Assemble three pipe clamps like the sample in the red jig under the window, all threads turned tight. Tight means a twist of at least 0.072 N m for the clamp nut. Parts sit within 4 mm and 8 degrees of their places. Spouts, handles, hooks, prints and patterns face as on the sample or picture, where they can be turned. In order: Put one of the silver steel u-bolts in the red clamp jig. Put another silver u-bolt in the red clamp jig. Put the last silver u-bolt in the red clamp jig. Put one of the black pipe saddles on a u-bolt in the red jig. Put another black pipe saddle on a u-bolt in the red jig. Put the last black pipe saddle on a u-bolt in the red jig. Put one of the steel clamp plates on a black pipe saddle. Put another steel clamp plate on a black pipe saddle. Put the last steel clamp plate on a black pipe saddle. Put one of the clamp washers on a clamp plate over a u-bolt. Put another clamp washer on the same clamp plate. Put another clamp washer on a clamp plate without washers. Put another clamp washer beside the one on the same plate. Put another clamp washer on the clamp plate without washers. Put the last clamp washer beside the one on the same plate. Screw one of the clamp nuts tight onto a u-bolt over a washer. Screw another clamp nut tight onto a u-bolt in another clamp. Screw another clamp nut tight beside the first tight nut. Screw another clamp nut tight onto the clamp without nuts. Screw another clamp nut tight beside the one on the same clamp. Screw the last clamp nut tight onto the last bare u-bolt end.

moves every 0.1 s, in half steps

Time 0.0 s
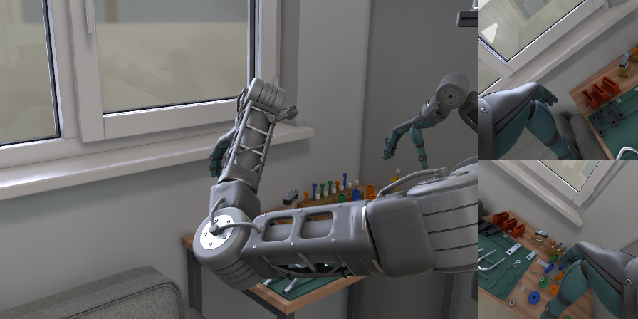C516 R612593567500600500439500579096t515488623i521606624m504606625r487607622e695598522 L499590519500600500561500421096t515512623i521394624m504394625r487393622e499586422

hold
R500496500 L500496500
R500488500e500488500 L500488500e500488500
R500474500e500474500 L500474500e500474500
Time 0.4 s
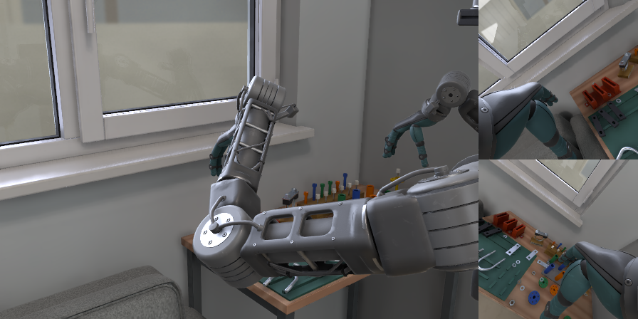C516 R612591567500600500439500579096t515488623i521606624m504606625r487607622e695597522 L499588519500600500561500421096t515512623i521394624m504394625r487393622e499586422

R500460500e500460500 L500462500e500462500
R500452500e499454502 L500452500e499454502
R500446500e497452505 L500444500e500450504
R500452500e496456502 L500452500e501456503
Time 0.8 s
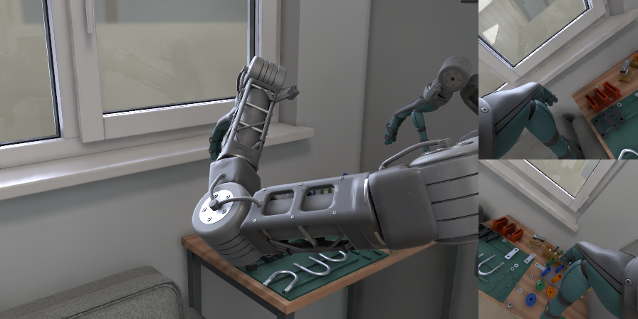C516 R612583567500600500439500579096t515488623i521606624m504606625r487607622e695588523 L499579519500600500561500421096t515512623i521394624m504394625r487393622e499577423

R500458500e500458500 L500460500e500458500
R500460500e501458498 L500460500e500458500
R500458500e500456500 L500456500e500456500
R499456502e500456500 L500456500e500456500
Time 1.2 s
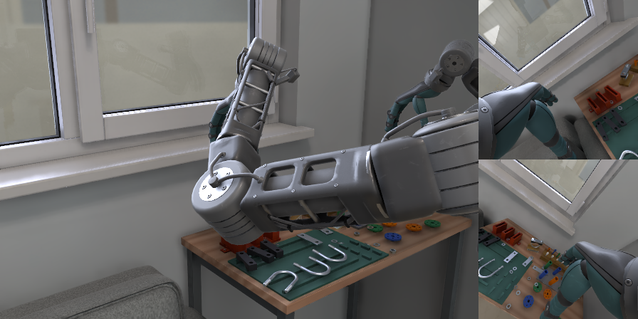C516 R612573567500600500439500579096t515488623i521606624m504606625r487607622e694579523 L499569519500600500561500421096t515512623i521394624m504394625r487393622e499568423

R500456500e500456500 L500456500e500456500
R500456500e500456500 L500456500e500456500
R500458500e501458498 L500458500e500458500
R500458500e500458500 L500458500e500456500
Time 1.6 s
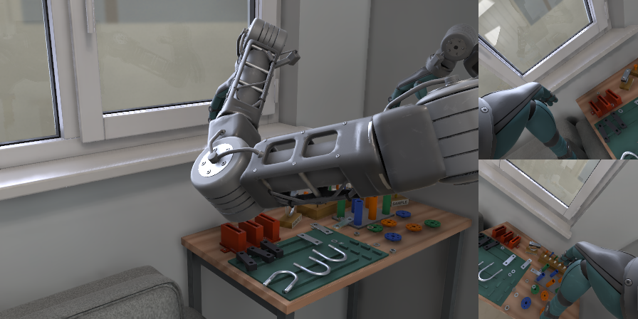C516 R612565567500600500439500579096t515488623i521606624m504606625r487607622e694570523 L499561519500600500561500421096t515512623i521394624m504394625r487393622e499559423

R500458500e500458500 L500458500e500458500
R500458500e500458500 L500458500e500458500
R500458500e500458500 L500458500e500458500
R500462500e501460498 L500462500e501460498
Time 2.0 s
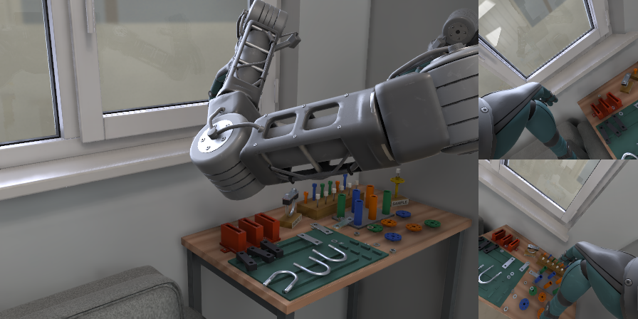C516 R612555567500600500439500579096t515488623i521606624m504606625r487607622e694562523 L499551519500600500561500421096t515512623i521394624m504394625r487393622e499550423

R500472500e506462494 L500472500e500464496
R500484500 L500486500
hold
L500500500
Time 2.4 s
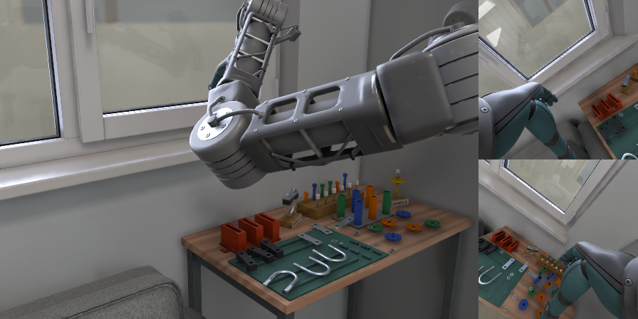C516 R612552567500600500439500579096t515488623i521606624m504606625r487607622e695557522 L499549519500600500561500421096t515512623i521394624m504394625r487393622e499545422

hold
hold
R500500500
B504500503
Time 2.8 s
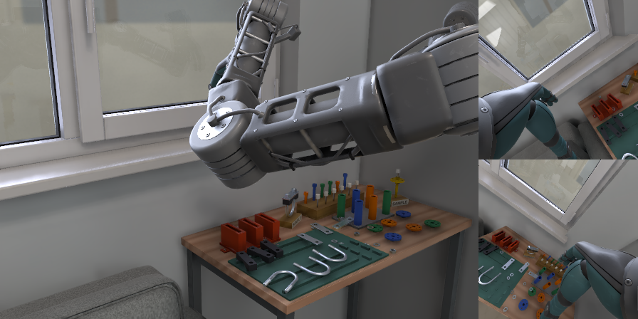C516 R612552567500600500439500579096t515488623i521606624m504606625r487607622e695557522 L499549519500600500561500421096t515512623i521394624m504394625r487393622e499545422

B514500511
B528500523
B541500534
B552498542
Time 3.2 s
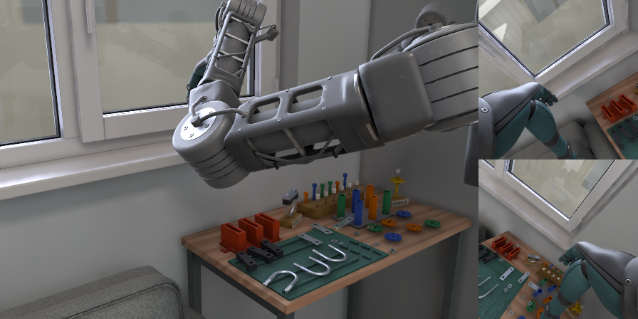C516 R593552576500600500433500575096t515488623i521606624m504606625r487607622e683557534 L484549520500600500567500426096t515512623i521394624m504394625r487393622e492545423

B560496548
B564495553
B564493554
B560490552
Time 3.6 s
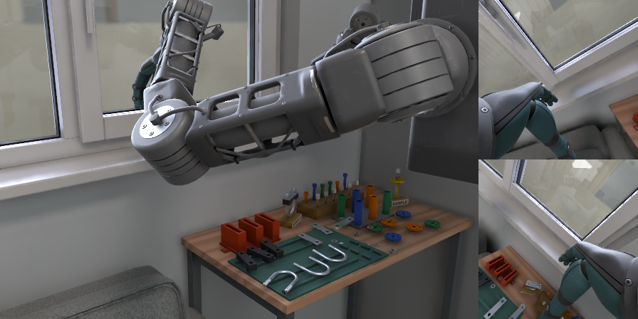C516 R554552592500600500423500564096t515488623i521606624m504606625r487607622e650557563 L455548520499600500577501436096t515512623i521394624m504394625r487393622e477545426

B554488546
B545489539
B533491530
B520494519
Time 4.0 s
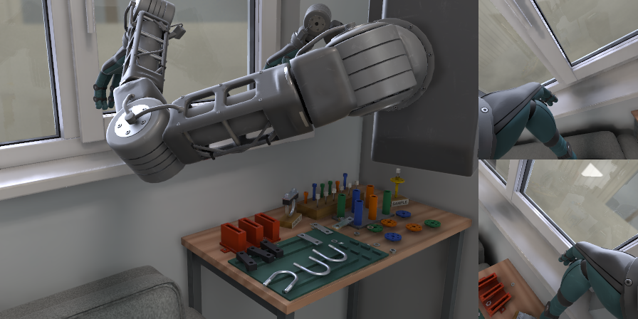C516 R527552602500600500417500555096t515488623i521606624m504606625r487607622e623557584 L436548520499600500583501445096t515512623i521394624m504394625r487393622e468545428

hold
hold
hold
hold
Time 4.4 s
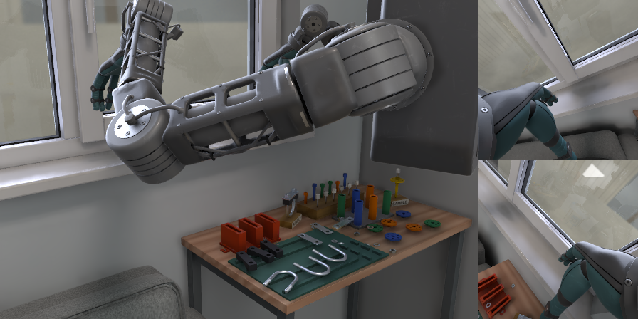C516 R527552601500600500416500555096t515488623i521606624m504606625r487607622e620557586 L436549519500600500584500445096t515512623i521394624m504394625r487393622e467545428

hold
hold
hold
E497502
E479516
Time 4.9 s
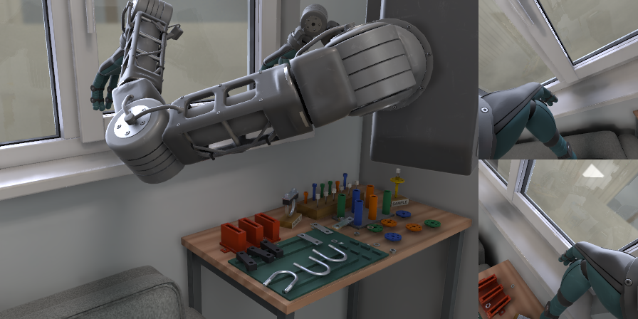C516 R527552602500600500416500555096t515488623i521606624m504606625r487607622e620557586 L436548519500600500584500445096t515512623i521394624m504394625r487393622e467545428

E450538
E424559
E415566
E431554
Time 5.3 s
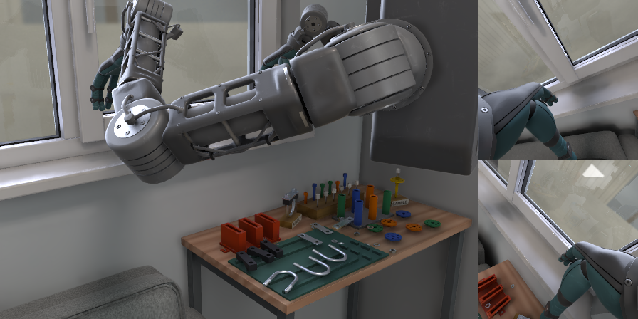C516 R527552602500600500416500555096t515488623i521606624m504606625r487607622e620557586 L436548519500600500584500445096t515512623i521394624m504394625r487393622e467545428

hold
hold
hold
hold
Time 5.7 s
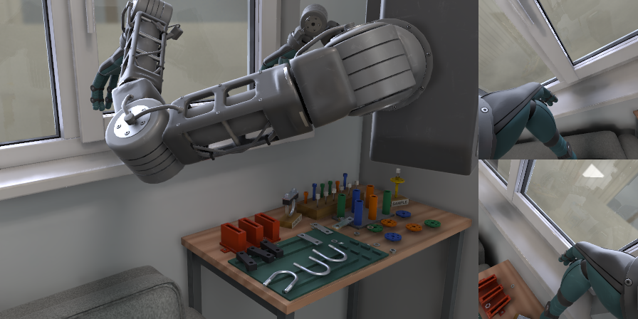C516 R527552602500600500416500555096t515488623i521606624m504606625r487607622e620557586 L436548519500600500584500445096t515512623i521394624m504394625r487393622e467545428

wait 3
Rm500499500
Ri498500500m500485500r500492501
Ri496500500m500453485r500462496
Ri495500500m501446465r502438471
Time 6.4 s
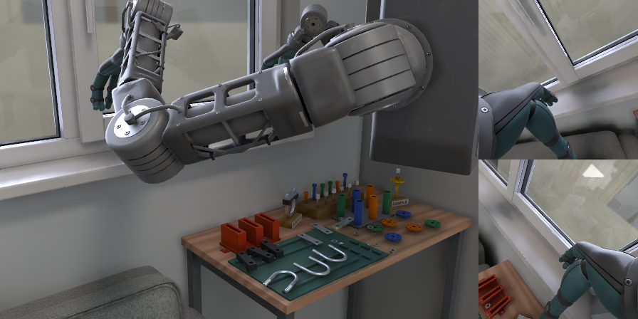C516 R527552602500600500416500555092t515488623i519606624m504584623r487591623e620557586 L436548519500600500584500445096t515512623i521394624m504394625r487393622e467545428

Rm502460454r502448450
Ri498500500m502484466r503475455
Rr501496474
Rm501499495r500500491
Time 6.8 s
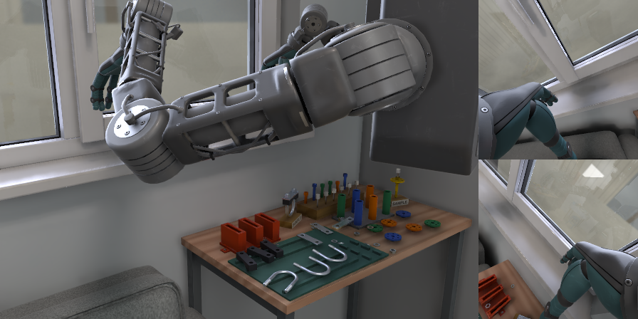C516 R527552602500600500416500555072t515488623i515605624m506544576r490540570e620557586 L436548519500600500584500445096t515512623i521394624m504394625r487393622e467545428

Rr500501496
R497502492502498501500
R495506479504496504500r500500499
R488526461511492510500
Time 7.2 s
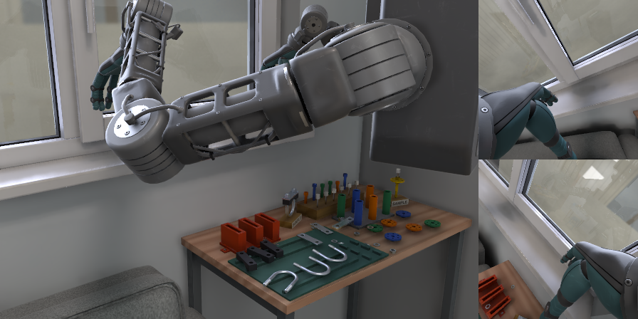C516 R526552600499600502416498554072t515488623i515606624m507544575r490540566e621557586 L436548519500600500584500445096t515512623i521394624m504394625r487393622e467545428

R481556444516488513500
R477582435519484516500
R476596436520482519500
R479604445520482519500
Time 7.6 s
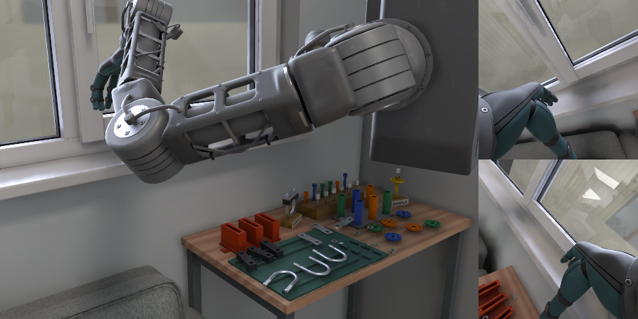C516 R521567588487598513412483544072t515488623i515606624m507544575r490540566e630566578 L436548519500600500584500445096t515512623i521394624m504394625r487393622e467545428

R480608452518482518500
R479610456515484519500
R479612462515486519500
R479614467512488515500
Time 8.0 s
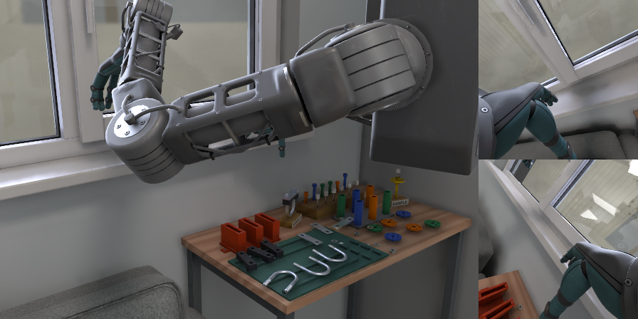C516 R517589579473594522411467530072t515488623i515606624m507544575r490540566e640574566 L436548519500600500584500445096t515512623i521394624m504394625r487393622e467545428

R476614472
R474614480
R473616487
R476616495
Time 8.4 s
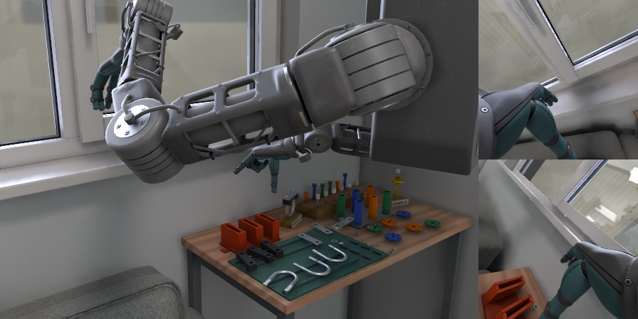C516 R511613575469592524411463527072t515488623i515606624m507544575r490540566e639583555 L436548519500600500584500445096t515512623i521394624m504394625r487393622e467545428

R478614500
R479600505
R484576505
R490546506
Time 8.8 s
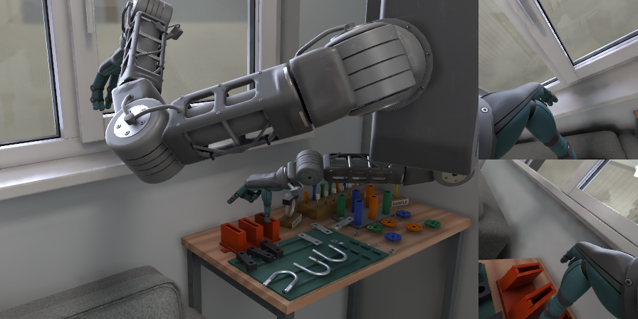C516 R507633575469592524411463526072t515488623i515606624m507544575r490540566e634589548 L436548519500600500584500445096t515512623i521394624m504394625r487393622e467545428

hold
hold
hold
R500500500
R500502500
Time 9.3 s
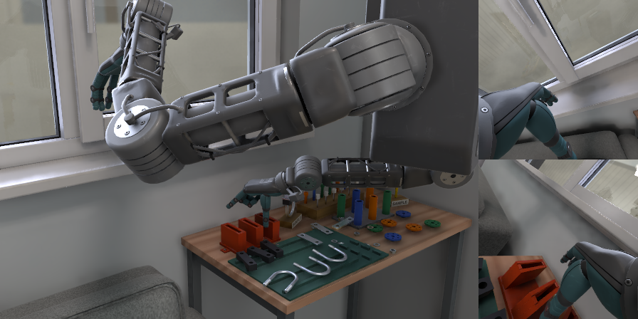C516 R506636575469592524411463526072t515488623i515606624m507544575r490540566e633589547 L436548519500600500584500445096t515512623i521394624m504394625r487393622e467545428

R499512497
R500522496501500503500
R500534496
R499536497
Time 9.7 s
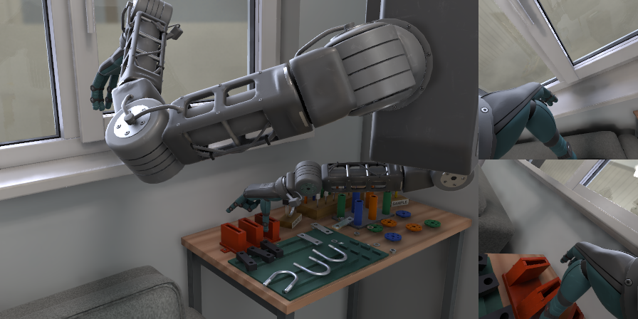C516 R506640574468591524411462526072t515488623i515606624m507544575r490540566e632590545 L436548519500600500584500445096t515512623i521394624m504394625r487393622e467545428

R498530499
R499520502
R499514502
R496508503
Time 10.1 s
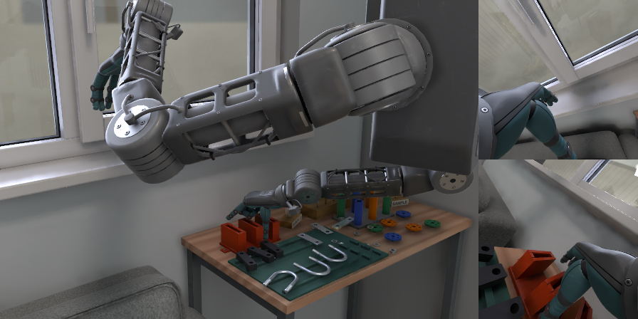C516 R506645575468591525411462526072t515488623i515606624m507544575r490540566e631591543 L436548519500600500584500445096t515512623i521394624m504394625r487393622e467545428

R494504508
R489502517
R484500523
R480500526
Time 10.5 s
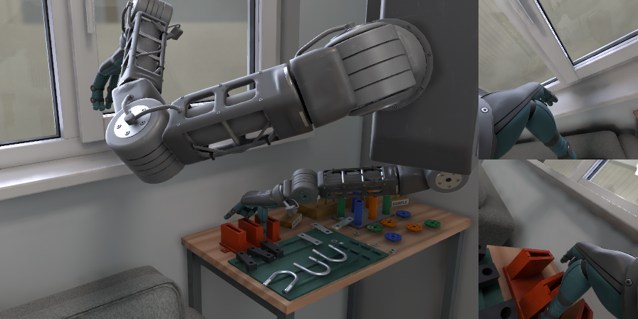C516 R504645578468591524411462526072t515487623i515606624m507544575r490540566e629591545 L436548519500600500584500445096t515512623i521394624m504394625r487393622e467545428

R482500527t501501500
R482500527
R482500527
R482500527
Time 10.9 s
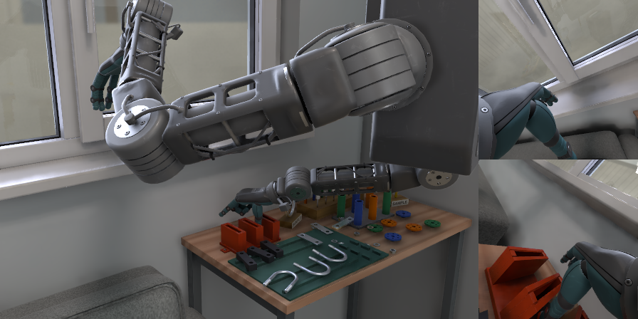C516 R500645583468592524411462526071t515488623i515606624m507544575r490540566e624590549 L436548519500600500584500445096t515512623i521394624m504394625r487393622e467545428

R482500527
R482500527
R482500527
R483500525
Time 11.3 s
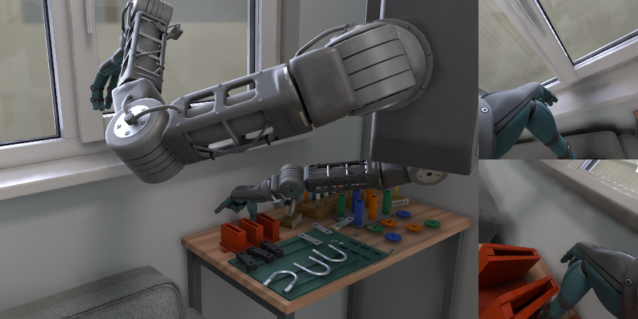C516 R497645589468592524411462526071t515488623i515606624m507544575r490540566e620589553 L436548519500600500584500445096t515512623i521394624m504394625r487393622e467545428

R486500520
R490500515
R494500508
R498500504
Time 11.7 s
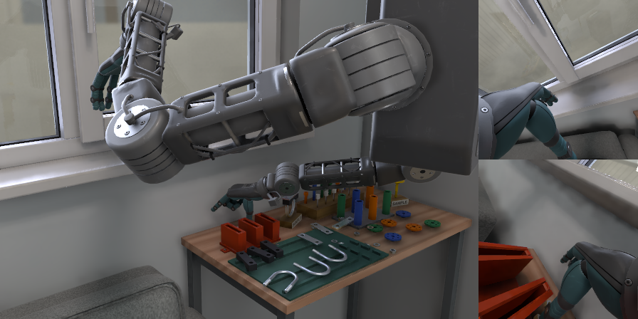C516 R494645592468591525411462526071t515488623i515606624m507544575r490540566e617588555 L436548519500600500584500445096t515512623i521394624m504394625r487393622e467545428

hold
hold
hold
hold
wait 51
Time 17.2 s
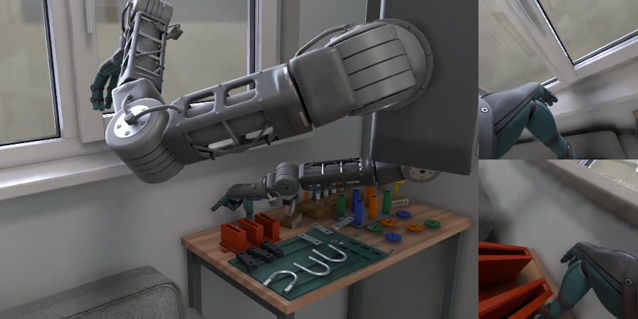C516 R494645592468591525411462526071t515488623i515606624m507544575r490540566e617588555 L436548519500600500584500445096t515512623i521394624m504394625r487393622e467545428

R497500496496492498500
R494502495493484496500
R491502496487476494500
R489504490485470495500
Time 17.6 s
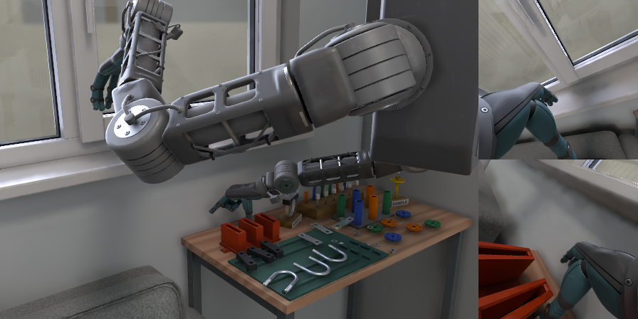C516 R493646590468593517408465519071t515488623i515606624m507544575r490540566e616582564 L436548519500600500584500445096t515512623i521394624m504394625r487393622e467545428

R493504492486470493500
R496504491486472493500
R497506496487480494500
R499508502493488496500
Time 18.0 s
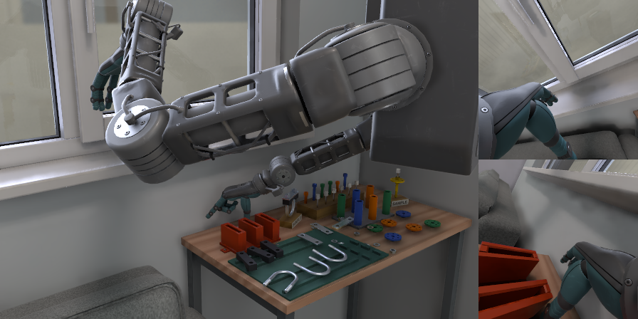C516 R492647588470596503405470504071t515488623i515606624m507544575r490540566e609566581 L436548519500600500584500445096t515512623i521394624m504394625r487393622e467545428

R500510500496494498500
R501510498
R501506503
R500504509
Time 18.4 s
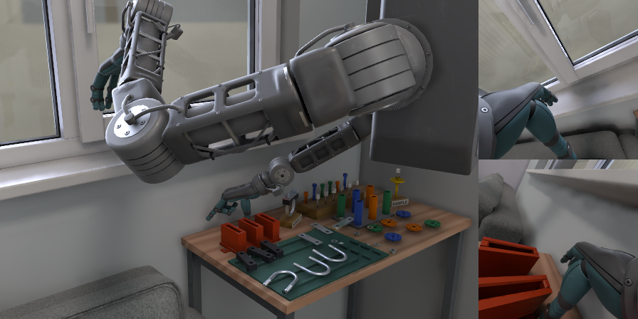C516 R492648589471596501404471502072t516488623i515606624m507544575r490540566e605561584 L436548519500600500584500445096t515512623i521394624m504394625r487393622e467545428

R503504517t499500500
R504504522
R506504528
R507504530
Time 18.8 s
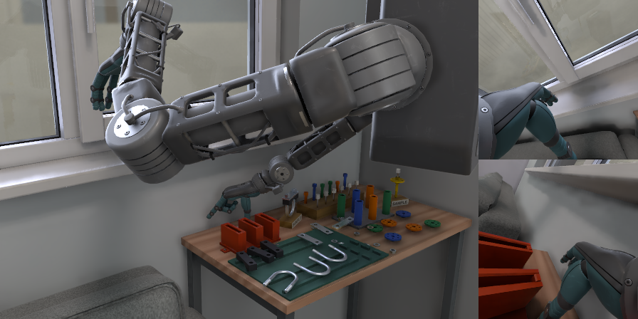C516 R493649594472596500404472502072t516487623i515606624m507544575r490540566e600553588 L436548519500600500584500445096t515512623i521394624m504394625r487393622e467545428

R506504528
R504504520
R502504510
hold
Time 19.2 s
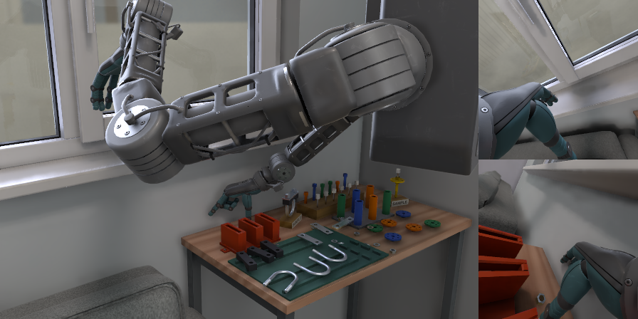C516 R494649599472596501404472502072t515487623i516606624m507544575r490540566e595547589 L436548519500600500584500445096t515512623i521394624m504394625r487393622e467545428

Rt499501499
Rt499502500
Rt499504501
Rt500505502i499500500
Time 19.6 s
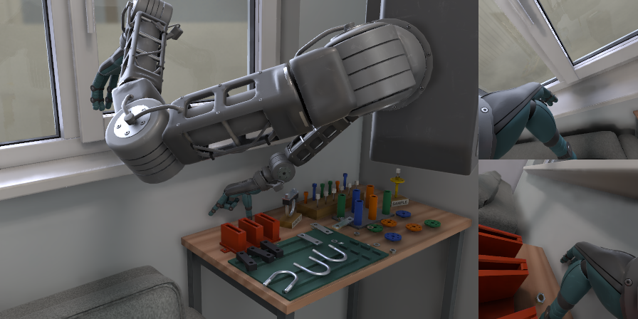C516 R494649599472596501404472502071t514489622i516605624m507544575r490540566e594547590 L436548519500600500584500445096t515512623i521394624m504394625r487393622e467545428

Rt501504501
R501504498t501502500
hold
Rt501500500
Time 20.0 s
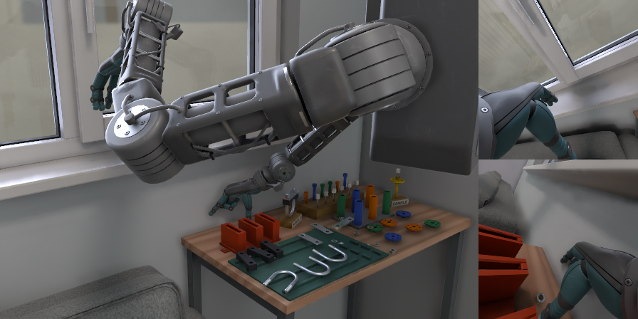C516 R494649599472596501404472502067t515492623i515605624m507544575r490540566e594547590 L436548519500600500584500445096t515512623i521394624m504394625r487393622e467545428

Ri499501500
hold
Rt501500500
hold
hold
Ri500503499
hold
Rt501500500
Ri499503499
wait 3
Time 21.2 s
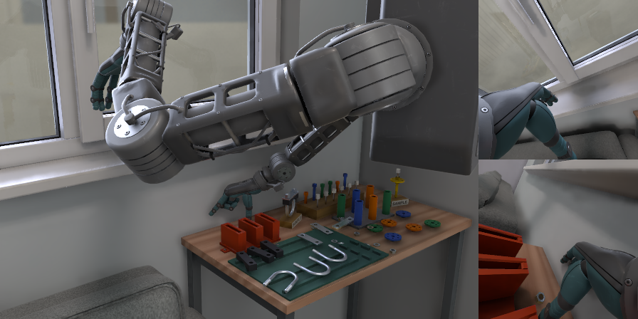C516 R494649599472596501404472502067t516492623i515605624m507544575r490540566e594547590 L436548519500600500584500445096t515512623i521394624m504394625r487393622e467545428

hold
hold
hold
hold
hold
Ri500503499
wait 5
Ri499502499
hold
hold
hold
hold
Ri499501500
Rt499500500
hold
hold
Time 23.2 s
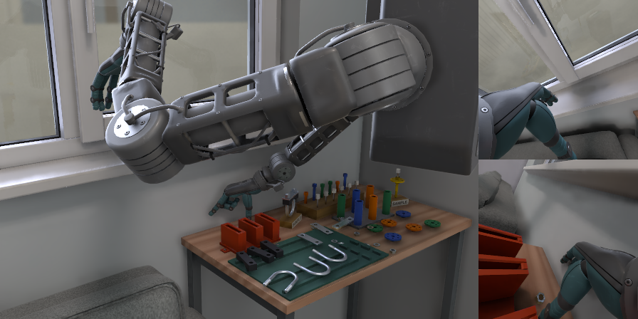C516 R494649599472596501404472502067t515492623i515605624m507544575r490540566e594547590 L436548519500600500584500445096t515512623i521394624m504394625r487393622e467545428

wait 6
Rt501500500
hold
hold
hold
hold
Ri499503499
hold
hold
hold
Rt500499500
hold
hold
hold
Ri500502499
hold
hold
hold
hold
Ri499501499
hold
Ri499500500
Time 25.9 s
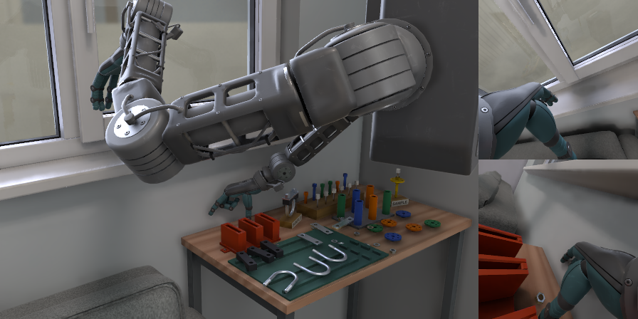C516 R494649599472596501404472502068t516492623i515606623m507544575r490540566e594547590 L436548519500600500584500445096t515512623i521394624m504394625r487393622e467545428

Ri499499501
Ri499497501
Ri500495501
Ri500497501
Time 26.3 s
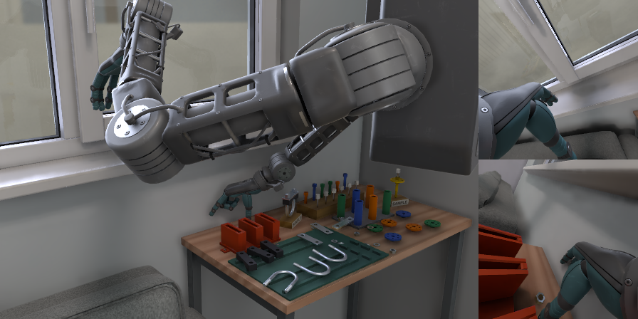C516 R494649599472596501404472502066t516492623i515602624m507544575r490540566e594547590 L436548519500600500584500445096t515512623i521394624m504394625r487393622e467545428

Rt499500500i500502500
Ri500504499
hold
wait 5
Rt499500499
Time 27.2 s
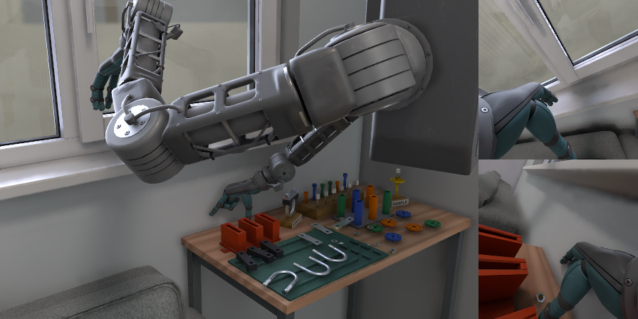C516 R494649599472596501404472502066t516492623i515603625m507544575r490540566e594547590 L436548519500600500584500445096t515512623i521394624m504394625r487393622e467545428

hold
hold
Rt500501500
Rt500501501
hold
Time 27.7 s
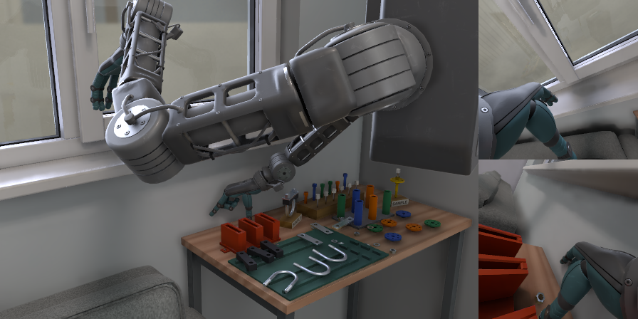C516 R494649599472596501404472502066t515492623i515603625m507544575r490540566e595547590 L436548519500600500584500445096t515512623i521394624m504394625r487393622e467545428

hold
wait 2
Rt501499499
hold
Rt501500500
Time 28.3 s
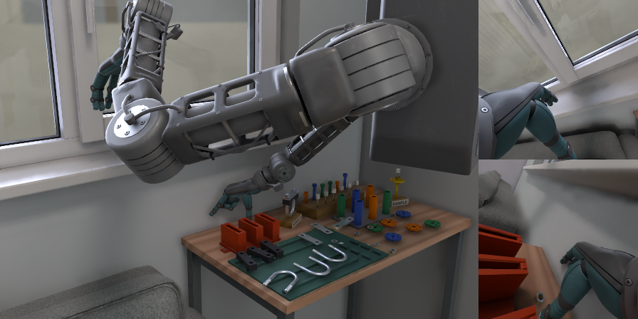C516 R494649599472596501404472502066t516492623i515603624m507544575r490540566e594547590 L436548519500600500584500445096t515512623i521394624m504394625r487393622e467545428

hold
hold
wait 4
Rt501500500
hold
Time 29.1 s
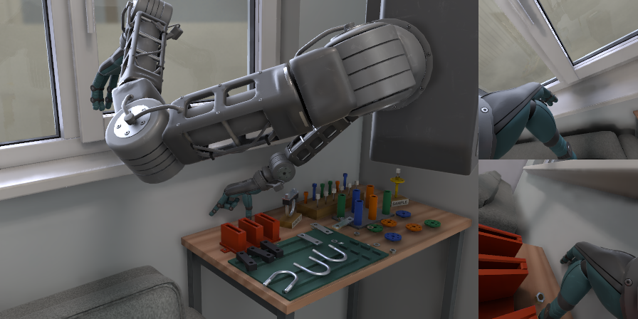C516 R494649599472596501404472502066t516492623i515604624m507544575r490540566e594547590 L436548519500600500584500445096t515512623i521394624m504394625r487393622e467545428

hold
hold
hold
Rt501500500
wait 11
Rt502500500
hold
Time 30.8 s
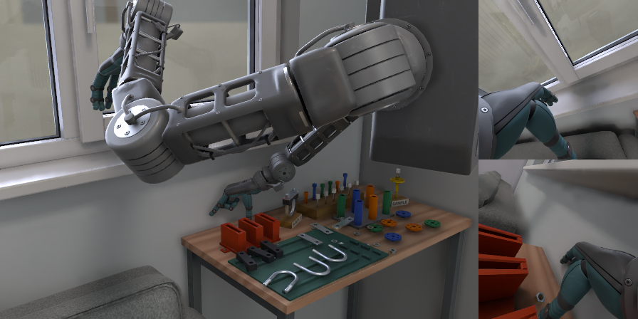C516 R494649599472596501404472502066t517493623i515604624m507544575r490540566e594547590 L436548519500600500584500445096t515512623i521394624m504394625r487393622e467545428

hold
hold
hold
hold
hold
Rt499500500
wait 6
Rt499500500
hold
hold
hold
hold
Rt498500500
hold
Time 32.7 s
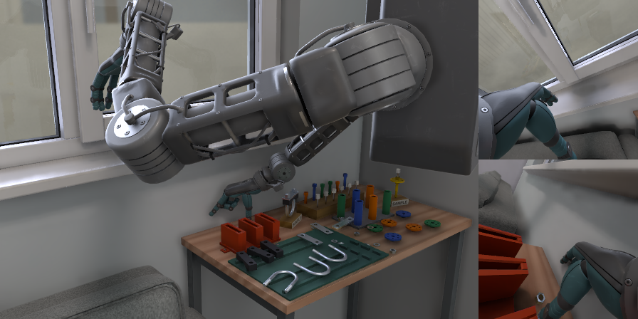C516 R494649599472596501404472502066t517493623i515604624m507544575r490540566e594547590 L436548519500600500584500445096t515512623i521394624m504394625r487393622e467545428

hold
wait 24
Rt500501500
Rt500501500
Rt500500501
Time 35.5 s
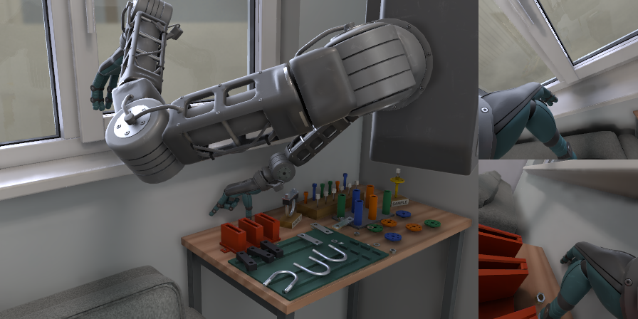C516 R494649599472596501404472502066t516493623i515604624m507544575r490540566e594547590 L436548519500600500584500445096t515512623i521394624m504394625r487393622e467545428

Rt500499500
hold
hold
hold
hold
hold
hold
hold
hold
hold
Rt501500500
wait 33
R499496497t500503502i500498501
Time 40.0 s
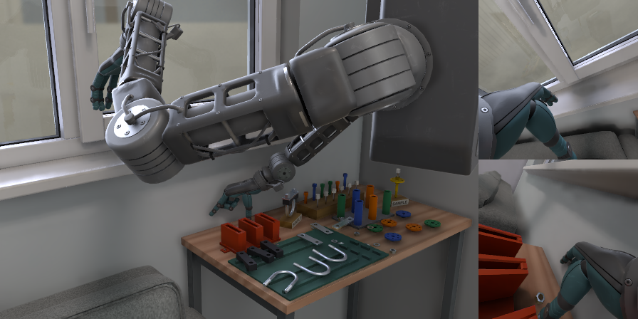C516 R494649599472596501404472502066t517493623i515604624m507544575r490540566e594547590 L436548519500600500584500445096t515512623i521394624m504394625r487393622e467545428

R498488495t499509502i500488501
R497482487500502500500t498505501i500491501
R501478489503502499500t499515501i500491502m500500498r500500499
R502476483t499502499i500501500m500500499r501500500
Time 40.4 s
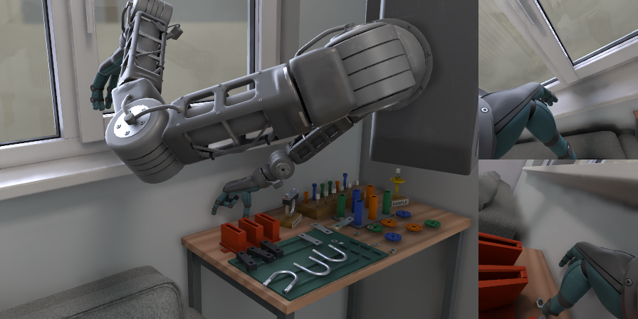C516 R494645597472596501404472503052t516502625i515594626m507544574r490540566e600550589 L436548519500600500584500445096t515512623i521394624m504394625r487393622e467545428

R504472491505502498500t500509500i501488500r500500499
R506472496505504498500t501525498i502470497m500500497r500500497e555554476
R506474501505506498500t500501500i500502500m500500501r500500501
R506468483508506497500t500488499i499513499
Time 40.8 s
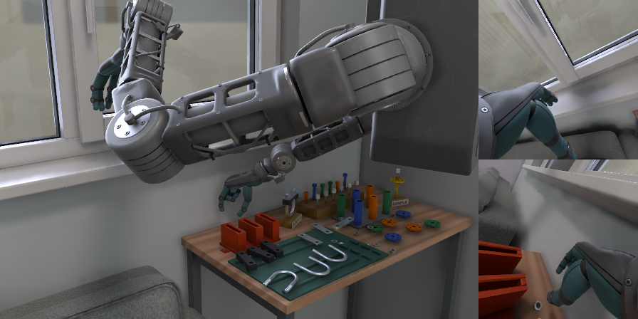C516 R495640596474596505404474504025t516519625i516575626m507544572r490540564e611559585 L436548519500600500584500445096t515512623i521394624m504394625r487393622e467545428

R509458460512510495500r500500502
R514452445514512494500e547546463
R520454429517514493500
R524458411521516490500
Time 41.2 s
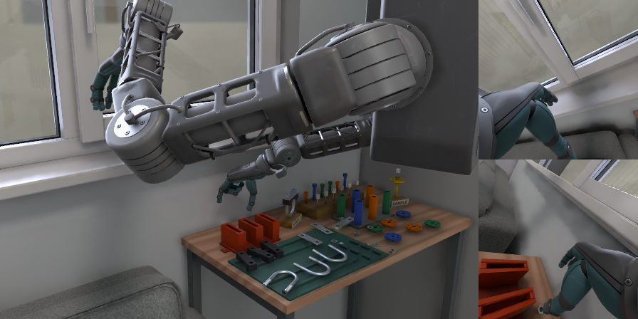C516 R498631586479596516403477509051t516502624i515592625m507544575r490540566e620568579 L436548519500600500584500445096t515512623i521394624m504394625r487393622e467545428

R529468394523518489500
R531476386524520488500
R531486384523520485500
R531494384523520485500
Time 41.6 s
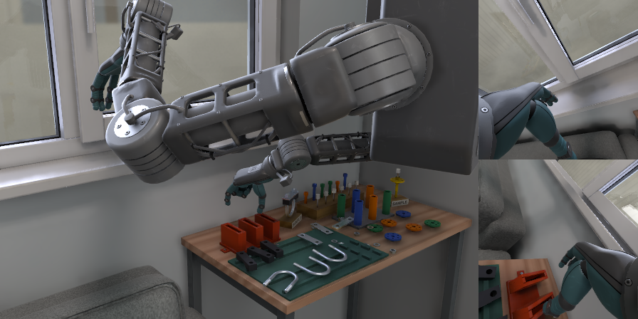C516 R505625564490594533403483519051t516502624i515592625m507544575r490540566e621578568 L436548519500600500584500445096t515512623i521394624m504394625r487393622e467545428

R531502384521518484500e465556436
R532506382521518484500e459552430
R530510383520518483500
R530516383520520483500
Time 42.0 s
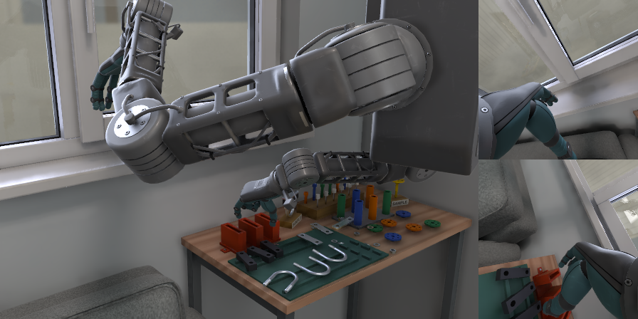C516 R511625543503589546405488529051t516502624i515592625m507544575r490540566e614589554 L436548519500600500584500445096t515512623i521394624m504394625r487393622e467545428

R531526386521520481500
R532532386519518480500
R530540392518518482500
R526552399518518482500
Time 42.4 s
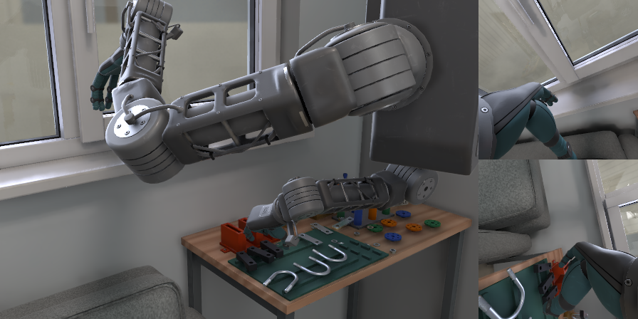C516 R519631518522579557409495542051t516502624i515592625m507544575r490540566e605597534 L436548519500600500584500445096t515512623i521394624m504394625r487393622e467545428

R521558419515516483500
R513556446512514486500e467504441
R508540475506508492500
R502518492
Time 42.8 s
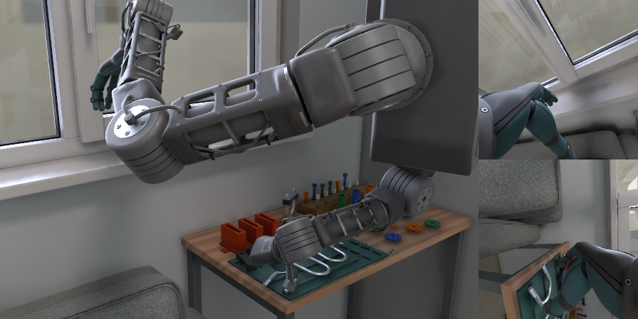C516 R522641505535571561413499550051t516502624i515592625m507544575r490540566e598598521 L436549519500600500584500445096t515512623i521394624m504394625r487393622e467545428

hold
hold
R502502501
R501512503
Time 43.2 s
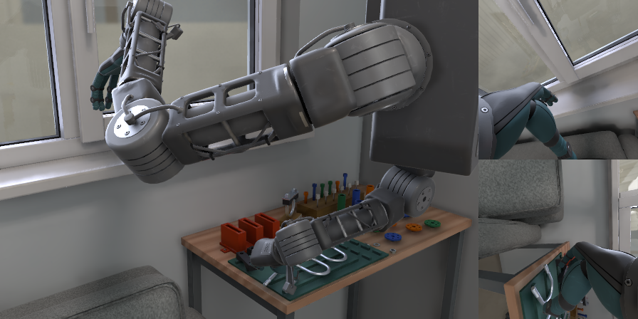C516 R523642505535571561413499550051t516502624i515592625m507544575r490540566e598598520 L436548519500600500584500445096t515512623i521394624m504394625r487393622e467545428

R502522505501500498500
R500530504503500499500
R500532504
R501530503
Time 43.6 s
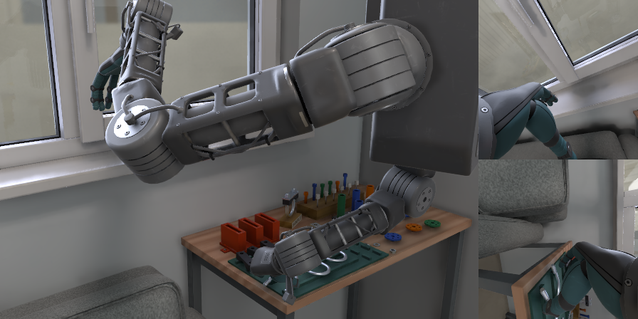C516 R523648506535570562413499550051t516502624i515592625m507544575r490540566e598598519 L436548519500600500584500445096t515512623i521394624m504394625r487393622e467545428

R502524501
R500514500
R498510499
hold
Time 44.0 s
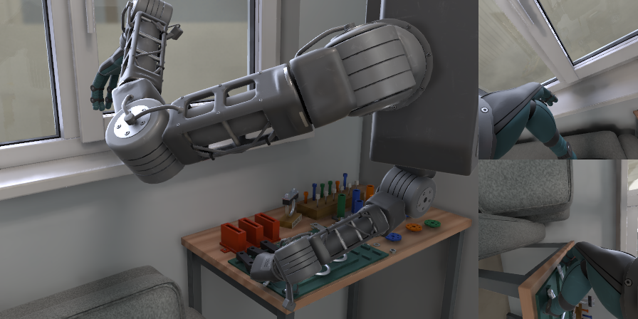C516 R523651506535570562413499550051t516502624i515592625m507544575r490540566e598598519 L436548519500600500584500445096t515512623i521394624m504394625r487393622e467545428

hold
hold
Rt500507500i500494500
R500498500
Rt500507500i500494500
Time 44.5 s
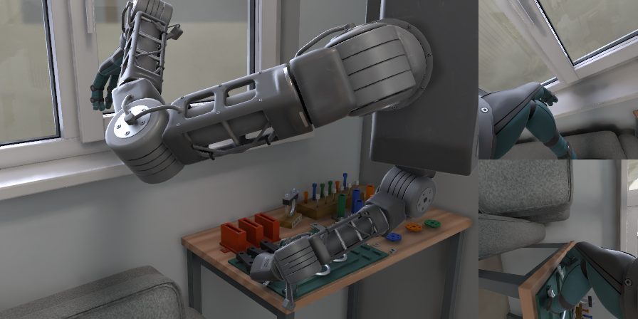C516 R523651506535570562413499550043t516507624i515586625m507544575r490540566e598598519 L436548519500600500584500445096t515512623i521394624m504394625r487393622e467545428

Rt499506500i500494500
Rt499501500i500499500
Rt500508500i501492500m500500499r500500499
Rt501516499i501484499m500500497r500500497
Rt501522498i501479498
Rm500500497r500500497
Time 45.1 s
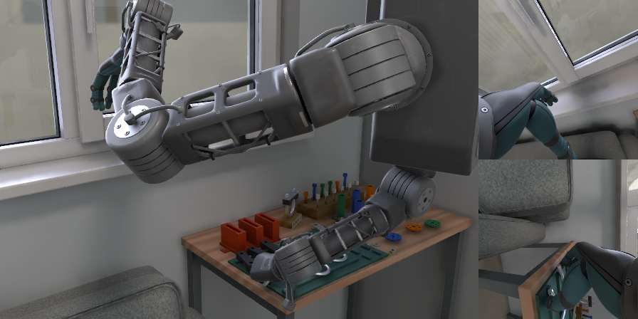C516 R523651506535570562413499550039t516510624i515584625m507544572r490540564e598598519 L436548519500600500584500445096t515512623i521394624m504394625r487393622e467545428

Rt501522497i502478497m500500497r500500497
Rm500500497r500500497
Rm500500497r500500497
hold
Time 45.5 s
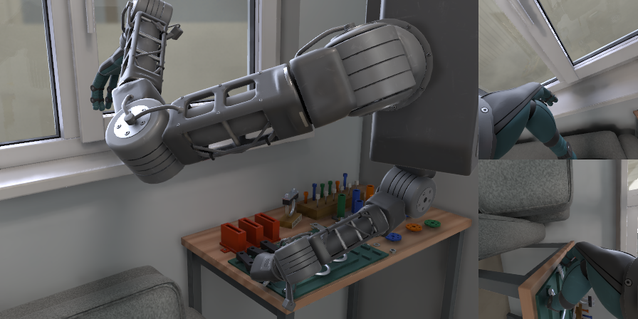C516 R523651506535570562413499550038t516511624i516584625m507544568r490540559e598598519 L436548519500600500584500445096t515512623i521394624m504394625r487393622e467545428

Rm500500497r500501497
hold
Rm500500497
R500498500496500503500m500500497r500501499
R501494503488500505500
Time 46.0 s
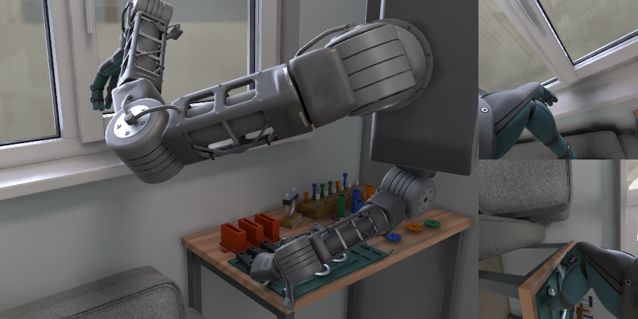C516 R523651506534572560413499550038t516511624i516584625m507544564r490542557e598598519 L436548519500600500584500445096t515512623i521394624m504394625r487393622e467545428

R502488505481500511500
R503480508472502515500m500501499r500501499
R504476511466504519500
R503474513465506521500
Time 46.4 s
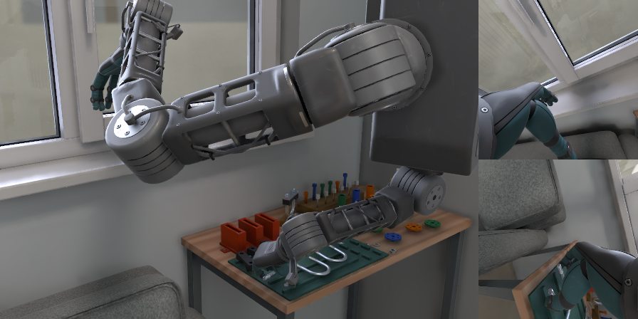C516 R523648507528584546414500551039t516511624i516584625m507545562r490543556e606599524 L436548519500600500584500445096t515512623i521394624m504394625r487393622e467545428

R504474515467508521500e546496534
R504474515469510522500e546494534
R504476518469510522500
R506478519468510524500
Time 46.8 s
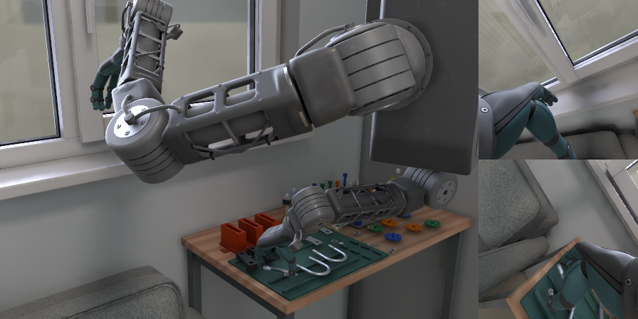C516 R523643509514597520418500557039t516511624i516584625m507545562r490543556e615598530 L436548519500600500584500445096t515512623i521394624m504394625r487393622e467545428

R508480520468512524500
R510482521468512524500
R510484521470512525500
R511484523470512525500
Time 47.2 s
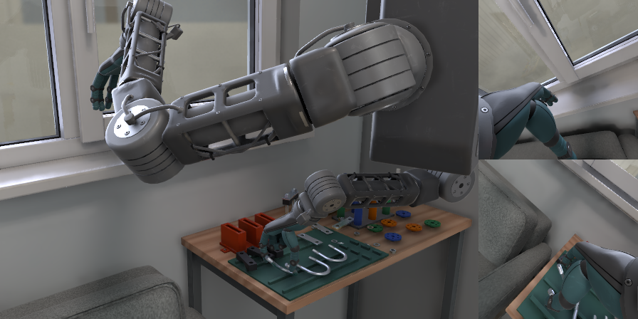C516 R524639512497600497423500564039t516511624i516584625m507545562r490543556e627595536 L436548519500600500584500445096t515512623i521394624m504394625r487393622e467545428

R513486522471514526500e556476530
R513488522471514526500
R512484520473514527500t502521497i501478497
R510478516473512527500
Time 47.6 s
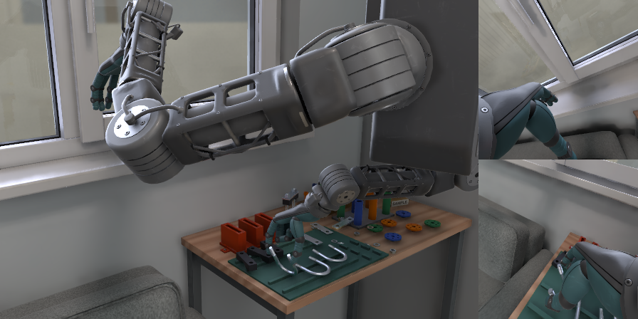C516 R526636516478595478430500571039t516510624i515584625m507545562r490543556e639589541 L436548519500600500584500445096t515512623i521394624m504394625r487393622e467545428

R501470530476512526500
R488464555480510521500
R479460581487508518500
R472458600487504516500e504462567
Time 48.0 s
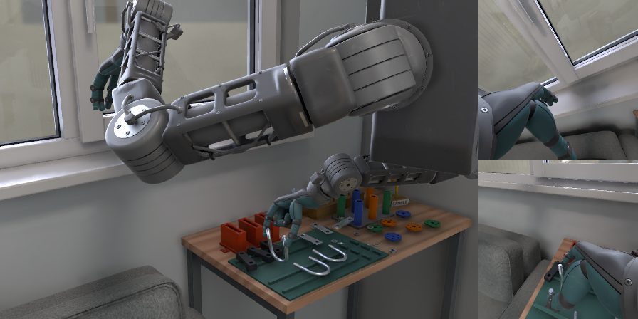C516 R523628528463587468434500575039t516510624i515584625m507545562r490543556e646584548 L436548519500600500584500445096t515512623i521394624m504394625r487393622e467545428

R470460608488504514500e497458572
R469462612488504514500e495456569
R469466610488504514500e494458562
R469468612490504515500e491458558
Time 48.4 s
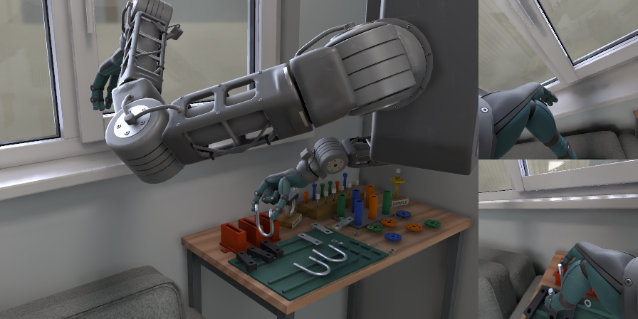C516 R517621550454580461436500577039t516510624i515584625m507545562r490543556e645575562 L436549519500600500584500445096t515512623i521394624m504394625r487393622e467545428

R470474613491506513500
R469484612489506513500
R474498597489504513500
R482510572493502510500
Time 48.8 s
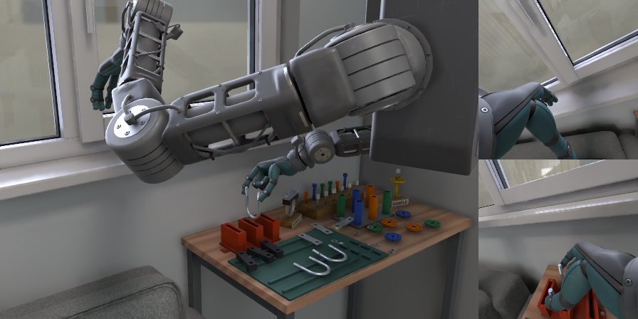C516 R510619571446572457438500579039t516511624i515584625m507545562r490543556e642568571 L436548519500600500584500445096t515512623i521394624m504394625r487393622e467545428

R491514540496502507500t500521498
R496510516
hold
hold
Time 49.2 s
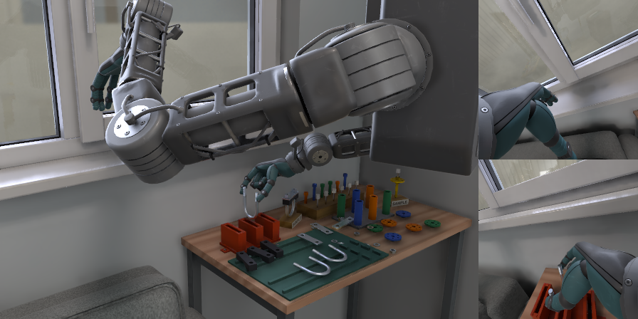C516 R510620575444571457439500579039t515510624i515583625m507545562r490543556e640567573 L436548519500600500584500445096t515512623i521394624m504394625r487393622e467545428

hold
hold
hold
R499500497
hold
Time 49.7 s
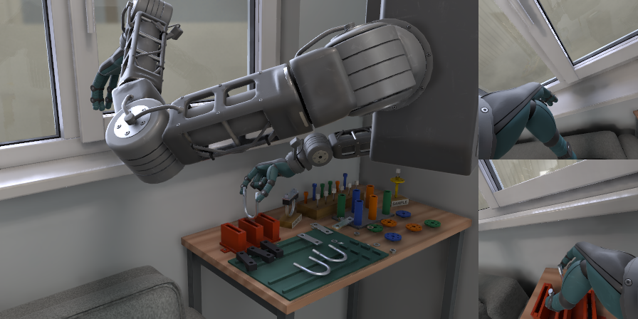C516 R509620574444571457439500579039t515510624i515583625m507545562r490543556e640568572 L436548519500600500584500445096t515512623i521394624m504394625r487393622e467545428

hold
hold
R500500500501500498500
R500502500
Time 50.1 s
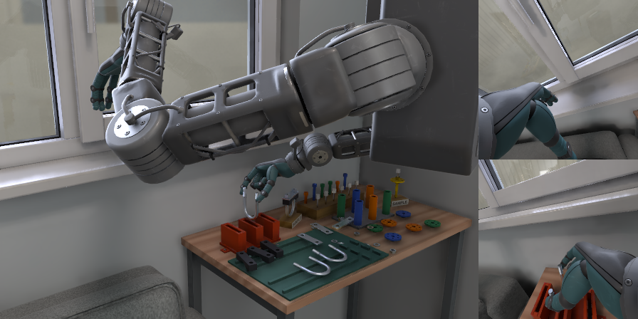C516 R509621574444571457439500579039t515510624i515583625m507545562r490543556e640568572 L436548519500600500584500445096t515512623i521394624m504394625r487393622e467545428

R500510500501498498500
R500522500
R500530500
R500532500
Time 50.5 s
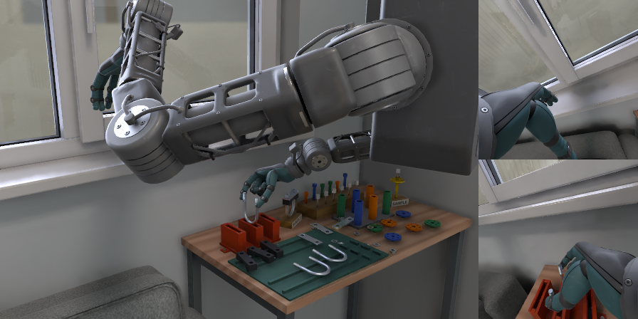C516 R509624574445572457438500579039t515510624i515583625m507545562r490543556e639569572 L436548519500600500584500445096t515512623i521394624m504394625r487393622e467545428

R500534500
R502534501
R500532500
R502532501
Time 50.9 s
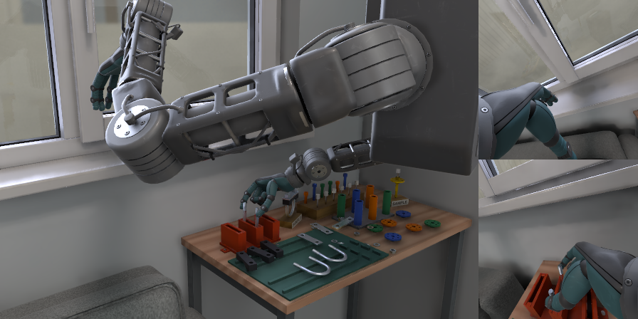C516 R509632574445572457438500579039t515510624i515583625m507545562r490543556e638572570 L436548519500600500584500445096t515512623i521394624m504394625r487393622e467545428

R499526502
R500520500
R500514500
R502510501
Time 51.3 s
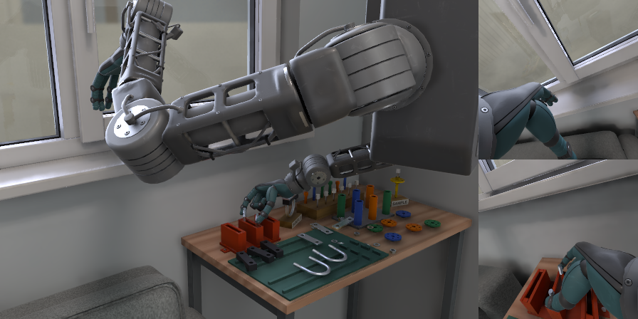C516 R510636574445572457438500579039t515510624i515583625m507545562r490543556e637574568 L436548519500600500584500445096t515512623i521394624m504394625r487393622e467545428

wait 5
R501500503
hold
hold
Rt501511499i501489499
Rt499500500i499500500
Rt500498500i500502500
Rt500496500i500504500
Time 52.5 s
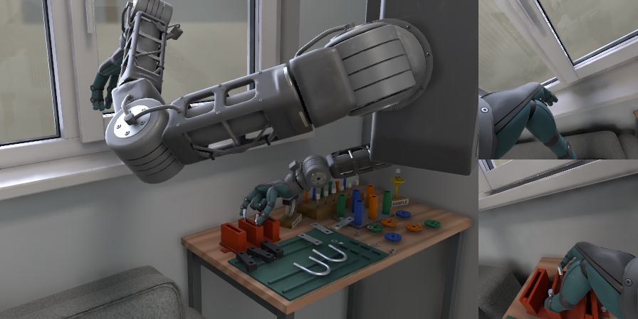C516 R510637574445572457438500579043t515508624i515586625m507545562r490543556e637574568 L436548519500600500584500445096t515512623i521394624m504394625r487393622e467545428

Rt500493500i501508500m500499503r500499502
R500500500i500507500m500498507r500499505
Ri500503500m500499508r500499506
Rt500499500m500500506r500499506
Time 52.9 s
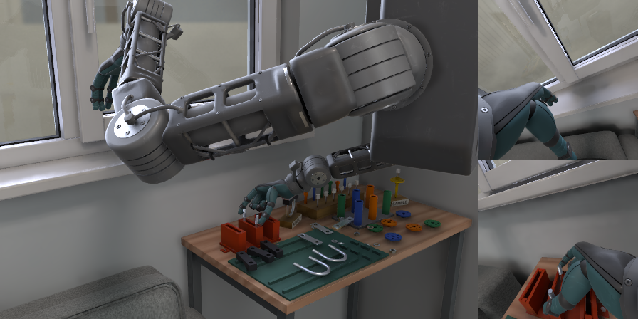C516 R510637575445572457438500579051t515501624i515592625m507543570r490541561e637574568 L436548519500600500584500445096t515512623i521394624m504394625r487393622e467545428

Rm500500505r500499505
hold
Rr500499502
hold
R500496500
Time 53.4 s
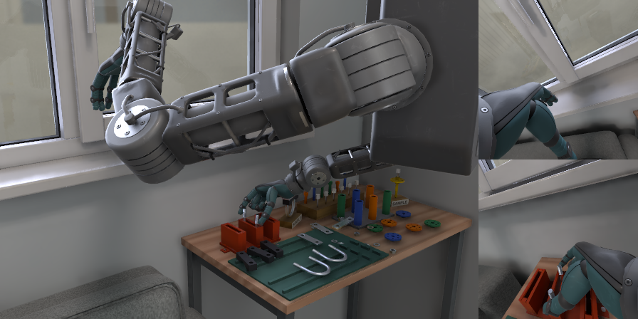C516 R510637574445572457438500579051t515501624i515592625m507543574r490540566e637574568 L436548519500600500584500445096t515512623i521394624m504394625r487393622e467545428

R500490500
R500474500500496500500
R500450500500490500500
R500424500503480499500
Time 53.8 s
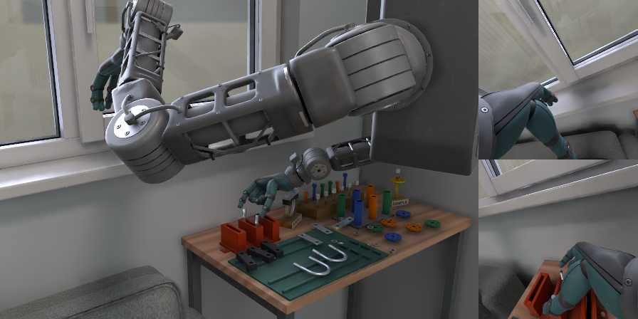C516 R510629574447572455435500576051t515501624i515592625m507543574r490540566e638570572 L436548519500600500584500445096t515512623i521394624m504394625r487393622e467545428

R503402499504468497500
R508396497502462496500
R517398497502464496500
R526406493502466496500
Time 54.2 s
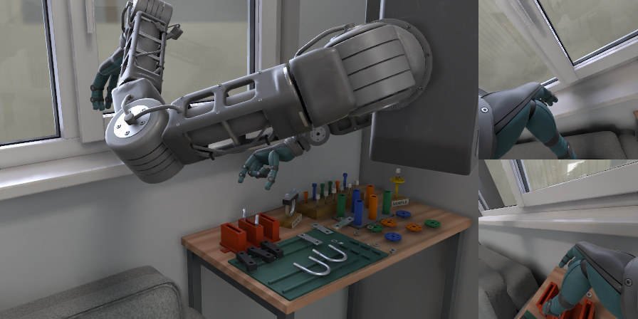C516 R513609574461574445418500558051t515501624i515592625m507543574r490540566e637547587 L436548519500600500584500445096t515512623i521394624m504394625r487393622e467545428

R537408485504464497500
R550408480503460499500
R567422473503458499500
R582446465503456499500
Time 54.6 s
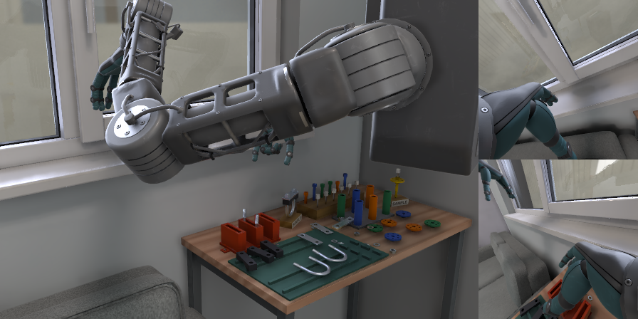C516 R525593569478576439406500534051t515501624i515592625m507543574r490540566e643531589 L436548519500600500584500445096t515512623i521394624m504394625r487393622e467545428

R590486463503456499500
R592522463503458499500
R583556468503458499500
R572578473504458500500
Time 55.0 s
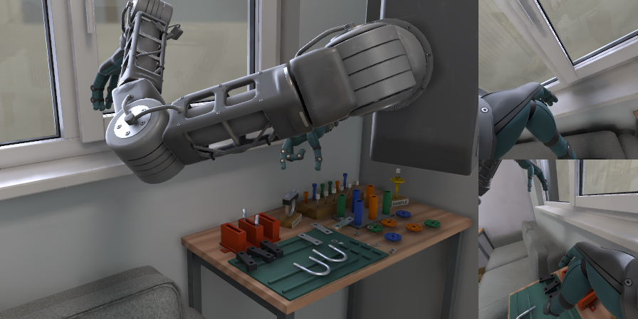C516 R542596563495578437400500509051t515501624i515592625m507543574r490540566e649522587 L436548519500600500584500445096t515512623i521394624m504394625r487393622e467545428

R558594478504458500500
R547604481504458500500
R534610486504458500500
R524614488506458501500
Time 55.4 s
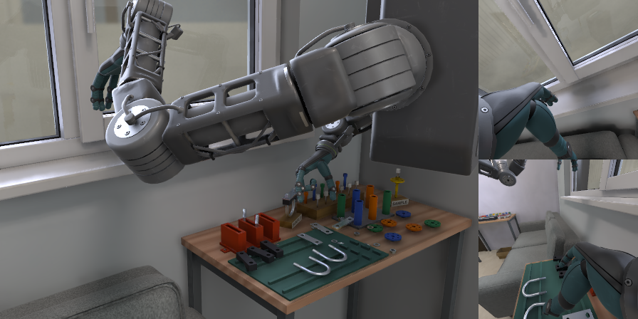C516 R553620559515580441403500475051t515501624i515592625m507543574r490540566e646533587 L436548519500600500584500445096t515512623i521394624m504394625r487393622e467545428

R515614492506458501500
R512612495506460501500
R506592496504468500500
R502566496504478500500
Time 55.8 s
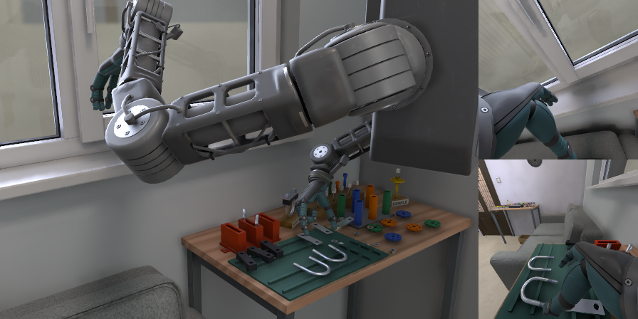C516 R556641558528581449413500451051t515501624i515592625m507543574r490540566e636552585 L436548519500600500584500445096t515512623i521394624m504394625r487393622e467545428

R500536500502488501500
hold
hold
hold
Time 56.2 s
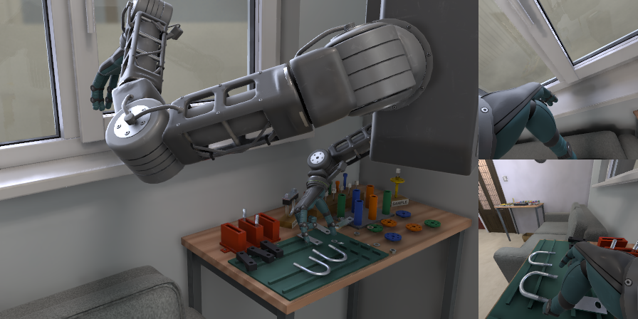C516 R556644558530582451414500448051t515501624i515592625m507543574r490540566e634556584 L436548519500600500584500445096t515512623i521394624m504394625r487393622e467545428

R504508493503500499500
R507518486
R512528481
R512530481500502500500
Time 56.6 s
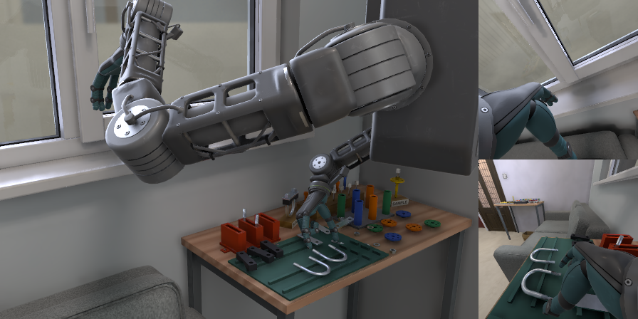C516 R558648555530582451414501448051t515501624i515592625m507543574r490540566e634557583 L436548519500600500584500445096t515512623i521394624m504394625r487393622e467545428

R508526484
R506520487
R504514493
R504508496
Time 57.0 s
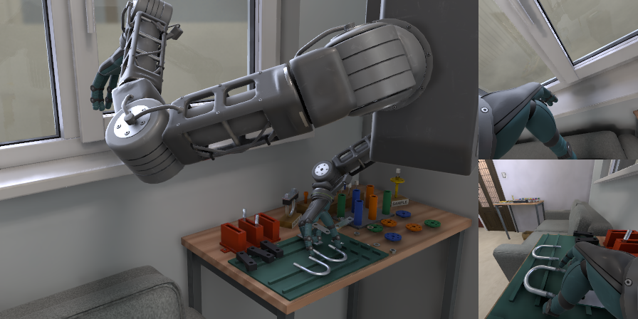C516 R559652553530582451414501449051t515501624i515592625m507543574r490540566e634559582 L436548519500600500584500445096t515512623i521394624m504394625r487393622e467545428

hold
hold
hold
Rt500505500i500495500
hold
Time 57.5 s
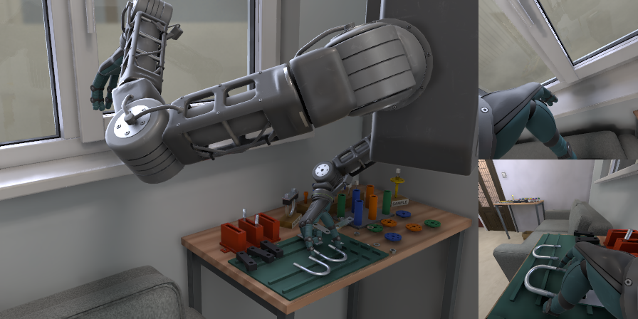C516 R559652553530582451414501449047t515504625i515589625m507543574r490540566e634559582 L436548519500600500584500445096t515512623i521394624m504394625r487393622e467545428

R499502502i500495500
Rt500504500i500495500
Rt500504500i500495500
Rt500504500i500495500
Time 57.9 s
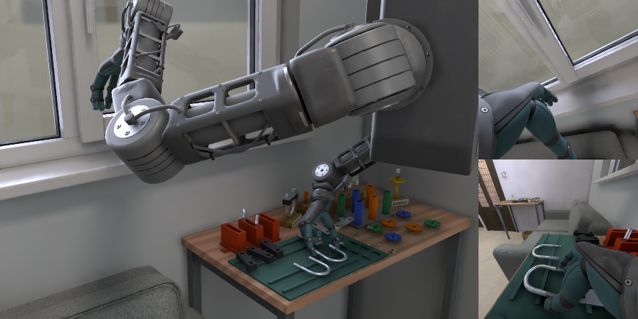C516 R559652553530582451414501449041t515507624i515584625m507543574r490540566e634559581 L436548519500600500584500445096t515512623i521394624m504394625r487393622e467545428

hold
Rt500511500i501489500m500500498r500501498
Rt501519498i502481498m500500497r500500497
Rt501521498i502480498m500500497r500500497
Rt501521498i502479497m500500497r500500497
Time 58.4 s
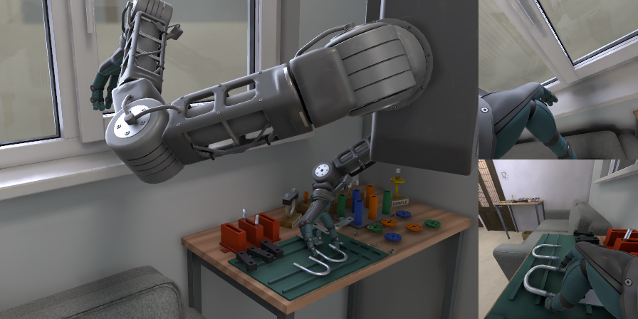C516 R559652553530582451414501449038t515510624i515583625m507543571r490540563e634559581 L436548519500600500584500445096t515512623i521394624m504394625r487393622e467545428

Rt501521498i502478497m500500497r500500497
Rm500500497r500500497
Rm500500497r500500497
hold
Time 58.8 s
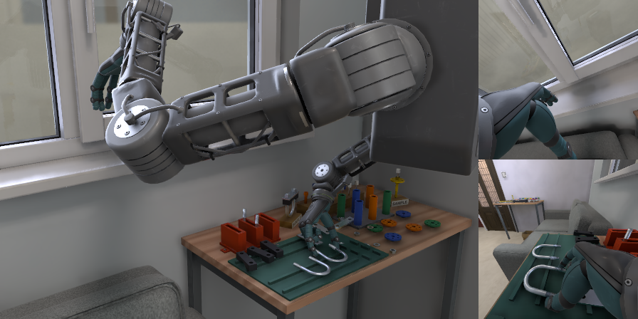C516 R559652553530582451414501449038t515509625i515582625m507543567r490540559e634559582 L436548519500600500584500445096t515512623i521394624m504394625r487393622e467545428

Rm500500497r500501498
hold
R498496499504500502500
R496490498513500506500m500501498r500501499
R499486497521502513500
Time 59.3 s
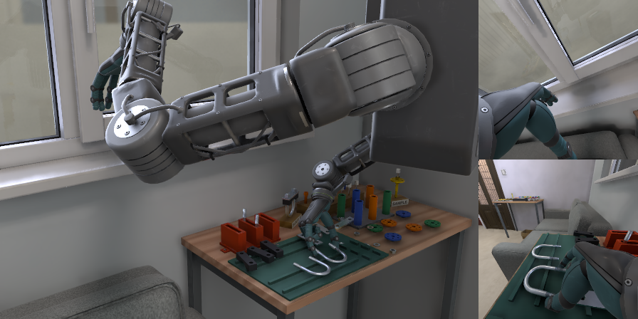C516 R559651553528584454414501449038t515509625i515582625m507544564r490542557e635558582 L436548519500600500584500445096t515512623i521394624m504394625r487393622e467545428

R504482496528506516500
R509480496530514515500t502522497i501479497m500501500r499501499
R513478496532520516500
R515482496529522514500
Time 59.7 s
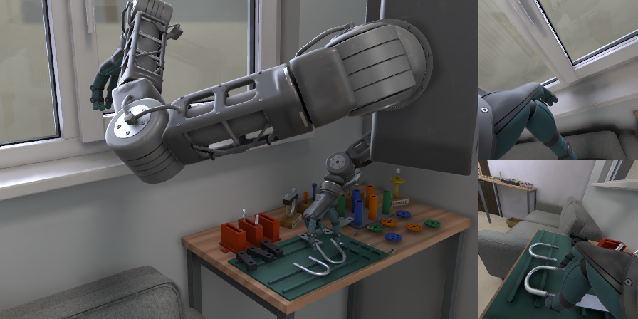C516 R559648553517594469411501455039t515510624i515582625m507545563r490543556e643547584 L436548519500600500584500445096t515512623i521394624m504394625r487393622e467545428

R515484496523520512500
R513486497521518508500
R512488495519518507500
R512490495515516505500
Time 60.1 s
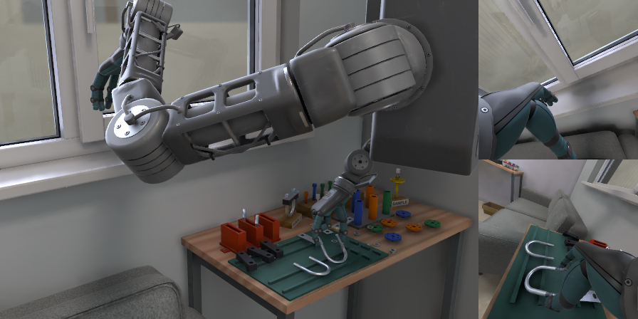C516 R562645552505599486405501470039t515510624i514582625m507545563r489543556e648538585 L436548519500600500584500445096t515512623i521394624m504394625r487393622e467545428

R510490494513514504500
R509492496514514503500
R510492494516516504500
R511490492519520503500e528506480
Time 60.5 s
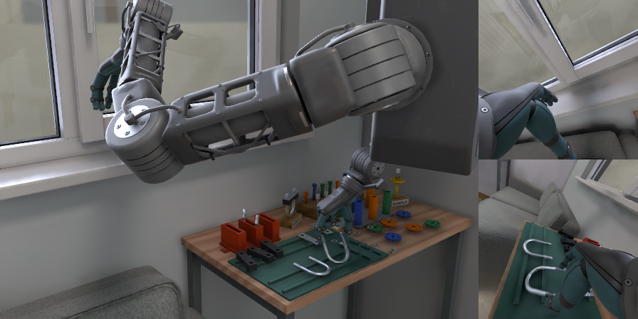C516 R564643551502600495402501480039t515510624i514582625m507545563r489543556e652536583 L436548519500600500584500445096t515512623i521394624m504394625r487393622e467545428

R511490492521522504500
R512490490523524503500
R513490488526528502500e532530467
R512488486527530500500
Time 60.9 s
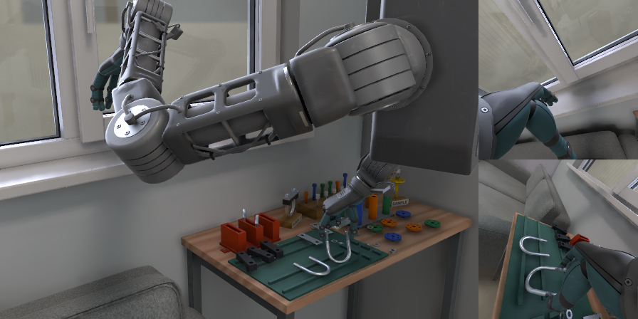C516 R566641550500599511400501497039t515510624i514582625m507545563r489543556e658540578 L436548519500600500584500445096t515512623i521394624m504394625r487393622e467545428

R513490484527532500500
R510490485528532498500
R511490483527532496500
R507492481526532493500
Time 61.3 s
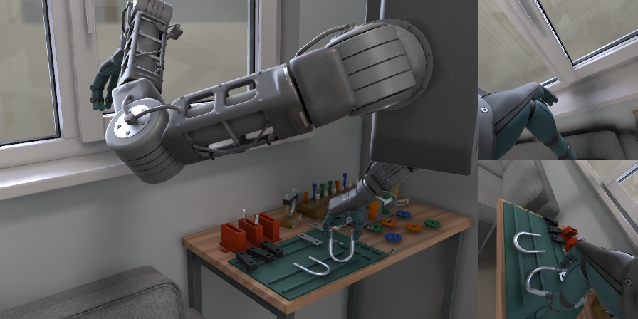C516 R569638547506596529402500520039t515510624i514582625m507545563r489543556e664552566 L436548519500600500584500445096t515512623i521394624m504394625r487393622e467545428

R504494482526532493500
R502494483524532492500t502523496i502482497
R501492485525532490500
R499486488523532489500
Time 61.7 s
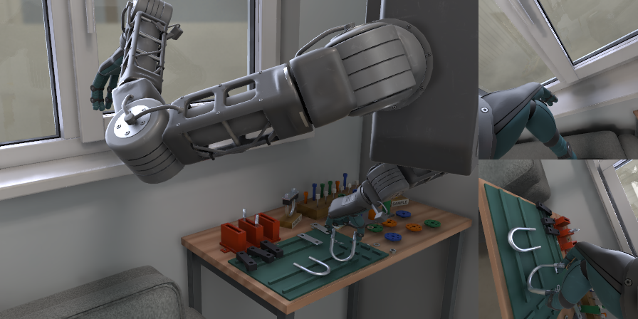C516 R570637545517590541408500539033t516512624i515575624m507545563r489543556e664569549 L436548519500600500584500445096t515512623i521394624m504394625r487393622e467545428

R495478493521532488500t501522497i502484498
R484458501520528488500
R468440506517522488500
R442430513513516491500
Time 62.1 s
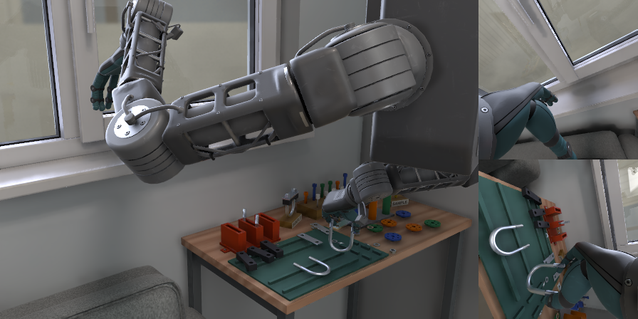C516 R567628545535580549419499559033t516512624i516575625m507545563r489543556e656582536 L436548519500600500584500445096t515512623i521394624m504394625r487393622e467545428

R419432520511512492500
R400442526509510491500e387568436
R392454528509510491500e375562410
R391466526509512491500e367546426
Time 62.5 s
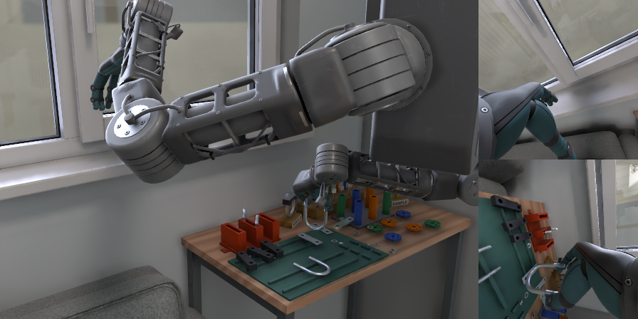C516 R548616550544574551425500566033t516512625i516575625m507545563r489543556e634595524 L436548519500600500584500445096t515512623i521394624m504394625r487393622e467545428

R389472529511512492500
R385476534511510492500
R383482533509510491500
R385492529508510493500
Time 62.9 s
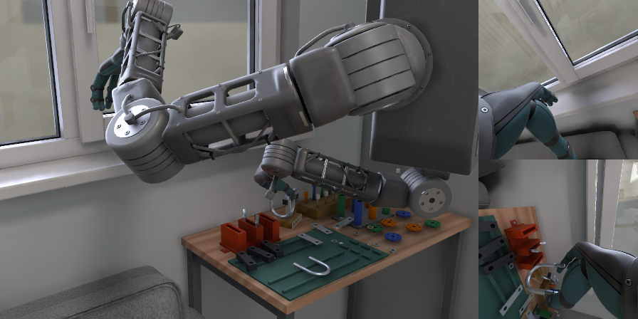C516 R525611556553567552430500572033t516512625i516575625m507545563r489543556e604599520 L436548519500600500584500445096t515512623i521394624m504394625r487393622e467545428

R385502529508510493500e372476519
R387518528508510493500e377464544
R392530528509510491500e382450557
R419542524506508492500e406450549
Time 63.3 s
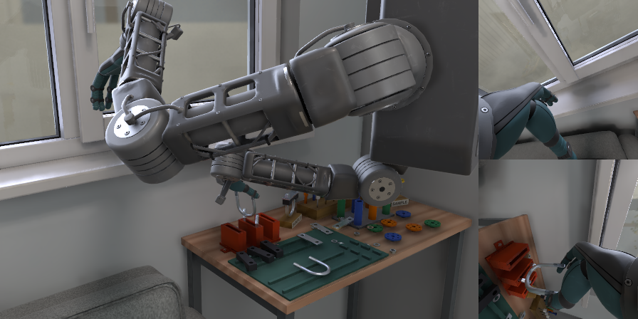C516 R502613561561560552436499577033t516512625i516575625m507545563r489543556e578591527 L436548519500600500584500445096t515512623i521394624m504394625r487393622e467545428

R447548516504506496500e434460534
R478538509501504498500e466478519
R494518504
hold
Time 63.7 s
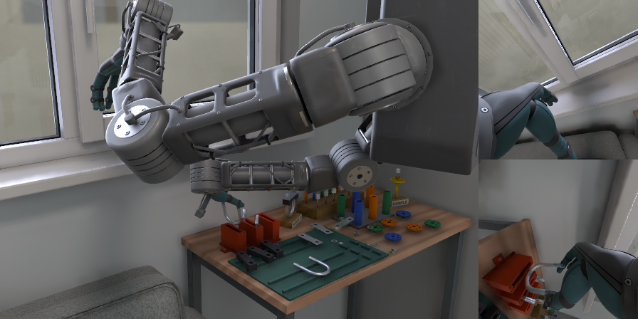C516 R495620564565557551439499579033t516512625i516575625m507545563r489543556e569586532 L436548519500600500584500445096t515512623i521394624m504394625r487393622e467545428

R502500501500500500500
R502500501
hold
hold
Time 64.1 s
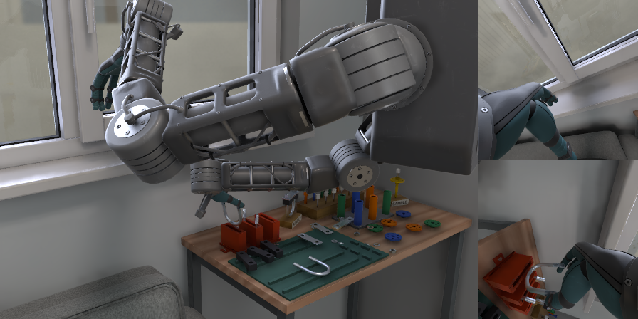C516 R495620564565557551439499579033t516512625i516575625m507545563r489543556e569586532 L436548519500600500584500445096t515512623i521394624m504394625r487393622e467545428

R502498501498504504500
R503498504494508508500e499498511
R505496507489516517500e501496521
R509494513487522522500e504498518
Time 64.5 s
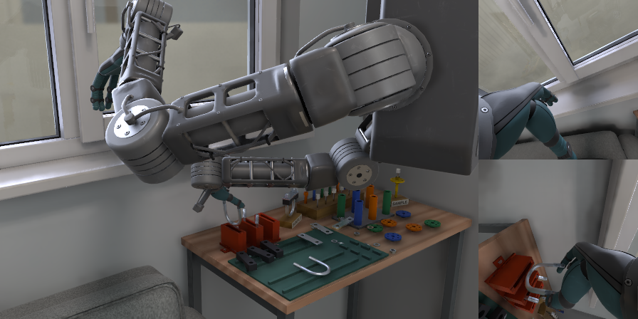C516 R496620564564565542445499584033t516512625i516575625m507545563r489543556e569585534 L436548519500600500584500445096t515512623i521394624m504394625r487393622e467545428

R510494512487522521500
R508498506490518515500
R505500503494510508500
hold
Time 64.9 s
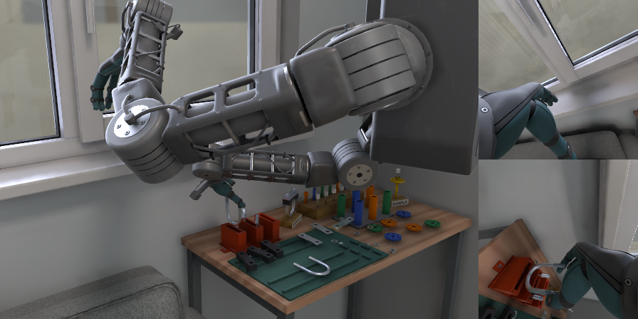C516 R498620565561573531455500589033t516512625i516575625m507545563r489543556e570586534 L436548519500600500584500445096t515512623i521394624m504394625r487393622e467545428

hold
hold
R498502499499500502500
R500508500497500505500
R500518500497500505500
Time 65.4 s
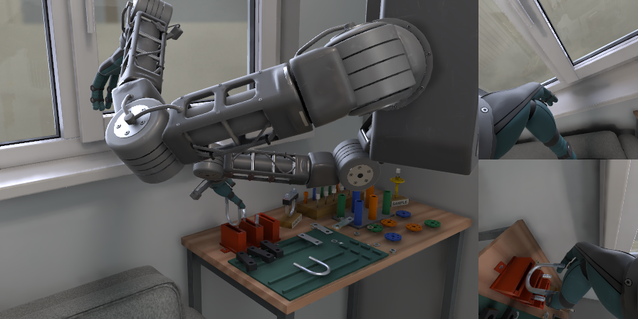C516 R498621565559574530455500589033t516512625i516575625m507545563r489543556e571586534 L436548519500600500584500445096t515512623i521394624m504394625r487393622e467545428

R501526503498500504500
R499532502
R500536500
R500538500
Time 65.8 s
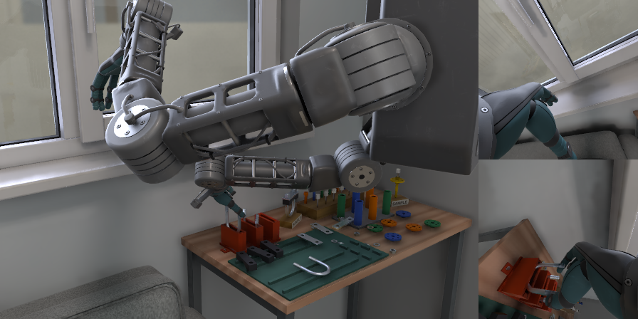C516 R498628566559575530455500589033t516512625i516575625m507545563r489543556e572587533 L436548519500600500584500445096t515512623i521394624m504394625r487393622e467545428

R500536500e498498504
R498530499e496496512
R499524502e496496512
R499516502e497498505
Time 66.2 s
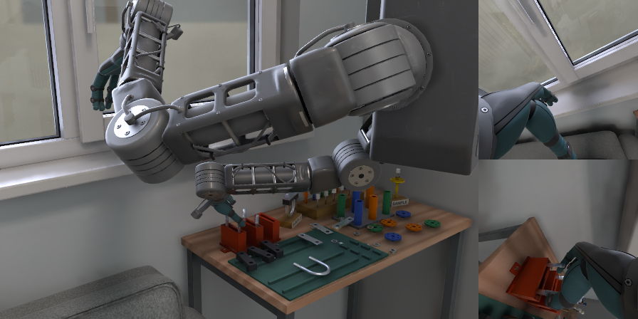C516 R498634566559575530455500589033t516512625i516574625m507545563r489543556e571586534 L436548519500600500584500445096t515512623i521394624m504394625r487393622e467545428

R499510502499500502500
R498506499
R500502500
hold
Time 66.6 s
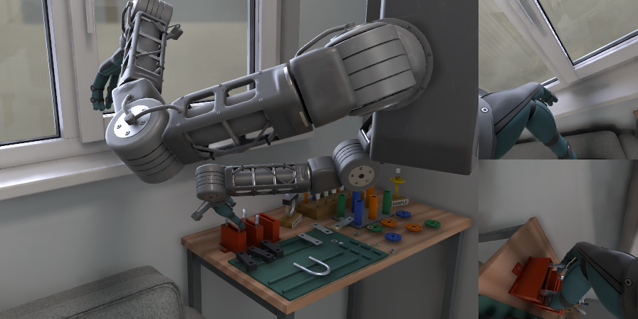C516 R498635566558575530455500589033t515512625i516574625m507545563r489543556e571586534 L436548519500600500584500445096t515512623i521394624m504394625r487393622e467545428

Rt503523497i501486498
Rt502517498i501489499
Rt500506500i500496500
Rt499499500i500501500
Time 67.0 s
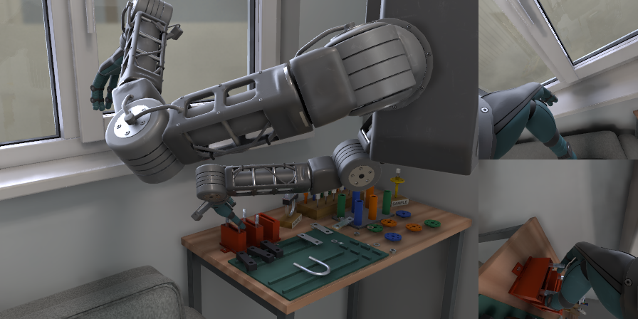C516 R498635566559575530455500589034t516511625i515575625m507545563r489543556e571586534 L436548519500600500584500445096t515512623i521394624m504394625r487393622e467545428

Rt499497500i500503500
Rt499496500i500504500
Rt500488499i500516500m500499505r500498504
Rt500492499m500500506r500499505
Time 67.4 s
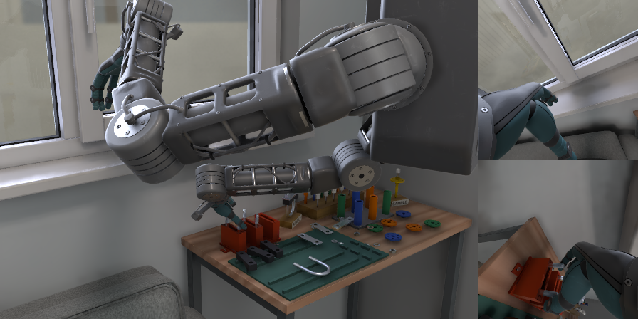C516 R498635566558575530455500589049t515502624i515587625m507544566r489542558e571586534 L436548519500600500584500445096t515512623i521394624m504394625r487393622e467545428

Rt500497500i500509500m500500506r501499505
Rm500500506r501499506
hold
Rm500499503r500499504
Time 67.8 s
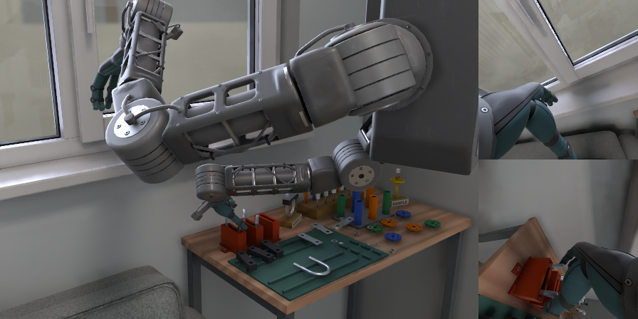C516 R498635566558575530455500589051t515501625i515591625m507544573r490540565e571586534 L436548519500600500584500445096t515512623i521394624m504394625r487393622e467545428

hold
Rm500500501
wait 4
R500496500
R500490500
R500480500
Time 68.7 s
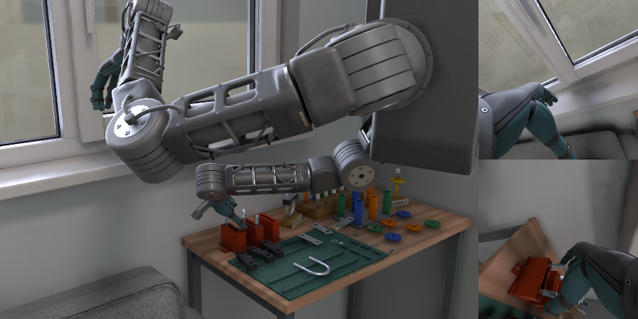C516 R498634566558575530455500589051t515501625i515591625m507544574r490540566e571586534 L436548519500600500584500445096t515512623i521394624m504394625r487393622e467545428

R500472500
R504468497497492505500
R509468496493484510500
R521474490490476515500
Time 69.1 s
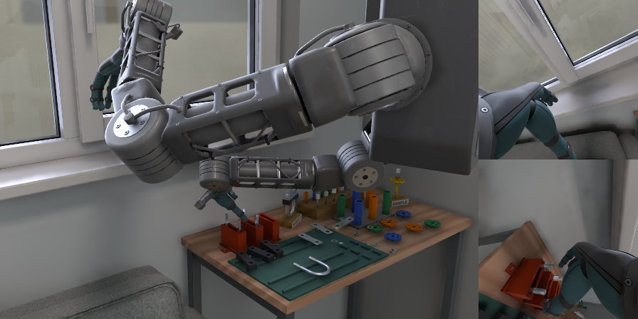C516 R498628565554578531450500587051t515501625i515591625m507544574r490540566e576588537 L436548519500600500584500445096t515512623i521394624m504394625r487393622e467545428

R529478488488470519500
R533486483486468520500
R535492484484468519500
R533496483483468516500
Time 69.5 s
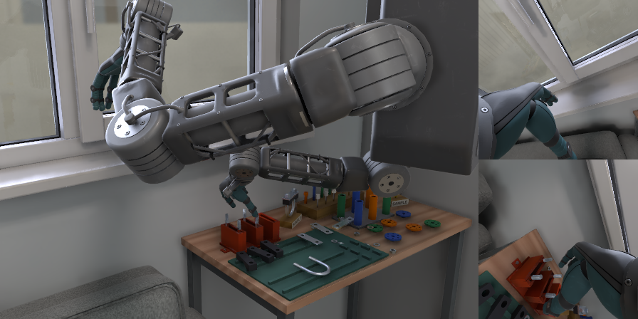C516 R504626562536588533432500573051t515501625i515591625m507544574r490540566e593593541 L436548519500600500584500445096t515512623i521394624m504394625r487393622e467545428

R533498483483466516500e589504529
R536502482481466515500
R535504484479468514500
R535504484479468514500
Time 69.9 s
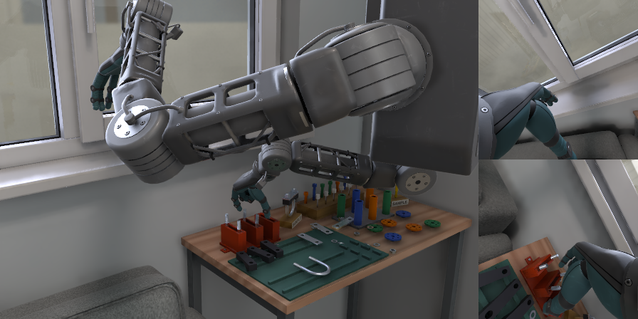C516 R510626558519594527416501555051t515501625i515591625m507544574r490540566e611593546 L436548519500600500584500445096t515512623i521394624m504394625r487393622e467545428

R533504483478468513500
R532506485477468511500
R531508487478468509500
R531508487478466509500
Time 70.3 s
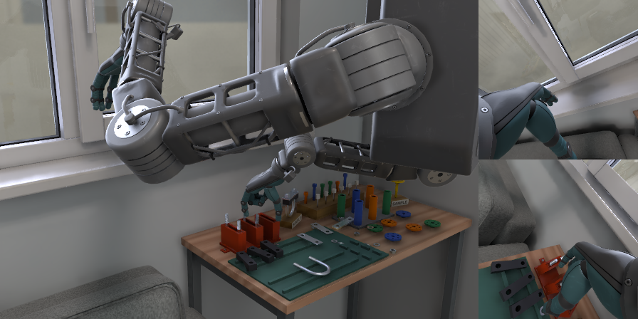C516 R516627554506599515406501534051t515501625i515591625m507544574r490540566e626589552 L436548519500600500584500445096t515512623i521394624m504394625r487393622e467545428

R532510485476466508500
R531510487475468505500
R530512486474468503500
R528514485475466501500
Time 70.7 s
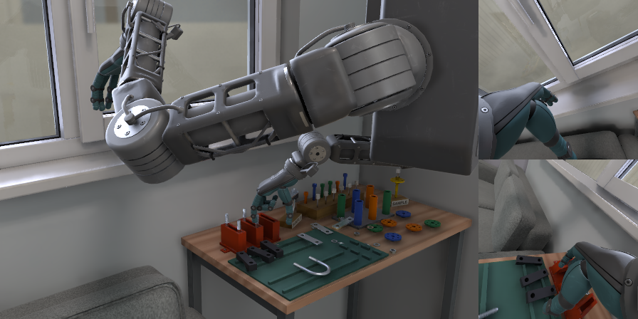C516 R523630550501600498401501511051t515501625i515591625m507544574r490540566e637580560 L436548519500600500584500445096t515512623i521394624m504394625r487393622e467545428

R527514487475466501500
R527514487473468500500
R527514487474468498500
R525516486475468496500
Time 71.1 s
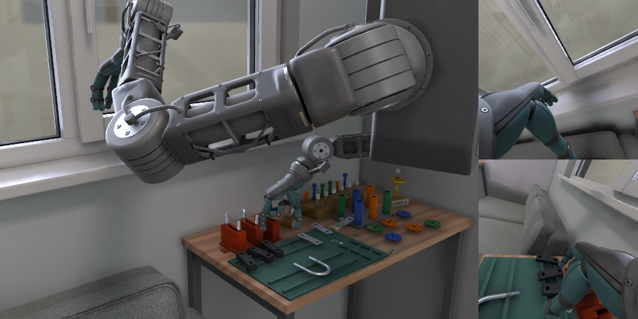C516 R529633547503598481401501487051t515501625i515591625m507544574r490540566e640572568 L436548519500600500584500445096t515512623i521394624m504394625r487393622e467545428

R525518486473468495500
R525520486474468494500
R523520485475466492500
R521522486476466490500
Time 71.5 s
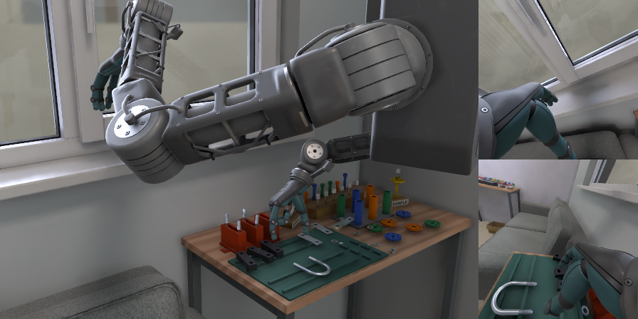C516 R534637544514593466407501464051t515501625i515591625m507544574r490540566e636571571 L436548519500600500584500445096t515512623i521394624m504394625r487393622e467545428

R518524487476468490500
R514526489479468489500
R512528490479470487500
R507524495485476490500
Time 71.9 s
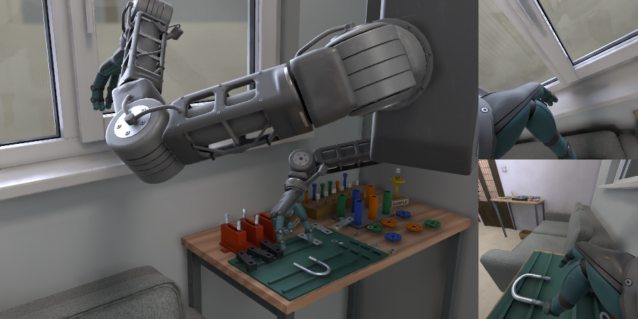C516 R538642541530585457417501444051t515501625i515591625m507544574r490540566e627576570 L436548519500600500584500445096t515512623i521394624m504394625r487393622e467545428

R504516496490484493500
R503508499496492496500
hold
hold
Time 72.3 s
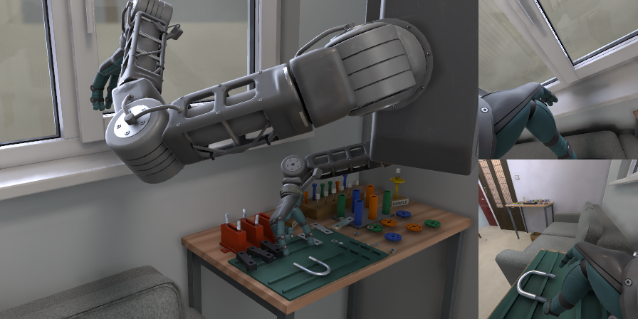C516 R539644541536582455422500438051t515501625i515591625m507544574r490540566e623578569 L436548519500600500584500445096t515512623i521394624m504394625r487393622e467545428

R503510495
R508518488
R513528484
R513530484502502501500
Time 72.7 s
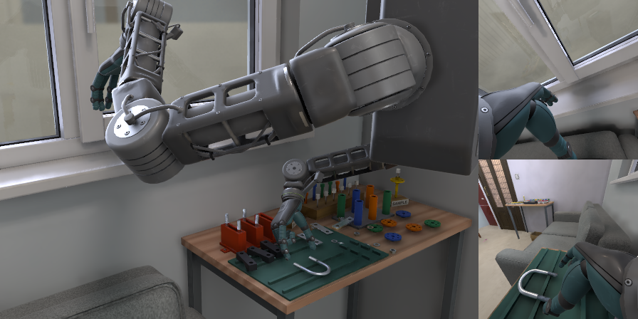C516 R540647539536582455422501438051t515501625i515591625m507544574r490540566e624579568 L436548519500600500584500445096t515512623i521394624m504394625r487393622e467545428

R512526486
R510518489
R505512494
R502508496
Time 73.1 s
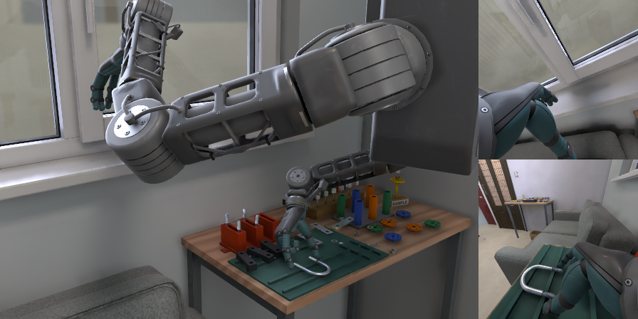C516 R542651536535582456421501439051t515501625i515591625m507544574r490540566e625580566 L436548519500600500584500445096t515512623i521394624m504394625r487393622e467545428

R501504498
hold
hold
hold
Rt500504500i500494500
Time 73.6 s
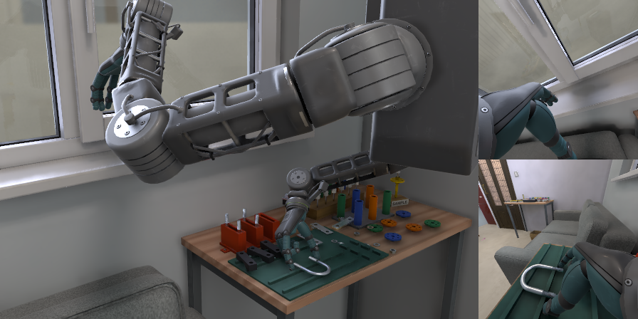C516 R543652536535582456421501439051t515502625i515591625m507544574r490540566e625580566 L436548519500600500584500445096t515512623i521394624m504394625r487393622e467545428

R501500498
Rt500504500i500494500
Rt500504500i500494500
Rt500504500i500494500
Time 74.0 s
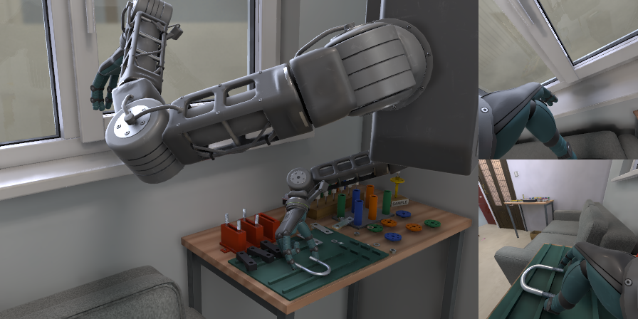C516 R543652536535582456421501439042t515506625i515583625m507544574r490540566e625580566 L436548519500600500584500445096t515512623i521394624m504394625r487393622e467545428

Rt500499500i500499500
Rt500507500i500493500m500500499r500500499
Rt500515499i501485499m500500497r500500497
Rt501522498i502480497
Rm500500497r500500497
Rt502522498i502478497m500500497r500500497
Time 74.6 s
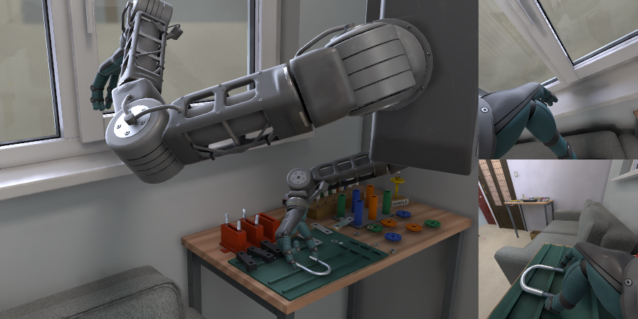C516 R543652536535582456421501439039t515508624i515581625m507544570r490540563e625580566 L436548519500600500584500445096t515512623i521394624m504394625r487393622e467545428

Rm500500497r500500497
Rm500500497r500500497
hold
Rm500500497r500501497
hold
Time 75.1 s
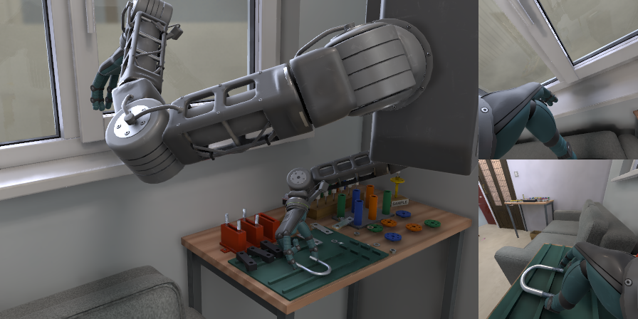C516 R543652536535582456421501439040t515508624i515581625m507544566r490541558e625580566 L436548519500600500584500445096t515512623i521394624m504394625r487393622e467545428

Rm500500497
R500496500504500502500r500501499
R500492500508500506500
R502486501514500512500m500501499r500501499
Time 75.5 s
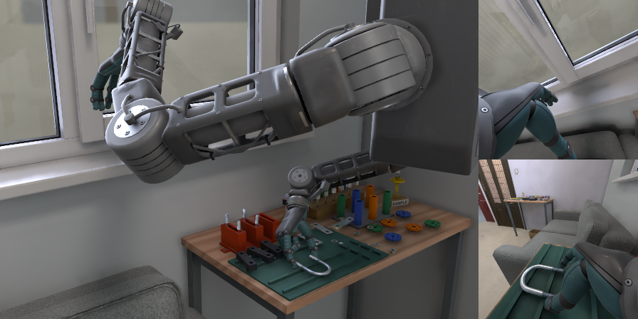C516 R543651536533585459421501438040t515508624i515581625m507544563r490542557e626579566 L436548519500600500584500445096t515512623i521394624m504394625r487393622e467545428

R503480499522504518500
R507476499528510521500
R514476498530516520500
R519478498529520519500
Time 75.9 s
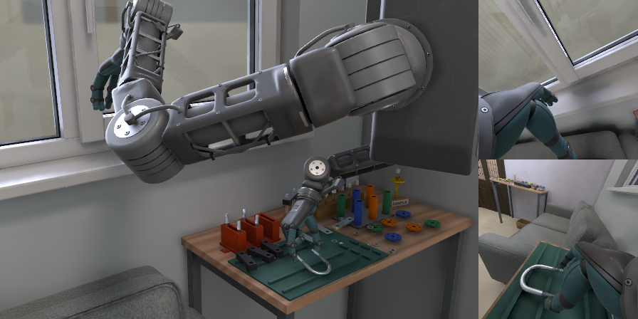C516 R544647536518595475416501445040t515508625i515581625m507545563r490542556e637573568 L436548519500600500584500445096t515512623i521394624m504394625r487393622e467545428

R520478496528522516500
R520480496528524516500
R521482495529526514500
R522482491528528512500
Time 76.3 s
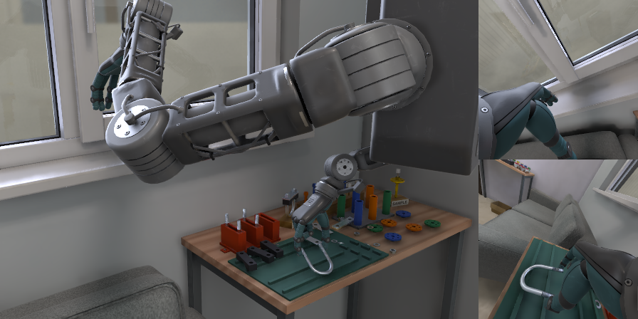C516 R548643536504600492408501461040t515508625i515581625m507545563r490542556e649566568 L436548519500600500584500445096t515512623i521394624m504394625r487393622e467545428

R521484488526528511500
R520486488527530509500
R517486488530530508500
R517488488529530505500
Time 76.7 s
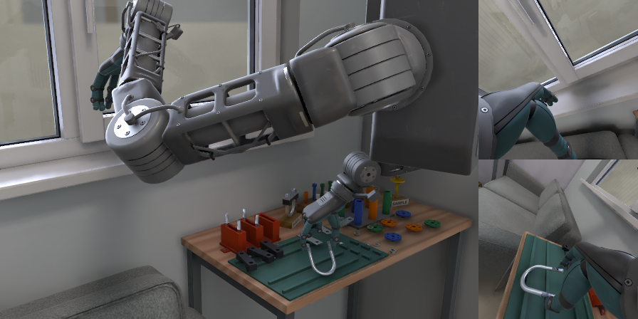C516 R551639534498599511402500481040t515508625i515581625m507545563r490542556e660568556 L436548519500600500584500445096t515512623i521394624m504394625r487393622e467545428

R515490488530530504500
R516490486529532501500
R513490482529532501500
R512492481528532498500
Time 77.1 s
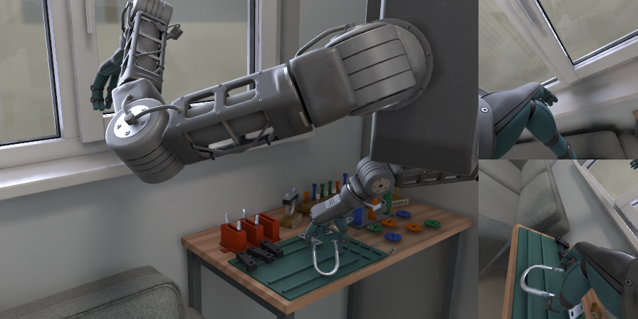C516 R554637532501595530400500504040t515508625i515581625m507545563r490542556e666575532 L436548519500600500584500445096t515512623i521394624m504394625r487393622e467545428

R509494482528532498500
R504494482529532496500
R504494479528532494500
R501494480526532493500
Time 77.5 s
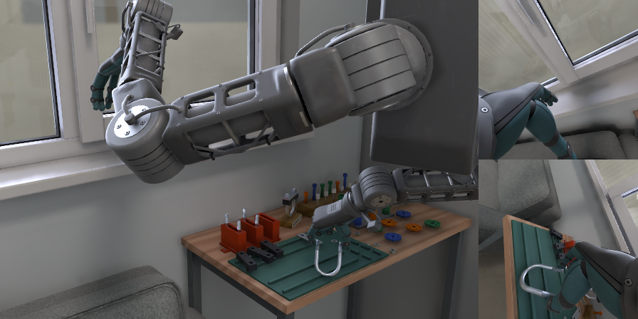C516 R556635528513588545404500527040t515508625i515581625m507545563r490542556e664579507 L436548519500600500584500445096t515512623i521394624m504394625r487393622e467545428

R500494482524532492500e461518436
R497490487525532490500e454530475
R496482496525532490500e448538501
R489474508521530490500e441542515
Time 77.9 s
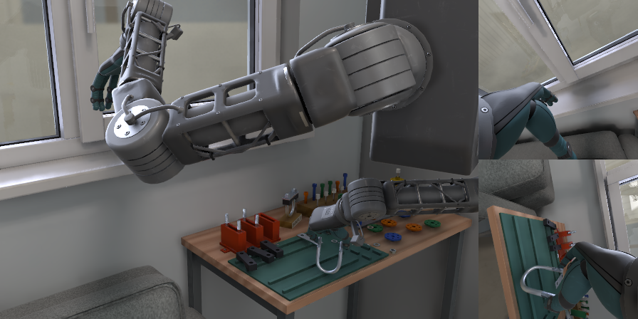C516 R556632527530578555412499548040t516508625i515581625m507545563r490542556e655584499 L436548519500600500584500445096t515512623i521394624m504394625r487393622e467545428

R481466524516528490500e433544527
R465460547513524491500e421548550
R451458571513520491500e413546557
R440458588511516492500e410538542
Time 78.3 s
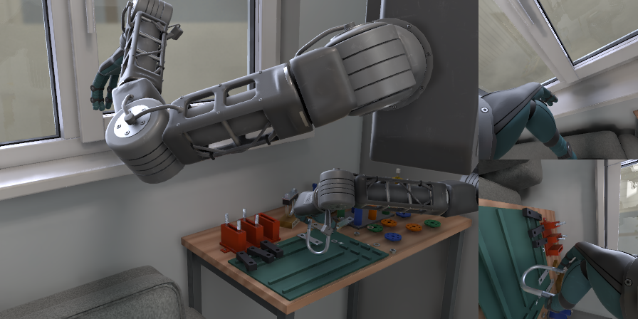C516 R549624538543570557421499562040t516508625i515581625m507545563r490542556e640593508 L436548519500600500584500445096t515512623i521394624m504394625r487393622e467545428

R437462594508516493500e409530526
R436466596506516492500
R435470597508514493500
R435474599507514495500
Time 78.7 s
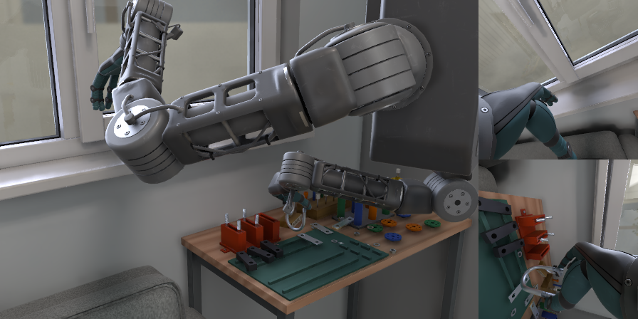C516 R536617558553565555428499570040t516508625i515581625m507545563r490542556e620598513 L436548519500600500584500445096t515512623i521394624m504394625r487393622e467545428

R436478600507514495500
R437486598506514492500
R437498594506514492500
R447510579505512494500
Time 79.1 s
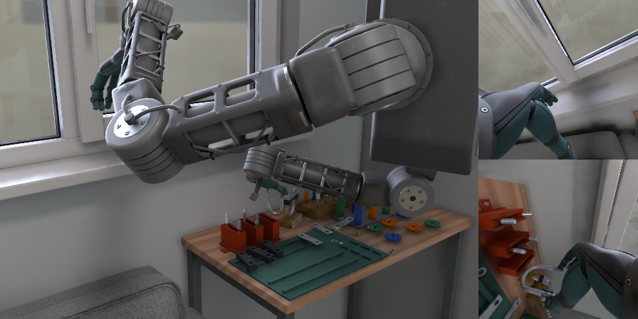C516 R523615577562559551436500577040t516508625i515581625m507545563r490542556e600598521 L436548519499600500584500445096t515512623i521394624m504394625r487393622e467545428

R463516555504508496500
R483514529503504499500
R495508511502502501500
Rt500522498r500501500
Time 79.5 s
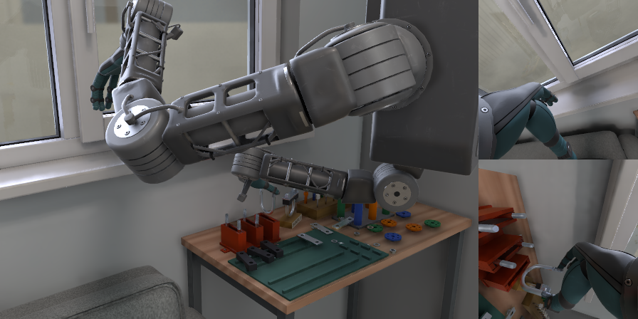C516 R520618583565557550439499579040t516508625i515581625m507545563r490542556e592596525 L436548519500600500584500445096t515512623i521394624m504394625r487393622e467545428

hold
hold
R499500502500496500500
R500504504500494500500
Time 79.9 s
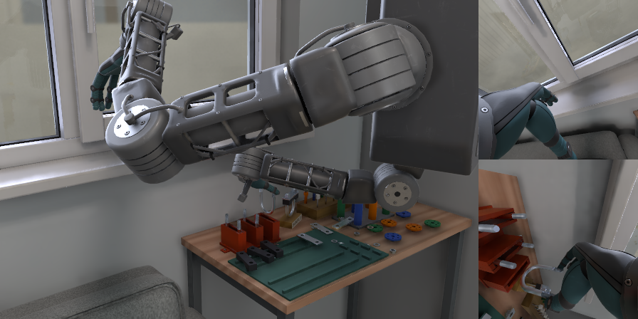C516 R520618583564557551438499578040t516508625i515581625m507545563r490543556e593597525 L436548519500600500584500445096t515512623i521394624m504394625r487393622e467545428

R500512504
R501520503e504500509
R497528501e505498521
R499532502e506498528
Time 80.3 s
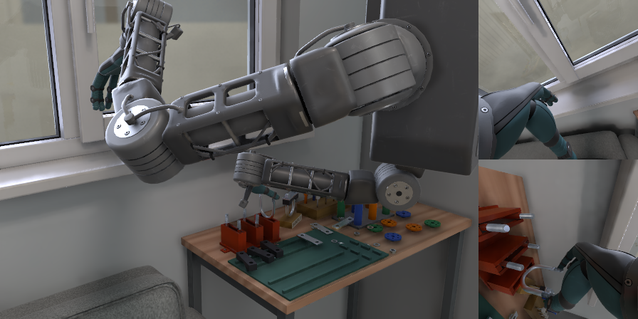C516 R519622584563557552437499578040t516508625i515581625m507545563r490543556e594597527 L436548519500600500584500445096t515512623i521394624m504394625r487393622e467545428

R501534503e504498518
R500534500
R498534499
R498532499
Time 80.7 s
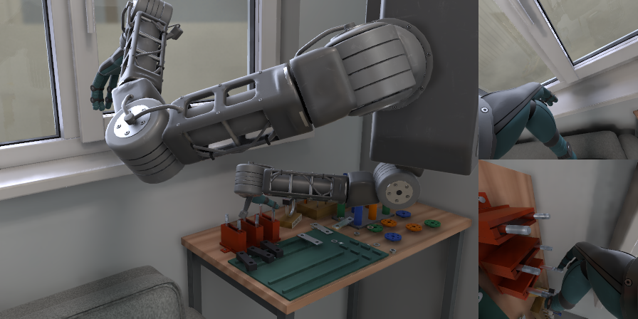C516 R519630584563557552437499578040t516508625i515581625m507545563r490543556e594596529 L436548519500600500584500445096t515512623i521394624m504394625r487393622e467545428

R500526500e499498506
R500520500e500498513
R499512502e501498516
R499510502e501498516
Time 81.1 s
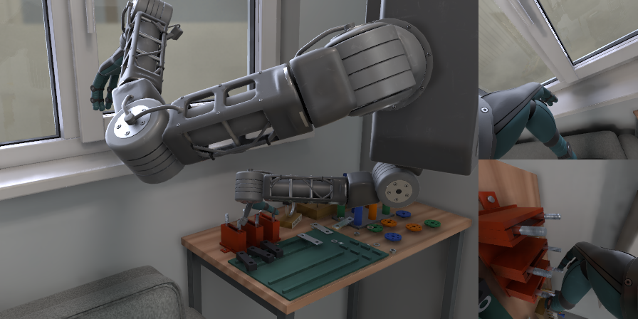C516 R520634584563557552437499578040t515508625i515581625m507545563r490543556e594596531 L436549519500600500584500445096t515512623i521394624m504394625r487393622e467545428

hold
hold
hold
Rt500517499i501484498
Rt500506500i500495500
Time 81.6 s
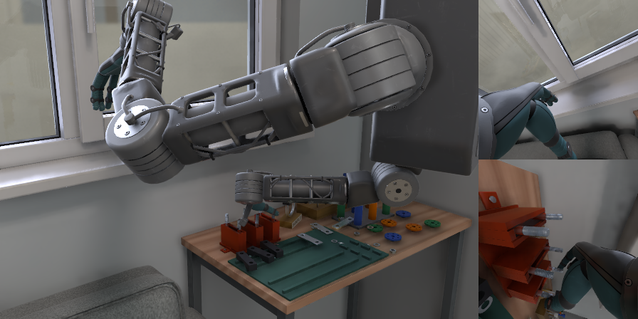C516 R519634584563557552437499578040t515508625i515581625m507545563r490543556e594596532 L436548519500600500584500445096t515512623i521394624m504394625r487393622e467545428

R500500500t500499500i500501500
Rt500497500i500503500
Rt500495500i500505500
Rt500484499i500519499m500499505r500498504
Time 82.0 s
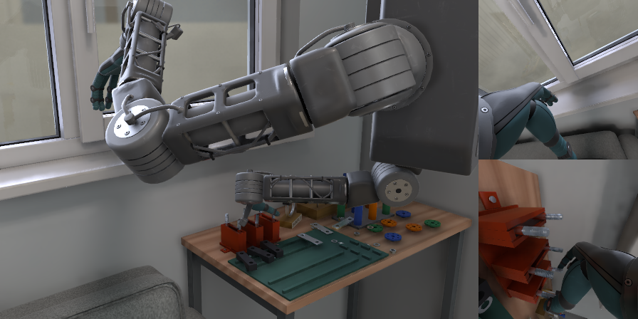C516 R519634584563557552437499578046t515504625i515585625m507545563r490543556e594596532 L436548519500600500584500445096t515512623i521394624m504394625r487393622e467545428

Rt500485499i500519499m500499506r500499505
Rt500492499i500512499m500500506r500499505
Rm500500506r500499505
Rm500499505r500499505
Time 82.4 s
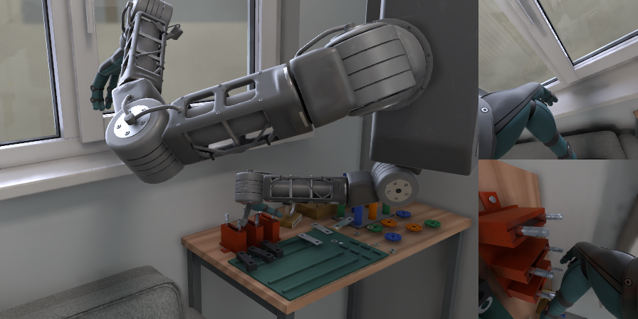C516 R519634584563557552437499578068t515491624i515603625m507544570r490541562e594596532 L436548519500600500584500445096t515512623i521394624m504394625r487393622e467545428

hold
hold
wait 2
R500498500
R500494500m499500501
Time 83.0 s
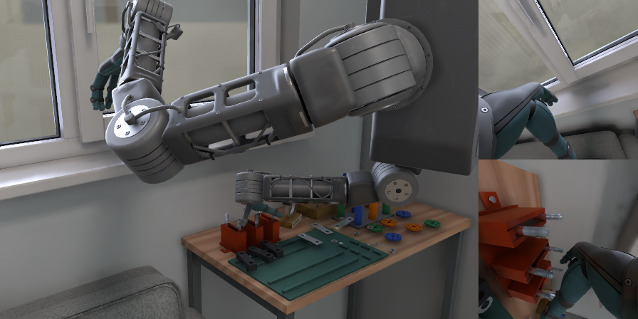C516 R519634584563557552437499578067t515491624i515603625m507543574r490541566e594596532 L436548519500600500584500445096t515512623i521394624m504394625r487393622e467545428

R501488498
R497480487497502505500r500499500
R493472474493504510500
R486468453486506520500
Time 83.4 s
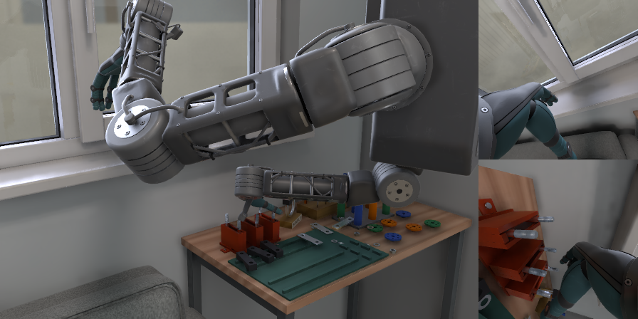C516 R519630581562561550438499578067t515491624i515603625m506543574r490540566e595596531 L436548519500600500584500445096t515512623i521394624m504394625r487393622e467545428

R481468435480508526500
R479470422476508530500
R478474419478510531500
R478478419477510533500e500502460
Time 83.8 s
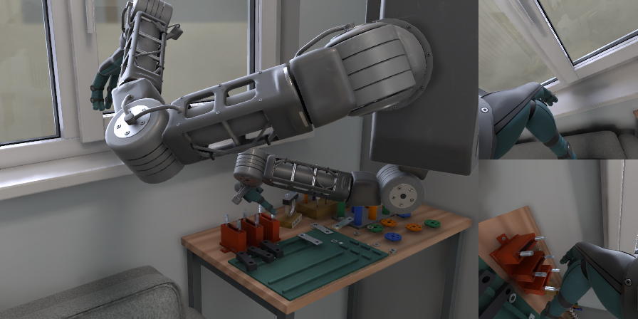C516 R514625566550579536443499582067t515491624i515603625m506543574r490540566e594597522 L436548519500600500584500445096t515512623i521394624m504394625r487393622e467545428

R478486419478510534500e505502478
R478494419478510534500e509502487
R480504420479510532500e513504488
R480518423478510534500e521504488
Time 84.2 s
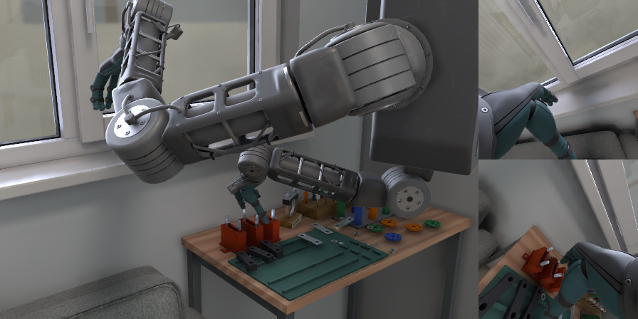C516 R509624549531593520449499586067t515491624i515603625m506543574r490540566e596598518 L436548519500600500584500445096t515512623i521394624m504394625r487393622e467545428

R483534431480510535500e530504499
R488554447482510536500e538504517
R492564462483510534500e542504532
R496558480487508527500e537500539
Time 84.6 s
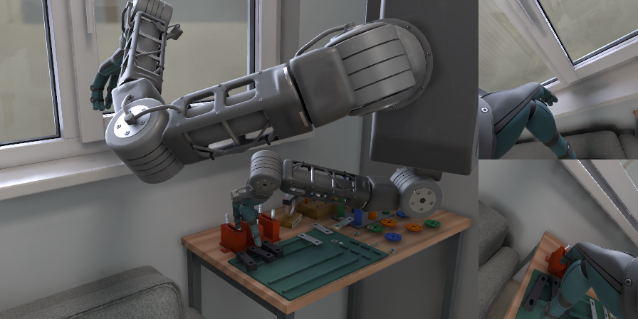C516 R505634536508600505456499590067t515491624i515603625m506543574r490540566e603599520 L436549519500600500584500445096t515512623i521394624m504394625r487393622e467545428

R500542491491504518500e525498535
R501522498496502509500e513498522
hold
hold
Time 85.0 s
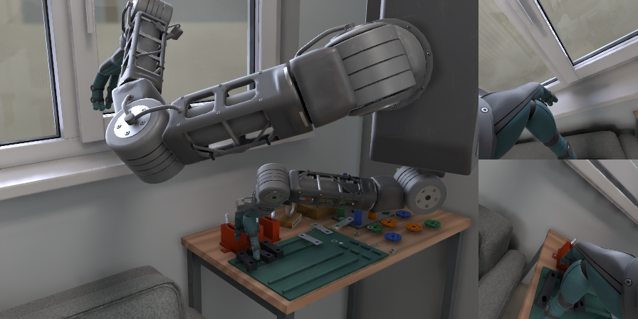C516 R505640535500600501458499591067t515491624i515603625m506543574r490540566e607598525 L436548519500600500584500445096t515512623i521394624m504394625r487393622e467545428

hold
R499510502e499500506
R499522502e498498517
R498532504498502499500e495496527
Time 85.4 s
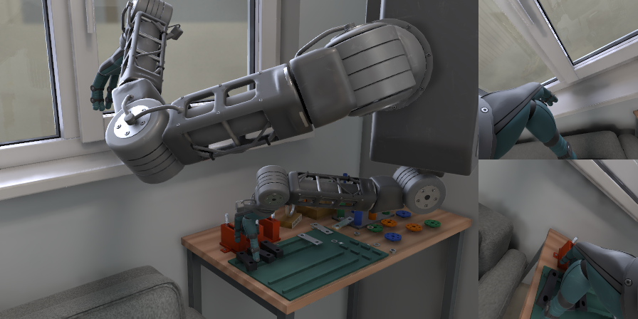C516 R505642535500600501458499591067t515491624i515603625m506543574r490540566e607598527 L436548519500600500584500445096t515512623i521394624m504394625r487393622e467545428

R498532504e494494530
R499528502e495494529
R500522500e498496521
R500514500e499498511
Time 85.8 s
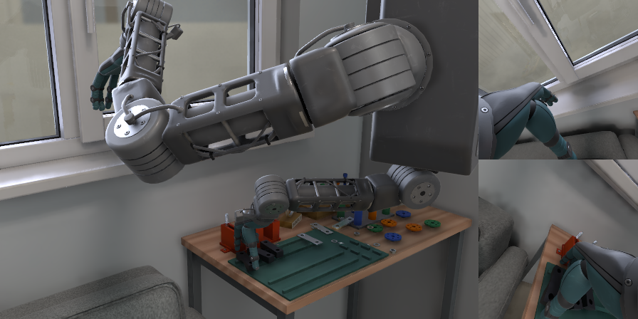C516 R505647535500600500458500591067t515491624i515603625m506543574r490540566e605597532 L436548519500600500584500445096t515512623i521394624m504394625r487393622e467545428

R500510500
hold
hold
hold
Rt500507501i500495501
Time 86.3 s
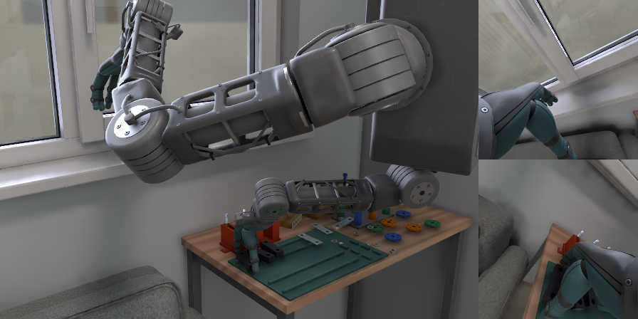C516 R505649535500600500458500591066t515491624i515602625m506543574r490540566e605597532 L436548519500600500584500445096t515512623i521394624m504394625r487393622e467545428

hold
Rt500506500i500495500
Rt500504500i500496500
Rt500504500i500496500
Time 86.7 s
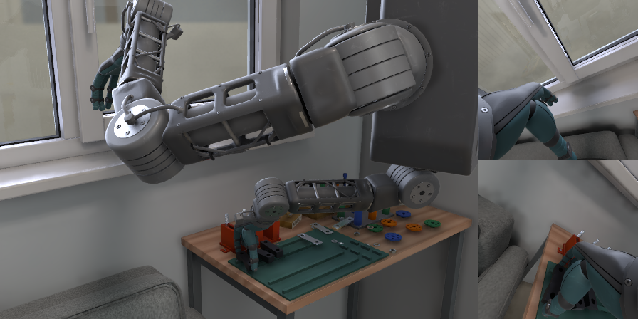C516 R505649535500600500458500591054t516500624i515595626m506543574r490540566e605597532 L436548519500600500584500445096t515512623i521394624m504394625r487393622e467545428

Rt500505500i500496500
Ri500496500
Rt499500500i499500500
Rt500508501i500492501m501500499r500500499
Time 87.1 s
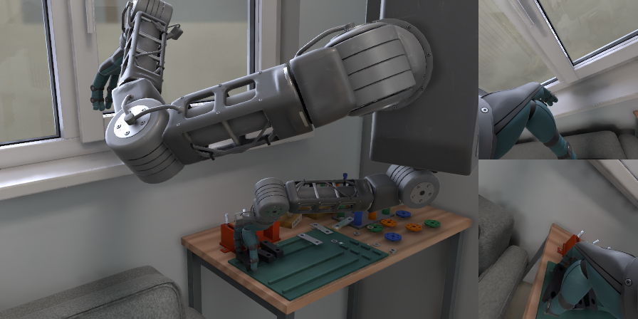C516 R505649535500600500458500591051t515502624i515593626m506543574r490540566e605597532 L436548519500600500584500445096t515512623i521394624m504394625r487393622e467545428

Rt501517500i501483501m501500497r500500497
Rt501523499i501478500
Rm500500497r500500497
Ri501477499m500500497r500500497
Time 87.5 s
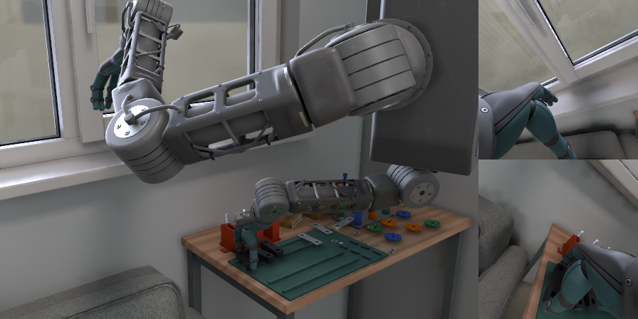C516 R505649535500600500458500591048t515504625i515592626m507543571r490540562e605597532 L436548519500600500584500445096t515512623i521394624m504394625r487393622e467545428

Rm500500497
Rm500500497r500500497
hold
Ri502479500m500500497r500501497
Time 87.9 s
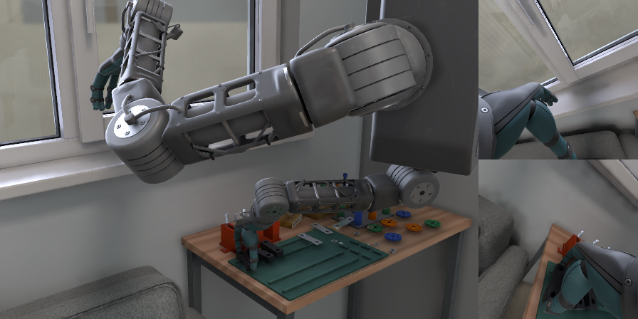C516 R505649535500600500458500591049t515503625i515591626m507543567r490540559e605597532 L436548519500600500584500445096t515512623i521394624m504394625r487393622e467545428

hold
Rt500523499m500500497
R500496500m500501498r500501499
R500492500
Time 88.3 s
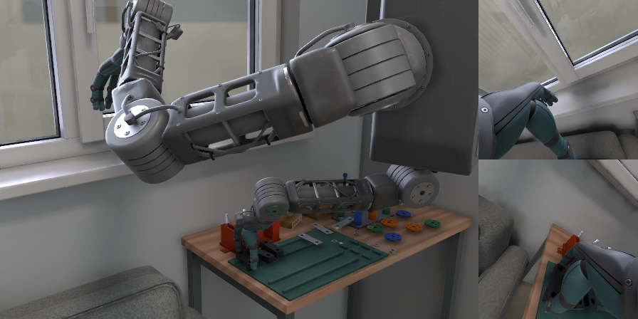C516 R505648535500600500458500591049t515504625i516591626m507544564r490541557e605597532 L436548519500600500584500445096t515512623i521394624m504394625r487393622e467545428

R498478504500498500500
R497456510500494500500t502522499m500501499r500502499
R492430525500490500500
R487412545500488500500
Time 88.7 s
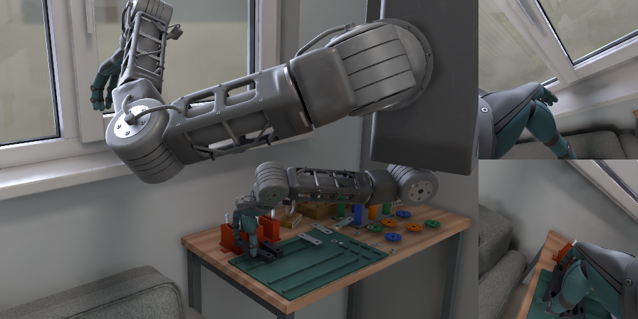C516 R504638539500600500454500589049t515504625i516591626m507545563r490543556e606597535 L436548519500600500584500445096t515512623i521394624m504394625r487393622e467545428

R480404562500486500500e487484552
R480406571500484500500e484480559
R478412579500484500500e482476558
R476424584500484500500
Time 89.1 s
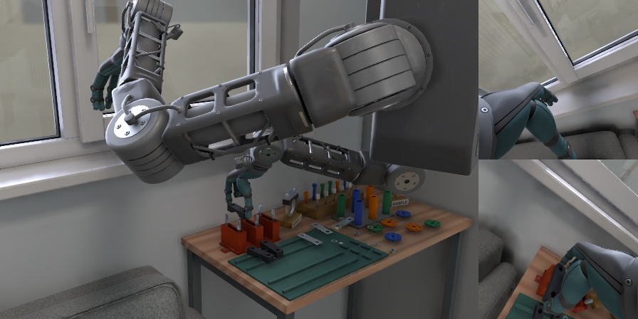C516 R500619554500600500445500583049t515504625i516591626m507545563r490544556e602593546 L436548519500600500584500445096t515512623i521394624m504394625r487393622e467545428

R475446577500486500500
R482478563500490500500
R490498538499494502500
hold
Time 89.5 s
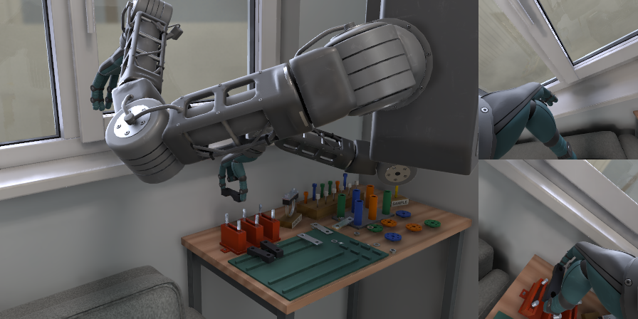C516 R496615565500600500439500579049t515504625i516591626m507545563r490544556e600589553 L436548519500600500584500445096t515512623i521394624m504394625r487393622e467545428

hold
hold
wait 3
R498500499
hold
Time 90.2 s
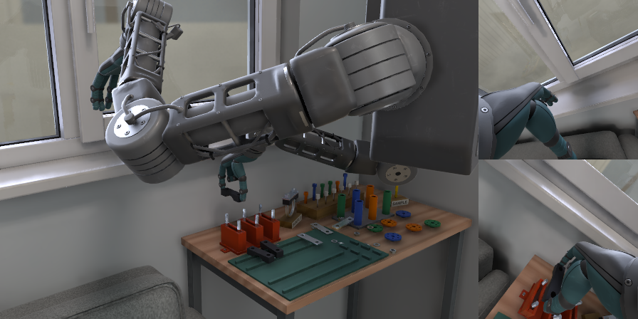C516 R496615565499600500439500579049t515504625i516591626m507545563r490544556e600589553 L436548519500600500584500445096t515512623i521394624m504394625r487393622e467545428

hold
R500500500t503522499i500478499
R500504500
R501518498501500498500
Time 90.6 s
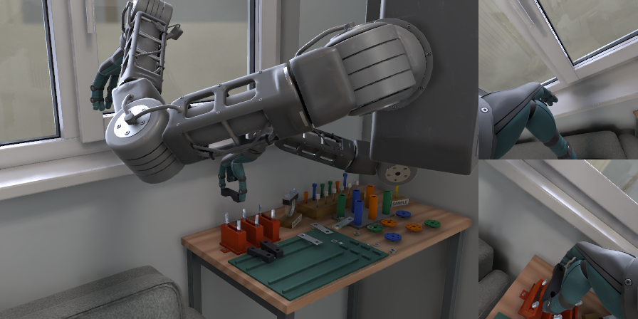C516 R496615565499600500439500579049t516503625i515591626m507545563r490544556e600589553 L436548519500600500584500445096t515512623i521394624m504394625r487393622e467545428

R501534498
R501548498t500523499
R501554498501502498500
R501546498
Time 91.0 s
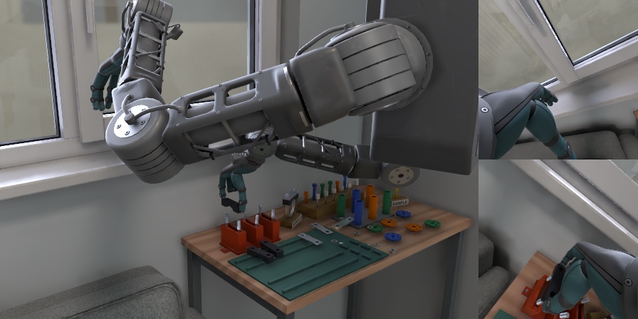C516 R496624564501600501439500580049t517503625i514591626m507545563r490544556e602590551 L436548519500600500584500445096t515512623i521394624m504394625r487393622e467545428

R500532500
R501520503t499523499i502479500
R502516501
R500516500
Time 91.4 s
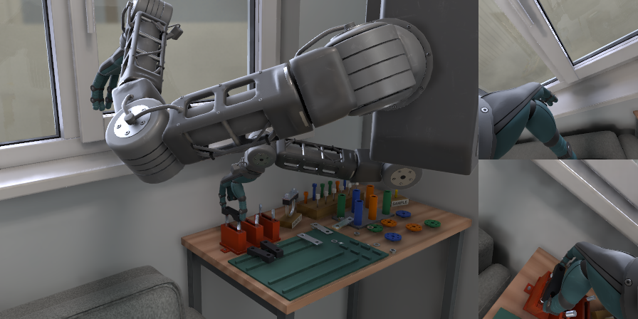C516 R496629564501600501440500580049t516504625i515591626m507545563r490544556e602591550 L436548519500600500584500445096t515512623i521394624m504394625r487393622e467545428

R500520500
R502526501
R502530501e505500503
R502526501
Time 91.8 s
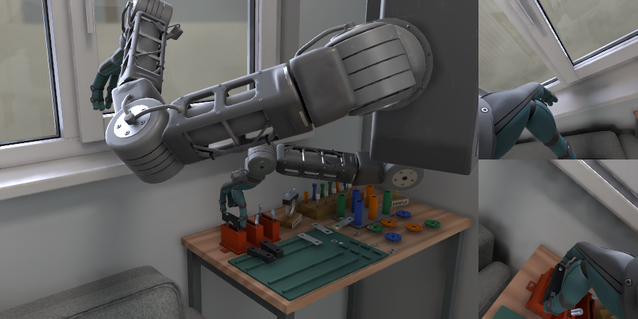C516 R497634564501600501440500580049t515504625i515591626m507545563r490544556e603591549 L436548519500600500584500445096t515512623i521394624m504394625r487393622e467545428

R501520503502500501500
hold
hold
hold
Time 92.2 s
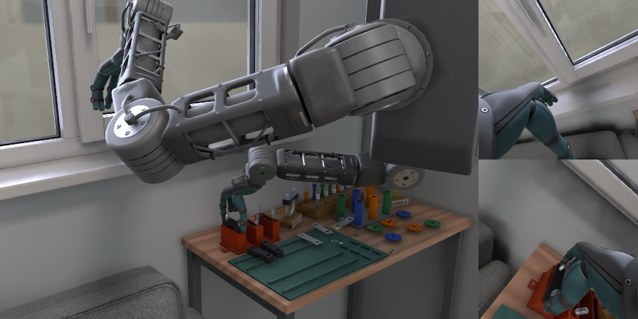C516 R497637565501600501440499580049t515504625i515591626m507545563r490544556e603591549 L436548519500600500584500445096t515512623i521394624m504394625r487393622e467545428

hold
R500500500
Rt500517500i501483500
Rt500506500i500494500
Rt500499500i500501500
Rt500497500i500503500
Rt500495500i500505500
Rt500489499i500510499m500499505r500498504
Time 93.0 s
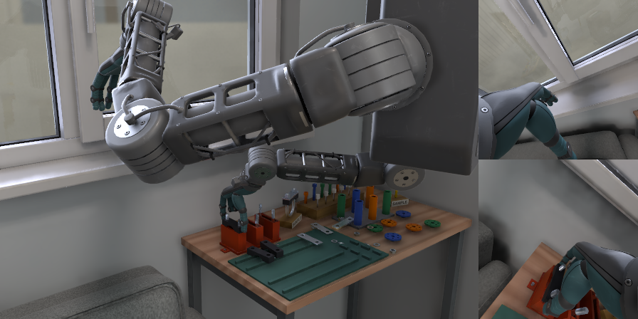C516 R497637565501600501440499580055t515500625i515595625m507545563r490544556e603591549 L436548519500600500584500445096t515512623i521394624m504394625r487393622e467545428

Ri500507499m500499506r500497506
Rt500495500m500500506r500498507
Rm500500506r500499506
Rm500499505
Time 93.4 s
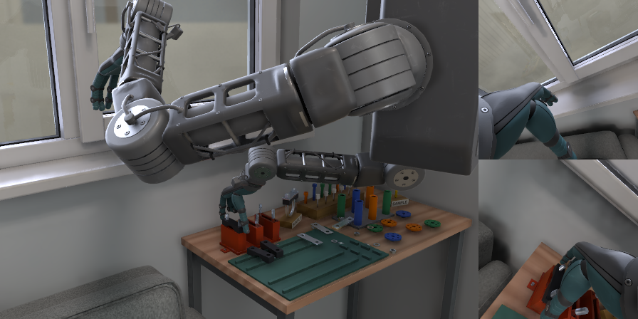C516 R497637565501600501440499580067t515491624i515602625m507544570r490541563e603591549 L436548519500600500584500445096t515512623i521394624m504394625r487393622e467545428

Rr500500502
Rr500500501
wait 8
R500498500
R500492500
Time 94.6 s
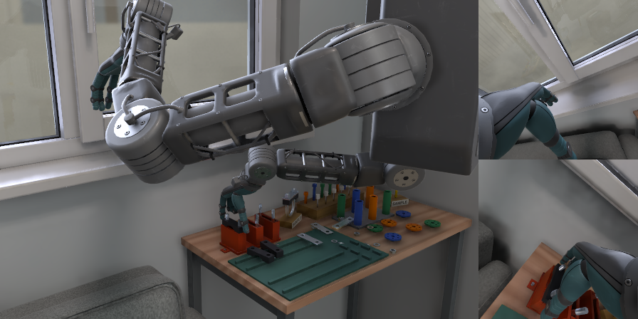C516 R497637565501600501440499580066t515491624i515602624m507543574r490540566e603591549 L436548519500600500584500445096t515512623i521394624m504394625r487393622e467545428

R500486500
R500476500
R504468497
R523456489
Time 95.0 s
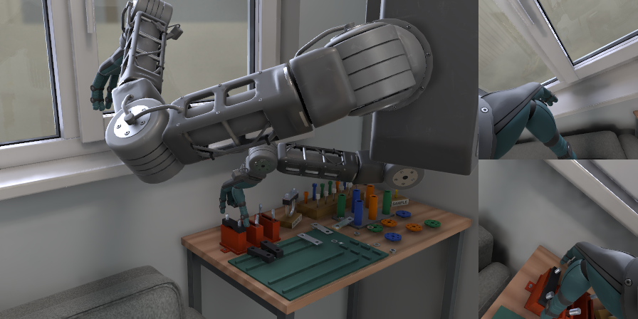C516 R497631564500600501440499580066t515491624i515602624m507543574r490540566e603591550 L436548519500600500584500445096t515512623i521394624m504394625r487393622e467545428

R547446479
R566434466500496500500
R572428455500492500500
R564432443498490499500e547494508
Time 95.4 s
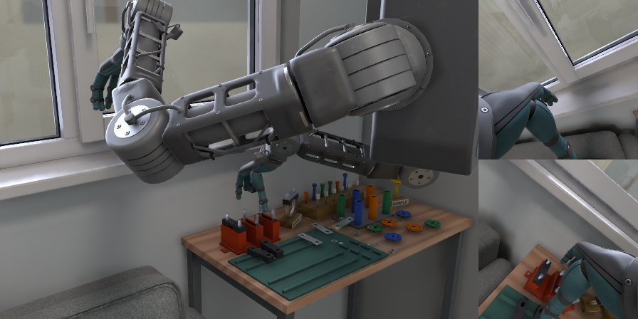C516 R510617557500600502437499578066t515491624i515602624m507543574r490540566e613591551 L436548519500600500584500445096t515512623i521394624m504394625r487393622e467545428

R553450435498488499500
R529502438498486499500
R507556450501488498500
R496596469501490498500
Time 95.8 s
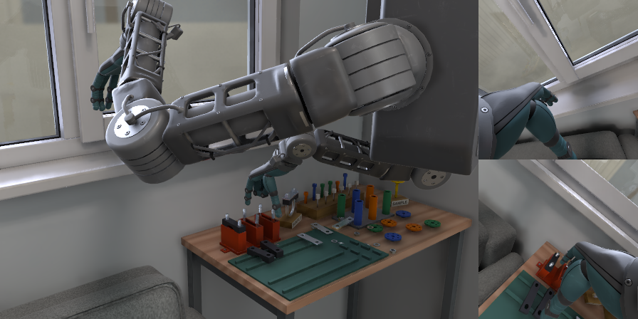C516 R516618546500600501431499573066t515491624i515602624m507543574r490540566e620591550 L436548519500600500584500445096t515512623i521394624m504394625r487393622e467545428

R492608485500492500500
R497598496e513502491
R499574497e507502495
R500540500
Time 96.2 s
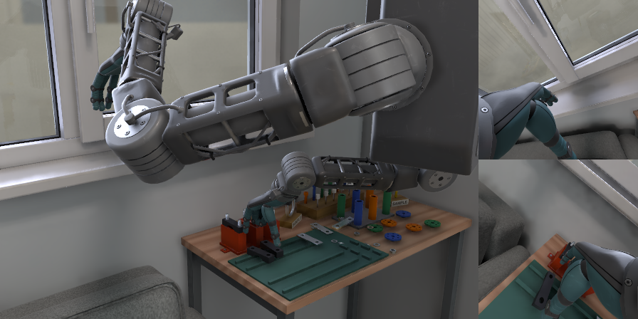C516 R515639544500600501429499570066t515491624i515602624m507543574r490540566e622592547 L436548519500600500584500445096t515512623i521394624m504394625r487393622e467545428

hold
hold
hold
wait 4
R497510501
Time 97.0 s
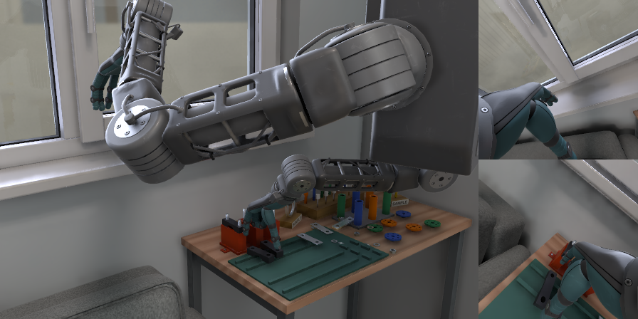C516 R515639544500600501429499570066t515491624i515602624m507543574r490540566e622592547 L436548519500600500584500445096t515512623i521394624m504394625r487393622e467545428

R497522501
R498532499497502501500
R500536500
R500532500
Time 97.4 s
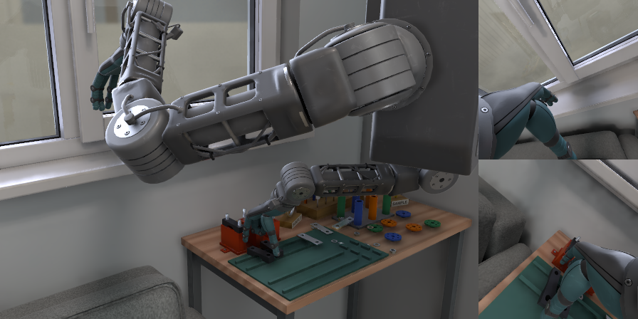C516 R514645544500600500429500571066t515491624i515602624m507543574r490540566e622592546 L436548519500600500584500445096t515512623i521394624m504394625r487393622e467545428

R500524500
R500514500
R500510500
hold
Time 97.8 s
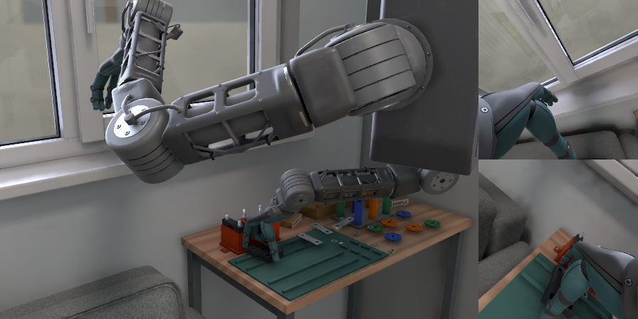C516 R514649544500600500429500571066t515491624i515602624m507543574r490540566e622593545 L436548519500600500584500445096t515512623i521394624m504394625r487393622e467545428

hold
hold
R502500501t500505500i500492501
hold
R502500501t500505500i500493500
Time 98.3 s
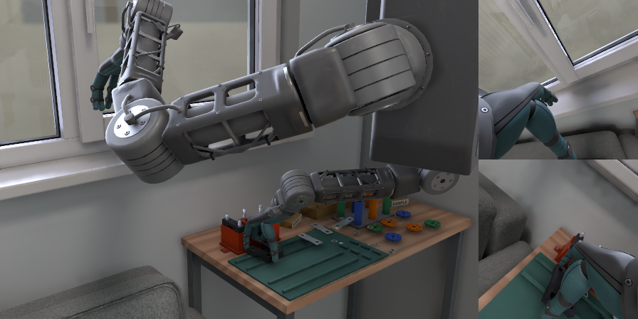C516 R515649544500600500429500571059t515496624i515596625m507543574r490540566e622593545 L436548519500600500584500445096t515512623i521394624m504394625r487393622e467545428

Rt500504500i500495500
Rt500505500i500495500
Rt500505500i500494500
Rt500501500i500499500
Rt500508501i501492501
Rt500518501i501483500m500500497r500500497
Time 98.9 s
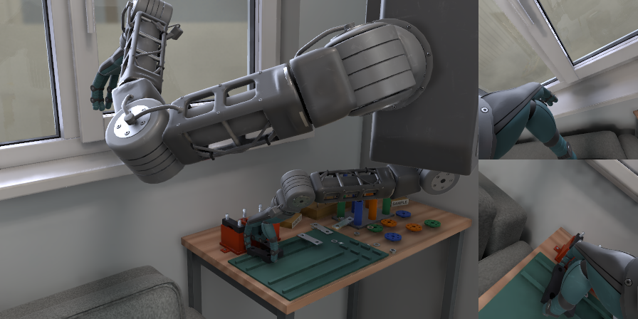C516 R515649544500600500429500571051t515501624i515590626m507543574r490540565e622593545 L436548519500600500584500445096t515512623i521394624m504394625r487393622e467545428

R500496500t501524500i502477499
R500490500m500500497r500500497
R499472502t501523499i501477498m500500497r500500497
R498450504500502500500m500500497
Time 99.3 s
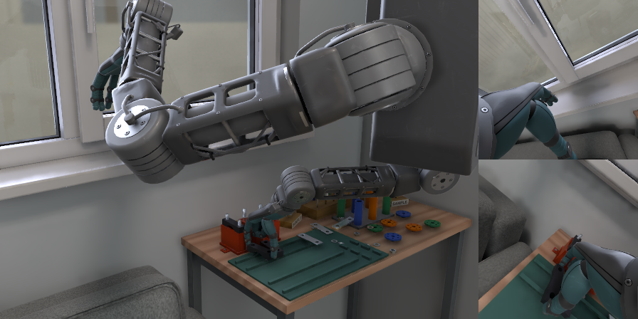C516 R515645544500600500429500571050t515501625i515589625m507543569r490541561e622592545 L436548519500600500584500445096t515512623i521394624m504394625r487393622e467545428

R498420508500506500500m500500497r500500497e495494515
R497398514500506500500e487494521
R493388528500506500500t501524500i502478499m500500497r500501497e479492523
R491392540500508500500e472492524
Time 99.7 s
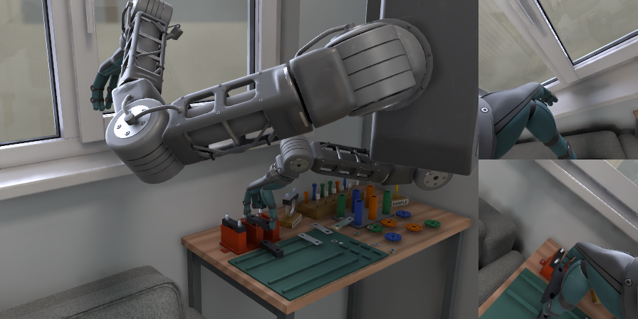C516 R514625549499600500433500574050t515501624i515588625m507543566r490541558e620591549 L436548519500600500584500445096t515512623i521394624m504394625r487393622e467545428

R487406561500508500500
R485428580501508498500m500501498r500501499
R482458594501508498500
R481488596500508500500
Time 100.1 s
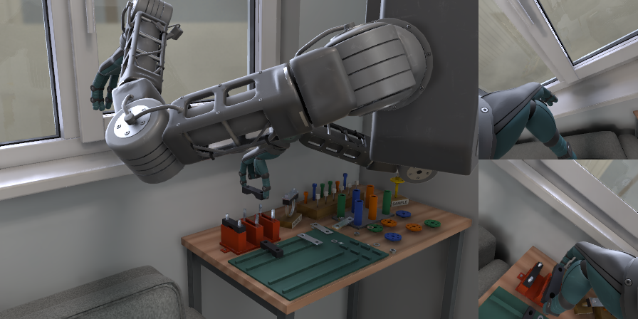C516 R510612565500600500437500578050t515501625i515589625m507544563r490542556e614589555 L436548519500600500584500445096t515512623i521394624m504394625r487393622e467545428

R484510577
R490518551500504500500
R495514522
hold
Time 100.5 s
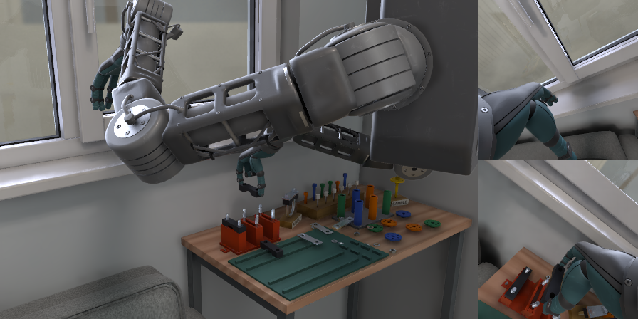C516 R508615574500600500439500579050t515501625i515589625m507544563r490542556e613587558 L436548519500600500584500445096t515512623i521394624m504394625r487393622e467545428

hold
R500500500
R500502500
R501518503
R501536503
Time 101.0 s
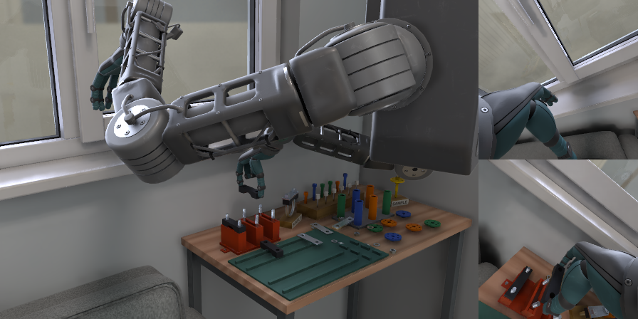C516 R509617575500600500439500579050t515501625i515589625m507544563r490542556e613587557 L436548519500600500584500445096t515512623i521394624m504394625r487393622e467545428

R503550504
R501554503
R501546503502502501500
R500532500
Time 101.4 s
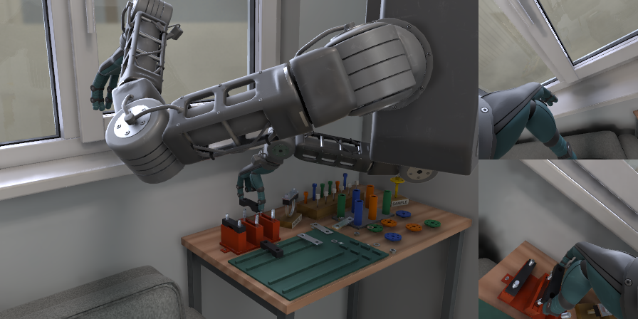C516 R509627575500600501440499580050t515501625i515589625m507544563r490542556e615588555 L436548519500600500584500445096t515512623i521394624m504394625r487393622e467545428

R500520500e504498502
R500516500
R499514502
R498520499
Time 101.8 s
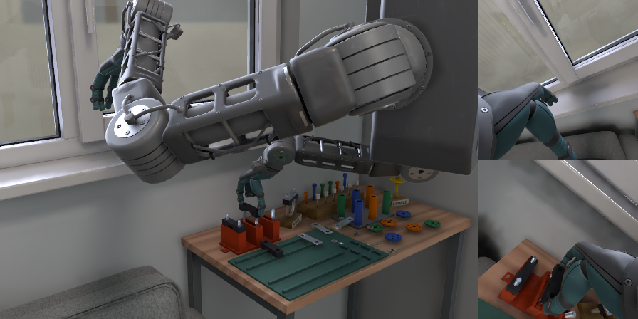C516 R509630575500600501439499580050t515501625i515589625m507544563r490542556e616588555 L436548519500600500584500445096t515512623i521394624m504394625r487393622e467545428

R498526499
R500530500
R500526500
R501522498
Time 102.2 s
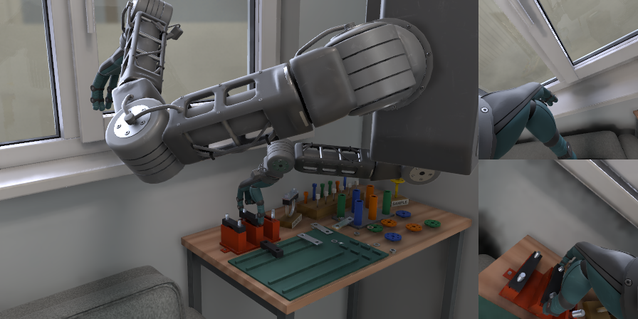C516 R509636575500600501440499580050t515501625i515589625m507544563r490542556e616589554 L436548519500600500584500445096t515512623i521394624m504394625r487393622e467545428

R498512499
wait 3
Rt500512500i500489500
Rt500499500i500499500
Rt500498500i500502500
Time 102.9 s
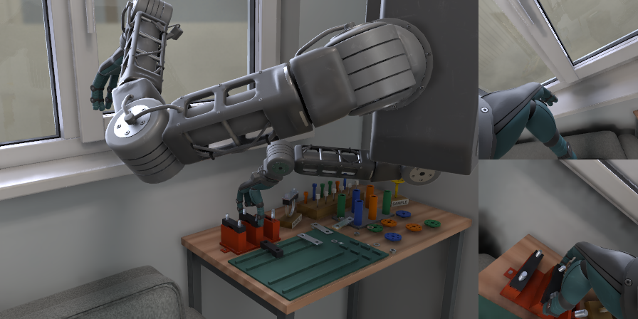C516 R508637575500600501439499580051t515500624i515589625m507544563r490542556e616589553 L436548519500600500584500445096t515512623i521394624m504394625r487393622e467545428

Rt500496500i500504500
Rt500491499i500512499m500499503r500499502
Rt500491499i500512499m500500506r500499505
Rt500496500i501507500m500499507r500498506
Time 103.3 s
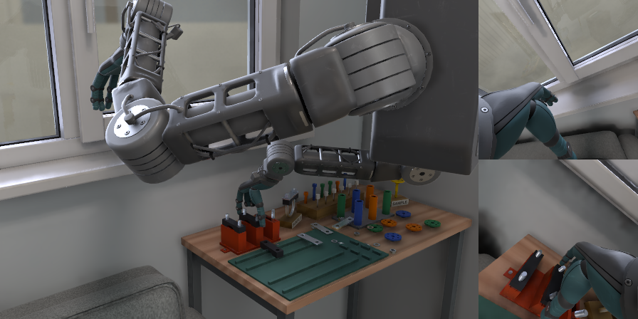C516 R508637575500600501439499580066t515491624i515601625m507543566r490541559e616589553 L436548519500600500584500445096t515512623i521394624m504394625r487393622e467545428

Rm500500506r500499506
Ri500499500m500500505r500499504
Rr500500503
hold
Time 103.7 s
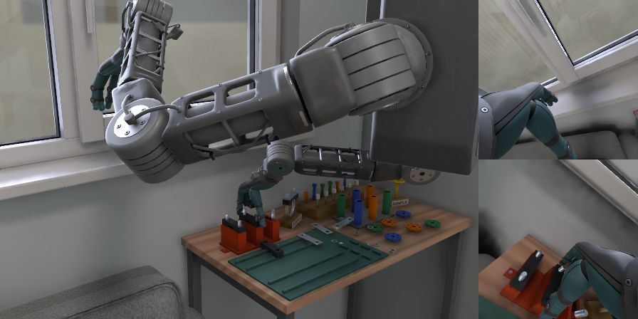C516 R508637575500600501439499580065t515491624i515599626m507543573r490540565e616589553 L436548519500600500584500445096t515512623i521394624m504394625r487393622e467545428

hold
Ri500504499
hold
R500496500
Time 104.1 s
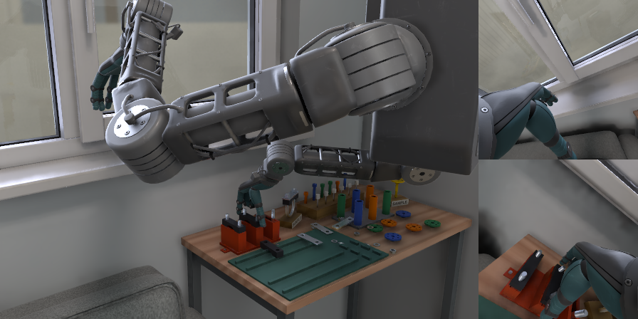C516 R508637575500600501439499580066t515491624i515602625m507543574r490540566e616589553 L436548519500600500584500445096t515512623i521394624m504394625r487393622e467545428

R500492500
R500484500
R500476500
R504462496
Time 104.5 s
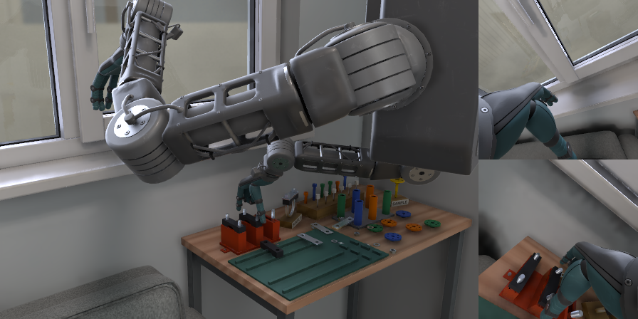C516 R509633575500600501439499580066t515491624i515602625m507543574r490540566e616589554 L436548519500600500584500445096t515512623i521394624m504394625r487393622e467545428

R513448488500502500500
R528442471500506500500
R548444453500508500500
R566460435500510500500e549502487
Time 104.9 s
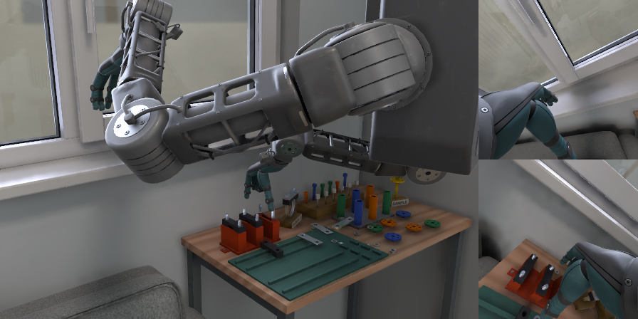C516 R516622568499600501443499582066t515491624i515602625m507543574r490540566e620589553 L436548519500600500584500445096t515512623i521394624m504394625r487393622e467545428

R576484424500510500500e560502479
R571514421500508500500e560502470
R557542426498506499500e552502463
R527566446e528506467
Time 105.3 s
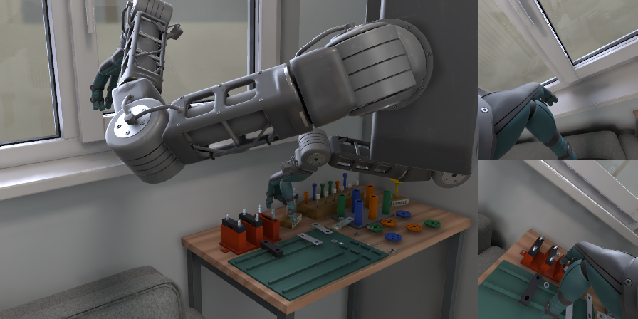C516 R529626552499600500448499585066t515491624i515602625m507543574r490540566e632589548 L436548519500600500584500445096t515512623i521394624m504394625r487393622e467545428

R490580475e495512475
R465572498e472514484
R462550510500500500500e466512492
R472528511e475506496
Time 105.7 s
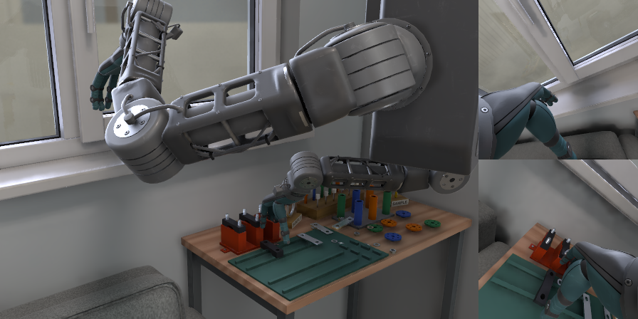C516 R523639552500600501448499585066t515491624i515602625m507543574r490540566e628592544 L436548519500600500584500445096t515512623i521394624m504394625r487393622e467545428

Re488502501
hold
hold
hold
R500510500t500505500i500496500
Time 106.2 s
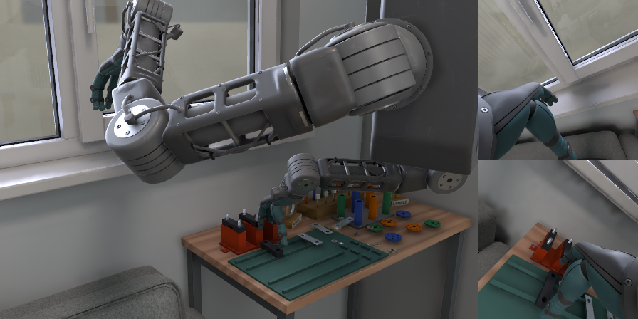C516 R522639552499600501448499585066t515491624i515602625m507543574r490540566e627592544 L436548519500600500584500445096t515512623i521394624m504394625r487393622e467545428

R500522500
R502534501t500502500i500498500
R502536501500502500500t500510501i500491501m500500499r500500499
R500530500t500501500i500499500m500500501r500500501
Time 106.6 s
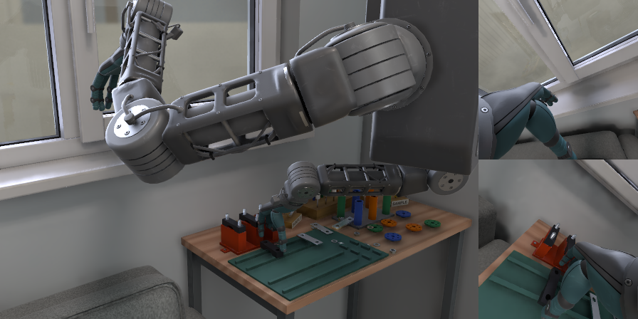C516 R523645552500600501448499585057t515497625i515596626m507543574r490540566e627592543 L436548519500600500584500445096t515512623i521394624m504394625r487393622e467545428

R500522500
R500514500r500500501
R500508500
R500504500
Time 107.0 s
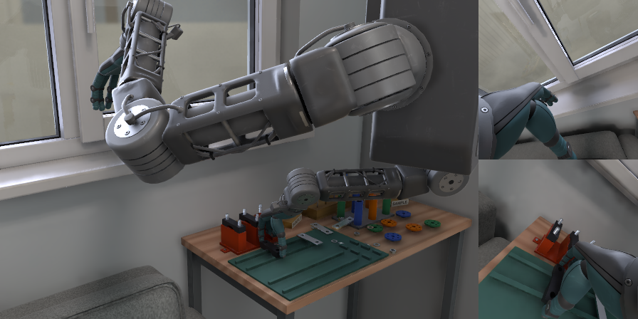C516 R523649552499600501448499585058t515497624i515597625m507543575r490540567e627593542 L436548519500600500584500445096t515512623i521394624m504394625r487393622e467545428

hold
hold
hold
Rt500505500i500494500
hold
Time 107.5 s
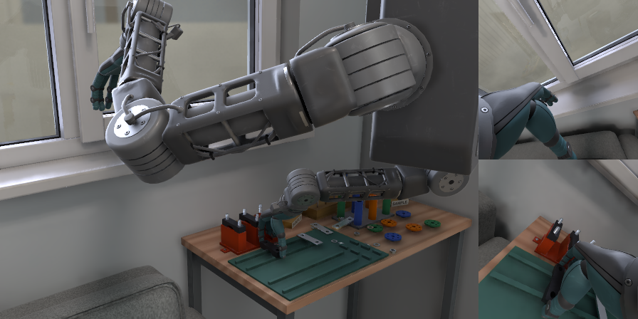C516 R523649552499600501448499586056t515498624i515595625m507543575r490540567e627593542 L436548519500600500584500445096t515512623i521394624m504394625r487393622e467545428

R499500502t500505500i500495500
Rt500501500i500499500
Rt500509501i500491501m500500498r500500498
Rt500518500i501482500m500500497r500500497
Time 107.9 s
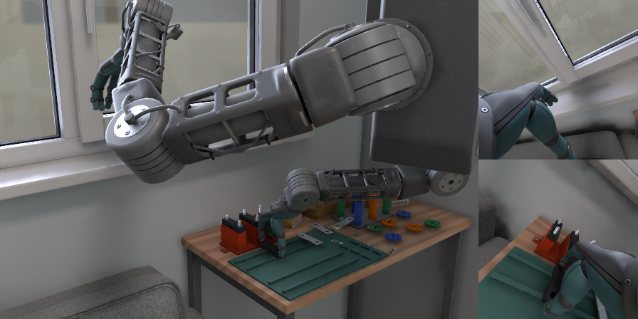C516 R522649552499600501448499586050t515502625i515591625m507543574r490540565e627593542 L436548519500600500584500445096t515512623i521394624m504394625r487393622e467545428

Rt500523499i501476499m500500497r500500497
Rm500500497r500500497
Rt501524499i501476499m500500497r500500497
Rm500500497r500500497
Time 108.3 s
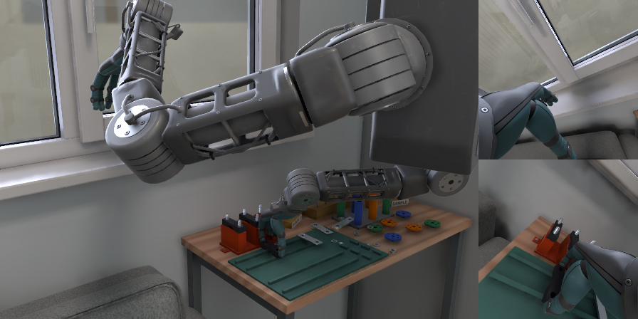C516 R522649552499600501448499586049t515503624i514590625m507544570r490540561e627593542 L436548519500600500584500445096t515512623i521394624m504394625r487393622e467545428

Rm500500497r500500497
hold
Rm500500497r500501497
hold
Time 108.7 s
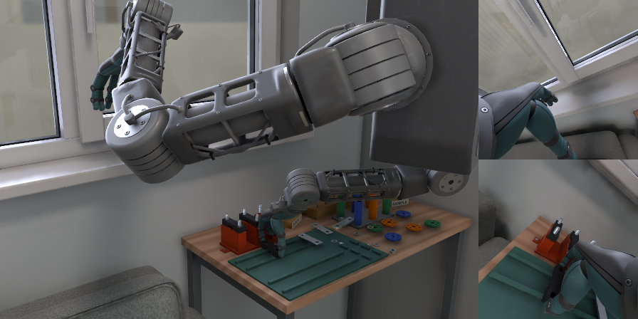C516 R522649552499600501448499586049t515503624i514590625m507544566r490541558e627593542 L436548519500600500584500445096t515512623i521394624m504394625r487393622e467545428

R500496500m500500497
R503486499m500501498r500501499
R510464498
R517442502
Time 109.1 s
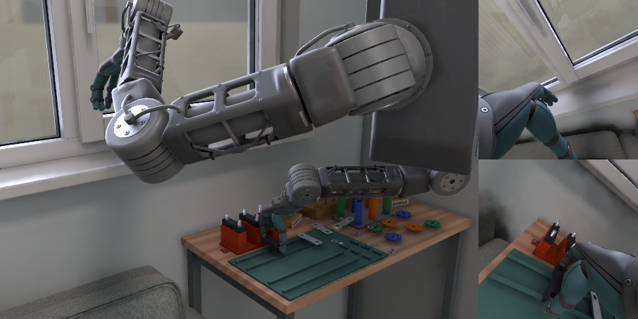C516 R524644552499600501448499586050t515503624i514590625m507544564r490542557e628592542 L436548519500600500584500445096t515512623i521394624m504394625r487393622e467545428

R520420519m500501499r500501499e520484528
R518408540501498498500e515480541
R507408566501496498500e506476550
R493420581500492500500e495474554
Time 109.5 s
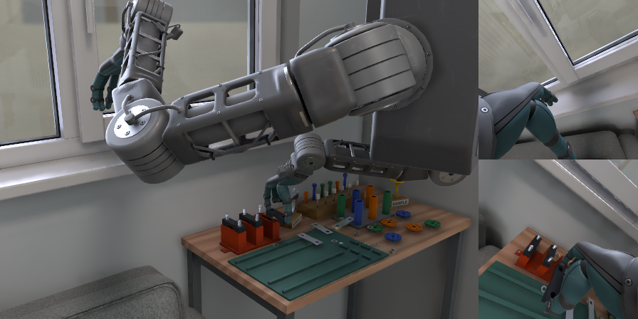C516 R526626562500600501447499585050t515503624i514590625m507545563r490543556e631589550 L436548519500600500584500445096t515512623i521394624m504394625r487393622e467545428

R481432596500490500500
R477444598500488500500
R479458586500490500500
R483472565500492500500
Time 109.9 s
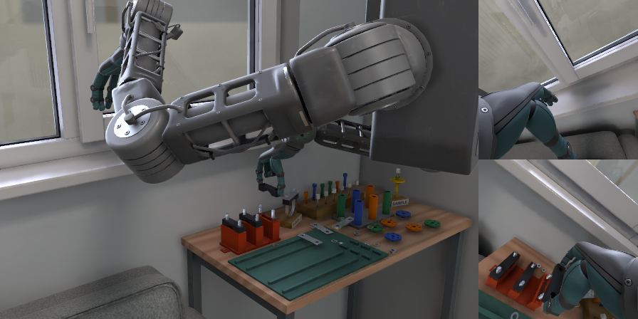C516 R522616580500600501440499580050t515503624i514590625m507545563r490543556e628583560 L436548519500600500584500445096t515512623i521394624m504394625r487393622e467545428

R489486535
R496496512500498500500
R500500500
Rt500523499i503476499
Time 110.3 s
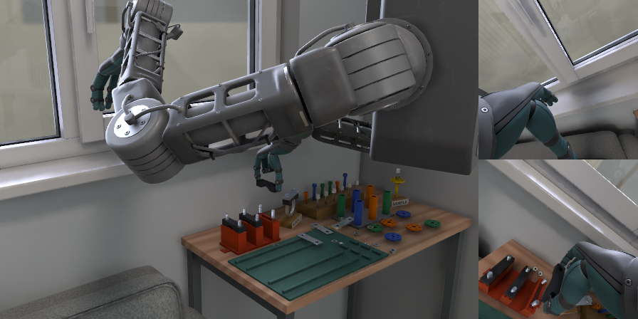C516 R521615583500600501439499579050t515503624i514590625m507545563r490543556e627582562 L436548519500600500584500445096t515512623i521394624m504394625r487393622e467545428

R500502500
R498516499
R498536499500498500500
R497552501
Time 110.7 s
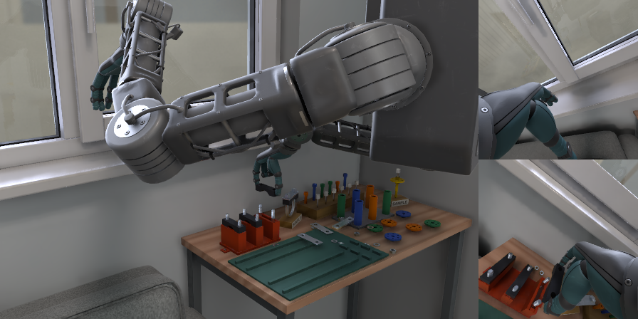C516 R521619583500600501438499579050t514503624i516590626m507545563r490543556e627582562 L436548519500600500584500445096t515512623i521394624m504394625r487393622e467545428

R499556502500498500500
R498546499
R500532500
R499520502
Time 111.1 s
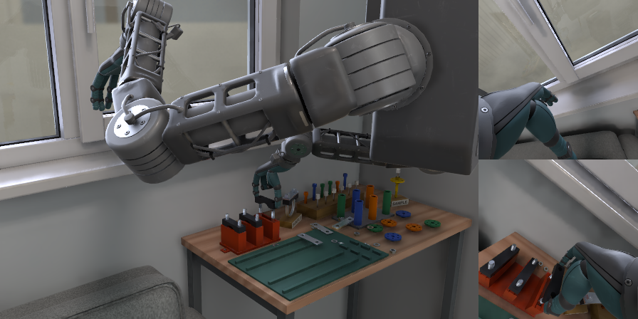C516 R521628583500600501438499578050t514503624i516590626m507545563r490543556e628584559 L436548519500600500584500445096t515512623i521394624m504394625r487393622e467545428

R499516502
R500516500
R501520498t502523499i500477499
R501526498
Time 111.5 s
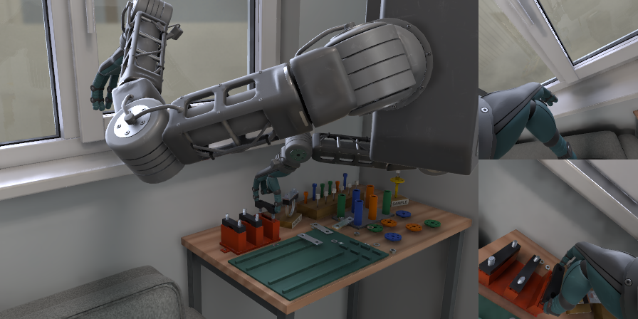C516 R521632583500600501438499578050t515503624i515590625m507545563r490543556e628584558 L436548519500600500584500445096t515512623i521394624m504394625r487393622e467545428

R500530500e503500499
R502528501
R501520503
R500512500
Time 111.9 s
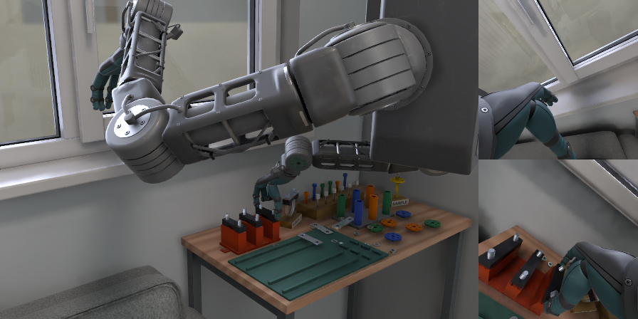C516 R521637584500600501438499578050t515503624i514590625m507545563r490543556e628585558 L436548519500600500584500445096t515512623i521394624m504394625r487393622e467545428

hold
R500500500
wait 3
Rt501512500i501488500
Rt499500500i500499500
Rt500498500i500502500
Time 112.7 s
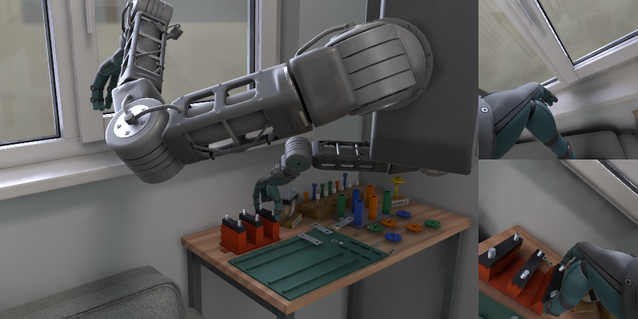C516 R521637584500600501438499578052t515501624i515591625m507545563r490543556e628585558 L436548519500600500584500445096t515512623i521394624m504394625r487393622e467545428

Rt500496500i500504500
Rt500491500i500510500m500499503r500499502
Rt500491499i500510499m500499506r500499505
Rt500495499r500499506
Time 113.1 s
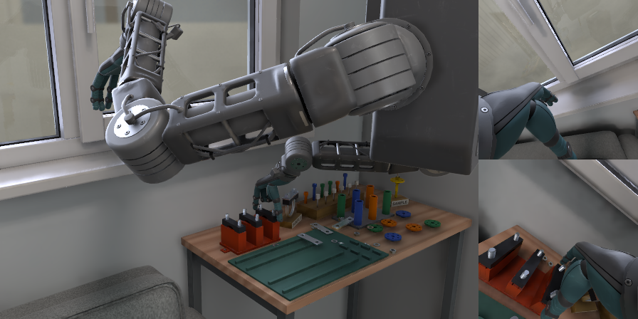C516 R521637584500600501438499578065t515493624i514602625m507544566r490542558e628585558 L436548519500600500584500445096t515512623i521394624m504394625r487393622e467545428

Rm500500506r500499506
Rm500499505r500499505
Rm500499504
Rm500500503r500499502
Ri501504499
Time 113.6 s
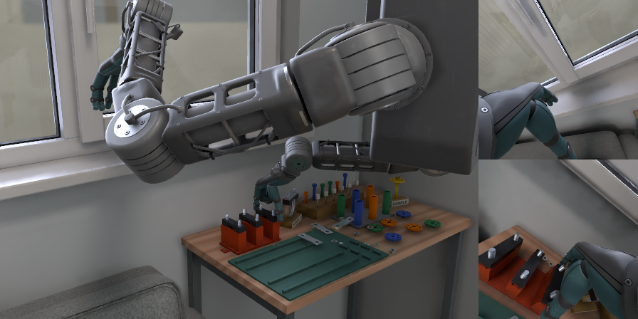C516 R521637584500600501438499578065t515491624i514599626m507543573r490540565e628585558 L436548519500600500584500445096t515512623i521394624m504394625r487393622e467545428

R500496500
R500488500
R500476500
R500464500
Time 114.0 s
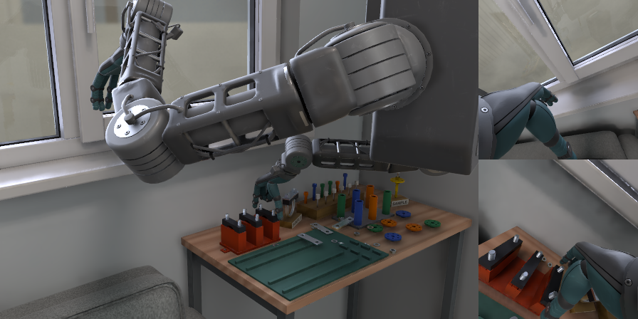C516 R521635583500600501438499578066t515491624i515602625m507544574r490540566e628584558 L436548519500600500584500445096t515512623i521394624m504394625r487393622e467545428

R500456500
R500454500
R500464500
R501482498
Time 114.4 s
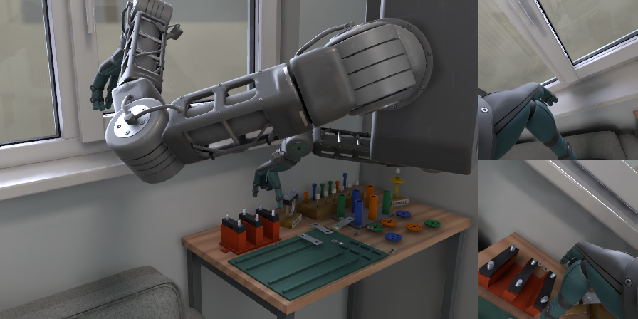C516 R521626584500600501438499578066t515491624i515602625m507544574r490540566e628583560 L436548519500600500584500445096t515512623i521394624m504394625r487393622e467545428

hold
R500500500
hold
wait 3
Rt500498500i500502499
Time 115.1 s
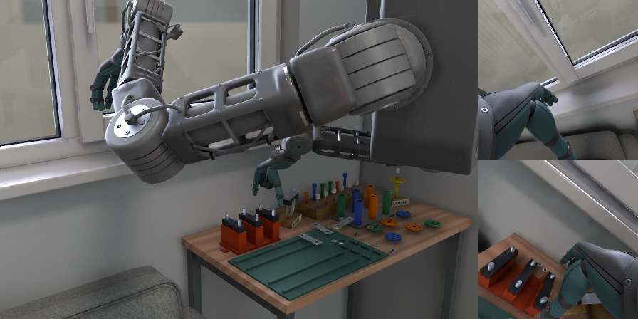C516 R521626583500600501438499578066t515491624i515602625m507544574r490540566e628583560 L436548519500600500584500445096t515512623i521394624m504394625r487393622e467545428

Rt500497500i500503499
Rt500497500
hold
Ri500502499
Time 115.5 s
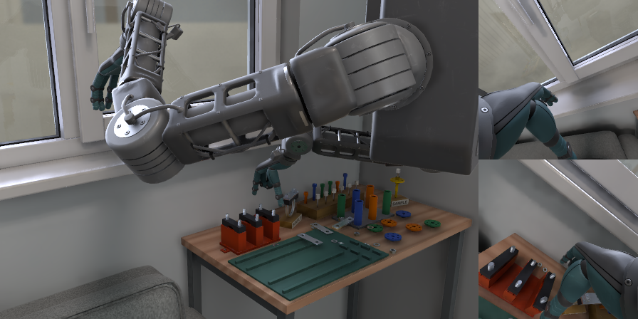C516 R521626583500600501438499578071t515489623i515604624m507544574r490540566e628583560 L436548519500600500584500445096t515512623i521394624m504394625r487393622e467545428

hold
hold
hold
R504494500499494502500t500506501i500497500
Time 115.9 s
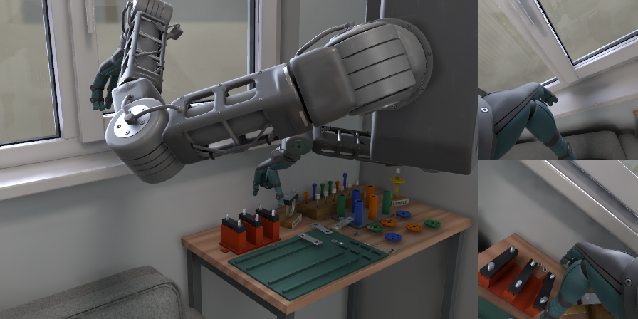C516 R521626583500600501438499578069t515488623i515601625m507544574r490540566e628583560 L436548519500600500584500445096t515512623i521394624m504394625r487393622e467545428

R510488503499486502500t500516501i499488501
R525486508500474500500t500516498
R538488510501466498500t500513493i500494498
R546496510500460500500t500511486i500494490
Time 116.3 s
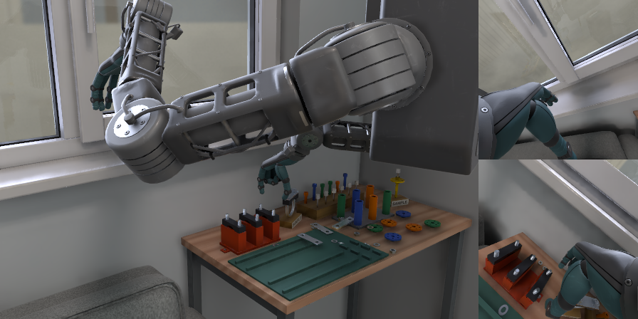C516 R527623585500600501424499565043t515508619i515589625m507544574r490540566e635577565 L436548519500600500584500445096t515512623i521394624m504394625r487393622e467545428

R548506511500460500500t501510486i501490484
R550512512500460500500t501512489i501490484e561422539
R550516512500458500500t500505495i501491491
R550518512500458500500t500505498i500497497
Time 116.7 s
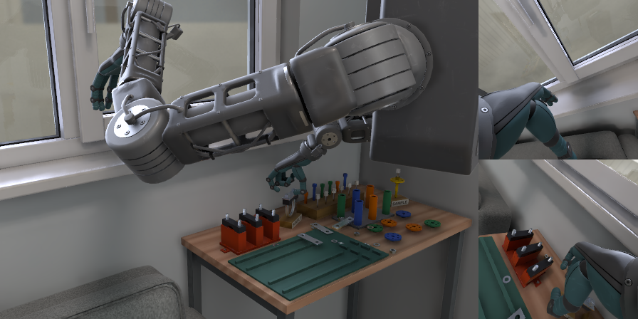C516 R537626587500600501408499539025t516519607i516575608m507544574r490540566e648562572 L436548519500600500584500445096t515512623i521394624m504394625r487393622e467545428

R548522511498458499500i501496500
R546526510498458499500i500498499m500500499
R546526512500460500500i500497500m499500500
R544528511500460500500t500501500i500496499m500500499
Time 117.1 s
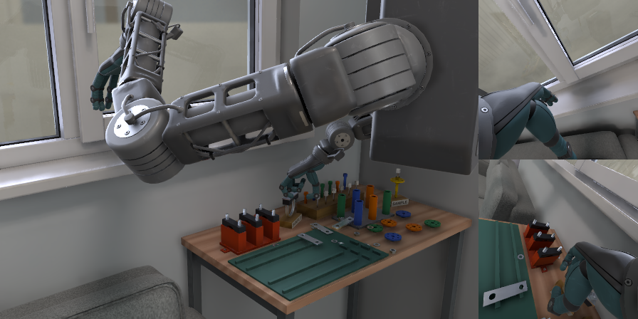C516 R547631589500600501401500511021t516522606i517572608m506544574r490540566e652545580 L436548519500600500584500445096t515512623i521394624m504394625r487393622e467545428

R544528511500460500500i500499500m500500501
R544530511500458500500
R544532511500458500500
R540536509500458500500
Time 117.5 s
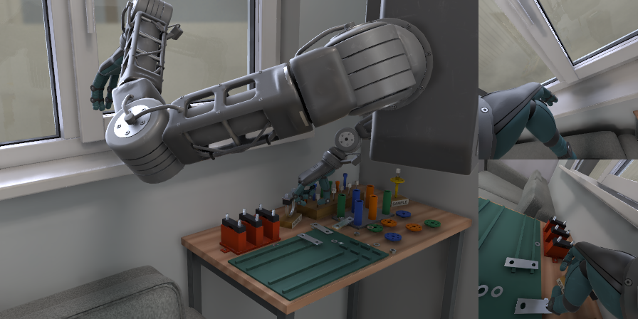C516 R556638592500600501402500482020t516523606i517571607m506544575r490540566e651537583 L436548519500600500584500445096t515512623i521394624m504394625r487393622e467545428

R537538507498458499500
R533540505500460500500
R527538505500462500500
R519532503500470500500
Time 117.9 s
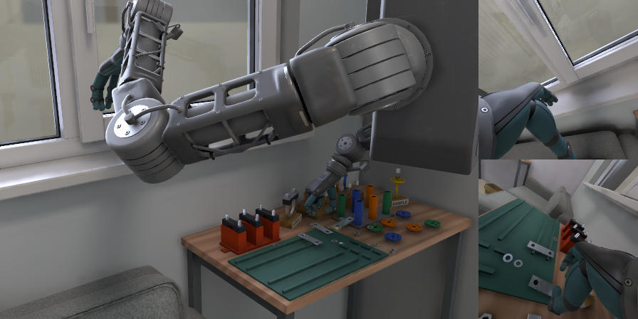C516 R562646593500600500410500456020t516523606i517571607m506544575r490540566e651545580 L436548519500600500584500445096t515512623i521394624m504394625r487393622e467545428

R510522503500478500500
R504512502
hold
hold
hold
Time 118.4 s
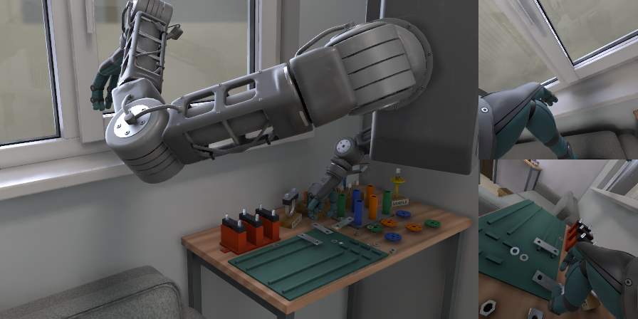C516 R563648593500600500413500450020t516523606i517571607m506544575r490540566e650549579 L436548519500600500584500445096t515512623i521394624m504394625r487393622e467545428

R500510500
R500524500500498500500
R499534497
R499536497500498500500
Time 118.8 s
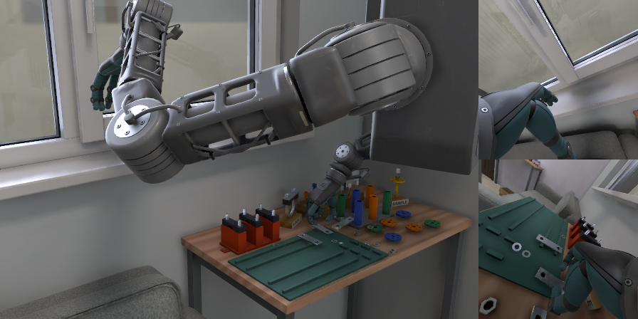C516 R563653593500600500414500449020t516523606i517571607m506544575r490540566e649553578 L436548519500600500584500445096t515512623i521394624m504394625r487393622e467545428

R501530498
R501524498
R500514500
R499510502
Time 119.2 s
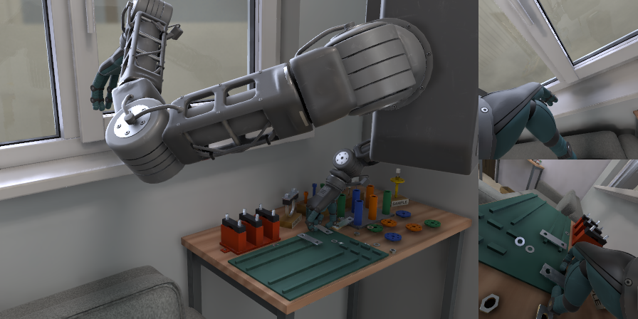C516 R563657592500600500414500449020t516523606i517571607m506544575r490540566e648557576 L436548519500600500584500445096t515512623i521394624m504394625r487393622e467545428

hold
Ri500501501
Rt501499500
hold
R502502501t501504500i500496501
hold
Ri500496501
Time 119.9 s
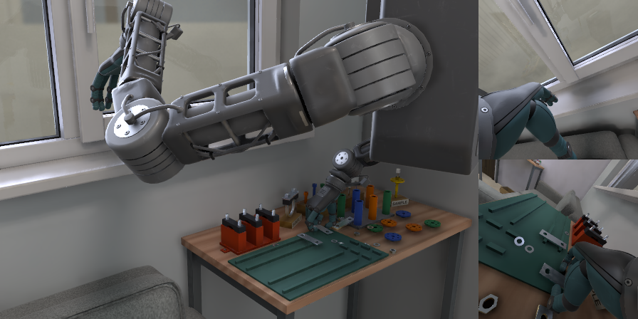C516 R563657593500600500414500449016t517525606i517569607m506544575r490540566e647557576 L436548519500600500584500445096t515512623i521394624m504394625r487393622e467545428

Rt500503500i501495500
hold
Rt500502500i501495500
Rt500502500i500496500
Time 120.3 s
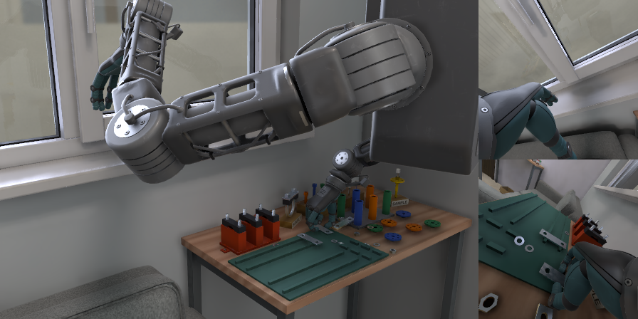C516 R563657593500600500414500449012t518528606i518565607m506544575r490540566e647557576 L436548519500600500584500445096t515512623i521394624m504394625r487393622e467545428

Rt500500501i499500500
Rt500500499i500499499m500500499
Rt500502499i501497499m500500497r500500497
Rt500502499
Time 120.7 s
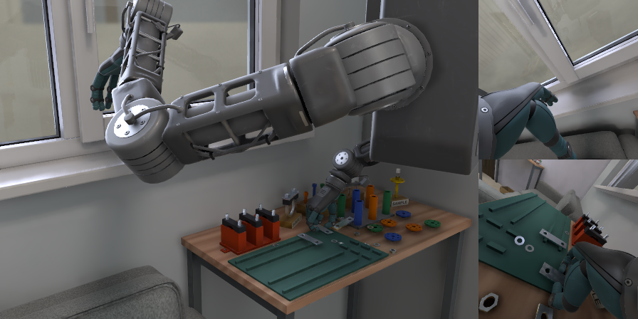C516 R563657593500600500414500449010t517529606i518564607m506544573r490540564e647557576 L436548519500600500584500445096t515512623i521394624m504394625r487393622e467545428

Rt500504499i500495499m500500497r500500497
Ri500495499m500500497r500500497
Rm500500497r500500497
Rm500500497r500500497
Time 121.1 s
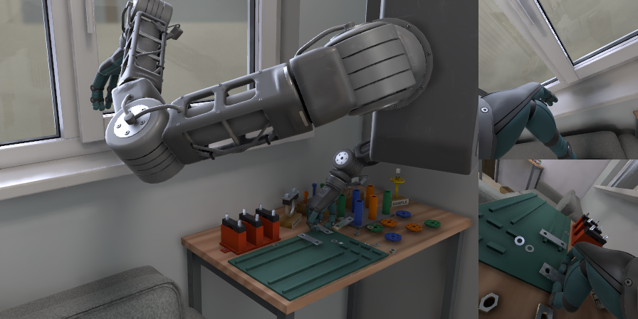C516 R563657593500600500414500449010t517529606i518564607m506544569r490540560e647557576 L436548519500600500584500445096t515512623i521394624m504394625r487393622e467545428

Rm500500497r500501497
R502502501
R504500502m500500497r500501498
R504496502
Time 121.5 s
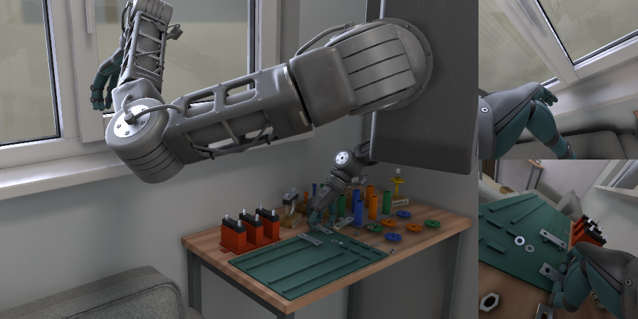C516 R563657593500600500414500449010t517529606i518564608m506544566r490541557e648557576 L436548519500600500584500445096t515512623i521394624m504394625r487393622e467545428

R504490504501500498500m500500497r500501499
R503482504
R499474502
R493458496500498500500i501495498m500501499r499501499
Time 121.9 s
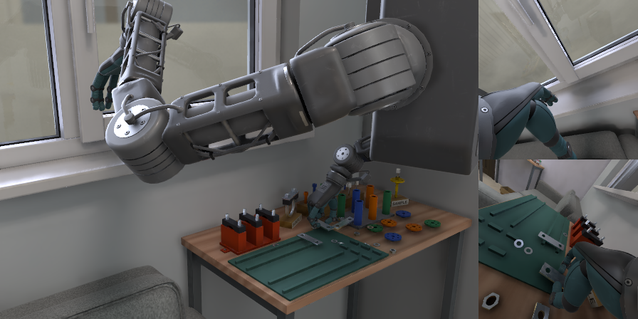C516 R564653593501600501414501449010t517529606i518564608m506544563r490542557e649554577 L436548519500600500584500445096t515512623i521394624m504394625r487393622e467545428

R485438495500496500500
R464418491500494500500
R444408487500494500500
R426412483498494499500
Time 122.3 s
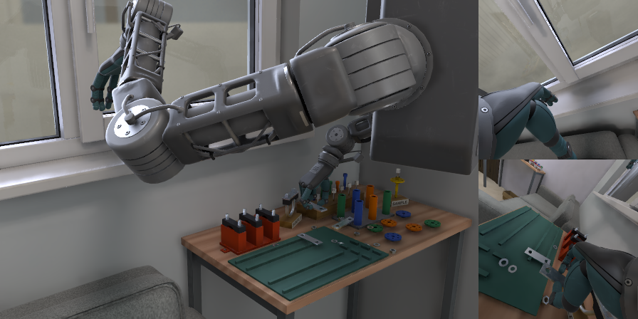C516 R555636591501600501416501446010t518530606i518564608m506545563r489543556e649546581 L436548519500600500584500445096t515512623i521394624m504394625r487393622e467545428

R414422479498494499500
R404434477499492502500
R400444477499492502500
R397460477500494500500
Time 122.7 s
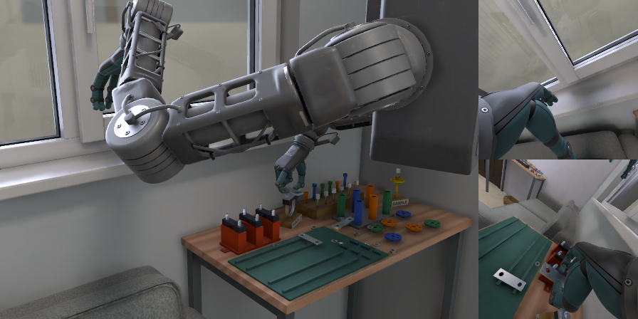C516 R536623587500600500419501441010t518530606i518564608m506545563r489543556e639553583 L436548519500600500584500445096t515512623i521394624m504394625r487393622e467545428

R400478477500494500500
R420498480
R448512487500496500500
R478512495500498500500
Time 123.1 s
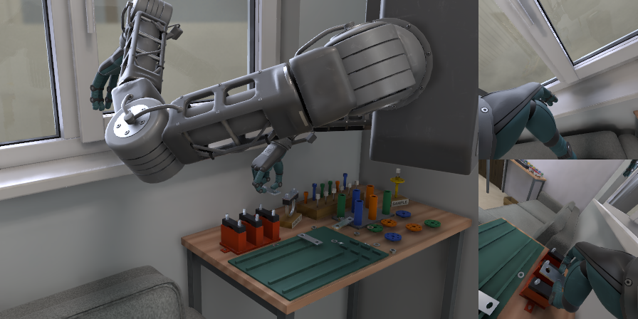C516 R521623583501600501421501439010t518530606i518564608m506545563r489543556e625562582 L436548519500600500584500445096t515512623i521394624m504394625r487393622e467545428

hold
hold
hold
hold
R501516503499498506500
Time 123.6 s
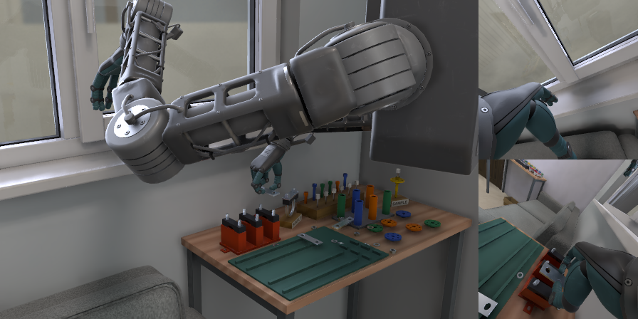C516 R521624583500600500421500439010t518530606i518564608m506545563r489543556e624563582 L436548519500600500584500445096t515512623i521394624m504394625r487393622e467545428

R503534504499496511500
R504546502496496512500
R503544504497498510500
R501536503499498506500
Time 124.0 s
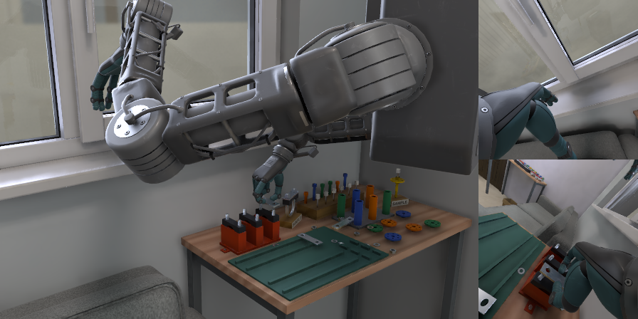C516 R521632584493600498423493437010t518530606i518564608m506545563r489543556e625566579 L436548519500600500584500445096t515512623i521394624m504394625r487393622e467545428

R499524502
R500516500
R500514500
R500516500
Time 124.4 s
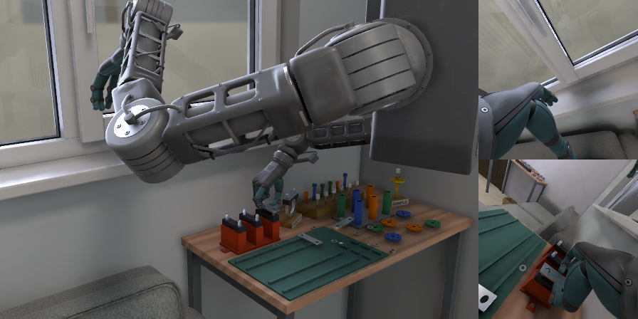C516 R521636584492600499423493436010t518530606i518564608m506545563r489543556e624568578 L436548519500600500584500445096t515512623i521394624m504394625r487393622e467545428

R500516500
R500514500
R500510500
R500506500
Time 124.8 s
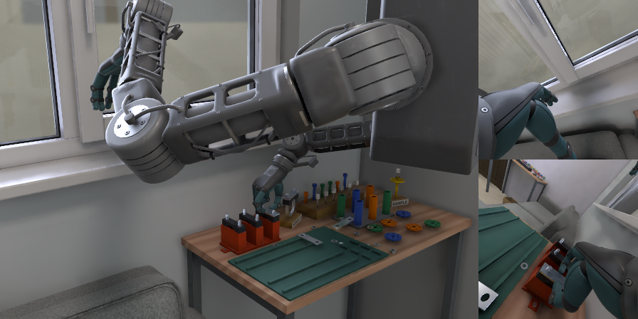C516 R521639584492600499423493436010t518530606i518564608m506545563r489543556e623569577 L436548519500600500584500445096t515512623i521394624m504394625r487393622e467545428

Ri501494497
hold
hold
hold
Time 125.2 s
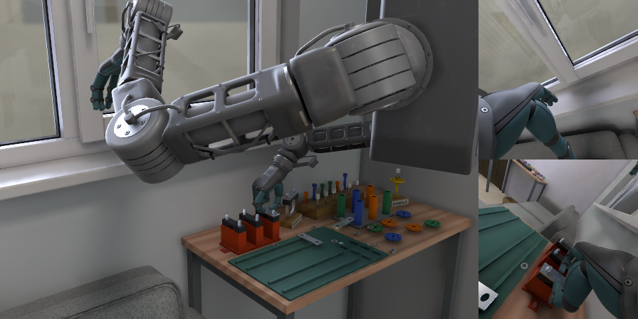C516 R521639584492600499423493436010t518530606i518564608m506545563r489543556e623569577 L436548519500600500584500445096t515512623i521394624m504394625r487393622e467545428

Rt500502500i501496498
Rt500501500i500499499
Rt500499500i500501500
Rt500497499i500503500
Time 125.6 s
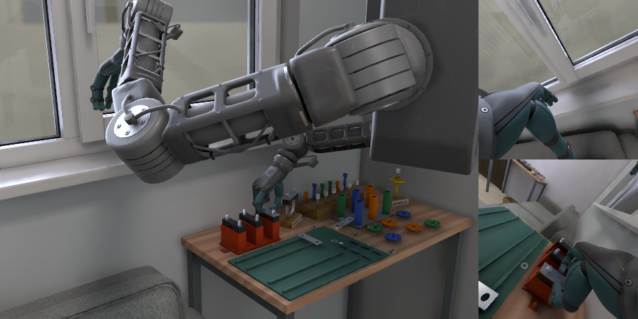C516 R521639584492600499423493436011t518529606i518565608m506545563r489543556e623569577 L436548519500600500584500445096t515512623i521394624m504394625r487393622e467545428

Rt499494499i499505500
Rt499493501i499507500m500499505r500498504
Rt499496501m500499506r500499505
Rm500500506r500500506
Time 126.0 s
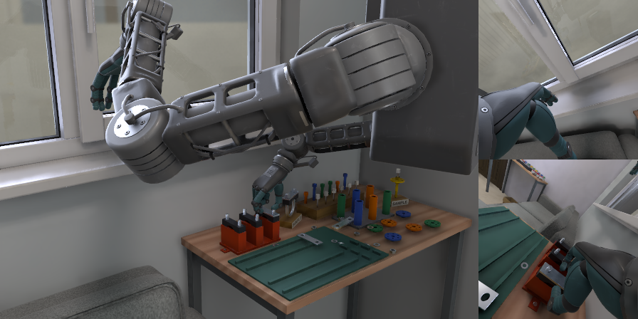C516 R521639584492600499423493437021t517522607i517572608m506544568r489542560e623569577 L436548519500600500584500445096t515512623i521394624m504394625r487393622e467545428

Rm500500506r501499506
Rm500500505
Rm500499504r500499503
hold
Rm500500501r500500501
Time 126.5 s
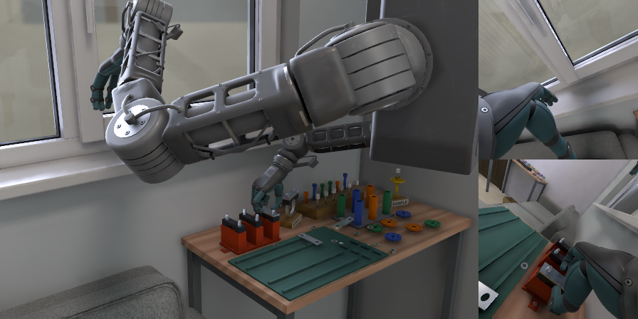C516 R521639584492600499423493437020t517522607i517572608m506543574r490540566e623569577 L436548519500600500584500445096t515512623i521394624m504394625r487393622e467545428

R500494500
R501486498
R506470496
R515458492501500498500e525472517
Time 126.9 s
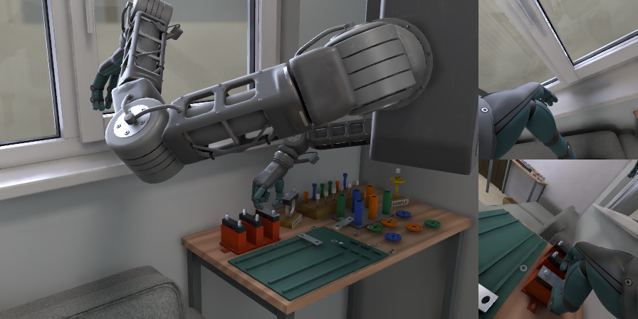C516 R522635583492600499423493437021t517522607i517572608m506544574r490540566e625568578 L436548519500600500584500445096t515512623i521394624m504394625r487393622e467545428

R539458484500502496500
R565472472501502494500
R584506462501502494500
R590538458501502494500
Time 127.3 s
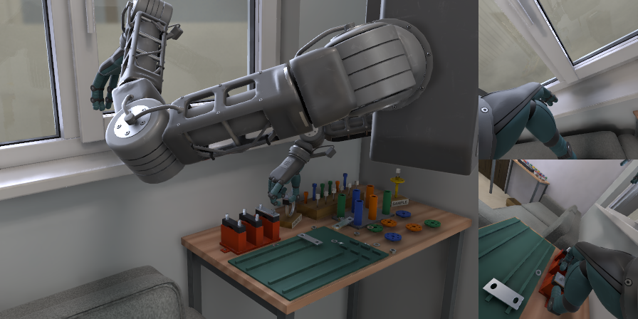C516 R536632577496600500422497438021t517522607i517572608m506544574r490540566e636559580 L436548519500600500584500445096t515512623i521394624m504394625r487393622e467545428

R587562461501502494500
R577570467500502496500
R556560477500502496500
R535544484
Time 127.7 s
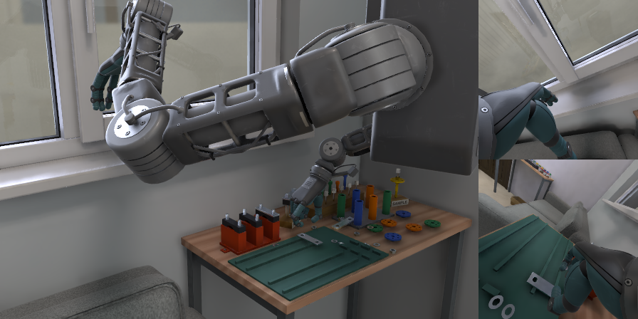C516 R550644571500600500421500439021t517522607i517572608m506544574r490540566e646555578 L436548519500600500584500445096t515512623i521394624m504394625r487393622e467545428

R514524494
hold
R500500500
hold
R500502500
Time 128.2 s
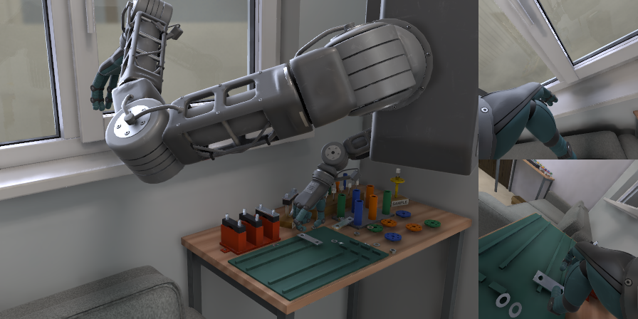C516 R551646571500600500421500439021t517522607i517572608m506544574r490540566e646556578 L436548519500600500584500445096t515512623i521394624m504394625r487393622e467545428

R500512500
R500522500
R500530500501502498500
R500534500
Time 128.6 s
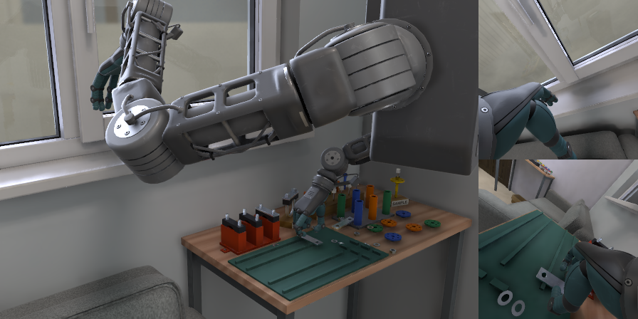C516 R551651571501600501420501439021t517522607i517572608m506544574r490540566e645558577 L436548519500600500584500445096t515512623i521394624m504394625r487393622e467545428

R500530500
R500522500
R500514500
R499508502
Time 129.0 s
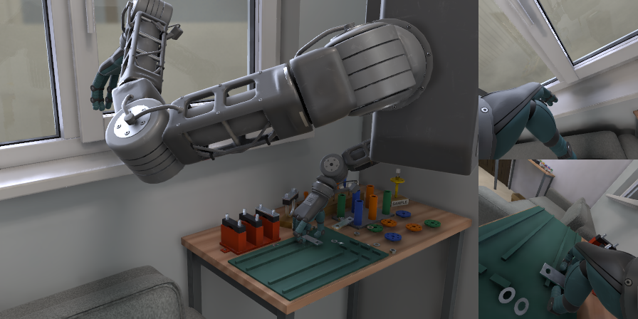C516 R551655571501600501420501440021t517522607i517572608m506544574r490540566e644562575 L436548519500600500584500445096t515512623i521394624m504394625r487393622e467545428

R500504500
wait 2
R500500500
Rt501505500i501495500
hold
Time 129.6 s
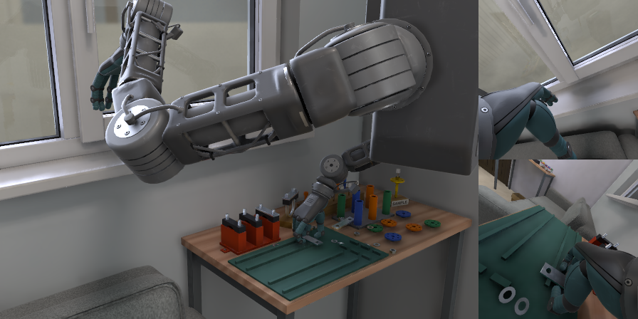C516 R551656571501600501420501440019t517523607i517571608m506544574r490540566e644562575 L436548519500600500584500445096t515512623i521394624m504394625r487393622e467545428

Ri500495500
Ri500495500
Rt500501500i500495500
Rt500502500i501495500
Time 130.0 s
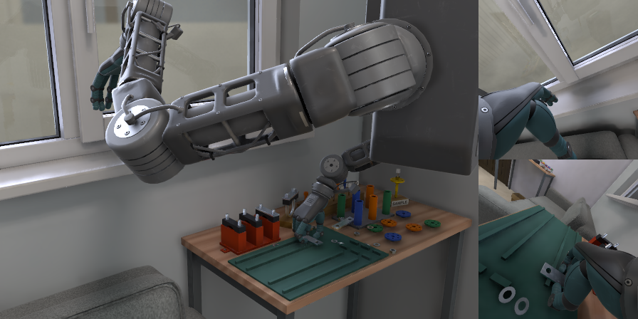C516 R551656571501600501420501440012t518527607i518564608m506544574r490540566e644562575 L436548519500600500584500445096t515512623i521394624m504394625r487393622e467545428

Rt499499499i500499499
Rt500502498i501498498m500500498r500500498
Rt500504498i500497498m500500497r500500497
R499500502m500500497r500500497
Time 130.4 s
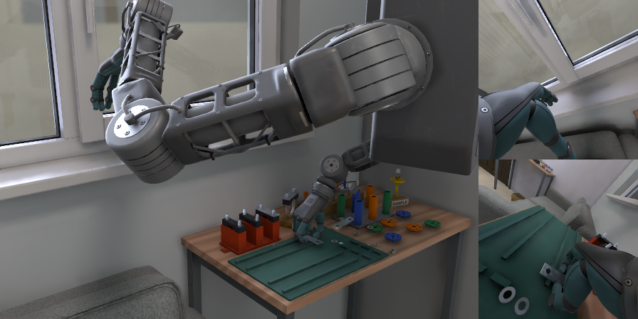C516 R551656571501600501420501439011t517528606i518563607m506544572r490540564e644562575 L436548519500600500584500445096t515512623i521394624m504394625r487393622e467545428

Rt501504499i501495499m500500497r500500497
Rm500500497r500500497
Rm500500497r500500497
Rm500500497r500500497
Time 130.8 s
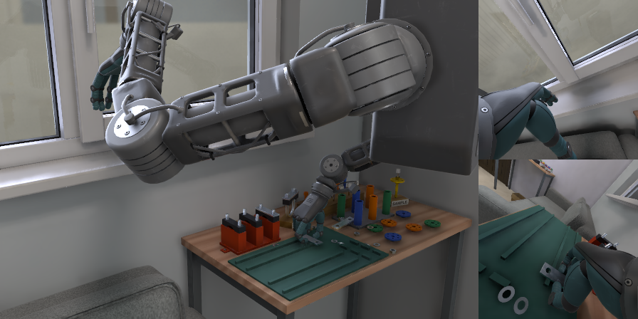C516 R551656571501600501420501440010t518529606i518563608m507544569r490541560e644562575 L436548519500600500584500445096t515512623i521394624m504394625r487393622e467545428

hold
Rm500500497r500501497
R500496500
R500488500m500500497
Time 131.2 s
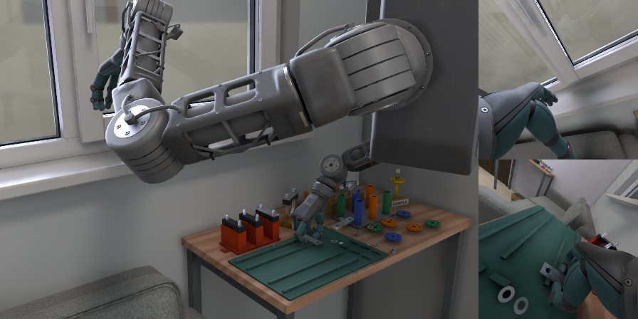C516 R551656571501600501420501440010t518529606i518564608m507544566r490541557e644562575 L436548519500600500584500445096t515512623i521394624m504394625r487393622e467545428

R496466498m500501498r500501499
R489442499
R472416497
R453402496
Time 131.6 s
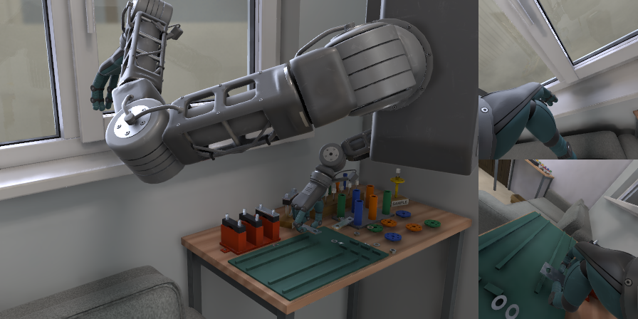C516 R549645570501600501420501440010t518529607i518564608m507545563r490542556e645557578 L436548519500600500584500445096t515512623i521394624m504394625r487393622e467545428

R432406493
R418418490
R406432486
R397442486
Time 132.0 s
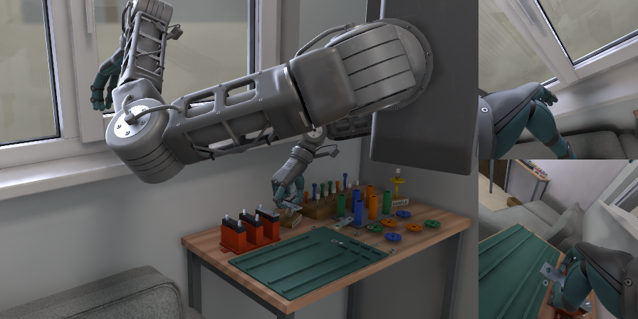C516 R533627569501600501420501440010t518529607i518564608m507545563r490542556e637559580 L436548519500600500584500445096t515512623i521394624m504394625r487393622e467545428

R390454487497500501500
R387466488
R386482487
R390498487
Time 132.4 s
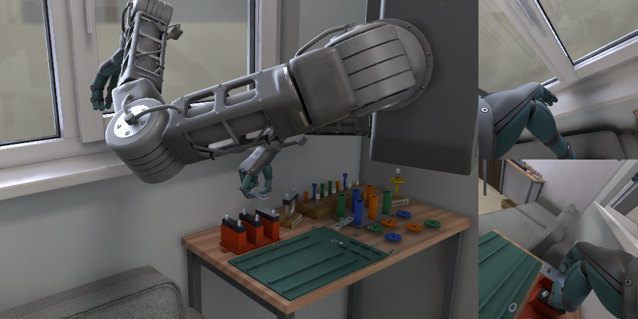C516 R510620566501600500420500439010t518529607i518564608m507545563r490542556e616568579 L436548519500600500584500445096t515512623i521394624m504394625r487393622e467545428

R413514490
R445524495
R474520498
hold
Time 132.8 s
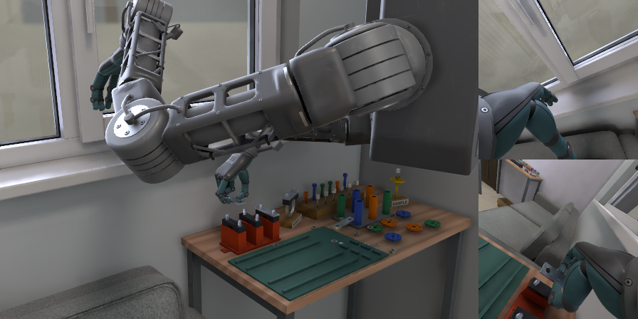C516 R496624565501600500420500439010t518529607i518564608m507545563r490542556e602572575 L436548519500600500584500445096t515512623i521394624m504394625r487393622e467545428

hold
hold
hold
R502518501504498502500
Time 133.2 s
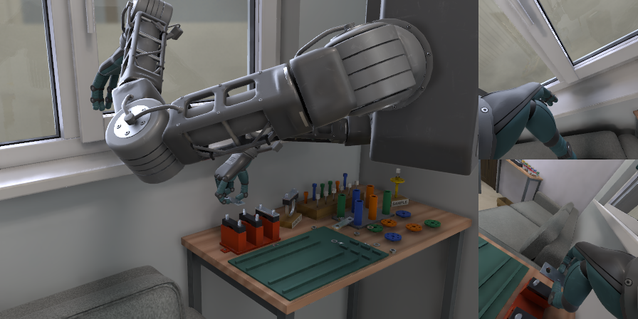C516 R496624565500600500420500439010t518529607i518564608m507545563r490542556e602572575 L436548519500600500584500445096t515512623i521394624m504394625r487393622e467545428

R503534504508498502500
R504546502508498502500
R502542501507498504500t499503499i500494497r500501500
R502534501
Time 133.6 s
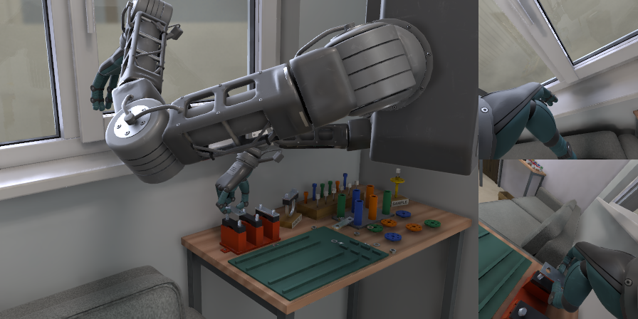C516 R496632565499600505421502438010t518529607i518564608m507545563r490543556e603574574 L436548519500600500584500445096t515512623i521394624m504394625r487393622e467545428

R502524501
R500518500
R500514500
R500514500
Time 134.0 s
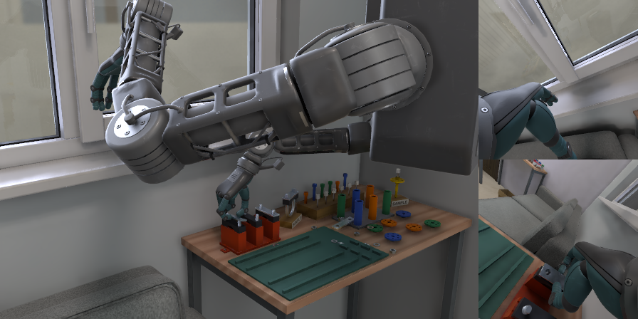C516 R497636565498600506422502438010t517529607i518562607m507545563r490543556e603575573 L436548519500600500584500445096t515512623i521394624m504394625r487393622e467545428

R500516500
R501520498
R501522498501500498500
R504522497t499502499i500497500
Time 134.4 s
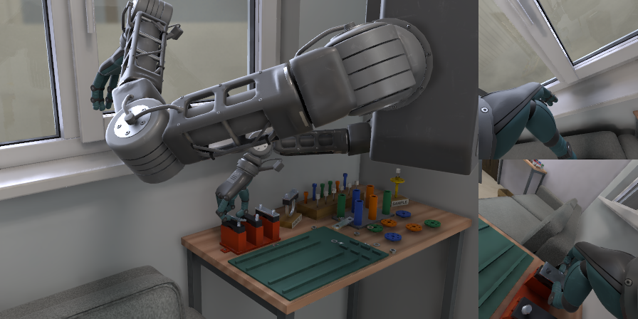C516 R496637566498600506421502438010t518529606i518562606m507545563r490543556e602575572 L436548519500600500584500445096t515512623i521394624m504394625r487393622e467545428

hold
Rm500500501r500499501
hold
R502516496
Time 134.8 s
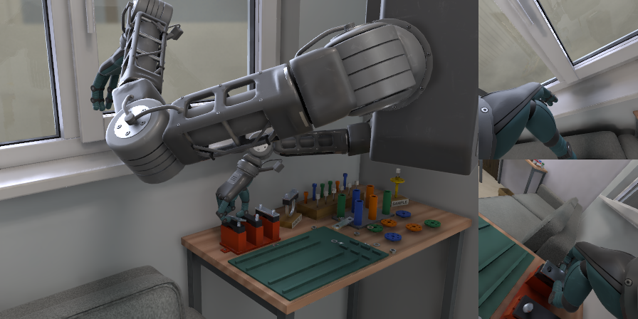C516 R497637566498600506421503438009t518530604i518564607m507545564r490543556e602575572 L436549519500600500584500445096t515512623i521394624m504394625r487393622e467545428

R497506496t500502501i501494498
R497488501t500503500i500496500m500500499
R498480504r500501499
R499476502t500504499i500496499
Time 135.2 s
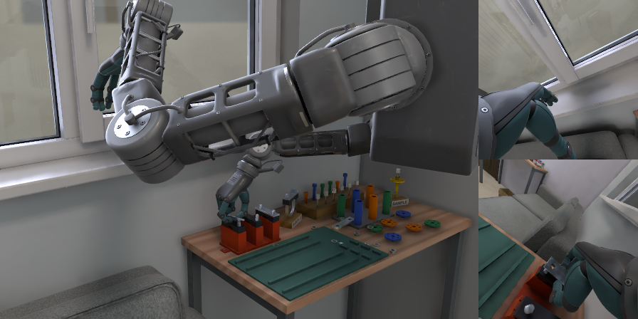C516 R497637566499600506421503438004t518532606i519558607m507545563r490543557e602575572 L436548519500600500584500445096t515512623i521394624m504394625r487393622e467545428

R498474499
R501474498t500501500i500499500m500500501r500499501
R501476498t500501500m500500503r500499502
R503478499m500499503r500499503
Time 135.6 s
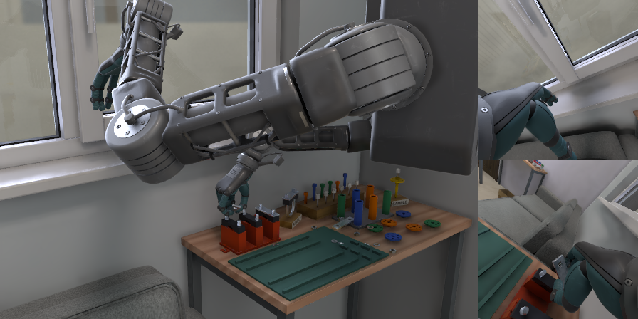C516 R497632565499600506421503438002t517534605i519556607m507545564r490542557e603574574 L436548519500600500584500445096t515512623i521394624m504394625r487393622e467545428

R500486500i500498500m500499503
Rt500502500m500500501
Rt500502499
Ri500498499m500501498r500500499
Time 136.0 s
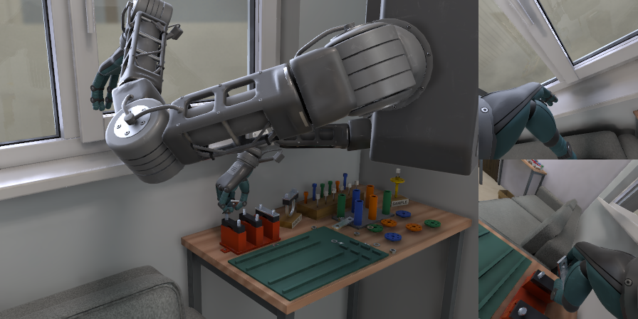C516 R497630565499600506421503438000t517535605i519555607m507544566r490542559e603574574 L436548519500600500584500445096t515512623i521394624m504394625r487393622e467545428

Rt501504499i501496499r500501498
R500496500i501496499m500500498
R501492498m500500498r500501498
R504486497t500502502i500499502m500499510r500497509
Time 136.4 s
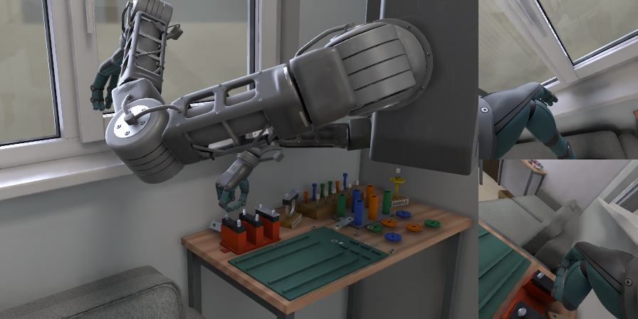C516 R497630565499600506421503438000t518539605i520552606m507544564r490543557e603573574 L436548519500600500584500445096t515512623i521394624m504394625r487393622e467545428

R505484494t499502502r500497509
R512484486t499503501
R512490486t500500499i500499499
Rt500502499i500496498m500500499r500500499
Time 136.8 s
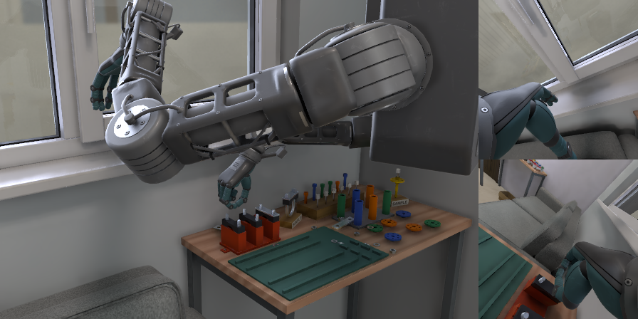C516 R498627563498600506422503438000t517540607i519552609m507543574r490540566e606573575 L436548519500600500584500445096t515512623i521394624m504394625r487393622e467545428

Rt500502499m500500497r500500497
Rm500500497
R500498500500502500500i500498499
R503494499500508500500t500496502i499506500r500500501
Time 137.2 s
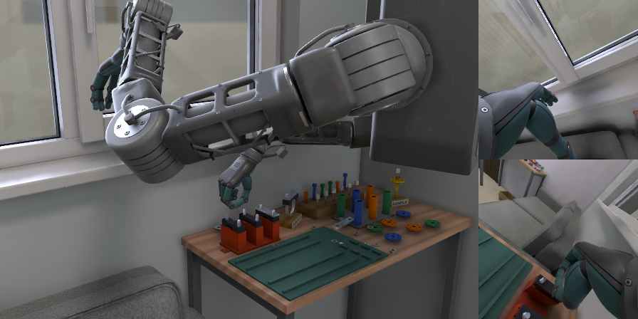C516 R499626563499600506421503439000t517539606i519551608m507544571r490540563e606573575 L436548519500600500584500445096t515512623i521394624m504394625r487393622e467545428

R505488498500518500500t500487501i498516500m499500502r500500502
R508478497500528500500t499483500i498520500r500500503
R510472498500536500500m500500502
R510470498498540499500t500492500
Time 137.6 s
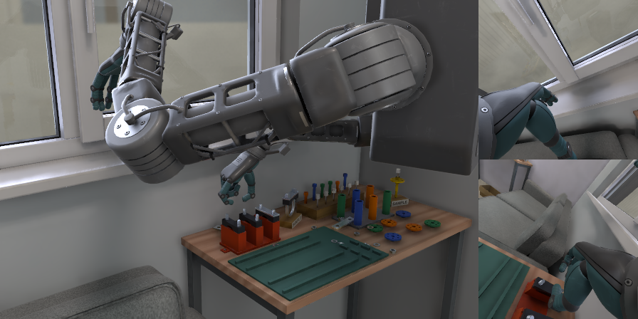C516 R500622562500600506411503454018t516524607i517570608m506543573r490540566e610573575 L436548519500600500584500445096t515512623i521394624m504394625r487393622e467545428

R508470502497542501500t500497499m500500501
R507472508500542500500
R506476514500542500500
R503484521500540500500
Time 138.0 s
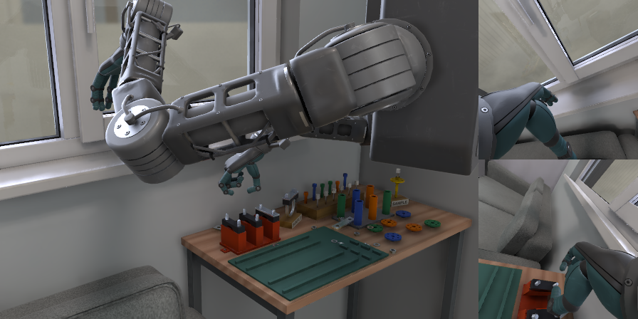C516 R502617564501600505402502482022t517521606i517572608m506543574r490540566e614573575 L436548519500600500584500445096t515512623i521394624m504394625r487393622e467545428

R500494527499540502500
R497504528497542501500
R495512529498542499500
R492516530500542500500
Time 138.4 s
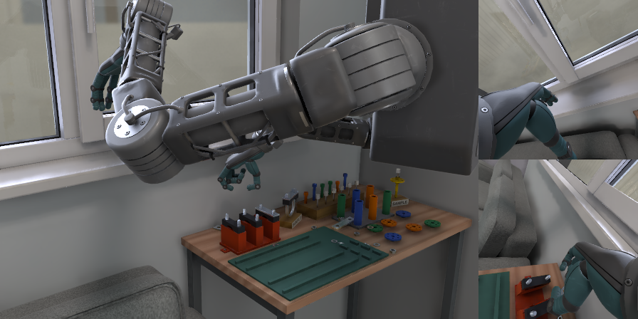C516 R501616569502600504400502508022t517521606i517572608m506543574r490540566e614576572 L436548519500600500584500445096t515512623i521394624m504394625r487393622e467545428

R491518527500540500500
R492520525500540500500
R492520525500540500500
R491520522501542503500
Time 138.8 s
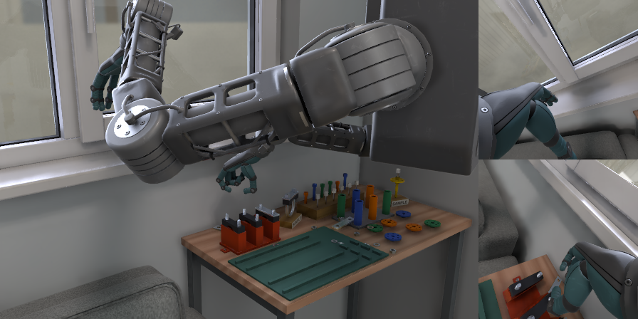C516 R499621575503600502408502539022t517521606i517572608m506543574r490540566e611580568 L436548519500600500584500445096t515512623i521394624m504394625r487393622e467545428

R491522522500542500500
R491524522500542500500
R491522522500540500500
R492524521502540501500
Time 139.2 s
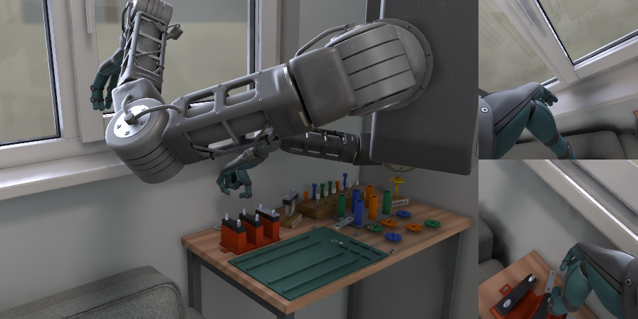C516 R497625580503600501424501565022t517521606i517572608m506543574r490540566e606584562 L436548519500600500584500445096t515512623i521394624m504394625r487393622e467545428

R492524521502540501500
R492524521499542502500
R492524521499542502500
R492524521502542501500
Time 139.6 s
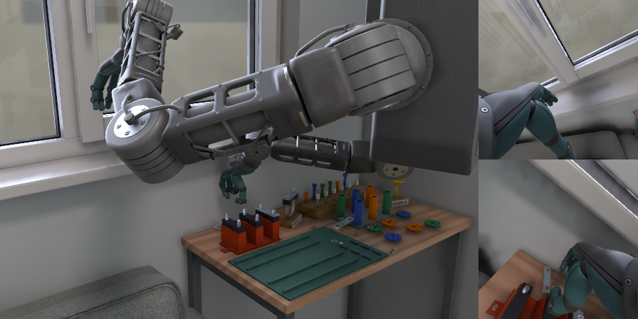C516 R496630584502600500446501584022t517521606i517572608m506543574r490540566e600587556 L436548519500600500584500445096t515512623i521394624m504394625r487393622e467545428

R490526520502540501500
R491526518500540500500
R493526519500540500500
R491526518502542501500
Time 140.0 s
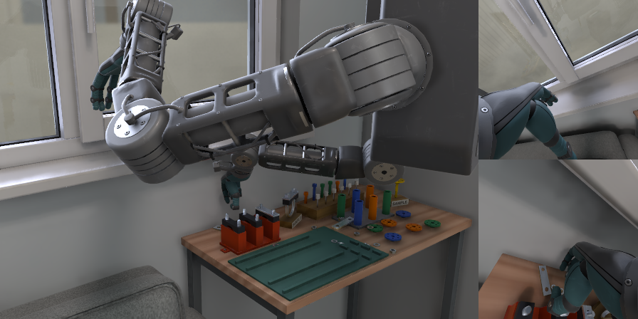C516 R494635588502600500473500596022t517521606i517572608m506543574r490540566e591588551 L436548519500600500584500445096t515512623i521394624m504394625r487393622e467545428

R492526516502542501500
R493526514500540500500e454488493
R495528515500540500500e454480506
R494528517502542501500e452478503
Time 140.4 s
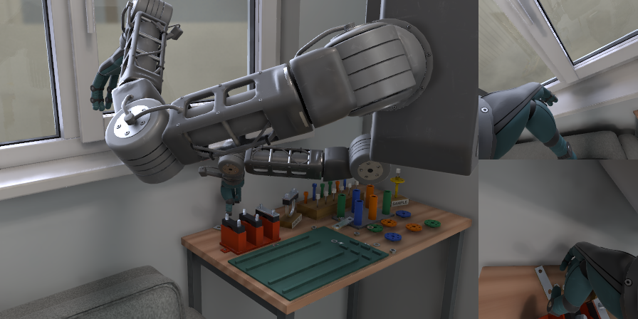C516 R492641591501600500502500600022t517521606i517572608m506543574r490540566e582586549 L436548519500600500584500445096t515512623i521394624m504394625r487393622e467545428

R493528514501542503500
R493530510499540502500
R496528509500538500500
R496522507500530500500
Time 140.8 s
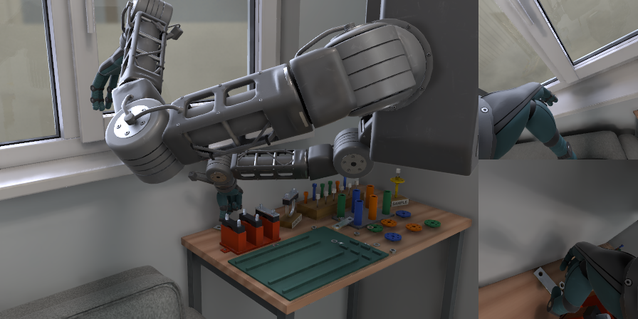C516 R491647594500600500531500595022t517521606i517572608m506543574r490540566e571582546 L436548519500600500584500445096t515512623i521394624m504394625r487393622e467545428

R498514504500520500500
R502508501
R500502500
hold
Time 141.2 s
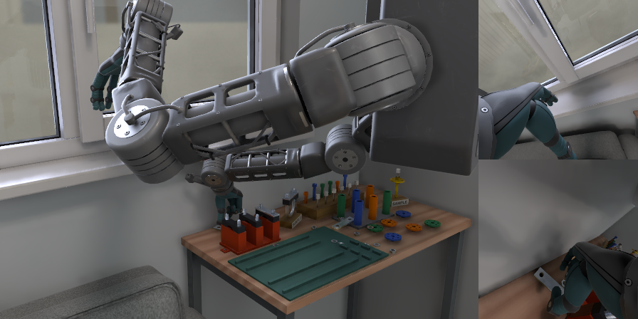C516 R491649594500600500539500592022t517521606i517572608m506543574r490540566e567579545 L436548519500600500584500445096t515512623i521394624m504394625r487393622e467545428

hold
hold
R502510501
R501522503502500501500
R501530503
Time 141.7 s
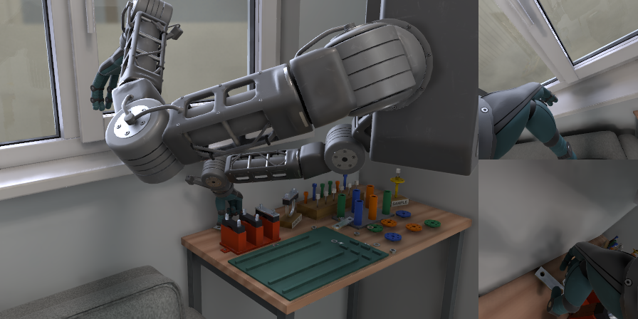C516 R491651595500600501539499592022t517521606i517572608m506543574r490540566e566579545 L436548519500600500584500445096t515512623i521394624m504394625r487393622e467545428

R499532502
R499528502
R500522500
R500514500
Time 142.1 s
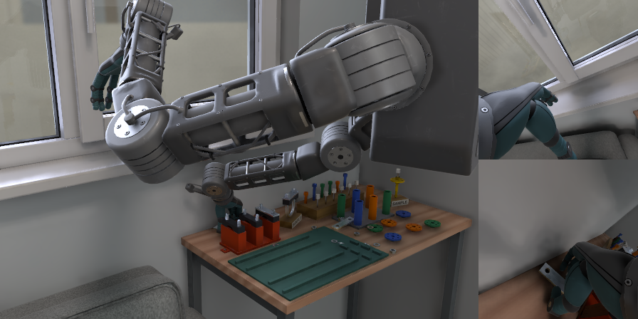C516 R491656595500600501539499592022t517521606i517572608m506543574r490540566e563577544 L436548519500600500584500445096t515512623i521394624m504394625r487393622e467545428

R500510500
hold
R500502500
Ri499501500
hold
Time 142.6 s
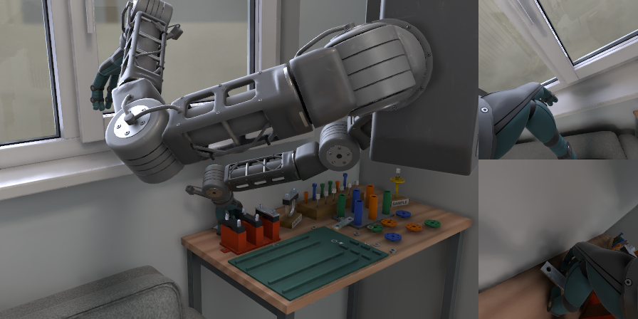C516 R491658595500600501539499592022t517521606i517572607m506543574r490540566e563577544 L436548519500600500584500445096t515512623i521394624m504394625r487393622e467545428

Rt500505500i500495500
hold
Rt501504500
Rt501502500i501495500
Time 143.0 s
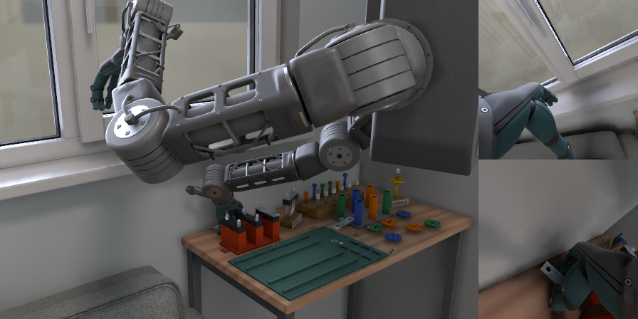C516 R491658595500600501539499592015t517526606i517567607m506543574r490540566e563577544 L436548519500600500584500445096t515512623i521394624m504394625r487393622e467545428

hold
Rt500502500i500495500
Rt500503500i500496500
Rt500499500i499500500
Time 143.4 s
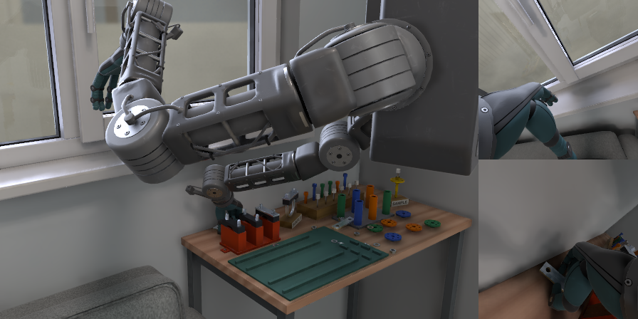C516 R491658595500600501539499592011t517527607i518563608m506543574r490540566e563577544 L436548519500600500584500445096t515512623i521394624m504394625r487393622e467545428

Rt500501499i500498499m500500499r500500499
Rt500503498i501496498m500500497r500500497
Rt500503499i500497499
Rt501504499i501496499m500500497r500500497
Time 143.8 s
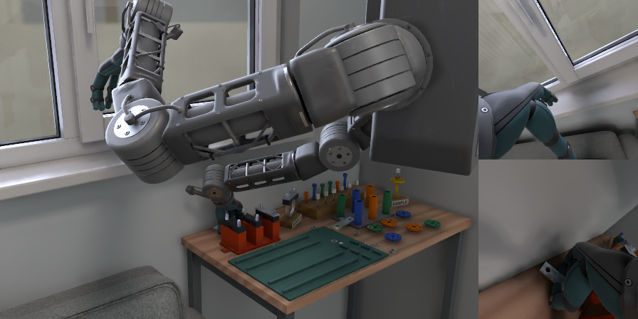C516 R491658595500600501539499592010t517528606i518564607m506543571r490540563e563577544 L436548519500600500584500445096t515512623i521394624m504394625r487393622e467545428

Ri501495499m500500497r500500497
Ri501495498m500500497r500500497
Rt500503498m500500497r500500497
hold
R501502498m500500497r500501497
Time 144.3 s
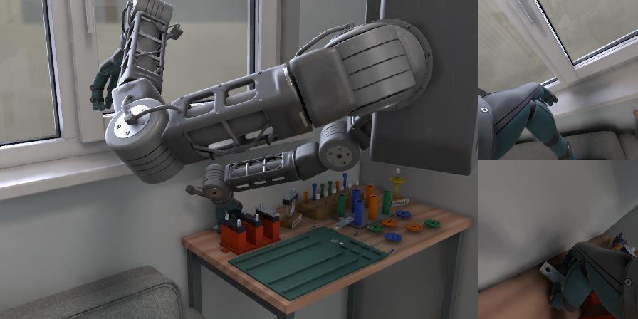C516 R491658595500600501539499592010t518529606i518564608m506543567r490540559e563577544 L436548519500600500584500445096t515512623i521394624m504394625r487393622e467545428

hold
R502500496m500500497
R502496496m500501498r500501499
R501488498
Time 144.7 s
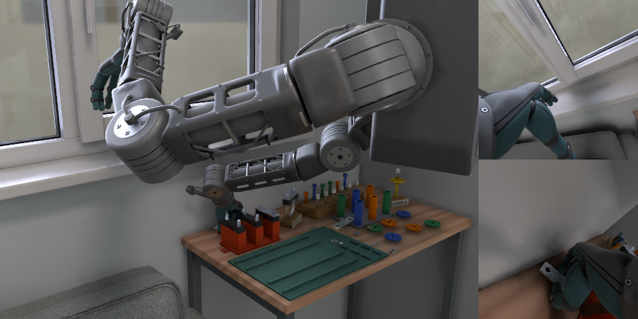C516 R491657594500600501539499592010t518529607i518564608m506544564r490541557e563578544 L436548519500600500584500445096t515512623i521394624m504394625r487393622e467545428

R500478500500498500500
R498472499500490500500i501494498m500501499r500501499
R498470499500482500500
R501472498501472498500
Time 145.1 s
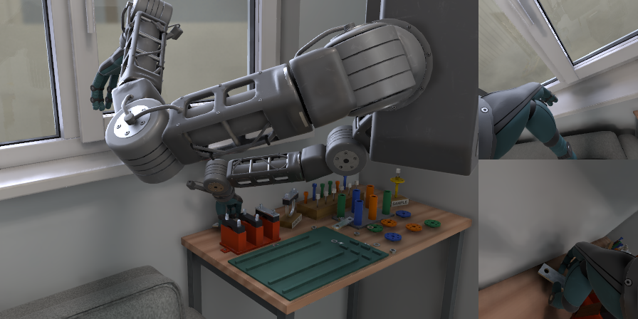C516 R491652594500600501533499594011t518529607i518564608m506545563r490543556e568581545 L436548519500600500584500445096t515512623i521394624m504394625r487393622e467545428

R501472498501464498500
R502474496500458500500
R501472494500458500500
R502472492500458500500e553512524
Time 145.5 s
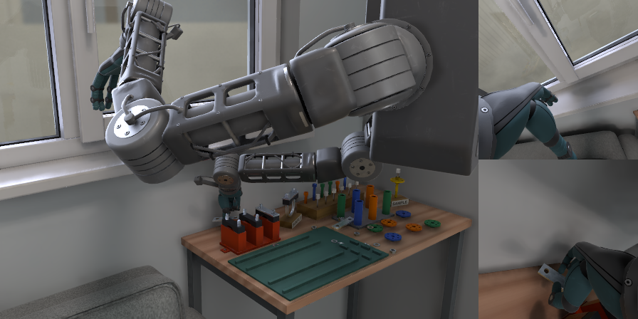C516 R491647593500600501506499600011t518529607i518564608m506545563r490543556e579585548 L436548519500600500584500445096t515512623i521394624m504394625r487393622e467545428

R500474491500460500500e549506527
R502474492500460500500
R501476489500458500500
R501474489500458500500
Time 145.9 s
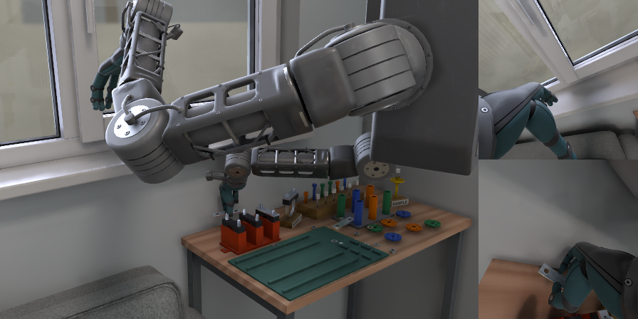C516 R492642591500600502476498597011t518529607i518564608m506545563r490543556e588586553 L436548519500600500584500445096t515512623i521394624m504394625r487393622e467545428

R502476487500460500500
R502476487499460502500
R503478486499458502500
R503476486500458500500
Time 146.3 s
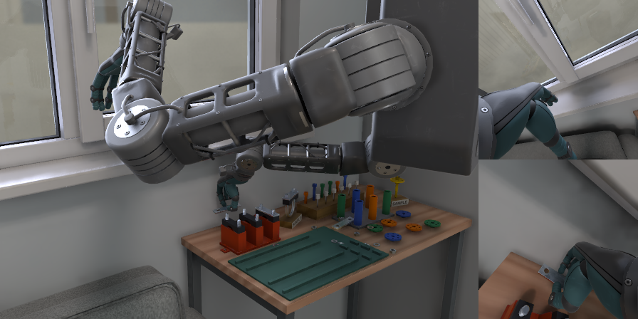C516 R492637588499600502449498586011t518529607i518564608m506545563r490543556e597586558 L436548519500600500584500445096t515512623i521394624m504394625r487393622e467545428

R503476486500460500500
R501478485498460499500
R504480484498460499500
R504478484500458500500
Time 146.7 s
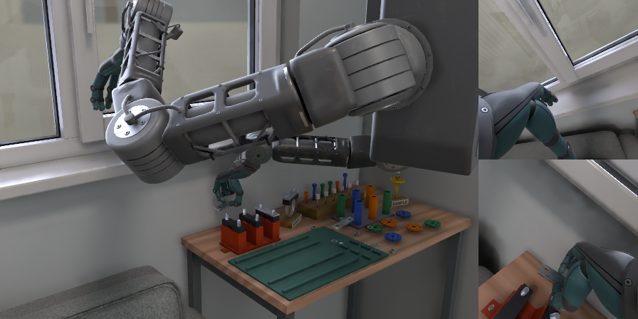C516 R493632585500600501426499568011t518529607i518564608m506545563r490543556e603583563 L436548519500600500584500445096t515512623i521394624m504394625r487393622e467545428

R505478482500458500500e524476532
R503480481500460500500e520474532
R503480481500460500500
R503480481500458500500
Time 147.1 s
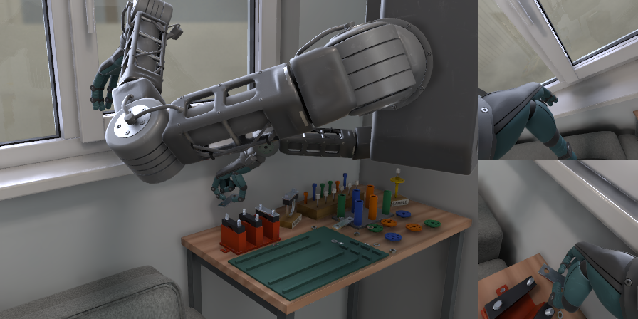C516 R494628581500600502410499544011t518529607i518564608m506545563r490543556e607578569 L436548519500600500584500445096t515512623i521394624m504394625r487393622e467545428

R504480479498458499500
R503482481498460499500
R502482479500460500500
R504484479500458500500
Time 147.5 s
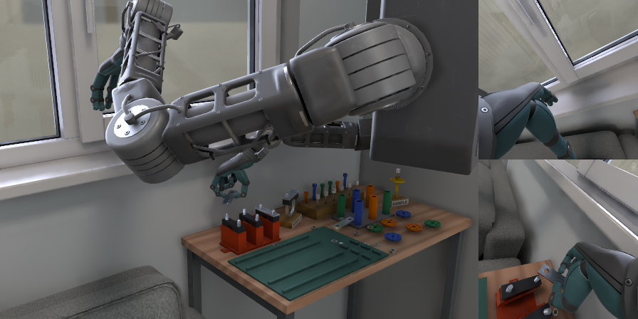C516 R494625577500600502401500515011t518529607i518564608m506545563r490543556e609574574 L436548519500600500584500445096t515512623i521394624m504394625r487393622e467545428

R505484478500458500500
R504484479500460500500
R504486475498460499500
R504488475498458499500
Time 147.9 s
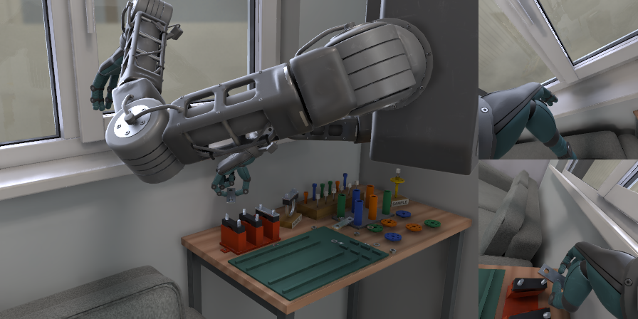C516 R495622572500600501401500486011t518529607i518564608m506545563r490543556e609570578 L436548519500600500584500445096t515512623i521394624m504394625r487393622e467545428

R505492476500458500500
R505496476500458500500
R504500475500460500500
R502506479500460500500
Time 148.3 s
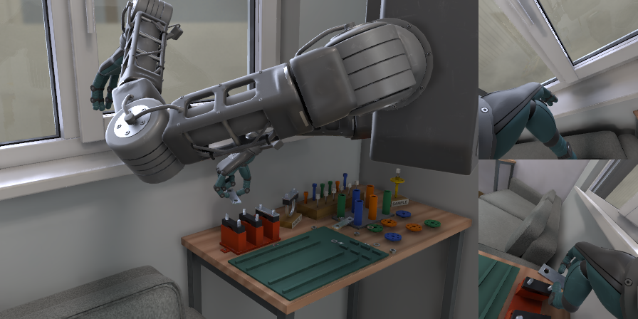C516 R496621567499600501409500458011t518529607i518564608m506545563r490543556e607568579 L436548519500600500584500445096t515512623i521394624m504394625r487393622e467545428

R502512483500464500500
R503514490501472498500
R502510496499482497500
R500504500498490499500
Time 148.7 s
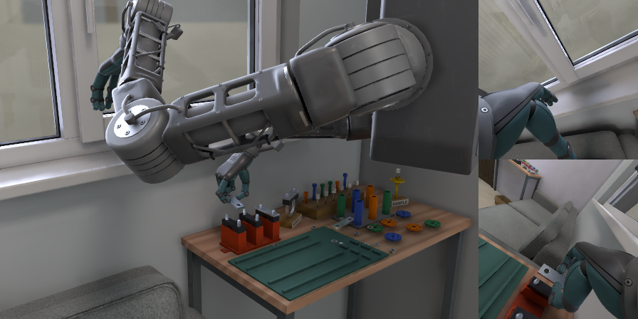C516 R497623565500600501420501440011t518529607i518564608m506545563r490543556e603568579 L436548519500600500584500445096t515512623i521394624m504394625r487393622e467545428

R500502500
hold
hold
hold
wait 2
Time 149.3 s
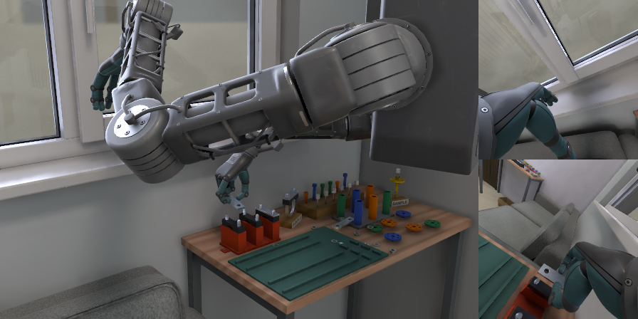C516 R497623565500600501421500439011t518529607i518564608m506545563r490543556e603568578 L436548519500600500584500445096t515512623i521394624m504394625r487393622e467545428

R499500502
hold
hold
Rt499502499i501494497
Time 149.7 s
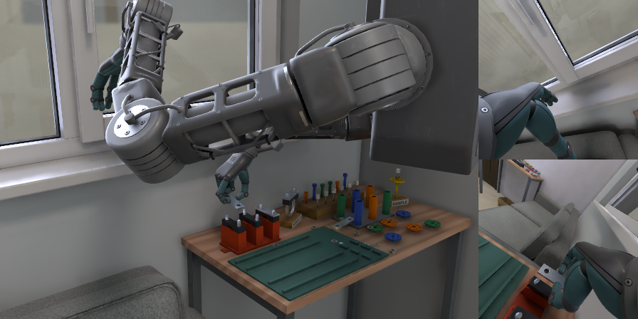C516 R497623565500600501421500439011t518529607i518564608m506545563r490543556e603568578 L436548519500600500584500445096t515512623i521394624m504394625r487393622e467545428

hold
R500504500
R500512500496498498500
R499524502489494495500
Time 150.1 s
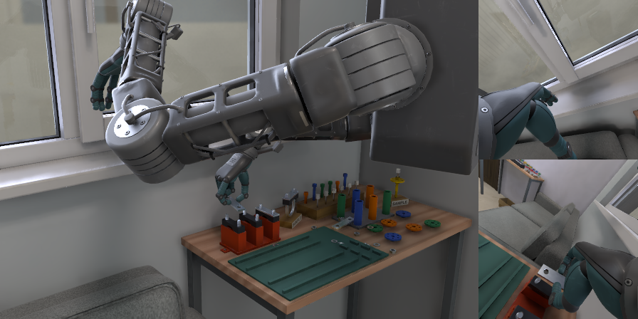C516 R497625565501600499422500438011t518529607i518563608m506545563r490543556e602569578 L436548519500600500584500445096t515512623i521394624m504394625r487393622e467545428

R496534503482490491500
R496534503482488491500
R496528503486490493500
R499516502
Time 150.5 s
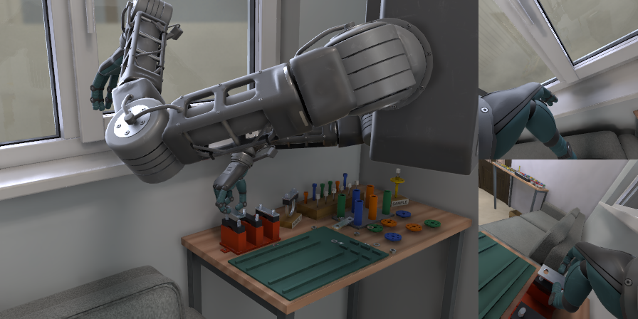C516 R496632565507599488426497432011t517529607i518563608m506545563r490543556e596571575 L436548519500600500584500445096t515512623i521394624m504394625r487393622e467545428

R500508500496498498500
R500502500
hold
hold
hold
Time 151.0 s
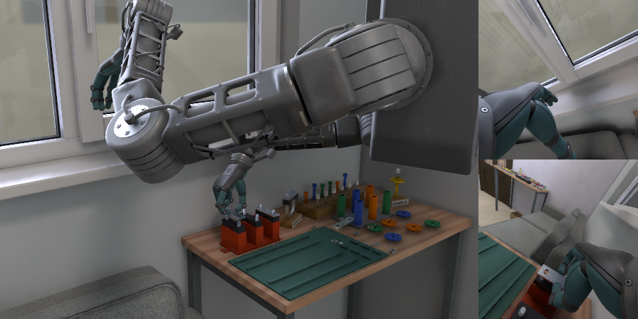C516 R496632565508599487427497432011t517529607i518563608m506545563r490543556e595571575 L436548519500600500584500445096t515512623i521394624m504394625r487393622e467545428

R500502500499500497500
R500506500498502495500
R498510499496502494500
R499512497
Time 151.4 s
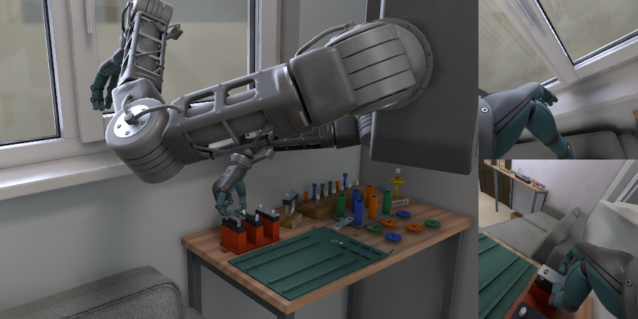C516 R496633565510598486426498433011t517529607i518563608m506545563r490543556e593571574 L436548519500600500584500445096t515512623i521394624m504394625r487393622e467545428

R500512500499500497500
R500512500
R500514500
R500516500
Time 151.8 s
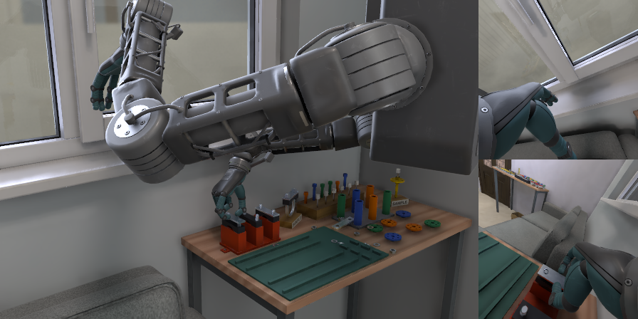C516 R496636565512598485426499433011t517529607i518563608m506545563r490543556e592571573 L436548519500600500584500445096t515512623i521394624m504394625r487393622e467545428

R500514500
R500510500
R502506501
hold
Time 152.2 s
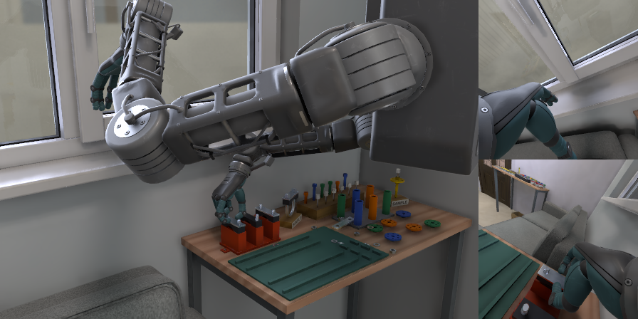C516 R496638565512598485426499433011t517529607i518563608m506545563r490543556e592572573 L436548519500600500584500445096t515512623i521394624m504394625r487393622e467545428

hold
hold
Ri501496498
Rt500501499i500499499
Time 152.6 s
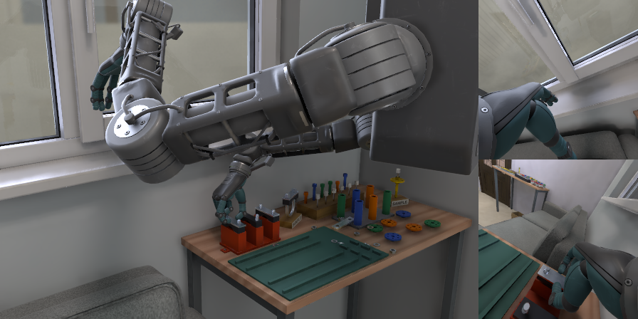C516 R497638565511598485426499433011t517529607i518563608m506545563r490543556e592572573 L436548519500600500584500445096t515512623i521394624m504394625r487393622e467545428

Rt500499500i500501500
Rt500496501i500503500
Rt499494500i499505500
Rt499495500i499507500m500499505r500498504
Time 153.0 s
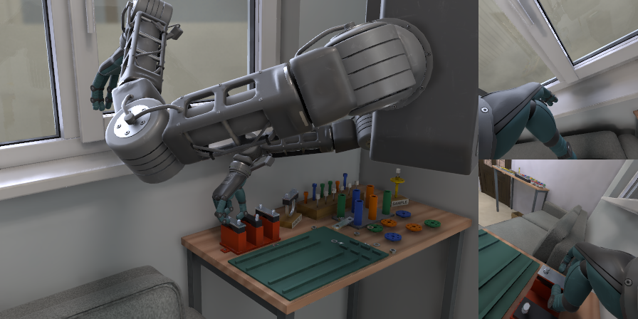C516 R497638565511598485426499433017t517524607i518567608m506545563r490543556e592572573 L436548519500600500584500445096t515512623i521394624m504394625r487393622e467545428

Rt500497499i499505500m500498507r500497506
Rt500499499m500498507r500498508
Rm500500506
Rm500500505r500500504
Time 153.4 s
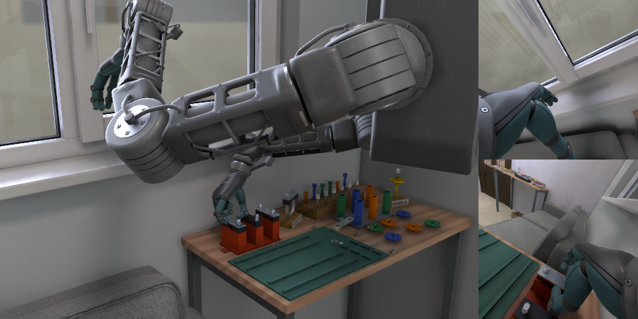C516 R497638565511598485426499433020t517522606i517571608m506543572r490540564e592572573 L436548519500600500584500445096t515512623i521394624m504394625r487393622e467545428

hold
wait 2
R500496500
R500488500500502500500
R502474501500506500500
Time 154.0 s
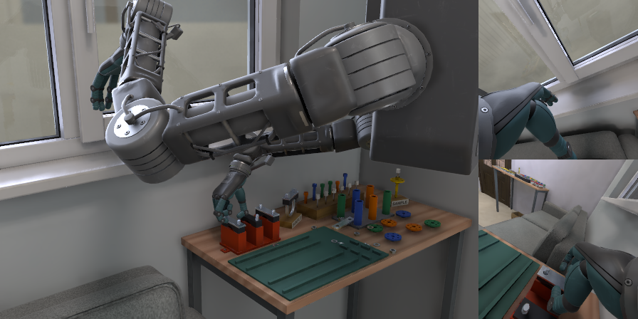C516 R496637565511598485426499433020t517522606i517571608m506543574r490540566e592572573 L436548519500600500584500445096t515512623i521394624m504394625r487393622e467545428

R505462503500512500500
R516450508502520501500
R529442517504530502500
R546446525504538502500e588474533
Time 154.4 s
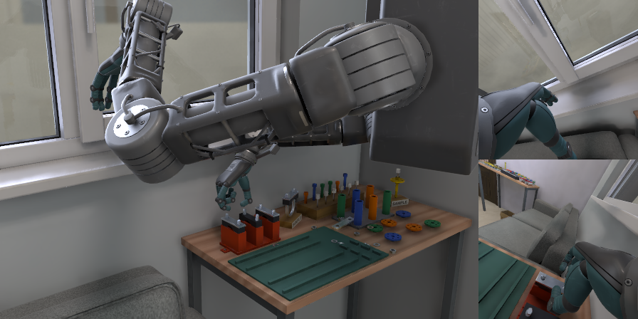C516 R499628566509599486417499444020t517522606i517571608m506543574r490540566e601570577 L436548519500600500584500445096t515512623i521394624m504394625r487393622e467545428

R558458531504540502500
R568472534504540502500
R572484536504540502500
R575496538504542502500
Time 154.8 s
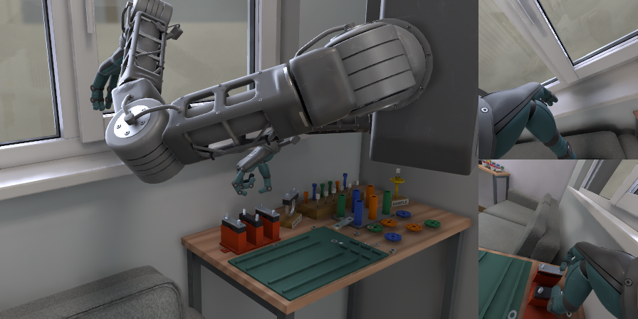C516 R512621573503599487405499470020t517522606i517571608m506543574r490540566e622563582 L436548519500600500584500445096t515512623i521394624m504394625r487393622e467545428

R574502539504542500500
R574506539504540500500
R572510539504540500500
R572514539504540500500
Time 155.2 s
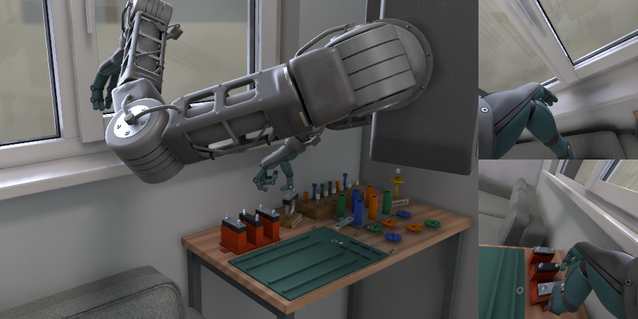C516 R527622581499599490400499499020t517522606i517571608m506543574r490540566e639552583 L436548519500600500584500445096t515512623i521394624m504394625r487393622e467545428

R572518539504542497500
R571520538504542497500
R569522537505542498500
R570524535504540500500
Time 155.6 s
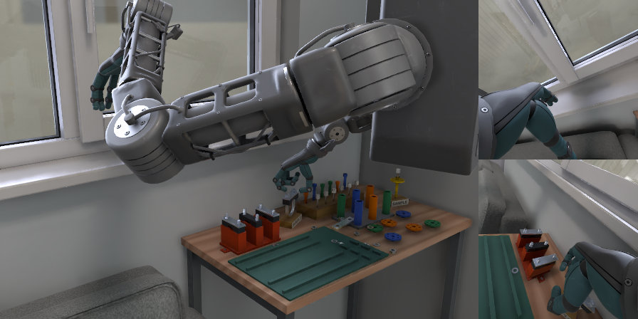C516 R542626589498600494404500528020t517522606i517571608m506543574r490540566e649540584 L436548519500600500584500445096t515512623i521394624m504394625r487393622e467545428

R570526535503540499500
R569530537504542497500
R566532538504542497500
R565534535504542497500
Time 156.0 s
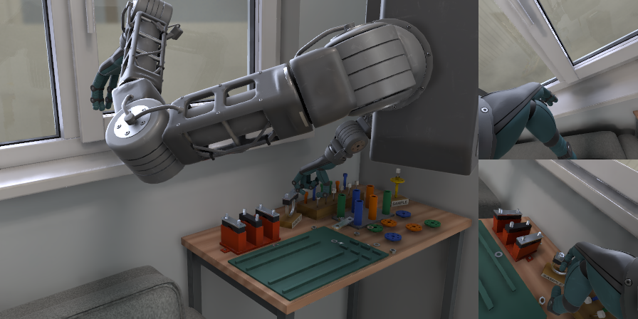C516 R556632597497600497416500554020t517522606i517571608m506543574r490540566e653531583 L436548519500600500584500445096t515512623i521394624m504394625r487393622e467545428

R563538534504542497500
R558542531504540497500
R551544528504538497500
R535538520502528496500
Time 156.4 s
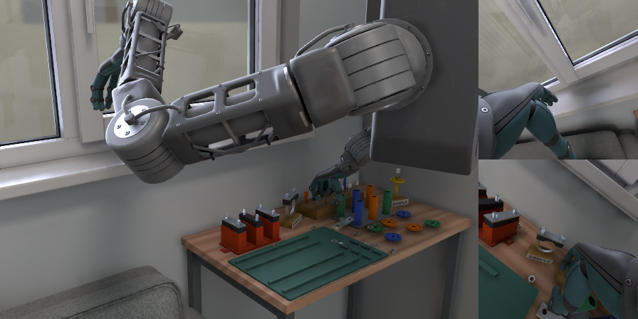C516 R569640603499600500435499576020t517522606i517571608m506543574r490540566e656534581 L436548519500600500584500445096t515512623i521394624m504394625r487393622e467545428

R521528511502518496500
R509514504501510498500
hold
hold
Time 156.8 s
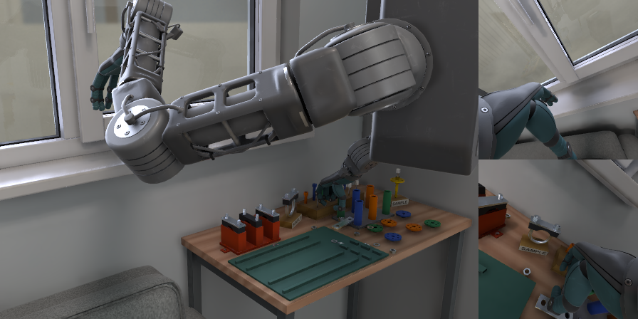C516 R572644605500600500442500581020t517522606i517571608m506543574r490540566e657539578 L436548519500600500584500445096t515512623i521394624m504394625r487393622e467545428

hold
hold
R508512493504500496500
R518524487507498490500
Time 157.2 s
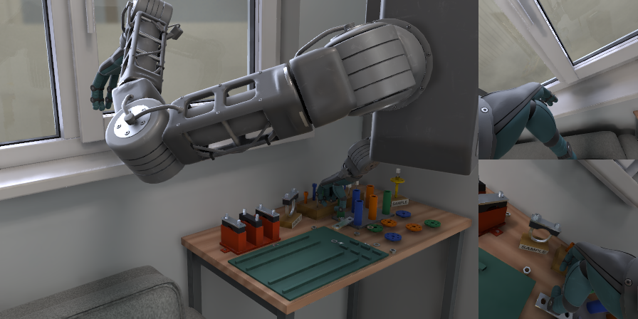C516 R573645604502600502442500581020t517522606i517571608m506543574r490540566e658540578 L436548519500600500584500445096t515512623i521394624m504394625r487393622e467545428

R528536480510498485500
R530540479513498484500
R521540484508500488500
R512536490504500493500
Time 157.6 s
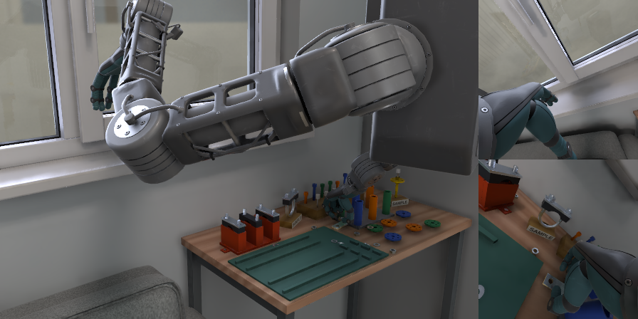C516 R578653601511599508441500581020t517522606i517571608m506543574r490540566e659548573 L436548519500600500584500445096t515512623i521394624m504394625r487393622e467545428

R503528499
R502524501
R502518501
R500514500
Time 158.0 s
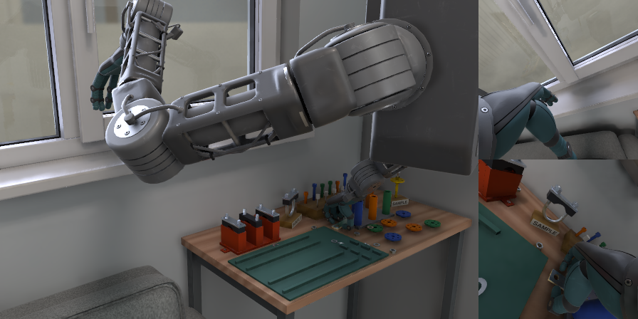C516 R578658601512599509441500580020t517522606i517571608m506543574r490540566e659553571 L436548519500600500584500445096t515512623i521394624m504394625r487393622e467545428

hold
hold
hold
Rt500505500i500495500
hold
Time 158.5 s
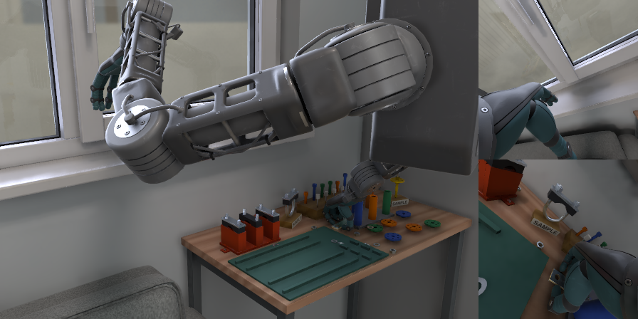C516 R578658601512599509441500580016t517525606i517569608m506543574r490540566e659554570 L436548519500600500584500445096t515512623i521394624m504394625r487393622e467545428

Ri500495500
Rt501502500i501495500
Ri501495500
Rt501502500i501495500
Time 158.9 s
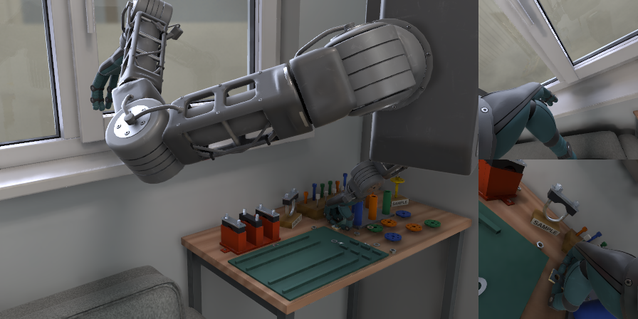C516 R578658601512599509441500580011t518527606i518563608m506543574r490540566e659554570 L436548519500600500584500445096t515512623i521394624m504394625r487393622e467545428

Rt500500499i500499499
Rt500503498i500498498m500500498r500501498
Ri500497498m500500497r500500497
Rt500504499i501495499m500500497r500500497
Rm500500497r500500497
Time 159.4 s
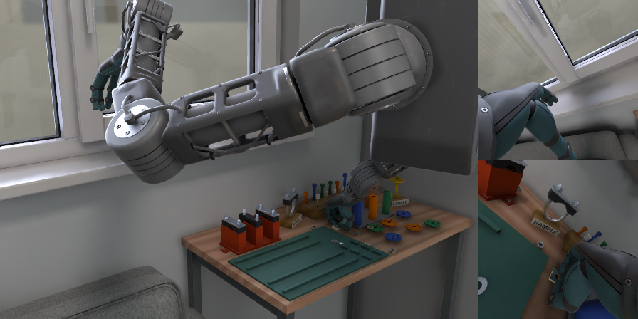C516 R578658601512599509441500580009t518529606i518563608m506543571r490540563e659554570 L436548519500600500584500445096t515512623i521394624m504394625r487393622e467545428

Ri501495498m500500497r500500497
R499502497m500500497r500500497
R498502495499496502500m500500497r500501497
R494502490499492502500
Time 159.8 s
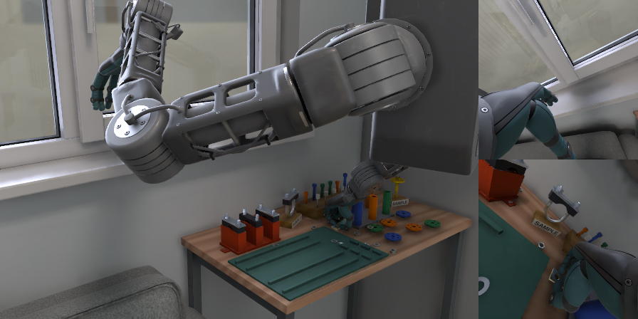C516 R578658600511599508439500579009t518529606i518564608m506543567r490541559e659554570 L436548519500600500584500445096t515512623i521394624m504394625r487393622e467545428

R491502487498488504500m500500497r500501498e498490508
R490502484498488504500e498490508
R493500487498490504500m500501497r500501498e500494504
R496502491497492501500
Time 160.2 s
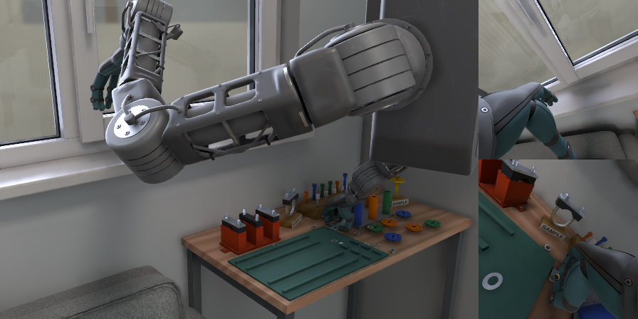C516 R576658597508599508433500575009t518530606i518564608m506544564r490542556e659552571 L436549519500600500584500445096t515512623i521394624m504394625r487393622e467545428

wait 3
Ri501496499m500501500r500501500
Rt500501500i500498500m500501500r500501500
R498500499t500499500i500501500m500499500r500499500
Rt500496501i500503500m500499500r500499500
Rt499495500i499505499
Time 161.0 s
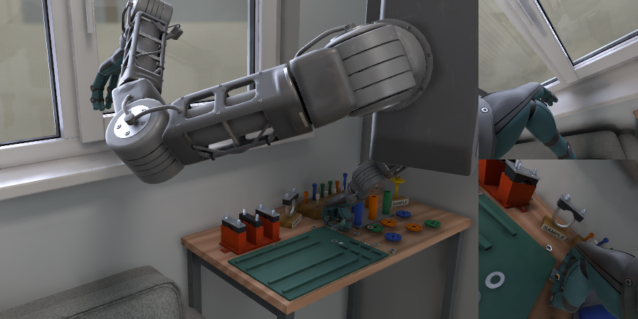C516 R576658597509599507432500574012t518528607i518565608m506544563r490542556e659552572 L436548519500600500584500445096t515512623i521394624m504394625r487393622e467545428

Rt499493501i499507500m500499505r500499504
Rt499496499i499506500m500500506r500498506
Rt500499500m500500506r500499507
Rm500500506r500499506
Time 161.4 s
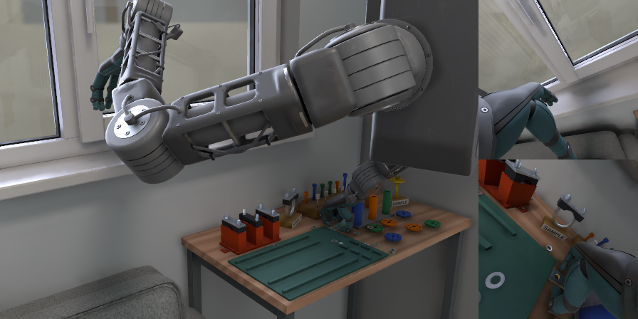C516 R576658597509599508432500574021t517522606i517572607m506544569r490540562e659552572 L436548519500600500584500445096t515512623i521394624m504394625r487393622e467545428

Rm500500505r500500504
Ri500500501
hold
R502500501i500499501
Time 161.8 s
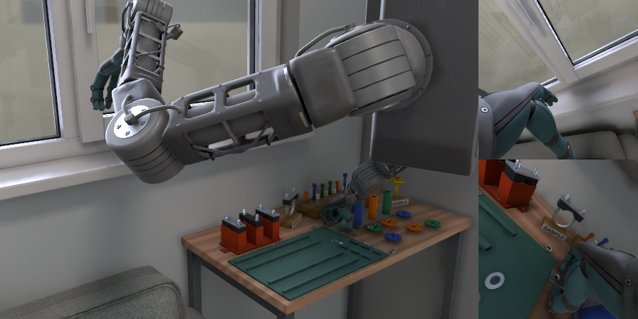C516 R576658597509599508432500574020t517523607i517572608m506544574r490540566e659552572 L436548519500600500584500445096t515512623i521394624m504394625r487393622e467545428

R505500503
R508500506
R513500511500502500500
R515500514i499500500
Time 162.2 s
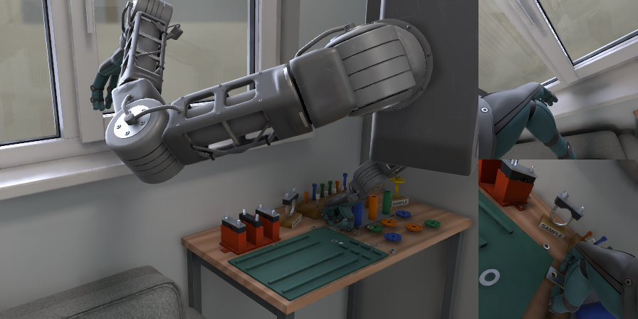C516 R578658599509599507433500574020t517523607i517571608m506544574r490540566e659550572 L436548519500600500584500445096t515512623i521394624m504394625r487393622e467545428

R516500513
R513500511
hold
hold
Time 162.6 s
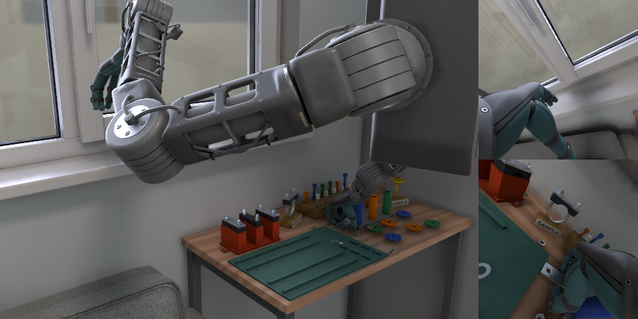C516 R580658600509599507433500574019t517523607i517571608m506544574r490540566e659549573 L436548519500600500584500445096t515512623i521394624m504394625r487393622e467545428

hold
R500498500t500505500i501495500
hold
R502498501i501495500
Ri500495500
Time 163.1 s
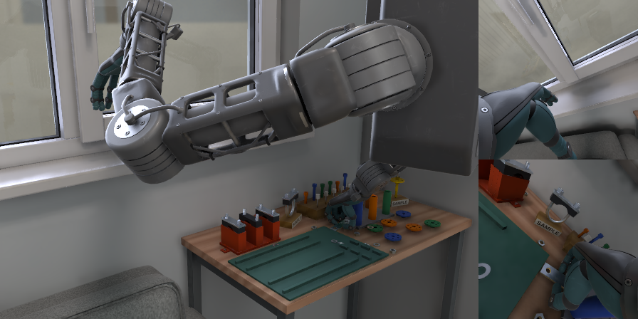C516 R580658601509599507433500574012t517528607i518566608m506544574r490540566e659548573 L436548519500600500584500445096t515512623i521394624m504394625r487393622e467545428

R500500500t500501500i500495500
Rt500498499i500499499
Rt500501498i500498498m500500499r500500499
Rt501503498i501497498m500500497r500500497
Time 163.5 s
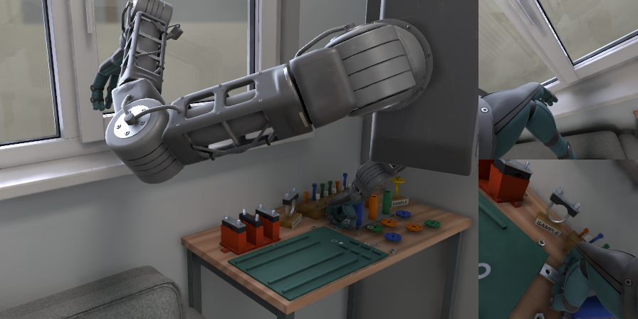C516 R580658600509599507433500574012t517527606i518564607m506544573r490540565e659548573 L436548519500600500584500445096t515512623i521394624m504394625r487393622e467545428

Rt500504499
Rt500504499i501495499m500500497r500500497
Rm500500497r500500497
Rm500500497
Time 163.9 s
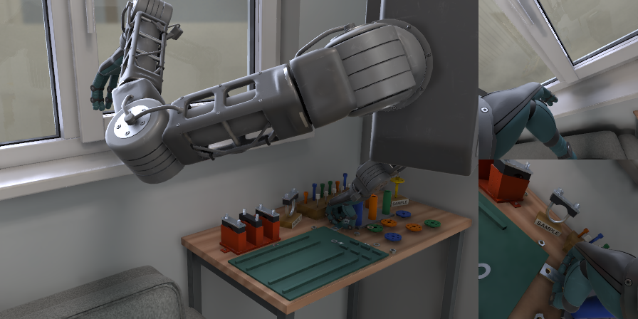C516 R580658601509599507433500574010t517529606i518563608m506544570r490540561e659548573 L436548519500600500584500445096t515512623i521394624m504394625r487393622e467545428

Rt500503499m500500497r500500497
Ri500494498m500500497
Ri501494498m500500497r500501497
hold
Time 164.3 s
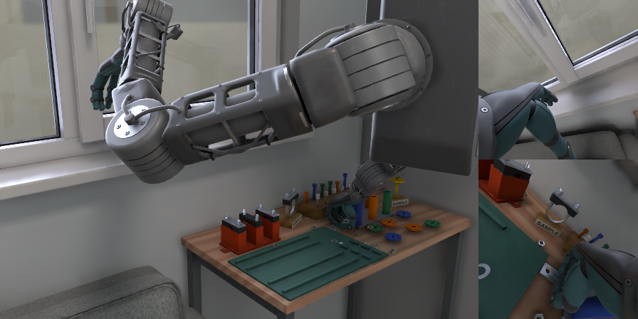C516 R580658601509599507433500574009t517529606i518563608m506544565r490541558e659548573 L436548519500600500584500445096t515512623i521394624m504394625r487393622e467545428

R500498500500502500500m500501498r500501498
R500496500
R497490501
R494482499m500501499r500502499
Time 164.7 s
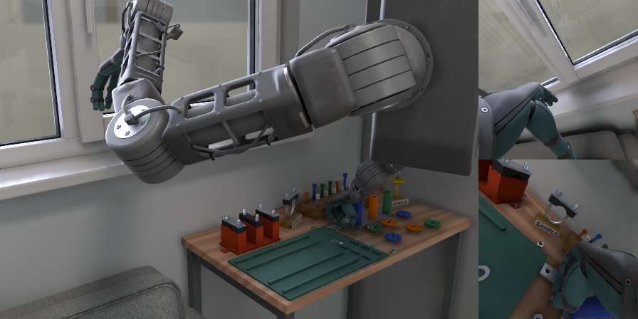C516 R579656601509599507434500575010t517529607i518563608m506545564r490542556e659547573 L436548519500600500584500445096t515512623i521394624m504394625r487393622e467545428

R489476495
R483472489
R477466484500498500500
R470462480500494500500
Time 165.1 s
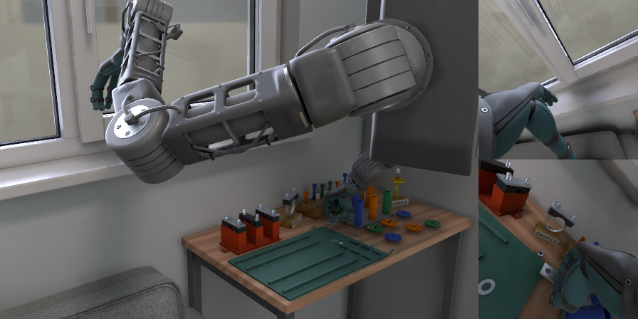C516 R576650598508599508433500574010t517529607i518563608m506546563r490544555e659544575 L436548519500600500584500445096t515512623i521394624m504394625r487393622e467545428

R462462478500486500500
R454462477499476502500
R446466478499466502500
R443470480499460502500
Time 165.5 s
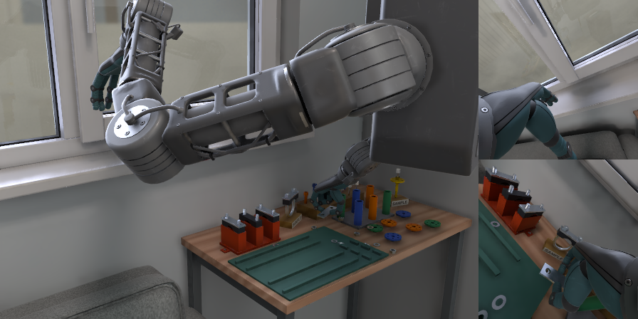C516 R566643594506599509420500561010t517529607i518563608m506546563r490544555e657541578 L436548519500600500584500445096t515512623i521394624m504394625r487393622e467545428

R439472478496458503500
R439474478496458503500
R438476480497458501500
R438478480497460501500
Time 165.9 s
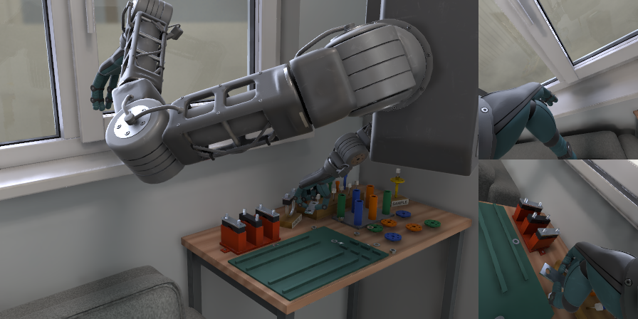C516 R553638589503600508406500534010t517529607i518563608m506546563r490544555e653541581 L436548519500600500584500445096t515512623i521394624m504394625r487393622e467545428

R437478479497460501500
R439478478497458501500
R439478478496458500500
R438478480496458500500
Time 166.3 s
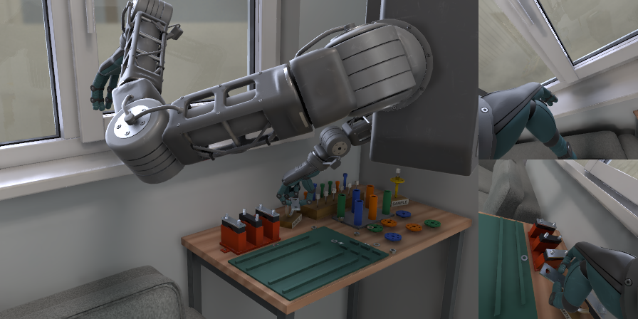C516 R540633585501600506400500506010t517529607i518563608m506546563r490544555e646545583 L436548519500600500584500445096t515512623i521394624m504394625r487393622e467545428

R437480479496458500500
R437480479497458501500
R437480478497458501500
R437480478498460499500
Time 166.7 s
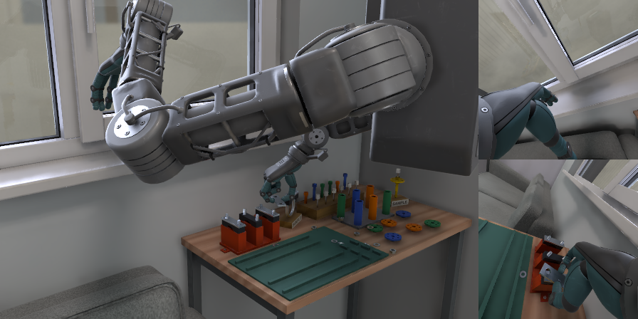C516 R529630581499600504402500480010t517529607i518563608m506546563r490544555e637550585 L436548519500600500584500445096t515512623i521394624m504394625r487393622e467545428

R437480478496460498500
R437480479496458498500
R439480478496458498500
R441482479498462499500
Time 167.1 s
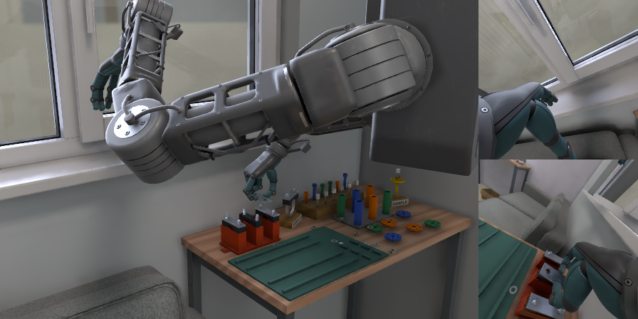C516 R514625576500600501414500450010t517529607i518563608m506546563r490544555e623558585 L436548519500600500584500445096t515512623i521394624m504394625r487393622e467545428

R454486484498470499500
R469490491500480500500
R487496496500490500500
R496498498
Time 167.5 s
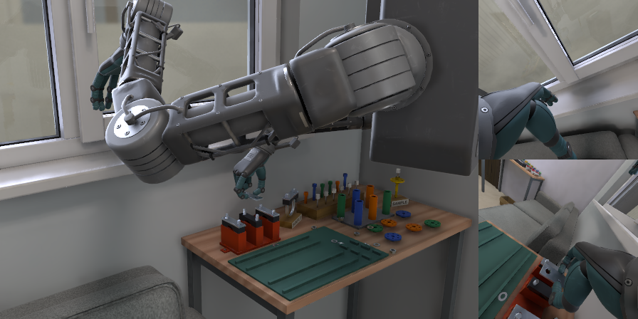C516 R509624574499600501421500439010t517529607i518563608m506546563r490544555e614561585 L436548519500600500584500445096t515512623i521394624m504394625r487393622e467545428

hold
hold
R501514503502502501500
R501528503504502502500
R504542502505504503500
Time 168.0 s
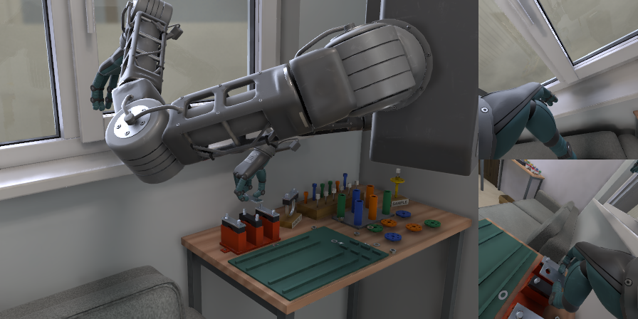C516 R509626574499600502420500440010t517529607i518563608m506546563r490544555e614561584 L436548519500600500584500445096t515512623i521394624m504394625r487393622e467545428

R503544504505504503500
R502534501504502502500
R500520500
hold
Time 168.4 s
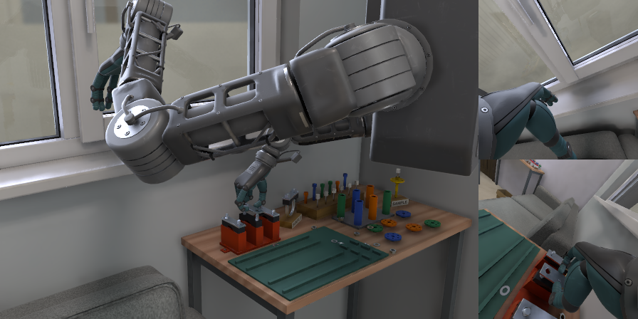C516 R509633575498600505419501441010t517529607i518563608m506546563r490544555e615564582 L436548519500600500584500445096t515512623i521394624m504394625r487393622e467545428

hold
hold
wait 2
R500500500
R500504500
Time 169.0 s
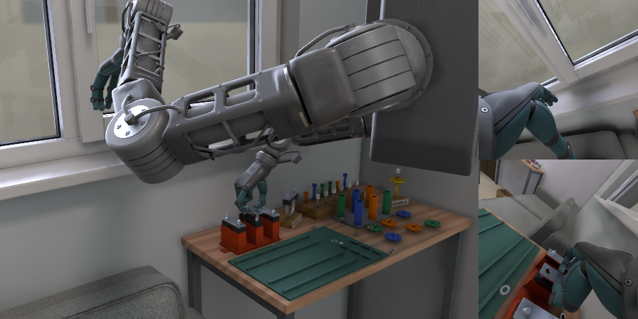C516 R509634575498600505419501441010t517529607i518563608m506546563r490544555e615564582 L436548519500600500584500445096t515512623i521394624m504394625r487393622e467545428

R498506499
R498508499
R500510500
R500512500
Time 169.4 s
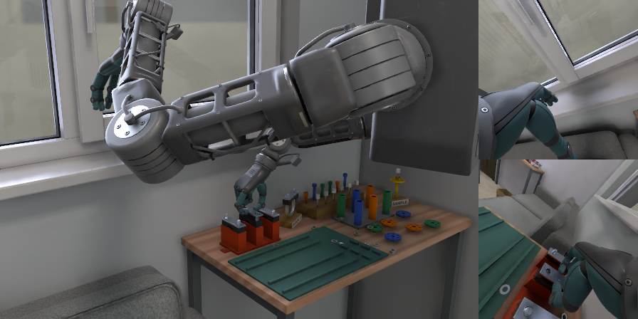C516 R509636575498600505419501441010t517529607i518563608m506546563r490544555e614565582 L436548519500600500584500445096t515512623i521394624m504394625r487393622e467545428

R500514500
R500514500
R501512498
R499510497
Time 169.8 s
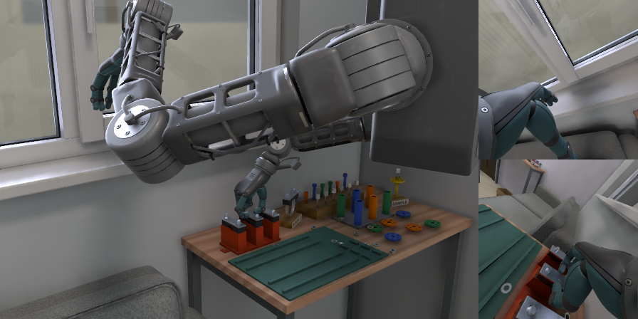C516 R509638575498600505419501441010t517529607i518563608m506546563r490544555e614566581 L436548519500600500584500445096t515512623i521394624m504394625r487393622e467545428

hold
hold
hold
Rt500502499i500495498
Rt500501499i500498499
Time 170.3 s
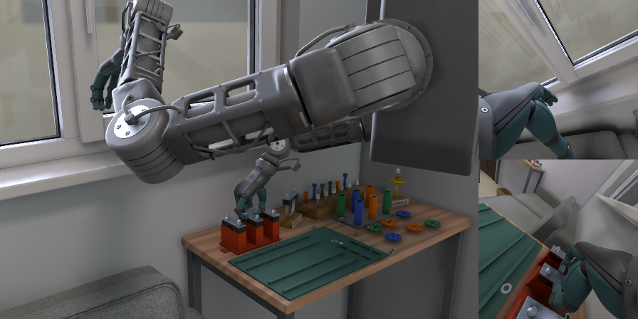C516 R509639574498600505419501441010t517529607i518563608m506546563r490544555e613566581 L436548519500600500584500445096t515512623i521394624m504394625r487393622e467545428

Rt500499500i500501500
Rt499497500i500503500
Rt499494501i500505500
Rt500496500
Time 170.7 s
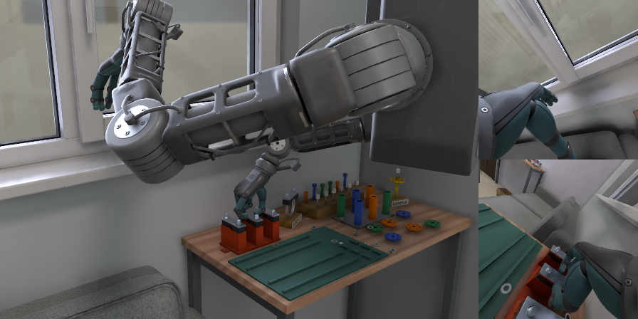C516 R509639574498600505419501441015t517526607i518567608m506546563r490544555e613566581 L436548519500600500584500445096t515512623i521394624m504394625r487393622e467545428

Rt500499499m500499504r500498504
Ri499501499m500498507r500497506
Rm500498507r500497507
Rm500500506r500499506
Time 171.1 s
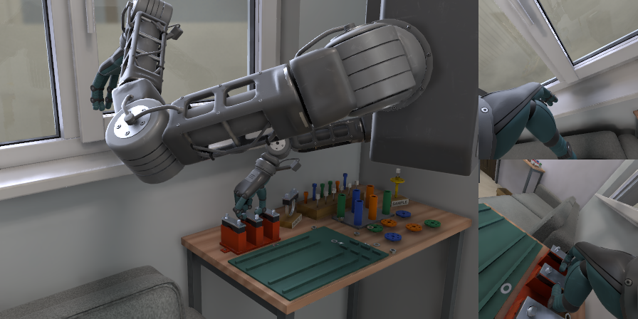C516 R509639574498600505419501441017t517525606i517569608m506543569r490540561e613566581 L436548519500600500584500445096t515512623i521394624m504394625r487393622e467545428

Rm500500504r500500504
Rm500500503
Rr500500501
R500496500r500500501
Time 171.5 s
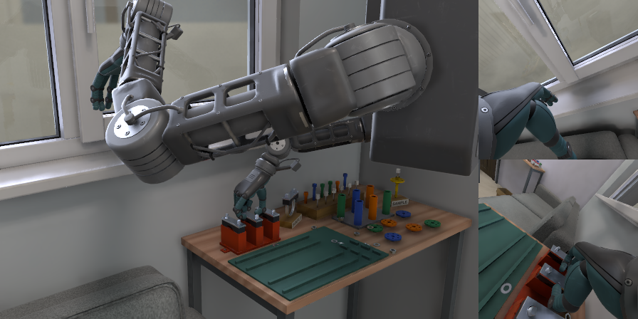C516 R509639574498600505419501441017t517525606i517569608m506543574r490540565e613566581 L436548519500600500584500445096t515512623i521394624m504394625r487393622e467545428

R502488501
R508472502
R521460499498500499500e523474516
R547460499e546462519
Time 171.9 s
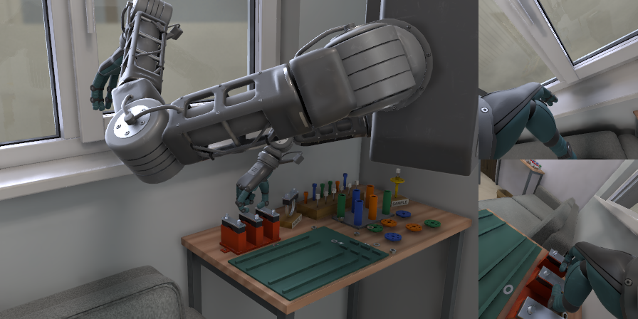C516 R512633574498600504419501441017t517525606i517569608m506543574r490540566e616563583 L436548519500600500584500445096t515512623i521394624m504394625r487393622e467545428

R575468497
R598492496498498499500
R610512495496498498500
R612530496
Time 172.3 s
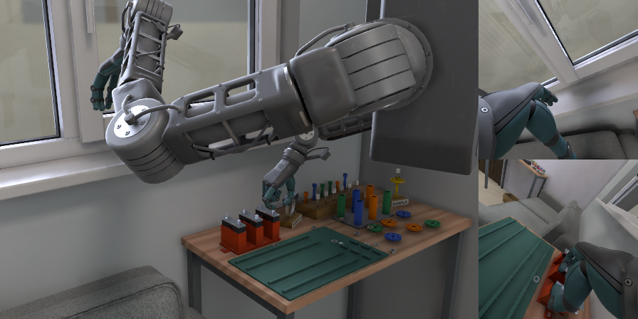C516 R532632574498600503420500440017t517525606i517569608m506543574r490540566e632554585 L436548519500600500584500445096t515512623i521394624m504394625r487393622e467545428

R611538497
R609544497496498498500
R607548496
R603550496497498496500
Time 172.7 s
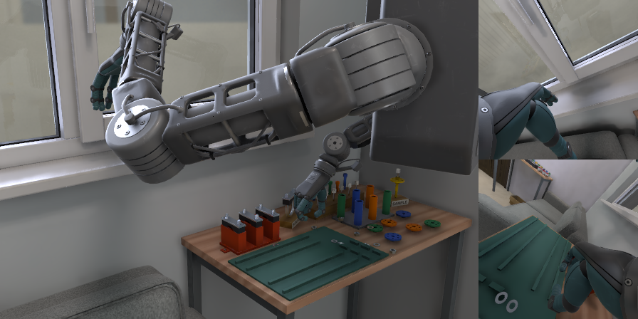C516 R554641573499600501420500440017t517525606i517569608m506543574r490540566e645543585 L436548519500600500584500445096t515512623i521394624m504394625r487393622e467545428

R597548497
R574536499
R549524500
R521512499
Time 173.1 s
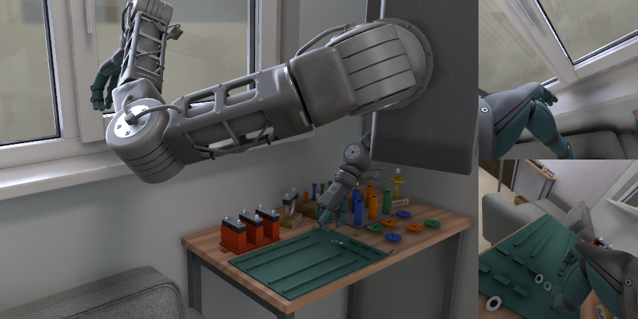C516 R568648572500600501420501440017t517525606i517569608m506543574r490540566e650537584 L436548519500600500584500445096t515512623i521394624m504394625r487393622e467545428

R507506499
hold
hold
R500510500
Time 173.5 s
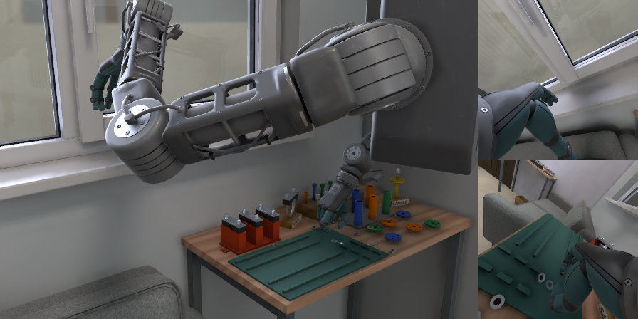C516 R569648572500600501420501440017t517525606i517569608m506543574r490540566e650537584 L436548519500600500584500445096t515512623i521394624m504394625r487393622e467545428

R500522500499498502500
R500530500
R500532500
R502528501
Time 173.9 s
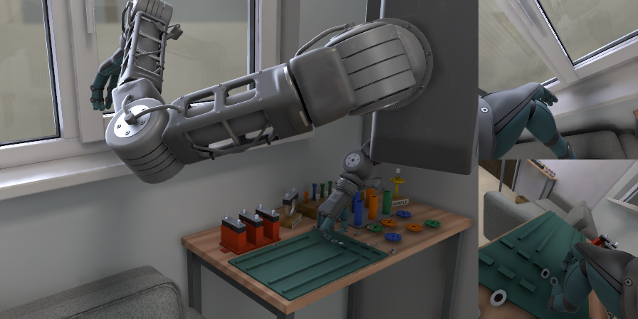C516 R569654572499600500421500439017t517525606i517569608m506543574r490540566e649542583 L436548519500600500584500445096t515512623i521394624m504394625r487393622e467545428

R502522501
R500516500
R500510500
hold
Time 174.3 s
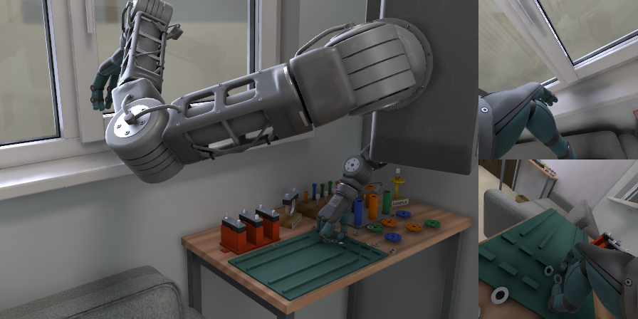C516 R569657572499600500421500439017t517525606i517569607m506543574r490540566e649545582 L436548519500600500584500445096t515512623i521394624m504394625r487393622e467545428

hold
Rt501505500i501495500
hold
hold
Ri500496500
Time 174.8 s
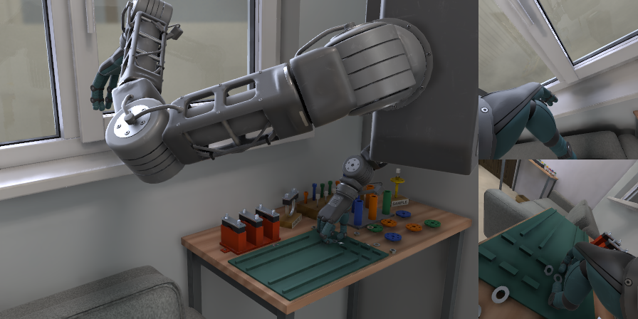C516 R569657572500600500421500439010t518529606i518565607m506543574r490540566e649545582 L436548519500600500584500445096t515512623i521394624m504394625r487393622e467545428

Rt500501500i500496500
Rt500502500i500496500
Rt500503500i501496500
Rt500504500i501496500
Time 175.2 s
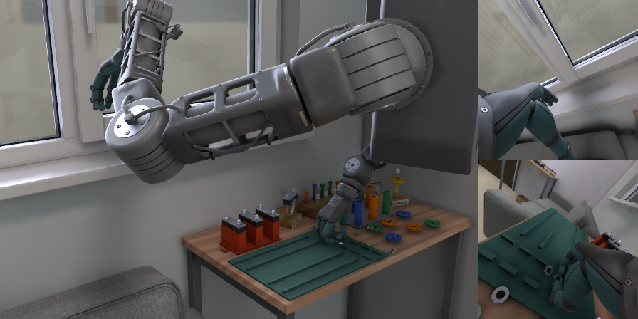C516 R569657572500600500421500439005t518532606i518560607m506543574r490540566e649545582 L436548519500600500584500445096t515512623i521394624m504394625r487393622e467545428

Ri501496500
R500502500t500500499i500499499
Rt500502498i500497498m500500498r500500498
R500502500t500503498m500500497r500500497
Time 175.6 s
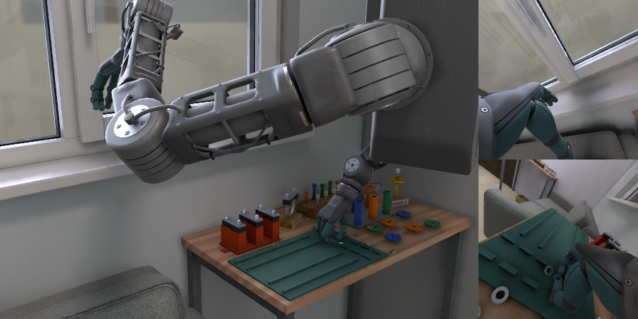C516 R569657572500600500421500439005t518532606i518560607m506543573r490540565e649546582 L436548519500600500584500445096t515512623i521394624m504394625r487393622e467545428

Ri500496499m500500497r500500497
Rm500500497r500500497
Rm500500497r500500497
Rt500503498m500500497r500500497
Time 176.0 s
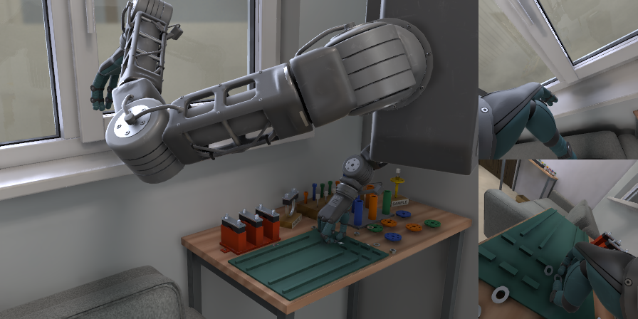C516 R569657572500600500421500439005t518532607i518560608m506544569r490540561e649545582 L436548519500600500584500445096t515512623i521394624m504394625r487393622e467545428

hold
Rm500500497r500501498
hold
R498498499
R496494498m500501499r500501499
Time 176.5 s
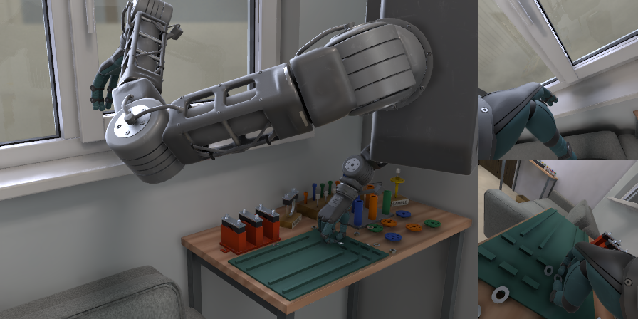C516 R569657572500600500421500439004t518532606i518560608m506544565r490541558e649545582 L436548519500600500584500445096t515512623i521394624m504394625r487393622e467545428

R496488500
R497482501500502500500t500502499i501497498
R495474502498504499500t500501499m500500501r500500501
R481462502498510499500m500500502r500499502
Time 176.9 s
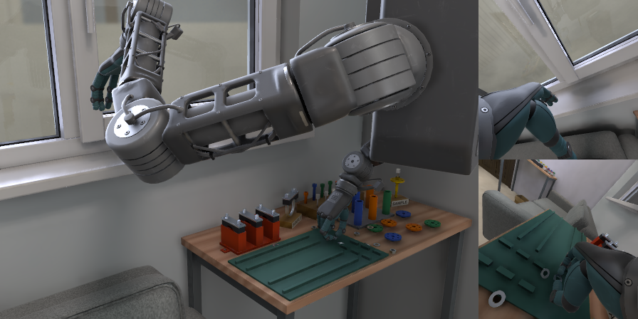C516 R568653572500600500420500440005t518532606i518560608m506544565r490542558e649543582 L436548519500600500584500445096t515512623i521394624m504394625r487393622e467545428

R462454504500520500500
R442448509500530500500i500497499m500500502
R427448508500536500500
R417448510500538500500
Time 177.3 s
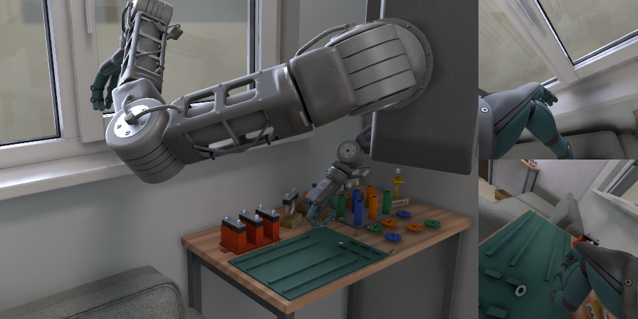C516 R557643574500600500410500456005t518532606i518560608m506544567r490541560e648539584 L436548519500600500584500445096t515512623i521394624m504394625r487393622e467545428

R414452511500540500500
R414454511500542500500
R414456511500542500500
R414456511500540500500
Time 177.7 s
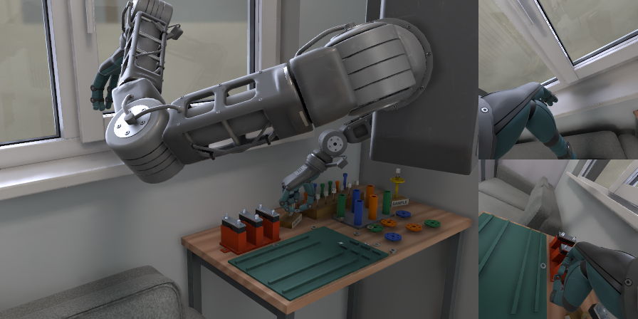C516 R540634576500600500402500483005t518532606i518560608m506544568r490541560e643545585 L436548519500600500584500445096t515512623i521394624m504394625r487393622e467545428

R420460512500536500500e463544497
R440470508499528502500
R462482505500518500500
R483492503500510500500
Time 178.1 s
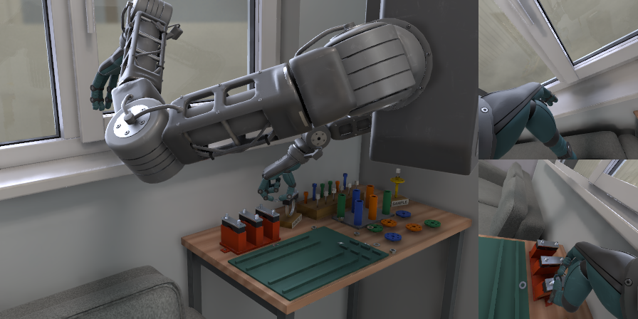C516 R527627578500600500400500503005t518532606i518560608m506544568r490541560e637552584 L436548519500600500584500445096t515512623i521394624m504394625r487393622e467545428

hold
hold
hold
R504514502
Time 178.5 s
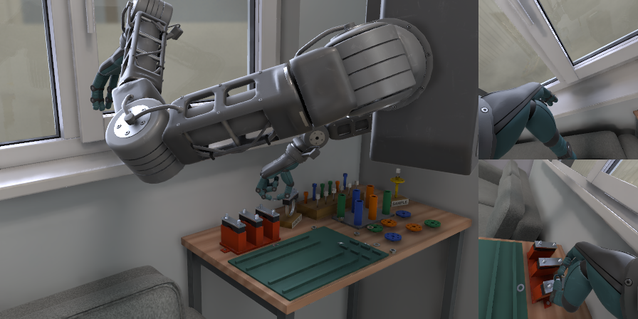C516 R526627578500600500400500504005t518532606i518560608m506544568r490541560e637553584 L436548519500600500584500445096t515512623i521394624m504394625r487393622e467545428

R506528501
R505534503503500499500
R498530504
R495524506
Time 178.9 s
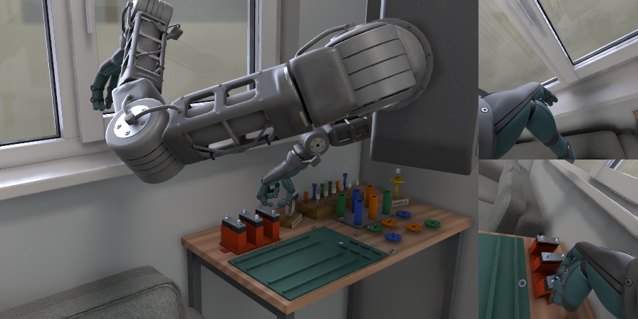C516 R526633578501600501400500504005t518532606i518560608m506544568r490541560e636556583 L436548519500600500584500445096t515512623i521394624m504394625r487393622e467545428

R495518506
R496514503
R497514501
R500514500
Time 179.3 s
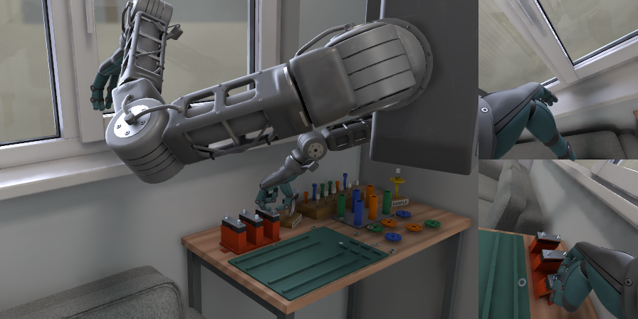C516 R526636579500600501400500504005t518532606i518560608m506544568r490541560e635558582 L436548519500600500584500445096t515512623i521394624m504394625r487393622e467545428

R502510501
hold
hold
hold
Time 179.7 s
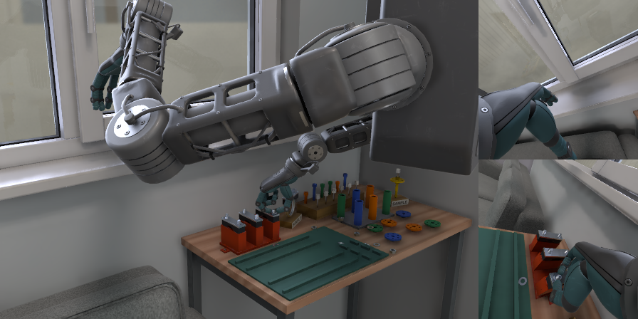C516 R526637579500600501400500504005t518532606i518560608m506544568r490541560e635558582 L436548519500600500584500445096t515512623i521394624m504394625r487393622e467545428

Rt499500500i501498499
Rt501500500i500499500
Rt500498500i499502500
Rt500495500i499505500
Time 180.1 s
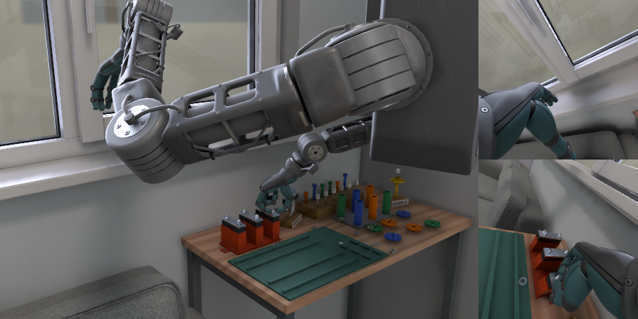C516 R526637579500600501400500504007t518531606i518561608m506544568r490541560e635558582 L436548519500600500584500445096t515512623i521394624m504394625r487393622e467545428

Rt499493500i499509500m500500502r500500502
Rm500499504r500499504
Rm500499505r500499505
hold
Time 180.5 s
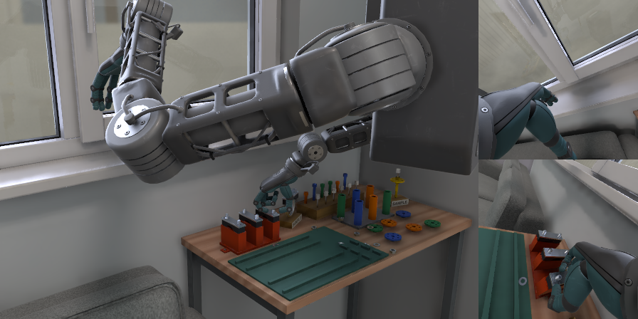C516 R526637579500600501400500504016t517525606i517569608m506543572r490540564e635558582 L436548519500600500584500445096t515512623i521394624m504394625r487393622e467545428

Rm500500502r500500502
Rm500500501r500500501
Rm500500501r500500501
hold
R500498500
R500492500
R505476498
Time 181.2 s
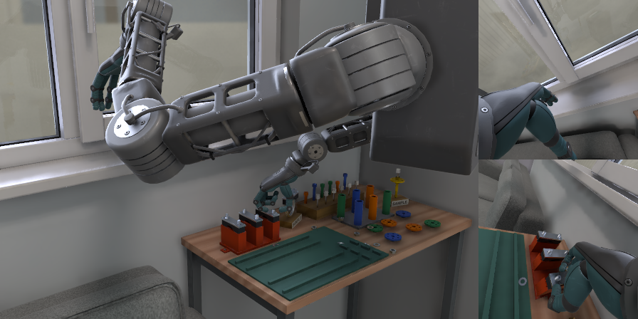C516 R526636579500600501400500504016t517525606i517569608m506543574r490540566e635558582 L436548519500600500584500445096t515512623i521394624m504394625r487393622e467545428

R514458498500504500500
R540452496500510500500
R573458492500516500500
R600474488500520500500
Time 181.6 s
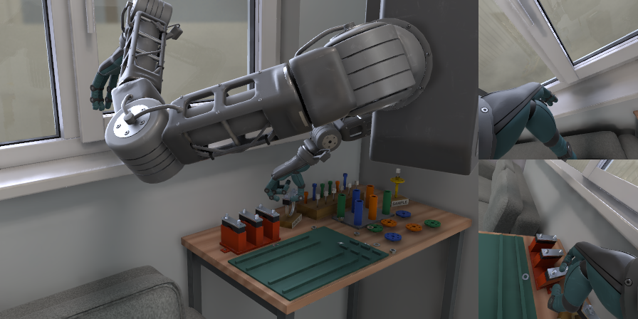C516 R536627578500600501401500513016t517525606i517569608m506543574r490540566e643548584 L436548519500600500584500445096t515512623i521394624m504394625r487393622e467545428

R612492487500522500500
R613508485498522499500
R610520486498520499500
R610526486500520500500
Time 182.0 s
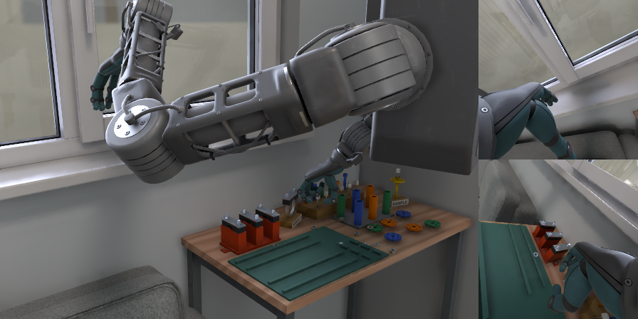C516 R560629575501600501404500527016t517525606i517569608m506543574r490540566e651526585 L436548519500600500584500445096t515512623i521394624m504394625r487393622e467545428

R610532486500520500500
R610536486499522502500
R609542488499522502500
R607548487499522502500
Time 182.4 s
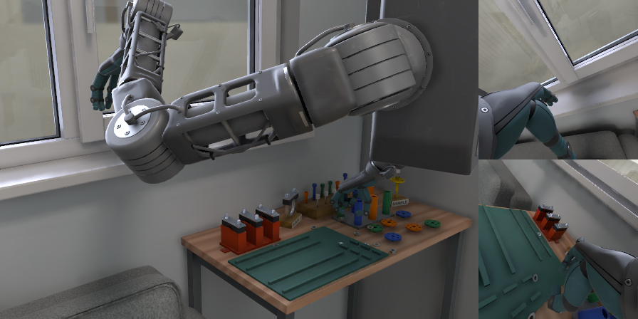C516 R583637572500600501409500541016t517525606i517569608m506543574r490540566e650514586 L436548519500600500584500445096t515512623i521394624m504394625r487393622e467545428

R602556489498522499500
R588556490498520499500
R562550493500516500500
R536538496500510500500
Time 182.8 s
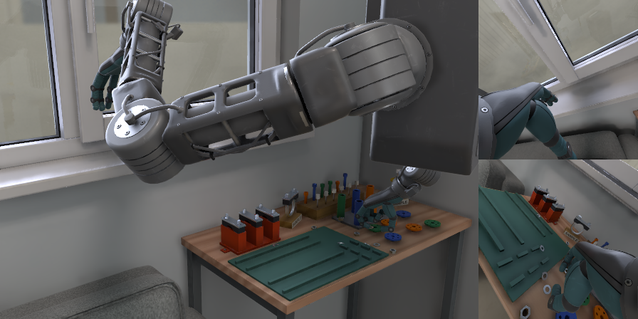C516 R599648570500600500415500553016t517525606i517569608m506543574r490540566e652519585 L436548519500600500584500445096t515512623i521394624m504394625r487393622e467545428

R514520498
hold
hold
hold
hold
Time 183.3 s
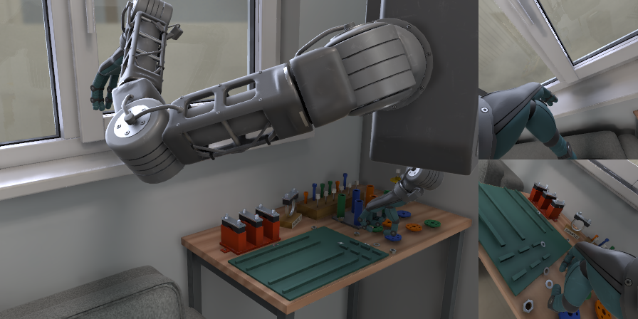C516 R600649570500600500415500553016t517525606i517569608m506543574r490540566e653521585 L436548519500600500584500445096t515512623i521394624m504394625r487393622e467545428

R500510500
R500522500
R498532499
R498534499
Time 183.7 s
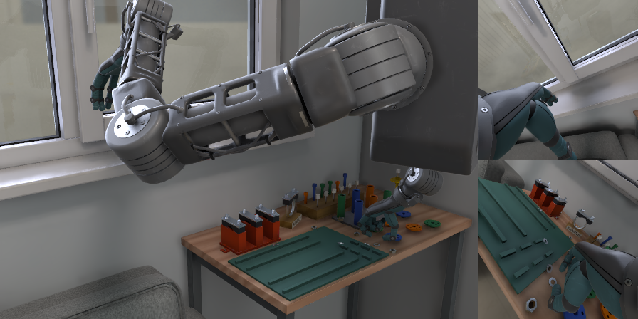C516 R599654570500600500415500553016t517525606i517569608m506543574r490540566e654525584 L436548519500600500584500445096t515512623i521394624m504394625r487393622e467545428

R499528502503500499500
R499520502
R500514500
R500510500
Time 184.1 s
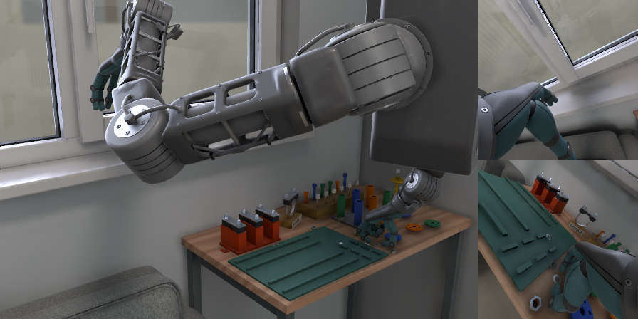C516 R599658570501600501415500553016t517525606i517569608m506543574r490540566e655530582 L436548519500600500584500445096t515512623i521394624m504394625r487393622e467545428

hold
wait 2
Rt500505500i500495500
hold
hold
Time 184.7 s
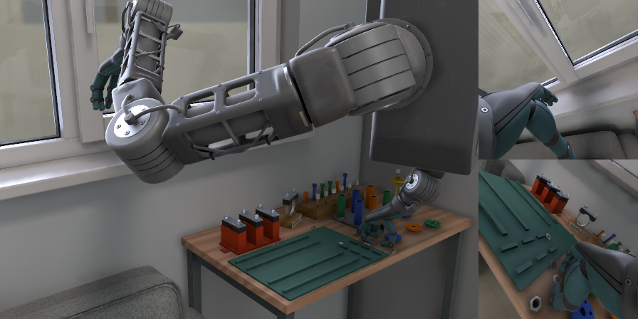C516 R599658570500600501415500553011t517528606i517565607m506543574r490540566e655531582 L436548519500600500584500445096t515512623i521394624m504394625r487393622e467545428

Ri500496500
Rt500502500i500496501
Ri500496501
Rt500503500i500495500
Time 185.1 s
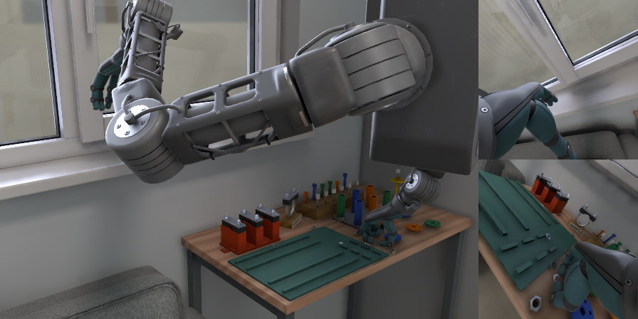C516 R599658570501600501415500553006t517531606i518561608m506543574r490540566e655530582 L436548519500600500584500445096t515512623i521394624m504394625r487393622e467545428

Rt501503500i501495500
Rt500502500i500498500
Rt500501499i500498499r500500499
Rt501503498i501497498m500500497r500500497
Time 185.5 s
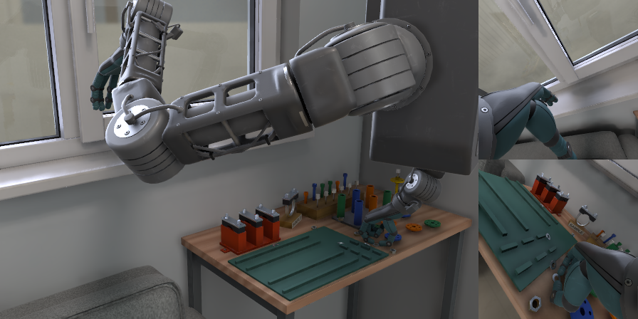C516 R599658570501600501415500553004t517532607i518559608m506543574r490540566e655530582 L436548519500600500584500445096t515512623i521394624m504394625r487393622e467545428

hold
Rt501504498i501495498m500500497r500500497
Rm500500497r500500497
Rm500500497
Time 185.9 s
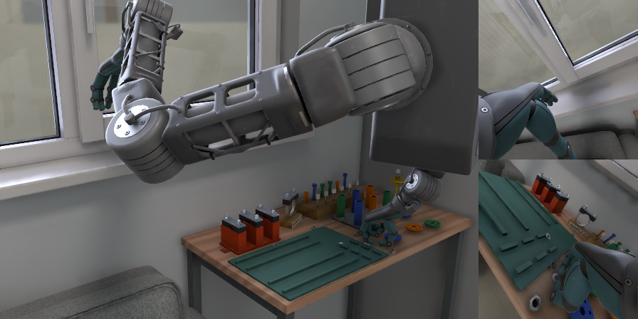C516 R599658570501600501415500553004t518532607i518559608m506543570r490540562e655530582 L436548519500600500584500445096t515512623i521394624m504394625r487393622e467545428

Rm500500497r500500497
hold
R501500498m500500497r500501498
R501496498
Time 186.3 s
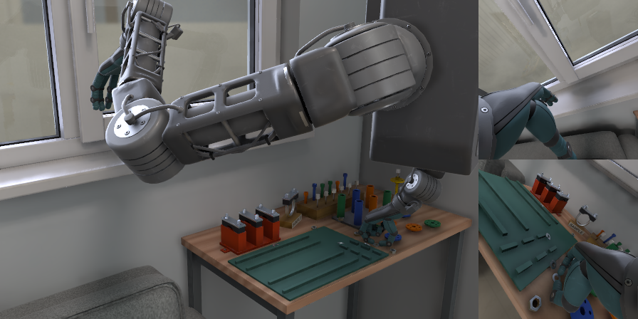C516 R599658570501600501415500553004t518532607i518559608m507543567r490541559e655530582 L436548519500600500584500445096t515512623i521394624m504394625r487393622e467545428

R496484500t500503498i501496498m500501498r500501499
R487462503t500502499m500501500r500501500
R467442508i500496499m500500502r500500501
R443428512r500500502
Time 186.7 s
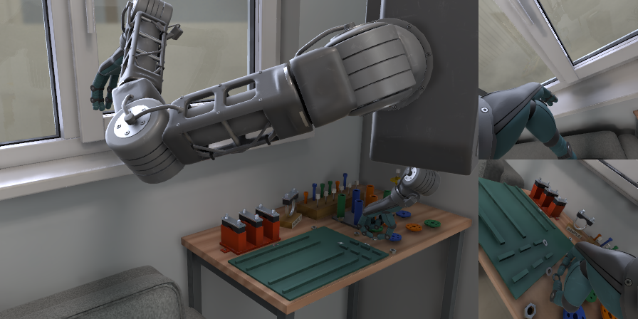C516 R597651571501600501415500553004t518532607i518559608m507544566r490542558e654524584 L436548519500600500584500445096t515512623i521394624m504394625r487393622e467545428

R420428516m500500502
R407434520
R399442523
R394448523
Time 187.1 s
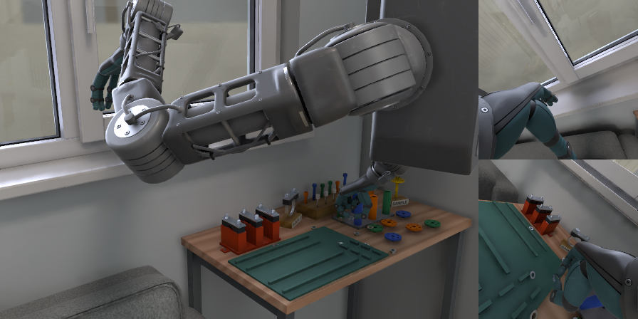C516 R578638575501600501415500553004t518532607i518559609m507544567r490542560e652519586 L436548519500600500584500445096t515512623i521394624m504394625r487393622e467545428

R393456522
R392460524499502502500
R391464526
R388468527
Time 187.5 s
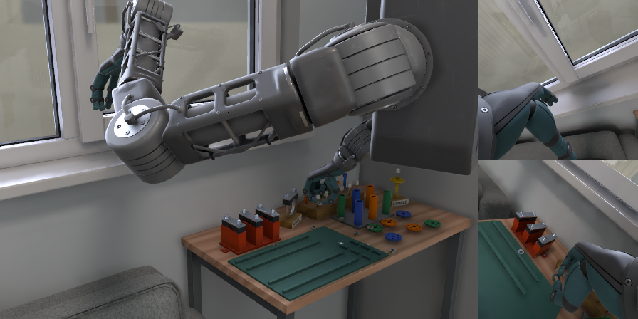C516 R556629580500600501416500554004t518532607i518559609m507544567r490542560e651530585 L436548519500600500584500445096t515512623i521394624m504394625r487393622e467545428

R387474524
R386478526
R388484527
R391494526500500500500e418582495
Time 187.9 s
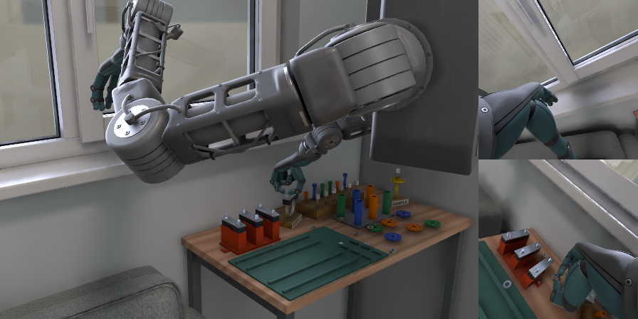C516 R532624585500600501416500554004t518532607i518559609m507544567r490542560e641551583 L436548519500600500584500445096t515512623i521394624m504394625r487393622e467545428

R407506520
R432514515
R464516509
R487508504
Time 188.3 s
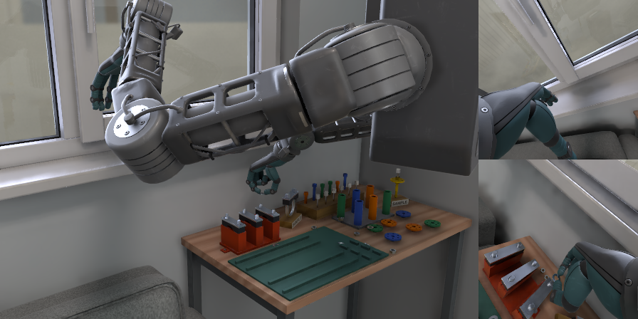C516 R517626589501600501416500554004t518532607i518559609m507544568r490542560e628561582 L436548519500600500584500445096t515512623i521394624m504394625r487393622e467545428

hold
R499500502
hold
hold
R504514502
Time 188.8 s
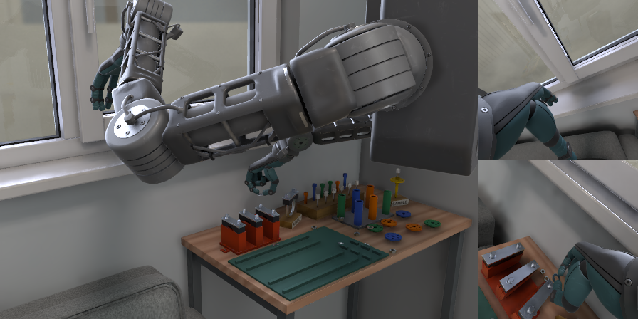C516 R517627589500600501416500554004t518532607i518559609m507544568r490542560e628562582 L436548519500600500584500445096t515512623i521394624m504394625r487393622e467545428

R507528504
R506536505
R503532508
R498524508
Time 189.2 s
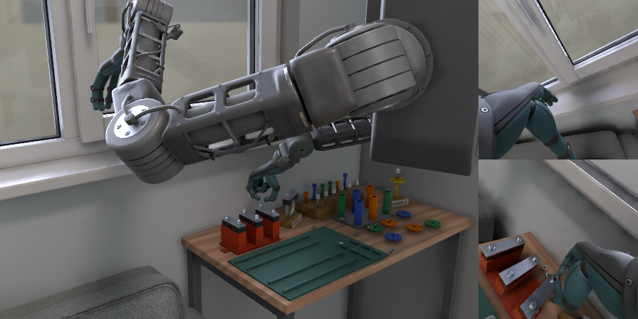C516 R518633590500600501416500554004t518532607i518559609m507544568r490542560e628564580 L436548519500600500584500445096t515512623i521394624m504394625r487393622e467545428

R498518508
R498514504
R499514502
R500512500
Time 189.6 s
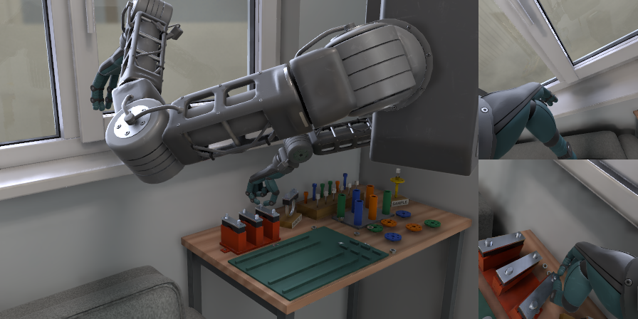C516 R518636591500600501416500554004t518532607i518559609m507544568r490542560e627565580 L436548519500600500584500445096t515512623i521394624m504394625r487393622e467545428

R500510500
hold
hold
hold
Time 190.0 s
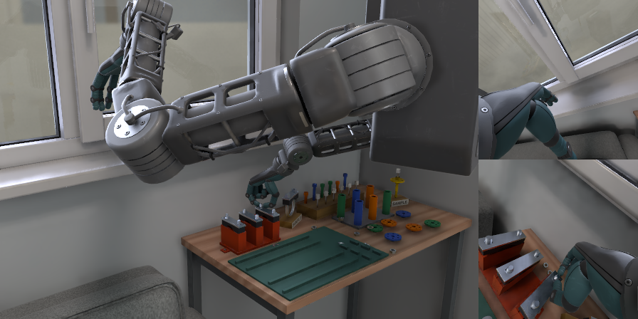C516 R518637591500600501416500554004t518532607i518559609m507544568r490542560e627566579 L436548519500600500584500445096t515512623i521394624m504394625r487393622e467545428

Rt500501500i501498499
Rt500499500i500499500
Rt500498500i500502500
Rt500496500i499505500
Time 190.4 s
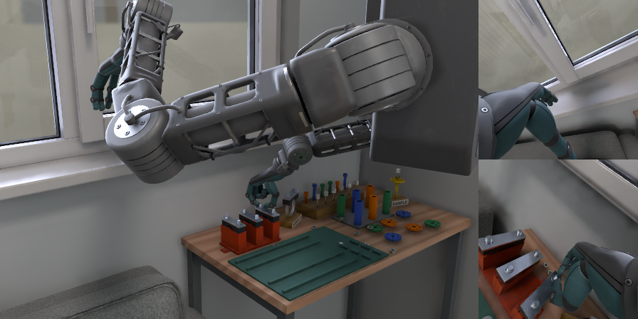C516 R518637591500600501416500554006t518531607i518560609m507544568r490542560e627566579 L436548519500600500584500445096t515512623i521394624m504394625r487393622e467545428

Rt500492501i499511500m500500502r500499502
Rt500495500i499509499m500500504r500499504
Ri499506499m500500505r500499504
Ri500501499r500500503
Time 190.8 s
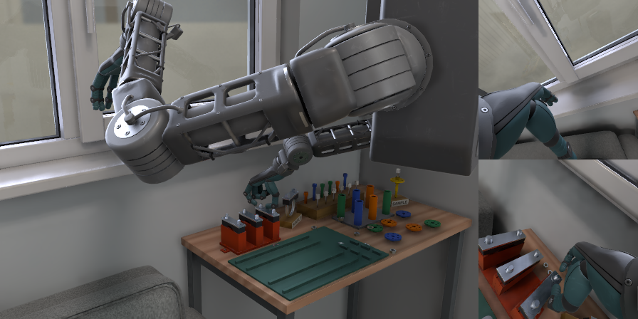C516 R518637591500600501416500554017t518525607i517570608m507544572r490540564e627566579 L436548519500600500584500445096t515512623i521394624m504394625r487393622e467545428

Ri500499500m500500502r500500502
Rm500500501
Rm500500501
Rr500500501
R500496500
R500490500
R508478497
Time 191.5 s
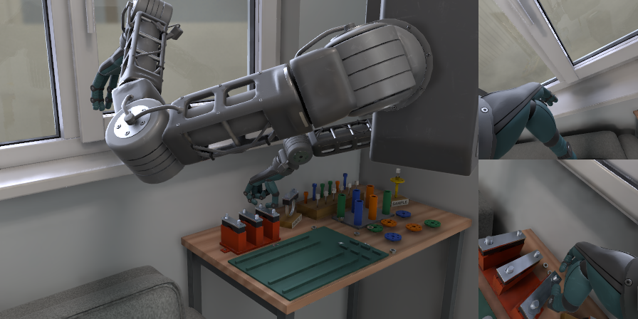C516 R518637591500600501416500554016t518525607i517568608m506544574r490541566e627565579 L436548519500600500584500445096t515512623i521394624m504394625r487393622e467545428

R526466493496504503500
R555466488494508504500
R589478480491512504500
R607494473490512506500
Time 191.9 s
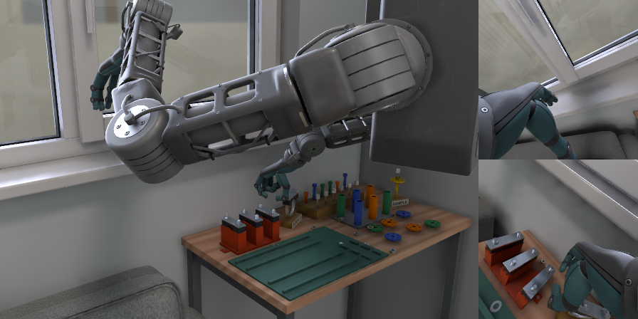C516 R528631588498600498419500558016t518525607i517568608m506544574r490541566e637557581 L436548519500600500584500445096t515512623i521394624m504394625r487393622e467545428

R614504470489512508500
R614512470489514508500
R613518472489514508500
R613522472489514508500
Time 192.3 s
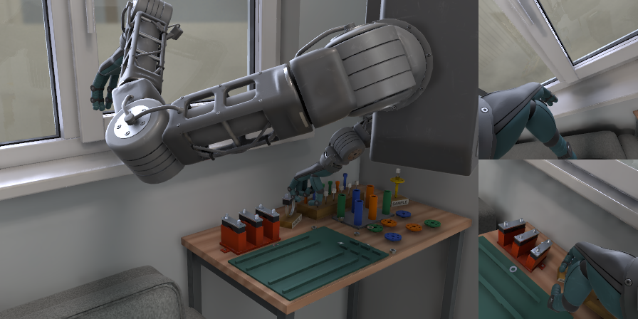C516 R548632583492599492424500565016t518525607i517568608m506544574r490541566e652538583 L436548519500600500584500445096t515512623i521394624m504394625r487393622e467545428

R614526470491514509500
R612530469490514511500
R611534471488514510500
R610538472488514510500
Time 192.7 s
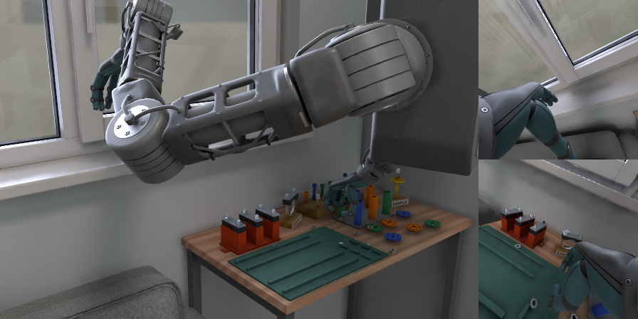C516 R574638576484598485431500573016t518525607i517568608m506544574r490541566e651520586 L436548519500600500584500445096t515512623i521394624m504394625r487393622e467545428

R607546473490514511500
R590548476493514510500
R566548480494512508500
R538536490496506504500
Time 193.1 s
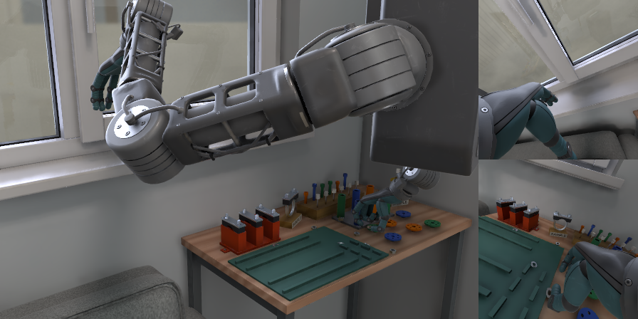C516 R593647570476595481438500579016t518525607i517568608m506544574r490541566e653522585 L436548519500600500584500445096t515512623i521394624m504394625r487393622e467545428

R517518497
hold
R497500501500502500500
hold
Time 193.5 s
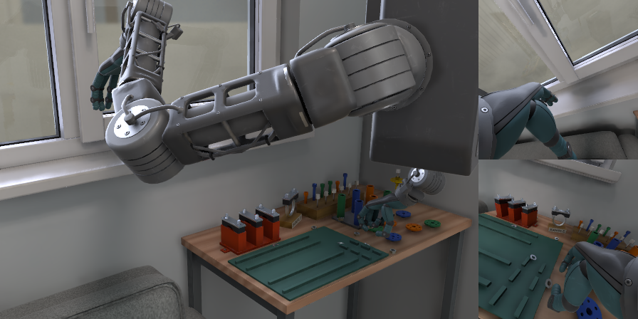C516 R595650570475595481439500579016t518525607i517568608m506544574r490541566e654524584 L436548519500600500584500445096t515512623i521394624m504394625r487393622e467545428

R500500500500500500500
hold
hold
R496510498
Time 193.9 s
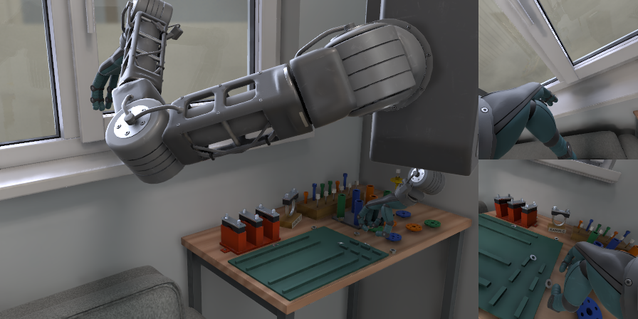C516 R595650570475595481439500579016t518525607i517568608m506544574r490541566e654524584 L436548519500600500584500445096t515512623i521394624m504394625r487393622e467545428

R494520495
R492528494
R492532494
R494528495
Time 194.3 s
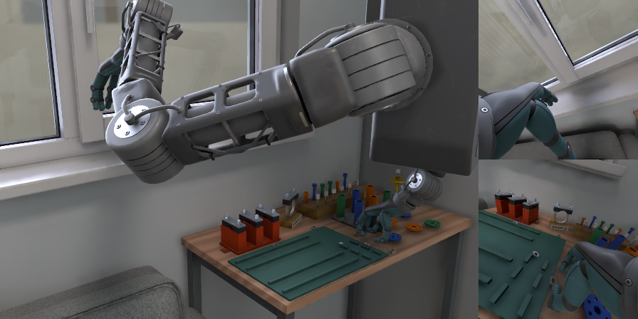C516 R594655569475595481439500579016t518525607i517568608m506544574r490541566e656530582 L436548519500600500584500445096t515512623i521394624m504394625r487393622e467545428

R496520496501500498500
R496512498
R496508498
R498504499
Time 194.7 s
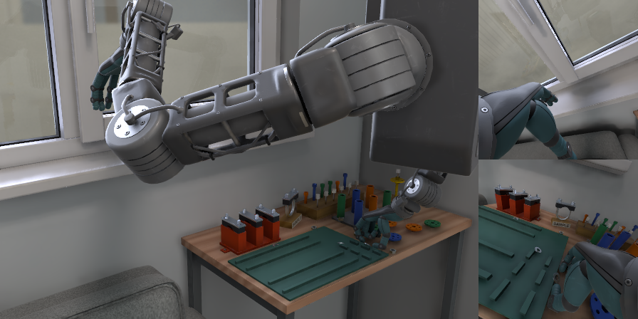C516 R593658568476595481439500579016t518525607i517568608m506544574r490541566e657534580 L436548519500600500584500445096t515512623i521394624m504394625r487393622e467545428

Rt499500500
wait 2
Rt500505500i501495500
R498502499
Ri500495500
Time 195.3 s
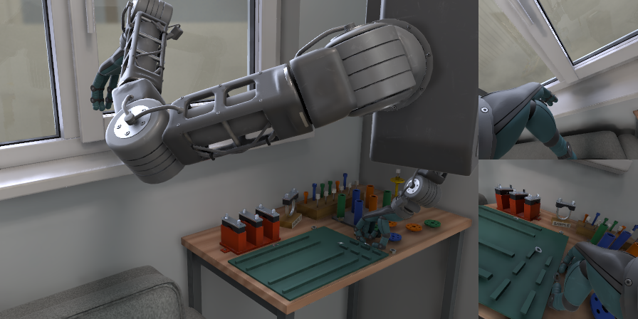C516 R593658568476595481439501579011t518528606i518565608m506544574r490541566e657534580 L436548519500600500584500445096t515512623i521394624m504394625r487393622e467545428

Ri500495500
Rt500502500i500495500
Rt500503500i501495500
Rt500504500i501495500
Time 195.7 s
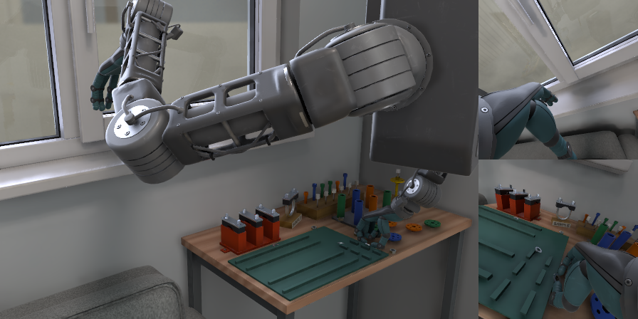C516 R593658568476595481439500579006t517530606i518559608m507544574r490541566e657534580 L436548519500600500584500445096t515512623i521394624m504394625r487393622e467545428

Rt500499500i500499500
Rt500501499i500498498m500500499r500500499
Rt500503499i500497498m500500497r500500497
hold
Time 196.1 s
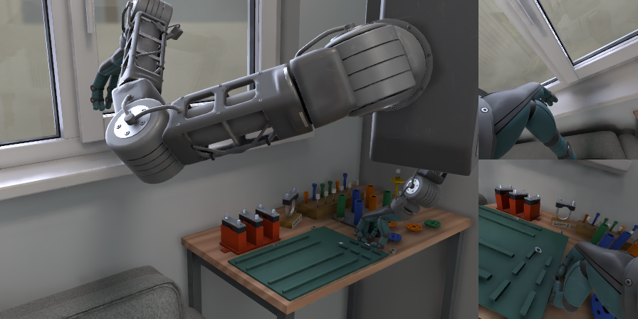C516 R593658568476595481439500579005t517531606i518559607m507544573r490541565e657534580 L436548519500600500584500445096t515512623i521394624m504394625r487393622e467545428

R498500499i501496499m500500497r500500497
R496496500501502503500m500500497r500500497
R495492502m500500497r500500497
R496484500i500497498m500500497r500500497
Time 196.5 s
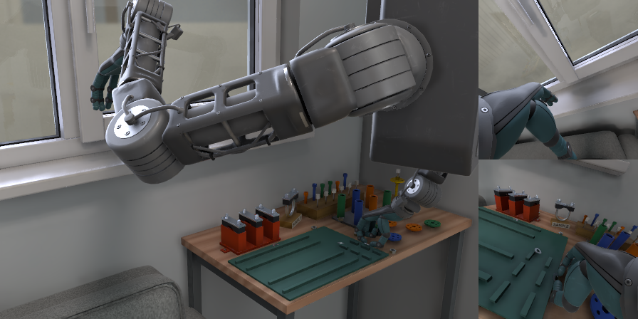C516 R593657568475595481440500580004t517532607i519558608m507544569r490541561e657534580 L436548519500600500584500445096t515512623i521394624m504394625r487393622e467545428

R489476499501498498500m500500497r500501498
R470470501502496496500t500501499i500498499
R444468501504492496500m499500500r500501500
R417464501506490492500m500500501r500500501
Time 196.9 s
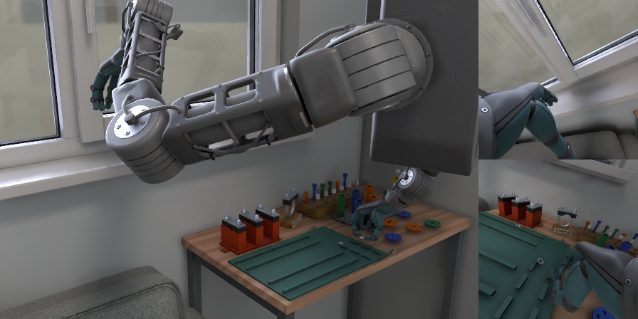C516 R588653568476595482438500579004t517532607i518559608m507544566r490541559e656530582 L436548519500600500584500445096t515512623i521394624m504394625r487393622e467545428

R398462498507488490500m500500502
R389460498507486490500
R389462498509484491500
R389462498509484491500e477556497
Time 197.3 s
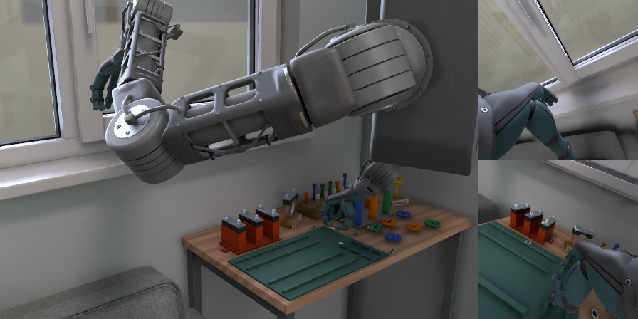C516 R565644569485598486430499572004t517532606i518559608m506544568r490541560e654537581 L436548519500600500584500445096t515512623i521394624m504394625r487393622e467545428

R389462498509486491500
R387462497509486491500
R389464498512484490500
R389462498512484490500
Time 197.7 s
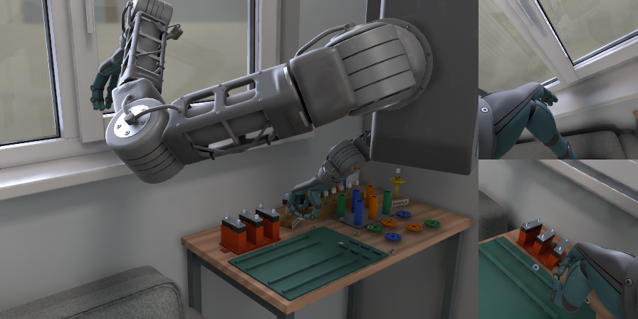C516 R542636568492599492423499564004t517532606i518559608m506544568r490541560e645552581 L436548519500600500584500445096t515512623i521394624m504394625r487393622e467545428

R391462499511486492500
R394464498510486494500
R402466500510488494500
R424474500507490495500e428530500
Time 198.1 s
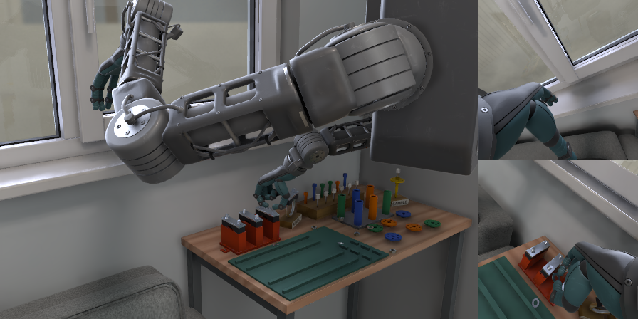C516 R520629568498600498417499556004t517532606i518559608m506544568r490541560e629564579 L436548519500600500584500445096t515512623i521394624m504394625r487393622e467545428

R451484500504494496500e450514502
R478492500
hold
hold
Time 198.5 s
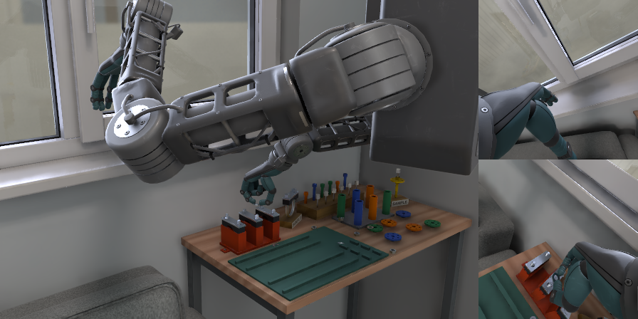C516 R514627568500600500416500554004t517532606i518559608m506544568r490541560e622566579 L436548519500600500584500445096t515512623i521394624m504394625r487393622e467545428

hold
R503512504501500494500
R504526506500500487500
R501534507500500487500
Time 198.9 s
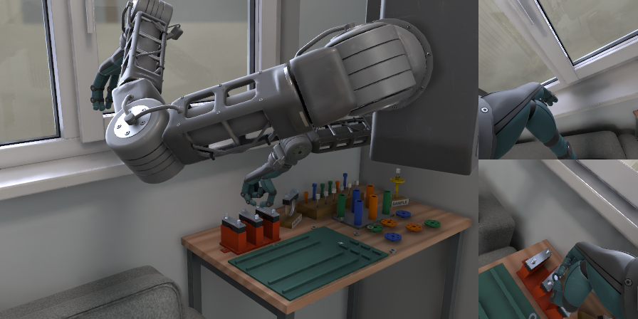C516 R514629569505600501416503554004t517532606i518559608m506544568r490541560e621567579 L436548519500600500584500445096t515512623i521394624m504394625r487393622e467545428

R500532509498500490500
R500526509
R498520508
R498516504
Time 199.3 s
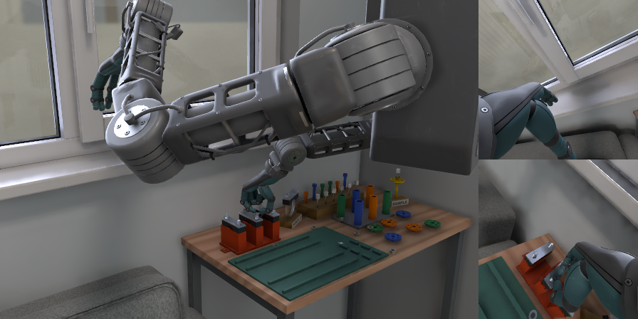C516 R514635571509600500416508554004t517532606i518559608m506544568r490541560e619569578 L436548519500600500584500445096t515512623i521394624m504394625r487393622e467545428

R499514502
R500512500
R500510500t500502499i500497499
hold
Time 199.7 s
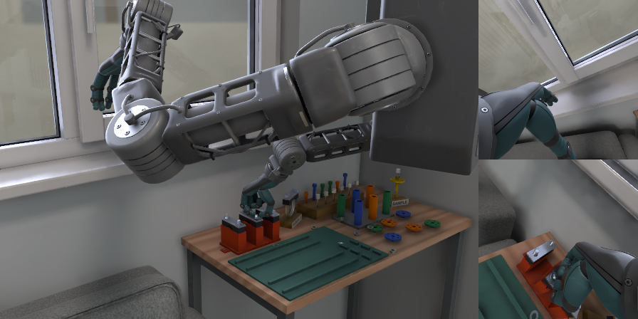C516 R514637571509600500416507554002t517533606i518557608m506544568r490541560e619570578 L436548519500600500584500445096t515512623i521394624m504394625r487393622e467545428

hold
Ri500497499
hold
Ri500498499
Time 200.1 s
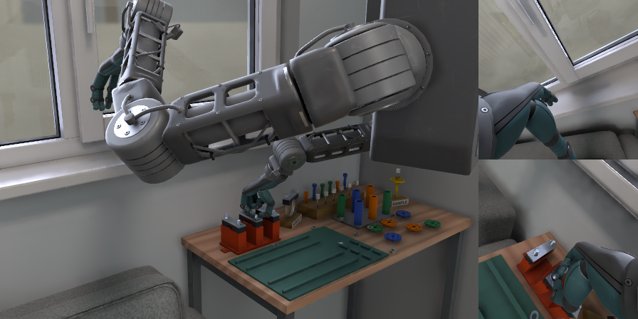C516 R514637571509600500416507554002t517533606i518557608m506544568r490541560e619570578 L436548519500600500584500445096t515512623i521394624m504394625r487393622e467545428

Ri500499500
Rt500499500i500501500
Rt500496501i500504500
Rt500494501i499506500
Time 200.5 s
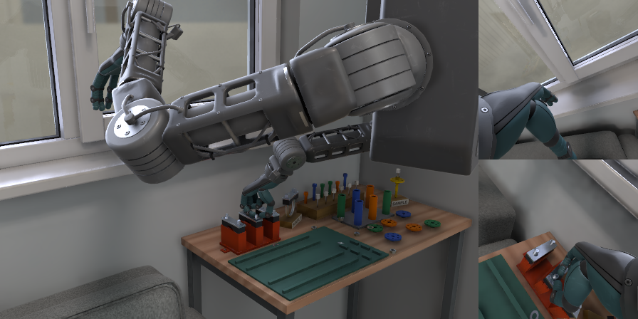C516 R514637571509600500416507554006t517531607i519559607m506544568r490541560e619570578 L436548519500600500584500445096t515512623i521394624m504394625r487393622e467545428

Rt499493501i498512500m500500502r500499503
Rt500496500i498512500m500499504r500499504
Ri499510500m500500505r500499504
Ri499506500m500500504r500500503
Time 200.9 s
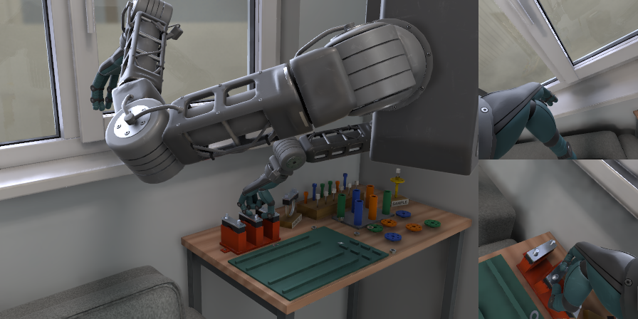C516 R514637571509600500416507554017t517526607i517572607m506544572r490540564e619570578 L436548519500600500584500445096t515512623i521394624m504394625r487393622e467545428

hold
Ri500501501
Ri500499501r500500501
hold
R501496498i500498501
R503490499i500498501
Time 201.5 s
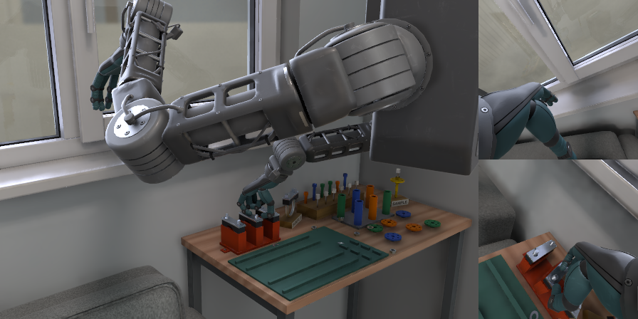C516 R514637571509600500416507554017t517526607i517572608m506544574r490540566e619569578 L436548519500600500584500445096t515512623i521394624m504394625r487393622e467545428

R512478499500498500500i500497500
R525468499
R555468498498496504500
R580476497497494505500
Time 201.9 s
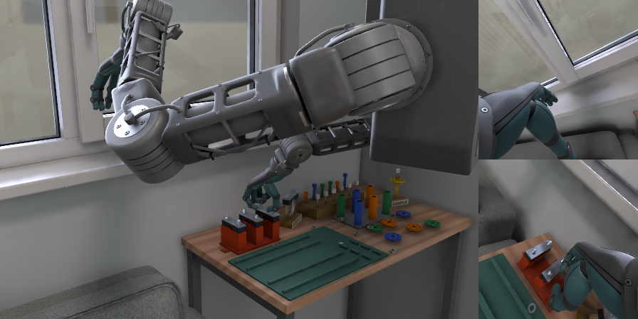C516 R519631570508600500415507553015t517526607i517569608m506544574r490540566e625565580 L436548519500600500584500445096t515512623i521394624m504394625r487393622e467545428

R604492498496492507500
R614508497496492507500
R616520496495492506500
R614528495495492506500
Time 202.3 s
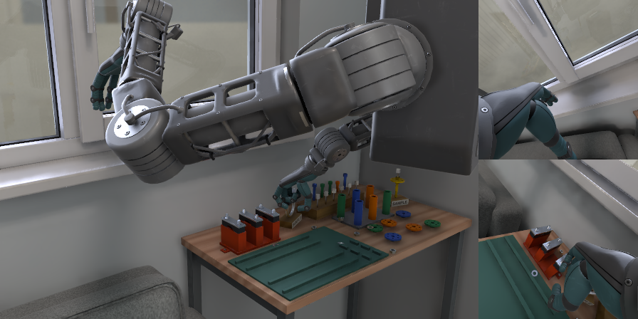C516 R542632570503600498412504548015t517526607i517569608m506544574r490540566e644548583 L436548519500600500584500445096t515512623i521394624m504394625r487393622e467545428

R611534497495492506500
R609540497495492506500
R602548497495494506500
R589554497495494506500
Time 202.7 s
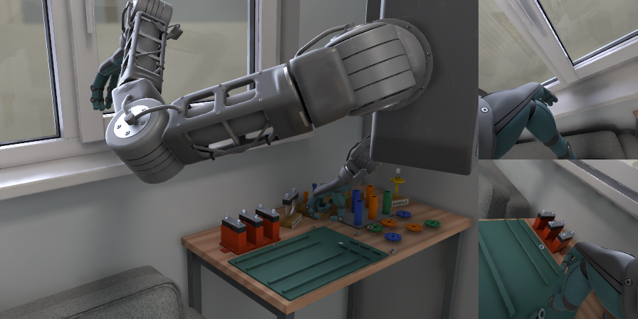C516 R564640569498600494410501543015t517526607i517569608m506544574r490540566e652532584 L436548519500600500584500445096t515512623i521394624m504394625r487393622e467545428

R562548497496494504500
R537536498
R515518501
hold
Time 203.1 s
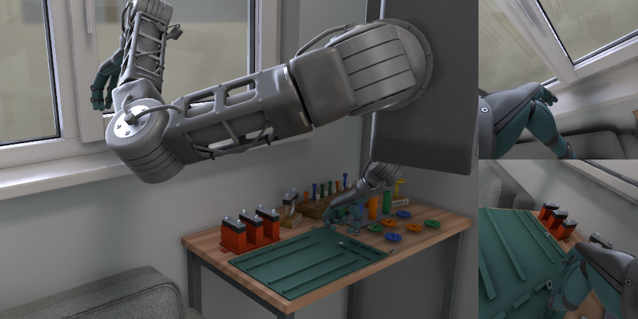C516 R573648568497600492408500540015t517526607i517569608m506544574r490540566e653531583 L436548519500600500584500445096t515512623i521394624m504394625r487393622e467545428

R499500502
R499500502
R500502500499500502500
R500504500496504504500
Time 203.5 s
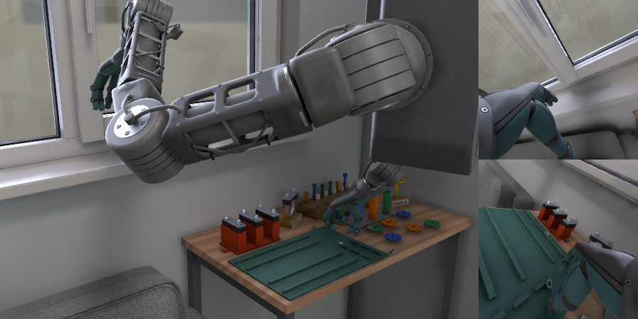C516 R573648568496600491409500541015t517526607i517569608m506544574r490540566e653531583 L436548519500600500584500445096t515512623i521394624m504394625r487393622e467545428

R501508503489510508500
R501516503481518511500
R504522502476520512500
R501524498479518510500
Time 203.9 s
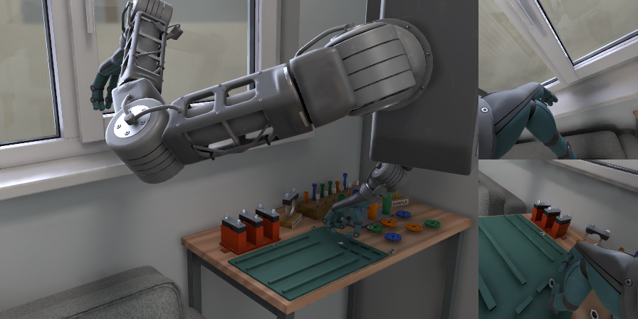C516 R573651568488597481413499550015t517526607i517569608m506544574r490540566e654533582 L436548519500600500584500445096t515512623i521394624m504394625r487393622e467545428

R499526497487512507500
R496524496494506504500e499526493
R498522495
R496514498
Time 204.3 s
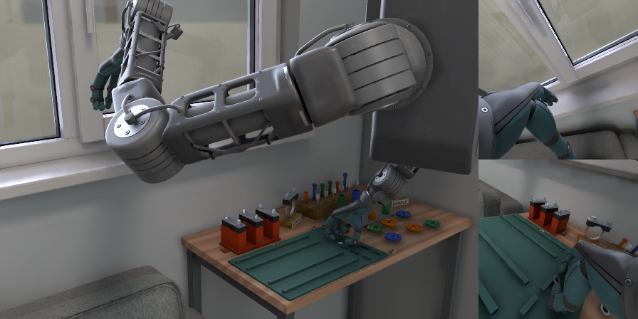C516 R573656567484596475416500555015t517526607i517569608m506544574r490540566e654538581 L436548519500600500584500445096t515512623i521394624m504394625r487393622e467545428

R499510497
R498504499
hold
R500502500
hold
Rt500503500i501495500
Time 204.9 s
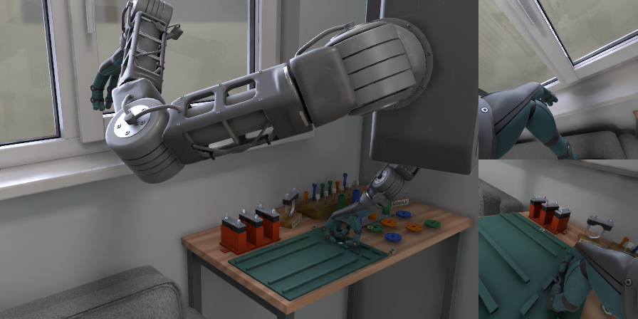C516 R573657567484596475416500554015t517526606i517569608m506544574r490540566e654540580 L436548519500600500584500445096t515512623i521394624m504394625r487393622e467545428

R501502498
Rt500503500i501495500
R499502497t500503500i500495500
R498502499t500503500i500495500
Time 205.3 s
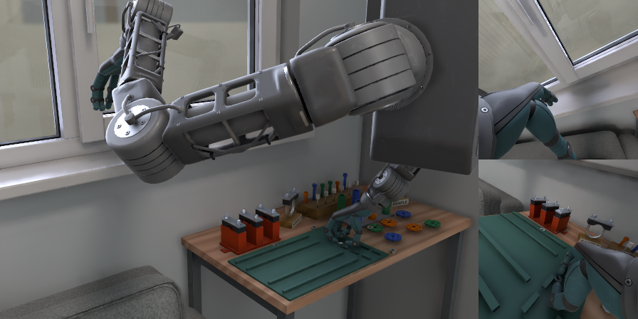C516 R573657567484596475416500555010t517528606i518563608m506544574r490540566e654539580 L436548519500600500584500445096t515512623i521394624m504394625r487393622e467545428

Rt500503500i500495500
Rt500504500i501495500
Rt500499500i500499500
Rt500502499i500498498r500500499
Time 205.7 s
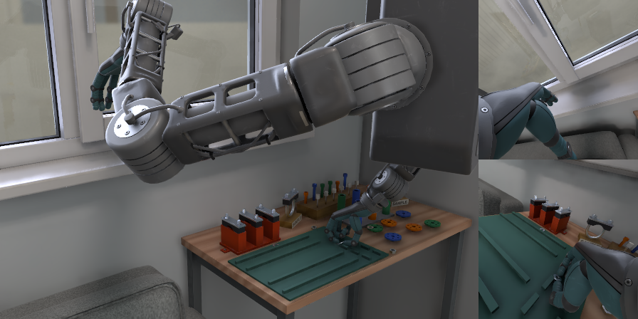C516 R573657567484596476416500555006t518530606i518558608m506544574r490540566e654540580 L436548519500600500584500445096t515512623i521394624m504394625r487393622e467545428

Rt500504499i500496498m500500497r500500497
Ri501496498
R497498501m500500497r500500497
R495494502t500502500i500498500m500500497r500500497
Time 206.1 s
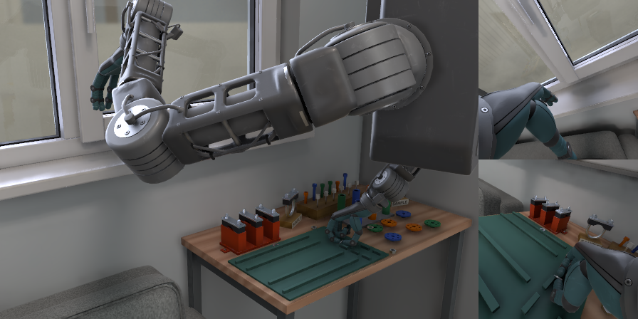C516 R573657567484596475416500554000t518534605i519554606m507544570r490540562e654540580 L436548519500600500584500445096t515512623i521394624m504394625r487393622e467545428

R496488503501500503500t500501500i500499501m500500497r500500497
R497478501t500501500m500500497r500501498
R493470501t500504501i500497501m500500506r500500505
R473462504t500504501
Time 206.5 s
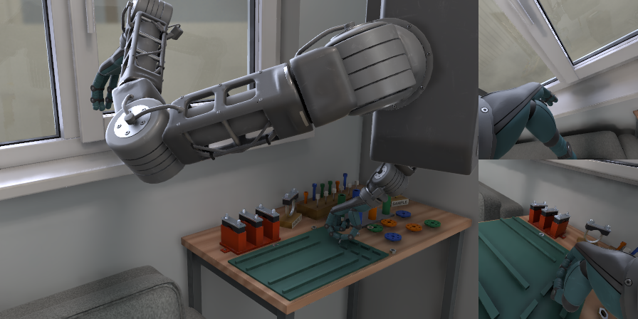C516 R571652567483596476416499555000t518537606i519552607m507543571r490540563e654536581 L436548519500600500584500445096t515512623i521394624m504394625r487393622e467545428

R473472504t500504501
Rt500504500
R500500500t500504500
Rt500501499i500498499
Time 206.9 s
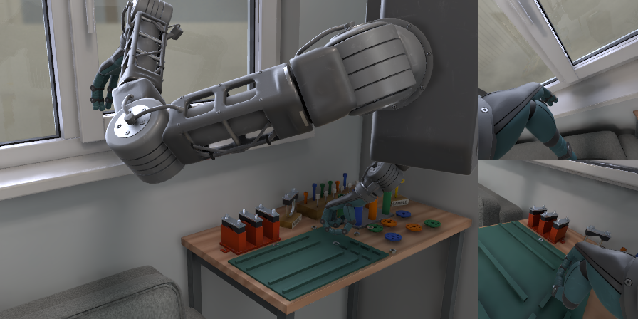C516 R568649568483596476416499555000t517540607i519552608m507544574r490540566e653535582 L436548519500600500584500445096t515512623i521394624m504394625r487393622e467545428

Rt500502498i500497498m500500497r500500498
R500500500501498498500t500501498m500500498
R502498501504496496500t500496501i499505500r500500499
R502496501510492494500t500489502i498514501m499500501r500500501
R502494501519488489500t500487501i498517500m499500502r500500502
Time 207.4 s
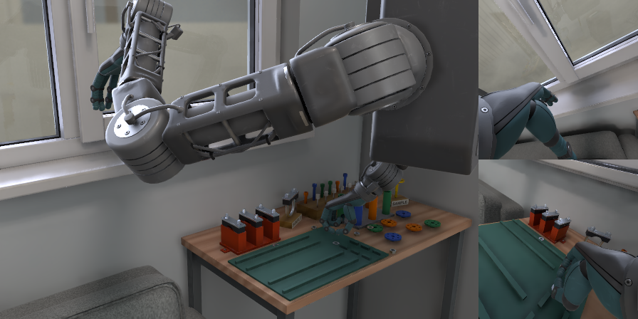C516 R569649568485596478415499553000t517538607i519554608m507544572r490540564e653534583 L436548519500600500584500445096t515512623i521394624m504394625r487393622e467545428

R502494501525484486500t500489499
R504494502526482484500m500500501
R504496500523482485500
R504496502519486489500
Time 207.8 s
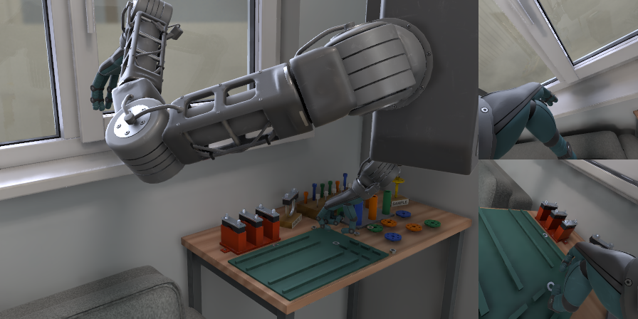C516 R570648569498600495409500541016t517525606i517569607m506543574r490540566e652534583 L436548519500600500584500445096t515512623i521394624m504394625r487393622e467545428

R503498499512492495500
hold
hold
R499512502
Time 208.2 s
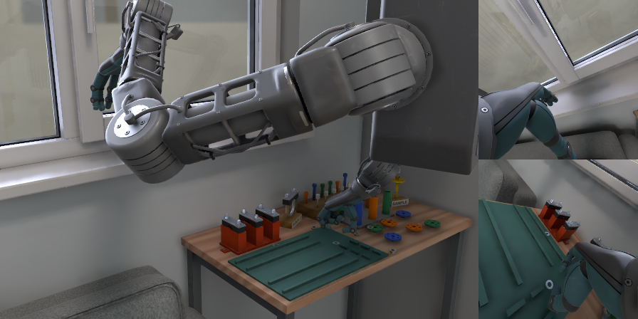C516 R570648569500600500408500538017t517525606i517569607m506543574r490540566e652534583 L436548519500600500584500445096t515512623i521394624m504394625r487393622e467545428

R499522502
R500532500501500498500
R500534500
R500530500
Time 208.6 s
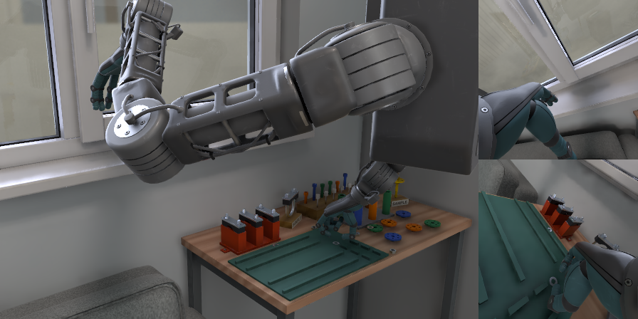C516 R570653569501600500408501538017t517525606i517569607m506543574r490540566e652540582 L436548519500600500584500445096t515512623i521394624m504394625r487393622e467545428

R500522500
R500514500
R499510502
hold
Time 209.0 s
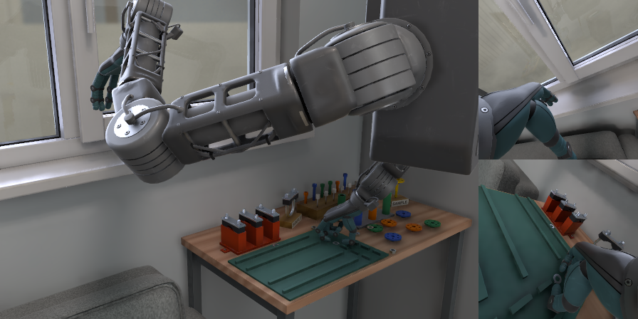C516 R570657569501600500408501538016t517525606i517569607m506543574r490540566e652543581 L436548519500600500584500445096t515512623i521394624m504394625r487393622e467545428

R500502500
hold
Ri500501501
hold
hold
R500504500
Ri499501502
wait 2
R503504499t500505500i500496501
hold
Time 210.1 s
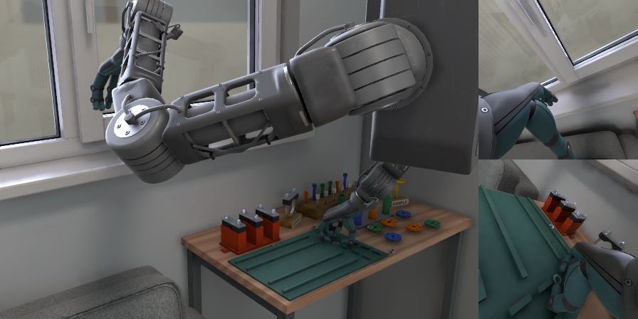C516 R570657570500600501407500538015t517525606i517567607m506543574r490540566e652543581 L436548519500600500584500445096t515512623i521394624m504394625r487393622e467545428

Ri500496500
Rt500502500i500495500
Rt500502500
Rt500498500i501496500
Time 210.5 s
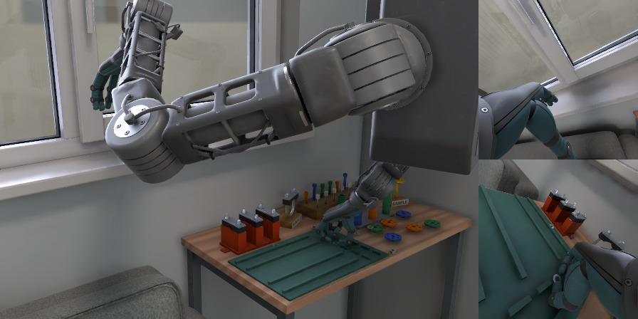C516 R570657570500600501408500538009t517530606i518564607m506543574r490540566e652543581 L436548519500600500584500445096t515512623i521394624m504394625r487393622e467545428

Rt500497500i501496500
Ri501496500
R504504497500500500500i500496501
Ri500496500
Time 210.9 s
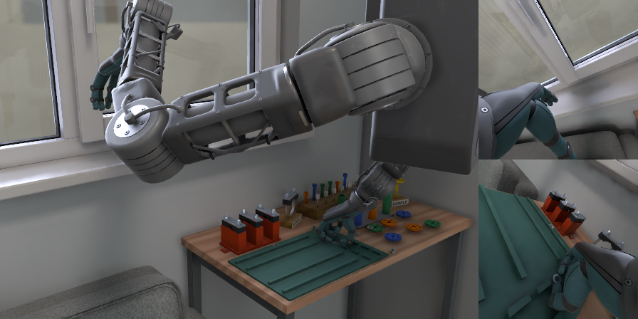C516 R569657570500600501408500538010t517527606i518561607m506543574r490540566e652543581 L436548519500600500584500445096t515512623i521394624m504394625r487393622e467545428

Rt500499500i500495500
hold
Ri501496500
Ri501495500
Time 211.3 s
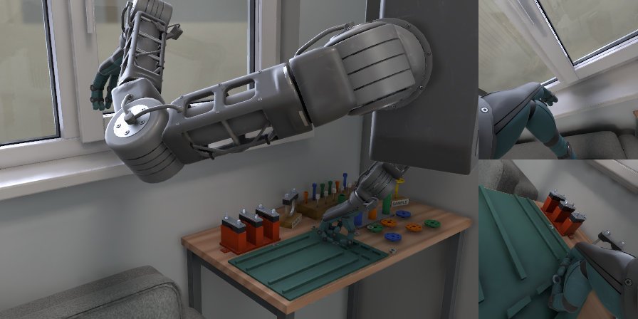C516 R569657570500600501408500538009t517527606i519557608m506543574r490540566e652543581 L436548519500600500584500445096t515512623i521394624m504394625r487393622e467545428

hold
Ri499500500
Rt500503499i500498499m500500499r500500499
Rt500505499i500497499m500500497r500500497
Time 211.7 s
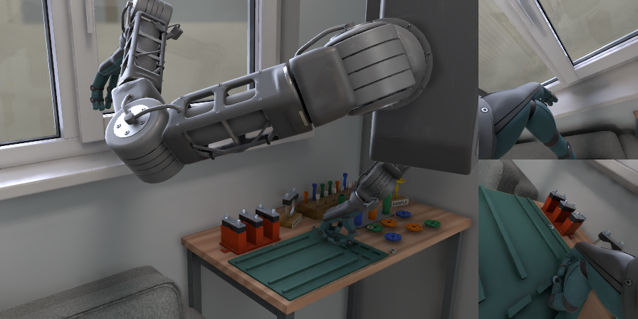C516 R569657570500600501408500538007t517528606i519556607m506543574r490541565e652543581 L436548519500600500584500445096t515512623i521394624m504394625r487393622e467545428

hold
Rm500500497r500500497
Ri501496498m500500497r500500497
Rt500502498m500500497
Rm500500497r500500497
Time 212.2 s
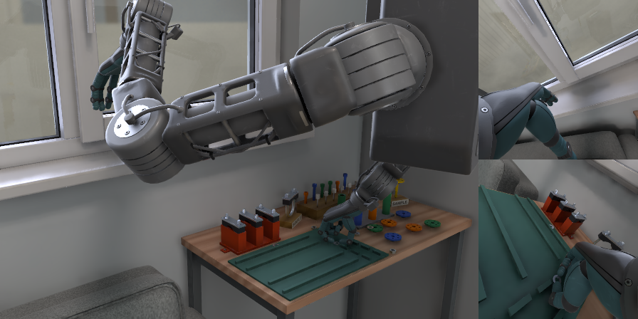C516 R570657570500600501407500538006t518529607i519557608m506544569r490541561e652543581 L436548519500600500584500445096t515512623i521394624m504394625r487393622e467545428

R503502499
R503498499m500500497r500501498
R496482498
R484458501
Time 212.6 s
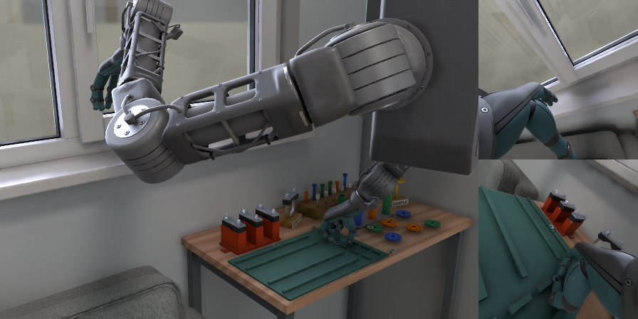C516 R570656569501600501408500538006t518529606i519557608m506544566r490541558e652542581 L436548519500600500584500445096t515512623i521394624m504394625r487393622e467545428

R462436505m500501499r500501499
R439422510
R421418510
R413420512
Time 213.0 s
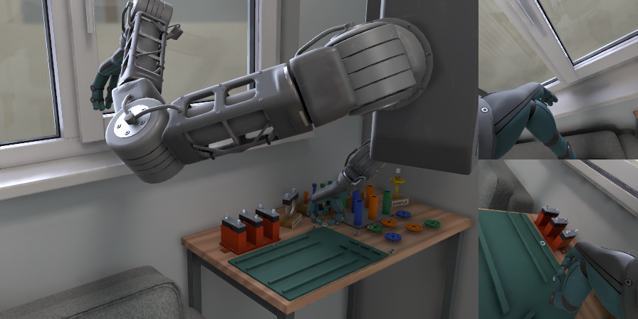C516 R559641571500600501408500538006t518529606i519557608m506545565r490542557e650537584 L436548519500600500584500445096t515512623i521394624m504394625r487393622e467545428

R408426514
R403430514
R401436515
R398440516
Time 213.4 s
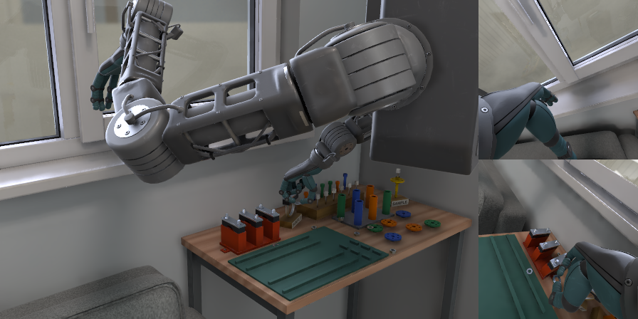C516 R539626574501600501408500538006t518529606i519557608m506545564r490542557e643543585 L436548519500600500584500445096t515512623i521394624m504394625r487393622e467545428

R396450515e434550507
R391458517
R393480518
R398510516
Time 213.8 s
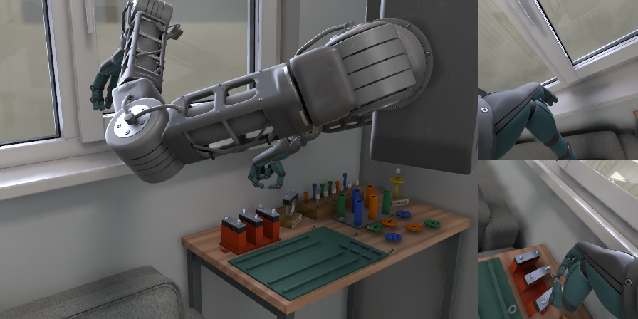C516 R517618578501600501408500538006t518529606i519557608m506545564r490542557e628554586 L436548519500600500584500445096t515512623i521394624m504394625r487393622e467545428

R420538512
R451550509
R479544505
R496524503
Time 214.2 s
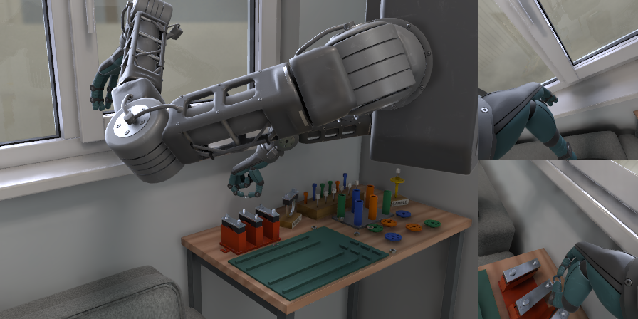C516 R505626580501600501408500538006t518529606i519557608m506545565r490542557e617562583 L436548519500600500584500445096t515512623i521394624m504394625r487393622e467545428

hold
hold
hold
R500514500
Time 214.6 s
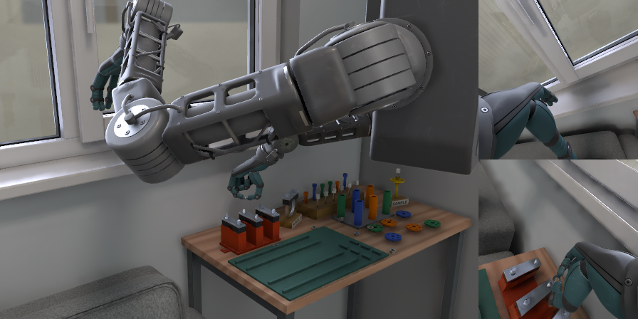C516 R505627580500600501407500538006t518529606i519557608m506545565r490542557e617563583 L436548519500600500584500445096t515512623i521394624m504394625r487393622e467545428

R499526502499500502500
R498534504
R495530506
R495524506
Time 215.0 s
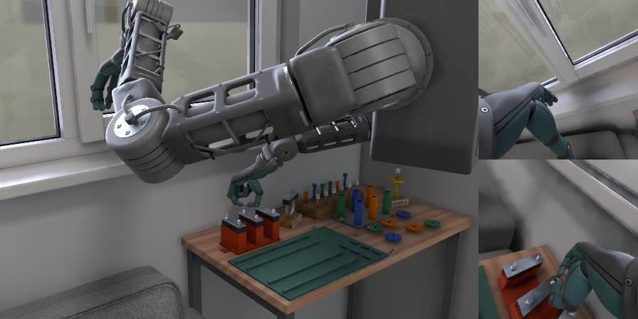C516 R504633581500600501407500538006t518529606i519557608m506545565r490542557e616565581 L436548519500600500584500445096t515512623i521394624m504394625r487393622e467545428

R496518504
R500516504
R501514503
R500512500
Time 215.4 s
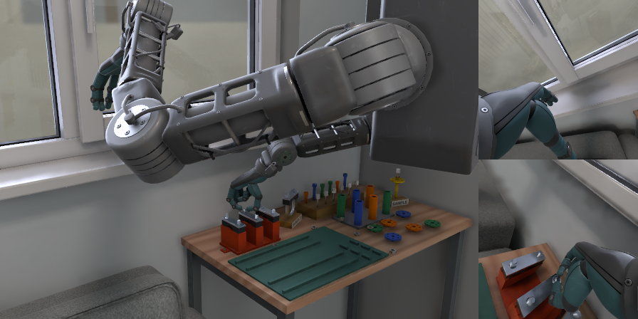C516 R504637581500600501407499538006t518529606i519557608m506545565r490542557e615566580 L436548519500600500584500445096t515512623i521394624m504394625r487393622e467545428

R500510500
hold
R500502500
hold
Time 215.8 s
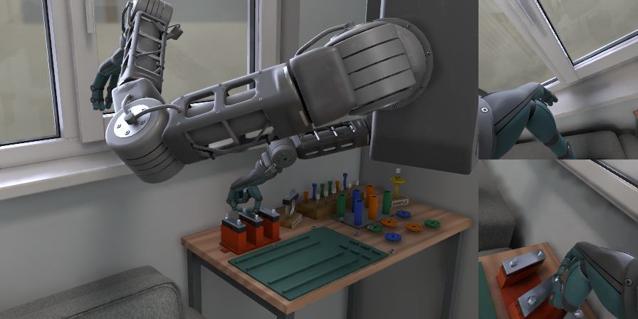C516 R504638581500600501407499538006t518529606i519557608m506545565r490542557e615567580 L436548519500600500584500445096t515512623i521394624m504394625r487393622e467545428

hold
Rt499501500i500497499
Rt501500500i500499500
Rt500498500i500502500
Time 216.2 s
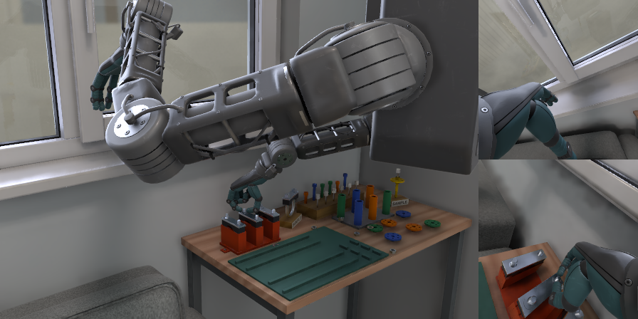C516 R504638581500600501407499538007t518529607i518557608m506545564r490542557e615567580 L436548519500600500584500445096t515512623i521394624m504394625r487393622e467545428

Rt500495500i500505500
Rt499494500i499512500m500499502r500499502
Rt500498500i499509500m500499505r500499505
Rt500501500i499507500m500500506r500499505
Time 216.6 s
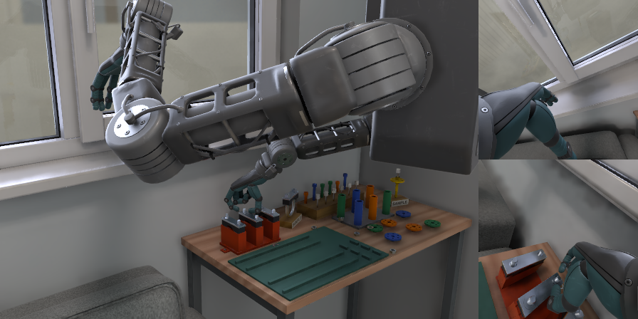C516 R504638581500600501407499538016t518524607i518568608m506543568r490541561e615567580 L436548519500600500584500445096t515512623i521394624m504394625r487393622e467545428

Ri499502500m500500506r500499505
Rm500500505r500499504
Ri500499500
hold
hold
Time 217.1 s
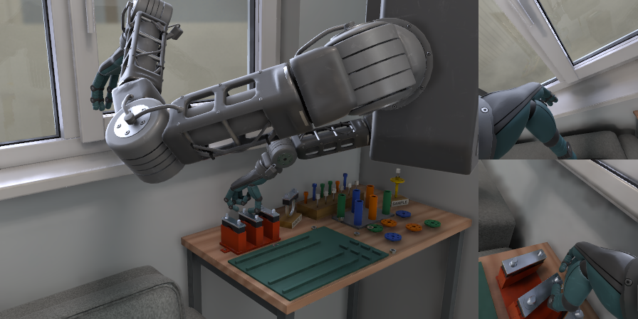C516 R504638581500600501407499538015t518526607i517568608m506544574r490540566e615567580 L436548519500600500584500445096t515512623i521394624m504394625r487393622e467545428

R500496500
R500492500
R500486500500504500500
R503478499500508500500
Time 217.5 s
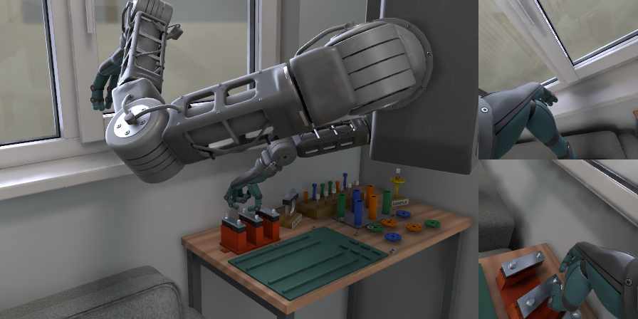C516 R504636581500600501408499539015t518526607i517568608m506544574r490540566e615566580 L436548519500600500584500445096t515512623i521394624m504394625r487393622e467545428

R506472496498516499500
R510470494497526501500e505496503
R513470491497534501500e507502499
R517472488496538503500
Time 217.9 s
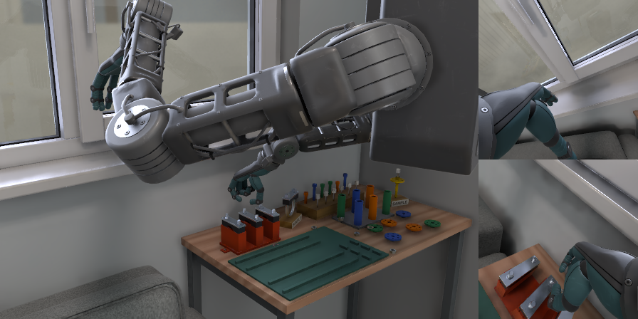C516 R506629580499600499417500556015t518526607i517568608m506544574r490540566e617566580 L436548519500600500584500445096t515512623i521394624m504394625r487393622e467545428

R521474486496540503500
R521478484497540501500
R521478484499540502500
R525480481499540502500
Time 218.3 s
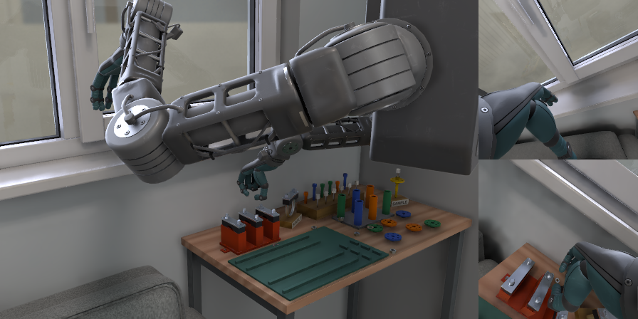C516 R511624576496600498437499578015t518526607i517568608m506544574r490540566e618569578 L436548519500600500584500445096t515512623i521394624m504394625r487393622e467545428

R525482481497540501500
R528486480497540501500
R526488479498540504500
R529494479498540504500
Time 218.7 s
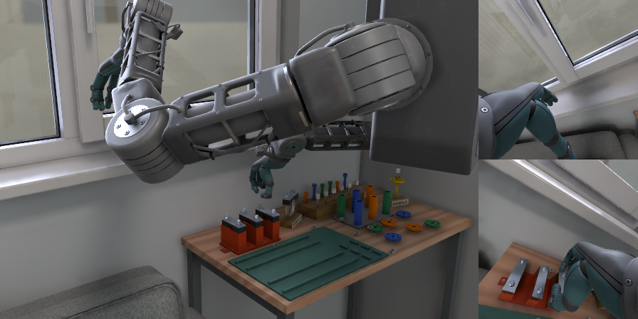C516 R515621573494600498459500591015t518526607i517568608m506544574r490540566e618573574 L436548519500600500584500445096t515512623i521394624m504394625r487393622e467545428

R529500479499540502500e494520481
R529506479499540502500e493520479
R526512479501540503500e493524474
R525520481499542502500
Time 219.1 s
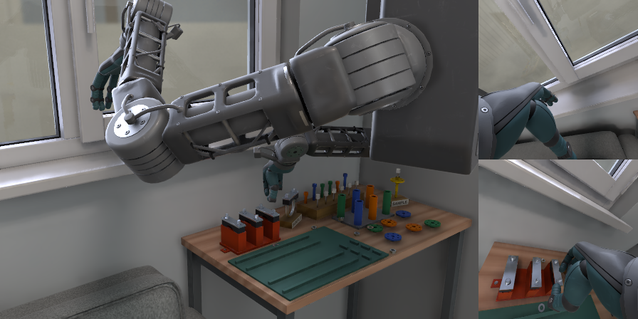C516 R522623568491600499490500599015t518526607i517568608m506544574r490540566e617578570 L436548519500600500584500445096t515512623i521394624m504394625r487393622e467545428

R521526484499542502500
R517528488501540503500
R514532489501540503500
R512534490501540503500
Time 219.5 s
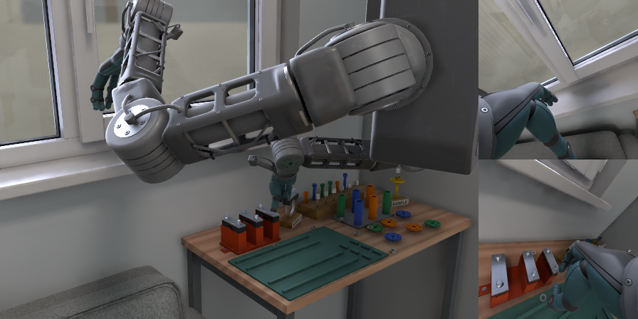C516 R525629566489599502519500598015t518526607i517568608m506544574r490540566e615584562 L436548519500600500584500445096t515512623i521394624m504394625r487393622e467545428

R509534491501540503500
R508534493501540503500e480522468
R507536495501540503500e479520467
R504536496503540504500e478520464
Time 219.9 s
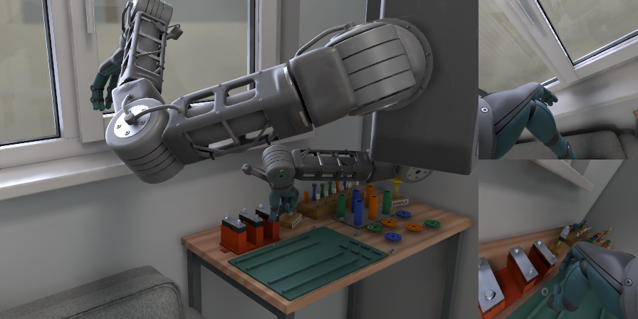C516 R527636565488599506546500589015t518526607i517568608m506544574r490540566e611589555 L436548519500600500584500445096t515512623i521394624m504394625r487393622e467545428

R503536495503540504500e477518462
R502536496501540503500e474516462
R501536498501540503500e473518455
R500534500503538504500e473522442
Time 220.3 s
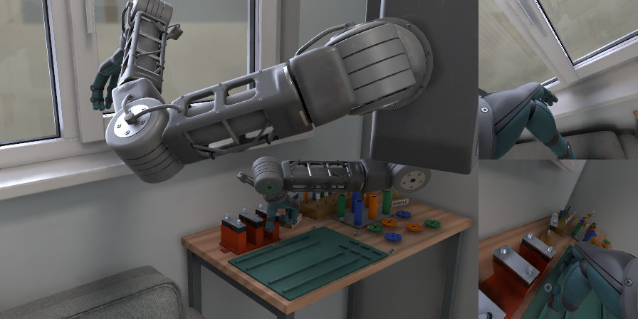C516 R527642564488599510567500574015t518526607i517568608m506544574r490540566e606592547 L436548519500600500584500445096t515512623i521394624m504394625r487393622e467545428

R502530496502532501500e477520444
R502522496502524501500e484512461
R501512498502514501500e489506481
Re496502494
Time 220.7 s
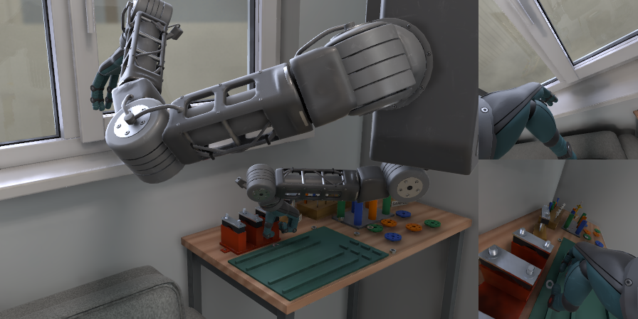C516 R527647564489598514580500561015t518526607i517568608m506544574r490540566e602595538 L436548519500600500584500445096t515512623i521394624m504394625r487393622e467545428

hold
hold
R498504504496500496500t500499500i500501500e491502491
R496512507489498490500e482502482
R496520509482498487500e470502476
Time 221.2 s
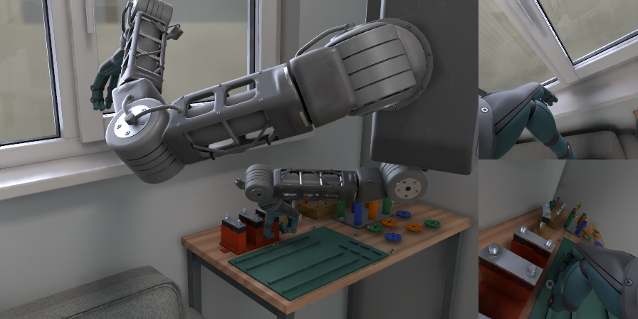C516 R527648564492599511579500561016t518525607i517569608m506544574r490540566e600596536 L436548519500600500584500445096t515512623i521394624m504394625r487393622e467545428

R496524509479498483500e465500476
R497524505484500487500e471500483
R499524502492500494500
R500522500
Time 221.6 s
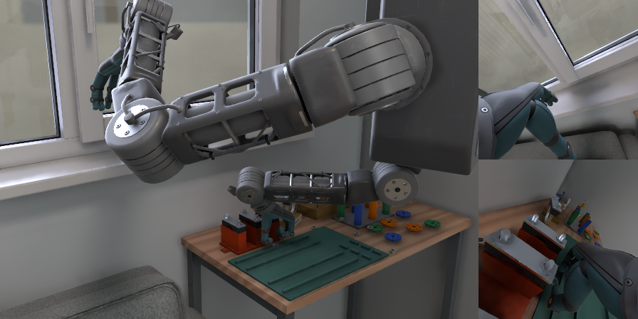C516 R527653565501600500579500561016t518525607i517569608m506544574r490540566e595596533 L436548519500600500584500445096t515512623i521394624m504394625r487393622e467545428

R500520500
R500512500
R500508500
R502504501
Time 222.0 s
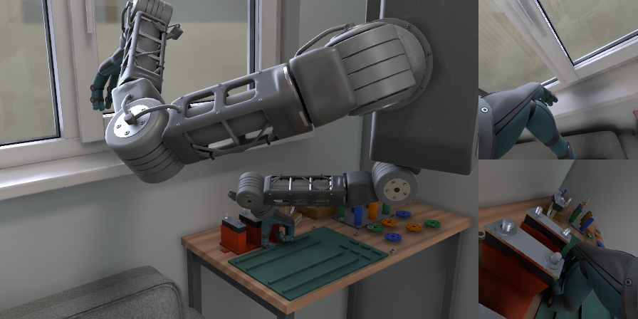C516 R527656565501600500579500561016t518525607i517569608m506544574r490540566e594596532 L436548519500600500584500445096t515512623i521394624m504394625r487393622e467545428

hold
R500502500
Rt499500499
Rt500505499i500495500
Rt500505500
hold
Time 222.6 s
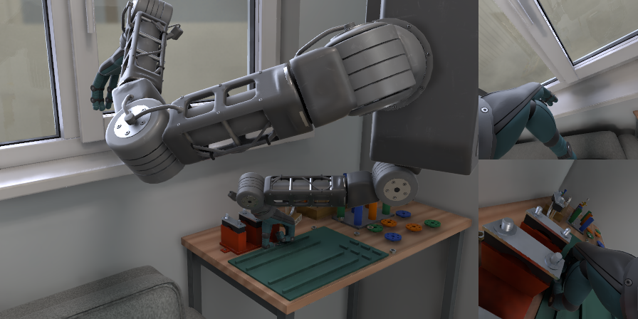C516 R527656565501600500579499561011t517528606i517566607m506544574r490540566e594596532 L436548519500600500584500445096t515512623i521394624m504394625r487393622e467545428

Ri500495500
Rt500501500
Rt500502500i500496501
Rt500503500i500495500
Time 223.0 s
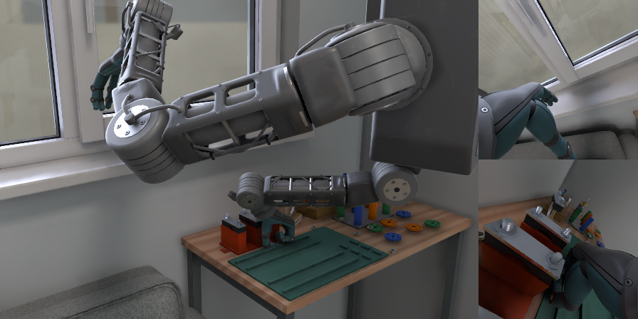C516 R527656565501600500579499561007t517530606i518562608m506544574r490540566e594596532 L436548519500600500584500445096t515512623i521394624m504394625r487393622e467545428

Rt500504500
Ri500495500
Rt500500499i500499499
Rt501502498i501497498m500500497r500500498
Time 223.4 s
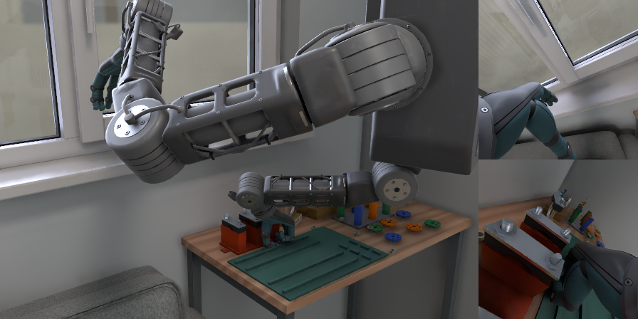C516 R527656565501600500579499561004t517532607i518559608m506544574r490540566e594596533 L436548519500600500584500445096t515512623i521394624m504394625r487393622e467545428

Rr500500497
Rt501504498i501496499m500500497r500500497
Rm500500497r500500497
Rt500503498m500500497r500500497
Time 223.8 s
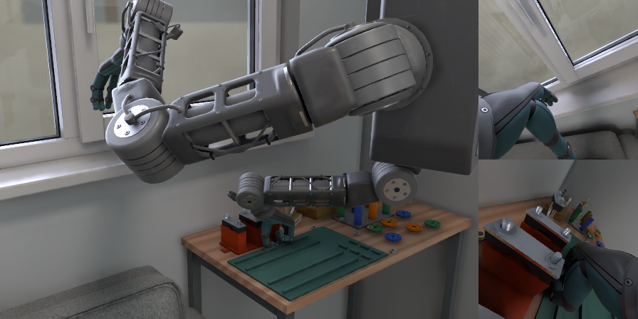C516 R527656565501600500579499561004t518532606i519560608m506544570r490540562e594596532 L436548519500600500584500445096t515512623i521394624m504394625r487393622e467545428

Rm500500497r500500497
hold
Rm500500497r500501498
hold
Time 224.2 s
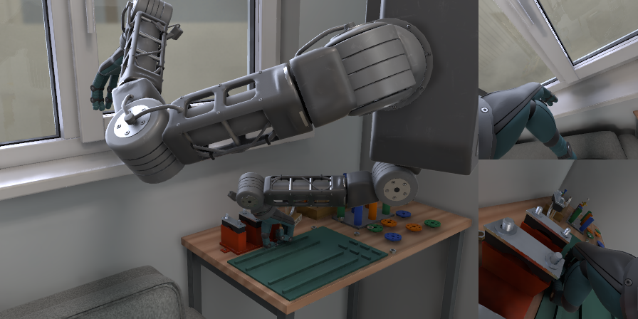C516 R527656565501600500579499561004t518532606i519560608m506544566r490541558e594596532 L436548519500600500584500445096t515512623i521394624m504394625r487393622e467545428

hold
R499500502m500501499r499501499
R499496502
R498490504502500501500
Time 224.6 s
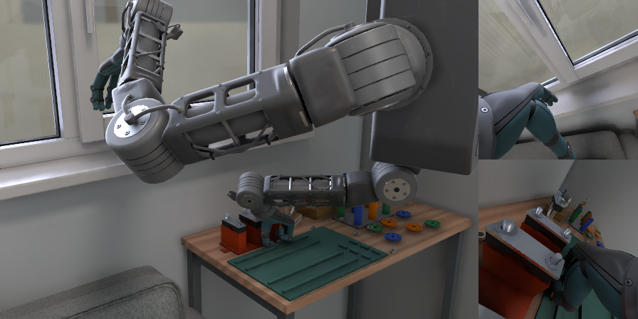C516 R527656565501600500579499561004t518533606i519560608m506545565r489542557e594595533 L436548519500600500584500445096t515512623i521394624m504394625r487393622e467545428

R498482504
R497474501502498501500
R496456500500492500500e505504478
R494436499500482500500e502510447
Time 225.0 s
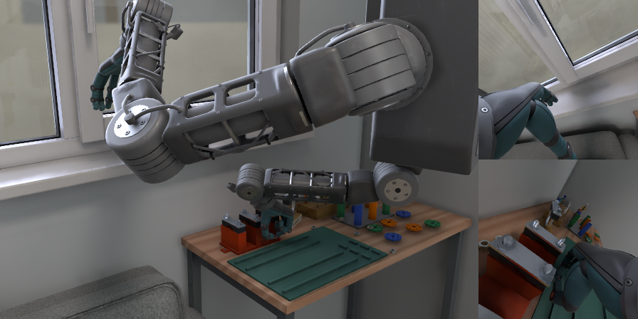C516 R526648566500600501577499564004t518533606i519560608m506545565r489542557e595596532 L436548519500600500584500445096t515512623i521394624m504394625r487393622e467545428

R487412498498472499500e497510431
R479398501500464500500e488504443
R461396507500462500500e475496470
R442406509500460500500e462490501
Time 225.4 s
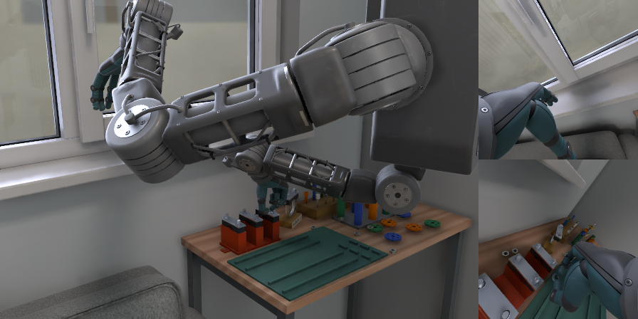C516 R520628566500600500558500581004t518533606i519560608m506545565r489542557e593597521 L436548519500600500584500445096t515512623i521394624m504394625r487393622e467545428

R417428510500460500500e452484538
R402456511502460501500e445478551
R396492515502460501500
R402518511500462500500e451474536
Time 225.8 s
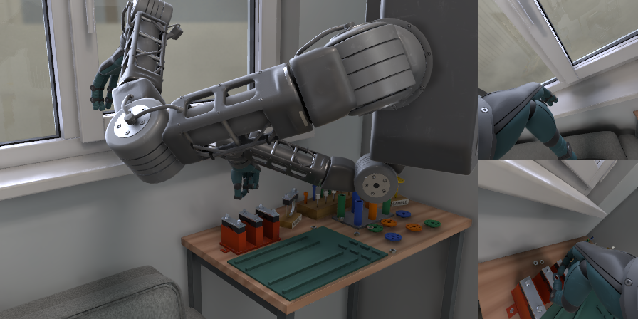C516 R500621569500600501533499594004t518533606i519560608m506545565r489542557e582593528 L436548519500600500584500445096t515512623i521394624m504394625r487393622e467545428

R425530507500470500500e468478538
R454528506499480502500e484486528
R480518504
Rt499502499i500495497
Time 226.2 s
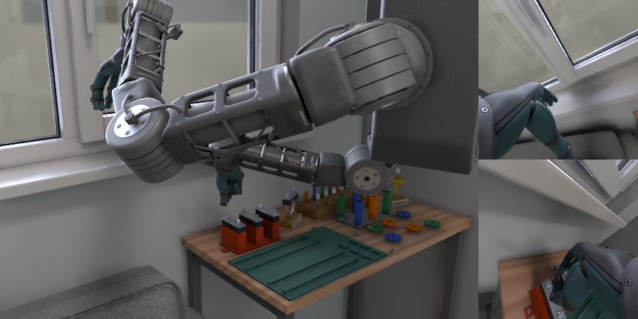C516 R492626570500600500521500598004t518533606i519560608m506545565r489542557e577589534 L436548519500600500584500445096t515512623i521394624m504394625r487393622e467545428

hold
R500502500500500500500
Rt500501499i501496498m500500501r501500501
R500500500m500499502r501500502
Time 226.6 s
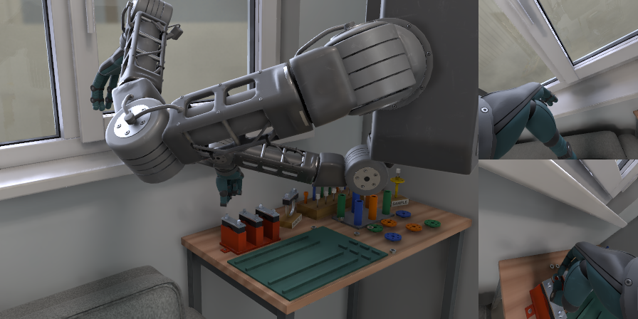C516 R492626570500600500521500598005t518532607i518559608m506545565r490542558e577589534 L436548519500600500584500445096t515512623i521394624m504394625r487393622e467545428

hold
Rm500500502r500499502
R503508499
R503520499
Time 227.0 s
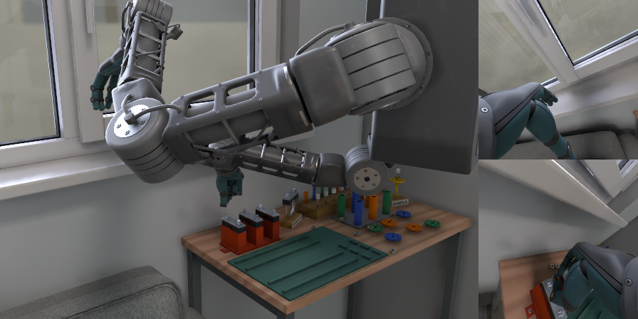C516 R492627570500600500521500598004t518532607i518559608m506544567r490541560e577589533 L436548519500600500584500445096t515512623i521394624m504394625r487393622e467545428

R505530498501500498500
R504532500
R505528503
R506522505
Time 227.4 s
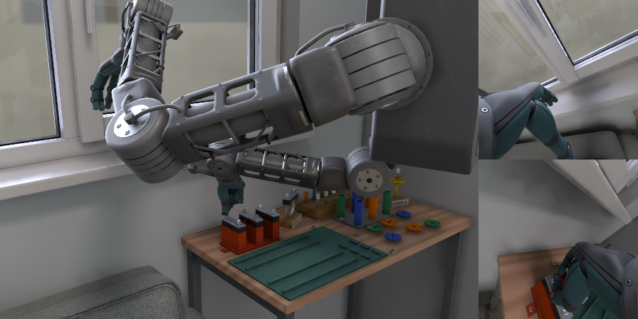C516 R493633570501600501521499598004t518532607i518559608m506544567r490541560e578590533 L436548519500600500584500445096t515512623i521394624m504394625r487393622e467545428

R506516505
R503516504
R502514501
R500512500
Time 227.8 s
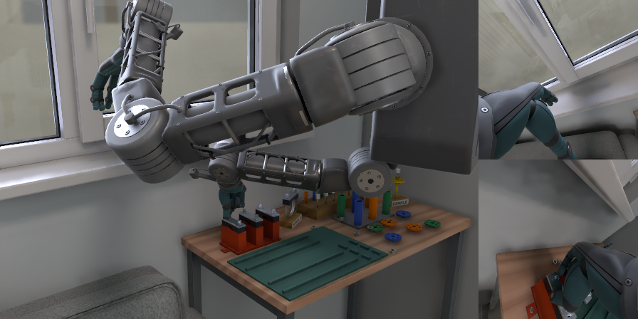C516 R494636570501600501521499598004t518532607i518559608m506544567r490541560e579590533 L436548519500600500584500445096t515512623i521394624m504394625r487393622e467545428

R498506499
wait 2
R500500500
hold
Rt500501499i500498499
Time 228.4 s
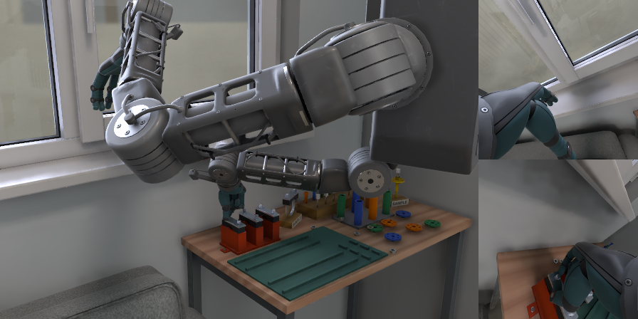C516 R493637570501600501521499598004t518532607i518559608m506544567r490541560e579590532 L436548519500600500584500445096t515512623i521394624m504394625r487393622e467545428

Rt501500500i500499500
Rt500498500i500502500
Rt500495501i500505500
Rt499495500i499506500m500500501r500500501
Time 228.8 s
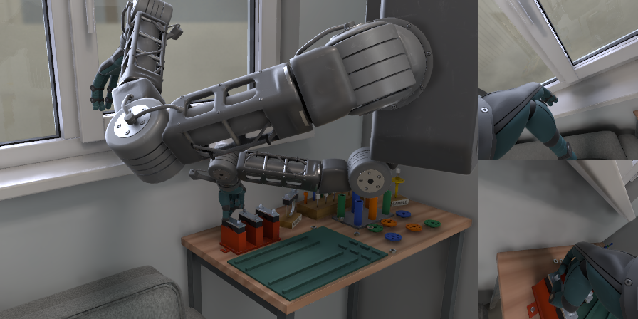C516 R493637570501600501521499598010t518529607i518563608m506544567r490541560e579590532 L436548519500600500584500445096t515512623i521394624m504394625r487393622e467545428

Rt499497500m500499504r500499503
Rm500499505r500499504
Rm500500504r500500504
Rm500500503
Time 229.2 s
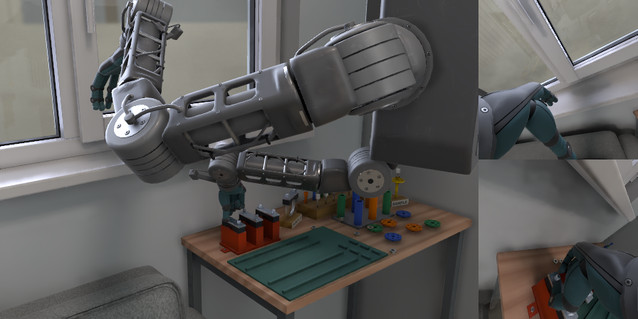C516 R493637570501600501521499598012t517527607i517566608m506543573r490540565e579590532 L436548519500600500584500445096t515512623i521394624m504394625r487393622e467545428

Rt500501500
Rr500500501
hold
R500496500
R500490500
R507480495
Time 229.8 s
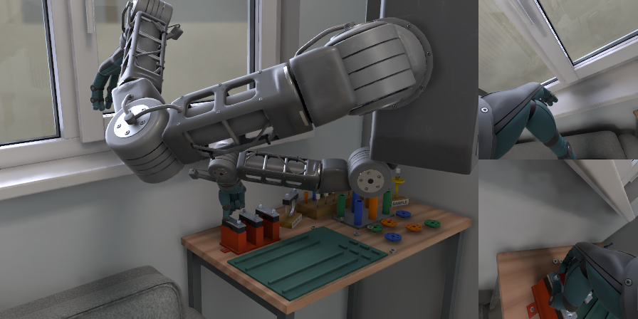C516 R494636570501600501521499598011t517528607i517566608m506543574r490541566e579590532 L436548519500600500584500445096t515512623i521394624m504394625r487393622e467545428

R520466483
R541456467
R565450454e558524491
R584448448e573524492
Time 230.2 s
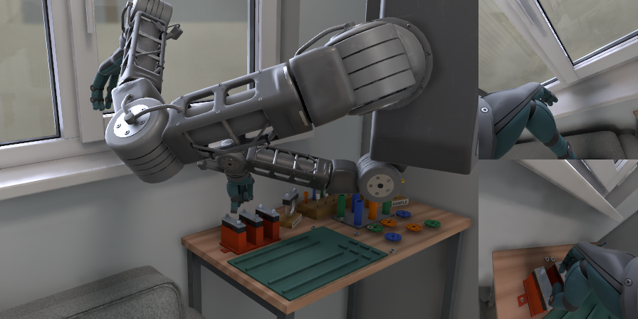C516 R501627564500600501521499598011t517528607i517566608m506543574r490541566e586594531 L436548519500600500584500445096t515512623i521394624m504394625r487393622e467545428

R595450454
R601452463501500498500e582520479
R606456475e586520454
R613462485e588514441
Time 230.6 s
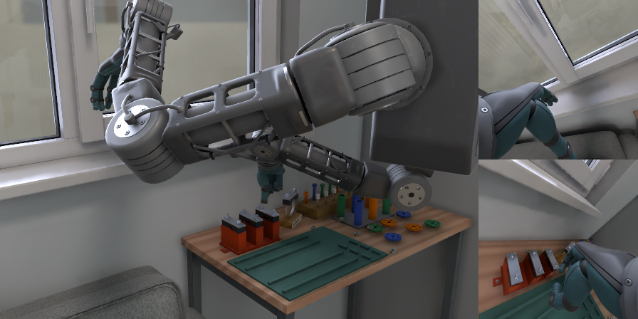C516 R522617557500600501521499598011t517528607i517566608m506543574r490541566e603598526 L436548519500600500584500445096t515512623i521394624m504394625r487393622e467545428

R614468495e594506451
R615472506e599498472
R615478515501498498500e606490489
R615486524501496498500e615480497
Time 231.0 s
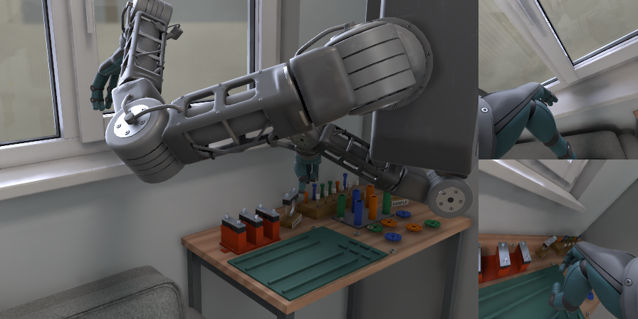C516 R545611557500600501521499598011t517528607i517566608m506543574r490541566e624598519 L436548519500600500584500445096t515512623i521394624m504394625r487393622e467545428

R613492530500494500500e615470480
R605498535500494500500e606464462
R571504524e570472468
R529504513501498498500
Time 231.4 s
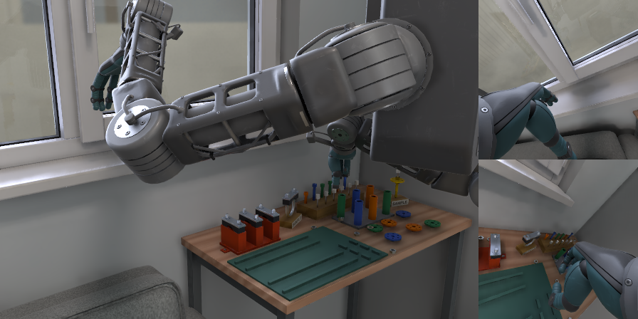C516 R566611563500600500517500598011t517528607i517566608m506543574r490541566e645591513 L436549519500600500584500445096t515512623i521394624m504394625r487393622e467545428

hold
hold
hold
hold
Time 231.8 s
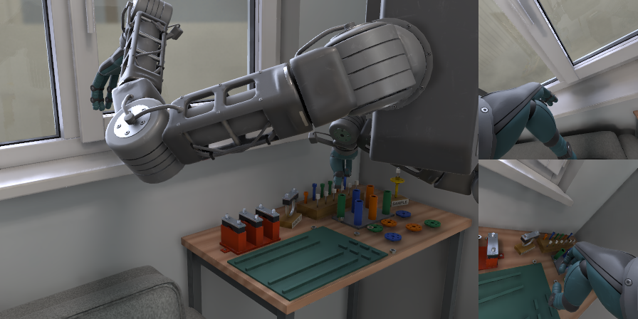C516 R566611564501600501517499599011t517528607i517566608m506543574r490541566e645591514 L436548519500600500584500445096t515512623i521394624m504394625r487393622e467545428

R513518504
R531540513500496500500
R556562522500494500500
R572574530500492500500
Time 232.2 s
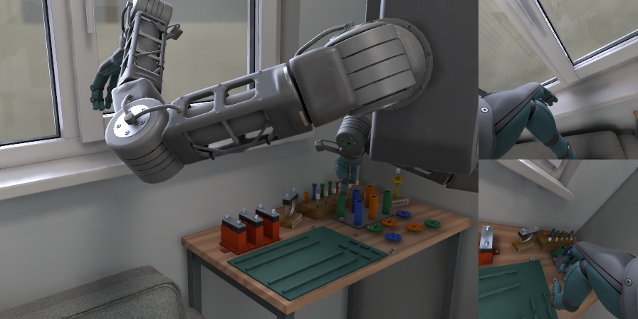C516 R572618566501600501514499599011t517528607i517566608m506543574r490541566e653587511 L436548519500600500584500445096t515512623i521394624m504394625r487393622e467545428

R582576537500492500500e586434489
R586572543500490500500e580434497
R588564548500490500500e568436503
R585560554499490502500e555442507
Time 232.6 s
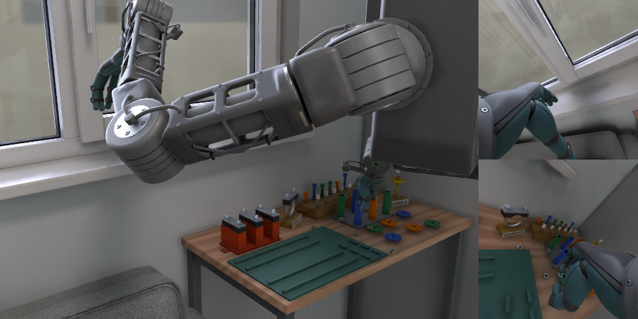C516 R590633575501600500508500600011t517528607i517566608m506543574r490541566e669574510 L436549519500600500584500445096t515512623i521394624m504394625r487393622e467545428

R576556563501490503500e541452521
R561552571502490501500
R530538564
R502524550
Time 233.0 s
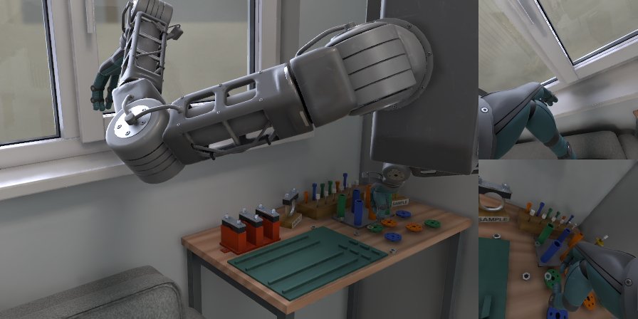C516 R602644588501600500502500600011t517528607i517566608m506543574r490541566e675567516 L436549519500600500584500445096t515512623i521394624m504394625r487393622e467545428

R490512529
hold
hold
hold
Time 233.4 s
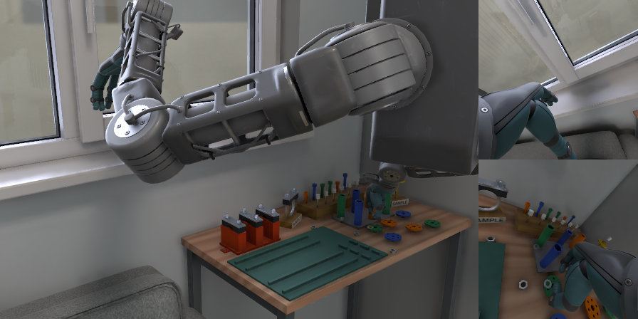C516 R601645592501600500502500600011t517528607i517566608m506543574r490541566e673569518 L436548519500600500584500445096t515512623i521394624m504394625r487393622e467545428

hold
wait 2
R499502497
hold
hold
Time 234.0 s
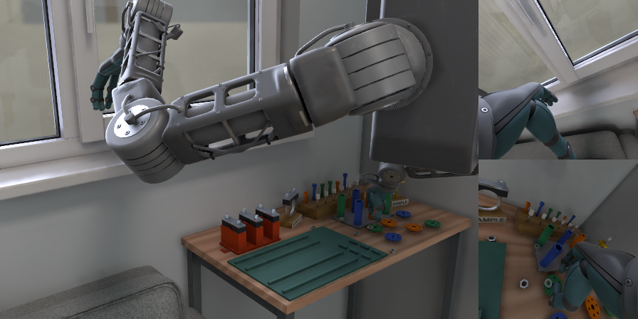C516 R601645591501600501502499600011t517528607i517566608m506543574r490541566e673569518 L436548519500600500584500445096t515512623i521394624m504394625r487393622e467545428

hold
R499510502500498500500
R496522503
R496532503
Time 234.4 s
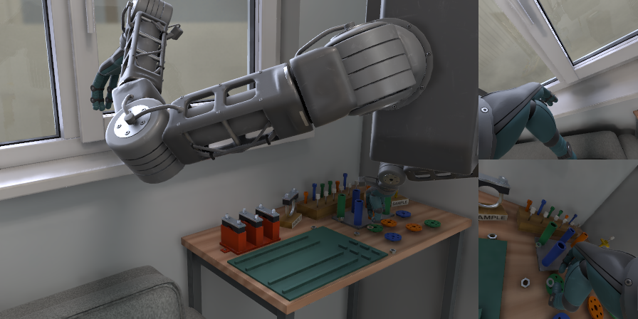C516 R601648591501600500501500600011t517528607i517566608m506543574r490541566e673570518 L436548519500600500584500445096t515512623i521394624m504394625r487393622e467545428

R496534503e489510508
R499530502e492508507
R501522503e494508504
R502516501
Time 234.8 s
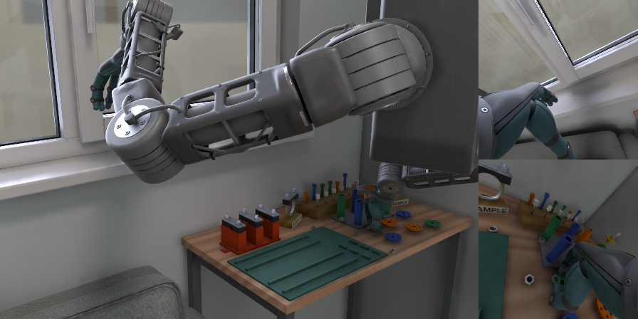C516 R600654592501600500501500600011t517528607i517566608m506543574r490541566e671572519 L436549519500600500584500445096t515512623i521394624m504394625r487393622e467545428

R500510500
hold
hold
hold
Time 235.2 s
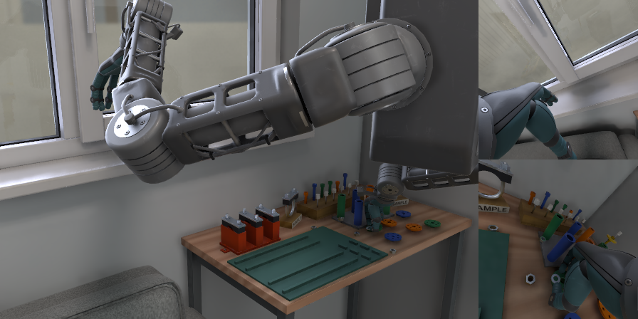C516 R600655592501600501501499600011t517528607i517566608m506543574r490541566e670573519 L436548519500600500584500445096t515512623i521394624m504394625r487393622e467545428

Rt500500499i500501500
hold
R498502499
R496500498
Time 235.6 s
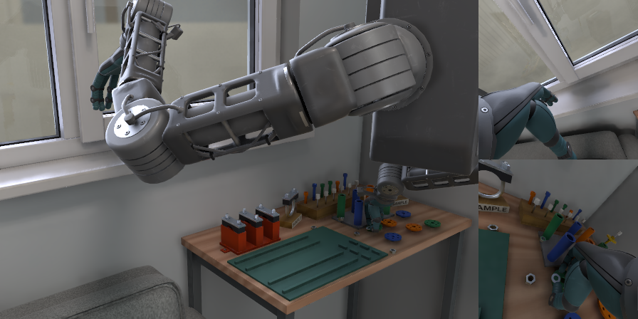C516 R600655592501600501501499600011t517528606i517566608m506543574r490541566e670573519 L436548519500600500584500445096t515512623i521394624m504394625r487393622e467545428

R496500498
hold
hold
hold
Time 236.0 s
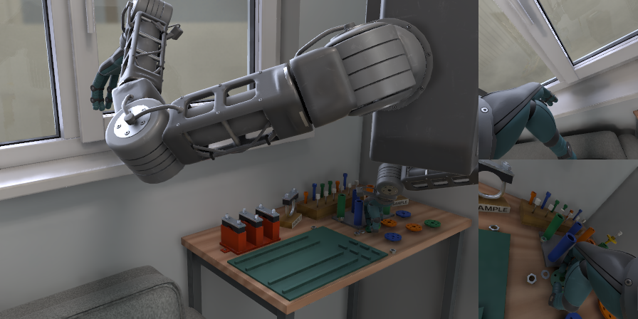C516 R600655592501600501501499600012t517528606i517567608m506543574r490541566e670573519 L436548519500600500584500445096t515512623i521394624m504394625r487393622e467545428

hold
hold
hold
R498494499t499495501i499504500
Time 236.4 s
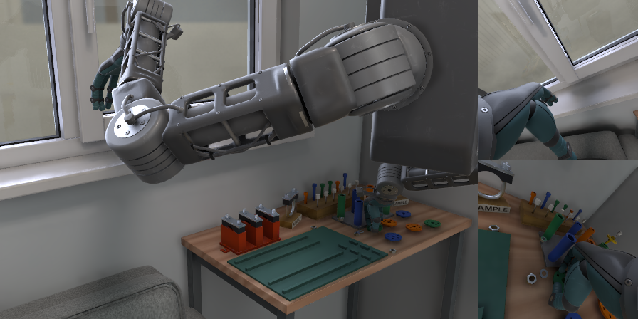C516 R600655592501600501501499600012t517528606i517567608m506543574r490541566e670573519 L436548519500600500584500445096t515512623i521394624m504394625r487393622e467545428

R499486497t498485505i498516506
R500462491t498483512i498519515
R502438483500498500500t499483515
R502414474i500506507e531462491
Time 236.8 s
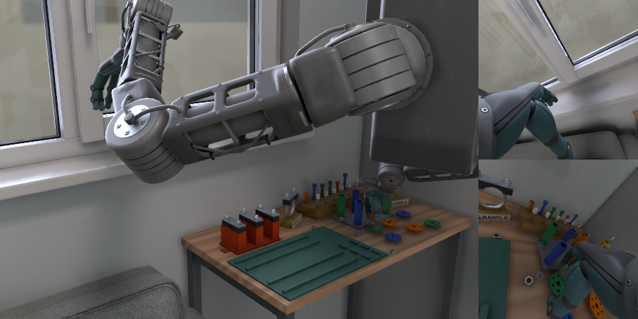C516 R600646589501600501500499600042t515508621i515587622m506543574r490541566e673570517 L436548519500600500584500445096t515512623i521394624m504394625r487393622e467545428

R499400466498496499500i500503503e535454493
R494402468494490499500i500502501e534452504
R490420475487480498500t500499500e525464504
R488466485484472496500t500499500e508490502
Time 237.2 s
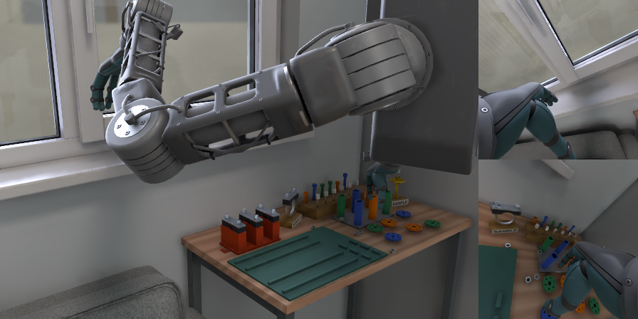C516 R599627583502600495490505599046t515505623i515589624m506543574r490541566e679561517 L436548519500600500584500445096t515512623i521394624m504394625r487393622e467545428

R484514492481466497500e494510504
R485554499481464497500e493510528
R491570504484466496500e495500549
R496562507487474496500
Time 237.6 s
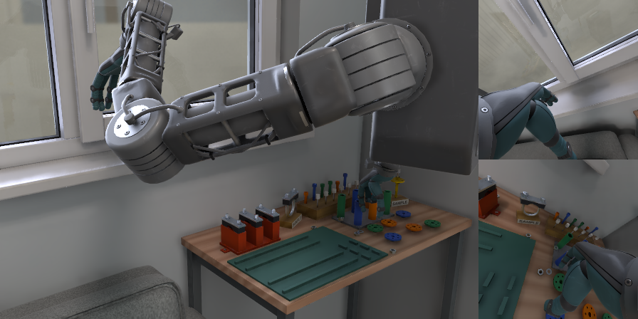C516 R597638582507598484467518593047t515504623i515589624m506543574r490541566e678563522 L436548519500600500584500445096t515512623i521394624m504394625r487393622e467545428

R498544504490482497500
R500522500
R500508500
hold
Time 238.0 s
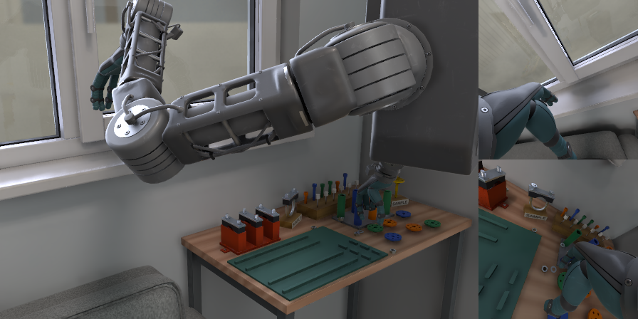C516 R596642583509598481462521590047t515504623i515589624m506543574r490541566e678562527 L436548519500600500584500445096t515512623i521394624m504394625r487393622e467545428

hold
R500514500
R500530500
R498538499
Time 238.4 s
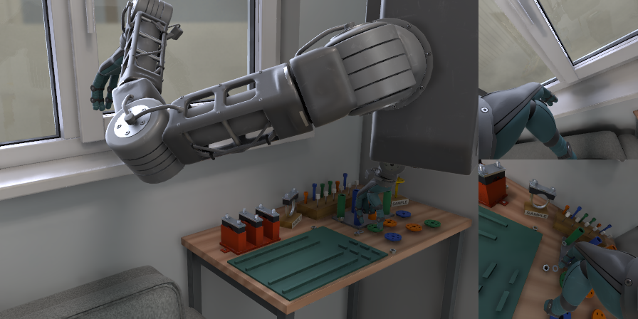C516 R596646583509598481462521590047t515504623i515589624m506543574r490541566e677564527 L436548519500600500584500445096t515512623i521394624m504394625r487393622e467545428

R498536499
R500528500
R500520500
R497510501
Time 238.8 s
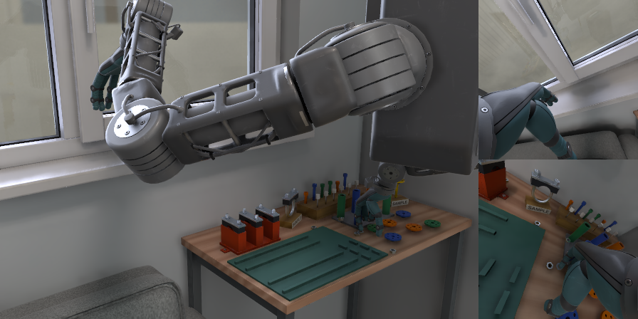C516 R596651583509598481462521590047t515504623i515589624m506543574r490541566e675566526 L436548519500600500584500445096t515512623i521394624m504394625r487393622e467545428

R494506499
R484502496
R475502496
R467502495
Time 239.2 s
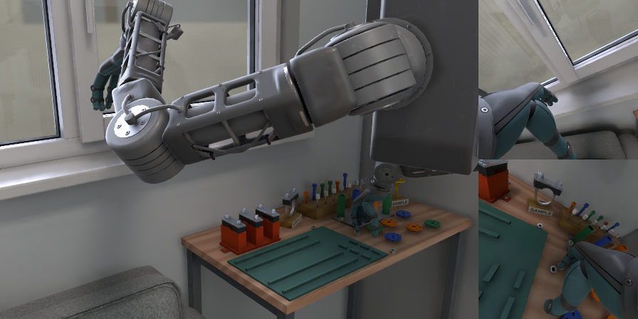C516 R592652582509598482462520590046t515504623i515588624m506543574r490541566e673568527 L436548519500600500584500445096t515512623i521394624m504394625r487393622e467545428

R467502495
R465502494i501501500
R467502495
R471502495i501502500
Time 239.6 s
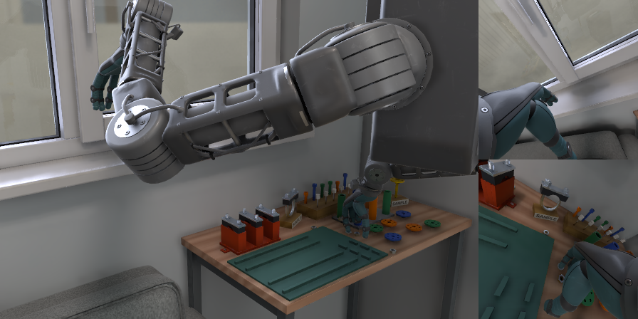C516 R585652581509598482462520590046t515504623i515588624m506543574r490541566e669573528 L436548519500600500584500445096t515512623i521394624m504394625r487393622e467545428

R478502495i500502501
R487502496
R495502497
Ri501502500
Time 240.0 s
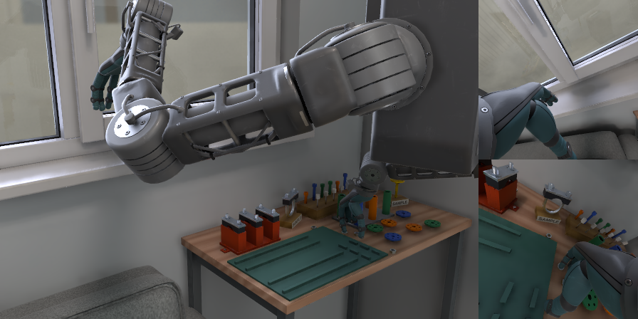C516 R583652581509598482463520591047t515504623i514589624m506543574r490541566e667575528 L436548519500600500584500445096t515512623i521394624m504394625r487393622e467545428

Ri501502500
Rt500502498i501498495
R501498498t501508492i502489483
R500492500t501511484i501488484
R498482508505496503500t501511486i501490490
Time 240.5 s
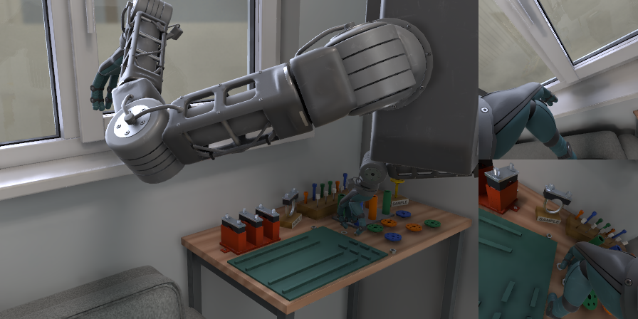C516 R583651581509598482462520590030t517515611i516577608m506543574r490541566e667574528 L436548519500600500584500445096t515512623i521394624m504394625r487393622e467545428

R495478518511494505500t500509492i501491498e511488505
R493484532518492509500t500508498i500495500e509488504
R492496543523490512500t500504499i500496500
R494506539520490510500
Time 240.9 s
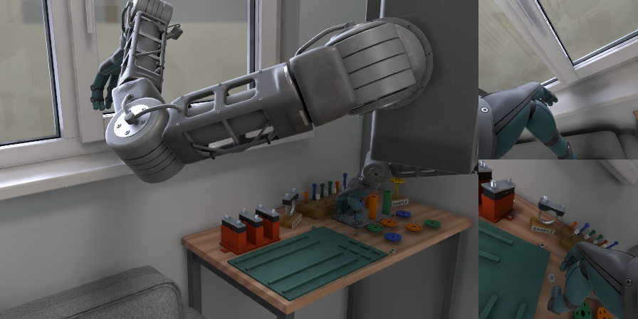C516 R582648587504600493457508590019t517523607i517570608m506543574r490541566e669572529 L436548519500600500584500445096t515512623i521394624m504394625r487393622e467545428

R495510527514492507500
Rt500501500
R498502504t500499500i500498499
Rt500502499i500496498m500500497r500500497
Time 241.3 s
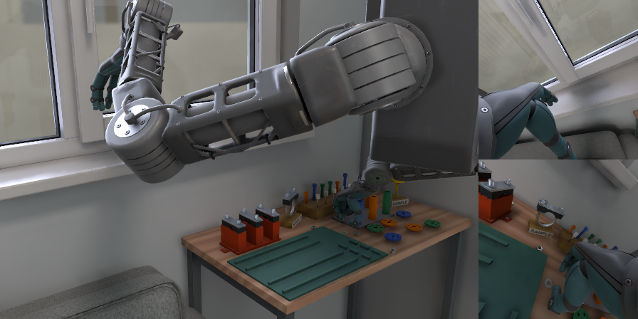C516 R581649591501600499453501588017t517523606i517568607m506543574r490541566e669573528 L436548519500600500584500445096t515512623i521394624m504394625r487393622e467545428

R500500500t500501500i500501500m500500501r500499500
Rm500500501r500500501
hold
hold
R501500503
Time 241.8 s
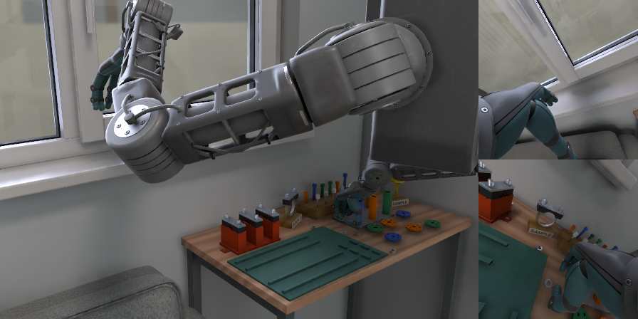C516 R581649591501600499453501588017t517524606i517569608m506543574r490540566e669573528 L436548519500600500584500445096t515512623i521394624m504394625r487393622e467545428

hold
hold
hold
R496510498502500501500
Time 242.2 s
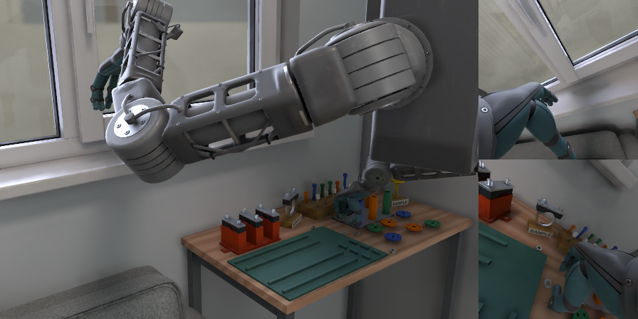C516 R581650591501600500453501588017t517524606i517569608m506543574r490540566e669573529 L436548519500600500584500445096t515512623i521394624m504394625r487393622e467545428

R496522496
R496530496
R496532498
R498528499
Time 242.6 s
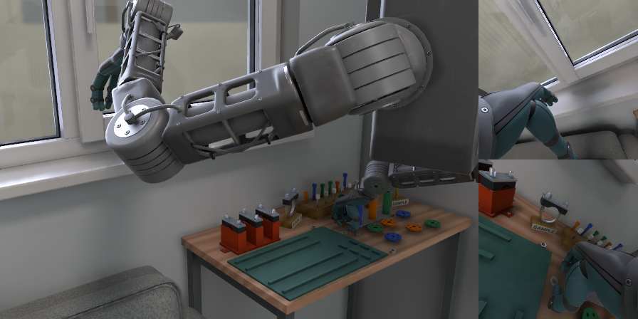C516 R580656591501600500453500588017t517524606i517569608m506543574r490540566e666575527 L436548519500600500584500445096t515512623i521394624m504394625r487393622e467545428

R501524498
R500516500
R499510502
hold
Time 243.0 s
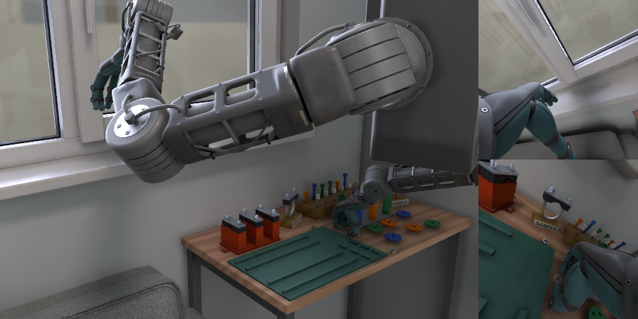C516 R580658591500600500453500588017t516524606i517569607m506543574r490540566e665577526 L436548519500600500584500445096t515512623i521394624m504394625r487393622e467545428

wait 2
Rt501505500i500496501
hold
Ri501496501
Rt500502500i500495500
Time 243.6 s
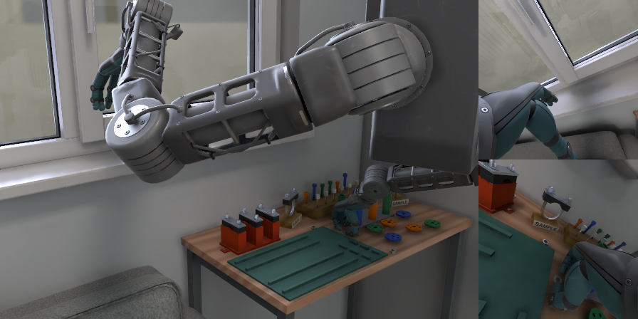C516 R580658591500600500453500588010t517529606i518565607m506543574r490540566e665577526 L436548519500600500584500445096t515512623i521394624m504394625r487393622e467545428

Ri500495500
Rt500502500i500495500
Rt500503500i500496500
Rt500504500i500496500
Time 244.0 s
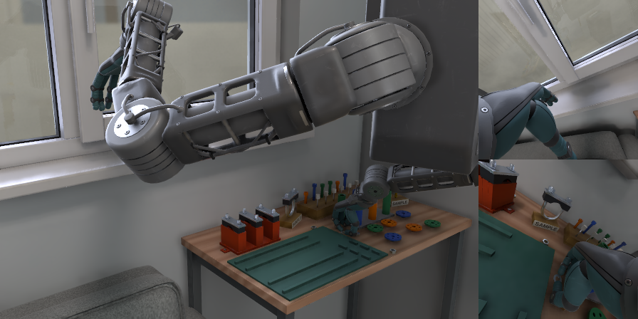C516 R580658591500600500453500588005t517531606i518560607m506543574r490540566e665577526 L436548519500600500584500445096t515512623i521394624m504394625r487393622e467545428

Rt500502500i500498500
Rt500501499r500500499
Rt501502498i501497498m500500497r500500497
hold
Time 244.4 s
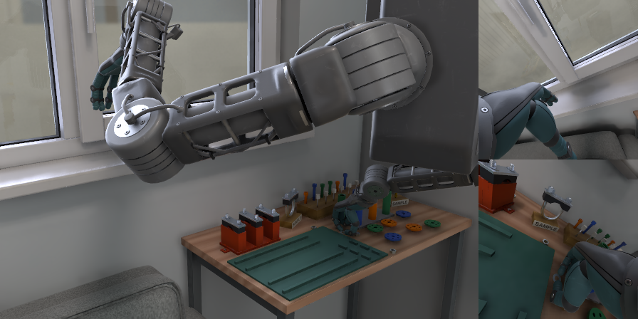C516 R580658591500600500453500588004t518532606i518560607m506543572r490541564e665577526 L436548519500600500584500445096t515512623i521394624m504394625r487393622e467545428

Rt501504498i501495498m500500497r500500497
Rt500503499m500500497r500500497
Rm500500497r500500497
Rm500500497r500500497
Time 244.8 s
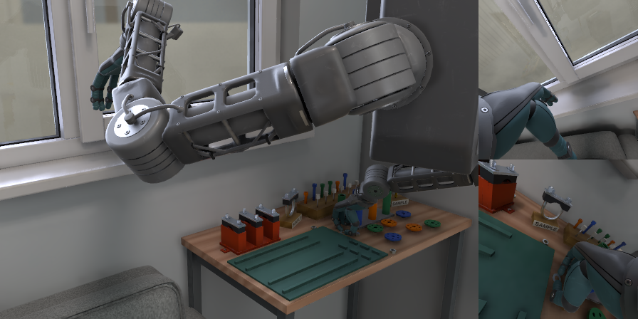C516 R580658591500600500453500588004t518532607i518560608m506543569r490541561e665577526 L436548519500600500584500445096t515512623i521394624m504394625r487393622e467545428

hold
R502502496t500503498m500500497r500501498
R502498496
R497486496
R489466495m500501499r500501499
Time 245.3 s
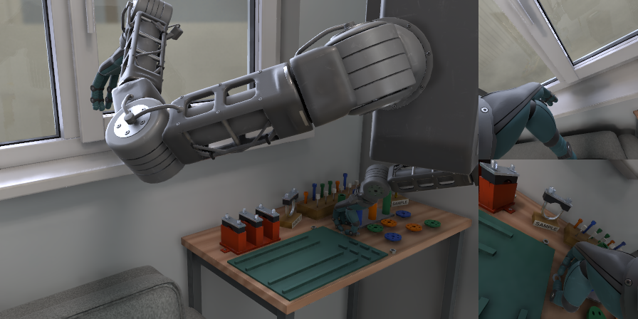C516 R580657590500600500453500588004t518532607i518560608m507543565r490542558e665577526 L436548519500600500584500445096t515512623i521394624m504394625r487393622e467545428

R471446490
R448432478e490510506
R424430469e471524508
R409438463e453538508
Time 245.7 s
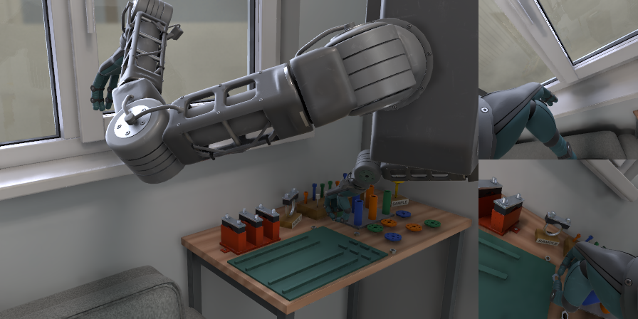C516 R570645586500600500453500588005t518532607i518560608m506544565r490542557e663579527 L436549519500600500584500445096t515512623i521394624m504394625r487393622e467545428

R402448460e437546509
R398456458e425550507
R395460459e414550506
R392464457e406546504
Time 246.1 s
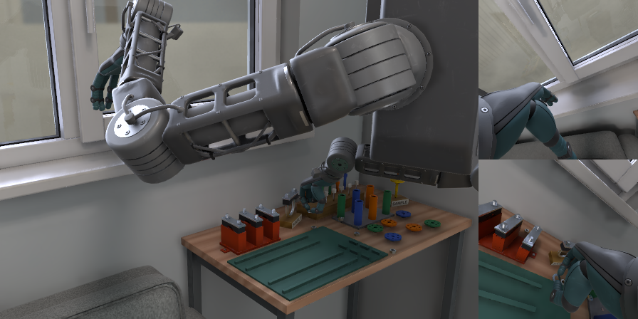C516 R549635578500600501453500589005t518532607i518560608m506544565r490542557e648588528 L436548519500600500584500445096t515512623i521394624m504394625r487393622e467545428

R392470457e403542503
R394472458e398536498
R394476458e394530496
R390478456e393522500
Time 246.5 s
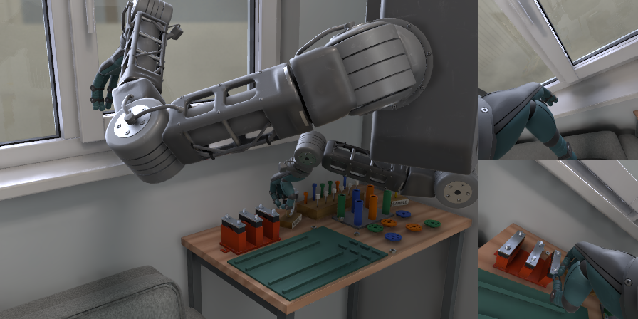C516 R527629569500600501453500588005t518532607i518560608m506544565r490542557e627596528 L436548519500600500584500445096t515512623i521394624m504394625r487393622e467545428

R390482456e398510520
R392486457e405498537
R410494466e419492537
R435500474499502502500e441492524
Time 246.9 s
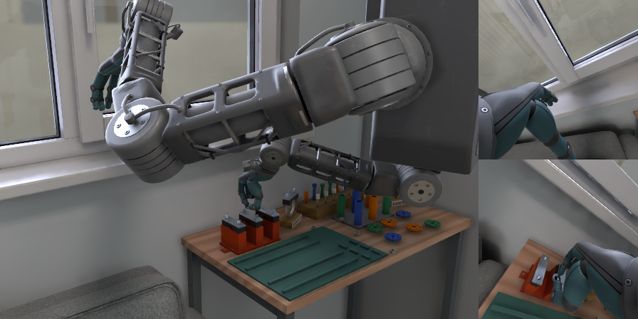C516 R506626561500600501453499588005t518532607i518560608m506544565r490542557e607597534 L436548519500600500584500445096t515512623i521394624m504394625r487393622e467545428

R463504484e467494517
R486502493
hold
hold
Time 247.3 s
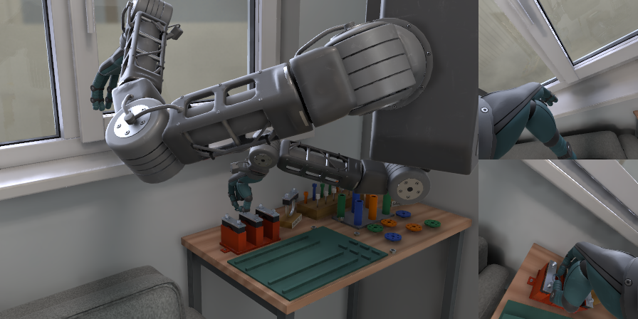C516 R501626559500600501454499589005t518532607i518560608m506544565r490542557e603596536 L436548519500600500584500445096t515512623i521394624m504394625r487393622e467545428

hold
R502514501
R504528502501500498500
R505534503
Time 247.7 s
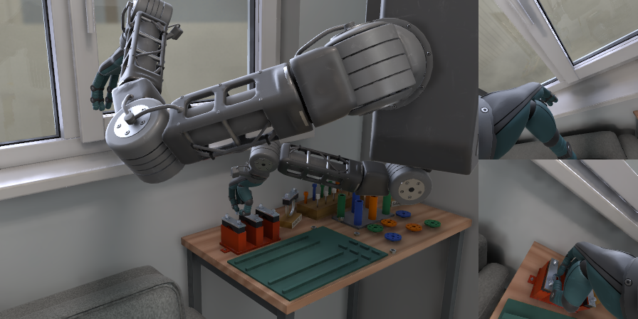C516 R501630559501600501454499589005t518532607i518560608m506544565r490542557e603596536 L436548519500600500584500445096t515512623i521394624m504394625r487393622e467545428

R503530504
R501524507
R503520508
R502516505
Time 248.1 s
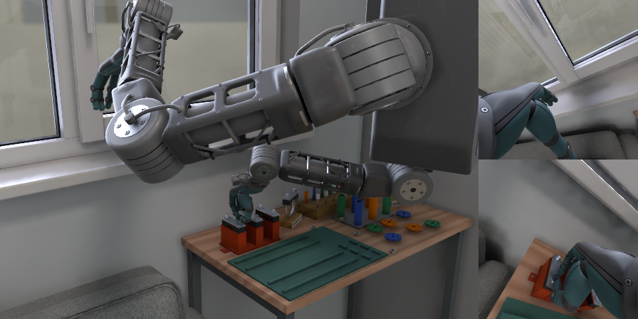C516 R502634560501600501454499589005t518532607i518560608m506544565r490542557e604596536 L436548519500600500584500445096t515512623i521394624m504394625r487393622e467545428

R501514503
R500512500
R498508499
hold
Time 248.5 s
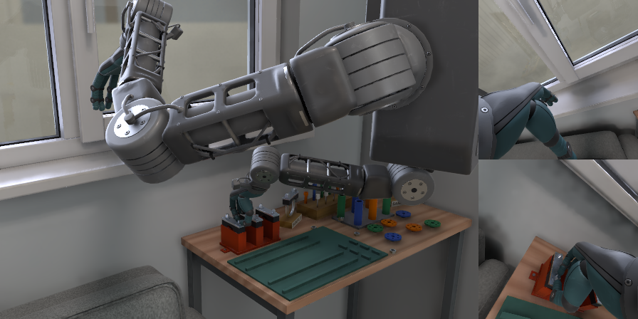C516 R502637560501600501454499589005t518532607i518560608m506544565r490542557e605596535 L436548519500600500584500445096t515512623i521394624m504394625r487393622e467545428

R500502500
hold
hold
Rt499502499i500496499
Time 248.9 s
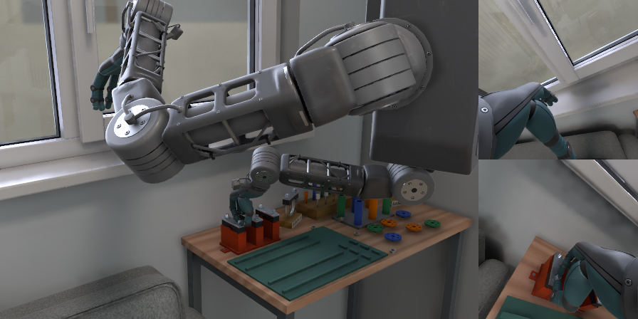C516 R502637560500600501454499589005t518532607i518560608m506544565r490542557e605596535 L436548519500600500584500445096t515512623i521394624m504394625r487393622e467545428

Rt500501500i500499500
Rt500499500i500501500
R500500500t501497500i500504500
Rt500494500i499506500
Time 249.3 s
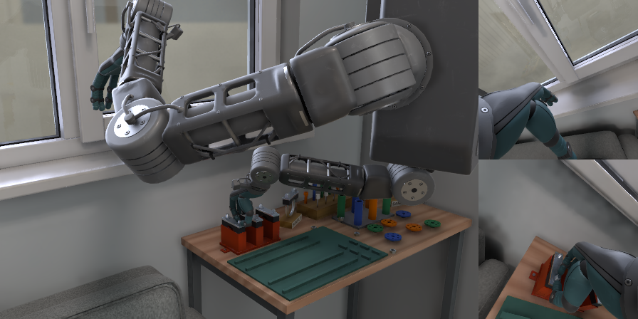C516 R502637560501600501454499589008t518530607i518562608m506544565r490542557e605596535 L436548519500600500584500445096t515512623i521394624m504394625r487393622e467545428

Rt499486501i498517500m500499504r500499504
Rt497483509i497528512m500500506r500499505
Rt498481515i498531516m500499507r500498506
Rt498487513i499525514m500500505r500499505
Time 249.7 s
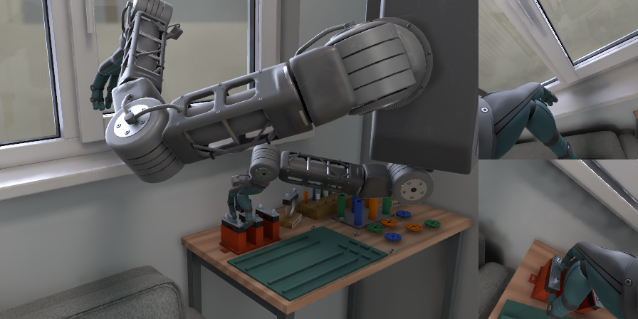C516 R501634560498600502454497589037t516509619i515579621m506543571r490540563e604596535 L436548519500600500584500445096t515512623i521394624m504394625r487393622e467545428

Ri500521508m500500503
Rt500498502m500500502
Rt500499501
R509530500495500493500i502506499
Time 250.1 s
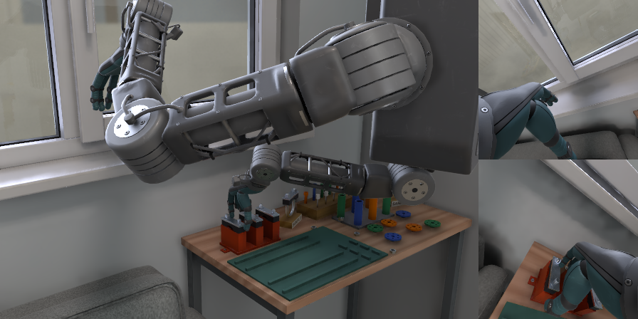C516 R500633560497600504454495589048t515505624i515592626m506543574r490540566e605596535 L436549519500600500584500445096t515512623i521394624m504394625r487393622e467545427

Rt500499500
Ri502504499
Ri501504499
R508526502i502503499
R508522502t499500500i501502499
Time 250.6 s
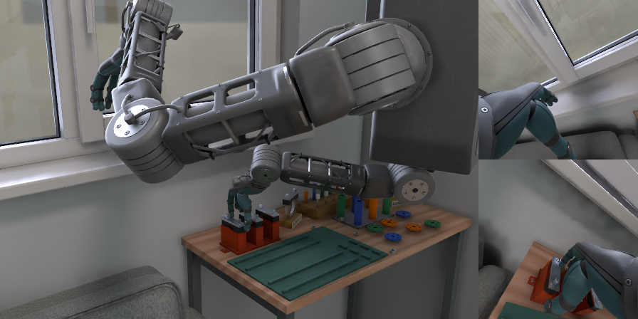C516 R501634560497600505454494589049t515504623i515593624m506543574r490540566e605596535 L436548519500600500584500445096t515512623i521394624m504394625r487393622e467545428

R508516502i501501500
R510504503492504494500
R517490506491512496500i500499501
R528480516490522497500i499498500
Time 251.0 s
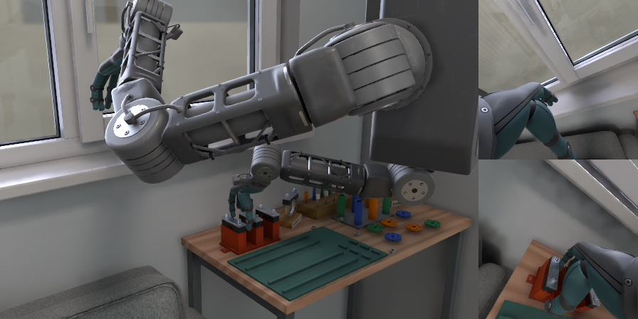C516 R502633561499600502457497590049t514504623i516594624m506543574r490540566e605596535 L436548519500600500584500445096t515512623i521394624m504394625r487393622e467545428

R536476522491530500500i499497500
R546482530493536501500i499497500
R553490533495540502500e518502496
R555494537496540504500e521500506
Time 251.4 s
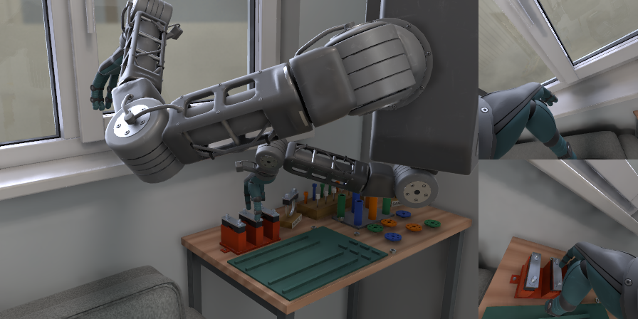C516 R511629566498600497480502598047t514504623i515590624m506543574r490540566e607597533 L436548519500600500584500445096t515512623i521394624m504394625r487393622e467545428

R555498537496540504500i500499500e523500503
R554500536496540504500e522500500
R553502533496542504500t501500500e521498502
R555504534497540505500
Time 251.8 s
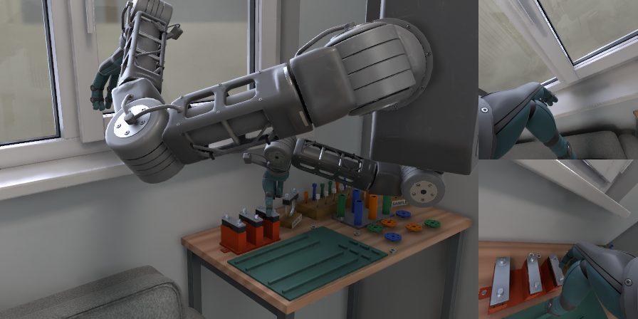C516 R522629573493600495509505599047t514504623i515589624m506543574r490540566e612597534 L436548519500600500584500445096t515512623i521394624m504394625r487393622e467545428

R555504537497540505500
R556508535497540505500
R555506534497540505500
R555508534499540506500
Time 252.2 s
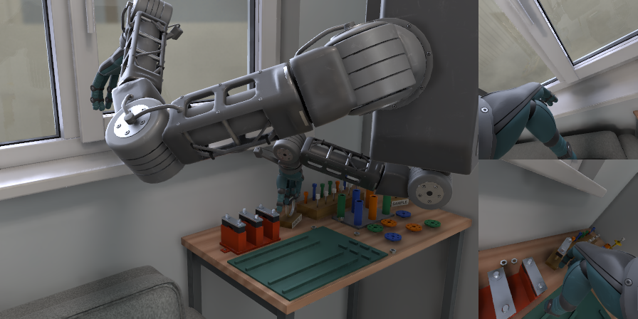C516 R533630581487599496536509593047t515504623i515589624m506543574r490540566e616597530 L436548519500600500584500445096t515512623i521394624m504394625r487393622e467545428

R553506533499540506500e513502488
R555508534499540506500e521498508
R555508534501540507500e522496513
R554508536501540507500e518498500
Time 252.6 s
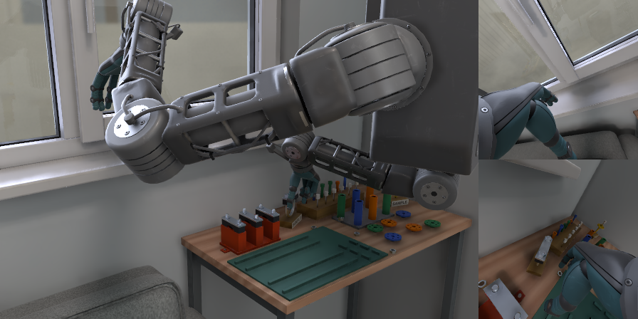C516 R544631588481598500561511579047t515504623i515589624m506543574r490540566e620597530 L436548519500600500584500445096t515512623i521394624m504394625r487393622e467545428

R554510531501540507500e508500488
R554512531501540507500
R554512531502540505500e510498498
R553512533502540505500e515496510
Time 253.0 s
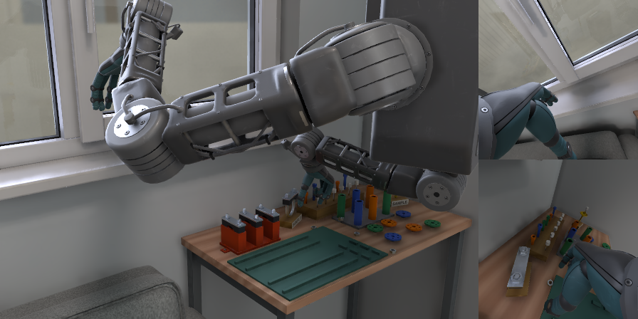C516 R555634595477597507580515558047t515504623i515589624m506543574r490540566e622597528 L436548519500600500584500445096t515512623i521394624m504394625r487393622e467545428

R552512535504540506500e513498506
R553514533504540506500e503502495
R552516530504540506500e497502492
R548518529504540506500e504498502
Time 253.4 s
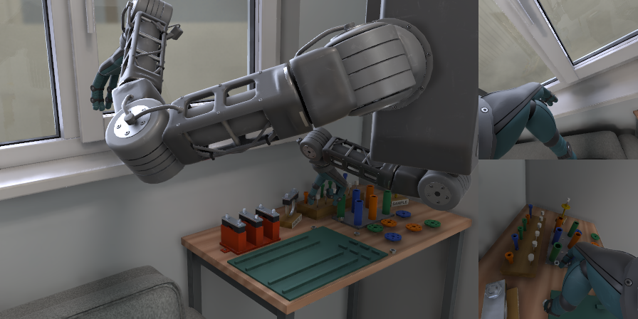C516 R566636602476596516592518534047t515504623i515589624m506543574r490540566e623597528 L436548519500600500584500445096t515512623i521394624m504394625r487393622e467545428

R545518527504536504500e510496512
R534516522504528502500e508496511
R521512513502518501500
R509506504
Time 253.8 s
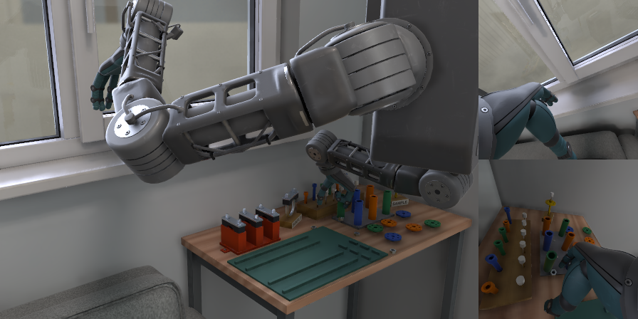C516 R573640607477595523597520515047t515504623i515589624m506543574r490540566e624596530 L436548519500600500584500445096t515512623i521394624m504394625r487393622e467545428

R502502501500502500500
hold
hold
hold
hold
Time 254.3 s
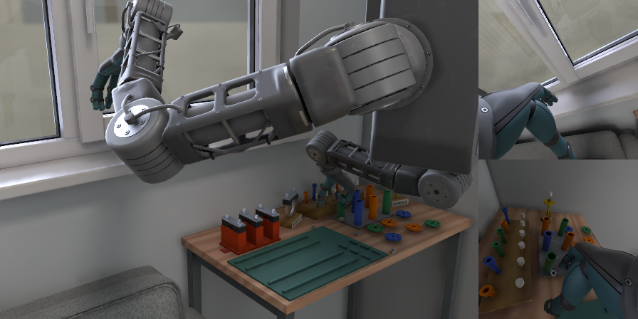C516 R573640607477595523597520514047t515504623i515589624m506543574r490540566e624596529 L436548519500600500584500445096t515512623i521394624m504394625r487393622e467545428

R496510504
R490522506499502502500
R487530509
R489534508
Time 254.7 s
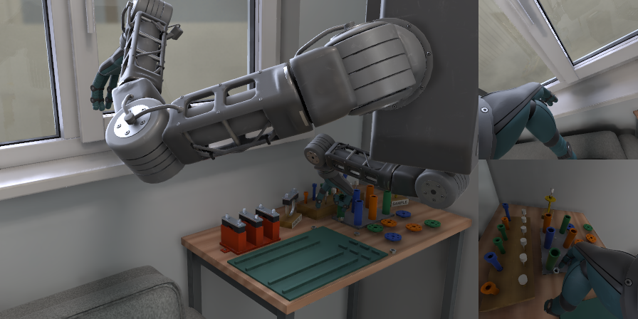C516 R572643608477595523597521513047t515504623i515589624m506543574r490540566e622597530 L436548519500600500584500445096t515512623i521394624m504394625r487393622e467545428

R496530504
R497522501
R498512499
R498508499
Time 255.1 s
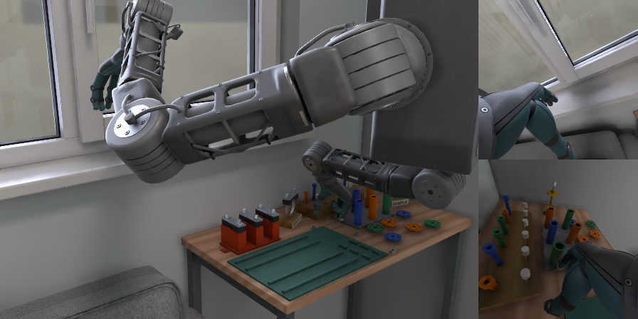C516 R571648609477595523597521513047t515504623i515589624m506543574r490540566e621597530 L436548519500600500584500445096t515512623i521394624m504394625r487393622e467545428

R498506495
R497506492
R496508487e506500501
R495510484e511498505
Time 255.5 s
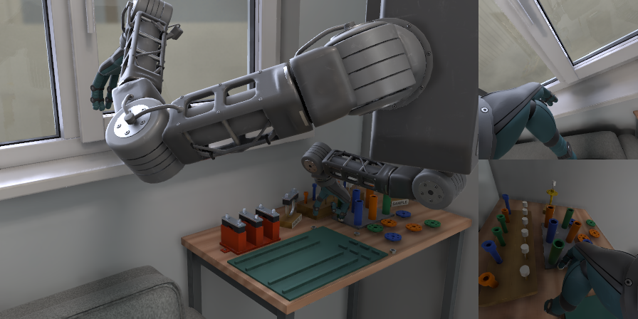C516 R570649608477595523597520513046t515504623i515588624m506543574r490540566e621597530 L436548519500600500584500445096t515512623i521394624m504394625r487393622e467545428

R492510480e513498506
R490510475i499503500e511498501
R488508470e505500494
R487504469
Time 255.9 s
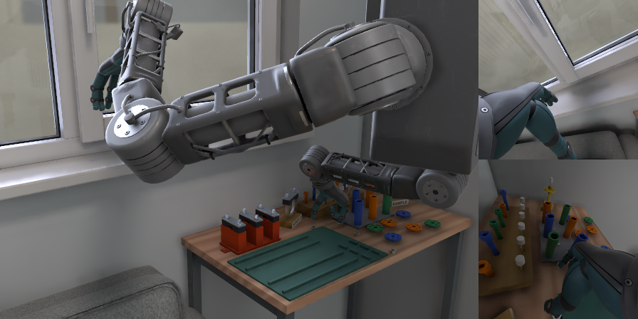C516 R568650603477595523597520513047t515504623i515589624m506543574r490540566e623597530 L436548519500600500584500445096t515512623i521394624m504394625r487393622e467545428

R485504468i499501500
R485504468
R489504472
R490504479
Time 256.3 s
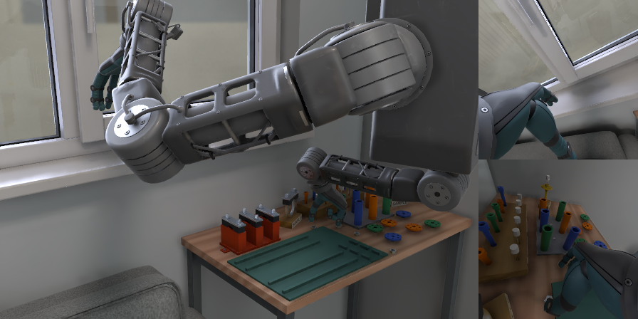C516 R566650598477595523597520513048t515504623i515591624m506543574r490540566e622597527 L436548519500600500584500445096t515512623i521394624m504394625r487393622e467545428

hold
R496502494i498499500
hold
Ri499498500
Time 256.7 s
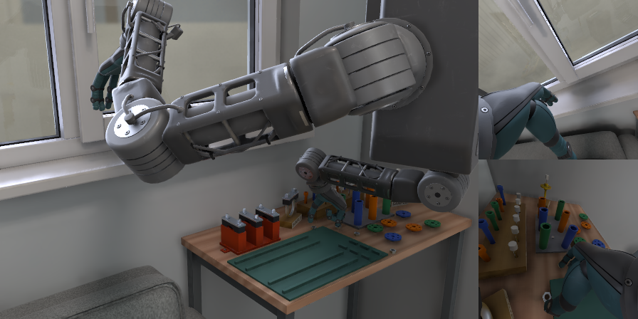C516 R565650597477595523597520513047t515504623i514590624m506543574r490540566e622597526 L436548519500600500584500445096t515512623i521394624m504394625r487393622e467545428

Ri500498500
hold
hold
hold
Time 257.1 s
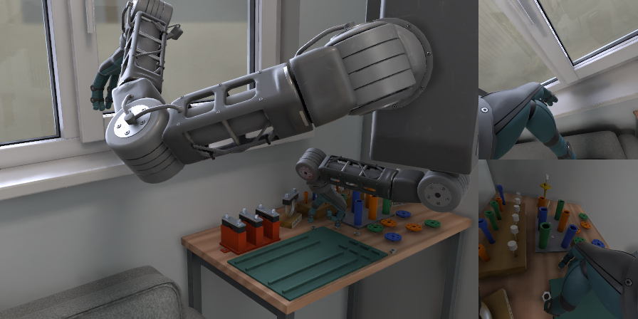C516 R565650596477595523597520513047t515504623i514589624m506543574r490540566e622597526 L436548519500600500584500445096t515512623i521394624m504394625r487393622e467545428

hold
hold
Ri501500500
hold
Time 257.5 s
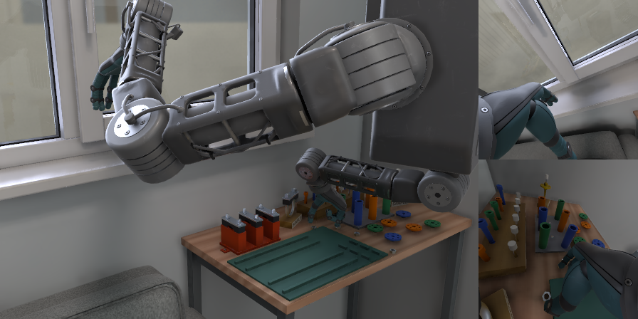C516 R565650596477595523597520513046t515504623i514588624m506543574r490540566e622597526 L436548519500600500584500445096t515512623i521394624m504394625r487393622e467545428

hold
hold
hold
hold
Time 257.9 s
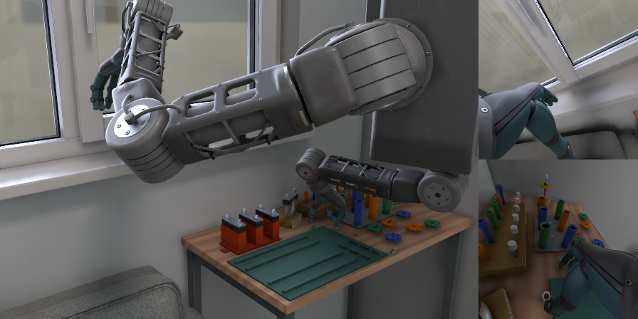C516 R565650596477595523597520513047t515504623i515589624m506543574r490540566e622597526 L436548519500600500584500445096t515512623i521394624m504394625r487393622e467545428

Ri500501500
hold
hold
hold
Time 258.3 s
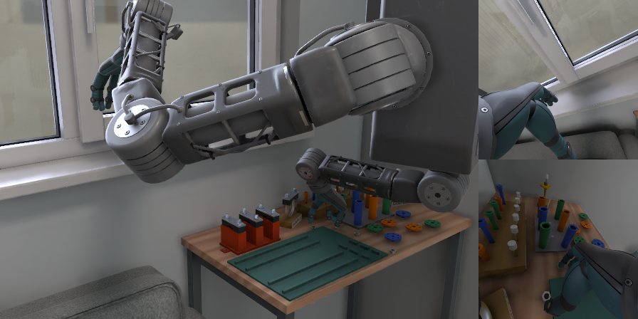C516 R565650596477595523597520513047t515504623i515589624m506543574r490540566e622597526 L436548519500600500584500445096t515512623i521394624m504394625r487393622e467545428

hold
hold
R500498500t500503497i499494492
R500492500500498500500t501509489i501488484
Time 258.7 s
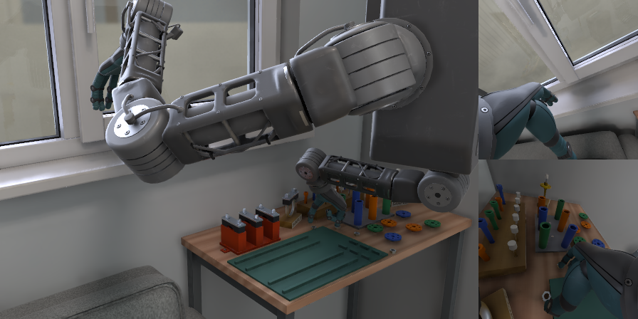C516 R565650596477595523597521513045t515505623i515587622m506543574r490540566e622597526 L436548519500600500584500445096t515512623i521394624m504394625r487393622e467545428

R500482500498492499500t501511484i501489486
R500474500497486496500t501510487i502491492
R501470503496476496500t501510493i501491498
R501470503496468494500t501509498i501494500e532490525
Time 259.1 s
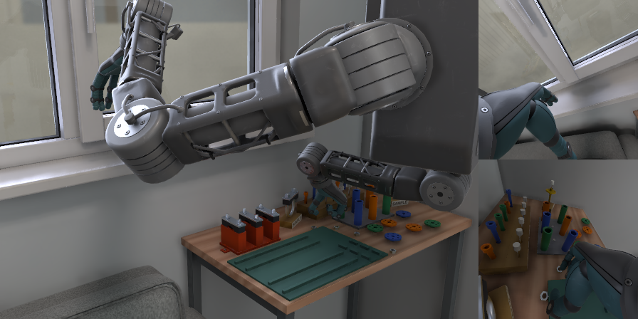C516 R565645596477595519596519522024t517519607i517572608m506543574r490540566e624597528 L436548519500600500584500445096t515512623i521394624m504394625r487393622e467545428

R503470504496462494500t500504499i500496500
R501470503495460493500i500499500
R501470503495460493500
R503472504497460492500i500499500
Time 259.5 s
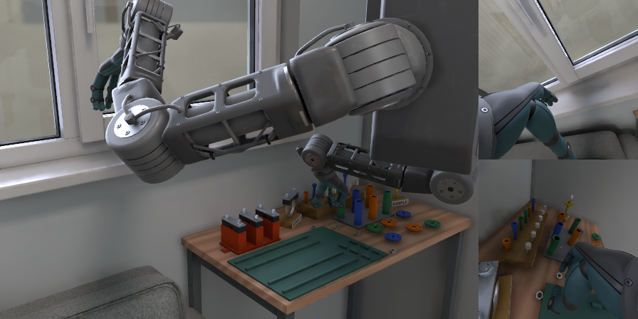C516 R565639596478597509587515547017t517523606i517569608m506543574r490540566e632594533 L436548519500600500584500445096t515512623i521394624m504394625r487393622e467545428

R507474504497460492500t500501500i500497499m500500499r500500499
R510476503497460492500t500502500i500500499m500501500r500500501
R513486504497460492500i500501500r500500501e545476527
R518496504498462490500m500500501e547472526
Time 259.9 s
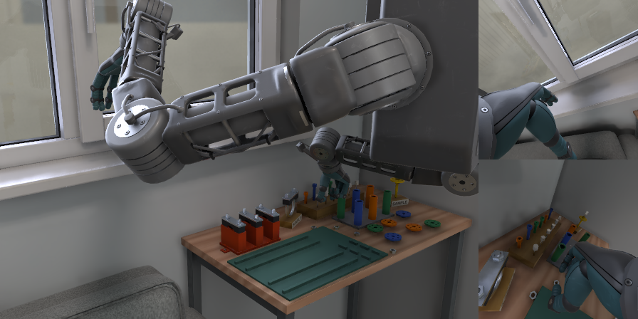C516 R567635597481598503573512567016t517525606i517567607m506544574r490540566e640590538 L436548519500600500584500445096t515512623i521394624m504394625r487393622e467545428

R520508505500462491500e547472522
R516518504500460491500e546470516
R514524503502460492500e542470514
R514524503502460492500e539470515
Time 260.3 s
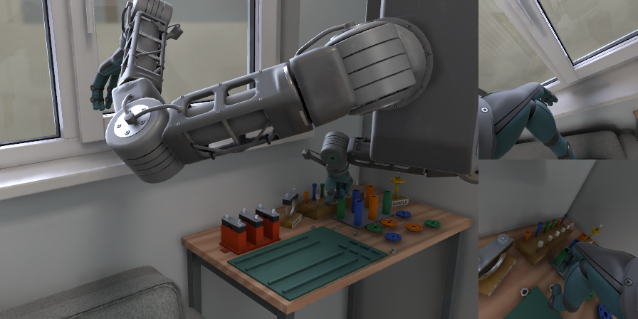C516 R571638597489599498549507587016t517525606i517568608m506544575r490540566e649584542 L436548519500600500584500445096t515512623i521394624m504394625r487393622e467545428

R513526502502460492500e537472516
R512526504502460492500e533470519
R510526503504462493500e530468520
R510526503504462493500
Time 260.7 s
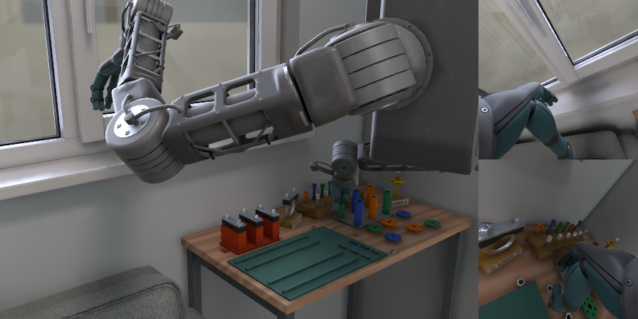C516 R574643598496600497523504597016t517525606i517568608m506544575r490540566e656578546 L436548519500600500584500445096t515512623i521394624m504394625r487393622e467545428

R509526500504462493500
R509524500503464495500
R506518501504474497500
R504512500504482497500
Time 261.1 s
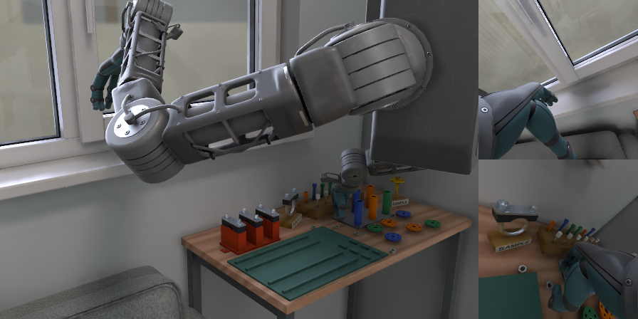C516 R576648598500600499499501600016t517525606i517568608m506544575r490540566e660572549 L436548519500600500584500445096t515512623i521394624m504394625r487393622e467545428

hold
hold
hold
R500510500500498500500
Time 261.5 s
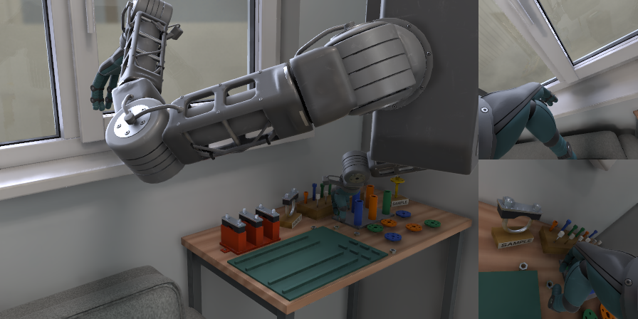C516 R576649598501600500495500600016t517525606i517568608m506544575r490540566e661572549 L436548519500600500584500445096t515512623i521394624m504394625r487393622e467545428

R500522500
R500532500
R500532500
R500528500500498500500
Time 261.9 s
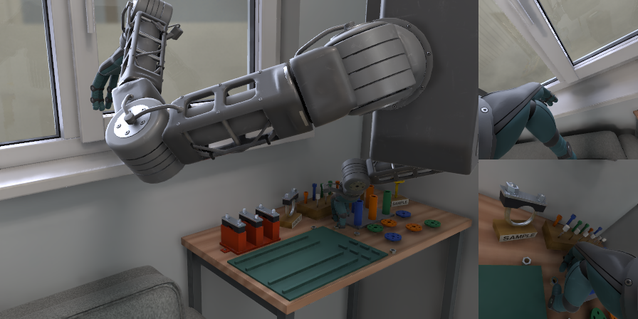C516 R576655598501600500494500600016t517525606i517568608m506544575r490540566e659574548 L436548519500600500584500445096t515512623i521394624m504394625r487393622e467545428

R500522500e495504502
R500514500
R500508500
hold
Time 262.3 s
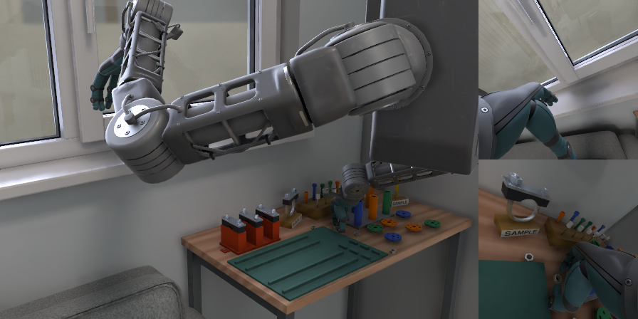C516 R576658598501600500494500600016t517525606i517568608m506544575r490540566e659574548 L436548519500600500584500445096t515512623i521394624m504394625r487393622e467545428

R500502500
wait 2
Rt501505500i501495500
hold
R501500498i501495500
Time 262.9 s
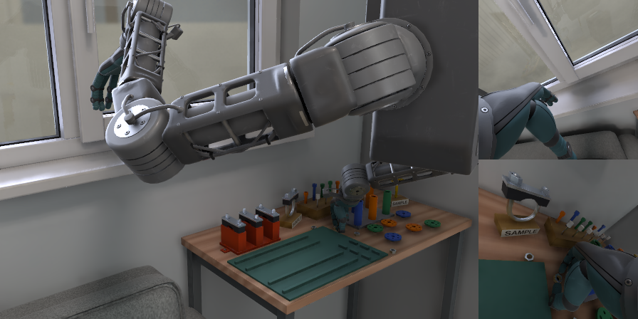C516 R576658598501600500494500600010t517529606i518565608m507543575r490540566e658574548 L436548519500600500584500445096t515512623i521394624m504394625r487393622e467545428

Rt500502500i500495500
Ri500495500
Rt500502500i500495500
Ri500497500
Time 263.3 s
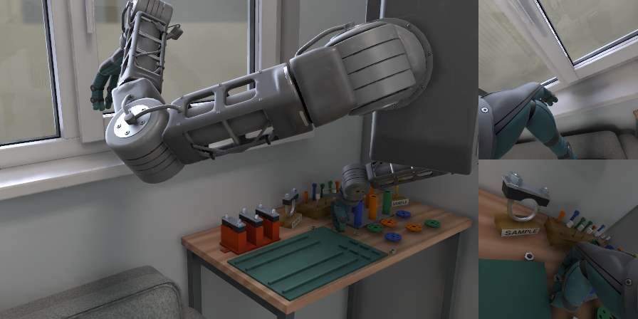C516 R576658598501600500494500600006t517531606i518559608m507543574r490540566e659574548 L436548519500600500584500445096t515512623i521394624m504394625r487393622e467545428

Rt500502499i500498499m500500499r500500499
Rt501504498i501496497m500500497r500500497
Rt501506497i501493496
Rm500500497r500500497
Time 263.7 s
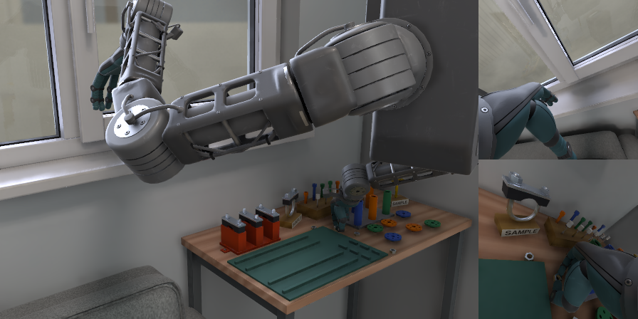C516 R576658598501600500494500600004t518532606i518559608m507544572r490540564e659574548 L436548519500600500584500445096t515512623i521394624m504394625r487393622e467545428

Rt501507497i502491496m500500497r500500497
R498500499m500500497r500500497
Rt500507497m500500497r500500497
Rm500500497r500500497
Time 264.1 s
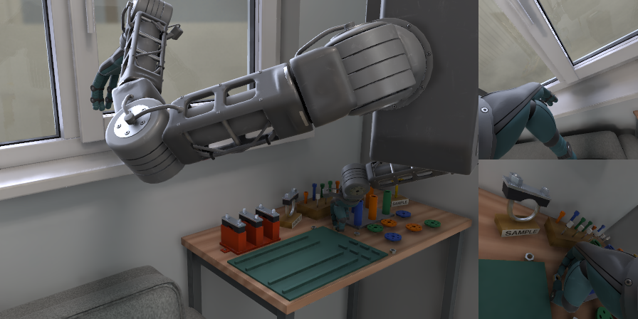C516 R576658598501600500494500600004t518533606i519559608m507544569r490540561e659575548 L436548519500600500584500445096t515512623i521394624m504394625r487393622e467545428

hold
Rm500500497r500501498
hold
R500496500
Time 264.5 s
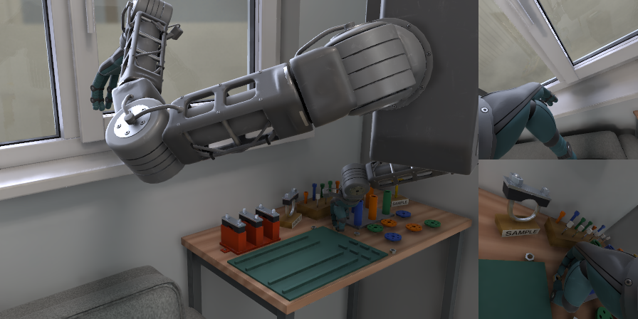C516 R576658598501600500494500600004t517533607i519559608m507544565r490541558e658575548 L436548519500600500584500445096t515512623i521394624m504394625r487393622e467545428

R498488499t501507496m500501498r500501498
R487468496500496500500
R470450489500490500500
R444438478500484500500
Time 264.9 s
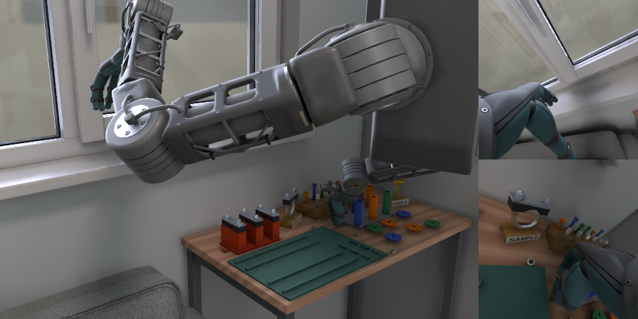C516 R573652596501600500490500600004t518533607i519559608m507545563r490542556e659573549 L436548519500600500584500445096t515512623i521394624m504394625r487393622e467545428

R421434469500480500500e475504528
R406438464500476500500
R402444464500476500500
R399450460499478502500
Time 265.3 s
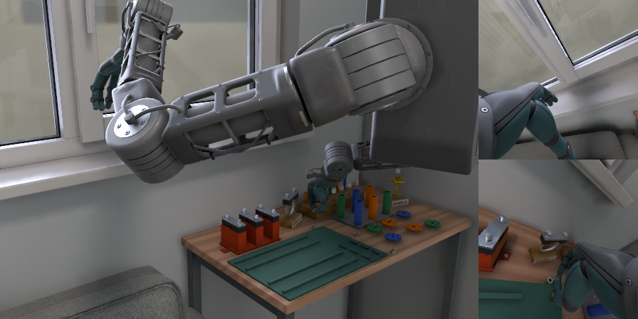C516 R556639590501600501475499597004t518533607i519559608m507545563r490542556e651576554 L436548519500600500584500445096t515512623i521394624m504394625r487393622e467545428

R397452460499478502500
R395454459499476502500
R398458462500476500500
R415466469500480500500e429520512
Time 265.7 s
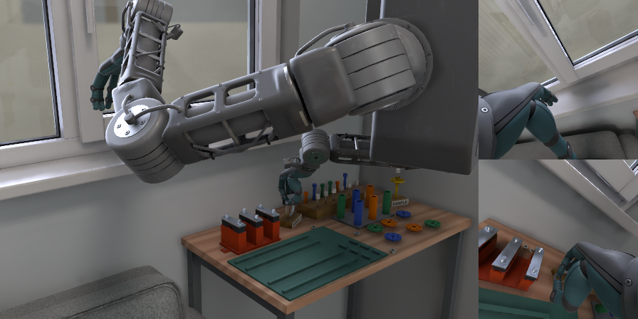C516 R534630582500600501460499591004t518533607i519559608m507545563r490542556e636583556 L436548519500600500584500445096t515512623i521394624m504394625r487393622e467545428

R437476475500486500500e446512509
R466488487
hold
R500500500
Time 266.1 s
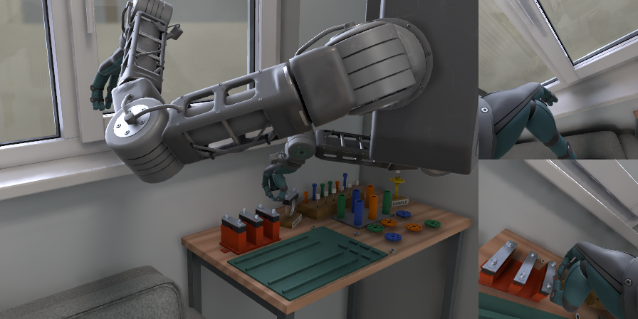C516 R525626578501600501454499589004t518533607i519559608m507545563r490542556e629585557 L436548519500600500584500445096t515512623i521394624m504394625r487393622e467545428

R502500501499500502500
hold
hold
R503512499
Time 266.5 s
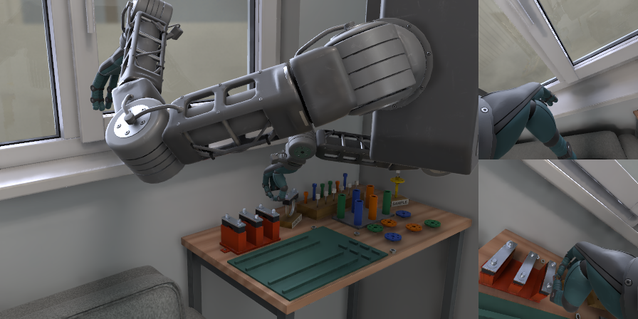C516 R526626578500600501454499589004t518533607i519559608m507545563r490542556e629585557 L436548519500600500584500445096t515512623i521394624m504394625r487393622e467545428

R503524499501500498500
R504532502
R501530503
R501524503
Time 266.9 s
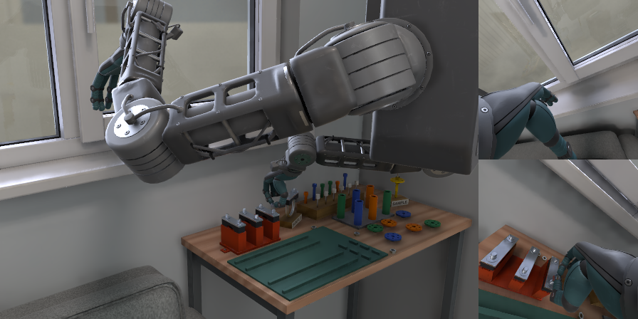C516 R526632579501600501454499589004t518533607i519559608m507545563r490542556e629585556 L436548519500600500584500445096t515512623i521394624m504394625r487393622e467545428

R501516503
R500512504
R500510504
R501508503
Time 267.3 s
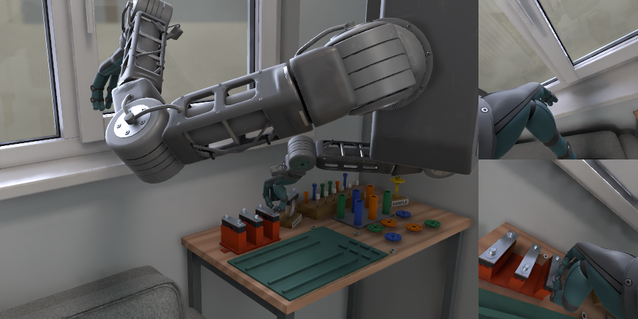C516 R526635579501600501454499589004t518533607i519559608m507545563r490542556e629586556 L436548519500600500584500445096t515512623i521394624m504394625r487393622e467545428

hold
R502506501
hold
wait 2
R502504501498530499500
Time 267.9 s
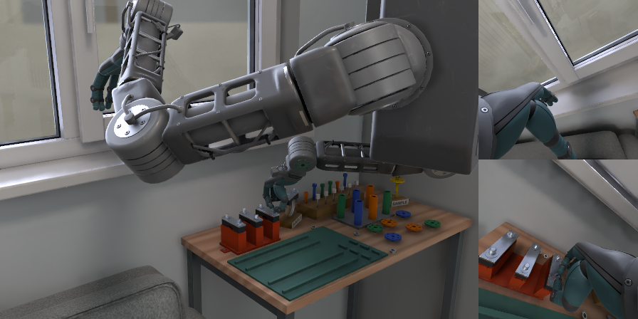C516 R526635579500600501455499589004t518533606i519559608m507545563r490542556e630586555 L436548519500600500584500445096t515512623i521394624m504394625r487393622e467545428

R503504499498560499500
R502504496500576500500e434538449
R502506496501578498500
R502504496501578498500
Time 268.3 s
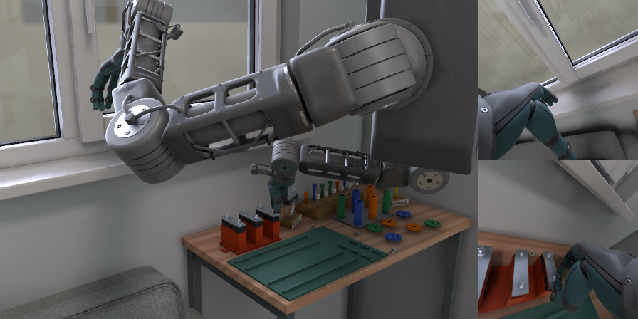C516 R527635579501600500505500600004t517533606i519559608m507545563r490542556e618592546 L436548519500600500584500445096t515512623i521394624m504394625r487393622e467545428

R502504496501574498500
R502504496500548500500
hold
hold
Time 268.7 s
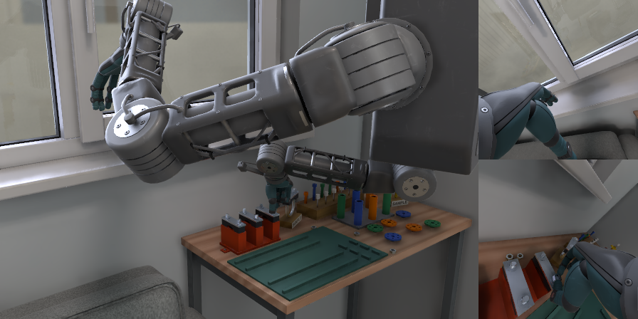C516 R527635578500600500532500595004t517533606i519559608m507545563r490542556e608595539 L436548519500600500584500445096t515512623i521394624m504394625r487393622e467545428

Rt503507497r500501500
Rt502505498i501493497
Rt500502499i500498499r499500500
R502504501t499499500i500501500r500499500
Rt500496500i500503500
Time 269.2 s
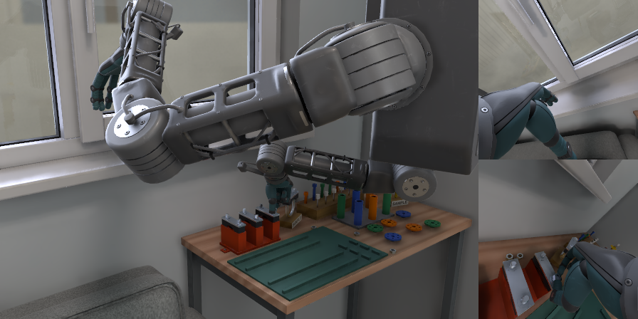C516 R526635578500600500532500595004t517533606i519560608m507545563r490543556e608595539 L436548519500600500584500445096t515512623i521394624m504394625r487393622e467545428

Rt500495501i500504500
Rt500497500
R498500499t500501500i499503500m500499503r500499503
R493500492m500499506r500499505
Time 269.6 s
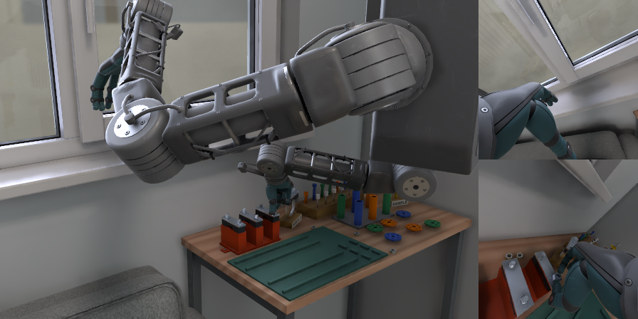C516 R527635578501600500533500595010t518529607i519564608m507544564r490542556e608595539 L436548519500600500584500445096t515512623i521394624m504394625r487393622e467545428

R491500482t500501500m500500506r500498506
R505500471501500498500m500500506r500499506
R522500473m500500505r500500505
R532502507i500498499e530498508
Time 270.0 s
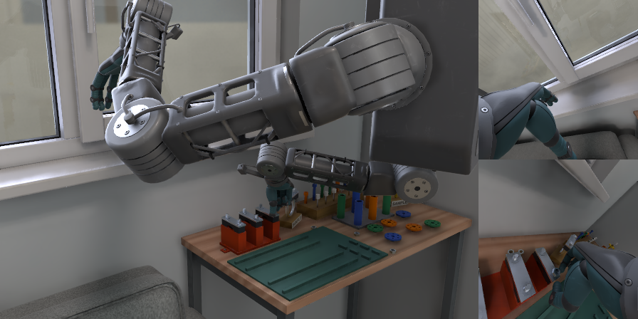C516 R528635574501600501533499595010t518530607i518566609m507544572r490540564e609596537 L436548519500600500584500445096t515512623i521394624m504394625r487393622e467545428

R527500545i500497499r500500501e523492525
R497498546
R465498521i499500500m500500501r500500501
R453502510
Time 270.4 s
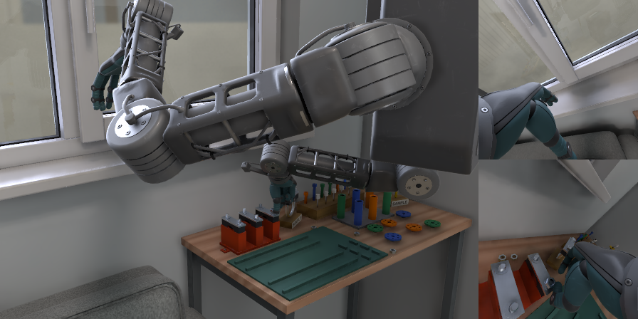C516 R529636580502600500533499595009t514530606i518564608m507544573r490540565e609595541 L436549519500600500584500445096t515512623i521394624m504394625r487393622e467545428

R453500519
R457498496t506500500
R467496468t506502499
R503502459t502501499
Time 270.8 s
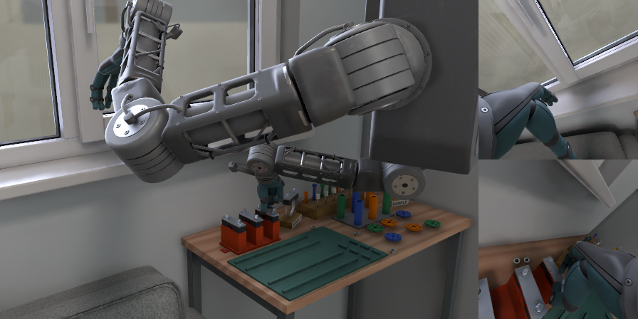C516 R520635579501600501532499595010t518529606i518564608m507544574r490540566e602595539 L436548520500600500584500445096t515512623i521394624m504394625r487393622e467545428

R536504478t499500500
R548500488t499500500e547504499
R547500481t499500500e544502497
R541500503i500497498
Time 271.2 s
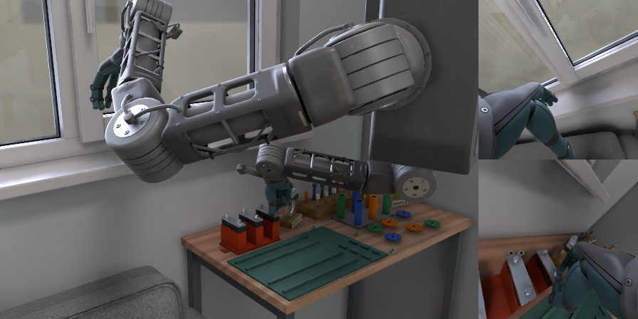C516 R528635575501600501533499595011t518530606i517567609m507544574r490540566e609596538 L436548520500600500584500445096t515512623i521394624m504394625r487393622e467545428

R526502538i501496498
R495498547i500499499
R467498521
R454502511
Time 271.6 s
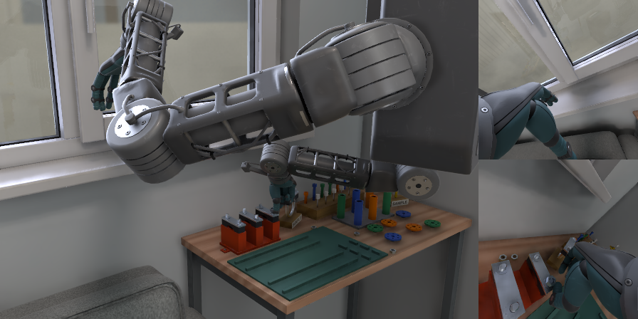C516 R528636580502600500533499595009t515529606i518564607m507544574r490540566e609595540 L436549519500600500584500445096t515512623i521394624m504394625r487393622e467545428

R454502520i500500501
R458496499t505501500
R471496465500502500500
R505502455t501501500
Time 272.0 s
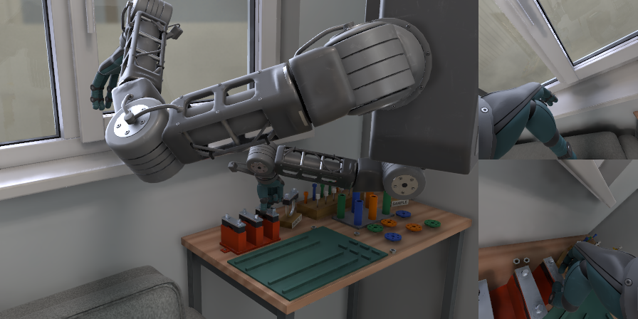C516 R520635579501600501533499594009t518530606i518564608m507544574r490540566e602595539 L436548520500600500584500445096t515512623i521394624m504394625r487393622e467545428

R536504478t499500500e537504498
R548500488
R547500483
R542502501i500497498
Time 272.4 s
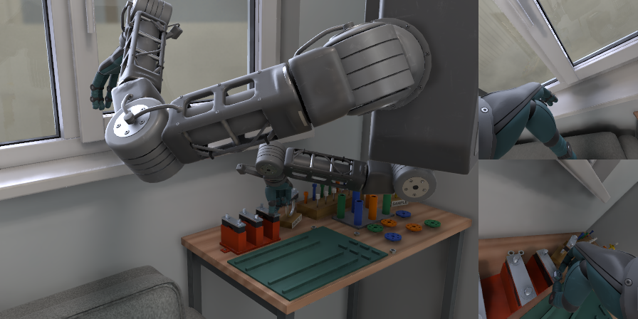C516 R528636575501600500533499594010t518530606i517567609m507544574r490540566e609596538 L436548520500600500584500445096t515512623i521394624m504394625r487393622e467545428

R528502538
R495498547
R466498523
R453502510
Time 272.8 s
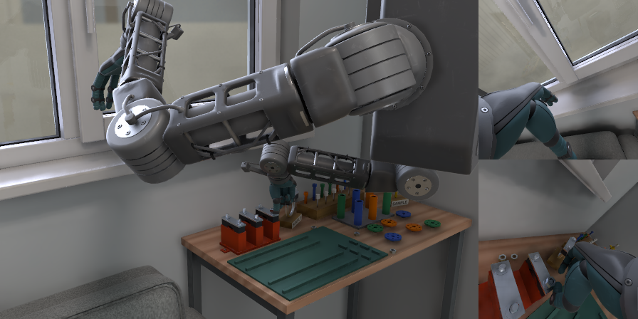C516 R529636580502600500533499594009t515529606i518564607m507544574r490540566e609595540 L436548520500600500584500445096t515512623i521394624m504394625r487393622e467545428

R453500517
R456498498t506501500
R470496467t505503499e477502488
R504502457
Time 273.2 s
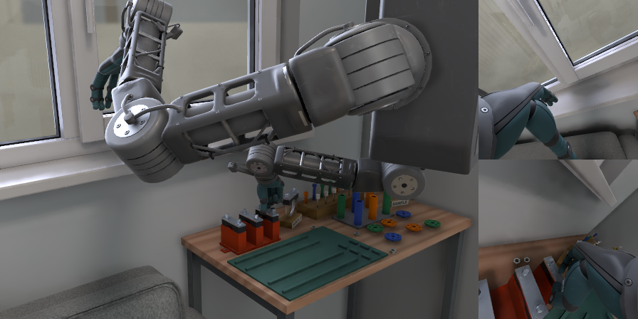C516 R520636579501600500533499594009t518530606i518564607m507544574r490540566e602595540 L436548520500600500584500445096t515512623i521394624m504394625r487393622e467545428

R536502478t499500500
R548500488
R549500482i499501500
R555506501
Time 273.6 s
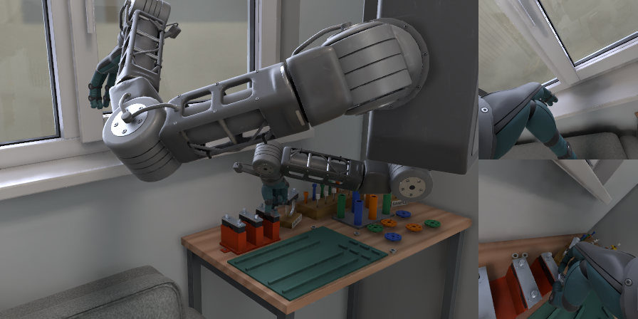C516 R525635576501600501533499594011t518530606i518568609m507544574r490540566e608596538 L435548520499600500584501445096t515512623i521394624m504394625r487393622e467545428

R545508531i499496499
R495500540
R460496522
R453500512
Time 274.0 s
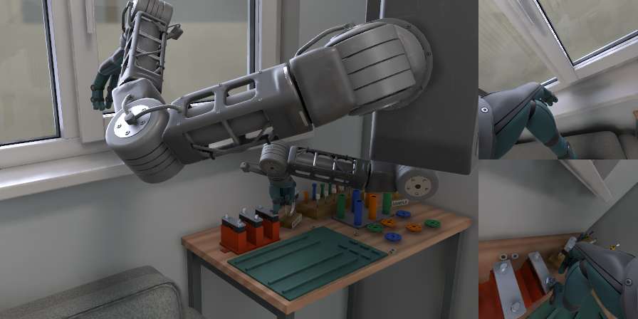C516 R528636580502600500533500594010t515529606i518564608m507544574r490540566e609595540 L436548519500600500584500445096t515512623i521394624m504394625r487393622e467545428

R457502519t503501500e459492515
R461498498t505503500
R471496465t504503499
R505502455t501501500
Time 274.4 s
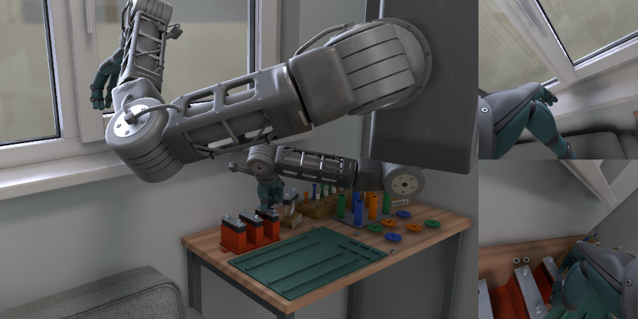C516 R520636579501600500533499594009t518530607i518564608m507544574r490540566e602595540 L436548520500600500584500445096t515512623i521394624m504394625r487393622e467545428

R534502477t499500500
R548500488
R549500482
R541502503i500497498
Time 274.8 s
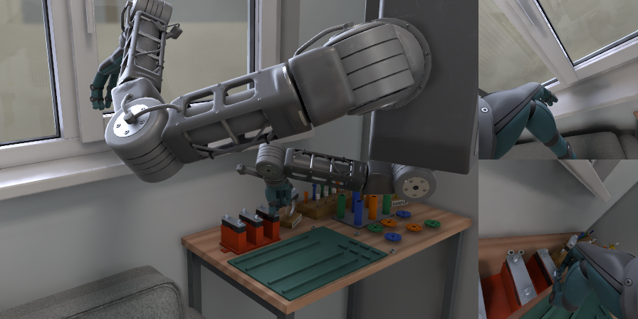C516 R528636575501600500533499594010t518530607i517567609m507544574r490540566e609596538 L436548520500600500584500445096t515512623i521394624m504394625r487393622e467545428

R525502539i501497498e524494523
R495498547
R467498521
R453500510
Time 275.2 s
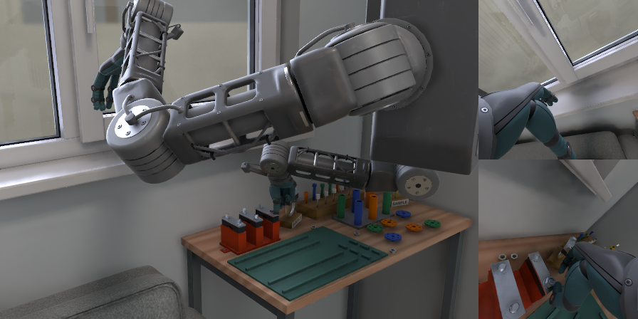C516 R529636580502600500533499594009t515530606i518564607m507544574r490540566e609595541 L436549520500600500584500445096t515512623i521394624m504394625r487393622e467545428

R453500517t503500500i500500501
R459498497t505501500
R473498464t504502499
R505502455t501501500
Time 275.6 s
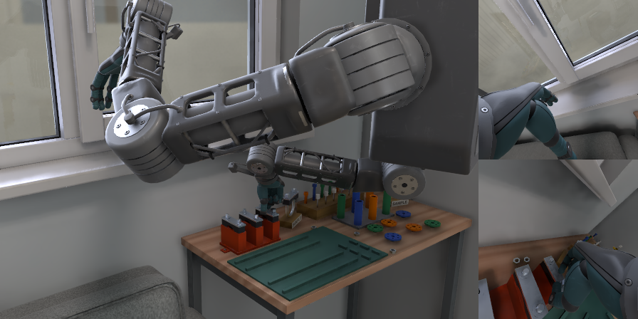C516 R520636578501600500533499594009t518529607i518564608m507544574r490540566e602595540 L436548520500600500584500445096t515512623i521394624m504394625r487393622e467545428

R533502479
R546500489t499500500
R548500484i499500499e547502497
R544502502e540498509
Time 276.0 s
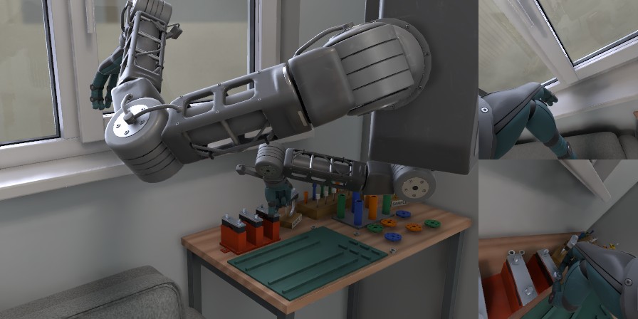C516 R528636575501600500533499594010t518530607i518567609m507544574r490540566e609596538 L436548520500600500584500445096t515512623i521394624m504394625r487393622e467545428

R528502538i500496498
R493498546i500499500
R465498521
R454500511
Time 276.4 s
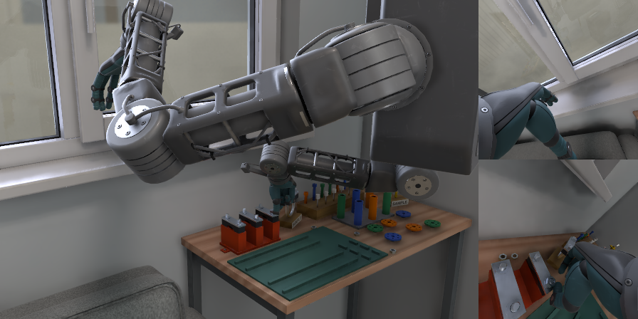C516 R529636580502600500533499594009t514529606i518564608m507544574r490540566e609595541 L436549519500600500584500445096t515512623i521394624m504394625r487393622e467545428

R454498520
R458496499t505501500
R471498465t504502499
R505502455
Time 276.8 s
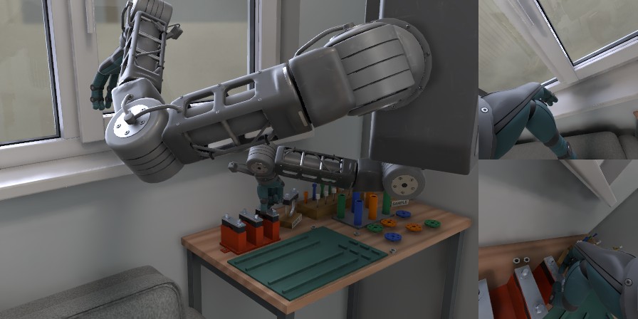C516 R520636579501600500533499594009t518530606i518564608m507544574r490540566e602595540 L436548520500600500584500445096t515512623i521394624m504394625r487393622e467545428

R532502480t499500500
R535500511t499500500
R525500517e521496513
hold
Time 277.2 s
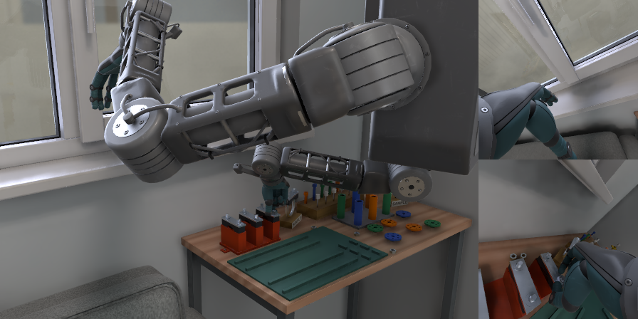C516 R525636578501600500533499594009t518530606i518564608m507544574r490540566e607595540 L436548519500600500584500445096t515512623i521394624m504394625r487393622e467545428

R505500503
hold
hold
R498502495
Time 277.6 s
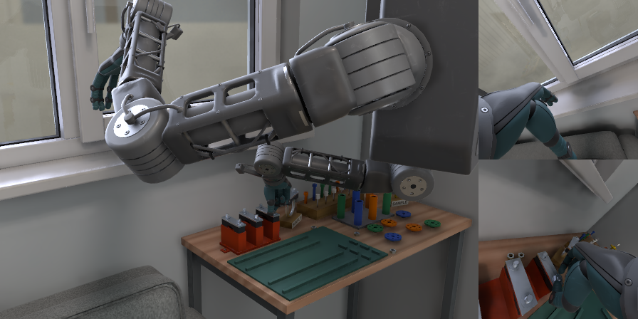C516 R526636578501600500533499594009t518530606i518564608m507544574r490540566e607595540 L436548519500600500584500445096t515512623i521394624m504394625r487393622e467545428

R496504485502500501500
R509504473
R527502473
R535502506
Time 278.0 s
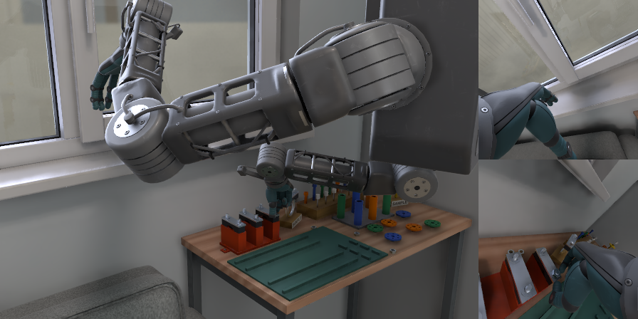C516 R528636574501600501533499594009t518530606i517565608m507544574r490540566e610596538 L436548519500600500584500445096t515512623i521394624m504394625r487393622e467545428

R525500544
R495498547
R467498521
R454500511
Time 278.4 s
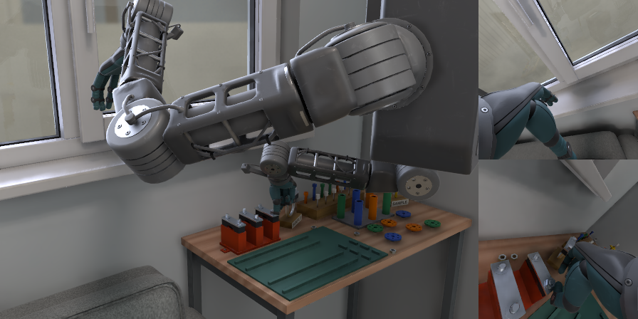C516 R530637581501600501533499594009t516530606i518564608m507544574r490540566e609595540 L436548520500600500584500445096t515512623i521394624m504394625r487393622e467545428

R451500518
R450496497501500503500t508499501e461498503
R454496468t511499502e470502487
R486498470t512500501e497504487
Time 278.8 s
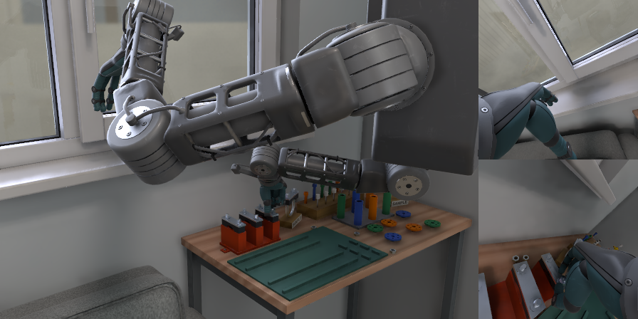C516 R521636578500600501532499595009t516530607i518564608m507544574r490540566e603595540 L436549519500600500584500445096t515512623i521394624m504394625r487393622e467545428

R532502480t503500500
R555504485t500500499
R547502479
R549506500
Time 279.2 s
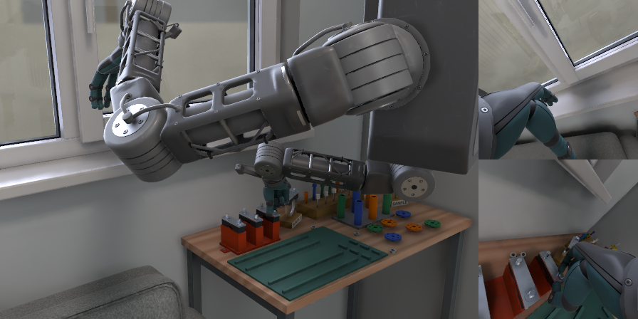C516 R526636576500600501533499595011t518530606i518567609m507544574r490540566e609596538 L435548520499600500584501445096t515512623i521394624m504394625r487393622e467545428

R535504533t499500500
R494498544
R466496519
R465500489
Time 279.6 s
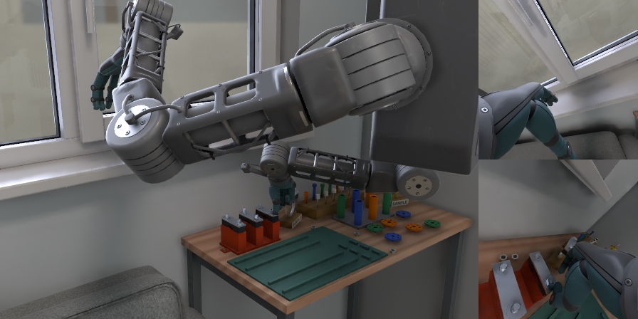C516 R528637580501600500533499594009t515529606i518564608m507544574r490540566e610595540 L436548520500600500584500445096t515512623i521394624m504394625r487393622e467545428

R479500483
R490498493t503501501
hold
R501500498
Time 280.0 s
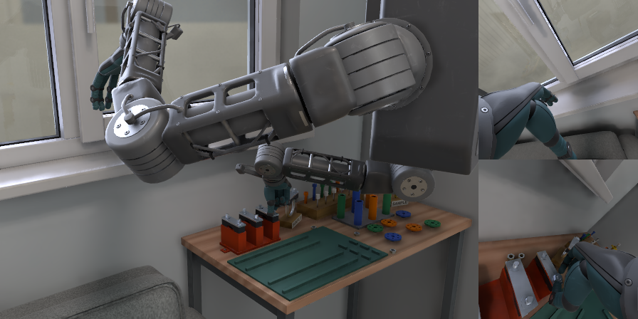C516 R526636578501600501533499594009t518530607i518564608m507544574r490540566e607595539 L436548519500600500584500445096t515512623i521394624m504394625r487393622e467545428

hold
hold
hold
Rt500497499i500502499
hold
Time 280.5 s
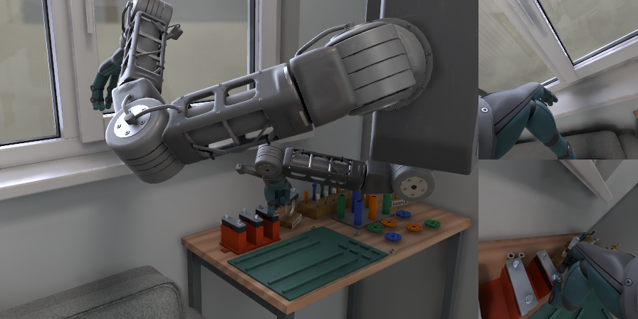C516 R526636578501600501533499594011t518529606i518565607m507544574r490540566e607595539 L436548519500600500584500445096t515512623i521394624m504394625r487393622e467545428

R500500500500498500500i500502500
R500500500500490500500e514496512
R501500503500454500500e550488534
R501500507500416500500
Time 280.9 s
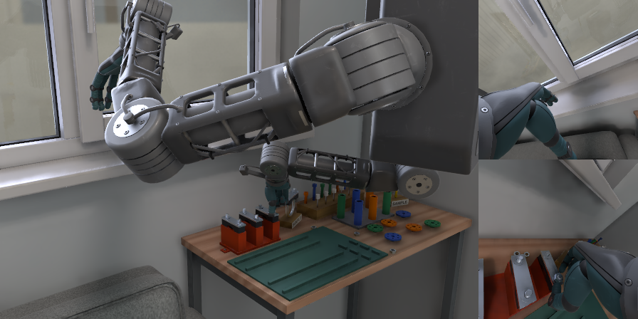C516 R525636578501600501512499599013t518527606i518566608m507544574r490540566e611594542 L436548519500600500584500445096t515512623i521394624m504394625r487393622e467545428

R504500506500394500500
R501500503499390502500e600446582
R497500501499388502500
R496498503500388500500
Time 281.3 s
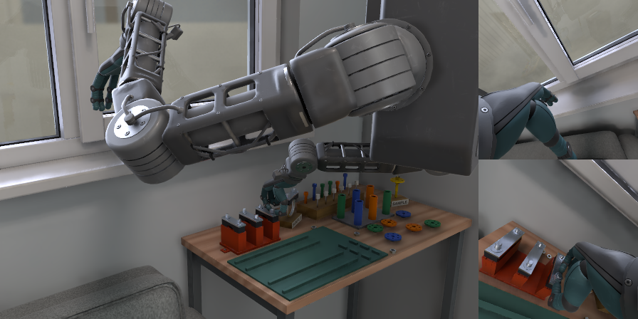C516 R526637579501600501439499580013t518527606i518566608m507544574r490540566e630584558 L436548519500600500584500445096t515512623i521394624m504394625r487393622e467545428

R497498501500388500500
R496498500497392501500
R497498501497402501500
R496496503497416501500e487418570
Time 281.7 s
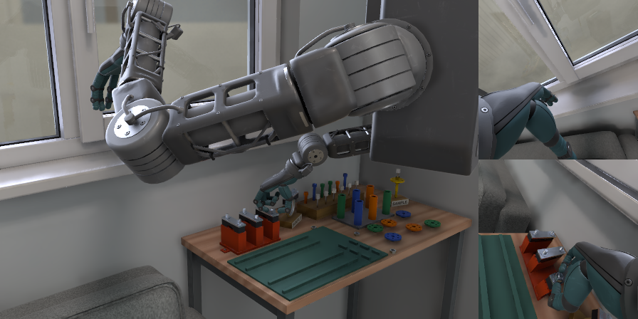C516 R525637579501600501402501519013t518527606i518566608m507544574r490540566e637567575 L436548519500600500584500445096t515512623i521394624m504394625r487393622e467545428

R496498503499430502500
R498498504499458502500
hold
hold
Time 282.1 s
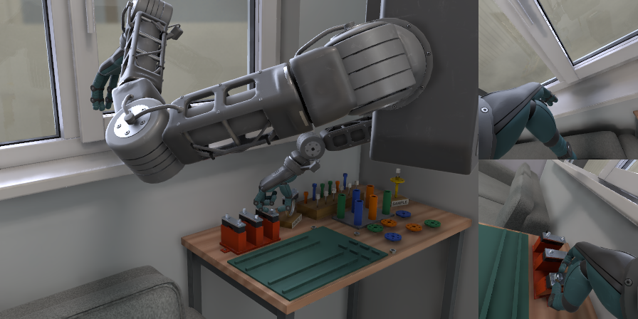C516 R525637579500600501400500494013t518527606i518566608m507544574r490540566e634559581 L436548519500600500584500445096t515512623i521394624m504394625r487393622e467545428

hold
R496500500500496500500t500505500i501495500
R495500497500494500500
Ri500495500
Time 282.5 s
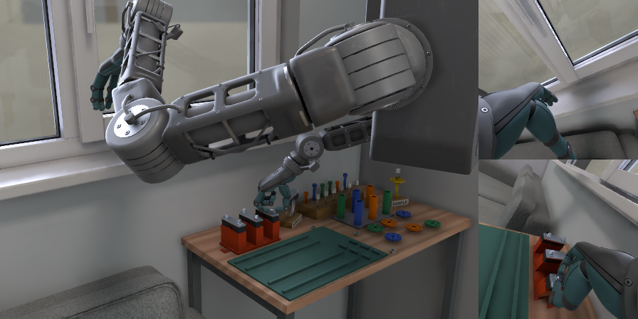C516 R525637579500600501400500492007t518531606i518562608m507544574r490540566e634559582 L436548519500600500584500445096t515512623i521394624m504394625r487393622e467545428

R500500500500504500500i500495500
R501502498500532500500t499497500i500495500e514530476
R502502496498562499500t500498500i500499500e524566443
R505502498499570502500t501509496i502492495m500500499r500500499
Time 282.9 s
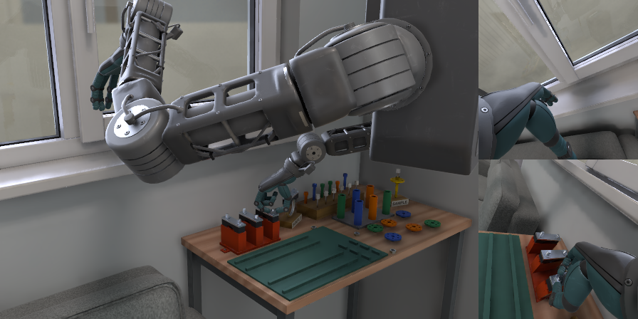C516 R525637578500600500402501519007t517529606i518559608m507544574r490540566e636565576 L436548519500600500584500445096t515512623i521394624m504394625r487393622e467545428

R505500503502546501500t502520490i503485489m500500497r500500497
Rt504525486i505479484
Rt503520488i503481486m500500497r500500497
R500500500500500500500t504520489i503479487m500500497r500500497
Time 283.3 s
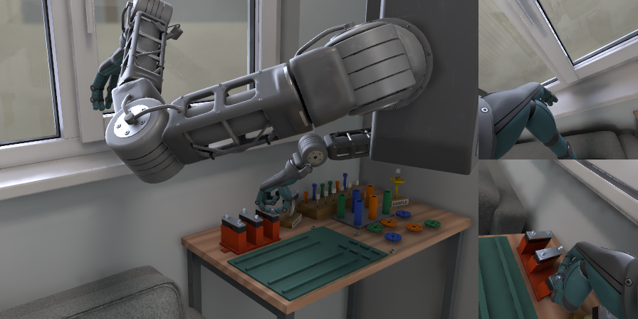C516 R525637579500600501405500532002t517534604i519558607m507544570r490541562e637570571 L436548519500600500584500445096t515512623i521394624m504394625r487393622e467545428

R500500500500504500500t504522488i504478485m500500497
R500500500500514500500m500500497r500500497
R500500500500520500500t504522487m500500497
R499500502500516500500t505522486m500500497r500501497
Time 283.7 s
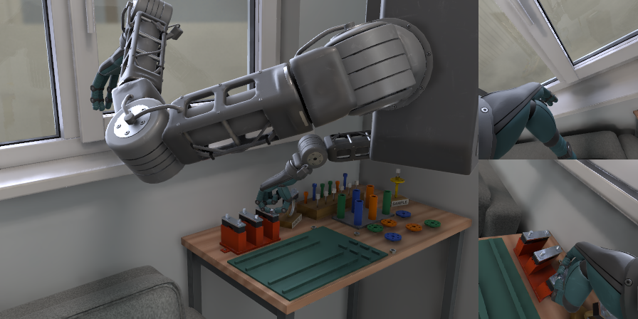C516 R525637579500600501409500541001t516535605i519558608m507544566r490541559e637572569 L436548519500600500584500445096t515512623i521394624m504394625r487393622e467545428

hold
R501498503m500501497r500501498
hold
Rt503515492i502484490m500500499
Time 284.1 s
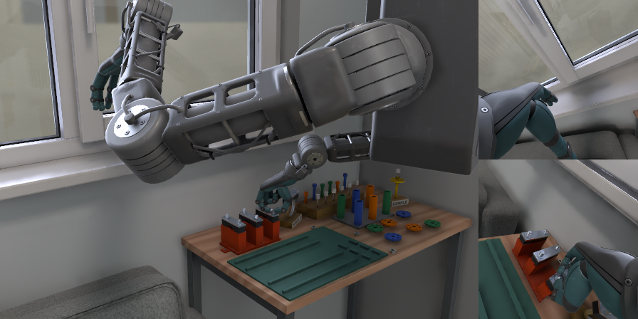C516 R525637579500600501409500542002t516535605i519559608m507545563r490542557e637573569 L436548519500600500584500445096t515512623i521394624m504394625r487393622e467545428

Rt501504498i501495498m500499501
R500500500t500498500i499501500m500499502r500500501
Rt499496501i499503500
Rt499493499i499507499m500500502r500499502
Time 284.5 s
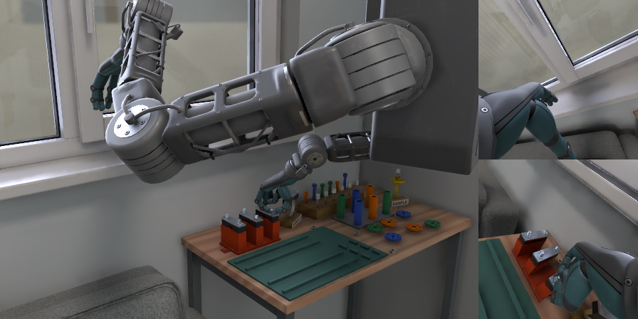C516 R525637579500600501409500542006t516531606i519562608m507544565r490542558e637573569 L436548519500600500584500445096t515512623i521394624m504394625r487393622e467545428

Rt500491501i498508499m500500505r500499504
R500500500t501495500m500500506r500499506
Rt501499501i499502500m500500506r500499506
Rm499500504
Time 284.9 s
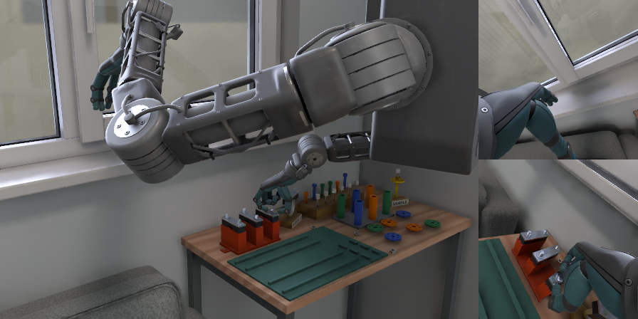C516 R525637579500600501409500542016t517525606i517568607m507543572r490540564e637573569 L436548519500600500584500445096t515512623i521394624m504394625r487393622e467545428

Rm499500503r500500502
hold
Rm500500501r500500501
R500498500
R500494500
R503482499
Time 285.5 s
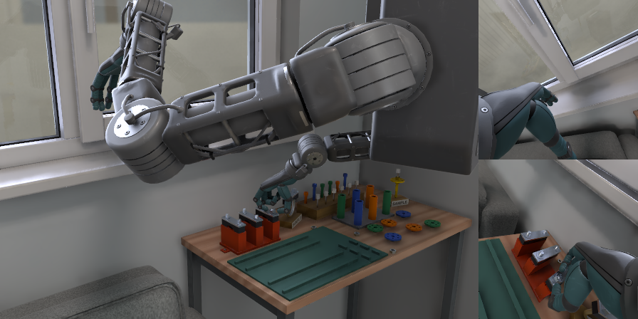C516 R525637579500600501409500542015t517526607i517568608m506543574r490540566e637573569 L436548519500600500584500445096t515512623i521394624m504394625r487393622e467545428

R508462497
R521446493
R550442489
R579450481
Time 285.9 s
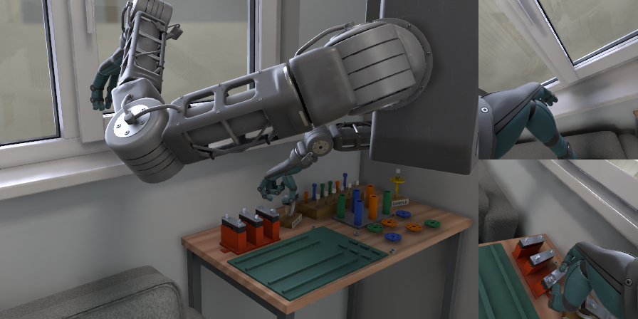C516 R530627578500600501409500542015t517526607i517568608m506543574r490540566e643567572 L436548519500600500584500445096t515512623i521394624m504394625r487393622e467545428

R601474477
R606498475e574384522
R598514475500502500500e545368536
R589520478e506358550
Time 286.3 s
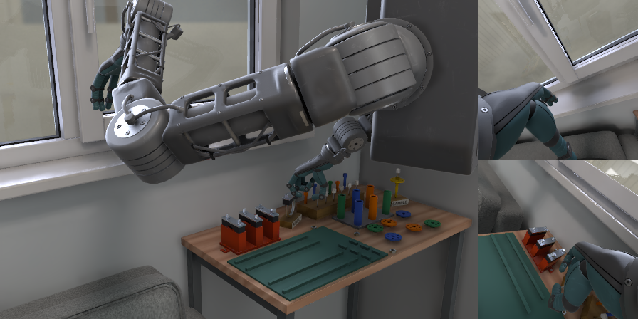C516 R551625573500600501410499543015t517526607i517568608m506543574r490540566e657544577 L436548519500600500584500445096t515512623i521394624m504394625r487393622e467545428

R580524480e463354564
R574526477e430368563
R572526478498500499500e431402544
R581530478e463444520 Le499498497
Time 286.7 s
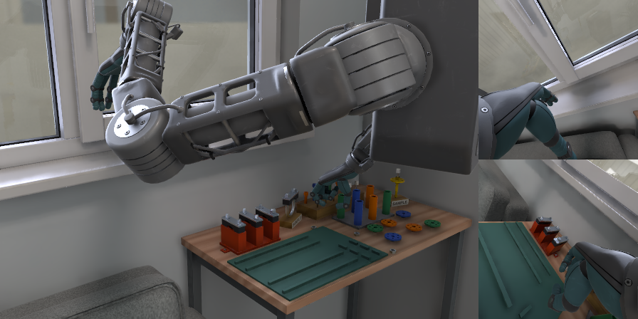C516 R567630568500600501410500543015t517526607i517568608m506543574r490540566e647518588 L436548519500600500584500445096t515512623i521394624m504394625r487393622e467545428

R597540477e489474504
R606546477
R606548477500502500500
R604550476
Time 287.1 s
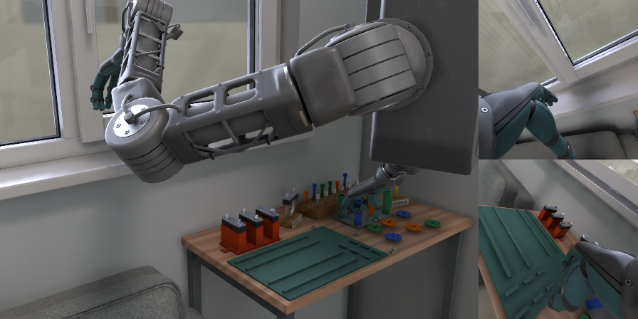C516 R587638564500600500410500543015t517526607i517568608m506543574r490540566e647515588 L436548519500600500584500445096t515512623i521394624m504394625r487393622e467545427

R605552474
R587544479
R564534485
R535520493
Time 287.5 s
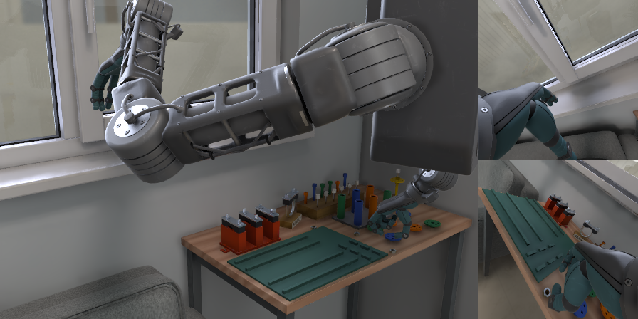C516 R605647559500600500410500544015t517526607i517568608m506543574r490540566e651520586 L436548519500600500584500445096t515512623i521394624m504394625r487393622e467545427

R515508496
hold
hold
hold
R500502500
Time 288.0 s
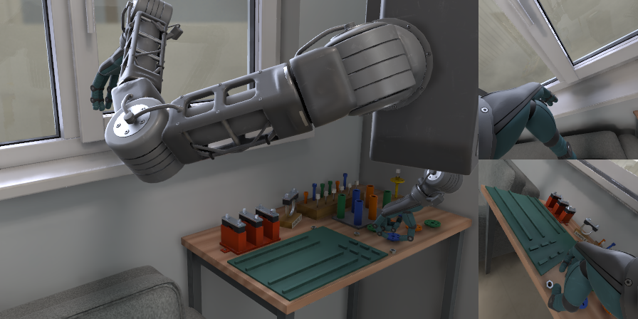C516 R607648559500600500410500544015t517526607i517568608m506543574r490540566e652521585 L436548519500600500584500445096t515512623i521394624m504394625r487393622e467545427

R500512500500502500500
R500522500
R500532500498504499500
R500536500
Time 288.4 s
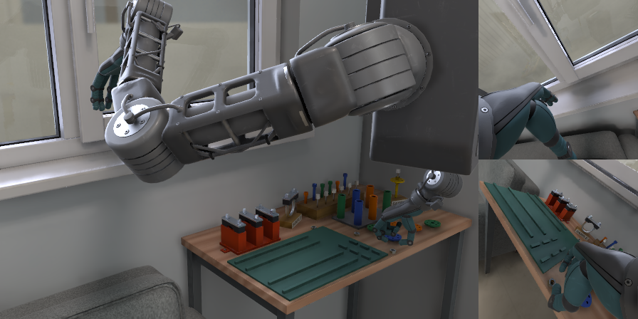C516 R607652558500600500411500545015t517526607i517568608m506543574r490540566e655525583 L436548519500600500584500445096t515512623i521394624m504394625r487393622e467545427

R500532500
R500522500
R499514502
R500508500
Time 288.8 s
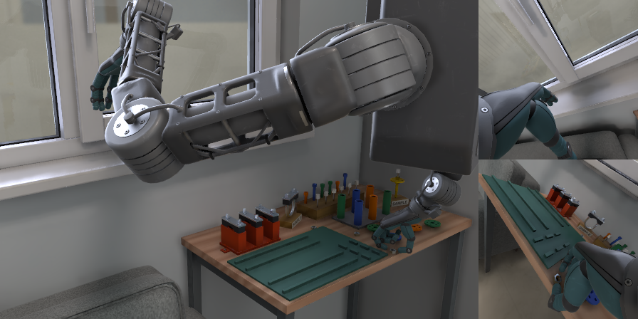C516 R607657558500600499411501545015t517526607i517568608m506543574r490540566e658530580 L436548519500600500584500445096t515512623i521394624m504394625r487393622e467545427

R500506500
hold
hold
Ri500500501
Rt500505500i500496501
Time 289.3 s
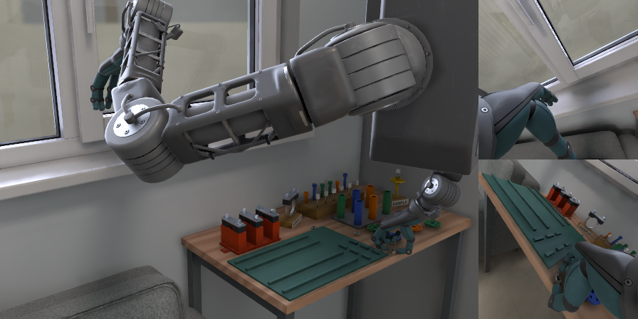C516 R607658558500600499411500545015t517526607i517568607m506543574r490540566e658530580 L436548519500600500584500445096t515512623i521394624m504394625r487393622e467545427

R502500501
R504500500i500495501
Ri501495500
Rt501501500i501495500
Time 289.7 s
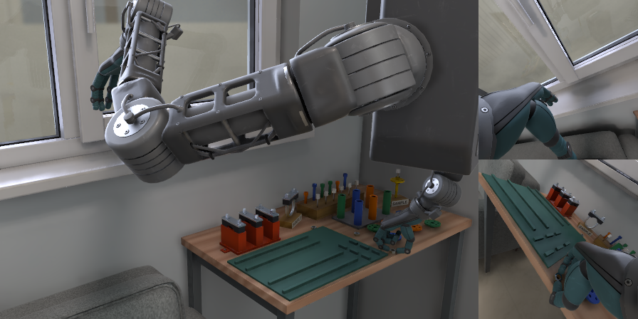C516 R608658559500600499411501545007t517531607i518562608m506543574r490540566e658530580 L436548519500600500584500445096t515512623i521394624m504394625r487393622e467545427

Rt501502500i501495500
Rt500503500i500495500
Rt500500499i500499499
Rt500503498i500497498m500500498r500500498
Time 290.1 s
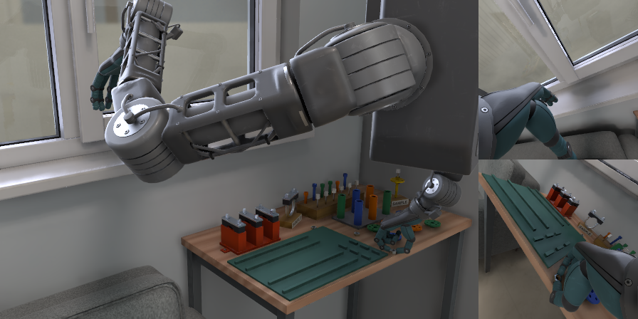C516 R608658559500600499411501545005t517531607i518559608m506543574r490540566e658530580 L436548519500600500584500445096t515512623i521394624m504394625r487393622e467545427

Rt501506496i501494496m500500497r500500497
Rt501507497m500500497r500500497
Rt500507497i501492496m500500497r500500497
Rt500507497m500500497r500500497
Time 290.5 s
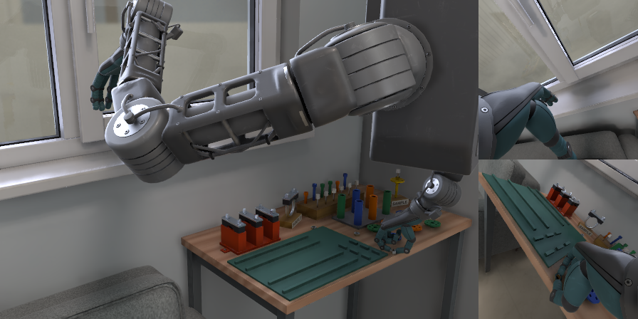C516 R608658558500600499411501545003t518533606i518559608m506543570r490540562e658530580 L436548519500600500584500445096t515512623i521394624m504394625r487393622e467545427

Rm500500497r500500497
Rm500500497r500500497
hold
Rm500500497r500501498
hold
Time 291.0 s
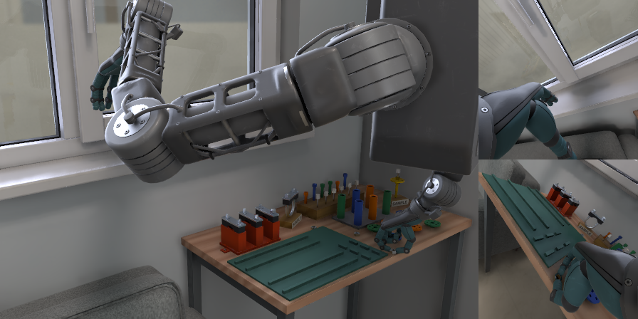C516 R608658559500600499411501545003t518533606i518559608m506543566r490540558e658530580 L436548519500600500584500445096t515512623i521394624m504394625r487393622e467545427

R498496499
R496488500m500501498r500501498
R480472499501492498500
R460458500501482498500
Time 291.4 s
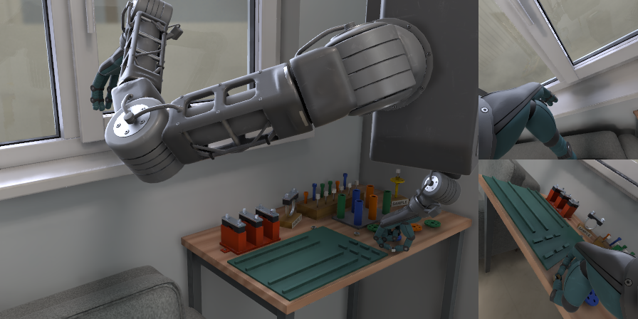C516 R606655558501600500410501544004t518533606i518559608m506544563r490542556e657528582 L436548519500600500584500445096t515512623i521394624m504394625r487393622e467545427

R428452502500470500500i502491496m500501499r500501500
R404454503500464500500
R389460503500462500500
R388464500500462500500
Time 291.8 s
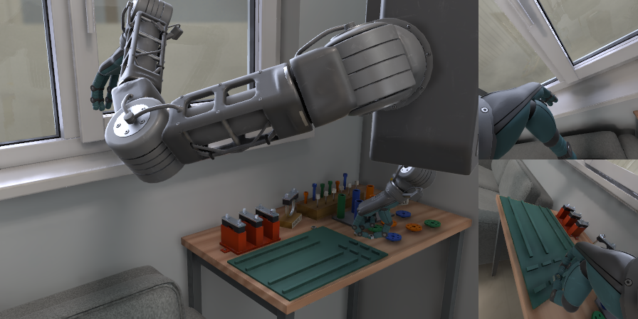C516 R589646559501600500402501522004t518533606i519559608m506545562r490543556e652523585 L436548519500600500584500445096t515512623i521394624m504394625r487393622e467545427

R403472501500466500500
R420478500500472500500
R429482503500474500500
R430482501499474502500
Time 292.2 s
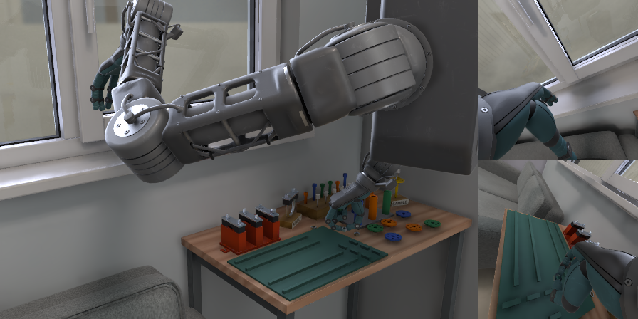C516 R571641559501600501400501501004t518533606i519559608m506545562r490543556e654529583 L436548519500600500584500445096t515512623i521394624m504394625r487393622e467545427

R428484502499476502500
R428484500500476500500
R421482501500472500500
R405480502500466500500
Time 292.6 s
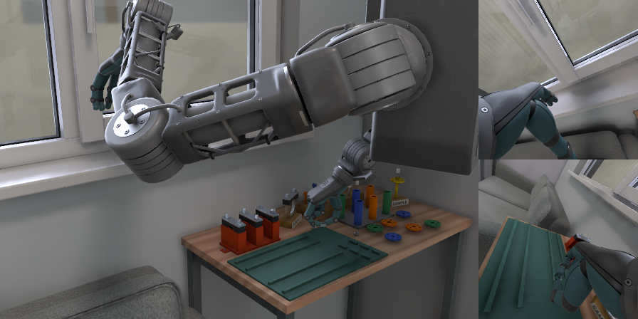C516 R555638559500600501402501483004t518533606i519559608m506545562r490543556e651538583 L436548519500600500584500445096t515512623i521394624m504394625r487393622e467545427

R392476502500462500500
R384474500500460500500
R383476502500460500500
R383476502500460500500
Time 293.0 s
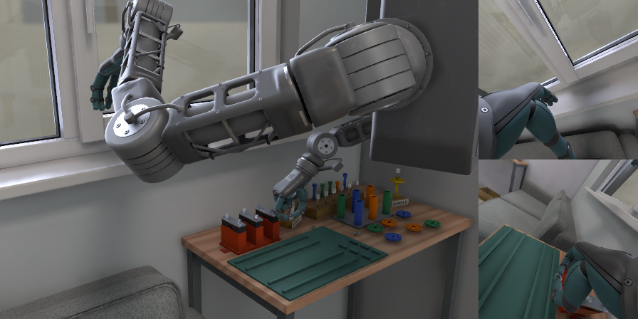C516 R532633560501600501410501457004t518533606i519559608m506545562r490543556e636553584 L436548519500600500584500445096t515512623i521394624m504394625r487393622e467545427

R383476502500460500500
R383478502499460502500
R393480500499462502500
R413484499500470500500
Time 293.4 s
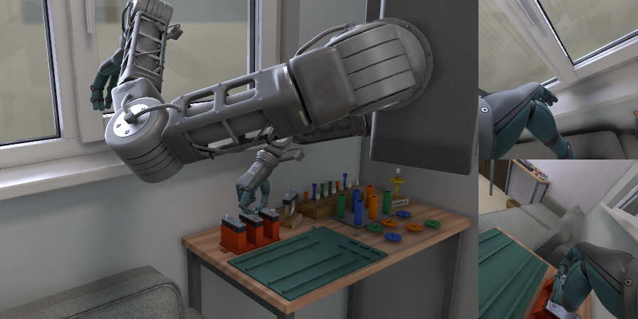C516 R508629560500600500426500433004t518533606i519559608m506545562r490543556e612564582 L436548519500600500584500445096t515512623i521394624m504394625r487393622e467545427

R442488500500480500500
R472496502
hold
R502502501502500501500
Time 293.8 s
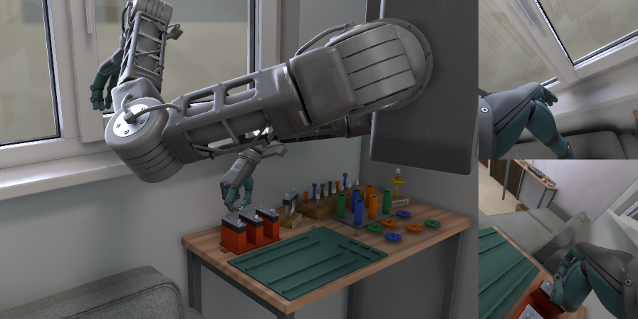C516 R500627560500600500432500427004t518533606i519559608m506545562r490543556e603565581 L436548519500600500584500445096t515512623i521394624m504394625r487393622e467545427

hold
R502506501
R503516504
R502526505
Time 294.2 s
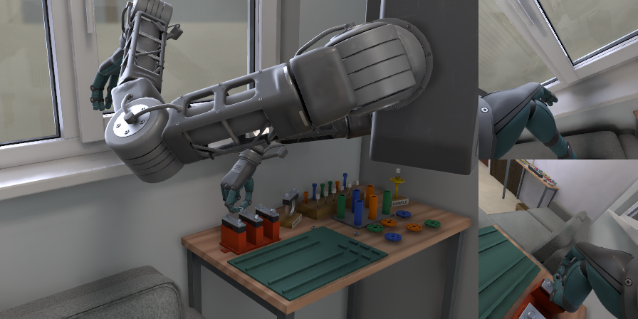C516 R501629561500600501432500426004t518533606i519559608m506545562r490543556e603565581 L436548519500600500584500445096t515512623i521394624m504394625r487393622e467545427

R499528502502500501500
R497524501
R497518501
R496514500
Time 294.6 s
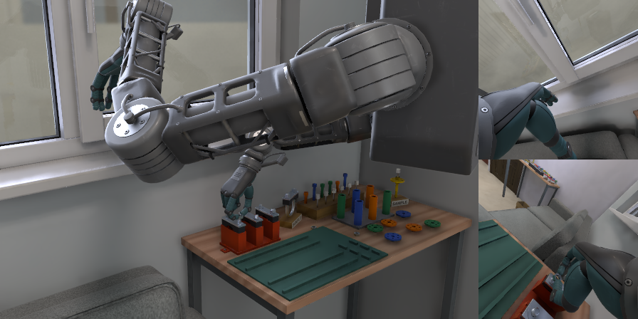C516 R500634561499600502432501426004t518533606i519559608m506545562r490543556e602567579 L436548519500600500584500445096t515512623i521394624m504394625r487393622e467545427

R496512498
R498510499
R500508500
hold
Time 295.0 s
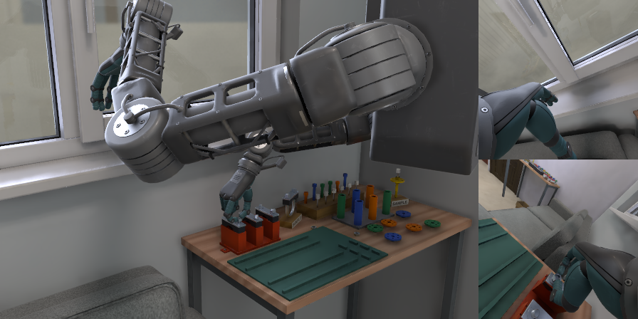C516 R500635561499600501432500426004t518533606i519559608m506545562r490543556e601568579 L436548519500600500584500445096t515512623i521394624m504394625r487393622e467545427

hold
R504504502500530500500
R504506504500560500500
R507506504500576500500
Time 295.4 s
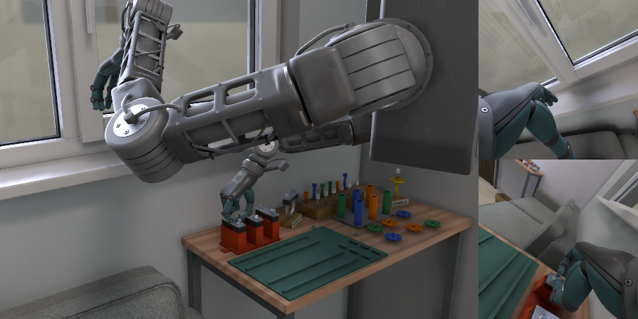C516 R500636561500600502415500447004t518533606i519559608m506545562r490543556e605568579 L436548519500600500584500445096t515512623i521394624m504394625r487393622e467545427

R507504504500578500500
R504502500500578500500t501506498
R504502500499572502500
R503502499499548502500
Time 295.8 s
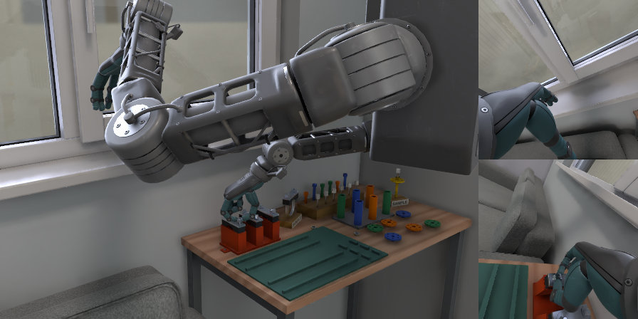C516 R501636561500600501400500495004t518533606i519559608m506545562r490543556e613572576 L436548519500600500584500445096t515512623i521394624m504394625r487393622e467545427

R502500501
hold
hold
hold
Rt501504498i501494496
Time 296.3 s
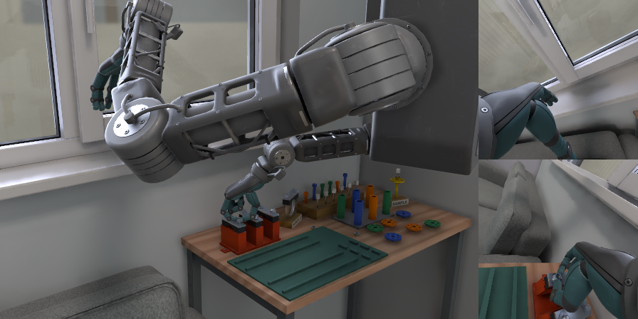C516 R501636561500600501400500499004t518533606i519559608m506545562r490543556e614573575 L436548519500600500584500445096t515512623i521394624m504394625r487393622e467545427

Rt500501500i500498499
Rt500499500i500501500
Rt500497500i500503500
Rt500496501i500503500
Rt500497501
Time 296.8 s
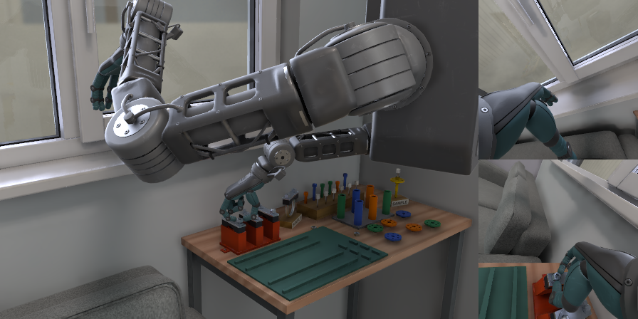C516 R501636561500600501400500499009t518530607i519562608m506545562r490543556e614573575 L436548519500600500584500445096t515512623i521394624m504394625r487393622e467545427

Rt500499500i499502500m500499503r500499502
R506502496t500501499m500499506r500499505
R515504496r500498506
R522502513m500500506r500498506
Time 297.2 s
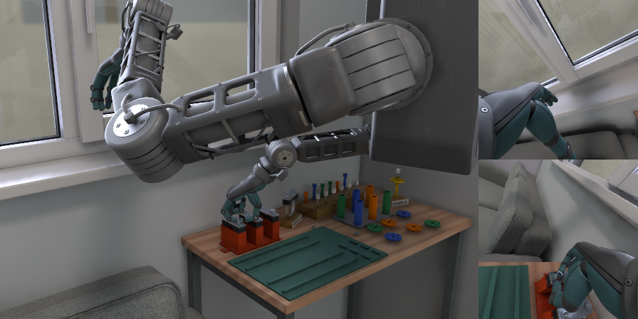C516 R503636560499600501400499499010t518530606i518565608m506544568r490541562e615573575 L436548519500600500584500445096t515512623i521394624m504394625r487393622e467545427

R517500533m500500505r500499504
R483502529
R450500511i500498499
R457498478500500500500m500500502r500500501
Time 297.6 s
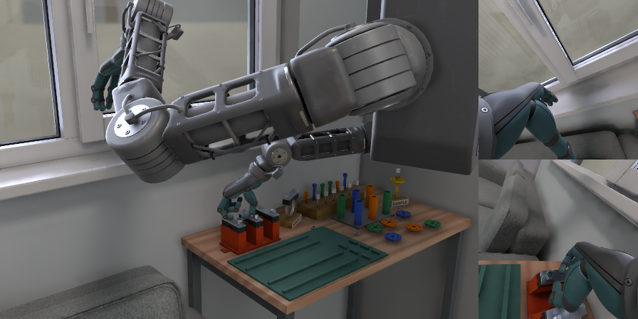C516 R498636564500600501400500499009t518530606i518564608m506544572r490540565e612573575 L436548519500600500584500445096t515512623i521394624m504394625r487393622e467545427

R492500462
R507504454r500500501
R500504451
R519504454t505499501
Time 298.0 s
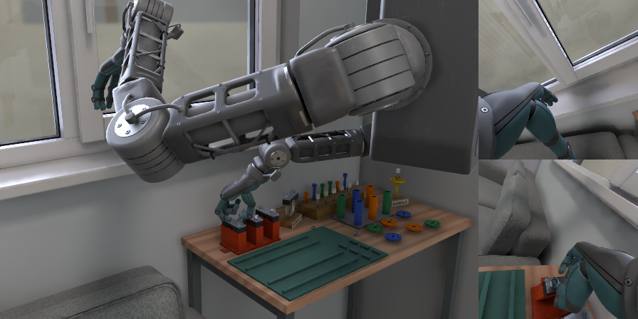C516 R498636560500600503400500499009t508530606i518564608m506544574r490540566e611575573 L436548520500600500584500445096t515512623i521394624m504394625r487393622e467545428

R549506464
R539506488t511500500
R506500532
R493494555t500500499
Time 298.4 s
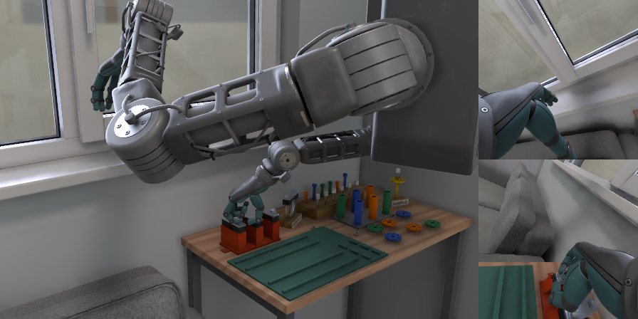C516 R503636559499600501400499498009t519530607i518564608m506544574r490540566e616574574 L436548519500600500584500445096t515512623i521394624m504394625r487393622e467545427

R503498553t499500500
R486500540
R457502514
R459500479
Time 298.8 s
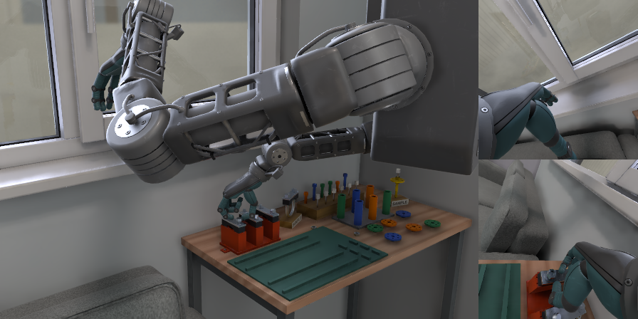C516 R498636565500600501400500499009t518530607i518564608m506544574r490540566e612573575 L436548519500600500584500445096t515512623i521394624m504394625r487393622e467545428

R491500460
R507502454
R498504450e492510489
R515502456t503500499
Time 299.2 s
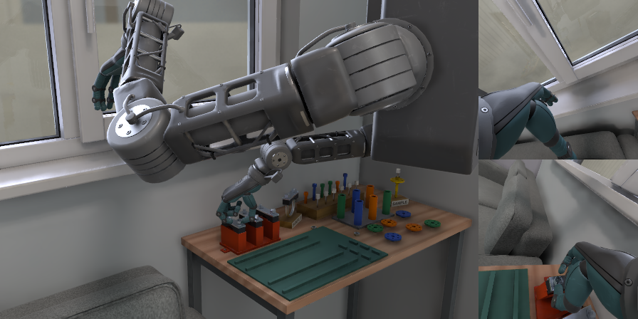C516 R499637557501600502400501499011t514527608i518564608m506544574r490540566e611575573 L437549520500600500584500445096t515512623i521394624m504394625r487393622e467545428

R540500473499500502500t506502498
R533500514
R510498543t500501500
R497498550t499500500
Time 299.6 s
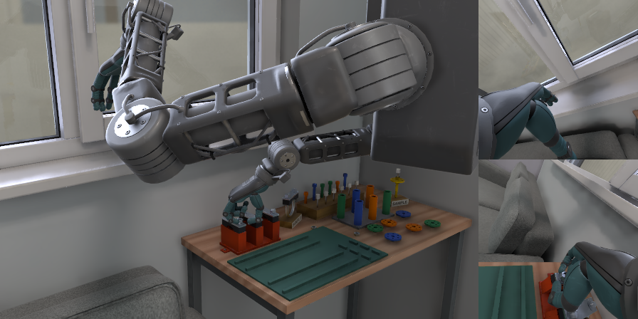C516 R503636559500600501400500499010t518530606i518565608m506544574r490540566e616573575 L436549519500600500584500445096t515512623i521394624m504394625r487393622e467545427

R505500552
R486500540
R455502513
R456500476
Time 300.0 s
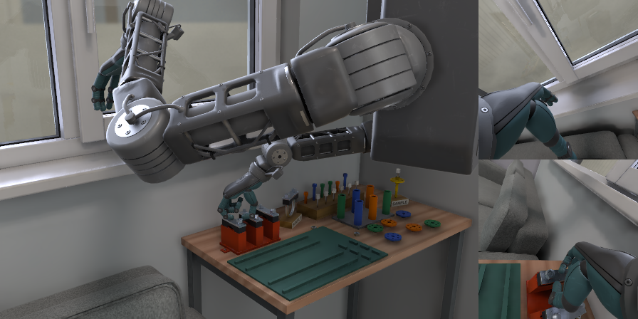C516 R498637564500600501400500499009t518530606i518564608m506544574r490540566e612572576 L436548519500600500584500445096t515512623i521394624m504394625r487393622e467545427

R491500460
R506502456
R500504451
R519504454t505500501
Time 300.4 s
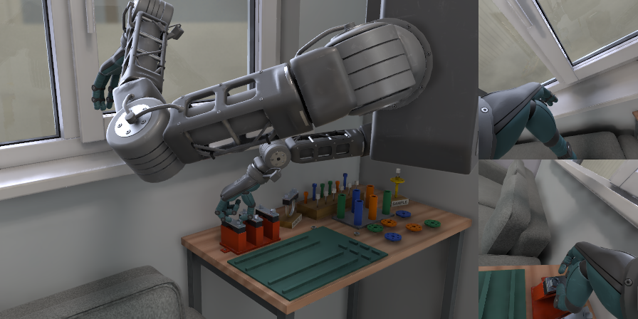C516 R498636560500600503400500499010t508529607i518564608m506544574r490540566e611575573 L436548520500600500584500445096t515512623i521394624m504394625r487393622e467545428

R547506463
R538506492t511501499
R506500537t503500499
R495494555t499500500
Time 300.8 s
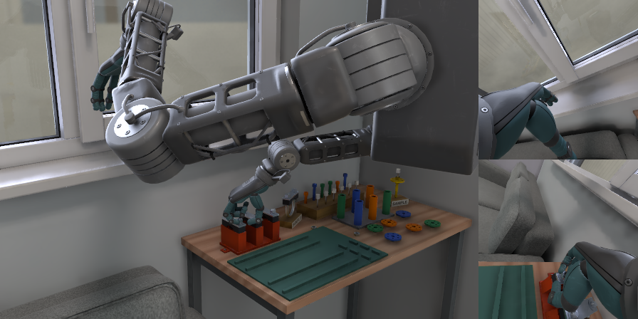C516 R503637559500600501400500499010t519530606i518565608m506544574r490540566e616573574 L436548519500600500584500445096t515512623i521394624m504394625r487393622e467545427

R503498551
R486500538
R456502512
R457500478
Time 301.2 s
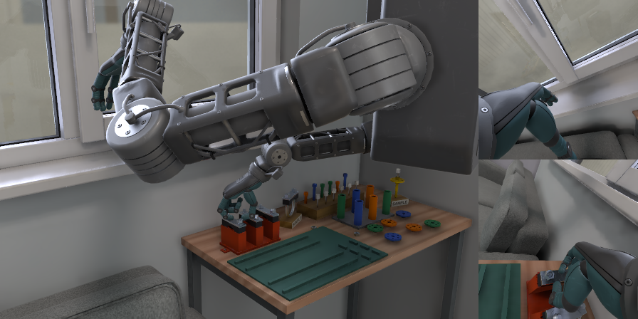C516 R498637564500600502400500499009t517530607i518564608m506544574r490540566e612573575 L436548519500600500584500445096t515512623i521394624m504394625r487393622e467545427

R490500462
R507504454
R500504451
R521504454t506500500
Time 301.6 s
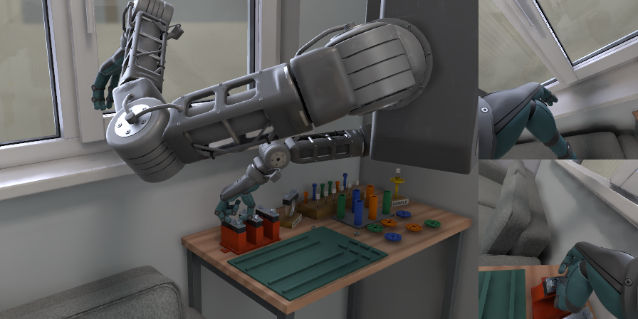C516 R498636560500600503400500499010t508529607i518564608m506544574r490540566e611575573 L436548520500600500584500445096t515512623i521394624m504394625r487393622e467545428

R549504464
R538506490t511501498
R506500537t503500499
R495494555t499500500
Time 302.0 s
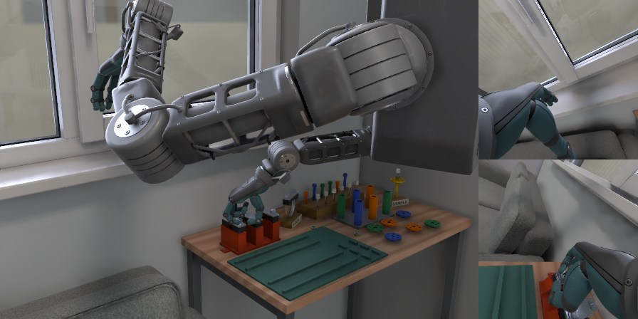C516 R503637559499600501400499499010t519530606i518565608m506544574r490540566e616573574 L436548519500600500584500445096t515512623i521394624m504394625r487393622e467545427

R505498552
R486502538
R454502511
R457498478e463510493
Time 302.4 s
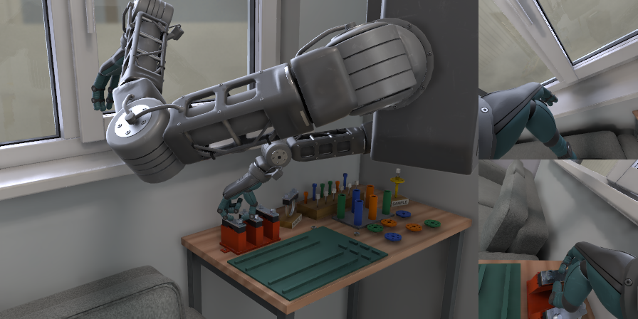C516 R498637564500600501400500499009t518530606i518564608m506544574r490540566e612573575 L436548519500600500584500445096t515512623i521394624m504394625r487393622e467545427

R492500462
R508504457
R500504451
R519504454t505499501
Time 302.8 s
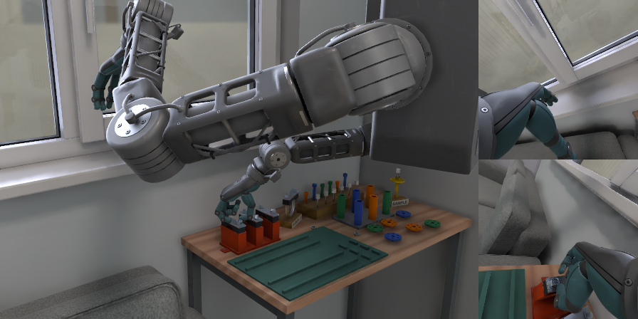C516 R498636560500600503400500499009t508529607i518564608m506544574r490540566e610574574 L436548520500600500584500445096t515512623i521394624m504394625r487393622e467545428

R549504464
R538506490t511501499
R507500535
R495496555t500501500
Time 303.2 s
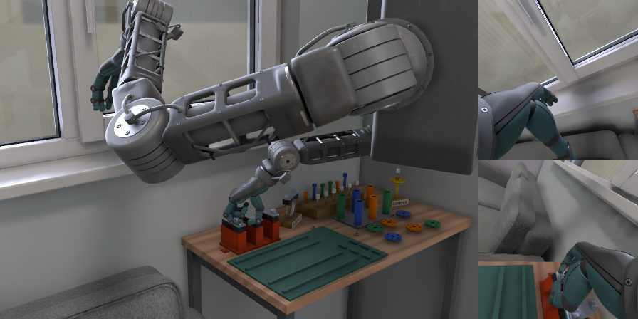C516 R503637559500600501400500498010t519530606i518565608m506544574r490540566e616573575 L436548519500600500584500445096t515512623i521394624m504394625r487393622e467545427

R503498553t499500500
R486500538
R454500511t499500500
R457500478
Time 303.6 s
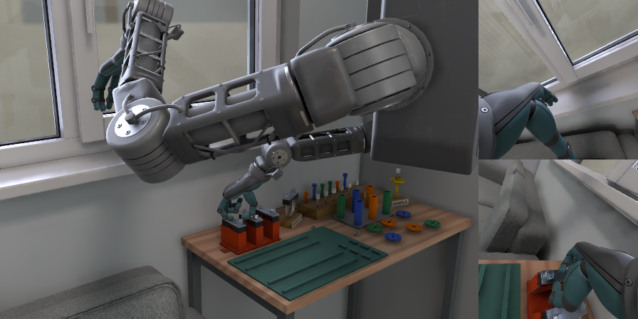C516 R498637564500600501400500499009t518530606i518564608m506544574r490540566e612572575 L436548519500600500584500445096t515512623i521394624m504394625r487393622e467545427

R492500462
R509504455
R500504451
R519502454t505500500
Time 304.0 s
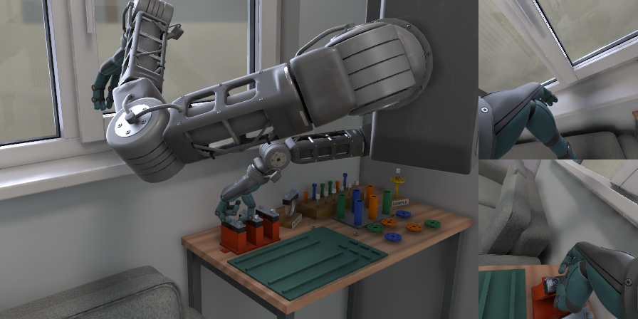C516 R498636560500600503400500499010t508529607i518564608m506544574r490540566e611575573 L436548520500600500584500445096t515512623i521394624m504394625r487393622e467545428

R547504465
R538504492t511502498
R504500533t503500499
R479496537t499500500
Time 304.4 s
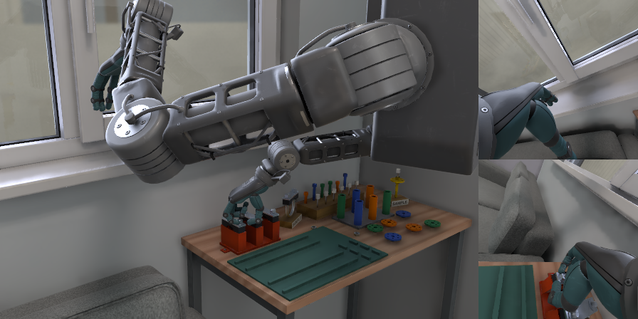C516 R503637558500600501400500499009t519530606i518564608m506544574r490540566e616573574 L436548519500600500584500445096t515512623i521394624m504394625r487393622e467545427

R480498517
R491500504
hold
hold
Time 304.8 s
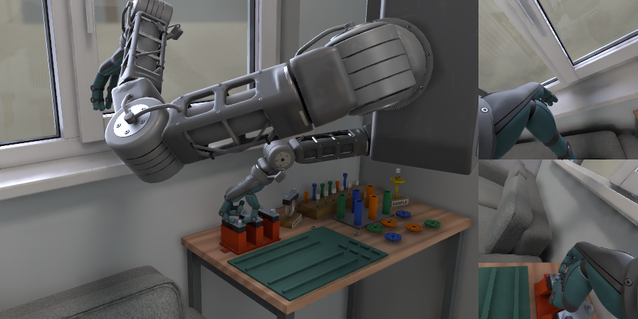C516 R501637560500600502400500499009t517530606i518564608m506544574r490540566e613573574 L436548519500600500584500445096t515512623i521394624m504394625r487393622e467545427

hold
hold
R509500500
R514500503
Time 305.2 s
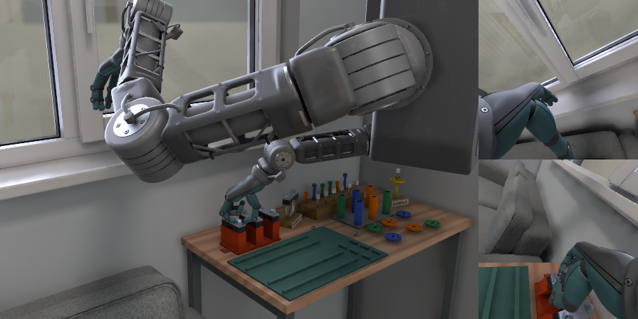C516 R502637560500600502400500499009t517530606i518564608m506544574r490540566e614573574 L436548519500600500584500445096t515512623i521394624m504394625r487393622e467545427

R521500520
R518502536i500499500
R485502530
R449500508
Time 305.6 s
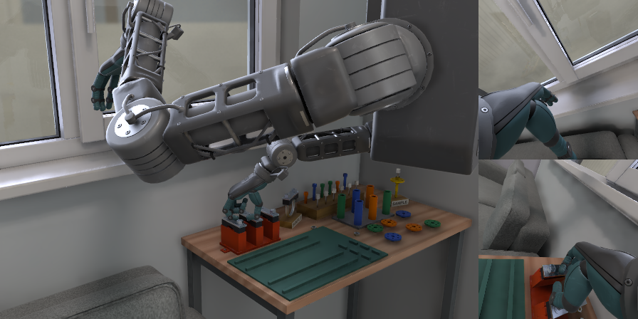C516 R502637565500600502400500499009t517530606i518564608m506544574r490540566e615572576 L437549519500600500584500445096t515512623i521394624m504394625r487393622e467545427

R457498478
R492500462e492506494
R506504456500500500500
R500504451t503499501
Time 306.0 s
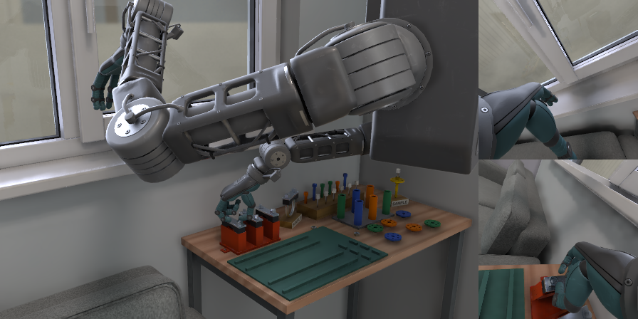C516 R498637561500600503400500499009t511530606i518564608m506544574r490540566e611573574 L436548520500600500584500445096t515512623i521394624m504394625r487393622e467545427

R522504453
R550506462
R542508488t513499500
R507502530
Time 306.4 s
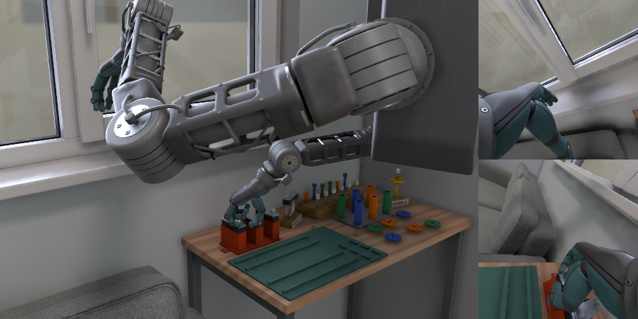C516 R505637556500600501400500499010t519529607i518564608m506544574r490540566e616573574 L437549518500600500584500445096t515512623i521394624m504394625r487393622e467545427

R495496555t500500499
R503498555
R486500540
R453500512i500498499
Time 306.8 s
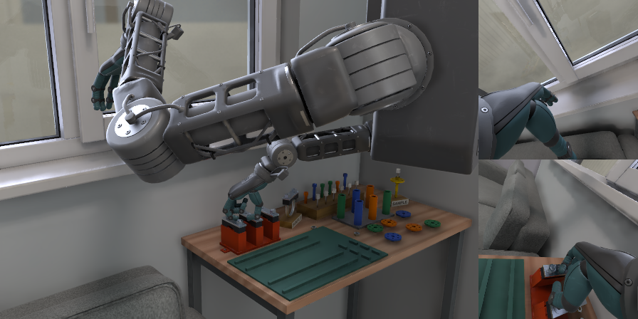C516 R502637565500600501400500499010t518529606i518564608m506544574r490540566e615571576 L437549520500600500584500445096t515512623i521394624m504394625r487393622e467545427

R455498478
R490500462
R509504455
R501506449t502500501
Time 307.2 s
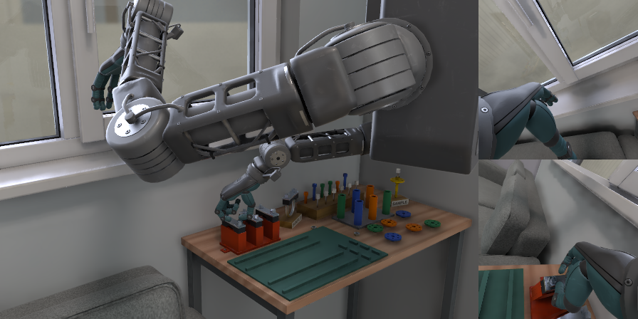C516 R498636561500600503400500499009t512530605i518564608m506544574r490540566e611574574 L436548520500600500584500445096t515512623i521394624m504394625r487393622e467545427

R522508453t505499502
R550508462t508499502
R543510486t513498502
R510504525t506500500
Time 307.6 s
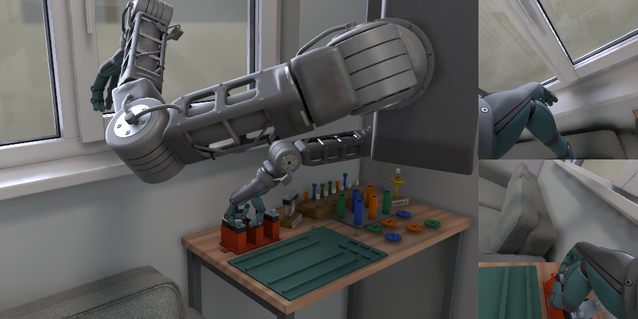C516 R505638556500600501400500499010t519529607i518564608m506544574r490540566e616573574 L437549518500600500584500445096t515512623i521394624m504394625r487393622e467545427

R495496554t500501500
R503496555
R484498546
R456502516
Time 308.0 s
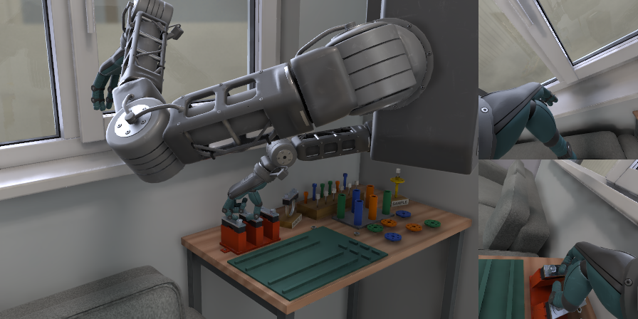C516 R502637565500600502400500499009t518530607i518565608m506544574r490540566e615571576 L437549520500600500584500445096t515512623i521394624m504394625r487393622e467545427

R458500477
R491500460
R506502456
R500504451t502499500
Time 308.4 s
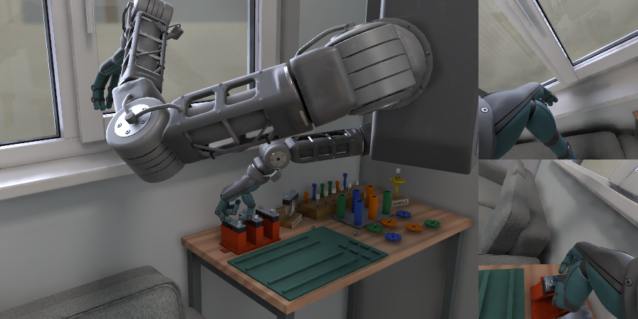C516 R498637561500600503400500499009t511530606i518564608m506544574r490540566e611574574 L436548520500600500584500445096t515512623i521394624m504394625r487393622e467545427

R522504453t505498500
R551506465
R544506488t514500500e534484513
R508502529t505501499
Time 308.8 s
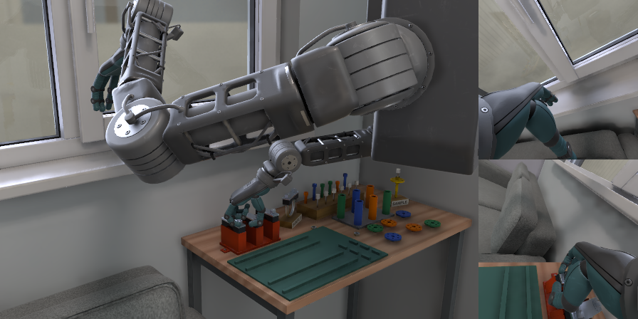C516 R505637556500600501400500499010t519529606i518564608m506544574r490540566e616573574 L437549518500600500584500445096t515512623i521394624m504394625r487393622e467545427

R495496554t500501500
R502498555t498500500
R486500545
R458500517
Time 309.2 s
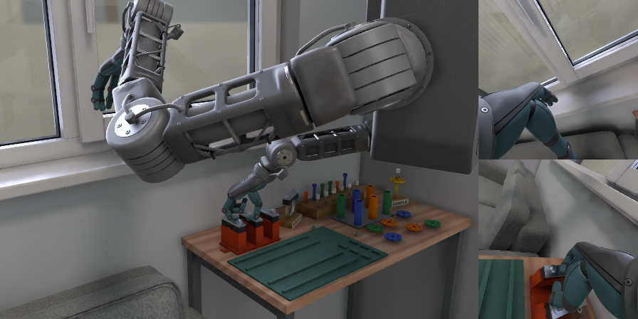C516 R502637566500600502400500499009t518530606i518565608m506544574r490540566e615571577 L437549520500600500584500445096t515512623i521394624m504394625r487393622e467545427

R459500479
R494500463
R524502474
R524502483
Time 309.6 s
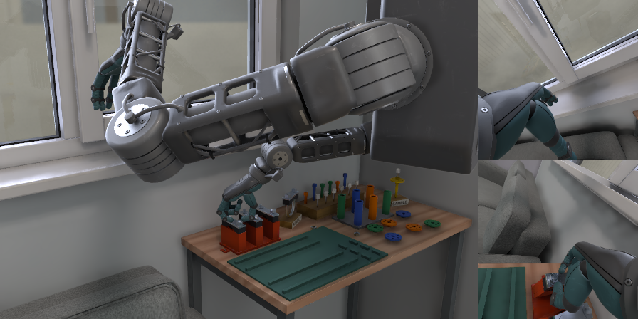C516 R500637561500600501400500499009t516530606i518564608m506544574r490540566e612573575 L436548520500600500584500445096t515512623i521394624m504394625r487393622e467545427

hold
hold
hold
hold
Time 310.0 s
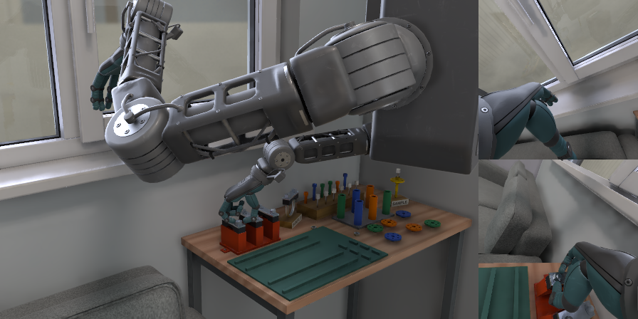C516 R501637560500600501400500499010t518530606i518564608m506544574r490540566e613573575 L436548519500600500584500445096t515512623i521394624m504394625r487393622e467545427

R501500498500522500500t500505500i501495500
R502500501500540500500
R501500498500532500500i501495500
R500502500498522499500t500502498i500496498
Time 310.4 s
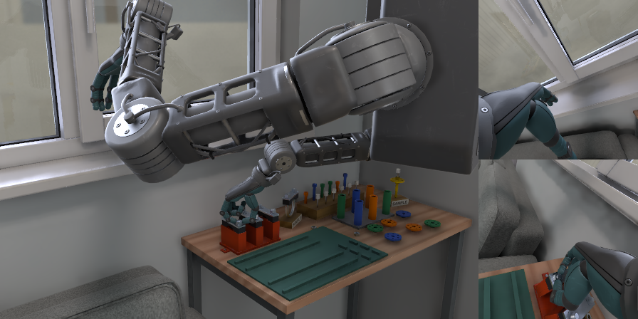C516 R501637560500600501402500518004t517533607i518560608m506544574r490540566e614576571 L436548519500600500584500445096t515512623i521394624m504394625r487393622e467545427

R500502500498548499500t502511494i502488493m500500498r500500498
R503502499500580500500t503520487i504481486m500500497r500500497
R503500495502566501500t504523486i505479485m500500497r500500497
R501500498502530501500t504524485i505477484m500500497r500500497
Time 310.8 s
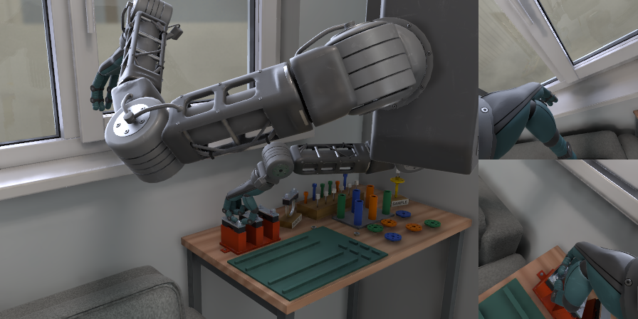C516 R501637560500600501417500556003t516534606i518560608m506544571r490540563e612584562 L436548519500600500584500445096t515512623i521394624m504394625r487393622e467545427

Rm500500497r500500497
Rt505524484m500500497r500500497
R498502499500504500500m500500497r500500497
R499502497500524500500
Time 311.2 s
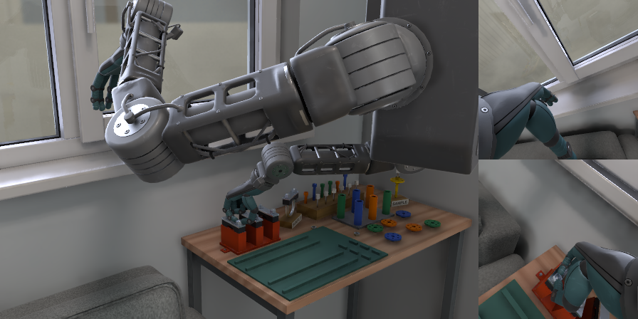C516 R501637560500600501419499558003t517534606i518560608m506544567r490540559e612584561 L436548519500600500584500445096t515512623i521394624m504394625r487393622e467545427

R499502497500542500500m500500497r500501498e477522470
R499502497498536499500
Rm500500497r500501498
hold
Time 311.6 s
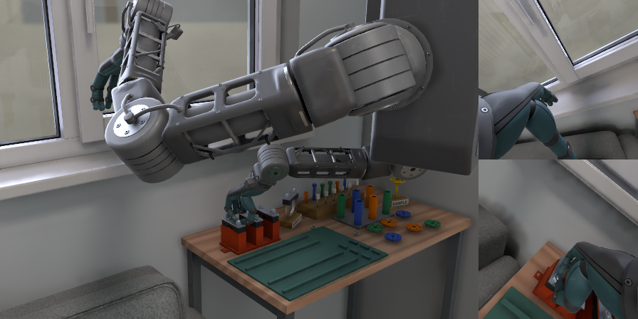C516 R501637560500600500431500573003t514534607i518560608m506544564r490541557e609587557 L436548519500600500584500445096t515512623i521394624m504394625r487393622e467545427

hold
Rt504513493i502487493
Rt500499500i500499500m500500501r500500501
Rt500498500i500502500
Rt500496501i500505500
Rt501492500i499509500m500500503r500499502
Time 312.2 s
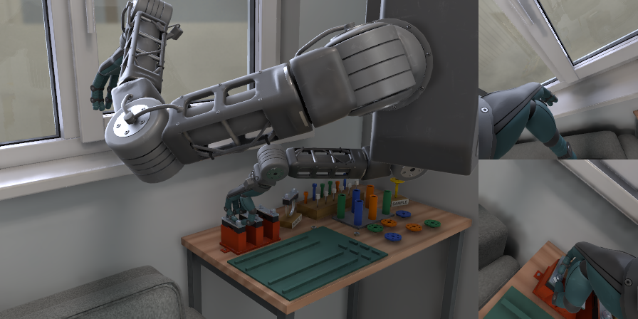C516 R501637560500600500432500573008t514530607i518563608m506544564r490542557e609587557 L436548519500600500584500445096t515512623i521394624m504394625r487393622e467545427

Rt502493500m500500506r500499505
Rt502497499i499503499m500499507r500499506
Rm500500506r500500506
Rt501501500m500500504r500500504
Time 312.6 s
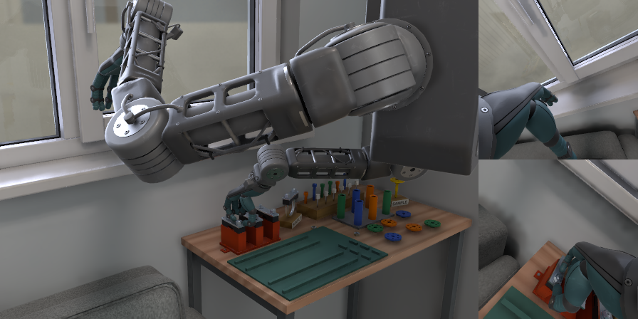C516 R501637560500600500432500573015t516526606i517568608m506543572r490540564e609587557 L436548519500600500584500445096t515512623i521394624m504394625r487393622e467545427

Rt501501500
R500498500r500500501
Rt501500500m500500501
R500496500
R500492500
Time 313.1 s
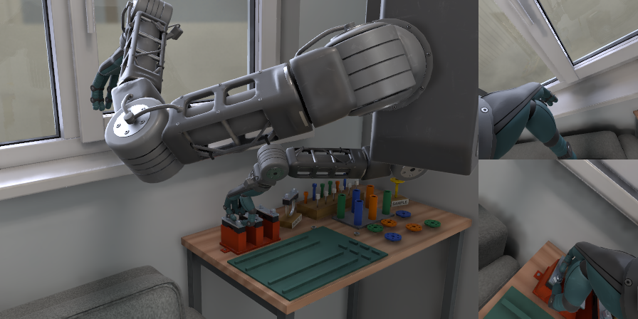C516 R501636560500600500432500573015t517526606i517568608m506543574r490540566e609587557 L436548519500600500584500445096t515512623i521394624m504394625r487393622e467545427

R510480503500504500500
R527470505500508500500
R557470511501514498500
R588480517501522498500
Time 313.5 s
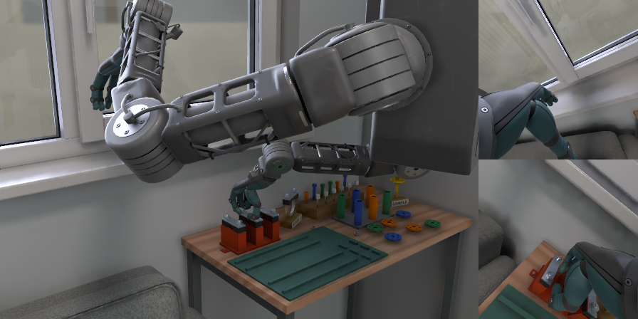C516 R507631561500600500436500577015t517526606i517568608m506543574r490540566e613587558 L436548519500600500584500445096t515512623i521394624m504394625r487393622e467545427

R610494522500528500500
R616506523500530500500
R615512524501528498500e593468506
R614516526501528498500e590462507
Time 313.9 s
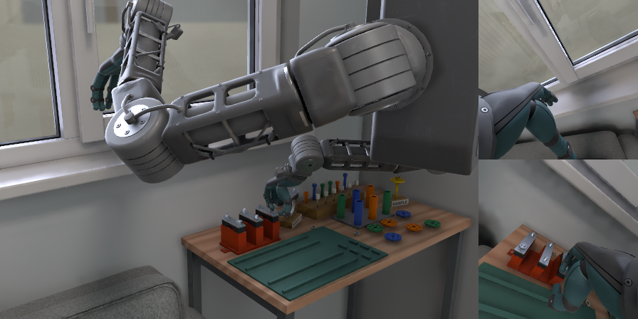C516 R530632565500600500452500588015t517526606i517568608m506543574r490540566e632583559 L436548519500600500584500445096t515512623i521394624m504394625r487393622e467545427

R614518528501528498500e589456506
R614522526501530498500e586454503
R613522525500530500500
R614526528500528500500
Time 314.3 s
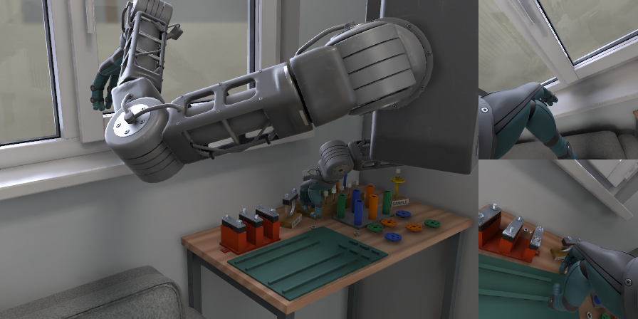C516 R553636571501600500472500596015t517526606i517568608m506543574r490540566e650573560 L436548519500600500584500445096t515512623i521394624m504394625r487393622e467545427

R612526531501526498500
R611528533501524498500
R605532537500520500500e551428514
R600536541500512500500e541422521
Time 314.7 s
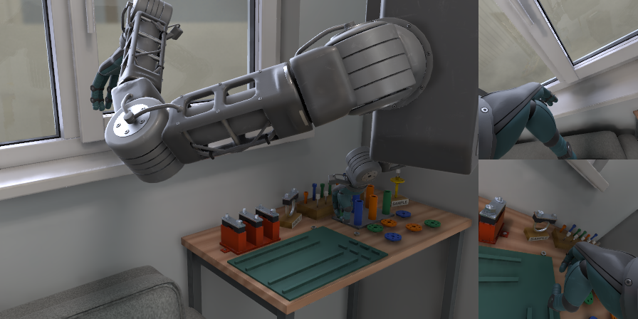C516 R576642577501600500488500599015t517526606i517568608m506543574r490540566e664559561 L436548519500600500584500445096t515512623i521394624m504394625r487393622e467545427

R580534545e526436520
R552530539e513464511
R524522528e504488506
R509512513
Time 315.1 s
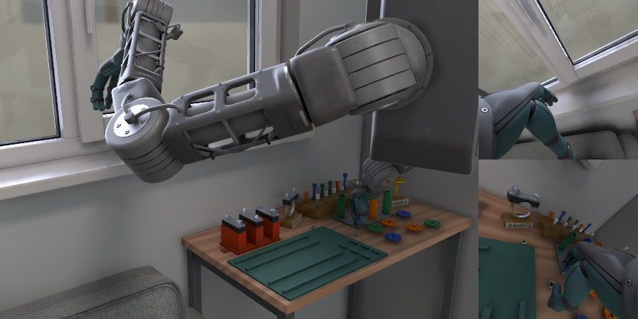C516 R588648585501600500490500600015t517526606i517568608m506543574r490540566e667550564 L436548519500600500584500445096t515512623i521394624m504394625r487393622e467545427

hold
hold
hold
hold
R500510500
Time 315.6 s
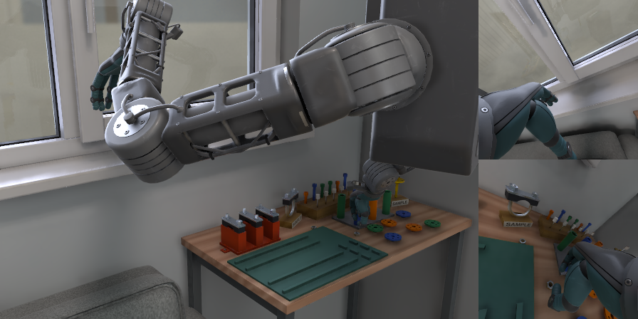C516 R589648586501600500490500600015t517526606i517568608m506543574r490540566e667550564 L436548519500600500584500445096t515512623i521394624m504394625r487393622e467545427

R502522501
R503534499
R503536499
R502530501
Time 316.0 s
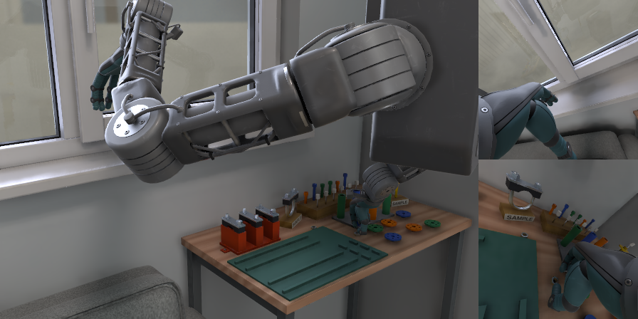C516 R589655586501600500490500599015t517526606i517568608m506543574r490540566e667554561 L436548519500600500584500445096t515512623i521394624m504394625r487393622e467545427

R500522500
R500516500
R501510498
hold
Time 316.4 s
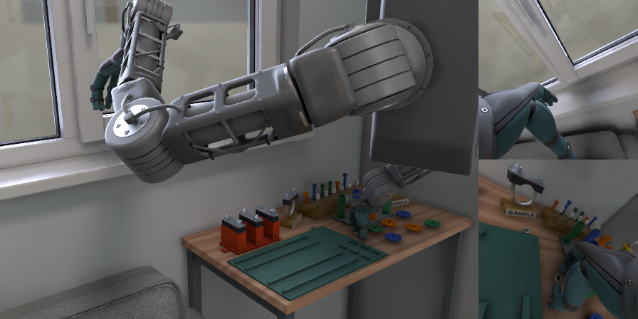C516 R589658586501600500490500599015t517526606i517568608m506543574r490540566e666557559 L436548519500600500584500445096t515512623i521394624m504394625r487393622e467545427

R500502500
hold
R500500500
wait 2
Rt500505500i500495500
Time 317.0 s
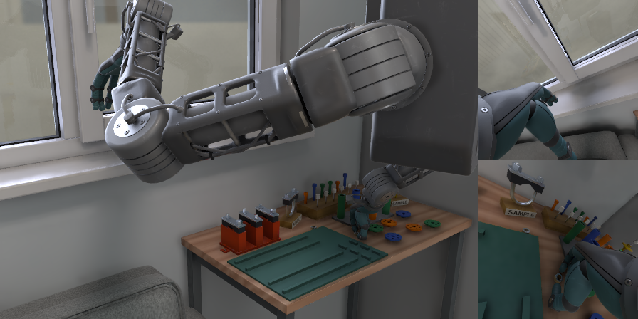C516 R589658586501600500490500599015t517526606i517568608m506543574r490540566e666557559 L436548519500600500584500445096t515512623i521394624m504394625r487393622e467545427

R501500503
Ri500495500
Ri500495500
Rt500501500i500495500
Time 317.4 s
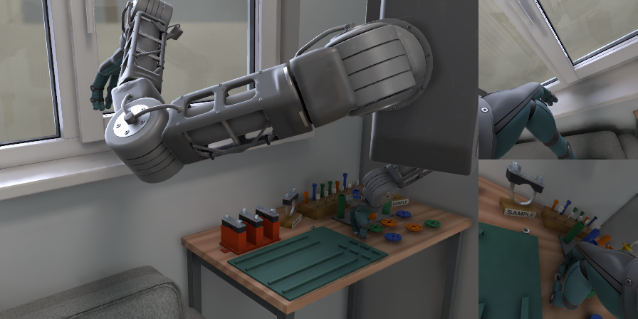C516 R589658586501600500490500599006t517531607i518561608m506543574r490540566e666557559 L436548519500600500584500445096t515512623i521394624m504394625r487393622e467545427

Rt500502500i500495500
Ri500497500
Rt501501498i501498498
Rt501504497i501495497m500500497r500500497
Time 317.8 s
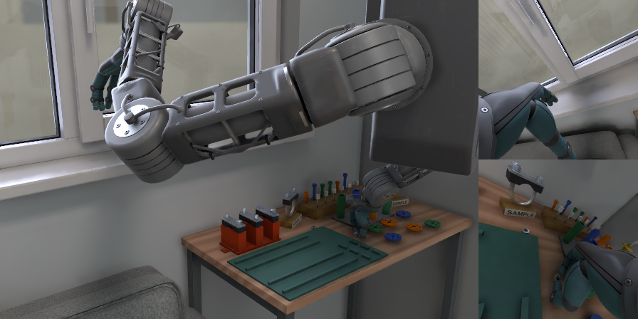C516 R589658586501600500490500599005t518531606i518559608m506543574r490540566e666557559 L436548519500600500584500445096t515512623i521394624m504394625r487393622e467545427

Rt501507496i501493496
Ri501494497m500500497r500500497
Rt500507497i501492496m500500497r500500497
Rm500500497
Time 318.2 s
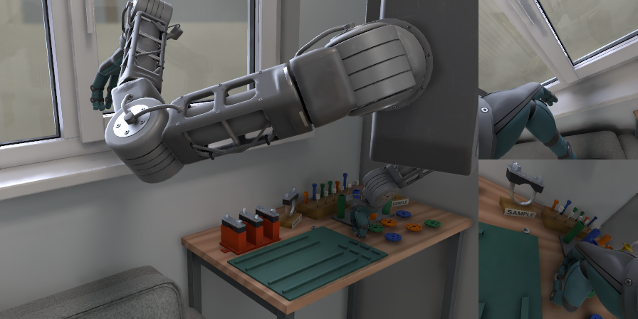C516 R589658586501600500490500599004t518533606i518559608m506544570r490540561e666557559 L436548519500600500584500445096t515512623i521394624m504394625r487393622e467545427

Ri502491496m500500497r500500497
hold
Rm500500497r500501497
hold
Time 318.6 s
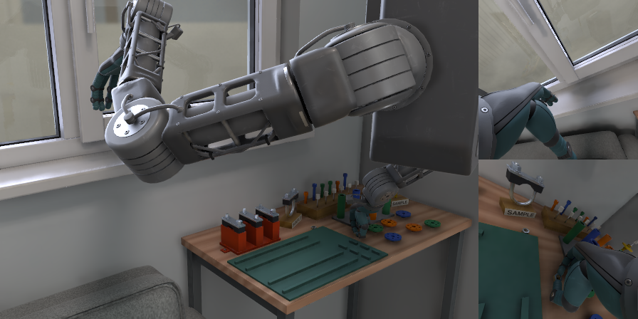C516 R589658586501600500490500599004t518533606i519559608m506544566r490541558e666557559 L436548519500600500584500445096t515512623i521394624m504394625r487393622e467545427

R500498500m500500497r500501498
R500496500
R493486501m500501498r500501499
R482472500500496500500e494486517
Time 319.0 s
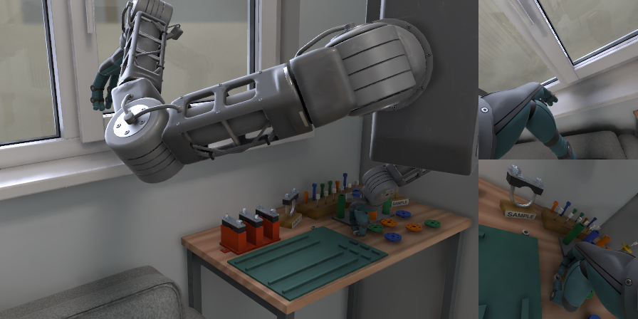C516 R588656586501600500490500599004t518533606i519559608m506544563r490542556e666557560 L436548519500600500584500445096t515512623i521394624m504394625r487393622e467545427

R459458502501490498500e486490524
R431448503501482498500e478498527
R409442503500478500500e470512525
R398440503499476502500e462520523
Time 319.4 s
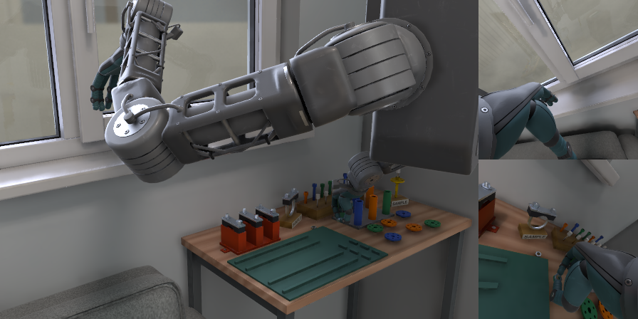C516 R574645587501600501477500597004t518533606i519559608m506545563r490542556e662556565 L436548519500600500584500445096t515512623i521394624m504394625r487393622e467545427

R395444503500478500500e455532518
R393448504500476500500
R391450503499476502500
R393452504499476502500
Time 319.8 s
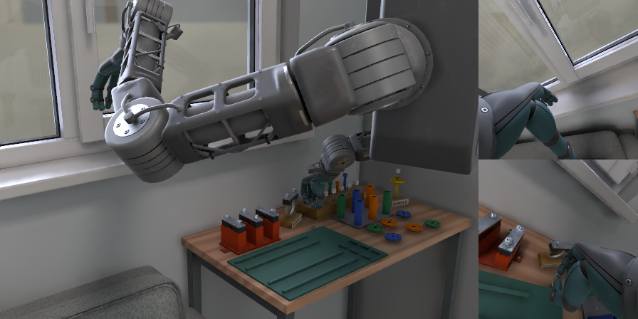C516 R551634588501600501461500592004t518533606i519559608m506545563r490542556e652564568 L436548519500600500584500445096t515512623i521394624m504394625r487393622e467545427

R392456506500476500500
R390458505500476500500
R390466505499478502500
R393476504499478502500
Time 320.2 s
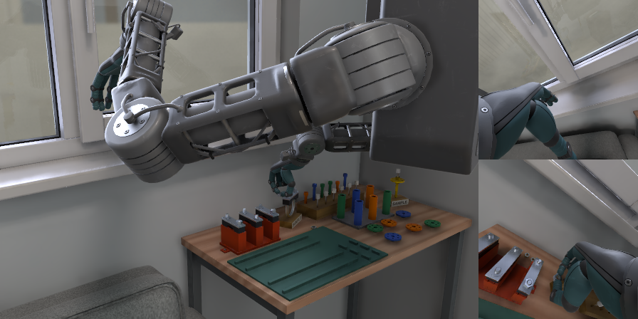C516 R529627589501600501447500585004t518533606i519559608m506545563r490542556e636572570 L436548519500600500584500445096t515512623i521394624m504394625r487393622e467545427

R409490503500480500500
R436500503500486500500
R468506502499492502500
R488506501
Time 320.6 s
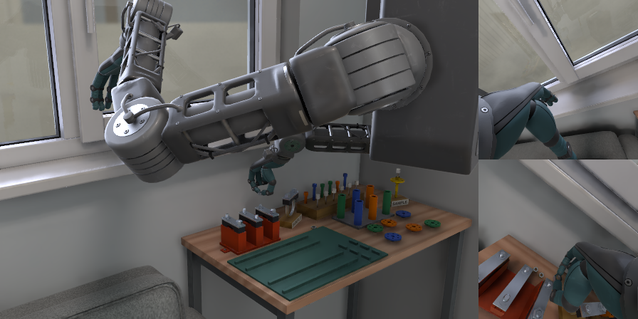C516 R517627589501600500439500579004t518533606i519559608m506545563r490542556e624576570 L436548519500600500584500445096t515512623i521394624m504394625r487393622e467545427

hold
hold
hold
R502510501502500501500
R504522502e500500500
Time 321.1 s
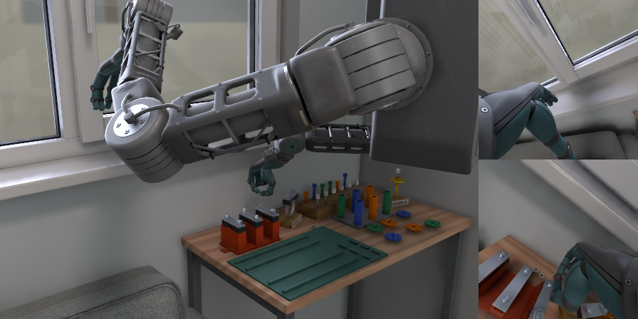C516 R517627589500600501439499579004t518533606i519559608m506545563r490542556e624577570 L436548519500600500584500445096t515512623i521394624m504394625r487393622e467545427

R502532501e498502499
R502530505
R500522504
R500516504
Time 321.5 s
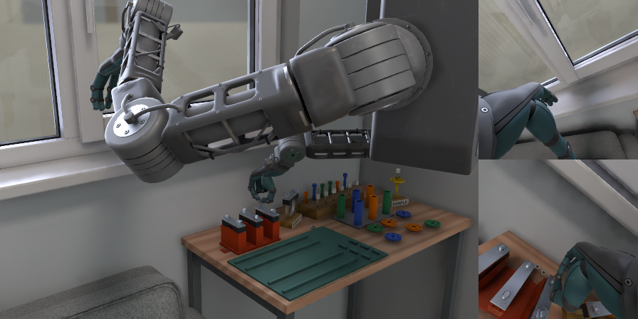C516 R517633590500600501439499579004t518533606i519559608m506545563r490542556e624577569 L436548519500600500584500445096t515512623i521394624m504394625r487393622e467545427

R501512503
R501510503
R500508500
R500506500
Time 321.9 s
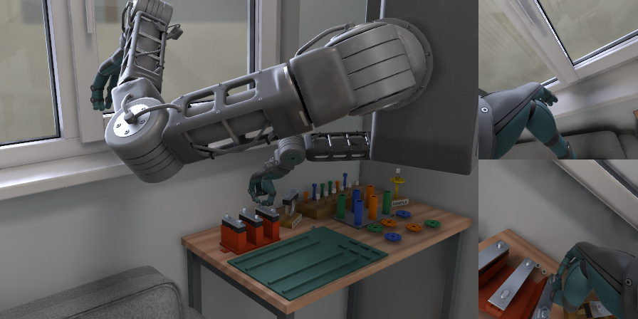C516 R517635591500600501439499579004t518533606i519559608m506545563r490542556e624578569 L436548519500600500584500445096t515512623i521394624m504394625r487393622e467545427

hold
R500500500501500498500
hold
hold
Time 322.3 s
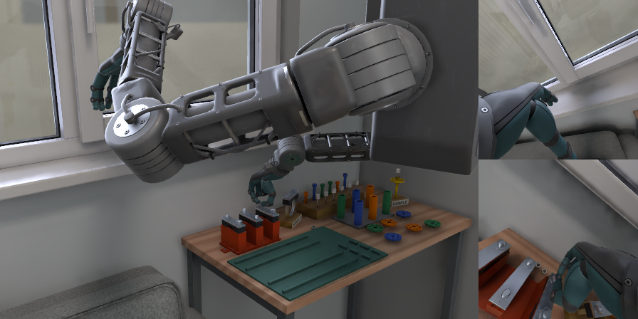C516 R517636590501600502439499579004t518533606i519559608m506545563r490542556e623578569 L436548519500600500584500445096t515512623i521394624m504394625r487393622e467545427

hold
R502500501499534502500
R501502498499568502500
R500502496500586500500
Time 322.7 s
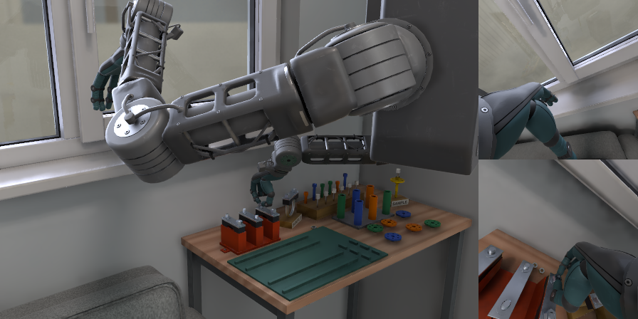C516 R517636590500600501458499591004t517533606i519559608m506545563r490542556e620582564 L436548519500600500584500445096t515512623i521394624m504394625r487393622e467545427

R500500496500586500500e425540449
R501500494500588500500t501506497i501491494r500501499
R501500494500582500500
R498500495501552498500
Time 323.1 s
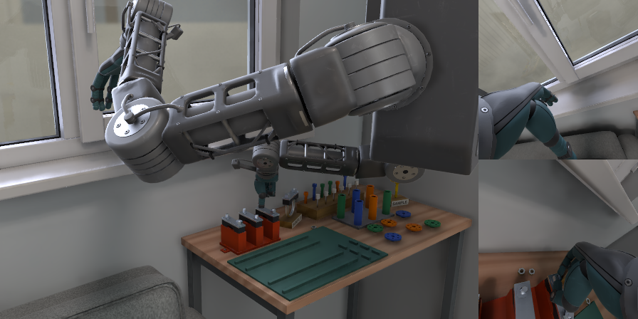C516 R517635590500600500517500599004t518533606i518559608m506545563r490543555e604589554 L436548519500600500584500445096t515512623i521394624m504394625r487393622e467545427

R499502497501520498500
hold
hold
R501502498500500500500
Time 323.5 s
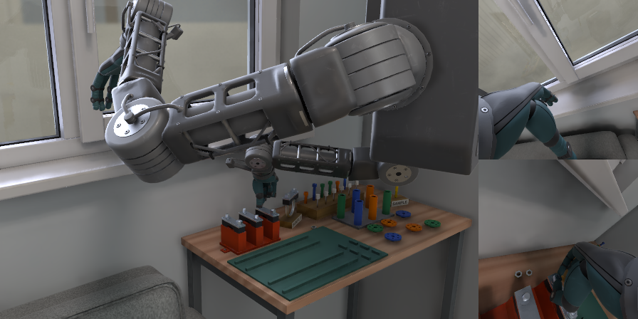C516 R517635589501600501526499597004t518533606i518559608m506545563r490543555e601589552 L436548519500600500584500445096t515512623i521394624m504394625r487393622e467545427

hold
Rt501505498i502492496
Rt500502499i500497498
R500500500t500499500i500501500
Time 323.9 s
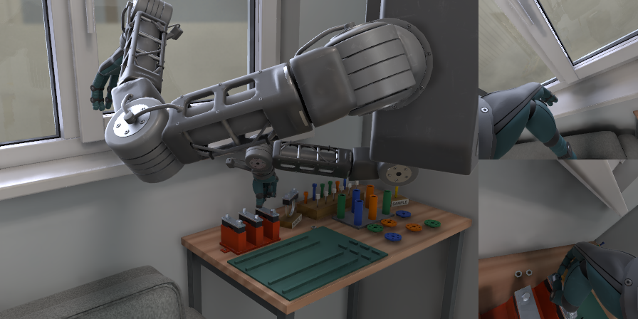C516 R517635589501600501526499597004t518533606i518559608m506545563r490543555e602590552 L436548519500600500584500445096t515512623i521394624m504394625r487393622e467545427

Rt499497500i499503500
Rt500496500i500503500
Rt500497500
Rt500499500i500502500m500499503r500499503
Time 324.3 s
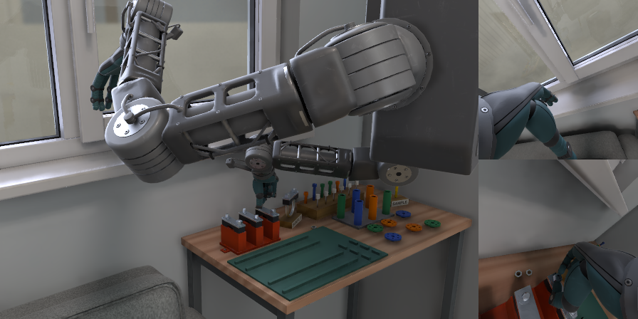C516 R517635589501600501526499597009t518529606i518563608m506545563r490543555e602589552 L436548519500600500584500445096t515512623i521394624m504394625r487393622e467545427

R498500495t500501500m500500506r500499505
R496502489t500501500m500499507r500499505
R509502478m500500506r500499505
R525500472m500500505r500499505
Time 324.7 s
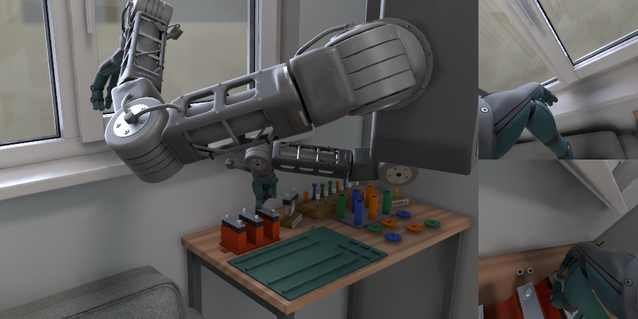C516 R517635587501600501526499597009t518530606i518565608m506543571r490542561e602590551 L436548519500600500584500445096t515512623i521394624m504394625r487393622e467545427

R531500500r500498504e530498508
R525500539m500500501r500499502
R496498547m500500501
R470500521r500500501
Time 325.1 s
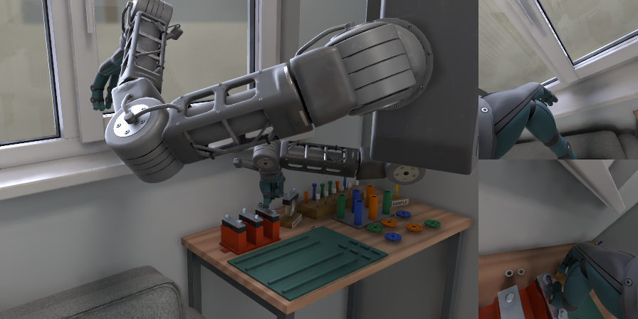C516 R522635592501600501526499597009t518530606i518564608m506544573r490540565e606589554 L436548519500600500584500445096t515512623i521394624m504394625r487393622e467545427

R454502506
R453500514
R453498499t507498502
R456496467t509499502
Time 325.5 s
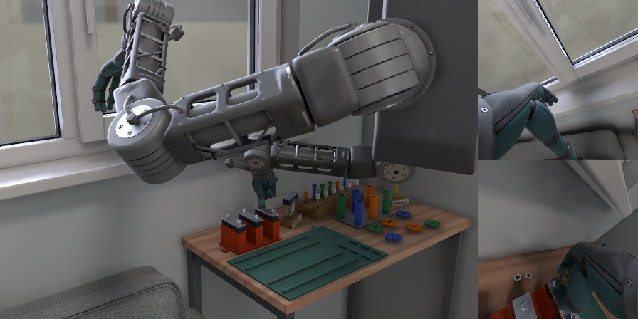C516 R516636591501600500525499597010t508529607i518564608m506544574r490540566e599589553 L437549519500600500584500445096t515512623i521394624m504394625r487393622e467545427

R483496467t513500500
R528500485t503501500
R552504490t500501499e544504506
R547502481t498501500
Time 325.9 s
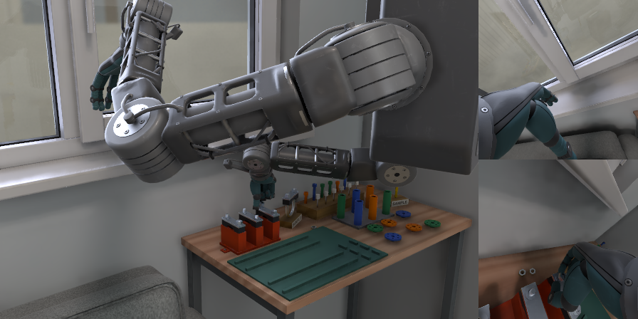C516 R517635588500600501526499597010t519530607i518565608m506544574r490540566e601590552 L436548519500600500584500445096t515512623i521394624m504394625r487393622e467545427

R537502498
R525502535t499500500
R497498546
R470498521
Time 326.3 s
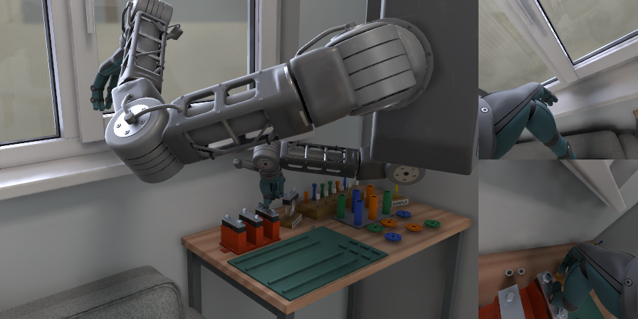C516 R522636591501600501526499597009t518530607i518564608m506544574r490540566e606589554 L436548519500600500584500445096t515512623i521394624m504394625r487393622e467545427

R454500506
R453500514
R453498499t507499501
R456496467
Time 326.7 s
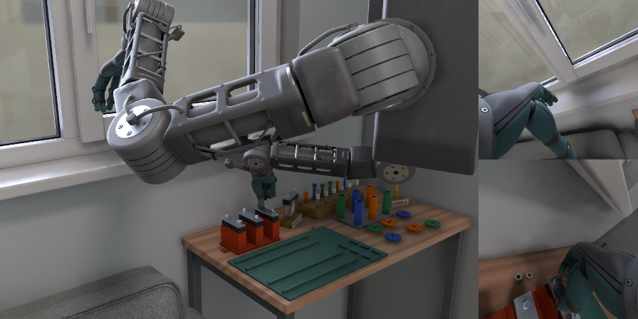C516 R515636591501600500525499597011t511528608i518564608m506544574r490540566e598589553 L437549519500600500584500445096t515512623i521394624m504394625r487393622e467545427

R488496470t511502499
R530502484t502501500e527504500
R552504490t499500500e544502506
R545500482
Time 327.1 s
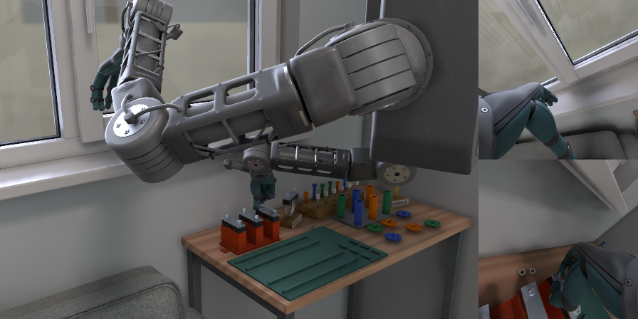C516 R517635588501600501526499597009t519530607i518565608m506544574r490540566e601590552 L436548519500600500584500445096t515512623i521394624m504394625r487393622e467545427

R535502497
R525502535
R499498547
R470498521
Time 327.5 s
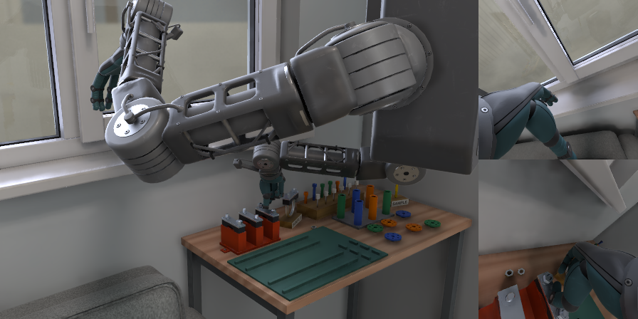C516 R522636592501600501526499597009t518530607i518564608m506544574r490540566e606589554 L436548519500600500584500445096t515512623i521394624m504394625r487393622e467545427

R453500505
R452500512
R454498497
R454498466
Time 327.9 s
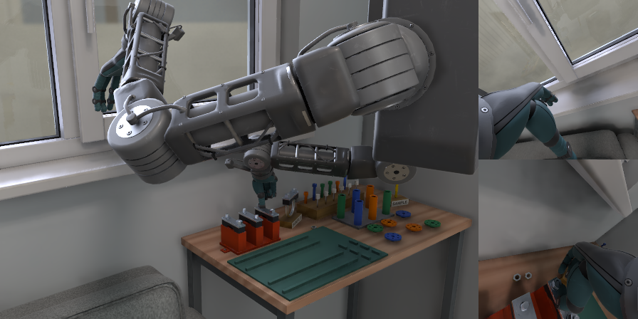C516 R516636591501600500525499597010t508529607i518564608m506544574r490540566e599589553 L437549519500600500584500445096t515512623i521394624m504394625r487393622e467545427

R481496466t512501500
R526500484e526504502
R552502490t500500499
R547502483
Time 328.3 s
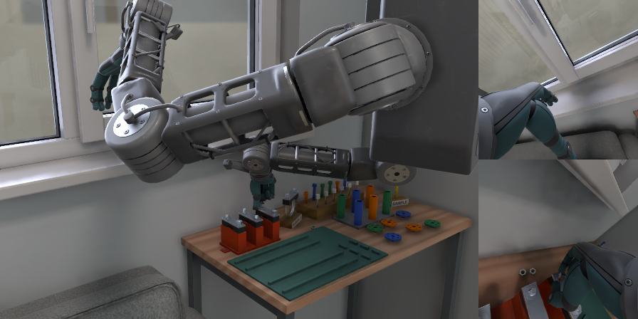C516 R515636588500600501526499597009t519530607i518564608m506544574r490540566e601590552 L436548519500600500584500445096t515512623i521394624m504394625r487393622e467545427

R537504498t498500500
R525502535
R499496547
R470498521
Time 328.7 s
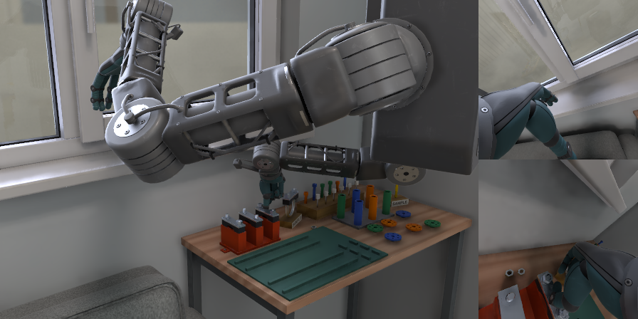C516 R522636592501600501526499597009t517530607i518564608m506544574r490540566e606589553 L436548519500600500584500445096t515512623i521394624m504394625r487393622e467545427

R453502504
R453502512
R454498497t508499501
R457496470t510500501
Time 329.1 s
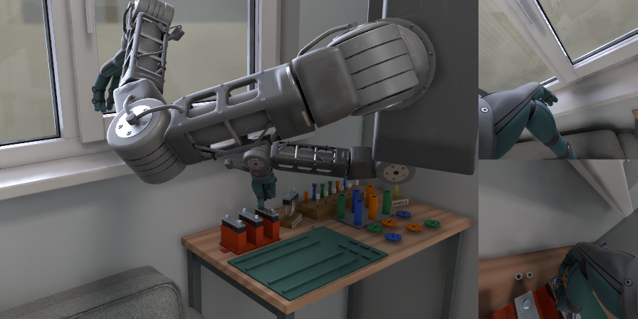C516 R515636591501600500525499597011t511528607i518564608m506544574r490540566e598589553 L437549519500600500584500445096t515512623i521394624m504394625r487393622e467545427

R488498470t510502499e496504491
R530502484t502501500
R550502489t499500500
R546500480
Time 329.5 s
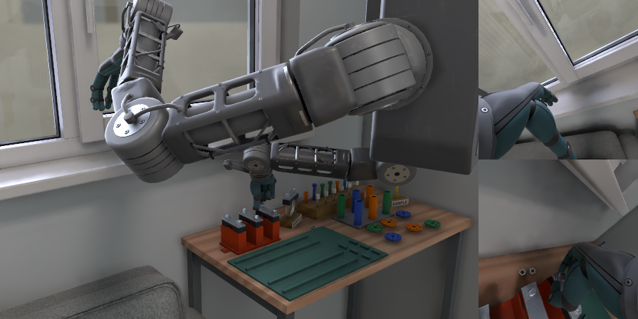C516 R517636588500600501526499597009t519530607i518565608m506544574r490540566e601590552 L436548519500600500584500445096t515512623i521394624m504394625r487393622e467545427

R537502498
R527502536
R497498546
R468498520
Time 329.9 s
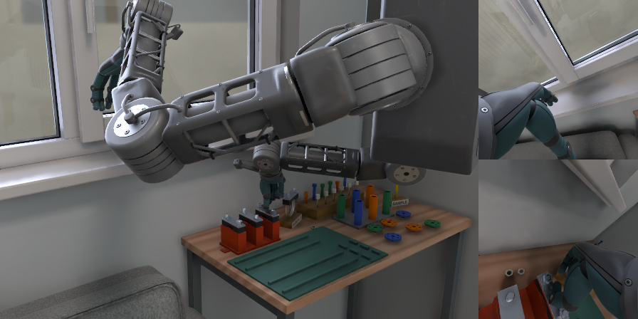C516 R522636592501600501526499597009t518530607i518564608m506544574r490540566e606589553 L436548519500600500584500445096t515512623i521394624m504394625r487393622e467545427

R453500505
R453500514
R455498500t507499501
R461496471t509501500e471500490
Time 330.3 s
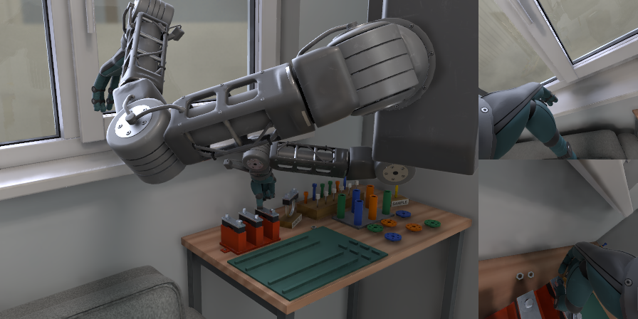C516 R515636591501600501525499597011t513528607i518564608m506544574r490540566e598589553 L437549519500600500584500445096t515512623i521394624m504394625r487393622e467545427

R493500470t508502499
R531502482t502501500
R548502488t499500500
R545500482
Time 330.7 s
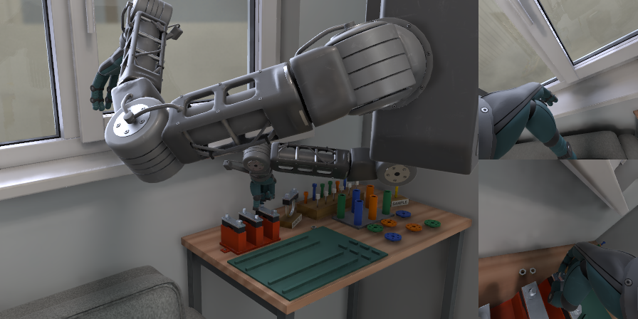C516 R517636588500600501526499597009t519530607i518565608m506544574r490540566e601590552 L436548519500600500584500445096t515512623i521394624m504394625r487393622e467545427

R537502498
R527502536t499500500
R497498546
R470498521
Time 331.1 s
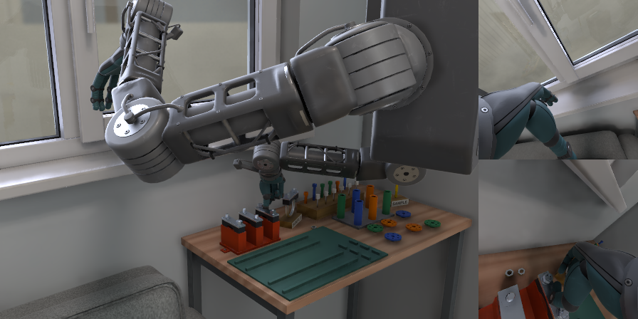C516 R522636592501600501526499597009t518530607i518564608m506544574r490540566e606589553 L436548519500600500584500445096t515512623i521394624m504394625r487393622e467545427

R453500504
R453500514
R457496501t505500500
R466496474t508501500e473502491
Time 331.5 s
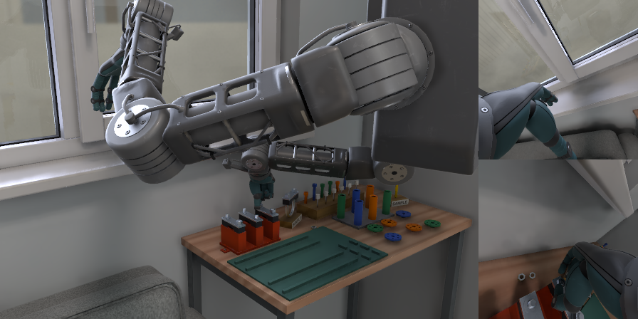C516 R514636592501600501526499597011t515528607i518564608m506544574r490540566e598589553 L436549519500600500584500445096t515512623i521394624m504394625r487393622e467545427

R499500466t504502499
R532502480t500501500
R536500505
R520500514
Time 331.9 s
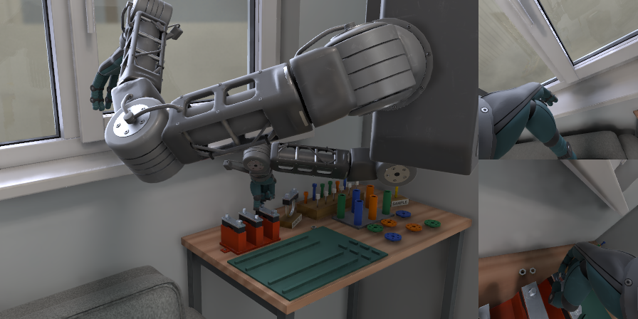C516 R516636588501600501526499597009t518530607i518565608m506544574r490540566e601589552 L436548519500600500584500445096t515512623i521394624m504394625r487393622e467545427

R506500510
R501500503
hold
hold
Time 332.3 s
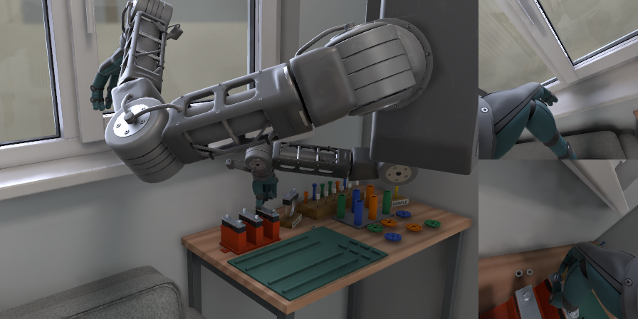C516 R517636589501600501526499597009t518530607i518564608m506544574r490540566e601589553 L436548519500600500584500445096t515512623i521394624m504394625r487393622e467545427

R499502493
R498502486498500499500
R513502475
R528500476
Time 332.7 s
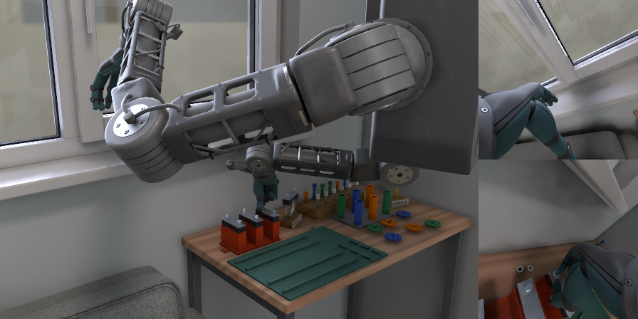C516 R519636586501600500526500597010t518530607i518566608m506544574r490540566e602590552 L436548519500600500584500445096t515512623i521394624m504394625r487393622e467545427

R532500507
R521500544
R490498542
R465500516
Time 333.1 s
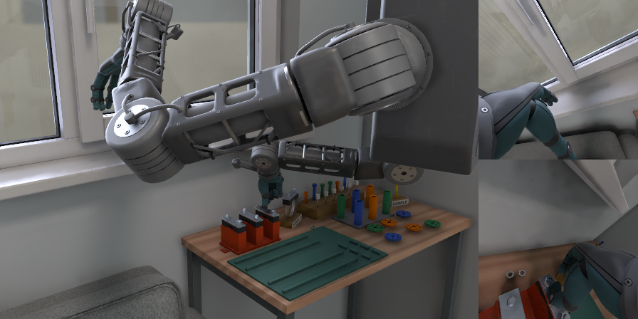C516 R521636592501600500526500597009t517530607i518564608m506544574r490540566e605589553 L436548520500600500584500445096t515512623i521394624m504394625r487393622e467545427

R454502506e454492506
R454500515
R462496496
R476498468t505502499
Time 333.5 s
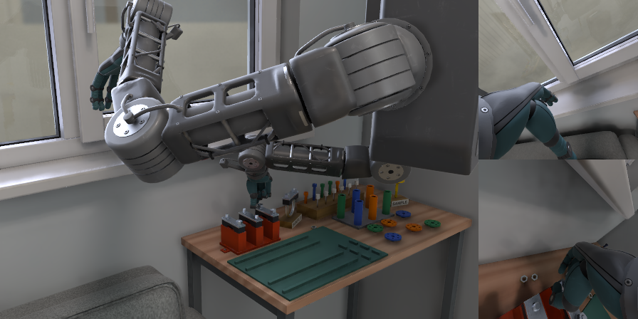C516 R512636591501600500526499597009t517529607i518564608m506544574r490540566e597588553 L436548520500600500584500445096t515512623i521394624m504394625r487393622e467545427

R508502462t502501499
R536504482t500500499
R547500492t499500500
R548502484i499500500
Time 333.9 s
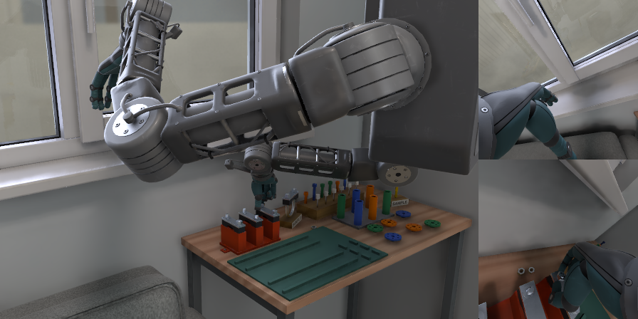C516 R518636587501600501526499597010t518530606i518566608m506544574r490540566e601590552 L436548520500600500584500445096t515512623i521394624m504394625r487393622e467545427

R541506503
R522502540e519490521
R489496544e490488520
R464498518
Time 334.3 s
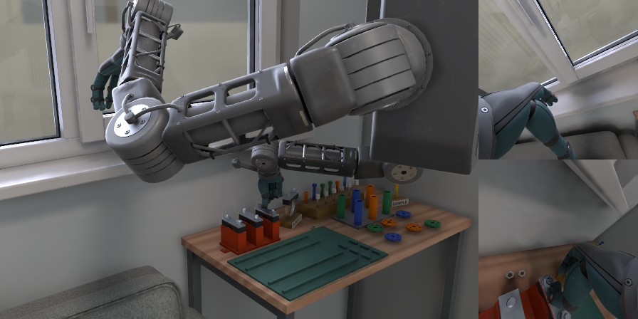C516 R521636592501600500526499597009t517530606i518564608m506544574r490540566e605589554 L436548520500600500584500445096t515512623i521394624m504394625r487393622e467545427

R453502504
R453502512
R453500492
R456498462
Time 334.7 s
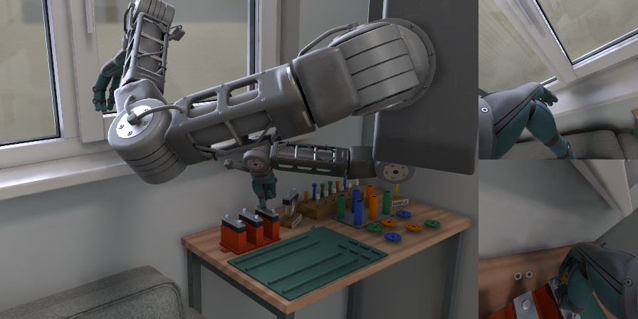C516 R516637591502600500526500597008t505531605i518564608m506544574r490540566e599588553 L437549519500600500584500445096t515512623i521394624m504394625r487393622e467545427

R479498462t514498503
R519500485t510499501
R552502490t502500500
R551502483t499500499
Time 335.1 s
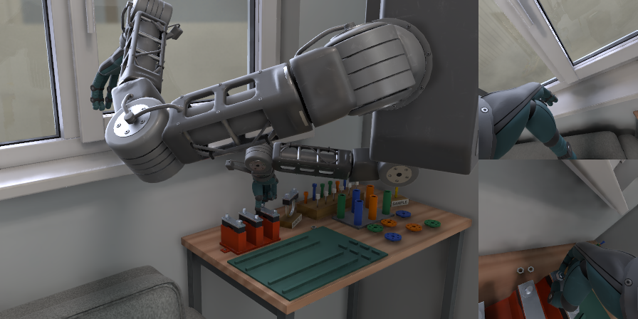C516 R519636587501600500526499597010t519530607i517565608m506544574r490540566e601590551 L436548520500600500584500445096t515512623i521394624m504394625r487393622e467545427

R534502504e533498510
R520500541e518490522
R493496546e489490517
R466498514e465496503
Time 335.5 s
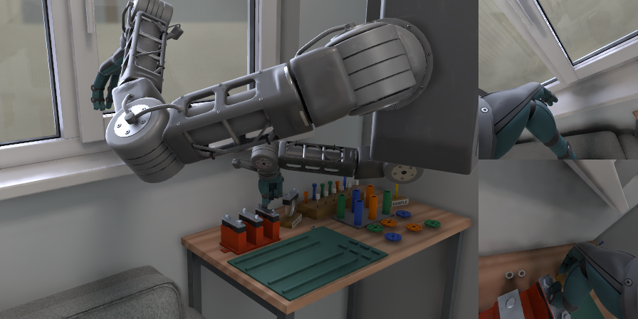C516 R521636592501600500526499597009t517530606i518564608m506544574r490540566e605589554 L436548520500600500584500445096t515512623i521394624m504394625r487393622e467545427

R453502504
R452500512t503499501
R453498492
R458498463
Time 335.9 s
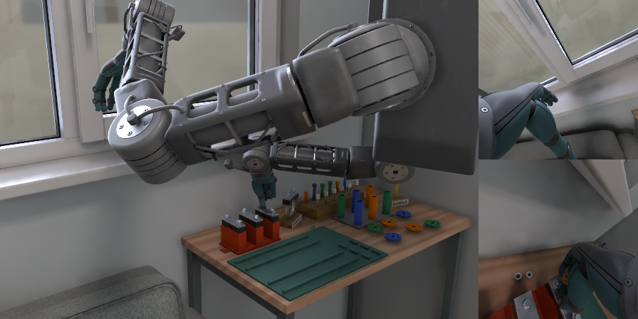C516 R516637590502600500526500597008t506531605i518564608m506544574r490540566e599588553 L437549519500600500584500445096t515512623i521394624m504394625r487393622e467545427

R480498463t515498503
R521500486t509499501
R552502490t501500500
R551504483
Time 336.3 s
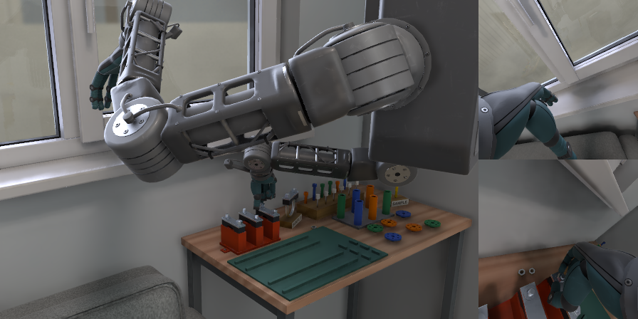C516 R518636587501600501526499597010t519529607i517566608m506544574r490540566e601590552 L436548520500600500584500445096t515512623i521394624m504394625r487393622e467545427

R543508499e536498509
R523502539
R491496545
R465498516
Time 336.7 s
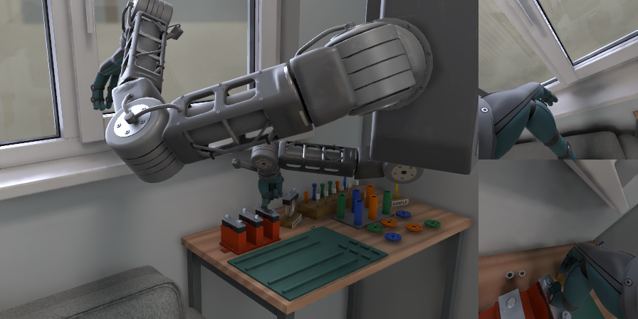C516 R521636592501600500526499597009t517530606i518564608m506544574r490540566e605589554 L436548520500600500584500445096t515512623i521394624m504394625r487393622e467545427

R453502504
R452500512
R452498489
R456496458
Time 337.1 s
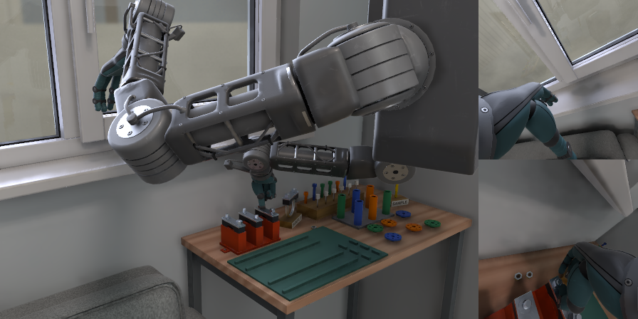C516 R515637590501600500525500597009t509530606i518564608m506544574r490540566e599588553 L437549519500600500584500445096t515512623i521394624m504394625r487393622e467545427

R480496463t513499501
R524500488t506500500
R554502491t501500500
R552504481t499500500e544504502
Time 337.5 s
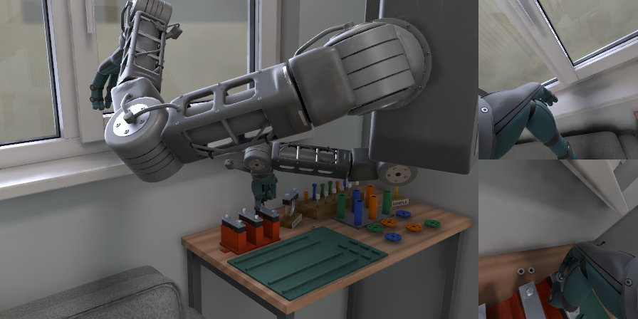C516 R518636587501600500526499597010t519529607i517565608m506544574r490540566e601590552 L436548520500600500584500445096t515512623i521394624m504394625r487393622e467545427

R540506500
R520500541
R489496544
R465498516
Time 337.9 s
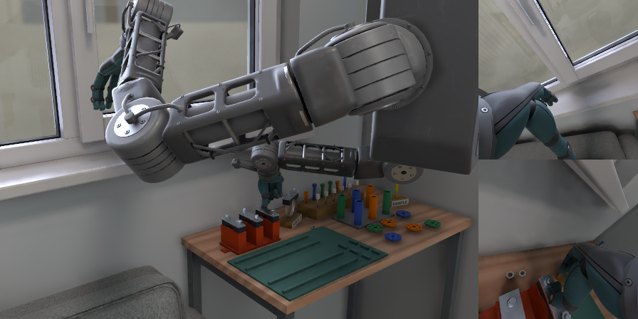C516 R521636592501600500526499597009t516530606i518564608m506544574r490540566e605589554 L436548520500600500584500445096t515512623i521394624m504394625r487393622e467545427

R455502504
R452500512
R452498489
R456498458
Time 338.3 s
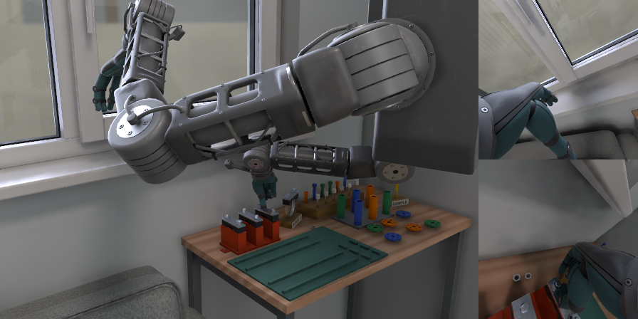C516 R517637592503600500526499597006t505533604i518564608m506544574r490540566e599588553 L437549520500600500584500445096t515512623i521394624m504394625r487393622e467545427

R478498455t514497503
R506498483t516498502
R534500513t503500500
R528500516t499500499
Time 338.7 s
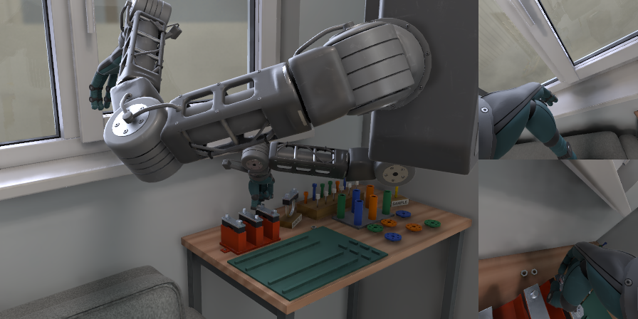C516 R516636589501600500525499597009t520529607i518563608m506544574r490540566e600590552 L436548519500600500584500445096t515512623i521394624m504394625r487393622e467545427

R520504505t496501499
hold
Rt499500500
hold
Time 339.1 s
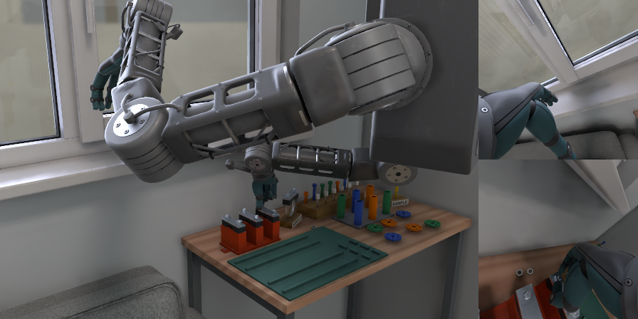C516 R517636589501600500526500597009t517530606i518564608m507544574r490540566e601590552 L436548519500600500584500445096t515512623i521394624m504394625r487393622e467545427

R500500500t500497500i500503500
R500500500502500501500
Re505498507
R500500500502498501500
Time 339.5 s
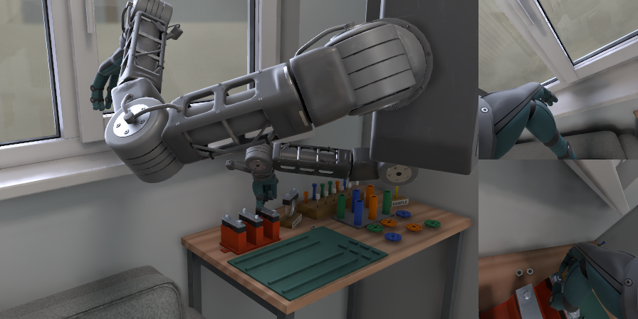C516 R517636589501600501526499597013t517527606i518567608m506544574r490540566e602589552 L436548519500600500584500445096t515512623i521394624m504394625r487393622e467545427

R499500502500490500500
R499500502500458500500
R501500503500424500500
R504500504500404500500e592464557
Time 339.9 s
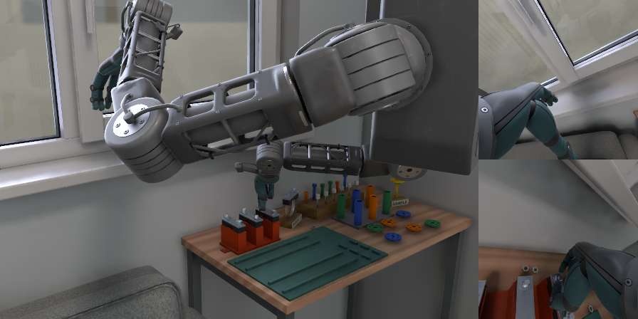C516 R517637589501600501490499599013t517527606i518567608m507544574r490540566e609588557 L436548519500600500584500445096t515512623i521394624m504394625r487393622e467545427

R503500504500398500500
R498498504500396500500
R497498501500398500500
R499498502498398499500e546424568
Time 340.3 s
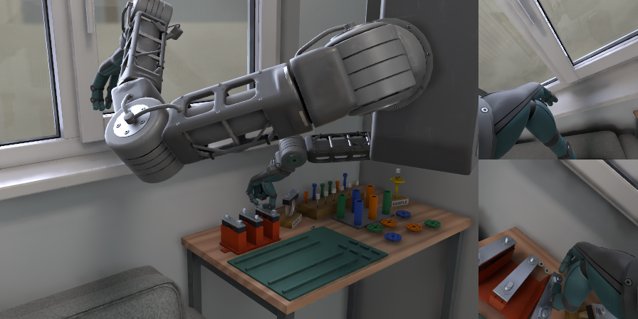C516 R517637590501600502427500568013t517527606i518567608m507544574r490540566e625577569 L436548519500600500584500445096t515512623i521394624m504394625r487393622e467545427

R497500501497400501500
R497498505497408501500
R497498501499420502500e493434550
R497498501499426502500
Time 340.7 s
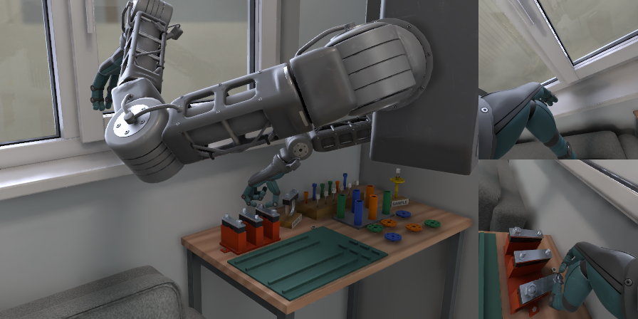C516 R517637590501600501402501518013t517527606i518567608m506544574r490540566e627562581 L436548519500600500584500445096t515512623i521394624m504394625r487393622e467545427

R498498504500430500500
R498500504498430499500
R498500499498440499500
R498498499499464502500
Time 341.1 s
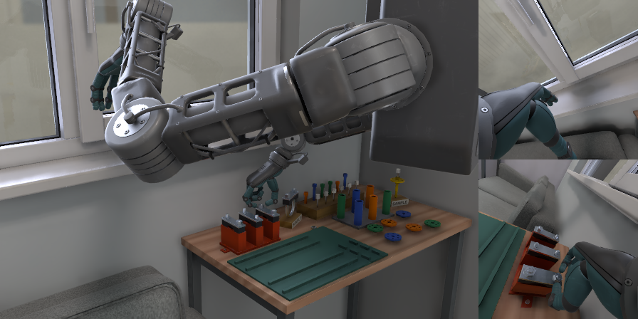C516 R517637590501600501405501468013t517527606i518567608m507544574r490540566e622558585 L436548519500600500584500445096t515512623i521394624m504394625r487393622e467545427

hold
hold
hold
R499500497498504499500t500505500i500495500
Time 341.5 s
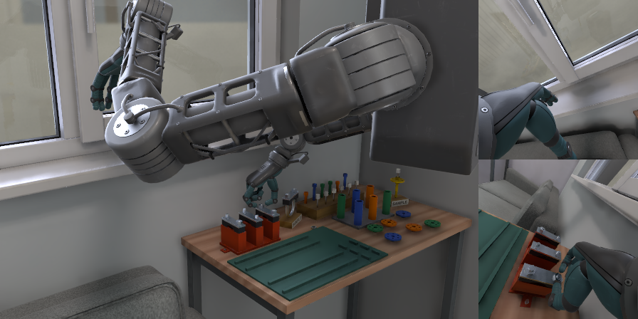C516 R517637590500600501406500466013t517527606i518567608m507544574r490540566e622558585 L436548519500600500584500445096t515512623i521394624m504394625r487393622e467545427

R497500496
R499502497498504499500i500495500
R498502499500508500500i501495500
R500502500500534500500t500501500i501495500e520514488
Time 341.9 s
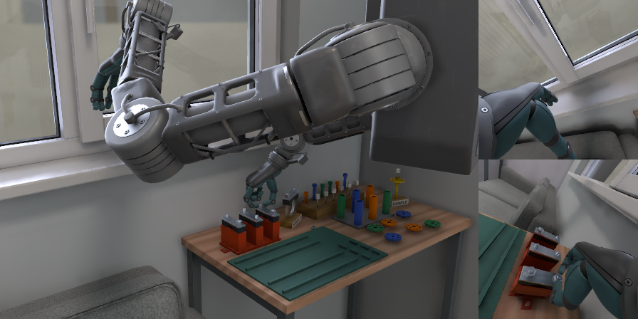C516 R517637590501600500404501472005t517532606i518560608m507544574r490540566e622558585 L436548519500600500584500445096t515512623i521394624m504394625r487393622e467545427

R503502499500560500500t500497500i500499500e534534472
R504502497500568500500t501507496i501492495m500500499r500500499e534550459
R503500499500544500500t502518490i503484489m500500497r500500497
R501500503502518501500t504524486i505478484
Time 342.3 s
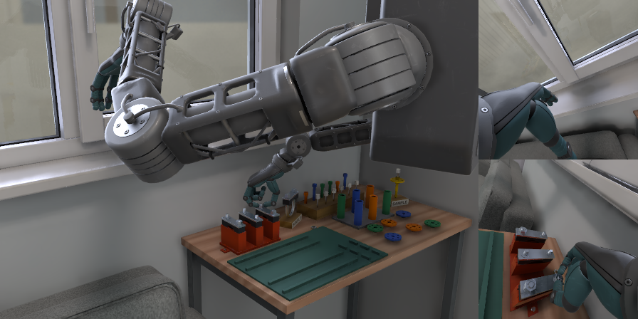C516 R517637589500600500400500509005t517532606i519560608m507544572r490540564e627565579 L436548519500600500584500445096t515512623i521394624m504394625r487393622e467545427

Rm500500497r500500497
Rt503525485i505476483m500500497r500500497
R500500500500502500500i505476482m500500497
R500500500500514500500m500500497r500500497
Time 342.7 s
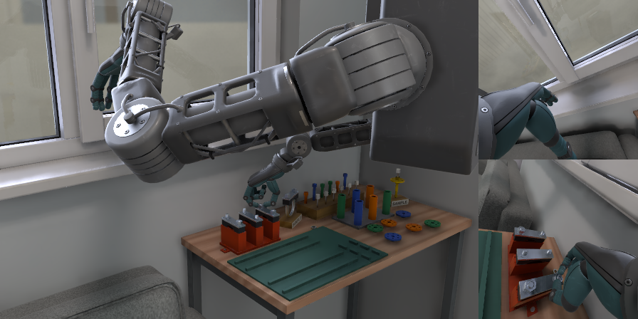C516 R517637590500600501401500510004t519533606i518560609m507544568r490540561e628565579 L436548519500600500584500445096t515512623i521394624m504394625r487393622e467545427

R500500500500522500500
R500500500500516500500i506475481m500500497r500501497
hold
Rm500500497r500501498
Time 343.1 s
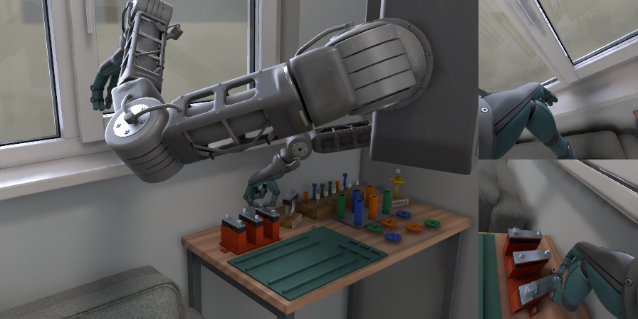C516 R517637590500600501402500519004t518533606i518560609m507544565r490541557e628567577 L436548519500600500584500445096t515512623i521394624m504394625r487393622e467545427

hold
R500500500500504500500
R500500500500518500500m500501499r499501499
R500500500500530500500
R500500500500522500500
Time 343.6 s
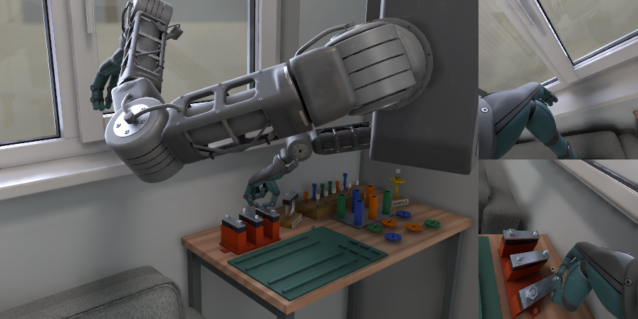C516 R517637590500600501404500529004t518533607i518560609m507545563r489542556e629569576 L436548519500600500584500445096t515512623i521394624m504394625r487393622e467545427

R500500500500510500500
hold
hold
R500500500500512500500
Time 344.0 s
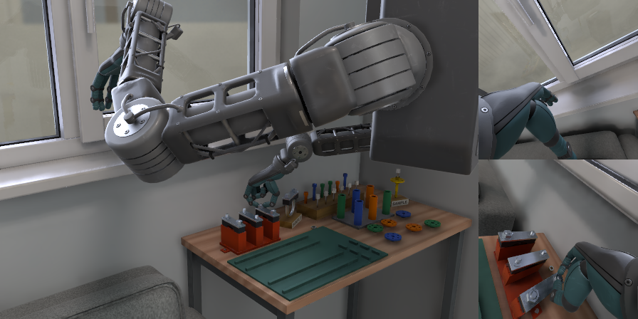C516 R517637590500600501406500533004t518533607i518560609m507545563r489543556e629570575 L436548519500600500584500445096t515512623i521394624m504394625r487393622e467545427

R500500500500522500500
R500500500500518500500
hold
hold
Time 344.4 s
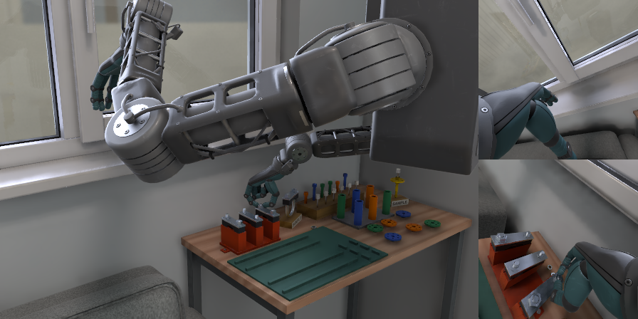C516 R517637589500600500410500543005t517533607i518560609m507545563r489543556e629572573 L436548519500600500584500445096t515512623i521394624m504394625r487393622e467545427

Rt503519489i505480486
Rt501507497i502492496
Rt500499500i500501500
Rt500497500i500503500
Rt500494500i499506500
Rt500492500i499509499m500499505r500498504
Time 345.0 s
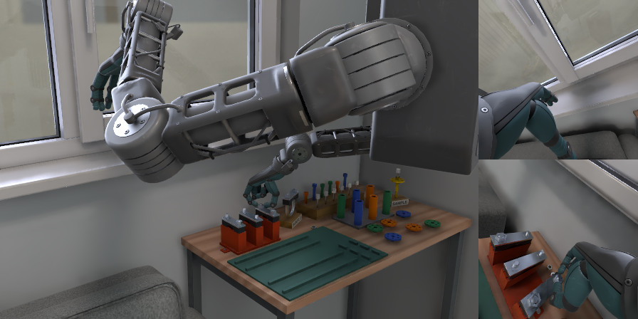C516 R517637590500600500410500543012t517528607i518565609m507545563r489542556e628572573 L436548519500600500584500445096t515512623i521394624m504394625r487393622e467545427

Rt500496500i499505499m500498507r501497506
Rm500498507r501498508
Rm500500506
Rr500501504
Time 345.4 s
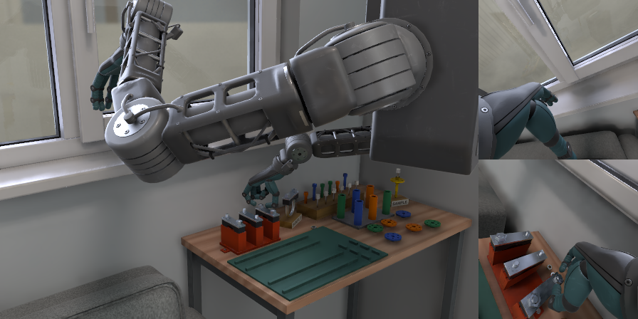C516 R517637590500600500410500543015t517526607i517569608m507543572r490540564e628572573 L436548519500600500584500445096t515512623i521394624m504394625r487393622e467545427

Rm500501503
Ri500499500r500500501
hold
R500494500
R501486498
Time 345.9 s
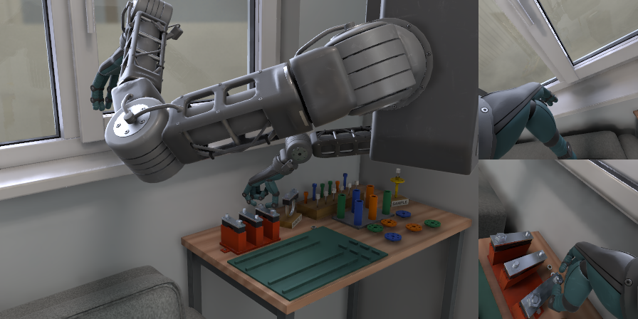C516 R517637589500600500410500543015t517526607i517568608m507544574r490540566e629572573 L436548519500600500584500445096t515512623i521394624m504394625r487393622e467545427

R507464495500492500500
R518444491500484500500
R540426491500474500500
R561422490500466500500
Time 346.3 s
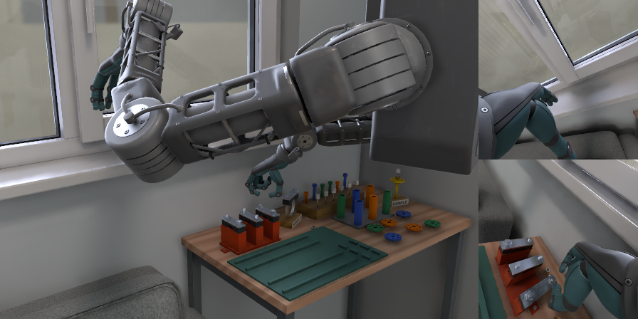C516 R521626588500600501406500534015t517526607i517568608m507544574r490540566e634565577 L436548519500600500584500445096t515512623i521394624m504394625r487393622e467545427

R583438499498460499500
R597466511498458499500
R602504524498458499500
R597536529498458499500
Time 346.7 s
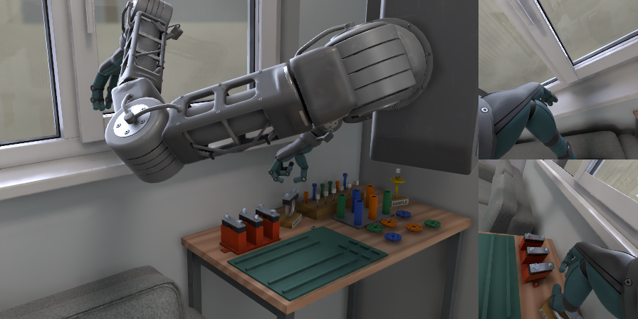C516 R540619590500600500400500505015t517526607i517568608m507544574r490540566e648538585 L436548519500600500584500445096t515512623i521394624m504394625r487393622e467545427

R582560532500462500500
R567572531500464500500
R553588524500464500500
R540602518500462500500
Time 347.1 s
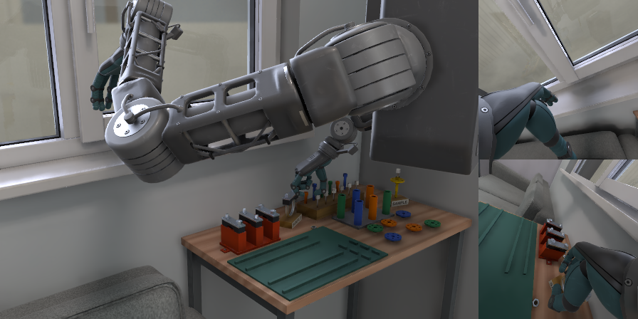C516 R553631595501600500402501482015t517526607i517568608m507544574r490540566e650536584 L436548519500600500584500445096t515512623i521394624m504394625r487393622e467545427

R526594511500466500500
R513570504500474500500
R504538504500484500500
R501516503
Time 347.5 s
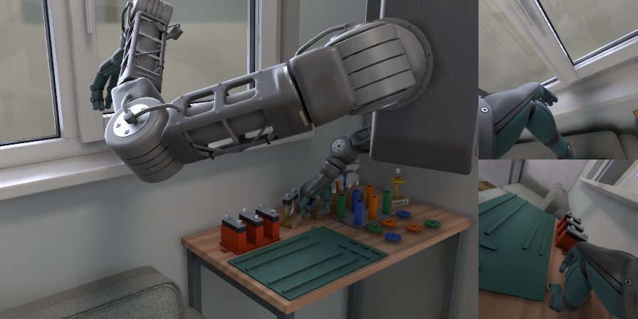C516 R558648597500600499408500461015t517526607i517568608m507544574r490540566e647550580 L436548519500600500584500445096t515512623i521394624m504394625r487393622e467545427

hold
hold
hold
hold
R500510500502498501500
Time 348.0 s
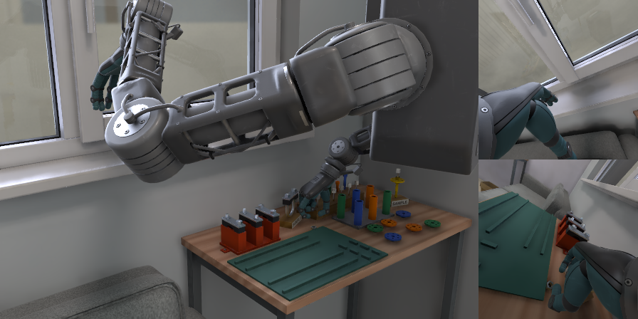C516 R558649597500600500408500460015t517526607i517568608m507544574r490540566e647551580 L436548519500600500584500445096t515512623i521394624m504394625r487393622e467545427

R500522500502496501500
R500534500
R499536502502498501500
R501532503
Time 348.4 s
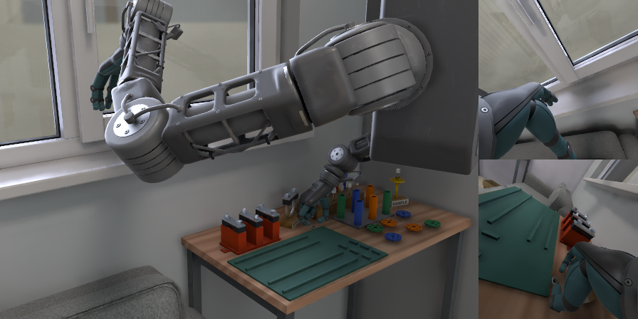C516 R558655598500600501409500458015t517526607i517568608m507544574r490540566e645556578 L436548519500600500584500445096t515512623i521394624m504394625r487393622e467545427

R500522500500498500500
R500514500
R500510500
Rt500501500i500500499
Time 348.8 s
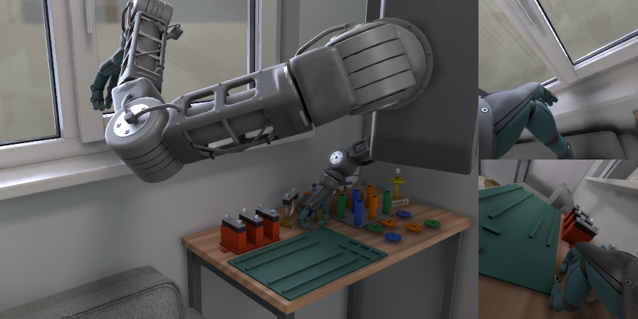C516 R558658598500600501409500458014t518526606i517568608m507544574r490540566e644559577 L436548519500600500584500445096t515512623i521394624m504394625r487393622e467545427

hold
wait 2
Rt500504501i501495500
hold
R497506496i501495500
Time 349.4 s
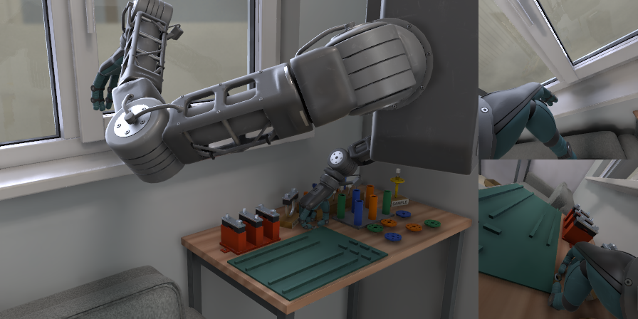C516 R558658598500600501409501458011t518528606i518563607m507544574r490540566e644558577 L436549519500600500584500445096t515512623i521394624m504394625r487393622e467545427

Ri500495501
Rt499503501
Rt499500501i500495500
Rt499499500i501494499
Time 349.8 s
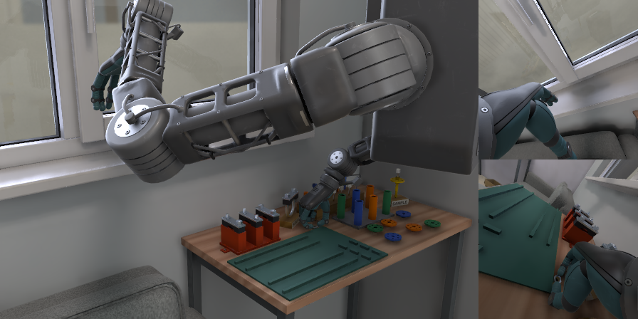C516 R558658598500600501409501458008t518528606i518558608m507544574r490540566e644558577 L436549519500600500584500445096t515512623i521394624m504394625r487393622e467545427

Ri501494499
Ri501495500
Rt499501501i500499500
Rt499505500i500498498m500500499r500500499
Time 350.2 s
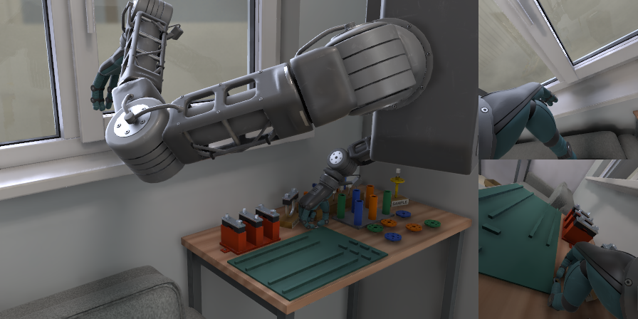C516 R558658598500600501409501458007t518527606i519554608m507544574r490540566e644559577 L436548519500600500584500445096t515512623i521394624m504394625r487393622e467545427

Rt500508498i501495496m500500497r500500497
Rt500508497i502493495
Rt500505497m500500497r500500497
Rm500500497r500500497
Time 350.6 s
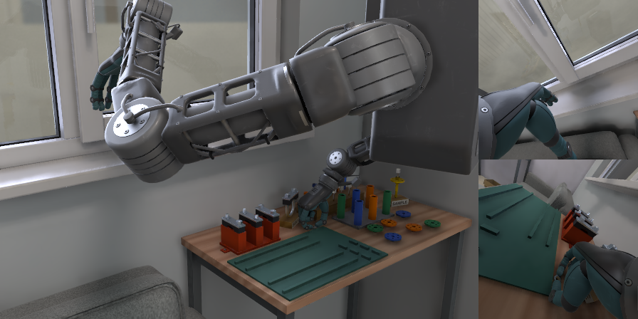C516 R557658598500600501409500458004t519531606i520558609m507544570r490540562e643559577 L436548519500600500584500445096t515512623i521394624m504394625r487393622e467545427

Rt499503497m500500497
Rm500500497r500500497
hold
Rm500500497r500501497
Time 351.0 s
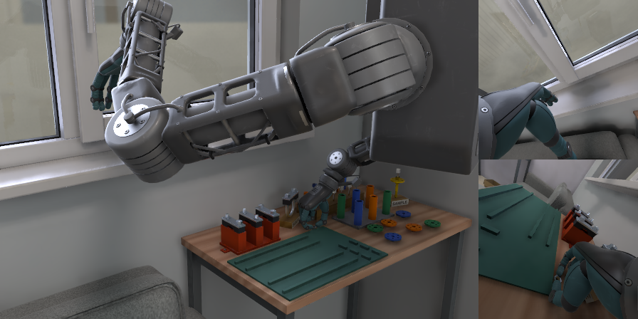C516 R557658598500600501409500458004t519531606i520558609m507544567r490540559e644559577 L436548519500600500584500445096t515512623i521394624m504394625r487393622e467545427

R503504499
R502504501m500500497
R499502502m500501498r500501499
R498498504
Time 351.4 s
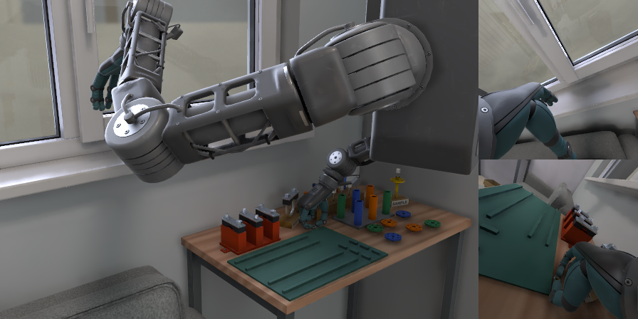C516 R557658598500600501409500458005t519531606i520557609m507544564r490542557e643559577 L436548519500600500584500445096t515512623i521394624m504394625r487393622e467545427

R499492502
R499484502m500500499r500501499
R498470499
R498452499500496500500
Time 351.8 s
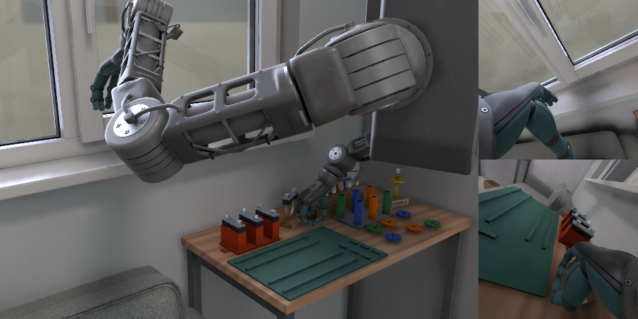C516 R557653598500600501409500458005t519531607i520557609m507545563r490543556e644557578 L436548519500600500584500445096t515512623i521394624m504394625r487393622e467545427

R494428495500490500500
R483404489500486500500
R469396478500482500500
R452402467500482500500
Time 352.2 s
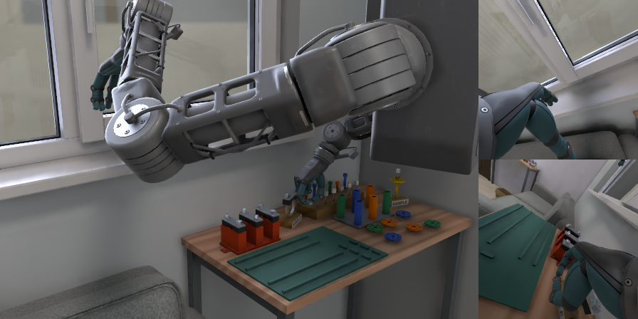C516 R553634595500600501414500448005t519531607i520557609m507545563r490543556e647546582 L436548519500600500584500445096t515512623i521394624m504394625r487393622e467545427

R436420454500480500500
R420440444498480499500
R411464437498482499500e440552503
R404484434498482499500e427562499
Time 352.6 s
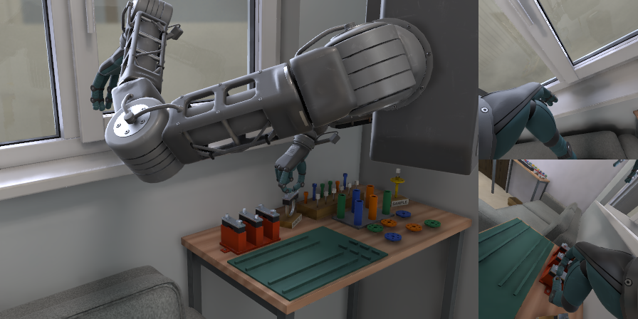C516 R536623584500600501422501437005t519531607i520557609m507545563r490543556e639551584 L436548519500600500584500445096t515512623i521394624m504394625r487393622e467545427

R401500435500482500500
R401512435499482502500
R413518441499484502500
R432520452500486500500
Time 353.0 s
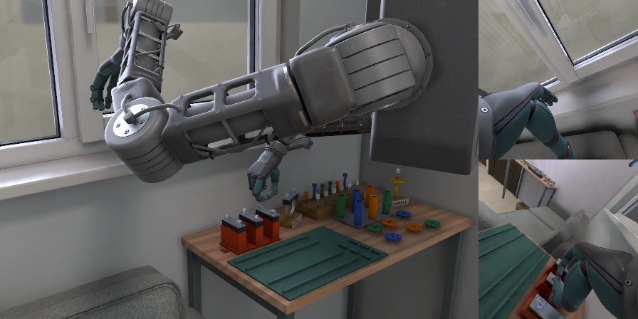C516 R517625571500600500430500428005t519531607i520557609m507545563r490543556e621564582 L436548519500600500584500445096t515512623i521394624m504394625r487393622e467545428

R458516472500490500500
R481508488500496500500
hold
R502500501
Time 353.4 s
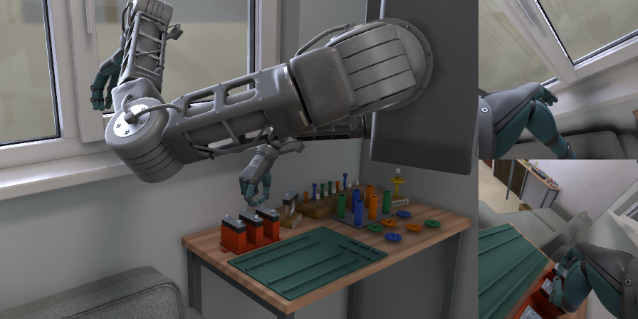C516 R513627569500600501433501426005t519531607i520557609m507545563r490543556e615567580 L436548519500600500584500445096t515512623i521394624m504394625r487393622e467545427

hold
R500506500
R502514501498500499500
R502522501496500498500
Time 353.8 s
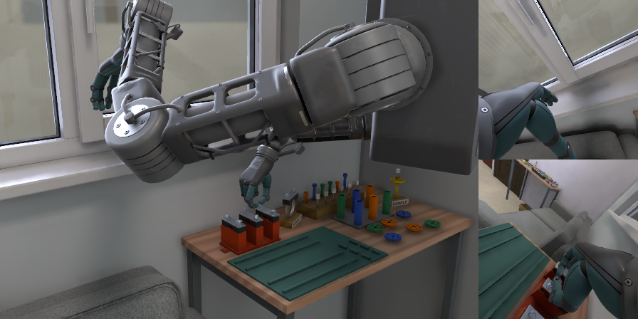C516 R513629569500600500433500426005t519531607i520557609m507545563r490543556e615567580 L436548519500600500584500445096t515512623i521394624m504394625r487393622e467545427

R500526500
R498524499
R496518498
R496512500
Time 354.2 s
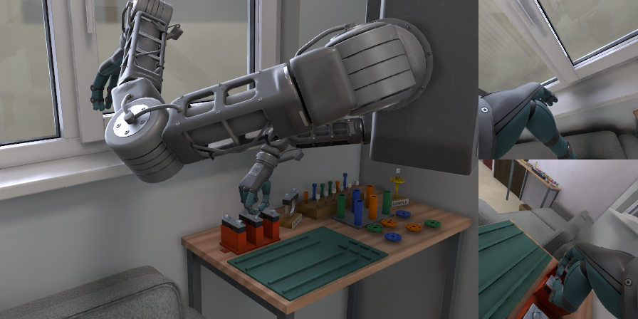C516 R513633569501600499433500426005t519531607i520557609m507545563r490543556e613569578 L436548519500600500584500445096t515512623i521394624m504394625r487393622e467545427

R497510501
R499508502
R500506500
hold
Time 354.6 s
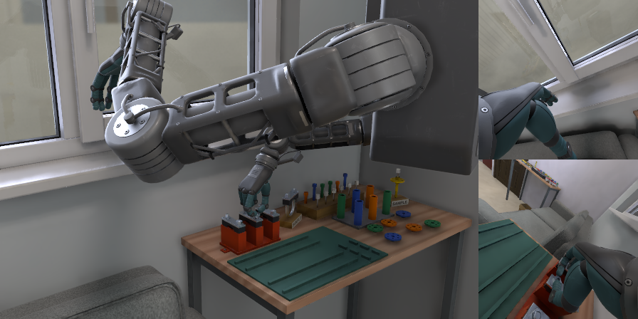C516 R512634569501600499433500426005t519531607i520557609m507545563r490543556e613569578 L436548519500600500584500445096t515512623i521394624m504394625r487393622e467545427

R500504500
hold
Rt501504497
hold
R502504501500508500500
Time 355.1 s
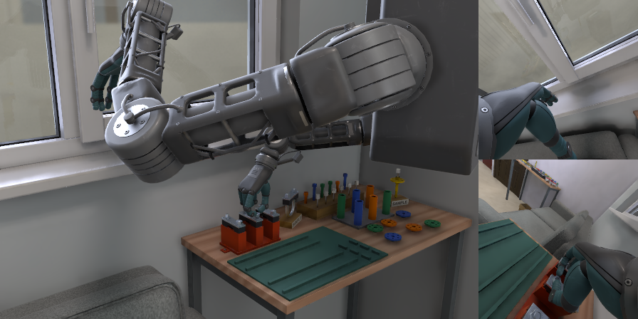C516 R512634569500600499432500426004t519532607i520558609m507545563r490543556e613569578 L436548519500600500584500445096t515512623i521394624m504394625r487393622e467545427

R502504501500524500500
R502504501500536500500
R502504501500542500500
R502502501500542500500
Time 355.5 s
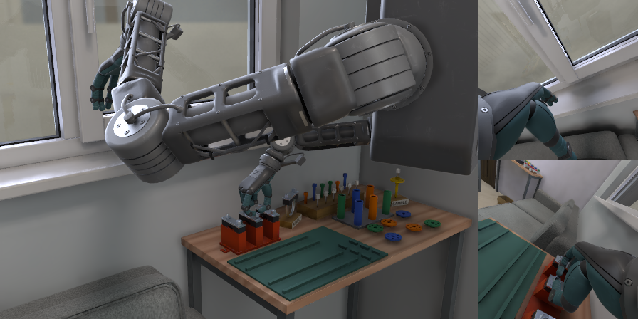C516 R512634569500600499416500445004t519532607i520558609m507545563r490543556e618569578 L436548519500600500584500445096t515512623i521394624m504394625r487393622e467545427

R502502501502542501500
R502502501502542501500
R502502501500542500500
R502502501500542500500
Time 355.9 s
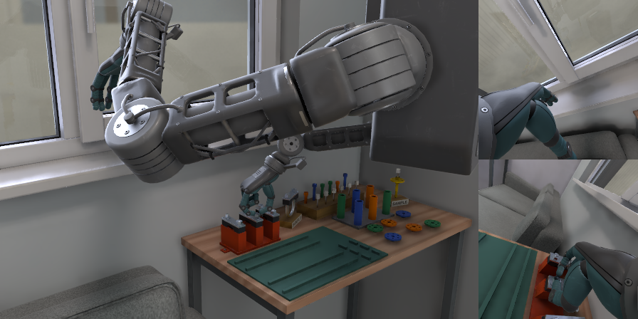C516 R513634569500600500404500472004t519532607i520558609m507545563r490543556e623570577 L436548519500600500584500445096t515512623i521394624m504394625r487393622e467545427

R502502501500542500500
R502502501502542501500
R502502501502542501500
R502502501500532500500
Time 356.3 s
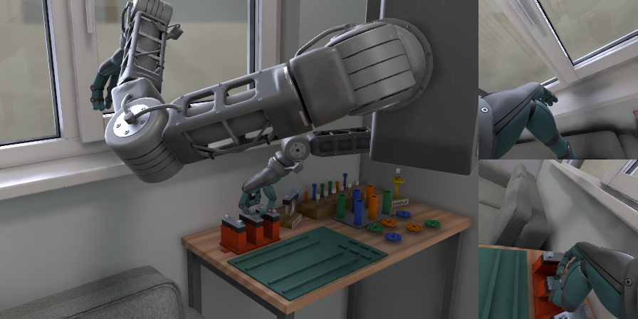C516 R513634569499600500400499501004t519532607i520558609m507545563r490543556e626573573 L436548519500600500584500445096t515512623i521394624m504394625r487393622e467545427

R500502500500518500500
hold
R500502500
hold
Rt500502499i500495498
Rt499500500i500499500
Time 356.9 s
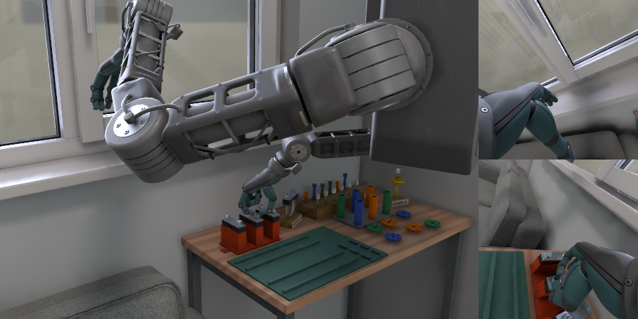C516 R513634569499600500400499505004t519532607i520558609m507545563r490543556e627574572 L436548519500600500584500445096t515512623i521394624m504394625r487393622e467545427

Rt500498500i500502500
Rt500495500i500505500
R501502498t500495500
Rt499500500i499505500m500499504r500499504
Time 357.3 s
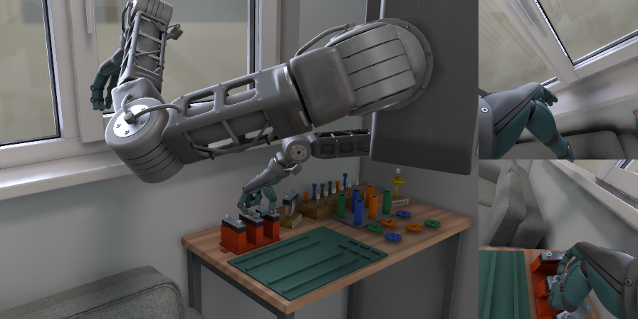C516 R513635569500600500400500505011t519527607i520562609m507545563r490543556e627574571 L436548519500600500584500445096t515512623i521394624m504394625r487393622e467545427

Ri498503499m500498507r500497506
Rt499502499m500499509r500498508
R504502500t499501499
R513508502503498499500i499500500m499501504r500500504
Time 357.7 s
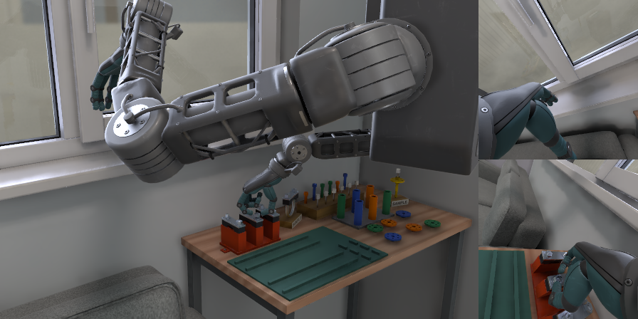C516 R513635569500600501400499505009t518529606i518565608m507543572r490540564e627574571 L436548519500600500584500445096t515512623i521394624m504394625r487393622e467545427

R521510513
R524506528
R503502535m500500501
R463500524i500497499
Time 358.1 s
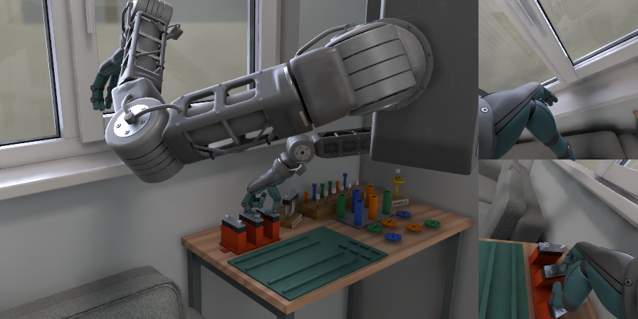C516 R516636574500600502400500504010t518529606i518565608m506543574r490540566e629572573 L436549519500600500584500445096t515512623i521394624m504394625r487393622e467545427

R448498496i500499499
R475500470
R503502459
R499502453
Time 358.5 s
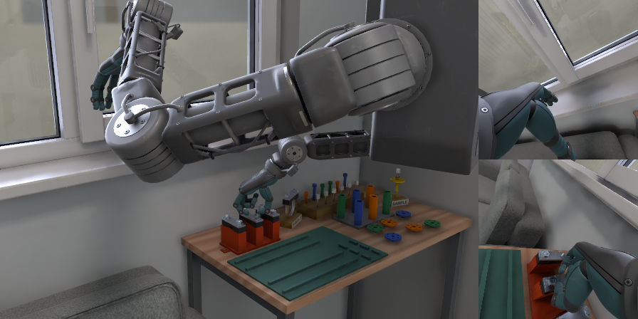C516 R511636570500600503400500505009t513530606i518565607m506543574r490540566e624575571 L436548520500600500584500445096t515512623i521394624m504394625r487393622e467545427

R503504450t504500501
R533504456t508500500
R547506474t510501499
R522504518500502500500t506501499
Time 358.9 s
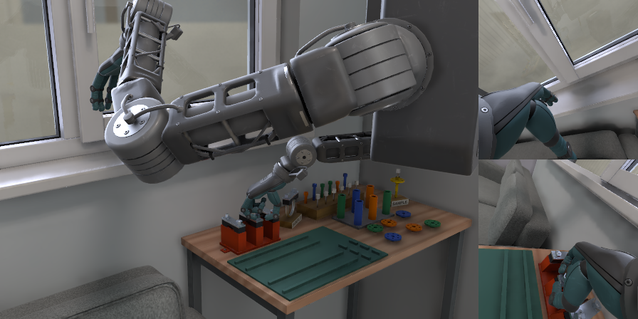C516 R517636564500600501400500504009t518529606i518565607m506543574r490540566e629575570 L436549518500600500584500445096t515512623i521394624m504394625r487393622e467545427

R500498549t501501500
R504496554t499500500
R501500547i500498500
R468502529
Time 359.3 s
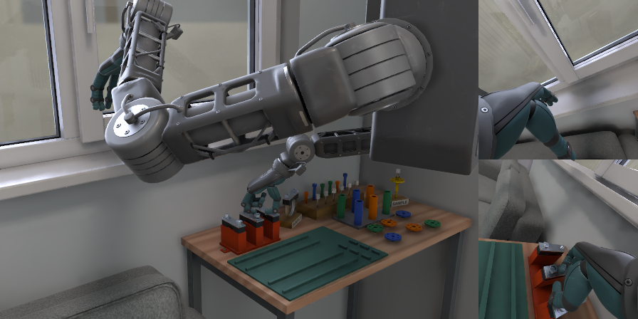C516 R516636574500600502400500505009t518530606i518565608m506543574r490540566e629572573 L437549519500600500584500445096t515512623i521394624m504394625r487393622e467545427

R448500496
R471498468
R504502457
R499504453
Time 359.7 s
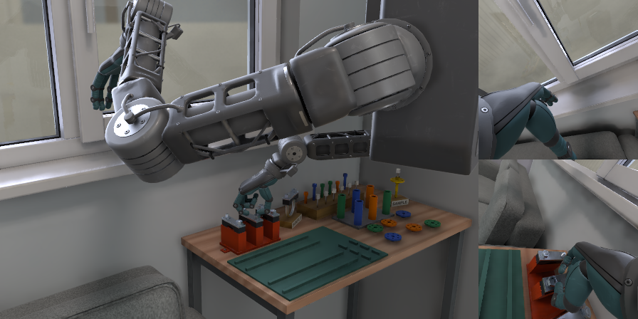C516 R511636570500600503400500505009t513530606i518564608m506543574r490540566e624575571 L436548520500600500584500445096t515512623i521394624m504394625r487393622e467545427

R505504451t504500501
R536504455t508500501
R547506472t513501500
R522504513
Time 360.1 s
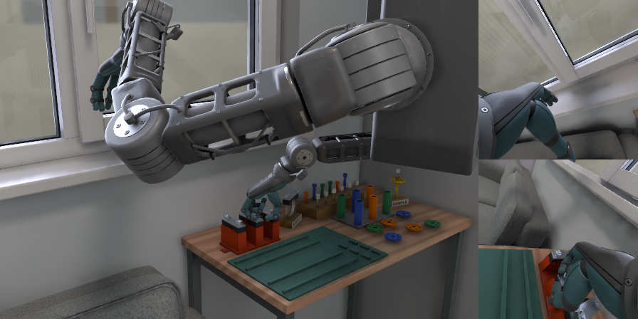C516 R517637564500600501400500505009t519530607i518564608m506543574r490540566e629575570 L436549518500600500584500445096t515512623i521394624m504394625r487393622e467545427

R498498548t500501499
R503496555
R501500547t498500500
R470502528
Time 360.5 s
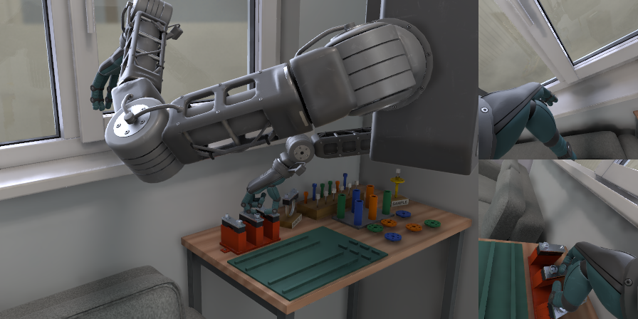C516 R516636574500600502400500505009t518530606i518564608m506543574r490540566e629572573 L436549519500600500584500445096t515512623i521394624m504394625r487393622e467545427

R451500495
R473500469
R501502458
R499504453
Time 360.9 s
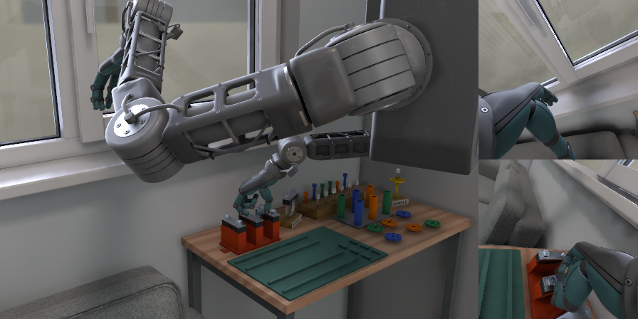C516 R511636571500600503400500505009t513530606i518564608m506543574r490540566e624575571 L436548520500600500584500445096t515512623i521394624m504394625r487393622e467545427

R503504450
R536504455t508500500
R547506474t510501499
R522504513t507501498
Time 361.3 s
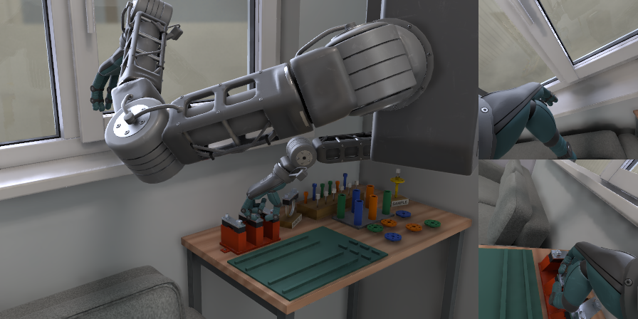C516 R516637565500600501400500505009t518530606i518564608m506543574r490540566e629575570 L436549518500600500584500445096t515512623i521394624m504394625r487393622e467545427

R499496547t501500500
R504496554t499500500
R501500547
R470502529
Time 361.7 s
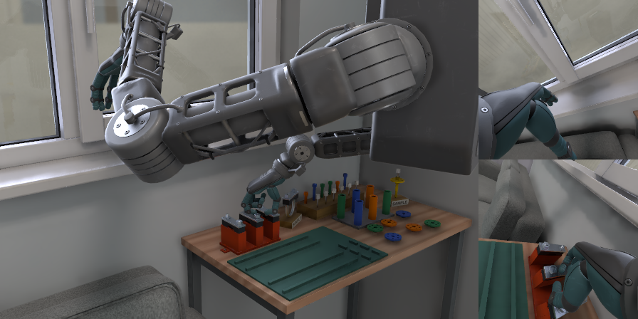C516 R516636574500600502400500505009t518530606i518564608m506543574r490540566e629572573 L436549519500600500584500445096t515512623i521394624m504394625r487393622e467545427

R450500497
R473500469
R502502456
R499504453
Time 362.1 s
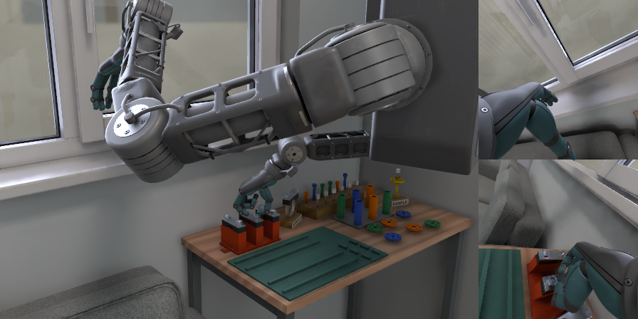C516 R511636570500600503400500505008t513530606i518564608m506543574r490540566e624575571 L436548520500600500584500445096t515512623i521394624m504394625r487393622e467545427

R503504450
R536504455t508500501
R549506473t513500500
R523504512t509501499
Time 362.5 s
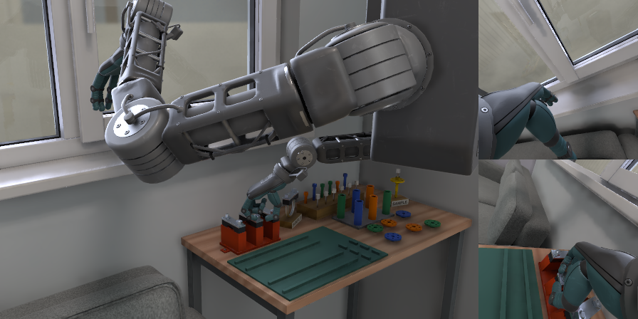C516 R517637565500600501400500505009t519529607i518564608m506543574r490540566e629575570 L436549518500600500584500445096t515512623i521394624m504394625r487393622e467545427

R499496547t501500499
R503496555t498500500
R501500547
R469502527
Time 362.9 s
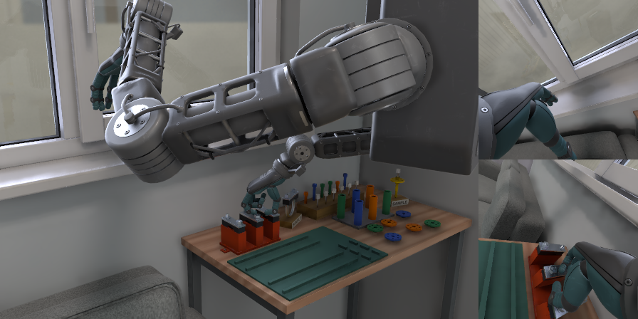C516 R516637574500600502400500505009t518529607i518564608m506543574r490540566e629572573 L437549519500600500584500445096t515512623i521394624m504394625r487393622e467545427

R450500497
R473500469
R503502459
R500504451
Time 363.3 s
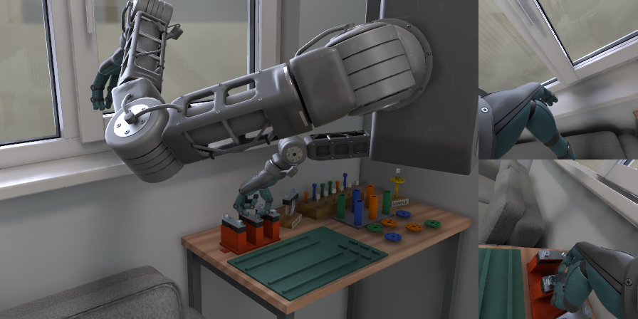C516 R511636571500600503400500505009t513530606i518564608m506543574r490540566e624575571 L436548520500600500584500445096t515512623i521394624m504394625r487393622e467545428

R503504450
R534504454t508500500
R547506474t510502499
R522504518t506502498
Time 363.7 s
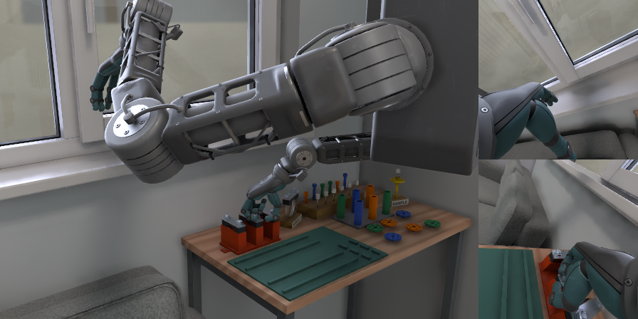C516 R517637564500600501400500505009t518530607i518564608m506543574r490540566e629575570 L436549518500600500584500445096t515512623i521394624m504394625r487393622e467545427

R499496551t500500499
R504496554t499500500
R501498547
R469502527
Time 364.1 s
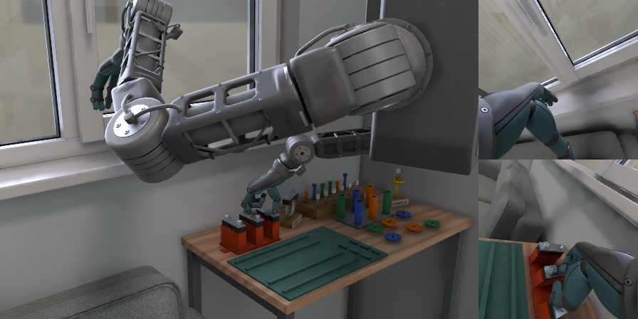C516 R516637574500600502400500505009t518530606i518564608m506543574r490540566e629572573 L437549519500600500584500445096t515512623i521394624m504394625r487393622e467545427

R450500497
R471500468
R503502459
R499504453
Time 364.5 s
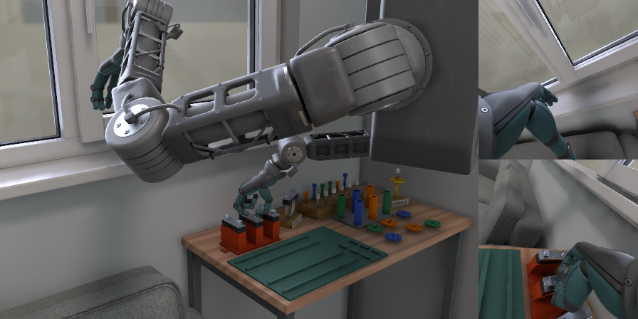C516 R511636571500600503400500505008t513531606i518564608m506543574r490540566e624575571 L436548520500600500584500445096t515512623i521394624m504394625r487393622e467545427

R505504451
R537506454t508499501
R549508473t512499500
R525506504t511500499
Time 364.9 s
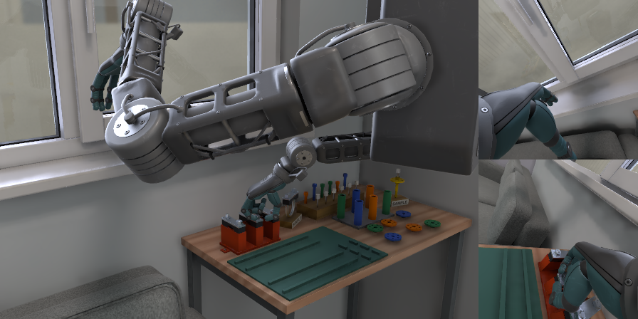C516 R517637565500600501400500505009t519529607i518564608m506543574r490540566e629575570 L436549518500600500584500445096t515512623i521394624m504394625r487393622e467545427

R489496535t501500500
R477494529t498500500
R487498513
hold
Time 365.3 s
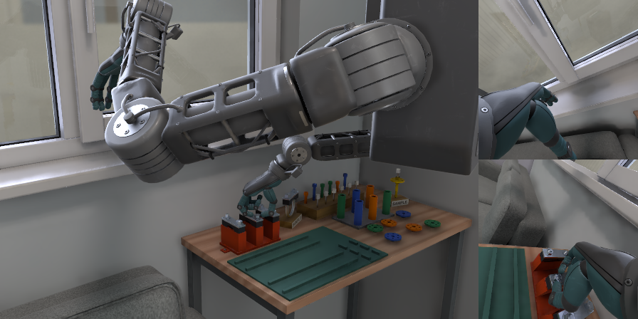C516 R513636569500600502400500505009t518530606i518564608m506543574r490540566e627574571 L436548519500600500584500445096t515512623i521394624m504394625r487393622e467545427

R498502499
hold
hold
R507502499
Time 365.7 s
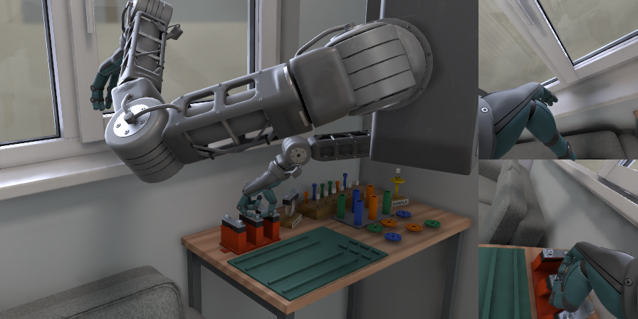C516 R513637569500600502400500505009t518530606i518564608m506543574r490540566e627574571 L436548519500600500584500445096t515512623i521394624m504394625r487393622e467545427

R513504502
R521502517e516480513
R517500533
R485500530
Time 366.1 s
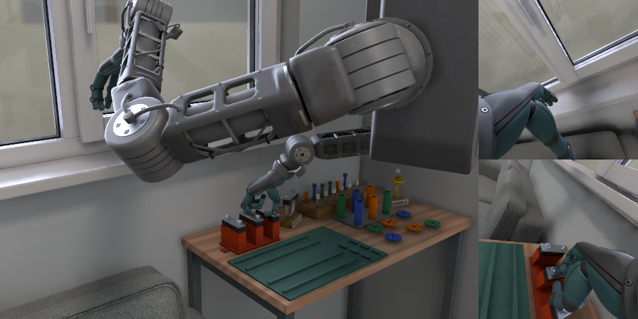C516 R516637574500600502400500505009t518530606i518564608m506543574r490540566e629571573 L436548519500600500584500445096t515512623i521394624m504394625r487393622e467545427

R452502512
R458500481
R489500463
R503502454
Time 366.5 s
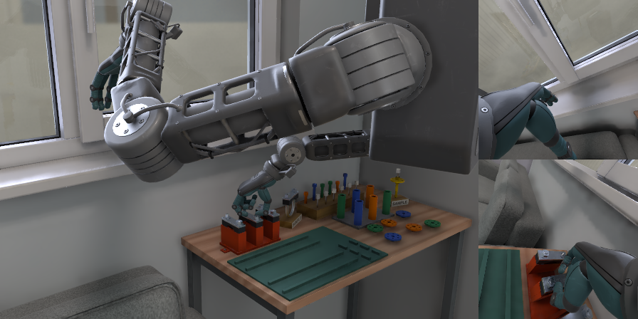C516 R510637571500600502400500505008t514530606i518564608m506543574r490540566e624574572 L436548520500600500584500445096t515512623i521394624m504394625r487393622e467545427

R497502449498500499500
R518504451t506499501
R548504462t509500500
R541506485t515500499
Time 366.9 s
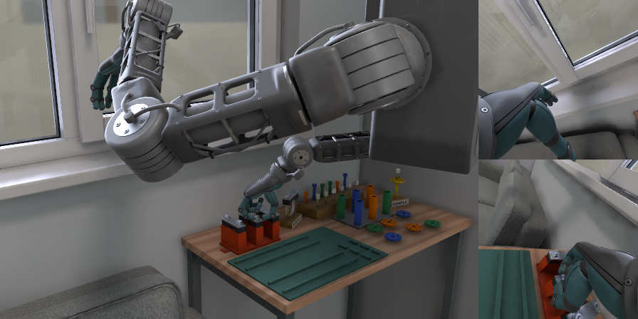C516 R516637564500600501400500505010t516529607i518564608m506543574r490540566e627575571 L436548519500600500584500445096t515512623i521394624m504394625r487393622e467545428

R510502530t506501499
R497496555t500501500
R506498555
R486500540t498500500i499499500
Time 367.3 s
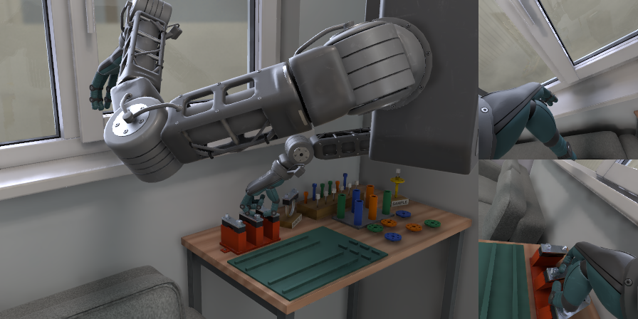C516 R516637574500600501400500505009t518530607i518565608m506543574r490540566e629572573 L436548519500600500584500445096t515512623i521394624m504394625r487393622e467545427

R455500513
R456500480
R489500463
R505502455
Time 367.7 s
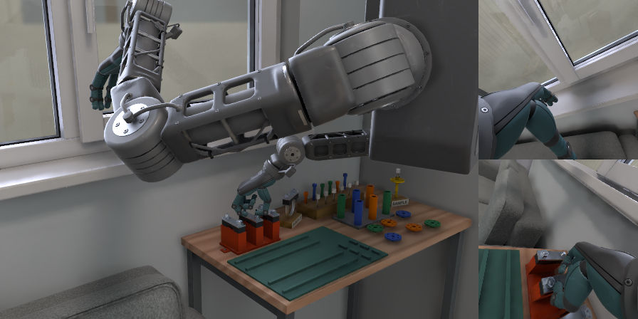C516 R510637571500600502400500505008t514531606i517565608m506543574r490540566e623574572 L436548520500600500584500445096t515512623i521394624m504394625r487393622e467545427

R497504449
R518504451t505499501
R549506460
R544508484t514499500
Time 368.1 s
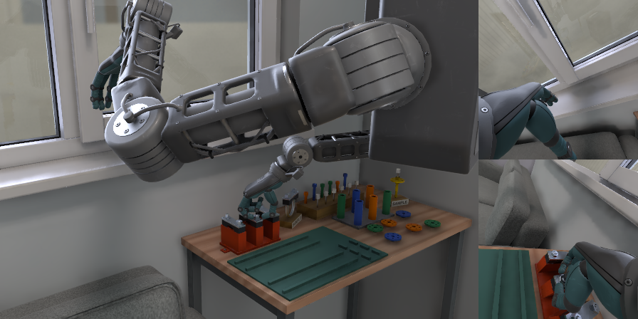C516 R516637565500600501400500504009t516530607i517565608m506543574r490540566e627574571 L436548519500600500584500445096t515512623i521394624m504394625r487393622e467545428

R511504523
R497496555t501500500
R506498555t498501500
R487500538i500498499
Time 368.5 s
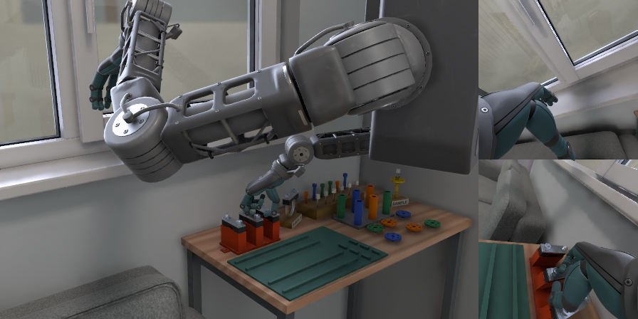C516 R515637572500600501400500505010t519530606i517566609m506543574r490540566e629572573 L436548519499600500584500445096t515512623i521394624m504394625r487393622e467545427

R455502513t499500500
R455498482
R489500463
R505502453
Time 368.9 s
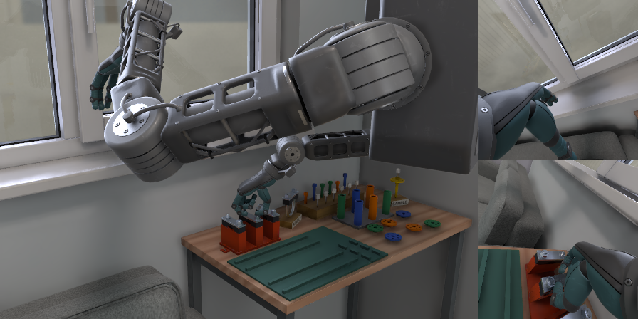C516 R510637571500600502400500505009t515530606i518565608m506543574r490540566e623574572 L436548520500600500584500445096t515512623i521394624m504394625r487393622e467545427

R497504447
R517504453
R548506462t509501500
R541506485t514501499
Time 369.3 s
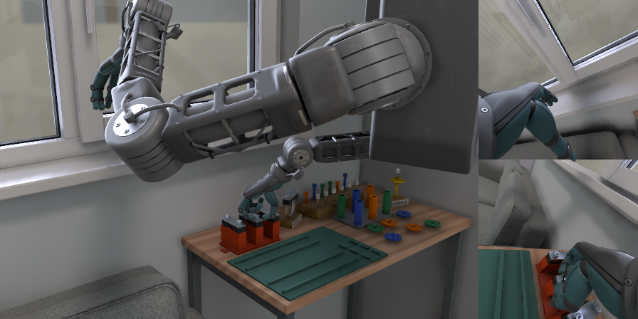C516 R516637564500600501400500504010t516529607i518565608m506543574r490540566e628574571 L436548519500600500584500445096t515512623i521394624m504394625r487393622e467545428

R510500530t505501499
R497496555t500501500
R505498552t498500500
R486500540
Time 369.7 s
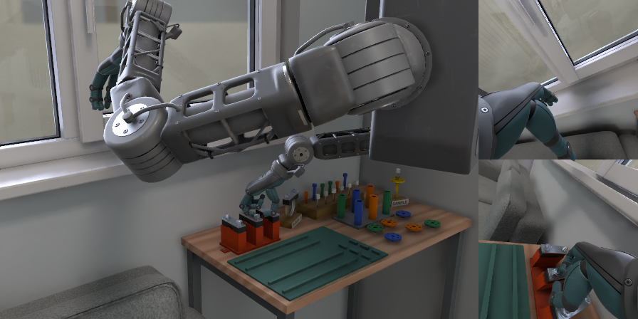C516 R516637573500600501400500505009t518530606i517565608m506543574r490540566e629572573 L436548519500600500584500445096t515512623i521394624m504394625r487393622e467545427

R456502516
R458500481
R488500461
R505502453
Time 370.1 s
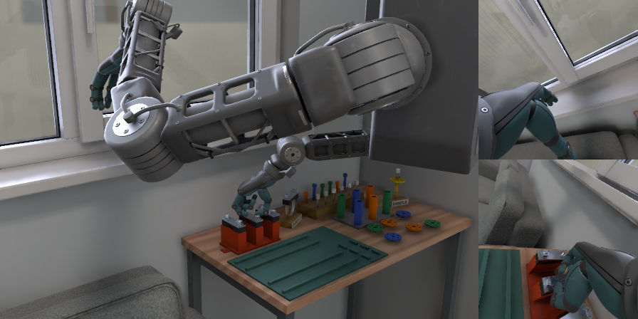C516 R510637571500600502400500505008t514531606i518565608m506543574r490540566e623574572 L436548520500600500584500445096t515512623i521394624m504394625r487393622e467545427

R496502449
R518502451t506499501
R548504462
R542508483t513500500
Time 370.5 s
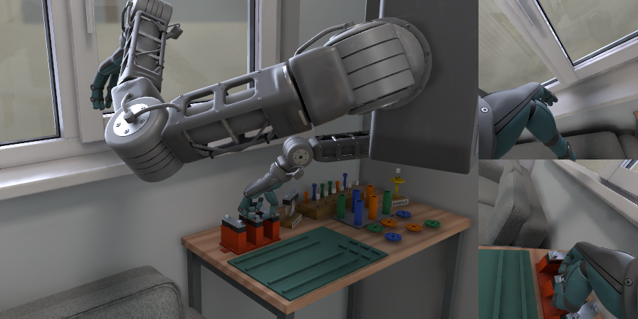C516 R516637565500600501400500504009t516529607i518565608m506543574r490540566e627574571 L436548519500600500584500445096t515512623i521394624m504394625r487393622e467545428

R506504523t507500499
R480496535t501500499
R481496520t499500500
R494500504t498500500
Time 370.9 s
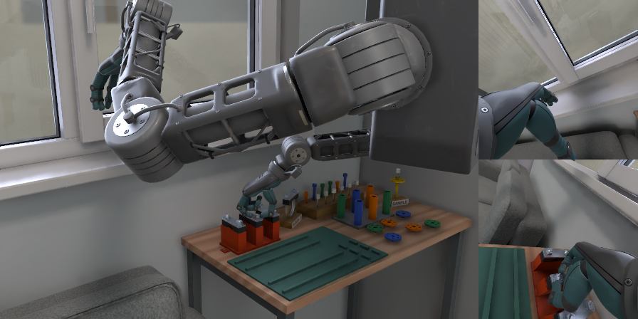C516 R513637569500600501400500505009t518530606i518564608m506543574r490540566e627574572 L436548519500600500584500445096t515512623i521394624m504394625r487393622e467545427

hold
hold
hold
R498500504500512500500t500505500i501495500
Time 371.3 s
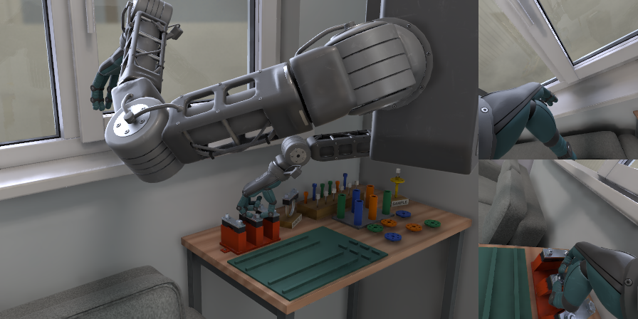C516 R513637569500600501400500505009t518530606i518564608m506543574r490540566e626574572 L436548519500600500584500445096t515512623i521394624m504394625r487393622e467545427

R498500504499524502500
R499500502499522502500i501495500
R499500502500518500500t500498500i500499500
R500500500501546498500t501507496i501491495m500500499r500500499
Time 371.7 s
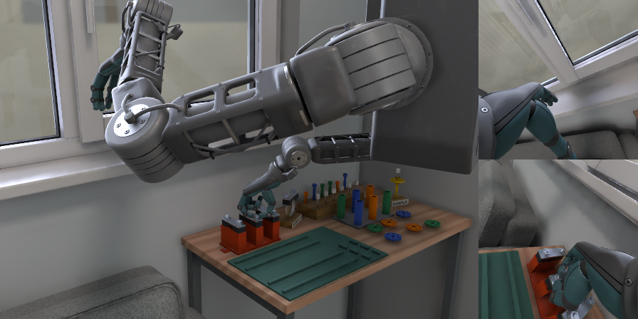C516 R513637570500600501402500522005t518532607i518560608m506543574r490540566e627577569 L436548519500600500584500445096t515512623i521394624m504394625r487393622e467545427

R503502499500578500500t502517490i503483489m500500497r500500497
R504500497499566502500t503524485i505479485
R503498499502530501500m500500497r500500497
Rt505523487i504478485m500500497r500500497
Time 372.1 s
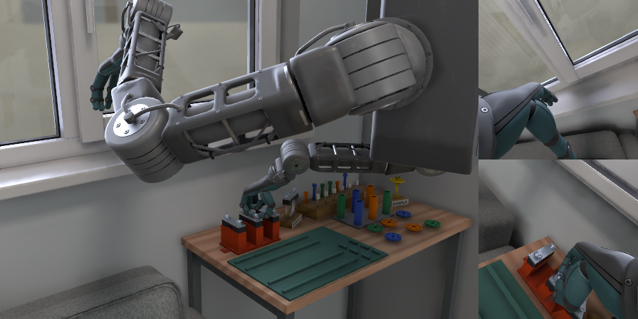C516 R513637570500600501416499555001t515535605i519559607m506543570r490540562e625585558 L436548519500600500584500445096t515512623i521394624m504394625r487393622e467545427

Ri505478485m500500497
Rt504517491i503482490
Rt502506497i501493497m500500501r500500501
Rt501499499i500500499m500500502
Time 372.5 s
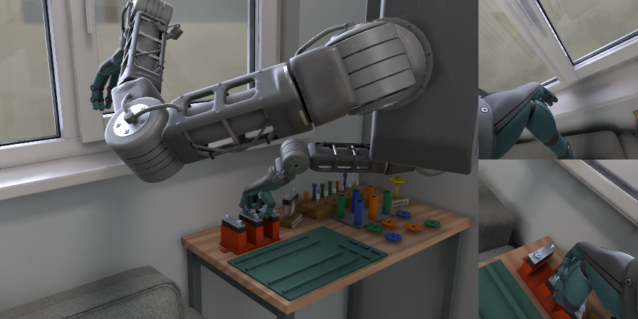C516 R513637570500600501416499555002t515534606i519559608m506543569r490540561e625585558 L436548519500600500584500445096t515512623i521394624m504394625r487393622e467545427

Rt500497499i499503499
Rt500495499i499504499
Rt501493502i499506500m500500502r500500502
Rt501495501r500500503
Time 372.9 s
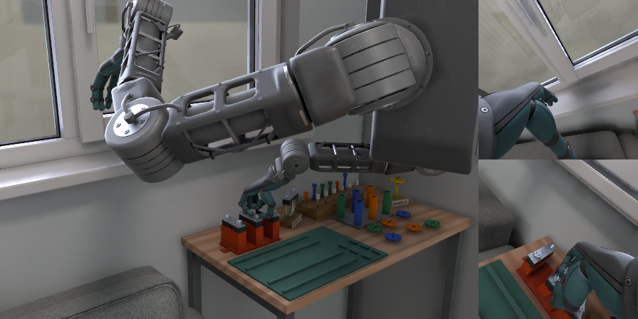C516 R513637570500600501416499555012t516528606i518565607m506543571r490540563e625585558 L436548519500600500584500445096t515512623i521394624m504394625r487393622e467545427

Rt501498501m500500503r500500504
Rt501500500
Rm500500502
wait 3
R500496500
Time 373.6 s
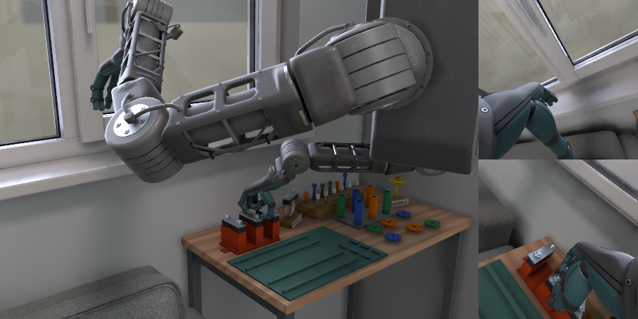C516 R513637570500600501416499555013t517527606i517567608m506543574r490540566e625585558 L436548519500600500584500445096t515512623i521394624m504394625r487393622e467545427

R499488502
R498470508
R495452520
R487438543e487480536
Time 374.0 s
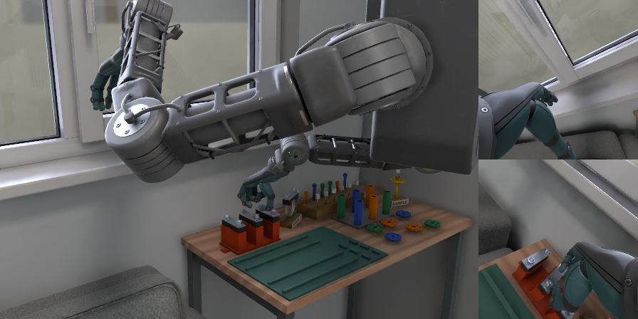C516 R512630572500600501416499555013t517527606i517567608m506543574r490540566e625584560 L436548519500600500584500445096t515512623i521394624m504394625r487393622e467545427

R480440566
R473472580498508499500
R469512580498516499500
R467550566500526500500
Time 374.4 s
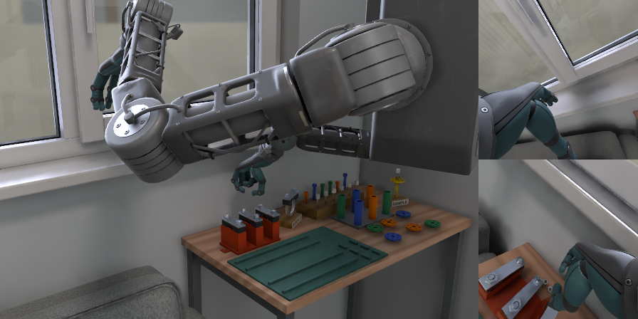C516 R507627588501600500421500561013t517527606i517567608m506543574r490540566e618581566 L436548519500600500584500445096t515512623i521394624m504394625r487393622e467545427

R468574551502534501500
R471590535500538500500
R477590524500538500500
R484572514502530501500
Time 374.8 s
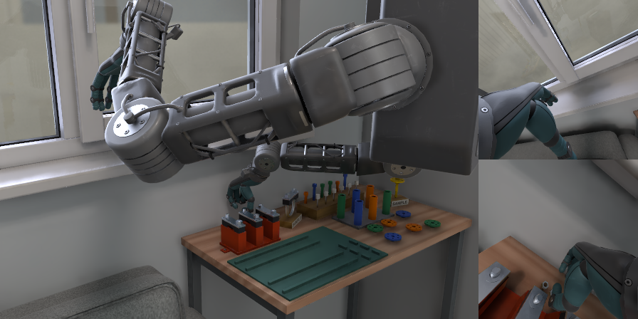C516 R501644595501600500439501579013t517527606i517567608m506543574r490540566e607586559 L436548519500600500584500445096t515512623i521394624m504394625r487393622e467545427

R489548508502522501500
R496524504
hold
hold
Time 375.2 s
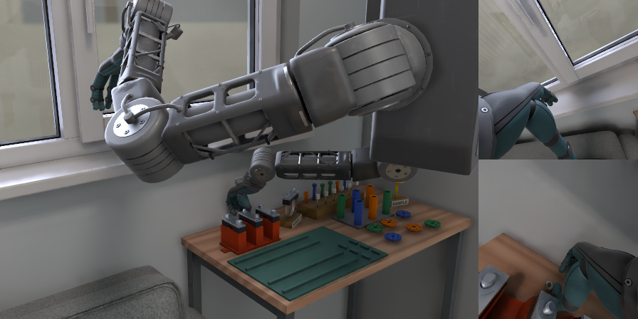C516 R500648596500600501444500583013t517527606i517567608m506543574r490540566e603588556 L436548519500600500584500445096t515512623i521394624m504394625r487393622e467545427

hold
R501512498
R500524500500502500500
R500534500
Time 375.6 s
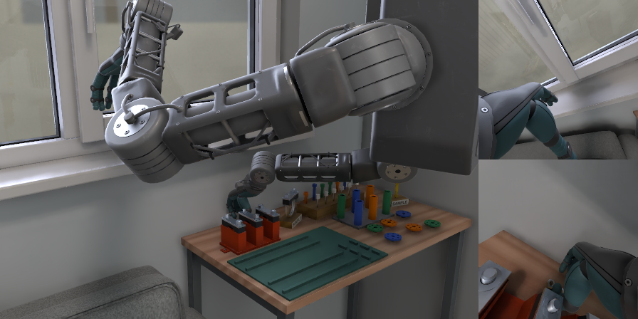C516 R500651596501600501445500583013t517527606i517567608m506543574r490540566e602588555 L436548519500600500584500445096t515512623i521394624m504394625r487393622e467545427

R500536500
R500532500
R500522500
R500514500
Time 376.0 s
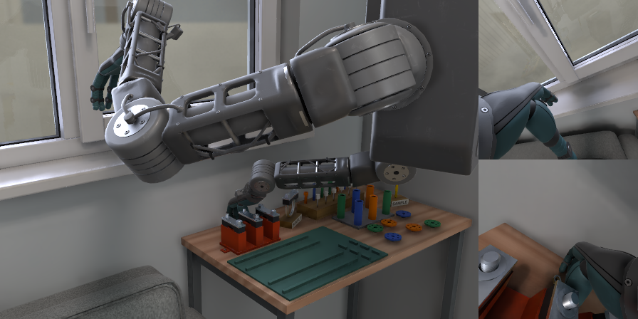C516 R500657596500600501445500583013t517527606i517567608m506543574r490540566e601589553 L436548519500600500584500445096t515512623i521394624m504394625r487393622e467545427

R500508500
R500506500
R500502500
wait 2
Rt500505500i500495500
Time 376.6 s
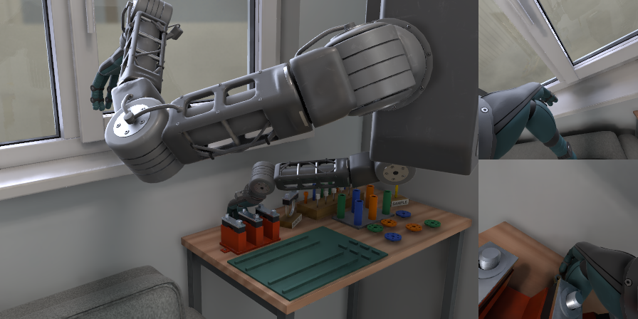C516 R500658596500600501445500583013t517527606i517567608m506543574r490540566e600589553 L436548519500600500584500445096t515512623i521394624m504394625r487393622e467545427

hold
R502500501i501495500
Rt501502500i501495500
Ri501495500
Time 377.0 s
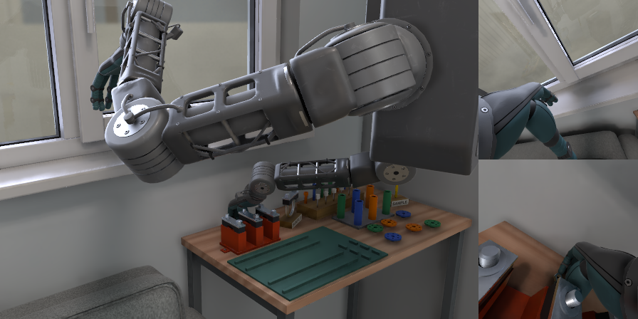C516 R500658596500600501445500583005t517532606i518562608m506543574r490540566e600589553 L436548519500600500584500445096t515512623i521394624m504394625r487393622e467545427

Rt500499500i499500500
Rt500500499i500498499
Rt500504497i501496497m500500497r500500497
Rt500506497i501493496
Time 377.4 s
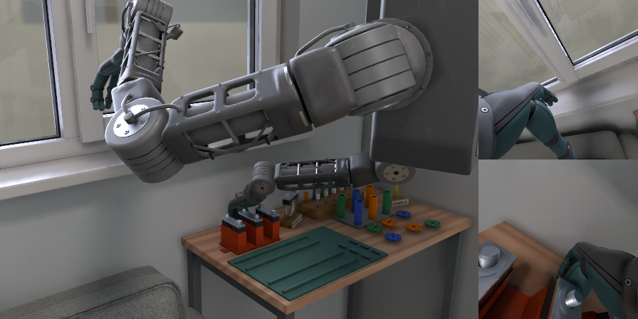C516 R500658596500600501445500583005t518532606i518560607m506543573r490540565e600589553 L436548519500600500584500445096t515512623i521394624m504394625r487393622e467545427

Rm500500497r500500497
Rt500507498i501492497m500500497r500500497
Rm500500497
Rm500500497r500500497
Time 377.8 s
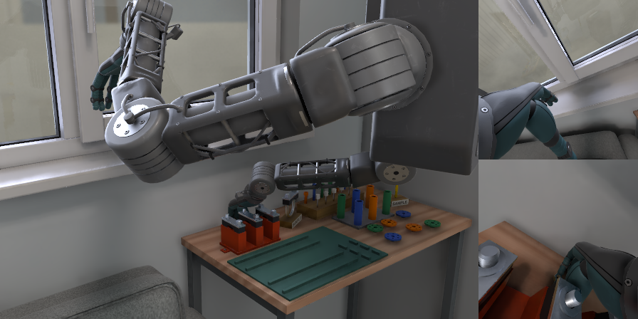C516 R500658596500600501445500583003t517533606i518559608m506543569r490540561e600589553 L436548519500600500584500445096t515512623i521394624m504394625r487393622e467545427

Rt501507497m500500497r500501497
hold
Rm500500497r500501498
hold
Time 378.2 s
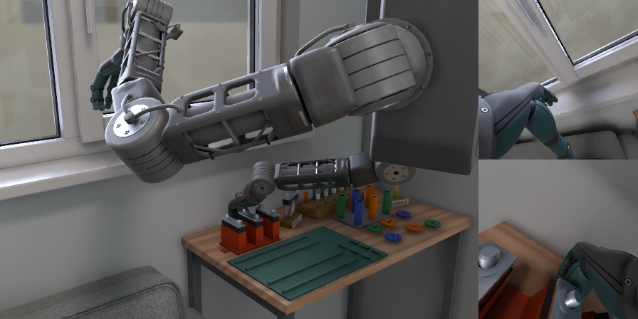C516 R500658596500600501445500583003t518533606i518559608m506543565r490541558e600589553 L436548519500600500584500445096t515512623i521394624m504394625r487393622e467545427

R500498500m500501498r500501498
R500496500
R500488500
R498478504
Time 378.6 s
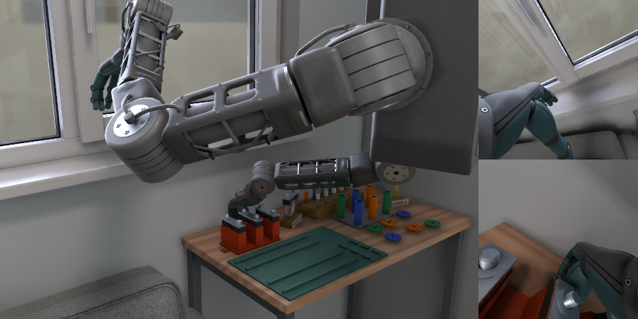C516 R500657596500600501445500583004t518533606i518559608m506544564r490542556e601589553 L436548519500600500584500445096t515512623i521394624m504394625r487393622e467545427

R499464506500496500500e509490518
R501450507500494500500
R508438502498494499500
R512434490498492499500
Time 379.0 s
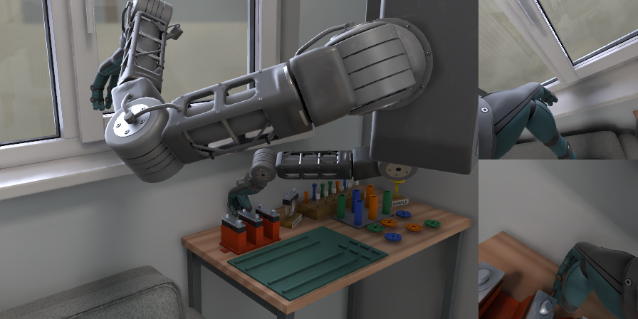C516 R501647597501600500442500582004t518533606i518559608m506544564r490542556e604587557 L436548519500600500584500445096t515512623i521394624m504394625r487393622e467545427

R514434476498492499500
R514440462500494500500
R512444445
R510446436
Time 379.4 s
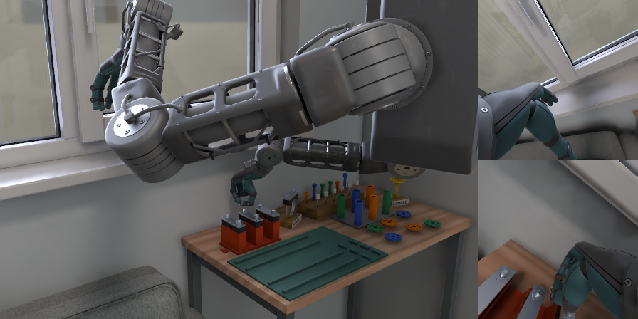C516 R504634590500600500439500579004t518533606i518559608m506544564r490542556e610587558 L436548519500600500584500445096t515512623i521394624m504394625r487393622e467545427

R506454438500500500500t500506497i502491495m500501499r499501500
R505466453
R503480472
R501490489
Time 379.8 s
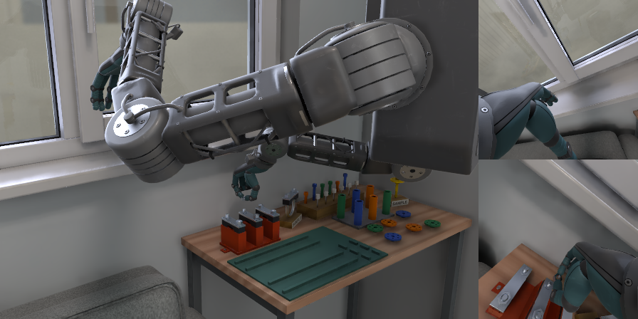C516 R505627580500600501439500579004t518533606i519559608m506545563r489543556e611588556 L436548519500600500584500445096t515512623i521394624m504394625r487393622e467545427

hold
hold
hold
R499512502503500499500
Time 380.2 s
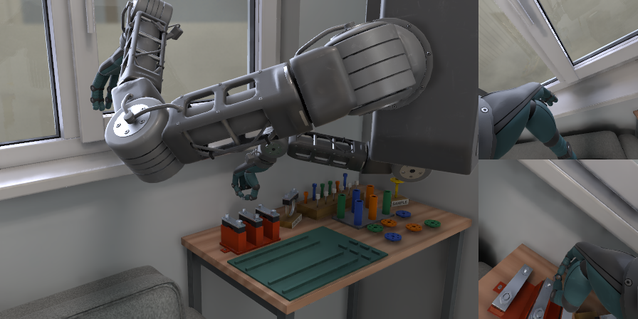C516 R505627580500600501439500579004t518533606i519559608m506545563r489543556e611588556 L436548519500600500584500445096t515512623i521394624m504394625r487393622e467545427

R500524504e501498503
R500532504
R501532507
R500526504
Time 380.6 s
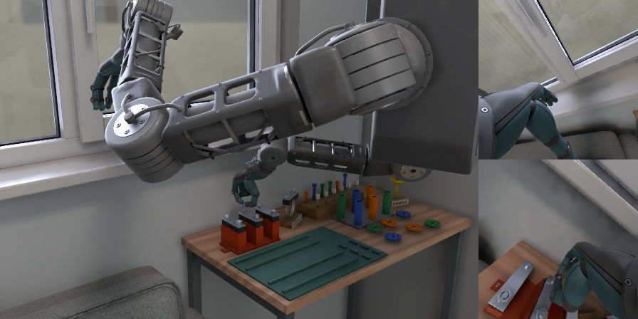C516 R505633581501600502439499579004t518533606i519559608m506545563r489543556e611588556 L436548519500600500584500445096t515512623i521394624m504394625r487393622e467545427

R501518503
R499512502
R499510502
R499508502
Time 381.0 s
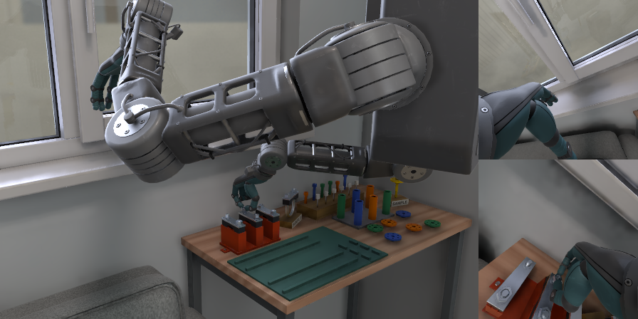C516 R505635581501600502439499579004t518533606i519559608m506545563r489543556e611588555 L436548519500600500584500445096t515512623i521394624m504394625r487393622e467545427

R499506502
hold
R499502502
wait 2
R500502500500532500500
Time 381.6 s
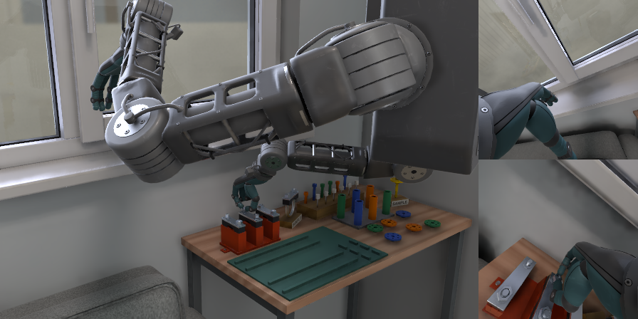C516 R505636581501600501440499580004t518533606i519559608m506545563r489543556e611588555 L436549519500600500584500445096t515512623i521394624m504394625r487393622e467545427

R501502498500566500500
R502502496500584500500
R502502496500584500500e428516448
R500502496500584500500
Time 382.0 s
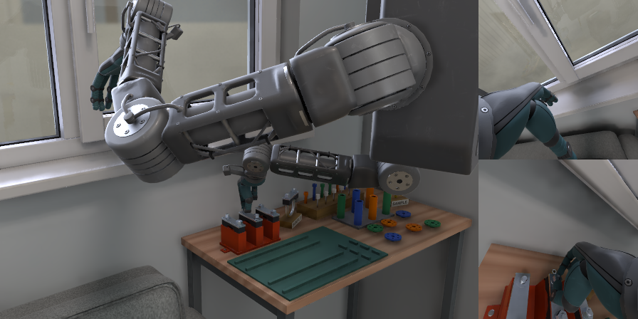C516 R505635581500600501485499599004t517533606i519559608m506545563r489543556e600593545 L436548519500600500584500445096t515512623i521394624m504394625r487393622e467545427

R500502496500578500500
R500502496500552500500
hold
hold
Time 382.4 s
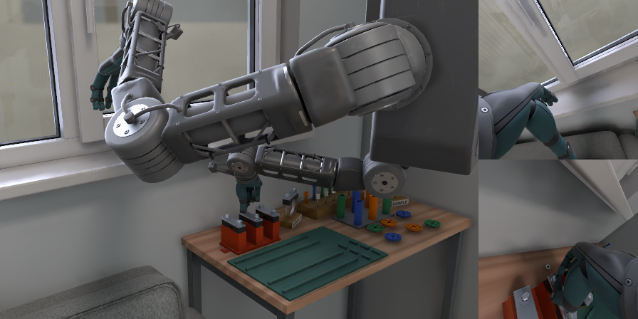C516 R505635580500600501522499598004t517533606i519559608m506545563r489543556e590593539 L436548519500600500584500445096t515512623i521394624m504394625r487393622e467545427

hold
Rt500504498i501493496
Rt500502500i500498499
Rt500499500i500501500
Rt500496500i500503500
Ri500503500
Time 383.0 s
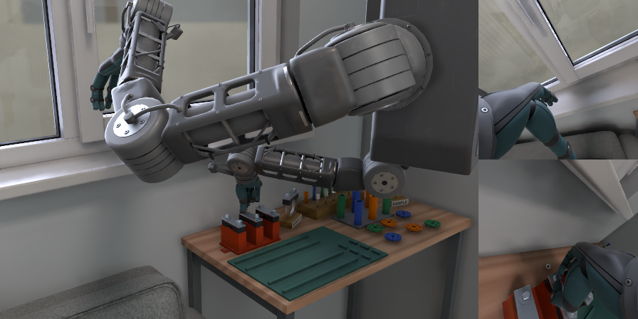C516 R505636580501600501522499598008t517530606i518562608m506545563r489543556e589593539 L436548519500600500584500445096t515512623i521394624m504394625r487393622e467545427

hold
Rt500501500i500502500m500499502r500499502
R496498494t500501500m500498506r501498506
R496498485501502498500i499501500m500498507r501497507
R511500474m500499507r500498506
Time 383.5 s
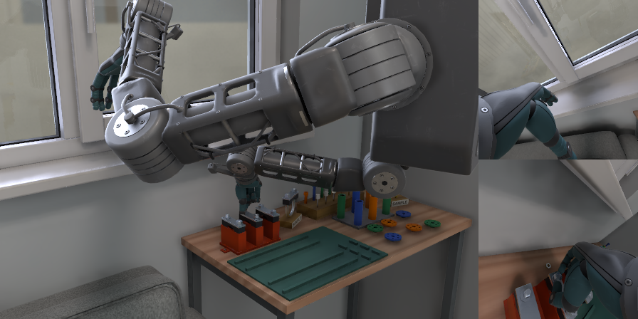C516 R505635579501600501522499597009t517530606i518564608m506544567r490541560e589593538 L436548519500600500584500445096t515512623i521394624m504394625r487393622e467545427

R526500475m500500505
R532502507
R521500544
R492498543r500500501
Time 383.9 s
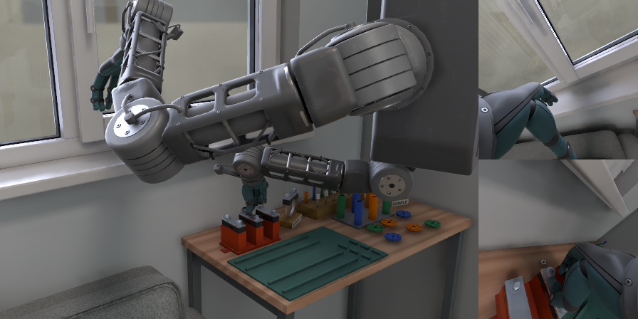C516 R510636580501600501523499597009t517530606i517565608m506543573r490540564e593594538 L436549519500600500584500445096t515512623i521394624m504394625r487393622e467545427

R463498515m500500501e470488512
R453502504r500500501
R452500512
R457496492501500503500t506499501
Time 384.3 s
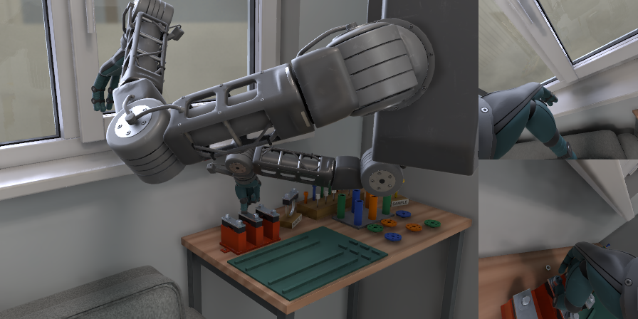C516 R503636582502600500522499597010t513529607i517565608m506543573r490540565e587591540 L437549519500600500584500445096t515512623i521394624m504394625r487393622e467545427

R472496470t507501499
R510502467
R538504483t500501500
R547500492
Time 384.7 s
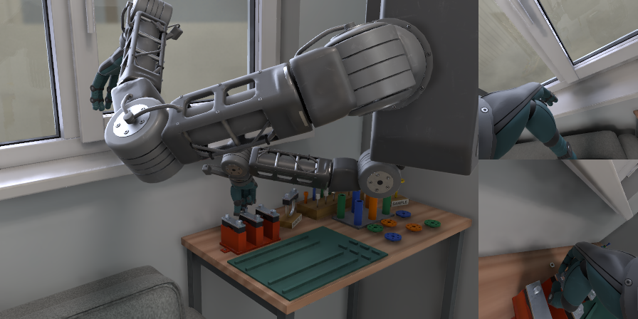C516 R503635578500600501523499597009t519530606i518565608m506543574r490540565e587592538 L436548519500600500584500445096t515512623i521394624m504394625r487393622e467545427

R546502485t498500500
R536504505t499500500i500498499
R520500541
R489496544
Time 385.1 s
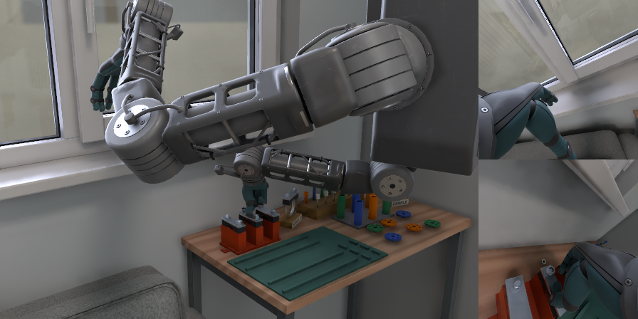C516 R510636578501600501523499597009t518530606i518564608m506543574r490540565e594594538 L436549519500600500584500445096t515512623i521394624m504394625r487393622e467545427

R465498516
R453502504e457484510
R450500511
R453498490t508499502
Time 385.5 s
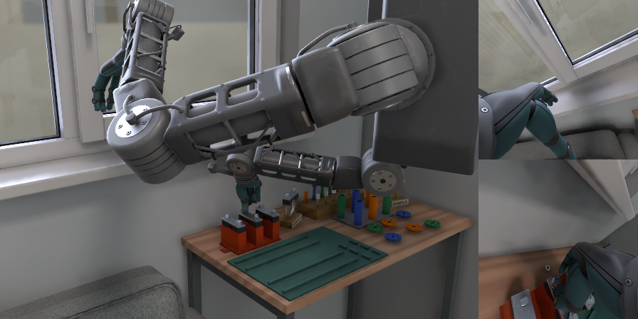C516 R504636582502600500522500597010t511528607i518564608m506543574r490540565e587591540 L437549519500600500584500445096t515512623i521394624m504394625r487393622e467545427

R469496469t509502499
R508500466
R539502484t500500499
R547500490
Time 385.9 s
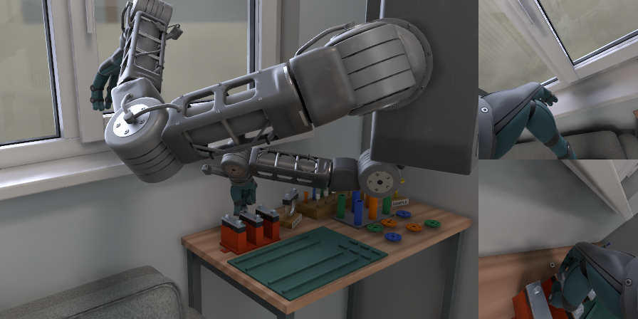C516 R502635578500600501523499597009t519530606i518564607m506543574r490540565e587592538 L436548519500600500584500445096t515512623i521394624m504394625r487393622e467545427

R545502487
R536504505t499500500
R521502539i500499500
R490498542
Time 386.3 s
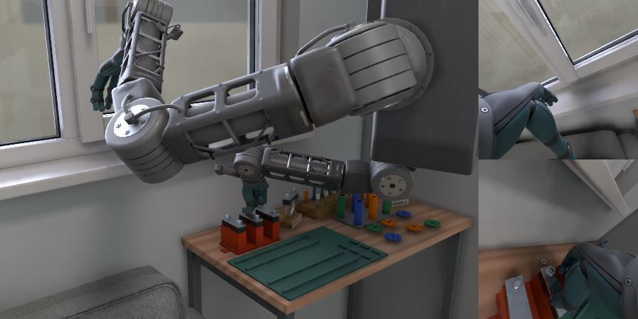C516 R510636580501600501523499597009t518530606i518564608m506543574r490540565e594594538 L436549519500600500584500445096t515512623i521394624m504394625r487393622e467545427

R465498516
R453502504
R450500511
R453496492t507499502e466488501
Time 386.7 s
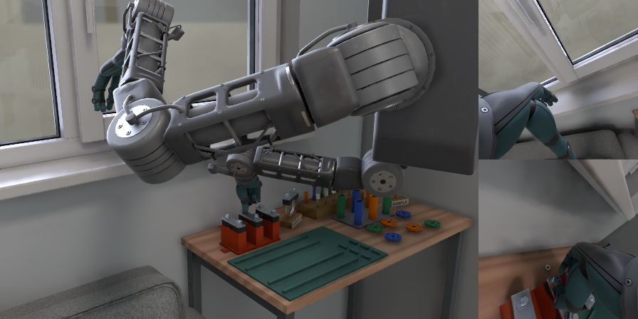C516 R504637582501600500522500597010t511529606i518564608m506543574r490540565e587592539 L437549519500600500584500445096t515512623i521394624m504394625r487393622e467545427

R469494469t509501501
R509500469t504501500
R538504483t500500499
R547502490
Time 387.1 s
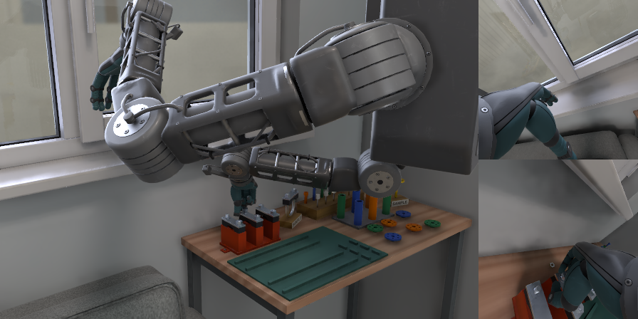C516 R502636578500600501523499597009t519530607i518564608m506543574r490540565e587592538 L436549519500600500584500445096t515512623i521394624m504394625r487393622e467545427

R546502485t498500500
R538504505
R521502539
R489496544
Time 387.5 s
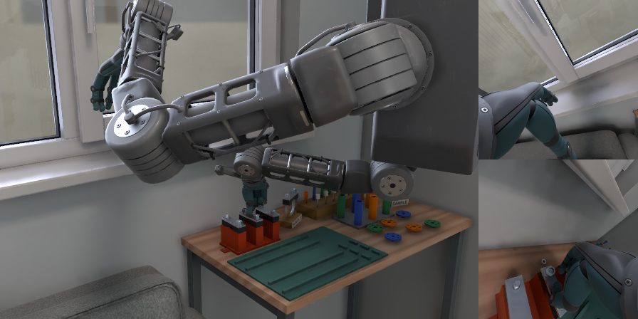C516 R510636580501600501523499597009t517530607i518564608m506543574r490540565e594594538 L436549519500600500584500445096t515512623i521394624m504394625r487393622e467545427

R465498516
R453502504
R452500512t504499500
R458496495t506500500
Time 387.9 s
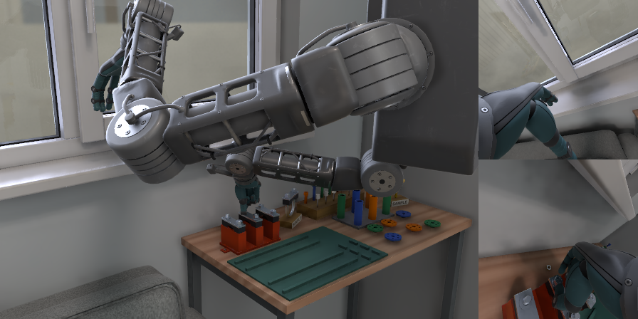C516 R503636582501600500522500597010t513528607i518564608m506543574r490540565e587591539 L437549518500600500584500445096t515512623i521394624m504394625r487393622e467545427

R472496470t507502499e483498489
R507500463
R538502483t499501500
R548502493
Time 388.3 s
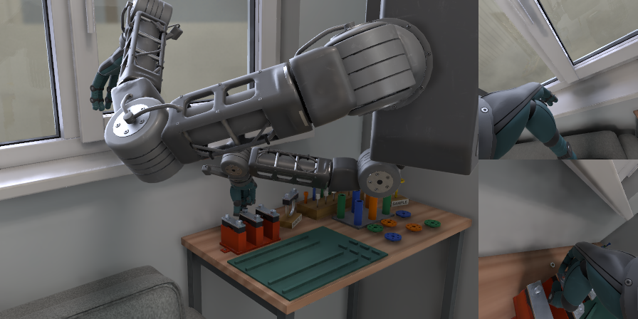C516 R502636578500600501522499597009t519530606i518564608m506543574r490540565e587592538 L436548519500600500584500445096t515512623i521394624m504394625r487393622e467545427

R547504486
R538504505
R521500539
R490498542
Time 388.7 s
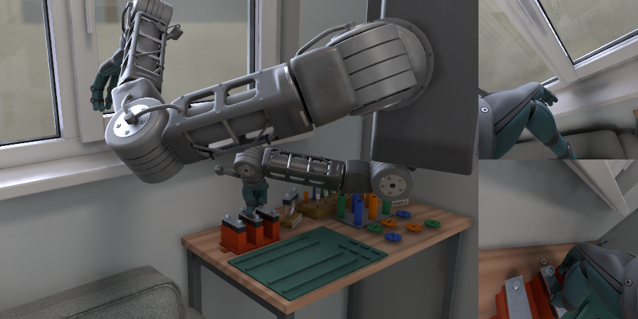C516 R510636580501600501523499597008t518530607i518564608m506543574r490540565e594594539 L436549519500600500584500445096t515512623i521394624m504394625r487393622e467545427

R463498515
R453502504
R453500512t503500500
R462496496
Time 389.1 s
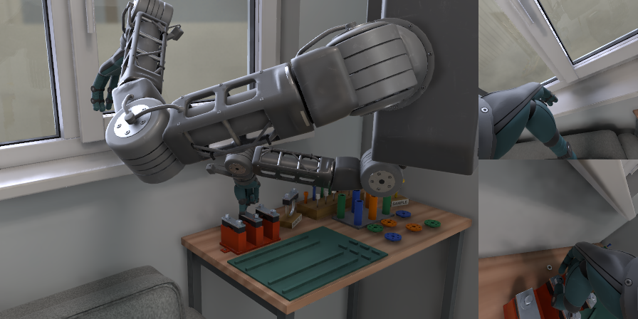C516 R503636582501600500522499597010t515528607i518564608m506543574r490540565e586591539 L436549518500600500584500445096t515512623i521394624m504394625r487393622e467545427

R478498469t504501499
R510502462
R536504482t500501500e535512502
R546500494t499500500
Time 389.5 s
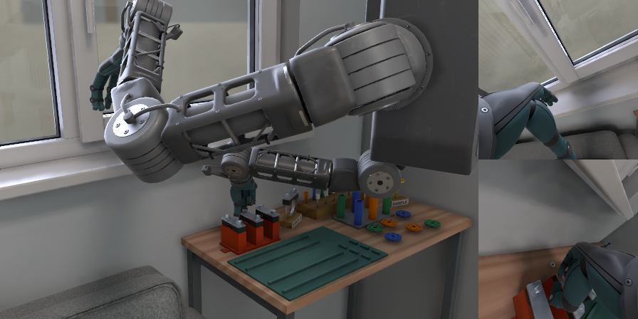C516 R502636578500600501523499597009t518530606i518564608m506543574r490540565e587592538 L436548519500600500584500445096t515512623i521394624m504394625r487393622e467545427

R547502486
R538504504
R521502539
R489498544
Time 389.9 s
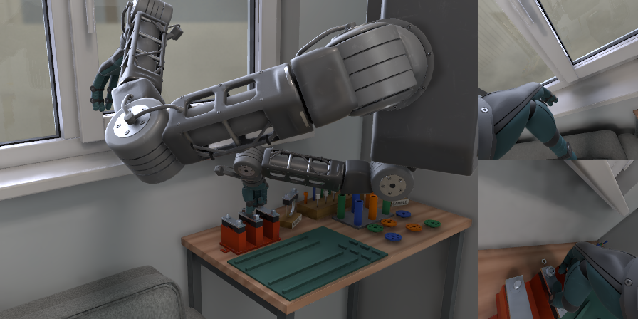C516 R510636580501600501523499597009t518530606i518564608m506543574r490540565e594594539 L436549519500600500584500445096t515512623i521394624m504394625r487393622e467545427

R465498516
R453500504
R452498512
R460496495t505500501
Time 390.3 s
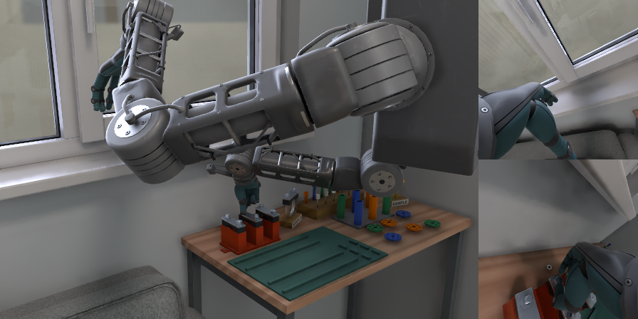C516 R503637582501600500522500597010t514529607i518564608m506543574r490540565e587592540 L436549518500600500584500445096t515512623i521394624m504394625r487393622e467545427

R475498470t505501500
R510502462t502501500
R534502486t500501500
R532498512t499500500
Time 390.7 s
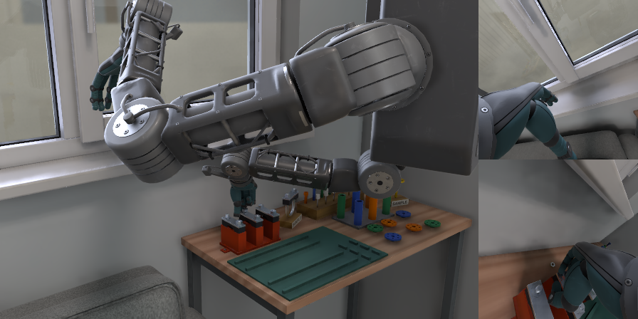C516 R502636578500600501523499597009t519530607i518564608m506543574r490540565e587592537 L436548519500600500584500445096t515512623i521394624m504394625r487393622e467545427

R521500515
R508500506
hold
hold
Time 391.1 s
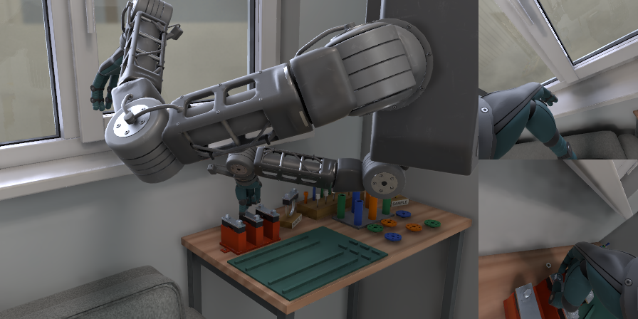C516 R505636580501600501523499597009t518530607i518564608m506543574r490540565e589593538 L436548519500600500584500445096t515512623i521394624m504394625r487393622e467545427

R499500502
hold
R498500495
R502500487e504500502
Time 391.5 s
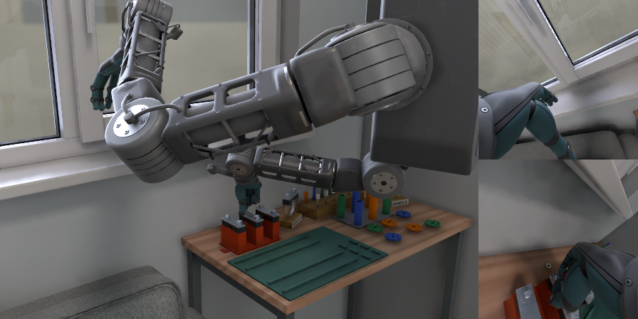C516 R505636580501600501523499597009t518529607i518564608m506543574r490540565e589593538 L436548519500600500584500445096t515512623i521394624m504394625r487393622e467545427

R516502477
R529502479
R531502509
R519500543
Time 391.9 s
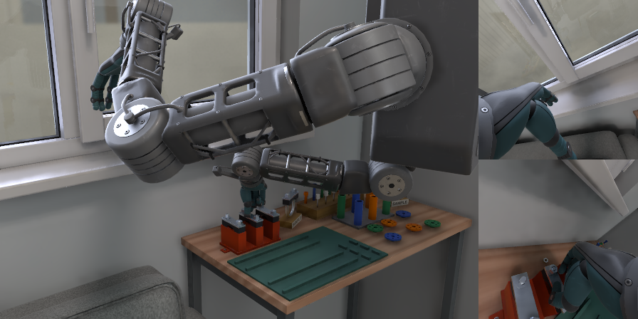C516 R508636576501600501523499597009t518529607i518564608m506543574r490540565e593594538 L436548519500600500584500445096t515512623i521394624m504394625r487393622e467545427

R491498540
R464498513
R453500505
R453498514
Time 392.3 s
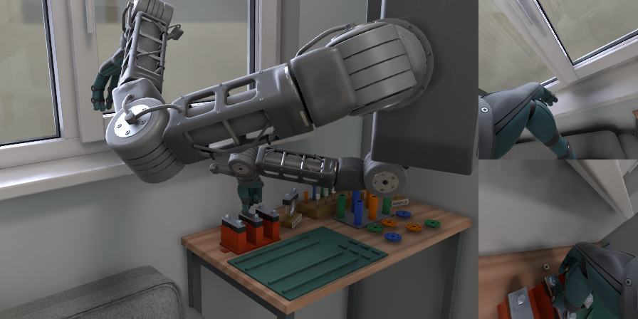C516 R505637582501600500523499597009t514529607i518564608m506543574r490540565e589592539 L436549519500600500584500445096t515512623i521394624m504394625r487393622e467545427

R462498496
R477500470t505502499
R508502462t501501499
R536502482
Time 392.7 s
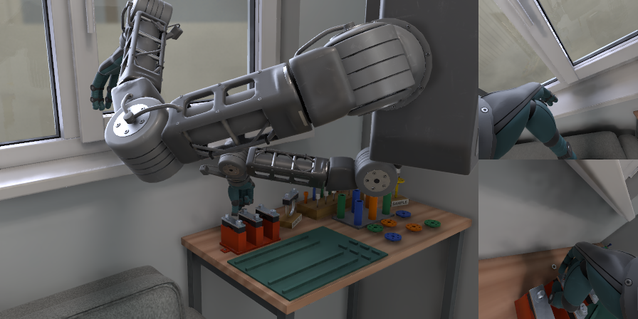C516 R501636578501600501523499597009t518530606i518564608m506543574r490540565e585592537 L436548519500600500584500445096t515512623i521394624m504394625r487393622e467545428

R547500492t499500500e546512503
R549504487
R539504506
R521500539
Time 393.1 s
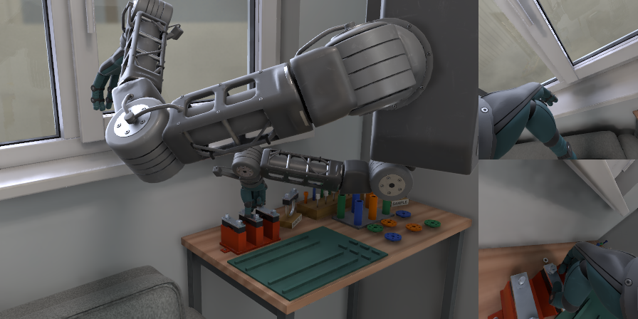C516 R509637577501600501523499597009t518530606i518564608m506543574r490540565e594594538 L436549519500600500584500445096t515512623i521394624m504394625r487393622e467545427

R488496541
R465498516
R453502505
R452500512
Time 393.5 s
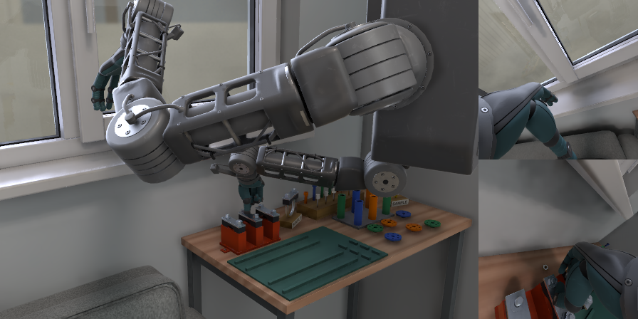C516 R506637583502600501523499597007t510532604i518564608m506543574r490540565e589592540 L437549519500600500584500445096t515512623i521394624m504394625r487393622e467545427

R452498489
R460496460
R486496466t514499502
R528500489
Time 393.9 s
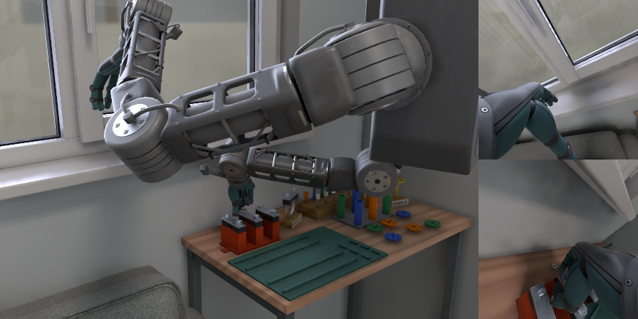C516 R500636578500600501522499597009t517529607i518564608m506543574r490540565e585592537 L435548519499600500584501445096t515512623i521394624m504394625r487393622e467545427

R553502493t501500500
R549504482t499500499e545512500
R537504503
R519500543t499500500
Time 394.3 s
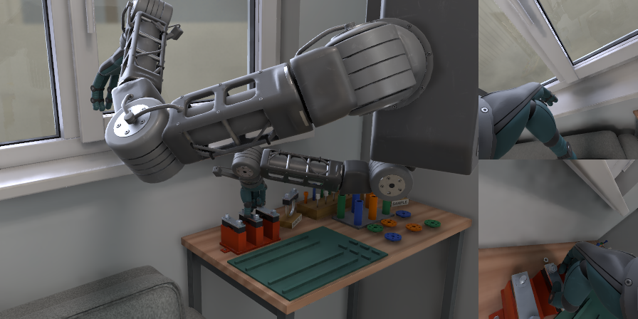C516 R509637577501600501523499597009t518530606i518564608m506543574r490540565e594594538 L436549519500600500584500445096t515512623i521394624m504394625r487393622e467545427

R489496544
R466498514
R453500504
R452500512
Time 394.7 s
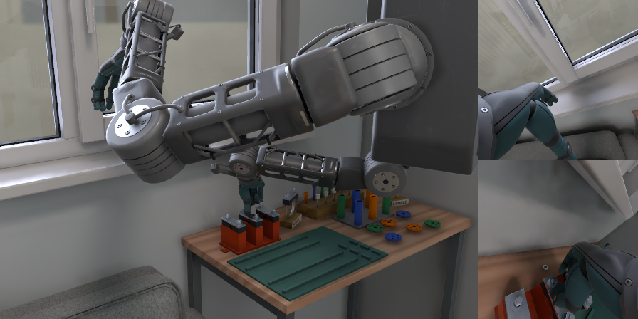C516 R507637583502600501523499597007t511532605i518564608m506543574r490540565e589592540 L437549519500600500584500445096t515512623i521394624m504394625r487393622e467545427

R452498489
R458498459t513498502
R484496465t516499502
R528500489t506500500
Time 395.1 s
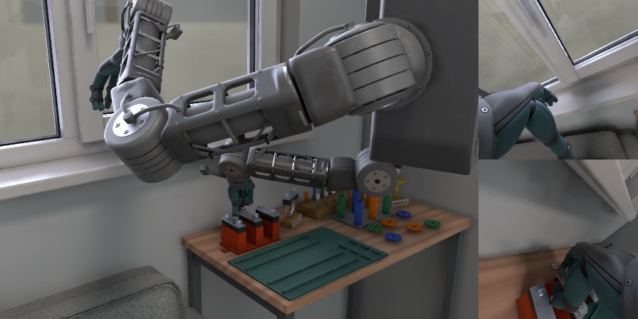C516 R500636578500600501522499597010t519529607i518564608m506543574r490540565e585592537 L435548519499600500584501445096t515512623i521394624m504394625r487393622e467545427

R553502493t499501500
R549504482t497501499
R537502503
R520500541e516496526
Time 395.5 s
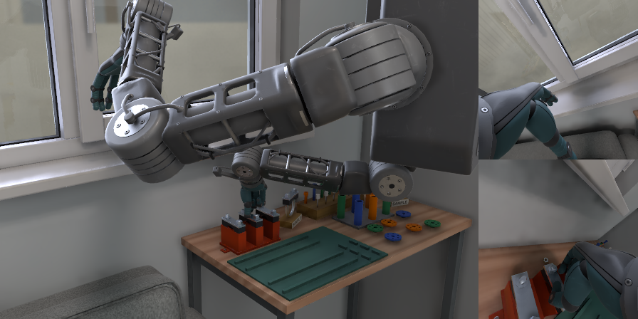C516 R509637577501600501523499597009t518530606i518564608m506543574r490540565e593594537 L436549519500600500584500445096t515512623i521394624m504394625r487393622e467545427

R491496545
R463498515
R452502503
R452500512
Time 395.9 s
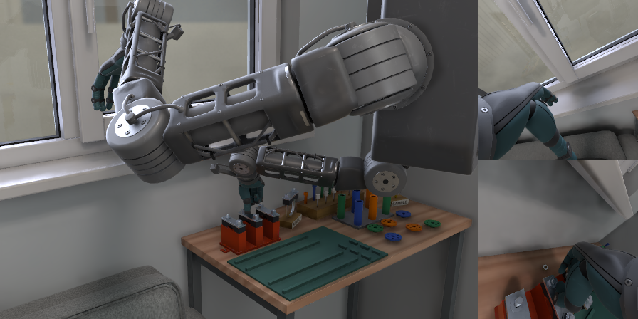C516 R507637583502600501523499597006t510532604i518564608m506543574r490540565e589592540 L437549519500600500584500445096t515512623i521394624m504394625r487393622e467545428

R453498487t507497503
R457498456t511497503
R479498456t515496504
R504496475t517495503
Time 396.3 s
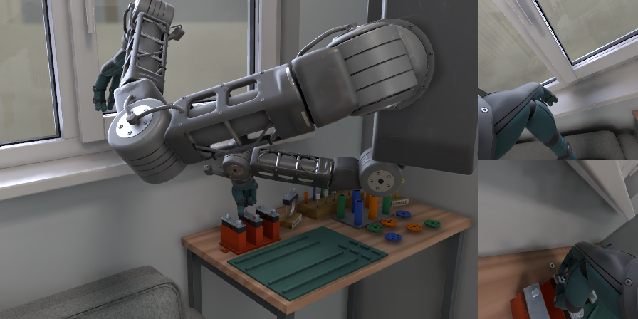C516 R501636578500600501522499598009t515530607i518564608m506543574r490540565e586592538 L436549519500600500584500445096t515512623i521394624m504394625r487393622e467545427

R544500493t504499500
R554504487t499501499
R540504505t497501499
R517500538
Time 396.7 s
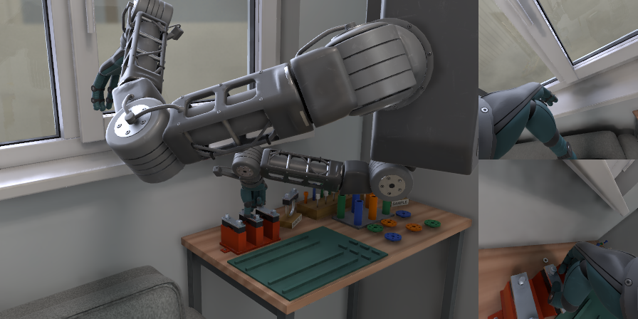C516 R509637577501600501523499597009t519529607i518564608m506543574r490540565e593594537 L436549519500600500584500445096t515512623i521394624m504394625r487393622e467545427

R489496544e488490523
R469498513
R470502485
R479500480
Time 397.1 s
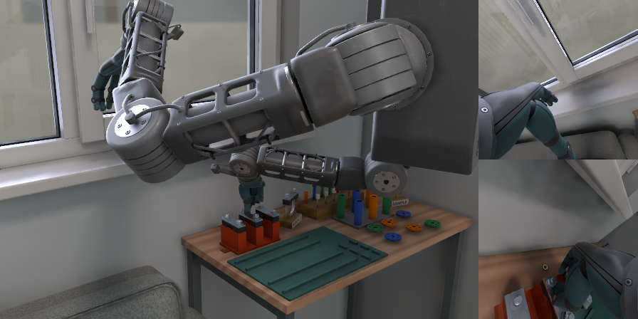C516 R507636582502600501523499597007t513532605i518564608m506543574r490540565e590593540 L437549519500600500584500445096t515512623i521394624m504394625r487393622e467545428

Rt506497502
R493498496
Rt501500501
Rt499501500
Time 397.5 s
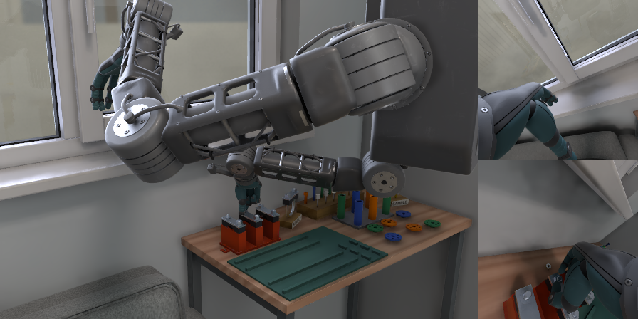C516 R505636580501600501523499597010t519529607i518564608m506543574r490540565e589592539 L436548519500600500584500445096t515512623i521394624m504394625r487393622e467545427

hold
hold
R498500495
R500500487
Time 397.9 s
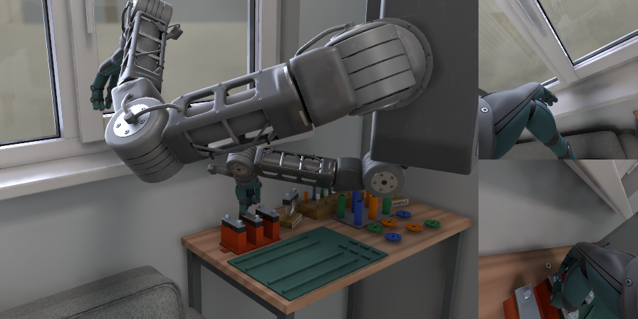C516 R505636580501600501523499597009t518530607i518564608m506543574r490540565e589593539 L436548519500600500584500445096t515512623i521394624m504394625r487393622e467545427

R513502475
R528502476
R532502507
R521500544
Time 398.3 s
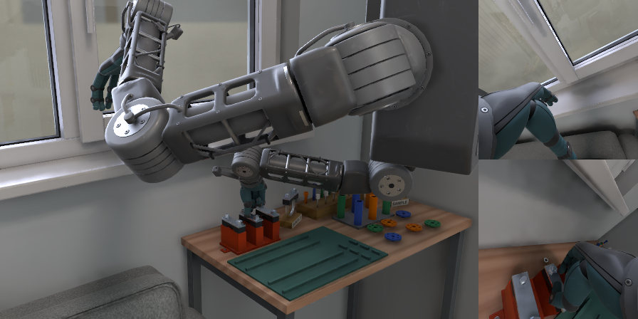C516 R509637577501600501523499597009t518530607i517564608m506543574r490540565e593594537 L436549519500600500584500445096t515512623i521394624m504394625r487393622e467545427

R490498542
R464498513
R453500504
R452500512
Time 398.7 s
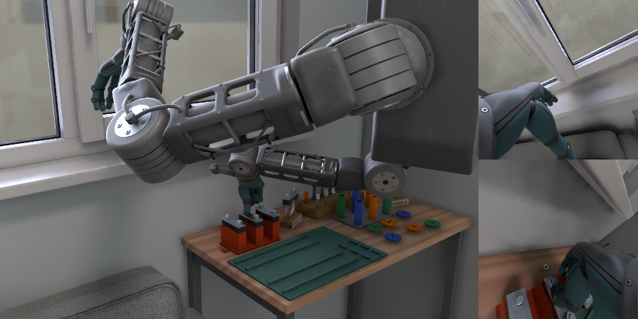C516 R506637582502600501523499597007t510531605i518564608m506543574r490540565e589592539 L437549519500600500584500445096t515512623i521394624m504394625r487393622e467545427

R452496489
R458496459t513498502e478498487
R481496462t517499502
R526500488t506500500
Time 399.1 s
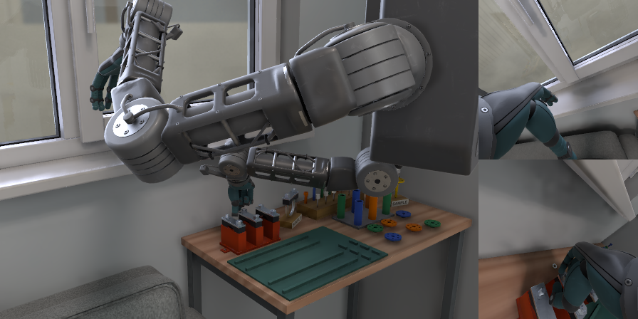C516 R499636577500600501522499598010t519529607i518564608m506543574r490540565e585592538 L435548519499600500584501445096t515512623i521394624m504394625r487393622e467545427

R555502494t499501500
R550504485t497500499
R545510500
R535508533
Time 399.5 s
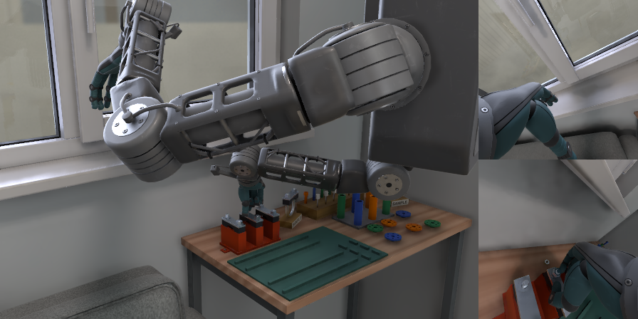C516 R509636577501600501523499597010t518529606i517565608m506543574r490540565e593594538 L436548519500600500584500445096t515512623i521394624m504394625r487393622e467545428

R494498539
R461496516
R453500505
R452500512
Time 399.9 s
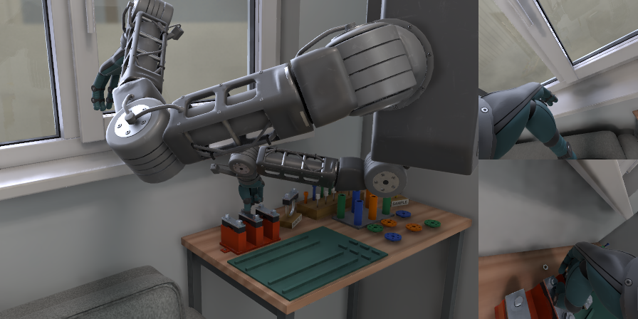C516 R507637583502600501523499597007t510531604i518564608m506543574r490540565e589592540 L437549519500600500584500445096t515512623i521394624m504394625r487393622e467545428

R450498488
R457498456t511498503
R481502453t515496505e498504486
R499500470t517491506
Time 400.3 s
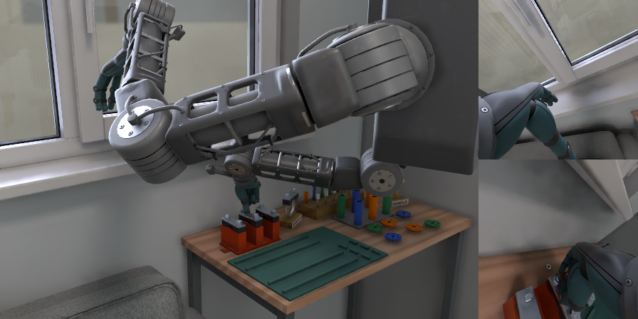C516 R503636579501600501522499597005t511534605i517565608m506543574r490540565e587592538 L437549520500600500584500445096t515512623i521394624m504394625r487393622e467545428

R509500500
R518500513t501499500
R511500510t497501499
Rt496501499
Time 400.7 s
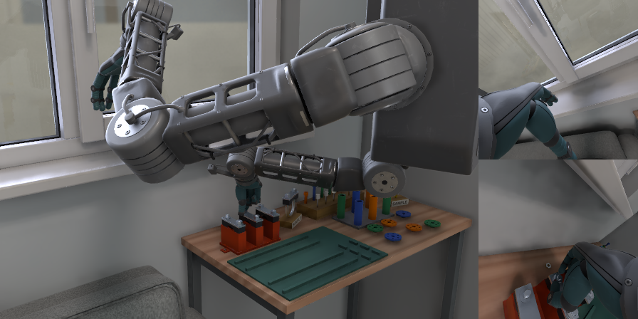C516 R505636580501600501523499597010t520529607i518564608m506543574r490540565e589593539 L436549519500600500584500445096t515512623i521394624m504394625r487393622e467545427

hold
hold
hold
hold
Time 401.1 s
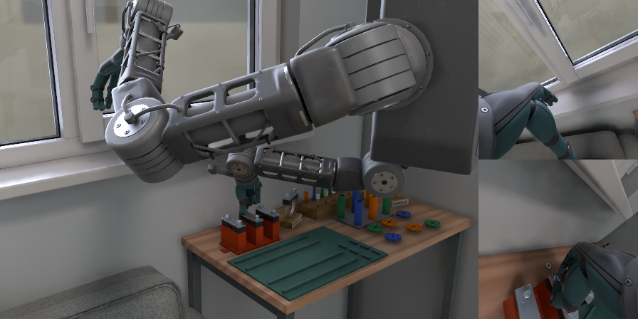C516 R505636580501600501523499597009t517530607i518564608m506543574r490540565e589592539 L436548519500600500584500445096t515512623i521394624m504394625r487393622e467545427

Rt500498500i500502500
R500500500500498500500
Rt500498500
R500500500500492500500
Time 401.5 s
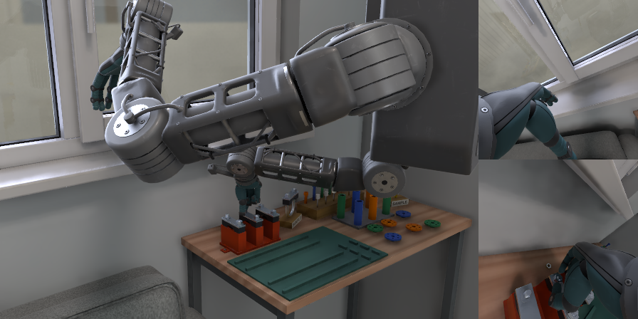C516 R505636580501600501522499598012t517528607i518566608m506543574r490540565e589593539 L436548519500600500584500445096t515512623i521394624m504394625r487393622e467545427

R499500502500460500500e544500533
R500500504500426500500
R504502506500406500500e593488565
R501500503499402502500
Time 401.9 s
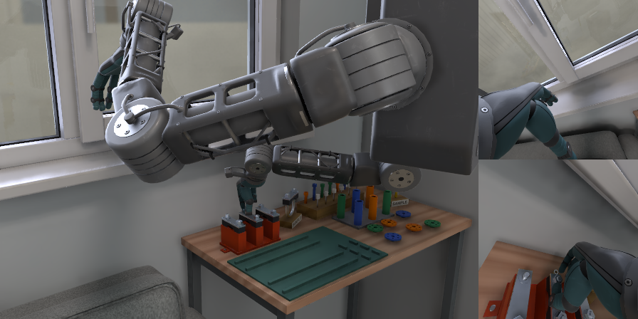C516 R505637580501600501471499596012t517527607i518566608m506543574r490540565e601592548 L436548519500600500584500445096t515512623i521394624m504394625r487393622e467545427

R500500500499402502500
R499500502500402500500
R499500502500400500500e554448579
R496498503497400501500
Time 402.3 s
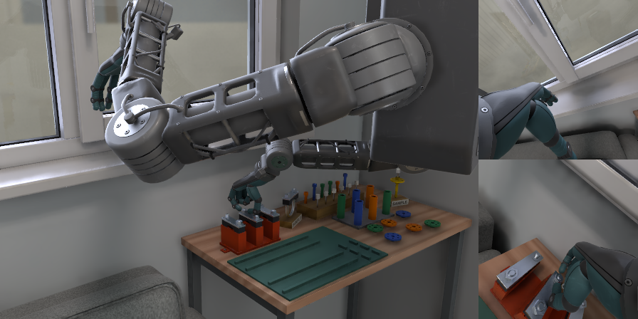C516 R505637580501600502421500562012t517527607i518566608m506543574r490540565e615584562 L436549519500600500584500445096t515512623i521394624m504394625r487393622e467545427

R497498501497404501500
R497498501497410501500
R497498501499440502500
R498498504499474502500
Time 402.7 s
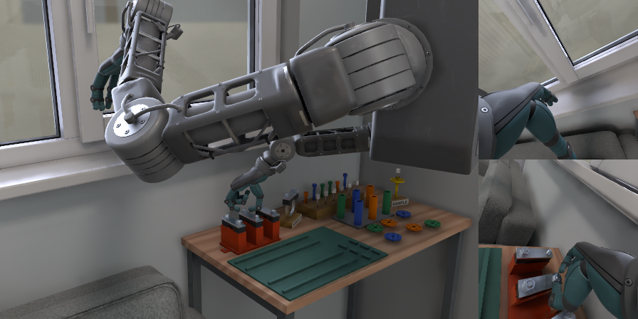C516 R505637581500600501400500506012t517527607i518566608m506543574r490540565e617573574 L436548519500600500584500445096t515512623i521394624m504394625r487393622e467545427

hold
hold
R498498499500502500500t500505500i500495500
R498498499500504500500
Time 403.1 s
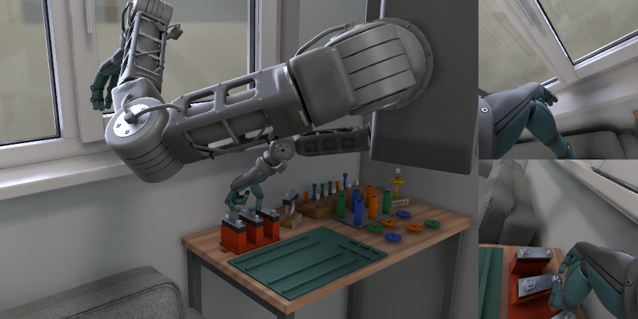C516 R504637580500600501400500506009t517530607i518564608m506543574r490540565e617573575 L436548519500600500584500445096t515512623i521394624m504394625r487393622e467545427

Ri501495500
R500500500500508500500t500502500i501494500
R500502500500538500500
R501502498500572500500t501502498i501496497
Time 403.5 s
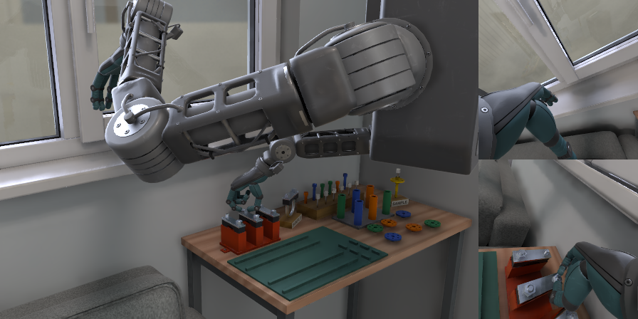C516 R504637581500600501403500523005t517531607i518559609m506543574r490540565e618575573 L436548519500600500584500445096t515512623i521394624m504394625r487393622e467545427

R502502496499568502500t502512493i502488492m500500498r500501498
R503500499499538502500t503521487i504481486m500500497r501500497
Rt504523485i505478484m500500497
R499500502503502499500t506525484i506476483m500500497r500500497
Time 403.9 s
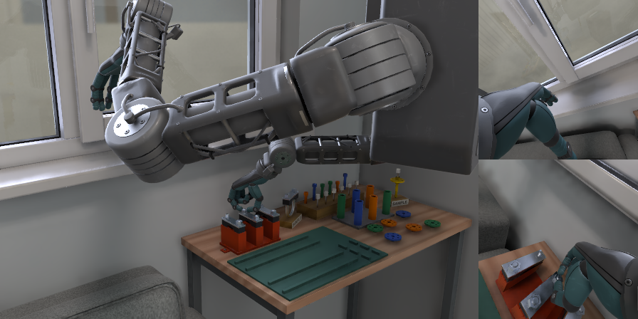C516 R505637580500600500411500546004t516532607i518560608m506543571r490540563e618580567 L436548519500600500584500445096t515512623i521394624m504394625r487393622e467545427

Rt505525484m500500497r500500497
Rm500500497
Rt506525483m500500497r500501497
R500502500500508500500
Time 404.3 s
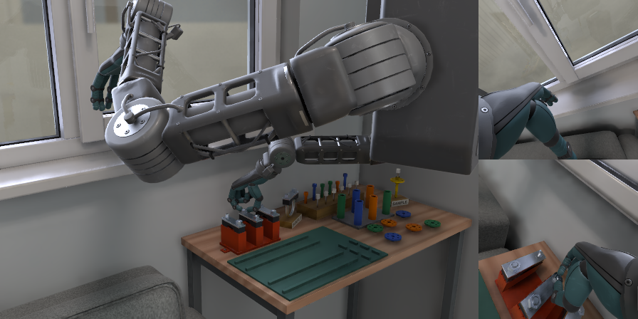C516 R505637580500600501411500546004t516532607i518560609m506543567r490541559e617580567 L436548519500600500584500445096t515512623i521394624m504394625r487393622e467545427

R500502500500520500500i506476482m500500497r500501497
R501502498500520500500
hold
R501502498500504500500m500501498r500501499
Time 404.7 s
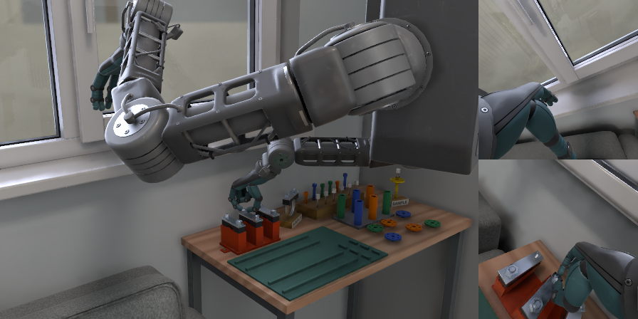C516 R505636581500600501416499555004t516532607i518559609m506543564r490542557e617582564 L436548519500600500584500445096t515512623i521394624m504394625r487393622e467545427

hold
R499502497
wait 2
Rt504519489i504482489m500501500
Rt501506497i501494497m500501500
Rt500499500i500501500m500499500
Rt500496500i500503500m500499500
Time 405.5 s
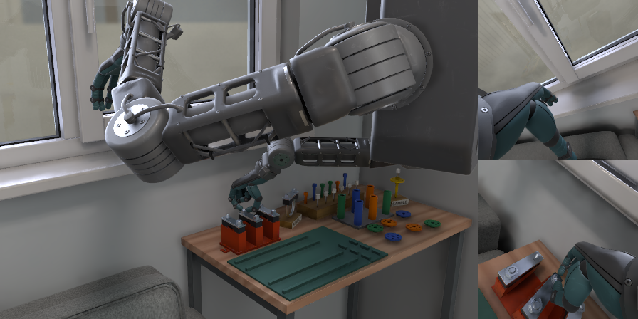C516 R505636580500600501417499555005t516532608i518559609m506545563r490542556e617582564 L436548519500600500584500445096t515512623i521394624m504394625r487393622e467545427

Rt500494500i499507500m500499501r500500501
Rt501491500i499510499m500499505r500498505
Rt501497499i499506499m500499508r500498506
Rm500500508r500498506
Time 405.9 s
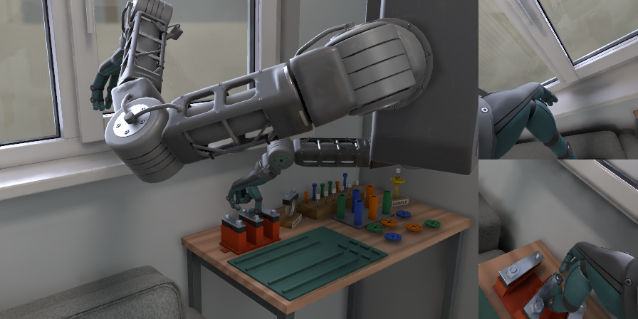C516 R505637580500600501417500555017t517524607i517569608m506543568r490541560e616582564 L436548519500600500584500445096t515512623i521394624m504394625r487393622e467545427

Ri500499500m500501506r500500505
Rt500501500
Rm500500502r500500502
hold
Rr500500501
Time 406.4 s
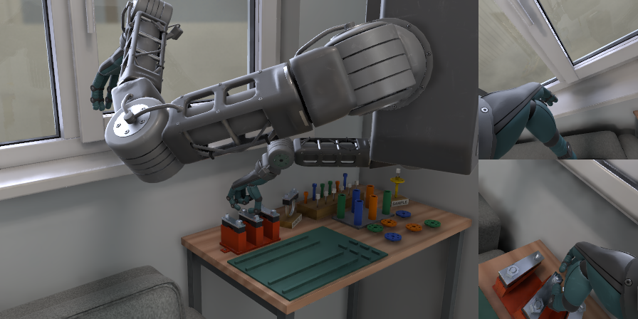C516 R505637580500600501417500555015t517526607i517568608m506543574r490540566e616582564 L436548519500600500584500445096t515512623i521394624m504394625r487393622e467545427

R500494500
R501488503
R502472510
R501456521500504500500
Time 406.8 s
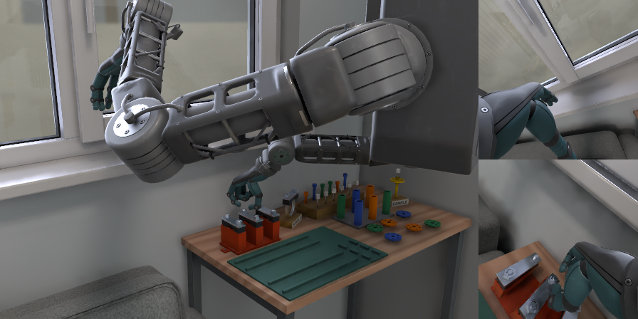C516 R505633581500600501417500555015t517526607i517568608m506543574r490540566e617582565 L436548519500600500584500445096t515512623i521394624m504394625r487393622e467545427

R502446532501512498500
R504450540502520496500
R506464541504530497500
R505480538504538496500
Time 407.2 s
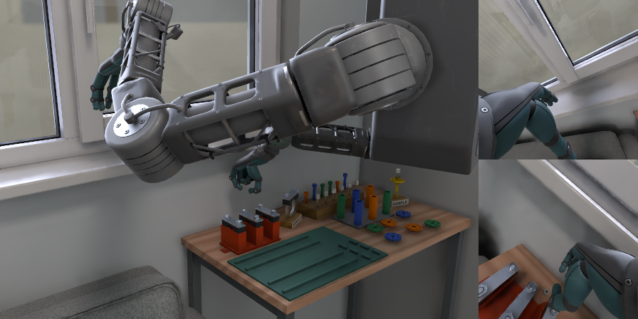C516 R506624590502600502427500569015t517526607i517568608m506543574r490540566e615580567 L436548519500600500584500445096t515512623i521394624m504394625r487393622e467545427

R503500535504540496500
R501516530504540496500
R504530524505540494500e465512485
R503536517504540493500
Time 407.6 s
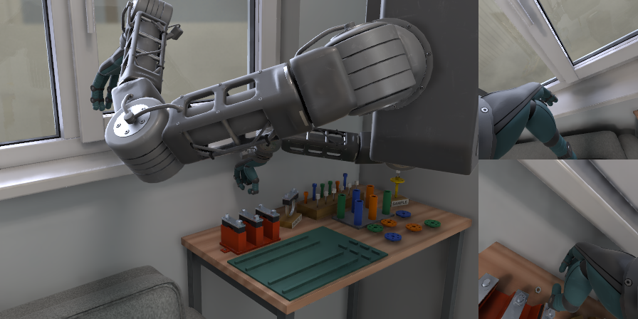C516 R507628595507600504450500586015t517526607i517568608m506543574r490540566e608583564 L436548519500600500584500445096t515512623i521394624m504394625r487393622e467545427

R502540514503540495500
R500542509503540495500
R499544506504540493500
R500544504502540492500
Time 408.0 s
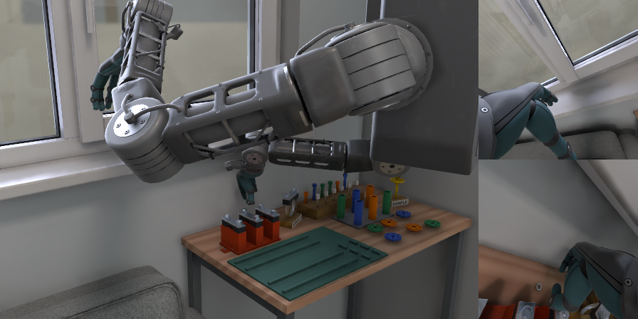C516 R507636597512599503476500597015t517526607i517568608m506543574r490540566e599586559 L436548519500600500584500445096t515512623i521394624m504394625r487393622e467545427

R500542504501542494500
R500542504501540494500
R499542502501538494500
R499538502500536496500
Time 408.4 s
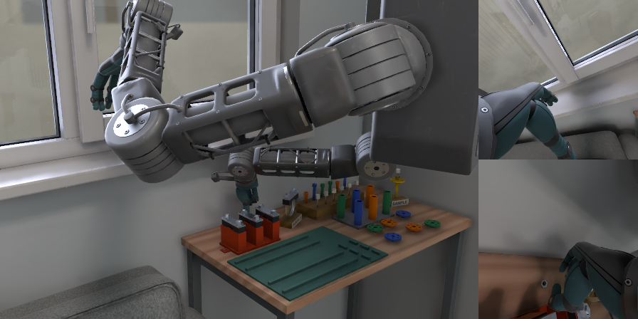C516 R507645598517599499505500600015t517526607i517568608m506543574r490540566e588586553 L436548519500600500584500445096t515512623i521394624m504394625r487393622e467545427

R500528500500526496500
R500518500499516497500
R500508500501508498500
hold
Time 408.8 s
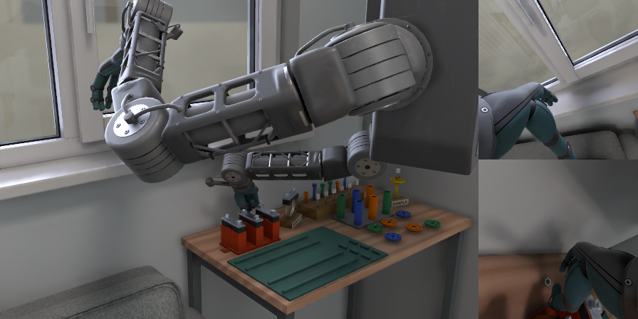C516 R507648598518598498516499599015t517526607i517568608m506543574r490540566e582585551 L436548519500600500584500445096t515512623i521394624m504394625r487393622e467545427

hold
hold
R500502500
R502512501500498500500
R501522503
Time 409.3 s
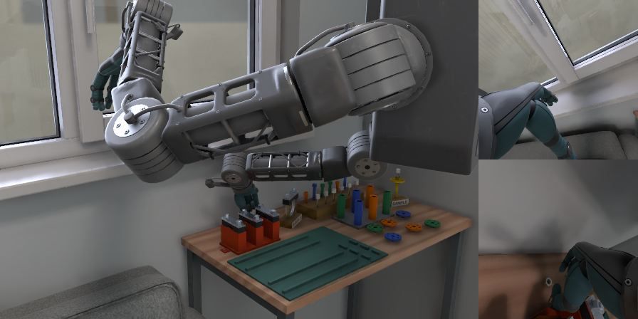C516 R507649598518598498515499599015t517526607i517568608m506543574r490540566e582585551 L436548519500600500584500445096t515512623i521394624m504394625r487393622e467545427

R502532501500496500500
R501534503
R502530501
R500522500
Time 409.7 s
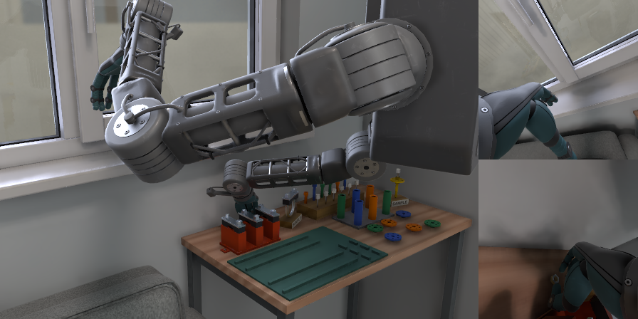C516 R507656599518598498513499599015t517526607i517568608m506543574r490540566e581585550 L436548519500600500584500445096t515512623i521394624m504394625r487393622e467545427

R500514500
R500510500
hold
R500502500
hold
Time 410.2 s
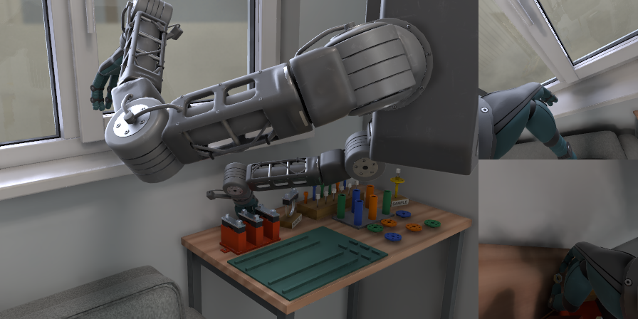C516 R507657599518598498513499599015t517526607i517568608m506543574r490540566e580585549 L436548519500600500584500445096t515512623i521394624m504394625r487393622e467545427

hold
Rt500505500i500495500
hold
Ri500495500
Ri500495500
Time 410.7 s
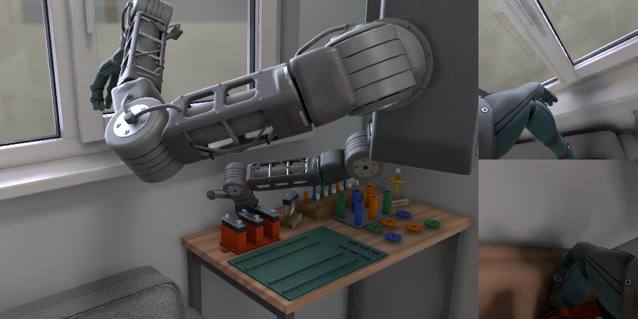C516 R507657599518598498513499599007t517531607i518563608m506543574r490540566e580585549 L436548519500600500584500445096t515512623i521394624m504394625r487393622e467545427

Rt500501500i500495500
Rt500502500i500495500
Rt500499499i500499499
Rt501502498i501498498m500500499r500500499
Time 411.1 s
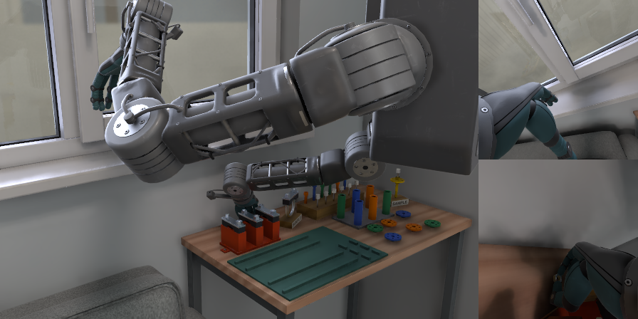C516 R507657599518598498513499599006t517530606i518559608m506543574r490540566e580585549 L436548519500600500584500445096t515512623i521394624m504394625r487393622e467545427

Rt501505497i501495497m500500497r500500497
Rt501507497i501494497
Rm500500497r500500497
Rt500507497i501492497m500500497r500500497
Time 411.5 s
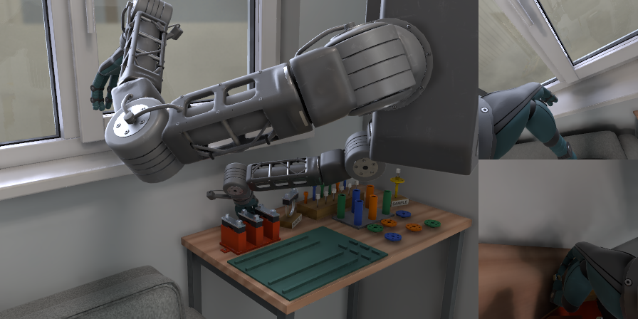C516 R507657599518598498513499599004t518533606i518559607m507543570r490541562e580585549 L436548519500600500584500445096t515512623i521394624m504394625r487393622e467545427

Rm500500497r500500497
Rm500500497r500500497
hold
Rm500500497r500501497
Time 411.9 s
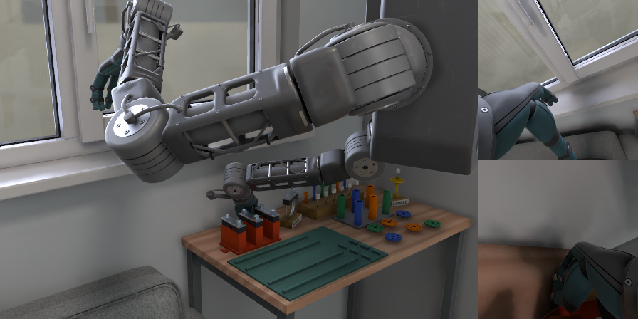C516 R507657599518598498513499599003t518533606i518559608m507543567r490541559e580585549 L436548519500600500584500445096t515512623i521394624m504394625r487393622e467545427

hold
R500500500m500500497r500501498
R500496500
R500488500500496500500m500501498r500501499
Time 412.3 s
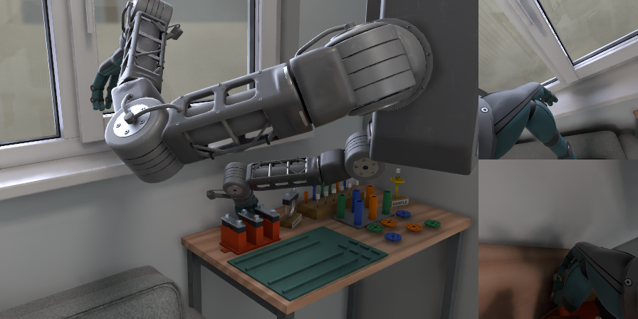C516 R507657599518598498513499599003t517533606i518559608m507544564r490542557e580585549 L436548519500600500584500445096t515512623i521394624m504394625r487393622e467545427

R500478500500492500500
R500468500502484501500
R498458499502474501500e543504522
R498450495500464500500
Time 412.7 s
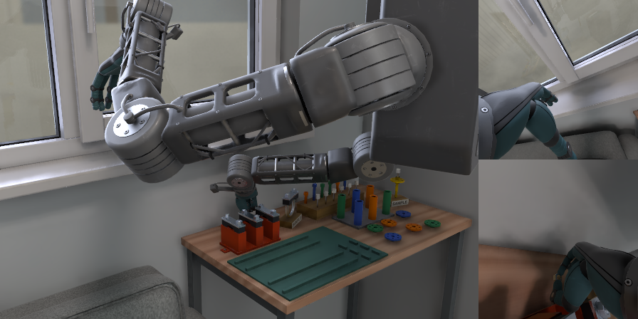C516 R507650598518598502499499600004t518533606i518559608m507544563r490543556e586586552 L436548519500600500584500445096t515512623i521394624m504394625r487393622e467545427

R498444495500460500500
R497446492500460500500
R496446489500460500500
R494446486500460500500
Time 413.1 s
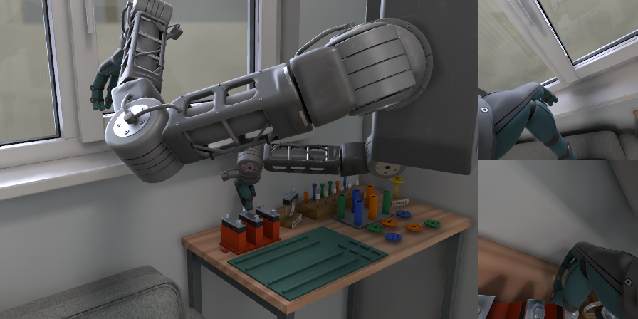C516 R506638596517598507470499596004t518533606i518559608m507544563r490543556e596586557 L436548519500600500584500445096t515512623i521394624m504394625r487393622e467545427

R492446485500460500500
R488448479498462499500
R486448470498462499500
R478450455500468500500e507490517
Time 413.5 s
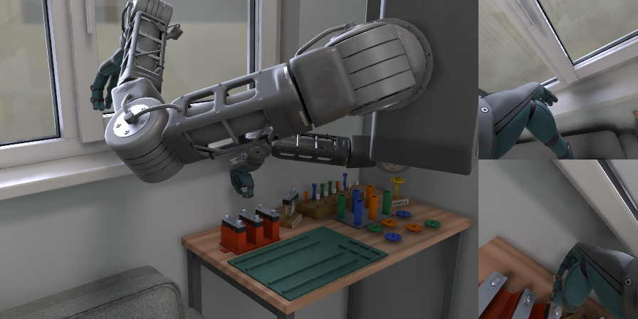C516 R504627591515598511446499584004t518533606i518559608m507544563r490543556e602584561 L436548519500600500584500445096t515512623i521394624m504394625r487393622e467545427

R469456437499476502500
R460472424500486500500
R455496417
R461514427
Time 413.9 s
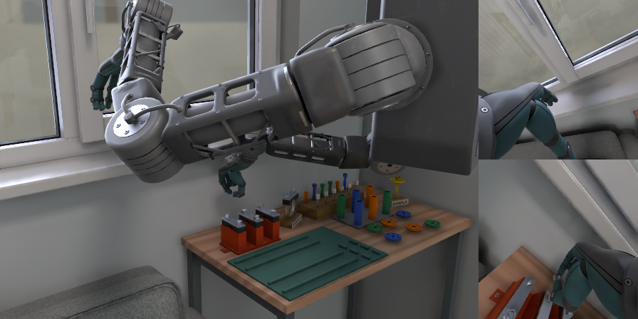C516 R496624576514598512438499579004t518533606i518559608m507544563r490543556e597585559 L436548519500600500584500445096t515512623i521394624m504394625r487393622e467545427

R474522449
R487518473
hold
R498502499497500501500
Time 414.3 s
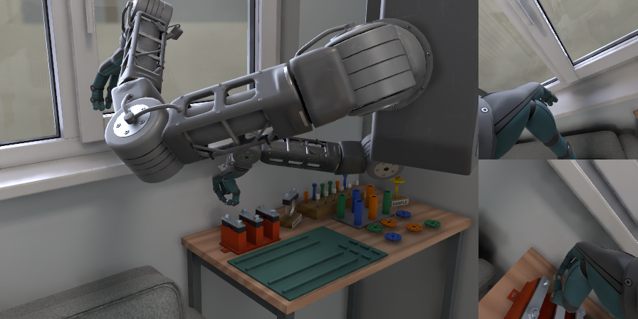C516 R493626571514598512439499579004t518533606i518559608m507544563r490543556e593586555 L436548519500600500584500445096t515512623i521394624m504394625r487393622e467545428

hold
R502500501500500500500
R500506500
R501518498501500498500
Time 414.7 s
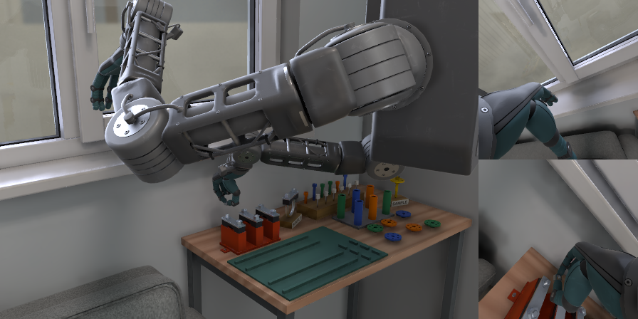C516 R493627571514598512439499579004t518533606i518559608m507544563r490543556e593586555 L436548519500600500584500445096t515512623i521394624m504394625r487393622e467545427

R501526498502500496500
R501528498
R500524500501500498500
R501520503
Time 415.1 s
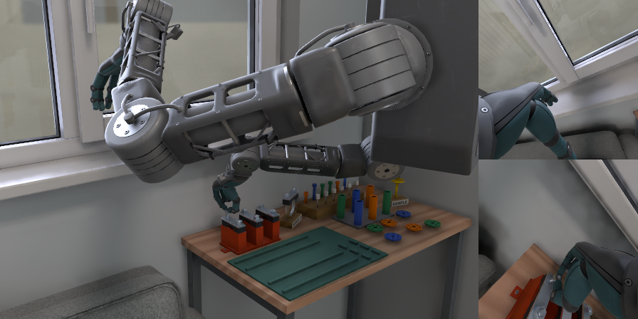C516 R493632571516598513439500579004t518533606i518559608m507544563r490543556e593587554 L436548519500600500584500445096t515512623i521394624m504394625r487393622e467545427

R500512504
R500510504
R499508502
R500508500
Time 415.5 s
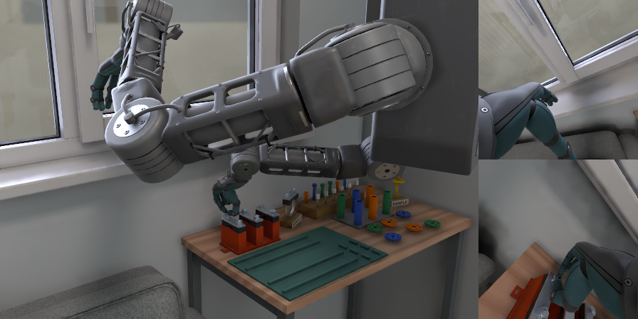C516 R493634571516598513439500579004t518533606i518559608m507544563r490543556e593587554 L436548519500600500584500445096t515512623i521394624m504394625r487393622e467545427

R500504500
hold
Rt501506497i502491495m500501500r500501500
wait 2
R502502501492502512500e519498507
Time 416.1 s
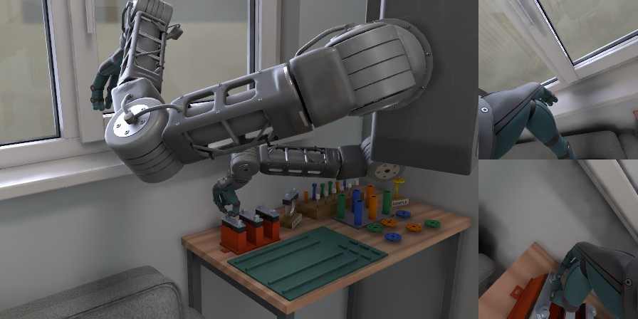C516 R493635572516598513439500579004t518533606i519559608m507545563r490543556e593587554 L436548519500600500584500445096t515512623i521394624m504394625r487393622e467545427

R502502501485504521500
R504502502487516518500
R500502500494530508500
R497500496499538502500
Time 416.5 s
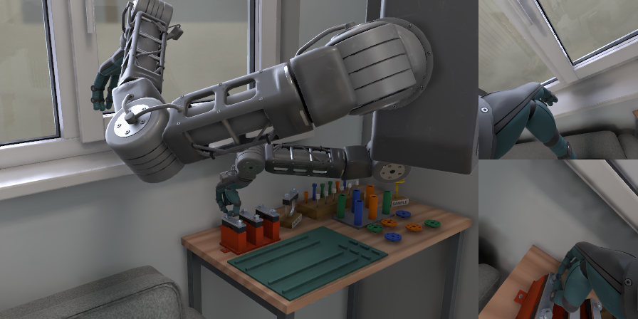C516 R493635571506600504448500585004t518533606i519559608m507545563r490543556e595588553 L436549519500600500584500445096t515512623i521394624m504394625r487393622e467545427

R499500497499540502500
R501500498500540500500
R501500498502540501500
R497500496502538501500
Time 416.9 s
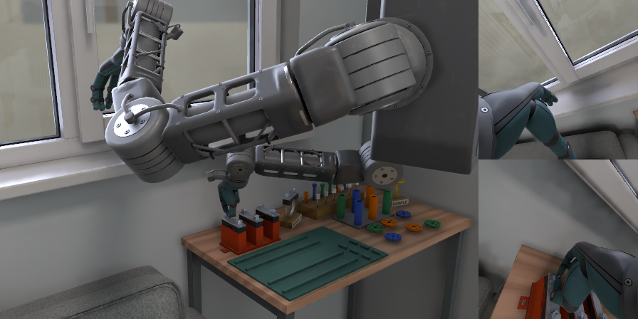C516 R493635571506600502474500597004t518533606i519559608m507545563r490543556e589589547 L436548519500600500584500445096t515512623i521394624m504394625r487393622e467545427

R498502499500538500500
R498502499500538500500
R499500497500540500500
R499500497500540500500
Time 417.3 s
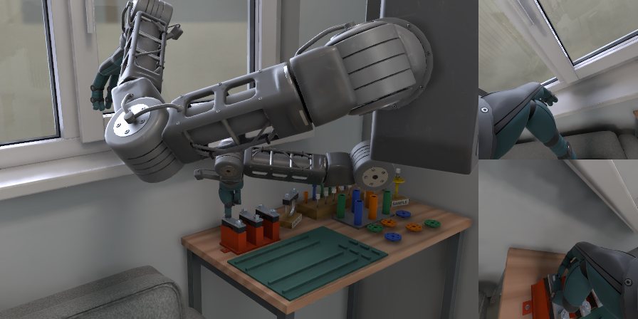C516 R493635571505600500501499600004t518533606i519559608m507545563r490543556e582589541 L436548519500600500584500445096t515512623i521394624m504394625r487393622e467545427

R499500497500536500500
R498500499502522501500
R498500499
R498500499500502500500
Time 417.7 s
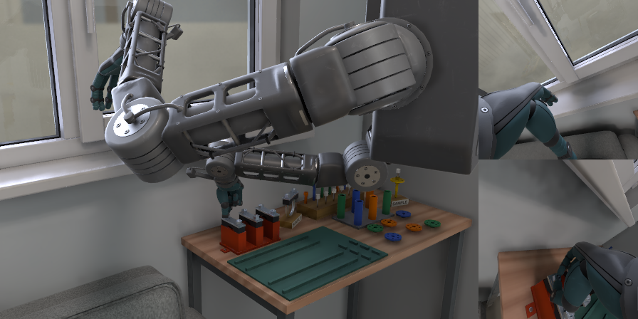C516 R493635570505600500518499598004t518533607i519559608m507545563r490543556e577588538 L436548519500600500584500445096t515512623i521394624m504394625r487393622e467545427

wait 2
Rt501505498i501493497
Rt500502499i500498499
Rt500499500i500501500
Rt500496500i500503500
Rt500496501i500503500
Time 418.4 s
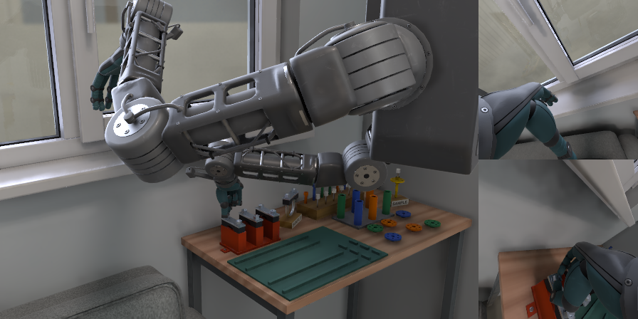C516 R493635570505600500519499598007t517531607i518561608m507545563r490543556e577588538 L436548519500600500584500445096t515512623i521394624m504394625r487393622e467545427

Rt500497500
Rt500500499i499502500m500499504r500498504
R500502496500500504500t500501499m500498507r500499505
R504504488503500508500t500501500m500498507r500499505
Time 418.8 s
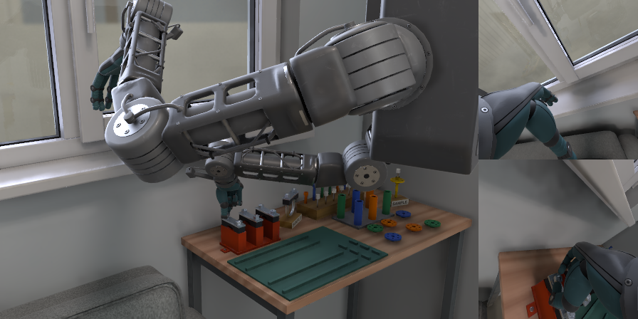C516 R492635570505600500519499598010t517529606i518563608m507544565r490542558e577588538 L436548519500600500584500445096t515512623i521394624m504394625r487393622e467545427

R517506479m500500506r500499505e530514499
R530502479501500503500m500500504r500499504
R530502511i500499499r500499503
R518500545
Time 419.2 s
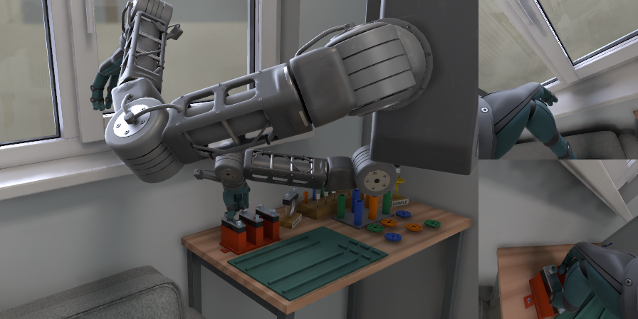C516 R497635568501600501519499598009t517530607i518564608m507543573r490541565e583591538 L436548519500600500584500445096t515512623i521394624m504394625r487393622e467545427

R488498541m500500501
R464498513r500500501
R452502503
R453500510t503500500
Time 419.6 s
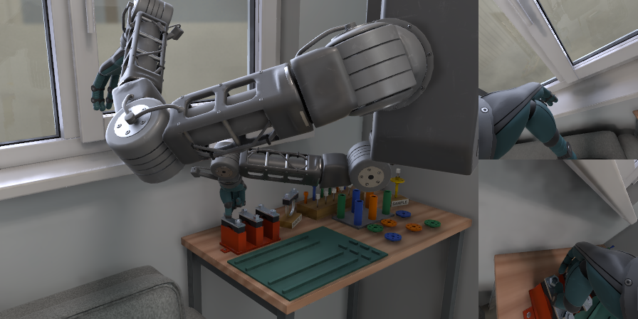C516 R493636572502600500519500598009t513529607i518564608m507543574r490541566e579588540 L437549519500600500584500445096t515512623i521394624m504394625r487393622e467545427

R461496494t505500500
R478496469t504502499
R512502463
R538504483t500501500
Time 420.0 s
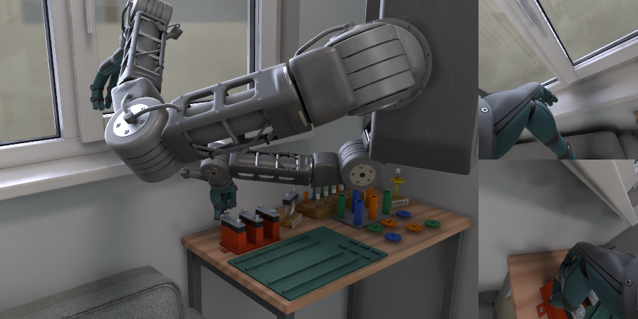C516 R488635568501600501519499598009t518530606i518564608m507543574r490541566e575588537 L436548519500600500584500445096t515512623i521394624m504394625r487393622e467545428

R547500495t499500500
R547502488
R535504506e533508514
R517502542i500499500
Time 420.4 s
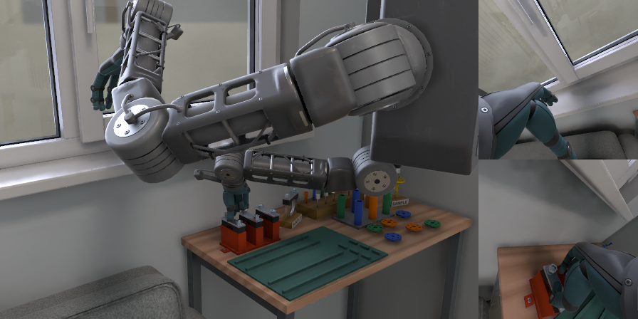C516 R497636567501600500519499598009t518530607i518564608m507543574r490541566e583591538 L436549519500600500584500445096t515512623i521394624m504394625r487393622e467545428

R487496543
R464498513
R453502501
R452498512
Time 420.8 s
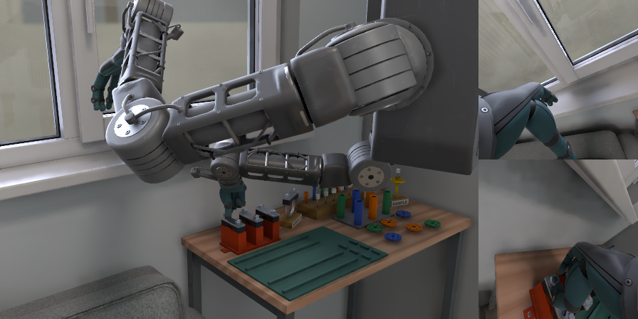C516 R493636572502600500519500598009t514529607i518564608m507543574r490541566e579588540 L436549519500600500584500445096t515512623i521394624m504394625r487393622e467545427

R462496495t505501500
R480496468t504502499
R513502462t501501499
R535502484
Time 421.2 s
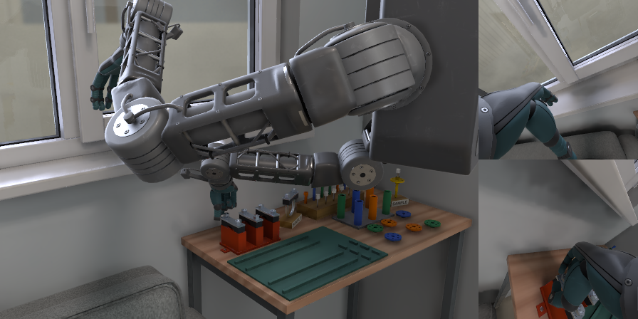C516 R489636568501600501519499598009t519530607i518564608m507543574r490541566e575588537 L436548519500600500584500445096t515512623i521394624m504394625r487393622e467545428

R547500496t499500500
R550504489
R539506506
R518502540
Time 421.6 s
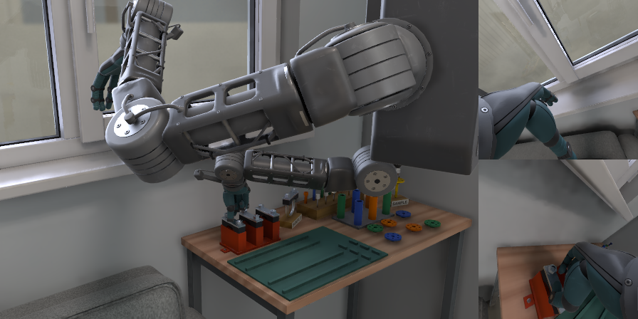C516 R497636568501600500519499598009t518530606i518564608m507543574r490541566e584591538 L436549519500600500584500445096t515512623i521394624m504394625r487393622e467545427

R486496542e489488521
R463498515
R454502502
R451500509
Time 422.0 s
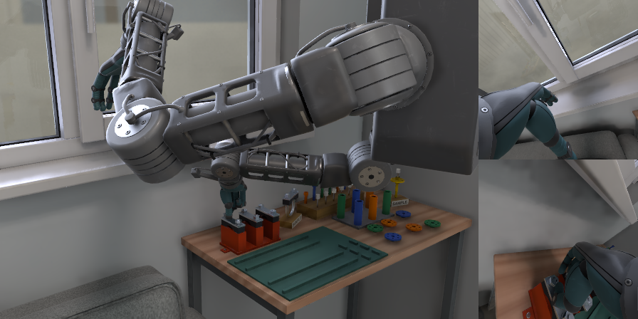C516 R494636573502600500519499598009t513530606i518564608m507543574r490541566e579588540 L437549519500600500584500445096t515512623i521394624m504394625r487393622e467545427

R457496492t506500500
R475496470
R512500463
R539504484t499500500
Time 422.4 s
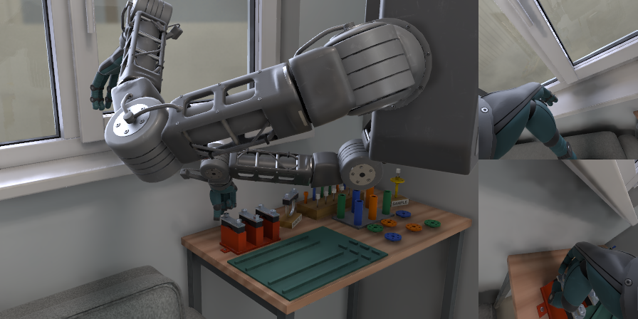C516 R488636568501600501519499598009t519530607i518564608m507543574r490541566e575588537 L436548519500600500584500445096t515512623i521394624m504394625r487393622e467545428

R547502495
R547502488
R535504506
R520502541
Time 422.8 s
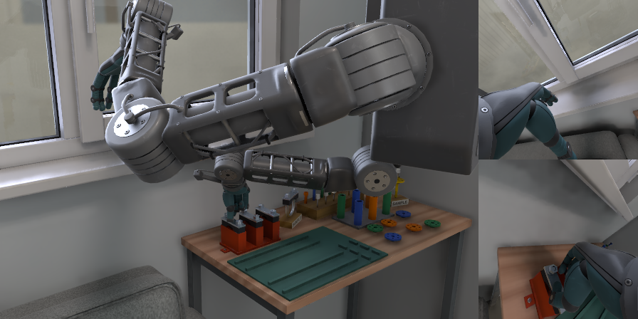C516 R497636567501600500519499598009t518530607i518564608m507543574r490541566e583591538 L436549519500600500584500445096t515512623i521394624m504394625r487393622e467545427

R489498544e491488522
R463498515
R452500503
R453498510t503500500
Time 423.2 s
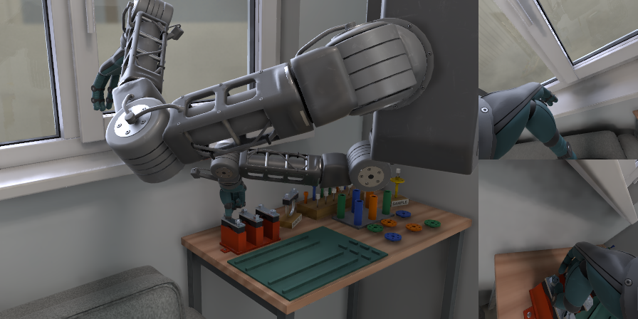C516 R493637572502600500519499598010t513529607i518564608m507543574r490541566e579588540 L437549519500600500584500445096t515512623i521394624m504394625r487393622e467545427

R461496494
R478498469t505502499
R510502462t502501499
R538502483t500501500
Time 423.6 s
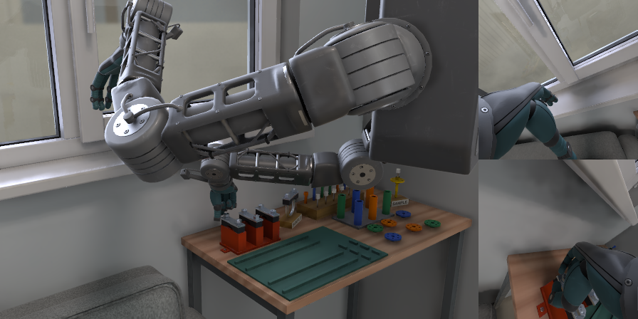C516 R488636568501600501519499598009t519530606i518564608m507543574r490541566e575587537 L436548519500600500584500445096t515512623i521394624m504394625r487393622e467545428

R547500495t499500500
R548504488
R537504507
R520500541
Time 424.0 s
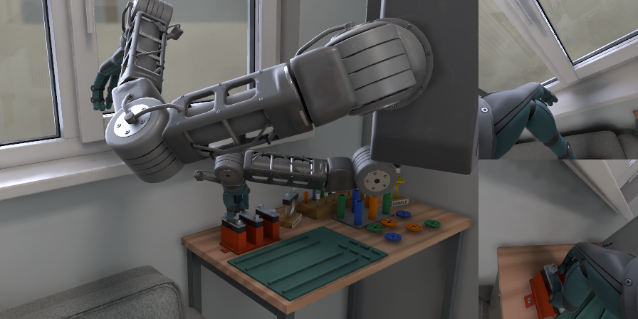C516 R497636568501600500519499598009t518530606i518564608m507543574r490541566e583591538 L436549519500600500584500445096t515512623i521394624m504394625r487393622e467545427

R487496543
R464500513
R453502501
R451498509e458478508
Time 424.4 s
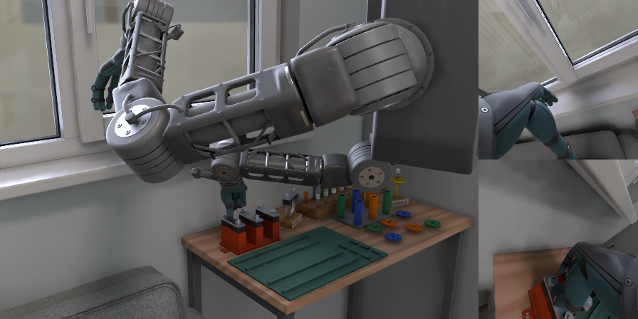C516 R494636573502600500519499598007t511531605i518564608m507543574r490541566e579589539 L437549519500600500584500445096t515512623i521394624m504394625r487393622e467545427

R453496490
R469496469t509500500
R507500468t505501500
R541504485t501500500
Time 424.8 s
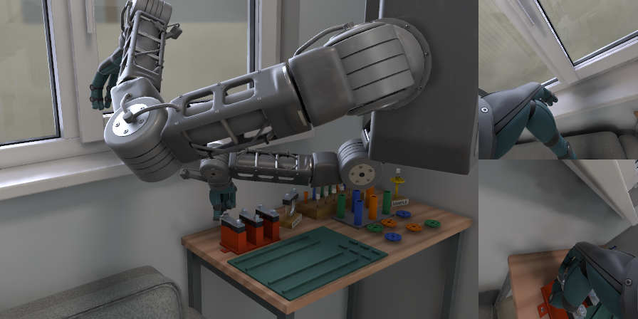C516 R488636568501600501519499598009t519529607i518564608m507543574r490541566e575587538 L436548519500600500584500445096t515512623i521394624m504394625r487393622e467545428

R550502494t499500500
R547502488
R535502506t499500500
R518500540
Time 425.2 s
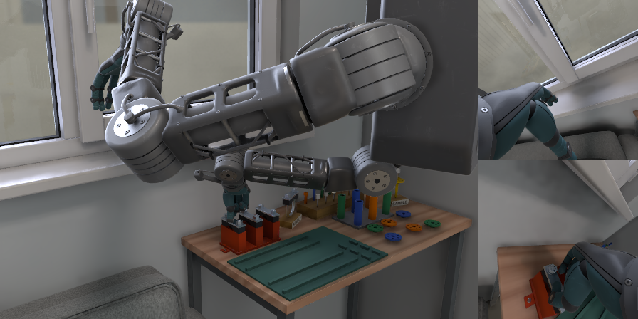C516 R497636567501600501519499598009t518529607i518564608m507543574r490541566e584591538 L436549519500600500584500445096t515512623i521394624m504394625r487393622e467545427

R487498543
R463498515
R453500501
R451498509
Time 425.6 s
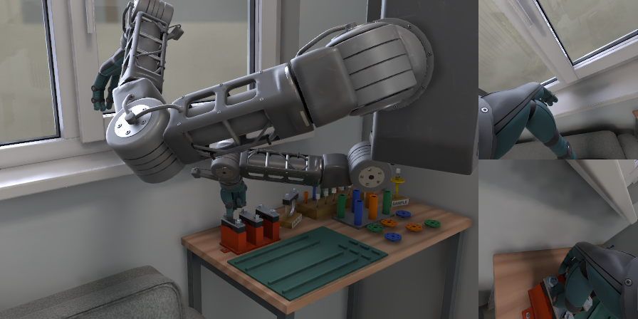C516 R494636573502600500519499598008t511530605i518564608m507543574r490541566e579589539 L437549519500600500584500445096t515512623i521394624m504394625r487393622e467545427

R455498491
R468496466t510501500
R507500468e509506491
R537502489t500501500
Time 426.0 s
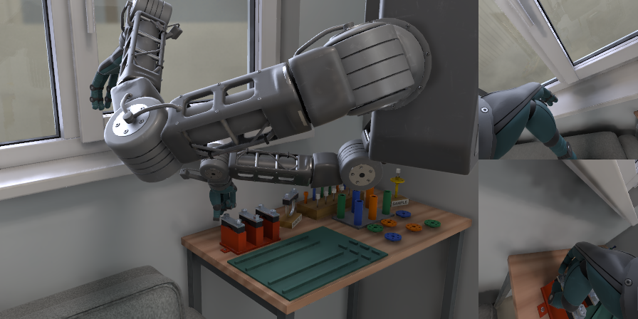C516 R488636568501600501519499598009t519529607i518564608m507543574r490541566e575588537 L436548519500600500584500445096t515512623i521394624m504394625r487393622e467545428

R534500513
R517500515
R505500507
hold
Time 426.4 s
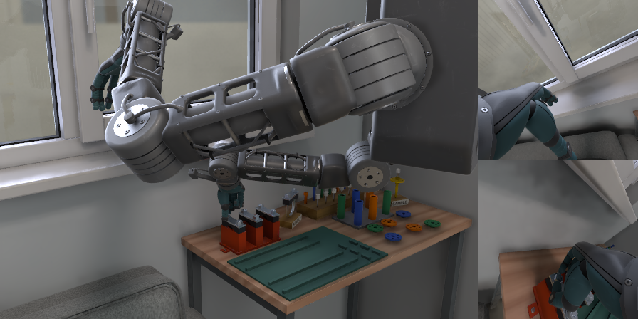C516 R493636570501600501519499598009t518530607i518564608m507543574r490541566e579589539 L436548519500600500584500445096t515512623i521394624m504394625r487393622e467545427

hold
hold
R497502492
R499502484
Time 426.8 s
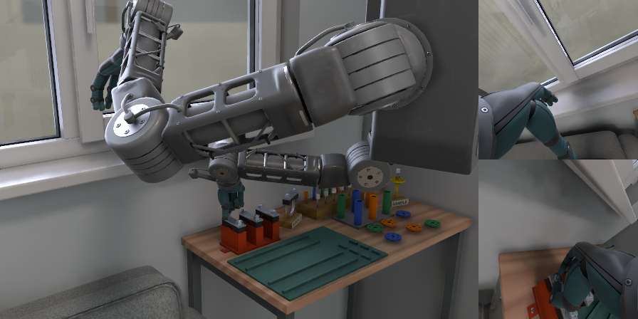C516 R493636570501600501519499598009t518530607i518564608m507543574r490541566e579589539 L436548519500600500584500445096t515512623i521394624m504394625r487393622e467545427

R514502476
R529500479
R530502511
R518500545
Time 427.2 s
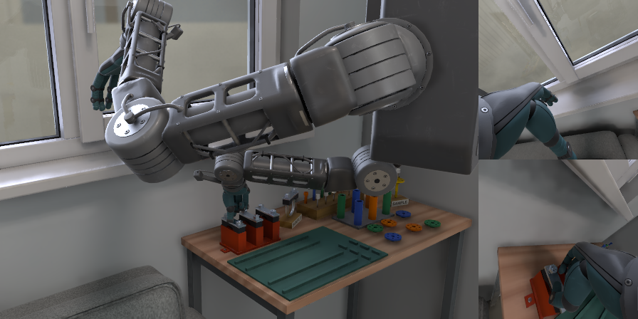C516 R497636568501600501519499598009t518530607i518564608m507543574r490541566e583591538 L436549519500600500584500445096t515512623i521394624m504394625r487393622e467545427

R488498541
R464500513
R454502502
R453498510
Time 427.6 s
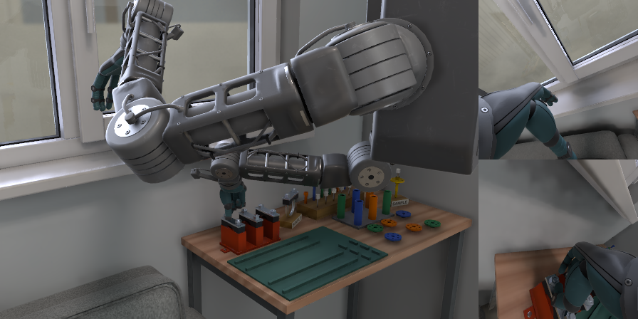C516 R493637572502600500519500598009t513529606i518564608m507543574r490541566e579588539 L436549519500600500584500445096t515512623i521394624m504394625r487393622e467545427

R461496494501500503500t505500500
R476498468t506502499
R509502464t502501499
R538504483t500501500e535516506
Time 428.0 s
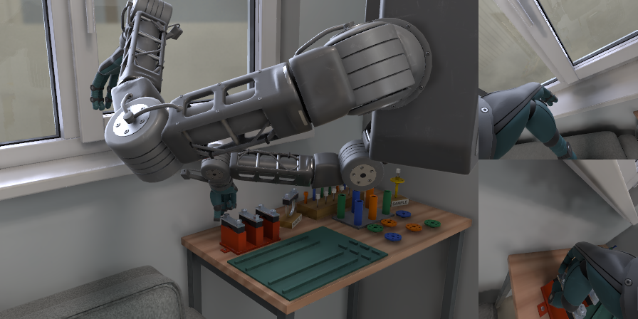C516 R488636568500600501519499598009t519530606i518564608m507543574r490541566e575588537 L436548519500600500584500445096t515512623i521394624m504394625r487393622e467545427

R547502495t499500500
R548502488
R538504505
R518502540
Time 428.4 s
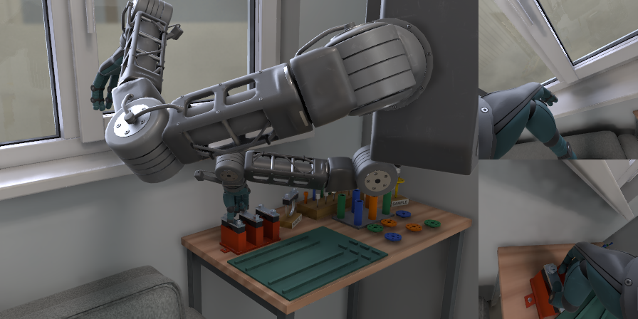C516 R497637567500600500519500598009t518530606i518564608m507543574r490541566e584591538 L436549519500600500584500445096t515512623i521394624m504394625r487393622e467545428

R487498543
R463496515
R453500501
R451498509
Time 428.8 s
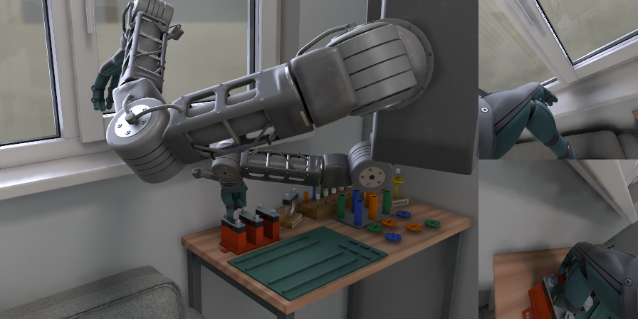C516 R495637573501600500519499598007t512531605i518564608m507543574r490541566e579589540 L437549519500600500584500445096t515512623i521394624m504394625r487393622e467545428

R453498487
R462496461
R493496470t512500501
R534500490t503500500
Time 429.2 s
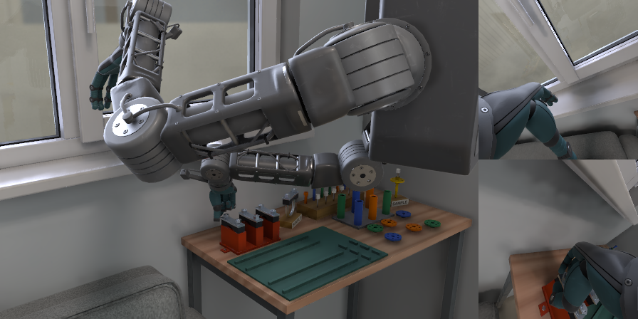C516 R488636568500600501518499598009t518530607i518564608m507543574r490541566e575588537 L435548519499600500584501445096t515512623i521394624m504394625r487393622e467545427

R553504493t500501500
R550504485t498500500
R549510505e538510514
R526504538
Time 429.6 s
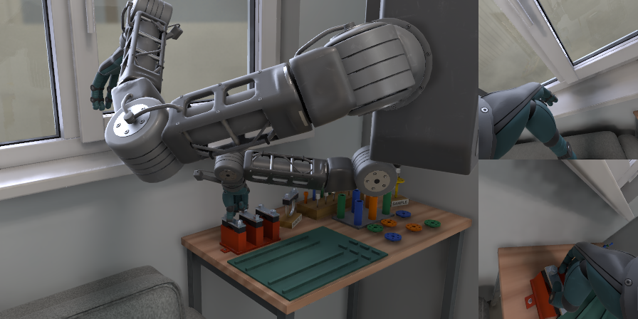C516 R497637567501600500519500598009t518530607i517565608m507543574r490541566e584591538 L436549519500600500584500445096t515512623i521394624m504394625r487393622e467545428

R486496542
R460496513
R455502500
R453500510t504499501
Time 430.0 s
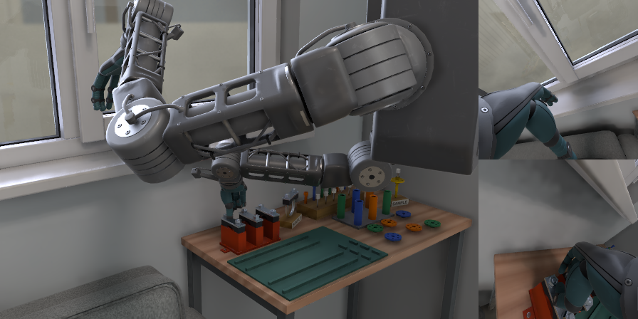C516 R494637573501600500519499598007t511531605i518564608m507543574r490541566e579588540 L437549519500600500584500445096t515512623i521394624m504394625r487393622e467545427

R454498488t508498502
R462498461t511499502
R483498462t515499502
R526500488t506500500
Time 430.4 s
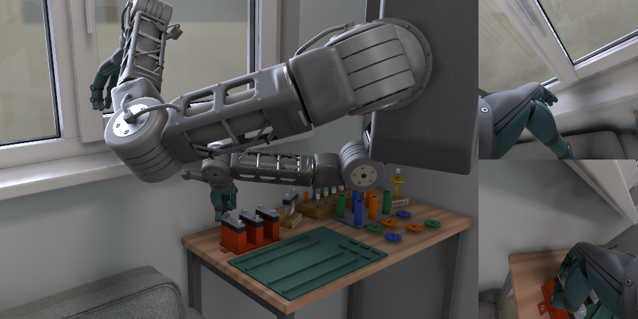C516 R487636568500600501518500598009t517530607i518564608m507543574r490541566e576588537 L435548519499600500584501445096t515512623i521394624m504394625r487393622e467545427

R554502496t501500499
R553504489
R547508504t498500500
R523504538
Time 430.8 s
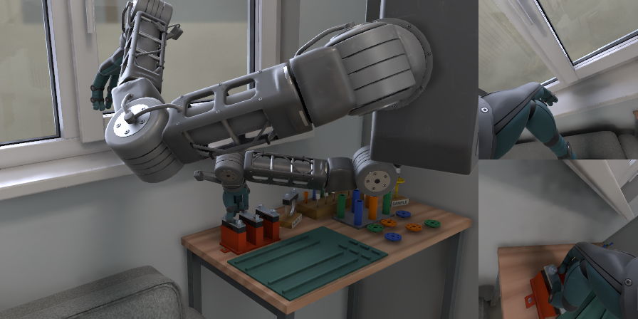C516 R497637567501600500519500598009t518530606i518564608m507543574r490541566e584591538 L436549519500600500584500445096t515512623i521394624m504394625r487393622e467545428

R486496542
R462496514
R454500502e455480504
R451500509t504499501
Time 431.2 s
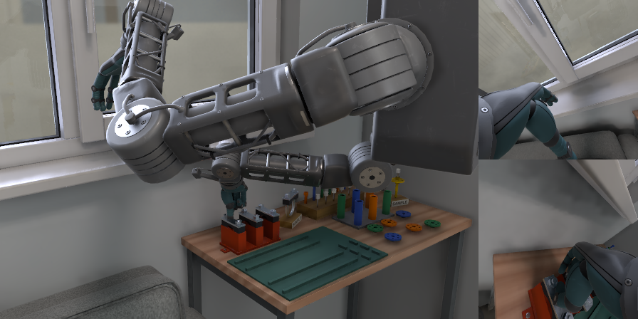C516 R494637573501600500519499598007t510532605i518564608m507543574r490541566e579589540 L437549519500600500584500445096t515512623i521394624m504394625r487393622e467545428

R452496485
R460496455
R485496463t514498501
R528500489
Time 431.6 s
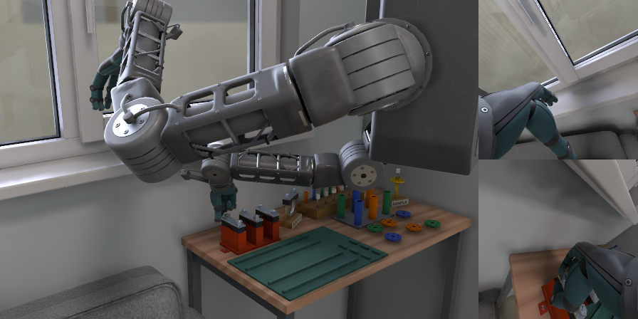C516 R487636568500600501518500598009t517530607i518564608m507543574r490541566e575588537 L435548519499600500584501445096t515512623i521394624m504394625r487393622e467545427

R554504496t501500500
R552504486
R546508503
R523504539t499500500
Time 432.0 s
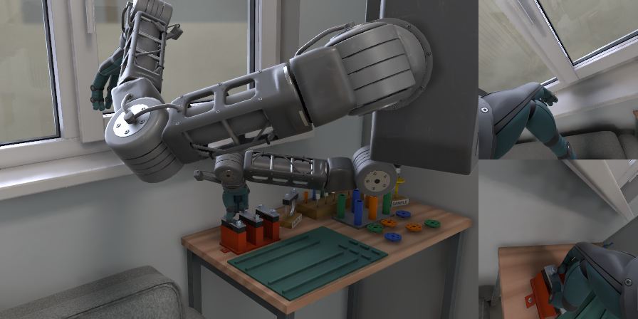C516 R497637567500600500519500598009t518529607i518564608m507543574r490541566e584591538 L436549519500600500584500445096t515512623i521394624m504394625r487393622e467545427

R487496543
R462496514
R454500502
R451500509
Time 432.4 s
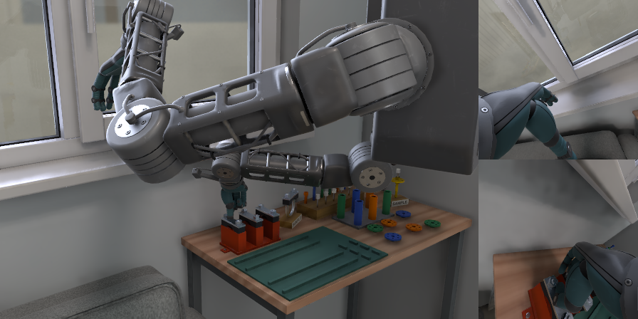C516 R494637573501600500519499598008t510531605i518564608m507543574r490541566e580589539 L437549519500600500584500445096t515512623i521394624m504394625r487393622e467545428

R452498485t508499502e462484495
R460498455
R482500455t515497504
R504500470t517493505
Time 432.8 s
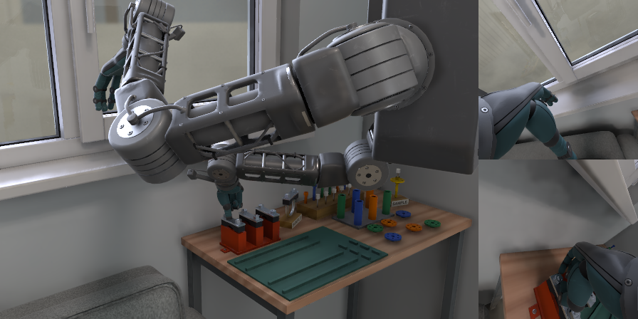C516 R491636569500600500518500598006t513533605i517565608m507543574r490541566e577588538 L437549520500600500584500445096t515512623i521394624m504394625r487393622e467545428

R530500484t510496502
R549504487t501499500
R543506508t497500499i500497499
R519502539
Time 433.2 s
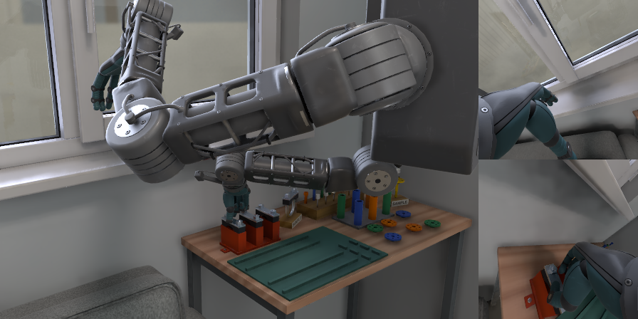C516 R497637567500600500518500598010t520529607i518564608m507543574r490541566e584591538 L436549519500600500584500445096t515512623i521394624m504394625r487393622e467545427

R487496540
R467498512
R468500484
R479500480
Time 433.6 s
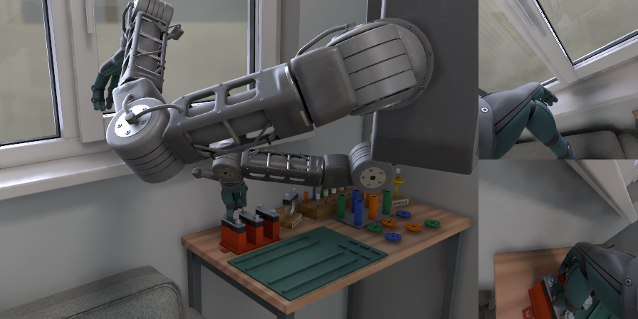C516 R495636572501600500519499598007t513532605i518564608m507543574r490541566e580589539 L437549519500600500584500445096t515512623i521394624m504394625r487393622e467545427

hold
Rt507496503
Rt508496503
Rt509495503
R484498492t510494503
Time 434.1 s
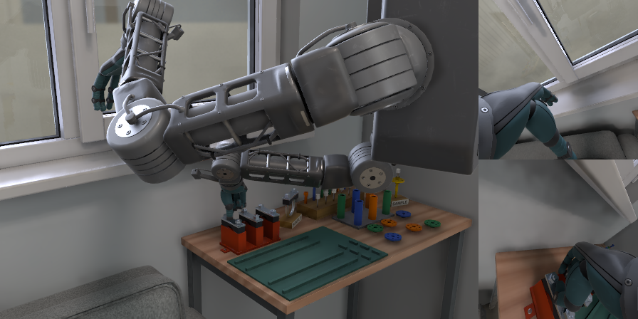C516 R495636571501600501519499598005t513533605i518564608m507543574r490541566e580589539 L437549519500600500584500445096t515512623i521394624m504394625r487393622e467545427

R478498482t511493503
R473496473t511493503
R490496466t509494502
R524500474t497501499e523510498
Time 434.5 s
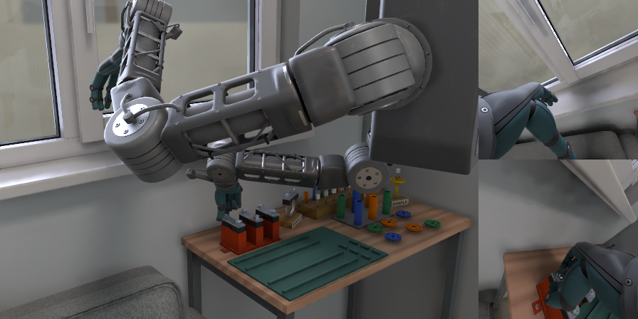C516 R491635568500600501519499598014t524526608i517568609m507543574r490541566e579589537 L436548519499600500584500445096t515512623i521394624m504394625r487393622e467545427

R534506504t494503499
R521506535i501494498
R489500535i500497499
R466498514t499501500i500499500
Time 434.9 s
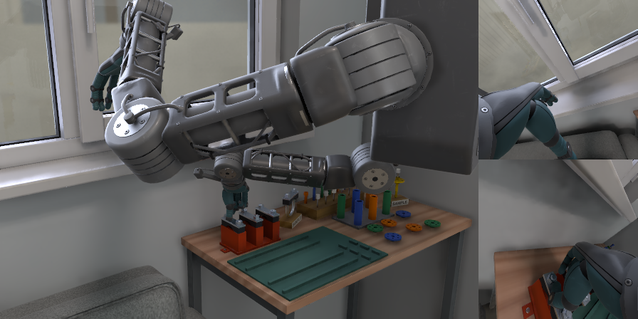C516 R495636572500600500519499598010t518528607i518563607m507543574r490541566e582590540 L436548519500600500584500445096t515512623i521394624m504394625r487393622e467545427

R454500506i500501500
R455500513t501502499
R469498491i500501500
R485500454
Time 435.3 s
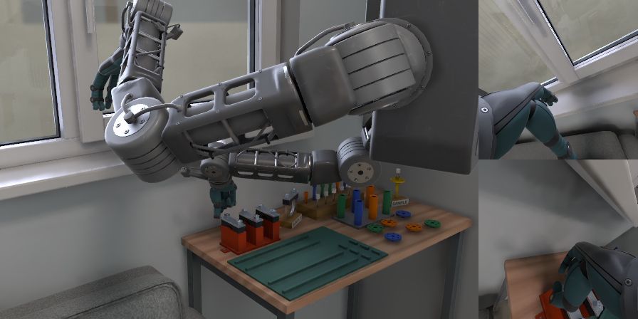C516 R487636573500600501519499598008t518530606i518564607m507543574r490541566e573586539 L436548519500600500584500445096t515512623i521394624m504394625r487393622e467545427

R513502457
R536502487
R547500499
R546500489
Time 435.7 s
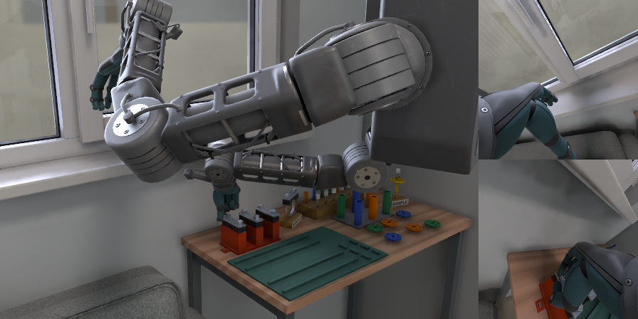C516 R490635567499600501518499598008t518530606i519562607m507543574r490541566e578589537 L436548519499600500584500445096t515512623i521394624m504394625r487393622e467545427

R546506510e535510515
R545512540i498502501
R527514540i497503502
R503512521i497508504
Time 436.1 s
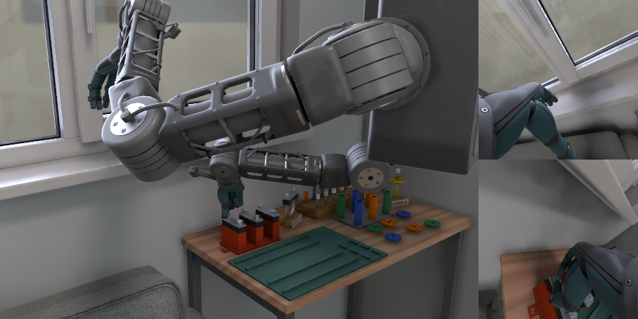C516 R494636572501600500518499598009t518529607i518563607m507543574r490541566e581589540 L436548519500600500584500445096t515512623i521394624m504394625r487393622e467545427

R464502509i499502501
R448496514
R462496490i500499499
R485500454
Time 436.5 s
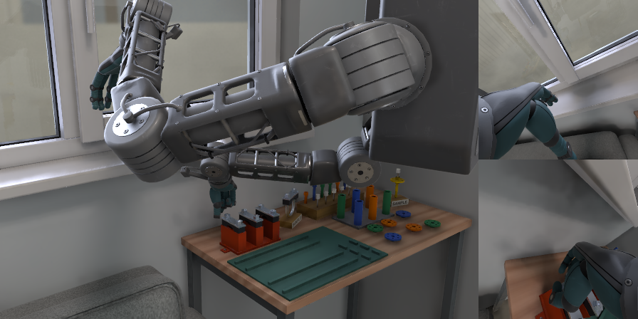C516 R487636573500600501519499598009t518530606i517565608m507543574r490541566e573586539 L436548520500600500584500445096t515512623i521394624m504394625r487393622e467545427

R512502459
R531500491
R531500518
R516500517
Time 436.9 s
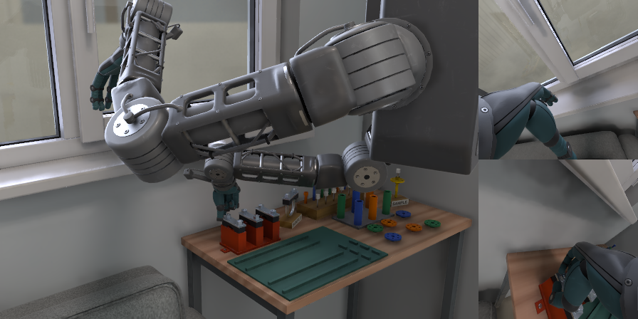C516 R490635568500600501518499598008t518530606i518562606m507543574r490541566e577588537 L436548519500600500584500445096t515512623i521394624m504394625r487393622e467545427

R510504507
Ri499502502
Ri499503502
hold
R508504502i499504502
R512502504
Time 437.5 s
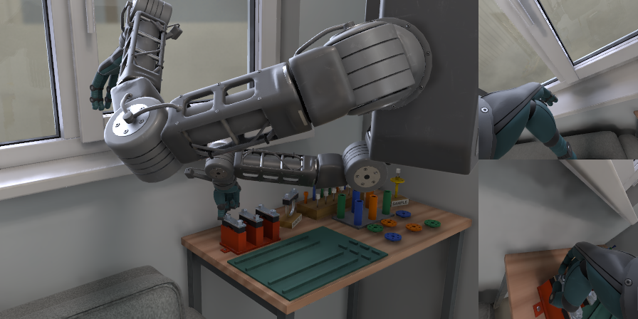C516 R490635569500600501518499598008t518530606i518562607m507543574r490541566e577588538 L436548519500600500584500445096t515512623i521394624m504394625r487393622e467545427

R515502505i499504503
R519504507
R513502504i500501500
R503500504i500499498
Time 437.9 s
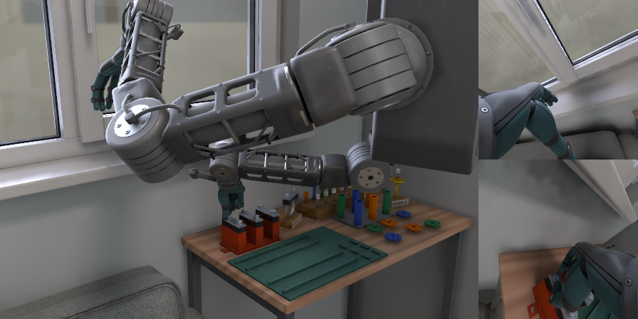C516 R493636570500600501519499598009t518530606i517566609m507543574r490541566e579589538 L436549519500600500584500445096t515512623i521394624m504394625r487393622e467545427

Ri500498498
hold
Ri500499500
hold
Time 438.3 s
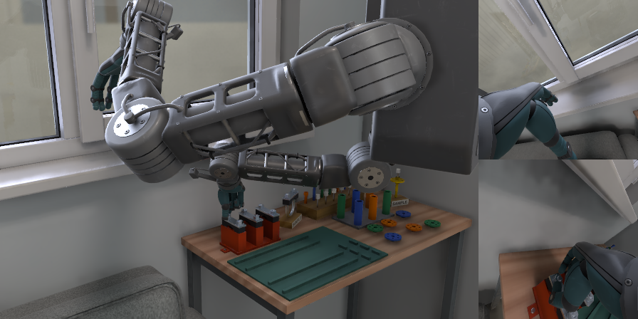C516 R493636571500600501519499598009t518530606i518564608m507543574r490541566e579589538 L436548519500600500584500445096t515512623i521394624m504394625r487393622e467545427

hold
R499498502500456500500t500504500i501495500e540506531
R499498502500418500500
R505502503501432498500t500504500i501495500
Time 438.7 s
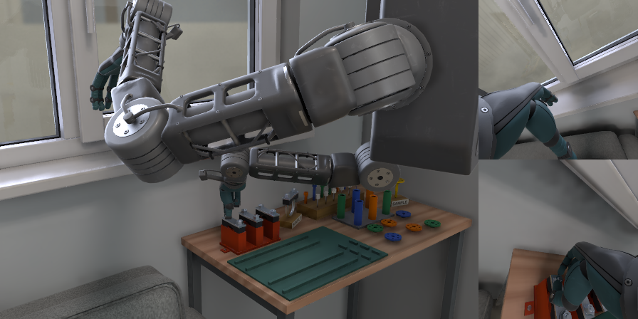C516 R493636571501600501484499599004t518532606i518560608m507543574r490541566e587590544 L436548519500600500584500445096t515512623i521394624m504394625r487393622e467545427

R503502499500480500500t499498500i500495500
R497504496499542502500t500502498i500496498
R498504495500580500500t500503498m500500499r500500499
R499502493500566500500t501506498i501496498m500500498r500500498
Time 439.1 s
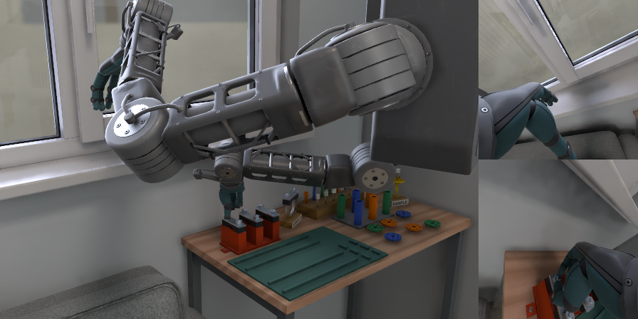C516 R493636571500600501508499600004t516532606i518560608m507543574r490541566e582590540 L436548519500600500584500445096t515512623i521394624m504394625r487393622e467545427

Rt502505498i501493497m500500497r500500497
Rt502505498
Rt502506498i501491496m500500498r500500498
Rt501505498i501493497m500500499
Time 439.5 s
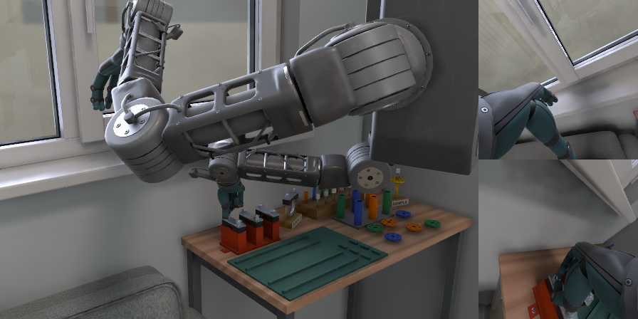C516 R493636570500600501520499598004t516532606i518560608m507543570r490541562e579589538 L436548519500600500584500445096t515512623i521394624m504394625r487393622e467545427

R501504498t500502499i500498499m500500501r500500501
Rt500499500i500501500m500500501r500500501
Rt500496500i500503500
R500504500500492500500t500494500i499505500
R499502502500456500500t500494501i499507500m500500502r500500501e542506532
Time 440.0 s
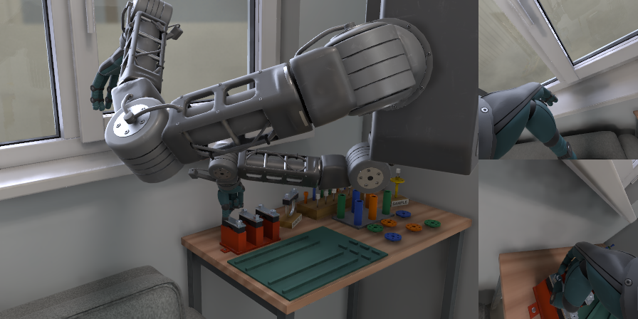C516 R493636570500600501518499598009t516529606i518563608m507543571r490541563e580589538 L436548519500600500584500445096t515512623i521394624m504394625r487393622e467545427

R500500504500418500500t501498500i500504499r500500502
R504500506500396500500i500501499m500500502
R501500503500392500500r500500502e590488574
R497500501500390500500m500500501
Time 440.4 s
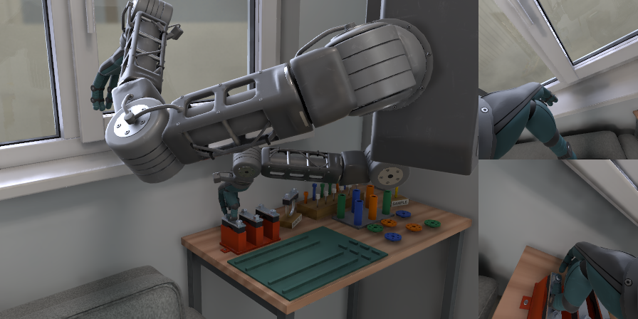C516 R493637571501600501455499589013t517527606i517567608m507543573r490541565e596589551 L436548519500600500584500445096t515512623i521394624m504394625r487393622e467545427

R496498503500390500500
R496498503500390500500
R497496501499398502500e529442580
R496498503499434502500
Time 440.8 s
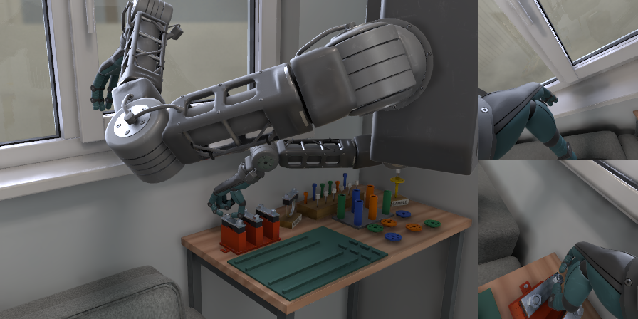C516 R492637571501600502406500534013t517527606i517567608m507543574r490541566e606580567 L436548519500600500584500445096t515512623i521394624m504394625r487393622e467545427

R498498504
hold
hold
R501500503497496501500t500505500i500495500
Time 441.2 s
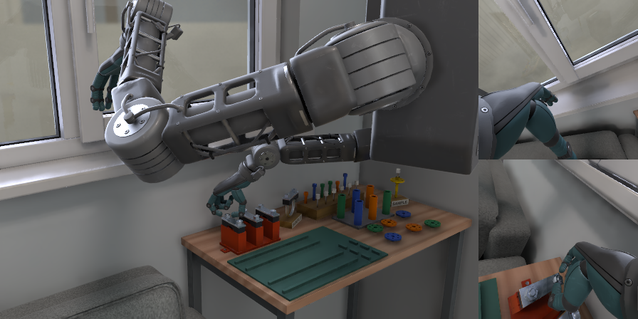C516 R492637571500600502403500523013t517527606i517567608m507543574r490541566e606578569 L436548519500600500584500445096t515512623i521394624m504394625r487393622e467545427

R501502503497494501500
R500502500i500495500
R499502497500508500500i500495500
R501500498500546500500t500501500i501495500
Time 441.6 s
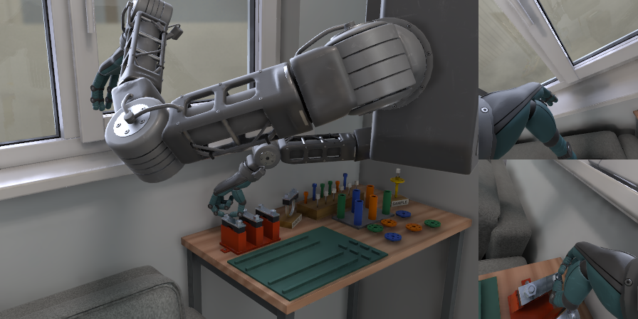C516 R492637571500600501402500521006t517532606i518562608m507543574r490541566e606578570 L436548519500600500584500445096t515512623i521394624m504394625r487393622e467545427

R503500499500580500500t500497500i500498500
R502500496500566500500t501507496i501493495m500500499r500500499
R501500498t502518491i503485490m500500497r500500497
Rt504525486i505478484
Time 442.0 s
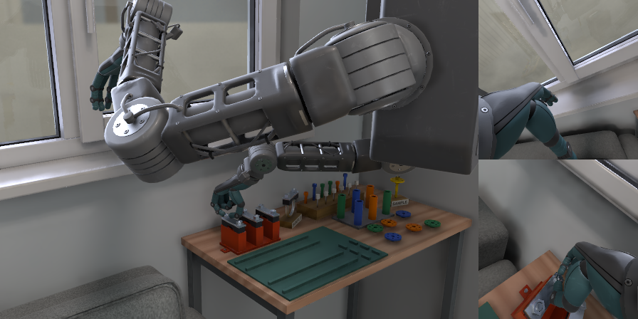C516 R492637571500600500418500558005t517532606i518560608m507543573r490541565e604584561 L436548519500600500584500445096t515512623i521394624m504394625r487393622e467545427

Rt504523486m500500497r500500497
Rt504525484i505476482m500500497r500500497
R502500501500502500500t504525485m500500497r500500497
R500500500500510500500m500500497r500500497
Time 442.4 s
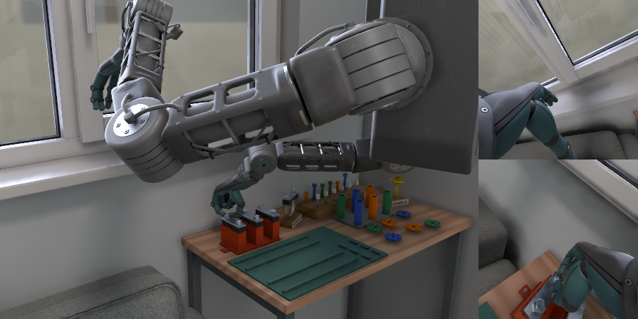C516 R493637571500600500418500558004t517533606i518560609m507543569r490541561e604584561 L436548519500600500584500445096t515512623i521394624m504394625r487393622e467545427

R500502500500520500500
R502502501500520500500m500500497r500501497
hold
hold
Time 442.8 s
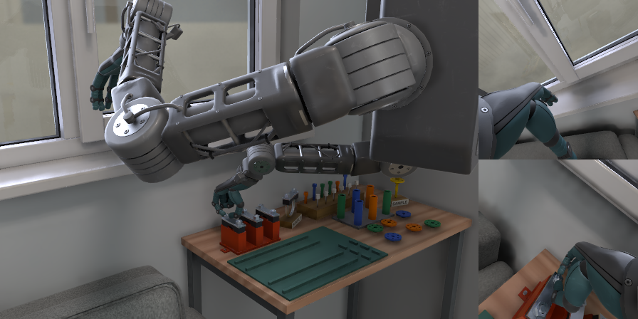C516 R492637571500600500425500566004t516533607i518561609m507543565r490542557e603586559 L436548519500600500584500445096t515512623i521394624m504394625r487393622e467545427

Ri506475481m500501498r500501499
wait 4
Rt505524486i506476483m500501499r500501499
Rt502512494i502487493
Rt500499500i500499500m500499500r500499500
Rt500497500i500502500m500499501r500499501
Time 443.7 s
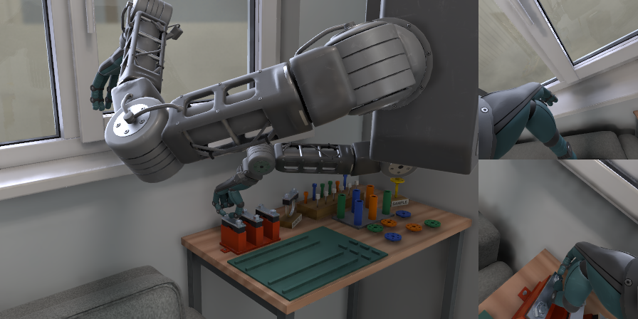C516 R493637571500600500425500566005t516532607i518560609m507544563r490543556e603586559 L436548519500600500584500445096t515512623i521394624m504394625r487393622e467545427

Rt500495501i499505500
Rt500488500i499513499m500500503r500499503
Rt499486501i498516499m500500506r500499505
Rt499490501m500500506r500498506
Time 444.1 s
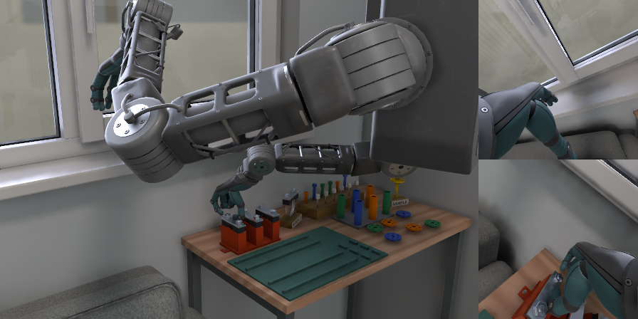C516 R493637571500600500425500566026t515518607i516575608m507544568r490541560e603586559 L436548519500600500584500445096t515512623i521394624m504394625r487393622e467545427

Rt499496499i499505499m499500506r500499506
Rt499500499i500500499m499500505
Rt501500499i500499500
Rm500500502r500500501
hold
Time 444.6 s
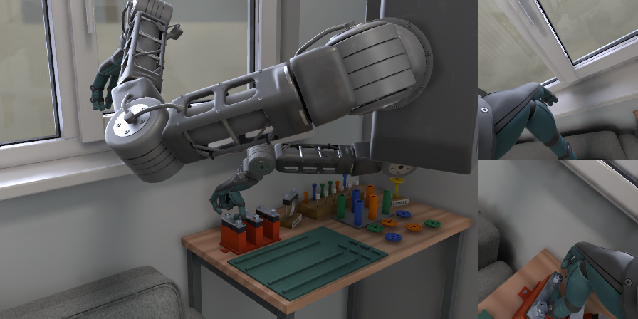C516 R493637571500600500425500566029t516517607i516577608m506544574r490540565e603586559 L436548519500600500584500445096t515512623i521394624m504394625r487393622e467545427

Rr500500501
hold
R500496500
R500490500
R507474499
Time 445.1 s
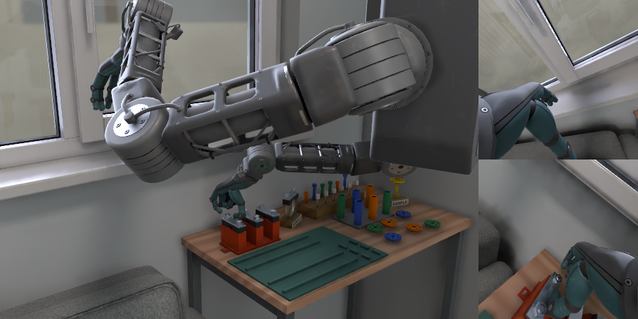C516 R493636571500600501425500566029t516517607i516577608m506544574r490540566e603586559 L436548519500600500584500445096t515512623i521394624m504394625r487393622e467545427

R520456496
R545444491
R574442486e567484527
R598448482
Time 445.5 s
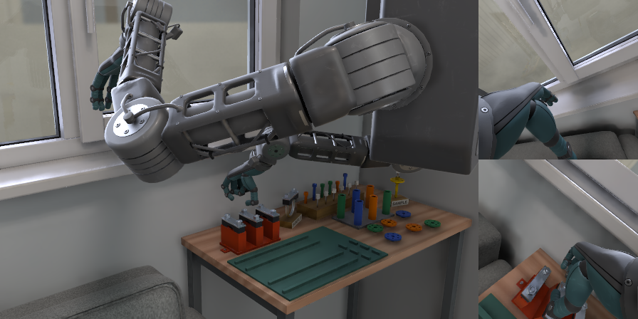C516 R504624569499600501425499566029t516517607i516577608m506544574r490540566e611584562 L436548519500600500584500445096t515512623i521394624m504394625r487393622e467545427

R609458483
R613468480
R614478479
R615490480
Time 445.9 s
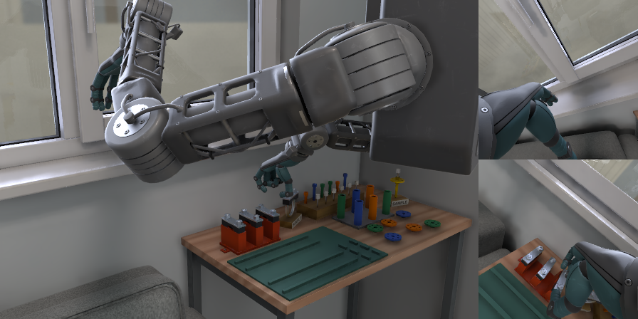C516 R527618565499600500425499566029t516517607i516577608m506544574r490540566e633577566 L436548519500600500584500445096t515512623i521394624m504394625r487393622e467545427

R613502480e606428517
R594514482
R564522488
R532520494
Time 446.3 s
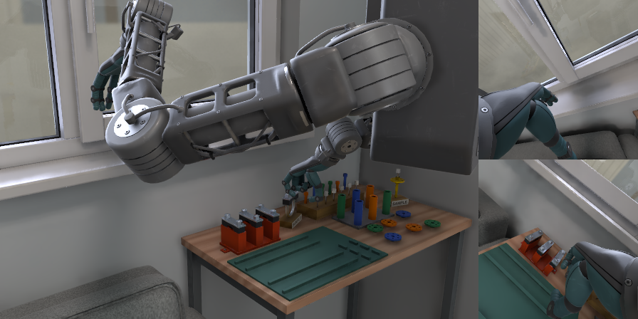C516 R544621562500600500425500566029t516517607i516577608m506544574r490540566e651564568 L436548519500600500584500445096t515512623i521394624m504394625r487393622e467545427

R512512499
R502504501
hold
Rt500501500i500499500
R491502504500496500500t501505500i501495500
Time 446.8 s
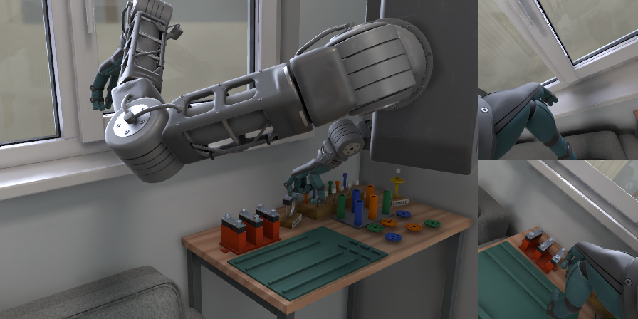C516 R545622562500600500425500566028t516517607i516577608m506544574r490540566e652563568 L436548519500600500584500445096t515512623i521394624m504394625r487393622e467545427

R479504510500490500500
R459508520500480500500t501504500i501495500
R436510529500470500500t500502500i500496500
R421512537500462500500t500502500
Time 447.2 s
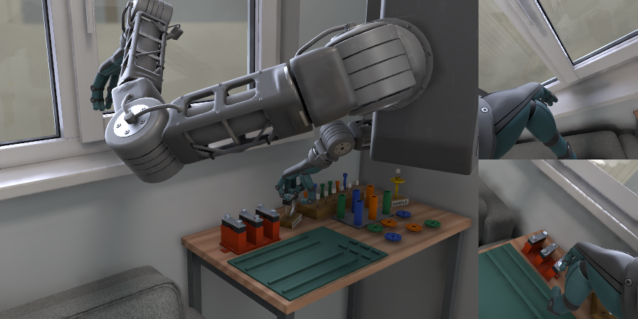C516 R537624565500600500417500556020t517522607i517571608m506544574r490540566e647565570 L436548519500600500584500445096t515512623i521394624m504394625r487393622e467545427

R415512540500458500500
R415514540500458500500t500499500i500499500
R413514539499460502500t500504498i501494498m500500499r500500498
R416516538499460502500t500501500i500499500m500500501r499500500
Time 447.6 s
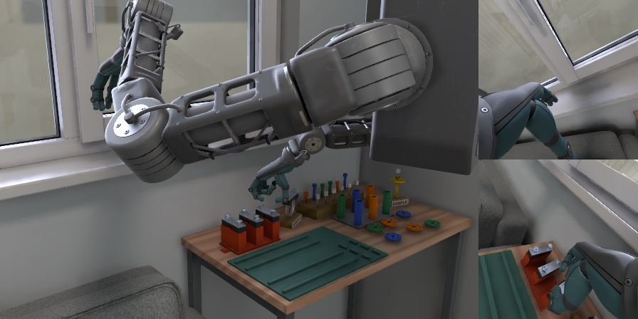C516 R520627573501600500404501530017t517524606i517568607m506544574r490540566e633568575 L436548519500600500584500445096t515512623i521394624m504394625r487393622e467545427

R419516537502460501500t501505499i501495499m500500499r500500499
R433512531502466501500t500500501i499503501m500500501r500500501
R451506522501476503500
R474504512499486502500
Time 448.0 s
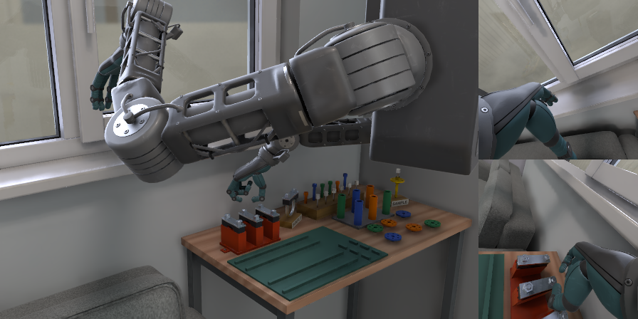C516 R505629580500600501400500506015t517526606i517568608m506544574r490540566e619569578 L436548519499600500584500445096t515512623i521394624m504394625r487393622e467545427

R491502504t500499500i500501500
hold
hold
R500508500
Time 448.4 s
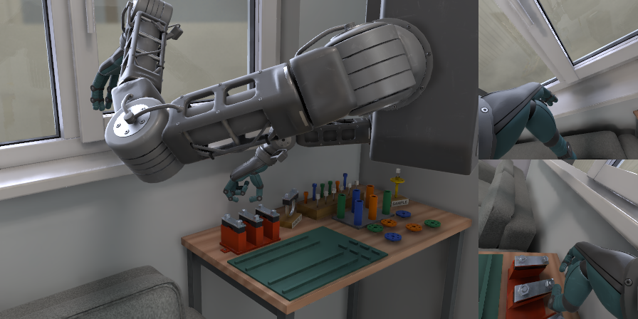C516 R504630580500600500400500504016t517525606i517569608m506544574r490540566e618569578 L436548519500600500584500445096t515512623i521394624m504394625r487393622e467545427

R500518500503500499500
R501526498
R501528498503502499500
R500526500
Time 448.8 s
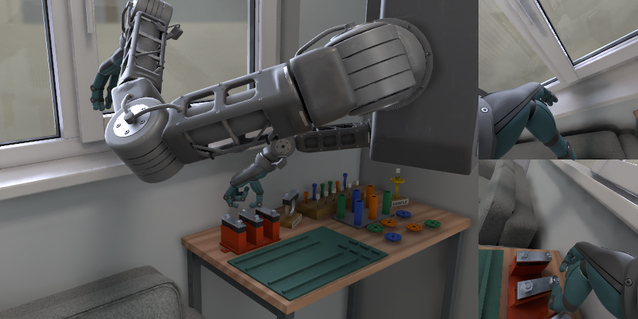C516 R504635580500600502400500504016t517525606i517569608m506544574r490540566e617571577 L436548519500600500584500445096t515512623i521394624m504394625r487393622e467545427

R500520500
R500512500
R500508500
R500506500
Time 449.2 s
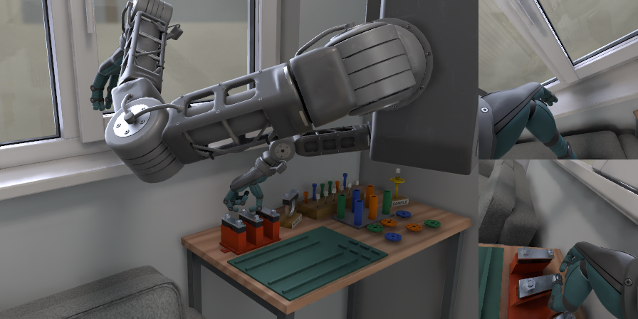C516 R504637580500600502400500504016t517525606i517569608m506544574r490540566e617572576 L436548519500600500584500445096t515512623i521394624m504394625r487393622e467545427

hold
hold
hold
R500500500498496499500t501505500i501495500
R502498501498494499500
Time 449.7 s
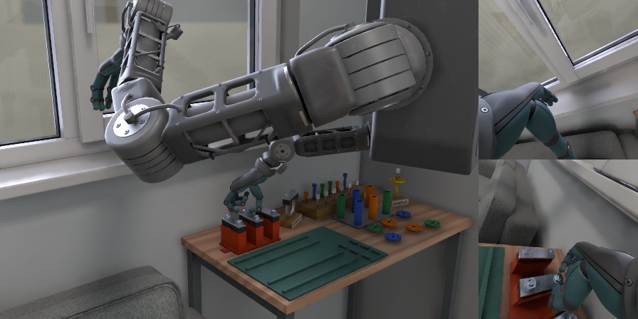C516 R504638580501600501400501503013t517527606i518567608m506544574r490540566e617572576 L436548519500600500584500445096t515512623i521394624m504394625r487393622e467545427

R501498503i500495500
R500500500500504500500i500495500
R501502498500534500500t500501500i500495500
R503500499500566500500t500502500i501495500
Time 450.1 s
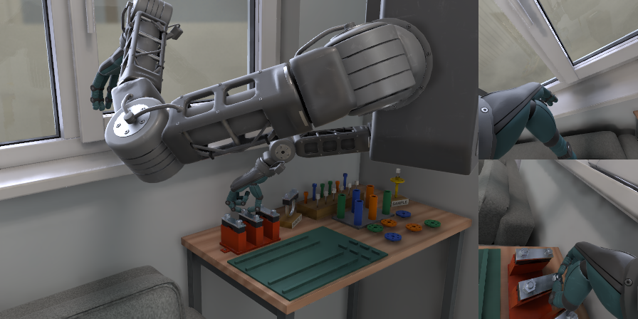C516 R505637580501600501401501517007t518531607i518561608m506544574r490540566e617573575 L436548519500600500584500445096t515512623i521394624m504394625r487393622e467545427

R503500499501568503500t500503500i501495500
R502500501501540503500i500499500
R501500503t501507496i501492495m500500499r500500499
R501500503501502498500t502517490i503483489m500500497r500500497
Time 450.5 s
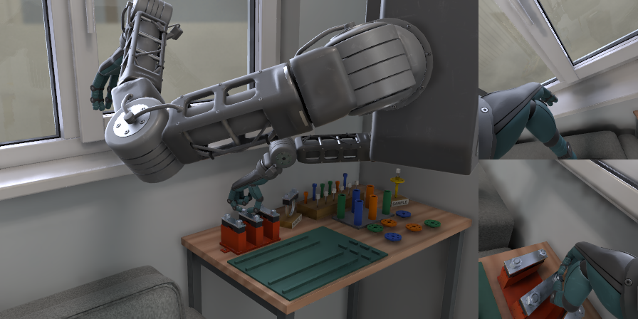C516 R505637580500600501409500541005t517532606i518560608m506544574r490540565e618578569 L436548519500600500584500445096t515512623i521394624m504394625r487393622e467545427

Rt504524485i505477483
Rm500500497r500500497
R500500500500506500500t504525484i505476483m500500497r500500497
R500500500500516500500m500500497
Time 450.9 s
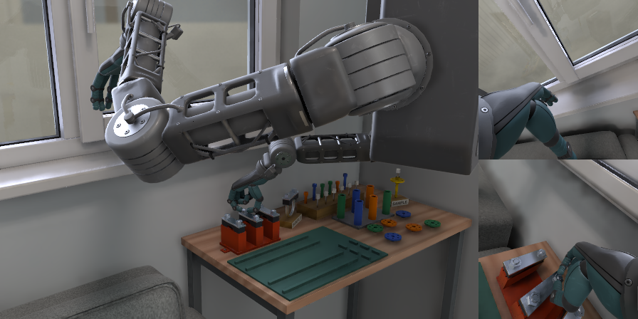C516 R505637580500600501410500543004t517532607i518559608m506544570r490540561e618578569 L436548519500600500584500445096t515512623i521394624m504394625r487393622e467545427

R500500500500520500500i505476482m500500497r500500497
R498500499500514500500
Rt504525483m500500497r500501497
hold
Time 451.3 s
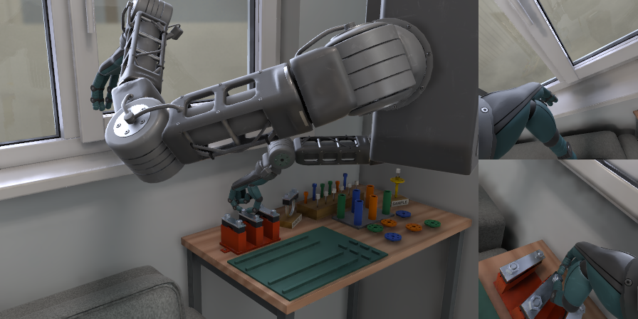C516 R505637581500600501414500550004t517532607i518559609m506544566r490541558e617580567 L436548519500600500584500445096t515512623i521394624m504394625r487393622e467545427

Rm500500497r500501498
Rt503515491i503485491m500500499
Rt500501499i500498499m500500501r500499501
Rt500498500i500502500m500500502
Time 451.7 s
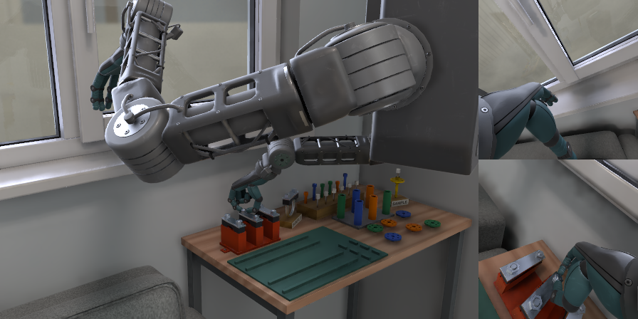C516 R505637580500600501414500550005t517532607i518560609m506544565r490541557e617580567 L436548519500600500584500445096t515512623i521394624m504394625r487393622e467545427

Rt500495501i500504500
Rt499491500i499510499m500500502r500500502
Rt499483501i498517499m500500505r500500505
Rt499488500i498513499m500500506r500500505
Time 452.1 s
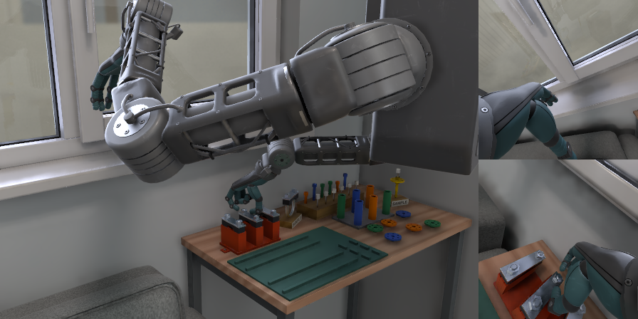C516 R505637580500600501414500550025t516518608i516574608m506544570r490540561e617580567 L436548519500600500584500445096t515512623i521394624m504394625r487393622e467545427

Rt499495499m500500505r500500505
Rt500500499i500501500m500500503
Rr500500502
Rm500500501
Rr500500501
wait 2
R500496500
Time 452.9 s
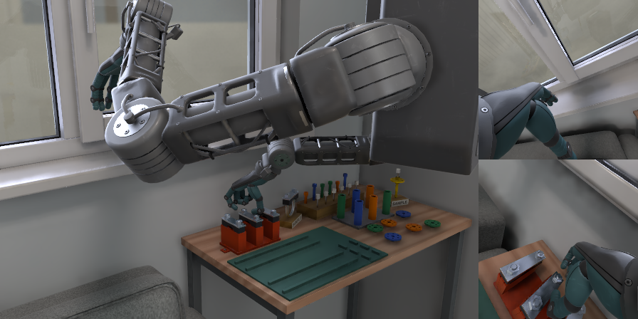C516 R505637580500600501414500550029t515516607i516577608m506543574r490540566e617580567 L436548519500600500584500445096t515512623i521394624m504394625r487393622e467545427

R500490500
R506476496
R518458491
R540446482
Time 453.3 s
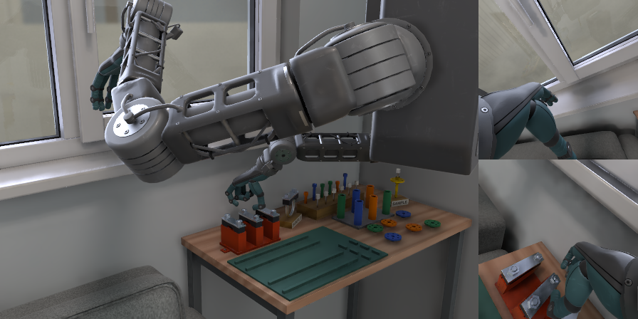C516 R505634580500600501414500550029t515516607i516577608m506543574r490540566e619579568 L436548519500600500584500445096t515512623i521394624m504394625r487393622e467545427

R569444470e568468521
R591452456
R603464451
R604476449
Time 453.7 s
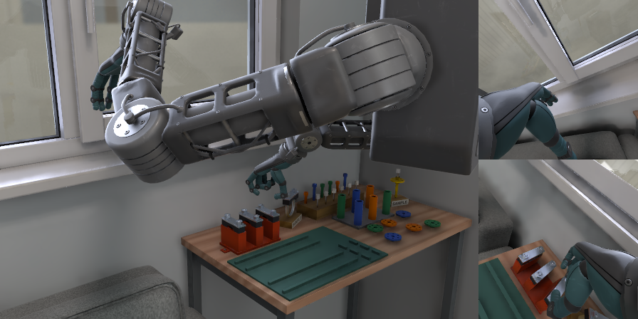C516 R523622572500600501414499551029t515516607i516577608m506543574r490540566e635572571 L436548519500600500584500445096t515512623i521394624m504394625r487393622e467545427

R606486450
R596496456
R576508464
R547510477
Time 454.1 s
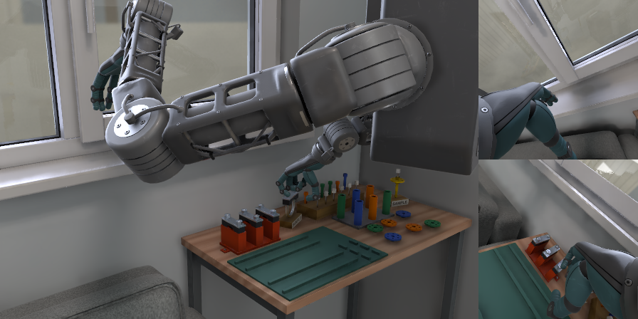C516 R542621563500600501414500551029t515516607i516577608m506543574r490540566e652559572 L436548519500600500584500445096t515512623i521394624m504394625r487393622e467545427

R521508490
R504502497
hold
hold
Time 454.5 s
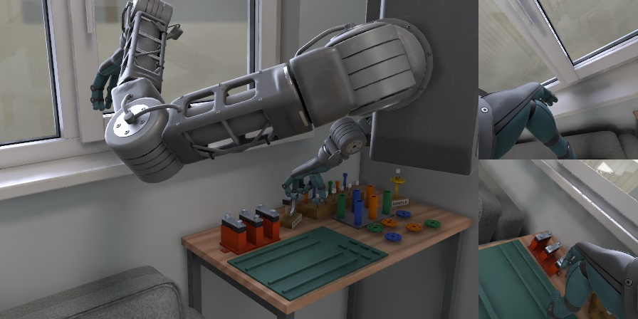C516 R545622561500600501414500551029t515516607i516577608m506543574r490540566e654557572 L436548519500600500584500445096t515512623i521394624m504394625r487393622e467545427

hold
hold
hold
hold
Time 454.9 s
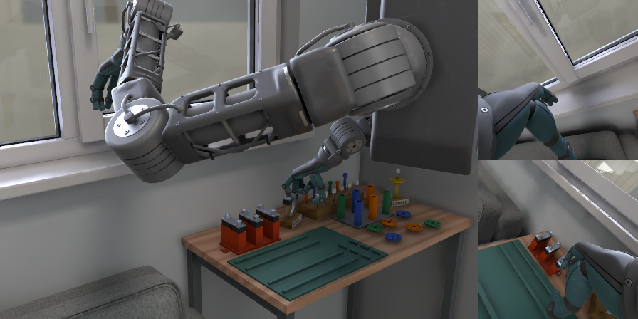C516 R545622561500600501414500551029t515516607i516577608m506543574r490540566e653557572 L436548519500600500584500445096t515512623i521394624m504394625r487393622e467545427

hold
hold
hold
hold
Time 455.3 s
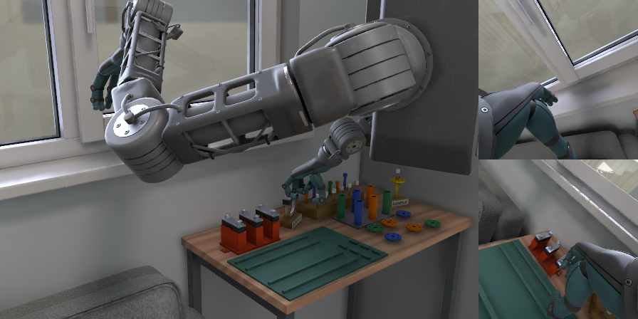C516 R545622561500600501414500551029t515516607i516577608m506543574r490540566e653557572 L436548519500600500584500445096t515512623i521394624m504394625r487393622e467545427

done
